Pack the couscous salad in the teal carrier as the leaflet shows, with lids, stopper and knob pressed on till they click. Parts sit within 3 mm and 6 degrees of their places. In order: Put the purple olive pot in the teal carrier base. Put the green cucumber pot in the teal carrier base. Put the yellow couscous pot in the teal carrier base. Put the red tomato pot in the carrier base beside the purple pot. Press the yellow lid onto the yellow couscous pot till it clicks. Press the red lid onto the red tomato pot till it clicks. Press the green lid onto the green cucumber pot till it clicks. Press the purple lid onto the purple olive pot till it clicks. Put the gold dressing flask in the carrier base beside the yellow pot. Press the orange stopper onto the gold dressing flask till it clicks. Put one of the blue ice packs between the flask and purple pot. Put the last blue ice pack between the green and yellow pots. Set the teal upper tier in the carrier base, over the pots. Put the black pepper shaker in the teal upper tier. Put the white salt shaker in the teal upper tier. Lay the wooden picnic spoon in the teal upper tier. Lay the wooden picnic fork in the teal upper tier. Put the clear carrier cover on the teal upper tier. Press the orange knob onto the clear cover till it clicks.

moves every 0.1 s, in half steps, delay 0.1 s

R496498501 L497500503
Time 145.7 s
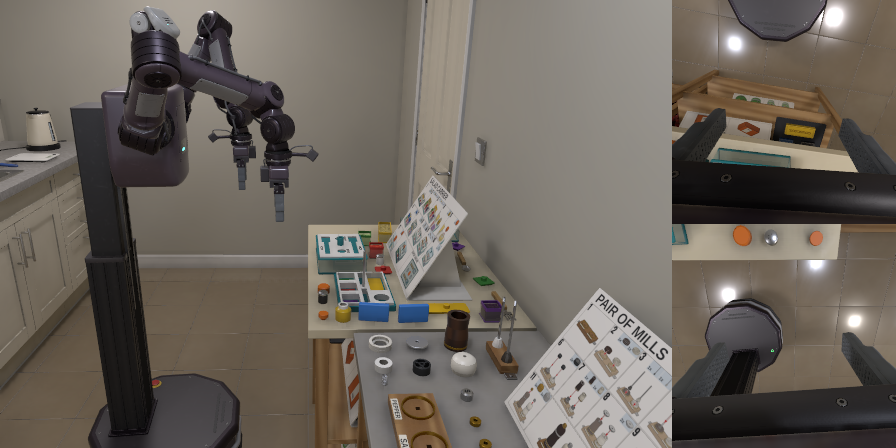C520 R464606564500600500512500401110e406511522 L426611652500600500488500599110e399492705

R496492501 L497494503
R497480503e505480503 L498480501e502482499
R499462503e506462505 L498462501e504464499
R498452501e503454503 L496452501e500456500
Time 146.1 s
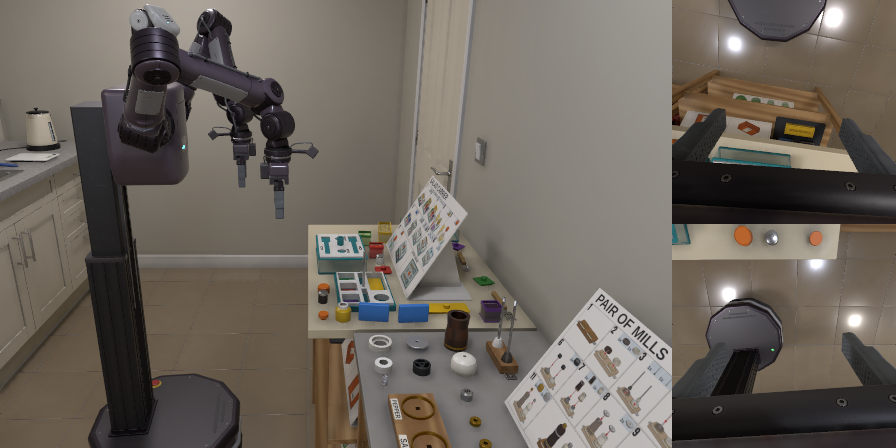C520 R464603564500600500512500401110e406509522 L427608652499600500488500599110e398490706

R496450501e501456504 L497450503e496458501
R497452503e503458503 L499454503e500460500
R497456503e505458503 L498458501e504460499
R496466501e507460502 L496466501e509462495
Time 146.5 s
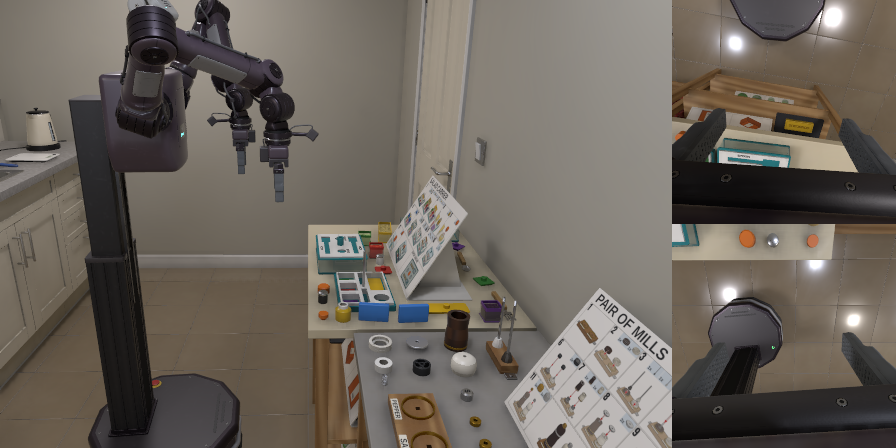C520 R464592564500600500512500401110e406499522 L427597652500600500488500599110e397480706

R498480501e509470501 L496480501e513472494
hold
L499500503
R497498503
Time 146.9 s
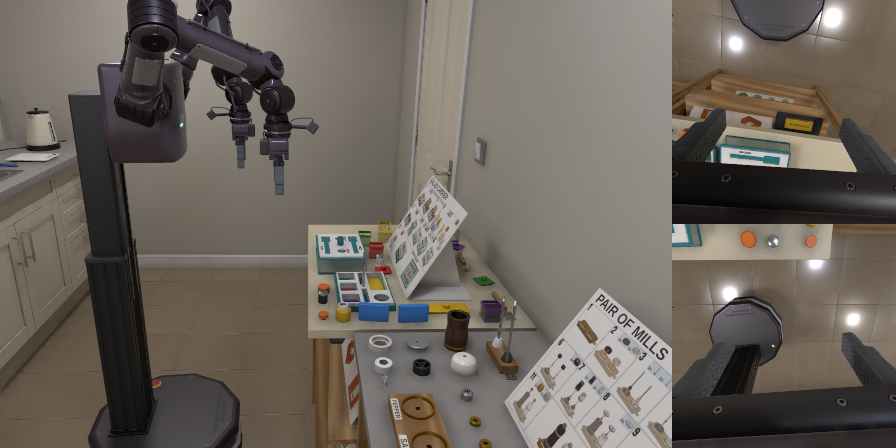C520 R464589564500600500512500401110e407493522 L426594652499600500488500599110e399474705

hold
hold
B502499498
B507495491
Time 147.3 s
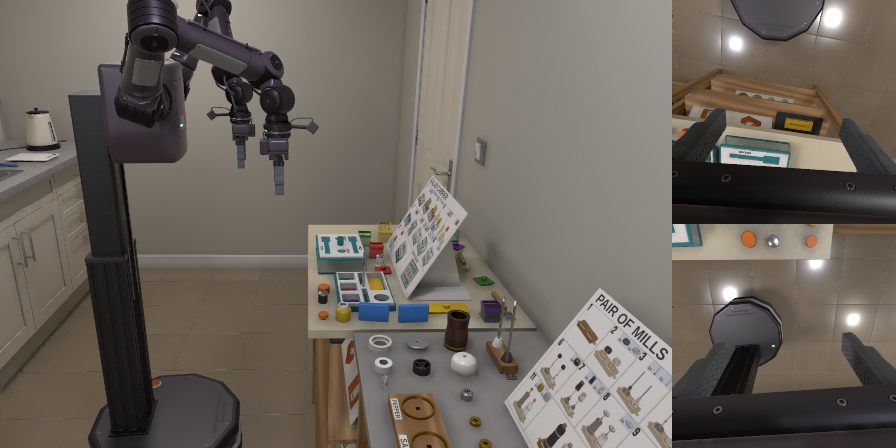C520 R464589564500600500512500401110e406493522 L426594652499600500488500599110e399475705

B514489483
B521483475
B527478467
B532473459
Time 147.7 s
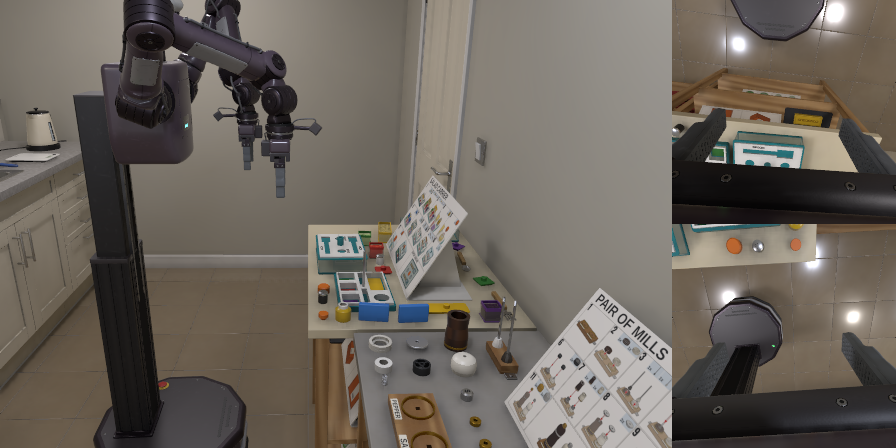C520 R468588551500600500505500400110e408493513 L437594641500600500495500600110e414475696

B537469453
B540466448
B543463444
B546461441
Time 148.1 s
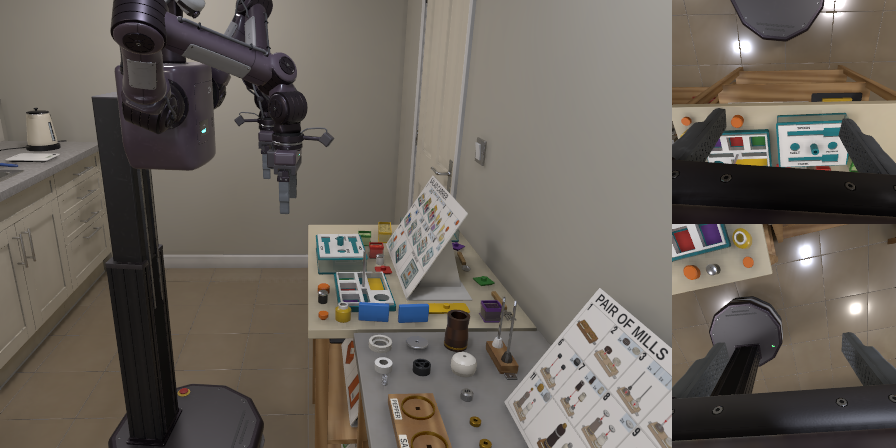C520 R473589524500600500491500400110e408493498 L455594618499600500509500600110e435475679

B547460440
B548459439
B548459438
B547460440
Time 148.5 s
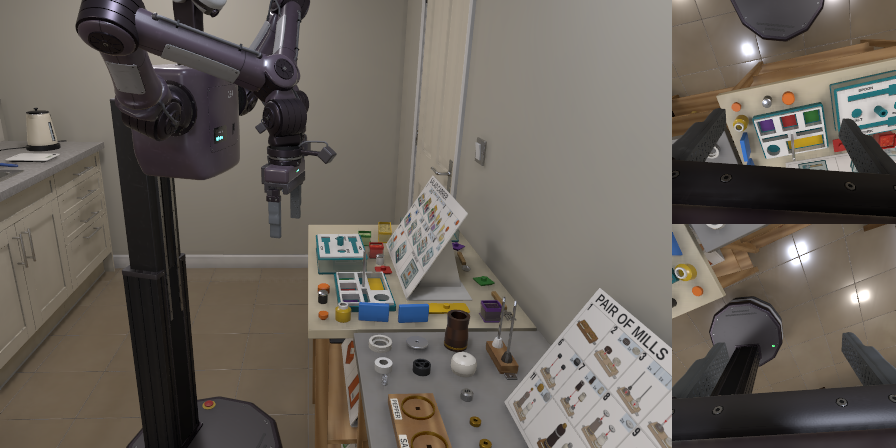C520 R474589483500600500470500405110e404493468 L476594578499600500530500595110e472475638

B544462443
B541465447
B537469452
B533473458
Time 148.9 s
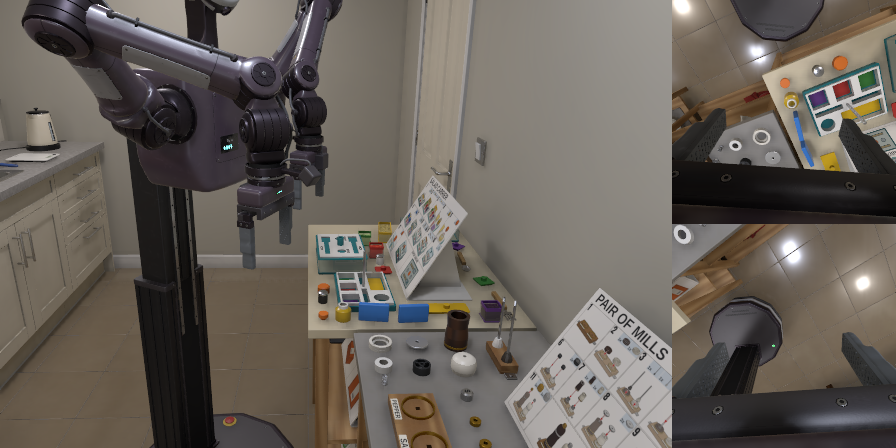C520 R468589453500600501456500410110e398493452 L484594547499600501544500590110e488475612

B527477465
B522482473
B516488481
B509494489
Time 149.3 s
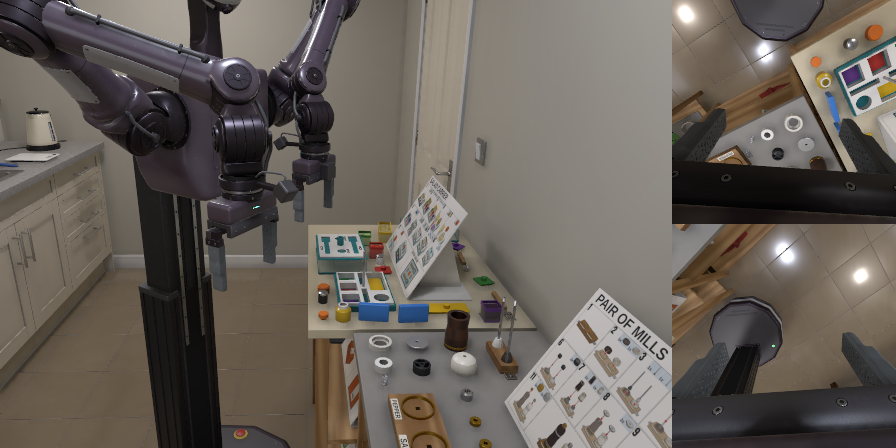C520 R462589434500600501447500415110e391493438 L488594525500600501553500585110e500474585

hold
hold
hold
hold
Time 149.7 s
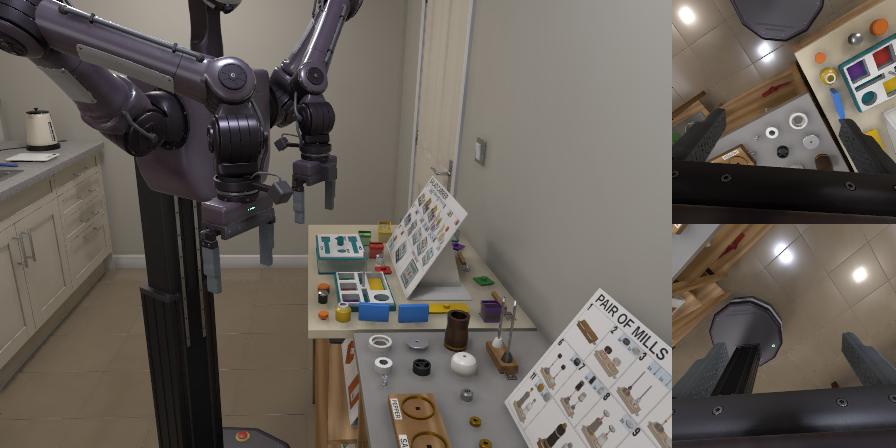C520 R462588434500600500447500415110e390493437 L488593526500600500554500584110e501474584

hold
hold
hold
hold
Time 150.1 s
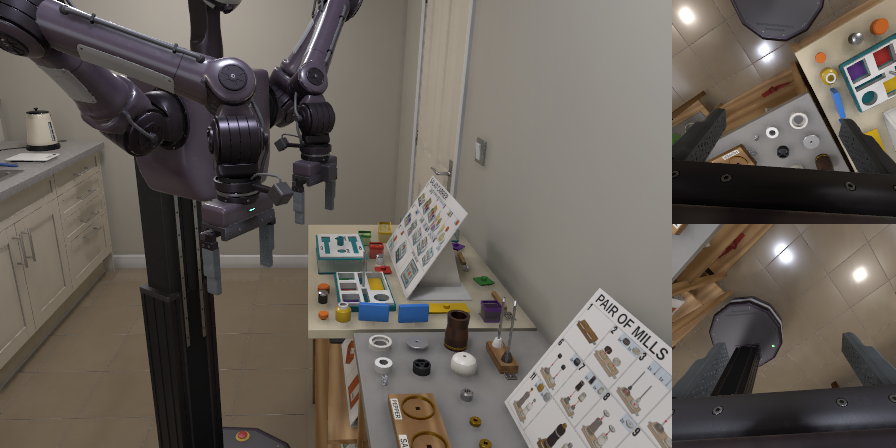C520 R462589433500600500446500416110e391493437 L488594524500600501554500584110e501475583

hold
L527500498498486501460e530518501
L555504487497472499500e545530503
L571514484497466499500e537528497
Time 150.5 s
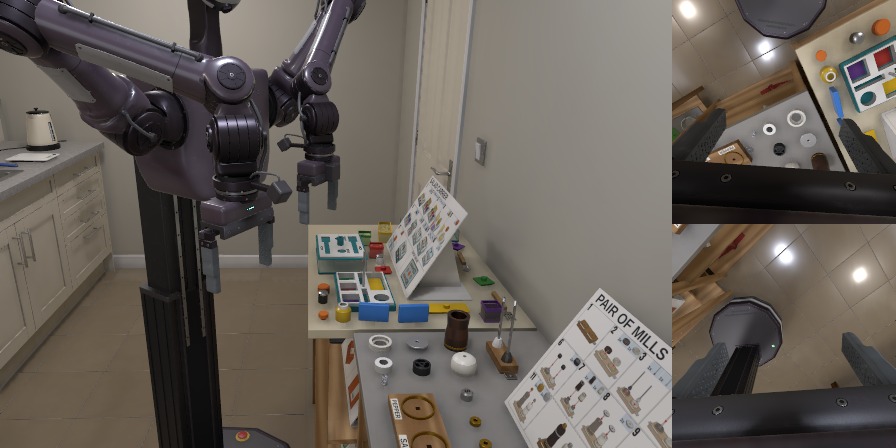C520 R461588433500600500446500416110e391493437 L492594524499600500547501588110e503476584

L575520485496466501500e527522494
L572522490496466501500e527522494
L569524493496464499500e530528495
L567524494495464497500e543542503
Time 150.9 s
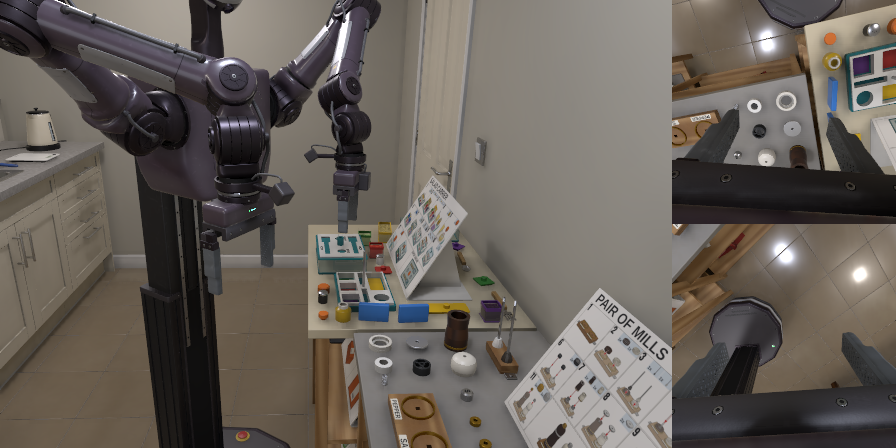C520 R462589433500600500446500416110e390493437 L510599520499600497519503598071e512483584

L568524496496464499500e554554511
L571526499496464501500e555560514
L571528501496464501500e551564518
L568528502496464501500e546564519
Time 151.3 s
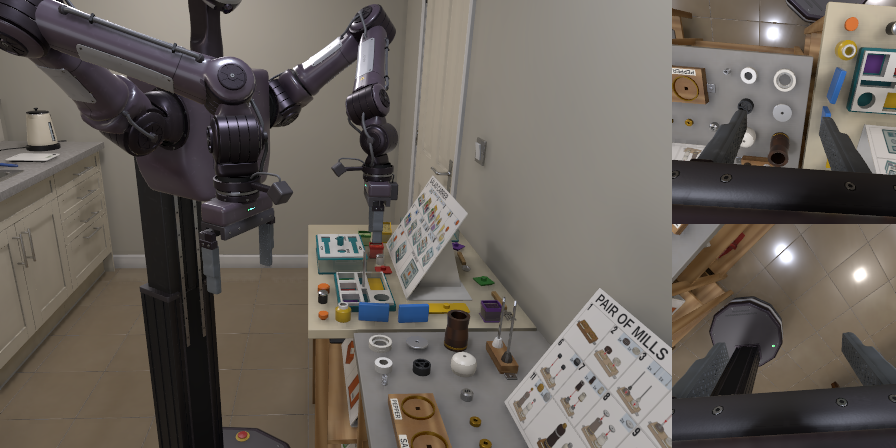C520 R462589433500600500446500416110e390493437 L526605519500600494491506599070e524496588

L566526505496466499500e539564519
L565524507496466499500e531558520
R497498503 L564526511496464501500
L564526511497464503500
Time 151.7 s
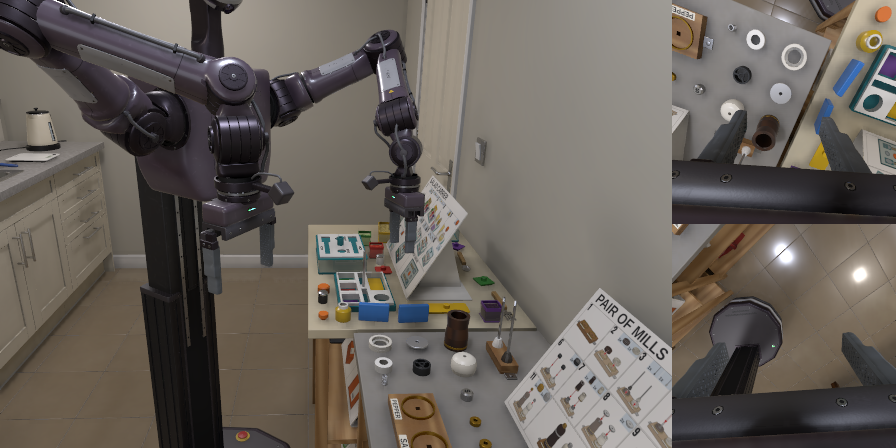C520 R462589433500600500446500416110e390493437 L539611519500600492467508594070e529506591

L564526511494464502500e518544511
L564526516494464502500e517546516
L565526520497464503500e512536505
L563524520497466503500e510534505
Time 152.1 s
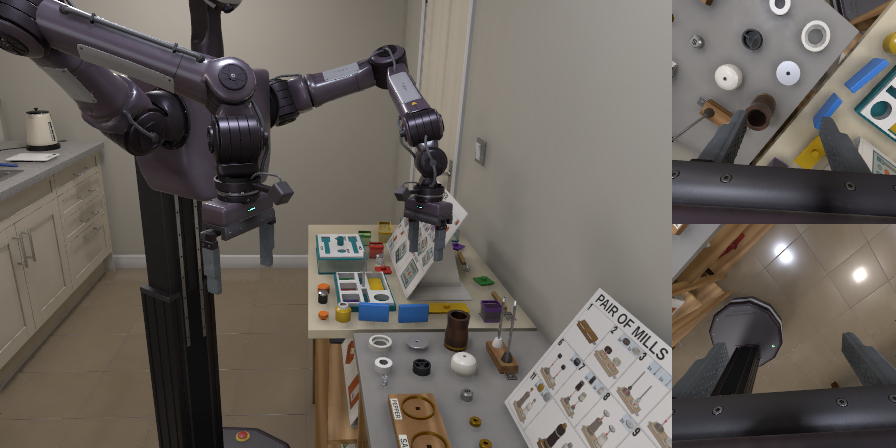C520 R462589433500600500446500416110e390493437 L556618523501599489439509579070e533516595

L561524521495466504500e511544509
L560526525495464504500e509542510
L559528528497464503500
L559526530497464503500
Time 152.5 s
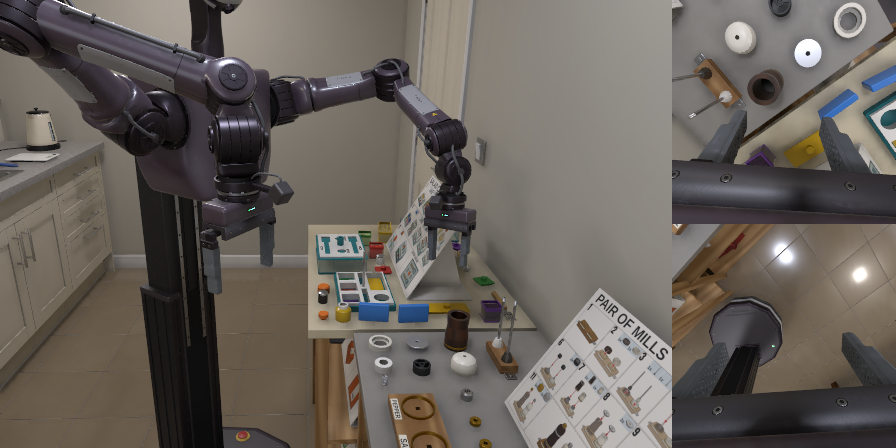C520 R462589433500600500446500416110e390493437 L570624528501599487420509559070e535524597

L560526532495466504500
L561532534495466504500
L559540536495464504500
L558548539495464504500
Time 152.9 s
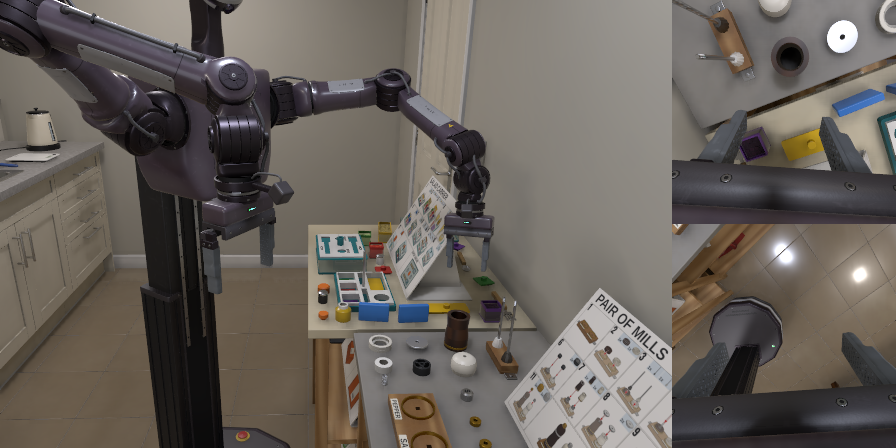C520 R462589433500600500446500416110e390493437 L582631534501599484408507539070e536529598

L556552539497466505500
L555554542497466505500
L555554544495464504500
L552550545495466504500
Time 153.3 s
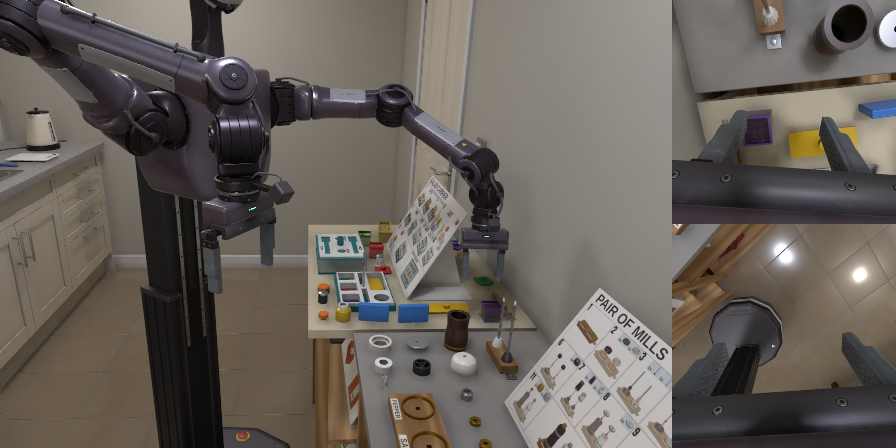C520 R462589433500600500446500416110e390493437 L595643543501598482401504512070e537539595

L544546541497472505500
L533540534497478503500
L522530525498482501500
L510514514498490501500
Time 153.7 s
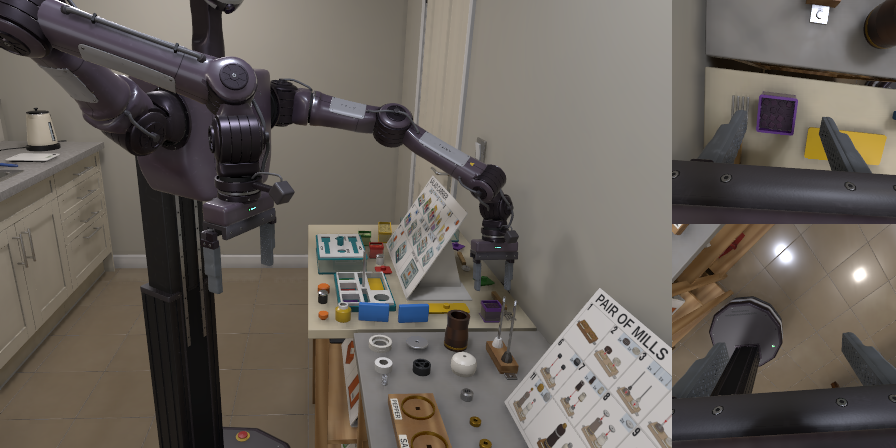C520 R462589433500600500446500416110e390493437 L606654552502598479401500490070e535553586

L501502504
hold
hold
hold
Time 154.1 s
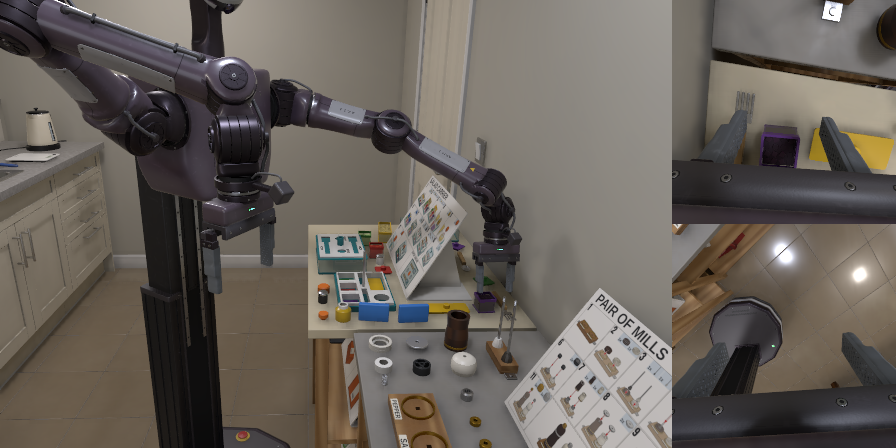C520 R462589433500600500446500416110e390493437 L606654552502598479401499489070e535554584

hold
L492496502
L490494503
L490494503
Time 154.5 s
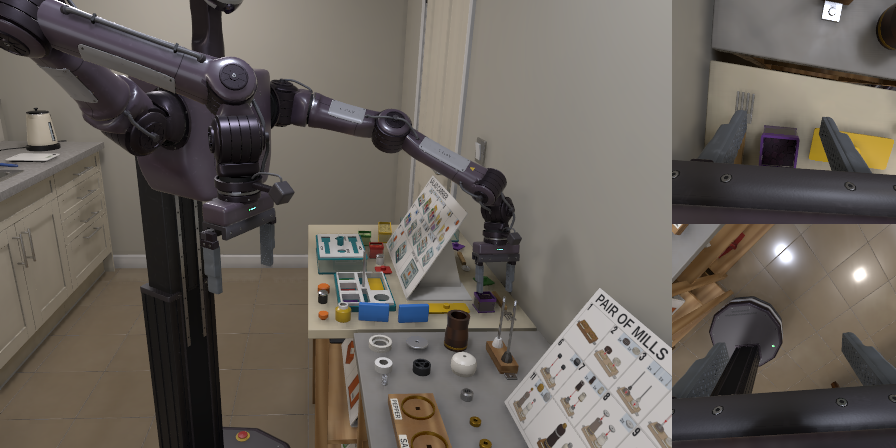C520 R462589433500600500446500416110e390493437 L606654552502598479401500489070e535554584

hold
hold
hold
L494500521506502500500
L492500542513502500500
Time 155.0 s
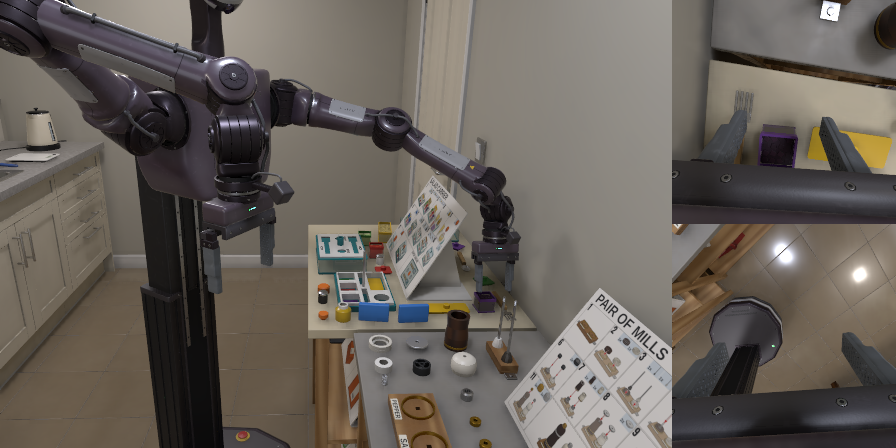C520 R462589433500600500446500416110e390493437 L606654552502598479401500489070e535553586

L494500548513502502500
L495500544513502500500
L493498525508502500500
hold
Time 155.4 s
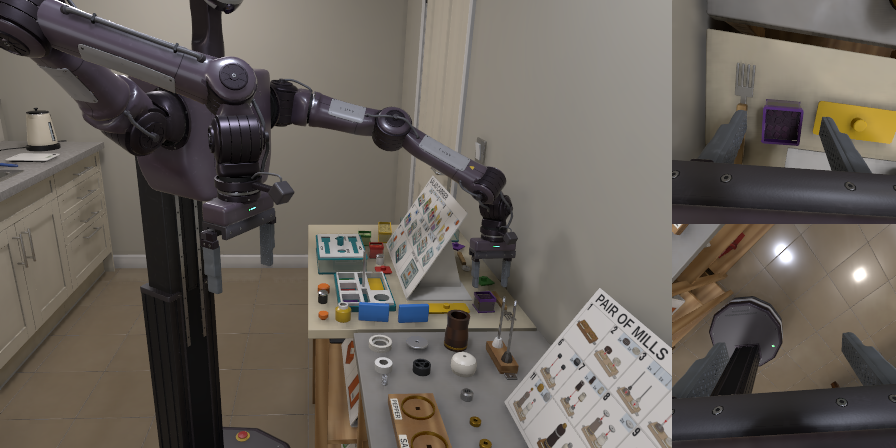C520 R462589433500600500446500416110e390493437 L606654561501599488400500491070e535553586

L494498502
hold
hold
hold
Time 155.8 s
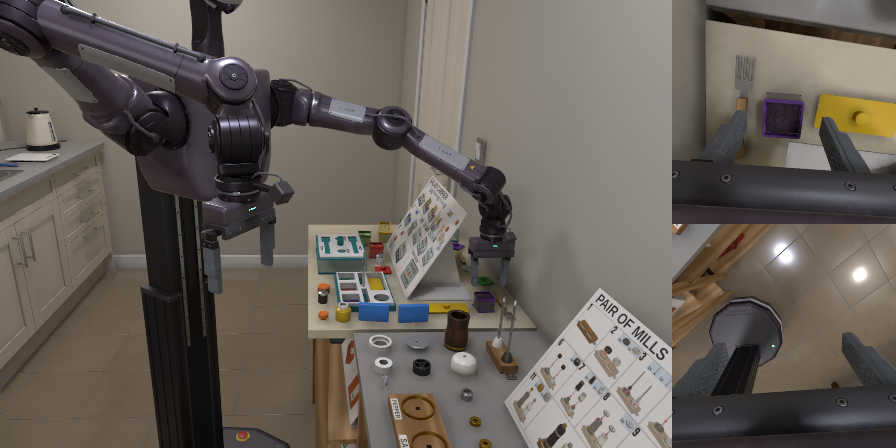C520 R462589433500600500446500416110e390493437 L605655562501599489400500491070e535552586

L494518502
L496540501
L494546502
L496540501
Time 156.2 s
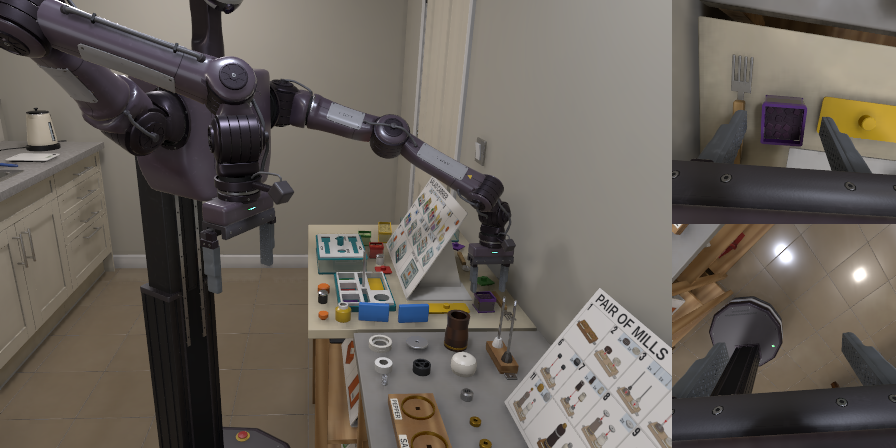C520 R462589433500600500446500416110e390493437 L605662562501599489400500491070e533560581

L496530501
L492518500
L493506504
L494500502
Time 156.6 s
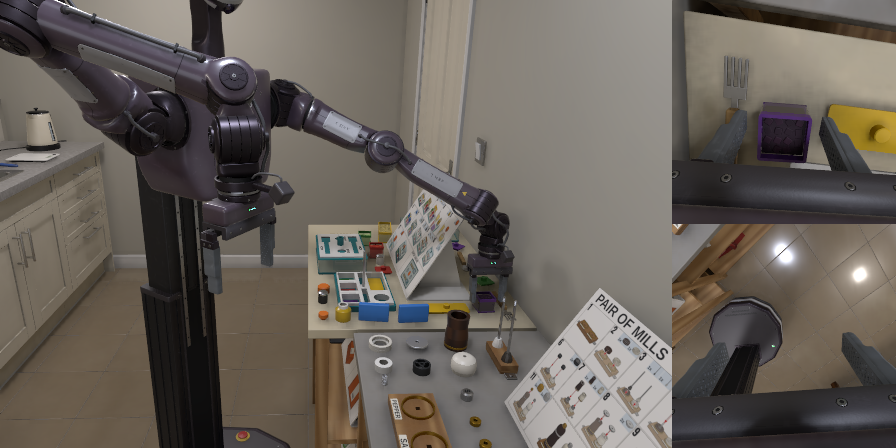C520 R462589433500600500446500416110e390493437 L606667562501599489400500491070e530567578

hold
hold
L494496502500500500460
L492496502500500500460
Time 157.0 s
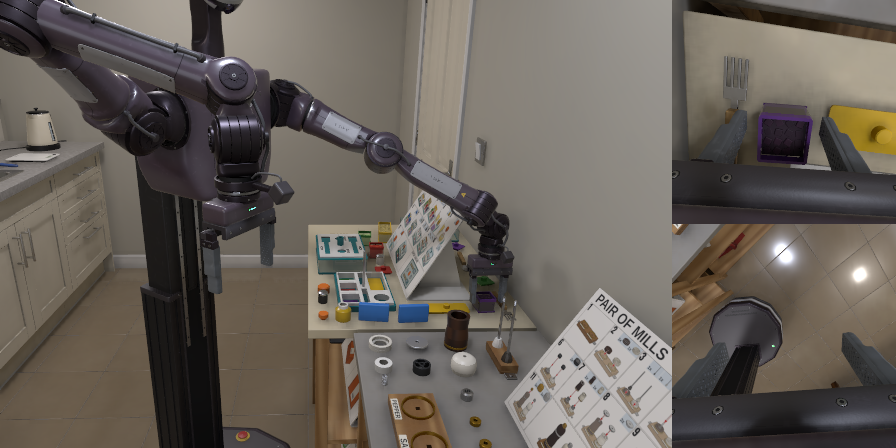C520 R462589433500600500446500416110e390493437 L606667562501599489400500491070e530567577

L492496502500500500460
L495496504500500500460
L492496502500500500460
L492496502500500500490
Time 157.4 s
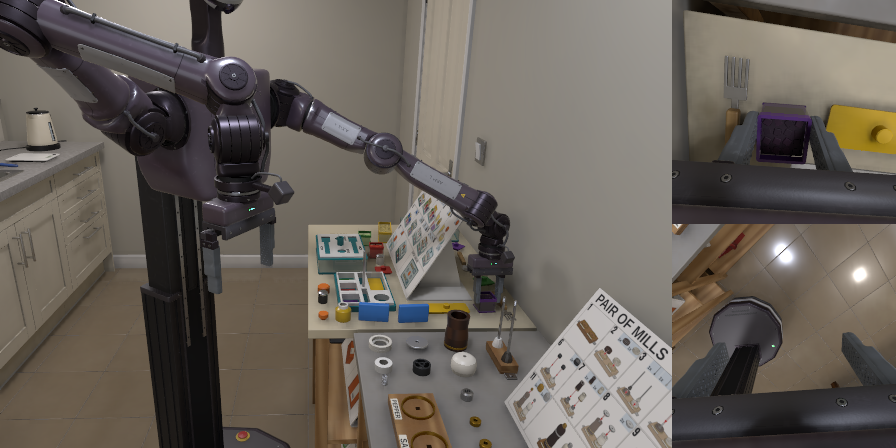C520 R462589433500600500446500416110e390493437 L606667562500599490400500491048e530568577

L492496502499500498490
L492496502499500498490
hold
hold
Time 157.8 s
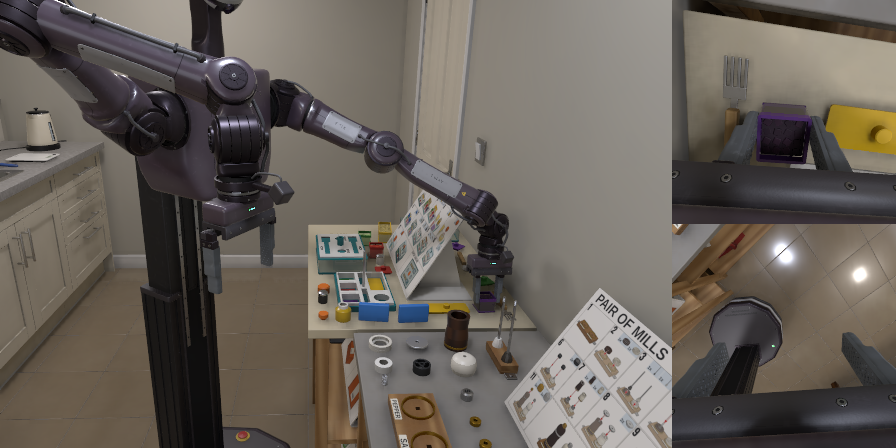C520 R462589433500600500446500416110e390493437 L606667562501599489400500491048e530567578

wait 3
L494482502
L494464500
L485438492504506501500e526432523
L471422482507512502500
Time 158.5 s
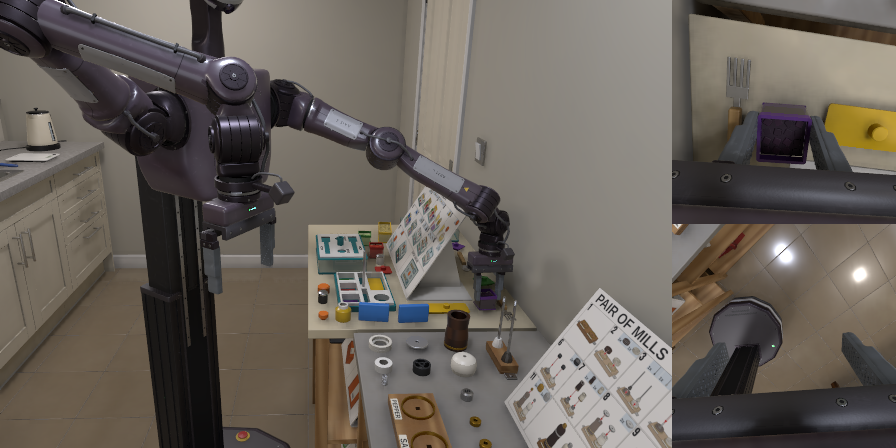C520 R462589433500600500446500416110e390493437 L606664562501599489400500491048e532563579

L457416476508508504500
L444420473508500506500
L427432474508492506500
L411446475506488506500
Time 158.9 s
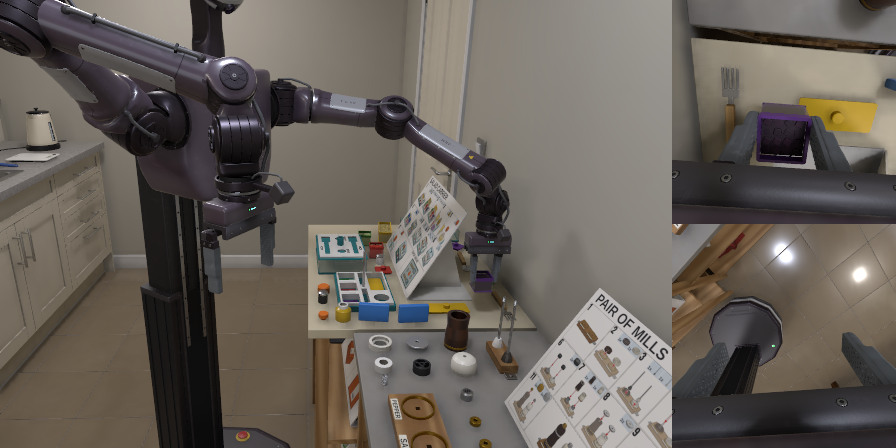C520 R462589433500600500446500416110e390493437 L598647556499600495400499496048e537544590

L399460485504492507500
L394470495
L392480504503504503500
L391488513
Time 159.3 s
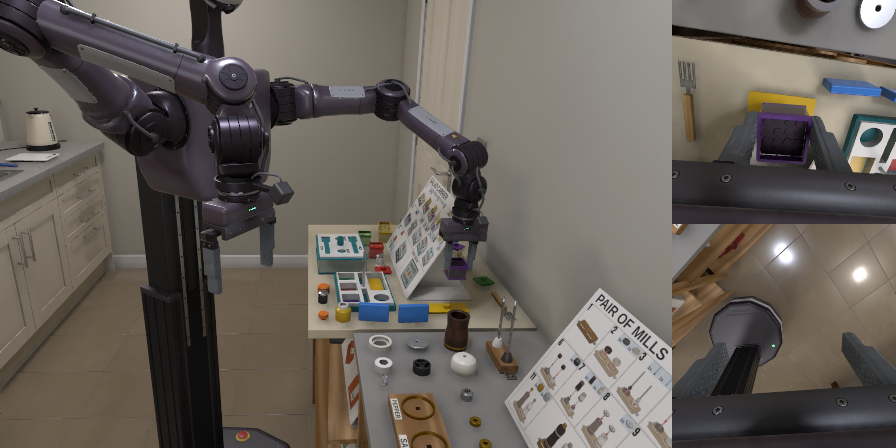C520 R462589433500600500446500416110e390493437 L575637552496600498400496491048e535535608

L390494517503502501500
L391500521
L393504520498498501500e483500545
L393510520495498497500
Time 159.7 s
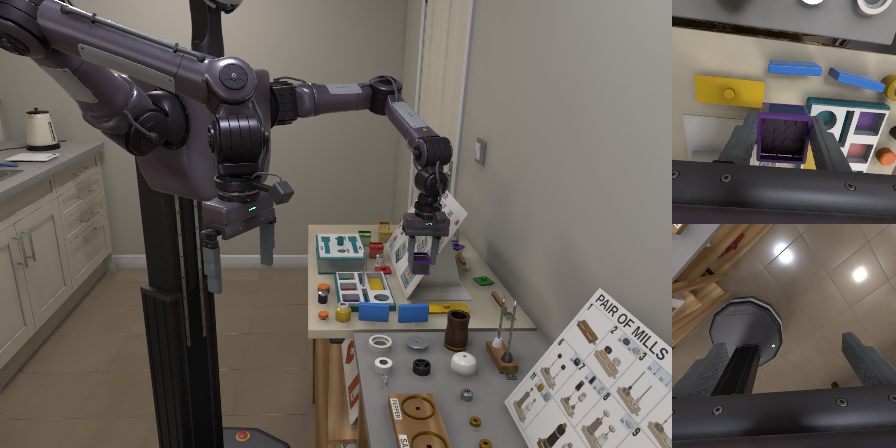C520 R462589433500600500446500416110e390493437 L551636556496600500400496493048e531535621

L396516522492502496500
L398524523491504497500
L403532524490502495500
L407542525492500494500
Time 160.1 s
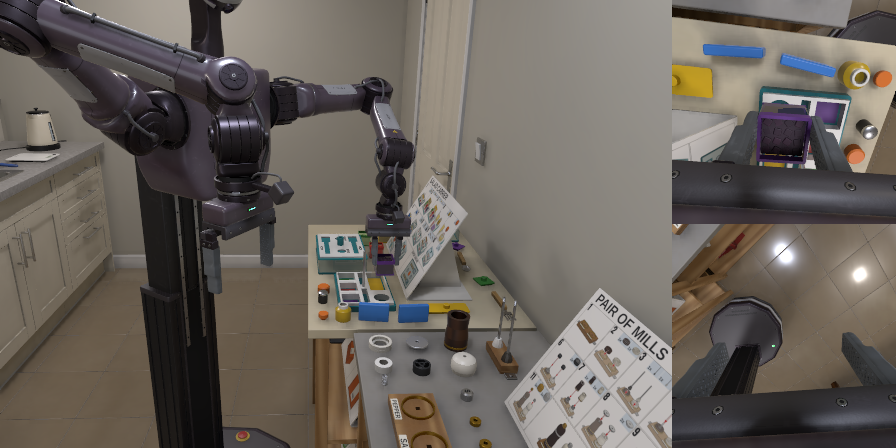C520 R462589433500600500446500416110e391493437 L529640560499600494400499494048e525539632

L420560520493500498500
L438572515
L465560509
L488538502498500501500
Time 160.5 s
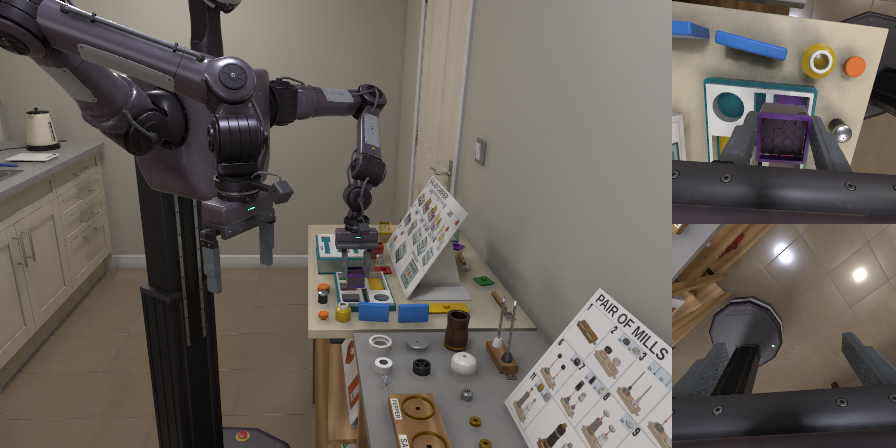C520 R462588433500600500446500416110e391493437 L514652564501599490400501494048e523543634

L496518501
hold
hold
hold
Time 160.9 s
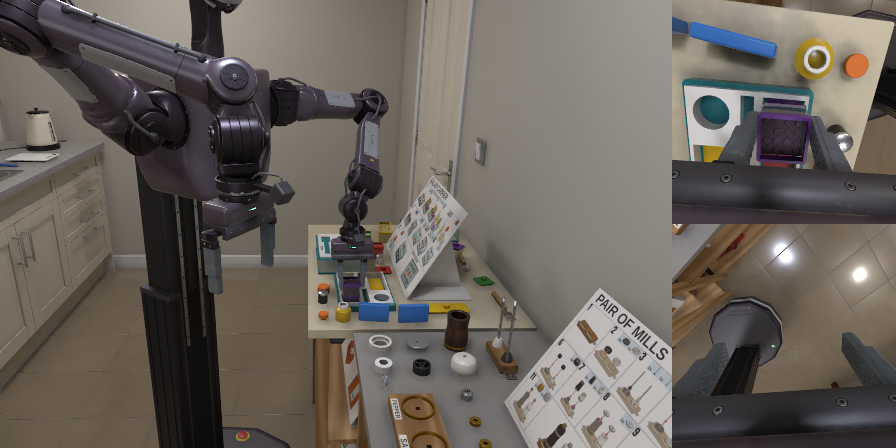C520 R462589433500600500446500416110e391493437 L512658564501599489400500494048e524545633

hold
hold
L502500499
L504500499
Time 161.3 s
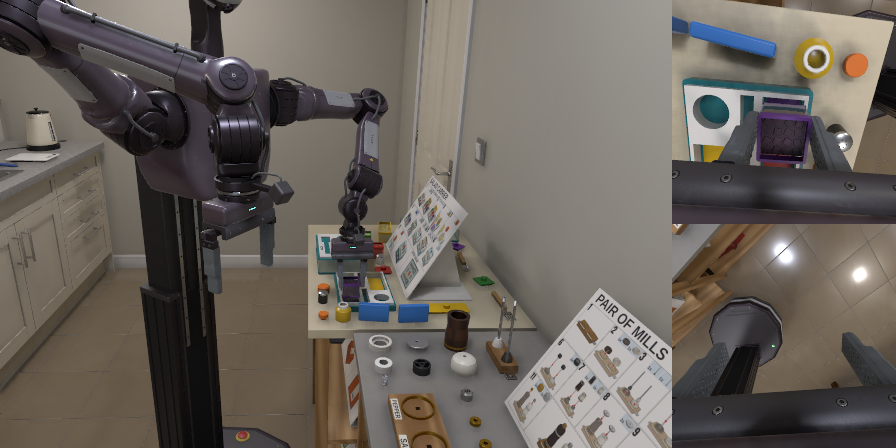C520 R462589433500600500446500416110e391493437 L513658564501599489400500494048e524545633

hold
hold
hold
L496502501
L496504501
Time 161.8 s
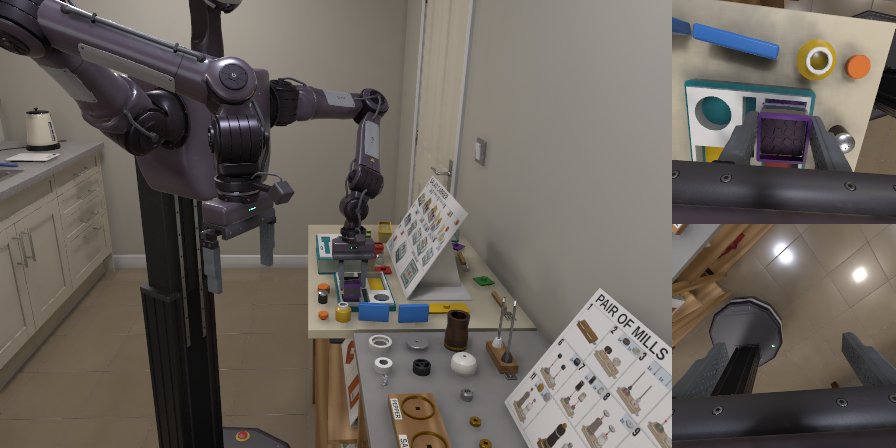C520 R462589433500600500446500416110e391493437 L513658564501599489400500494048e524545633

L496506501
L497508503e498510501
L497510503e498512501
L499510503e501508497
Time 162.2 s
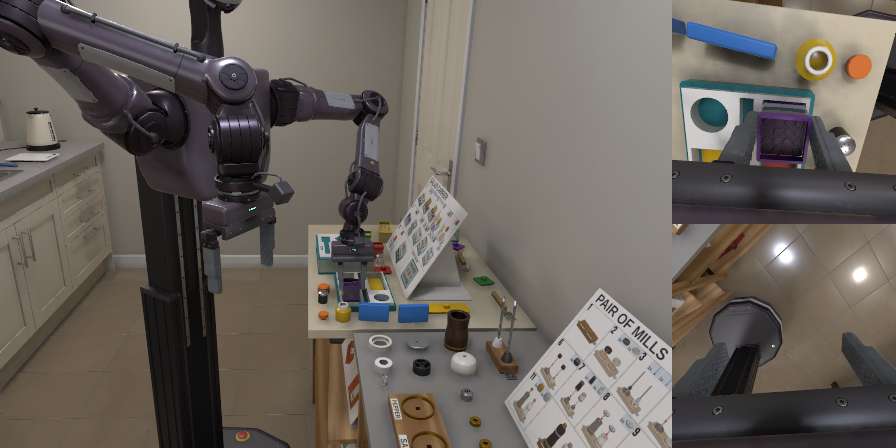C520 R462589433500600500446500416110e391493437 L512660564501599489400500494048e524547632

L500510500e503508495
L498510501e501510496
L498510501e501508497
L500510500e501508497
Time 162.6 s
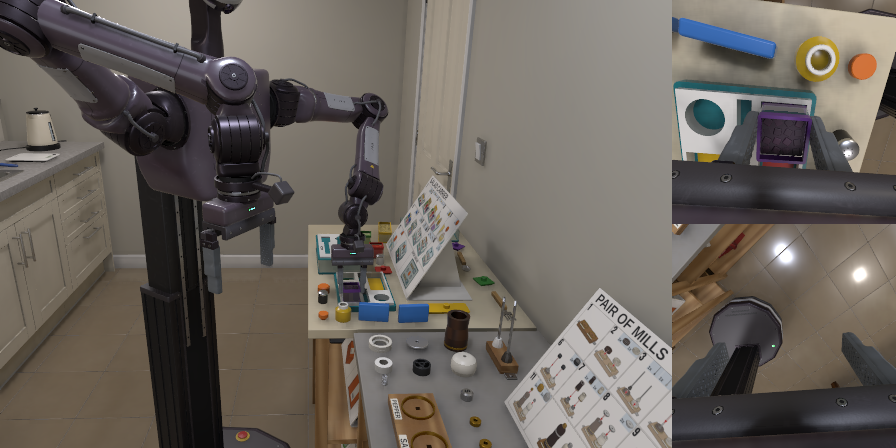C520 R462589433500600500446500416110e391493437 L513663564501599489400500494048e524549632

L498510501e503506497
L498510501
L498510501
hold
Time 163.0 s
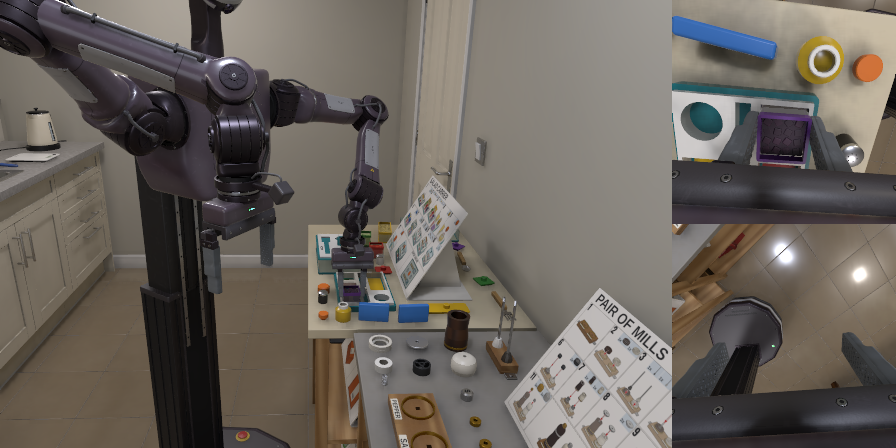C520 R462589433500600500446500416110e391493437 L513665564501599489400500494048e524551631

L499500503
L498498501
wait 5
L499500503500500500510
hold
hold
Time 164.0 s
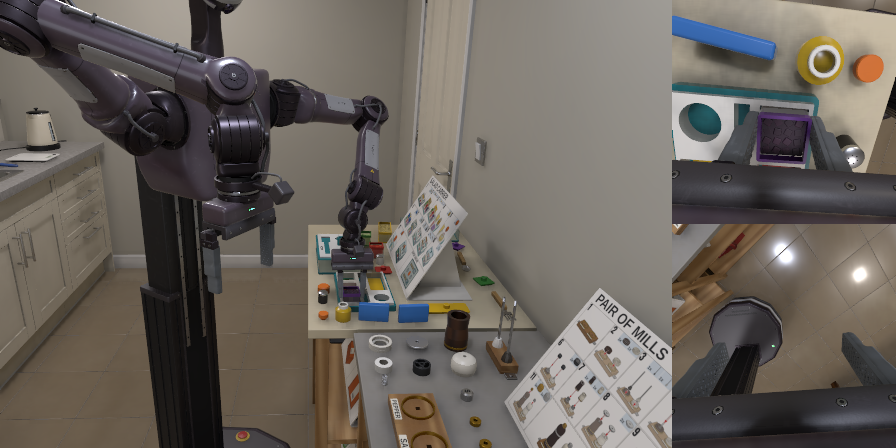C520 R462589433500600500446500416110e391493437 L513665564501599489400500494048e524551631

hold
hold
L498498501
hold
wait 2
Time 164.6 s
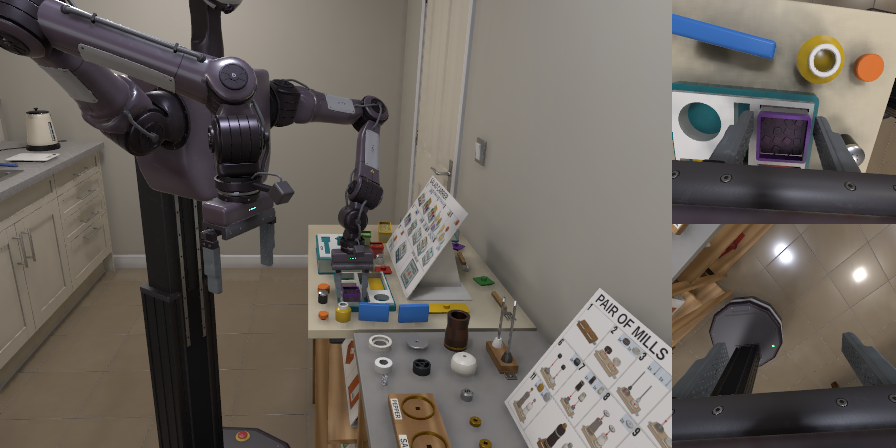C520 R462589433500600500446500416110e391493437 L513665564501599489400500494058e524551631

L498476501500502500513
L502452506500500500500
L516436524501490502500
L531428547501482502500
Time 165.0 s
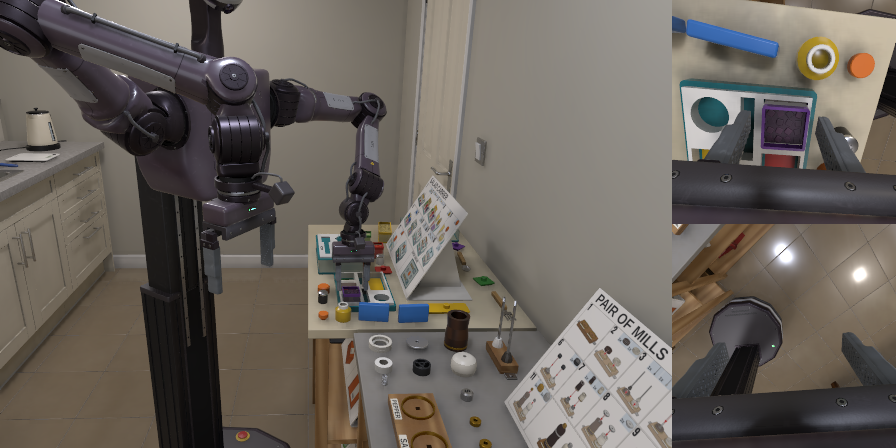C520 R462589433500600500446500416110e391493437 L514656566501599489400500491071e521547637

L536424556501480502500
L535424560501480504500
L536426562503478503500
L537434566503476503500
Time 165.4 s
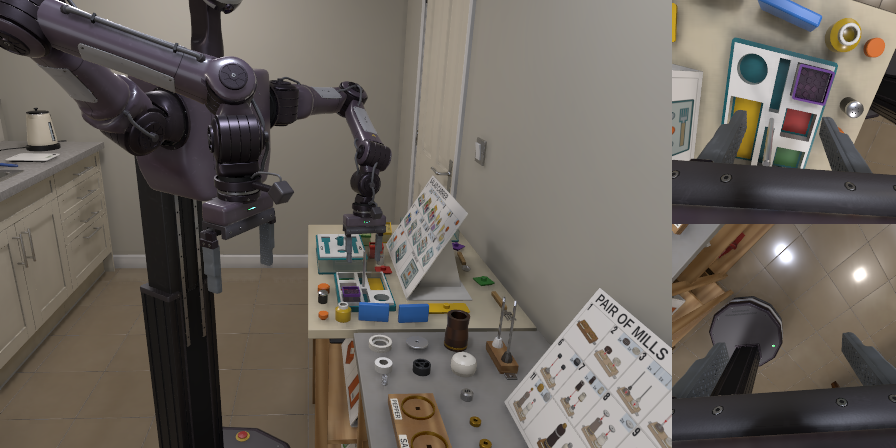C520 R462588434500600500446500416110e391493437 L522642577500599490403498478071e510542649

L541458577503472503500
L542484589503468503500
L540502594503466503500e445504525
L534514596503466503500
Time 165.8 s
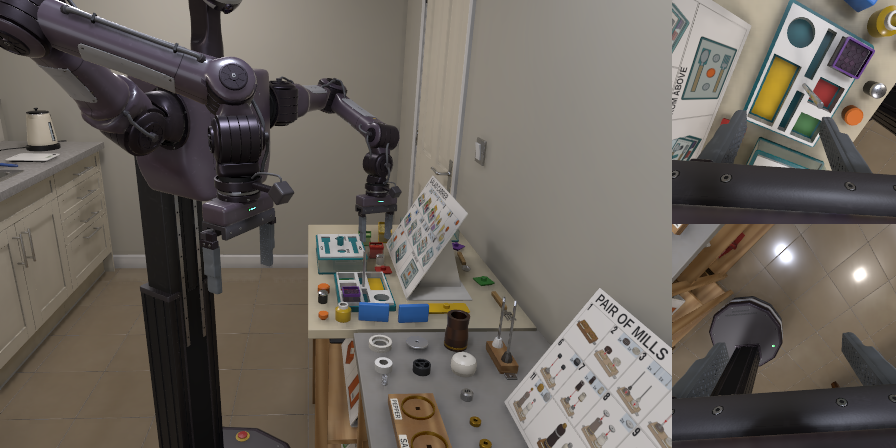C520 R462589433500600500446500416110e391493437 L532635598500600492411496454071e492540660

L530520596503466501500
L524522597504466501500
L518522599504466501500
L514522600503466501500e469502508
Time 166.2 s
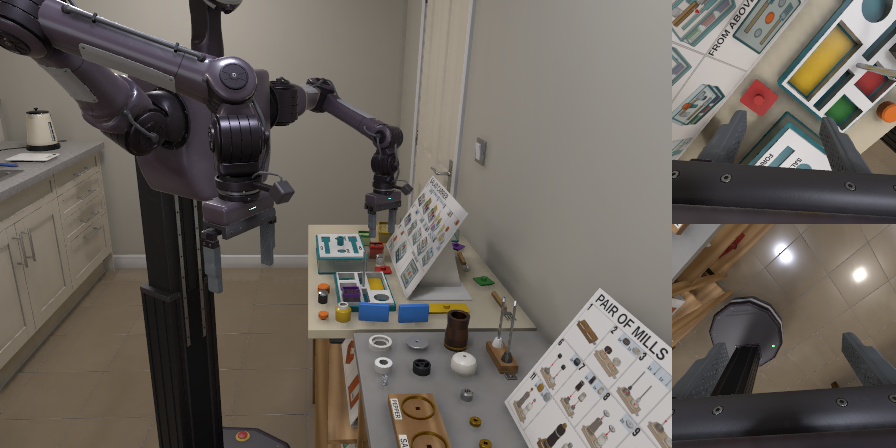C520 R462589434500600500446500416110e391493437 L538640620500600494427496432071e484539663

L507522598503466501500e475504508
L504520599503466501500e478502505
L498520601503466501500e476502505
L493520599504466501500e482498503
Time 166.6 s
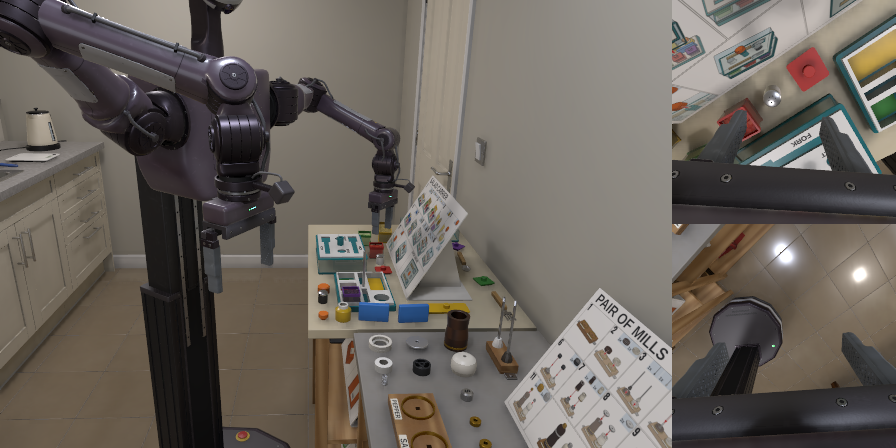C520 R462588434500600500446500416110e391493437 L540644639500600495445496417071e479540664

L487522598504466501500e484500503
L483520600503466501500e486502502
L478520597503468501500e488504502
L473520594504470499500e489502504
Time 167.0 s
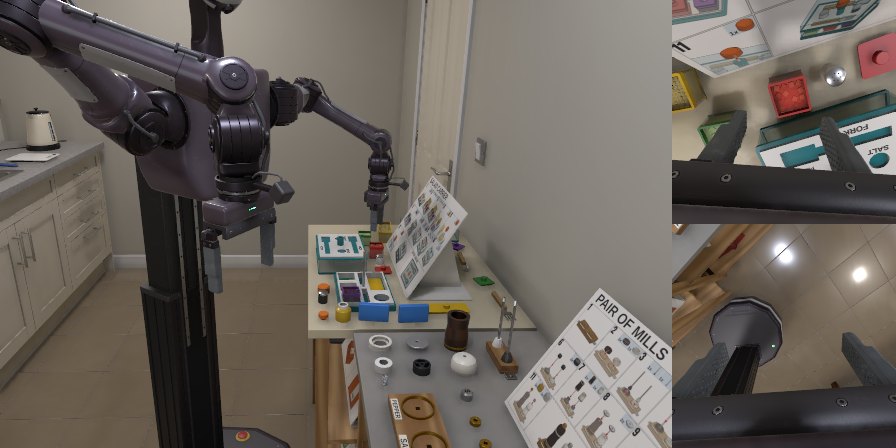C520 R462588434500600500446500416110e391493437 L536650664499600498471497404071e474540665

L472518586504472499500e488506502
L475516575502476499500
L478514557502482499500
L481512541502486499500
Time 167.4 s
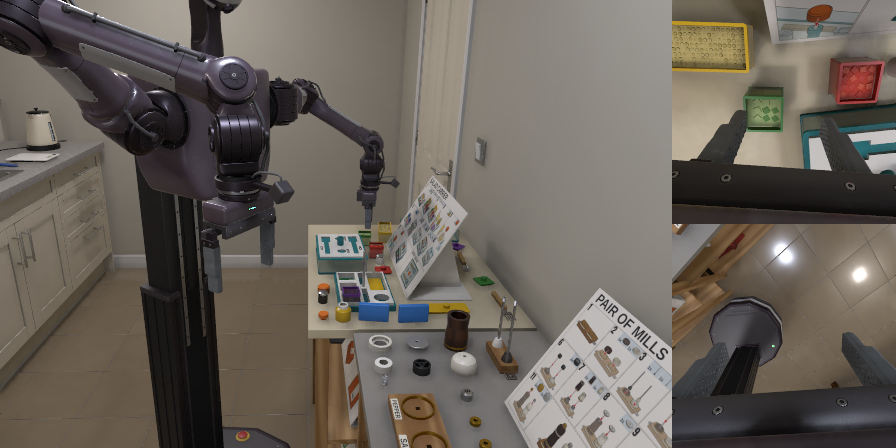C520 R462588434500600500446500416110e391493437 L531654681500600499489499401071e473541666

L488508523
hold
hold
hold
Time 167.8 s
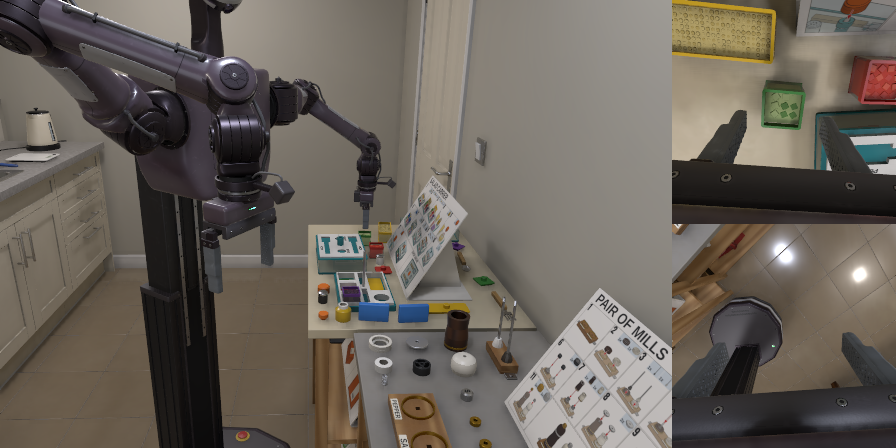C520 R462589434500600500446500416110e391493437 L530655684500600499492499400071e473542666

hold
hold
L496498499
hold
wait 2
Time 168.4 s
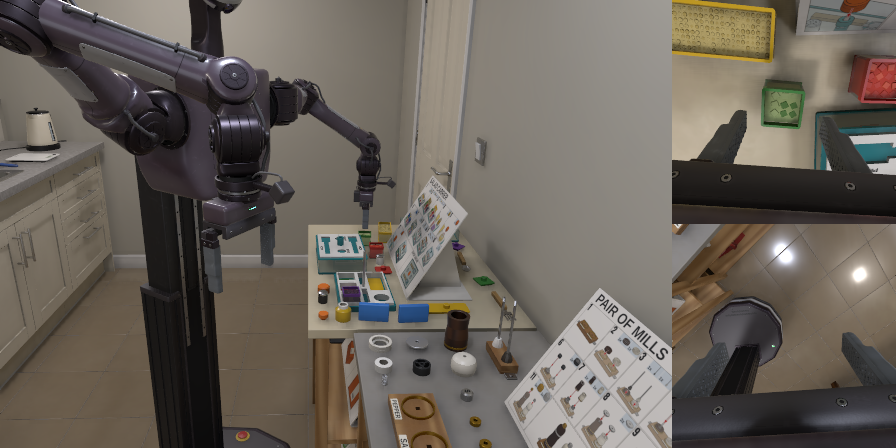C520 R462588434500600500446500416110e391493437 L530655684500600500492500400071e472542666

L496518501
L497538503
L499540503
L498536501502500499500
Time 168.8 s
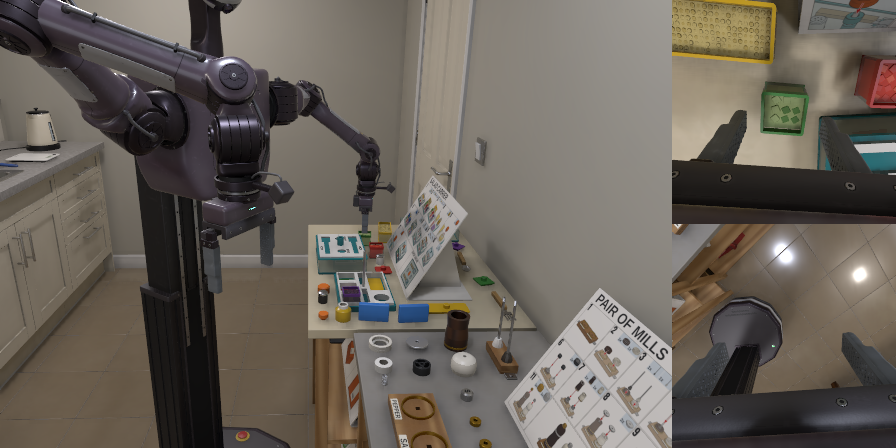C520 R462588434500600500446500416110e391493437 L530662684500600499492499400071e476543665

L497528499e511518496
L497518499e510512497
L496508499e508502498
Le504500499
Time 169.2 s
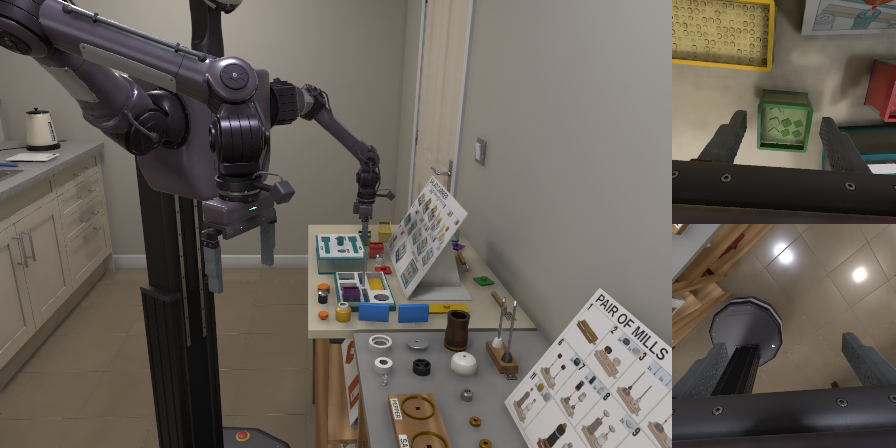C520 R462588434500600500446500416110e391493437 L530667684500600500492500400071e478546664

hold
L498498501
L498498501500500500460
L497498499500500500460
L497498499500500500460
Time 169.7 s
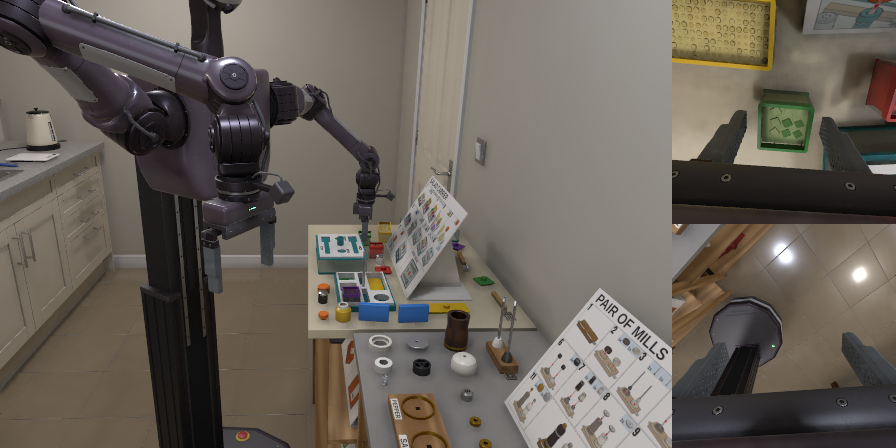C520 R462589434500600500446500416110e391493437 L530667684500600500492500400071e479546664

hold
L497498499500500500460
L497498499500500500460
L497498499500500500490
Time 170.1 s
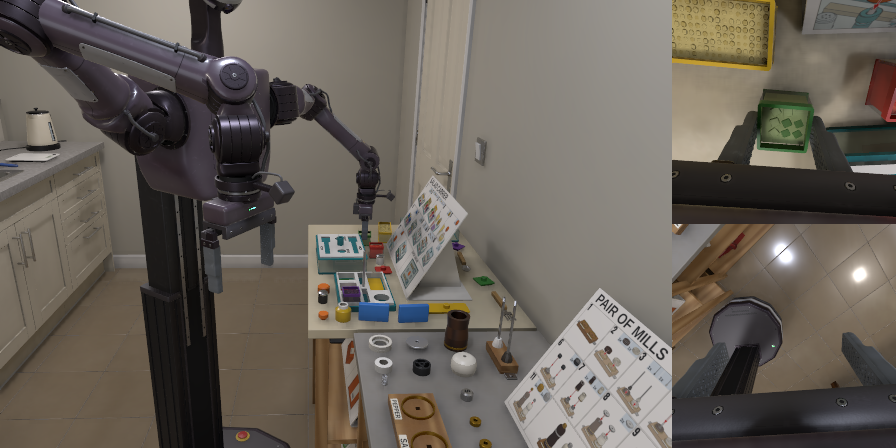C520 R462589434500600500446500416110e391493437 L530667684500600500492500400048e479546664

L498498501499500498490
L498498501499500498490
L497498499500500500500
hold
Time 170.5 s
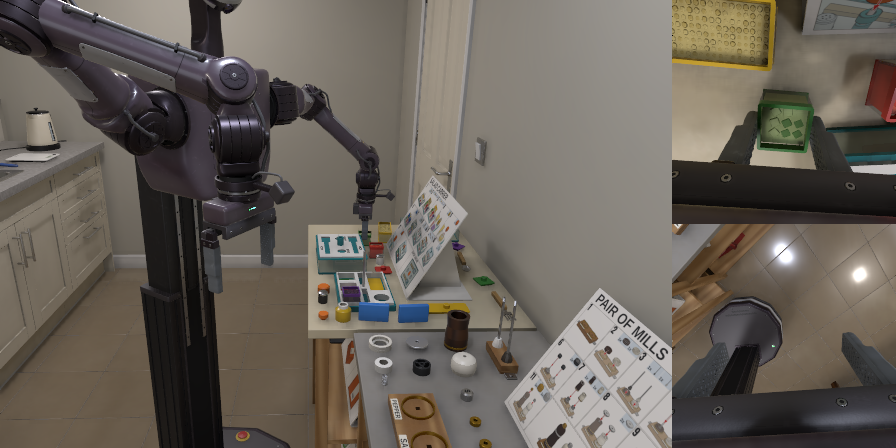C520 R462589434500600500446500416110e391493437 L530667684500600500492500400048e479546664

hold
hold
hold
L496482499
L497464497
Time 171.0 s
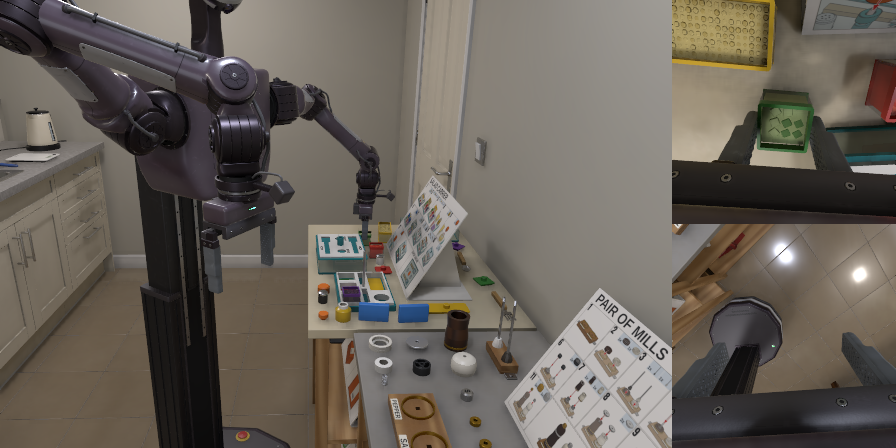C520 R462589434500600500446500416110e391493437 L530666684500600500492500400048e478545664

L492436481
L488414460500498500500e443474511
L480418437e438482509
L476438415500496500500e447488506
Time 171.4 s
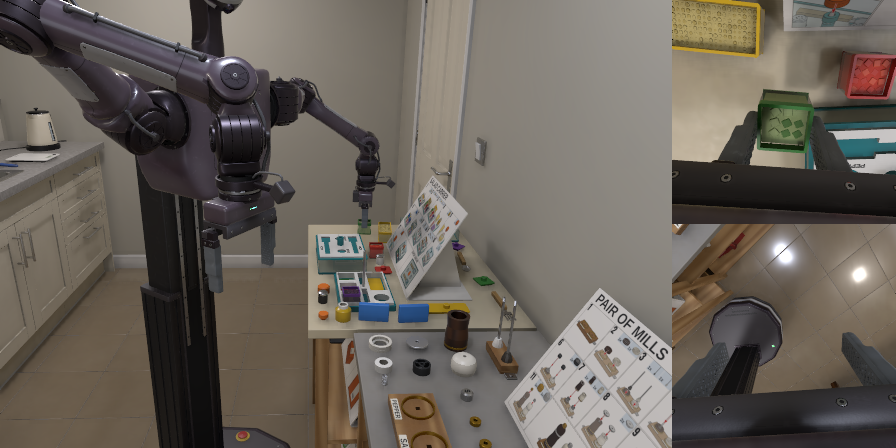C520 R462589434500600500446500416110e391493437 L528650676500600500493500400048e466540666

L474456403501494502500e461492502
L474468397e471496501
L474472397498496501500e479500500
L472474398498494501500e487502500
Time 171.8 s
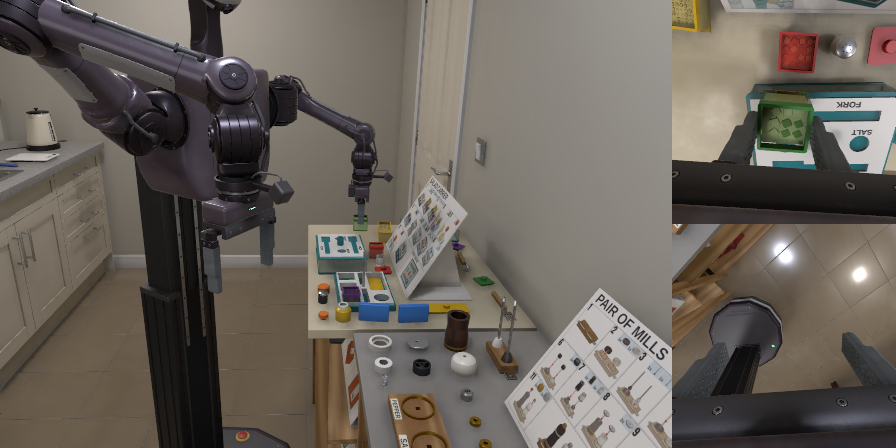C520 R462588433500600500446500416110e391493437 L522642654500600501497501400048e458539666

L472484396498494501500e502506499
L472498396500494500500e517508501
L472514398500496500500e535510499
L474526397500496500500e552512500
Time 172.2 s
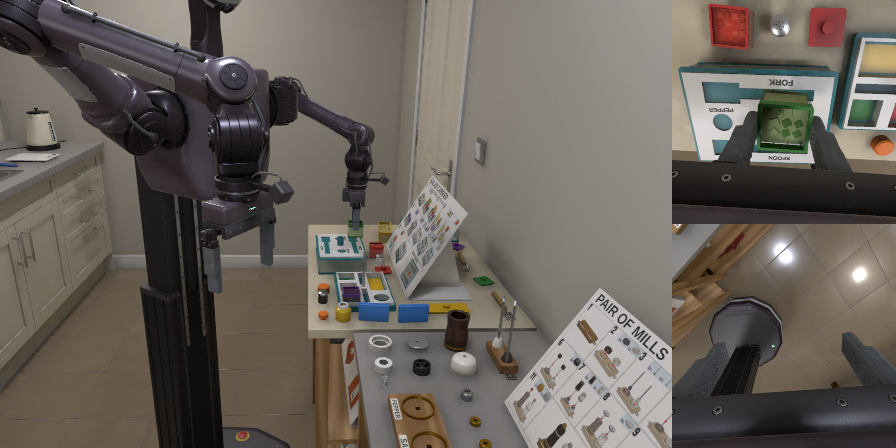C520 R462589433500600500446500416110e391493437 L517642631500600501501501400048e462540666

L475534399498494501500e568514496
L476538403e591500491
L475544407499496498500e621486473
L476548415499496498500e632486461
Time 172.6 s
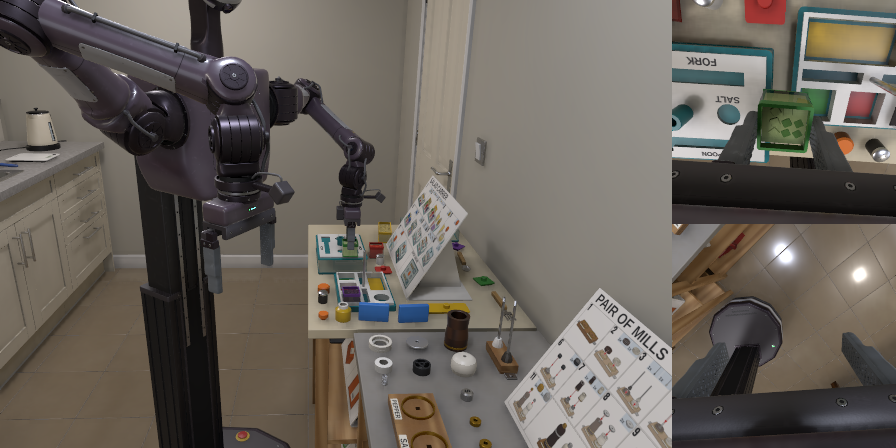C520 R462588434500600500446500416110e391493437 L512650609500600501505501400048e482540663

L483544447e598498464
L492534481e551502476
L496518501
hold
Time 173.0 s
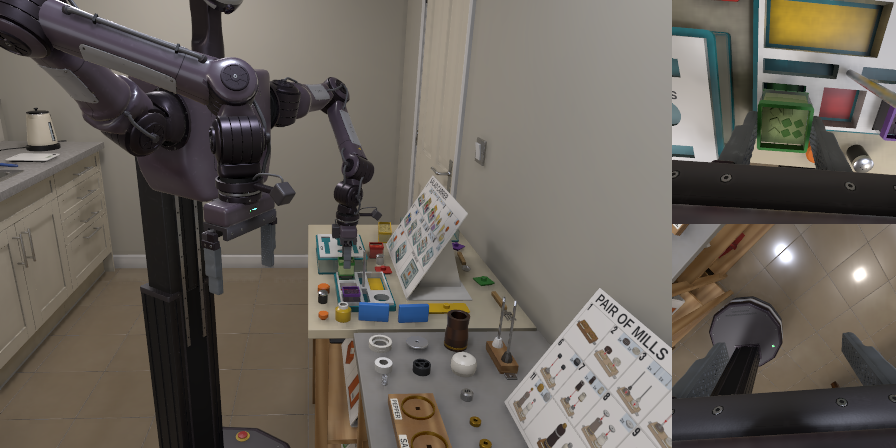C520 R462589433500600500446500416110e391493437 L510658602500600500505500400048e496540658

hold
hold
hold
hold
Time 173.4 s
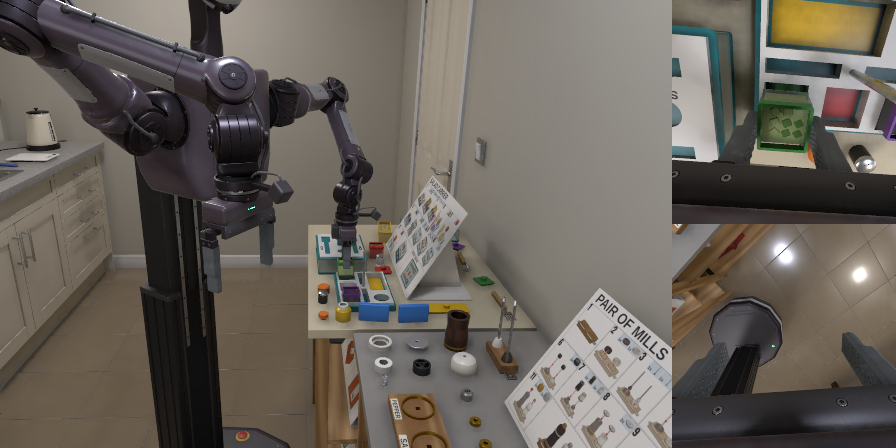C520 R462589433500600500446500416110e391493437 L510658602500600500505500400048e496540658

L500498500
L500498500
L500500500
hold
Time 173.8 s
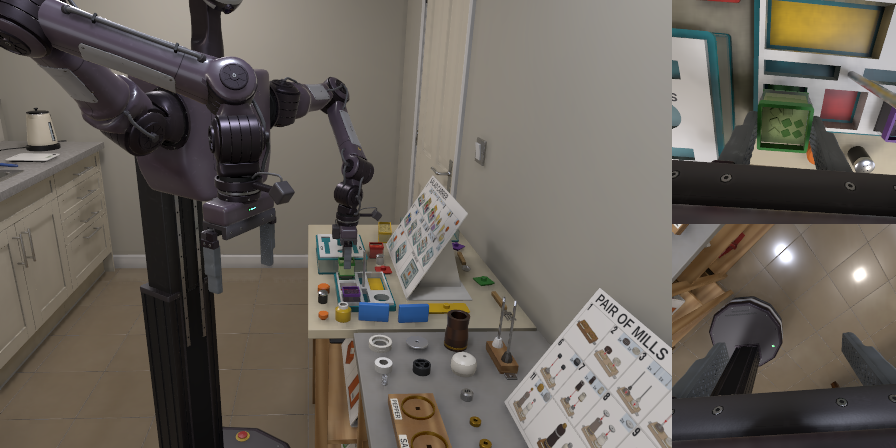C520 R462589433500600500446500416110e391493437 L510658602500600500505500400048e497540658

L498498501
hold
L498500501
L498504501500498500500
L496508501
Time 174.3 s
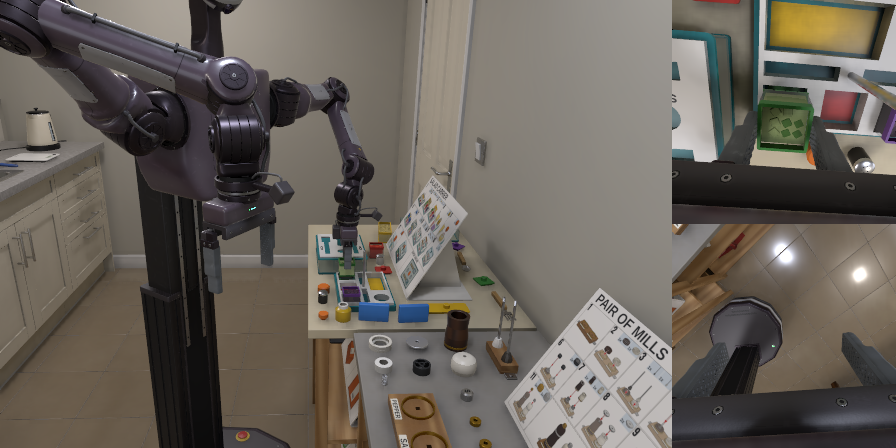C520 R462589433500600500446500416110e391493437 L510659602500600500506500400048e497540658

L496508501
L498510501
L498510501
L498510501
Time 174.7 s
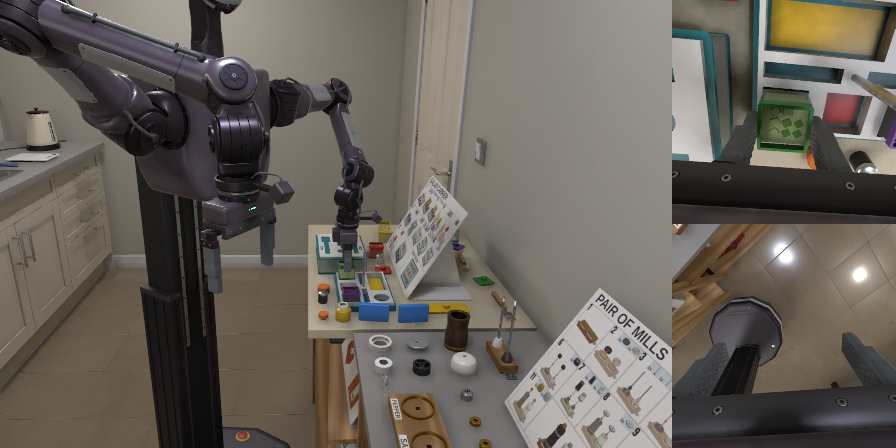C520 R462589433500600500446500416110e391493437 L510661602500600500506500400048e499541657

L498510501
L498508501
L498508501
L498510501
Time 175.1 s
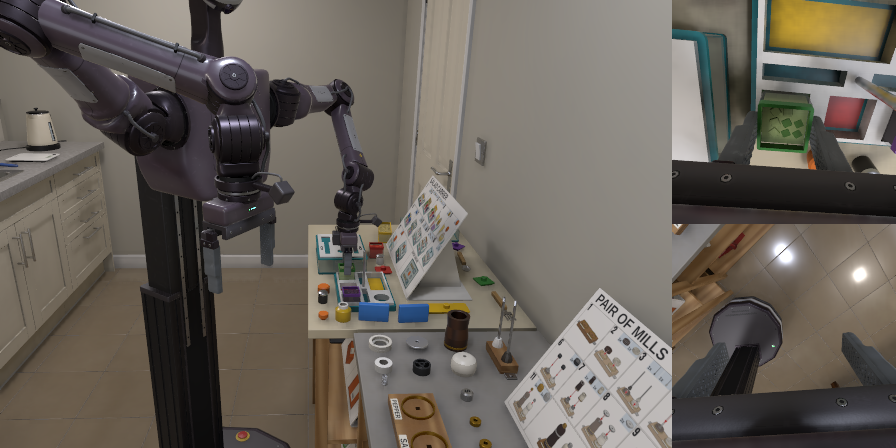C520 R462589433500600500446500416110e391493437 L510664602500600500506500400048e501541656

L497510499
L498508501
L496504501
L498498501
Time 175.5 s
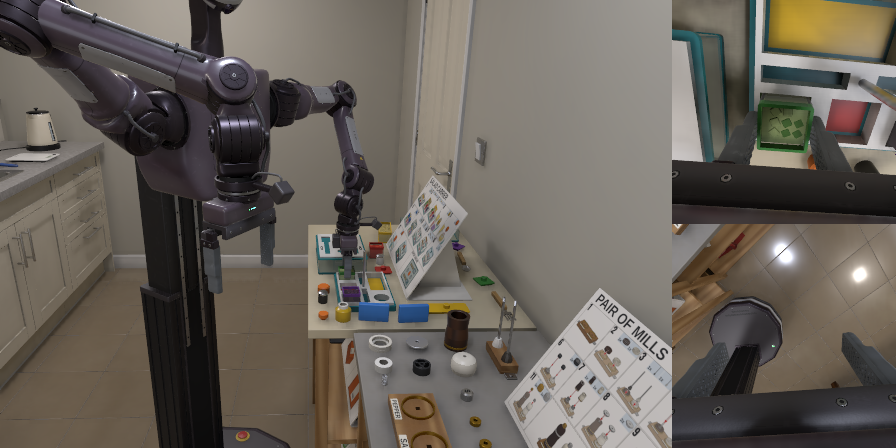C520 R462589433500600500446500416110e391493437 L510666602500600500506500400048e502542655

hold
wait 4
L498498501500500500510
hold
hold
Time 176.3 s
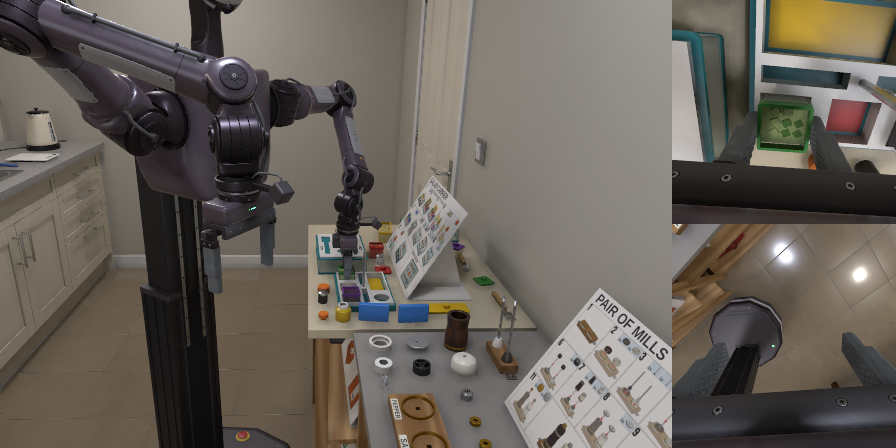C520 R462589433500600500446500416110e391493437 L510665602500600500506500400048e502542655

L496500499
hold
hold
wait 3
L497498503
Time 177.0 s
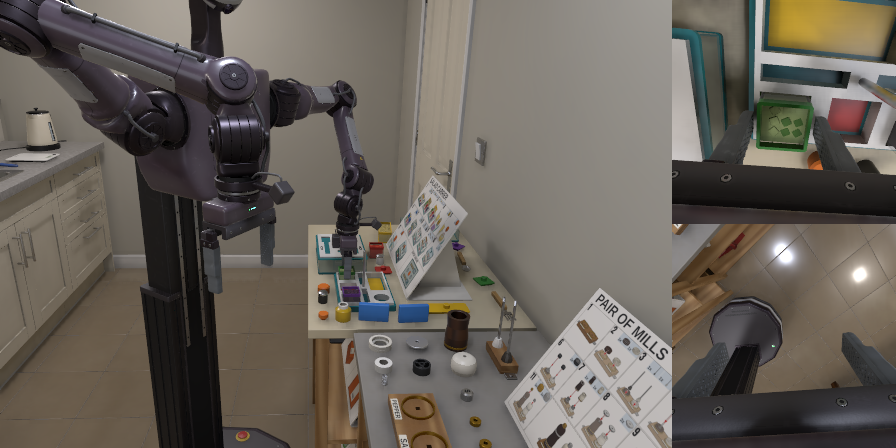C520 R462589433500600500446500416110e391493437 L510666602500600500506500400058e502542655

hold
hold
L498496501499500498513
L498478501
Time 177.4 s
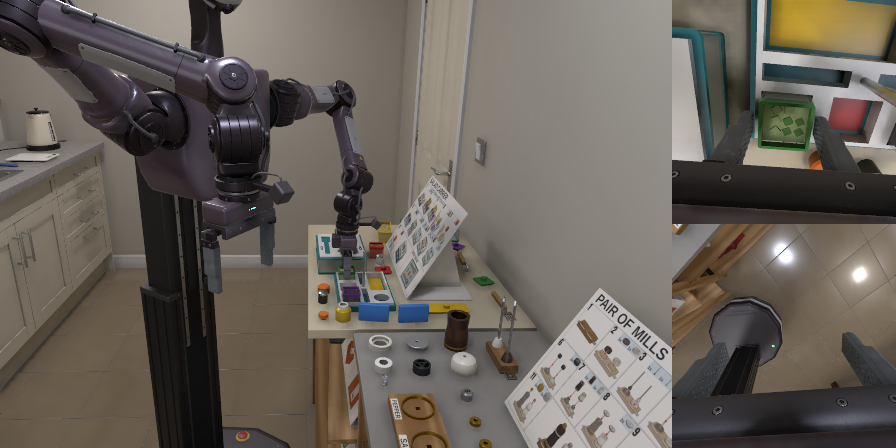C520 R462589433500600500446500416110e391493437 L510665602500600500506500400058e501542655

L500458506500498500500
L512450538500484500500
L524454572500470500500e427468533
L530464589500464500500
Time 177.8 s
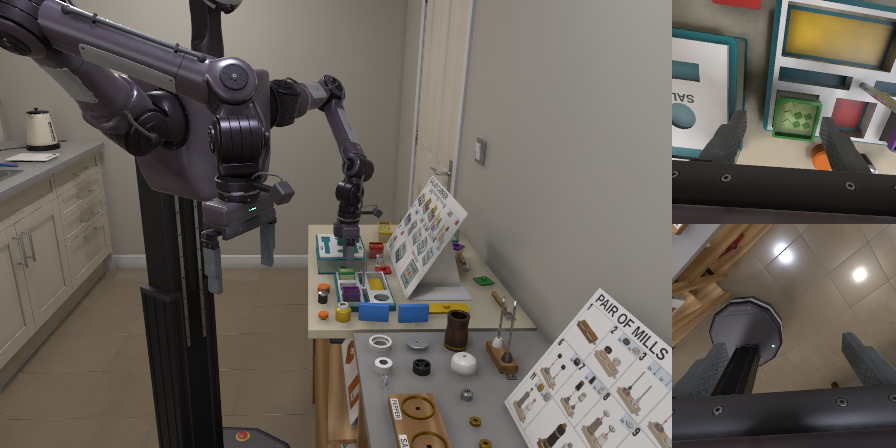C520 R462589433500600500446500416110e391493437 L512657608500600500515500401071e493538660

L533474592500464500500
L537480591500464500500
L536484589500464500500e461492508
L534486590500464500500e468496506
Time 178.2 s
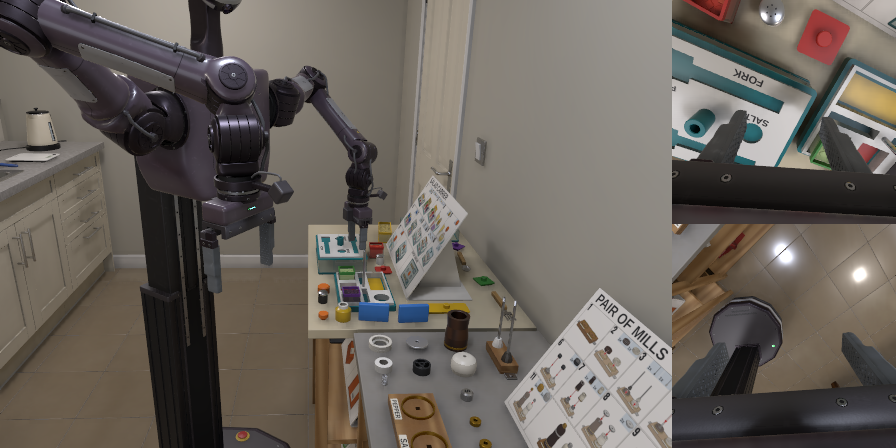C520 R462588434500600500446500416110e391493437 L520651628500600500541500409071e479532664

L534484588500462500500e478498505
L532484589500462500500e486500502
L532486591500464500500e494504502
L532484591500464500500e500504500
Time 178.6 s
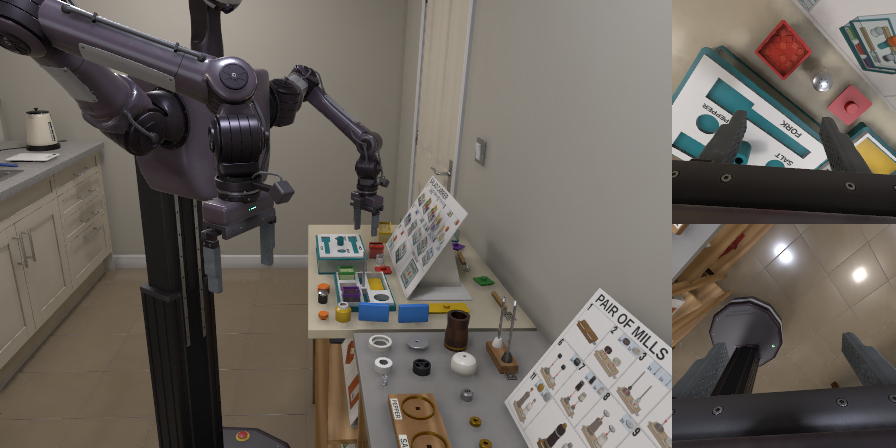C520 R462589434500600500446500416110e391493437 L529648651500600499568500427071e472532665

L535482587502464499500e512502498
L534484588502464499500e514508498
L534484588500462500500e522510497
L532484589500464500500e532514494
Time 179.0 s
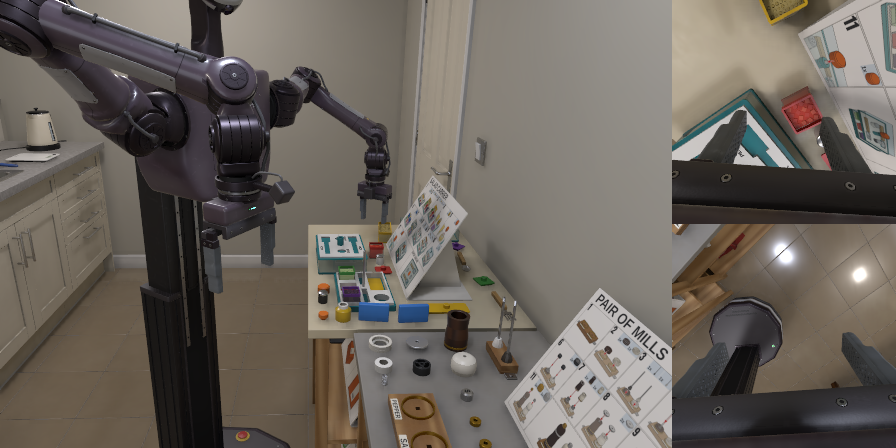C520 R462589434500600500446500416110e391493437 L537644671500600499586500449071e475533665

L535486587502464499500
L533502586502464499500
L530520585500464500500
L527538575500468500500
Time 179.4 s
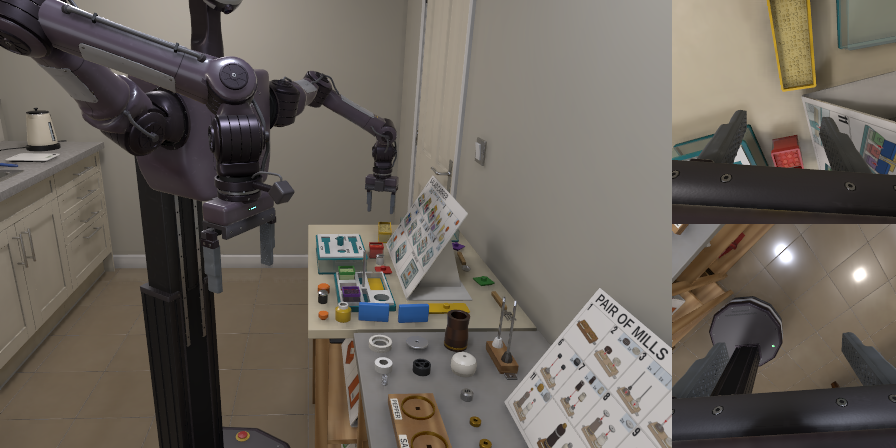C520 R462589434500600500446500416110e391493437 L545645690500600499597500475071e487537662

L526546563501474497500
L519540548503480497500
L511530536502486499500
L502516518
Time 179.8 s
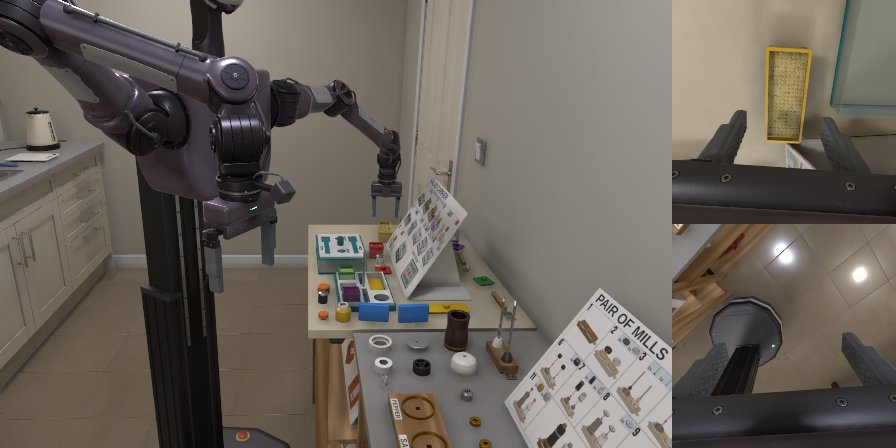C520 R462589434500600500446500416110e391493437 L550655701500600499600500491071e502542655

hold
hold
hold
hold
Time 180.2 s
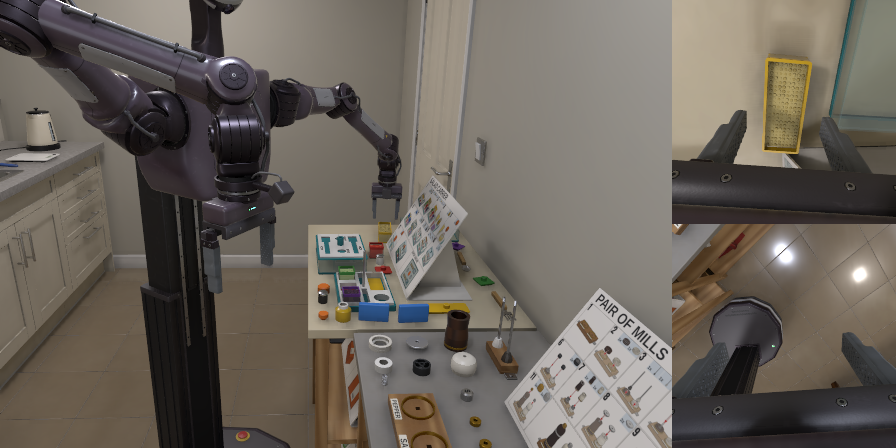C520 R462589434500600500446500416110e391493437 L550655702500600499600500491071e503543654

hold
hold
L497498497
hold
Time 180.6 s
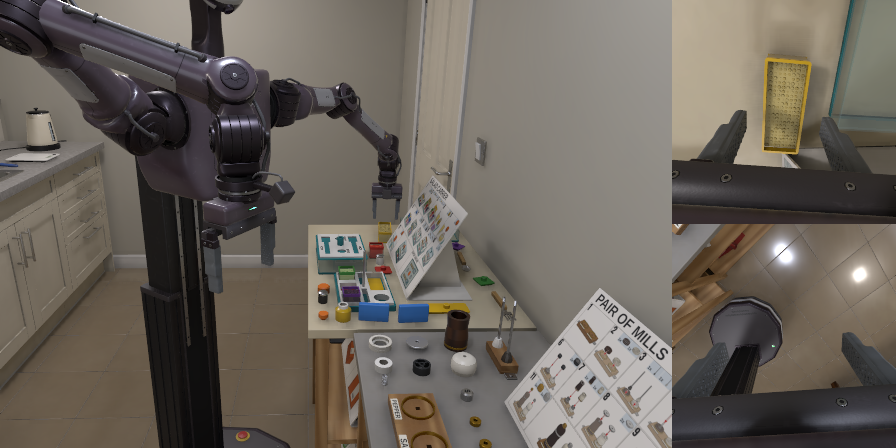C520 R462589434500600500446500416110e391493437 L550655702500600500600500491071e502543654

hold
hold
L497516497
L498536494502500499500
L498542494
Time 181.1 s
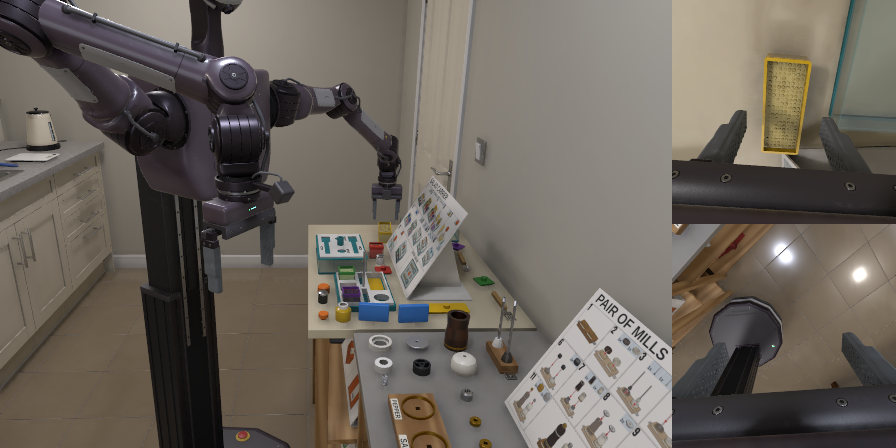C520 R462588434500600500446500416110e391493437 L550657702500600500600500491071e503543654

L497536497
L496528499
L497518499e503526495
L496508499
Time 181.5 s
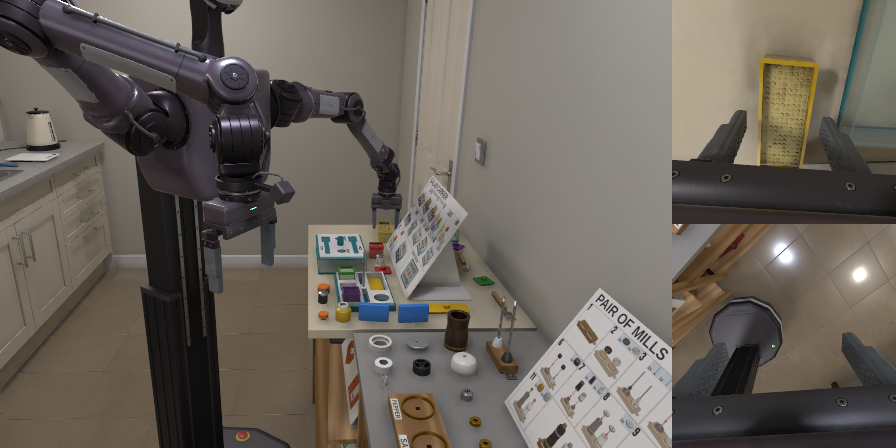C520 R462589434500600500446500416110e391493437 L550666701500600500600500491071e507550650

hold
hold
L497498499
L497498499500500500460
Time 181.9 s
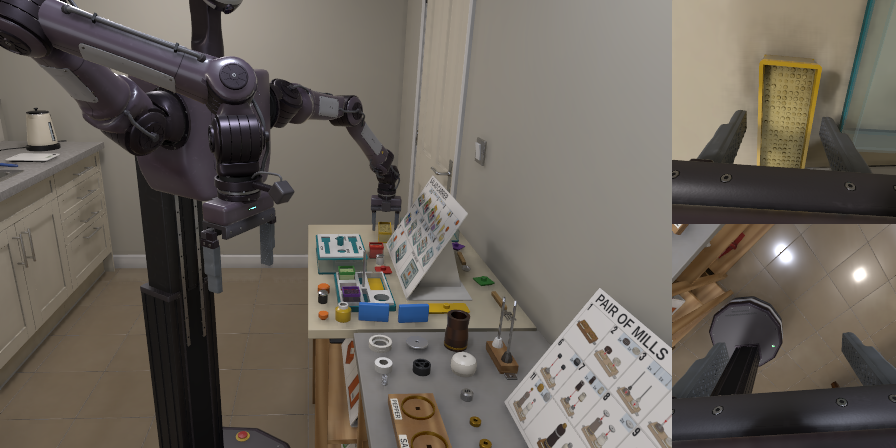C520 R462589434500600500446500416110e391493437 L550667701500600500600500491071e507550650

L497498499500500500460
L497498499500500500460
hold
L497498499500500500460
L497496499500500500460
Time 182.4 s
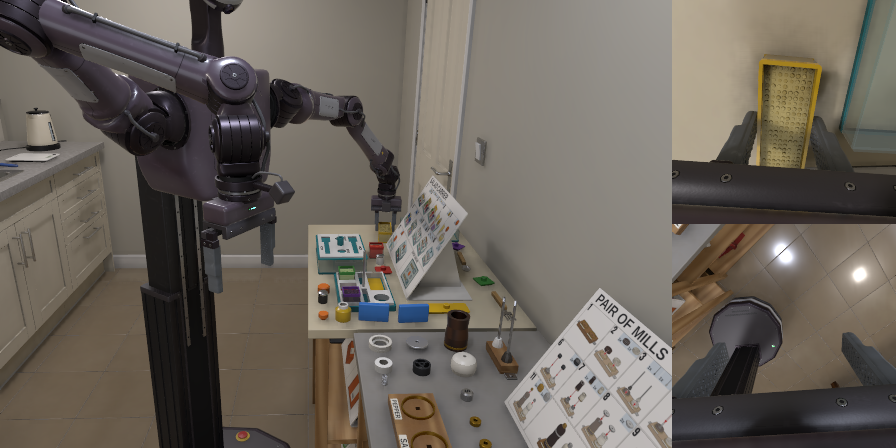C520 R462589434500600500446500416110e391493437 L550667701500600500600500491048e507550650

L497496499500500500490
L498498501500500500490
L496498501500500500490
hold
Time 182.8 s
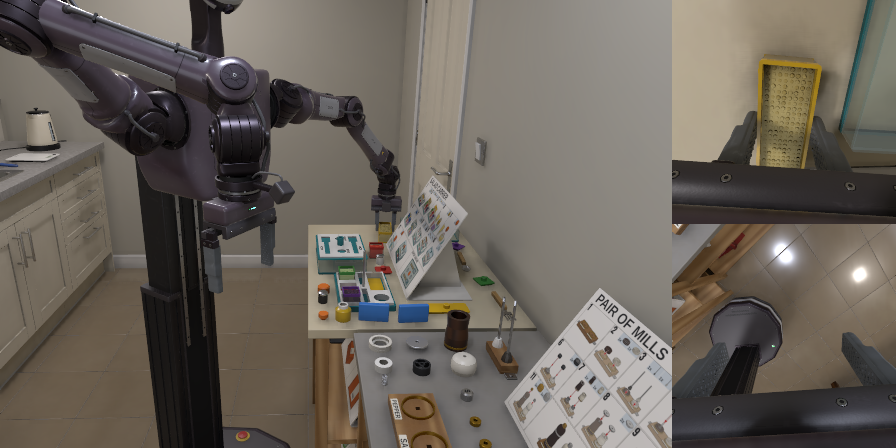C520 R462589434500600500446500416110e391493437 L550667701500600500600500491048e507550650

hold
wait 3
L497482499
L497462499
L496438493
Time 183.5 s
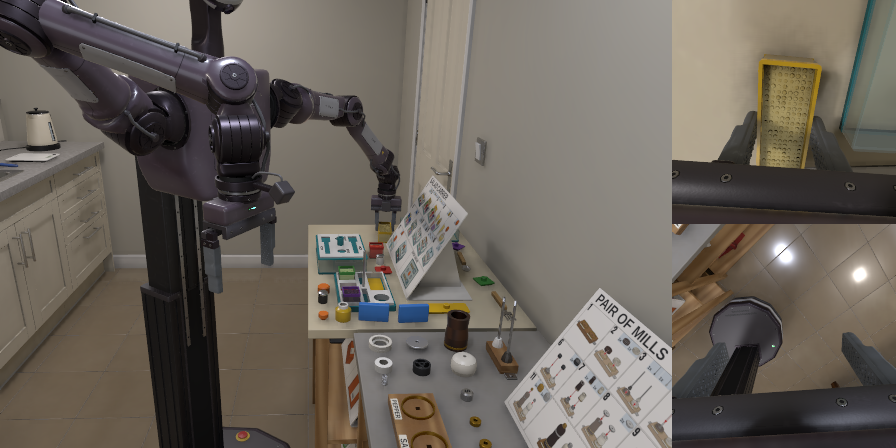C520 R462589434500600500446500416110e391493437 L550666701500600500600500491048e507549650

L493418483
L489412466500498500500e444446536
L486414448
L485428431498498501500
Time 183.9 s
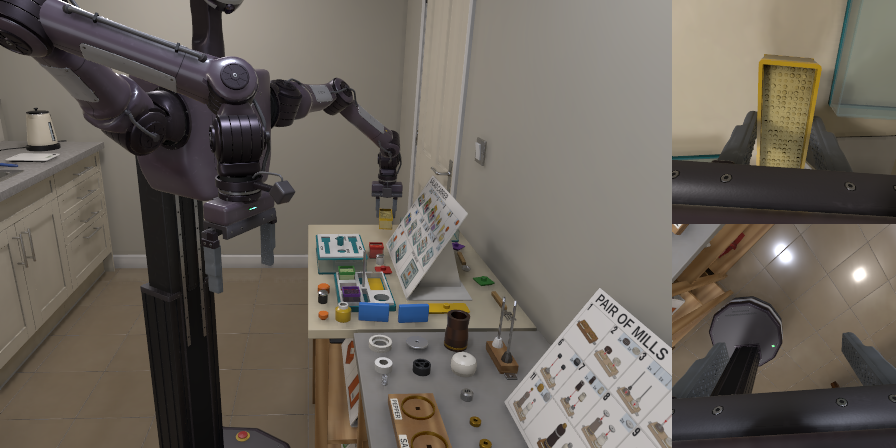C520 R462588434500600500446500416110e391493437 L549648696501600501600499492048e493535659

L486448414498498501500
L484470407500496500500
L482492401500496500500
L481504399498496501500
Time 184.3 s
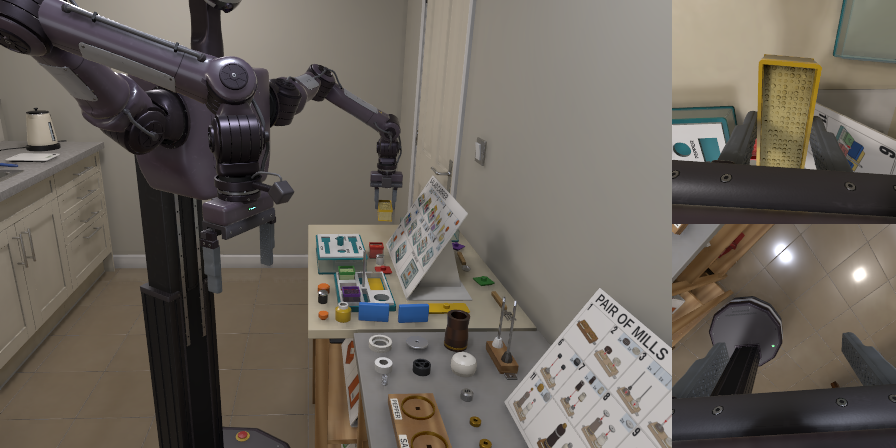C520 R462589434500600500446500416110e391493437 L546639680500600501600500494048e484530663

L484508400498496501500
L481508399500496500500
L481508399500496500500
L481508399499496498500
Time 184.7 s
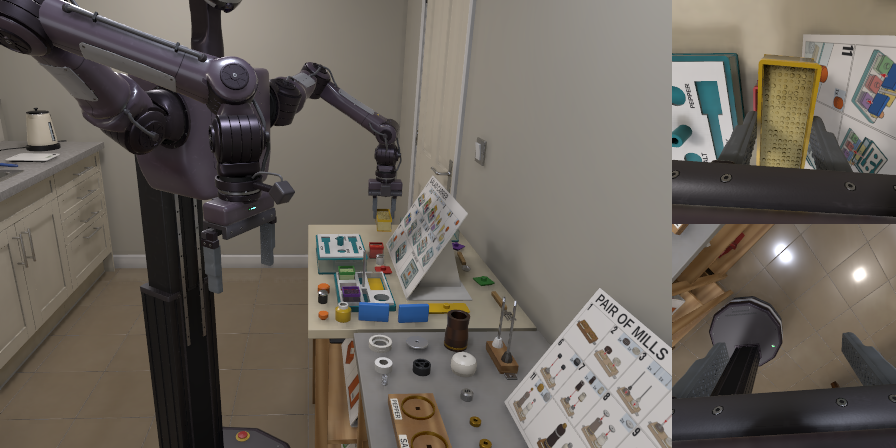C520 R462588434500600500446500416110e391493437 L542641655500600501600500498048e482529663

L481510399499496498500e512516498
L479510400498496501500
L481508399498496501500
L481508399
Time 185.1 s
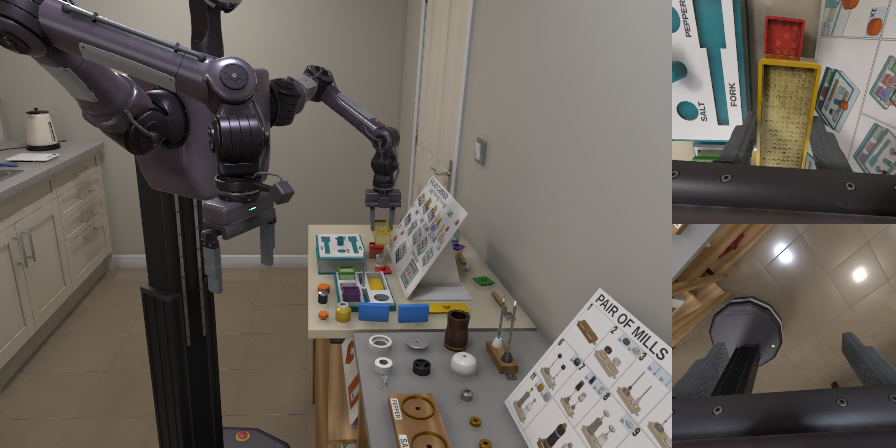C520 R462589434500600500446500416110e391493437 L538644632501600500600499501048e486532662

L481510399500496500500
L480514402
L481520403500496500500
L482530407
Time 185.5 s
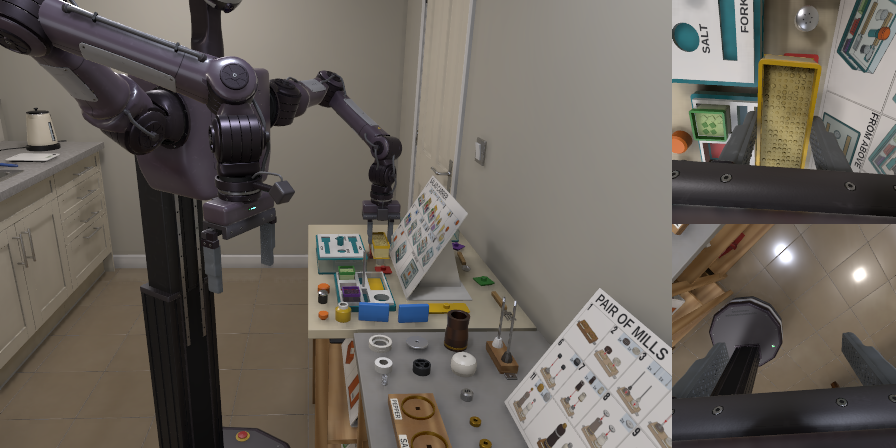C520 R462589434500600500446500416110e391493437 L535646613501600500600499503048e494535659

L484542413498498501500
L488542441498498501500
L495536476
L497522497
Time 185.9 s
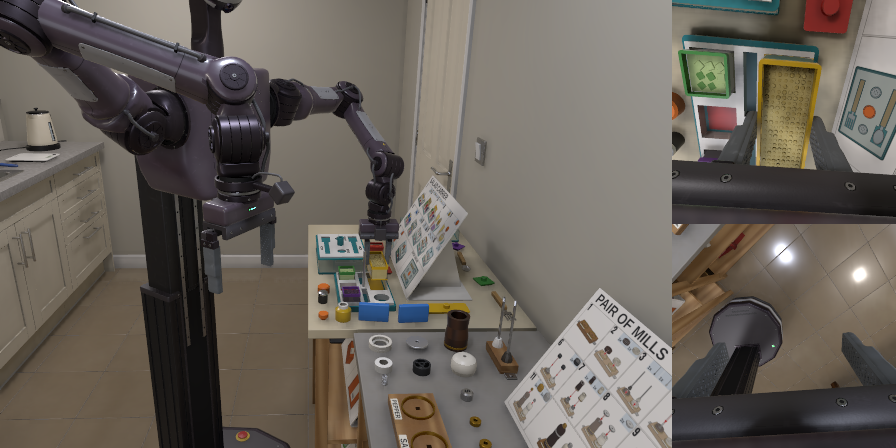C520 R462589433500600500446500416110e391493437 L532656594500600500600500506048e508543650

hold
hold
hold
hold
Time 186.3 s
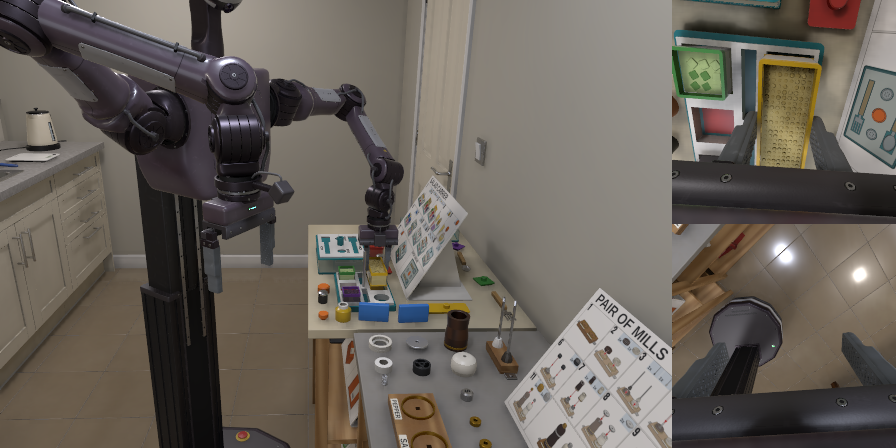C520 R462588434500600500446500416110e391493437 L532658595500600500600500506048e509544650

L500500500502500499500
L500504500
L498506501502500499500
L498508501
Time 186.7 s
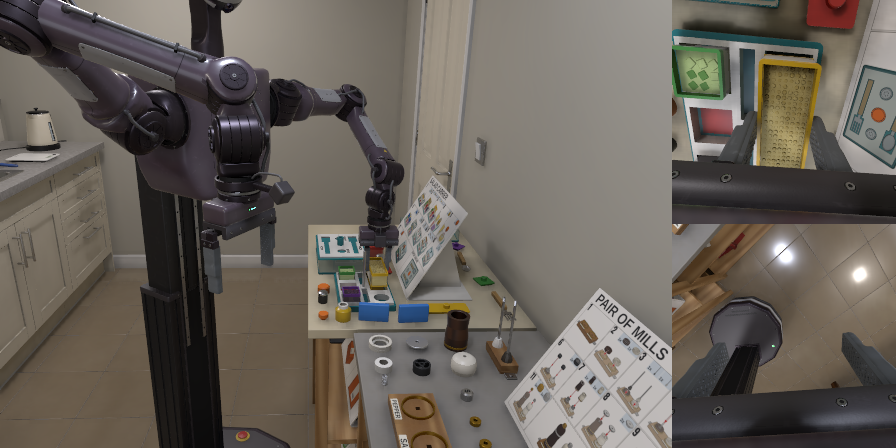C520 R462589433500600500446500416110e391493437 L532659594500600500600500506048e509544649

L498508501
L498508501
L498510501
L496510501
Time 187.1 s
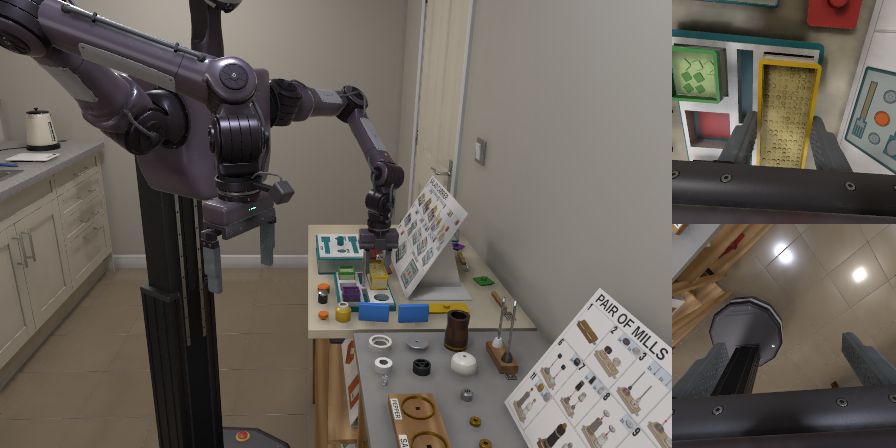C520 R462589433500600500446500416110e391493437 L533661594500600501600500506048e510545648

L496510501
L498508501
L498508501
L498508501
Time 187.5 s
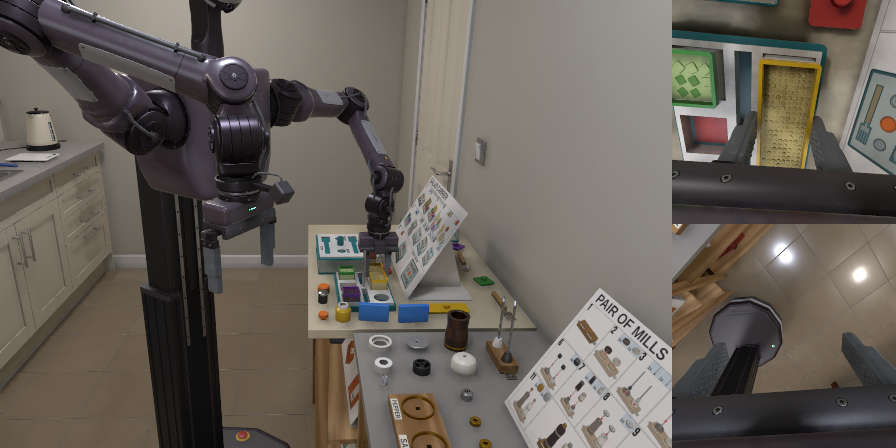C520 R462589433500600500446500416110e391493437 L532664595500600501600500506048e511546647

L497508499
L497504499
L498500501
L498498501
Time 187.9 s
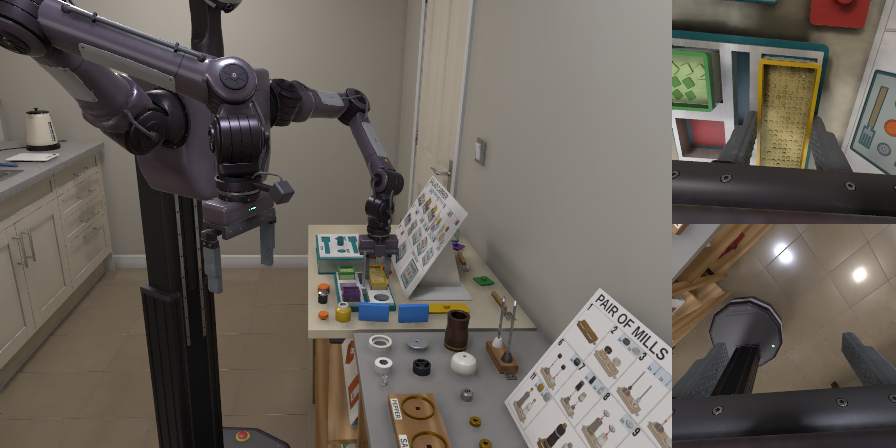C520 R462589433500600500446500416110e391493437 L532666594500600501600500506048e512547647

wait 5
L498498501500500500510
hold
hold
hold
hold
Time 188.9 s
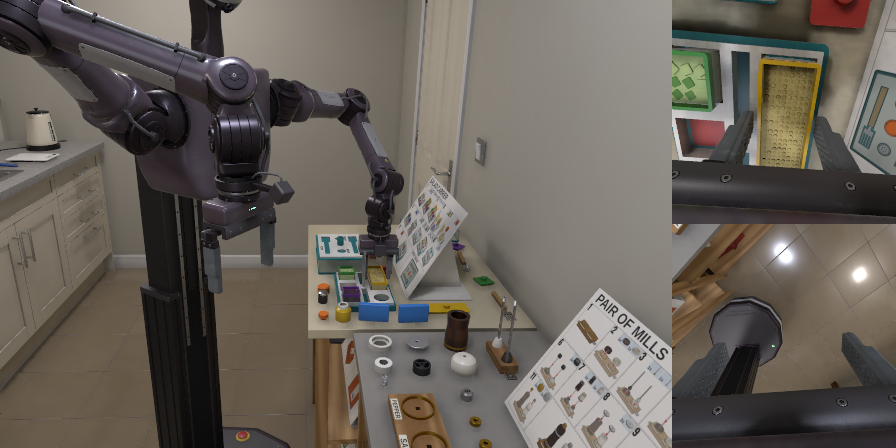C520 R462589433500600500446500416110e391493437 L533666594500600501600500506058e512547647

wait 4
L497500503
hold
hold
hold
L498476501
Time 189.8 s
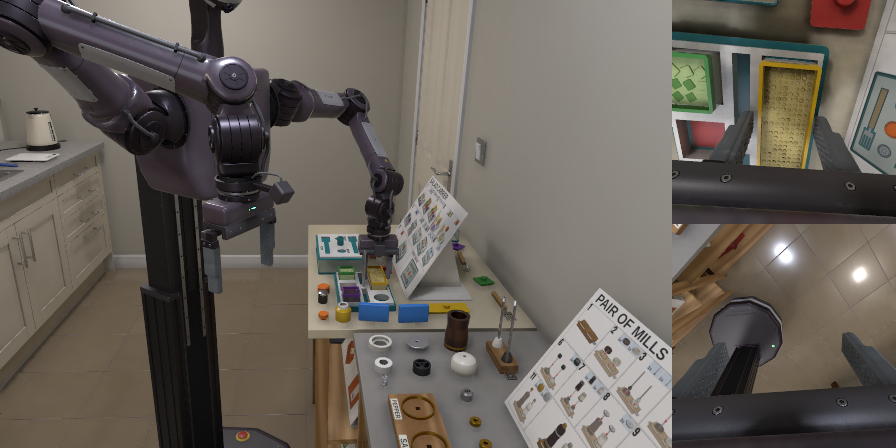C520 R462589433500600500446500416110e391493437 L532666595500600501600500506058e512547647

L500454506
L500448542
L504452580500502500500
L504462601500504500500
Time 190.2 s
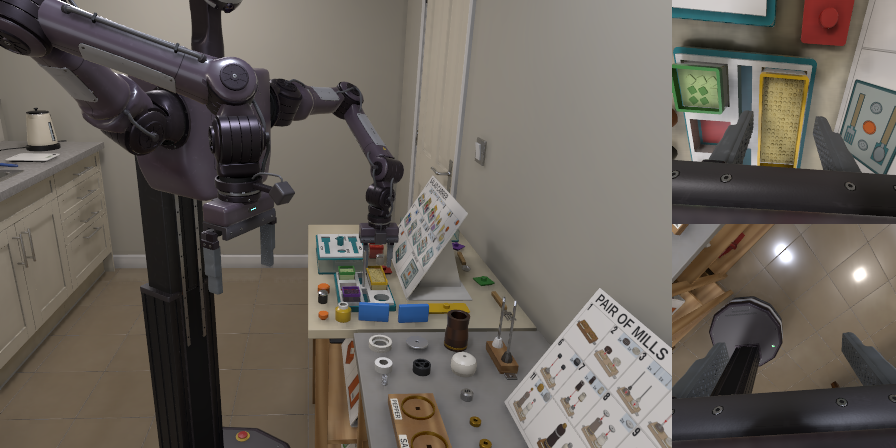C520 R462589433500600500446500416110e391493437 L533655604500600501600500505058e503540654

L508474606
L508484608500502500500
L508488606498504501500
L508492606498504501500e460480514
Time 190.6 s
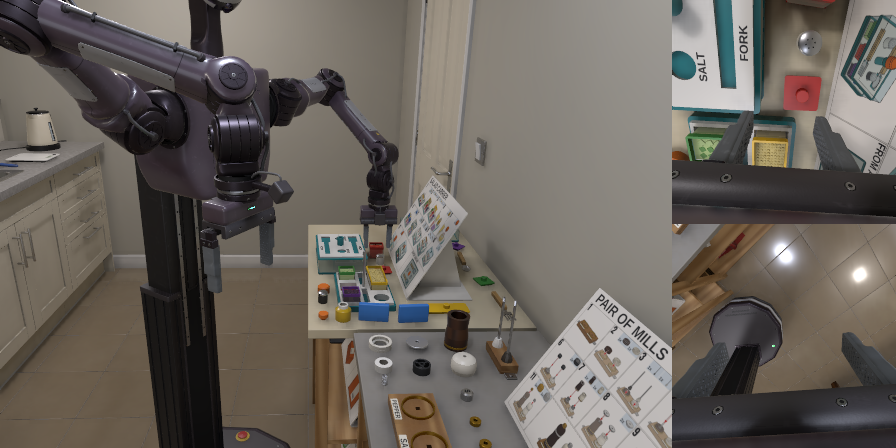C520 R462588434500600500446500416110e391493437 L535651625500600501600500503058e493533659

L506498607500504500500e471488509
L507504598e485490505
L504510587e496494501
L504514566500502500500e506500498
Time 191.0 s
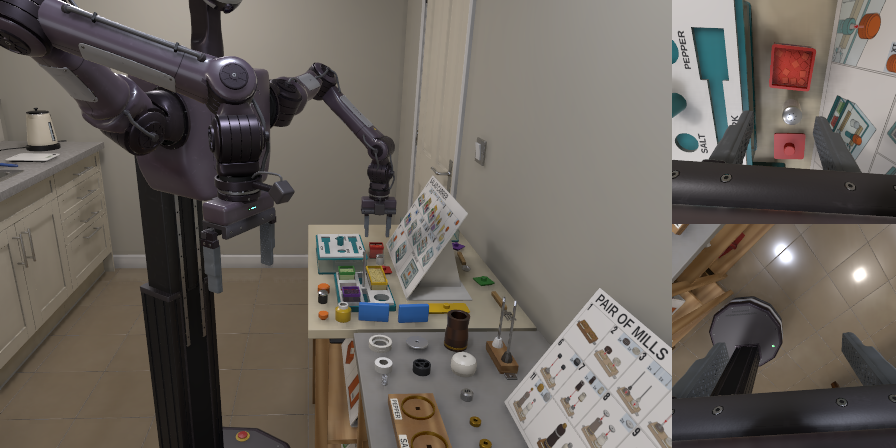C520 R462588434500600500446500416110e391493437 L537652650500600500600500501058e486529662

L502518547e510506497
L501510525e508504498
Le502500499
hold
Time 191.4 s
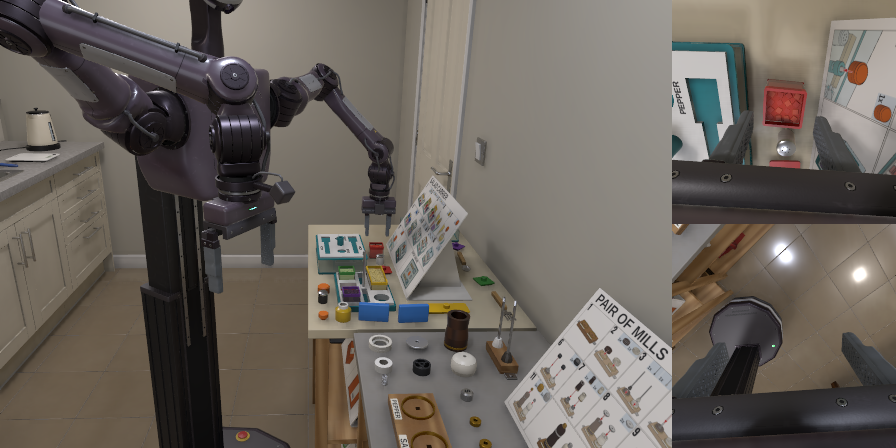C520 R462588434500600500446500416110e391493437 L538655656499600500600501500058e487530661

hold
hold
hold
L497520499
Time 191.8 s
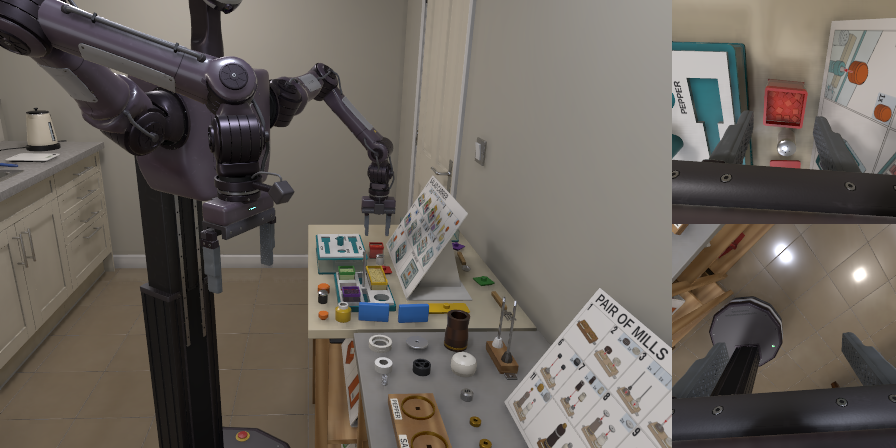C520 R462588434500600500446500416110e391493437 L538655656500600500600500500058e487530661

L497540499499502498500
L499544498
L497540499
L496530499
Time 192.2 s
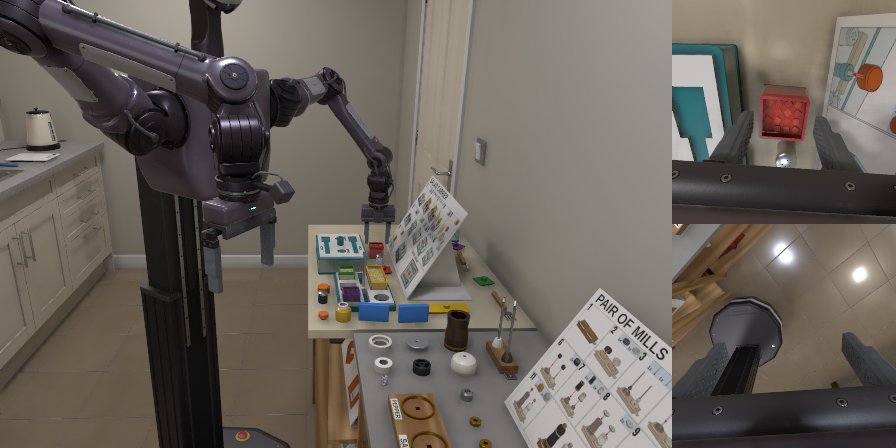C520 R462589434500600500446500416110e391493437 L538664656500600500600500499058e493534659

L497520499
hold
L497500499
hold
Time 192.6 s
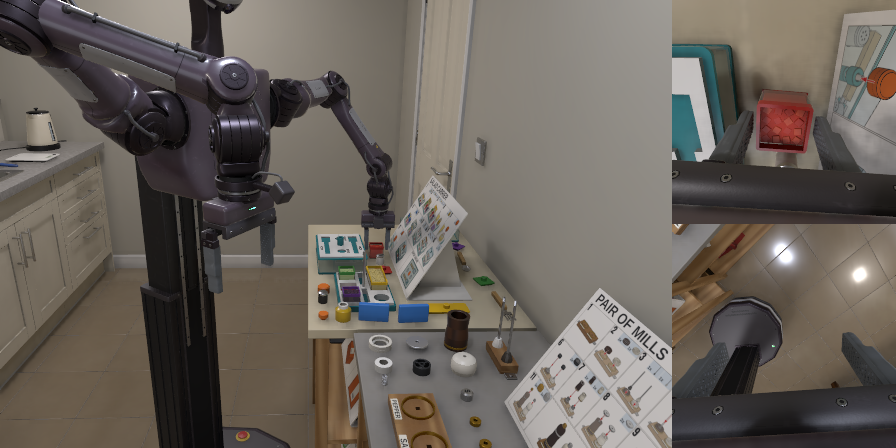C520 R462589434500600500446500416110e391493437 L538667656500600500600500499058e495535659

hold
L496498499502500499460
L497498499500500500460
L498498501500500500460
hold
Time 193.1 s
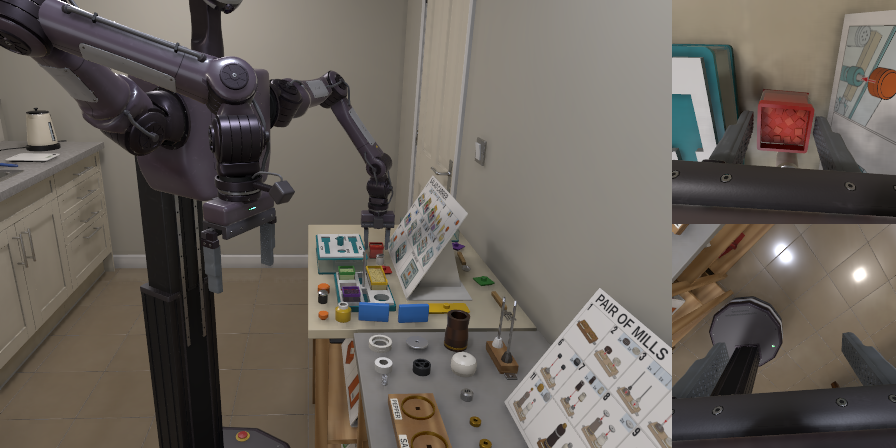C520 R462589434500600500446500416110e391493437 L538667656500600500600500499048e495535659

L497498499500500500460
L497498499500500500490
L497498499500500500490
L497498499500500500490
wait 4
L498484501
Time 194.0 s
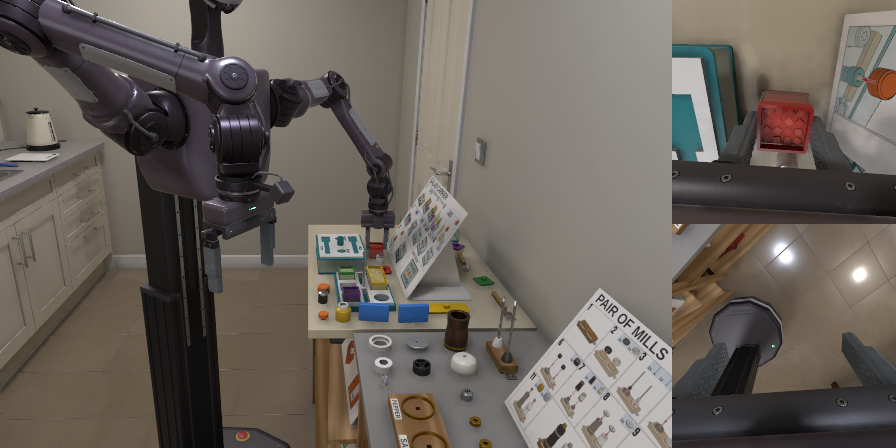C520 R462589434500600500446500416110e391493437 L538667656500600500600500499048e495535659

L496464499
L482432491500508500500
L465410482500516500500e431458521
L447412472500524500500e422458520
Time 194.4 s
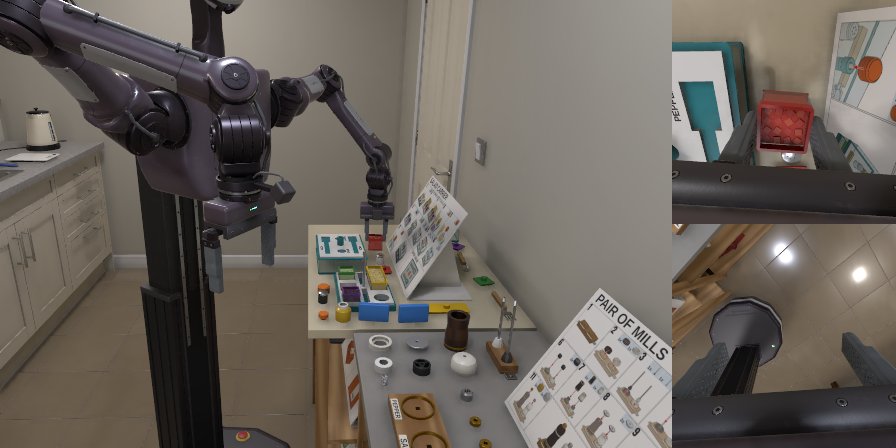C520 R462589434500600500446500416110e391493437 L536657655500600500600500495048e489531661

L438426461500532500500e430458511
L436442455500536500500e446458502
L439458452500536500500e457462497
L444476448500536500500e472476496
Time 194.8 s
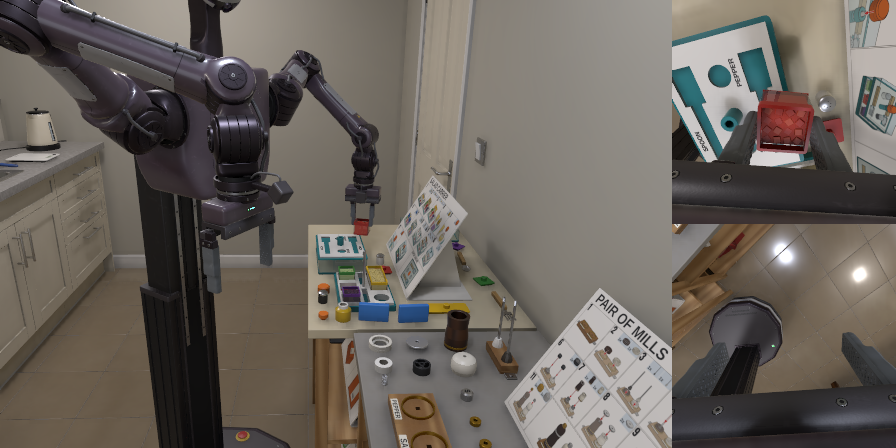C520 R462589434500600500446500416110e391493437 L523641646501600500596500471048e473521663

L450492446500538500500e485486498
L454498447498538501500e499492496
L460500445498536501500e504496499
L465504442500536500500e516504499
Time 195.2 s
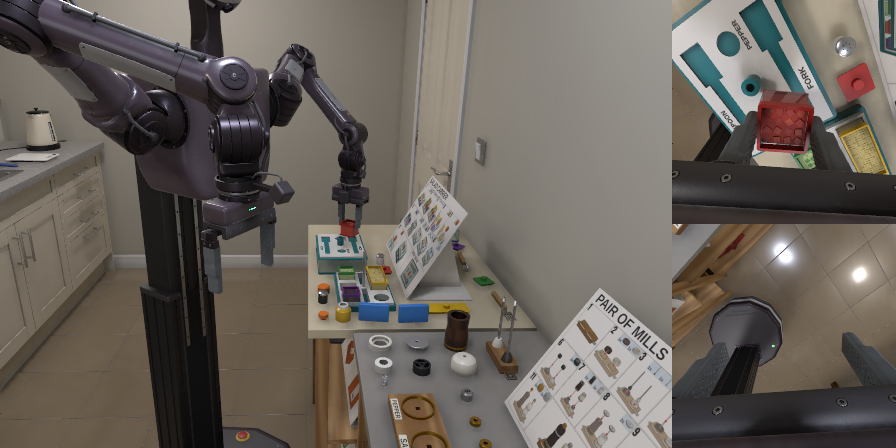C520 R462589433500600500446500416110e391493437 L511640633500600500581500442048e469516663

L471510440500536500500e529512499
L477516438500538500500e541522498
L482518436500538500500e547528498
L488518433500536500500
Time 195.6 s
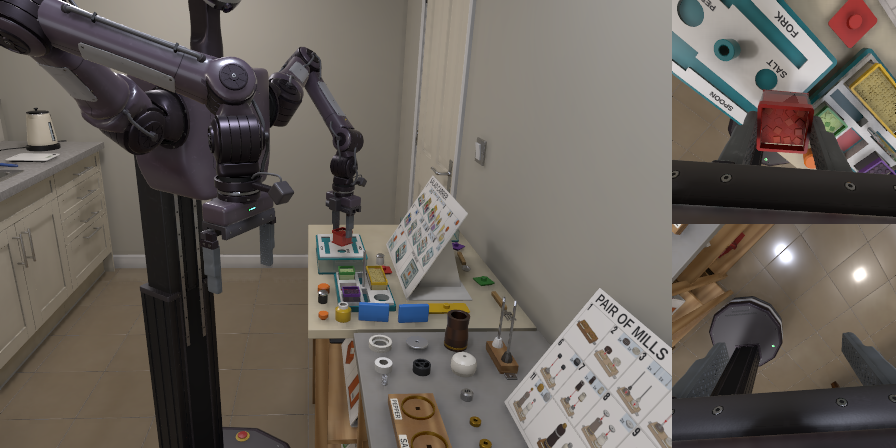C520 R462589433500600500446500416110e391493437 L506643619500600500561500421048e477520662

L493516431500536500500
L497518430500538500500
L503522430500538500500
L509522428500536500500
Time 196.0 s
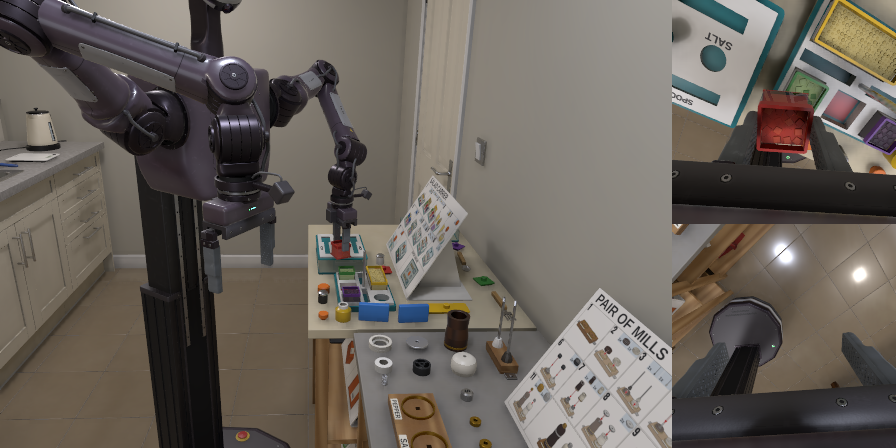C520 R462589433500600500446500416110e391493437 L506648603500600500536500407048e492531659

L514524424500536500500
L520528423500536500500
L521530426500534500500
L513530454499522498500
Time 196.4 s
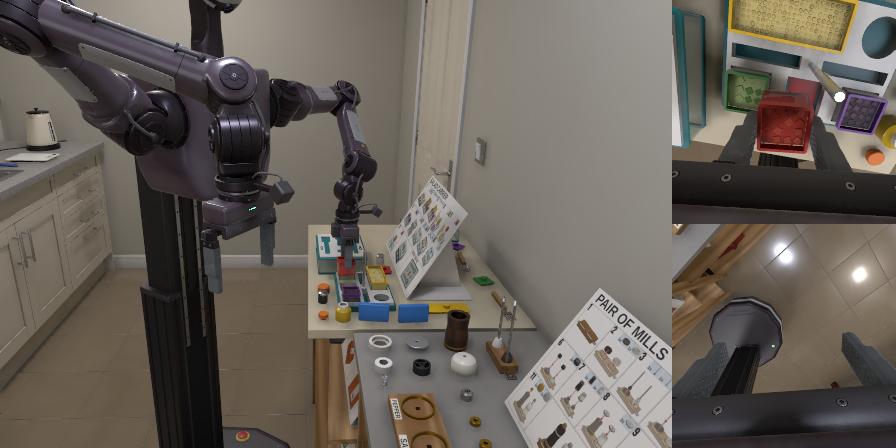C520 R462589433500600500446500416110e391493437 L510653588500600501512501401048e505542653

L502528487
L496518501
hold
hold
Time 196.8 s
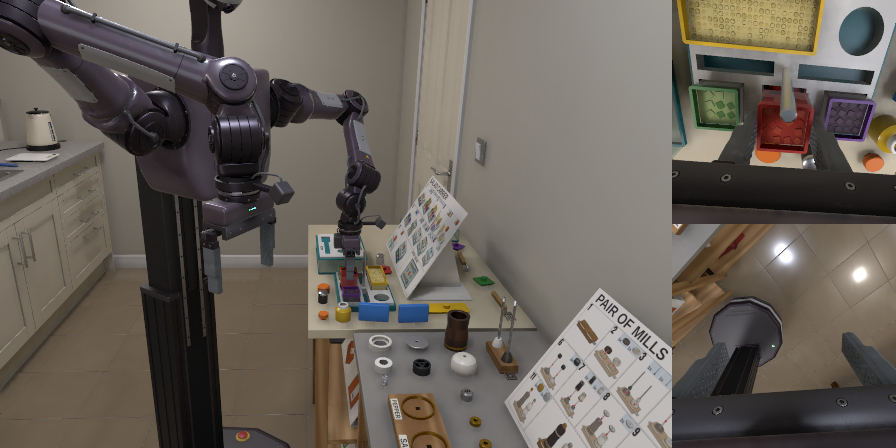C520 R462588434500600500446500416110e391493437 L511659584501600500506500400048e511548648

hold
hold
hold
hold
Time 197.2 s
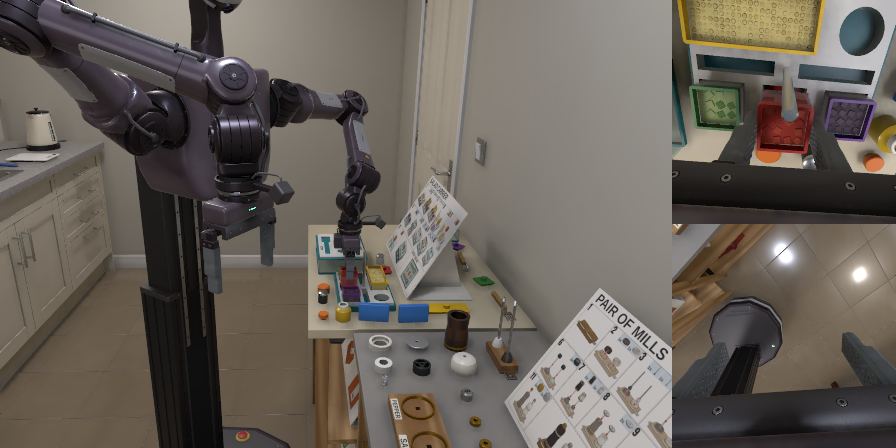C520 R462589433500600500446500416110e391493437 L511659584501600500506500400048e511548648

L498498501
hold
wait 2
L501500502
L499504503
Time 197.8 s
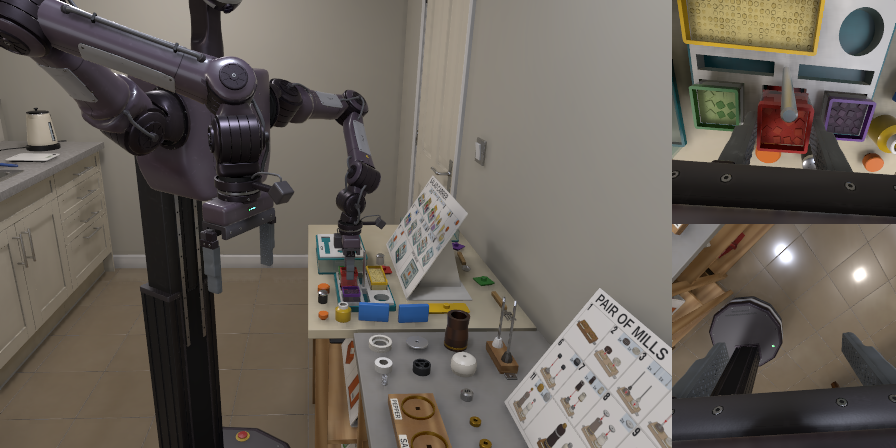C520 R462589433500600500446500416110e391493437 L511658584501600500506500400048e511548648

L499508503
L498508501
L498510501
L498510501
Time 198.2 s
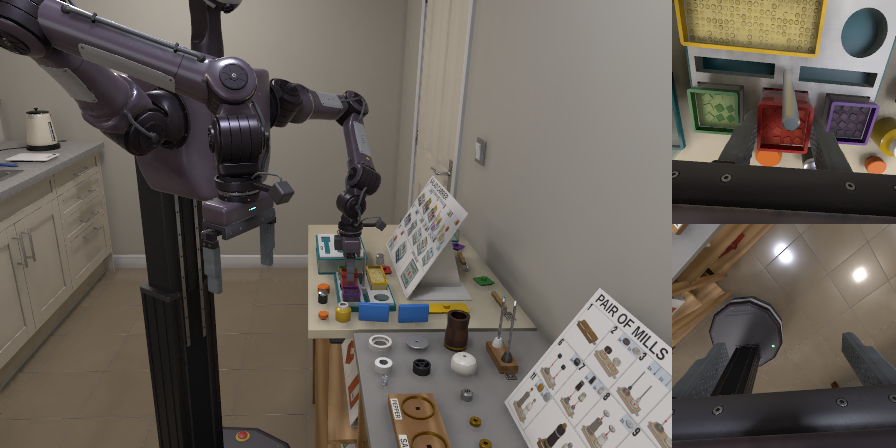C520 R462589433500600500446500416110e391493437 L512660584501600500506500400048e511549647

L498510501
L496510501
L496510501
L498510501
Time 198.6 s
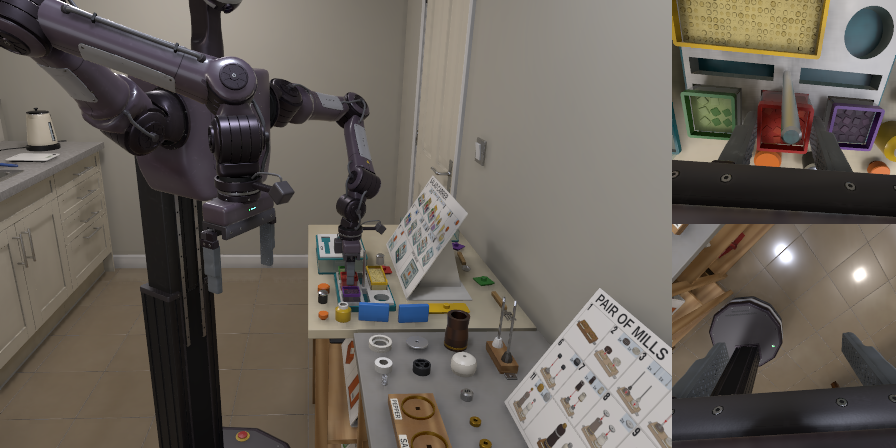C520 R462589433500600500446500416110e391493437 L512663585500600500506500400048e511550646

L499510503
L498508501
L498508501
L498506501
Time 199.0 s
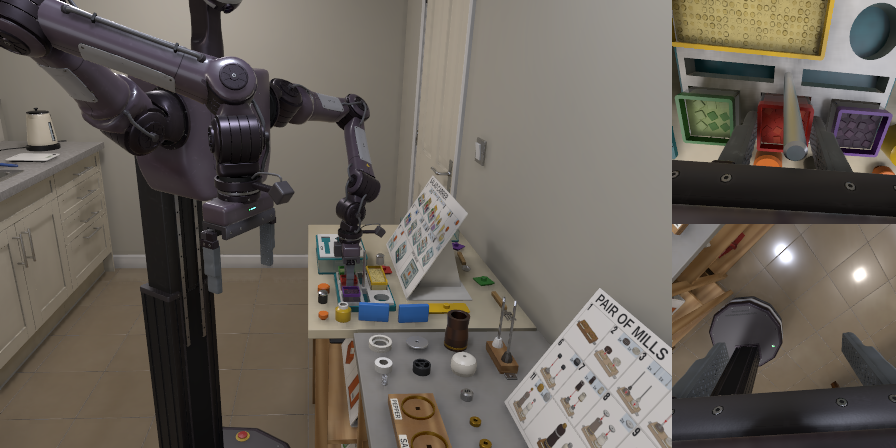C520 R462589433500600500446500416110e391493437 L512665585501600500506500400048e512551646

L498498501
hold
hold
hold
hold
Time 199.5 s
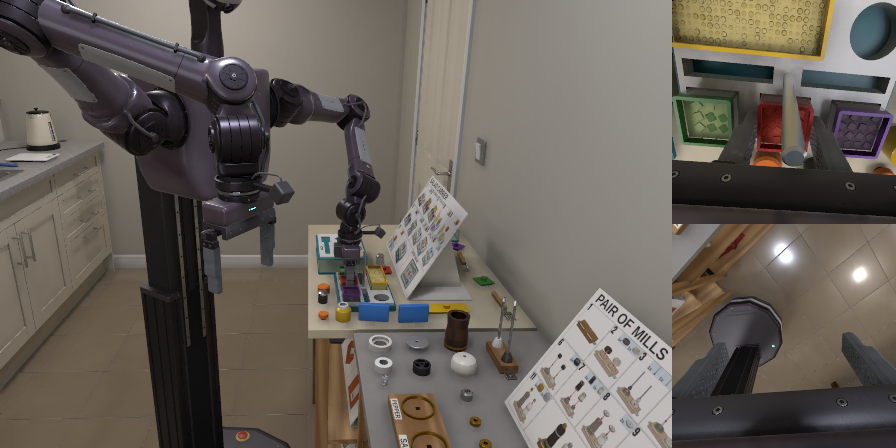C520 R462589433500600500446500416110e391493437 L512666585501600500506500400048e512551646

hold
L498498501500500500510
L498500501
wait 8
L497476503
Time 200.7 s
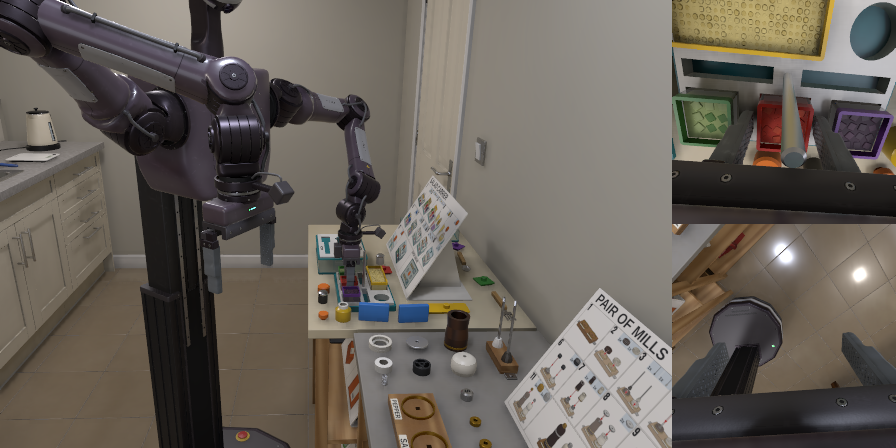C520 R462589433500600500446500416110e391493437 L512666585500600500506500400058e512551646

L497454497500504500500
L499450465503516501500
L501456430505530503500
L507464416505536503500
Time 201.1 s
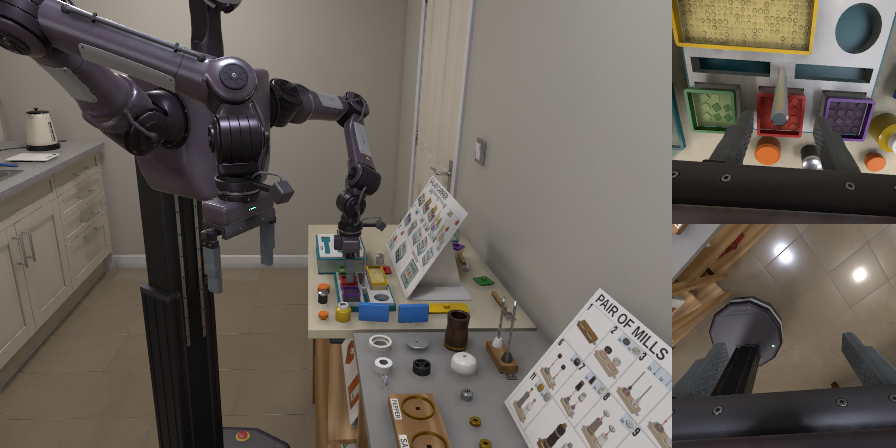C520 R462588434500600500446500416110e391493437 L511657580500600501497501400058e515553642

L514472416505536503500
L527476425507536502500e551526415
L541478435506536505500e550500418
L558478457506536505500e543472434
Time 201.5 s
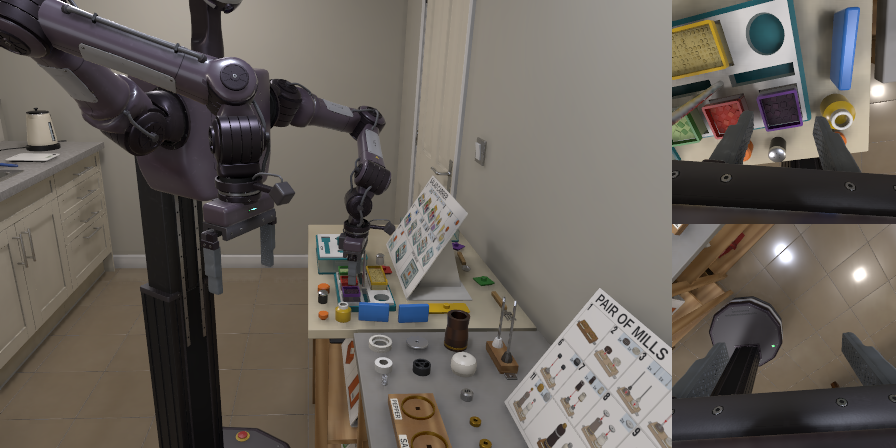C520 R462589433500600500446500416110e391493437 L515652563499600505473505404058e524558629

L572478476506538505500e533458452
L579478490504538505500e526448461
L584478499504536505500e521446466
L586478507504536505500e516456470
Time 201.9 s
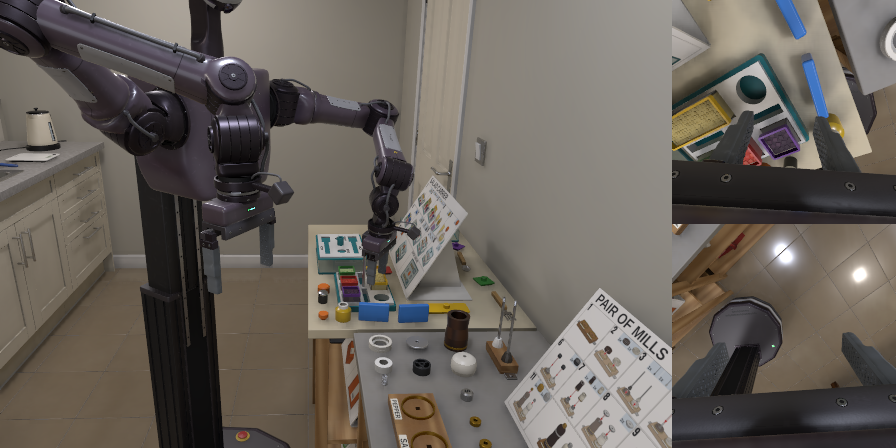C520 R462589433500600500446500416110e391493437 L533646557497599510443506418058e532546616

L585478509504536505500e513462469
L583478510504536505500e511464467
L584480514504536505500e512468465
L583488516504536507500e509480455
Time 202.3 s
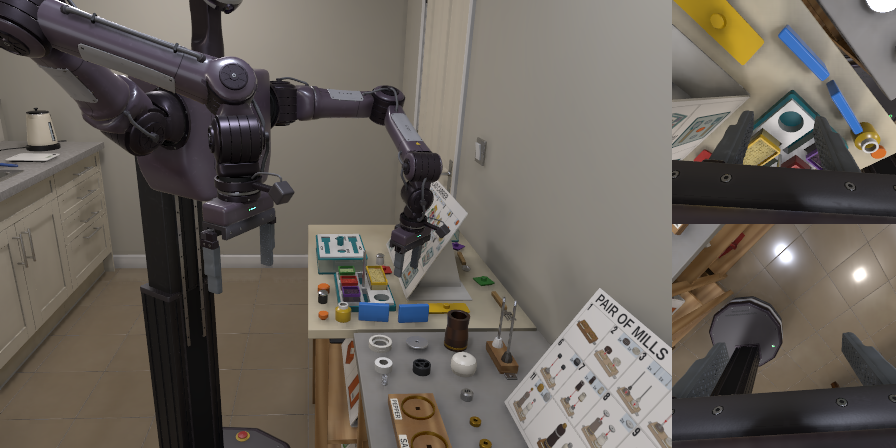C520 R462589433500600500446500416110e390493437 L552642558495599514423505437058e535538610

L582498514502536508500e511488453
L578516514502534506500
L571528512504532505500
L555530510504526505500
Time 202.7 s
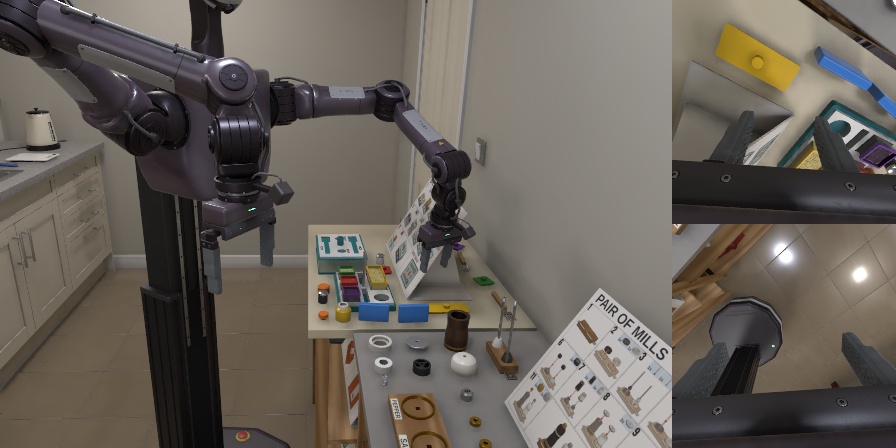C520 R462589433500600500446500416110e390493437 L569643561494598517410502457058e536537602

L540526507501518504500
L521514506500510500500
hold
L497498503
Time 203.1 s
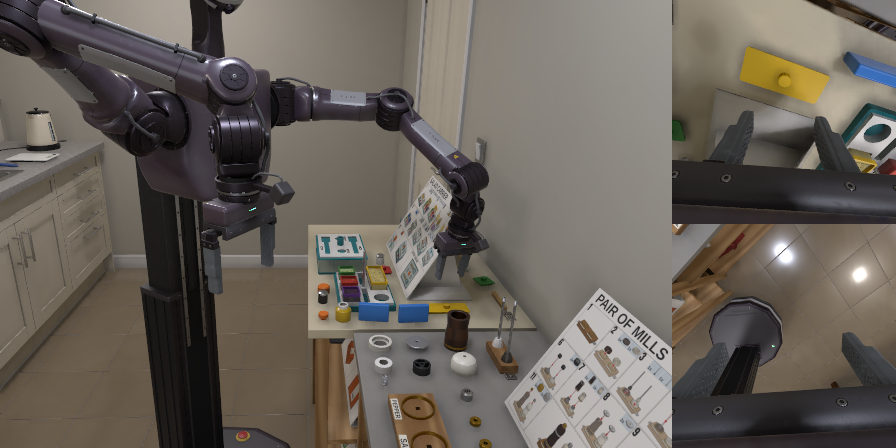C520 R462589433500600500446500416110e390493437 L579648562494598520404500471058e537541593

L496498501500500500500
hold
hold
L497520503500500500483
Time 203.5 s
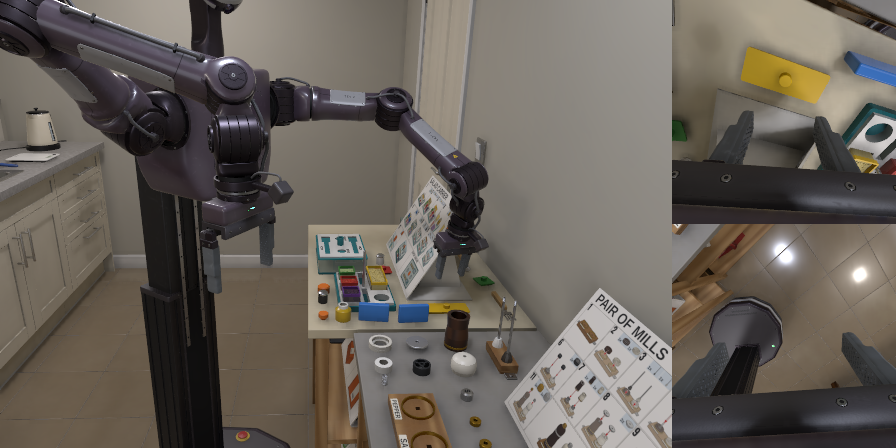C520 R462589433500600500446500416110e390493437 L578648563494598520404500471058e537541593

L497540503
L496546501
L498544501
L497544503
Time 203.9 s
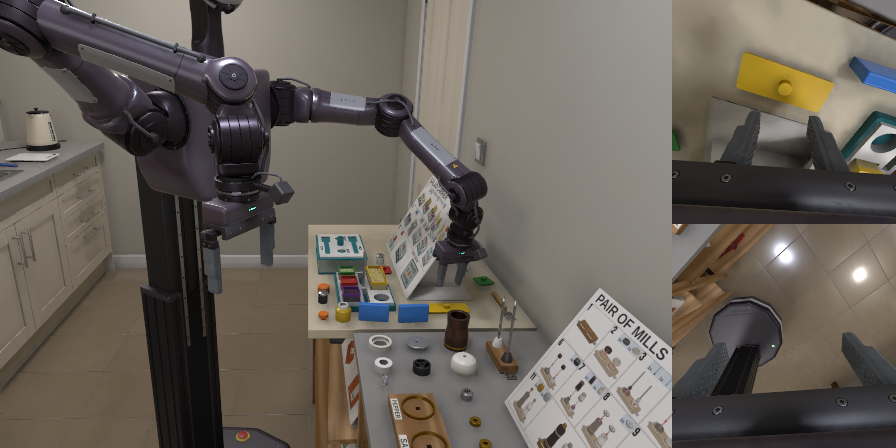C520 R462589433500600500446500416110e390493437 L578657563494598520404500471041e536547589

L496542501
L496542501
L498542501
L499532503
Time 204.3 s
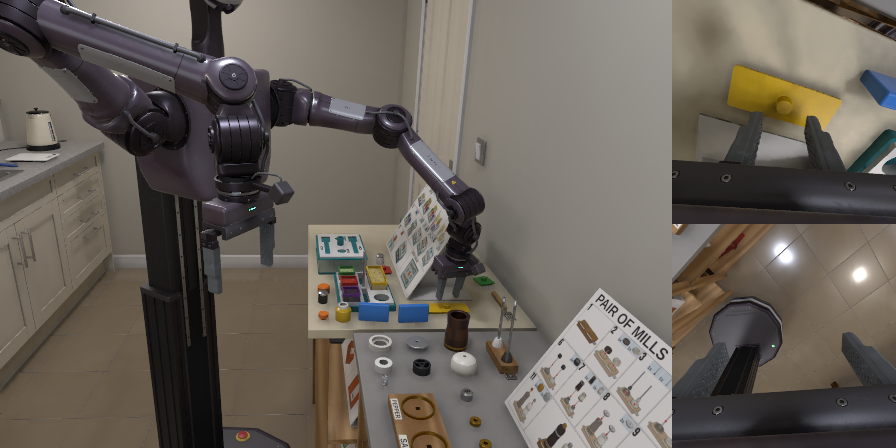C520 R462589433500600500446500416110e390493437 L578665563494598520404500471041e535552586

L498520501
L496510501
hold
hold
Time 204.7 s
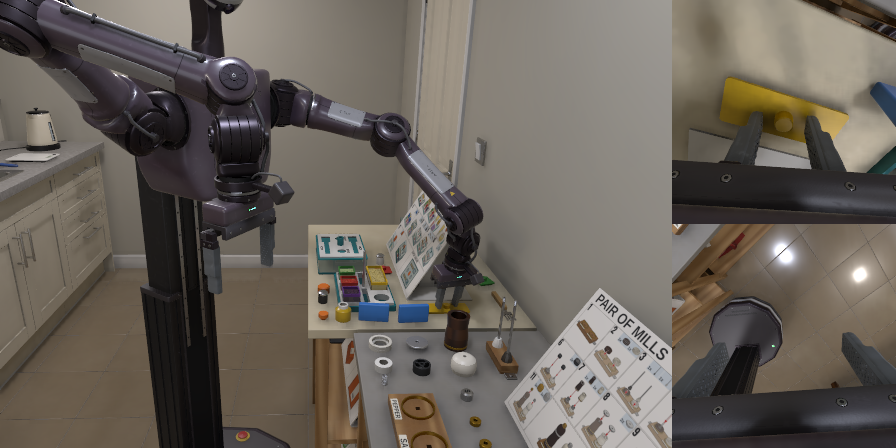C520 R462589433500600500446500416110e390493437 L578671563494598520404500471041e534557584

hold
hold
L499498503500500500460
hold
hold
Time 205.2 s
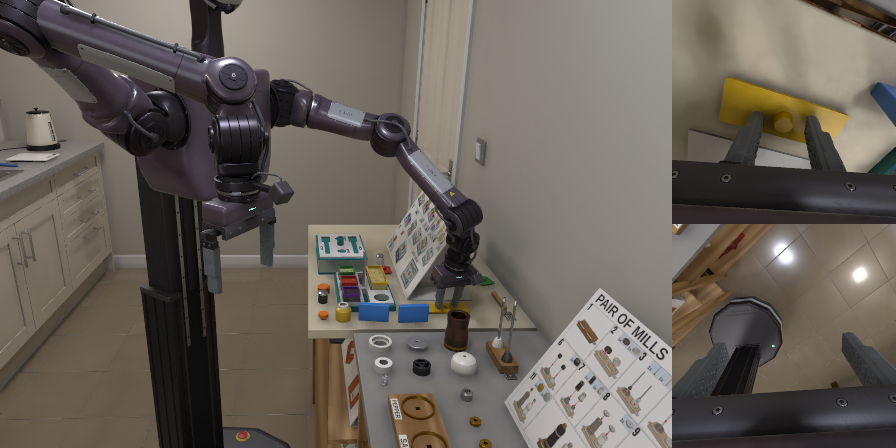C520 R462589433500600500446500416110e390493437 L578671563494598520404500471041e534557583

hold
hold
hold
hold
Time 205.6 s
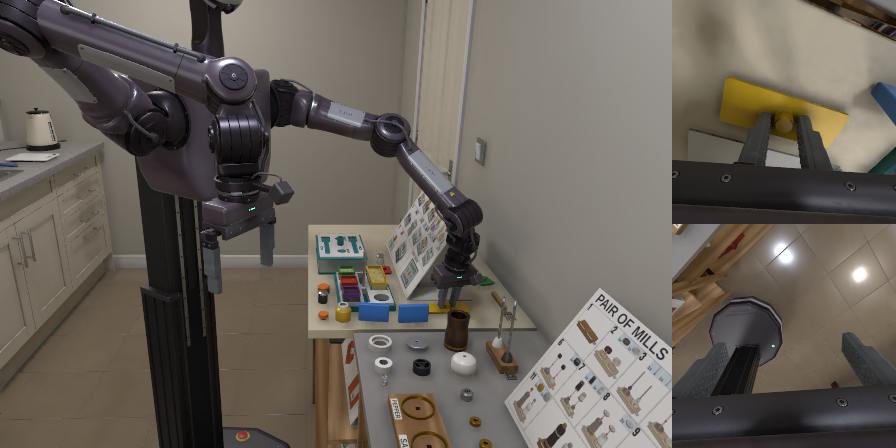C520 R462589433500600500446500416110e390493437 L578671563494598520404500471017e534557584

hold
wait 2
L498482501
L494462500500498500500
L477436488499490498500
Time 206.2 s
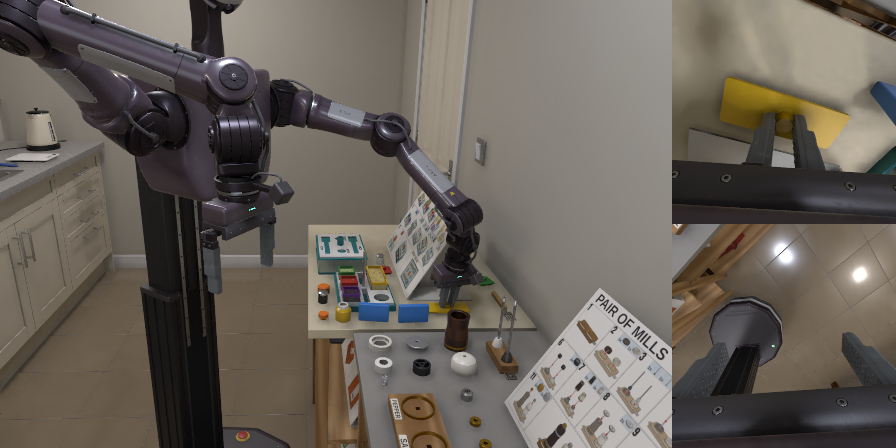C520 R462589433500600500446500416110e390493437 L578669562494598520404500471016e535554586

L459420475497480499500
L443428463497470499500
L429450455497464499500
L426464450497464499500
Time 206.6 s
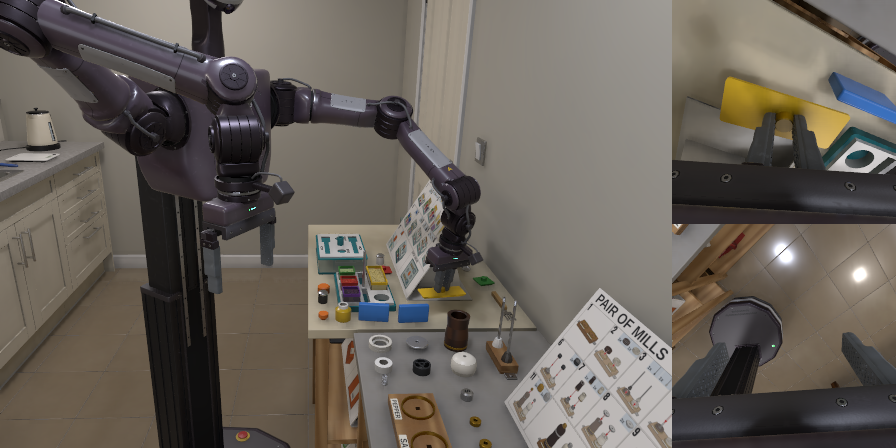C520 R462589433500600500446500416110e390493437 L571655557493598517410501457016e537546593

L428470449497464499500
L426474452497462499500e500492500
L426476456497462499500e499486498
L424474465497462499500e501490502
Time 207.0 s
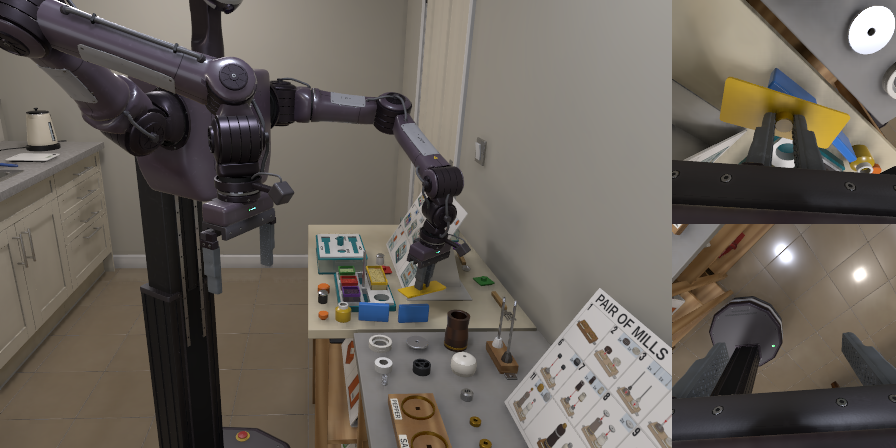C520 R462589433500600500446500416110e390493437 L553648544490599512428501431016e537543597

L424472477498462501500e500482506
L433474508498462501500
L449474539498462501500
L466474565497462503500
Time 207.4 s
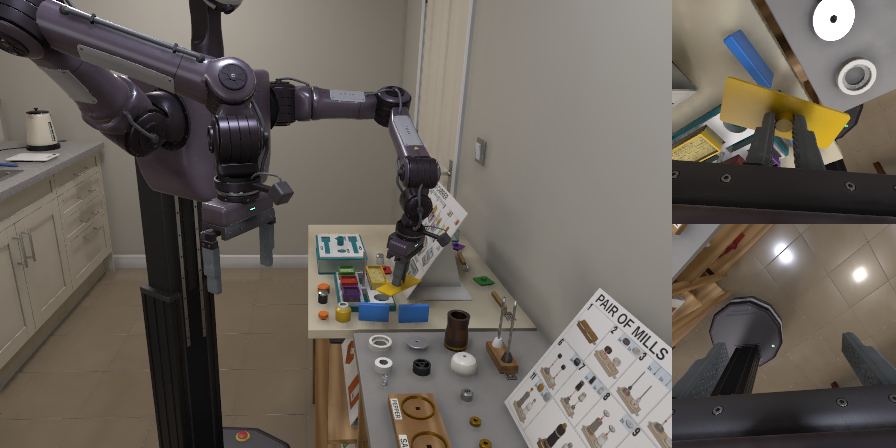C520 R462589433500600500446500416110e390493437 L539643541488599508448501415016e536540601

L479474580497462503500
L487474586499462503500
L491474586501462502500
L493476586501462504500
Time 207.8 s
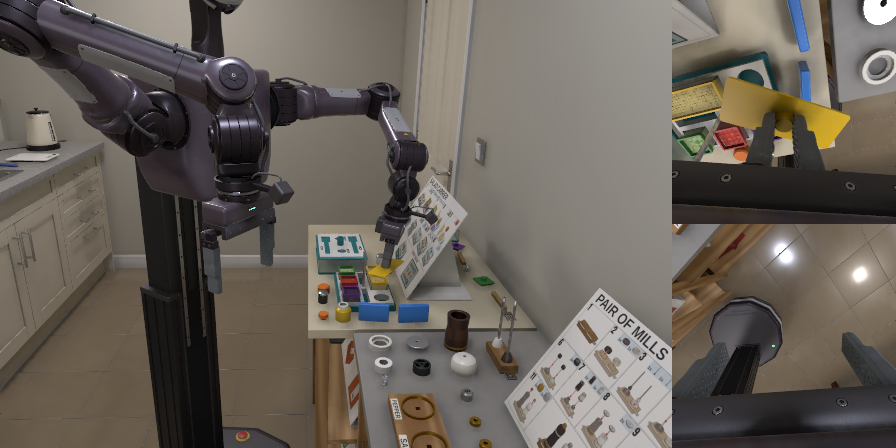C520 R462589433500600500446500416110e390493437 L534637557485599502475498403016e530539622

L493478584501464504500
L493486584501464504500
L494500581501464504500
L496538575501468504500
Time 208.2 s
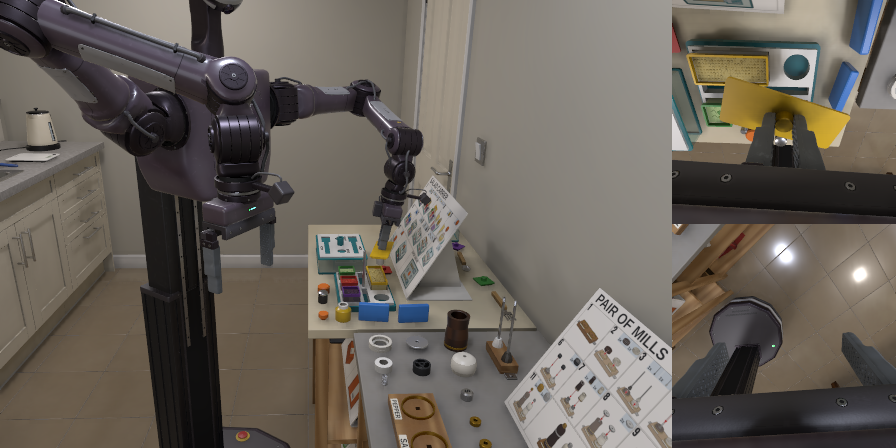C520 R462589433500600500446500416110e390493437 L532632576483598498503498400016e518539641

L497574564501472504500
L497590557501476502500
L496588549501478502500
L496568528
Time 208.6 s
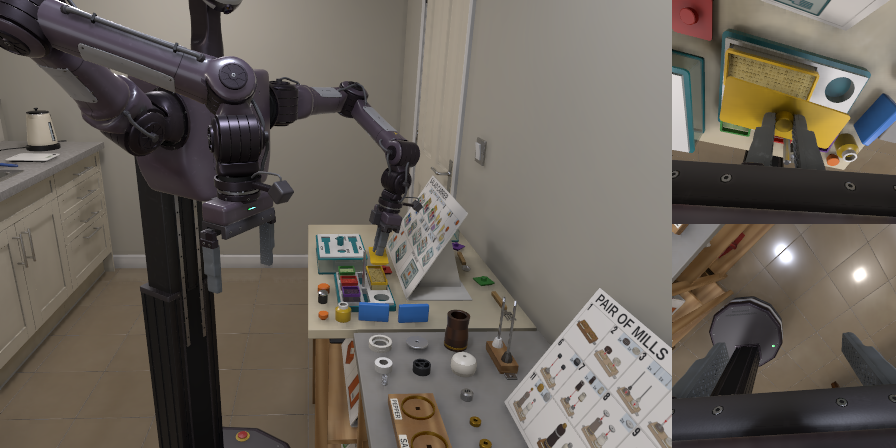C520 R462589433500600500446500416110e391493437 L532646591480598494526500403016e510542648

L497540509499496498500
L497516499
L497504499
hold
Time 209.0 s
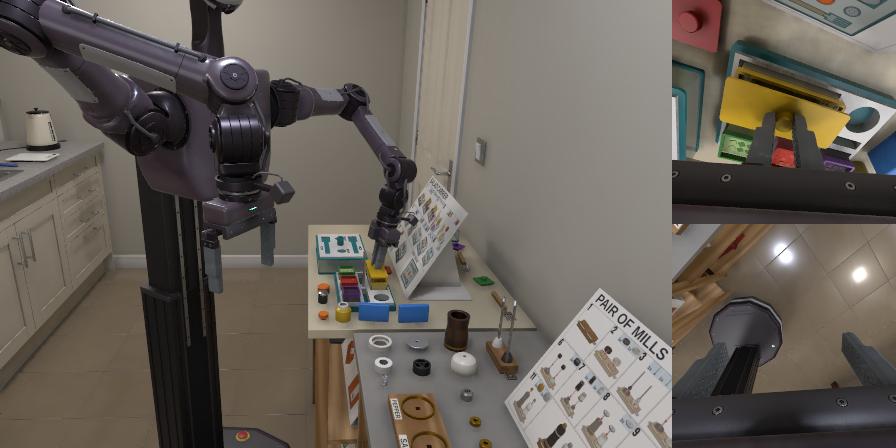C520 R462589434500600500446500416110e391493437 L532657595481598493532500405016e511543647

hold
hold
L497500499499500498500
L497504499499500496500
L498508501
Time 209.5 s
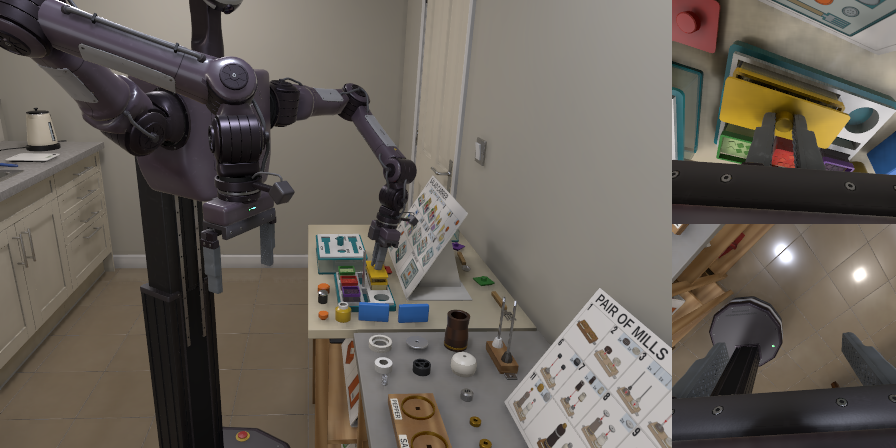C520 R462589433500600500446500416110e391493437 L532657594482598493532499405016e511543648

L498510501
L498510501
L497510499
L497510499
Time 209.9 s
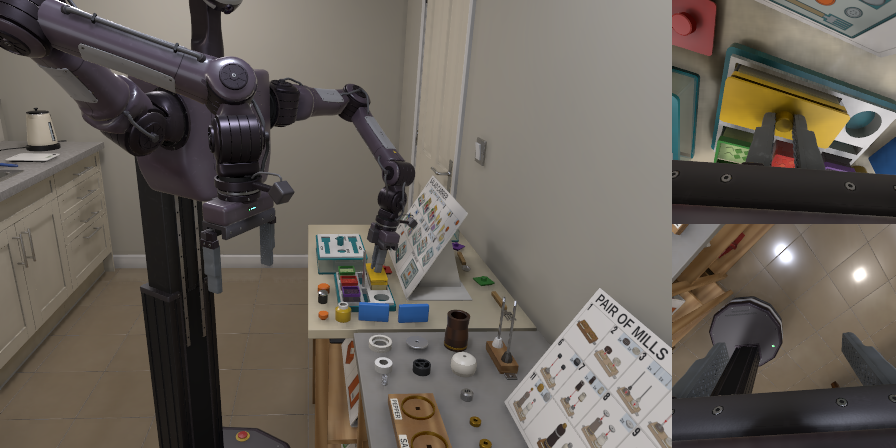C520 R462589433500600500446500416110e391493437 L532660594482598493531499405016e512544647

L498510501
L498514501
L498518501
L496514501
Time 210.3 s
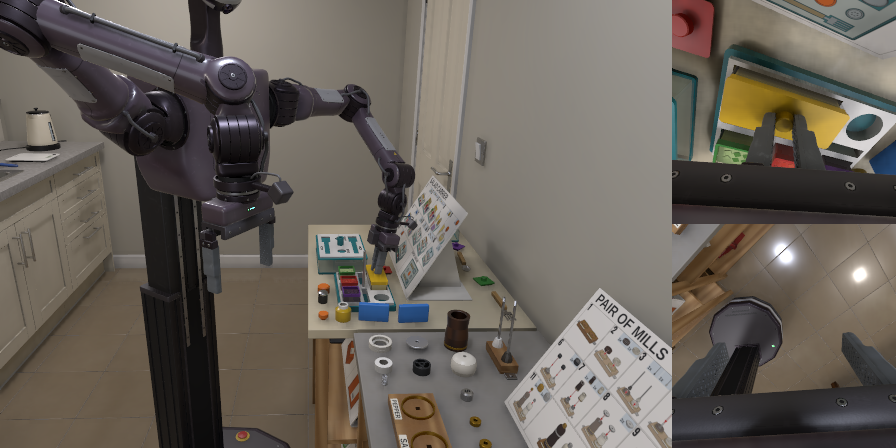C520 R462589433500600500446500416110e391493437 L532661594482598493532499405017e513544646

L496508501
L496502501
L496498501
hold
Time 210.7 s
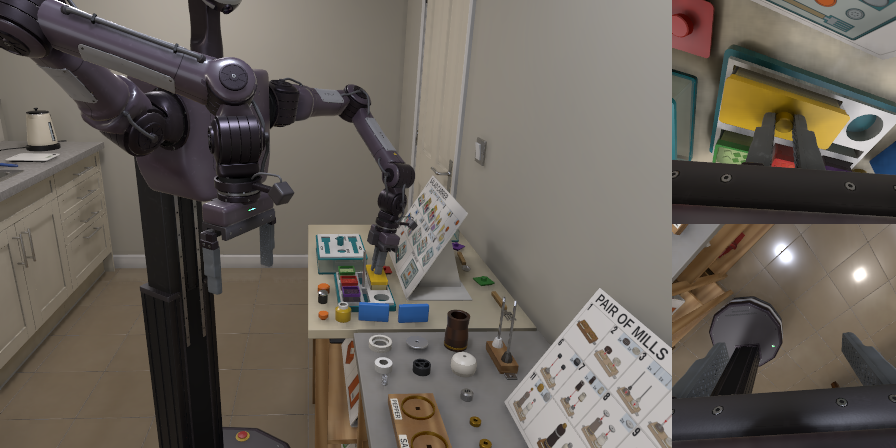C520 R462589433500600500446500416110e391493437 L532661594482598493532499405016e512544647

hold
hold
hold
L498498501500500500511
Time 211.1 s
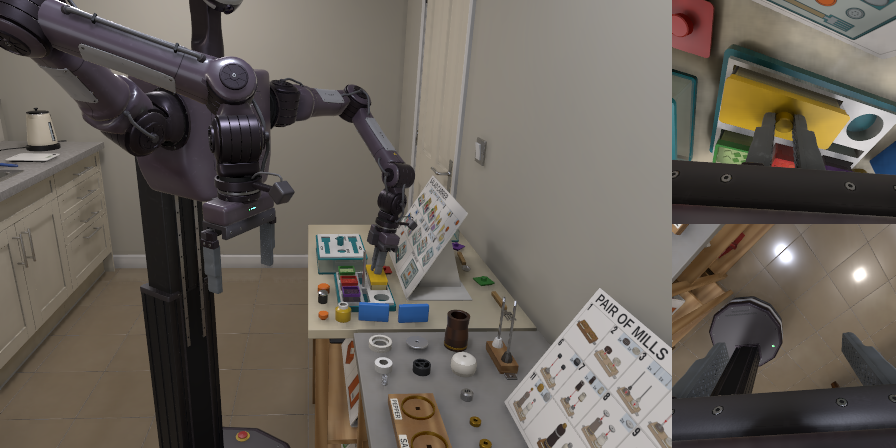C520 R462589433500600500446500416110e391493437 L532661594482598493531499405016e512544647

hold
hold
hold
hold
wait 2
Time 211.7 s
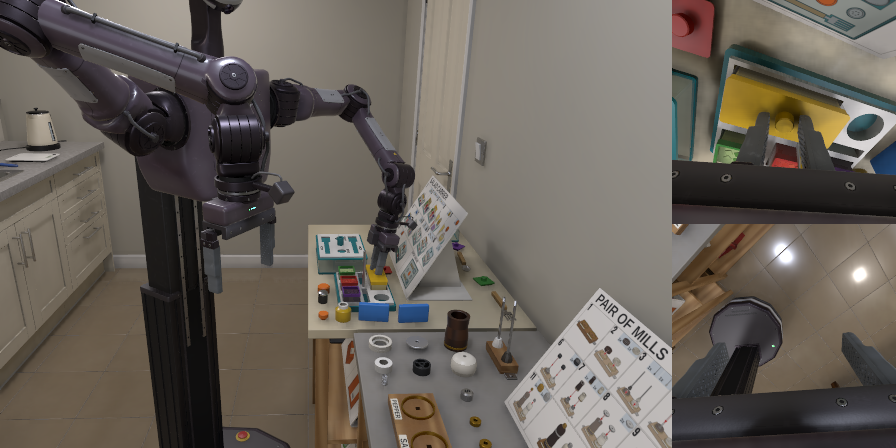C520 R462589433500600500446500416110e391493437 L532661594482598493531499405027e512544647

hold
L497482499500500500513
L500468506
L509468537502500493500
L519476569504500486500
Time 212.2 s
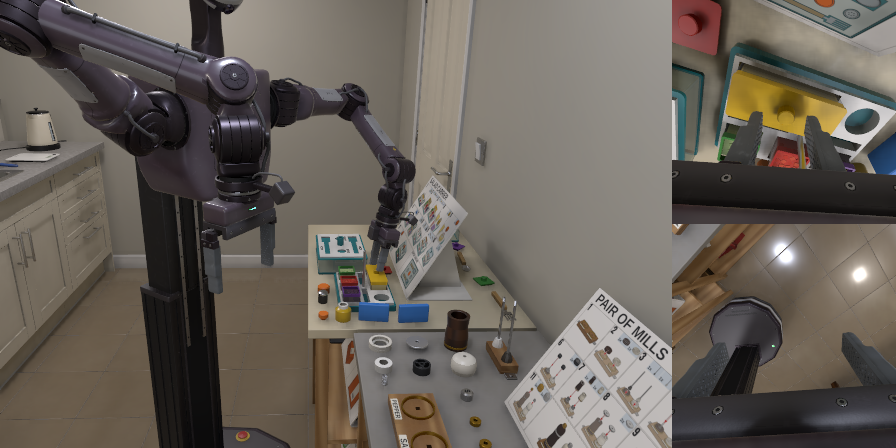C520 R462589433500600500446500416110e391493437 L533656598484599493531499405040e508542650

L522488585506498486500
L522500585506498486500
L520510571507500487500
L518514559505500490500
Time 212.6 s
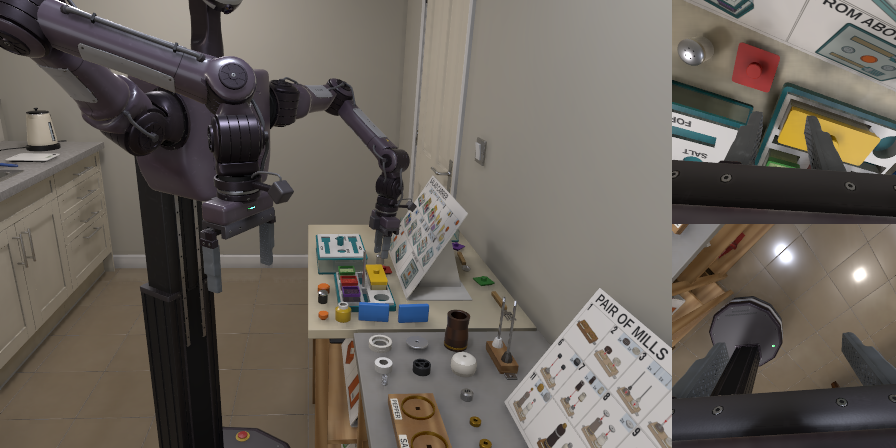C520 R462588434500600500446500416110e391493437 L538655616495600498532500405040e499540657

L514516546503500491500
L509514535504498492500
L502508518
L498502507
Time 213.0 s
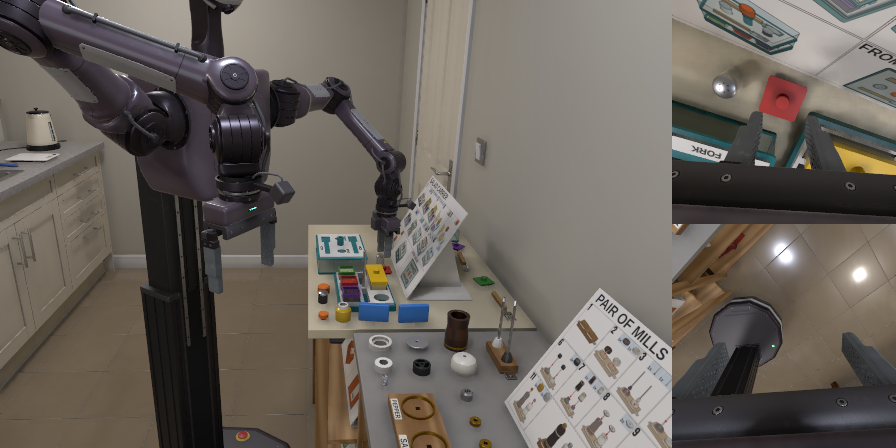C520 R462589434500600500446500416110e391493437 L541659623499600500533500406040e497539658

hold
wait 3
L497498499
L497498497
hold
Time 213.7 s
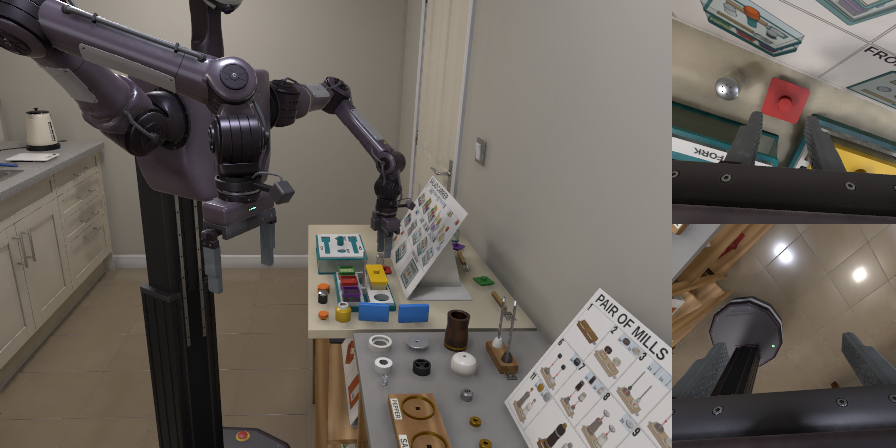C520 R462589434500600500446500416110e391493437 L540659623499600500533500406040e497539658

hold
hold
L500520500
L500540500499500498500
L500544500
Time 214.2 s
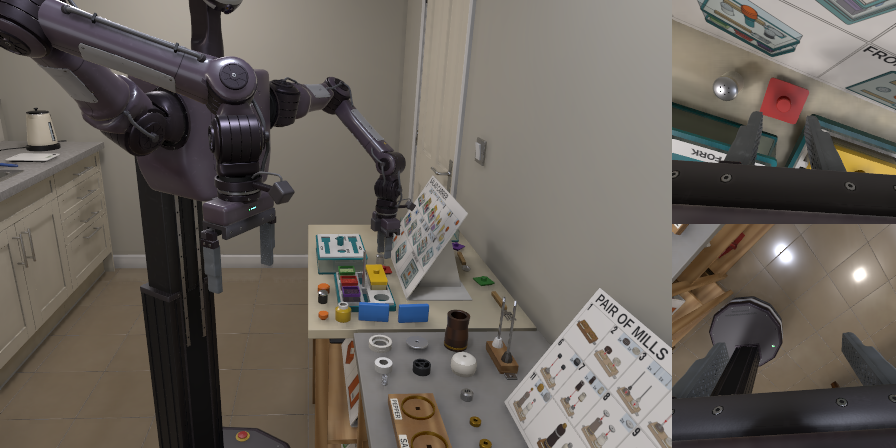C520 R462588434500600500446500416110e391493437 L541660623499600500533500406040e498540657

L498538501
L497530499
L497520499
L496510501
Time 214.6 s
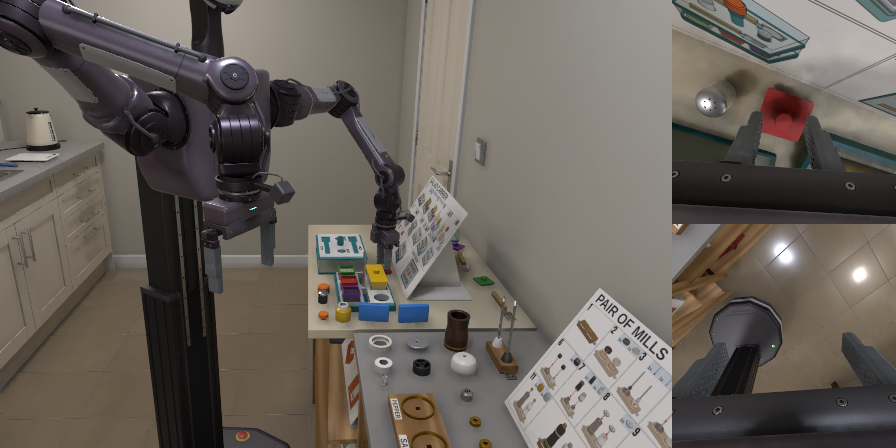C520 R462589434500600500446500416110e391493437 L541670623500600500533500405040e504542654

hold
hold
hold
L499498498500500500460
hold
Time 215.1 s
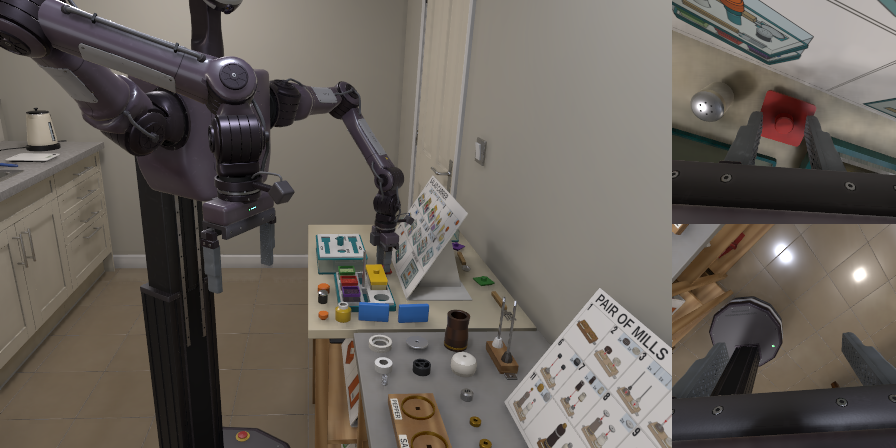C520 R462589434500600500446500416110e391493437 L541671623500600500533500406040e504542653

hold
hold
hold
hold
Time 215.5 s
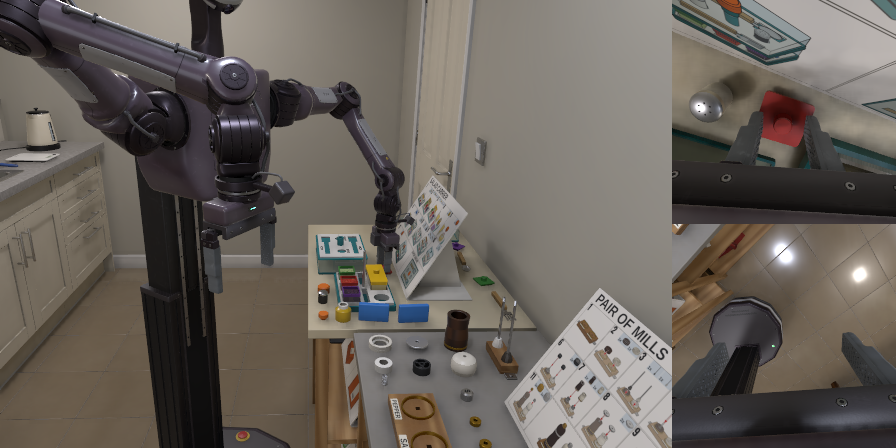C520 R462589433500600500446500416110e391493437 L541671623500600500533500406025e505543653

hold
hold
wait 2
L498482501
L496462499
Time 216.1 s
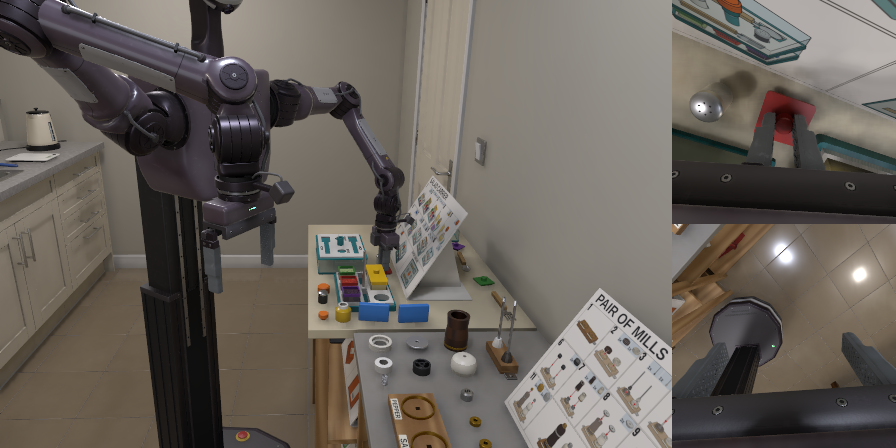C520 R462589434500600500446500416110e391493437 L541671623500600500533500406016e504542654

L483438499
L469418501
L454414500e428482537
L442424495e428490531
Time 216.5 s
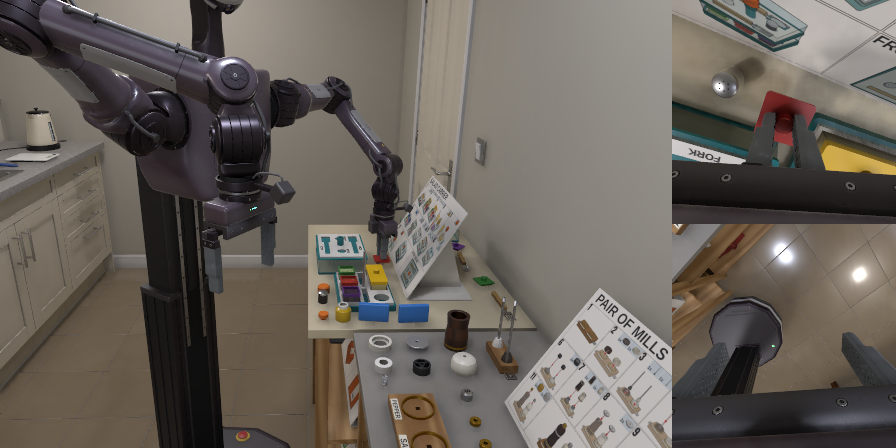C520 R462589434500600500446500416110e391493437 L537656623500600500533500406016e490537661

L426444485
L415466476
L415482461501502502500
L422492445
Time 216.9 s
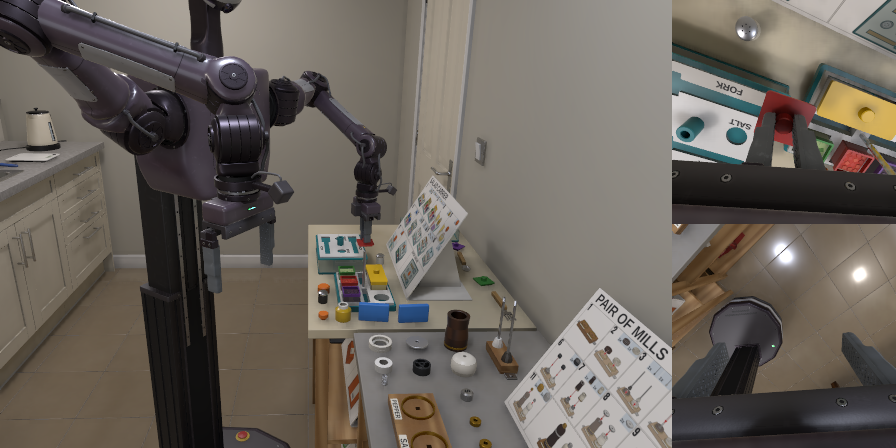C520 R462589434500600500446500416110e391493437 L521645619500600500533500405016e478534665

L441500426500502500500e529510493
L461504414e564522482
L480506408
L496512407
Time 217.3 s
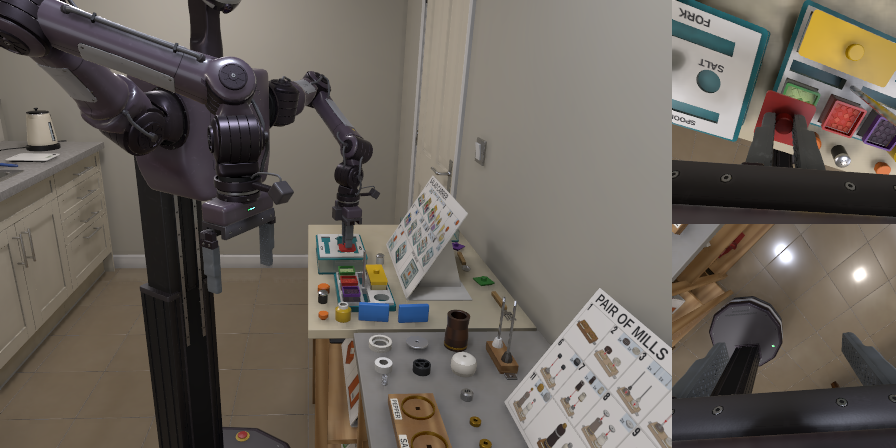C520 R462589433500600500446500416110e391493437 L509645602500600500531500405016e491538661

L509532414
L511548427
L506544458498502501500
L501532489
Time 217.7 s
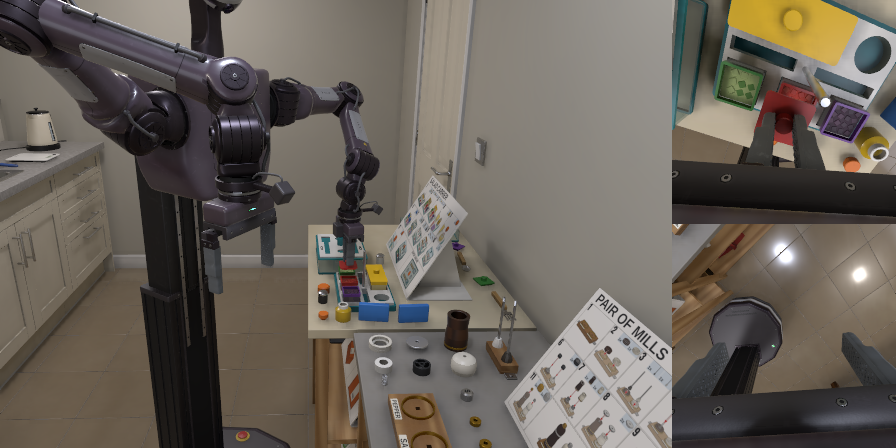C520 R462589433500600500446500416110e391493437 L511654585500600500531501405016e512544647

L497516503
L495504504
hold
hold
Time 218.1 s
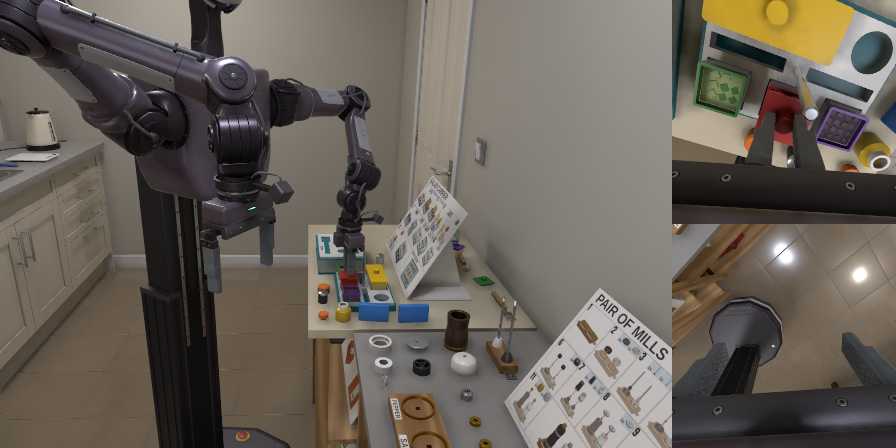C520 R462588434500600500446500416110e391493437 L511657585500600500531500405016e512545647

hold
hold
hold
L499498503
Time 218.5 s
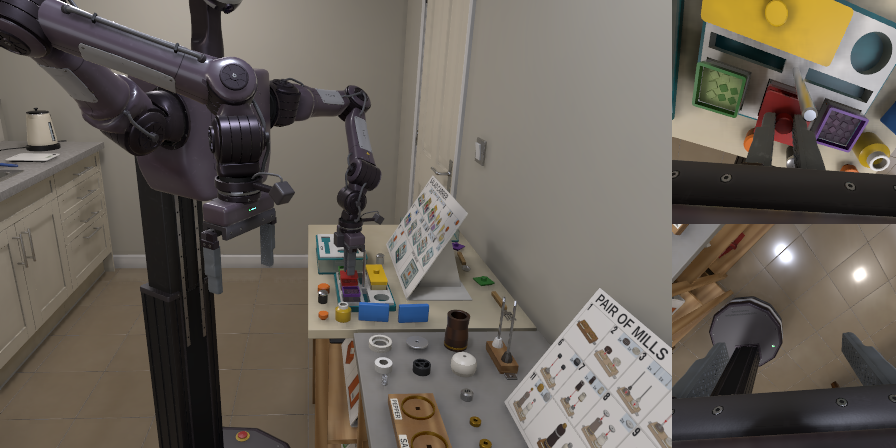C520 R462589433500600500446500416110e391493437 L511657584499600500531500405016e512545647

hold
hold
L500500500
hold
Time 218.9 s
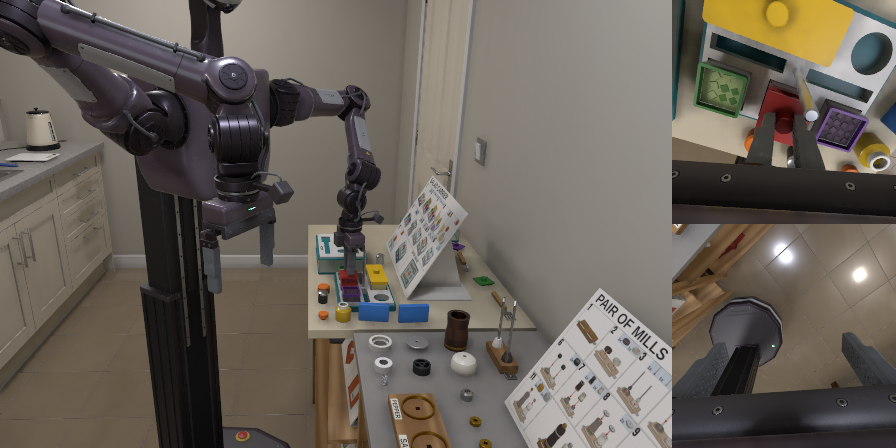C520 R462589433500600500446500416110e391493437 L512657584500600500531500405016e512545647

L498500501501498497500
L496504501
L496506501
L498508501
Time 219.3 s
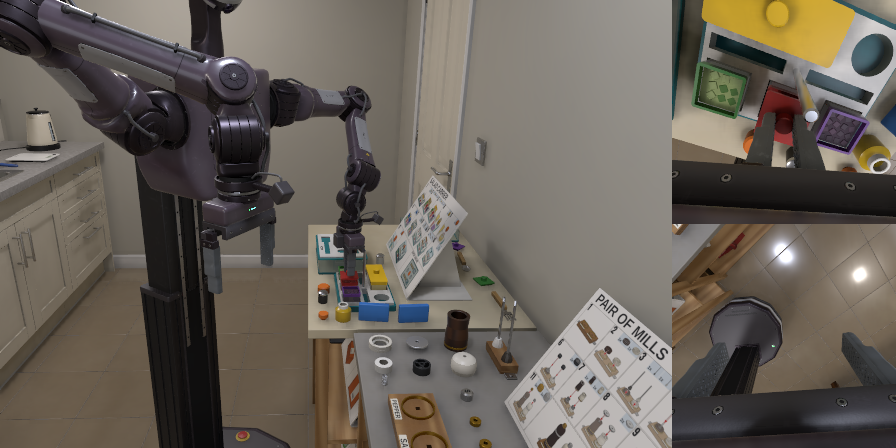C520 R462589433500600500446500416110e391493437 L511658584501600500531500405016e513545646

L498510501
L498510501
L498510501
L498510501
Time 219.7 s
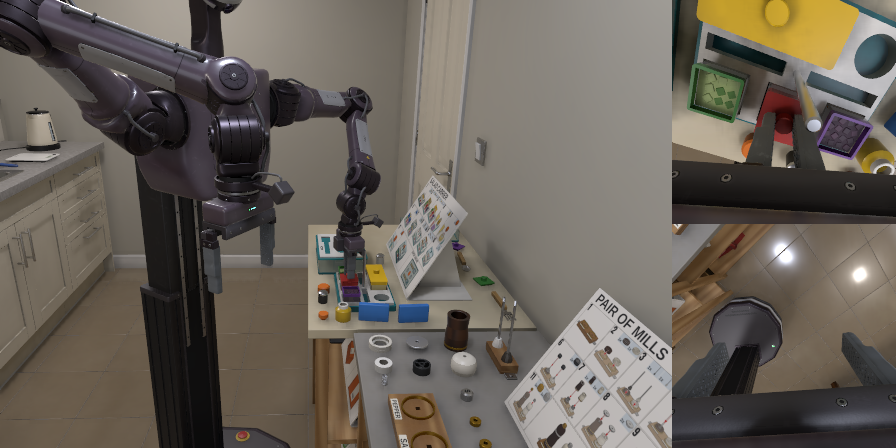C520 R462589433500600500446500416110e391493437 L512660584501600500531500405016e514546645

L498510501
L498514501
L498520501
hold
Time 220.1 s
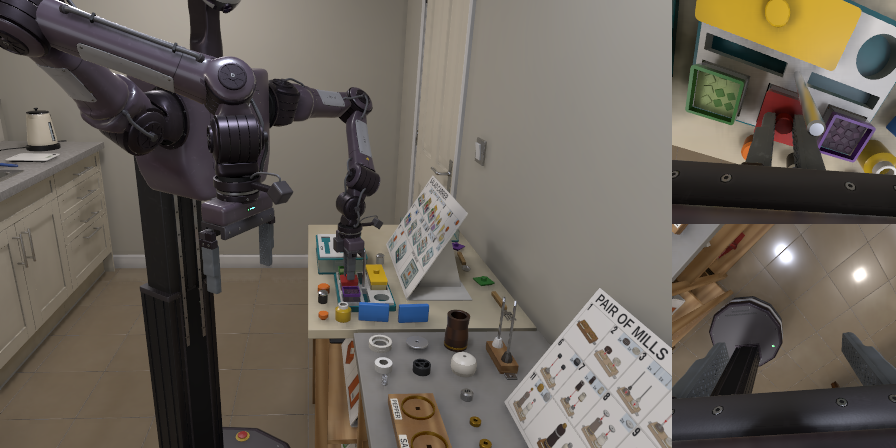C520 R462589433500600500446500416110e391493437 L512661585501600501531500405017e514546644

L498510501
L498504501
L498498501
L498496501
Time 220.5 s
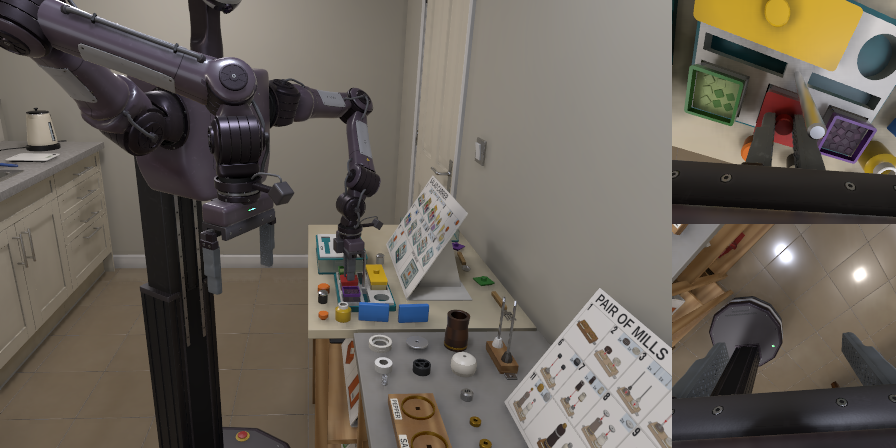C520 R462589433500600500446500416110e391493437 L512661584501600501531500405016e514546645

hold
hold
hold
hold
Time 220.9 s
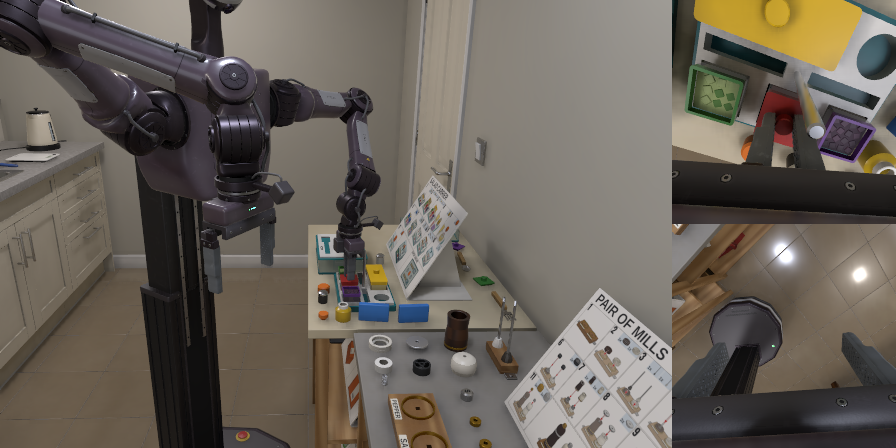C520 R462589433500600500446500416110e391493437 L512661584501600500531500405016e514546645

hold
L498500501500500500511
hold
L498498501
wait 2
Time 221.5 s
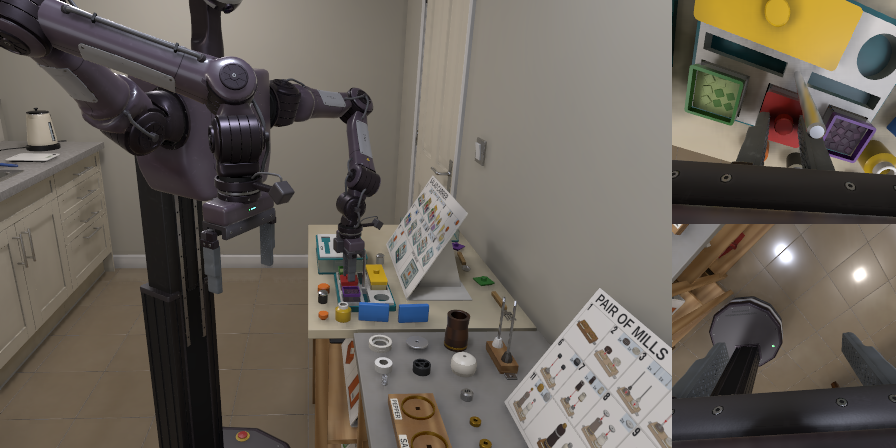C520 R462589433500600500446500416110e391493437 L512661584500600500531500405027e514546645

hold
L498466501
L498432501
L498420501
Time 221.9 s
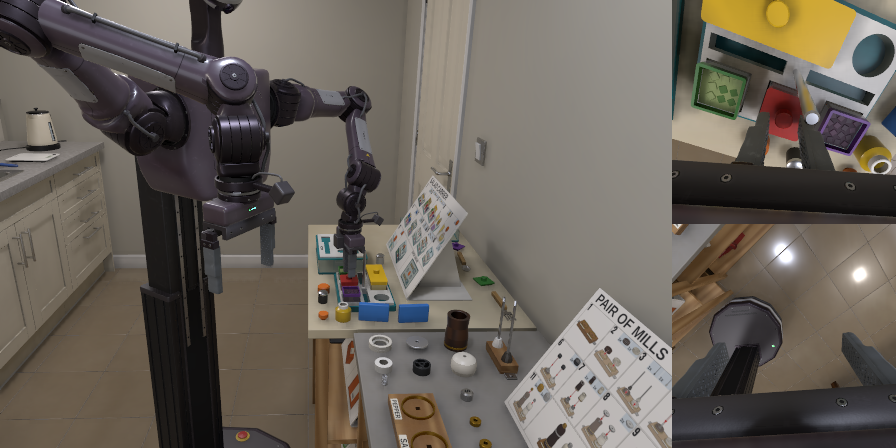C520 R462589433500600500446500416110e391493437 L512656584501600500531500405027e513545646

L498426501
L499454503
hold
hold
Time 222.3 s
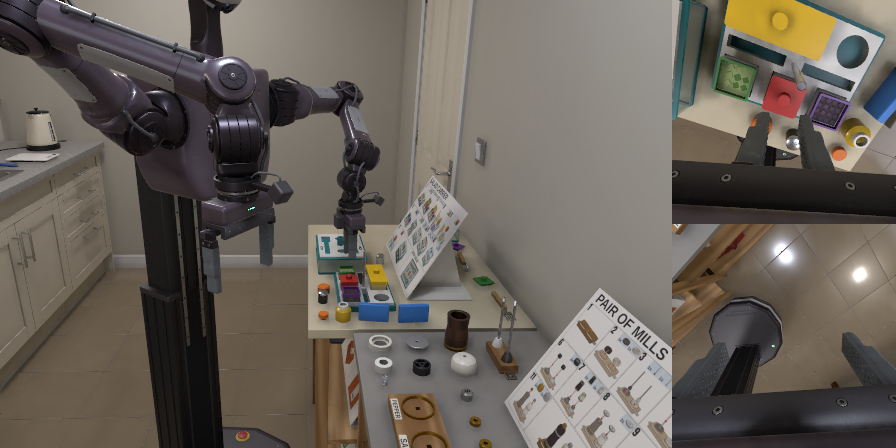C520 R462589433500600500446500416110e391493437 L512643585501600500531500405027e507542651

L498500501
hold
hold
L496498501
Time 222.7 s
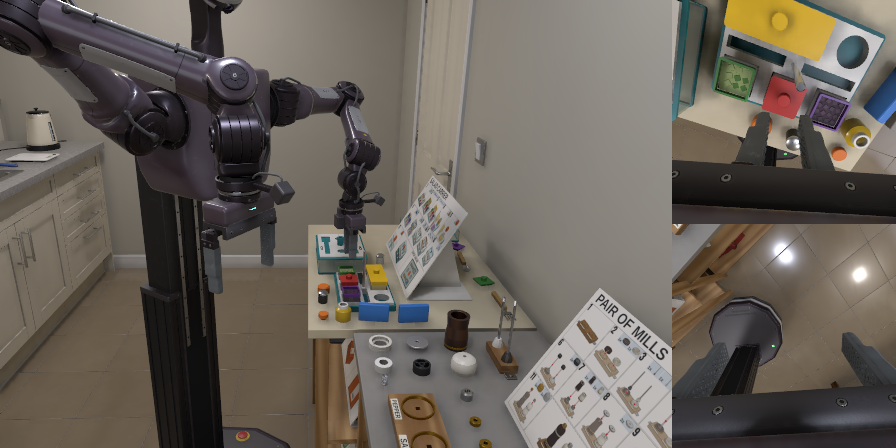C520 R462589433500600500446500416110e391493437 L512643585500600500531500405027e507542651

L496498499
hold
hold
hold
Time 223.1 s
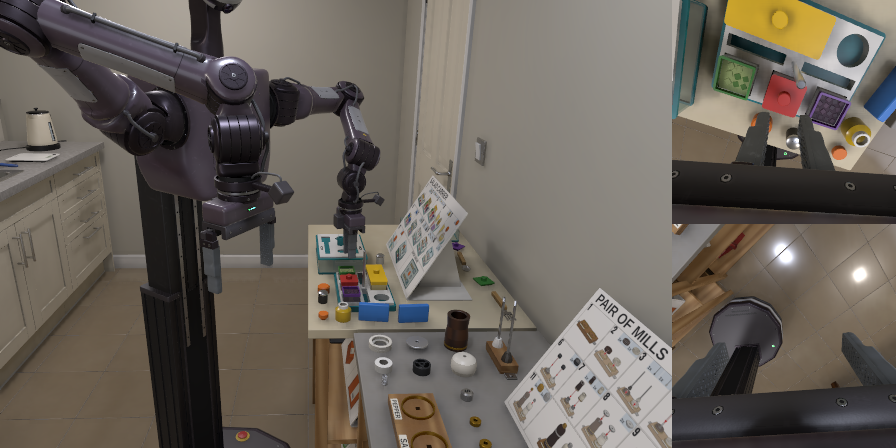C520 R462589433500600500446500416110e391493437 L511643584500600500531500405027e507542651

R498494501 L496494501
R496480501e504482501 L496480501e503482497
R496464501e504464499 L498466501e505464496
R496460501e506456498 L500460500e505456496
R496464501e506462498 L497464503e505462496
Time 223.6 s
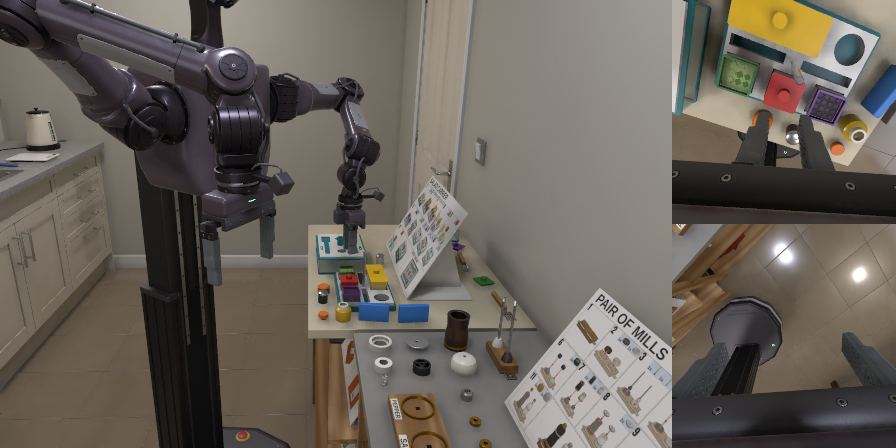C520 R462583433500600500446500416110e391487437 L511638584500600500531500405027e507535651

R498476501e506476498 L498476501e505476496
Re506490500
hold
hold
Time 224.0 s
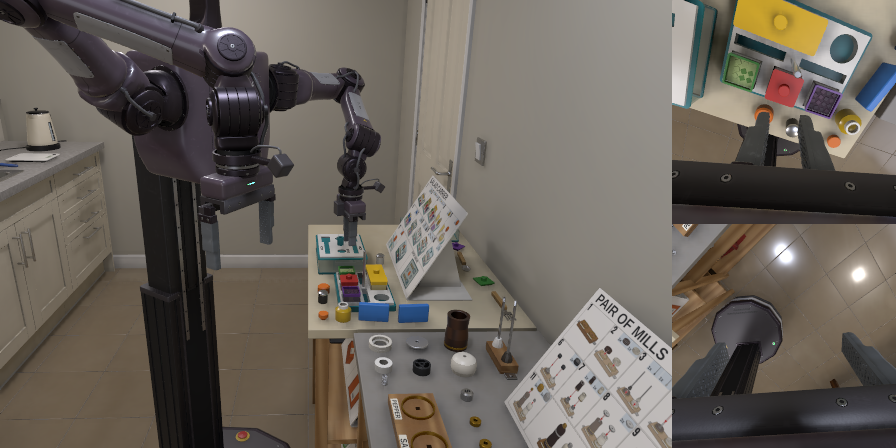C520 R462579433500600500446500416110e391484437 L511634584500600500531500405027e508532651

hold
hold
B498502498
B493507491
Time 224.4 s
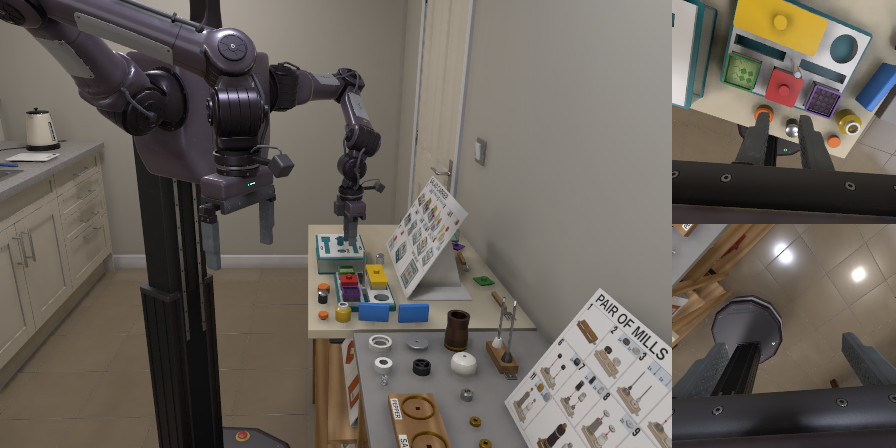C520 R462579433500600500446500416110e390484438 L511634584500600500531500405027e508532651

B485515479
B476523468
B468531459
B463537452
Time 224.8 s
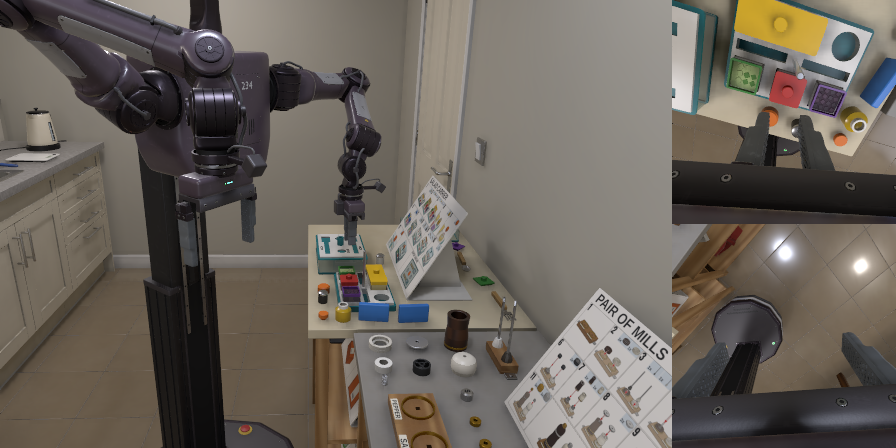C520 R451580440500600501440500420110e381484447 L511634587500600501524501403027e511532654

L499500509 B459542446
B457544442
B456545441
B457544442
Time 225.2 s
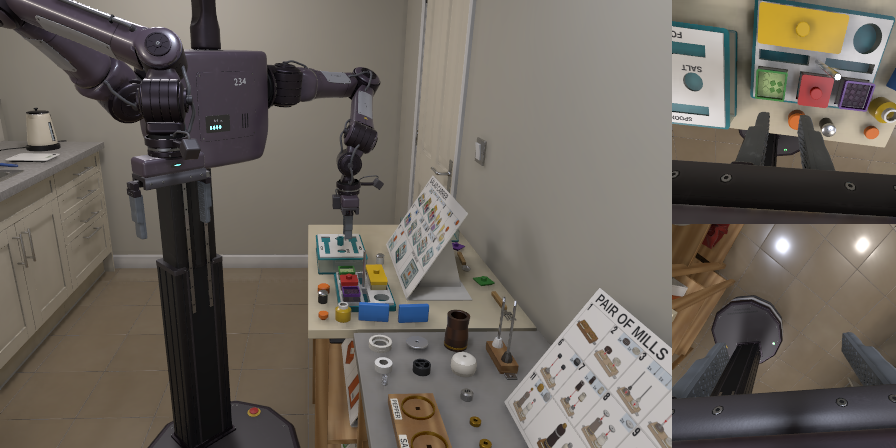C520 R426579463500600500427500431110e361484479 L510634598501600500507500400027e521532662

B460542445
B464538450
B469532457
B475524467
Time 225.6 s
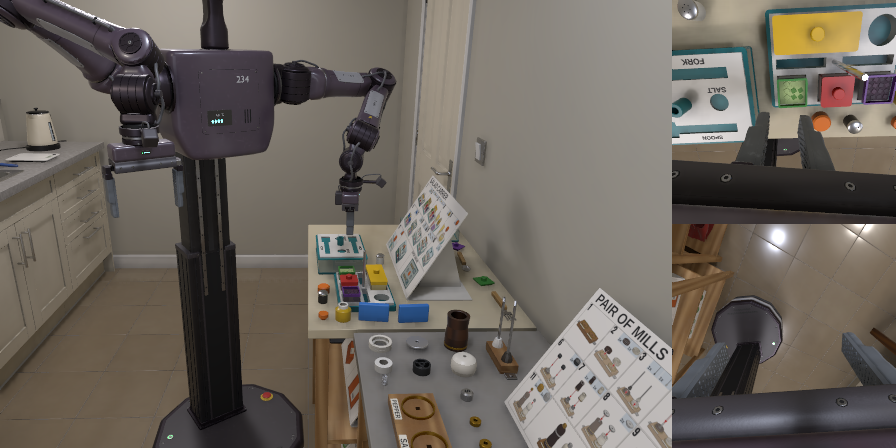C520 R406579490500600500416500445110e343484522 L513634607501600500489500401027e537532669

B483516478
B491508489
hold
hold
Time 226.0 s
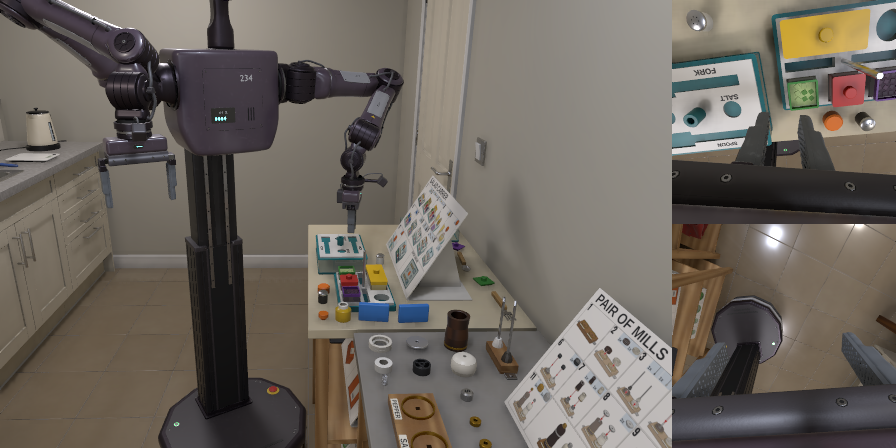C520 R401579497500600500414500449110e340484532 L514634610501600500485500401027e540532669

hold
hold
hold
hold
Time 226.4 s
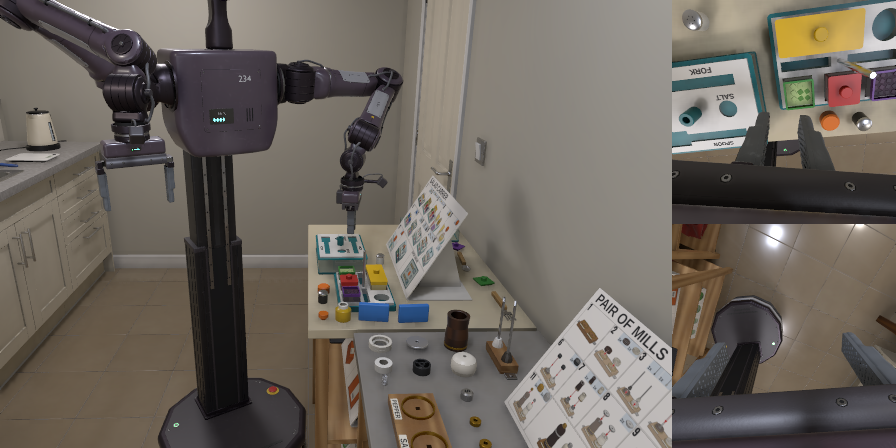C520 R401579496500600500414500449110e339484532 L513634609501600500485500401027e540532670

hold
hold
hold
L501496497500502500513
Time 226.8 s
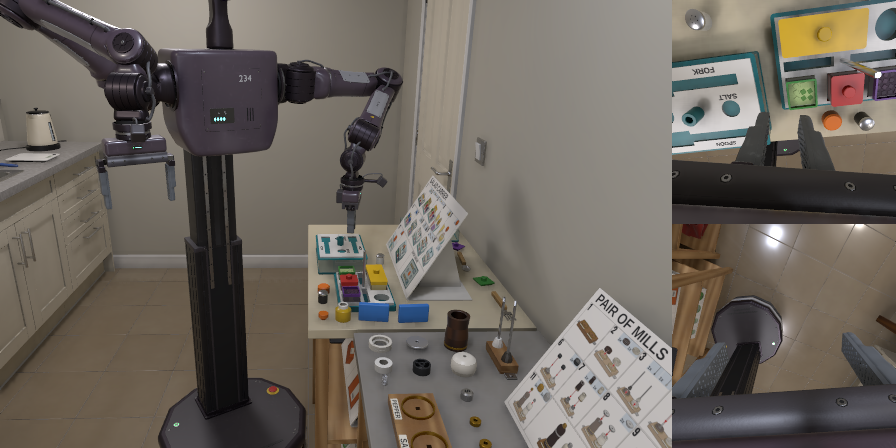C520 R401579497500600500414500449110e340484532 L513634609501600500485500401027e540532670

L522486491503508497500
L548474481505516494500
L570462470505522494500
L583456464503526495500
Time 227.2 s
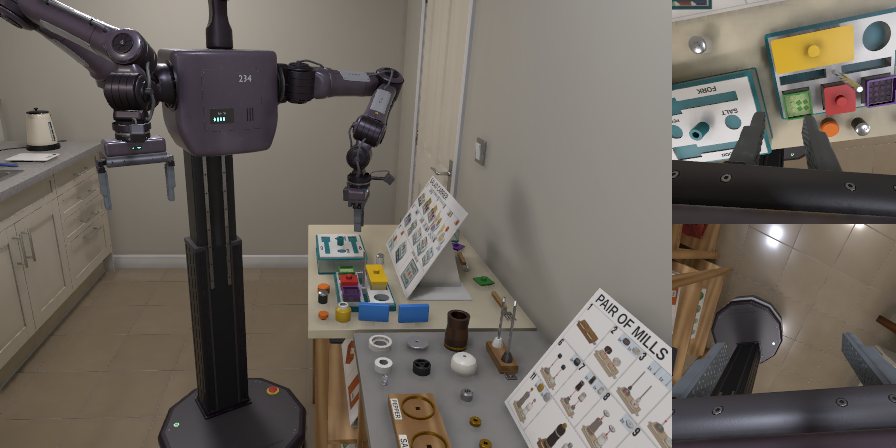C520 R401579497500600500414500449110e339484532 L521630606503600502477503403040e541532668

L586454461497528497500
L587454465493530498500
L589454468491532499500
L589454470489534497500
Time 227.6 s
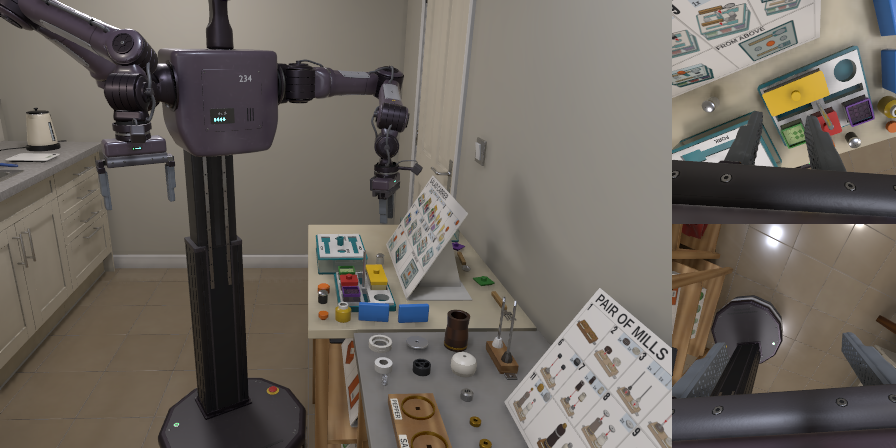C520 R401579496500600500414500449110e339484532 L543619596505600498453500412040e541530669

L590454472489530493500
L593454475490526488500
L594452479491522486500
L594452486493518485500
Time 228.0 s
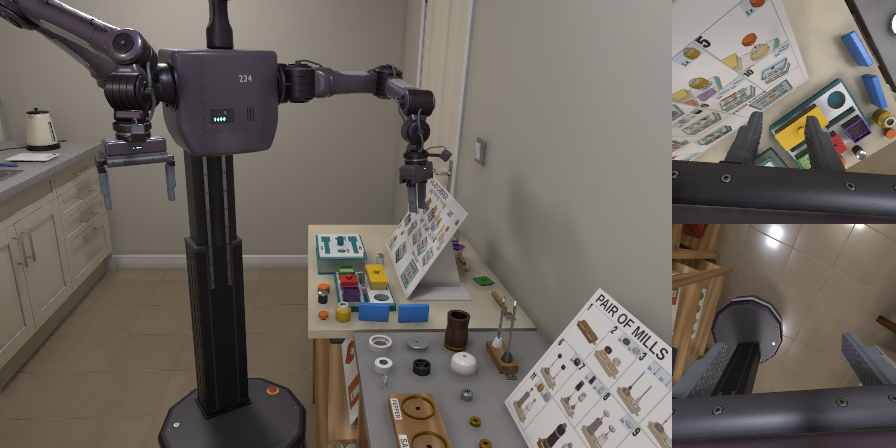C520 R401579496500600500414500449110e339484532 L564609591511599488436498424040e540529669

L590454493493516485500
L588460500495514489500
L586470507496514495500
L583478512497518499500
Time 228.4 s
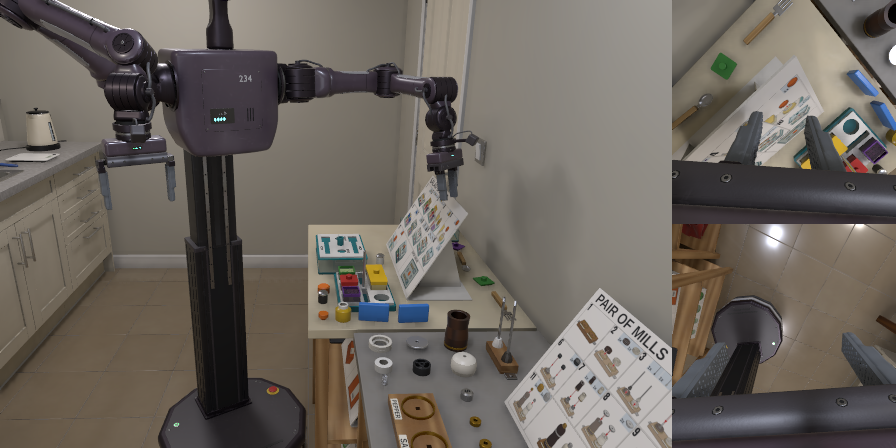C520 R401579496500600500414500449110e339484532 L582601590516597483428500431040e541529668

L581494519501522502500
L579512524504524505500e516492457
L571532526503526503500e514494450
L563550529504526501500e516500449
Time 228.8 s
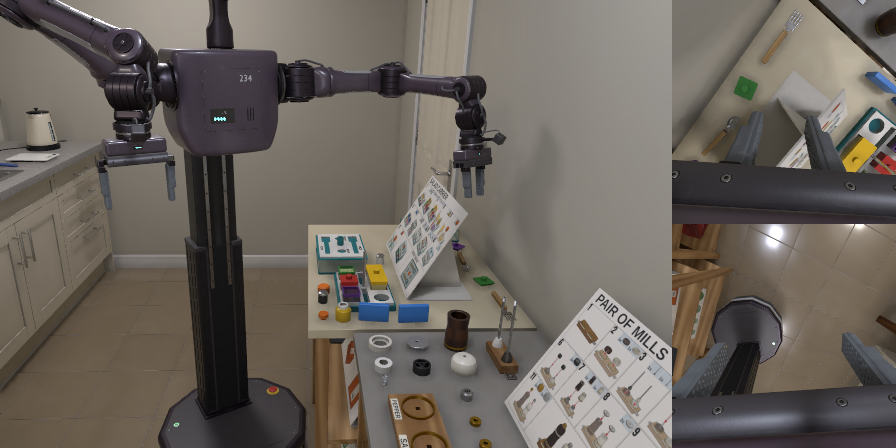C520 R402579496500600500414500449110e339484532 L601602594510598482417498444040e543528661

L550570533508526500500
L539578532510526499500
L528576531508526500500
L522570529506524500500
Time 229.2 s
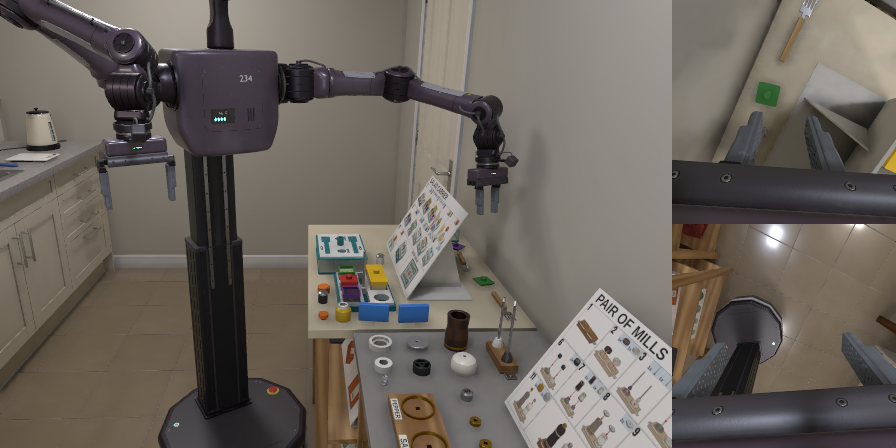C520 R402579497500600500414500449110e339484532 L613620601505599487406500465040e547531647

L513556523507518502500
L507542517504514501500
L503522510502508499500
hold
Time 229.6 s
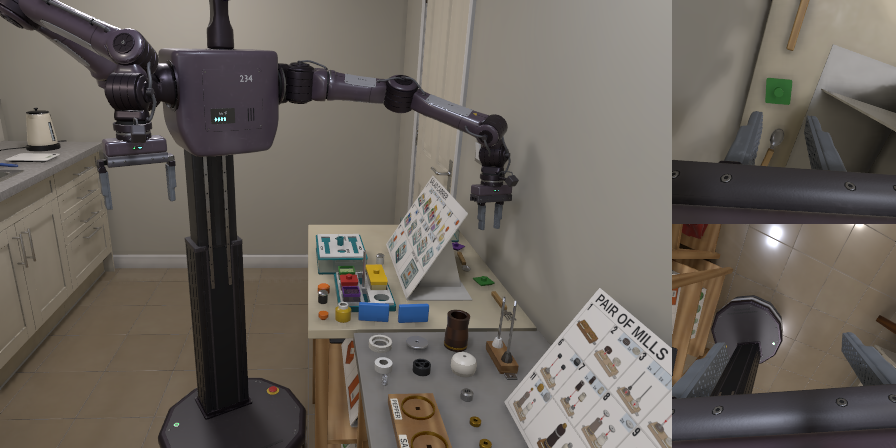C520 R402579496500600500414500449110e339484532 L616630605502599490403500475040e547536637

hold
hold
hold
hold
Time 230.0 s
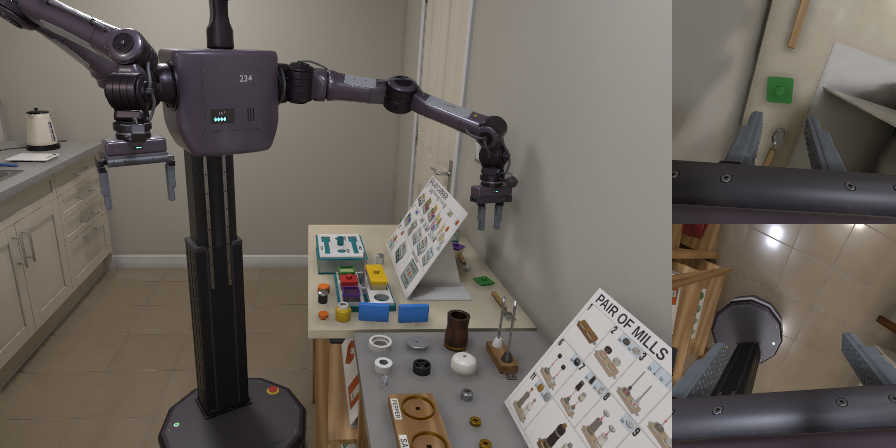C520 R402579497500600500414500449110e339484532 L616630605503599490403500475040e547536637

hold
L494496500
L494496500
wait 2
R496502501 L494502502
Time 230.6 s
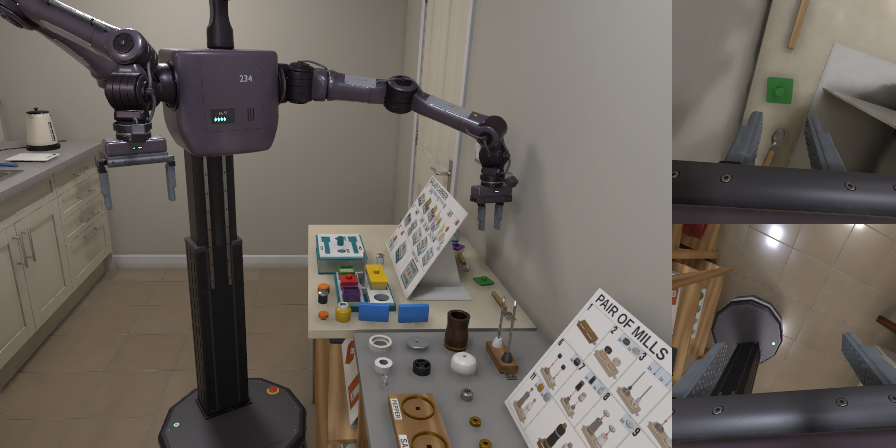C520 R402579497500600500414500449110e339484532 L616630605503599490403500475040e547536638

R496512501e505512496 L496512501e501514489
R496526501e506528498 L496524499e501528489
R496540501e505538496 L496536501e499542490
R496548501e506542494 L496546501e498548488
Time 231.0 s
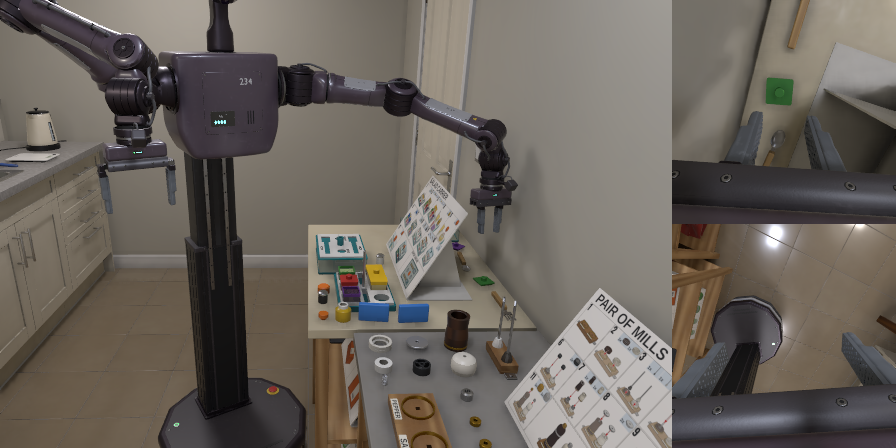C520 R401583497500600500414500449110e339489532 L616634605503599490403500475040e547541637

R496548501e506542494 L496546501e498546488
R496542501e507540496 L496538501e500542492
R496538501e506538498 L494534502e500542492
R496536501e505538496 L494534502e500542492
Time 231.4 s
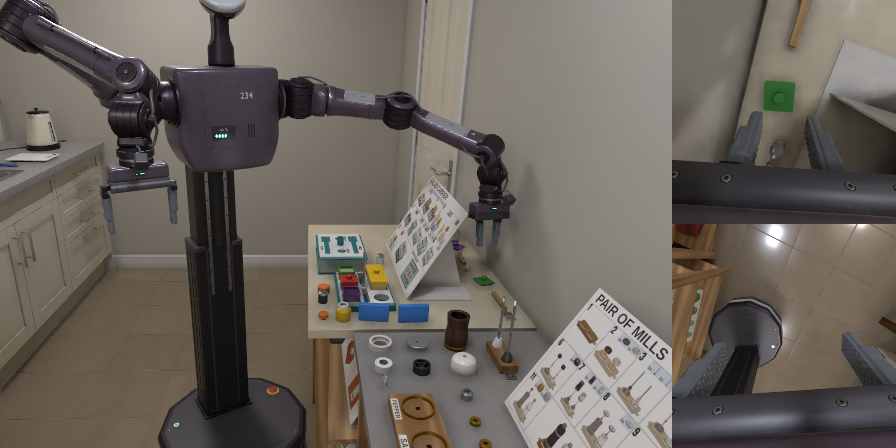C520 R401594496500600500414500449110e339498531 L616644605503599490403500475040e547550637

R496536501e507538496 L497536503e499540490
R496538501e508536498 L496536501e499540490
R498540501e508538498 L496536499e500542492
R498540501e505540496 L496536501e500544492
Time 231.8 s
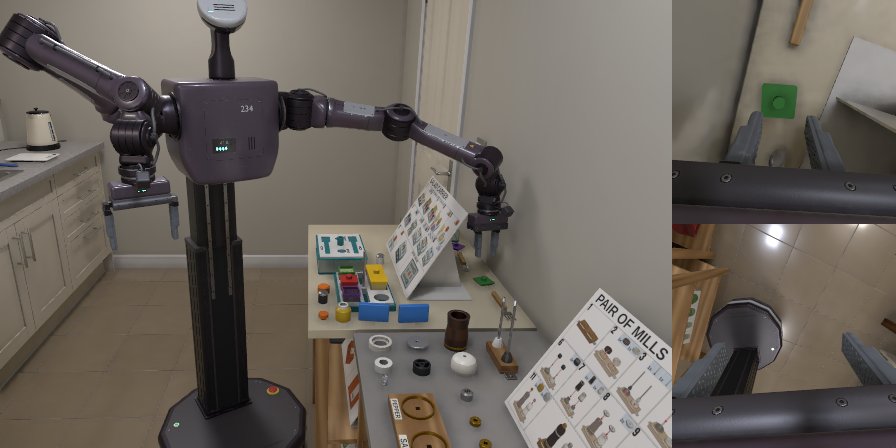C520 R401601497500600500414500449110e339505531 L616652605503599490403500475040e547557637

R496536501e505540496 L496534501e500542492
R496532501e504536499 L494532502e500538494
R496526501e505532503 L494524502e501534496
R496514501e505520503 L496510501e501520496
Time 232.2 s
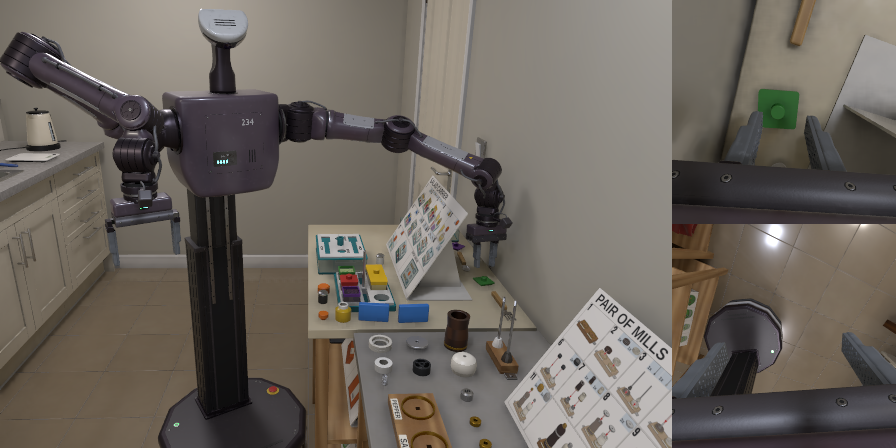C520 R402610496500600500414500449110e339514531 L616661605503599490403500475040e547566637

R496502501 L496500501
hold
hold
hold
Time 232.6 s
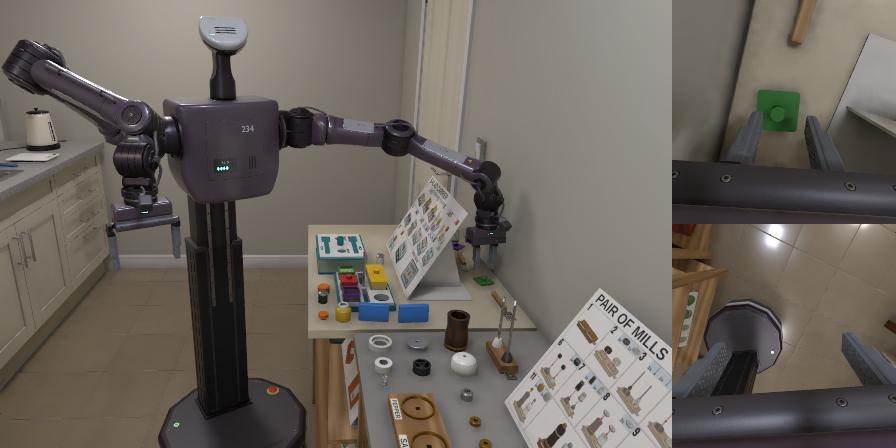C520 R401611497500600500414500449110e339516532 L616662605503599490403500475040e547568638

L503514503
L508528506
L504530505
L499524503
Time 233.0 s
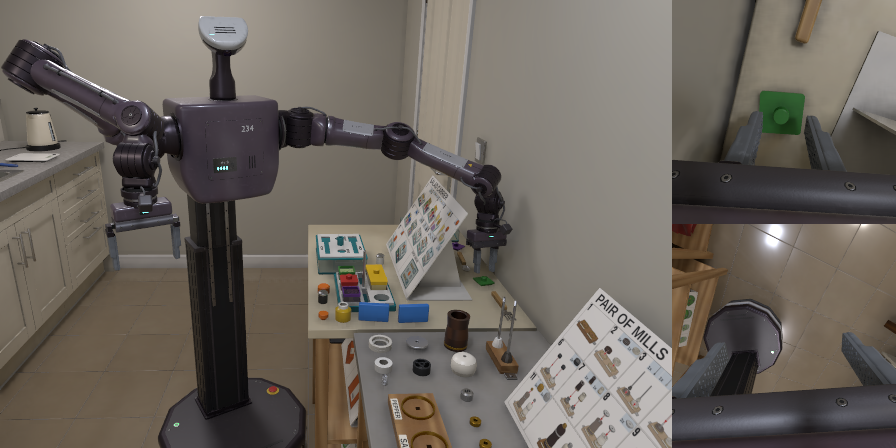C520 R401611497500600500414500449110e339516532 L617665605502599490403500475040e547570634

L494518502
L494516502
hold
hold
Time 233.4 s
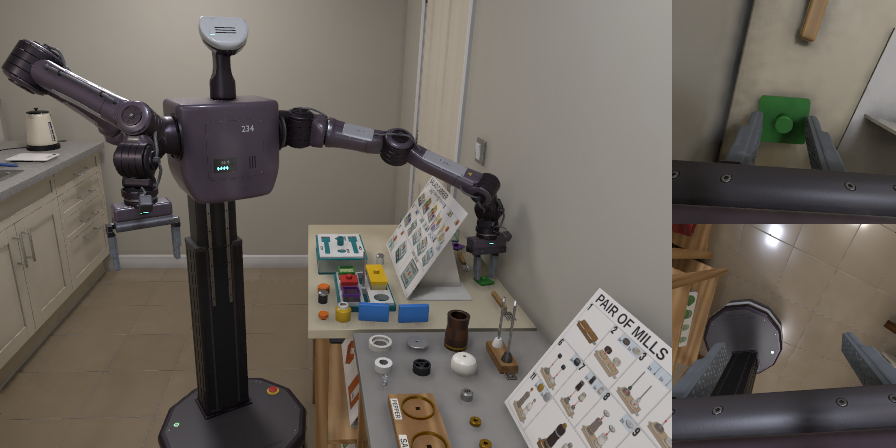C520 R401611497500600500414500449110e339516532 L617671606502599490403500475040e546574631

hold
L496498501500500500460
hold
hold
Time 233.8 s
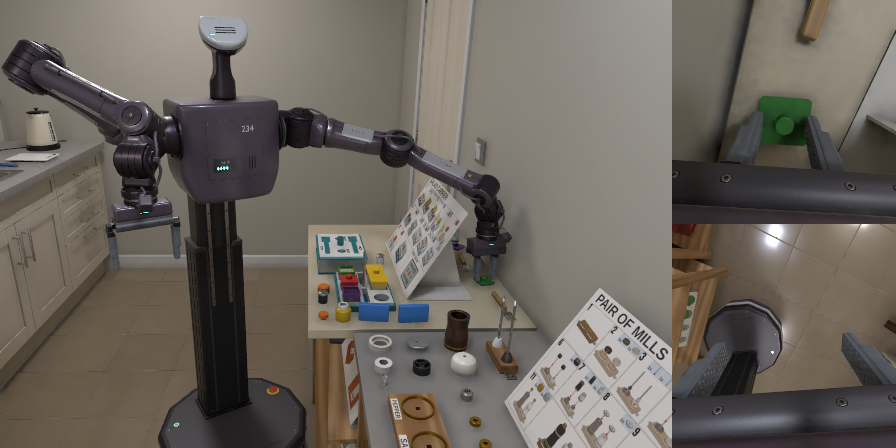C520 R401611497500600500414500449110e339516532 L617671606502599490403500475040e546574630

hold
hold
hold
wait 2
R496496501 L494494500
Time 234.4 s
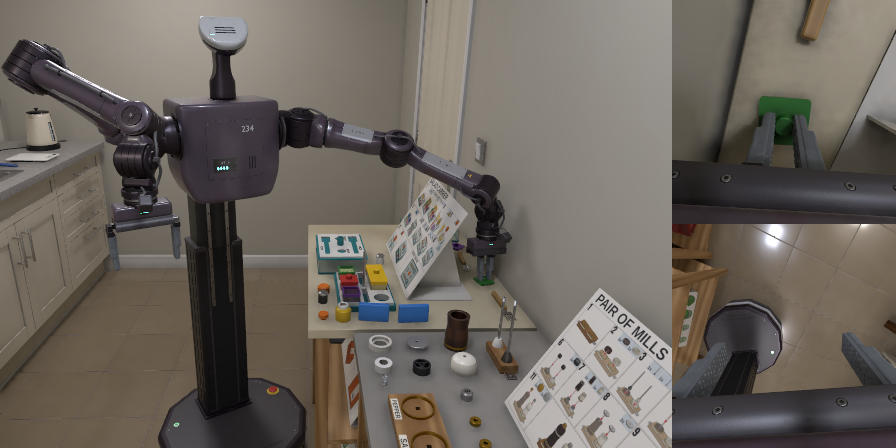C520 R401611497500600500414500449110e339516532 L617671606502599490403500475017e546574630

R496486501e505486496 L494484500e499492490
R496472501e506470494 L496470501e498478486
R496460501e507458496 L496458501e499464490
R496452501e506456498 L494448502e501456497
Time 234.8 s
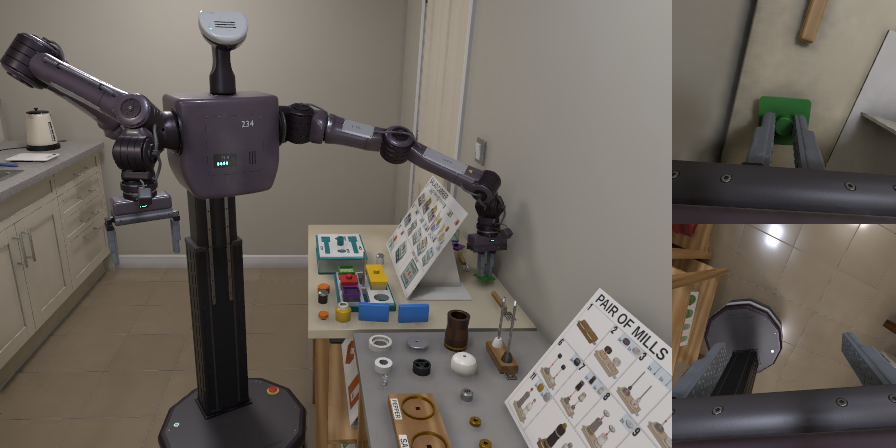C520 R401607496500600500414500449110e339513532 L617667606502599490403500475017e546571630

R496448501e506456500 L494444502e500454500
R497454503e506458498 L494450502e501460496
R497460503e507460496 L494458502e500464492
R498462501e507460496 L494460502e500464492
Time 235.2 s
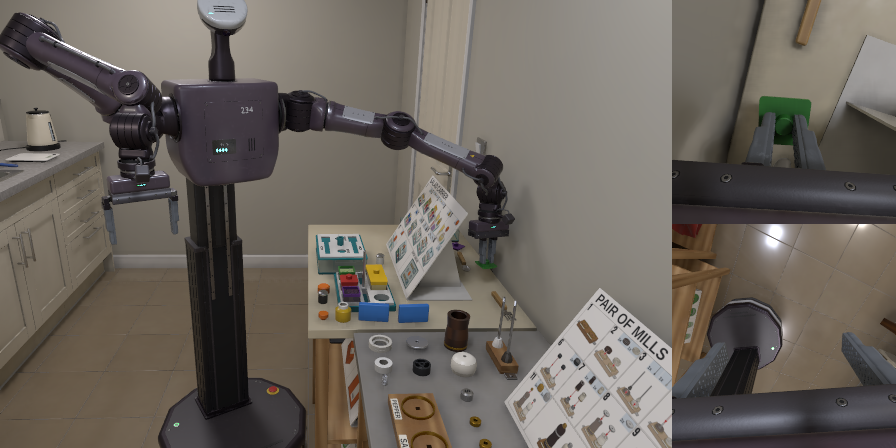C520 R401596497500600500414500449110e339503533 L617656606502599490403500475017e546561631

R497462499e507460496 L496458499e500464492
R496462501e505460496 L494458502e500466492
R494462502e505460496 L494458502e500464492
R494460502e505460496 L495458504e500464492
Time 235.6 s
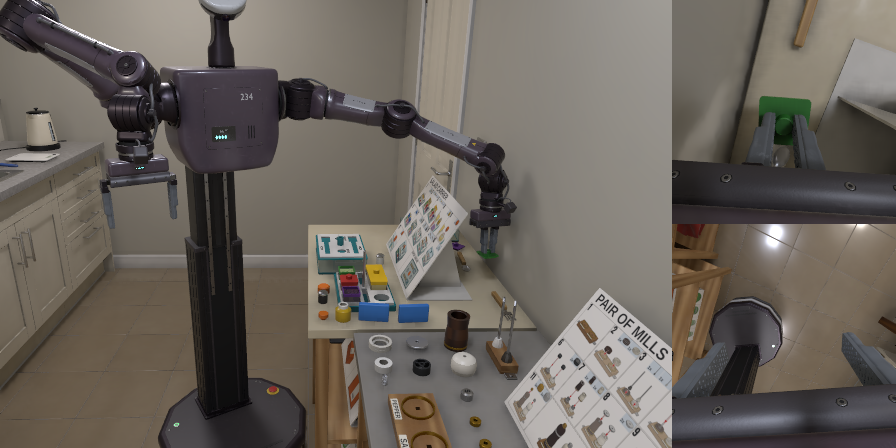C520 R401587496500600500414500449110e339493533 L617646605502599490403500475017e546550631

R496460501e507460496 L494458502e499464490
R498464501e508460493 L494464502e498468488
R498476501e508464491 L494472502e497474484
R496490501
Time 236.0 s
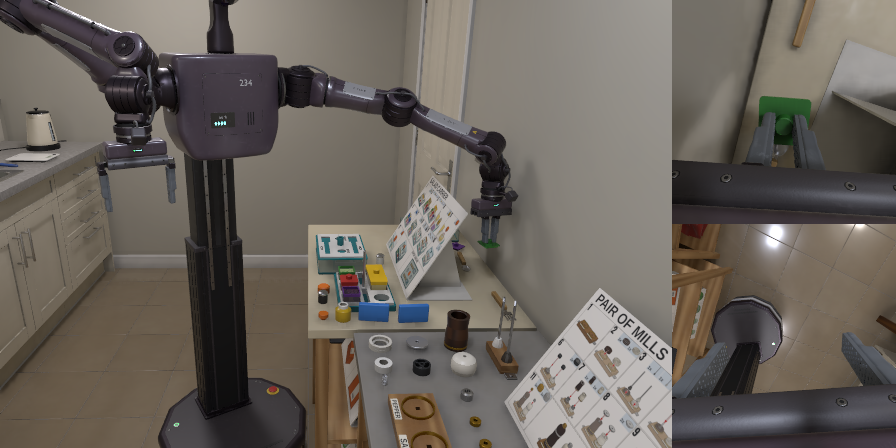C520 R402579497500600500414500449110e339484532 L617639606502599490403500475017e546542630

L496496499
R496498501
hold
hold
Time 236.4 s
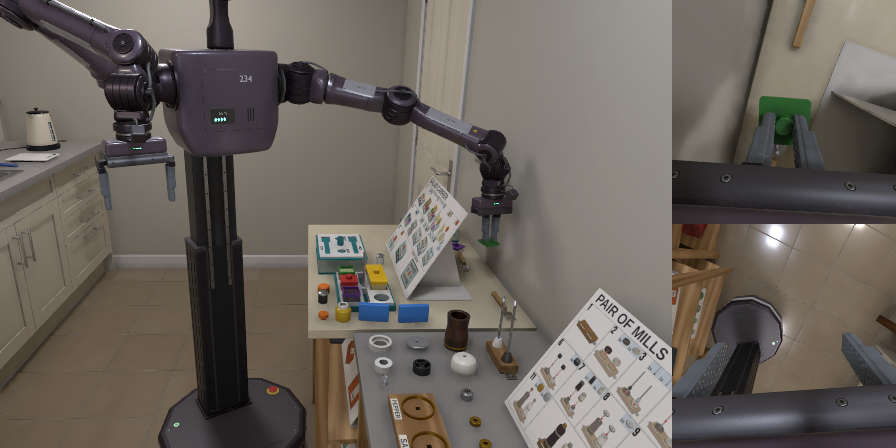C520 R402579496500600500414500449110e339484532 L617639605502599490403500475017e546542630

L488470495504502499500
L481442487506502498500
L476428482504502499500
L473424481501504497500
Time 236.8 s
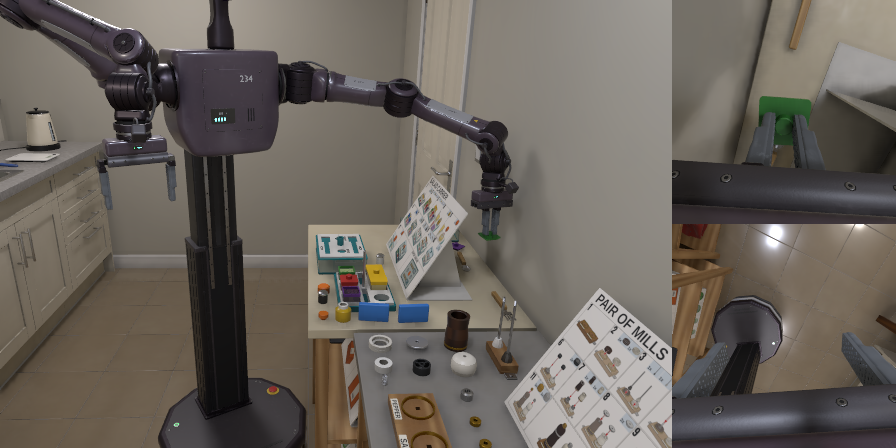C520 R402579497500600500414500449110e339484532 L615629603503600492403502476017e547535637

L472418477501504496500
L470412472498502492500
L465410469495502489500
L460410466492502488500
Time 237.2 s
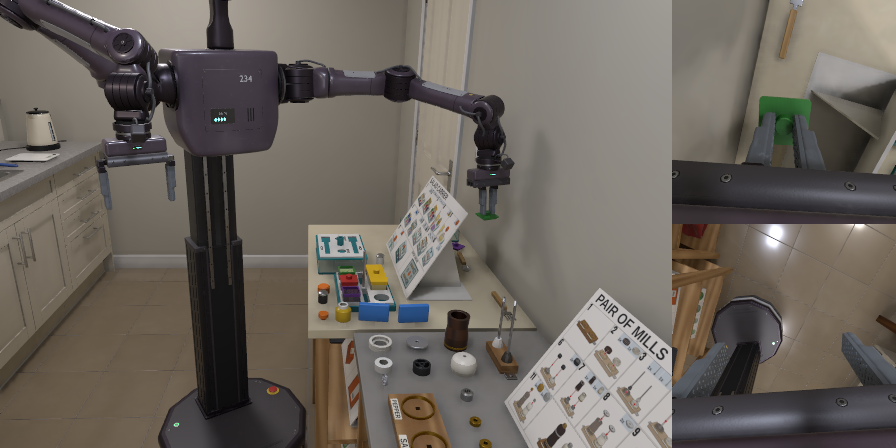C520 R401579497500600500414500449110e339484532 L610613597508599491403506478017e547529646

L451418463490500488500
L441434464489498491500
L427456468489498493500
L416478474492498496500
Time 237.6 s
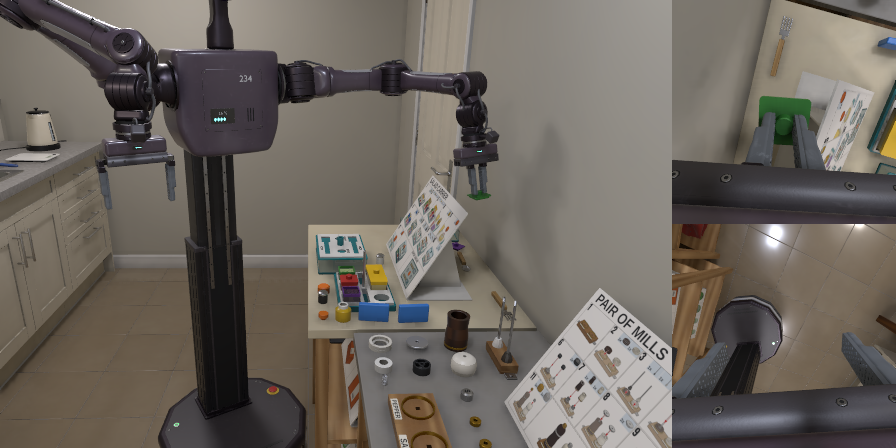C520 R401579497500600500414500449110e339484532 L597596589518597483404513477017e543526662

L408500480496500499500
L406516487
L405526496503500501500
L404534500505500503500
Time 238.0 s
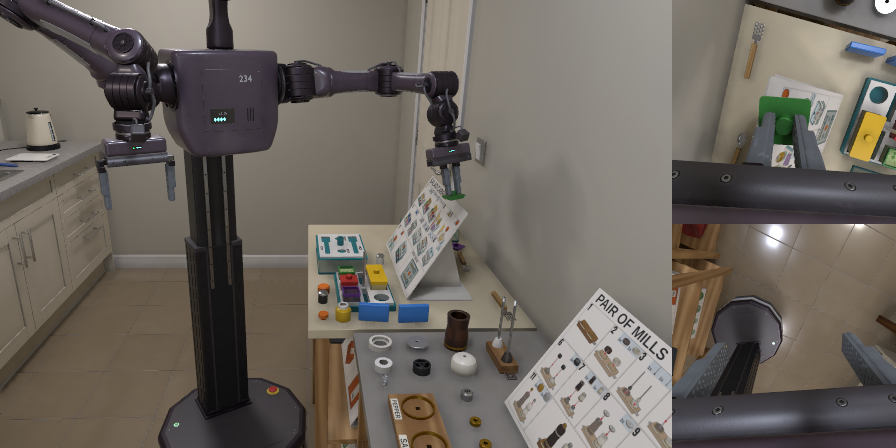C520 R401579497500600500414500449110e339484532 L579598585518596481404514477017e541528667

L402538507507502502500
L401542512507500502500
L403544518507498502500
L405548523507500502500
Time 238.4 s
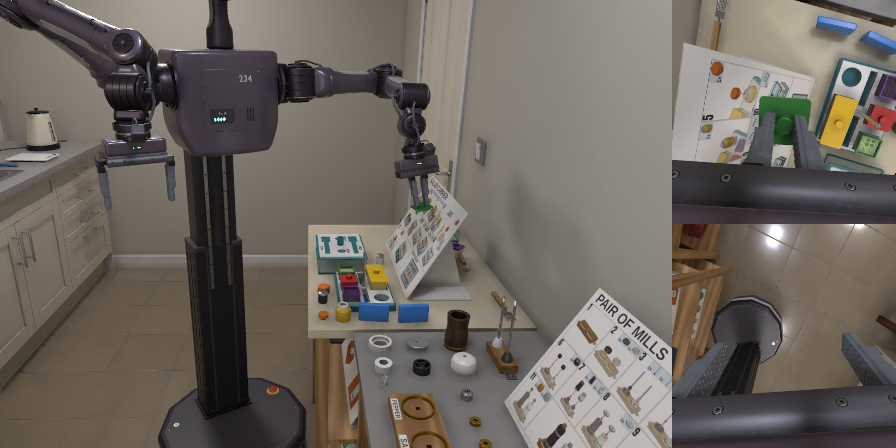C520 R401579496500600500414500449110e339484532 L558607587517598486404514477017e540529669

L408552526505502503500
L411554530505502503500
L413558531506504505500
L417564528504510505500
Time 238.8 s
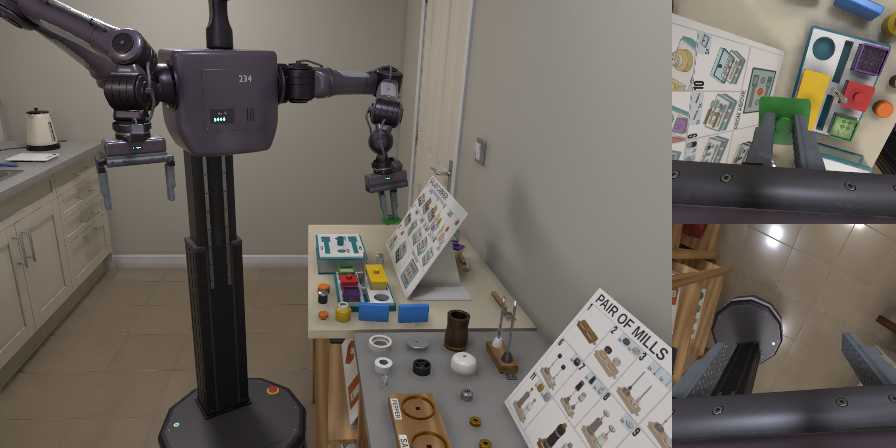C520 R401579496500600500414500449110e339484532 L538619593516598491403513479017e540530669

L422568524502514506500
L425570523500514508500e511506480
L430572524499514509500
L437576520499514509500
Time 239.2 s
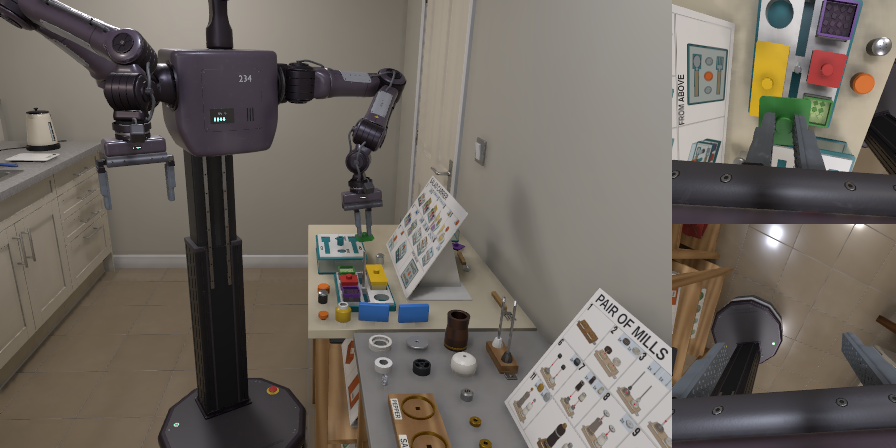C520 R401579496500600500414500449110e339484532 L521635598510599491401509488017e542532666

L445586519500510513500
L457586516498504513500
L476566510
L493540504
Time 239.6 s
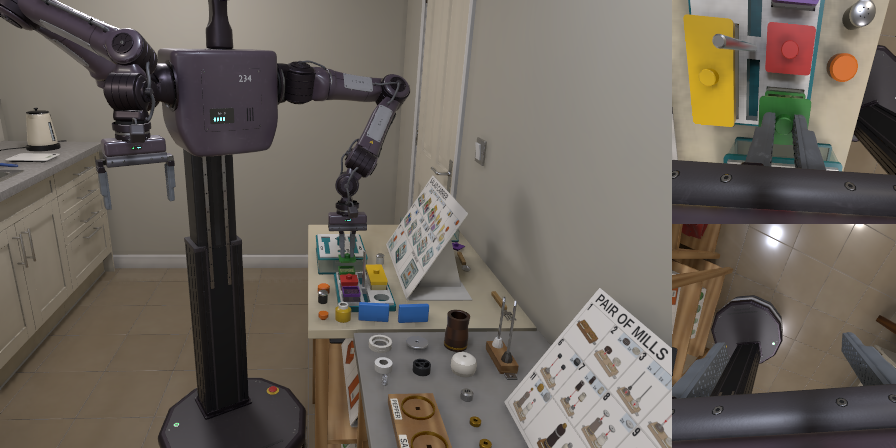C520 R401579496500600500414500449110e339484532 L510655602501600490400501494017e544538657

L501518502498500501500
hold
hold
hold
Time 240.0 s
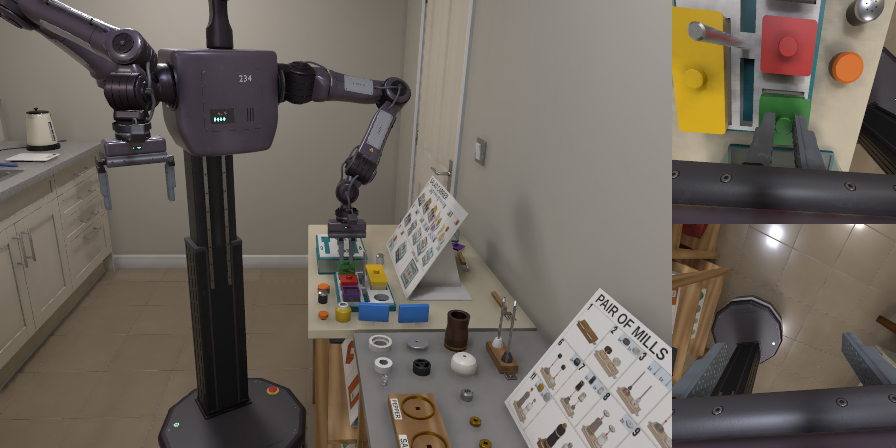C520 R401579496500600500414500449110e339484532 L510657602501599490400500494017e544539657

L498498501
hold
L500500500
hold
hold
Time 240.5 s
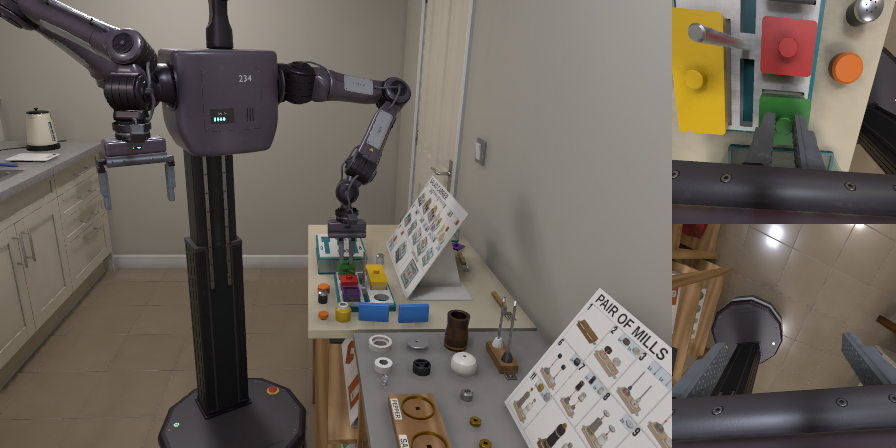C520 R401579496500600500414500449110e339484532 L510657602501599490400500494017e544539657

hold
L501500504
L502504506
L501508504498500501500
L499508503
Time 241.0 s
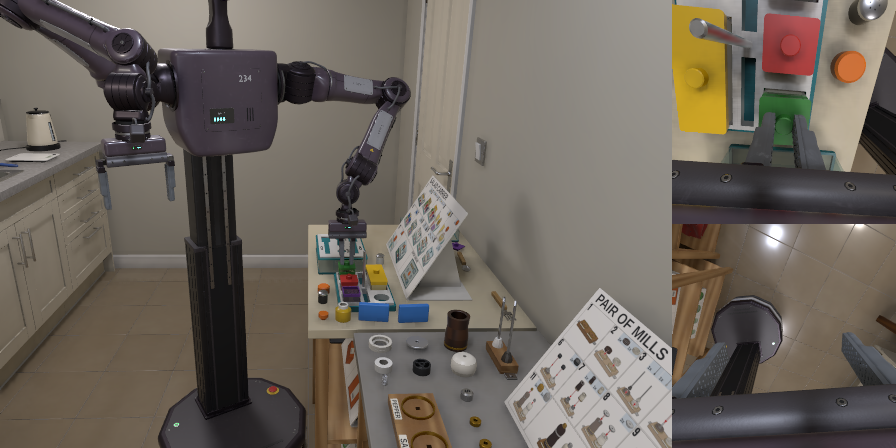C520 R401579496500600500414500449110e339484532 L510658602501599489400500494017e544539657

L499510503
L499510503
L499510503
L499510503
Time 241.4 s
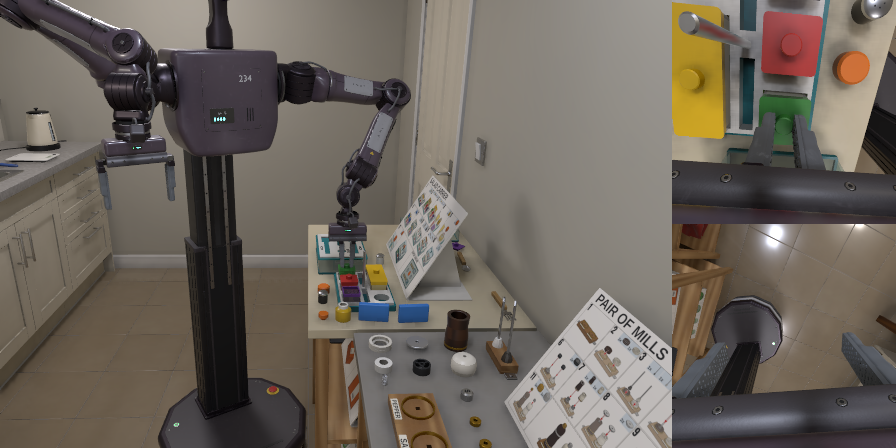C520 R401579496500600500414500449110e339484532 L511660602501599489400500494017e544540656

L499514503
L499518503
L499518504
L499512504
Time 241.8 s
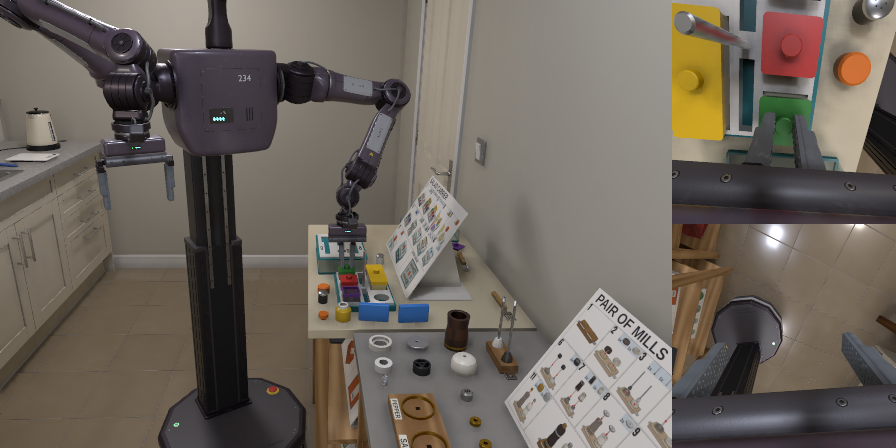C520 R401579497500600500414500449110e340484532 L511661602501599488400501494017e544540655

L499506504
L499500504
L499498504
hold
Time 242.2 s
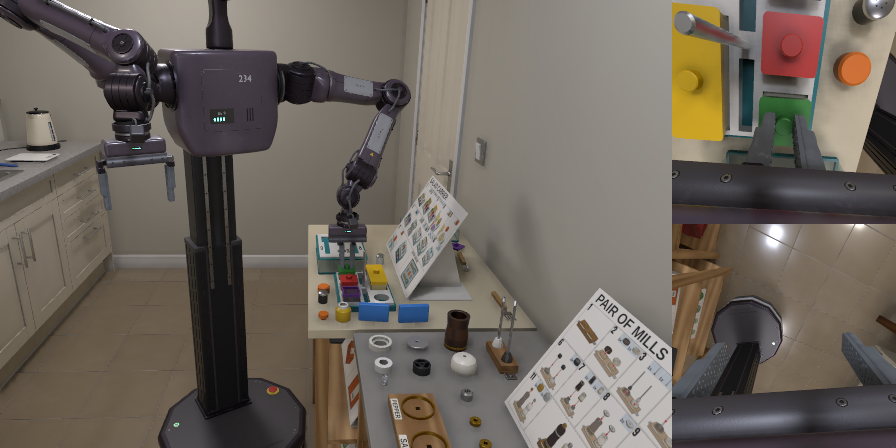C520 R401579496500600500414500449110e340484532 L511661602501599488400500494017e544540656

hold
hold
hold
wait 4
L499498504500500500510
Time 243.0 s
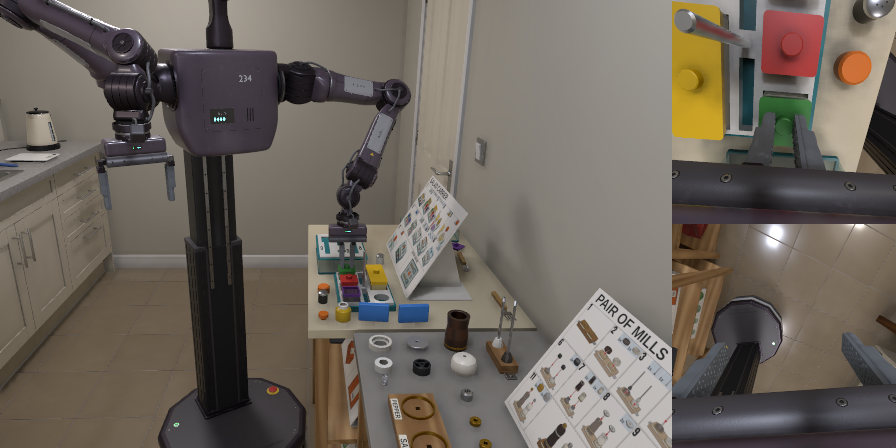C520 R401579496500600500414500449110e339484532 L511661602501599489400500494017e544540656

hold
hold
hold
hold
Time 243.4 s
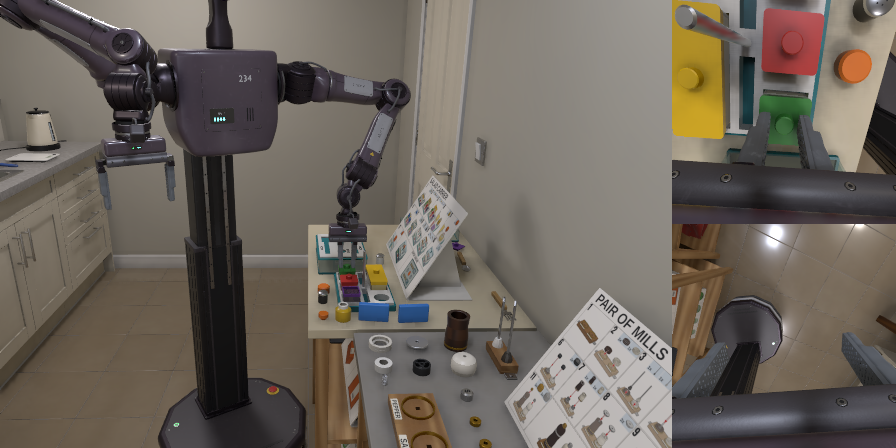C520 R401579496500600500414500449110e339484532 L511661603501599489400500494027e544540656

hold
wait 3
L498484501500500500513
L501464502
L516442505499506498500
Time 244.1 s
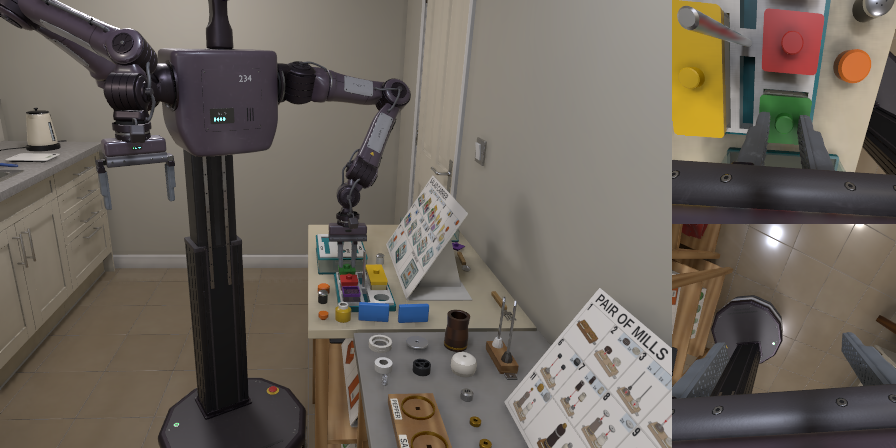C520 R401579496500600500414500449110e339484532 L511658602500599489400500494027e544538659

L532428509498510494500
L550422514501510491500
L564424518505508488500
L574428517505506488500
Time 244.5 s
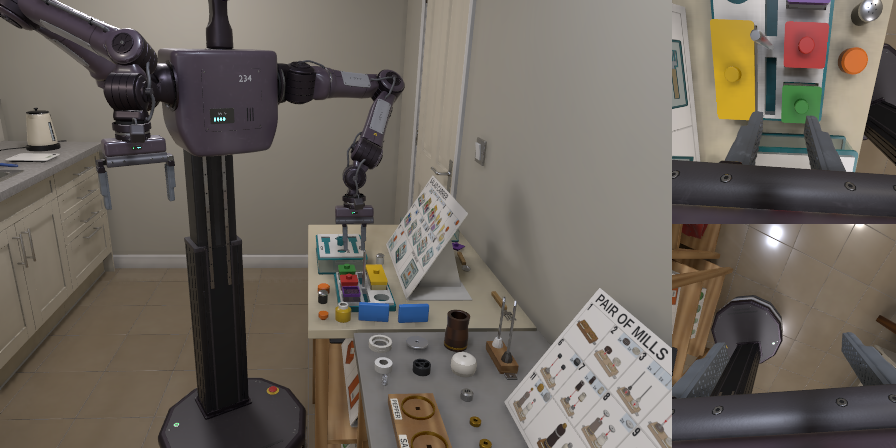C520 R401579497500600500414500449110e339484532 L520642604505599489400505501040e538532673

L581430517503504489500
L584434516498504488500
L584436514496504489500
L583438512493502490500
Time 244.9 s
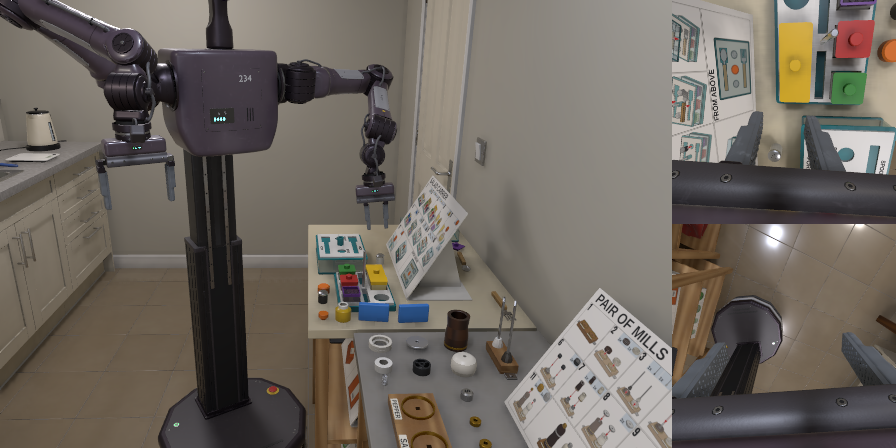C520 R401579496500600500414500449110e340484532 L535629607512599489401512504040e532530683

L585440509489500491500e466504540
L586442509488500489500e470510532
L588444508486502490500
L588444508486502490500
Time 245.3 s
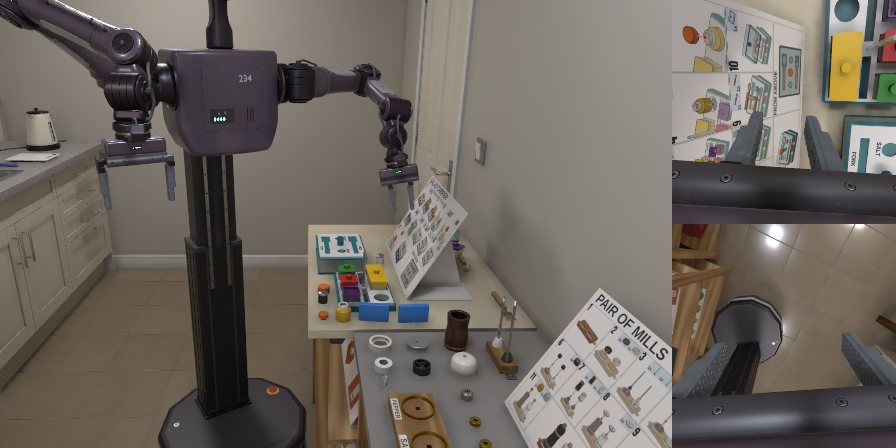C520 R401579497500600500414500449110e339484532 L555616609519596481402520504040e524530692

L588444508488500487500
L589446510491500484500
L586452515495498485500e502506499
L586458521499496484500e508508491
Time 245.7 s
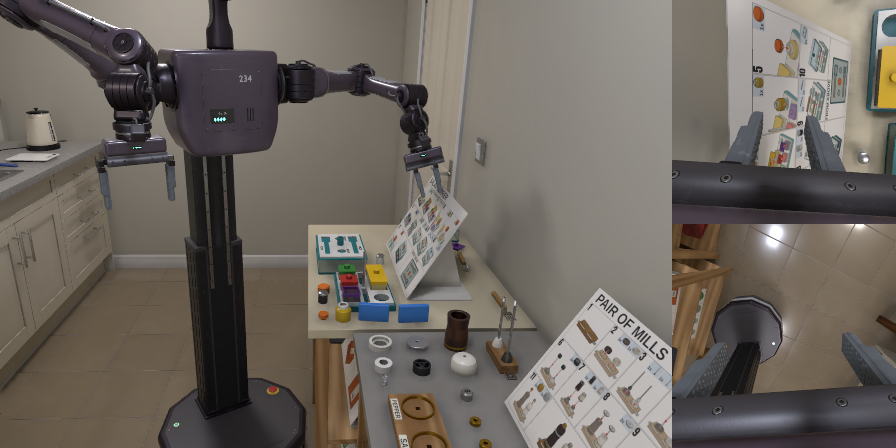C520 R401579497500600500414500449110e340484532 L577603611529592472405531502040e521531695

L588466527505496484500
L584484535510494486500
L577506539514492490500
L571530545516490497500
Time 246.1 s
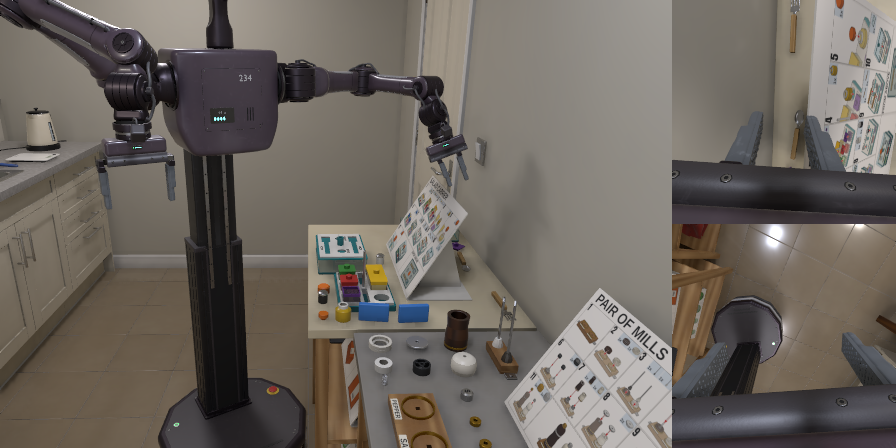C520 R401579497500600500414500449110e340483532 L595597617538589477408540501040e524530692

L562548552516488505500
L551562557516488510500
L544568562517488514500
L531568568519488515500
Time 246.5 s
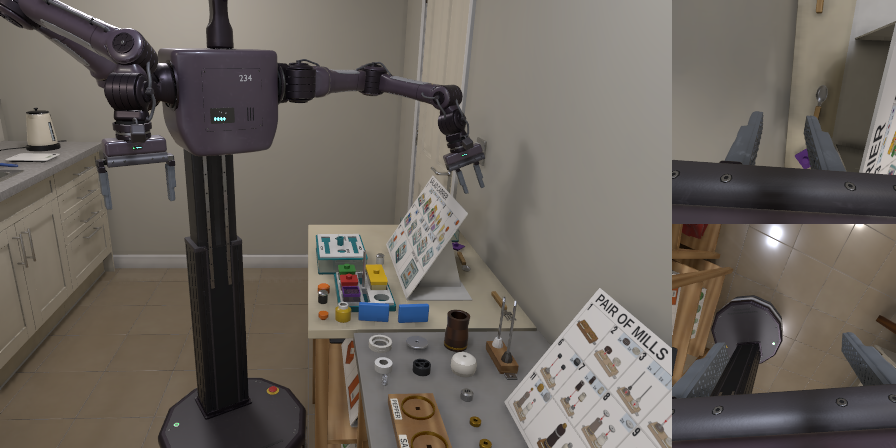C520 R402579496500600500414500449110e339483532 L610607628537592491407537498040e531529685

L519564574520488517500
L506554580520492517500
L494542583520494519500
L486534590519498519500
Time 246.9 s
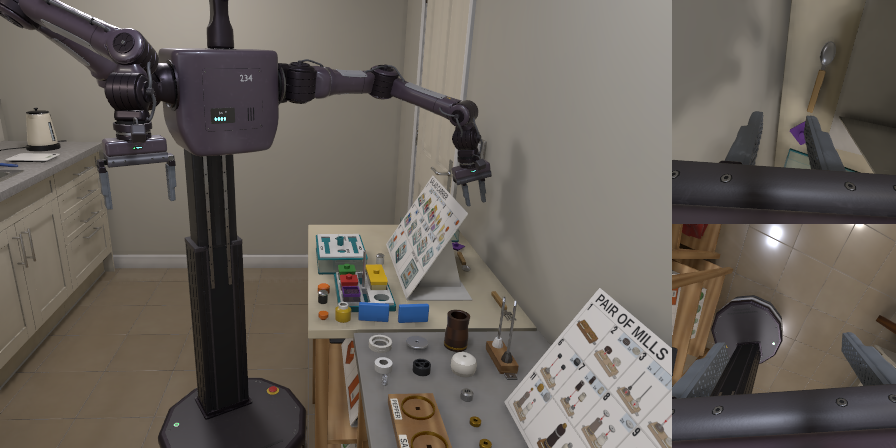C520 R402579496500600500414500449110e339484532 L615622644525597507403525495040e538530675

L484526591515504521500
L485518586513506521500
L486514578508506519500
L489510564505506515500
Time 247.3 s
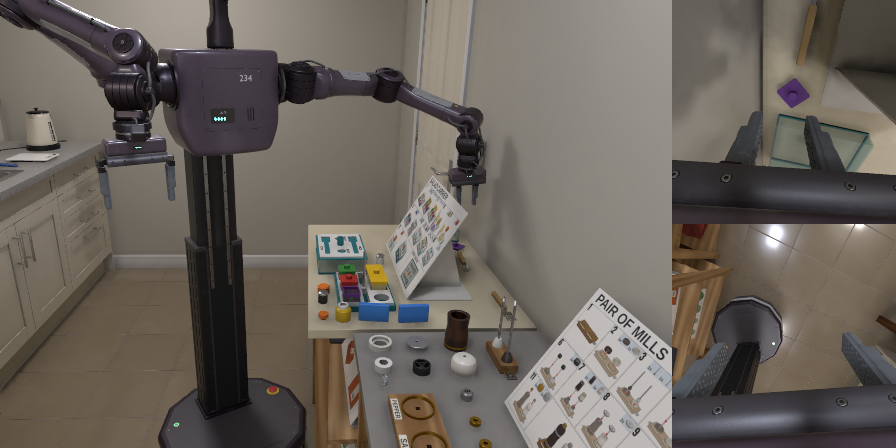C520 R401579497500600500414500449110e339484532 L613629664509598519400509499040e541532669

L491506551504506511500
L494500527502504506500
L497498509501502502500
hold
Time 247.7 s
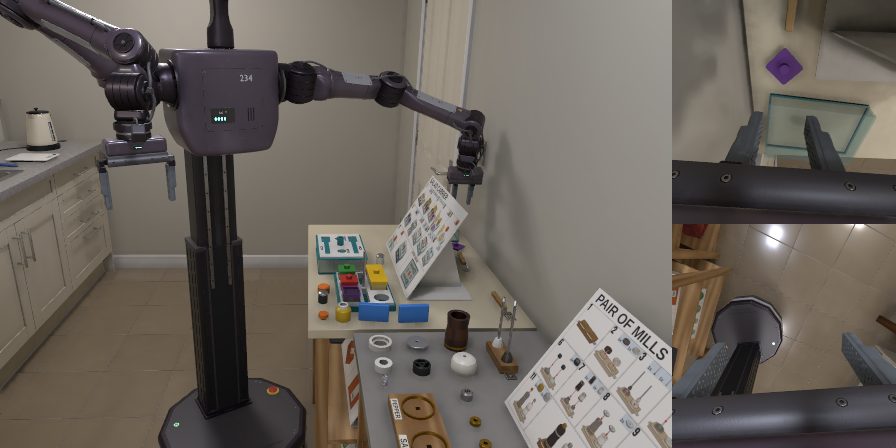C520 R402579497500600500414500449110e339484532 L612631675501598521400500503040e542534664

hold
hold
hold
L494496500
hold
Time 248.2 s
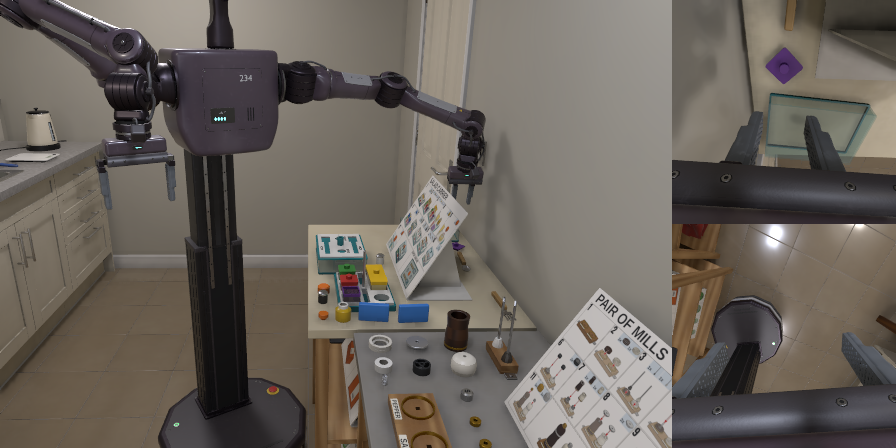C520 R402579497500600500414500449110e339484532 L612631674501598521400500503040e542534664

hold
L496498499
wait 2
R496504501 L496500501
R496512501e504514499 L496510501e503512491
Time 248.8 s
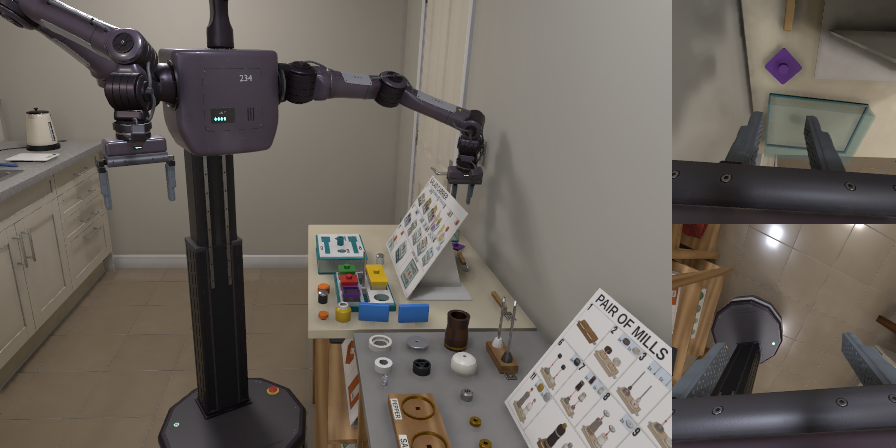C520 R401579497500600500414500449110e339484532 L611631674501598521400500503040e542534665

R496526501e504528499 L496524501e503528491
R496538501e506536498 L497536499e503540491
R498548501e506540494 L496548501e503546489
R498546501e505540494 L496544499e503544491
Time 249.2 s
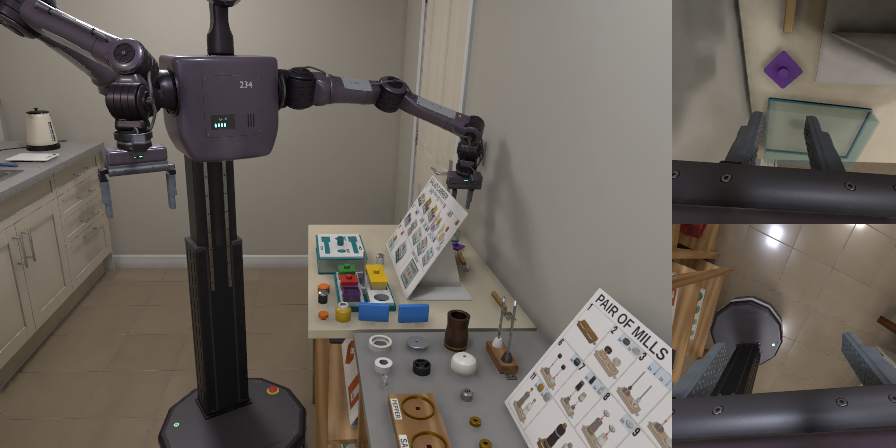C520 R401586497500600500414500449110e340491531 L611638674501598521400500503040e543542663

R496538501e503538497 L496536501e503540495
R494534502e504536501 L496530501e501538496
R496538501e504538499 L496536501e502540493
R496538501e506538498 L496538501e502542493
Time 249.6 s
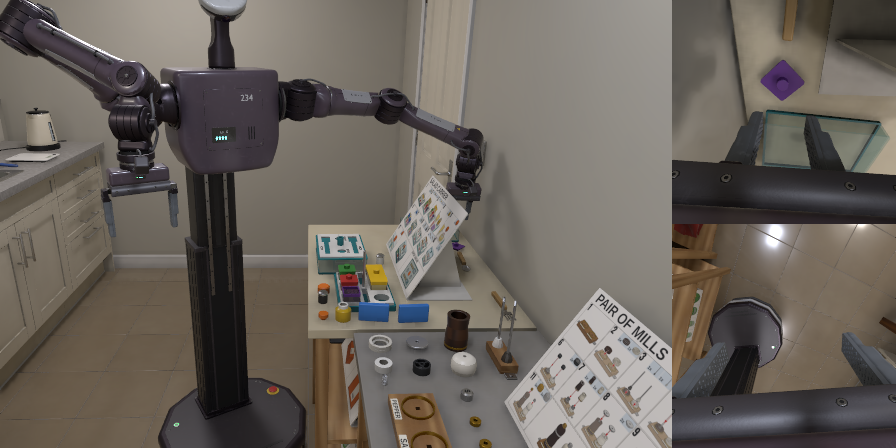C520 R401595497500600500414500449110e339500531 L611647674501598521400500503040e543550663

R496538501e506538498 L496536501e502542493
R498536501e504536499 L496534501e503540495
R498536501e504538499 L496534501e503540495
R496538501e504540499 L496536501e503542495
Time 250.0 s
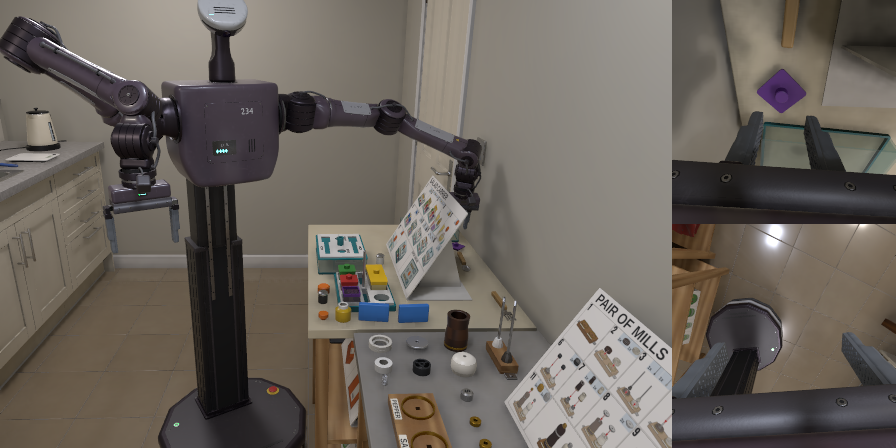C520 R402603497500600500414500449110e340506531 L611655674501598521400500503040e543557663

R496538501e504538499 L496534501e503542495
R496530501e503534501 L496526499e501538497
R496516501e503524503 L496514501e501526497
hold
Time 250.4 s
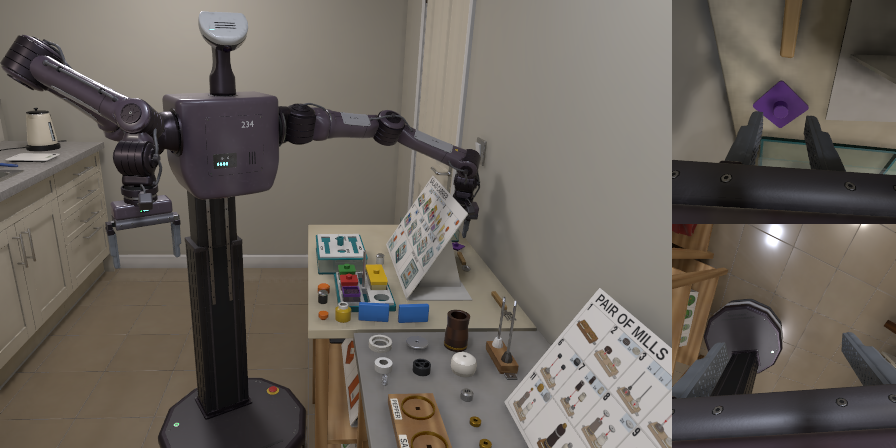C520 R401611497500600500414500449110e339515532 L611662674501598521400500503040e542565664

hold
hold
hold
hold
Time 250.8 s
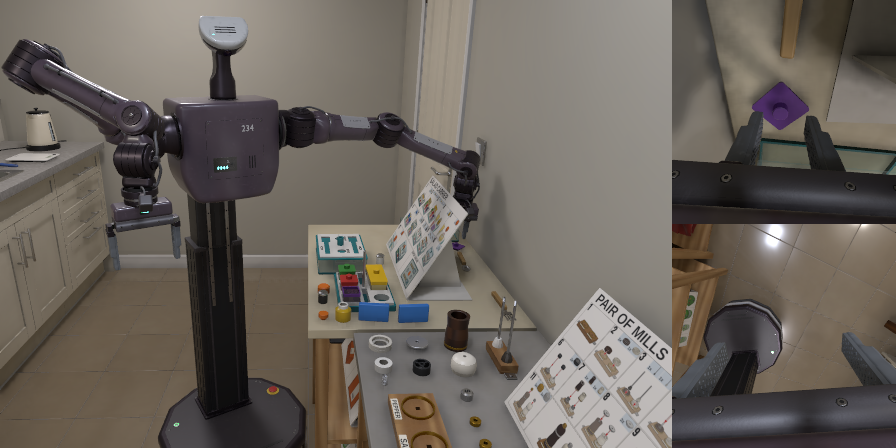C520 R401611497500600500414500449110e339516532 L611663674501598521400500503040e542566664

L501512510
L504524520
L503524516
L500520506
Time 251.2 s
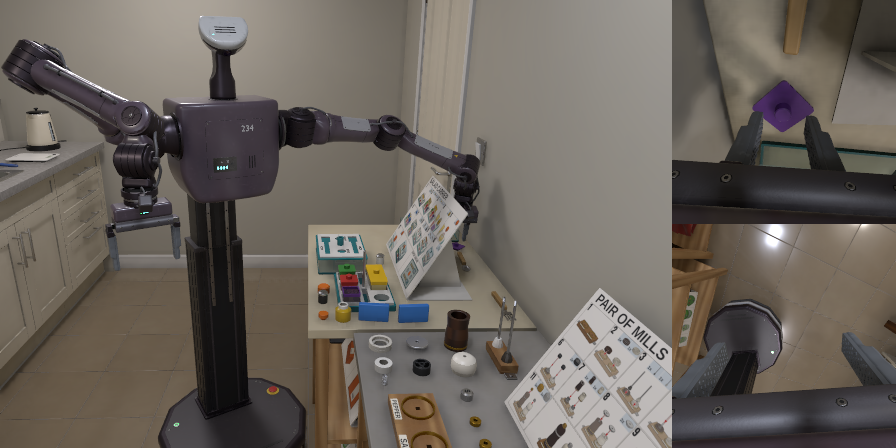C520 R401612497500600500414500449110e339516532 L612667677501598521400500503040e543569661

L496516501
L496514499
L496508501
hold
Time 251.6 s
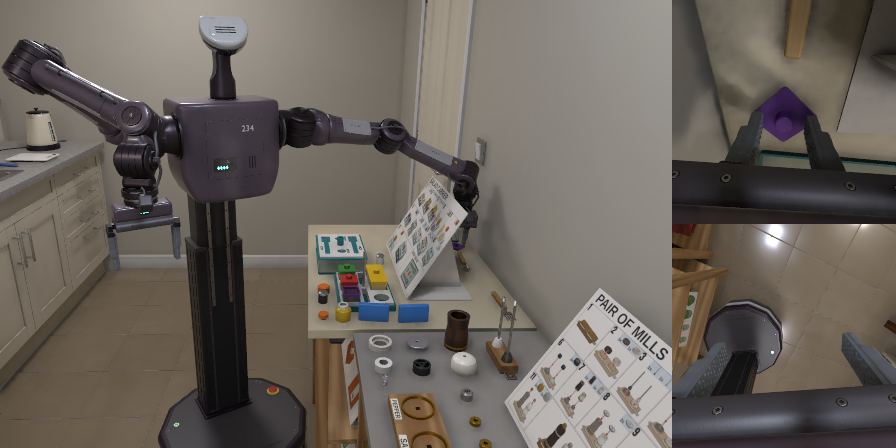C520 R401612497500600500414500449110e339516532 L612671677501598521400500503040e543570660

hold
hold
L496498501500500500460
hold
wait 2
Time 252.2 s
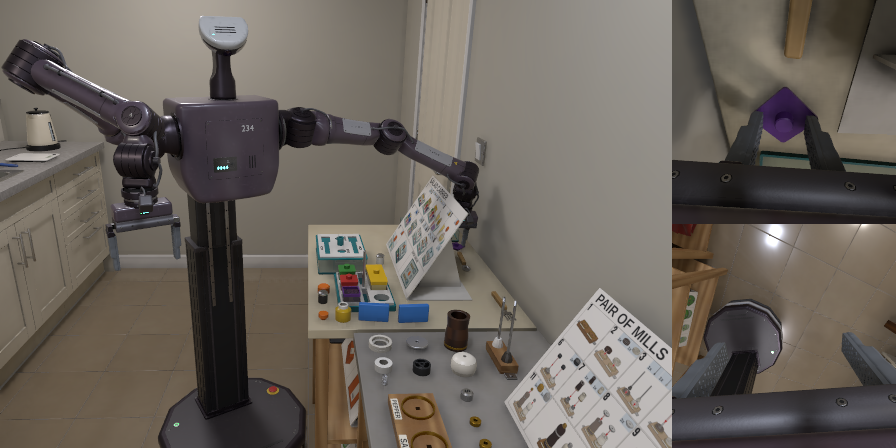C520 R401612497500600500414500449110e339516532 L612671677501598521400500503035e543571659

hold
hold
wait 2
R498496501 L497494499
R498486501e504486499 L497484499e502490493
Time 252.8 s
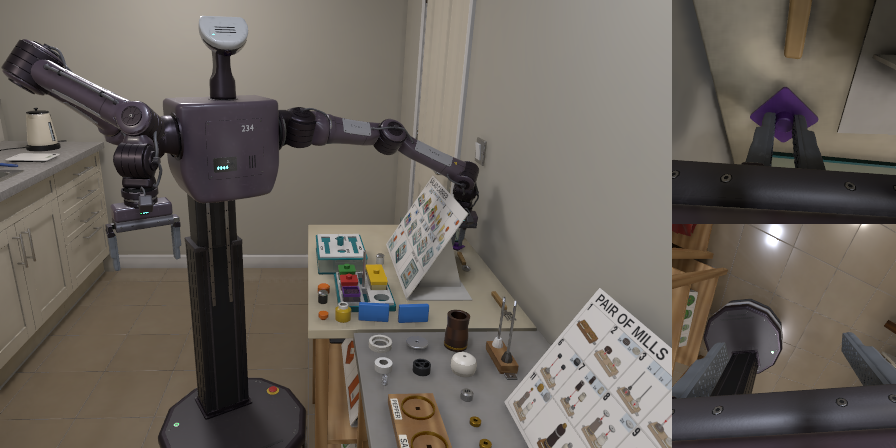C520 R401612497500600500414500449110e339516532 L612671677501598521400500503016e543571659

R496472501e503470497 L496470501e502476493
R496460501e503458497 L496458501e500462494
R494450502e504454501 L494448502e501456497
R496446501e505454503 L496444499e501454502
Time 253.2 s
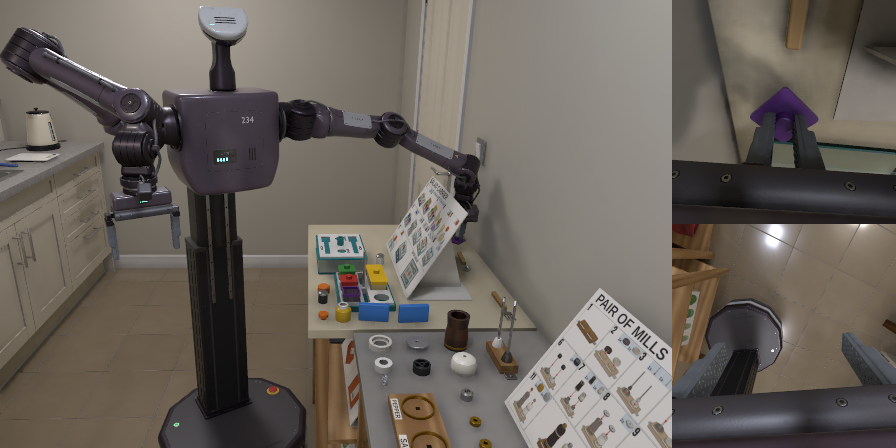C520 R401603497500600500414500449110e339508532 L612662677501598521400500503016e543563660

R496454501e506458498 L496452501e501460497
R496458501e505458496 L496456501e502462493
R498458501e506456498 L496456499e502460493
R497458499e506456498 L496456499e503462495
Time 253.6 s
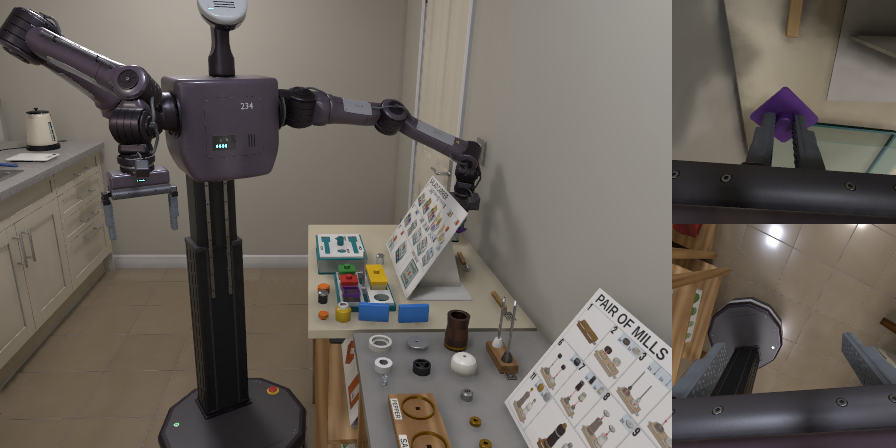C520 R402594497500600500414500449110e339501533 L612653677501598521400500503016e543555660

R496460501e504458499 L496456501e501462496
R494460502e503460497 L496458501e502462493
R496460501e503460497 L496458501e501464491
R496462501e505460496 L496460499e502464493
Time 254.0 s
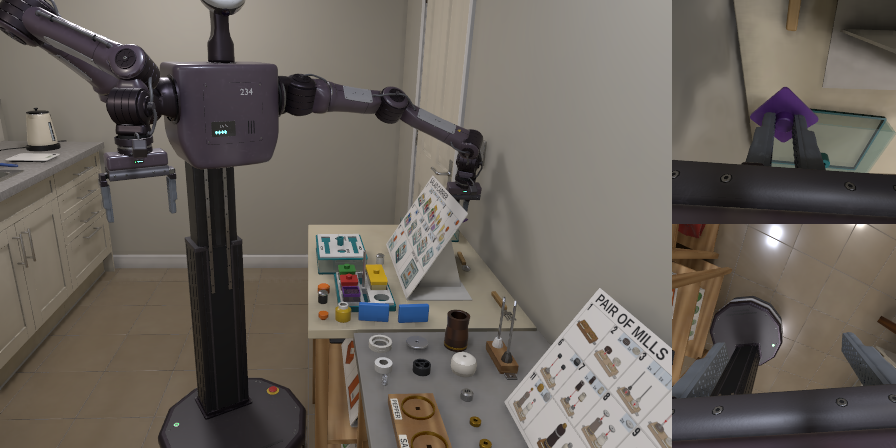C520 R401585497500600500414500449110e339492533 L612644677501598521400500503016e543546660

R496468501e506460494 L496466499e501468491
R496480501e506470494 L496478501e503478489
hold
hold
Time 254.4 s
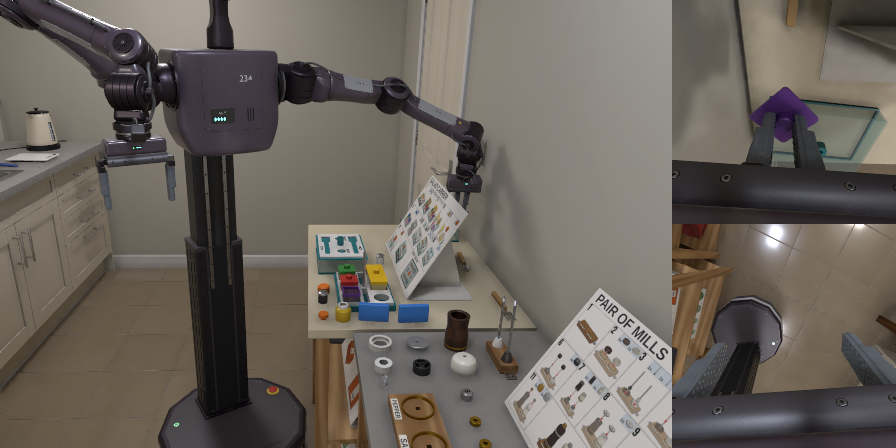C520 R401579497500600500414500449110e339484532 L612638677501598521400500503016e544538659

hold
hold
hold
L494482475499500496500
L494466445500500494500
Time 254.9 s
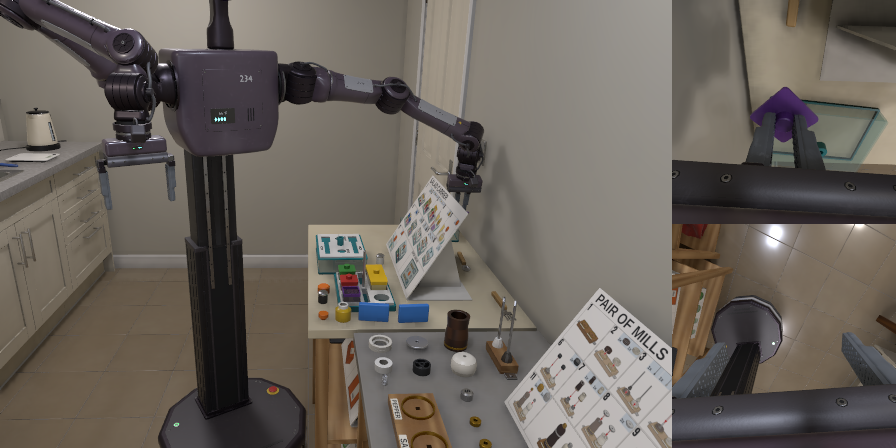C520 R401579497500600500414500449110e339484532 L612638677501598521400500503016e544538659

L493458431502500493500
L493456425500502494500
L495456424500504494500
L497458423498506494500
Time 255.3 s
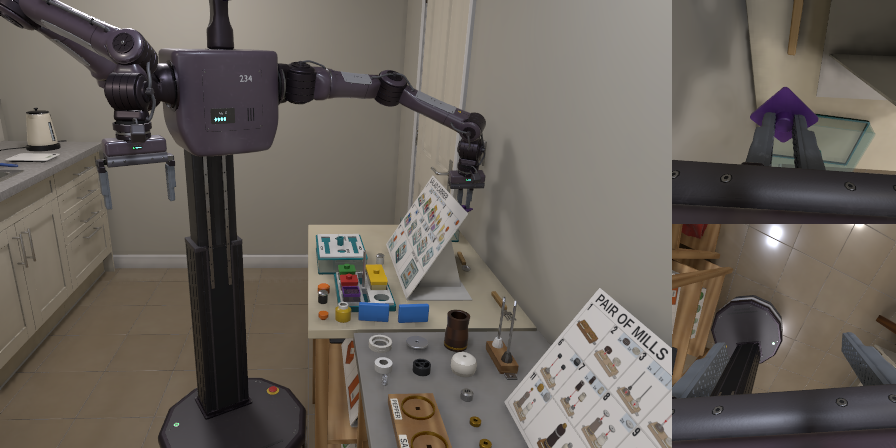C520 R401579497500600500414500449110e339484532 L612629661506598521400506504016e542532666

L500462420497510497500
L502462420496514499500
L505462415494520500500
L505462415492524500500
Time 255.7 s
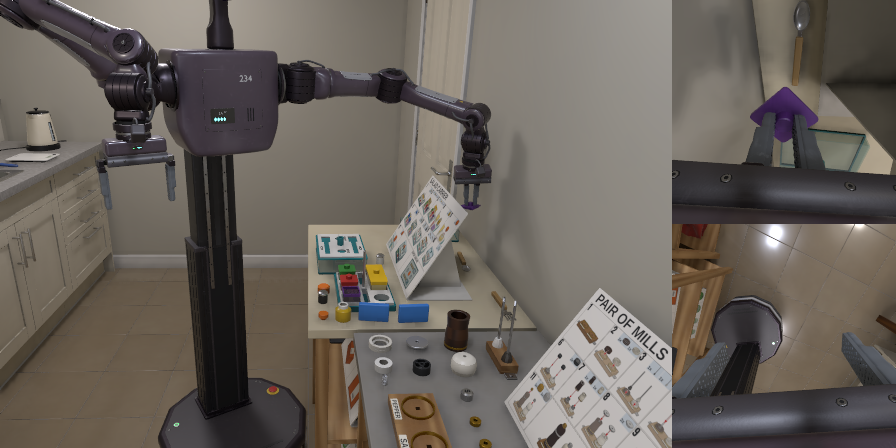C520 R402579497500600500414500449110e339484532 L613621643510598518401508513016e543531662

L503462415488526502500
L501462416486528502500
L495458418485526500500
L487452416483524499500
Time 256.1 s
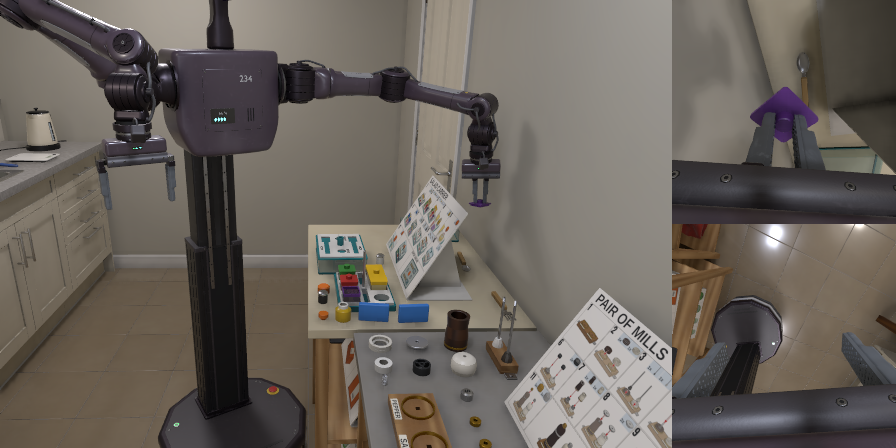C520 R401579497500600500414500449110e339484532 L614614626512599508405509530016e545530658

L476448415484520496500
L468444416486516496500
L457446421486512494500
L450452426487510493500
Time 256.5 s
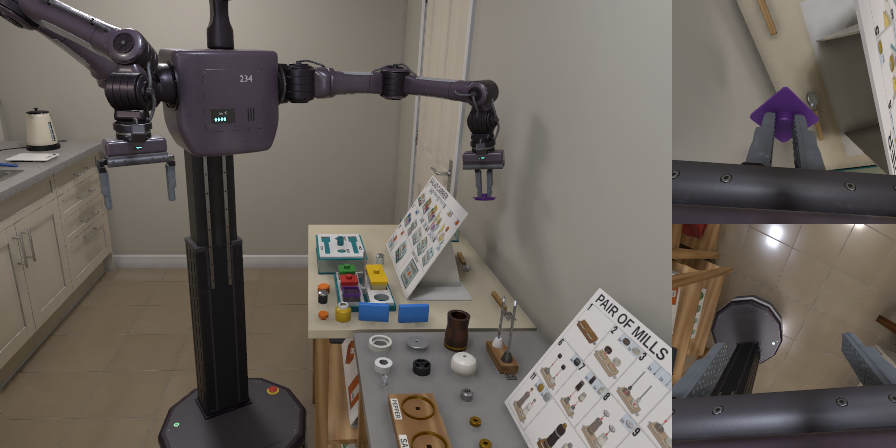C520 R401579497500600500414500449110e339484532 L609602604515599493412516544016e544528659

L442462434489508493500
L435470440492506494500
L430482450496506495500
L426494456498504494500
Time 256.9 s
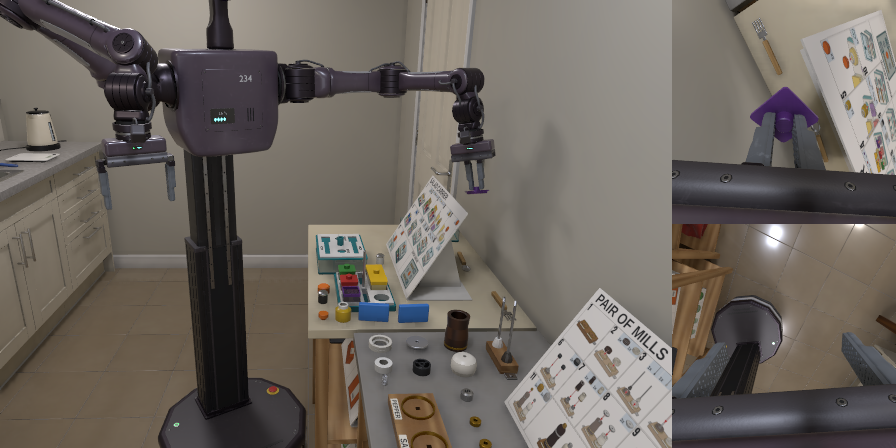C520 R401579497500600500414500449110e339484532 L598595592519597486415523547016e543528662

L419504462501502496500
Re507500496 L415512468502502499500e503494489
L410520471507502502500
L408526472509502503500
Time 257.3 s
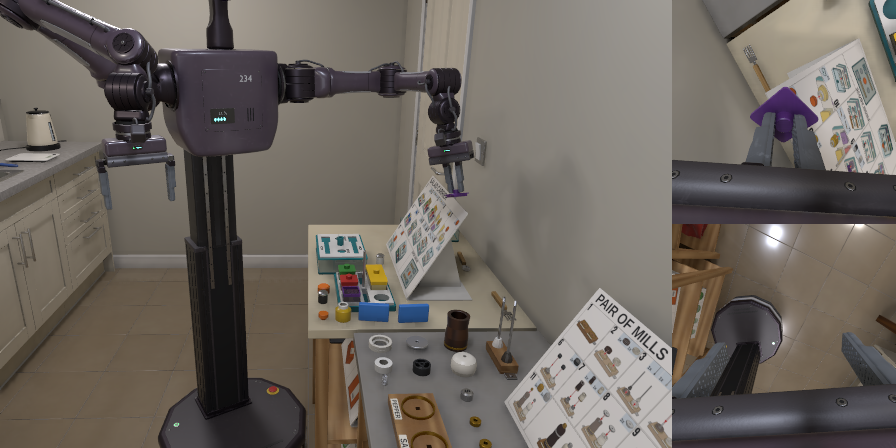C520 R401579497500600500414500449110e339484532 L578596582521597486417525550016e544527661

L404536473513502507500
Re503500497 L403540478514502510500e513488441
L404544480517502514500e513482433
L406544481517500516500e510478424
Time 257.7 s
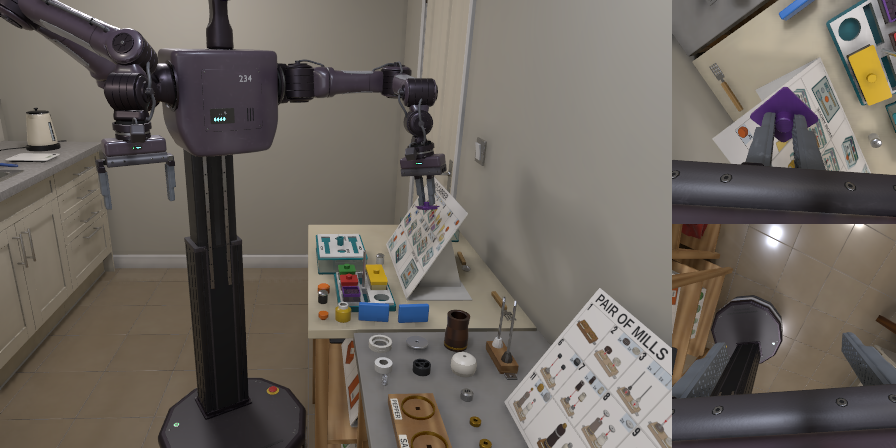C520 R401579496500600500414500449110e339484532 L558605576515599496416515553016e546526649

L405550483517502516500e505476415
L409550484517504514500e500480412
L412554485515506508500
L416558486513508500500
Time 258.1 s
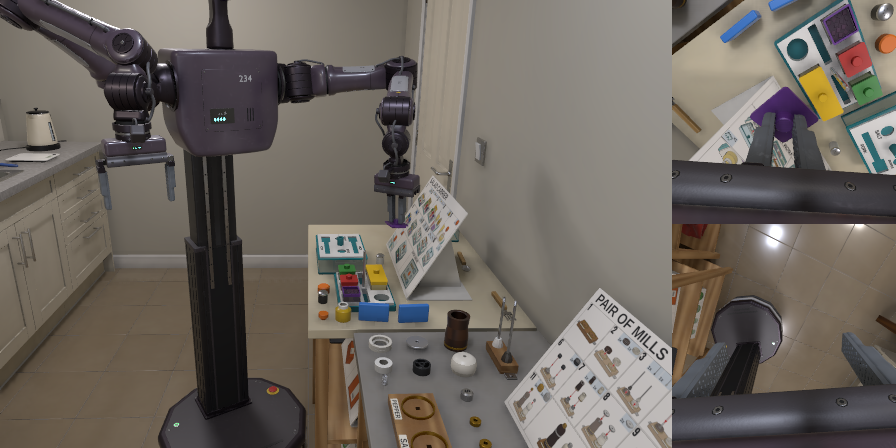C520 R401579496500600500414500449110e339484532 L537616572505599510417499555016e547522630

L425568488506512494500
L436576490503514491500
L447584491501514491500
L454590493500514494500
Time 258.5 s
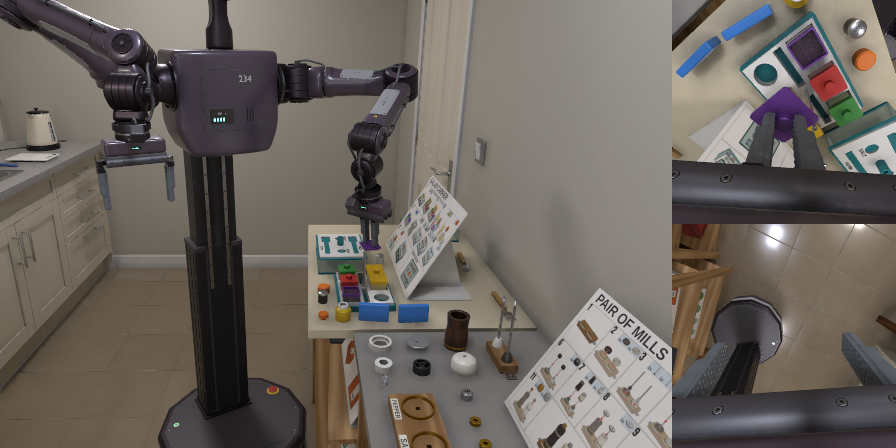C520 R401579496500600500414500449110e339484532 L522632569511598515422499563016e543530613

L456592495501512497500
L463588495502510499500
L478566496500506500500
L494538500
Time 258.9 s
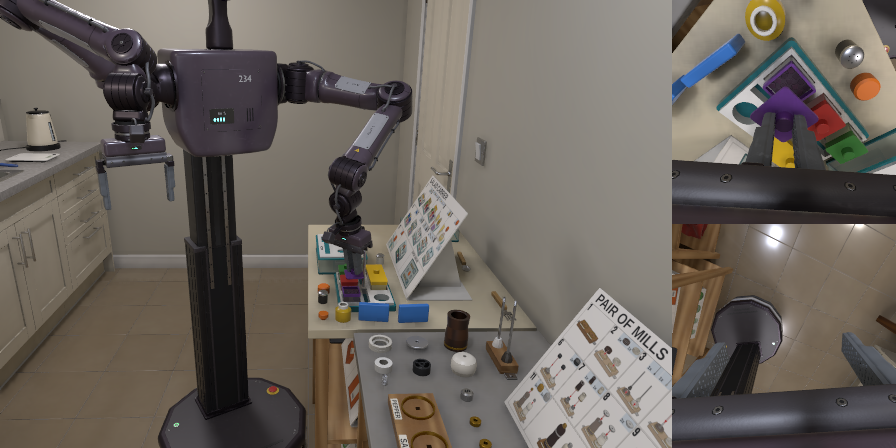C520 R401579496500600500414500449110e339484532 L514651567514598516427500569016e539539604

L499516503
L499504504
hold
hold
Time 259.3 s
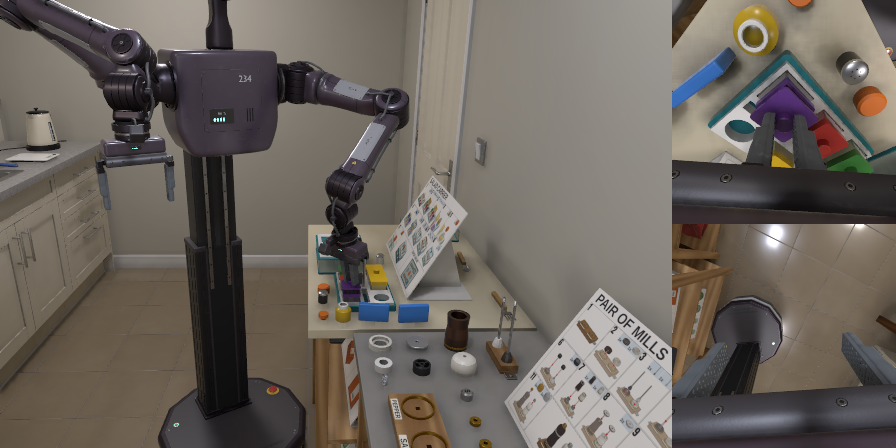C520 R401579496500600500414500449110e339484532 L512656567515598515428500569016e538542603

L501498502
hold
L503498503
hold
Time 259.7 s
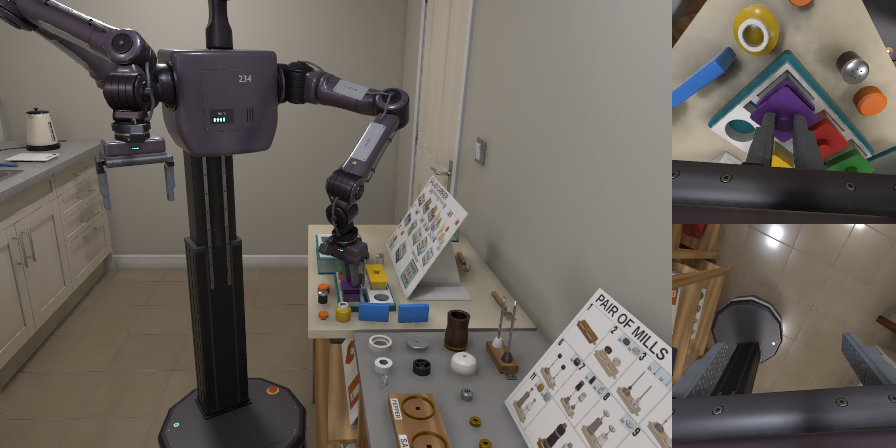C520 R401579496500600500414500449110e339484532 L513656567515598515428500569016e538542603

L501500504
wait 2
L501498502
L501500502
L499504504499500503500
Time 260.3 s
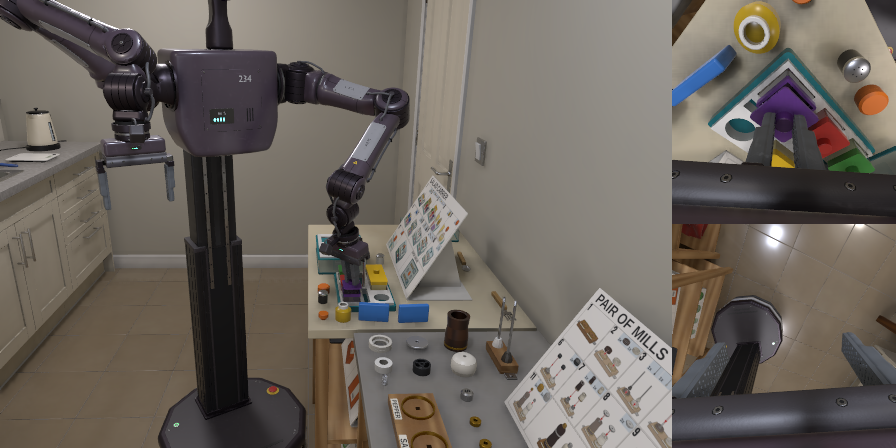C520 R401579496500600500414500449110e339484532 L513656567515598515428500569016e538542603

L498508507
L500508506
L501510502
L501510502
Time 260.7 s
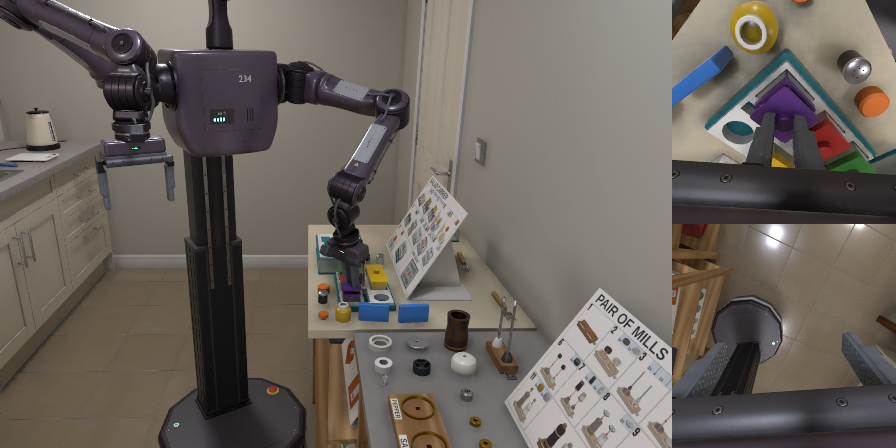C520 R401579496500600500414500449110e339484532 L513658568513598514428500569016e538543604

L499510503
L499510503
L501510502
L501510502e495500491
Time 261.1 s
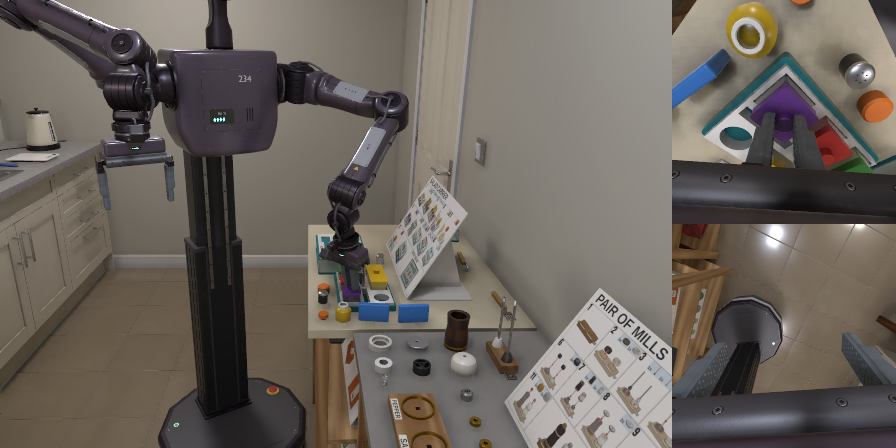C520 R401579496500600500414500449110e339484532 L513660568514598515428500569016e537544603

L501514502
L501518502
L501514502
L501506504
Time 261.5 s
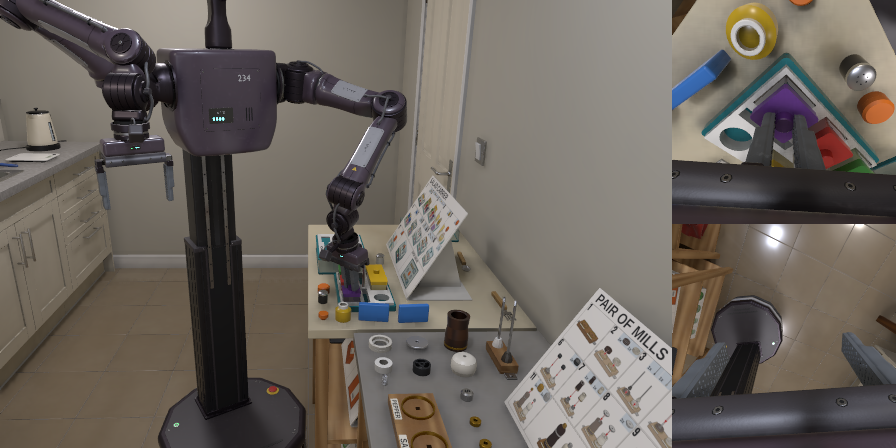C520 R401579497500600500414500449110e339484532 L513661568514598515428500569017e537544602

L501502504
L501498504
hold
hold
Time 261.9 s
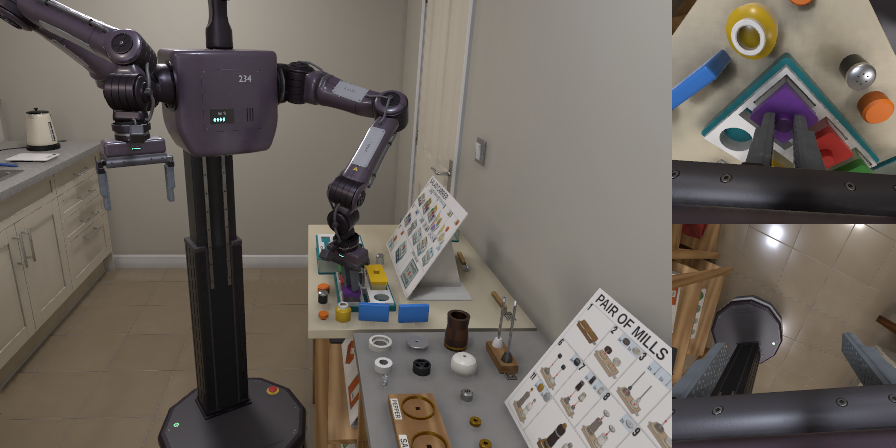C520 R401579496500600500414500449110e339484532 L513661568513598514428500569016e537544603

hold
hold
hold
L501498502500500500511
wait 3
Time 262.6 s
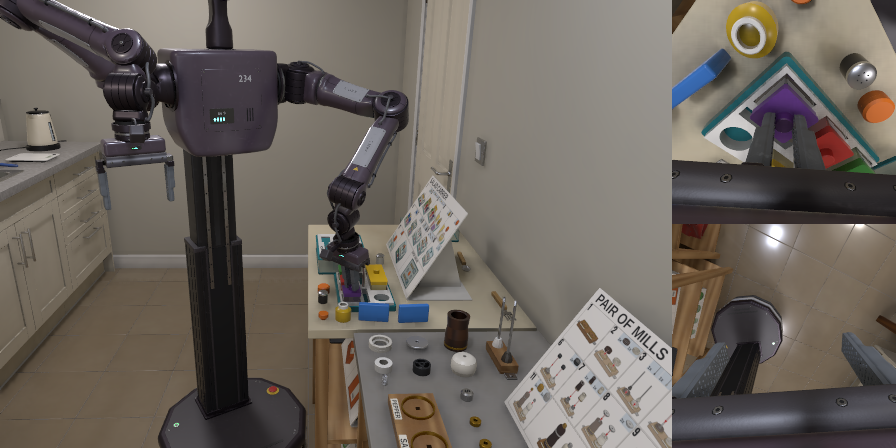C520 R401579496500600500414500449110e339484532 L513661568513598515428500569016e537544603

hold
hold
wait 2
L501484502500500500537
L499468496498500501500
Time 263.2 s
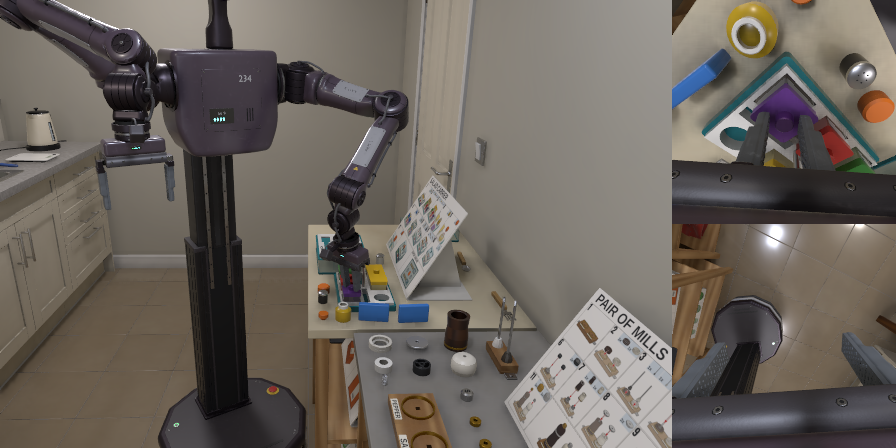C520 R401579496500600500414500449110e339484532 L513660568513598515428500569034e538543603

L489466470491496505500
L478472442485490511500
L478482436485488513500
L482494441487490512500
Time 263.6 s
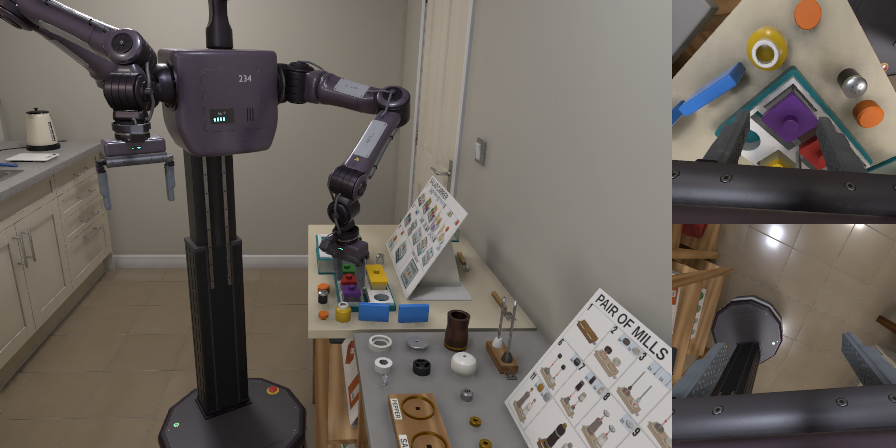C520 R401579496500600500414500449110e339484532 L511654561509599509425501567064e538541604

L483502453488492510500
L487504464490494507500
L495504483
hold
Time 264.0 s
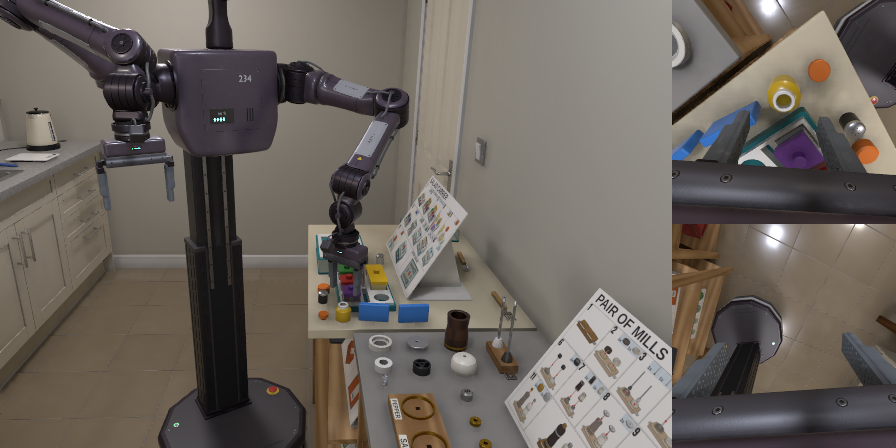C520 R401579496500600500414500449110e339484532 L507654549501600500421500561064e537542602

hold
hold
L501498502
hold
L499512503
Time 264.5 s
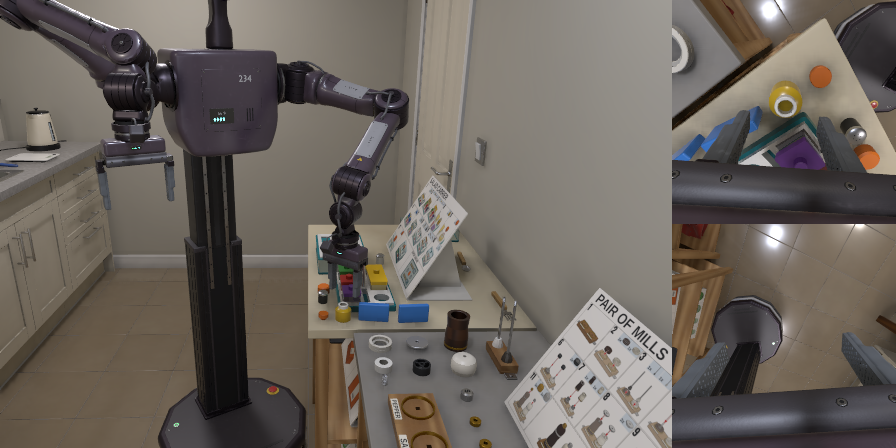C520 R401579496500600500414500449110e339484532 L507654549501600500421501561064e537542602

L497536503501500502500
L497552505
L499552503
L501544502
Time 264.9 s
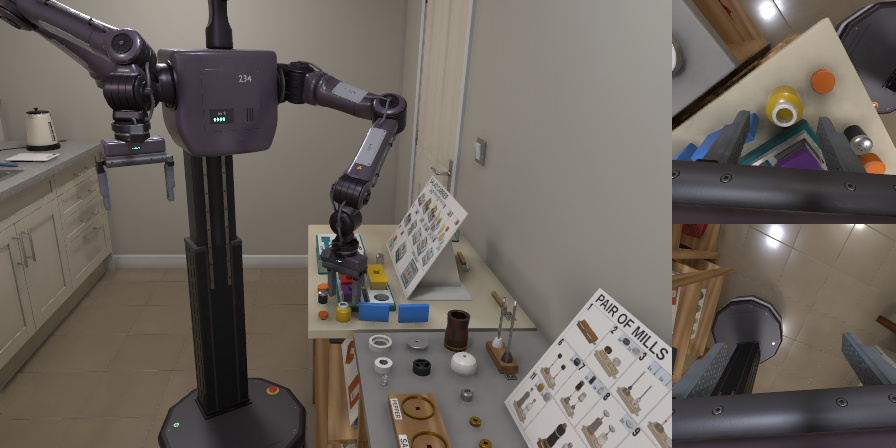C520 R401579496500600500414500449110e339484532 L507661549500600501421500561064e535546601

L501530502
L501516502
hold
hold
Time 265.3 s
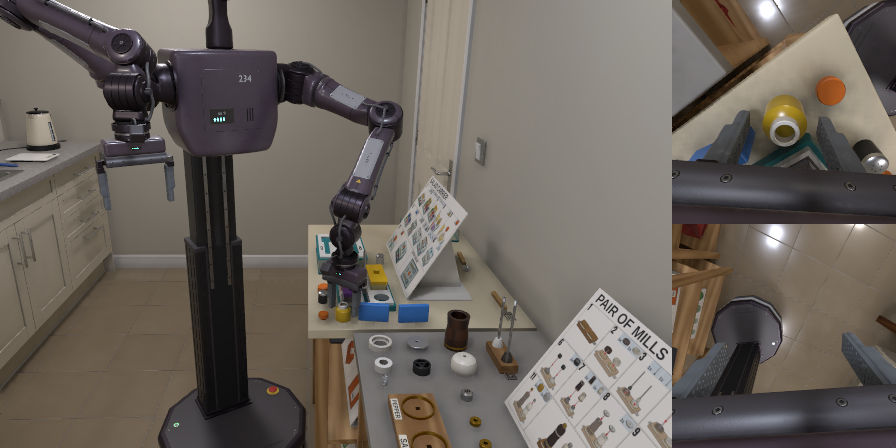C520 R401579496500600500414500449110e339484532 L507669549500600501421500561064e533551599

hold
L501498502500500500460
L499498503500500500460
L499498503498500501460
hold
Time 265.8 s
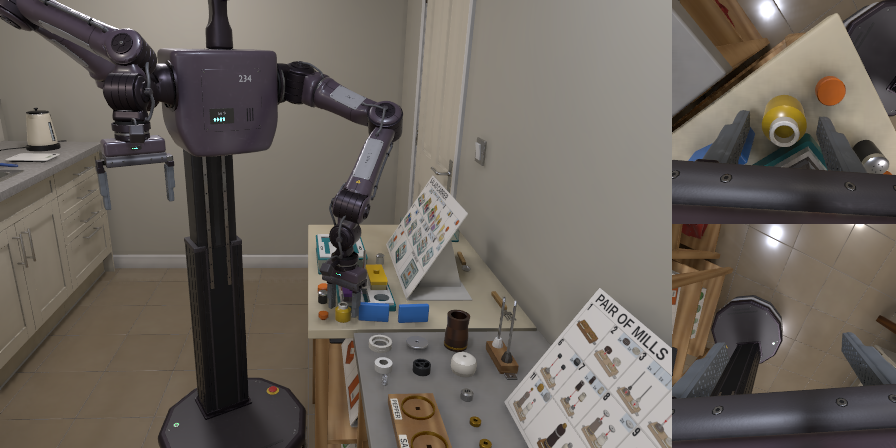C520 R401579496500600500414500449110e339484532 L507669549500600500421500561062e533551600

L501500502500500500460
L501500502500500500460
L501500502500500500490
L501500502500500500490
L501500502500500500490
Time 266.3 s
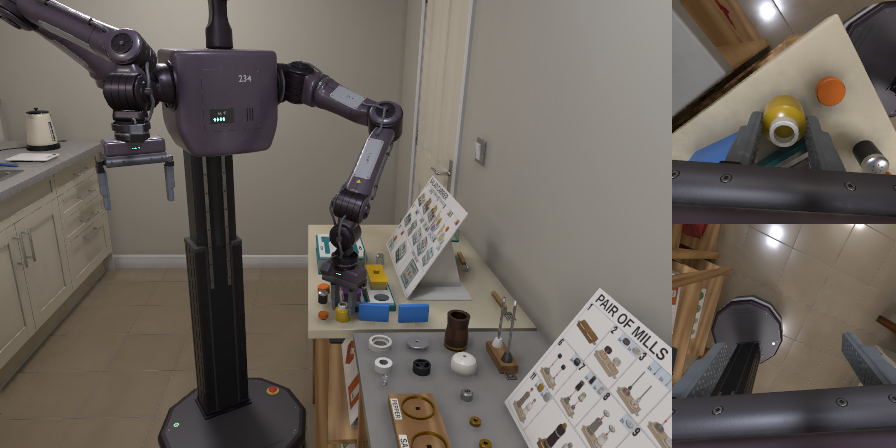C520 R401579496500600500414500449110e339484532 L507669549500600500421500561040e533551600

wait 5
L501484502
L504464505
L515440514500496500500
L532424528500494500500
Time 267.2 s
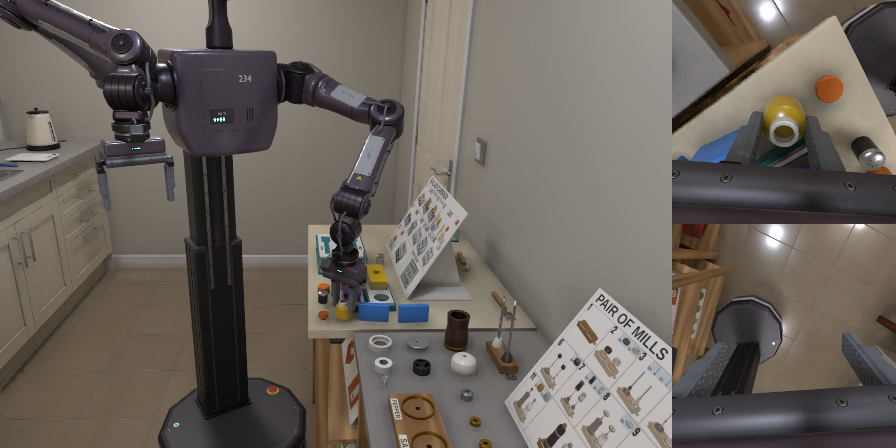C520 R401579496500600500414500449110e339484532 L507663549500600500421500561040e536546602

L548426540500490500500
L558442547500488500500
L568472552500486500500e525474559
L573504555501486502500e518488557
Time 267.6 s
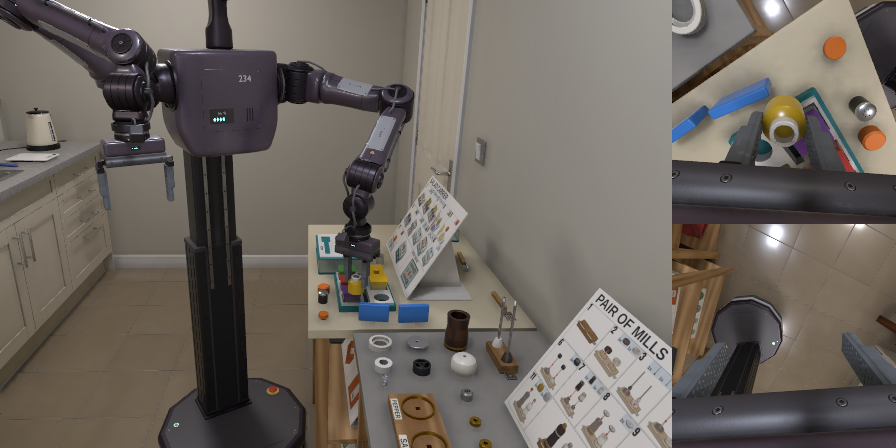C520 R401579497500600500414500449110e339484532 L519649558500600499416500555040e544538617

L573528553501486502500e511504549
L565542549500486500500e506512532
L537540531e501514510
L510532512499498498500e497518497
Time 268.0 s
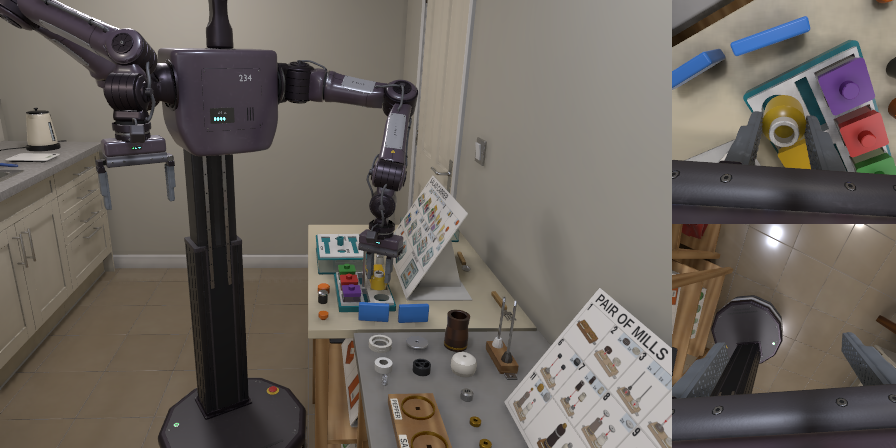C520 R401579496500600500414500449110e339484532 L533655567499600500411499546040e546538624

L499516503e496510487
Le498504492
hold
hold
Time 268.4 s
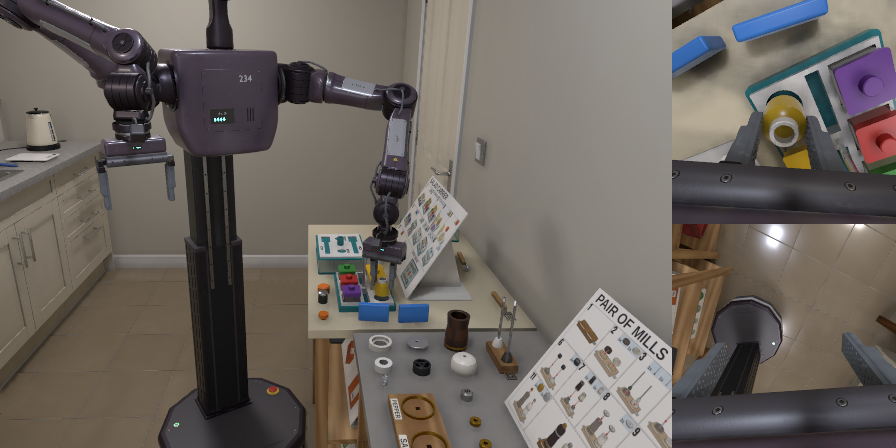C520 R401579496500600500414500449110e339484532 L534659568500600500411500545040e545540624

L501500502
L501502502
L499504503
L499506503
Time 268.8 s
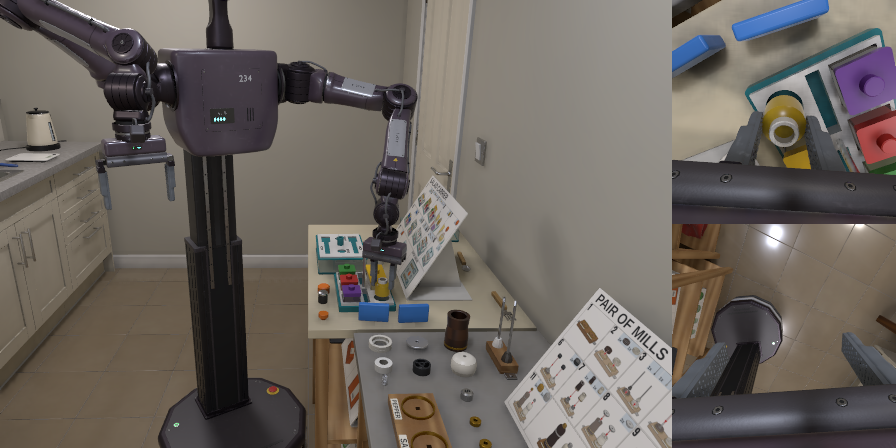C520 R401579497500600500414500449110e339484532 L534660569500600500411500545040e545541624

L499508503
L499510503
L498510501
L498510501
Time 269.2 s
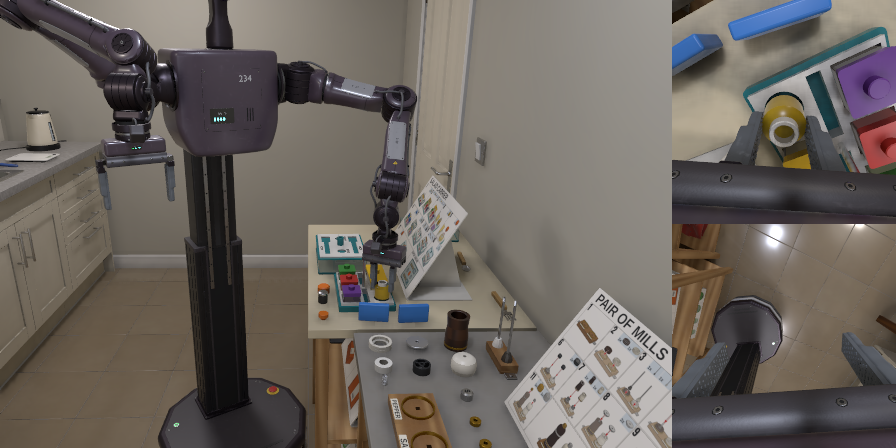C520 R401579496500600500414500449110e339484532 L534662569500600500411500545040e545542623

L499510503
L499508503
L499508503
L499510503
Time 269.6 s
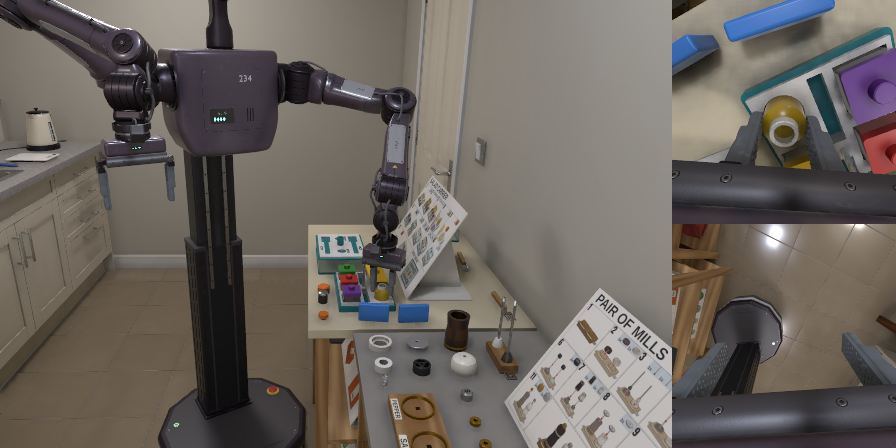C520 R401579496500600500414500449110e339484532 L534665569500600500411500545040e545543623

L499510503
L501510502
hold
L499500503
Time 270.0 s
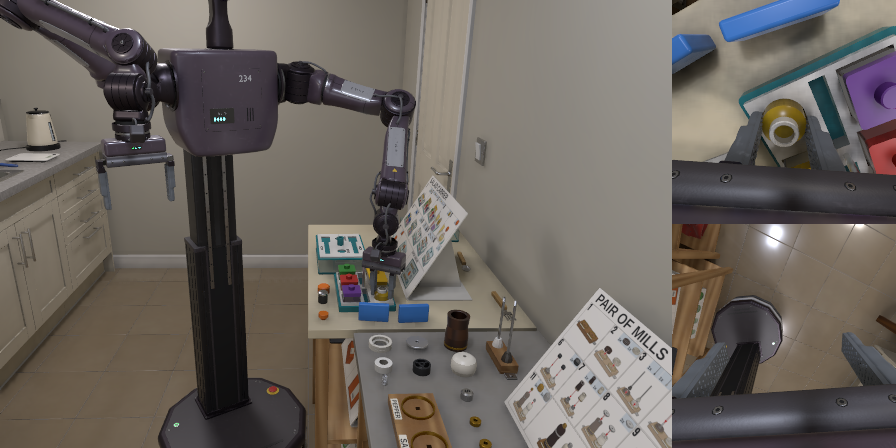C520 R401579496500600500414500449110e339484532 L534667569500600500411500545040e544545622

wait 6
L499498503500500500511
hold
hold
hold
hold
hold
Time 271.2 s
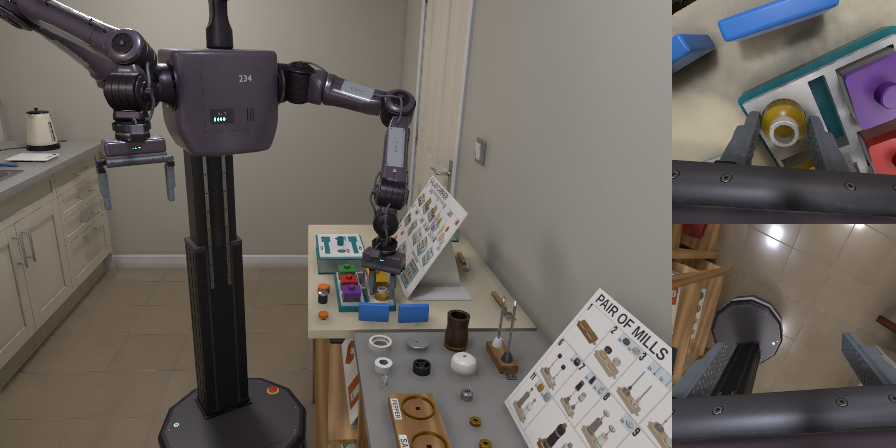C520 R401579496500600500414500449110e339484532 L534667569500600500411500545051e544545622

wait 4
L496500501
hold
hold
hold
L499468503500500500497
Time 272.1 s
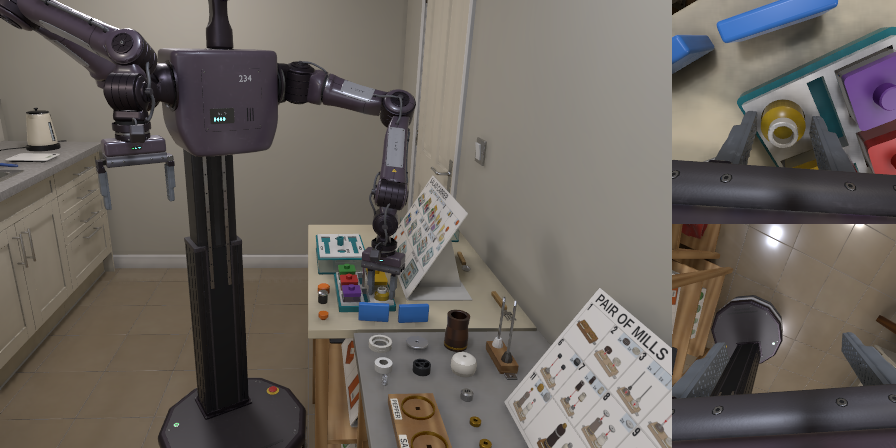C520 R401579496500600500414500449110e339484532 L534667569500600500411500545051e544545622

L494440500
L464440484500498500500
L430452469500496500500
L414466460500496500500
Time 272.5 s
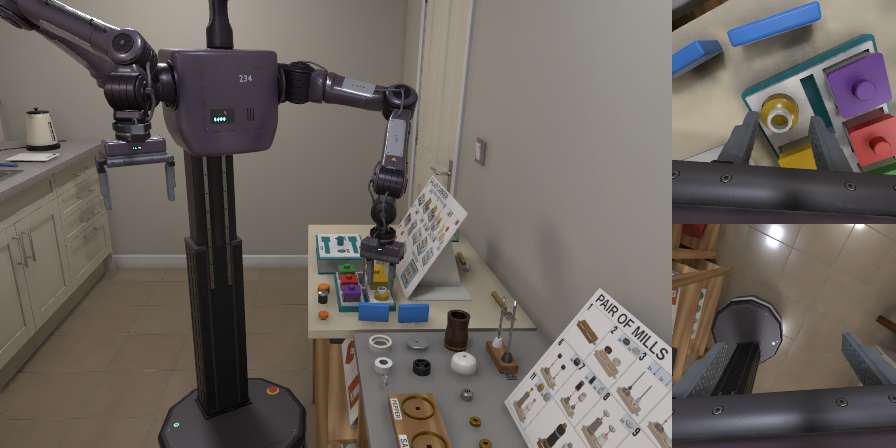C520 R401579497500600500414500449110e339484532 L528656566500600499410500544048e545540622

L411482454500496500500
L409498455502494499500
L410510459
L420516464500496500500
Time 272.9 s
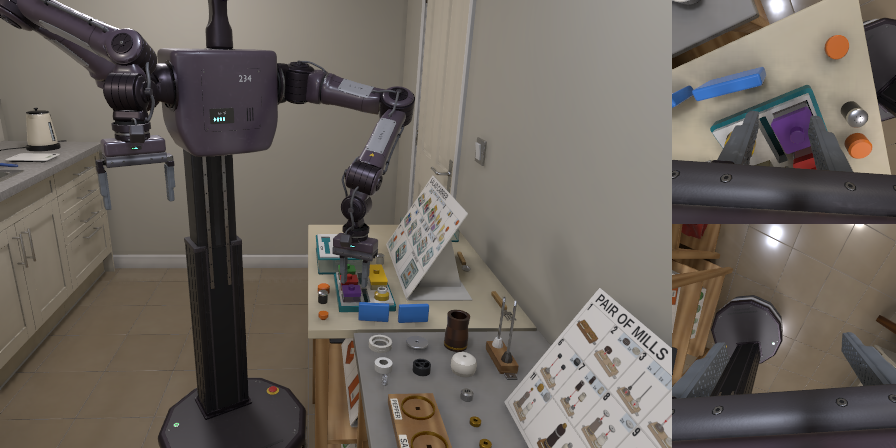C520 R401579496500600500414500449110e339484532 L511653557500600500409500541048e541543612

L432520471e465522442
L447520477498498501500e469518453
L461520483
L481512493500498500500
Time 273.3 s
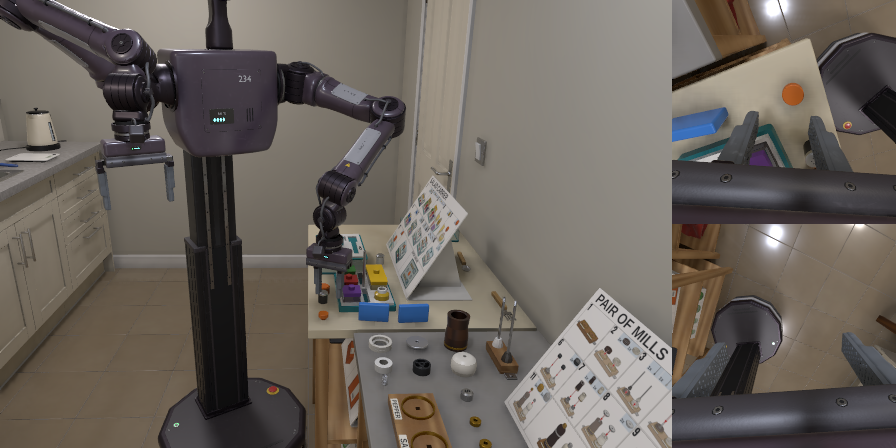C520 R401579496500600500414500449110e339484532 L495658549500600500408500539048e533549598

L496502499
hold
hold
hold
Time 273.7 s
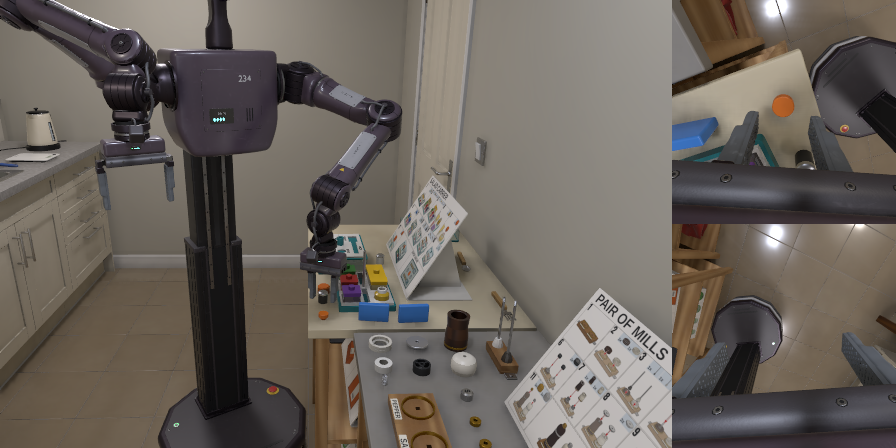C520 R401579496500600500414500449110e339484532 L493659549500600500408500538048e532549597

hold
L503500503
hold
hold
hold
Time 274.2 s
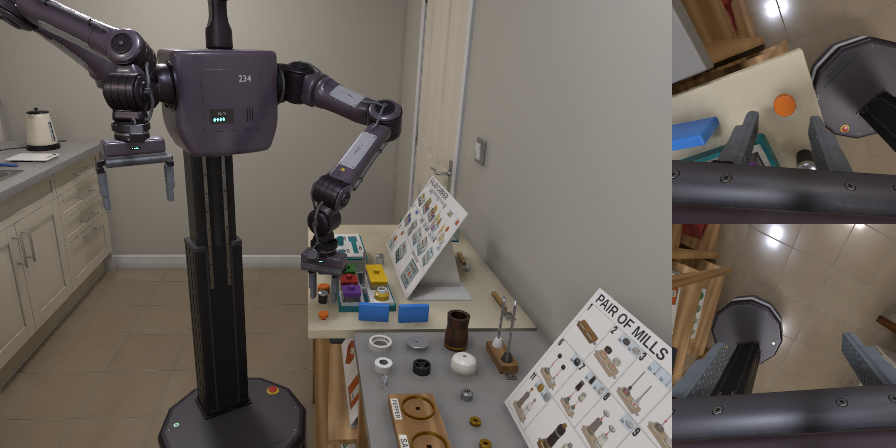C520 R401579496500600500414500449110e339484532 L494660549500600500408500538048e532549598

L499520504
L499542504
L499546504
L500540500
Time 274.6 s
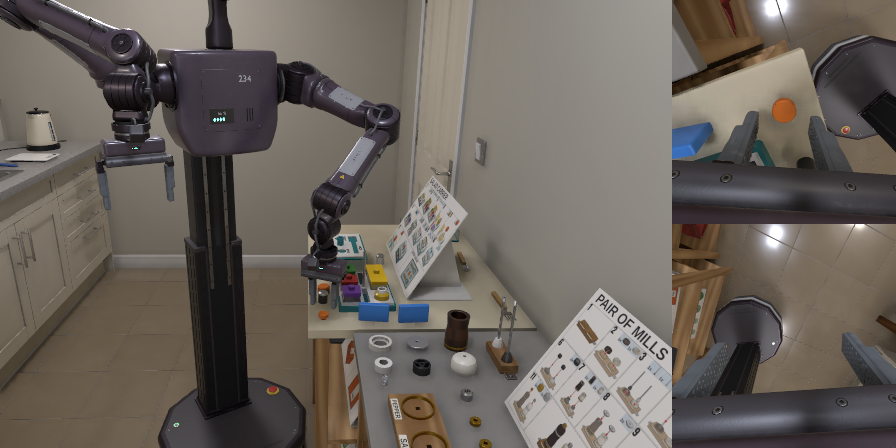C520 R401579496500600500414500449110e339484532 L493667549500600500408500538048e530553597

L501530502
L499520504
L501510502
hold
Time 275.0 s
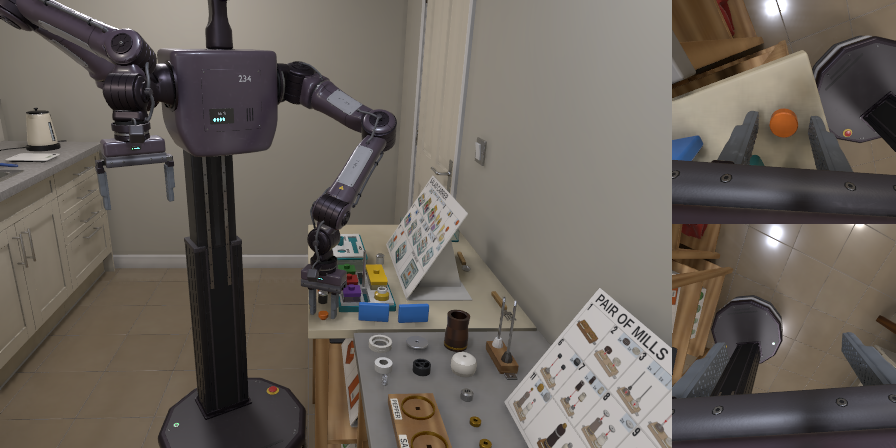C520 R401579496500600500414500449110e339484532 L494672549500600500408500538048e529556596

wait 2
L501498504500500500460
L501498504500500500460
L501498502498500501460
hold
L499500503500502500467
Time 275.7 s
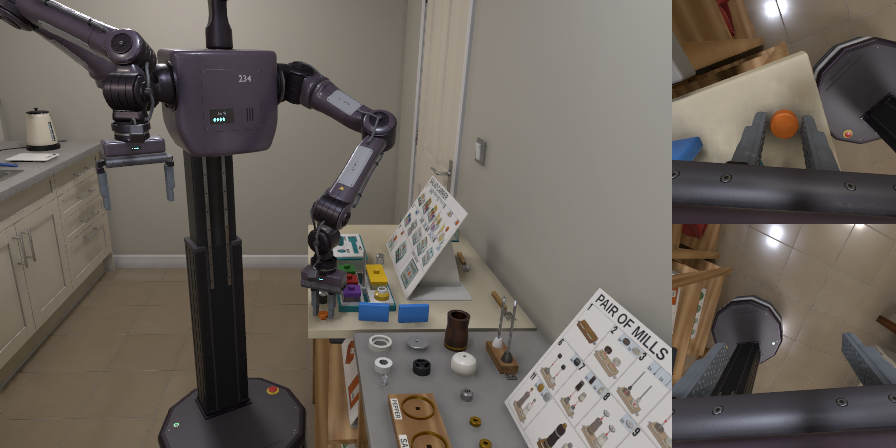C520 R401579496500600500414500449110e339484532 L494672549500600499408500538026e529556596

hold
hold
L501500504
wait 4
L501484502
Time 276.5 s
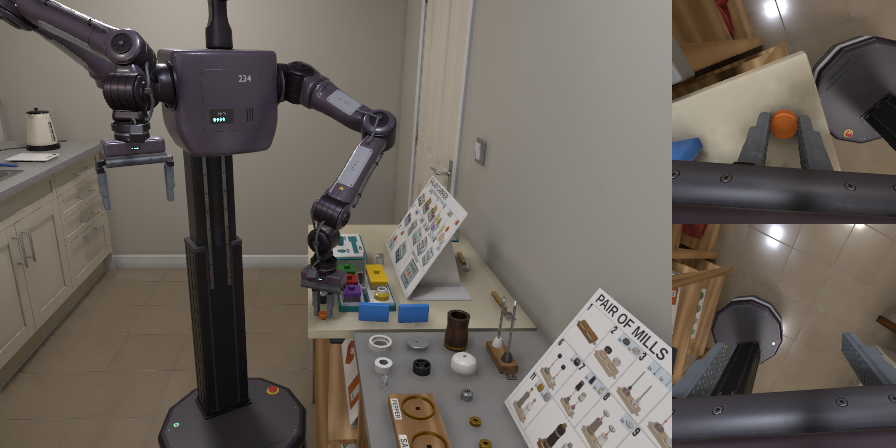C520 R401579496500600500414500449110e339484532 L493672549500600500408500539026e529556596

L504466505
L523446514
L546432526500502500500
L558432530
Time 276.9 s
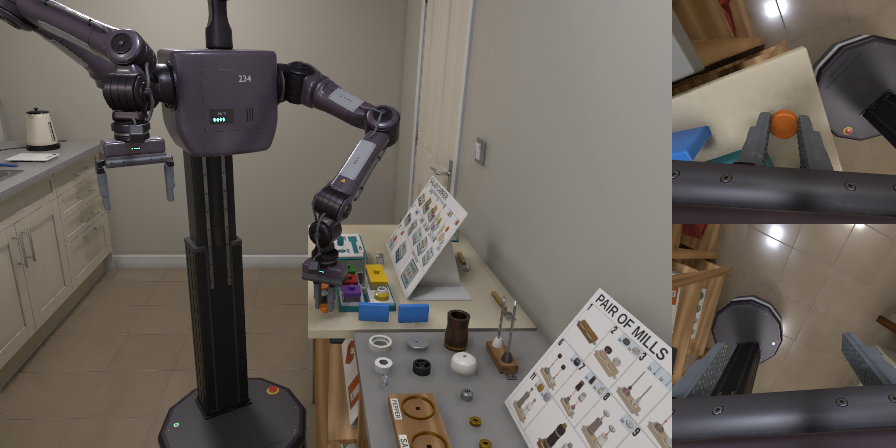C520 R401579496500600500414500449110e339484532 L497663551500600499408501539026e535549601

L565438534500504500500
L573454538
L578470541500504500500
L582488542500504500500
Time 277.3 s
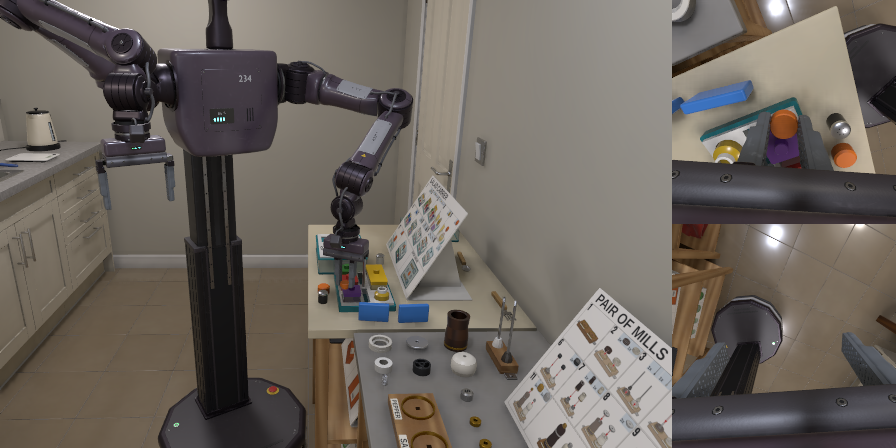C520 R401579496500600500414500449110e339484532 L512651558500600499409501542026e543541615

L582502542501504502500
L583512544500504500500e511486543
L576518541
L546526526500502500500
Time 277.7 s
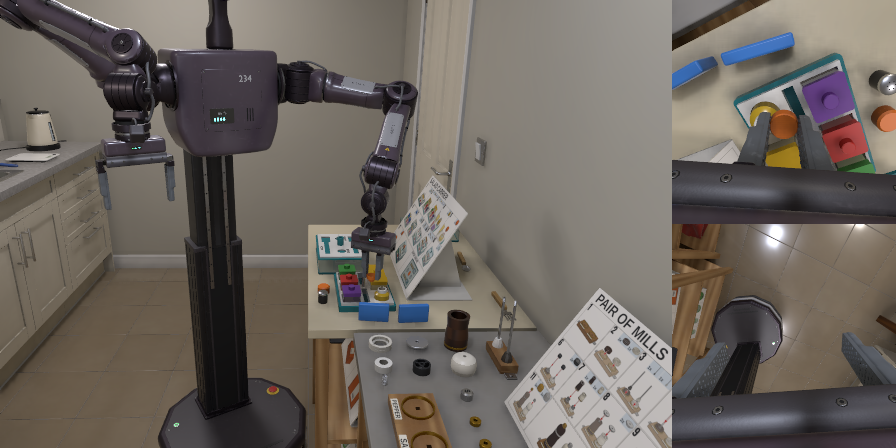C520 R401579496500600500414500449110e339484532 L528652566500600499410500544026e546538624

L516528510
L500518500
hold
hold
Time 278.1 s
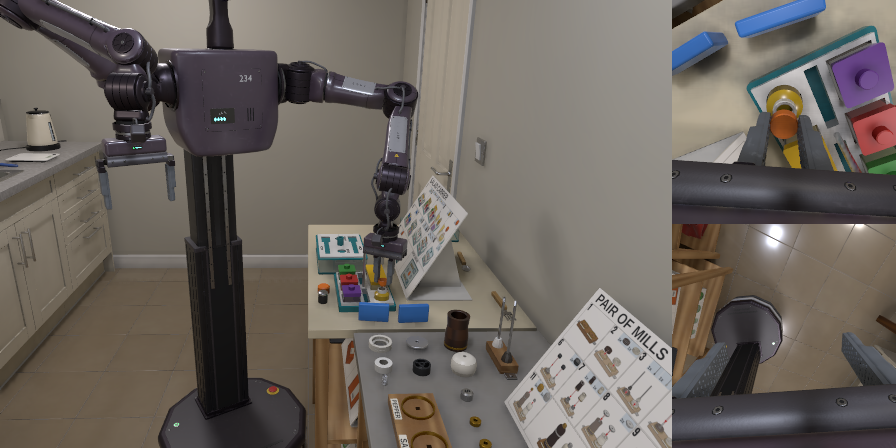C520 R401579496500600500414500449110e339484532 L534657569500600500411500545026e546540626

hold
L499498503
hold
L498498501
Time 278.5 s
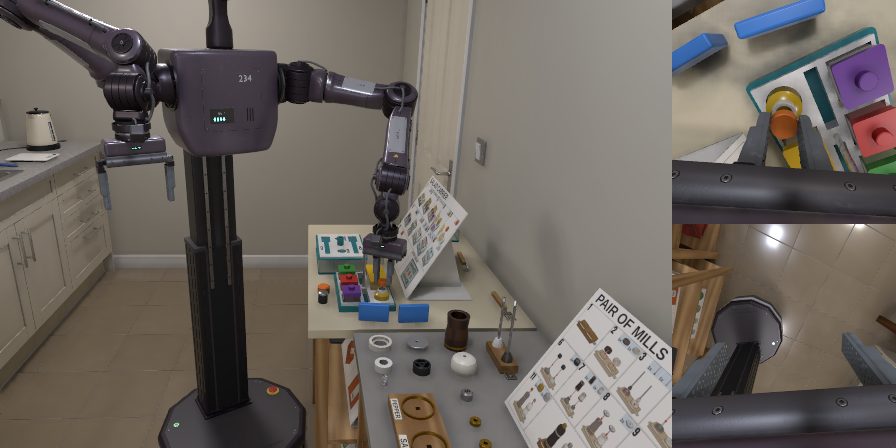C520 R401579497500600500414500449110e339484532 L534657569500600499411500545026e546540626

hold
L496498501
hold
hold
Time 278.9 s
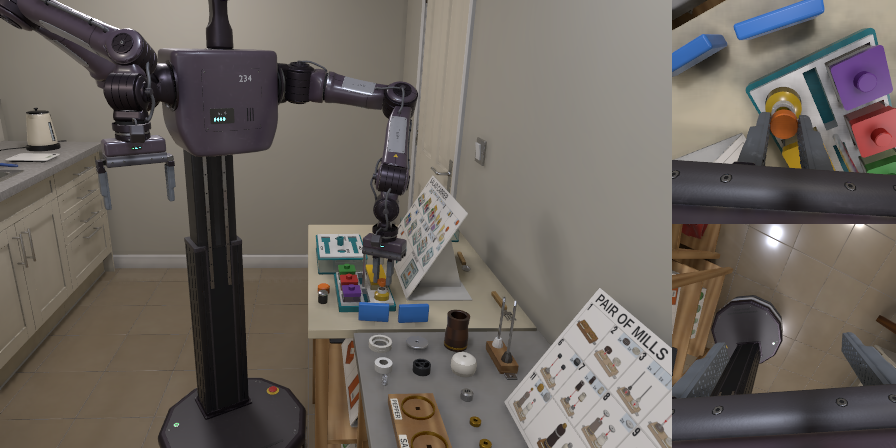C520 R401579496500600500414500449110e339484532 L534657569500600499411500545026e546540626

hold
L501500502
L500504500
L498508501
L499510503
L499510503
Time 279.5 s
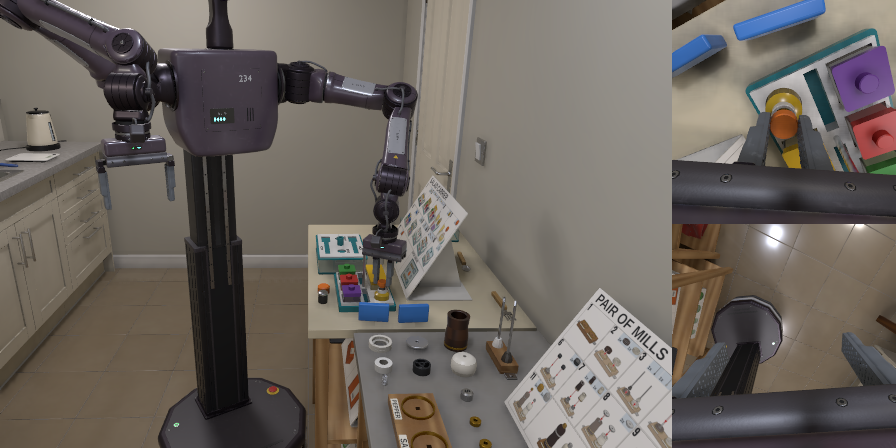C520 R401579496500600500414500449110e339484532 L534658569500600499411500545026e546540625

L499510503
L499508503
L501508502
L501510502
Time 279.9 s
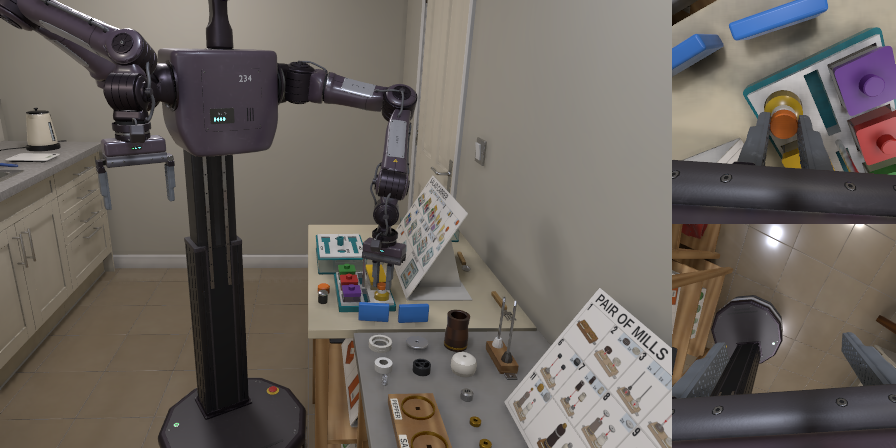C520 R401579496500600500414500449110e339484532 L534661569500600499411500545026e545541624

L499514503
L499518503
hold
L499510503
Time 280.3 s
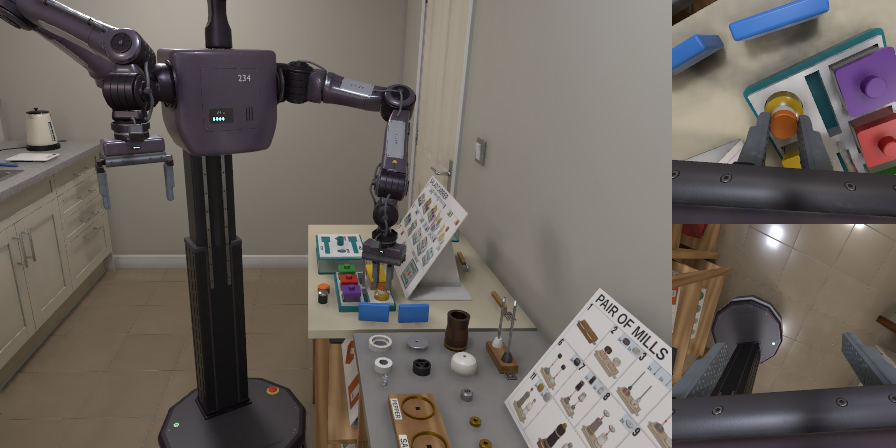C520 R401579497500600500414500449110e339484532 L534661569500600499411501545026e545542624

L499506503
L499502503
L499500503
hold
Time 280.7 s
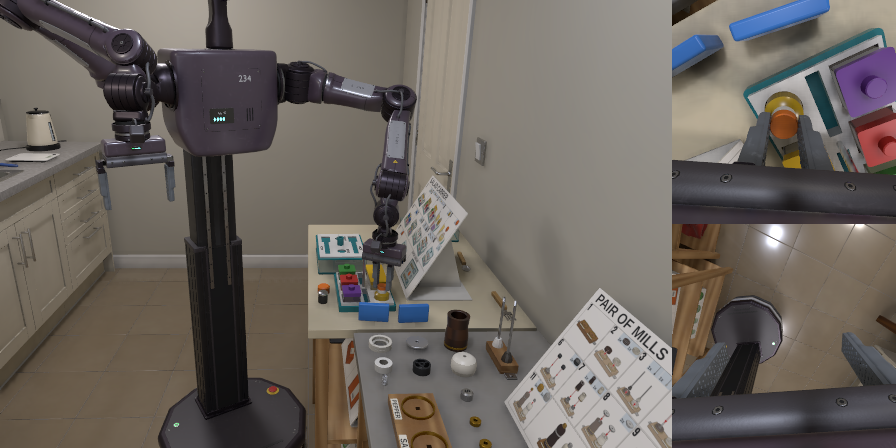C520 R401579496500600500414500449110e339484532 L534661569500600500411500545026e545542624

hold
L499500503499500498510
hold
hold
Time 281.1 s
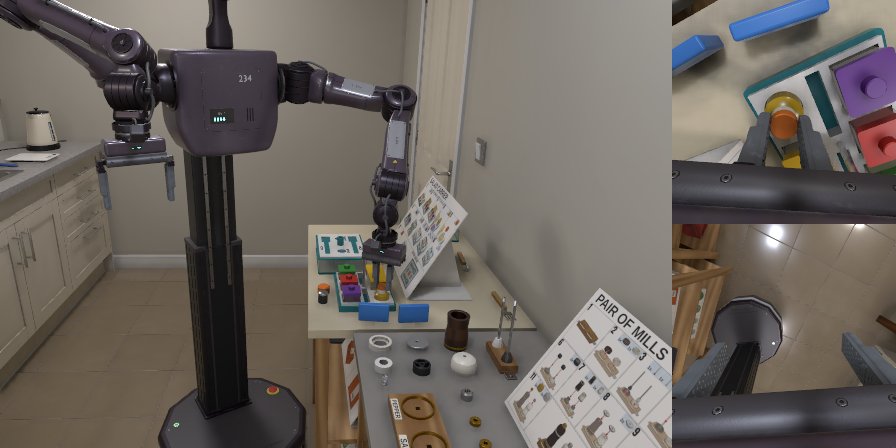C520 R401579496500600500414500449110e339484532 L534661569500600499411501545026e545542624

hold
hold
hold
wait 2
L499482503
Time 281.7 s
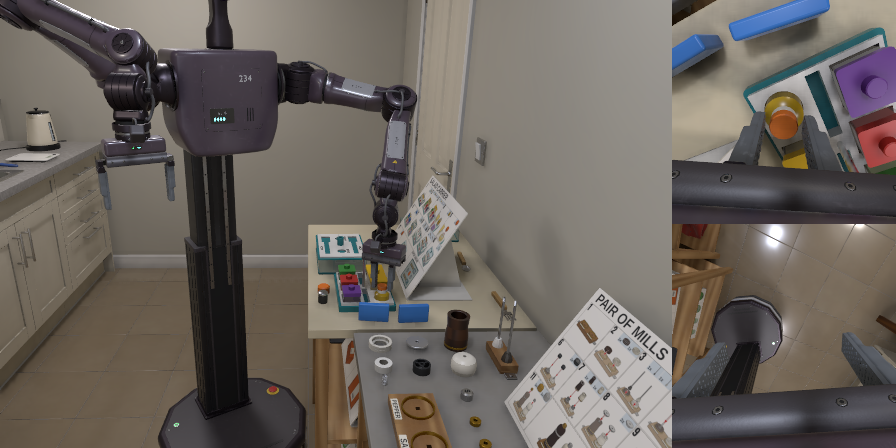C520 R401579496500600500414500449110e339484532 L534661569501600499411501545036e545542624

L498466501500502500500
L496468493499514498500
L493478483501528496500
L492484480500534494500
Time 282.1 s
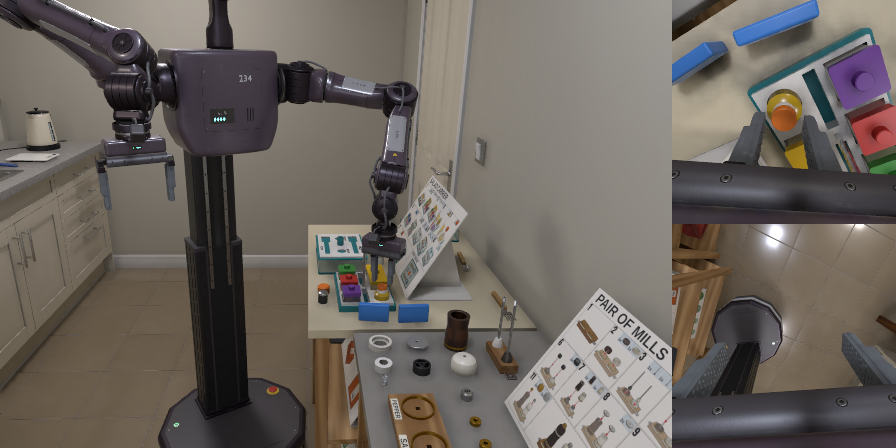C520 R401579497500600500414500449110e339484532 L534656568501600499414502552036e546539626

L492488480500534494500
L492490481502534493500
L492492481502534493500
L492494481502534493500
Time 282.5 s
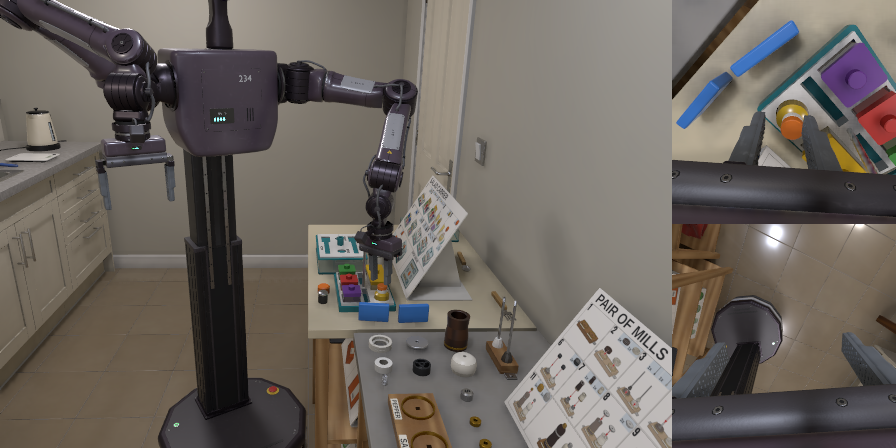C520 R401579496500600500414500449110e339484532 L532653562507600499434505575036e545537619

L492492481502534493500
L492492481502534493500
L492494481503532495500
L492496481505532494500
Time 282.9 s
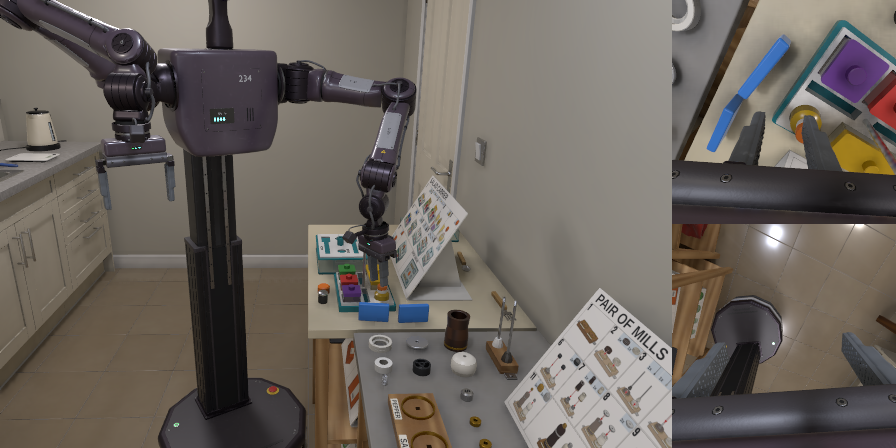C520 R401579496500600500414500449110e339484532 L530652558511599498453506588036e543536615

L493496479504534492500e486492460
L493496479504534492500e487490464
L492496481505532494500e486496467
L492498481505532494500e486494469
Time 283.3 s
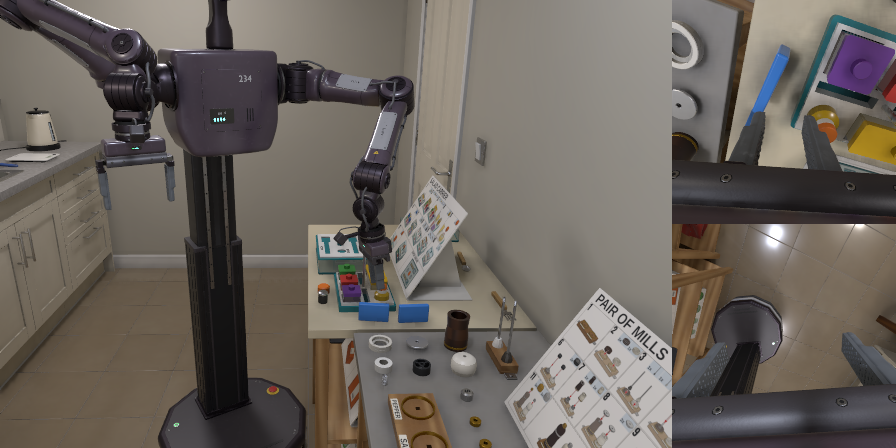C520 R401579496500600500414500449110e339484532 L529651553516599499481504598036e540534606

L492500481504534492500
L492504481506534492500
L495506483506530494500
L495504491503518497500
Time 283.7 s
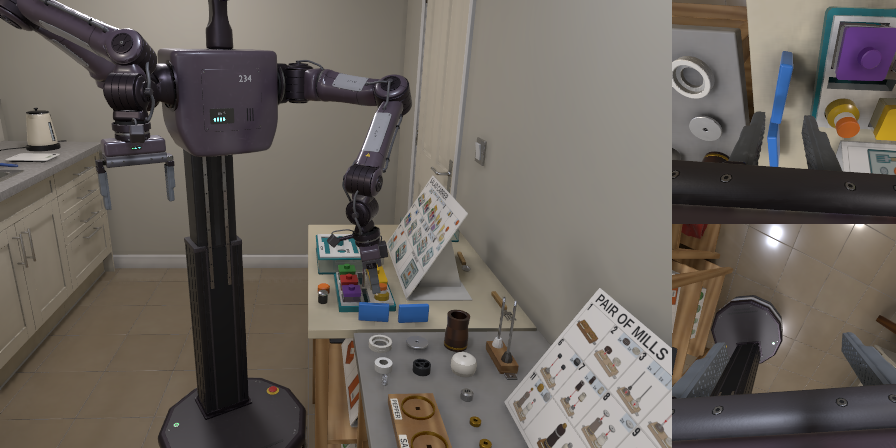C520 R401579496500600500414500449110e339484532 L527652548520598498503501600036e538534601

hold
hold
hold
hold
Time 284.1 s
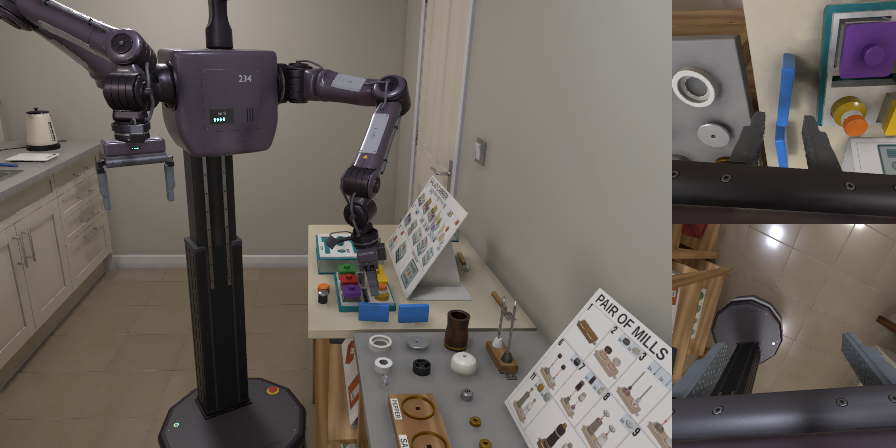C520 R401579496500600500414500449110e339484532 L527652548521598498508500600036e536534599

L501522502
L503544501500502500500
L501550502
L501544502
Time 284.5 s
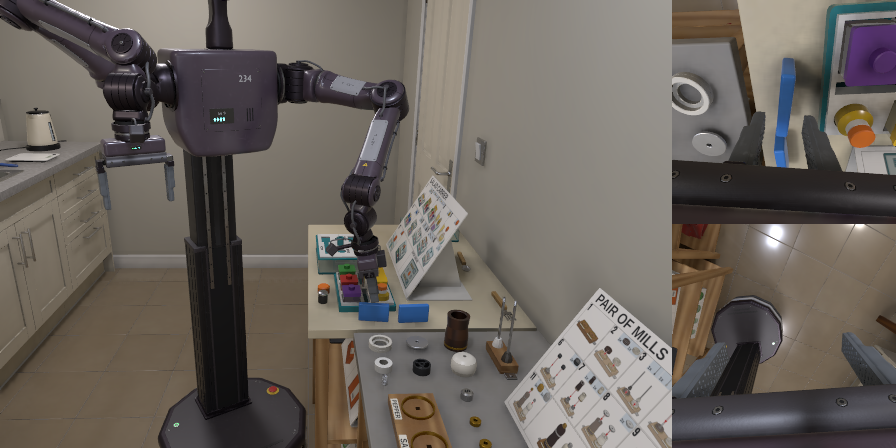C520 R401579496500600500414500449110e339484532 L527660547521598498509500600036e535538597

L499534503
L499520504
L499510504
hold
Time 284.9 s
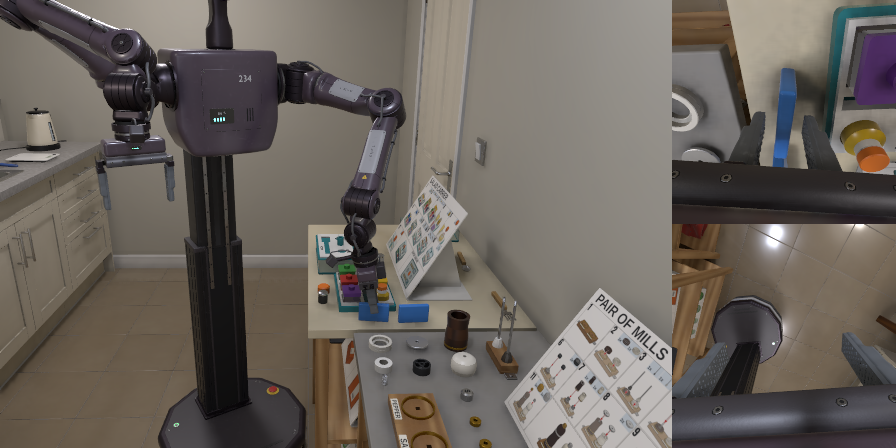C520 R401579496500600500414500449110e339484532 L527666548521598498509500600036e533542596

hold
hold
L501498502500500500465
hold
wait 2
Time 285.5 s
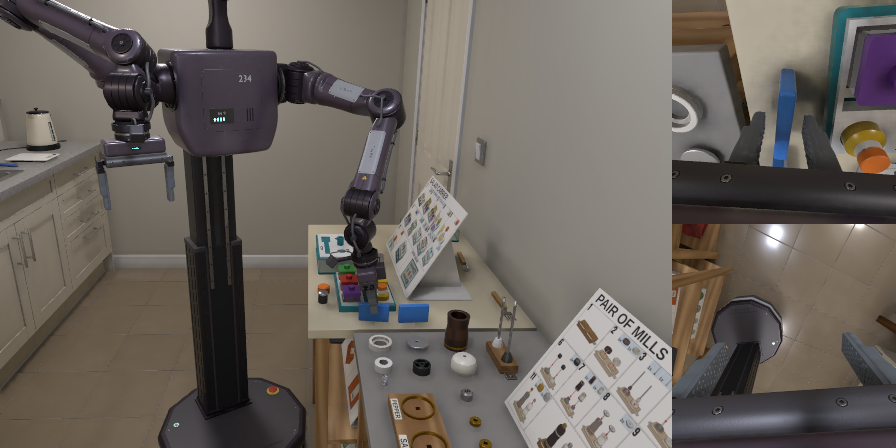C520 R401579496500600500414500449110e339484532 L527666548521598498509500600026e533542596

hold
hold
hold
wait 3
L499484503
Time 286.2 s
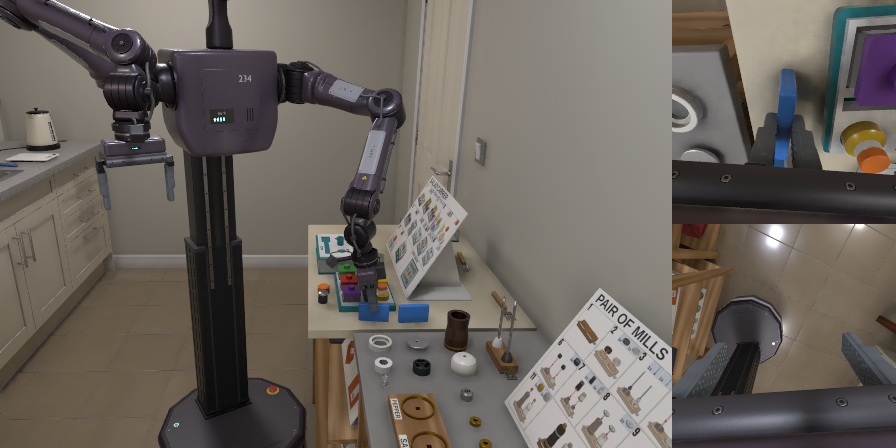C520 R401579496500600500414500449110e339484532 L527666548521598498509500600013e533542596

L499468503500498500500
L499462509499484503500
L498464520497470505500
L498468521497464505500
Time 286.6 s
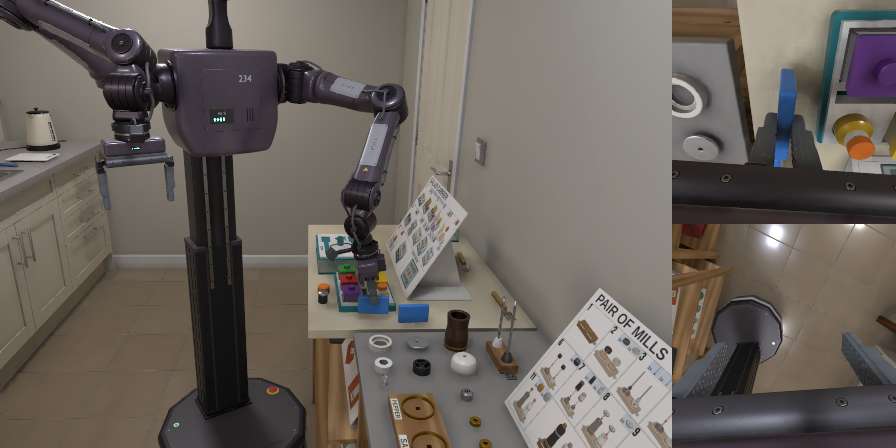C520 R401579496500600500414500449110e339484532 L527659549519598499498501600013e536538599

L498468521499462504500
L496470522499462504500
L496470520499464504500
L498468520499464503500
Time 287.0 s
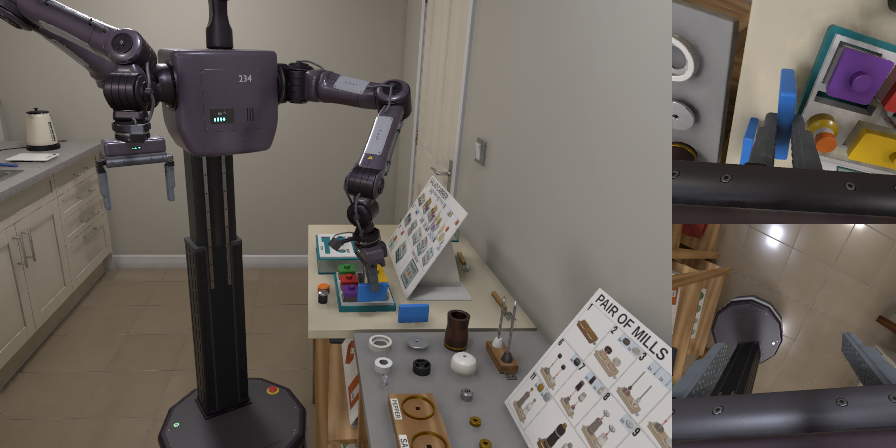C520 R401579496500600500414500449110e339484532 L526652553515599503469502595013e539536604

L498468521499464503500
L496472522501464502500
L496478522501462504500
L496486520501462502500
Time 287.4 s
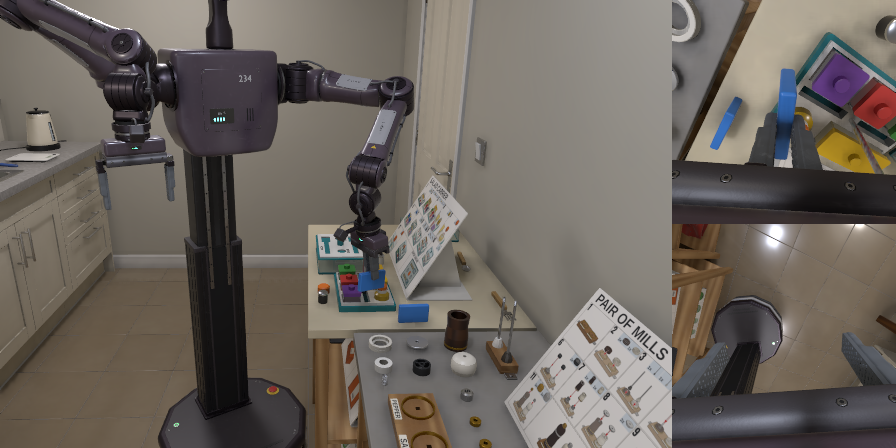C520 R401579496500600500414500449110e339484532 L526646557513599507447501584013e541535608

L496492520501464502500
L496496522503464501500
L496500520503464501500
L496502520502464499500
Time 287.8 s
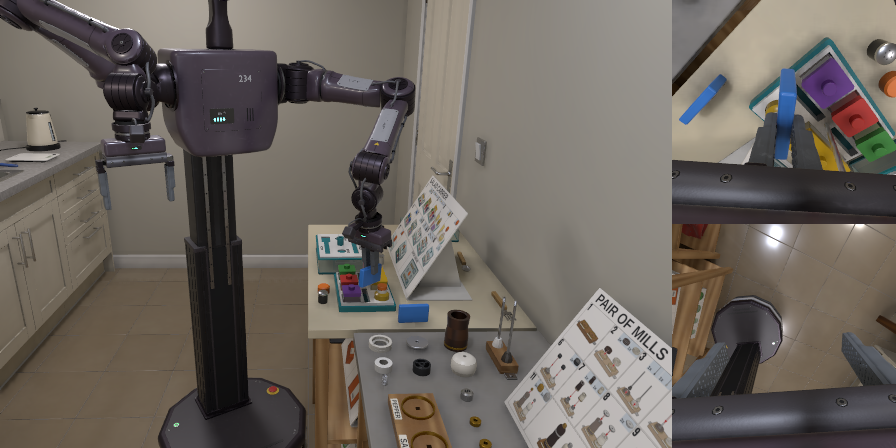C520 R401579496500600500414500449110e339484532 L525645561509599511425499566013e542535611

L496504522502464499500
L496506522502462499500
L496508520502462499500
L496508520502464499500
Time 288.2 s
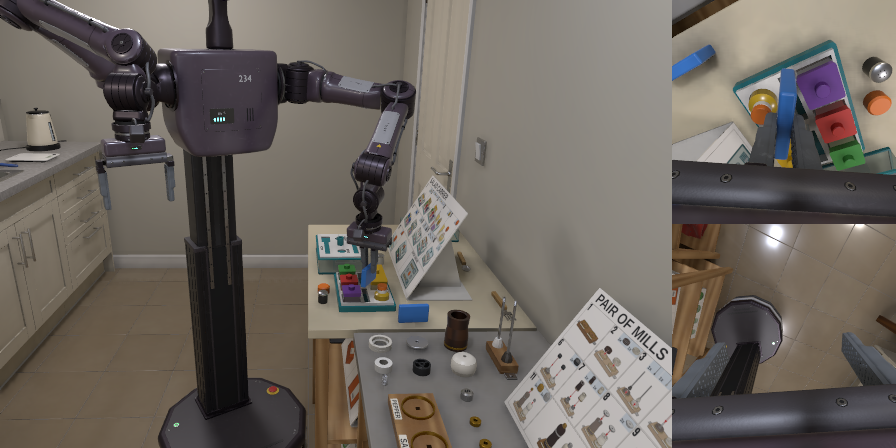C520 R401579496500600500414500449110e339484532 L524646566505599514409499541013e543538613

L496508520504464499500
L496508520504464499500e499504498
L496510522504464499500
L498508520504464499500
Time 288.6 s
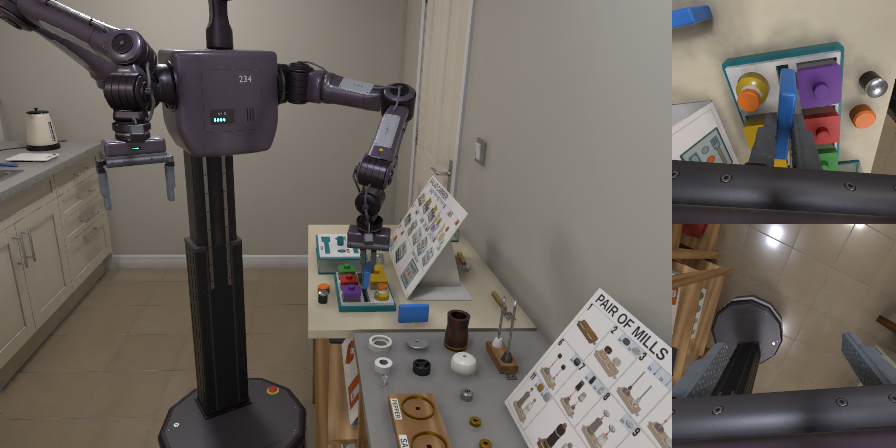C520 R401579496500600500414500449110e339484532 L523649570502598518401499514013e543539615

L496512520504466499500
L496530514503480497500
L499544504501494497500
L500530500
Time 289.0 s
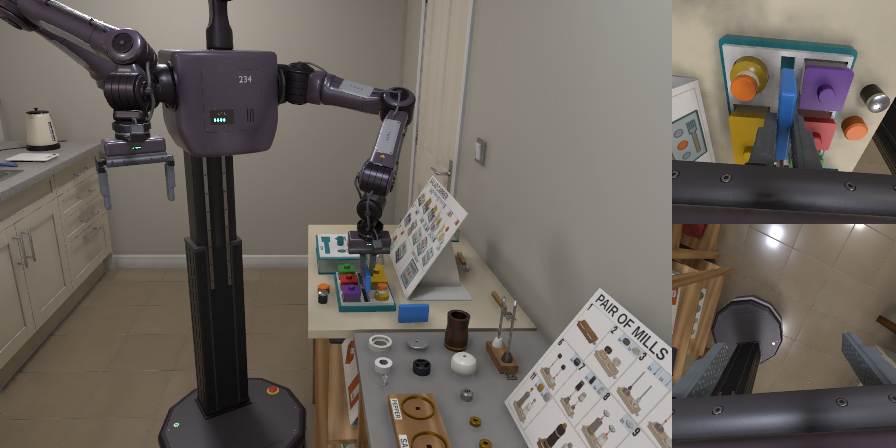C520 R401579497500600500414500449110e339484532 L523656573499598521400500494013e542544615

hold
L499498503498500501500
hold
L499498503
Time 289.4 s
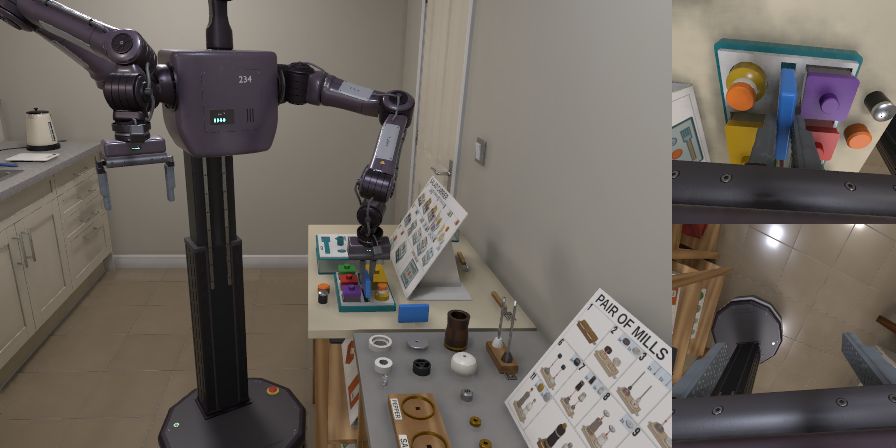C520 R401579496500600500414500449110e339484532 L523657573499598521400500494013e542544615

hold
L499502503
L499506503
L499508503
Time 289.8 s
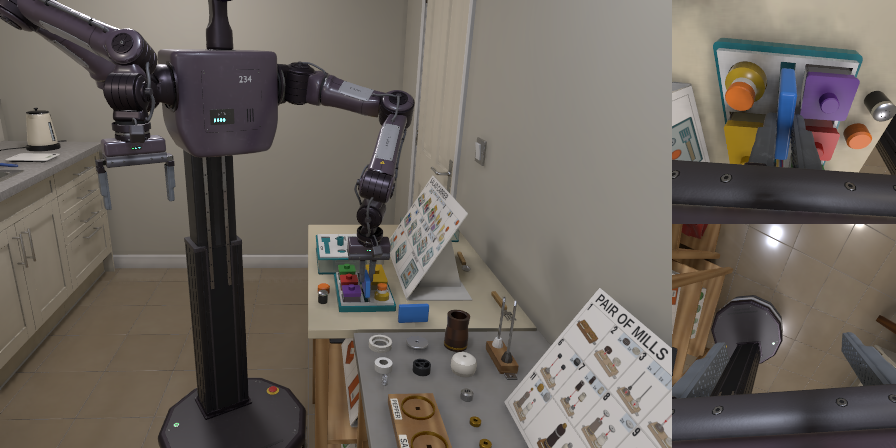C520 R401579496500600500414500449110e339484532 L523658573499598521400500494013e542545615

L499510503
L499510503
L499510503
L501510502
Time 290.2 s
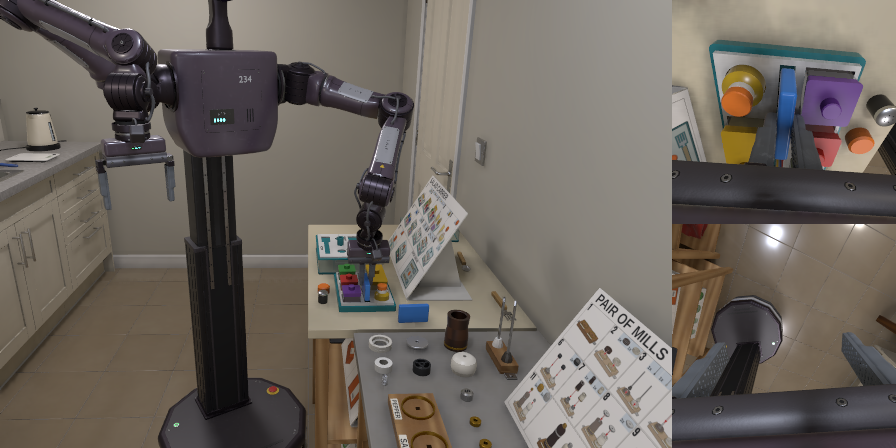C520 R401579496500600500414500449110e339484532 L523660573499598521400500494013e542546614

L501510502
L501508502
L499508503
L499510503
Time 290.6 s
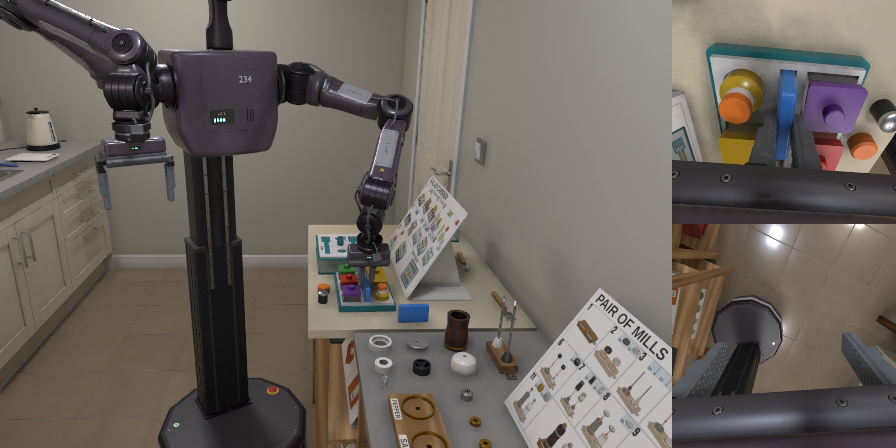C520 R401579496500600500414500449110e339484532 L523662573499598521400500494013e541547613

L499510503
L499508503
hold
hold
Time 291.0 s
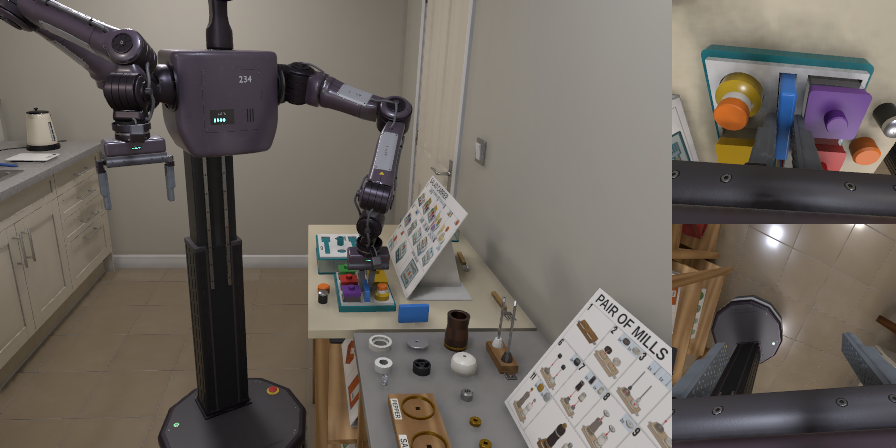C520 R401579496500600500414500449110e339484532 L523664573499598521400500494013e541548613

L501500502500500500510
L501500502500500500504
hold
hold
hold
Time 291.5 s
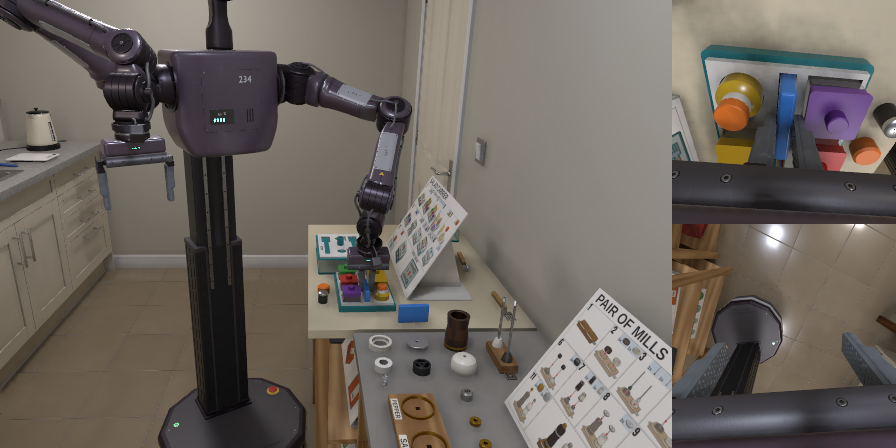C520 R401579496500600500414500449110e339484532 L523664573499598521400500494020e540549613

hold
hold
hold
L499464503
L501436502
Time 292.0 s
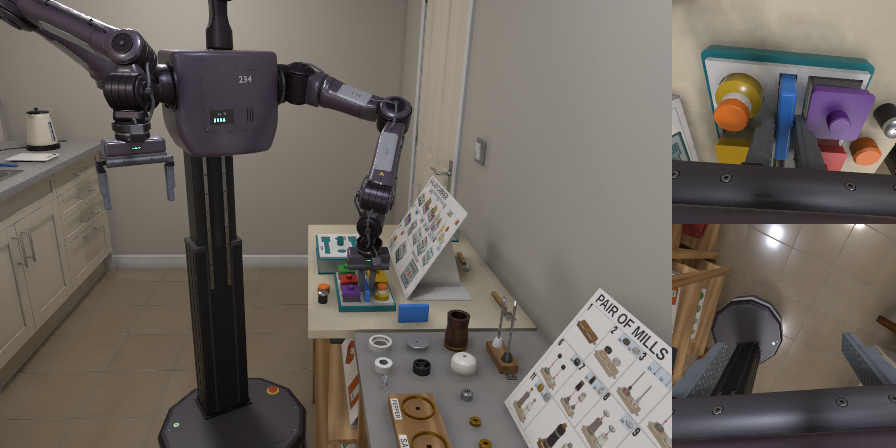C520 R401579496500600500414500449110e339484532 L523664573499598521400500494017e540549613

L501452502
L499484503
hold
hold
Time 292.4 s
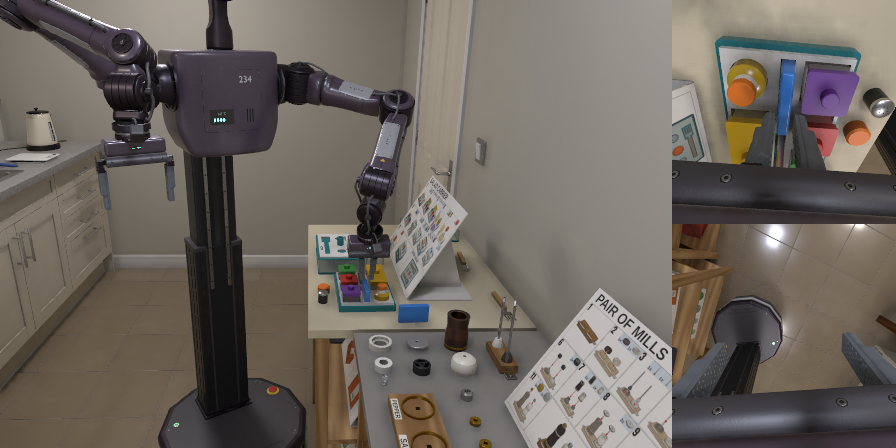C520 R401579497500600500414500449110e339484532 L523655573499598521400500494017e543544615

hold
hold
L509488495497486497519
L519480486496470495500
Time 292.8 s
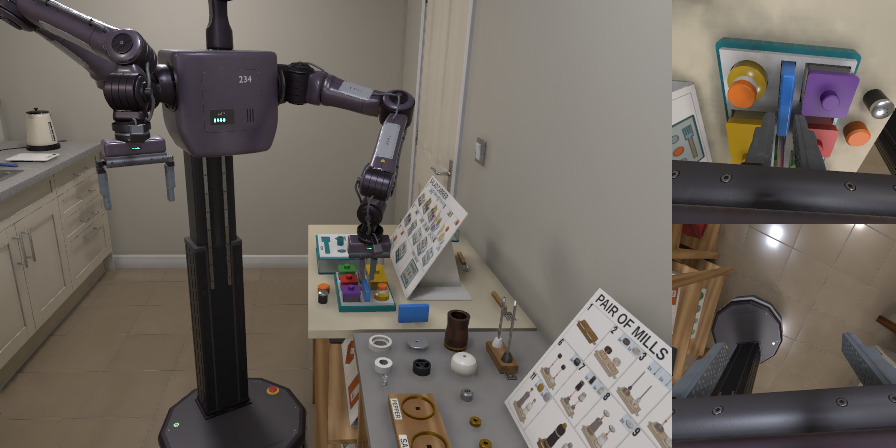C520 R401579496500600500414500449110e339484532 L523655572499598521400500493017e543544616

L522480483496466493500
L522486483496466493500
L521490481496466495500
L521492481496466495500
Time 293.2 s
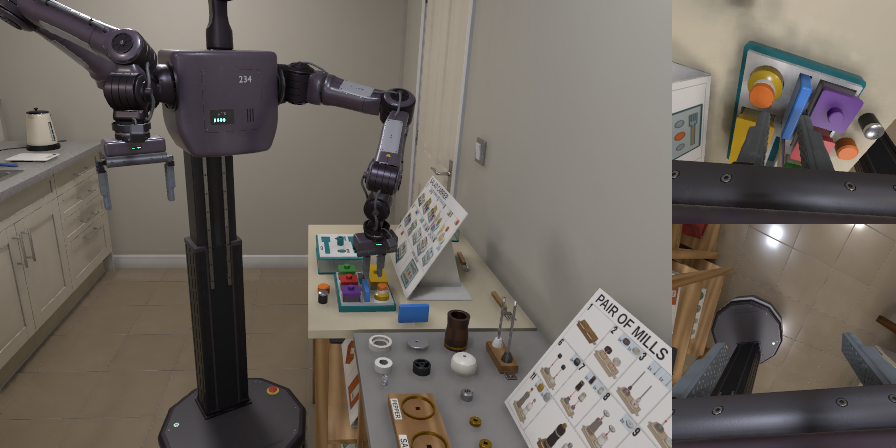C520 R401579496500600500414500449110e339484532 L528652568499599517406505467036e543543617

L520492483496466493500
L520492483494466494500
L522494483494466495500
L522496483496466495500
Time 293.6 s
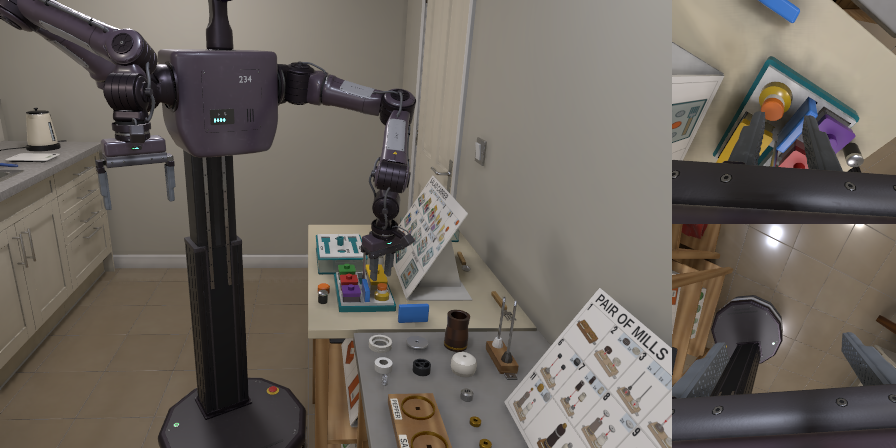C520 R401579496500600500414500449110e339484532 L533650564499599514416507446036e543544617

L520496483496466495500
L522496483494468495500e497498490
L522496483495466497500
L520498483495466497500
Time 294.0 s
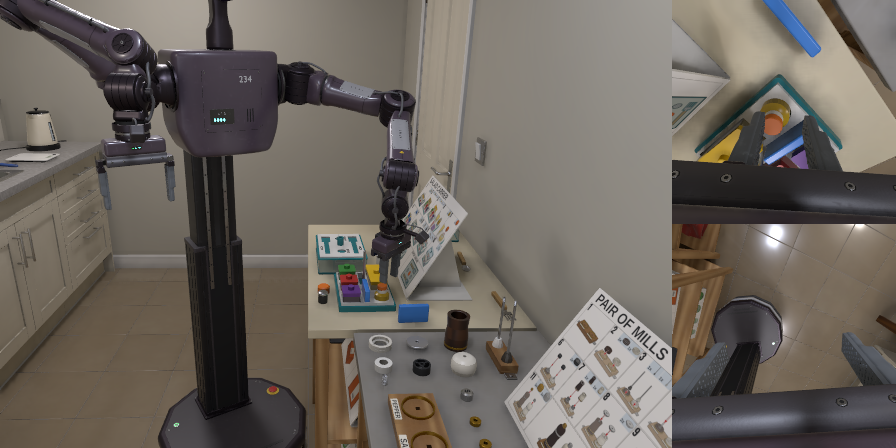C520 R401579496500600500414500449110e339484532 L538650559499599510436507424036e543544616

L520498483496466495500
L522498483496466495500
L522498483495466497500
L522500483495466497500
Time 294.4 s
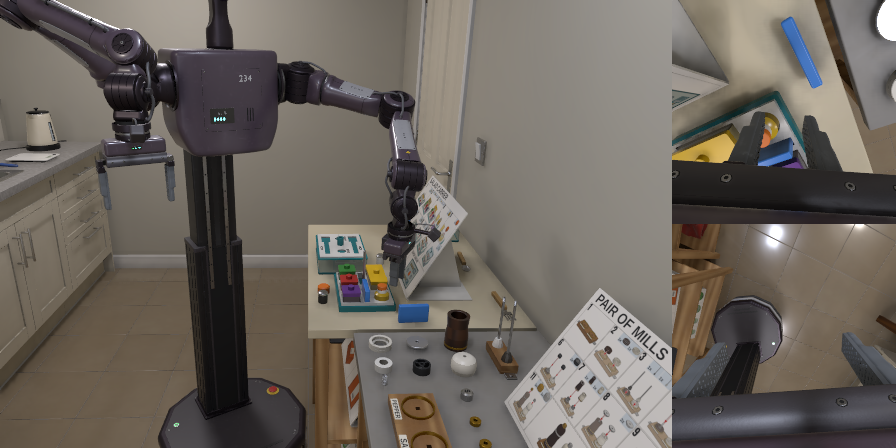C520 R401579496500600500414500449110e339484532 L543650556500600507455506411036e542545615

L520500483495466497500
L520502483495466497500
L522504483496466499500
L522506483496468499500
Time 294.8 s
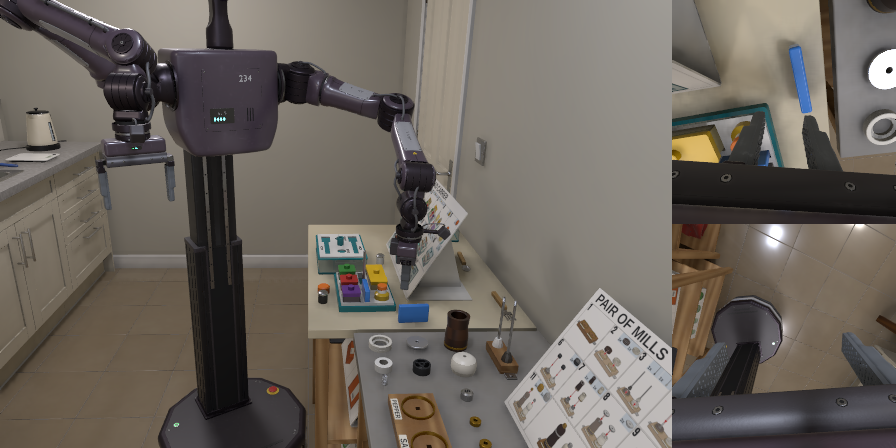C520 R401579496500600500414500449110e339484532 L548650551500600503484503401036e541547614

L520510483496466499500
L518514484496468499500
L510508491496482499500
L502502499497494499500
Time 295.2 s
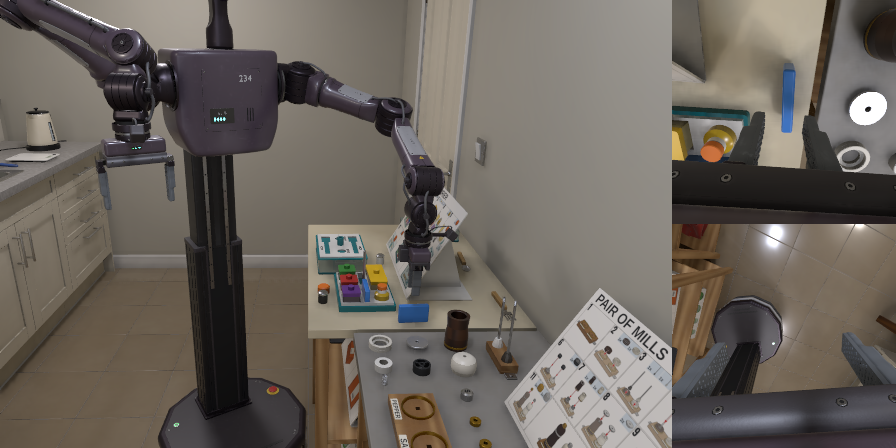C520 R401579496500600500414500449110e339484532 L552653547499600501506501400036e540549612

hold
hold
L499520503500500500500
L499544503
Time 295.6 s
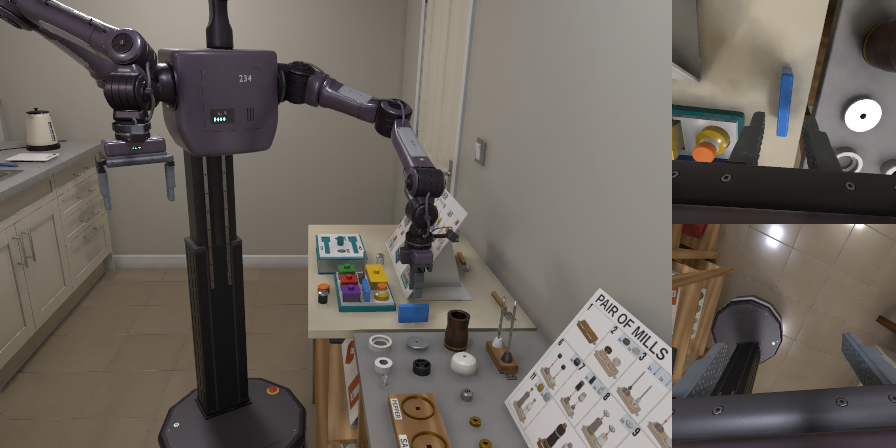C520 R401579497500600500414500449110e339484532 L553654547500600500509500400036e539550611

L498550501
L500542500
L499532503
L497522505
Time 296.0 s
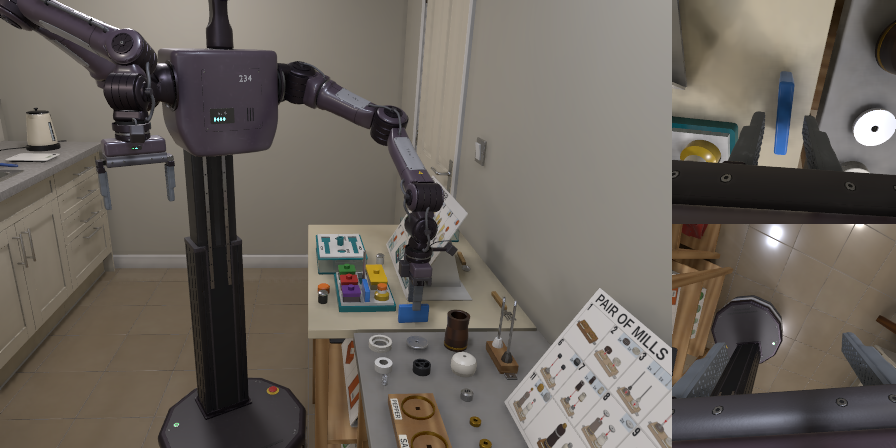C520 R401579496500600500414500449110e339484532 L553664546500600500509500400036e536556608

hold
hold
L499498503
L499498503500498500500
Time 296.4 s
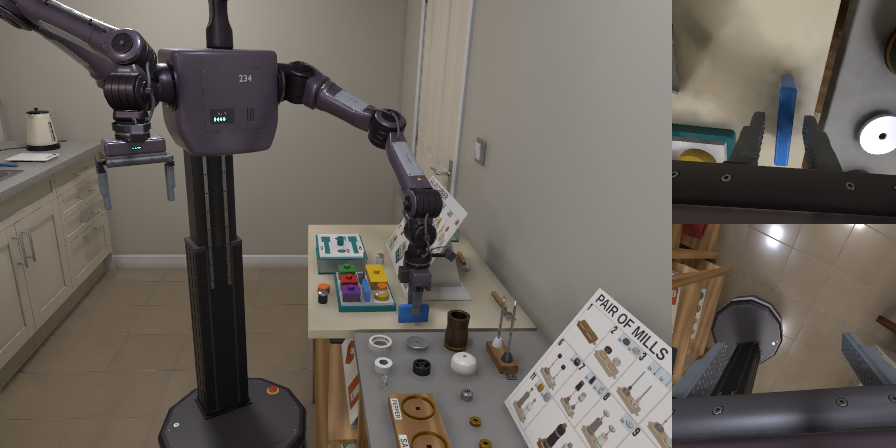C520 R401579496500600500414500449110e339484532 L553666547500600500509500400036e535556607

hold
hold
L499498503500500500464
hold
hold
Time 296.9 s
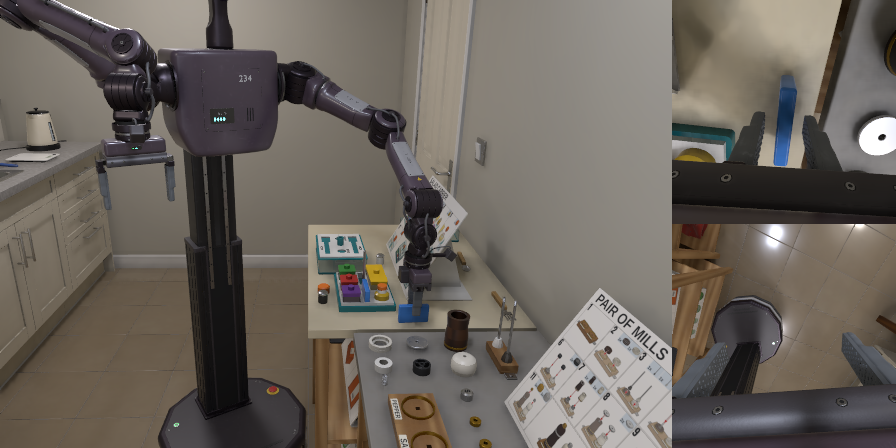C520 R401579496500600500414500449110e339484532 L553666547500600500510500400029e535556607

hold
hold
hold
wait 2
L499484503
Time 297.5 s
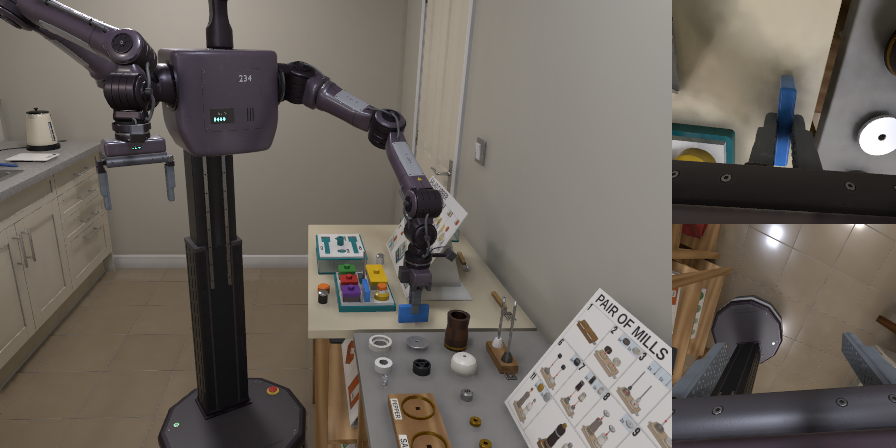C520 R401579496500600500414500449110e339484532 L553666547500600500510500400013e535556607

L500464506500502500500
L506440527500514500500
L512422551500526500500
L513414561500530500500e536444570
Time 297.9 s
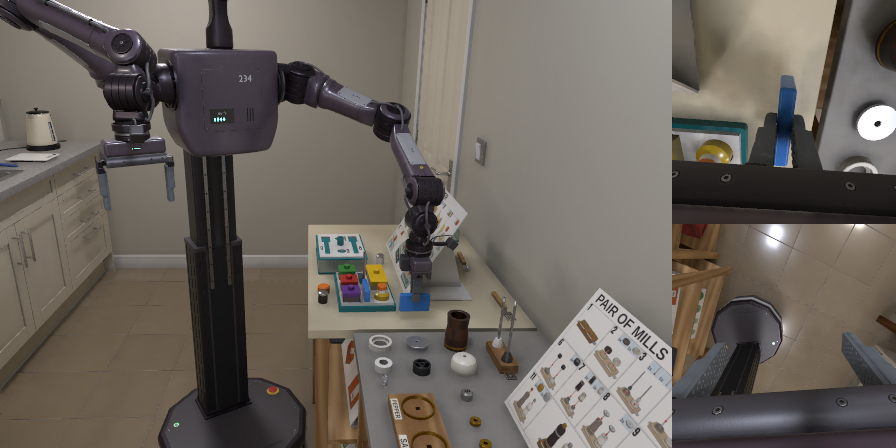C520 R401579496500600500414500449110e339484532 L554657550500600500502500400013e539552612

L511414562501532502500e528446563
L506412559501534502500e521448561
L503412556500534500500e515458560
L498416555502534499500e508464560
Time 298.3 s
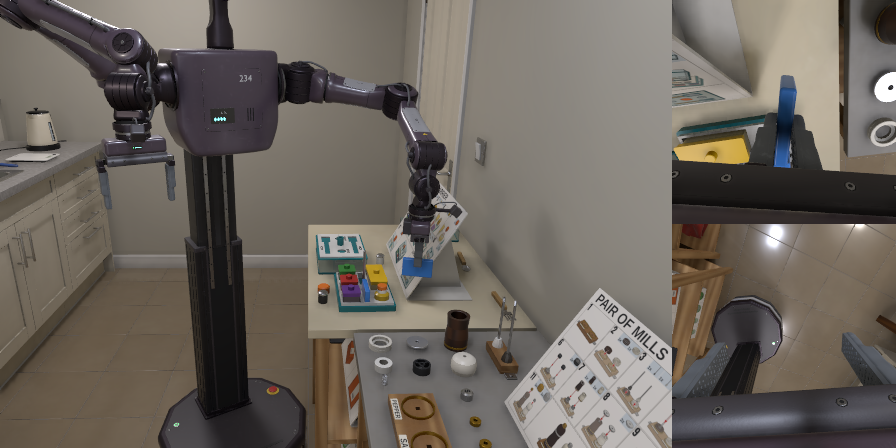C520 R401579497500600500414500449110e339484532 L556635565500600499474499403013e547538633

L496424554503534501500
L491452551501534502500
L488482550500536500500
L483508547500536500500
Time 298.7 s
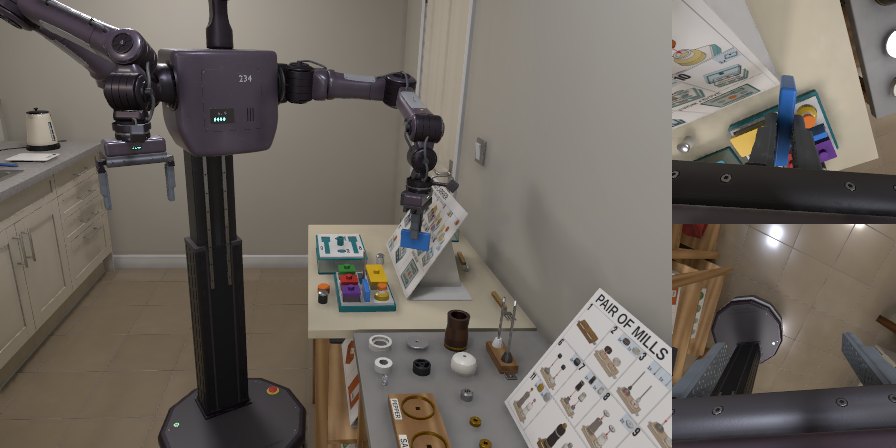C520 R401579497500600500414500449110e339484532 L555624576500600500449500414013e547533646

L480524544500534500500
L477532541500534500500
L473532540500536500500
L468530537500536500500
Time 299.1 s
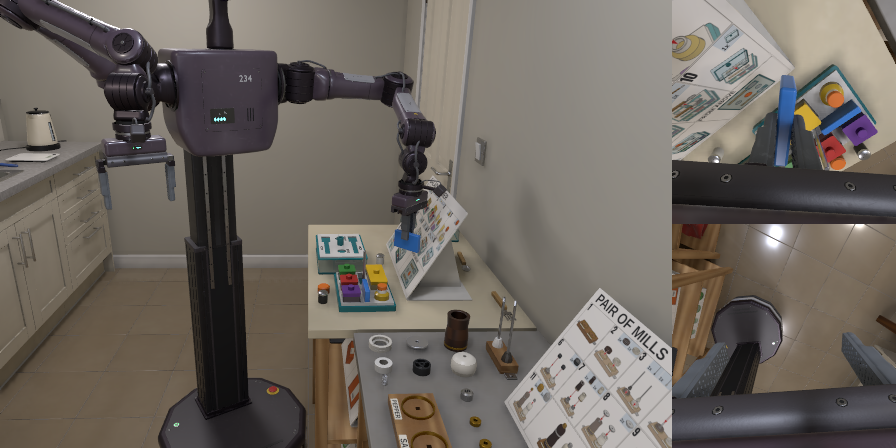C520 R401579496500600500414500449110e339484532 L551630584500600500430500428013e546534651

L463532537500534500500
L460532533500534500500
L457532530500536500500
L452532527500536500500
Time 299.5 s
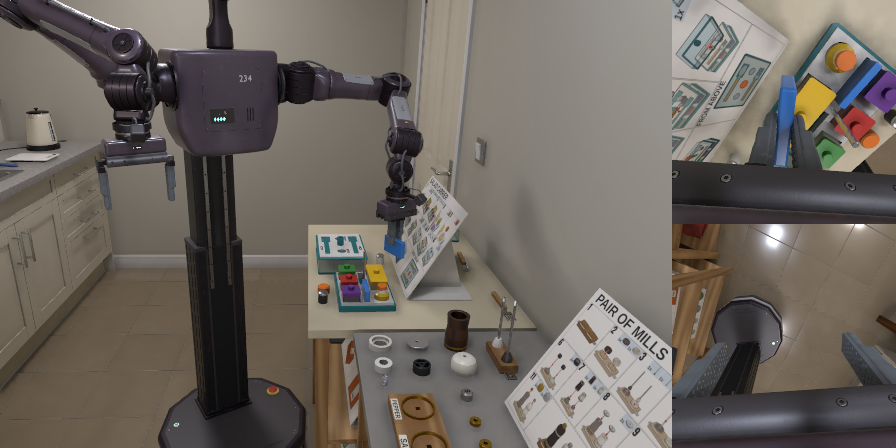C520 R401579497500600500414500449110e339484532 L542638592500600500412500453013e544535657

L449530524500534500500
L444530523500534500500
L440532523498536501500
L437534520498536501500
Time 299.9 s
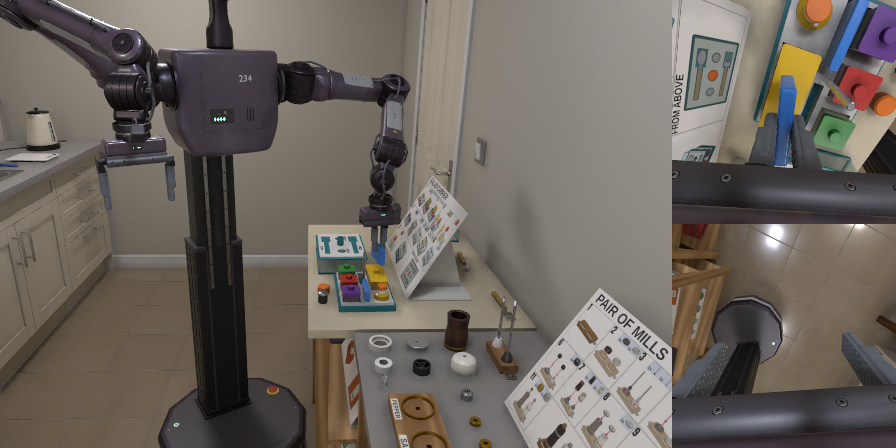C520 R401579496500600500414500449110e339484532 L530646597500600500402500479013e544537659

L440538516500532500500
L463546509500518500500e505516469
L487548504500506500500
L498530501
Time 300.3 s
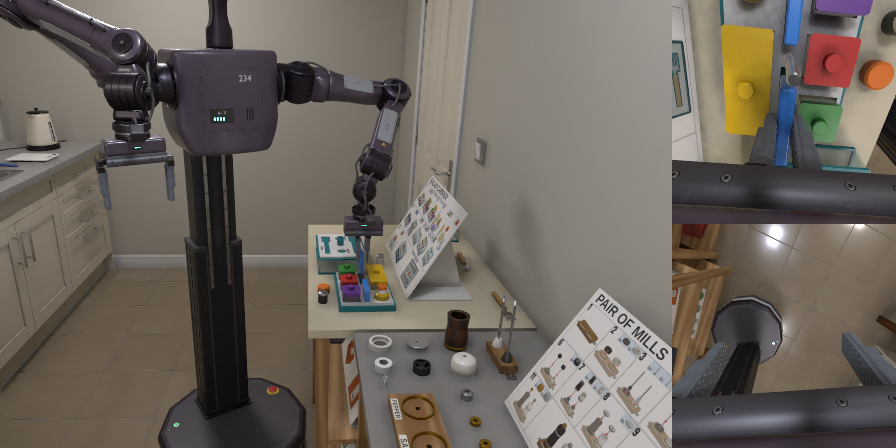C520 R401579496500600500414500449110e339484532 L521656599500600500400500494013e545540654

hold
hold
hold
hold
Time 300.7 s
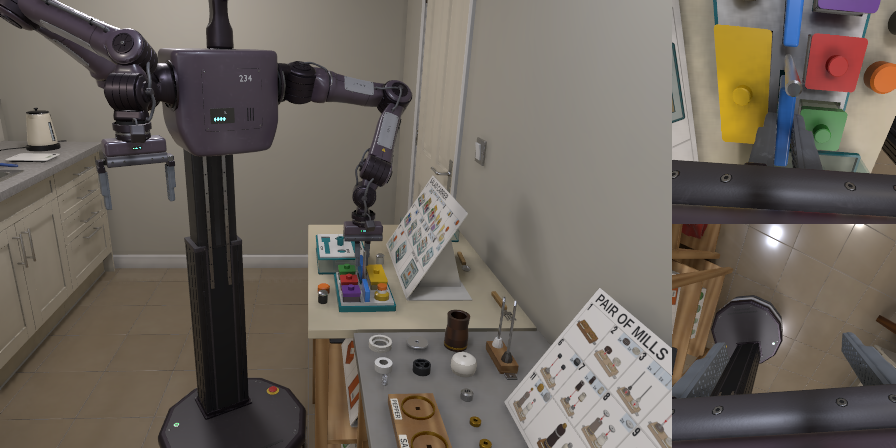C520 R401579496500600500414500449110e339484532 L521657599500600500400500494013e545541653

L500502500
L499506498
L498508501
L499510503
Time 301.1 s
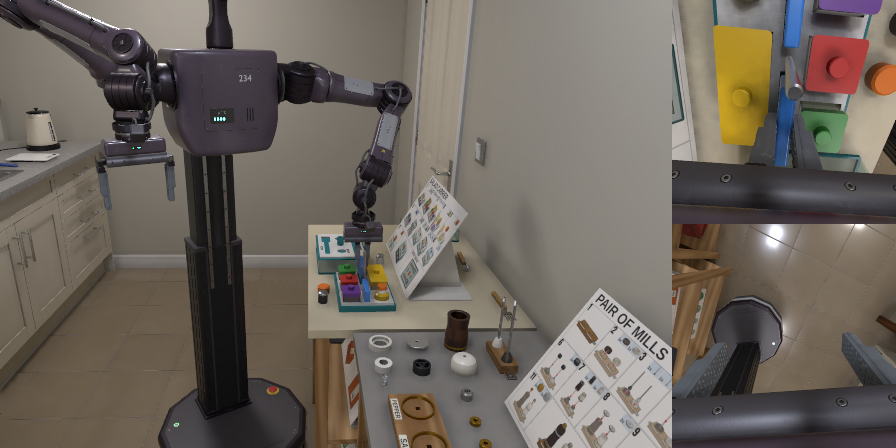C520 R401579496500600500414500449110e339484532 L521658599500600500400500494013e545541652

L499510503
L497510503
L498510501
L498510501
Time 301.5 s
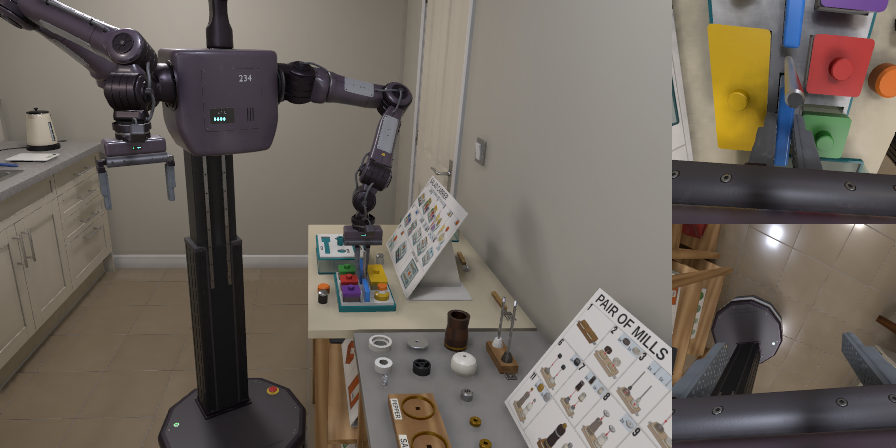C520 R401579497500600500414500449110e339484532 L521661599500600500400500494013e545542652

L499510503
L499510503
L498508501
L498508501
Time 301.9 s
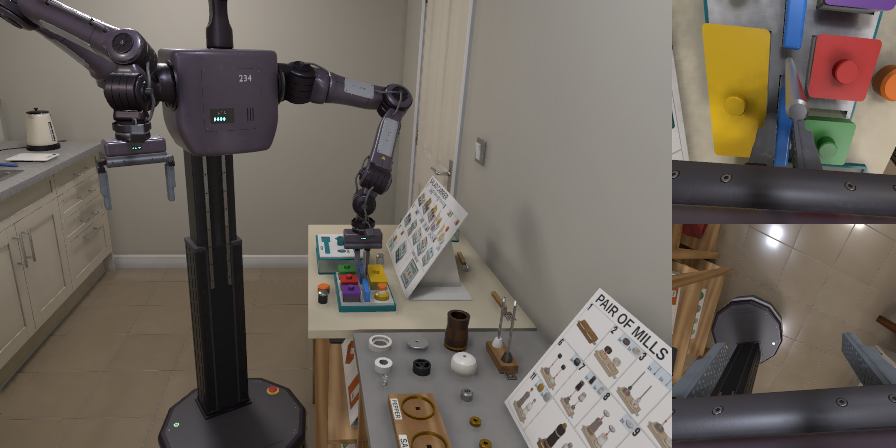C520 R401579496500600500414500449110e339484532 L521663599500600500400500494013e545543650

L499506503
L499502503
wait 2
L498500501500500500510
L498500501500500500504
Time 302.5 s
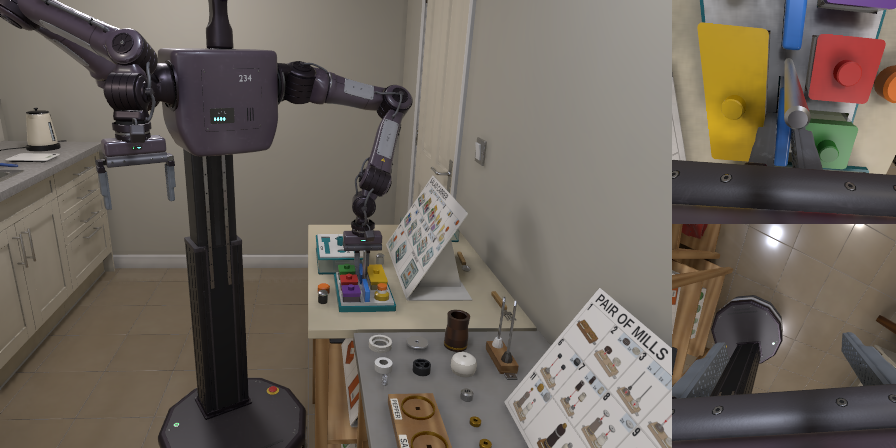C520 R401579497500600500414500449110e339484532 L521665599500600500400500494013e545544650

hold
hold
hold
hold
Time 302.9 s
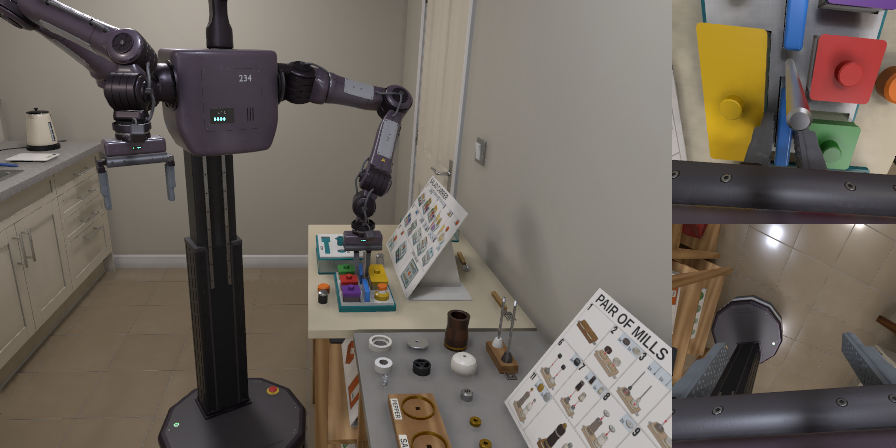C520 R401579497500600500414500449110e339484532 L521664599500600500400500494017e545544650

L499500503
hold
hold
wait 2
L498464501
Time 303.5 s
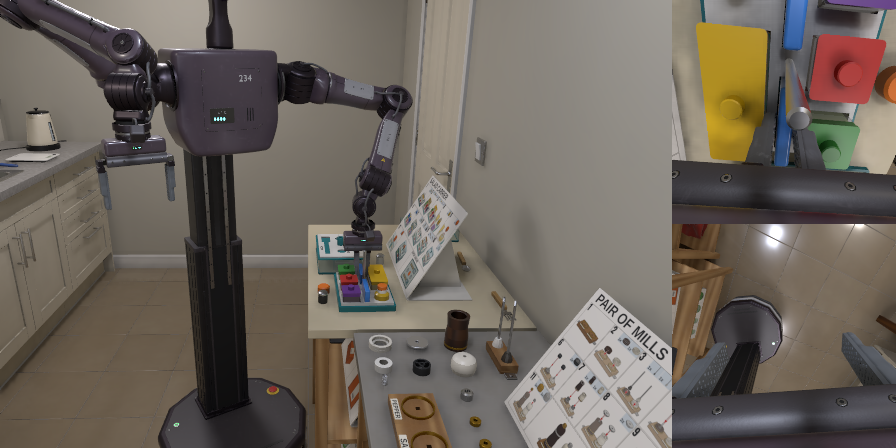C520 R401579496500600500414500449110e339484532 L521665599500600500400500494017e545544650

L498434501
L499452503
L499484503
hold
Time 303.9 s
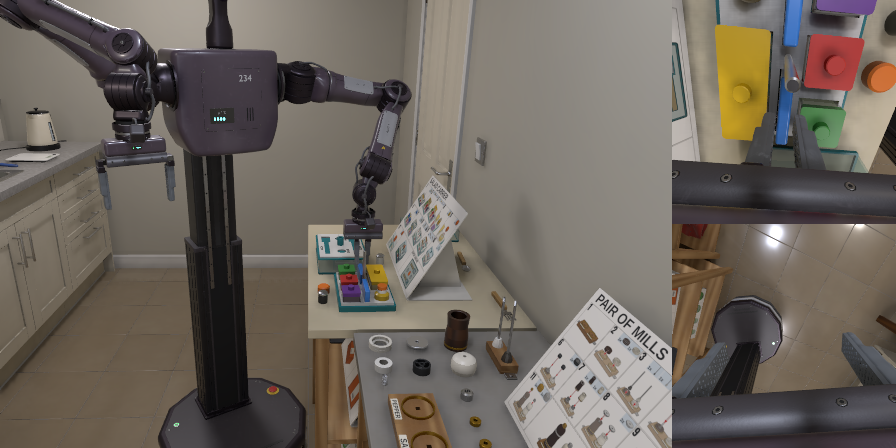C520 R401579497500600500414500449110e339484532 L521655599500600500400500494017e545540654

hold
hold
hold
L492482521503494501526
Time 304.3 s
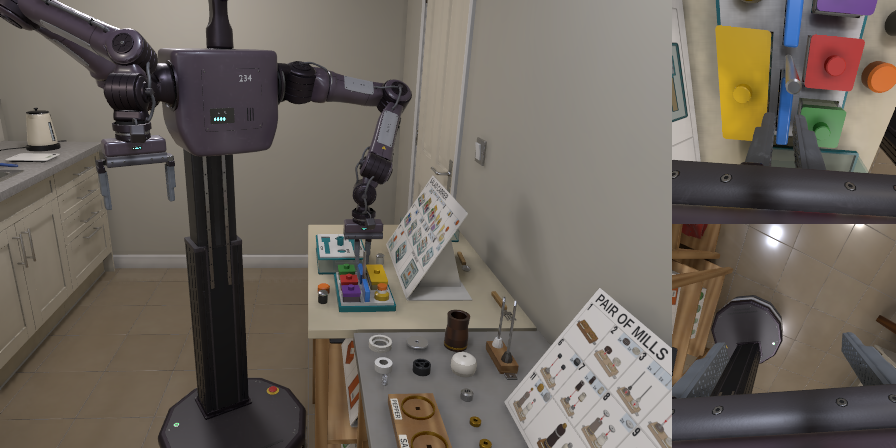C520 R401579496500600500414500449110e339484532 L522656599500600500400500494017e545540654

L484464545505490503500
L478458565507484502500
L472460580509480503500
L469466589509480503500
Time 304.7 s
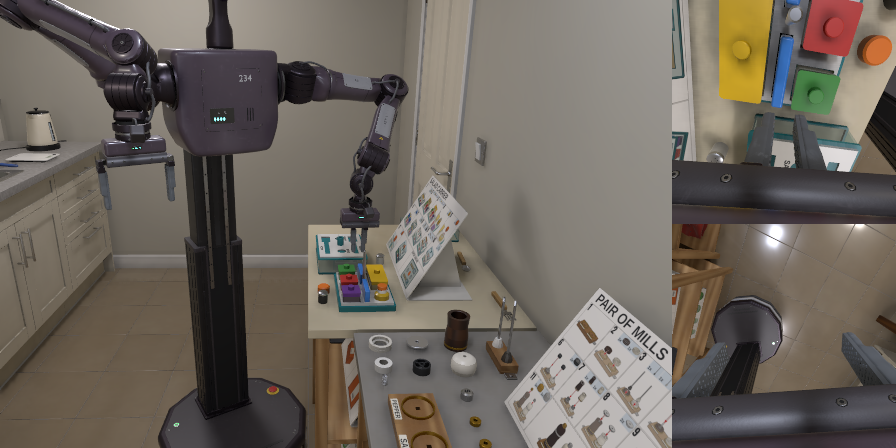C520 R401579497500600500414500449110e339484532 L517647612497600505402498482032e542535666

L469472589511480503500
L470478591512478505500
L471484589511478503500
L472490580511480503500e469480549
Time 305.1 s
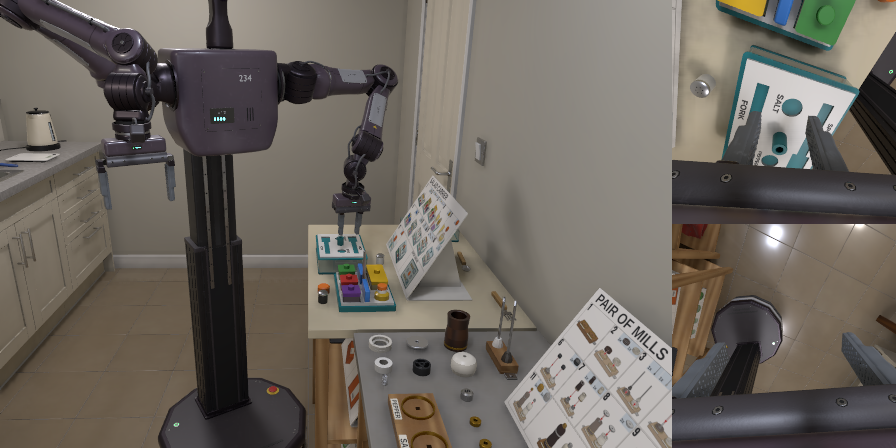C520 R401579497500600500414500449110e339484532 L512642630494599512405498468043e536530677

L476498570511484501500
L481506554508488500500
L484510543507490502500
L493506523
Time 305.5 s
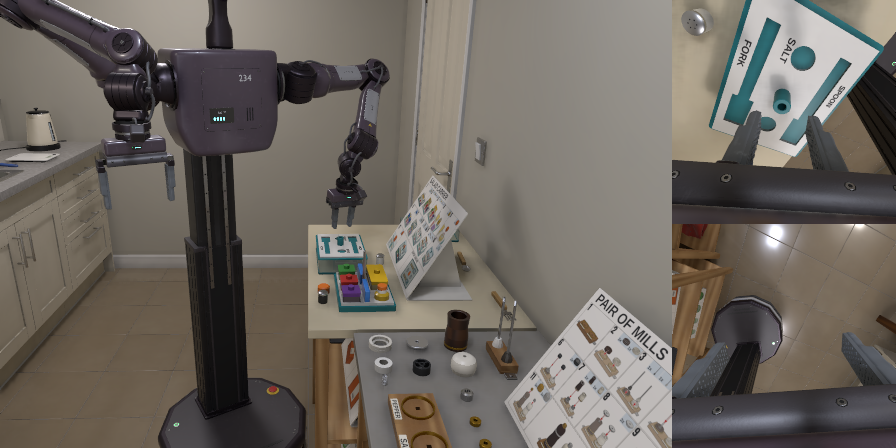C520 R401579497500600500414500449110e340484532 L506643644491598518410500457043e530526685

L499502509
L499500503
hold
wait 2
L498524501
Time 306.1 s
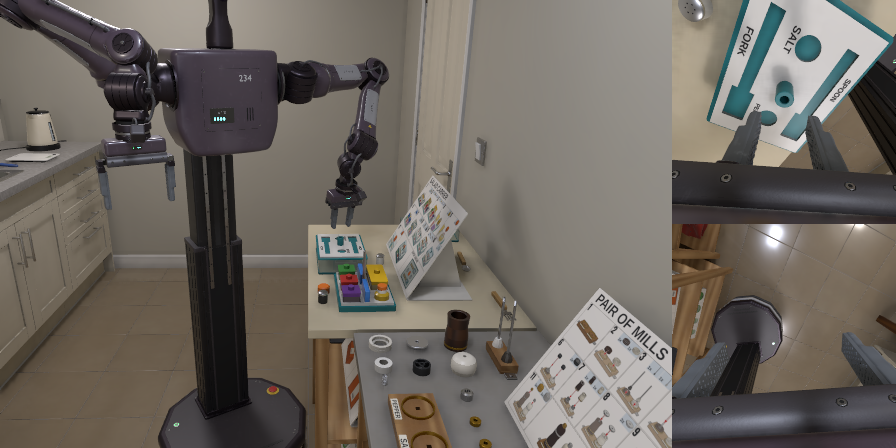C520 R401579497500600500414500449110e339484532 L506643645491598519410500456043e530526686

L498548501
L498554501
L500546500
L500534500
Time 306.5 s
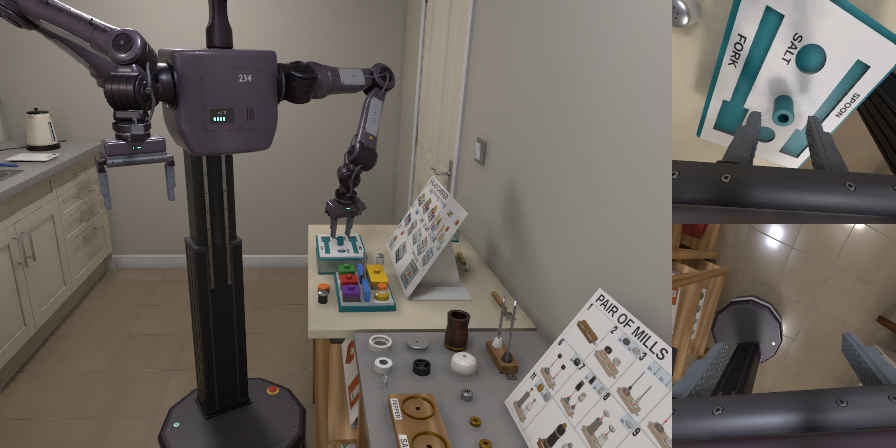C520 R401579496500600500414500449110e340484532 L506654645491598519410500456043e536531678

L497522503
L497510503
hold
hold
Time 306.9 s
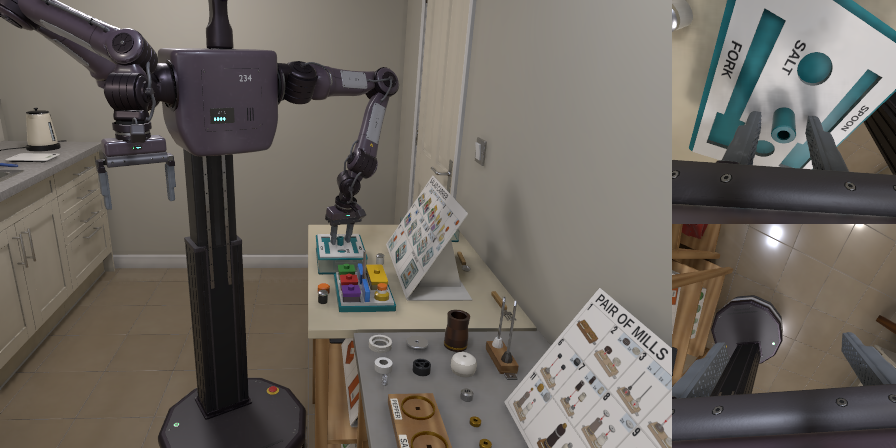C520 R401579497500600500414500449110e339484532 L506657645491598519410500456043e537532676

hold
L498500501500498500460
L498500501500498500460
L498498501499500498460
L499498503499500498460
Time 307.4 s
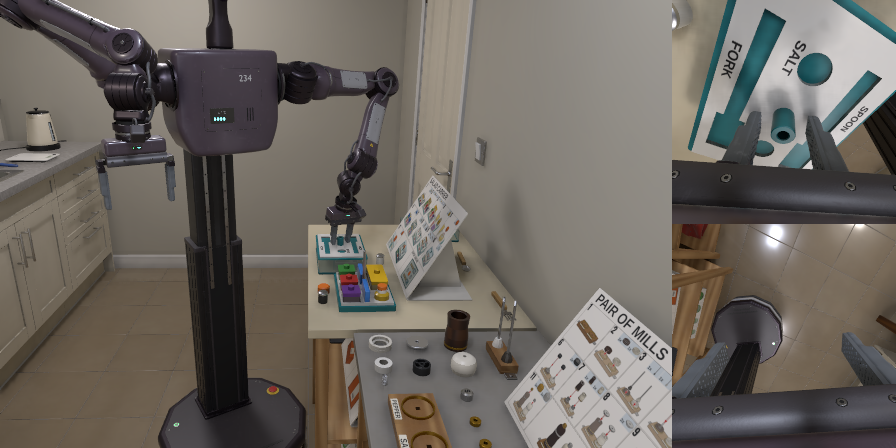C520 R401579496500600500414500449110e339484532 L506657645491598519410500455034e537532676

L499500503500500500500
L499500503
hold
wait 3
L498484501
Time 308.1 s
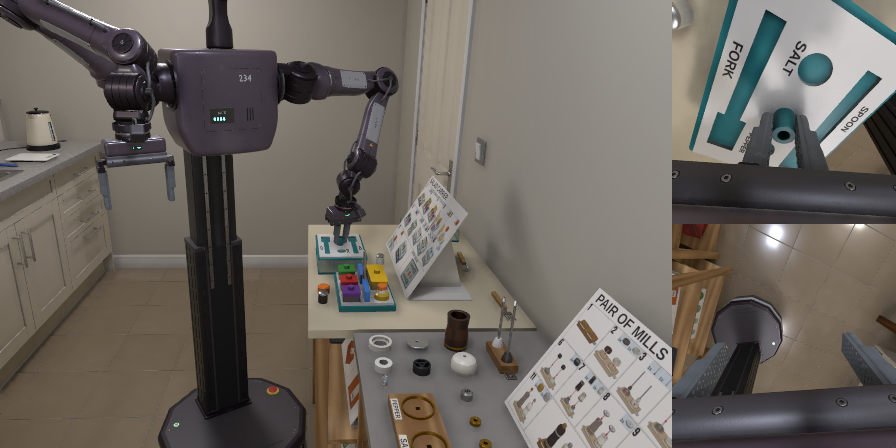C520 R401579496500600500414500449110e339484532 L506657645491598518410500456020e537532676

L500468500500498500500
L513454494499484496500
L523444487498470492500
L528442483500464492500
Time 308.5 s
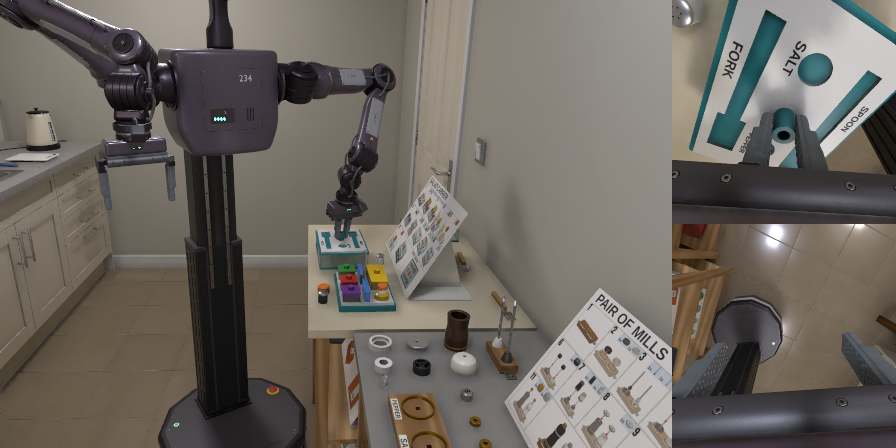C520 R401579496500600500414500449110e339484532 L508651644491598518413501451020e534529681

L528446483500464492500
L528452483500464492500
L528456481498464492500
L526458482498464492500e483500518
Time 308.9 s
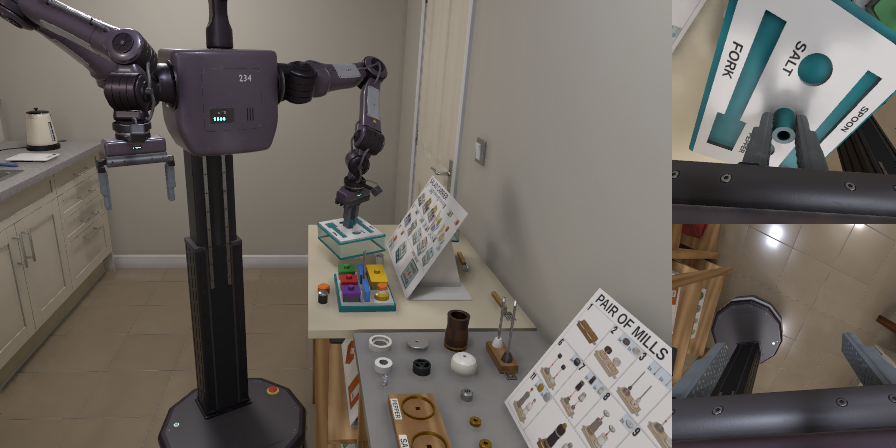C520 R401579497500600500414500449110e340484532 L515638640493599514433506426020e527524689

L524462482498466492500e486504515
L522464483498466492500
L519464481498464494500
L519466481498464494500
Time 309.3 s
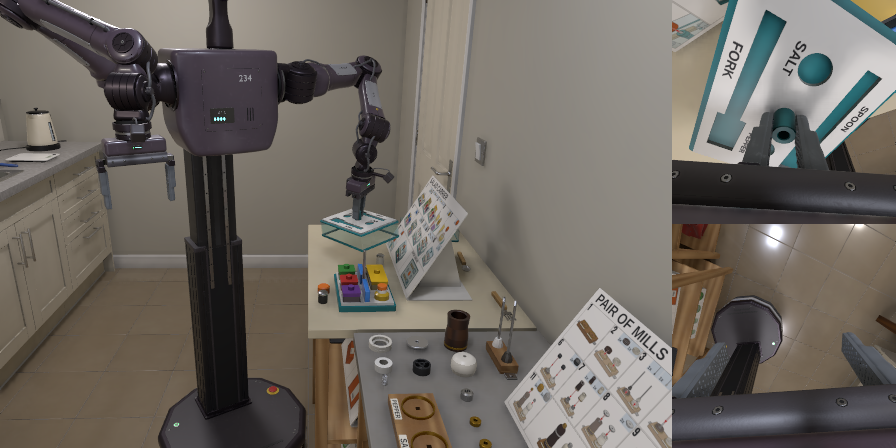C520 R401579497500600500414500449110e339484532 L521630636495599511456507411020e524524692

L519468480498464494500
L518470478496464495500
L517472480496464495500
L513476481496464495500
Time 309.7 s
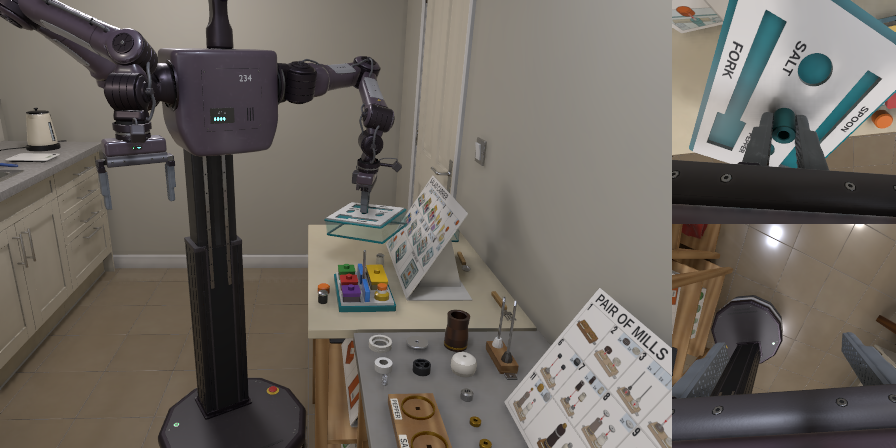C520 R401579496500600500414500449110e339484532 L525624631496600507483506402020e523524692

L512478479496464495500
L512480479497464497500
L512482477496464495500
L510482478496464495500e511494488
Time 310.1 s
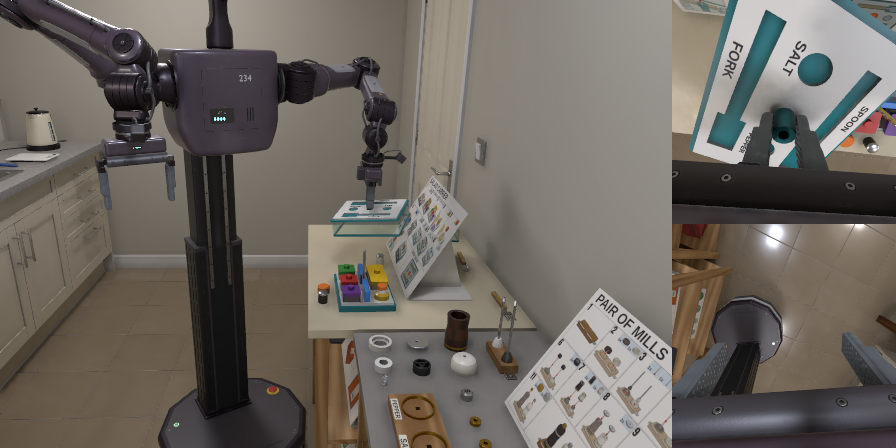C520 R401579497500600500414500449110e339484532 L529619626498600504512504401020e524525691

L508482479497464497500e514490483
L506482477495464497500
L506480477495466497500
L506480477495466497500
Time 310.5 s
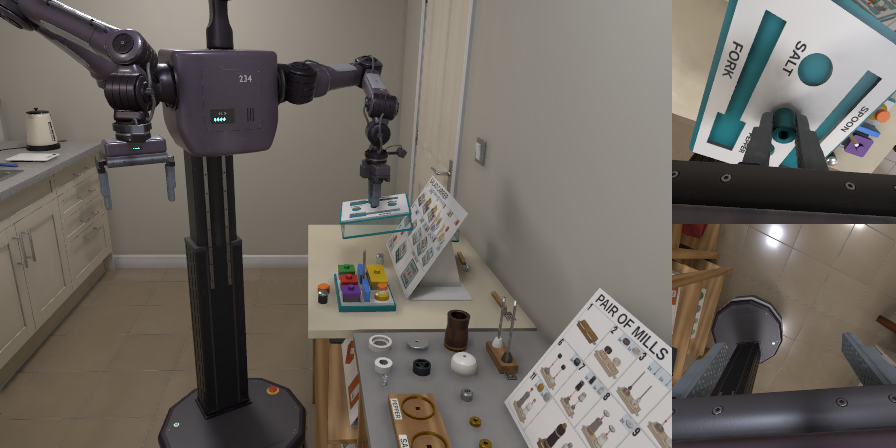C520 R401579496500600500414500449110e339484532 L531616621500600500539500408020e526524690

L504482478495464497500
L503484476496464499500
L501486475496464499500
L499490475496464499500
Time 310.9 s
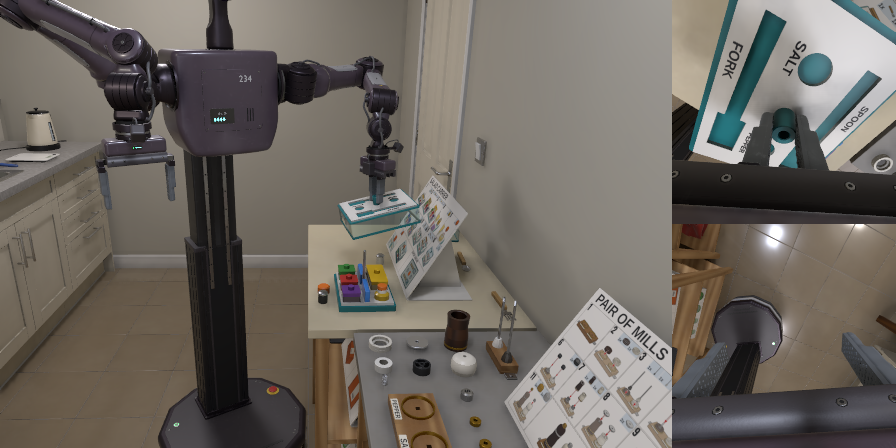C520 R401579497500600500414500449110e339484532 L532612615501600497563497423020e528525687

L497496476496464499500
L497500476496464499500
L497500476494464500500
L494502475494464500500
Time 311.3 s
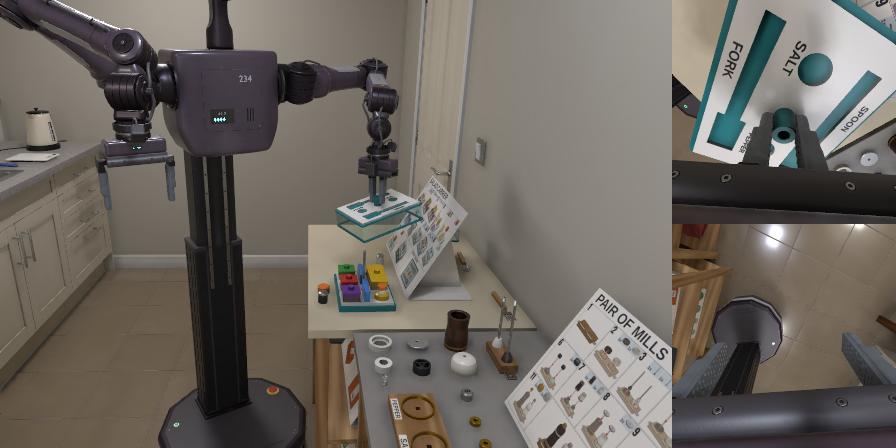C520 R401579496500600500414500449110e339484532 L532612609503600494583495444020e531526684

L492502475494464500500
L492502473494464500500
L492504473494464502500
L490504474494464502500
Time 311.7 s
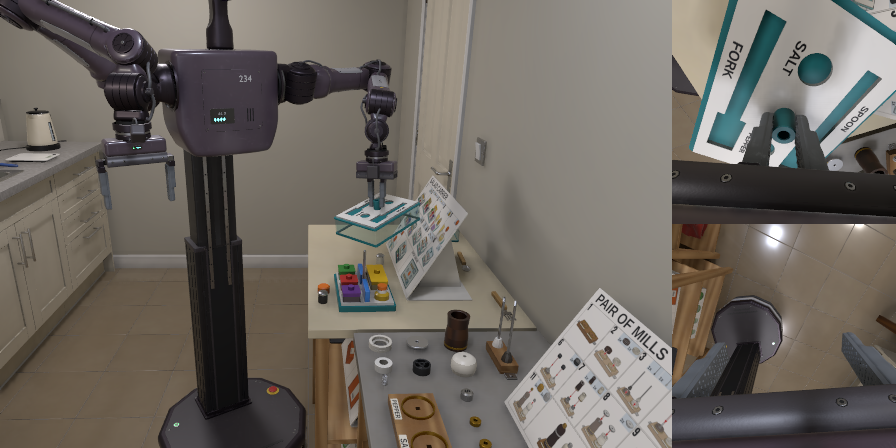C520 R401579497500600500414500449110e339484532 L531613604504599491594493466020e533527681

L488506474494464502500
L485506473492466502500
L485508471492464502500
L483508472492464502500
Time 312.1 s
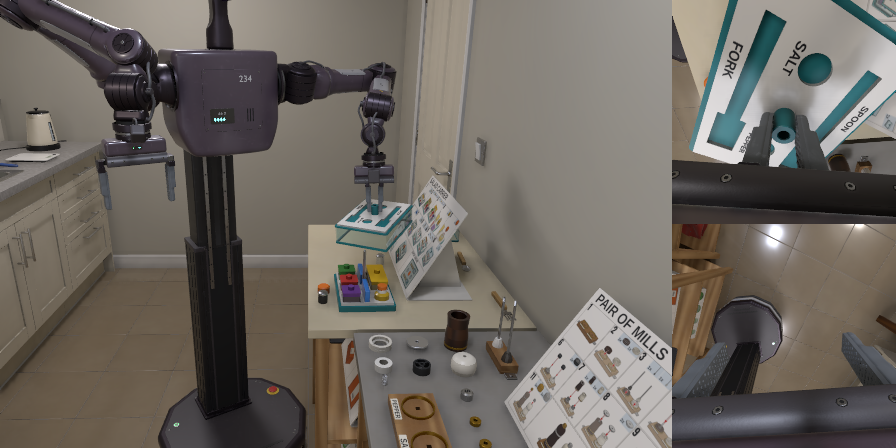C520 R401579496500600500414500449110e339484532 L529615598506599487600493494020e536528677

L483506472492464502500
L483506472493464504500
L481508472493466504500
L480510470493466504500
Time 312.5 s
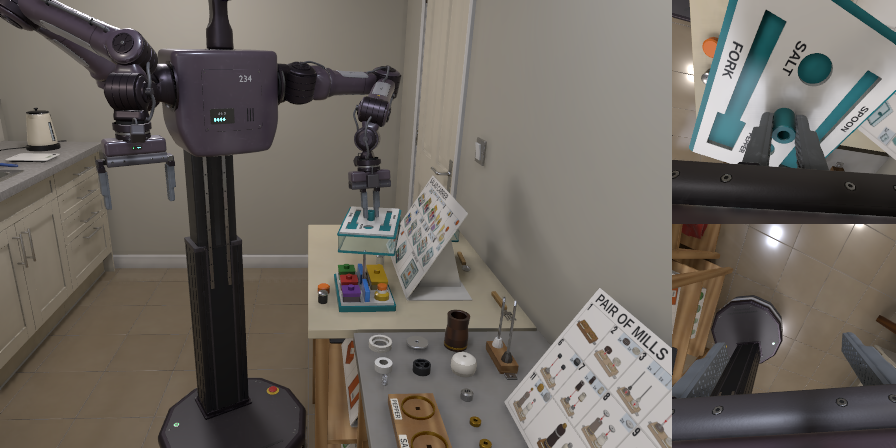C520 R401579497500600500414500449110e339484532 L526617591507598484597496523020e540531671

L481514472493466504500
L487530485494480502500
L492546496498494501500e507508481
L499552503e505508484
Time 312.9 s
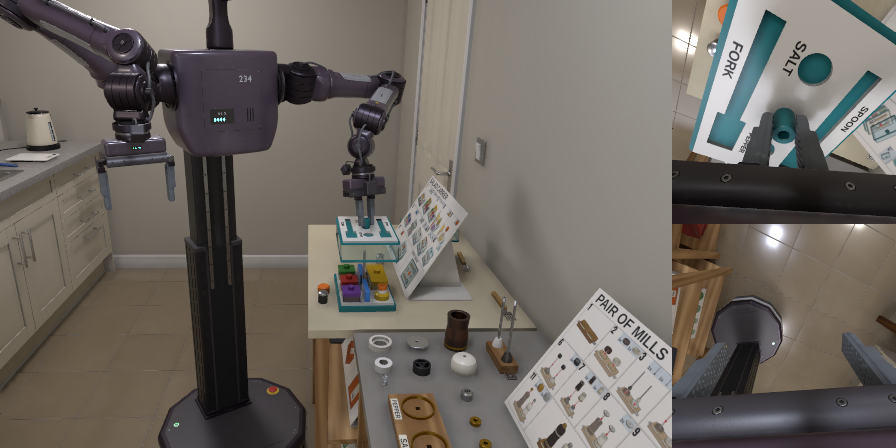C520 R401579496500600500414500449110e339484532 L522622585509598481590500544020e542534665

L501548502e503510482
L497530505
hold
L497498503
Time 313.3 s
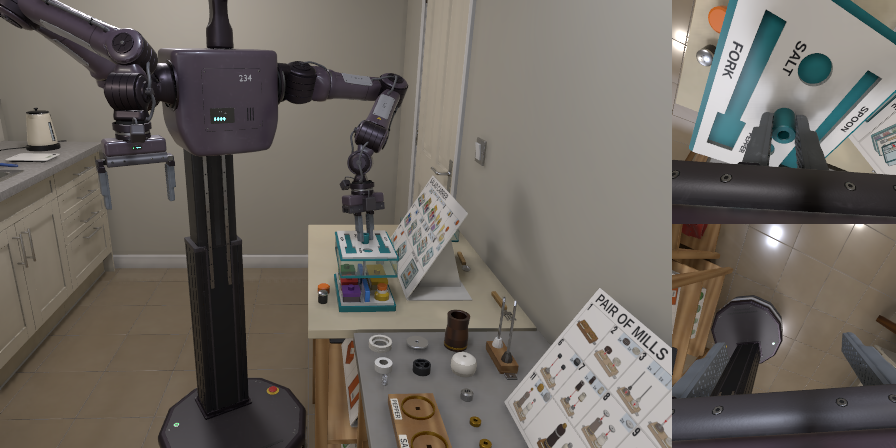C520 R401579496500600500414500449110e339484532 L522632585509598481590500544020e543536662

hold
hold
hold
L500500500
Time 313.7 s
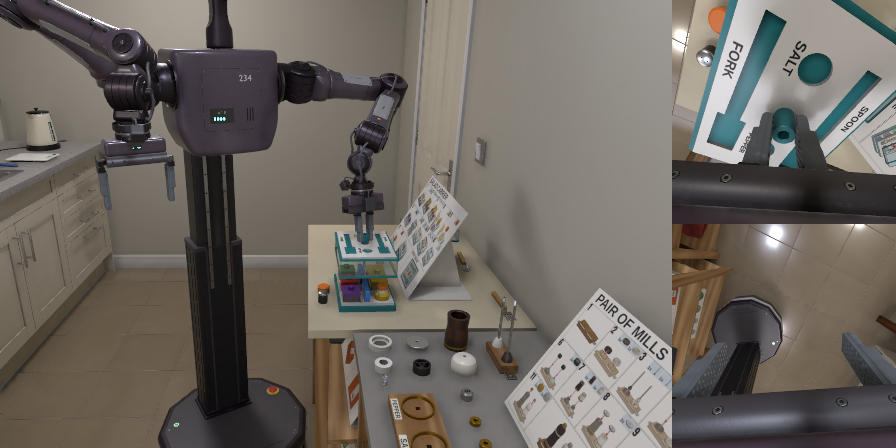C520 R401579497500600500414500449110e339484532 L522632585509598481590500544020e543536662

L500502500
L498506501
L497508503
L497508503
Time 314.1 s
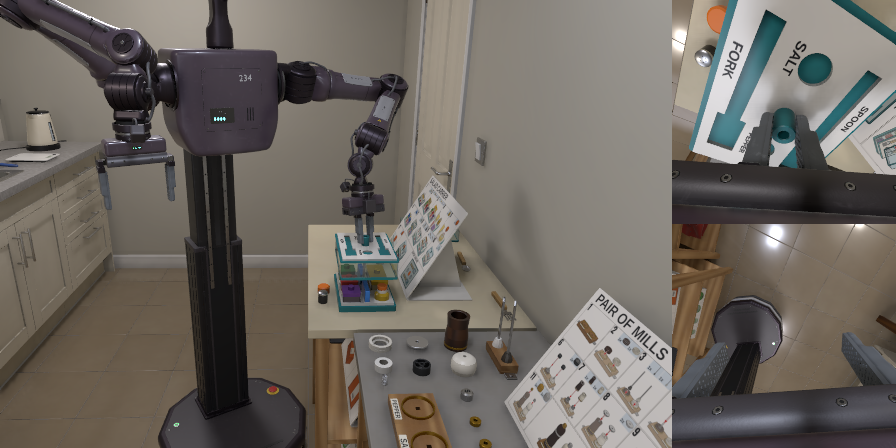C520 R401579496500600500414500449110e339484532 L522634585509598481590500544020e543536662

L499508503
L501508502
L501508502
L498508501
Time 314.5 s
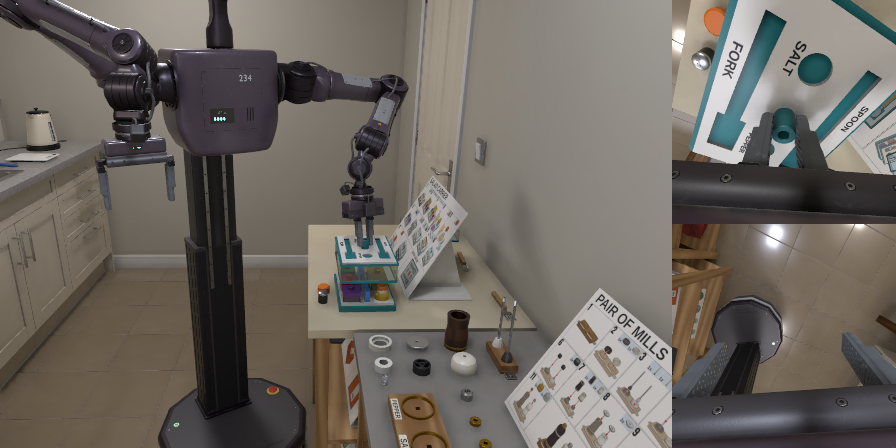C520 R401579496500600500414500449110e339484532 L523637585509598481590500544020e543537661

L496508501
L499508503
L499508503
L498508501
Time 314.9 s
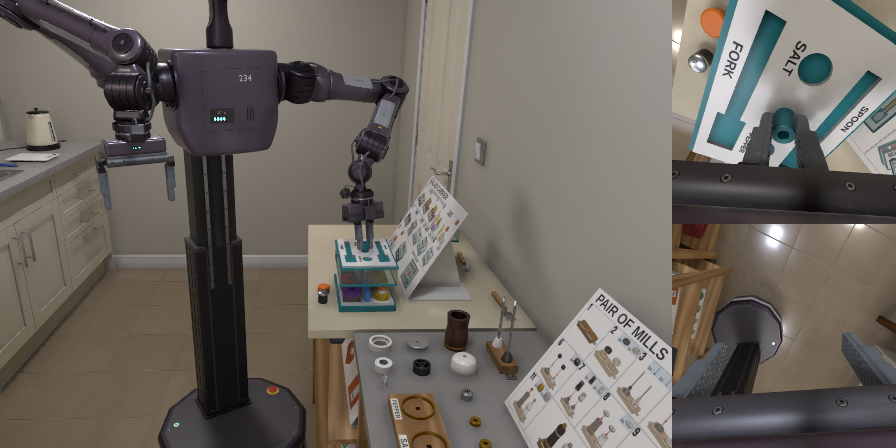C520 R401579496500600500414500449110e339484532 L523639585509598481590500544020e543537661

L498508501
L499508503
L497508503
L498508501
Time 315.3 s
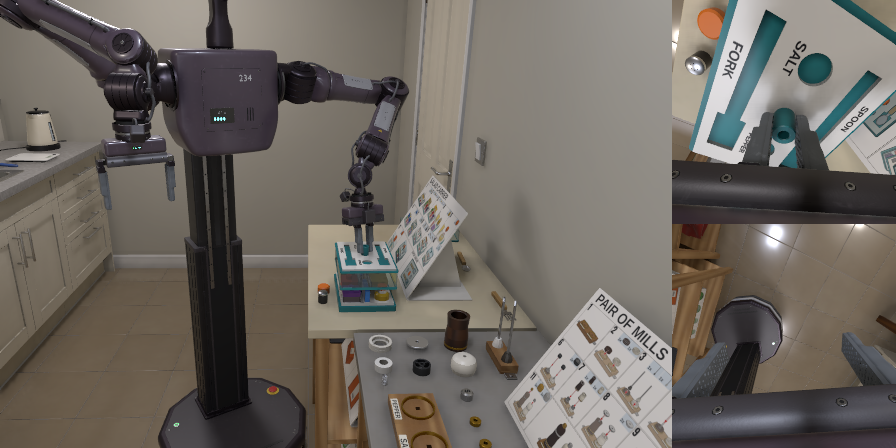C520 R401579496500600500414500449110e339484532 L522642585509598481590500544020e543538660

L498508501
L499508503
L499508503
L498510501
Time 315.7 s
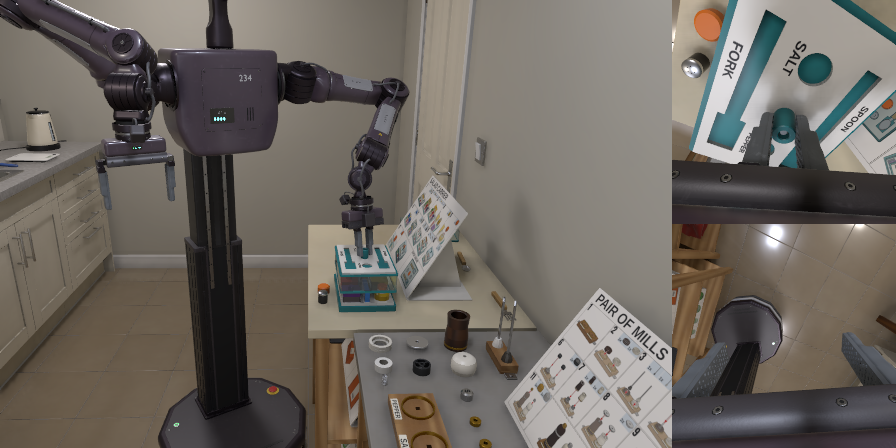C520 R401579496500600500414500449110e339484532 L523644585509598481590500544020e543539659

L498510501
L499508503
L499508503
L499508503
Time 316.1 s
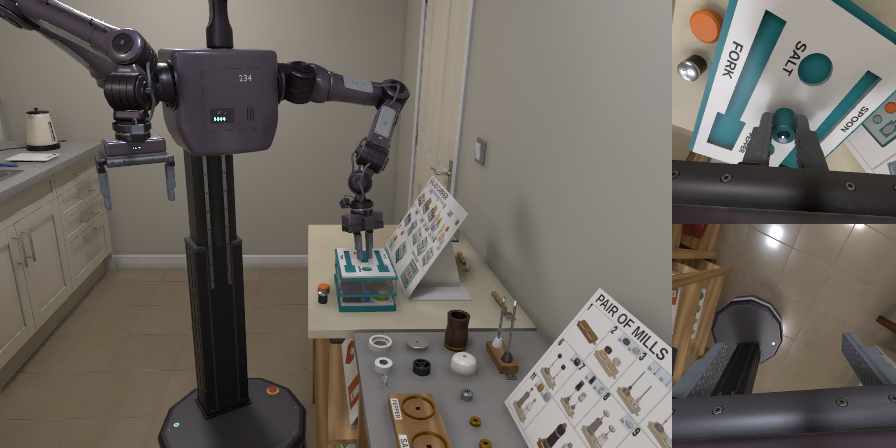C520 R401579496500600500414500449110e339484532 L523647585509598481590500544020e544540658

L499508503
L496508501
L496508501
L499508503
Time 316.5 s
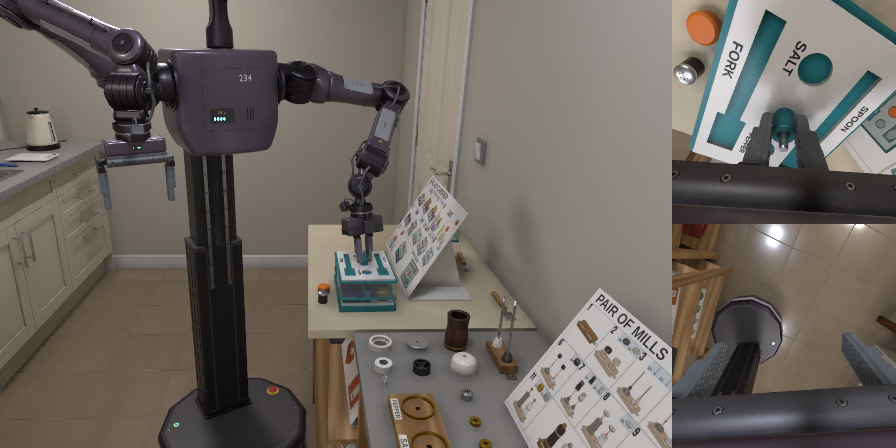C520 R401579496500600500414500449110e339484532 L522649585509598481590500544020e544541658

L499508503
L498508501
L498508501
L499508503
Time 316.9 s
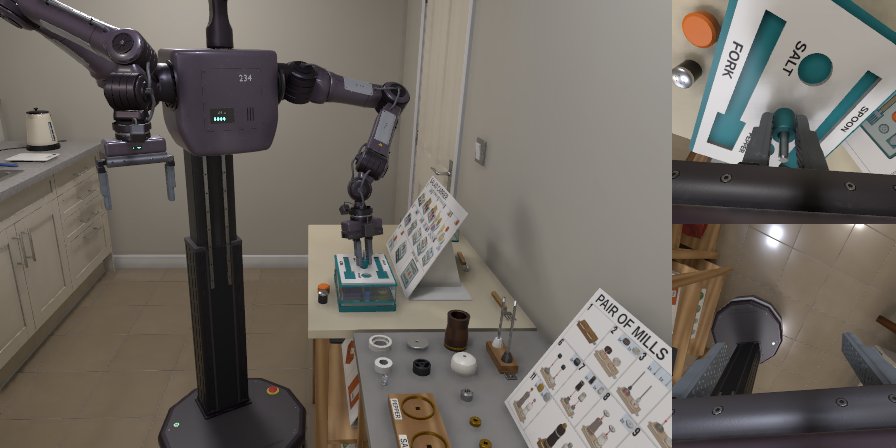C520 R401579496500600500414500449110e339484532 L522651585509598481590500544020e544542657

L499508503
L498508501
L498504501
hold
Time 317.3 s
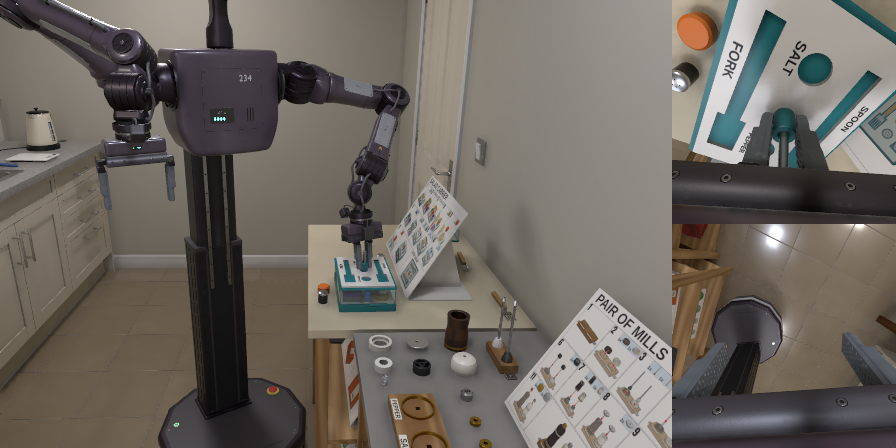C520 R401579496500600500414500449110e339484532 L522653585509598481590500544020e544543656

hold
L501500502500500500510
hold
hold
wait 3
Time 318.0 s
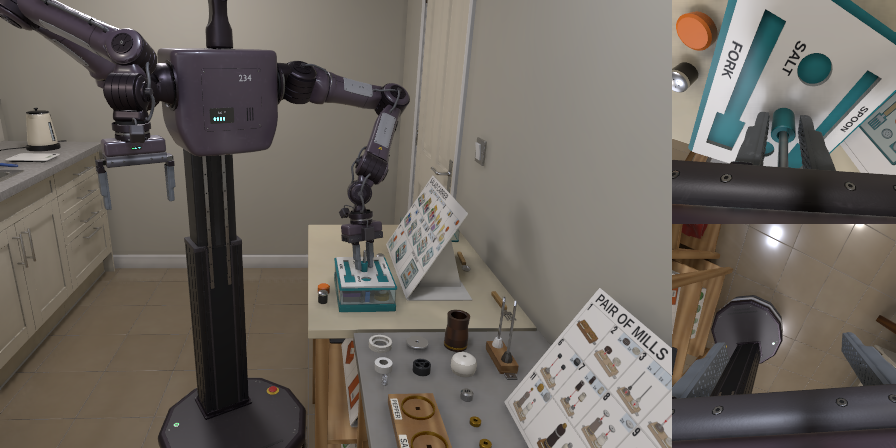C520 R401579496500600500414500449110e339484532 L523654585509598482590500544030e544543656

hold
hold
L497470503500500500506
L496440501
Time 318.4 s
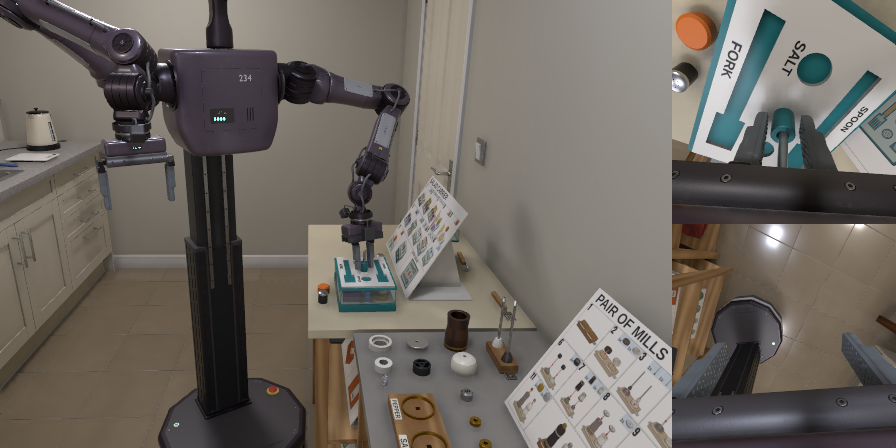C520 R401579496500600500414500449110e339484532 L522651585509598482590500544030e544542657

L488422495503500501500
L474418491505502503500
L455436483509504503500
L435466472512504505500e516514416
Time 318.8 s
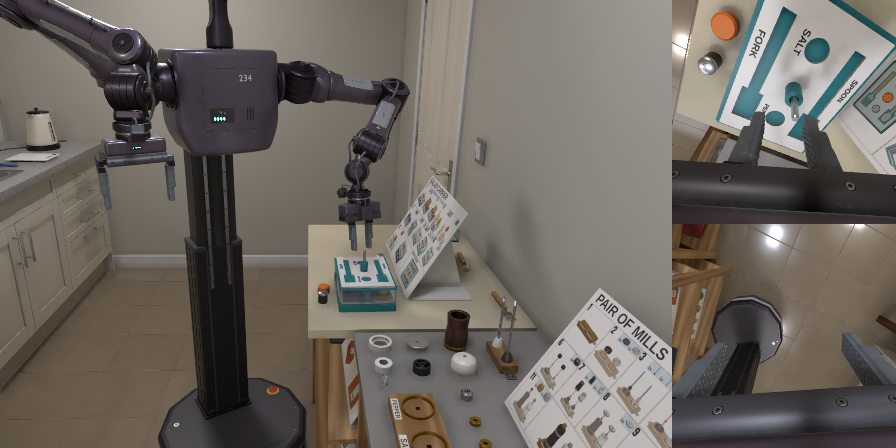C520 R401579497500600500414500449110e339484532 L517635583507599485590501543036e544540655

L427506468514504504500
L430540469514504504500
L431560473513504507500
L440562477510504505500
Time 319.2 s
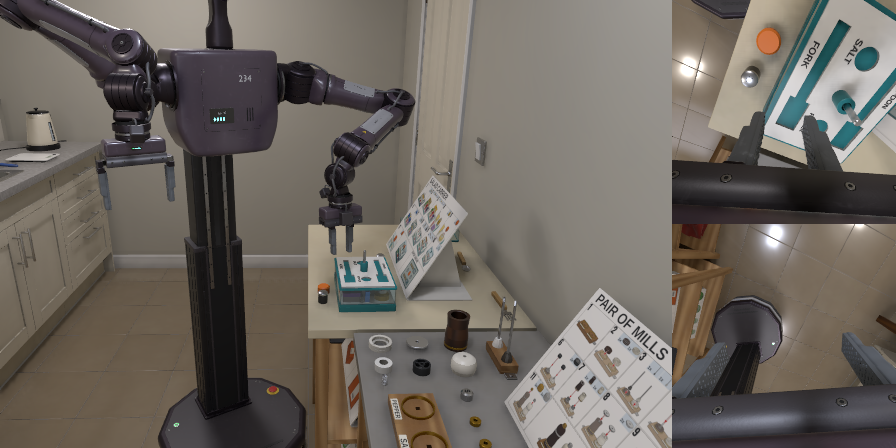C520 R401579496500600500414500449110e339484532 L502642576502600495592500540036e545548633

L454560485508504504500
L465556490505502503500
L477548494503502501500
L486538496503502501500
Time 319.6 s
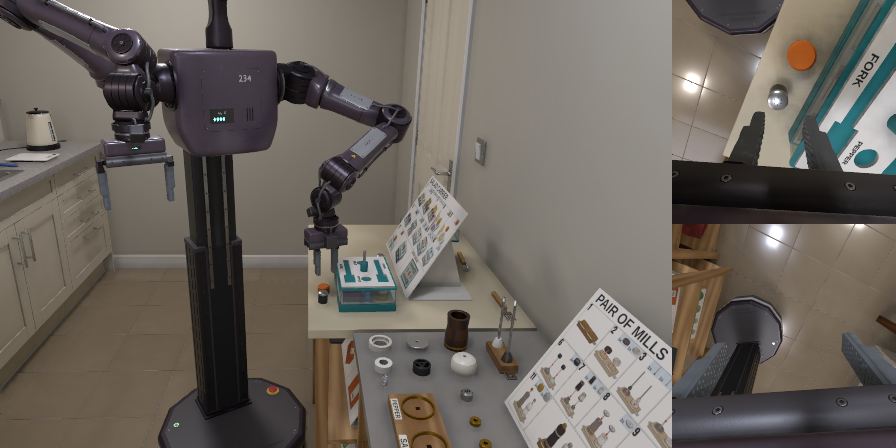C520 R401579496500600500414500449110e339484532 L494653573500600499592500538036e541555624

L493520498
hold
hold
hold
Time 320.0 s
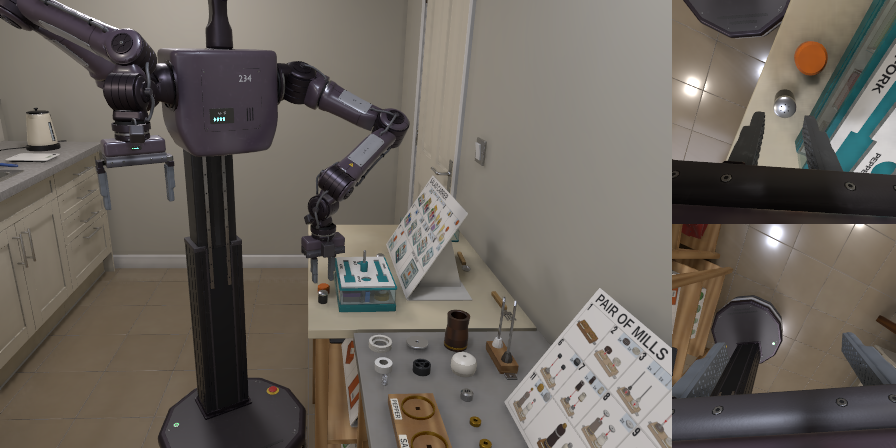C520 R401579496500600500414500449110e339484532 L493657572500600500593500538036e540558621

hold
L501524502
L501546502e491516492
L501552504e491516490
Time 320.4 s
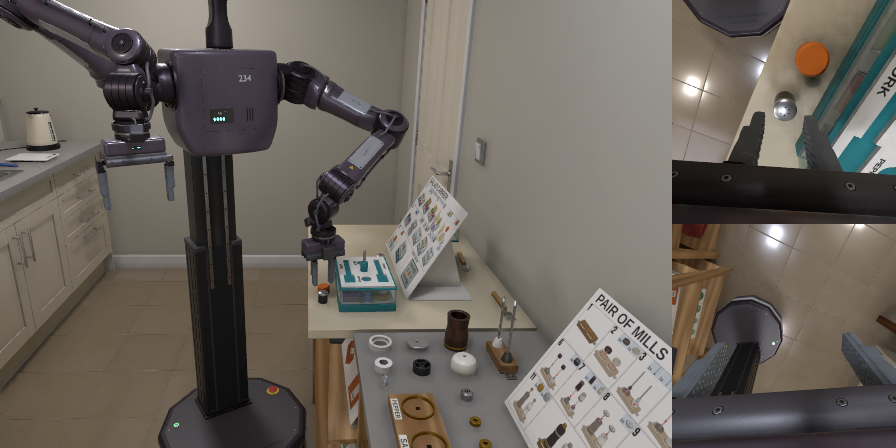C520 R401579496500600500414500449110e339484532 L493661572500600500593500538036e539559621

L501546502
L499534503
L501520502
L501510502
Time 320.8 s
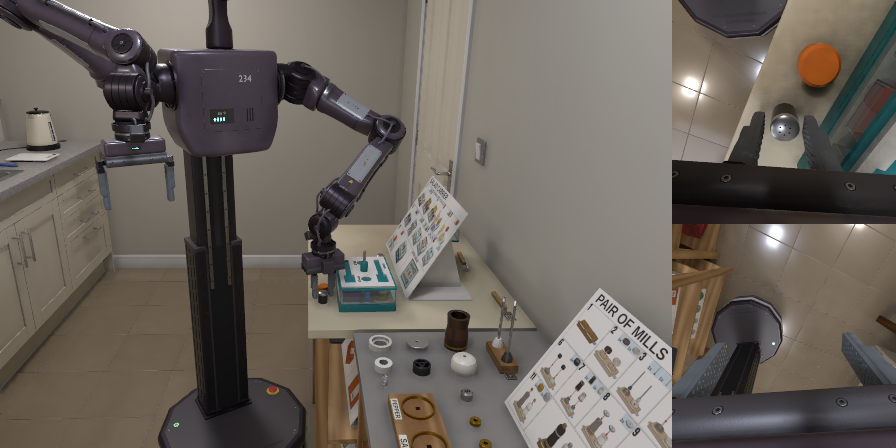C520 R401579496500600500414500449110e339484532 L493670572500600500593500538036e537563620

hold
hold
hold
L501498502500500500464
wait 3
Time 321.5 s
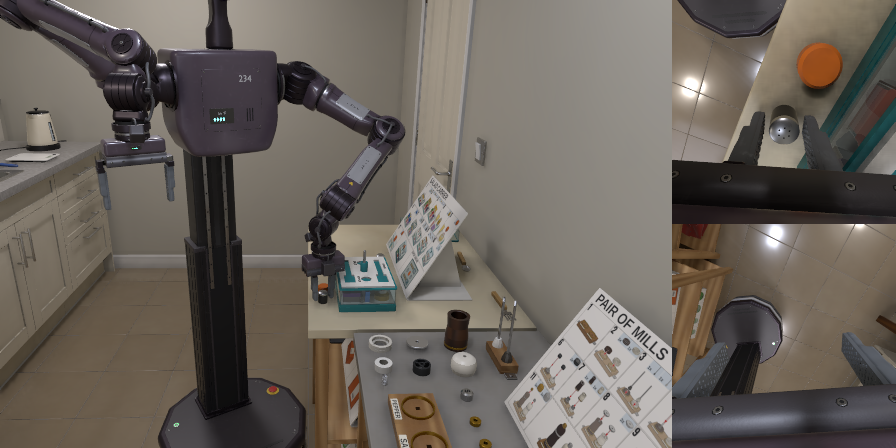C520 R401579496500600500414500449110e339484532 L493671572500600500593500538036e537563620

L499500503
hold
hold
hold
L499484503
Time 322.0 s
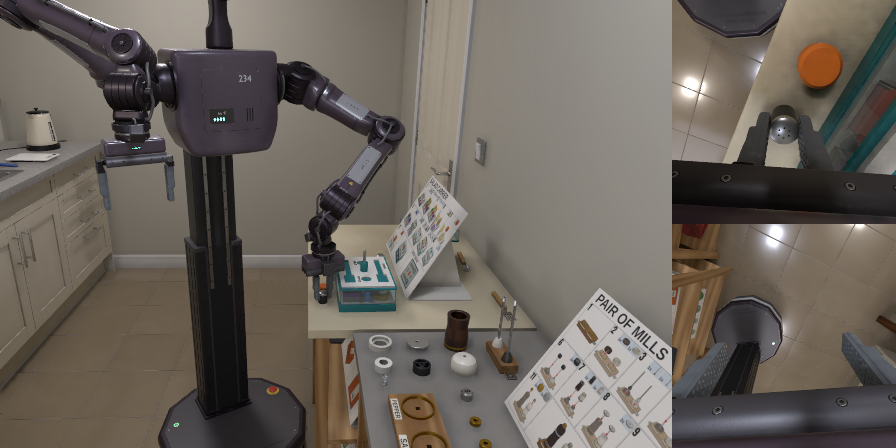C520 R401579496500600500414500449110e339484532 L493671572500600500593500538026e537563620

L501464502
L509432501
L518406503e523454514
L534400502500502500500e527444519
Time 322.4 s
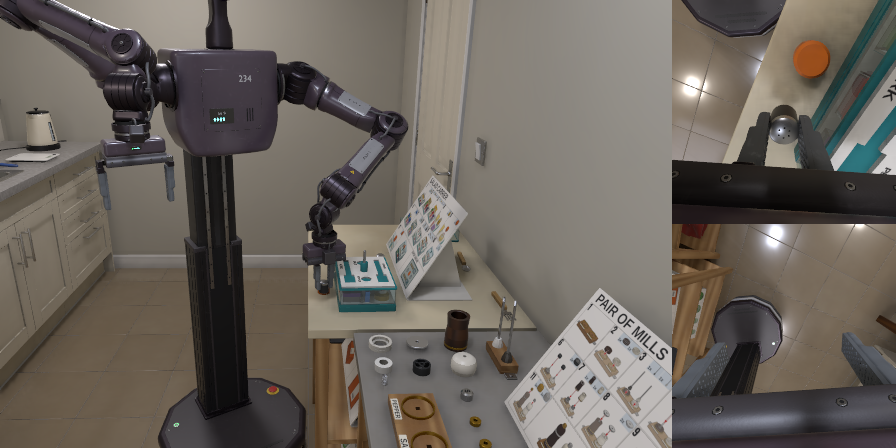C520 R401579496500600500414500449110e339484532 L494660572500600500593500538026e539560621

L551408501500504500500
L574434502502504499500
L594460500502506499500
L601494500500506500500
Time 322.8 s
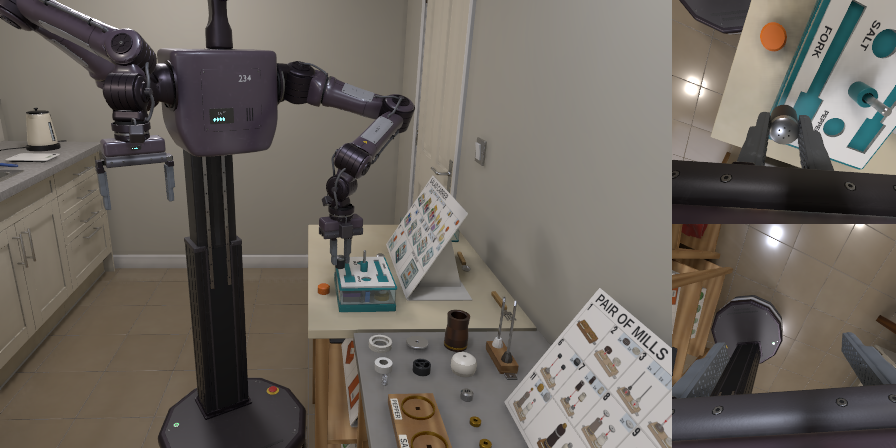C520 R401579496500600500414500449110e339484532 L507643572500600500594500535026e544549628

L593522503500506500500
L557534501
L517530501
L499518503
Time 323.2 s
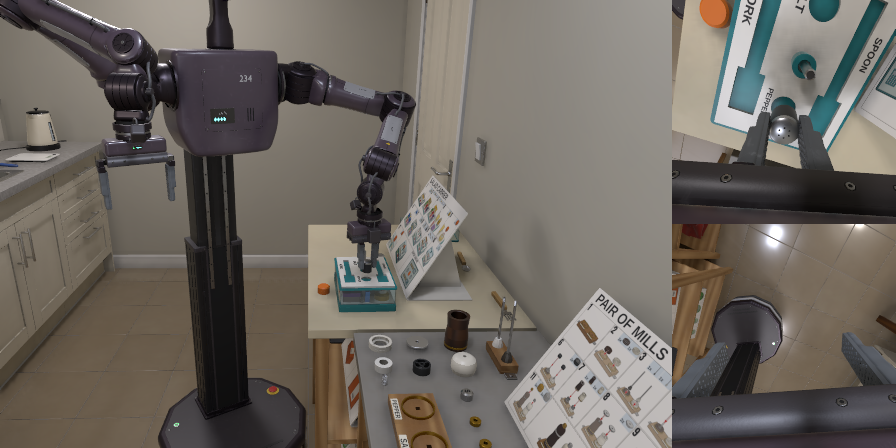C520 R402579496500600500414500449110e339484532 L523648572500600501595500532026e545547634

hold
hold
hold
hold
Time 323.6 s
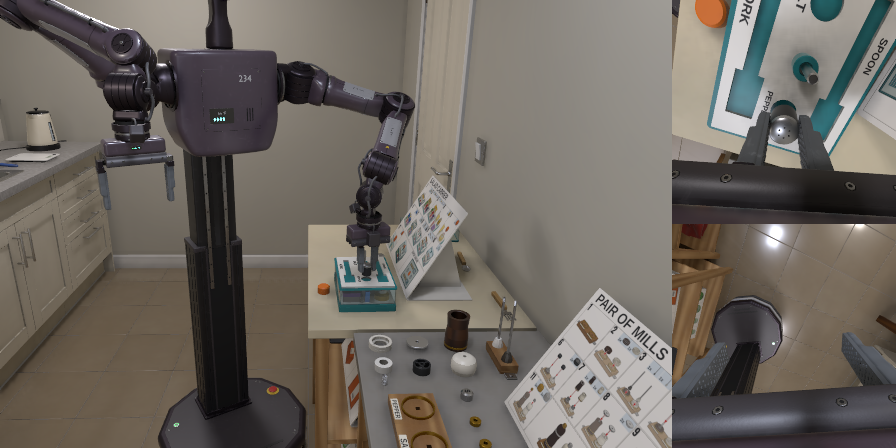C520 R401579496500600500414500449110e339484532 L523649572500600501595500532026e545547634

L500502500
L497506499
L498508501
L499510503
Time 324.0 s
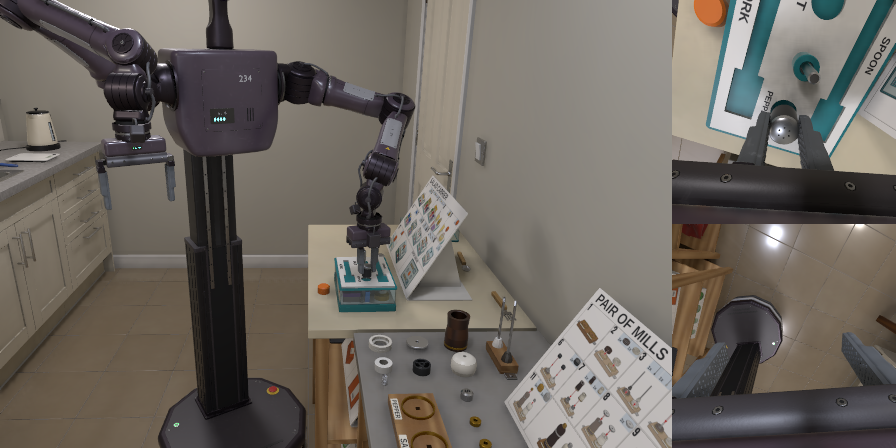C520 R401579496500600500414500449110e339484532 L523650571500600501595500532026e545548634

L499510503
L499510503
L499510503
L499508503
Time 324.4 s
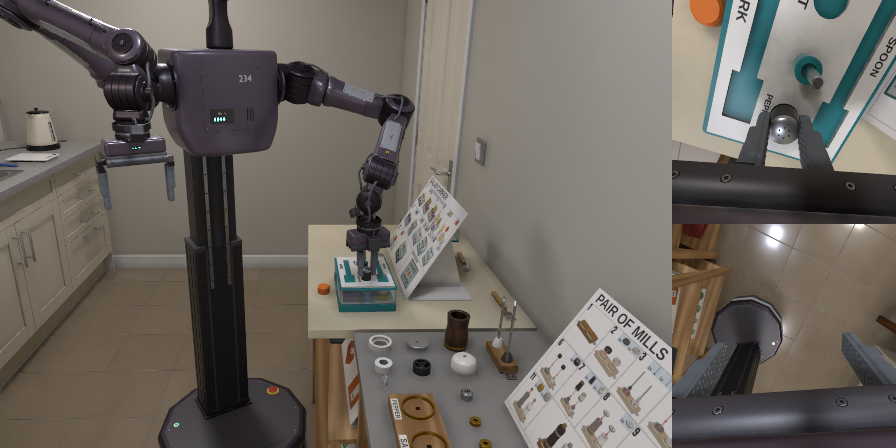C520 R401579496500600500414500449110e339484532 L523653572500600501595500532026e545549634

hold
L500500500
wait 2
L501500502500500500510
L501500502500500500509
hold
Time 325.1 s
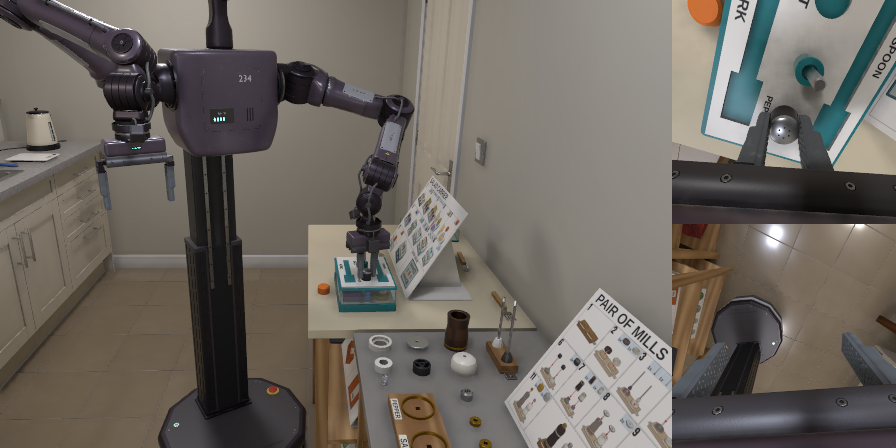C520 R401579496500600500414500449110e339484532 L523653572500600501595500531026e544549633

hold
hold
hold
hold
hold
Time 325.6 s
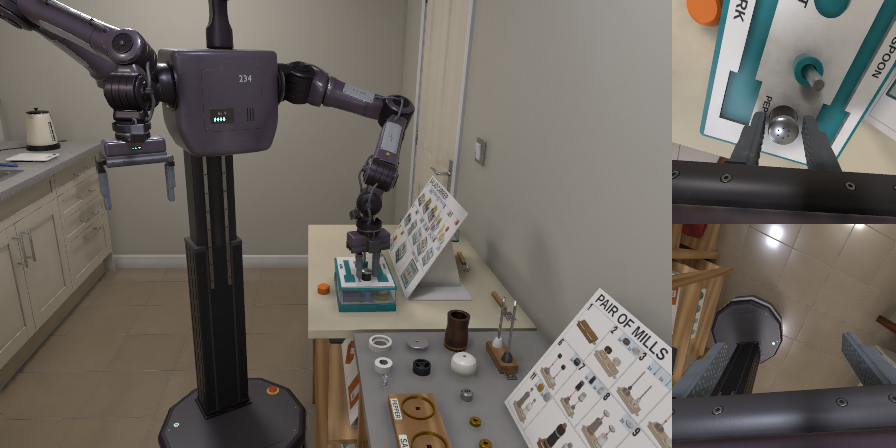C520 R401579496500600500414500449110e339484532 L523654572500600501595500532035e544549633

L499472503500500500513
L500444506e507474510
L506432532500492500500e509464537
L513432561500484500500e507462569
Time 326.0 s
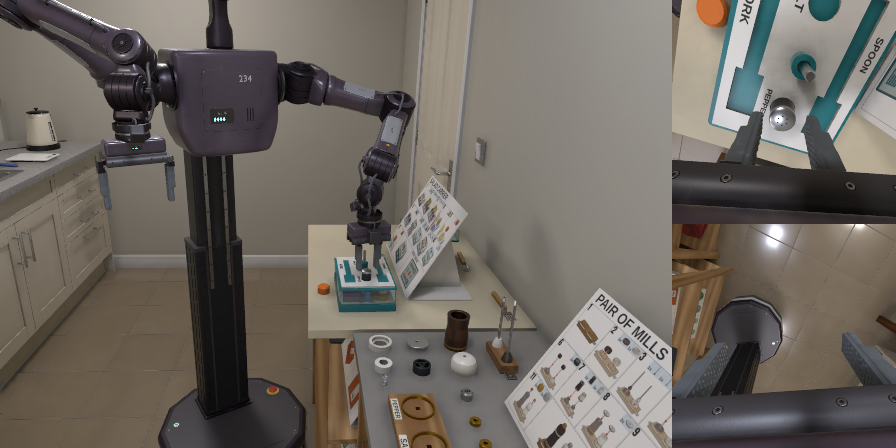C520 R401579496500600500414500449110e339484532 L524644574500600501594500534048e546544638

L519440580500482500500e501460585
L520456590500480500500
L521480594500478500500
L521504596500476500500
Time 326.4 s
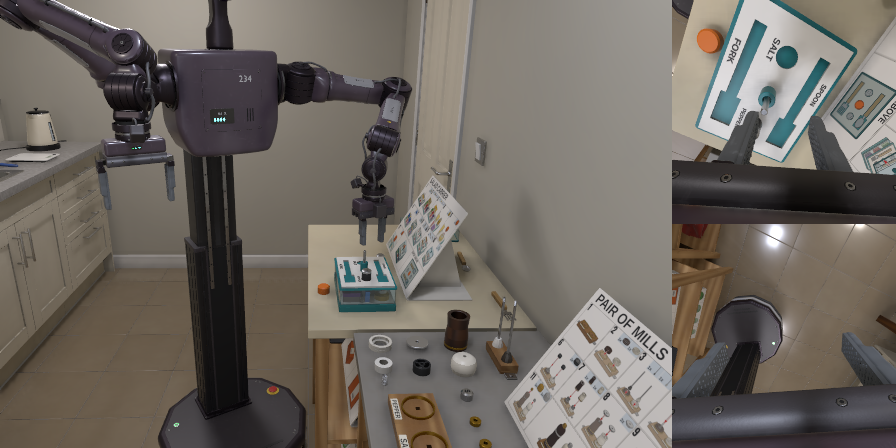C520 R401579497500600500414500449110e339484532 L528634590500600500589500546048e545538654

L521524594501476502500
L520538590501478502500
L521544588500478500500
L520544590499478498500
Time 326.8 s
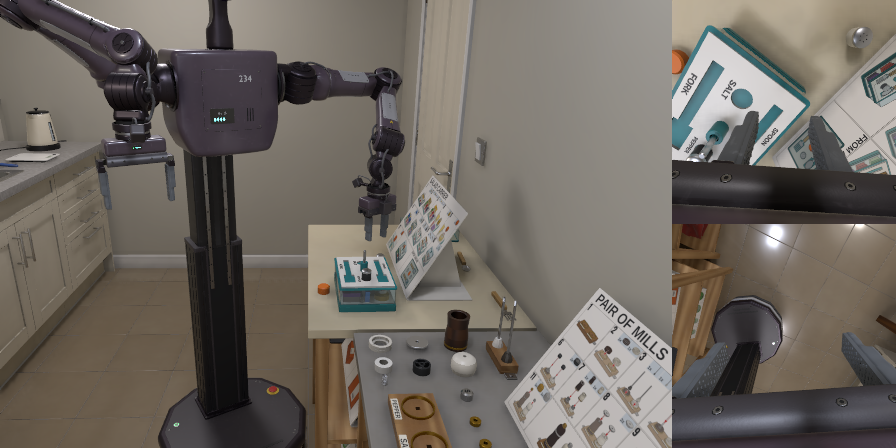C520 R401579497500600500414500449110e339484532 L533642613499600500578500563048e537531675

L519544588499480498500
L518544586500480500500
L518540578500480500500
L514536567500484500500
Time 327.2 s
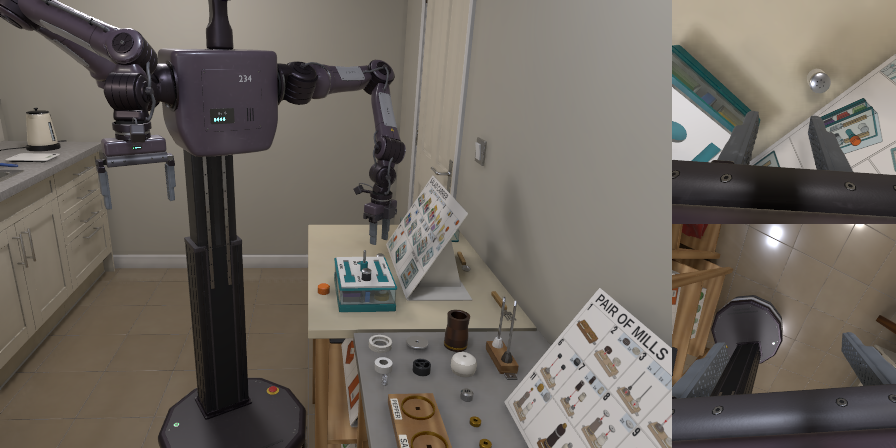C520 R401579497500600500414500449110e339484532 L537651630500600500568500573048e534527681

L510530551500488500500
L507524537498490501500
L503514522
hold
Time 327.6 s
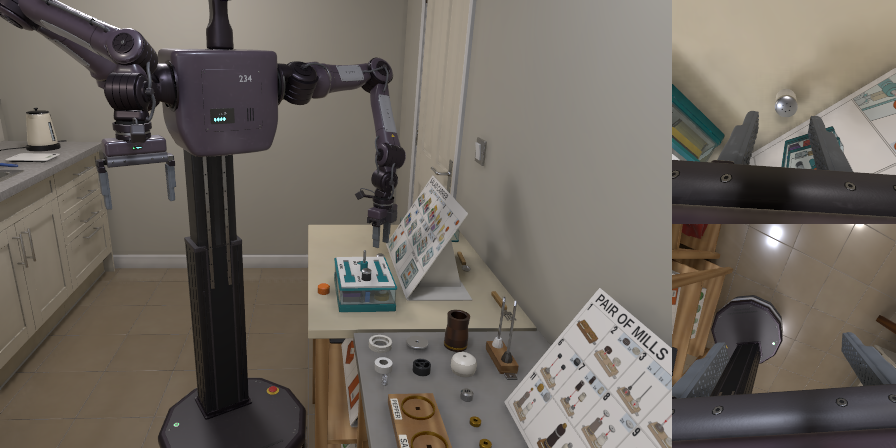C520 R401579497500600500414500449110e339484532 L540657640499600500561501579048e532525682

hold
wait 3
L497500499
hold
hold
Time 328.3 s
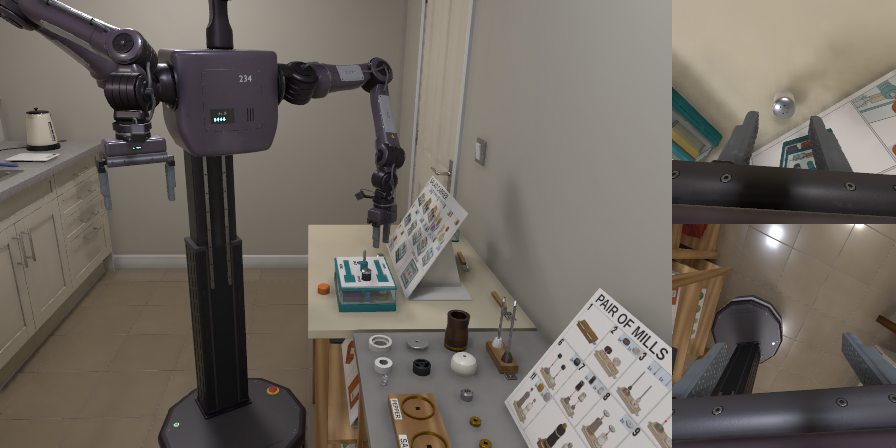C520 R401579497500600500414500449110e339484532 L540657640499600500561501579048e532525682

L498498501
hold
L498502501
L498522501
L498544501
L498550501
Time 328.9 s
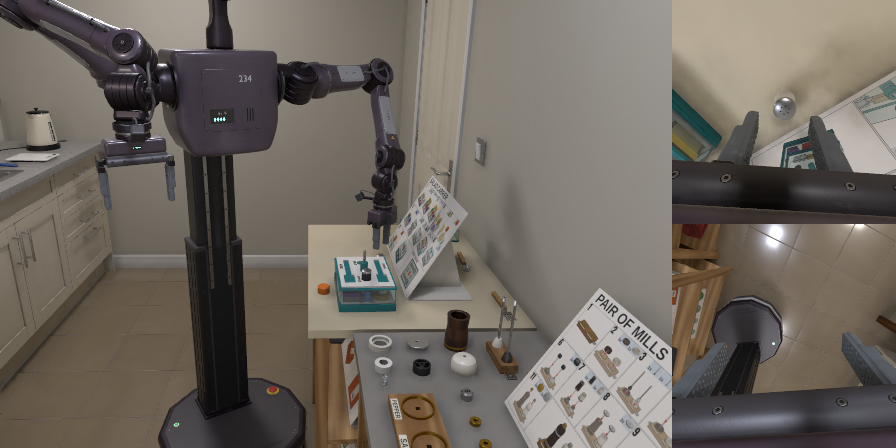C520 R401579497500600500414500449110e339484532 L540661640499600500561501579048e535528679

L500544500
L499532503
L498520501
L498508501
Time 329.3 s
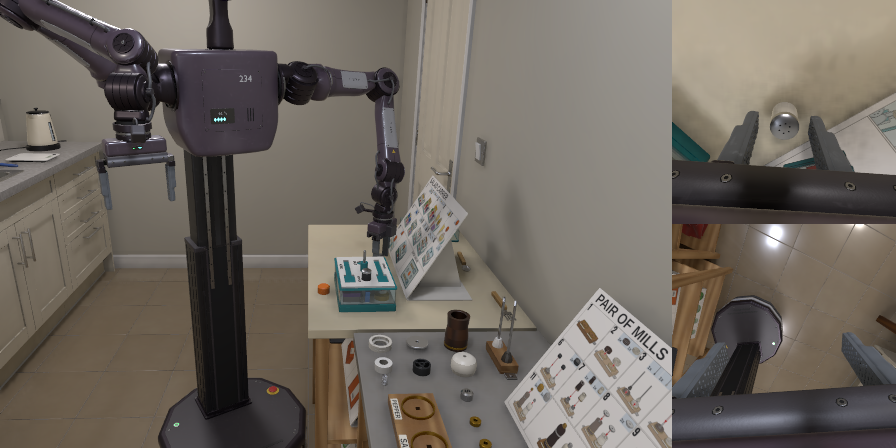C520 R402579496500600500414500449110e339484532 L540670640499600500561501579048e538533674

hold
hold
hold
L498500501501500497460
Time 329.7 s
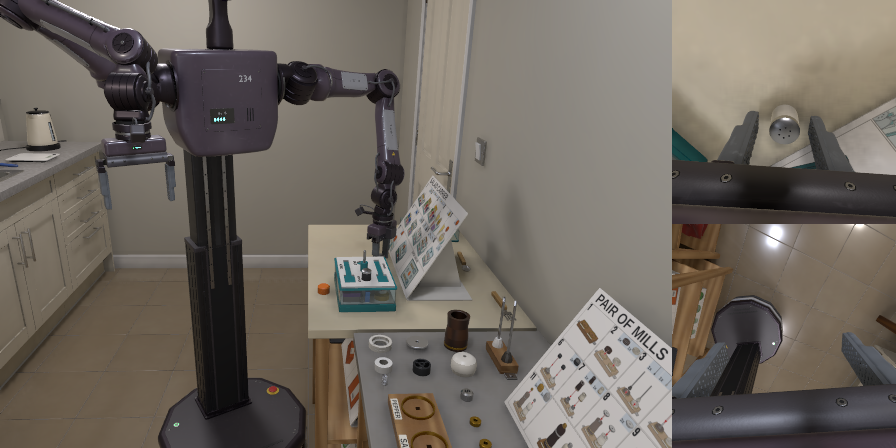C520 R401579497500600500414500449110e339484532 L540671640499600500561501579048e538534674

L498500501499500498460
L496498501500500500460
L497498503500500500460
L498498501500500500470
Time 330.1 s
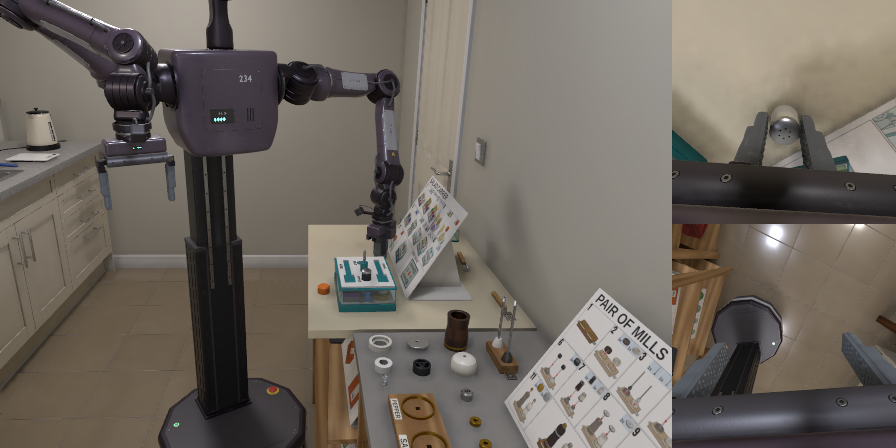C520 R401579497500600500414500449110e339484532 L540671640500600500561500579027e538534674

hold
hold
hold
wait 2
L498484501
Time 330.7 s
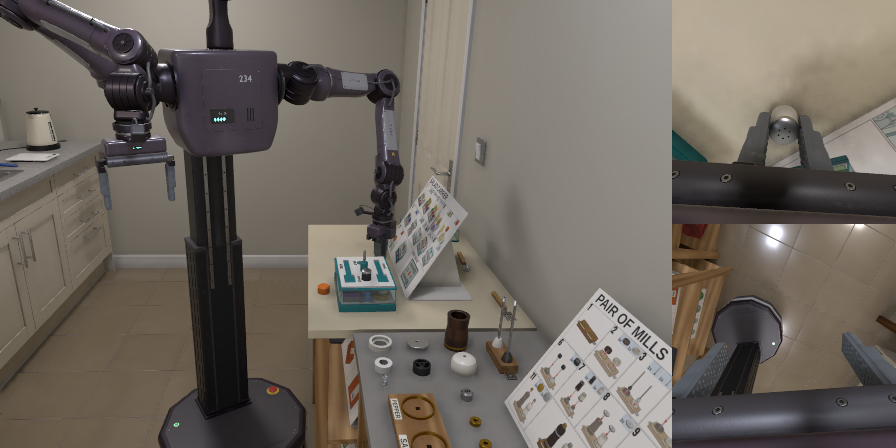C520 R401579497500600500414500449110e339484532 L540671640500600500561500579026e538534674

L495466497
L487446477500506500500
L477434453500512500500
L471430440500514500500
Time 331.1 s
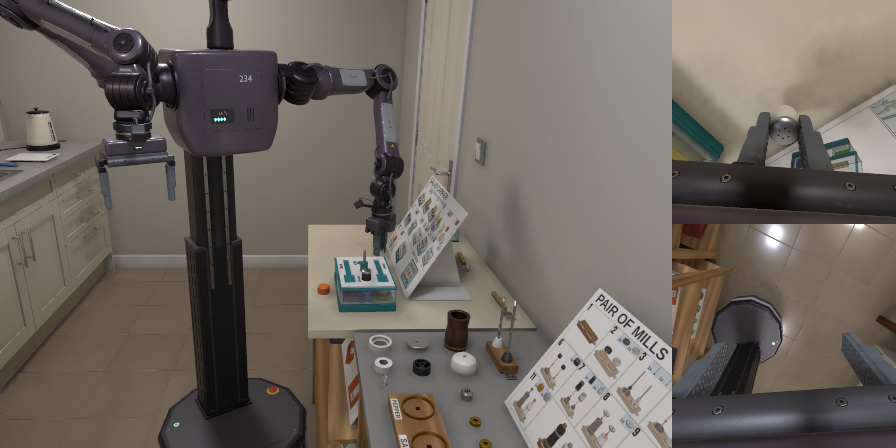C520 R401579497500600500414500449110e339484532 L538660635500600500565500576026e535529678

L468434437500514500500
L467440433500514500500
L467450428500516500500
L463466421500518500500
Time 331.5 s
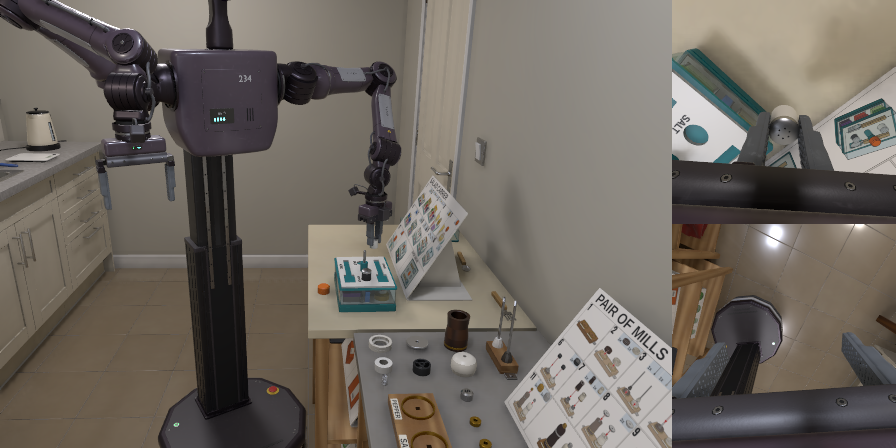C520 R401579496500600500414500449110e339484532 L531648622500600500572500569026e535528679

L460482418502520499500
L459494414500520500500e536538420
L463502419500518500500e530536415
L478514450500512500500
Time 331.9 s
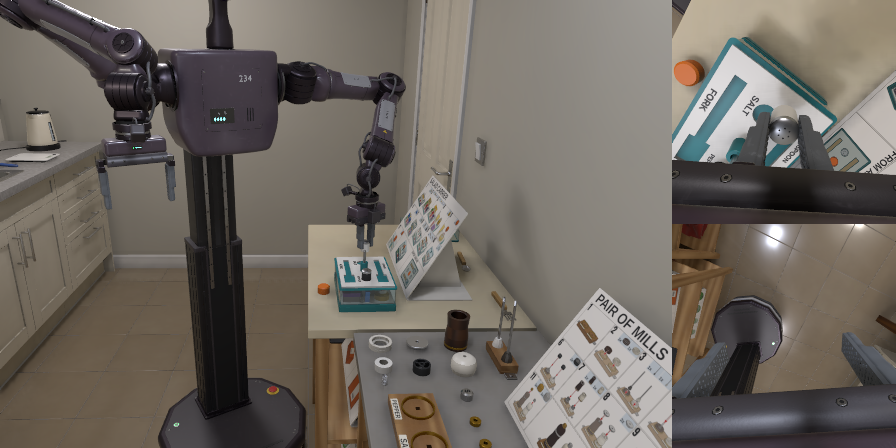C520 R401579496500600500414500449110e339484532 L523645601500600500583500556026e543537661

L488526487
L497518503
hold
hold
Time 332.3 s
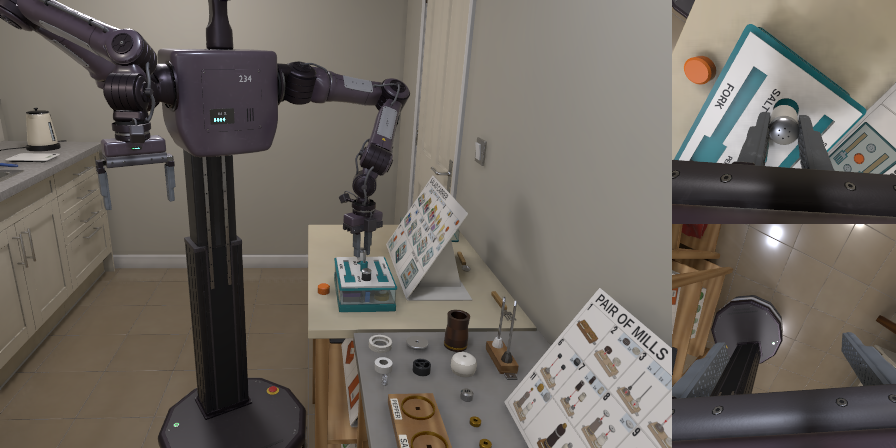C520 R401579496500600500414500449110e339484532 L521649599500600500584500555026e544540658

hold
hold
L498502501
L499506503497500499500
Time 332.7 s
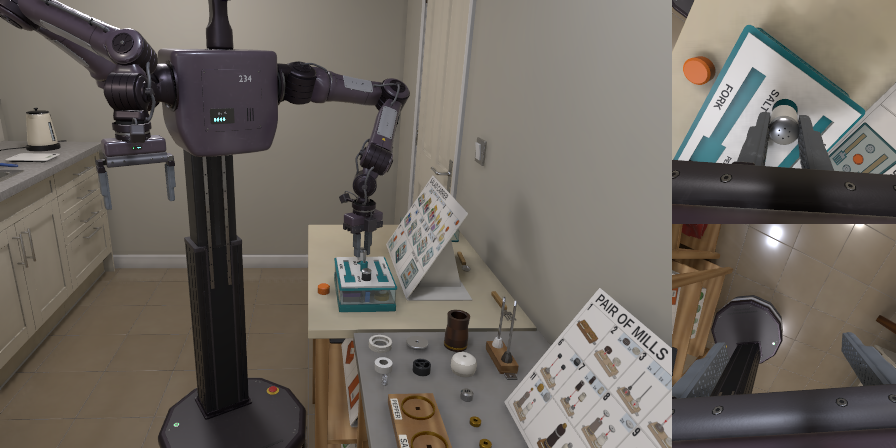C520 R401579496500600500414500449110e339484532 L521649599500600500584500555026e544540658

L499508504
L499508503
L499510503
L498510501
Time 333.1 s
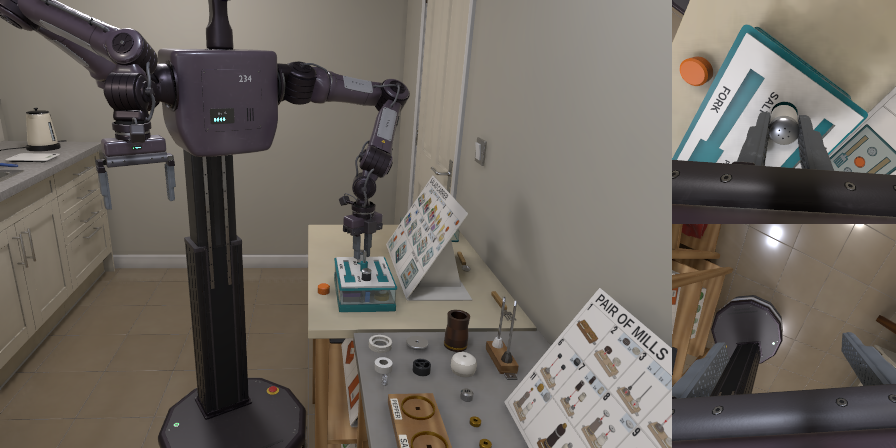C520 R401579497500600500414500449110e339484532 L521651599500600499584500555026e544540658

L500510500
L498510501
hold
L499500503
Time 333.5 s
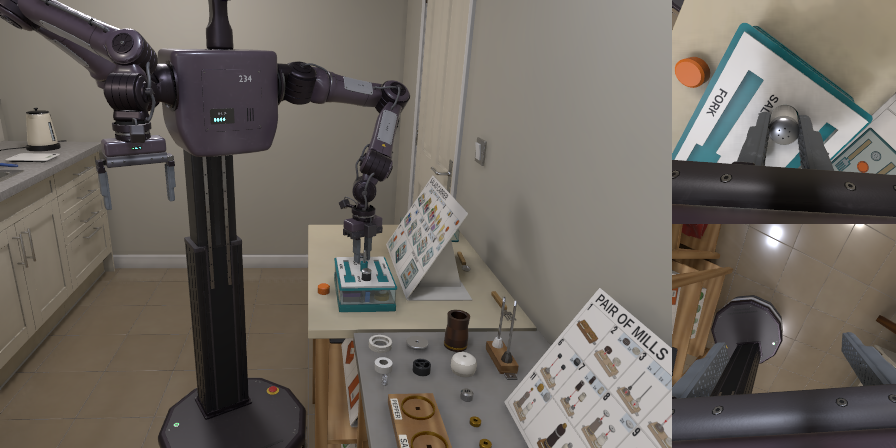C520 R401579496500600500414500449110e339484532 L521653599500600499584500555026e544541657

hold
hold
L499500503500500500510
L499500503500500500509
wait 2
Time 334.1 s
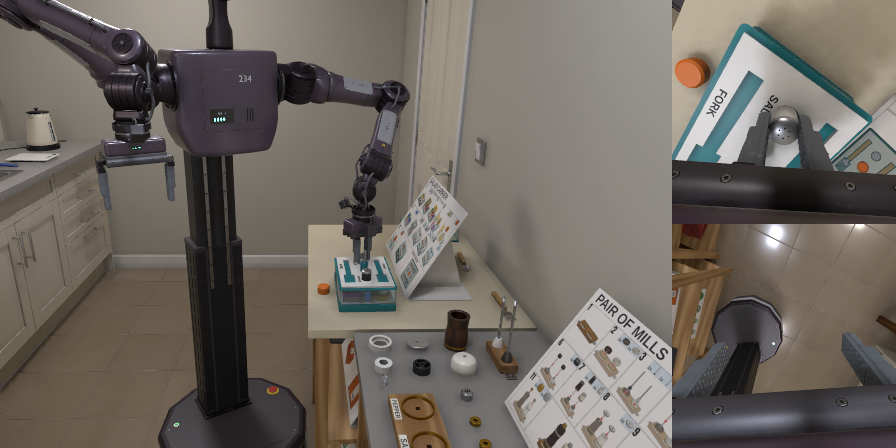C520 R401579496500600500414500449110e339484532 L521653599500600499584500555030e544541657

hold
hold
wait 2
L498472501
L503444501
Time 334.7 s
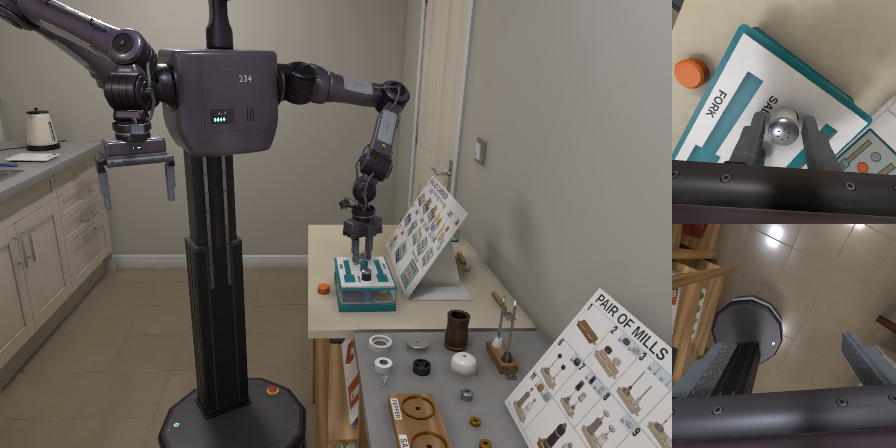C520 R401579496500600500414500449110e339484532 L521654599500600499584500555035e544541657

L515428508499504496500
L531422511496508493500
L550422518492514488500
L564426524490518482500
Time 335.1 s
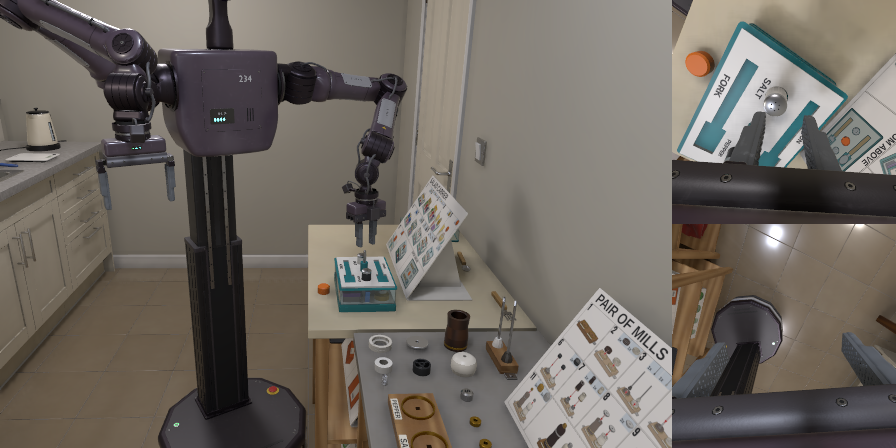C520 R401579496500600500414500449110e339484532 L526637600504600496586499551035e540533669

L573428528492520480500
L578432530492520481500
L581438531493516485500
L583442531495514489500e460486548
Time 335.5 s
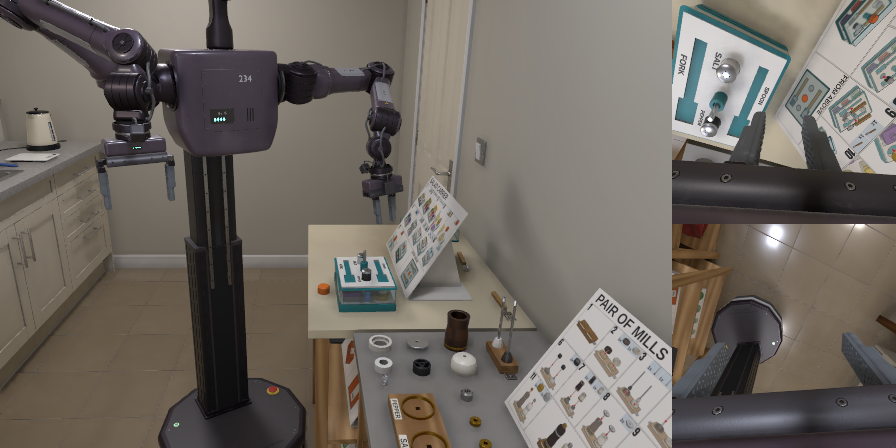C520 R401579497500600500414500449110e339484532 L543621606517598488592489538035e530525685

L585446530497512490500e466494538
L585448532497510490500e468494533
L586450534496510489500e474494525
L586450534496510489500e482496516
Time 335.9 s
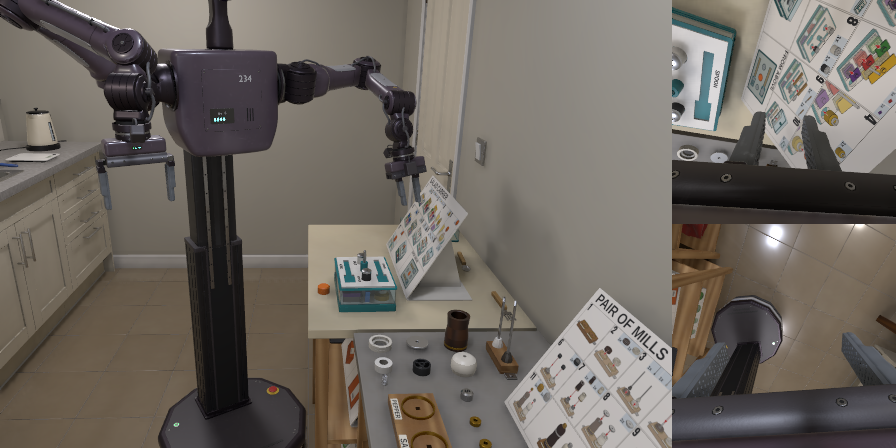C520 R401579497500600500414500449110e339484532 L563610613522596483594483530035e523524693

L588454534496508489500e488498510
L587460532498508486500
L586466534498506486500
L585474537499504490500
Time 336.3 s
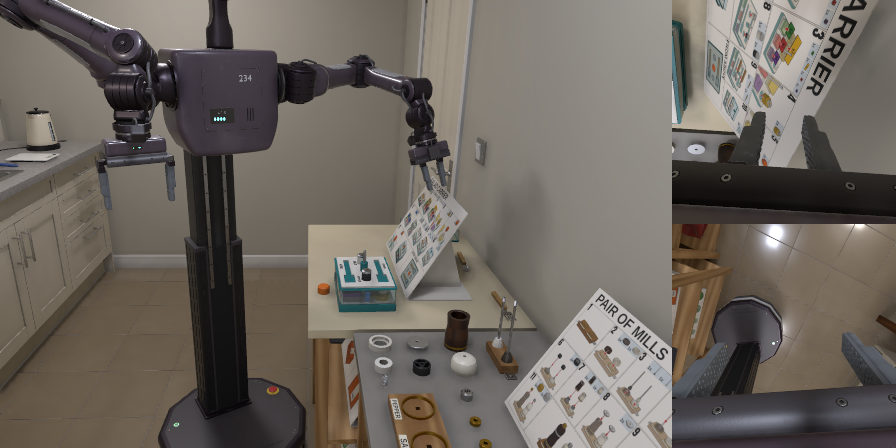C520 R401579497500600500414500449110e339484532 L580601619529594480594476525035e520523695

L579490538501504497500
L573510540506502505500
L564532545509504510500
L554552546511508515500
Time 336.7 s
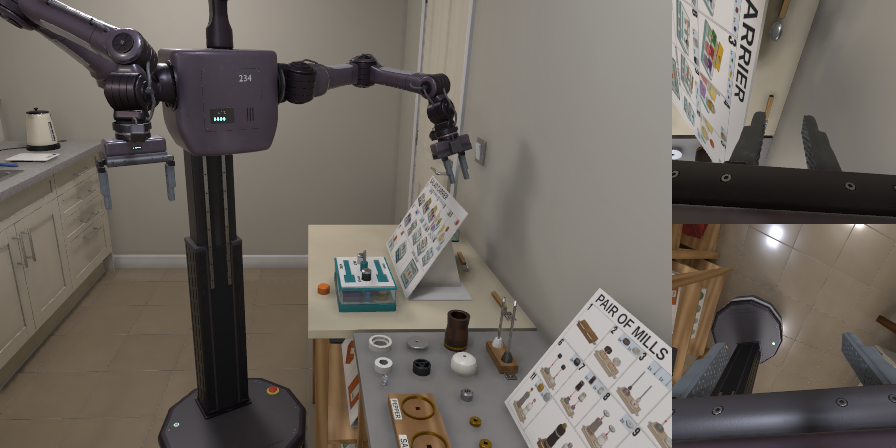C520 R401579497500600500414500449110e339484532 L599599628530593480594474521035e524523692

L543570545512514517500
L534580542514520517500
L523584539515522514500
L512582538514520512500
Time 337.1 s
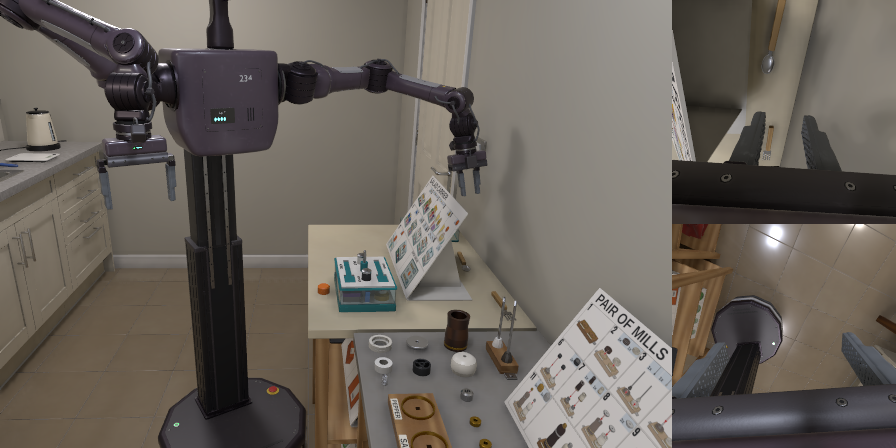C520 R402579497500600500414500449110e339484532 L610617639514598487599487507035e537528676

L502578535514516512500
L494572529514512512500
L491560524511508509500
L489546518511506507500
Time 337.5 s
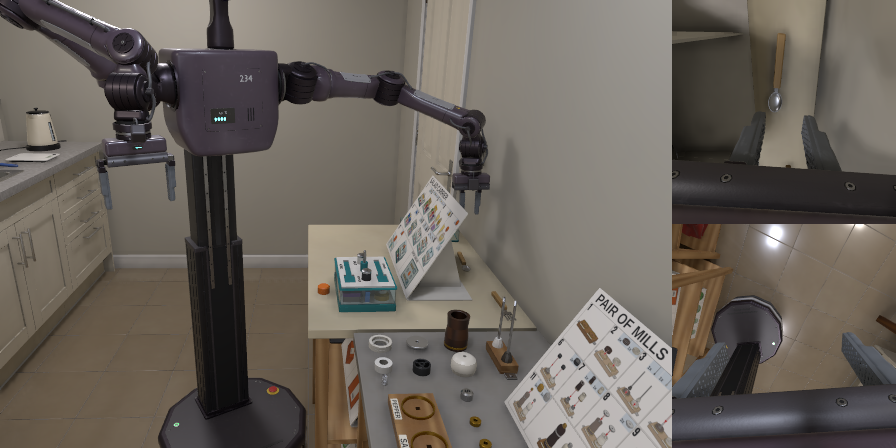C520 R401579497500600500414500449110e339484532 L611633645503600495600496495035e542535666

L493522511
L495504504
hold
hold
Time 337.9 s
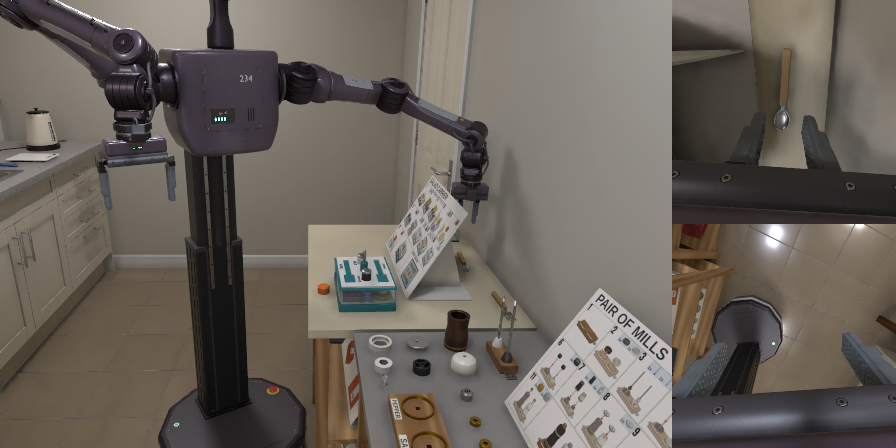C520 R402579497500600500414500449110e339484532 L610639647500600500600500492035e543539660

hold
hold
R498504501 L496502499
R496514501e505514496 L496514501e502512493
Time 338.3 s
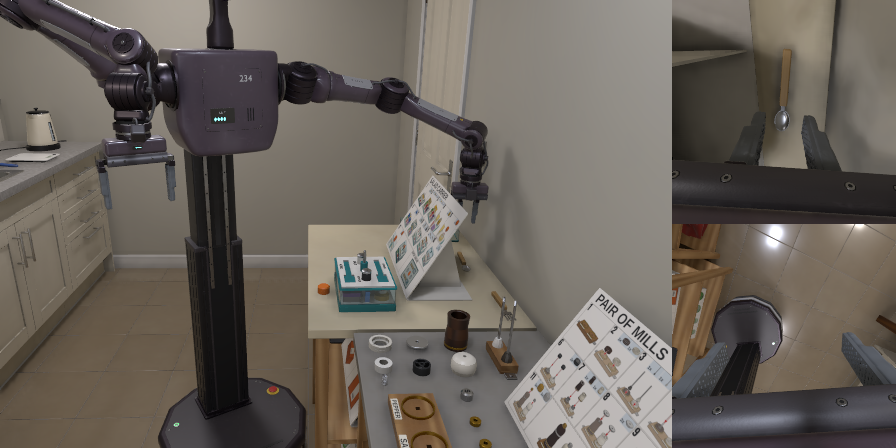C520 R402579497500600500414500449110e339484532 L610639647500600500600500492035e543539660

R496530501e504530499 L496528501e504528492
R496542501e505540496 L497540499e501544491
R496548501e506542494 L496546501e503548489
R496544501e505540496 L496542501e501544491
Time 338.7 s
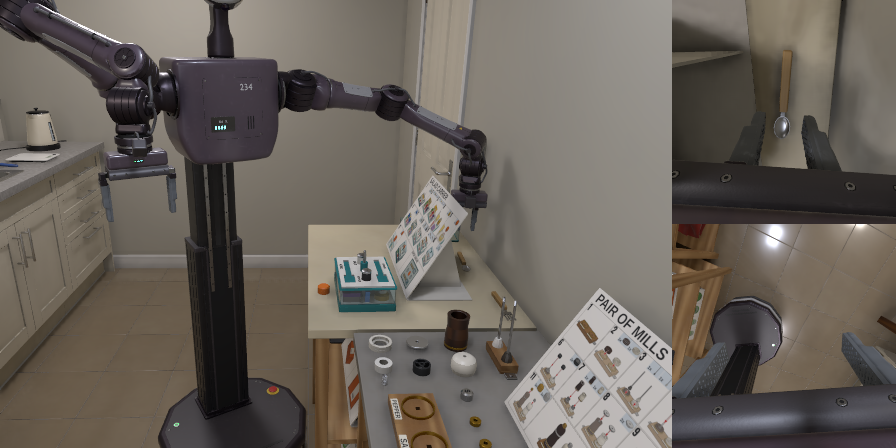C520 R401588497500600500414500449110e339492531 L610648647500600500600500492035e543547659

R496540501e506538498 L496538501e502542493
R496536501e506538498 L496534501e501540496
R496536501e506538498 L496534501e501540496
R496538501e506538498 L496536501e502542493
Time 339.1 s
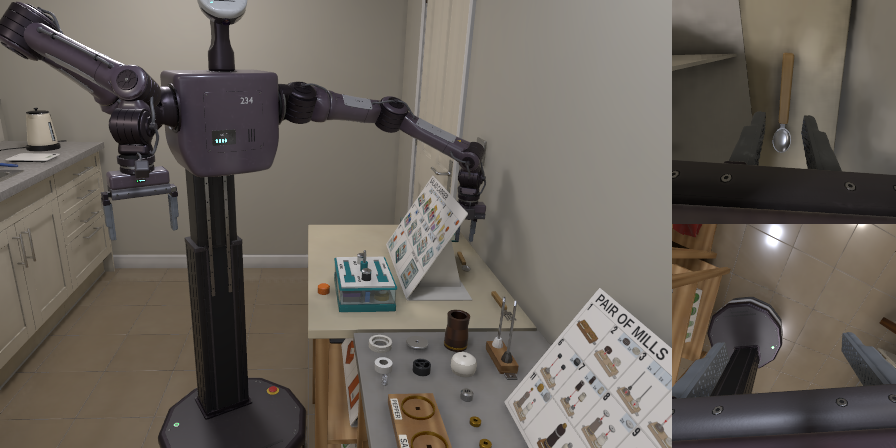C520 R401596497500600500414500449110e339499531 L610656647500600500600500492035e543553659

R498538501e506538498 L496536501e502542493
R498532501e504538501 L498530501e501540497
R496518501e503528503 L498516501e500530500
L496502501
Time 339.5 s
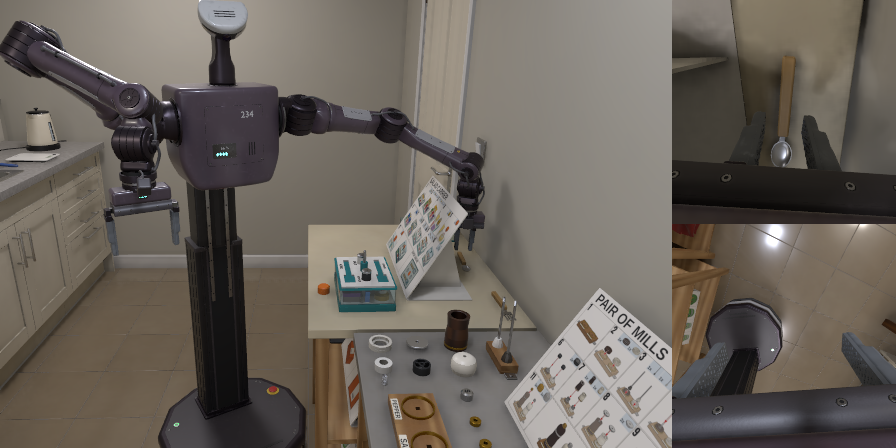C520 R402604497500600500414500449110e339509532 L610664647500600500600500492035e543563660

hold
hold
hold
R497502499
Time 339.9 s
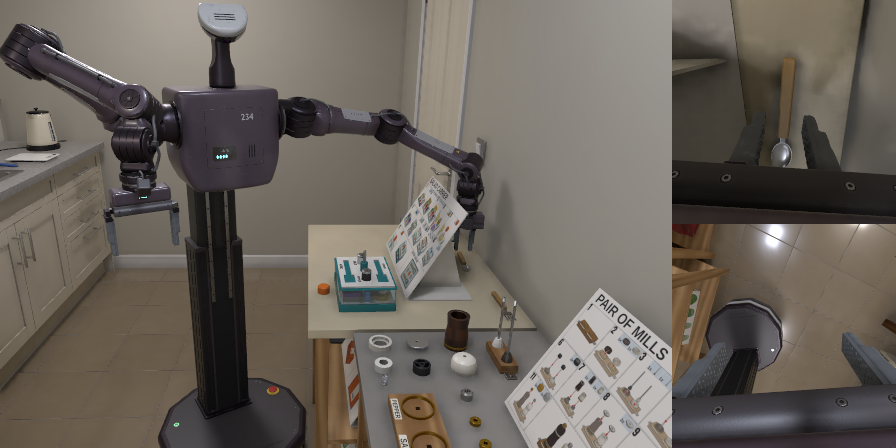C520 R401604497500600500414500449110e339509532 L610664648500600500600500492035e543563660

L497506499500498500500
L499520496
L499528496500498500500
L497526499
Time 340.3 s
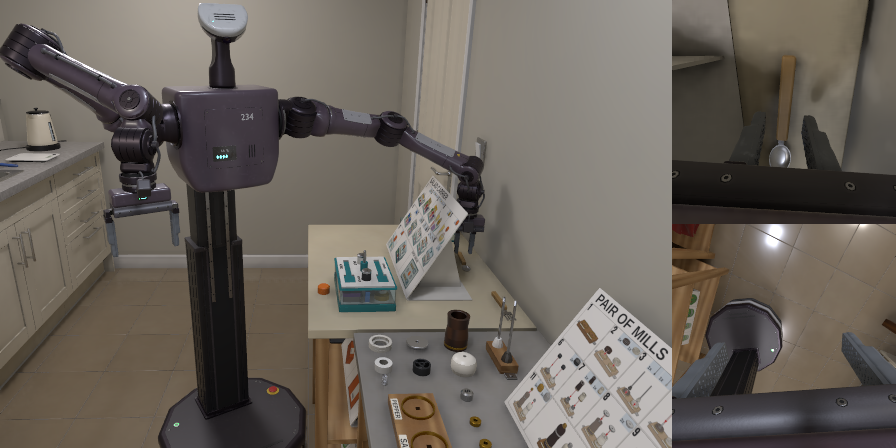C520 R401604497500600500414500449110e339509532 L611668647500600500600500493035e544566657

L496522501
L496520501
L496514501
hold
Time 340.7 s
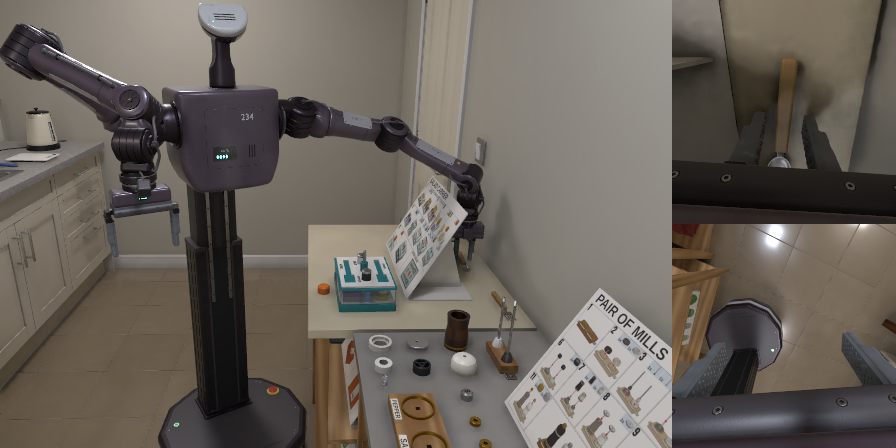C520 R401604497500600500414500449110e339509532 L611672647500600500600500494035e544568655

hold
hold
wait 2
L498498501500500500465
hold
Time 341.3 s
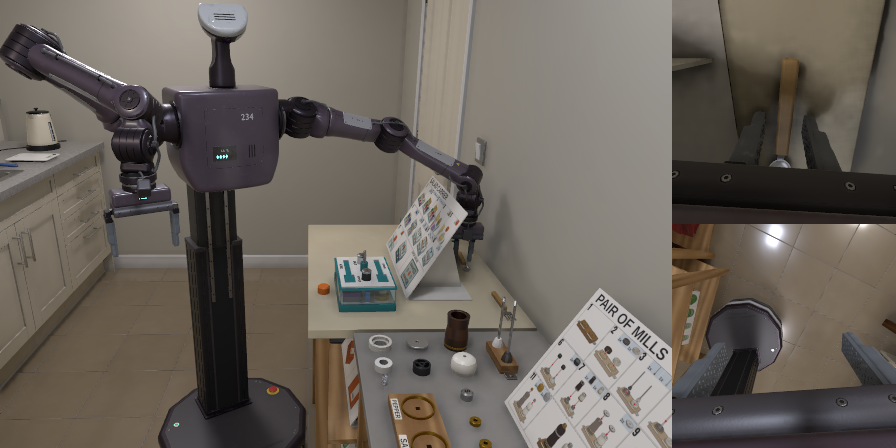C520 R401604497500600500414500449110e339509532 L611673647500600500600500494035e544568655

hold
hold
hold
hold
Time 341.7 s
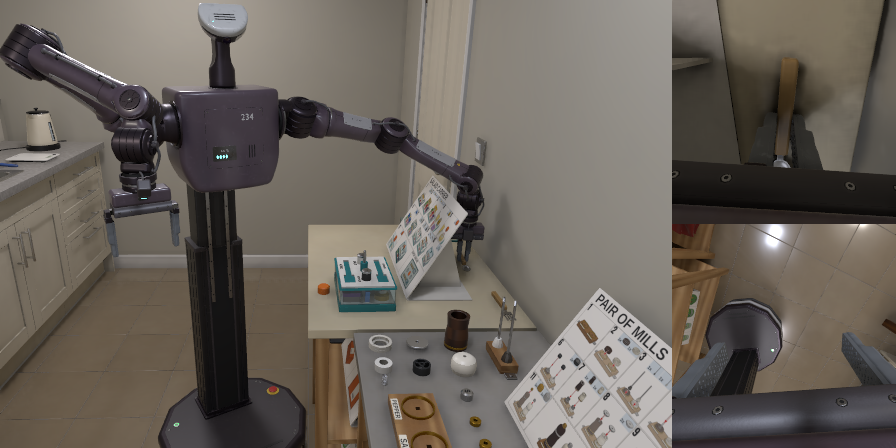C520 R401604497500600500414500449110e339509532 L611673647500600500600500494013e544569654

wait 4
L494496502
hold
L496496501
hold
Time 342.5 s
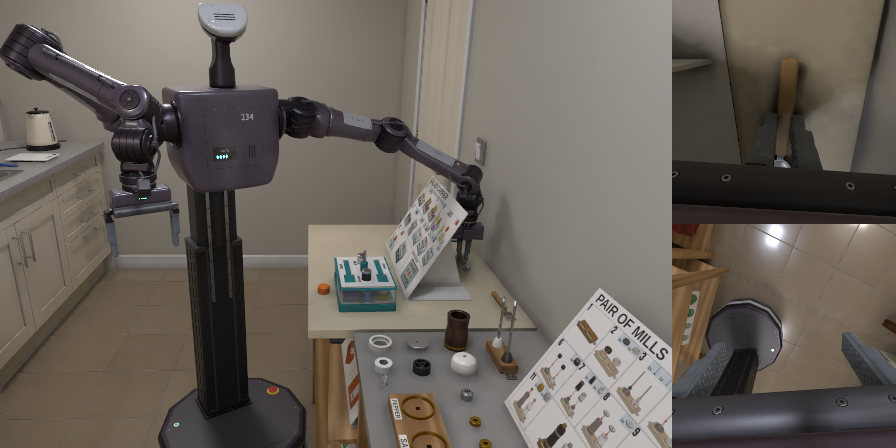C520 R401604497500600500414500449110e339509532 L611673647500600500600500494013e544568655

hold
R496496501 L496494499
R496486501e503486497 L496484499e501488496
R496470501e505470496 L496468501e502472493
R496456501e506458498 L496454501e501460496
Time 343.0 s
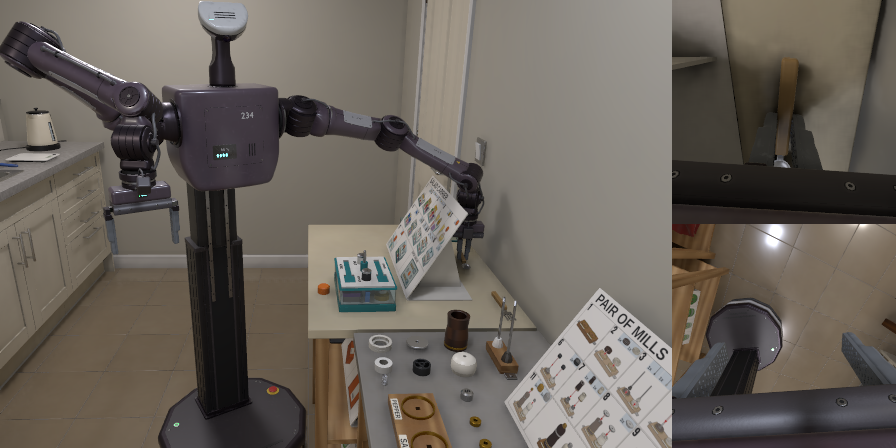C520 R401601497500600500414500449110e339506532 L611669647500600500600500494013e544565655

R496448501e504454501 L496446501e500456500
R496450501e504454501 L496448501e501458497
R496458501e506458498 L496456499e502462493
R496462501e505460496 L496460499e502464493
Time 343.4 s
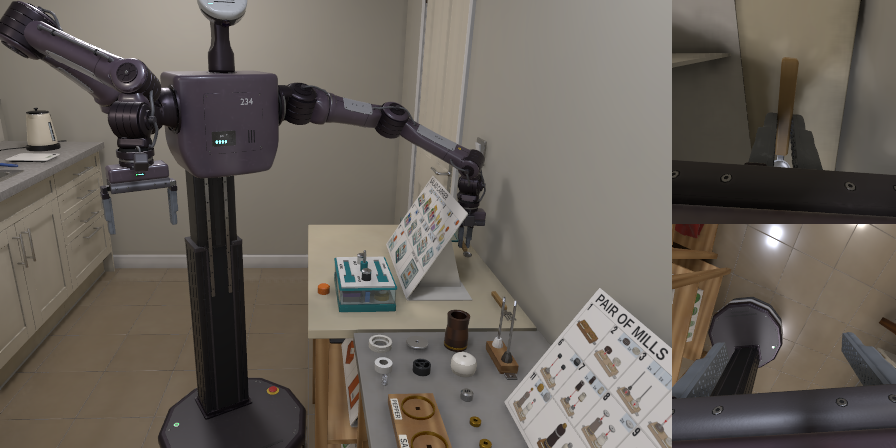C520 R401590497500600500414500449110e339496533 L610659647500600500600500494013e544555656

R498462501e505460496 L497458499e500464494
R496460501e505460496 L496458501e500464494
R496460501e505458496 L496460501e500464494
R496468501e506460494 L496466501e501468489
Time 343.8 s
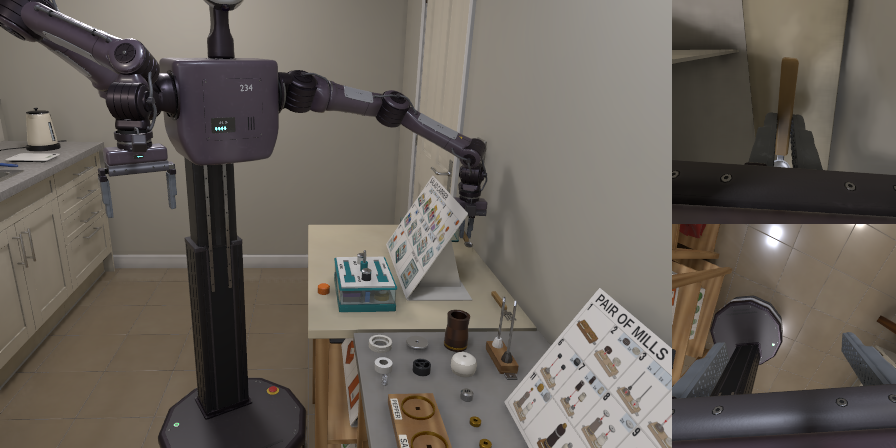C520 R402581497500600500414500449110e339487533 L611650647500600500600500494013e544546656

R496484501e506472492 L496480501e502480487
R496496501
hold
hold
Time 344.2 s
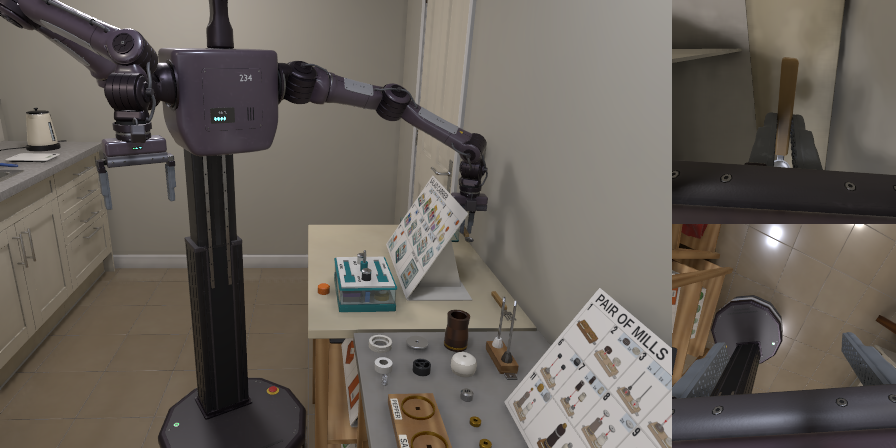C520 R401579497500600500414500449110e339484532 L610648647500600500600500494013e544543654

hold
L496490501499498498500
L501466491494496495500
L504440480489494491500
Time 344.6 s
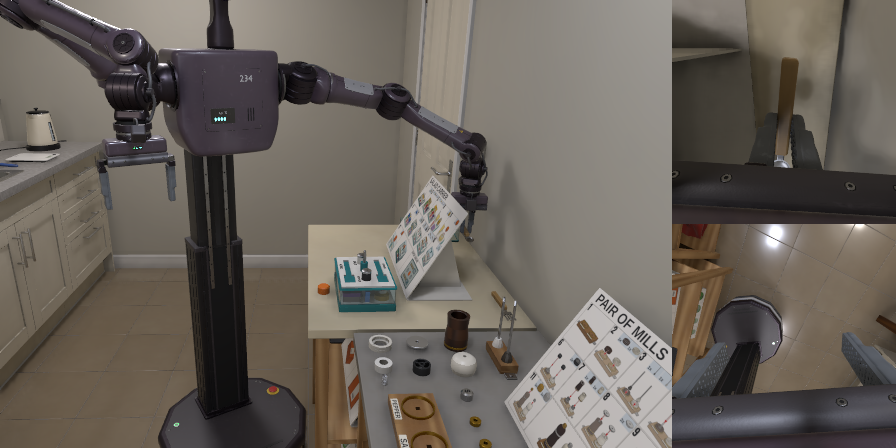C520 R402579497500600500414500449110e339484532 L611645646501600498600499495013e544541658

L504420474486492488500
L502412472486492488500
L496410472490492486500
L490412474493494483500
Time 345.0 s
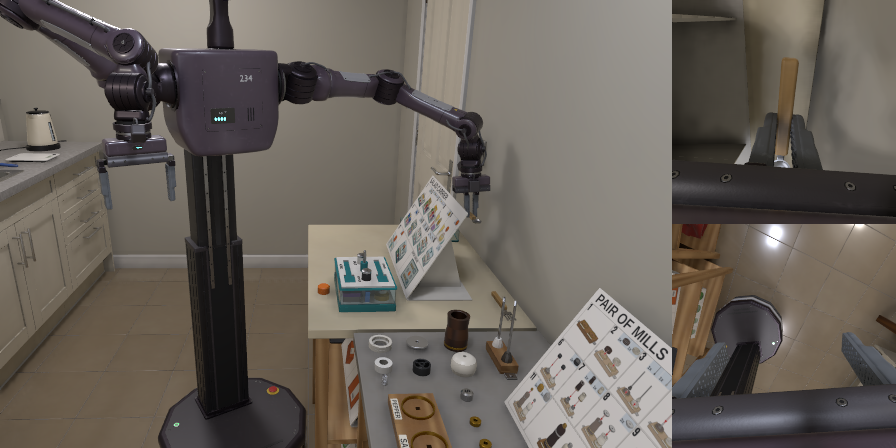C520 R401579497500600500414500449110e339484532 L612629640510599490599490501013e540533669

L479412473495496483500
L466412471497498484500
L452414467495500485500
L443418463492500488500
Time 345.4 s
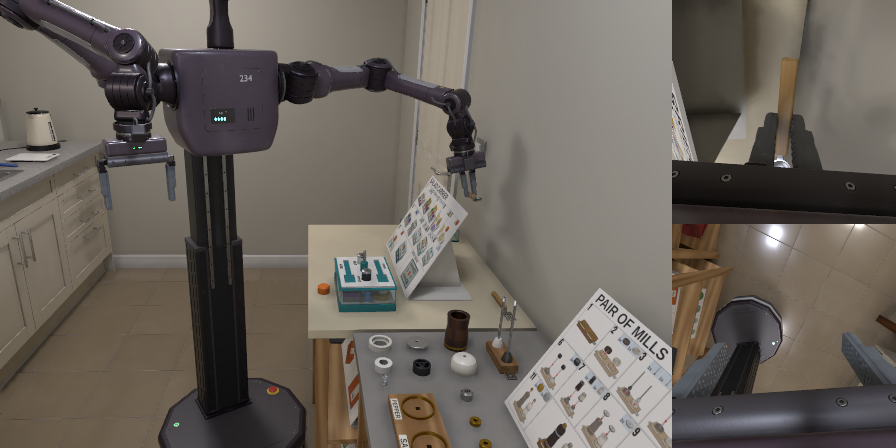C520 R402579497500600500414500449110e339484532 L607610634523596487597477504013e533525682

L434430462491500490500e464490538
L429446459492502494500e470498530
L426466456492502496500e477502522
L424488457
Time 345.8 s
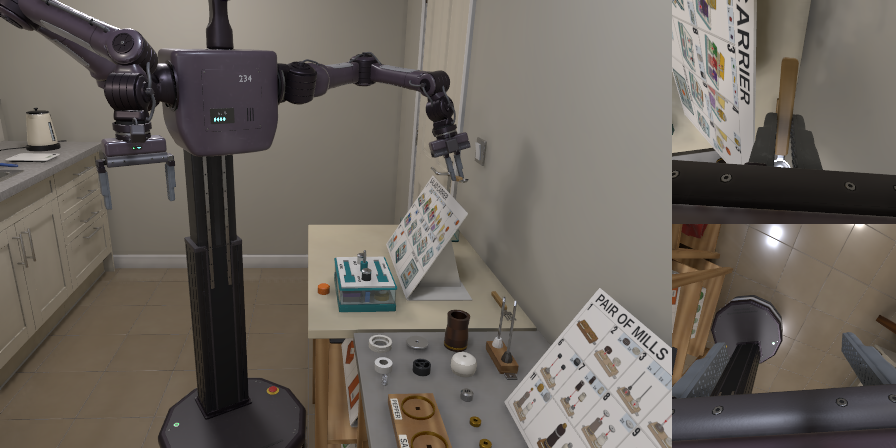C520 R401579497500600500414500449110e339484532 L590596624530593481595470506013e522522693

L419510456
L415528455501500504500
L415540455501500510500
L413548456501500516500
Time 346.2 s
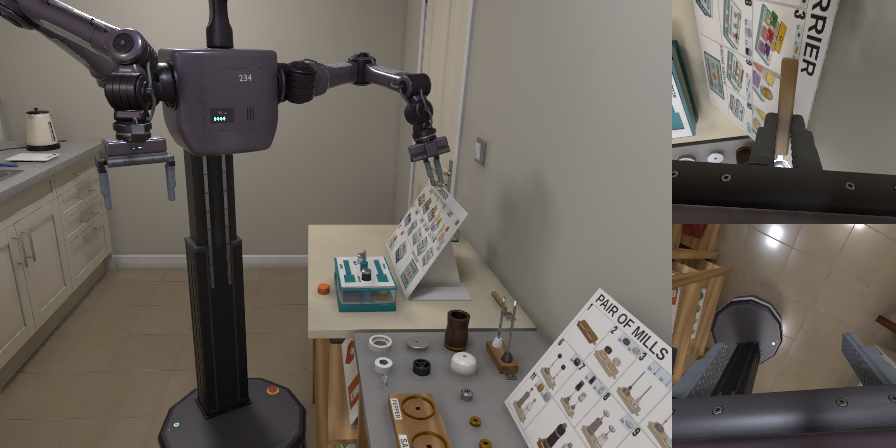C520 R401579497500600500414500449110e340484532 L573601614527594481596473506013e523522693

L415552455502500518500
L417556456503500518500
L419560456503500518500
L421562455505500517500
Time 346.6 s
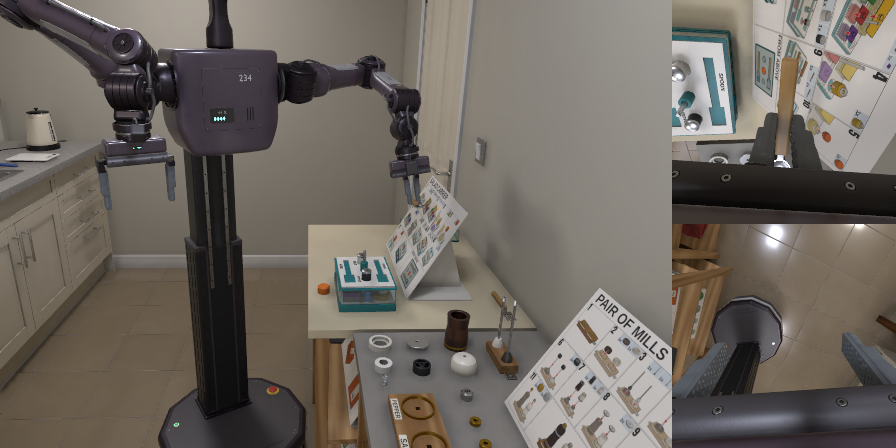C520 R401579497500600500414500449110e339484532 L554614603514598483599487506013e531524684

L426566456509502514500
L433570458512502511500
L440576462513502507500
L448580468514500506500
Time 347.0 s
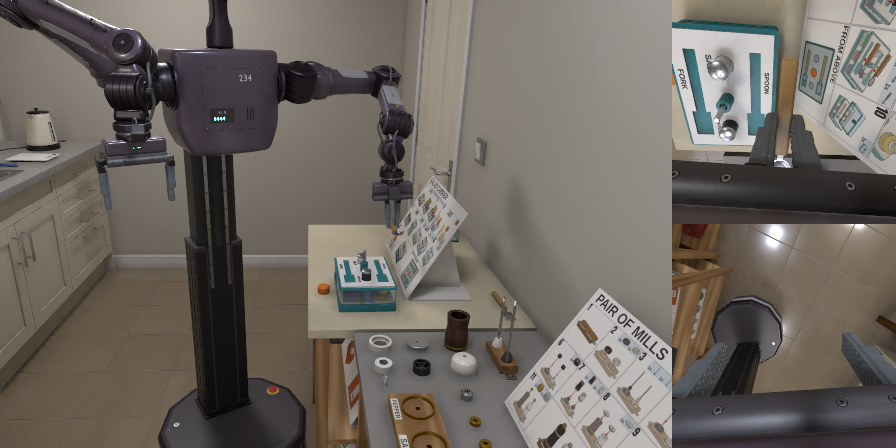C520 R401579497500600500414500449110e339484532 L540630594505599491600495504013e541533668

L459586475515498508500
L471584482511496509500e517542426
L485564492506496505500
L496538499
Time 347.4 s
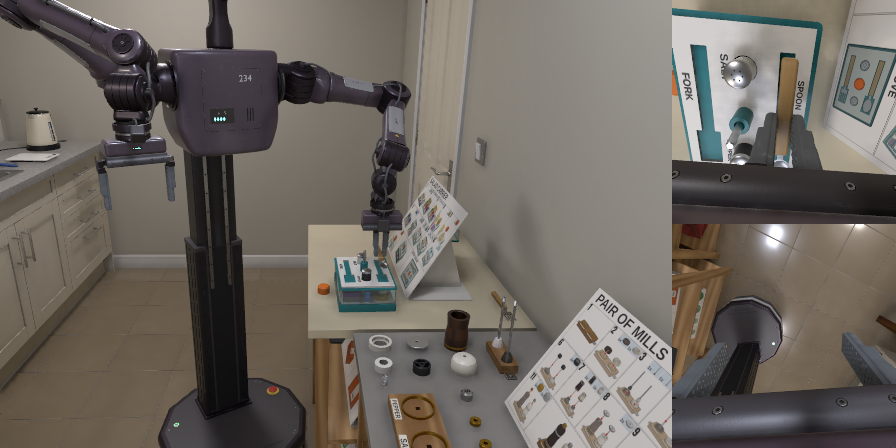C520 R401579496500600500414500449110e339484532 L533647589500600500600500506013e544541655

L497518505
hold
hold
hold
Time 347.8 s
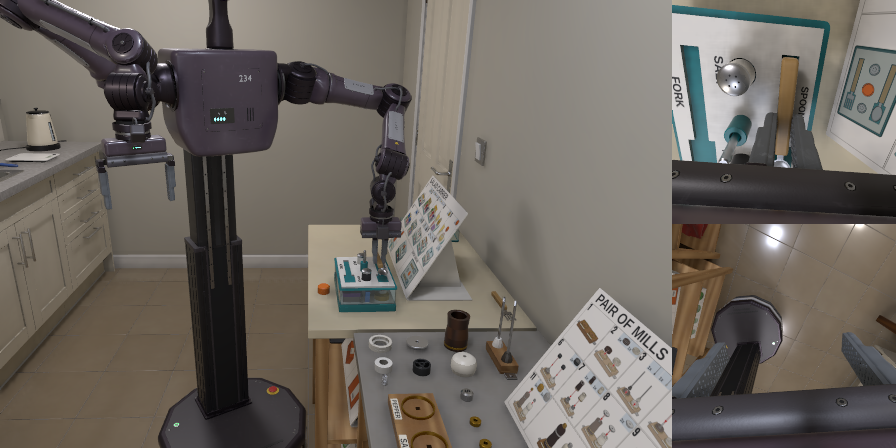C520 R401579497500600500414500449110e339484532 L533651590500600500600500506013e545543652

hold
hold
L500498500
hold
hold
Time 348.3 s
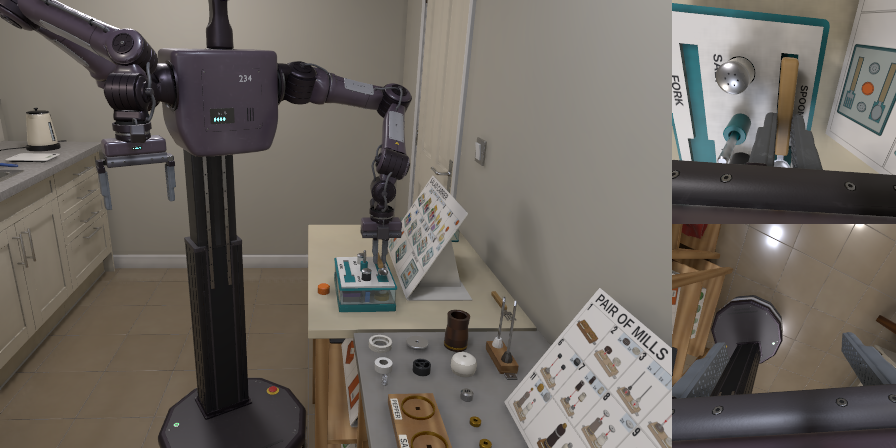C520 R401579497500600500414500449110e339484532 L534651589500600500600500506013e545543652

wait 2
L501502502
L501506502
L499508503
L497510503
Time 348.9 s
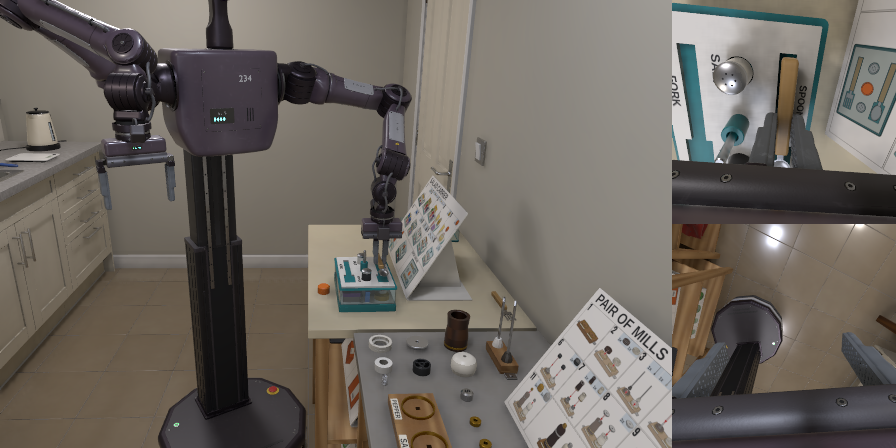C520 R401579497500600500414500449110e339484532 L534651589500600500600500506013e545543652

L499510503
L498510501
L498510501
L499510503
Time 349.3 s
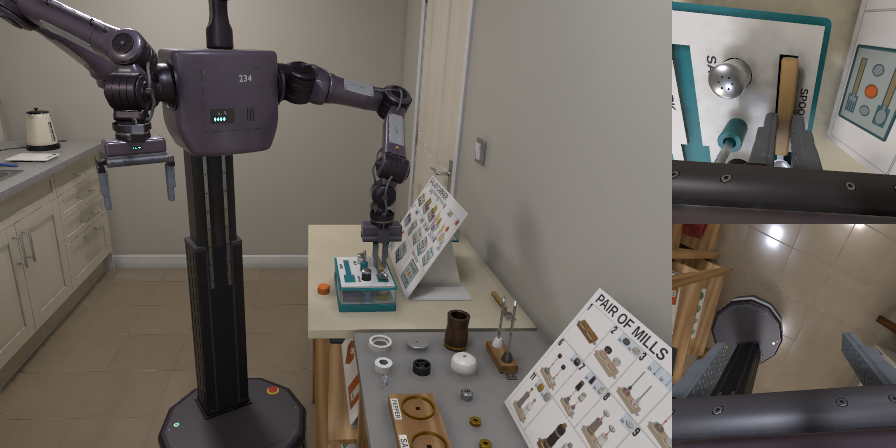C520 R401579497500600500414500449110e339484532 L534654589500600500600500506013e544544651

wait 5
L497500503
hold
hold
L499500503500500500510
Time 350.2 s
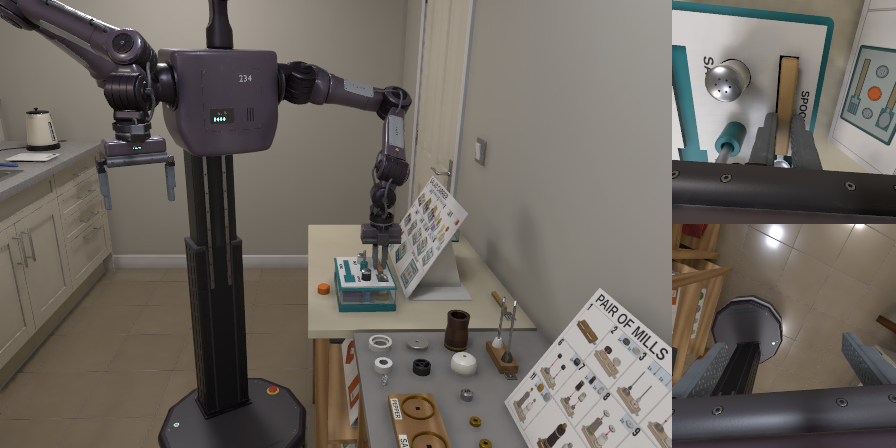C520 R401579497500600500414500449110e339484532 L534655590500600500600500506013e544545651

hold
hold
hold
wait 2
L499462503
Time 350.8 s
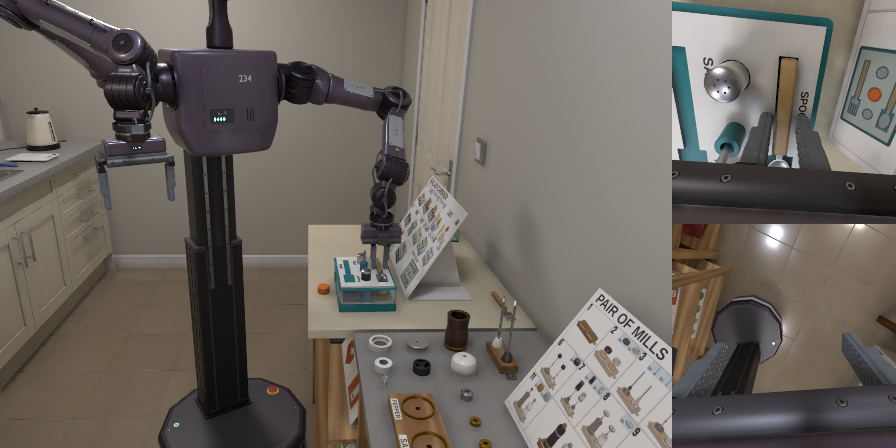C520 R401579497500600500414500449110e339484532 L534655590500600500600500506023e544545651

L499422503
L499406503
L499414503
L501446502
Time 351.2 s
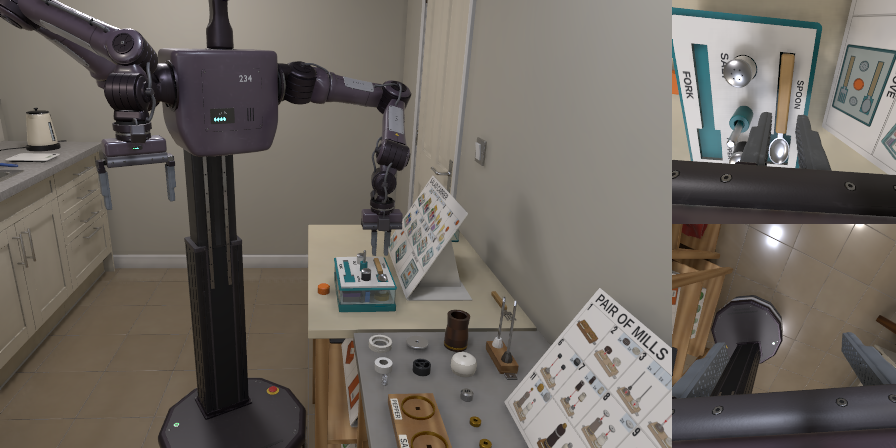C520 R401579497500600500414500449110e339484532 L534640590500600500600500506023e544538657

hold
hold
hold
hold
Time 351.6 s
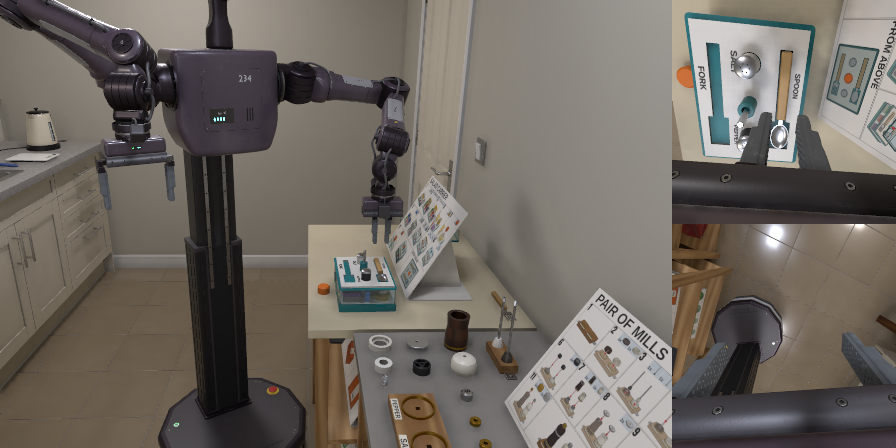C520 R401579496500600500414500449110e339484532 L534636590500600500600500506023e544538657

L497498503 B505497500
B514492500
B524487500
B532483499
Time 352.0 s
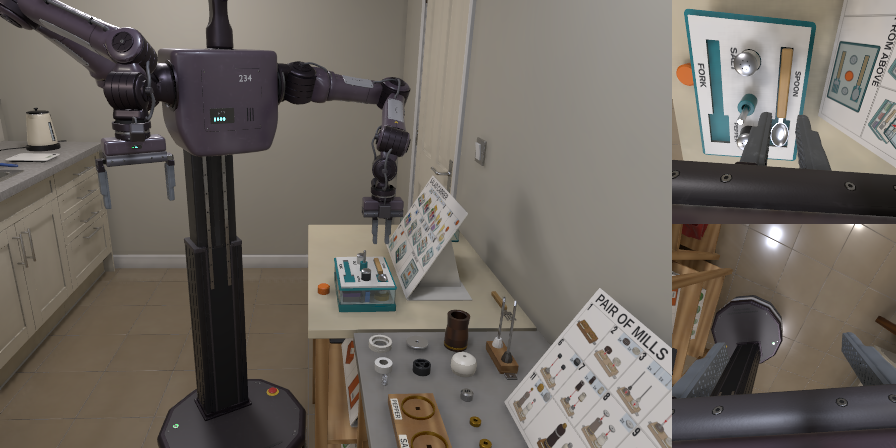C520 R401578495500600500414500449110e339484529 L534635588500600500600500506023e544538654

B539479499
B544476500
B546475500
B545476499
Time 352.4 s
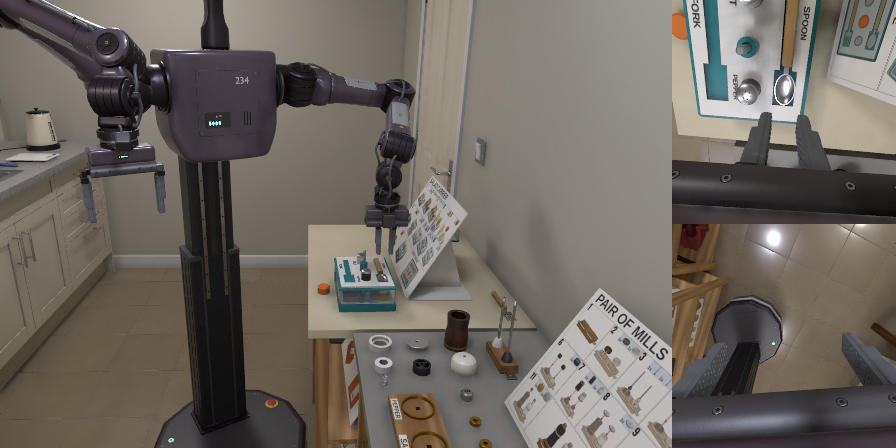C520 R402579474500600500414500449110e340484510 L535636568500600500600500506023e545538635

B543477499
B538480500
B532483500
B524487500
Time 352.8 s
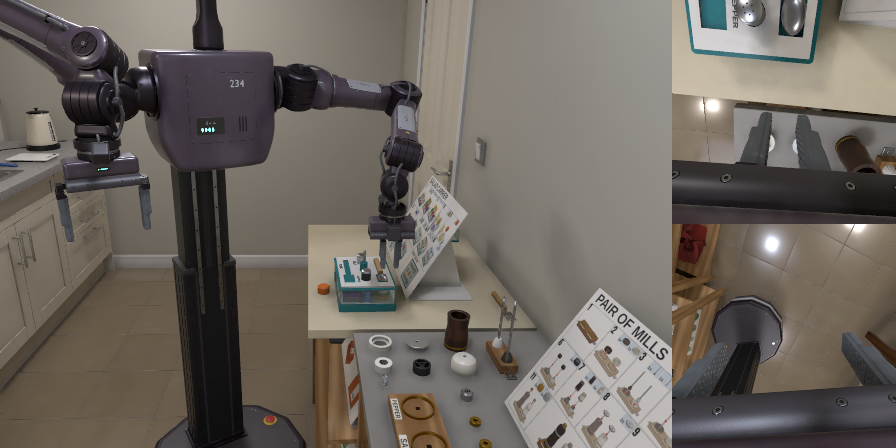C520 R403579451500600500414500449110e341484485 L535635544500600500600500506023e546538610

B515492500
hold
hold
hold
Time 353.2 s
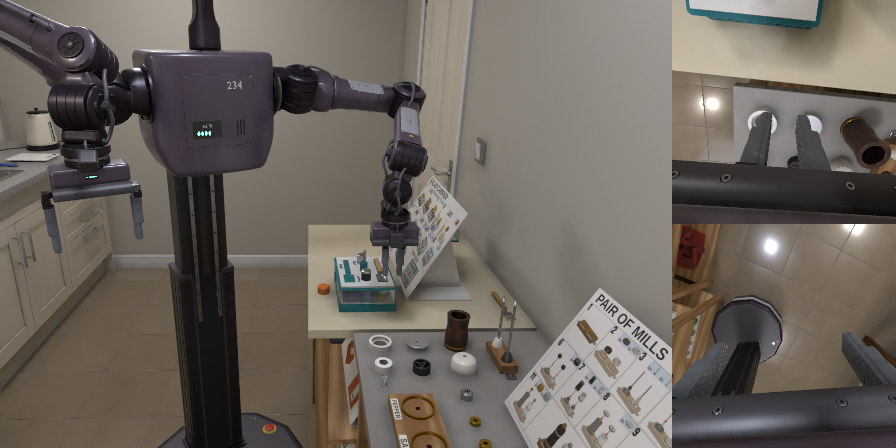C520 R403580444500600501414500449110e341484481 L536635537500600500600500506023e546538606

hold
hold
hold
hold
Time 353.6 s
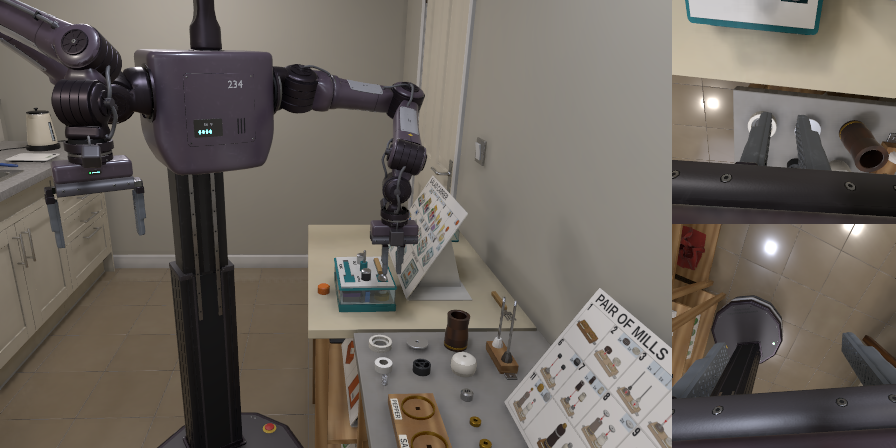C520 R403579446500600500414500449110e341484481 L536635539500600500600500506023e547538606

hold
hold
hold
L528498508499500498500
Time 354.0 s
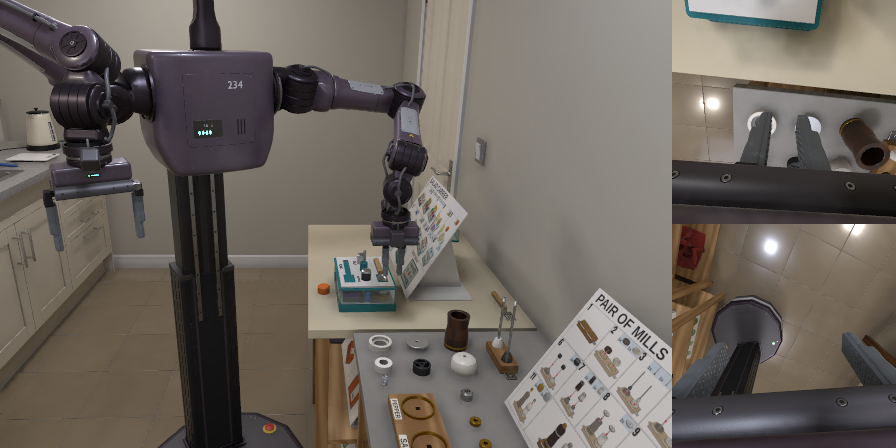C520 R403579445500600500414500449110e341484481 L536635538500600500600500506023e547538606

L560498511499502496500
L582496514
L594494519500502500500
L599492524502502499500
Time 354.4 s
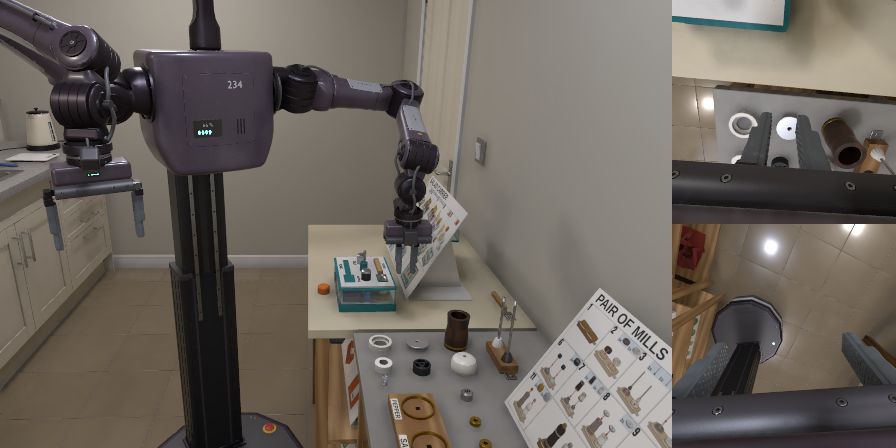C520 R403579445500600500414500449110e341484481 L550635541502600500600498505023e546536609

L599488528
L597486531503498497500
L596488533
L596490533
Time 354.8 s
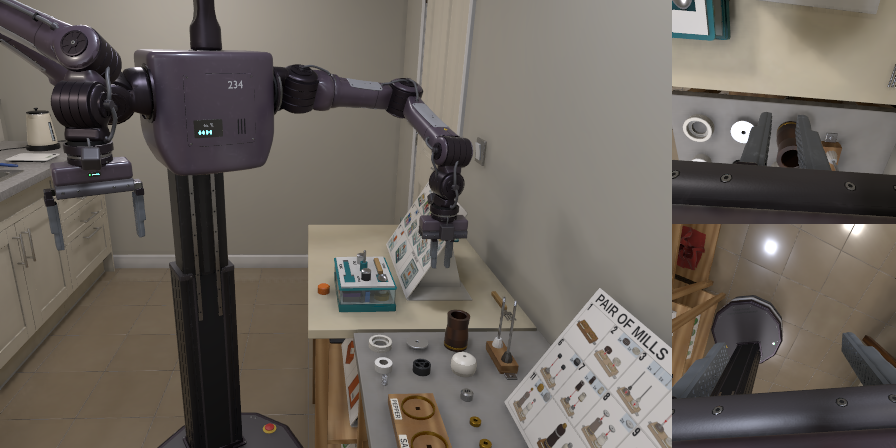C520 R403579445500600500414500449110e341484481 L572633547502600502600498505023e546536609

L595492536502500499500
L593498538
L592502541502502499500
L588508546505502494500e510508457
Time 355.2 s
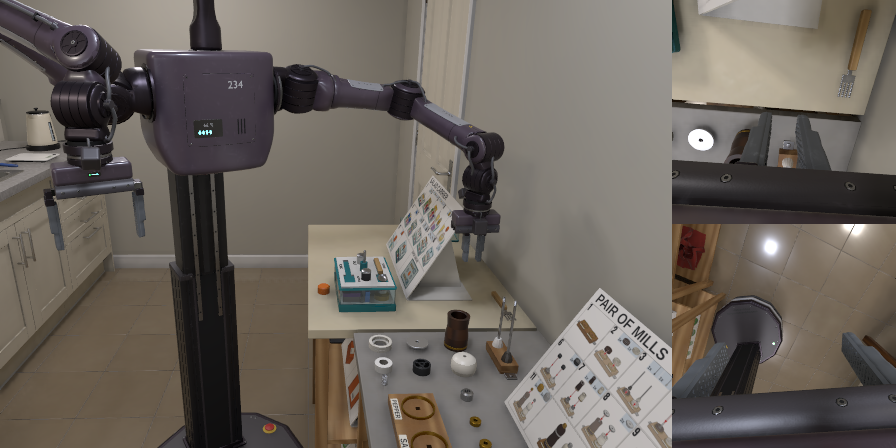C520 R403579445500600500414500449110e341484481 L592632554502600503600498505023e547537605

L584516554505500490500e508508460
L573518555503500489500
L560518551497500490500
L547516542493500492500
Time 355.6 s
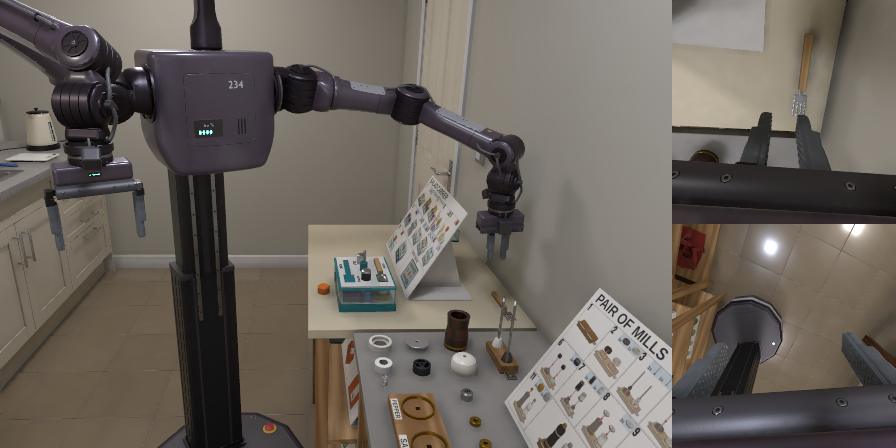C520 R403579445500600500414500449110e341484481 L611636565506600505600493504023e548539598

L533512534492500494500
L516506518494502495500
hold
hold
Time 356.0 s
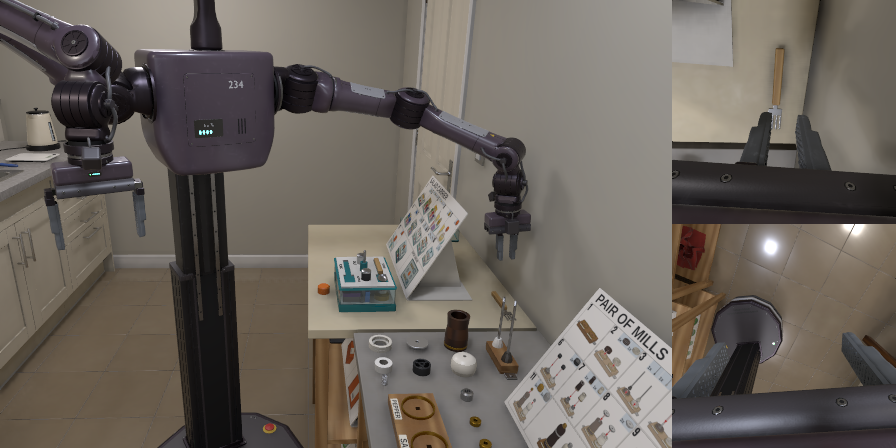C520 R403579445500600500414500449110e341484481 L619639572510599500599490503023e548541598

hold
hold
hold
hold
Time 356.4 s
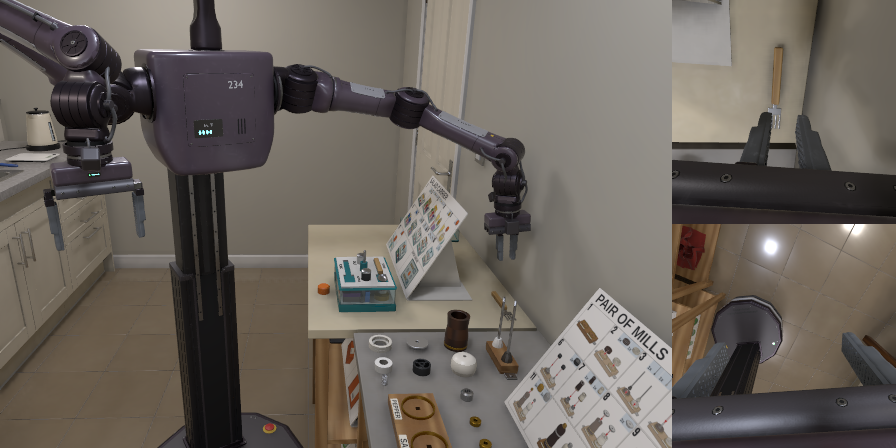C520 R403579445500600500414500449110e341484481 L619639571511599500599489503023e548541598

L496496501
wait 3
R496504501 L494502502
R496514501e505514496 L494514502e501516491
R496530501e505530496 L496528501e501532489
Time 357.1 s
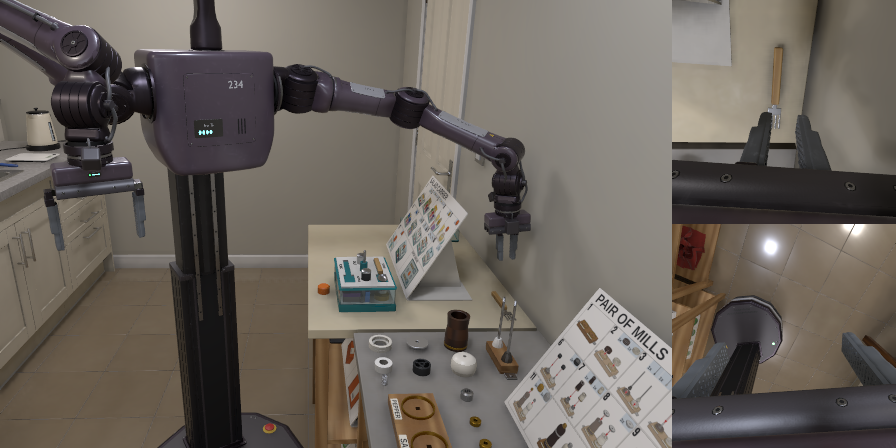C520 R403580445500600500414500449110e341485480 L619640572511599500599489503023e548542598

R498544501e507538496 L497540499e502544487
R498546501e507540496 L497544499e500546487
R496544501e505540496 L496542499e501544489
R496538501e505538496 L496536501e500540492
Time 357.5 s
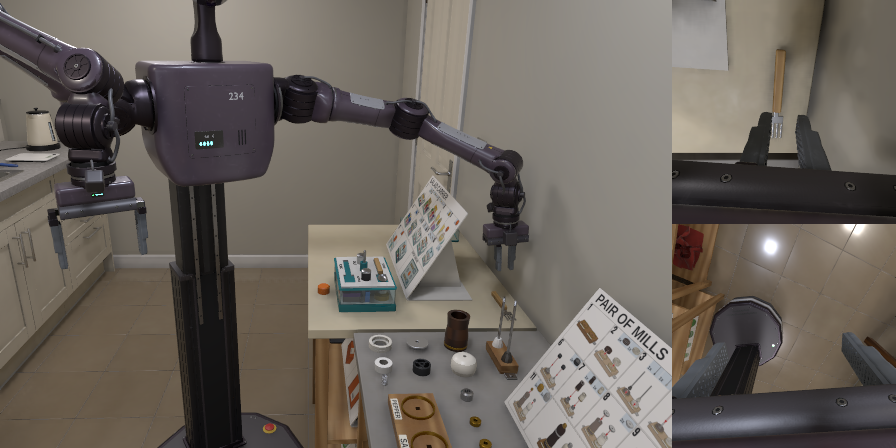C520 R403588445500600500414500449110e342492480 L619648571511599500599489503023e548549597

R496534501e506536498 L496532501e500538494
R496534501e506538498 L494532502e500540494
R496536501e506538498 L496534501e500540494
R496536501e506538498 L496534501e502542493
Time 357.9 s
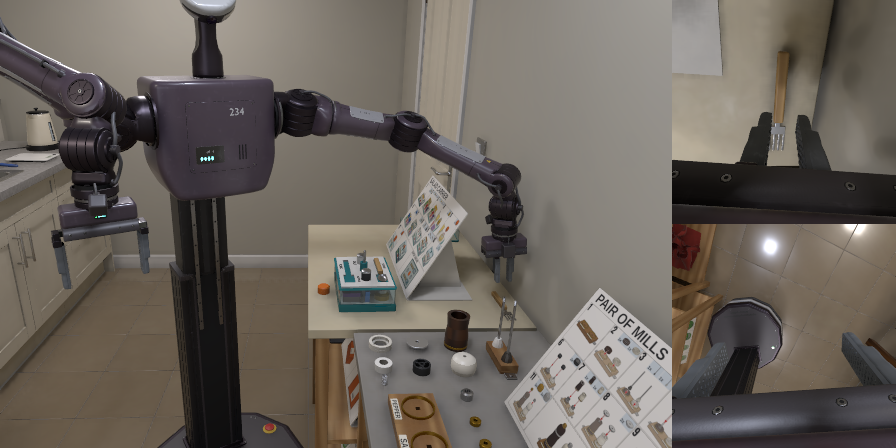C520 R403598445500600500414500449110e341503480 L619657572511599500599489503023e548559597

R496528501e504536501 L496526499e501538496
R498514501e504522501 L496512501e501522497
R496502501
hold
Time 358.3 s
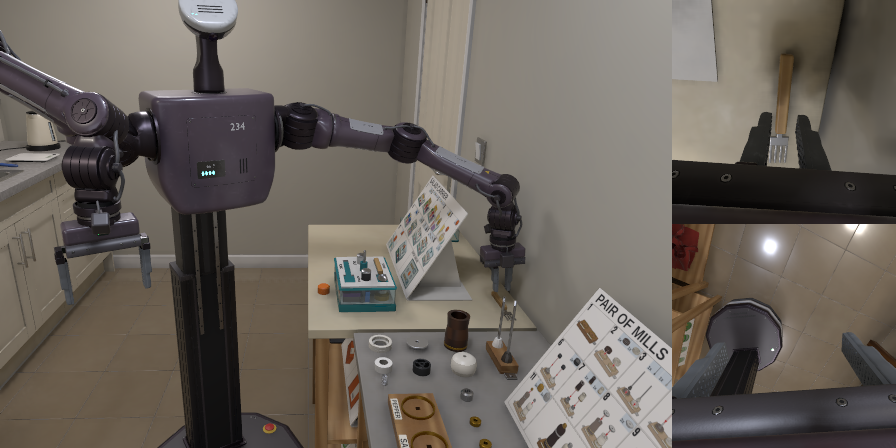C520 R404603445500600500414500449110e341508481 L619663571511599500599489503023e548564598

hold
hold
L500516500500498500500
L502534499501496502500
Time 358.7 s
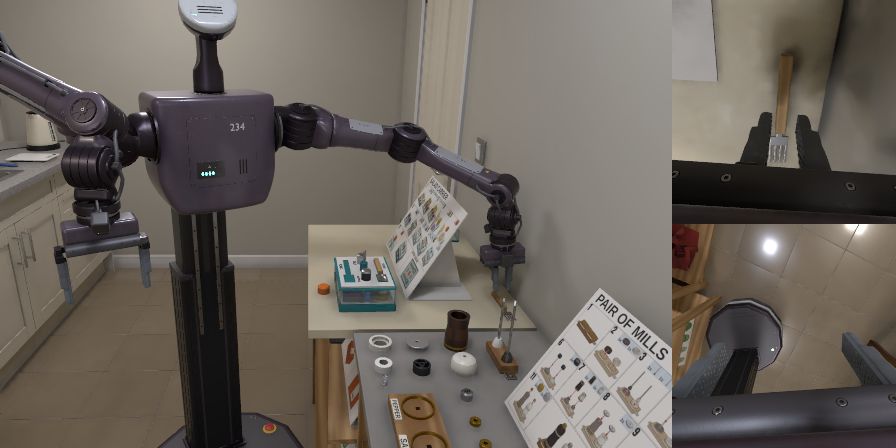C520 R403603445500600500414500449110e341508481 L619663571511599500599489504023e548565597

L499538498
L498530501
L497522503
L496516501
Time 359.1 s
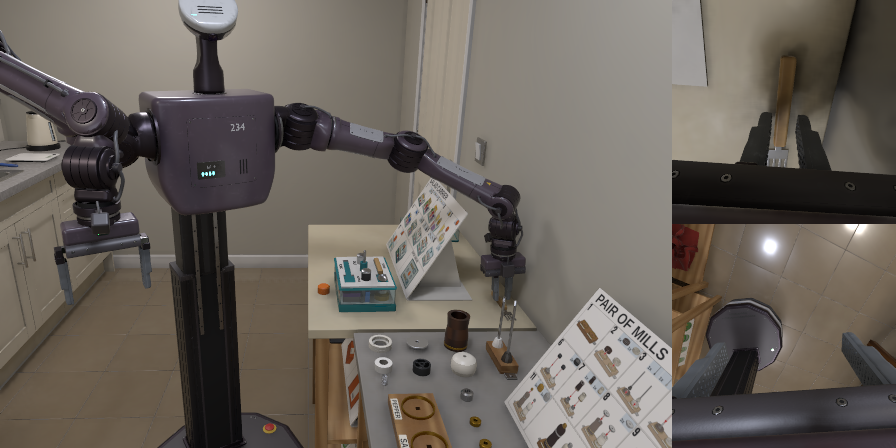C520 R403603445500600500414500449110e341508481 L620671571510600501599490505023e548570590

L496508501
L496502499
hold
hold
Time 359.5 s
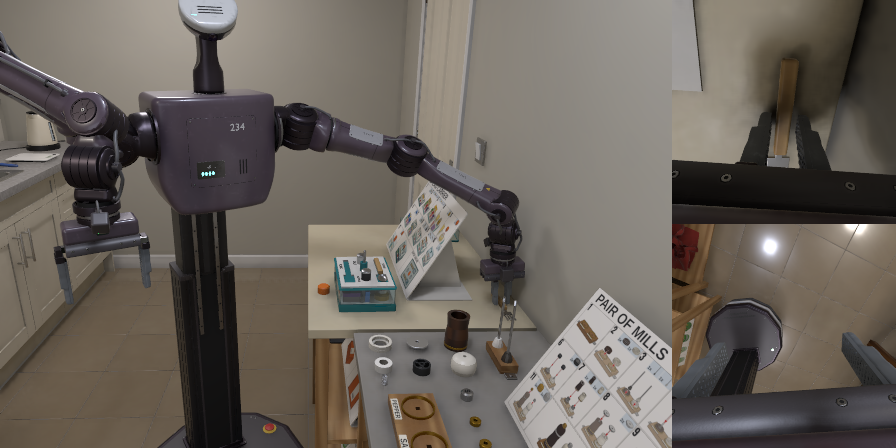C520 R403603445500600500414500449110e341508481 L620673571510600501599490505023e547571589

L496496501499500498477
hold
hold
hold
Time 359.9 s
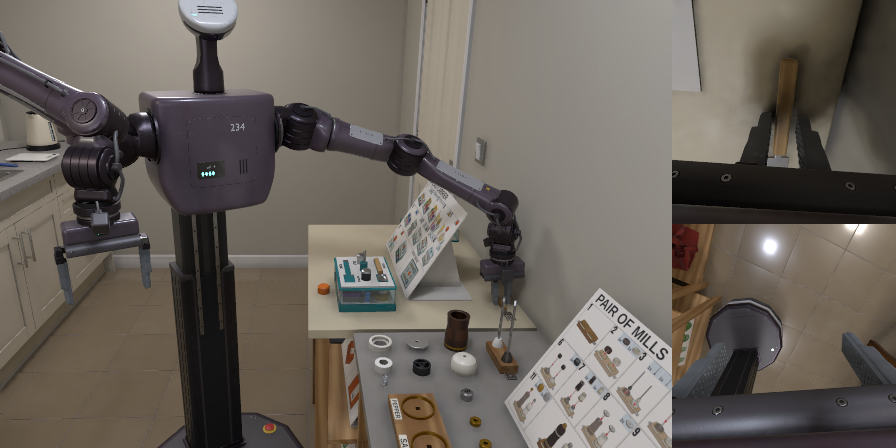C520 R403603445500600500414500449110e341508481 L620673571511599500599489505021e547571590

hold
hold
hold
hold
R496496501 L496494501
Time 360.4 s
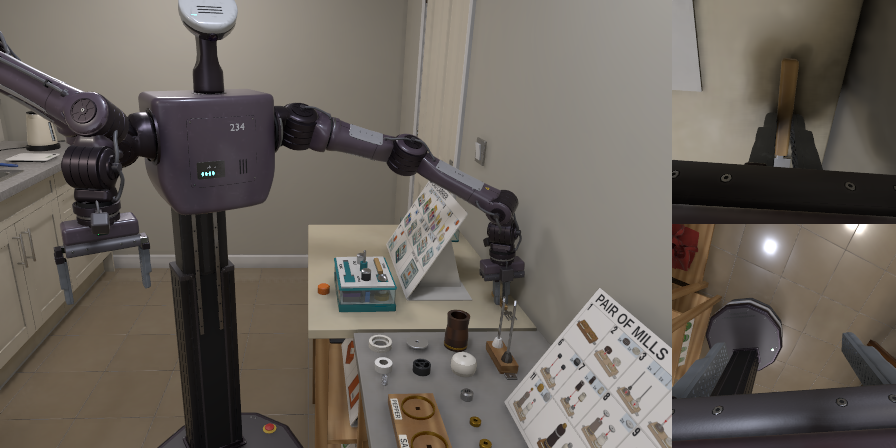C520 R403603445500600500414500449110e341508481 L620673571510599500599490505013e547571590

R496484501e506484498 L496482501e501488489
R496468501e507466496 L496466501e500472487
R496456501e507454496 L494452502500500500500e499460490
R496448501e506452500 L494444502e501452497
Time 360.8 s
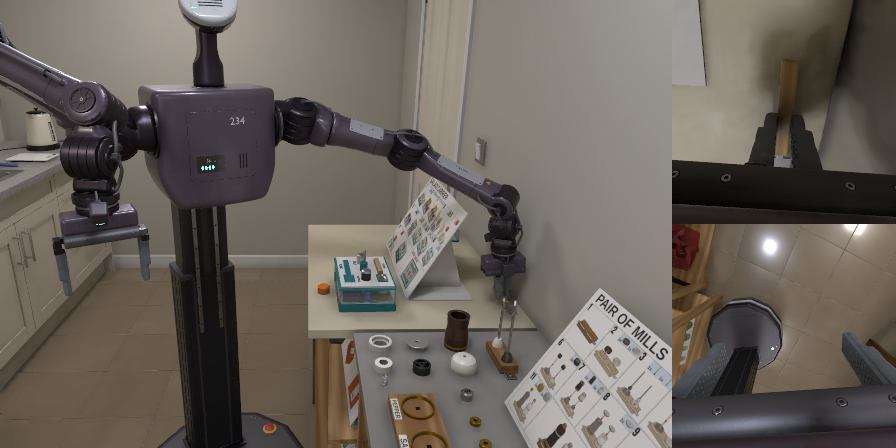C520 R403598445500600500414500449110e341504481 L620668571510599500599490505013e547567590

R496448501e506454500 L494446502e502454499
R496452501e506456498 L496452501e501458496
R496458501e505458496 L496458501e500462492
R498462501e507458496 L496458499e499464490
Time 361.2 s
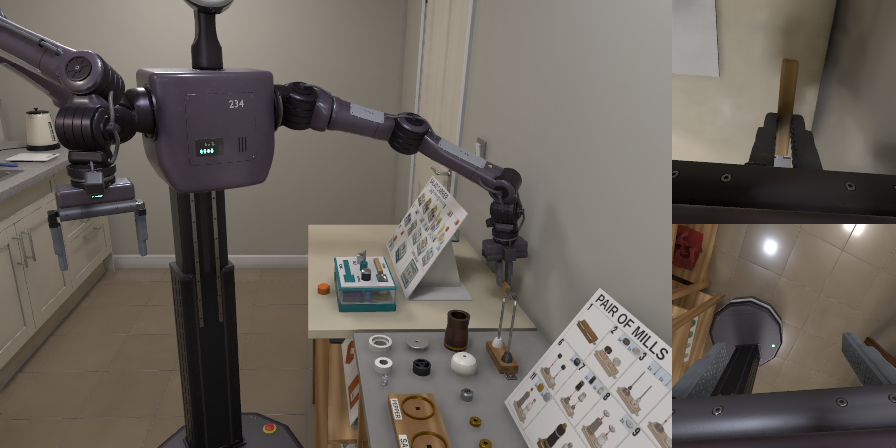C520 R403587445500600500414500449110e341494481 L620657571510599501599490505013e548556591

R496462501e507458496 L496458499e499464490
R496468501e506462494 L496464499e500468485
R496482501e506474492 L496478501e499482484
hold
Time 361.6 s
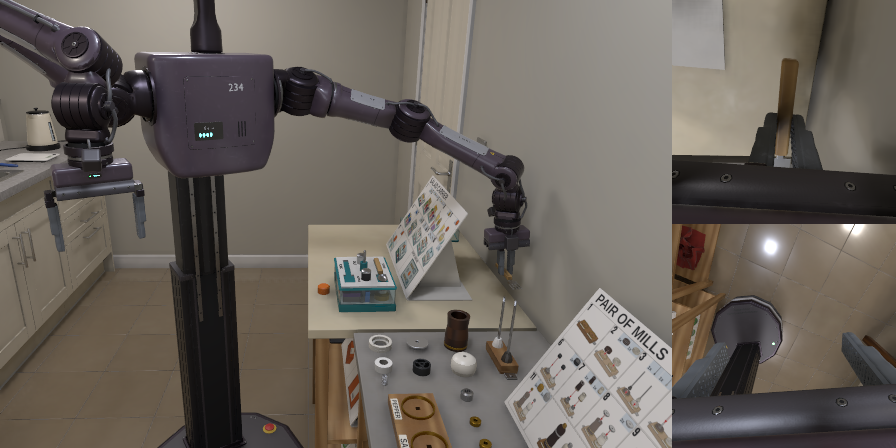C520 R403579445500600500414500449110e341485481 L620649571510599501599490505013e547548590

hold
hold
hold
L491494499
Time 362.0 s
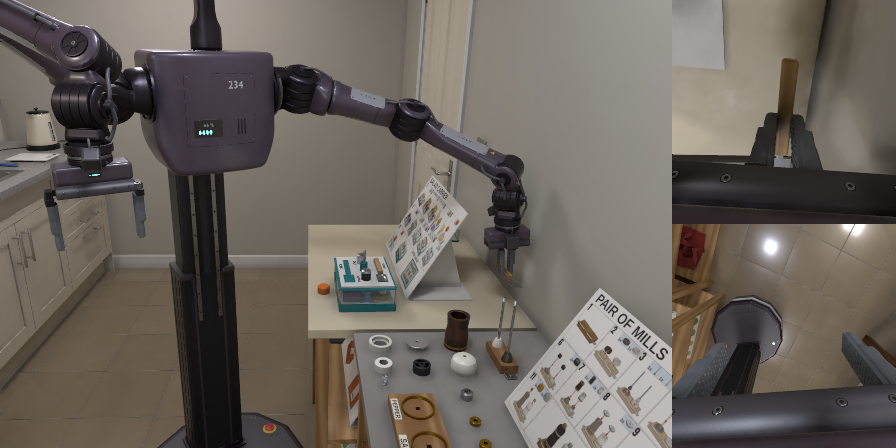C520 R404579445500600500414500449110e341484481 L620649571510599501599490505013e547547590

L478478484505500503500
L463460469511498507500
L447448456509500510500
L433446447505502509500
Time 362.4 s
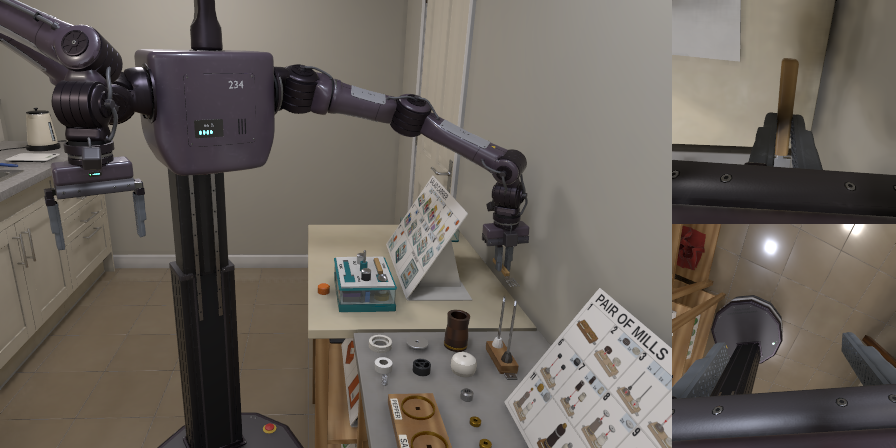C520 R403579445500600500414500449110e341484481 L613642565506600506600494505013e548543592

L425450448500502508500
L418456452496502508500
L412466460494500506500
L407474470491498505500
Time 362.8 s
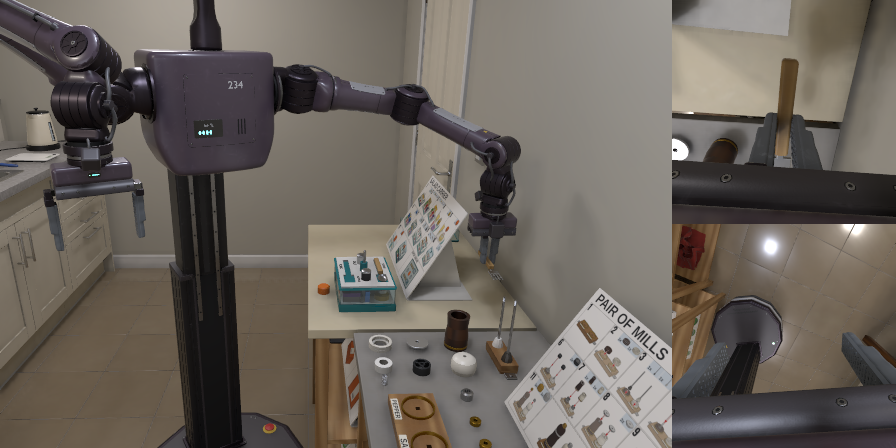C520 R403579445500600500414500449110e341484481 L596633554501600504600498504013e547538602

L403482484490494503500
L396488497490490501500
L395492505488490502500
L395494514485494500500
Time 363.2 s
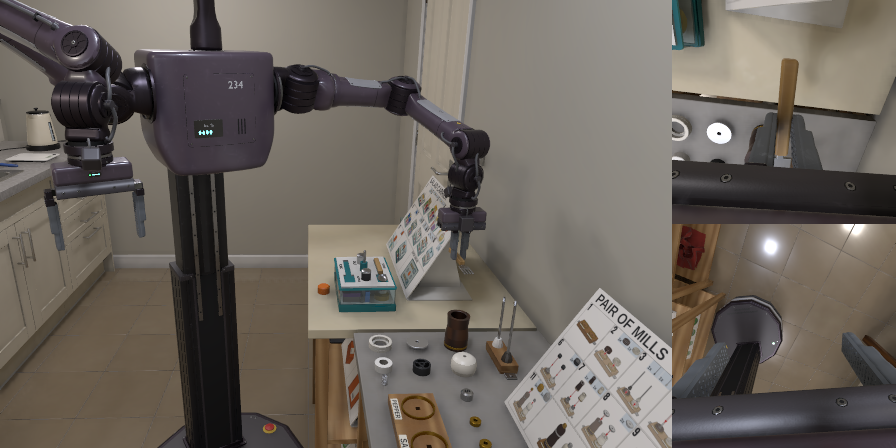C520 R403579445500600500414500449110e341484481 L574630552501600497600499510013e543533616

L394494522485498500500
L396494530489498504500
L399492538494498506500e466476552
L400492543498500507500
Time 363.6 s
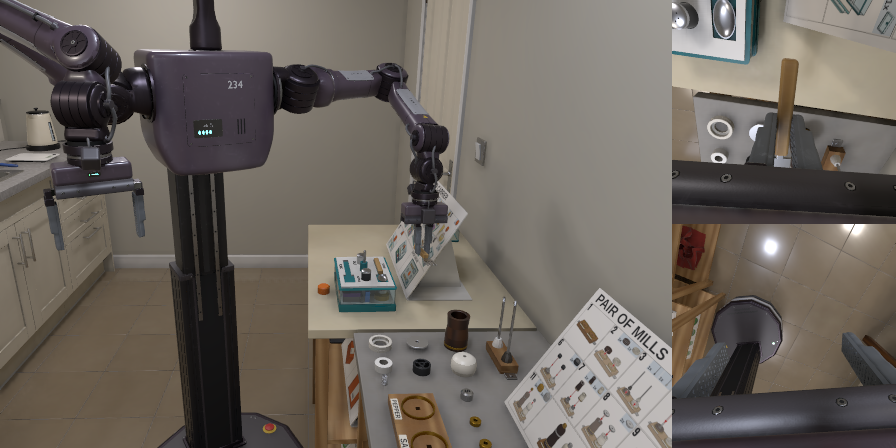C520 R403579445500600500414500449110e341484481 L555629557500599489599501511013e537527627

L402490549503500510500
L405494557506500513500
L406500561507502515500
L408504562505502517500
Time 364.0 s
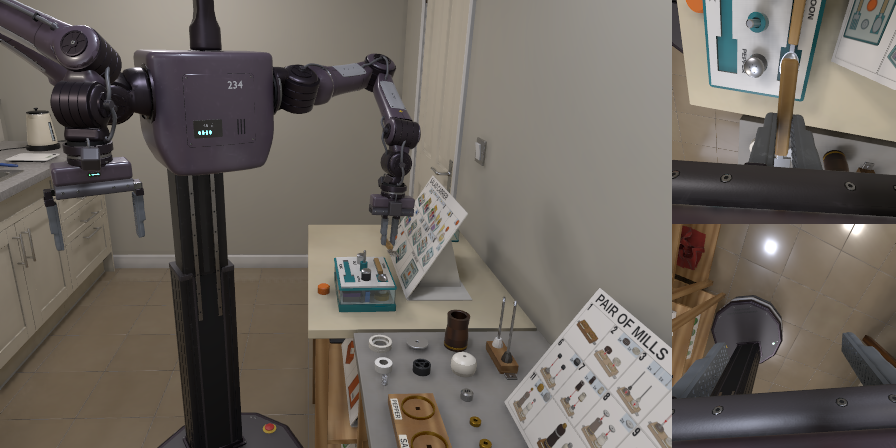C520 R403579445500600500414500449110e342484481 L533627568493599491599508511013e529521637

L413516563503504518500e472482523
L418528561502508514500e478486517
L434546556503508501500e493490504
L451560551505506488500
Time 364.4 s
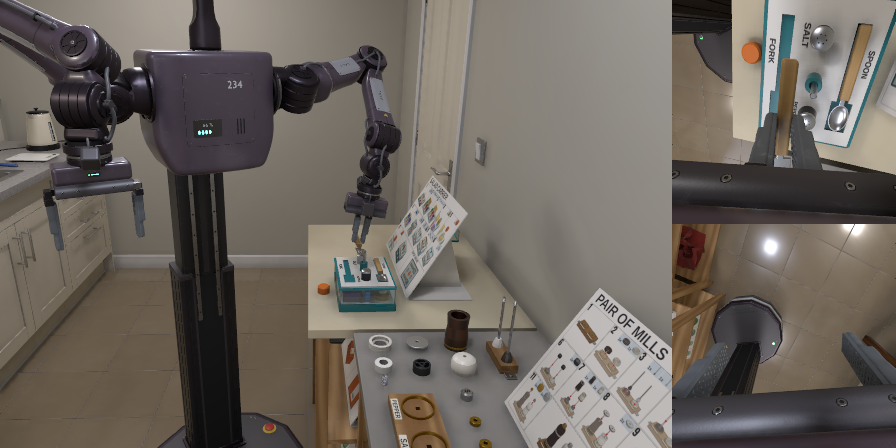C520 R403579445500600500414500449110e342484481 L515633582482598495598518507013e523516642

L474568537506504477500
L491566526508504470500
L499550517506502479500
L500534506
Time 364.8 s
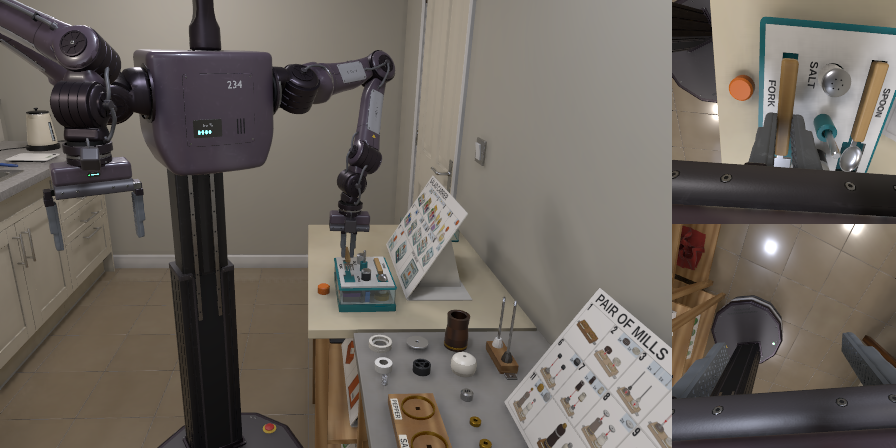C520 R403579445500600500414500449110e342484480 L510648589500600500600500505013e530521636

L499518503
hold
hold
hold
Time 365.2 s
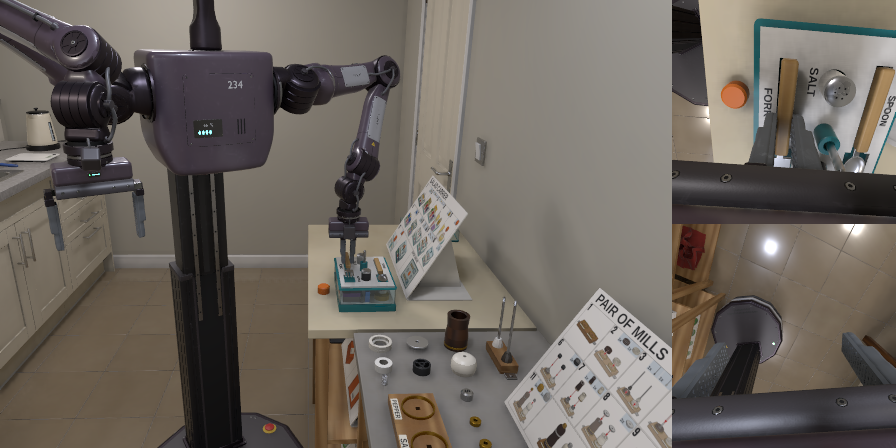C520 R403579445500600500414500449110e342484481 L510651589500600500600500505013e532522634

L498500501498500501500
L499502496489498499500
L498506494483498499500
L499508498487500500500
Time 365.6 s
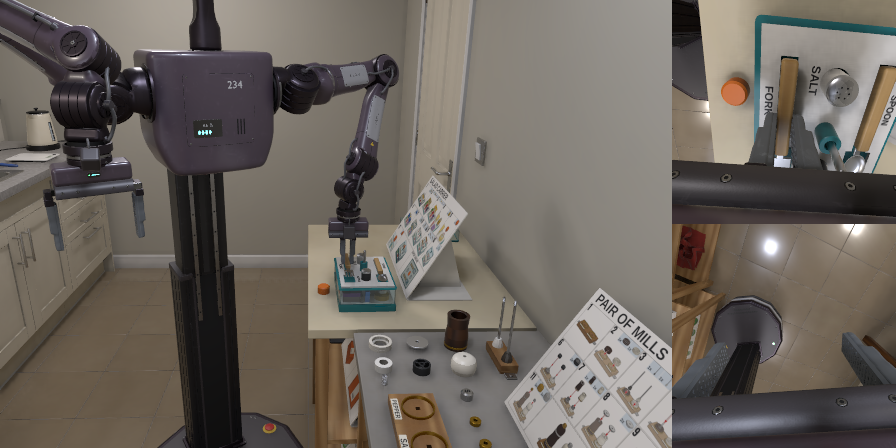C520 R403579445500600500414500449110e342484480 L510651589500600495600500506013e531521635

L498508501
L498510501497500499500
L498510501
L498510501
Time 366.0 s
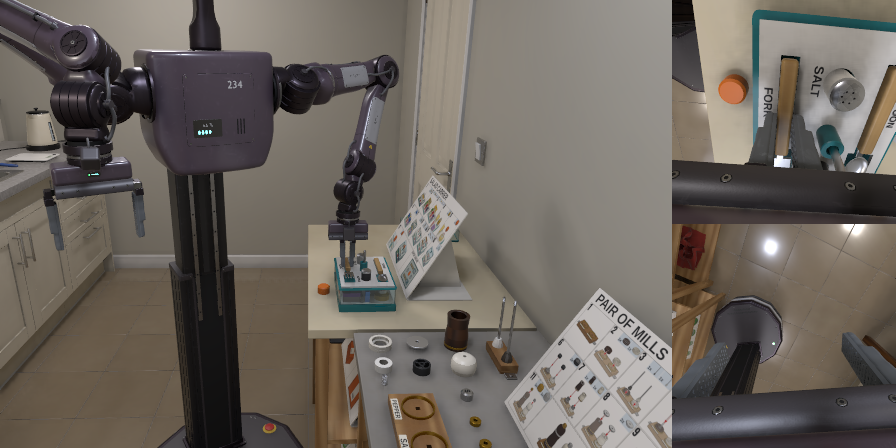C520 R403579445500600500414500449110e342484480 L510654588501600491600500506013e532522634

L499510503
hold
hold
hold
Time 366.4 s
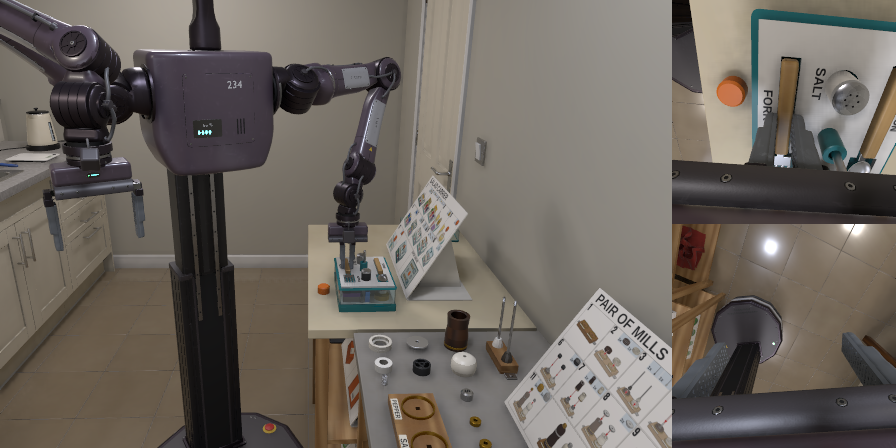C520 R403579445500600500414500449110e342484480 L510655588501600491600500506013e533523633

L499500503500500500500
hold
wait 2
L498500501500500500510
hold
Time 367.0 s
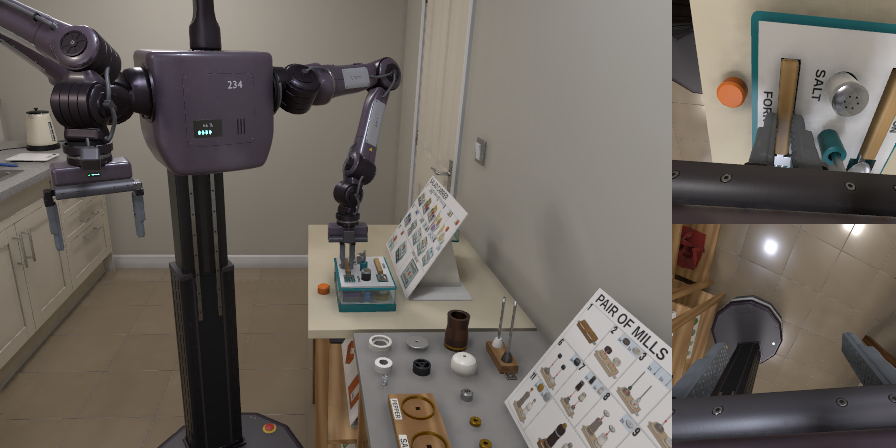C520 R403579445500600500414500449110e342484480 L510655589501600492600500506013e533523633

hold
hold
hold
hold
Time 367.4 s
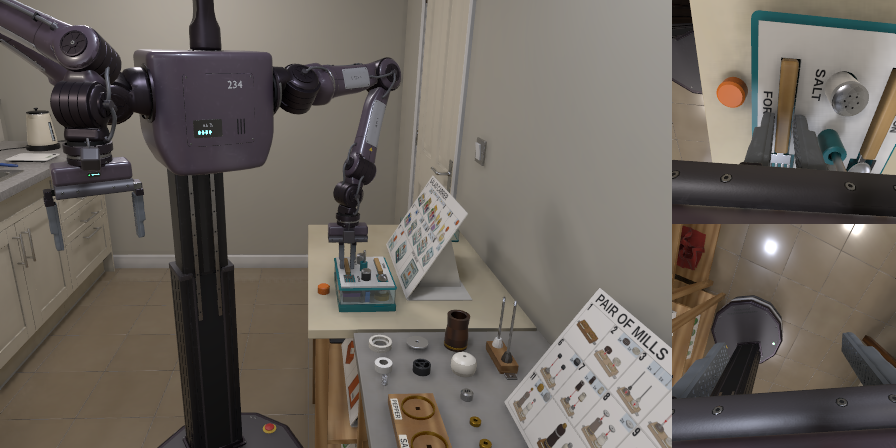C520 R403579445500600500414500449110e342484480 L510655589501600492600500506023e533523633

L498498501
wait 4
L499500503
L501500502498500501500
hold
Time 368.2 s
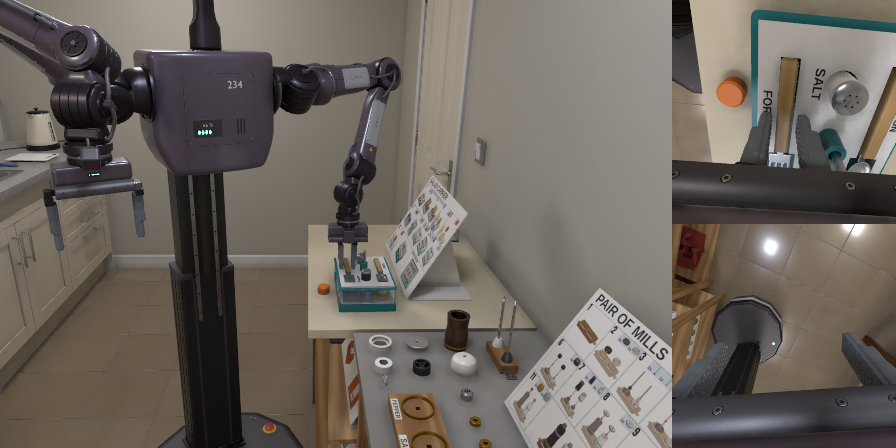C520 R403579445500600500414500449110e342484480 L510655588501600492600500506023e533523633

L499500503
hold
hold
L498474501
L498448501
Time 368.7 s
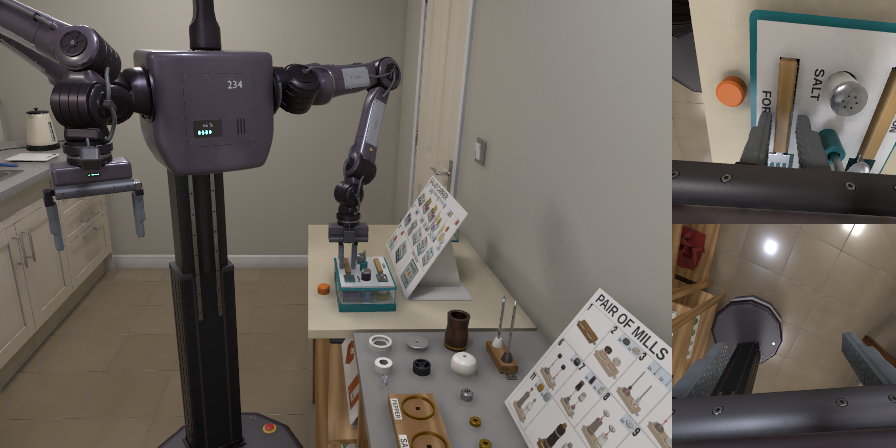C520 R403579445500600500414500449110e342484480 L510655589500600491600500506023e532523633

L499438503
L497442503
L497466503
L498490501
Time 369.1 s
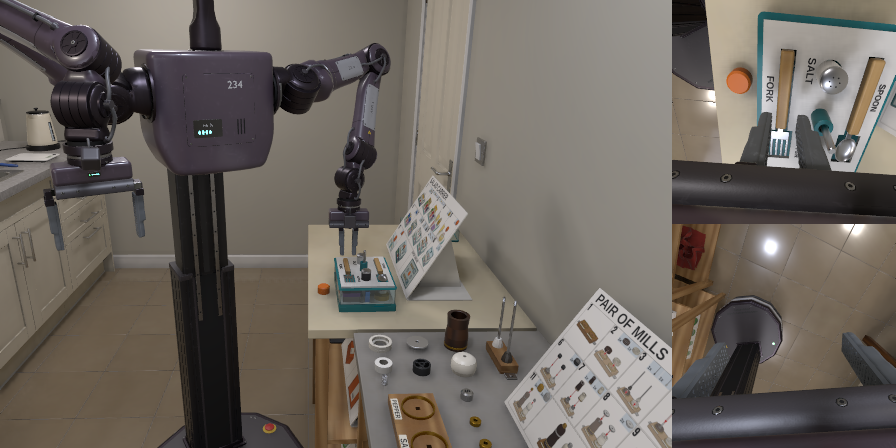C520 R403579445500600500414500449110e342484480 L510642589500600491600500506023e523512641

hold
hold
hold
hold
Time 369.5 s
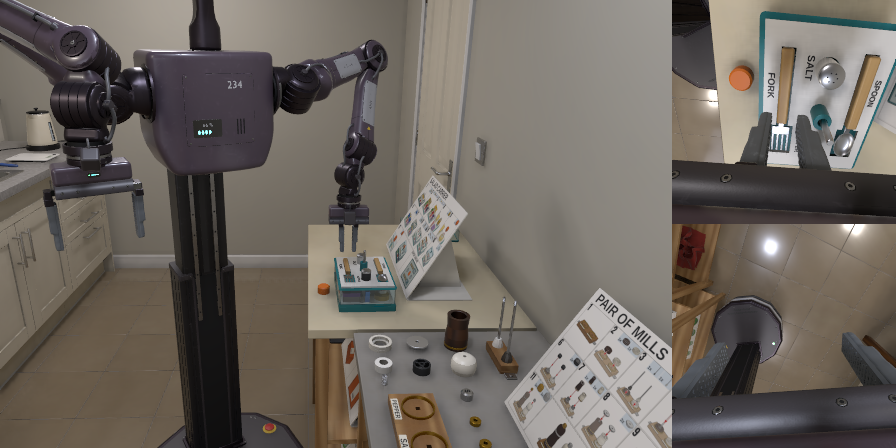C520 R403579445500600500414500449110e342484480 L511642588500600491600500506023e523512641

B497502502
B487508508
B473516517
B462523524
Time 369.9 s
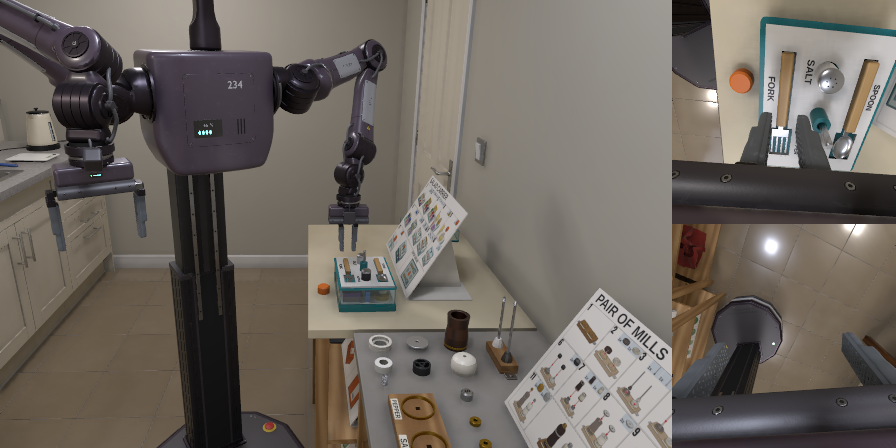C520 R404580446500600501415500448110e342484482 L510641591500600492600500507023e523512644

B456527528
B454528529
B459525526
B469519520
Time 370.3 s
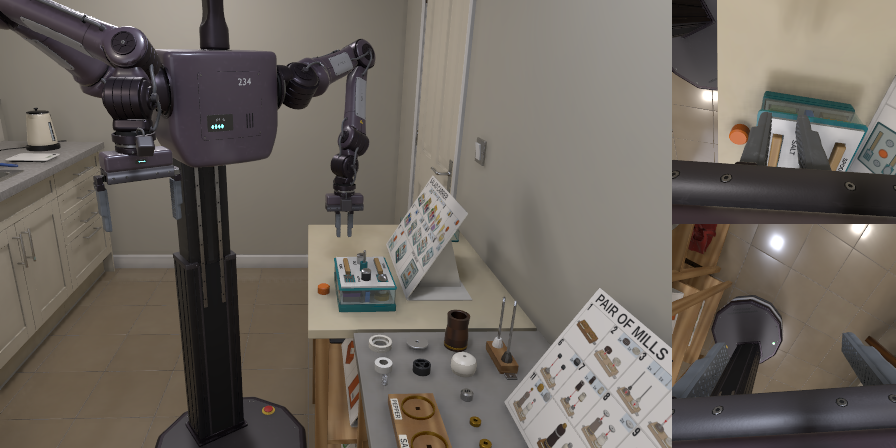C520 R416578473500600500420500440110e351484502 L508642627501600491599500516023e514512681

B482511512
B492504506
B491507507
B480516514
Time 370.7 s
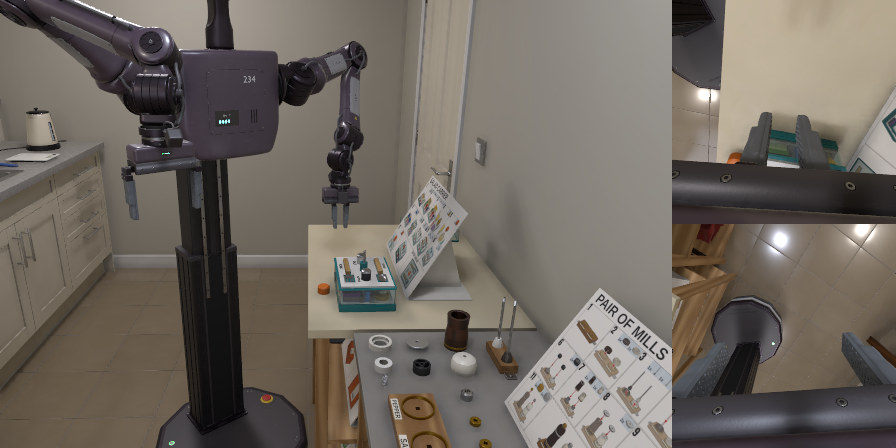C520 R419579481500600500422500438110e353484506 L506642637502600491598500519023e512512690

B468526522
B461532528
B458534530
B460531527
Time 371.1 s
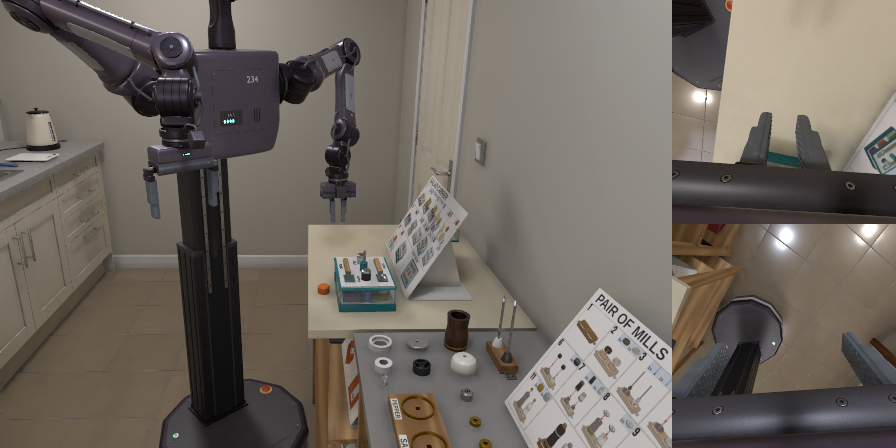C520 R428579499500600500427500432110e361484524 L504641662502600492596500526023e503511720

B468525522
B480516514
B492506506
hold
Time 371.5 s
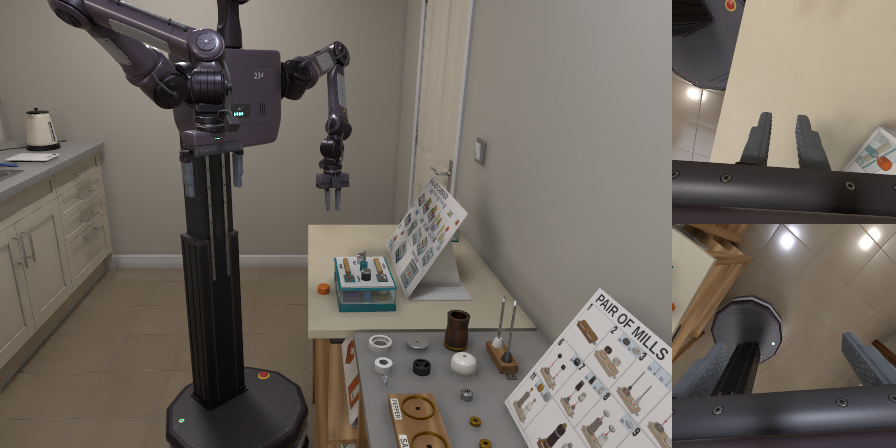C520 R434578518500600499430499428110e366484533 L500642684503600490595500532023e499512735

hold
hold
hold
hold
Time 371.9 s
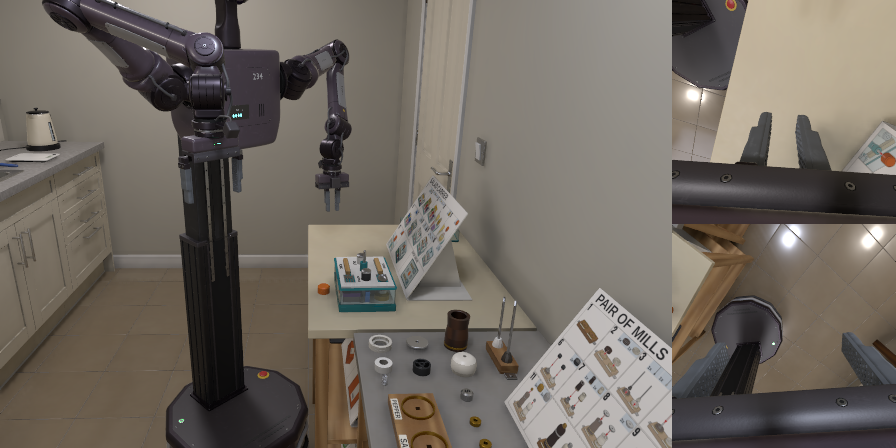C520 R435580513500600501430500428110e366484533 L500641680503600492595500532023e499512735

hold
hold
hold
hold
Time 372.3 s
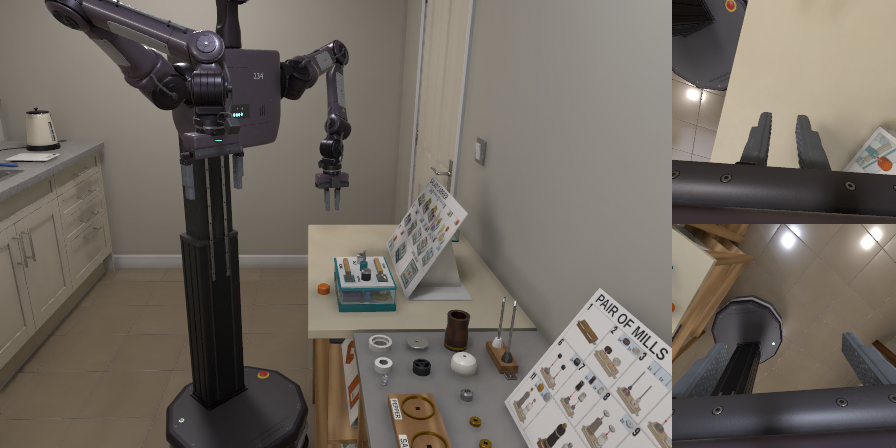C520 R434579516500600500431500428110e366484533 L500642683503600491595500532023e499512736

L524502509503498503524
L551504524504498505500
L573506532504498505500
L586508534504496505500
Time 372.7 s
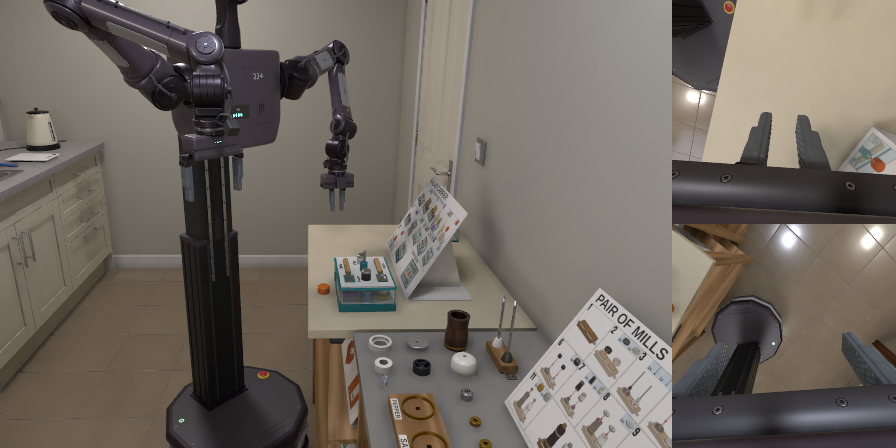C520 R434579515500600500430500428110e366484533 L506642684501600493595502532024e499513735

L592508532504496501500
L594506532
L592504532502500499500
L590504533504500499500e522524491
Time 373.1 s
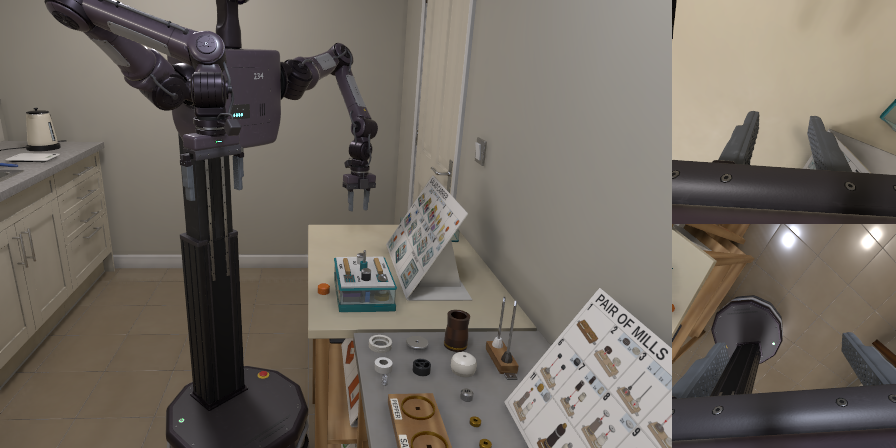C520 R435579515500600500431500428110e366484533 L529644692499600496594502535047e504516734

L590506535503500501500e524530490
L590506533501502504500
L591508530499500504500
L592510528499500504500
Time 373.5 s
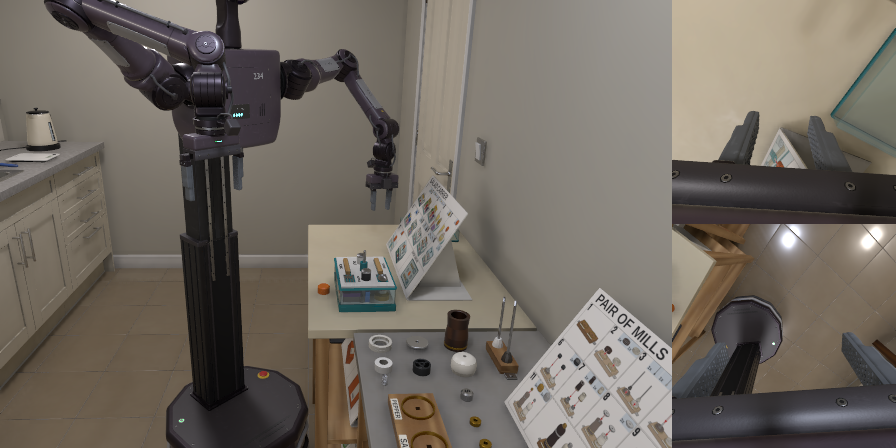C520 R434579516500600500430500428110e366484533 L547645699497600497594504534047e508521732

L592510526499500503500
L592508526499500503500
L592506528
L590506527501500497500
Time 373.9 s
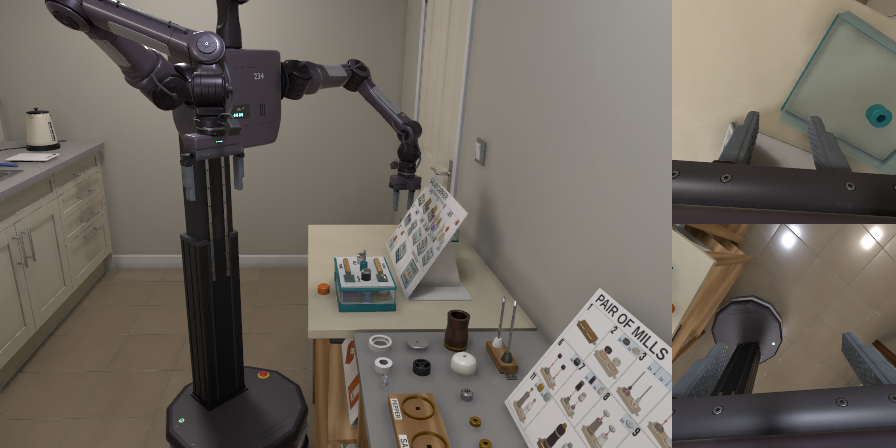C520 R435579515500600500431500428110e365484533 L571648705493600495594508534047e520532722

L583506525505502494500
L574506523506502492500
L560502519506502492500
L546500515506502492500
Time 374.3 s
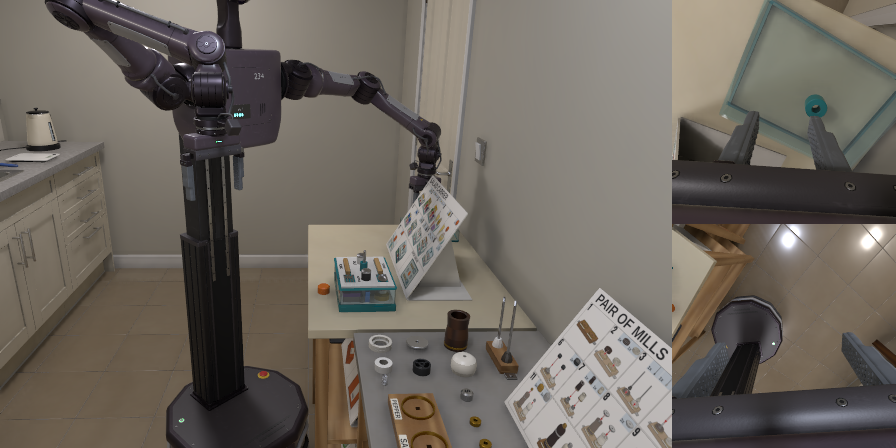C520 R435579516500600500431500428110e365484533 L589650711497600498594504533047e528540711

L524498509505500494500
hold
hold
L496498501
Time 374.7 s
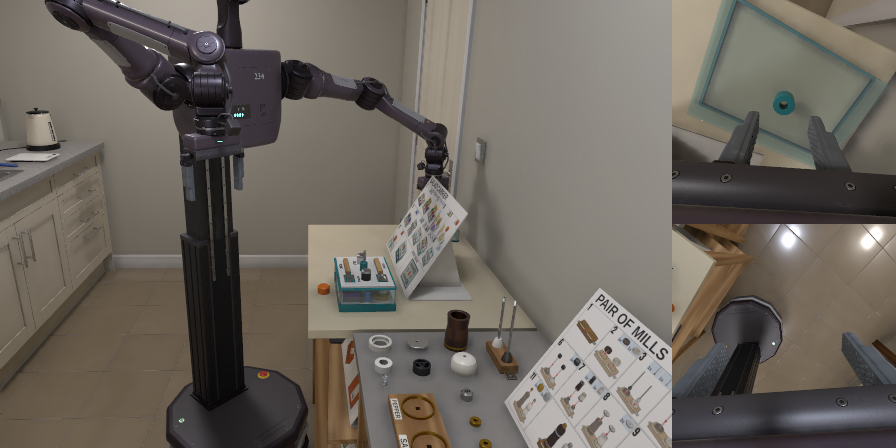C520 R435579515500600500431500428110e365484533 L594650712499600500595501533047e529542709

L496502501
L496520501
L494540502
L496546501
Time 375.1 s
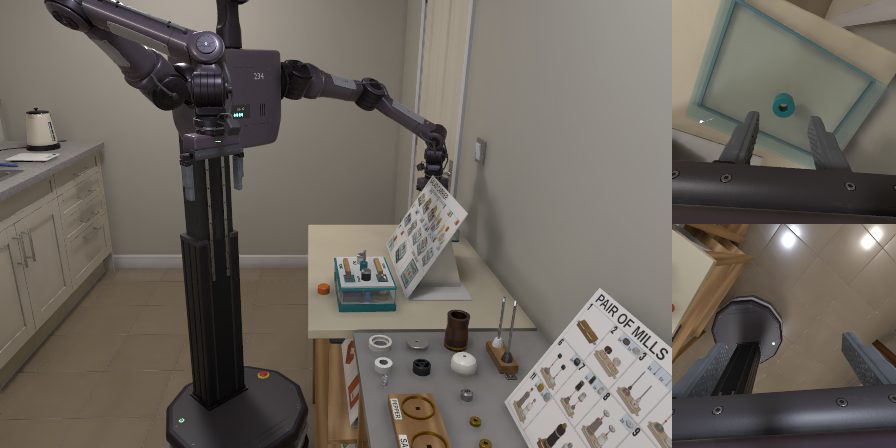C520 R435579516500600500431500428110e365484533 L594654712500600500595500533047e530545706

L496540501
L496528499
L496518499
L496508501
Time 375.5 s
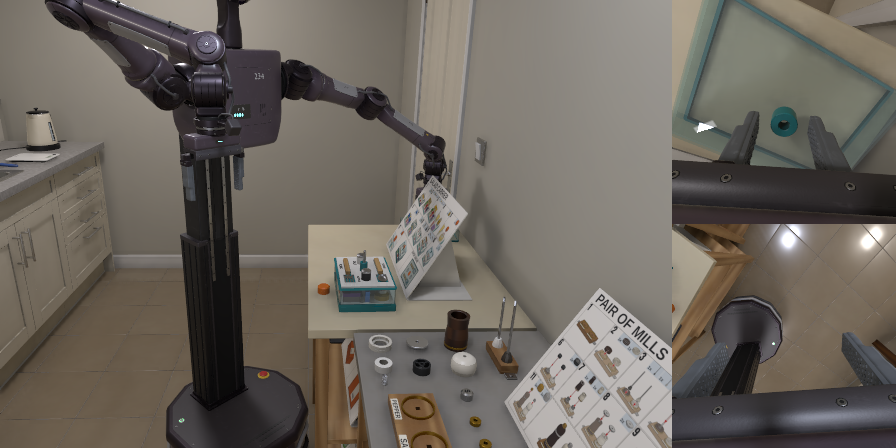C520 R435579515500600500431500428110e365484533 L593662713499600500595501533047e531550702

hold
hold
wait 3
L496496499
hold
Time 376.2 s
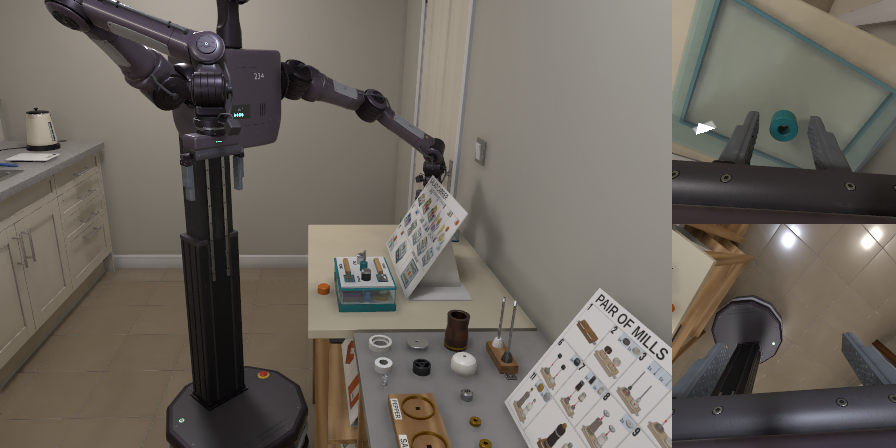C520 R435579516500600500431500428110e365484533 L593663713500600500595500533047e531551701

L496496499
hold
hold
L497496499499500498460
L497496499499500498460
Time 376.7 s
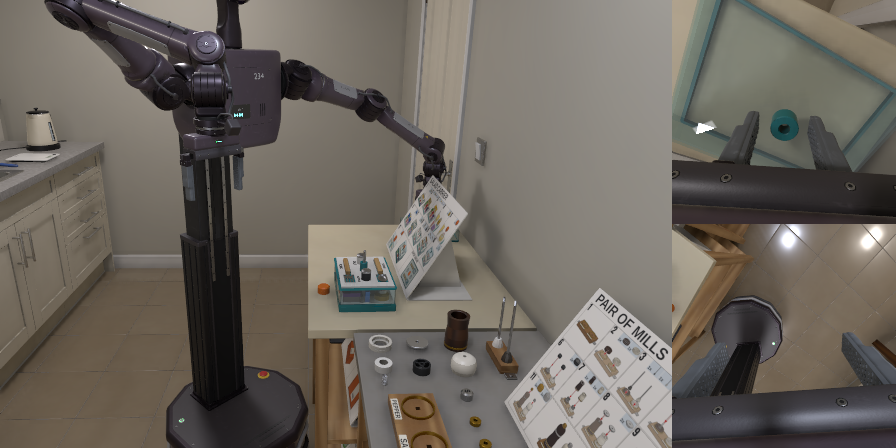C520 R435579516500600500431500428110e365484533 L593663713500600500595500533047e531551702

L496498501500500500460
hold
L496498499500500500460
L496496499500500500470
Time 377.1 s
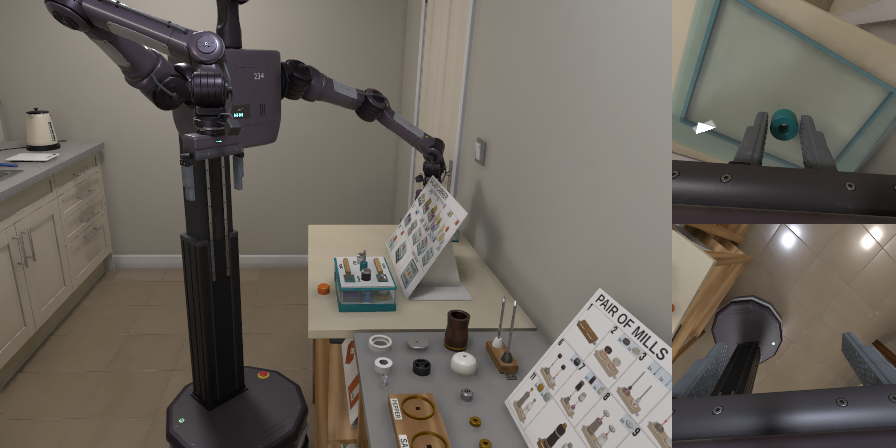C520 R435579516500600500431500428110e365484533 L593663713500600500595500533024e531551702

hold
hold
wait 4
L496480499
L492462500
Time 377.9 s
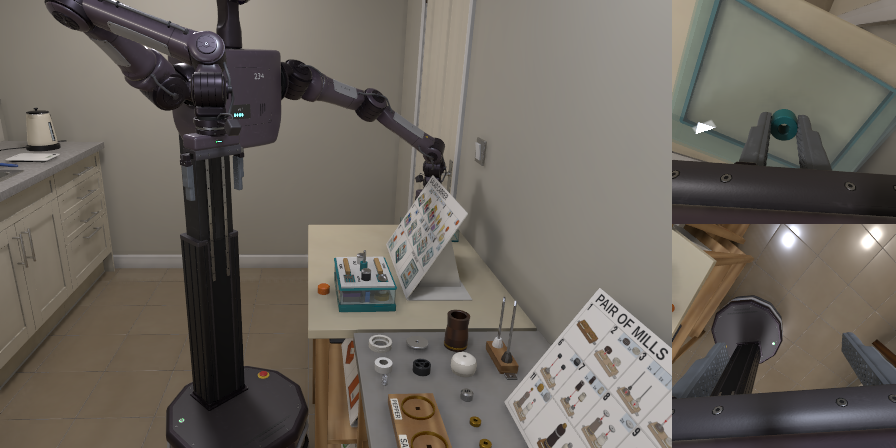C520 R435579516500600500431500428110e365484533 L593663712500600500595500533024e530550703

L475434508504510505500
L456412514505520511500
L439408519505518511500
L424416519505514509500
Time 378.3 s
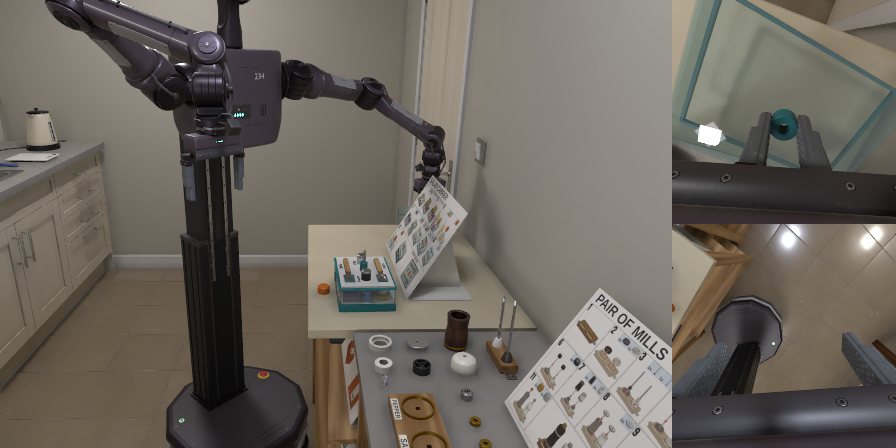C520 R435579516500600500431500428110e365484533 L589650714496600503597503525024e528540712

L414428520504508505500
L409438518503506501500e433448567
L403444511502506499500e423456562
L401450504500506500500
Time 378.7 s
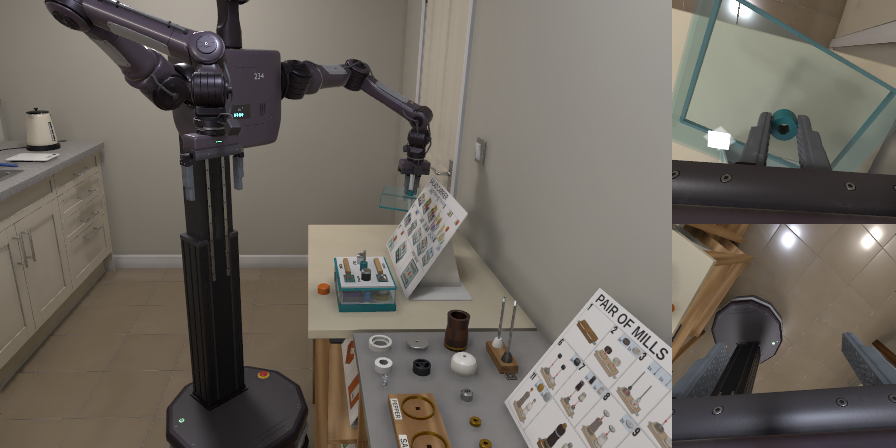C520 R435579516500600500430500428110e365484533 L569633719494600507598505517024e509524731

L399458492496510501500
L402462476492516500500
L407470456490522501500
L412478439486526502500e447482517
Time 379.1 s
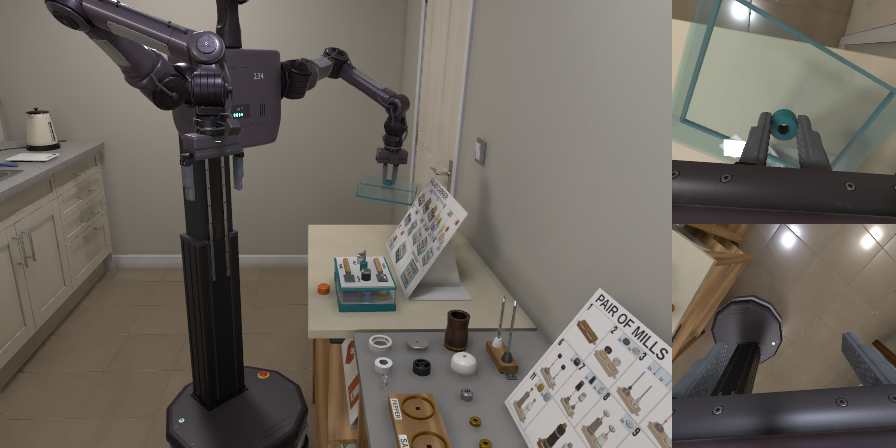C520 R435579516500600500431500428110e366484533 L550625716495600505599505510024e496517738

L426488422485530500500e462494512
L437494411484532496500e478498505
L449498403486534496500e495504504
L458502400486532494500
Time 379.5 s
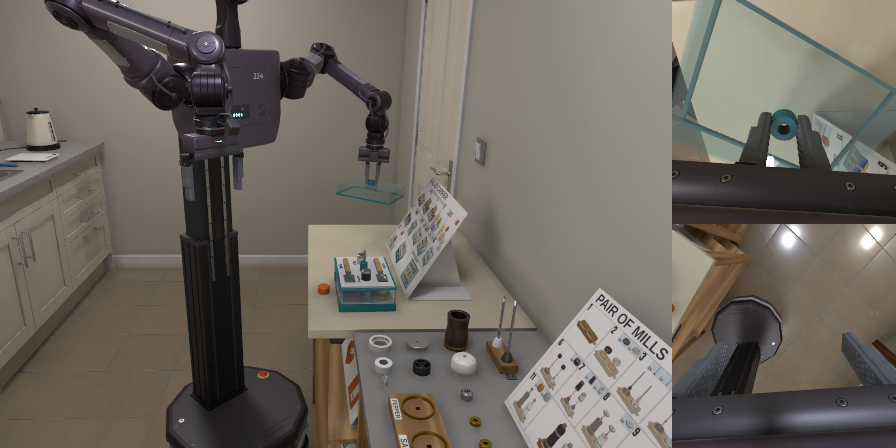C520 R435579516500600500431500428110e366484533 L534622700495600496599504487024e486514741

L466504397487532493500
L472504396491530492500
L478502394494528494500
L480500395494528495500
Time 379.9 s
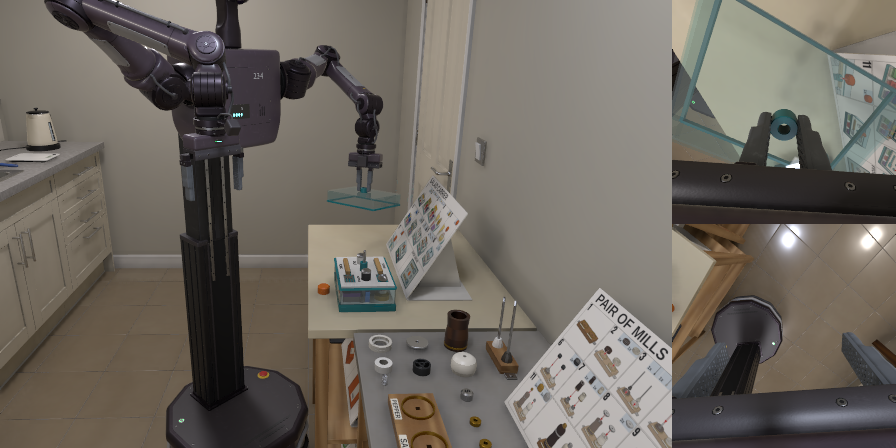C520 R435579515500600500431500428110e366484533 L526623674499599488592496461024e497519738

L482498395497528497500
L484496394497528499500
L486492393498526501500
L486488395501526502500
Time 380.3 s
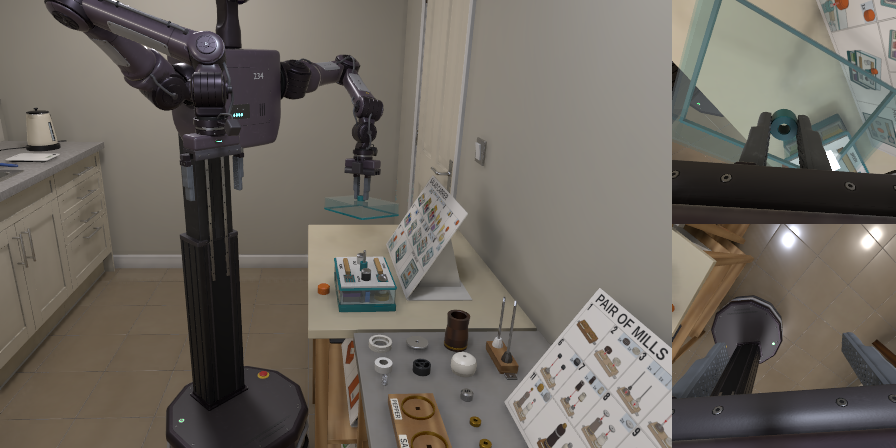C520 R435579515500600500431500428110e366484533 L523623653498599486583494444024e512525730

L488486395501526502500
L493486395500526500500
L495486395499524498500e564526388
L497486394499524496500
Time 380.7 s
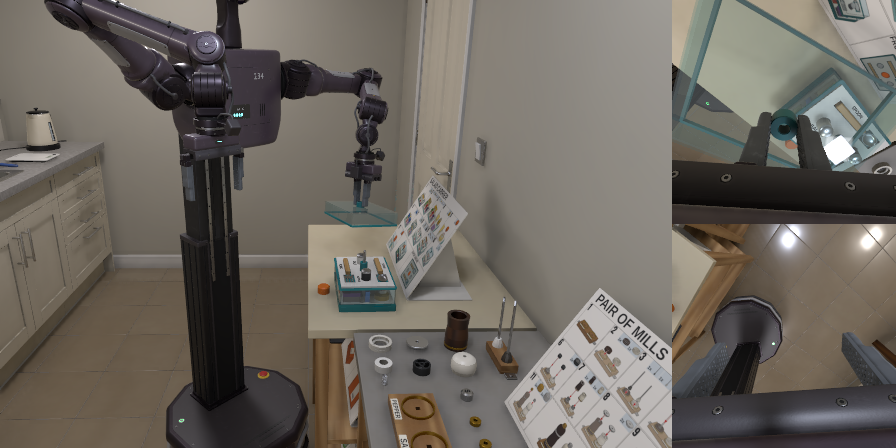C520 R435579515500600500431500428110e365484533 L521621627494599487568495427024e533536703

L499486396499524496500e542508386
L497490396499524496500e533488385
L499496396500522494500e525468371
L502504399503520491500e513468366
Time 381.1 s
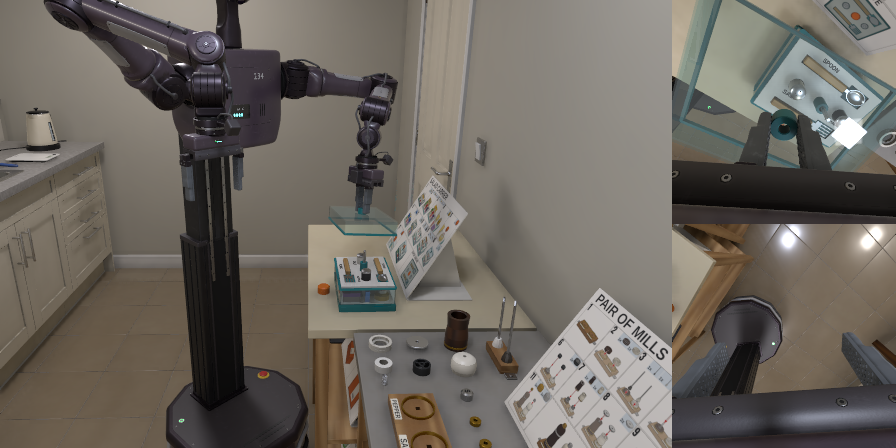C520 R435579515500600500431500428110e365484533 L521619606494599488555494417024e540536684

L503522415512514490500e499478360
Re506498498 L502538432519508492500e484478360
L501544464513504494500e486486406
L501542491e491502459
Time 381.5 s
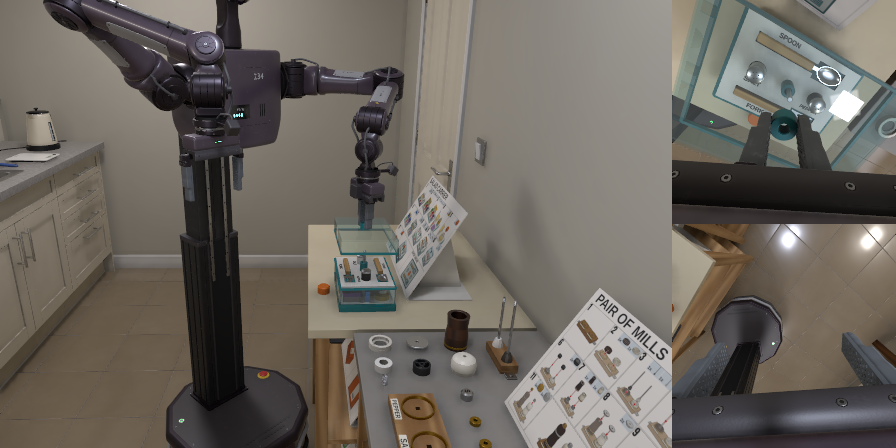C520 R434579515500600500431500428110e365484534 L522624586499600498545499411024e540530655

L500542506
L499538509
L500524506500500500500
hold
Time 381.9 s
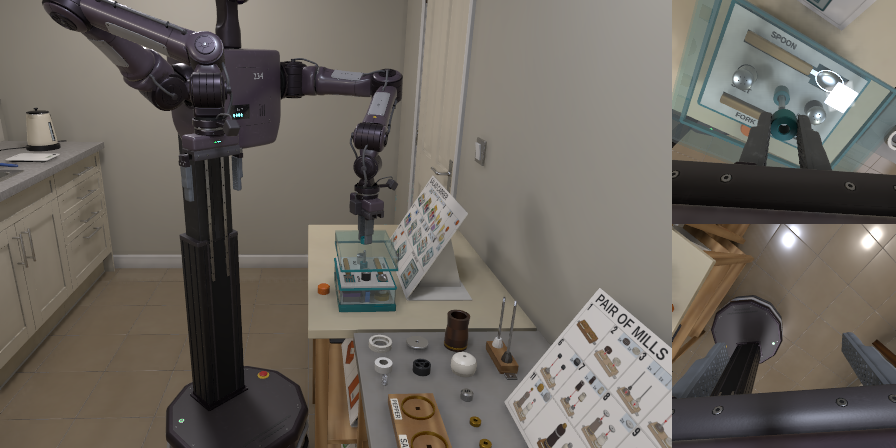C520 R434579516500600500431500428110e365484534 L522635585500600500544500410024e538533649

L498498501
hold
hold
hold
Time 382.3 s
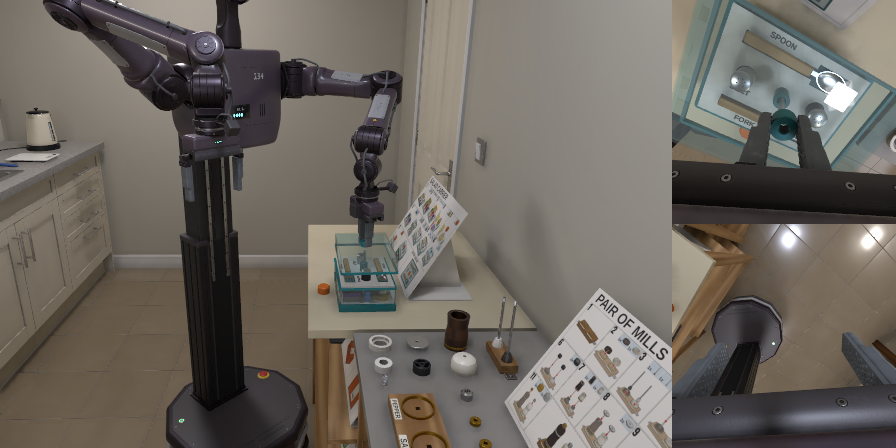C520 R434579515500600500431500428110e365484534 L522635584500600500544500410024e538533649

L502498506
L502498508
hold
hold
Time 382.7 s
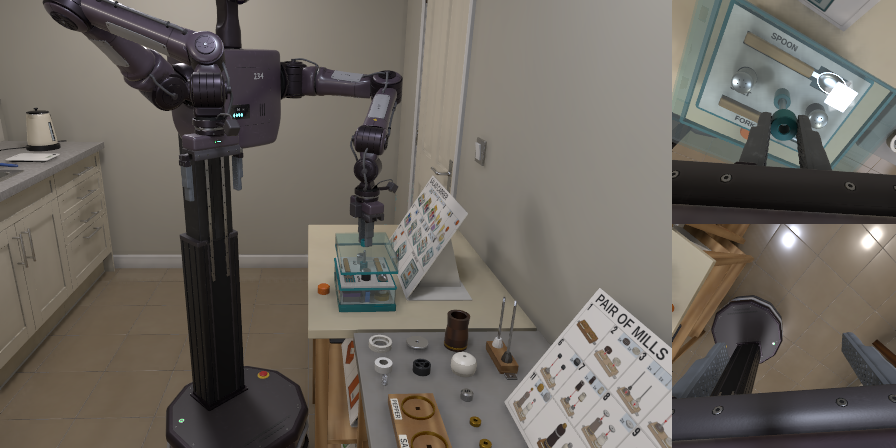C520 R434579515500600500431500428110e365484534 L522635585500600500544500410024e538533650

hold
L499500503
L497504503
L495508504500502500500
L497508503
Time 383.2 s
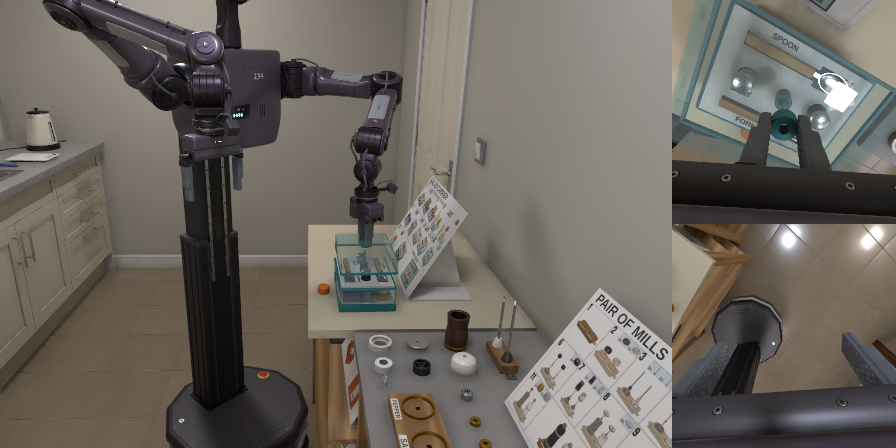C520 R434579515500600500431500428110e365484534 L522636585500600500544500410024e538533649

L499508503
L499508503
L499508503
L499508503
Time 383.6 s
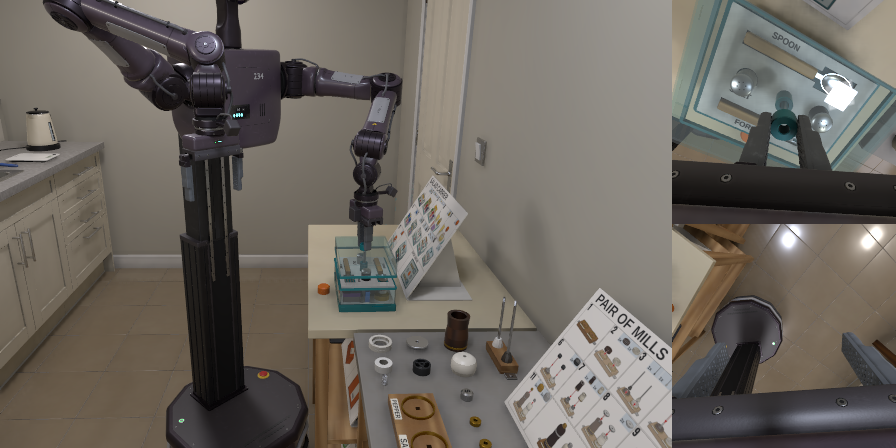C520 R434579515500600500431500428110e365484534 L522638585500600500544500410024e538534649

L499510503
L499510503
L499508503
L499508503
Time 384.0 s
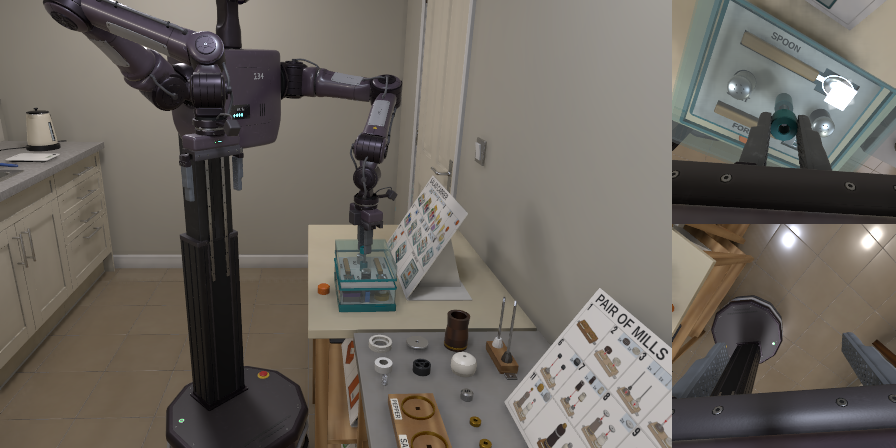C520 R434579515500600500431500428110e365484534 L522641585500600500544500410024e538536648

L499510503
L499510503
L499508503
L499508503
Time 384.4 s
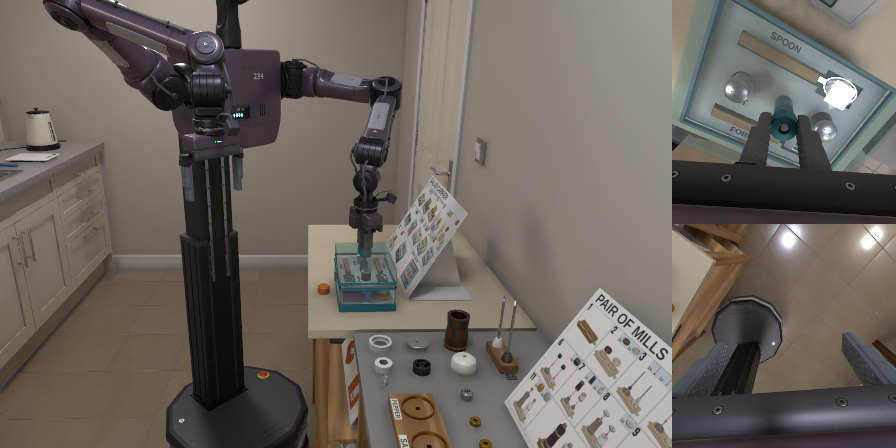C520 R434579515500600500431500428110e365484534 L522643585500600500543500410024e537537648

L499508503
L499508503
L499506503
hold
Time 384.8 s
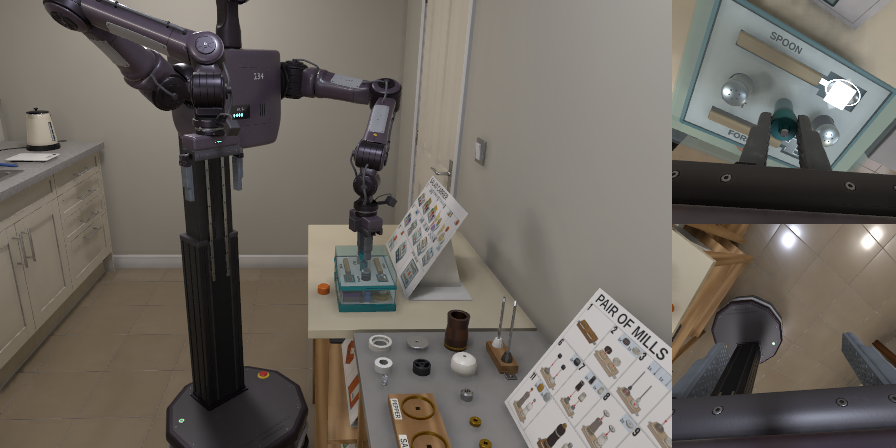C520 R434579515500600500431500428110e365484534 L522646585500600500543500410024e537538648

hold
L499500503500500500510
hold
hold
hold
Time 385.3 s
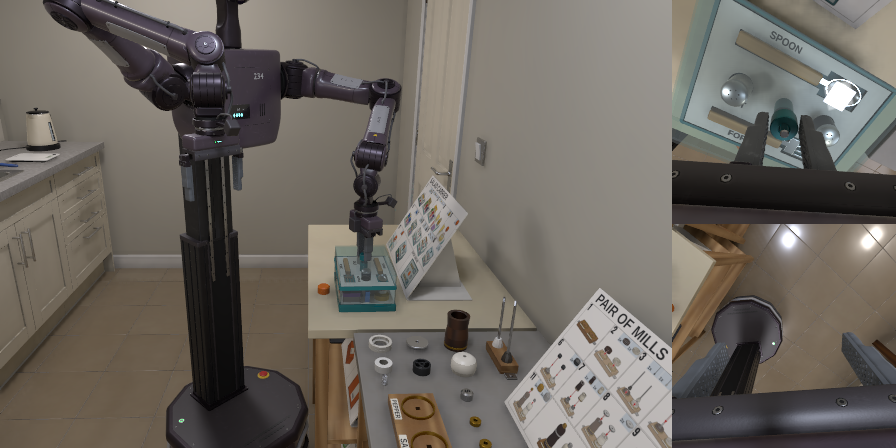C520 R434579515500600500431500428110e365484534 L522646585500600500543500410034e537538648

hold
hold
L499478504500500500524
L493458504500502500500
L464454505500512500500
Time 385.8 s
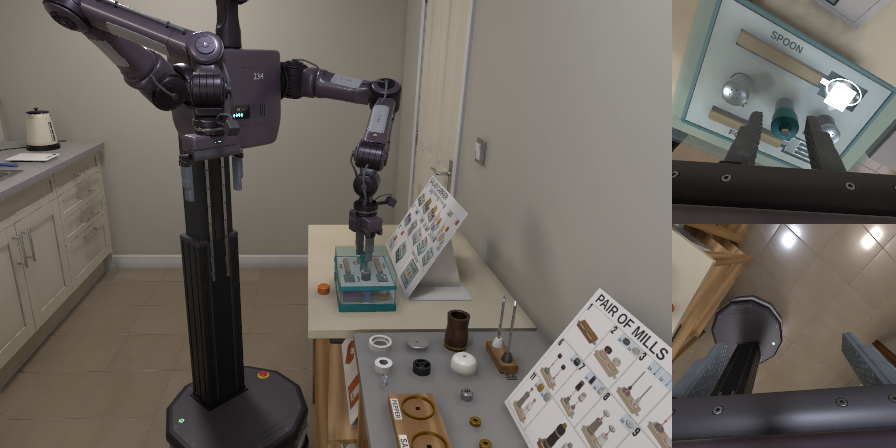C520 R434579515500600500431500428110e365484534 L522643585500600500543500410055e538536648

L428462505500522500500
L410484507500528500500e491492469
L408514508500530500500
L423548507500526500500
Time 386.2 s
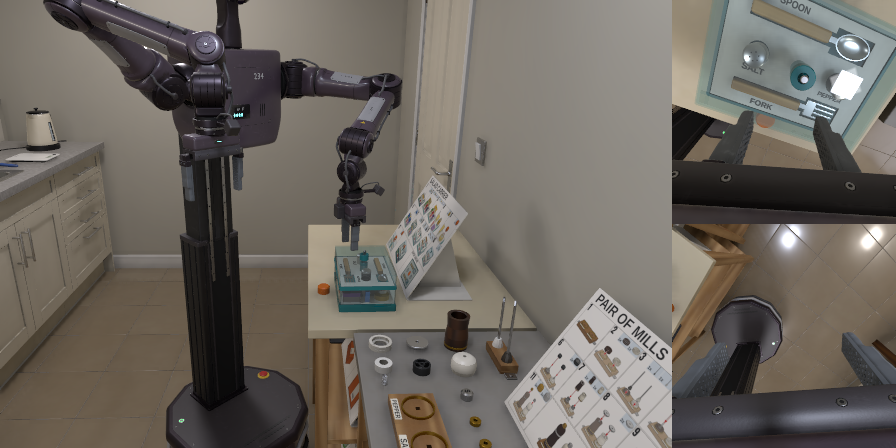C520 R434579515500600500431500428110e365484534 L506637586500600500527500404058e536535643

L443570505500520500500
L464574505500512500500
L478568505498506501500
L487556506498504501500
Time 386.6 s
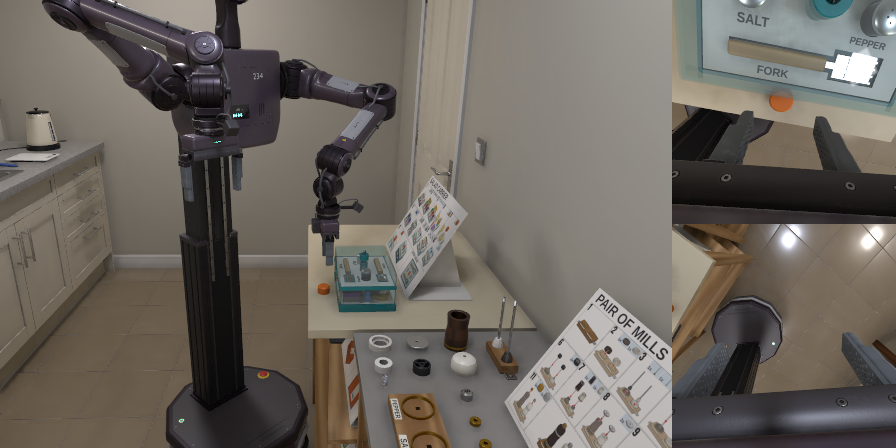C520 R434579515500600500430500428110e365484534 L495650587500600501515501401058e533543638

L493542504
L495522504
L499506503e495500491
hold
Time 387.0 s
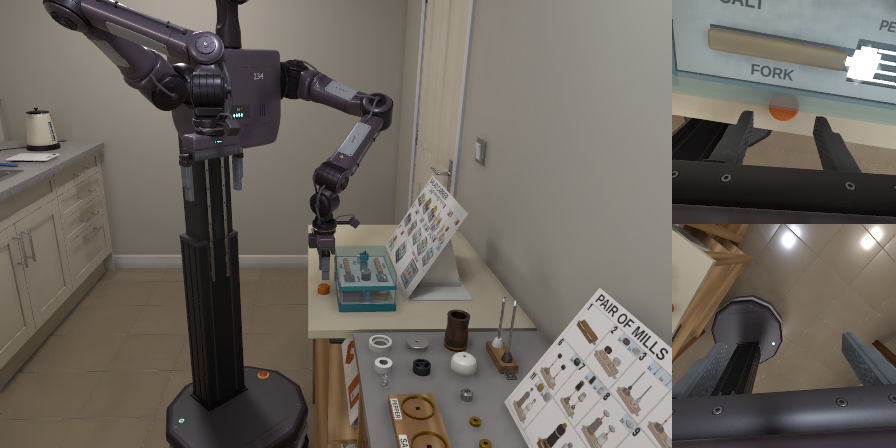C520 R434579515500600500431500428110e365484534 L493660587500600500513500401058e530549636

L501498502
hold
hold
L501498502
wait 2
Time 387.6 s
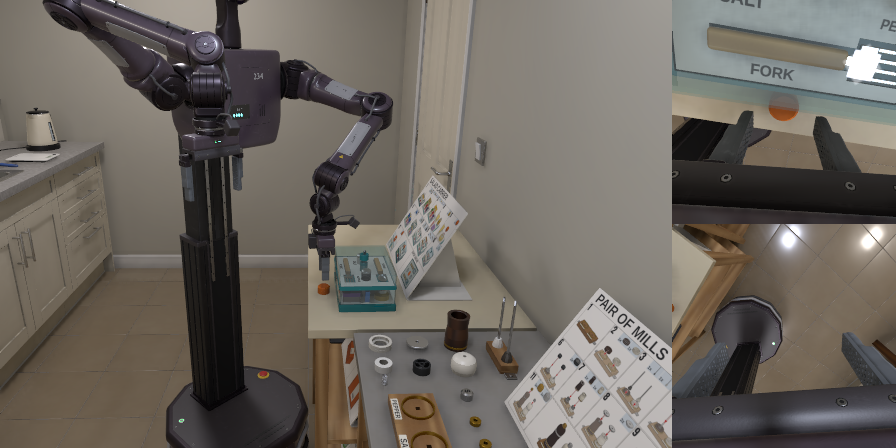C520 R434579515500600500431500428110e365484534 L493660587500600500513500401058e530548636

L501522502
L501544502
L499548504
L499542503
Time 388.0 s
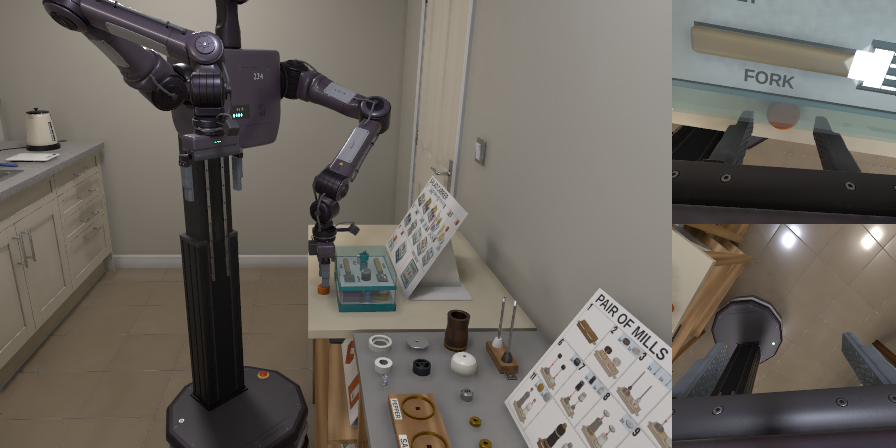C520 R434579515500600500431500428110e365484534 L493667587500600500513500401058e528552635

L499532504
L499520503
L501510502
hold
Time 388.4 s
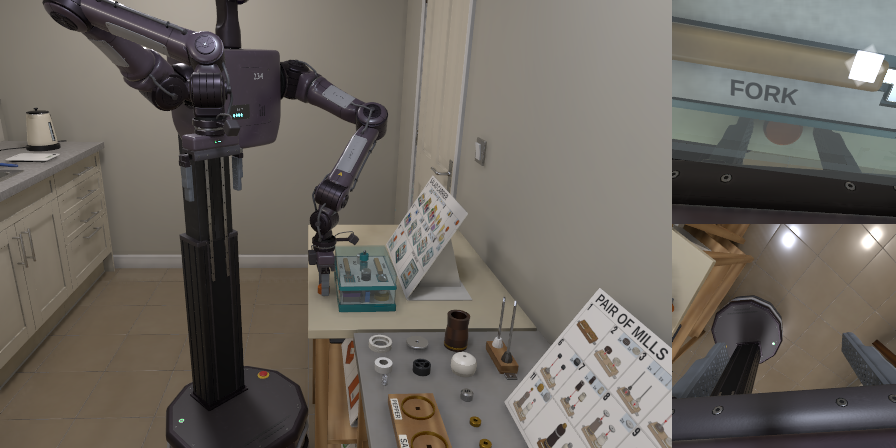C520 R434579515500600500431500428110e365484534 L493673587500600500513500401058e527555634

hold
L499498503
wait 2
L499498503500502500460
L499498503500502500460
L501500502500500500460
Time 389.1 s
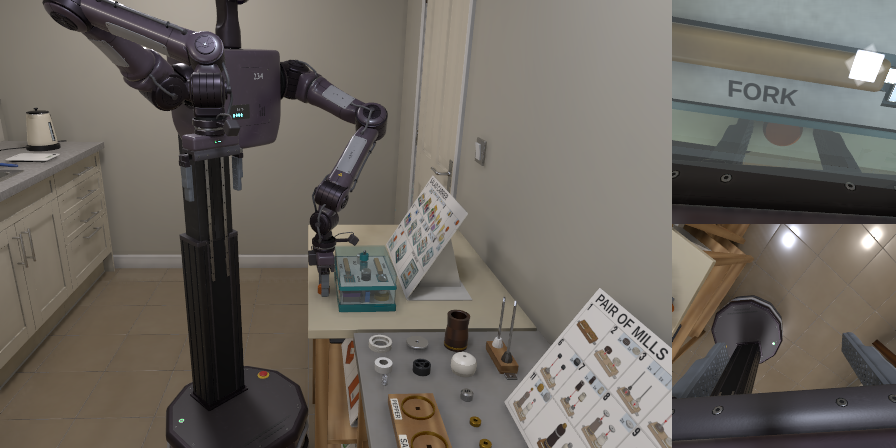C520 R434579515500600500431500428110e365484534 L493673587500600500512500401053e527556634

L501500504500500500460
L499498504500500500462
L501498502
hold
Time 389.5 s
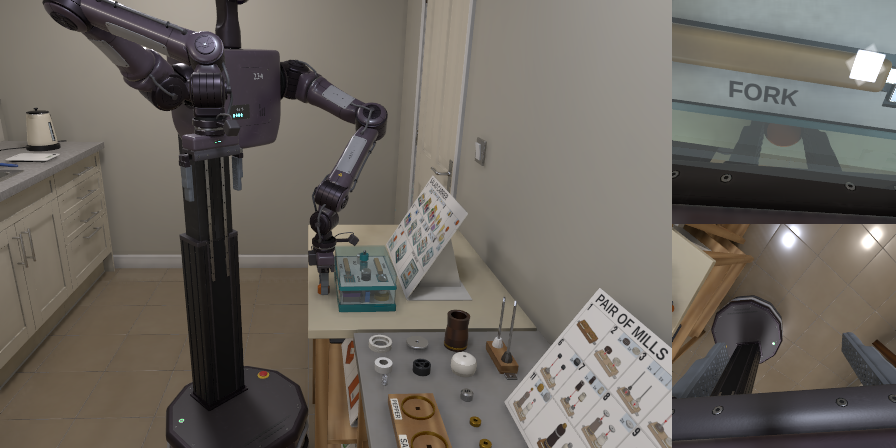C520 R434579515500600500431500428110e365484534 L493673587500600500512500401035e526556634

hold
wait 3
L499484504
L501464502
L504434501e518460505
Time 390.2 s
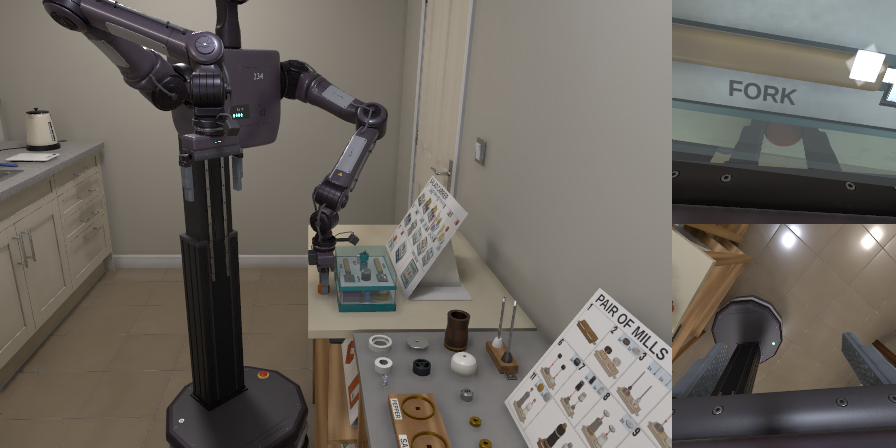C520 R434579515500600500431500428110e365484534 L493670587500600500512500401035e528554635

L507408502e524444509
L513398502e523442514
L518400503e522440518
L530404501502502499500
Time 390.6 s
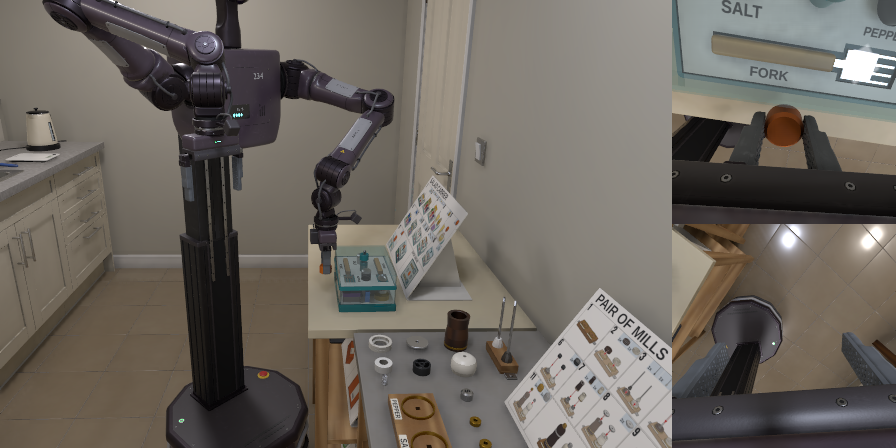C520 R434579515500600500431500428110e365484534 L495654587500600500512500401035e532544637

L544412501502504499500
L565430501500504500500
L584450499501506502500
L594478498501506502500
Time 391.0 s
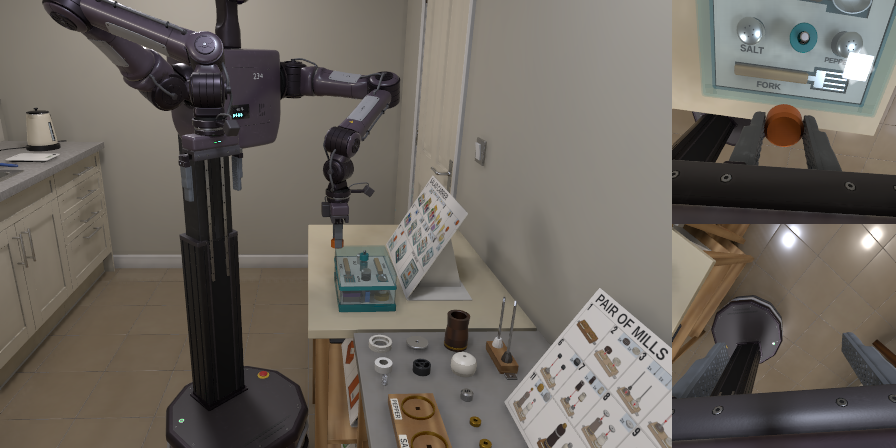C520 R434579515500600500431500428110e365484533 L505635586501600500510500400035e537532644

L589502497500506500500
L554520500
L517526501
L499518503
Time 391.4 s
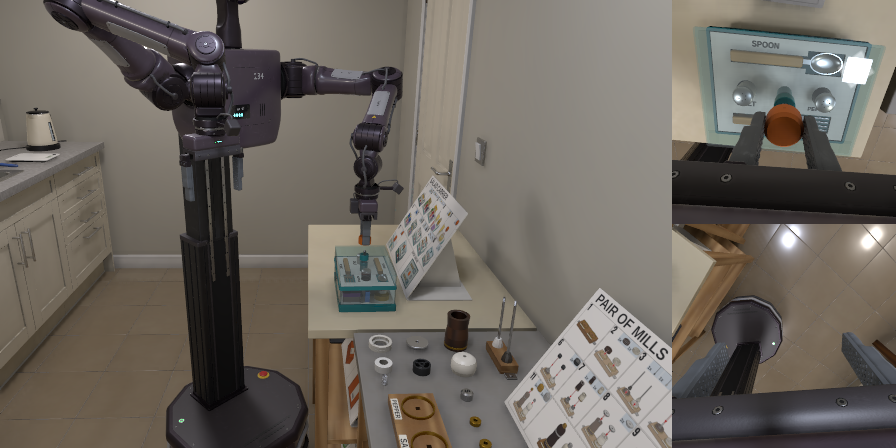C520 R435579515500600500431500428110e365484533 L523634585499600501506501400035e538530649

hold
L497498503
hold
hold
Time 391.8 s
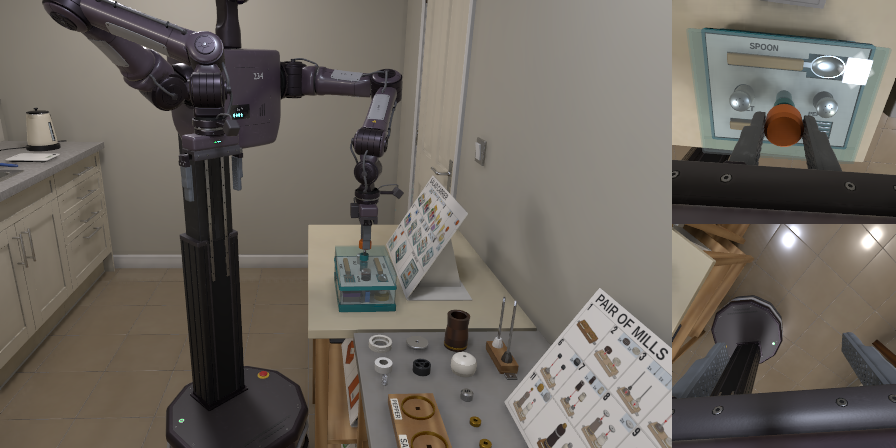C520 R434579515500600500431500428110e365484534 L522636585500600501506501400035e538532648

L501502502
L499506503
L497508503
L497510503
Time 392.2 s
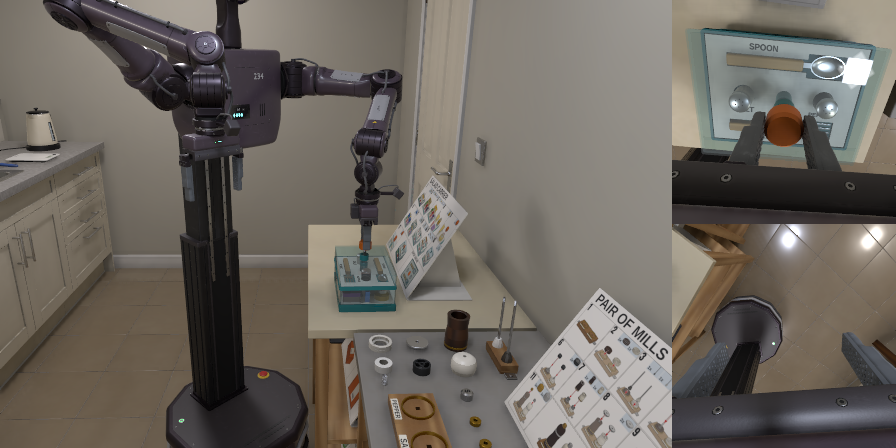C520 R434579515500600500431500428110e365484534 L522637585500600501506501400035e538532648

L499510503
L499510503
L501510504
L499514504e497502490
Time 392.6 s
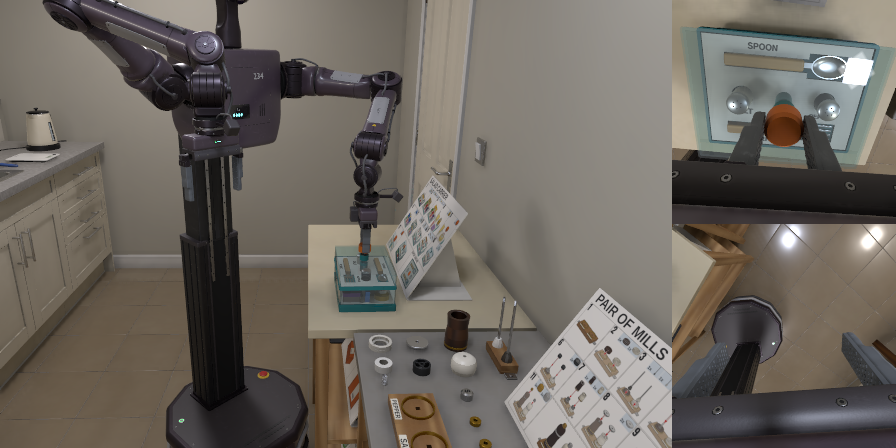C520 R434579515500600500431500428110e365484533 L522639585500600500506500400035e538533648

L501514502
L499510503
L499514503
L499518504
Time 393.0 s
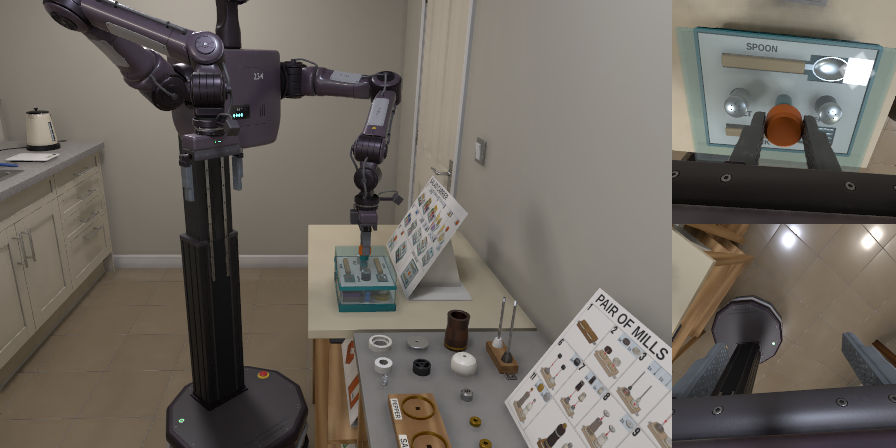C520 R434579515500600500431500428110e365484534 L522641585500600500506500400035e537533647

hold
L499512503
L499508503
L499502503
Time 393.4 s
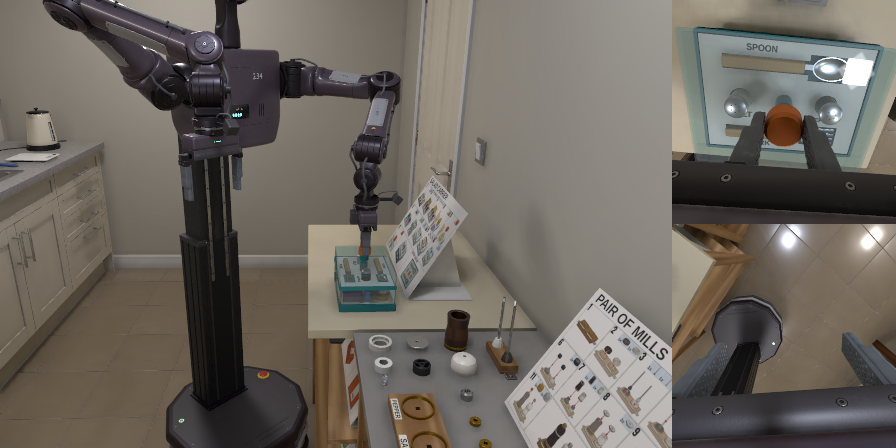C520 R434579515500600500431500428110e366484533 L522641585500600500506500400035e537533647

L499500503
hold
hold
L499498503
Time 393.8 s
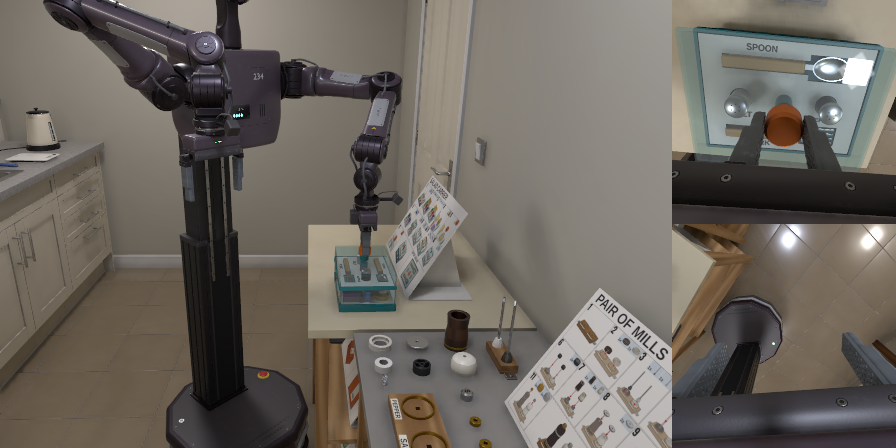C520 R434579515500600500431500428110e365484534 L522641585500600500506500400035e538533647

hold
hold
hold
L499498503500500500510
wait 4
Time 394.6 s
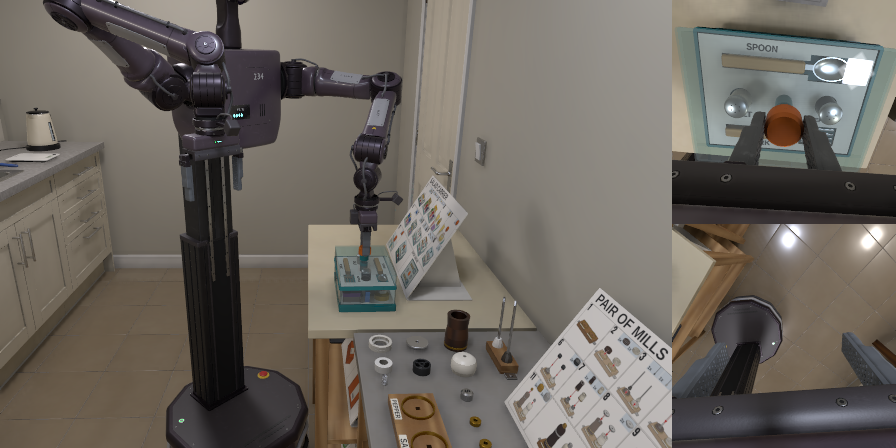C520 R434579515500600500431500428110e365484534 L522641585500600500506500400035e538533647

hold
hold
hold
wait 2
L499476503500500500525
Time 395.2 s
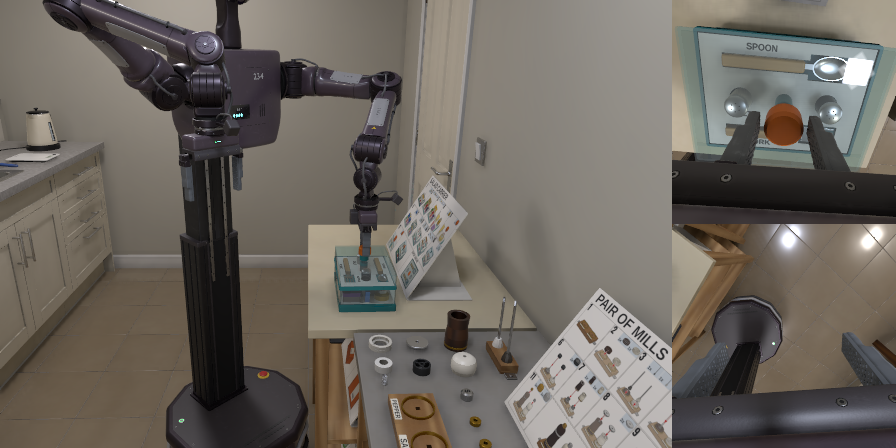C520 R434579515500600500431500428110e365484534 L522641585500600500506500400045e538533647

L499448503
L501424502
L499412504
L499404503e502448514
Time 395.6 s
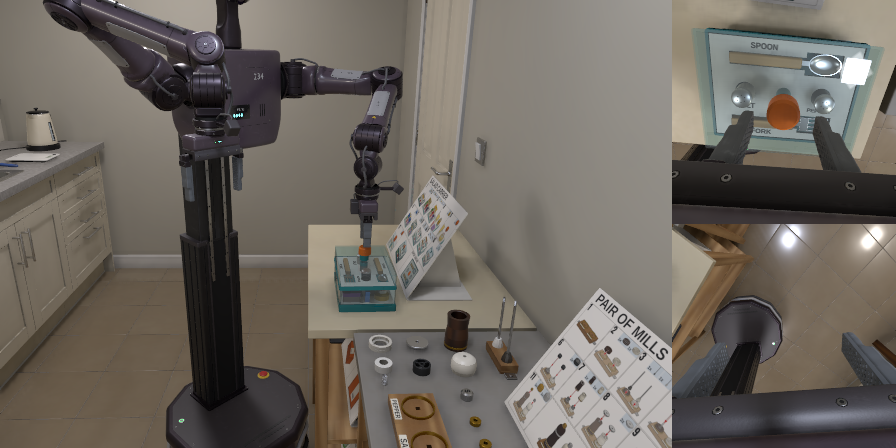C520 R434579515500600500431500428110e365484534 L522628585500600500506500400070e539526651

L499410503e495436504
L499446503e493454498
hold
L501498502
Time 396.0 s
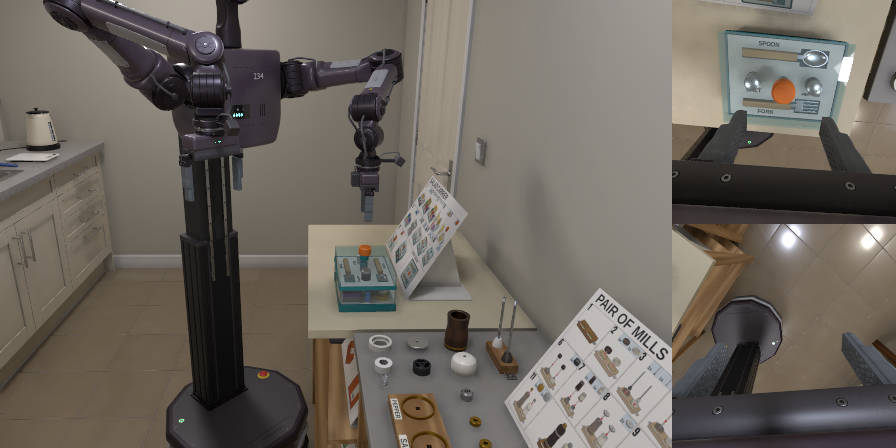C520 R434579515500600500430500428110e365484534 L522614585500600500506500400070e538517652

hold
hold
hold
hold
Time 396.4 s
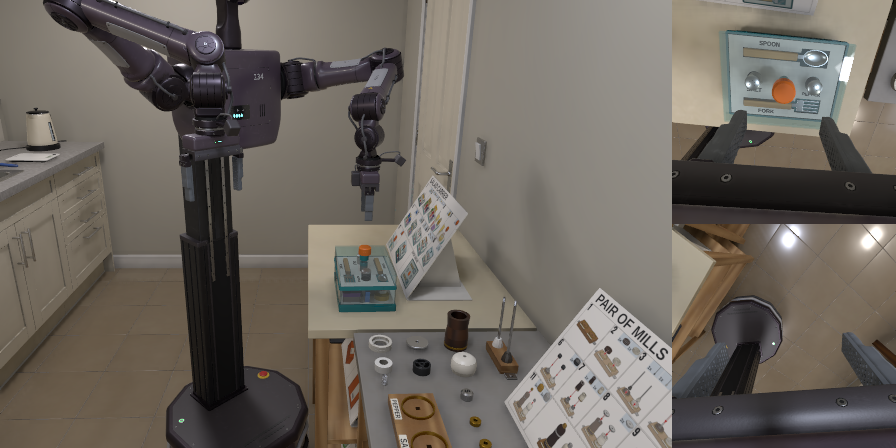C520 R434579515500600500431500428110e365484534 L522614585500600500506500400070e538517652

hold
hold
hold
hold
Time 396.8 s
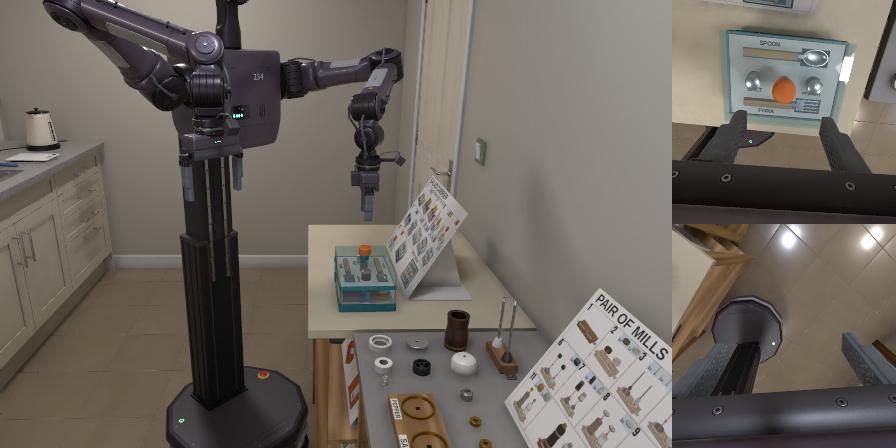C520 R434579515500600500431500428110e365484534 L522614585500600500506500400070e538517652

hold
hold
hold
hold
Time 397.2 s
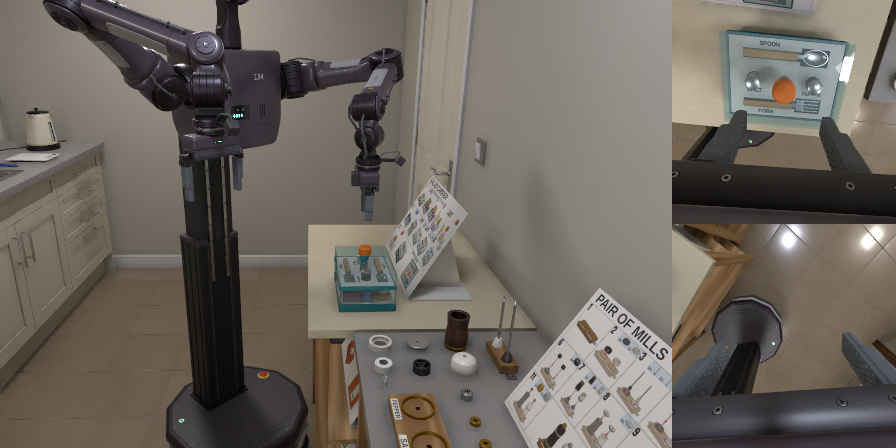C520 R434579515500600500431500428110e365484534 L522614585500600500506500400070e538517652

done
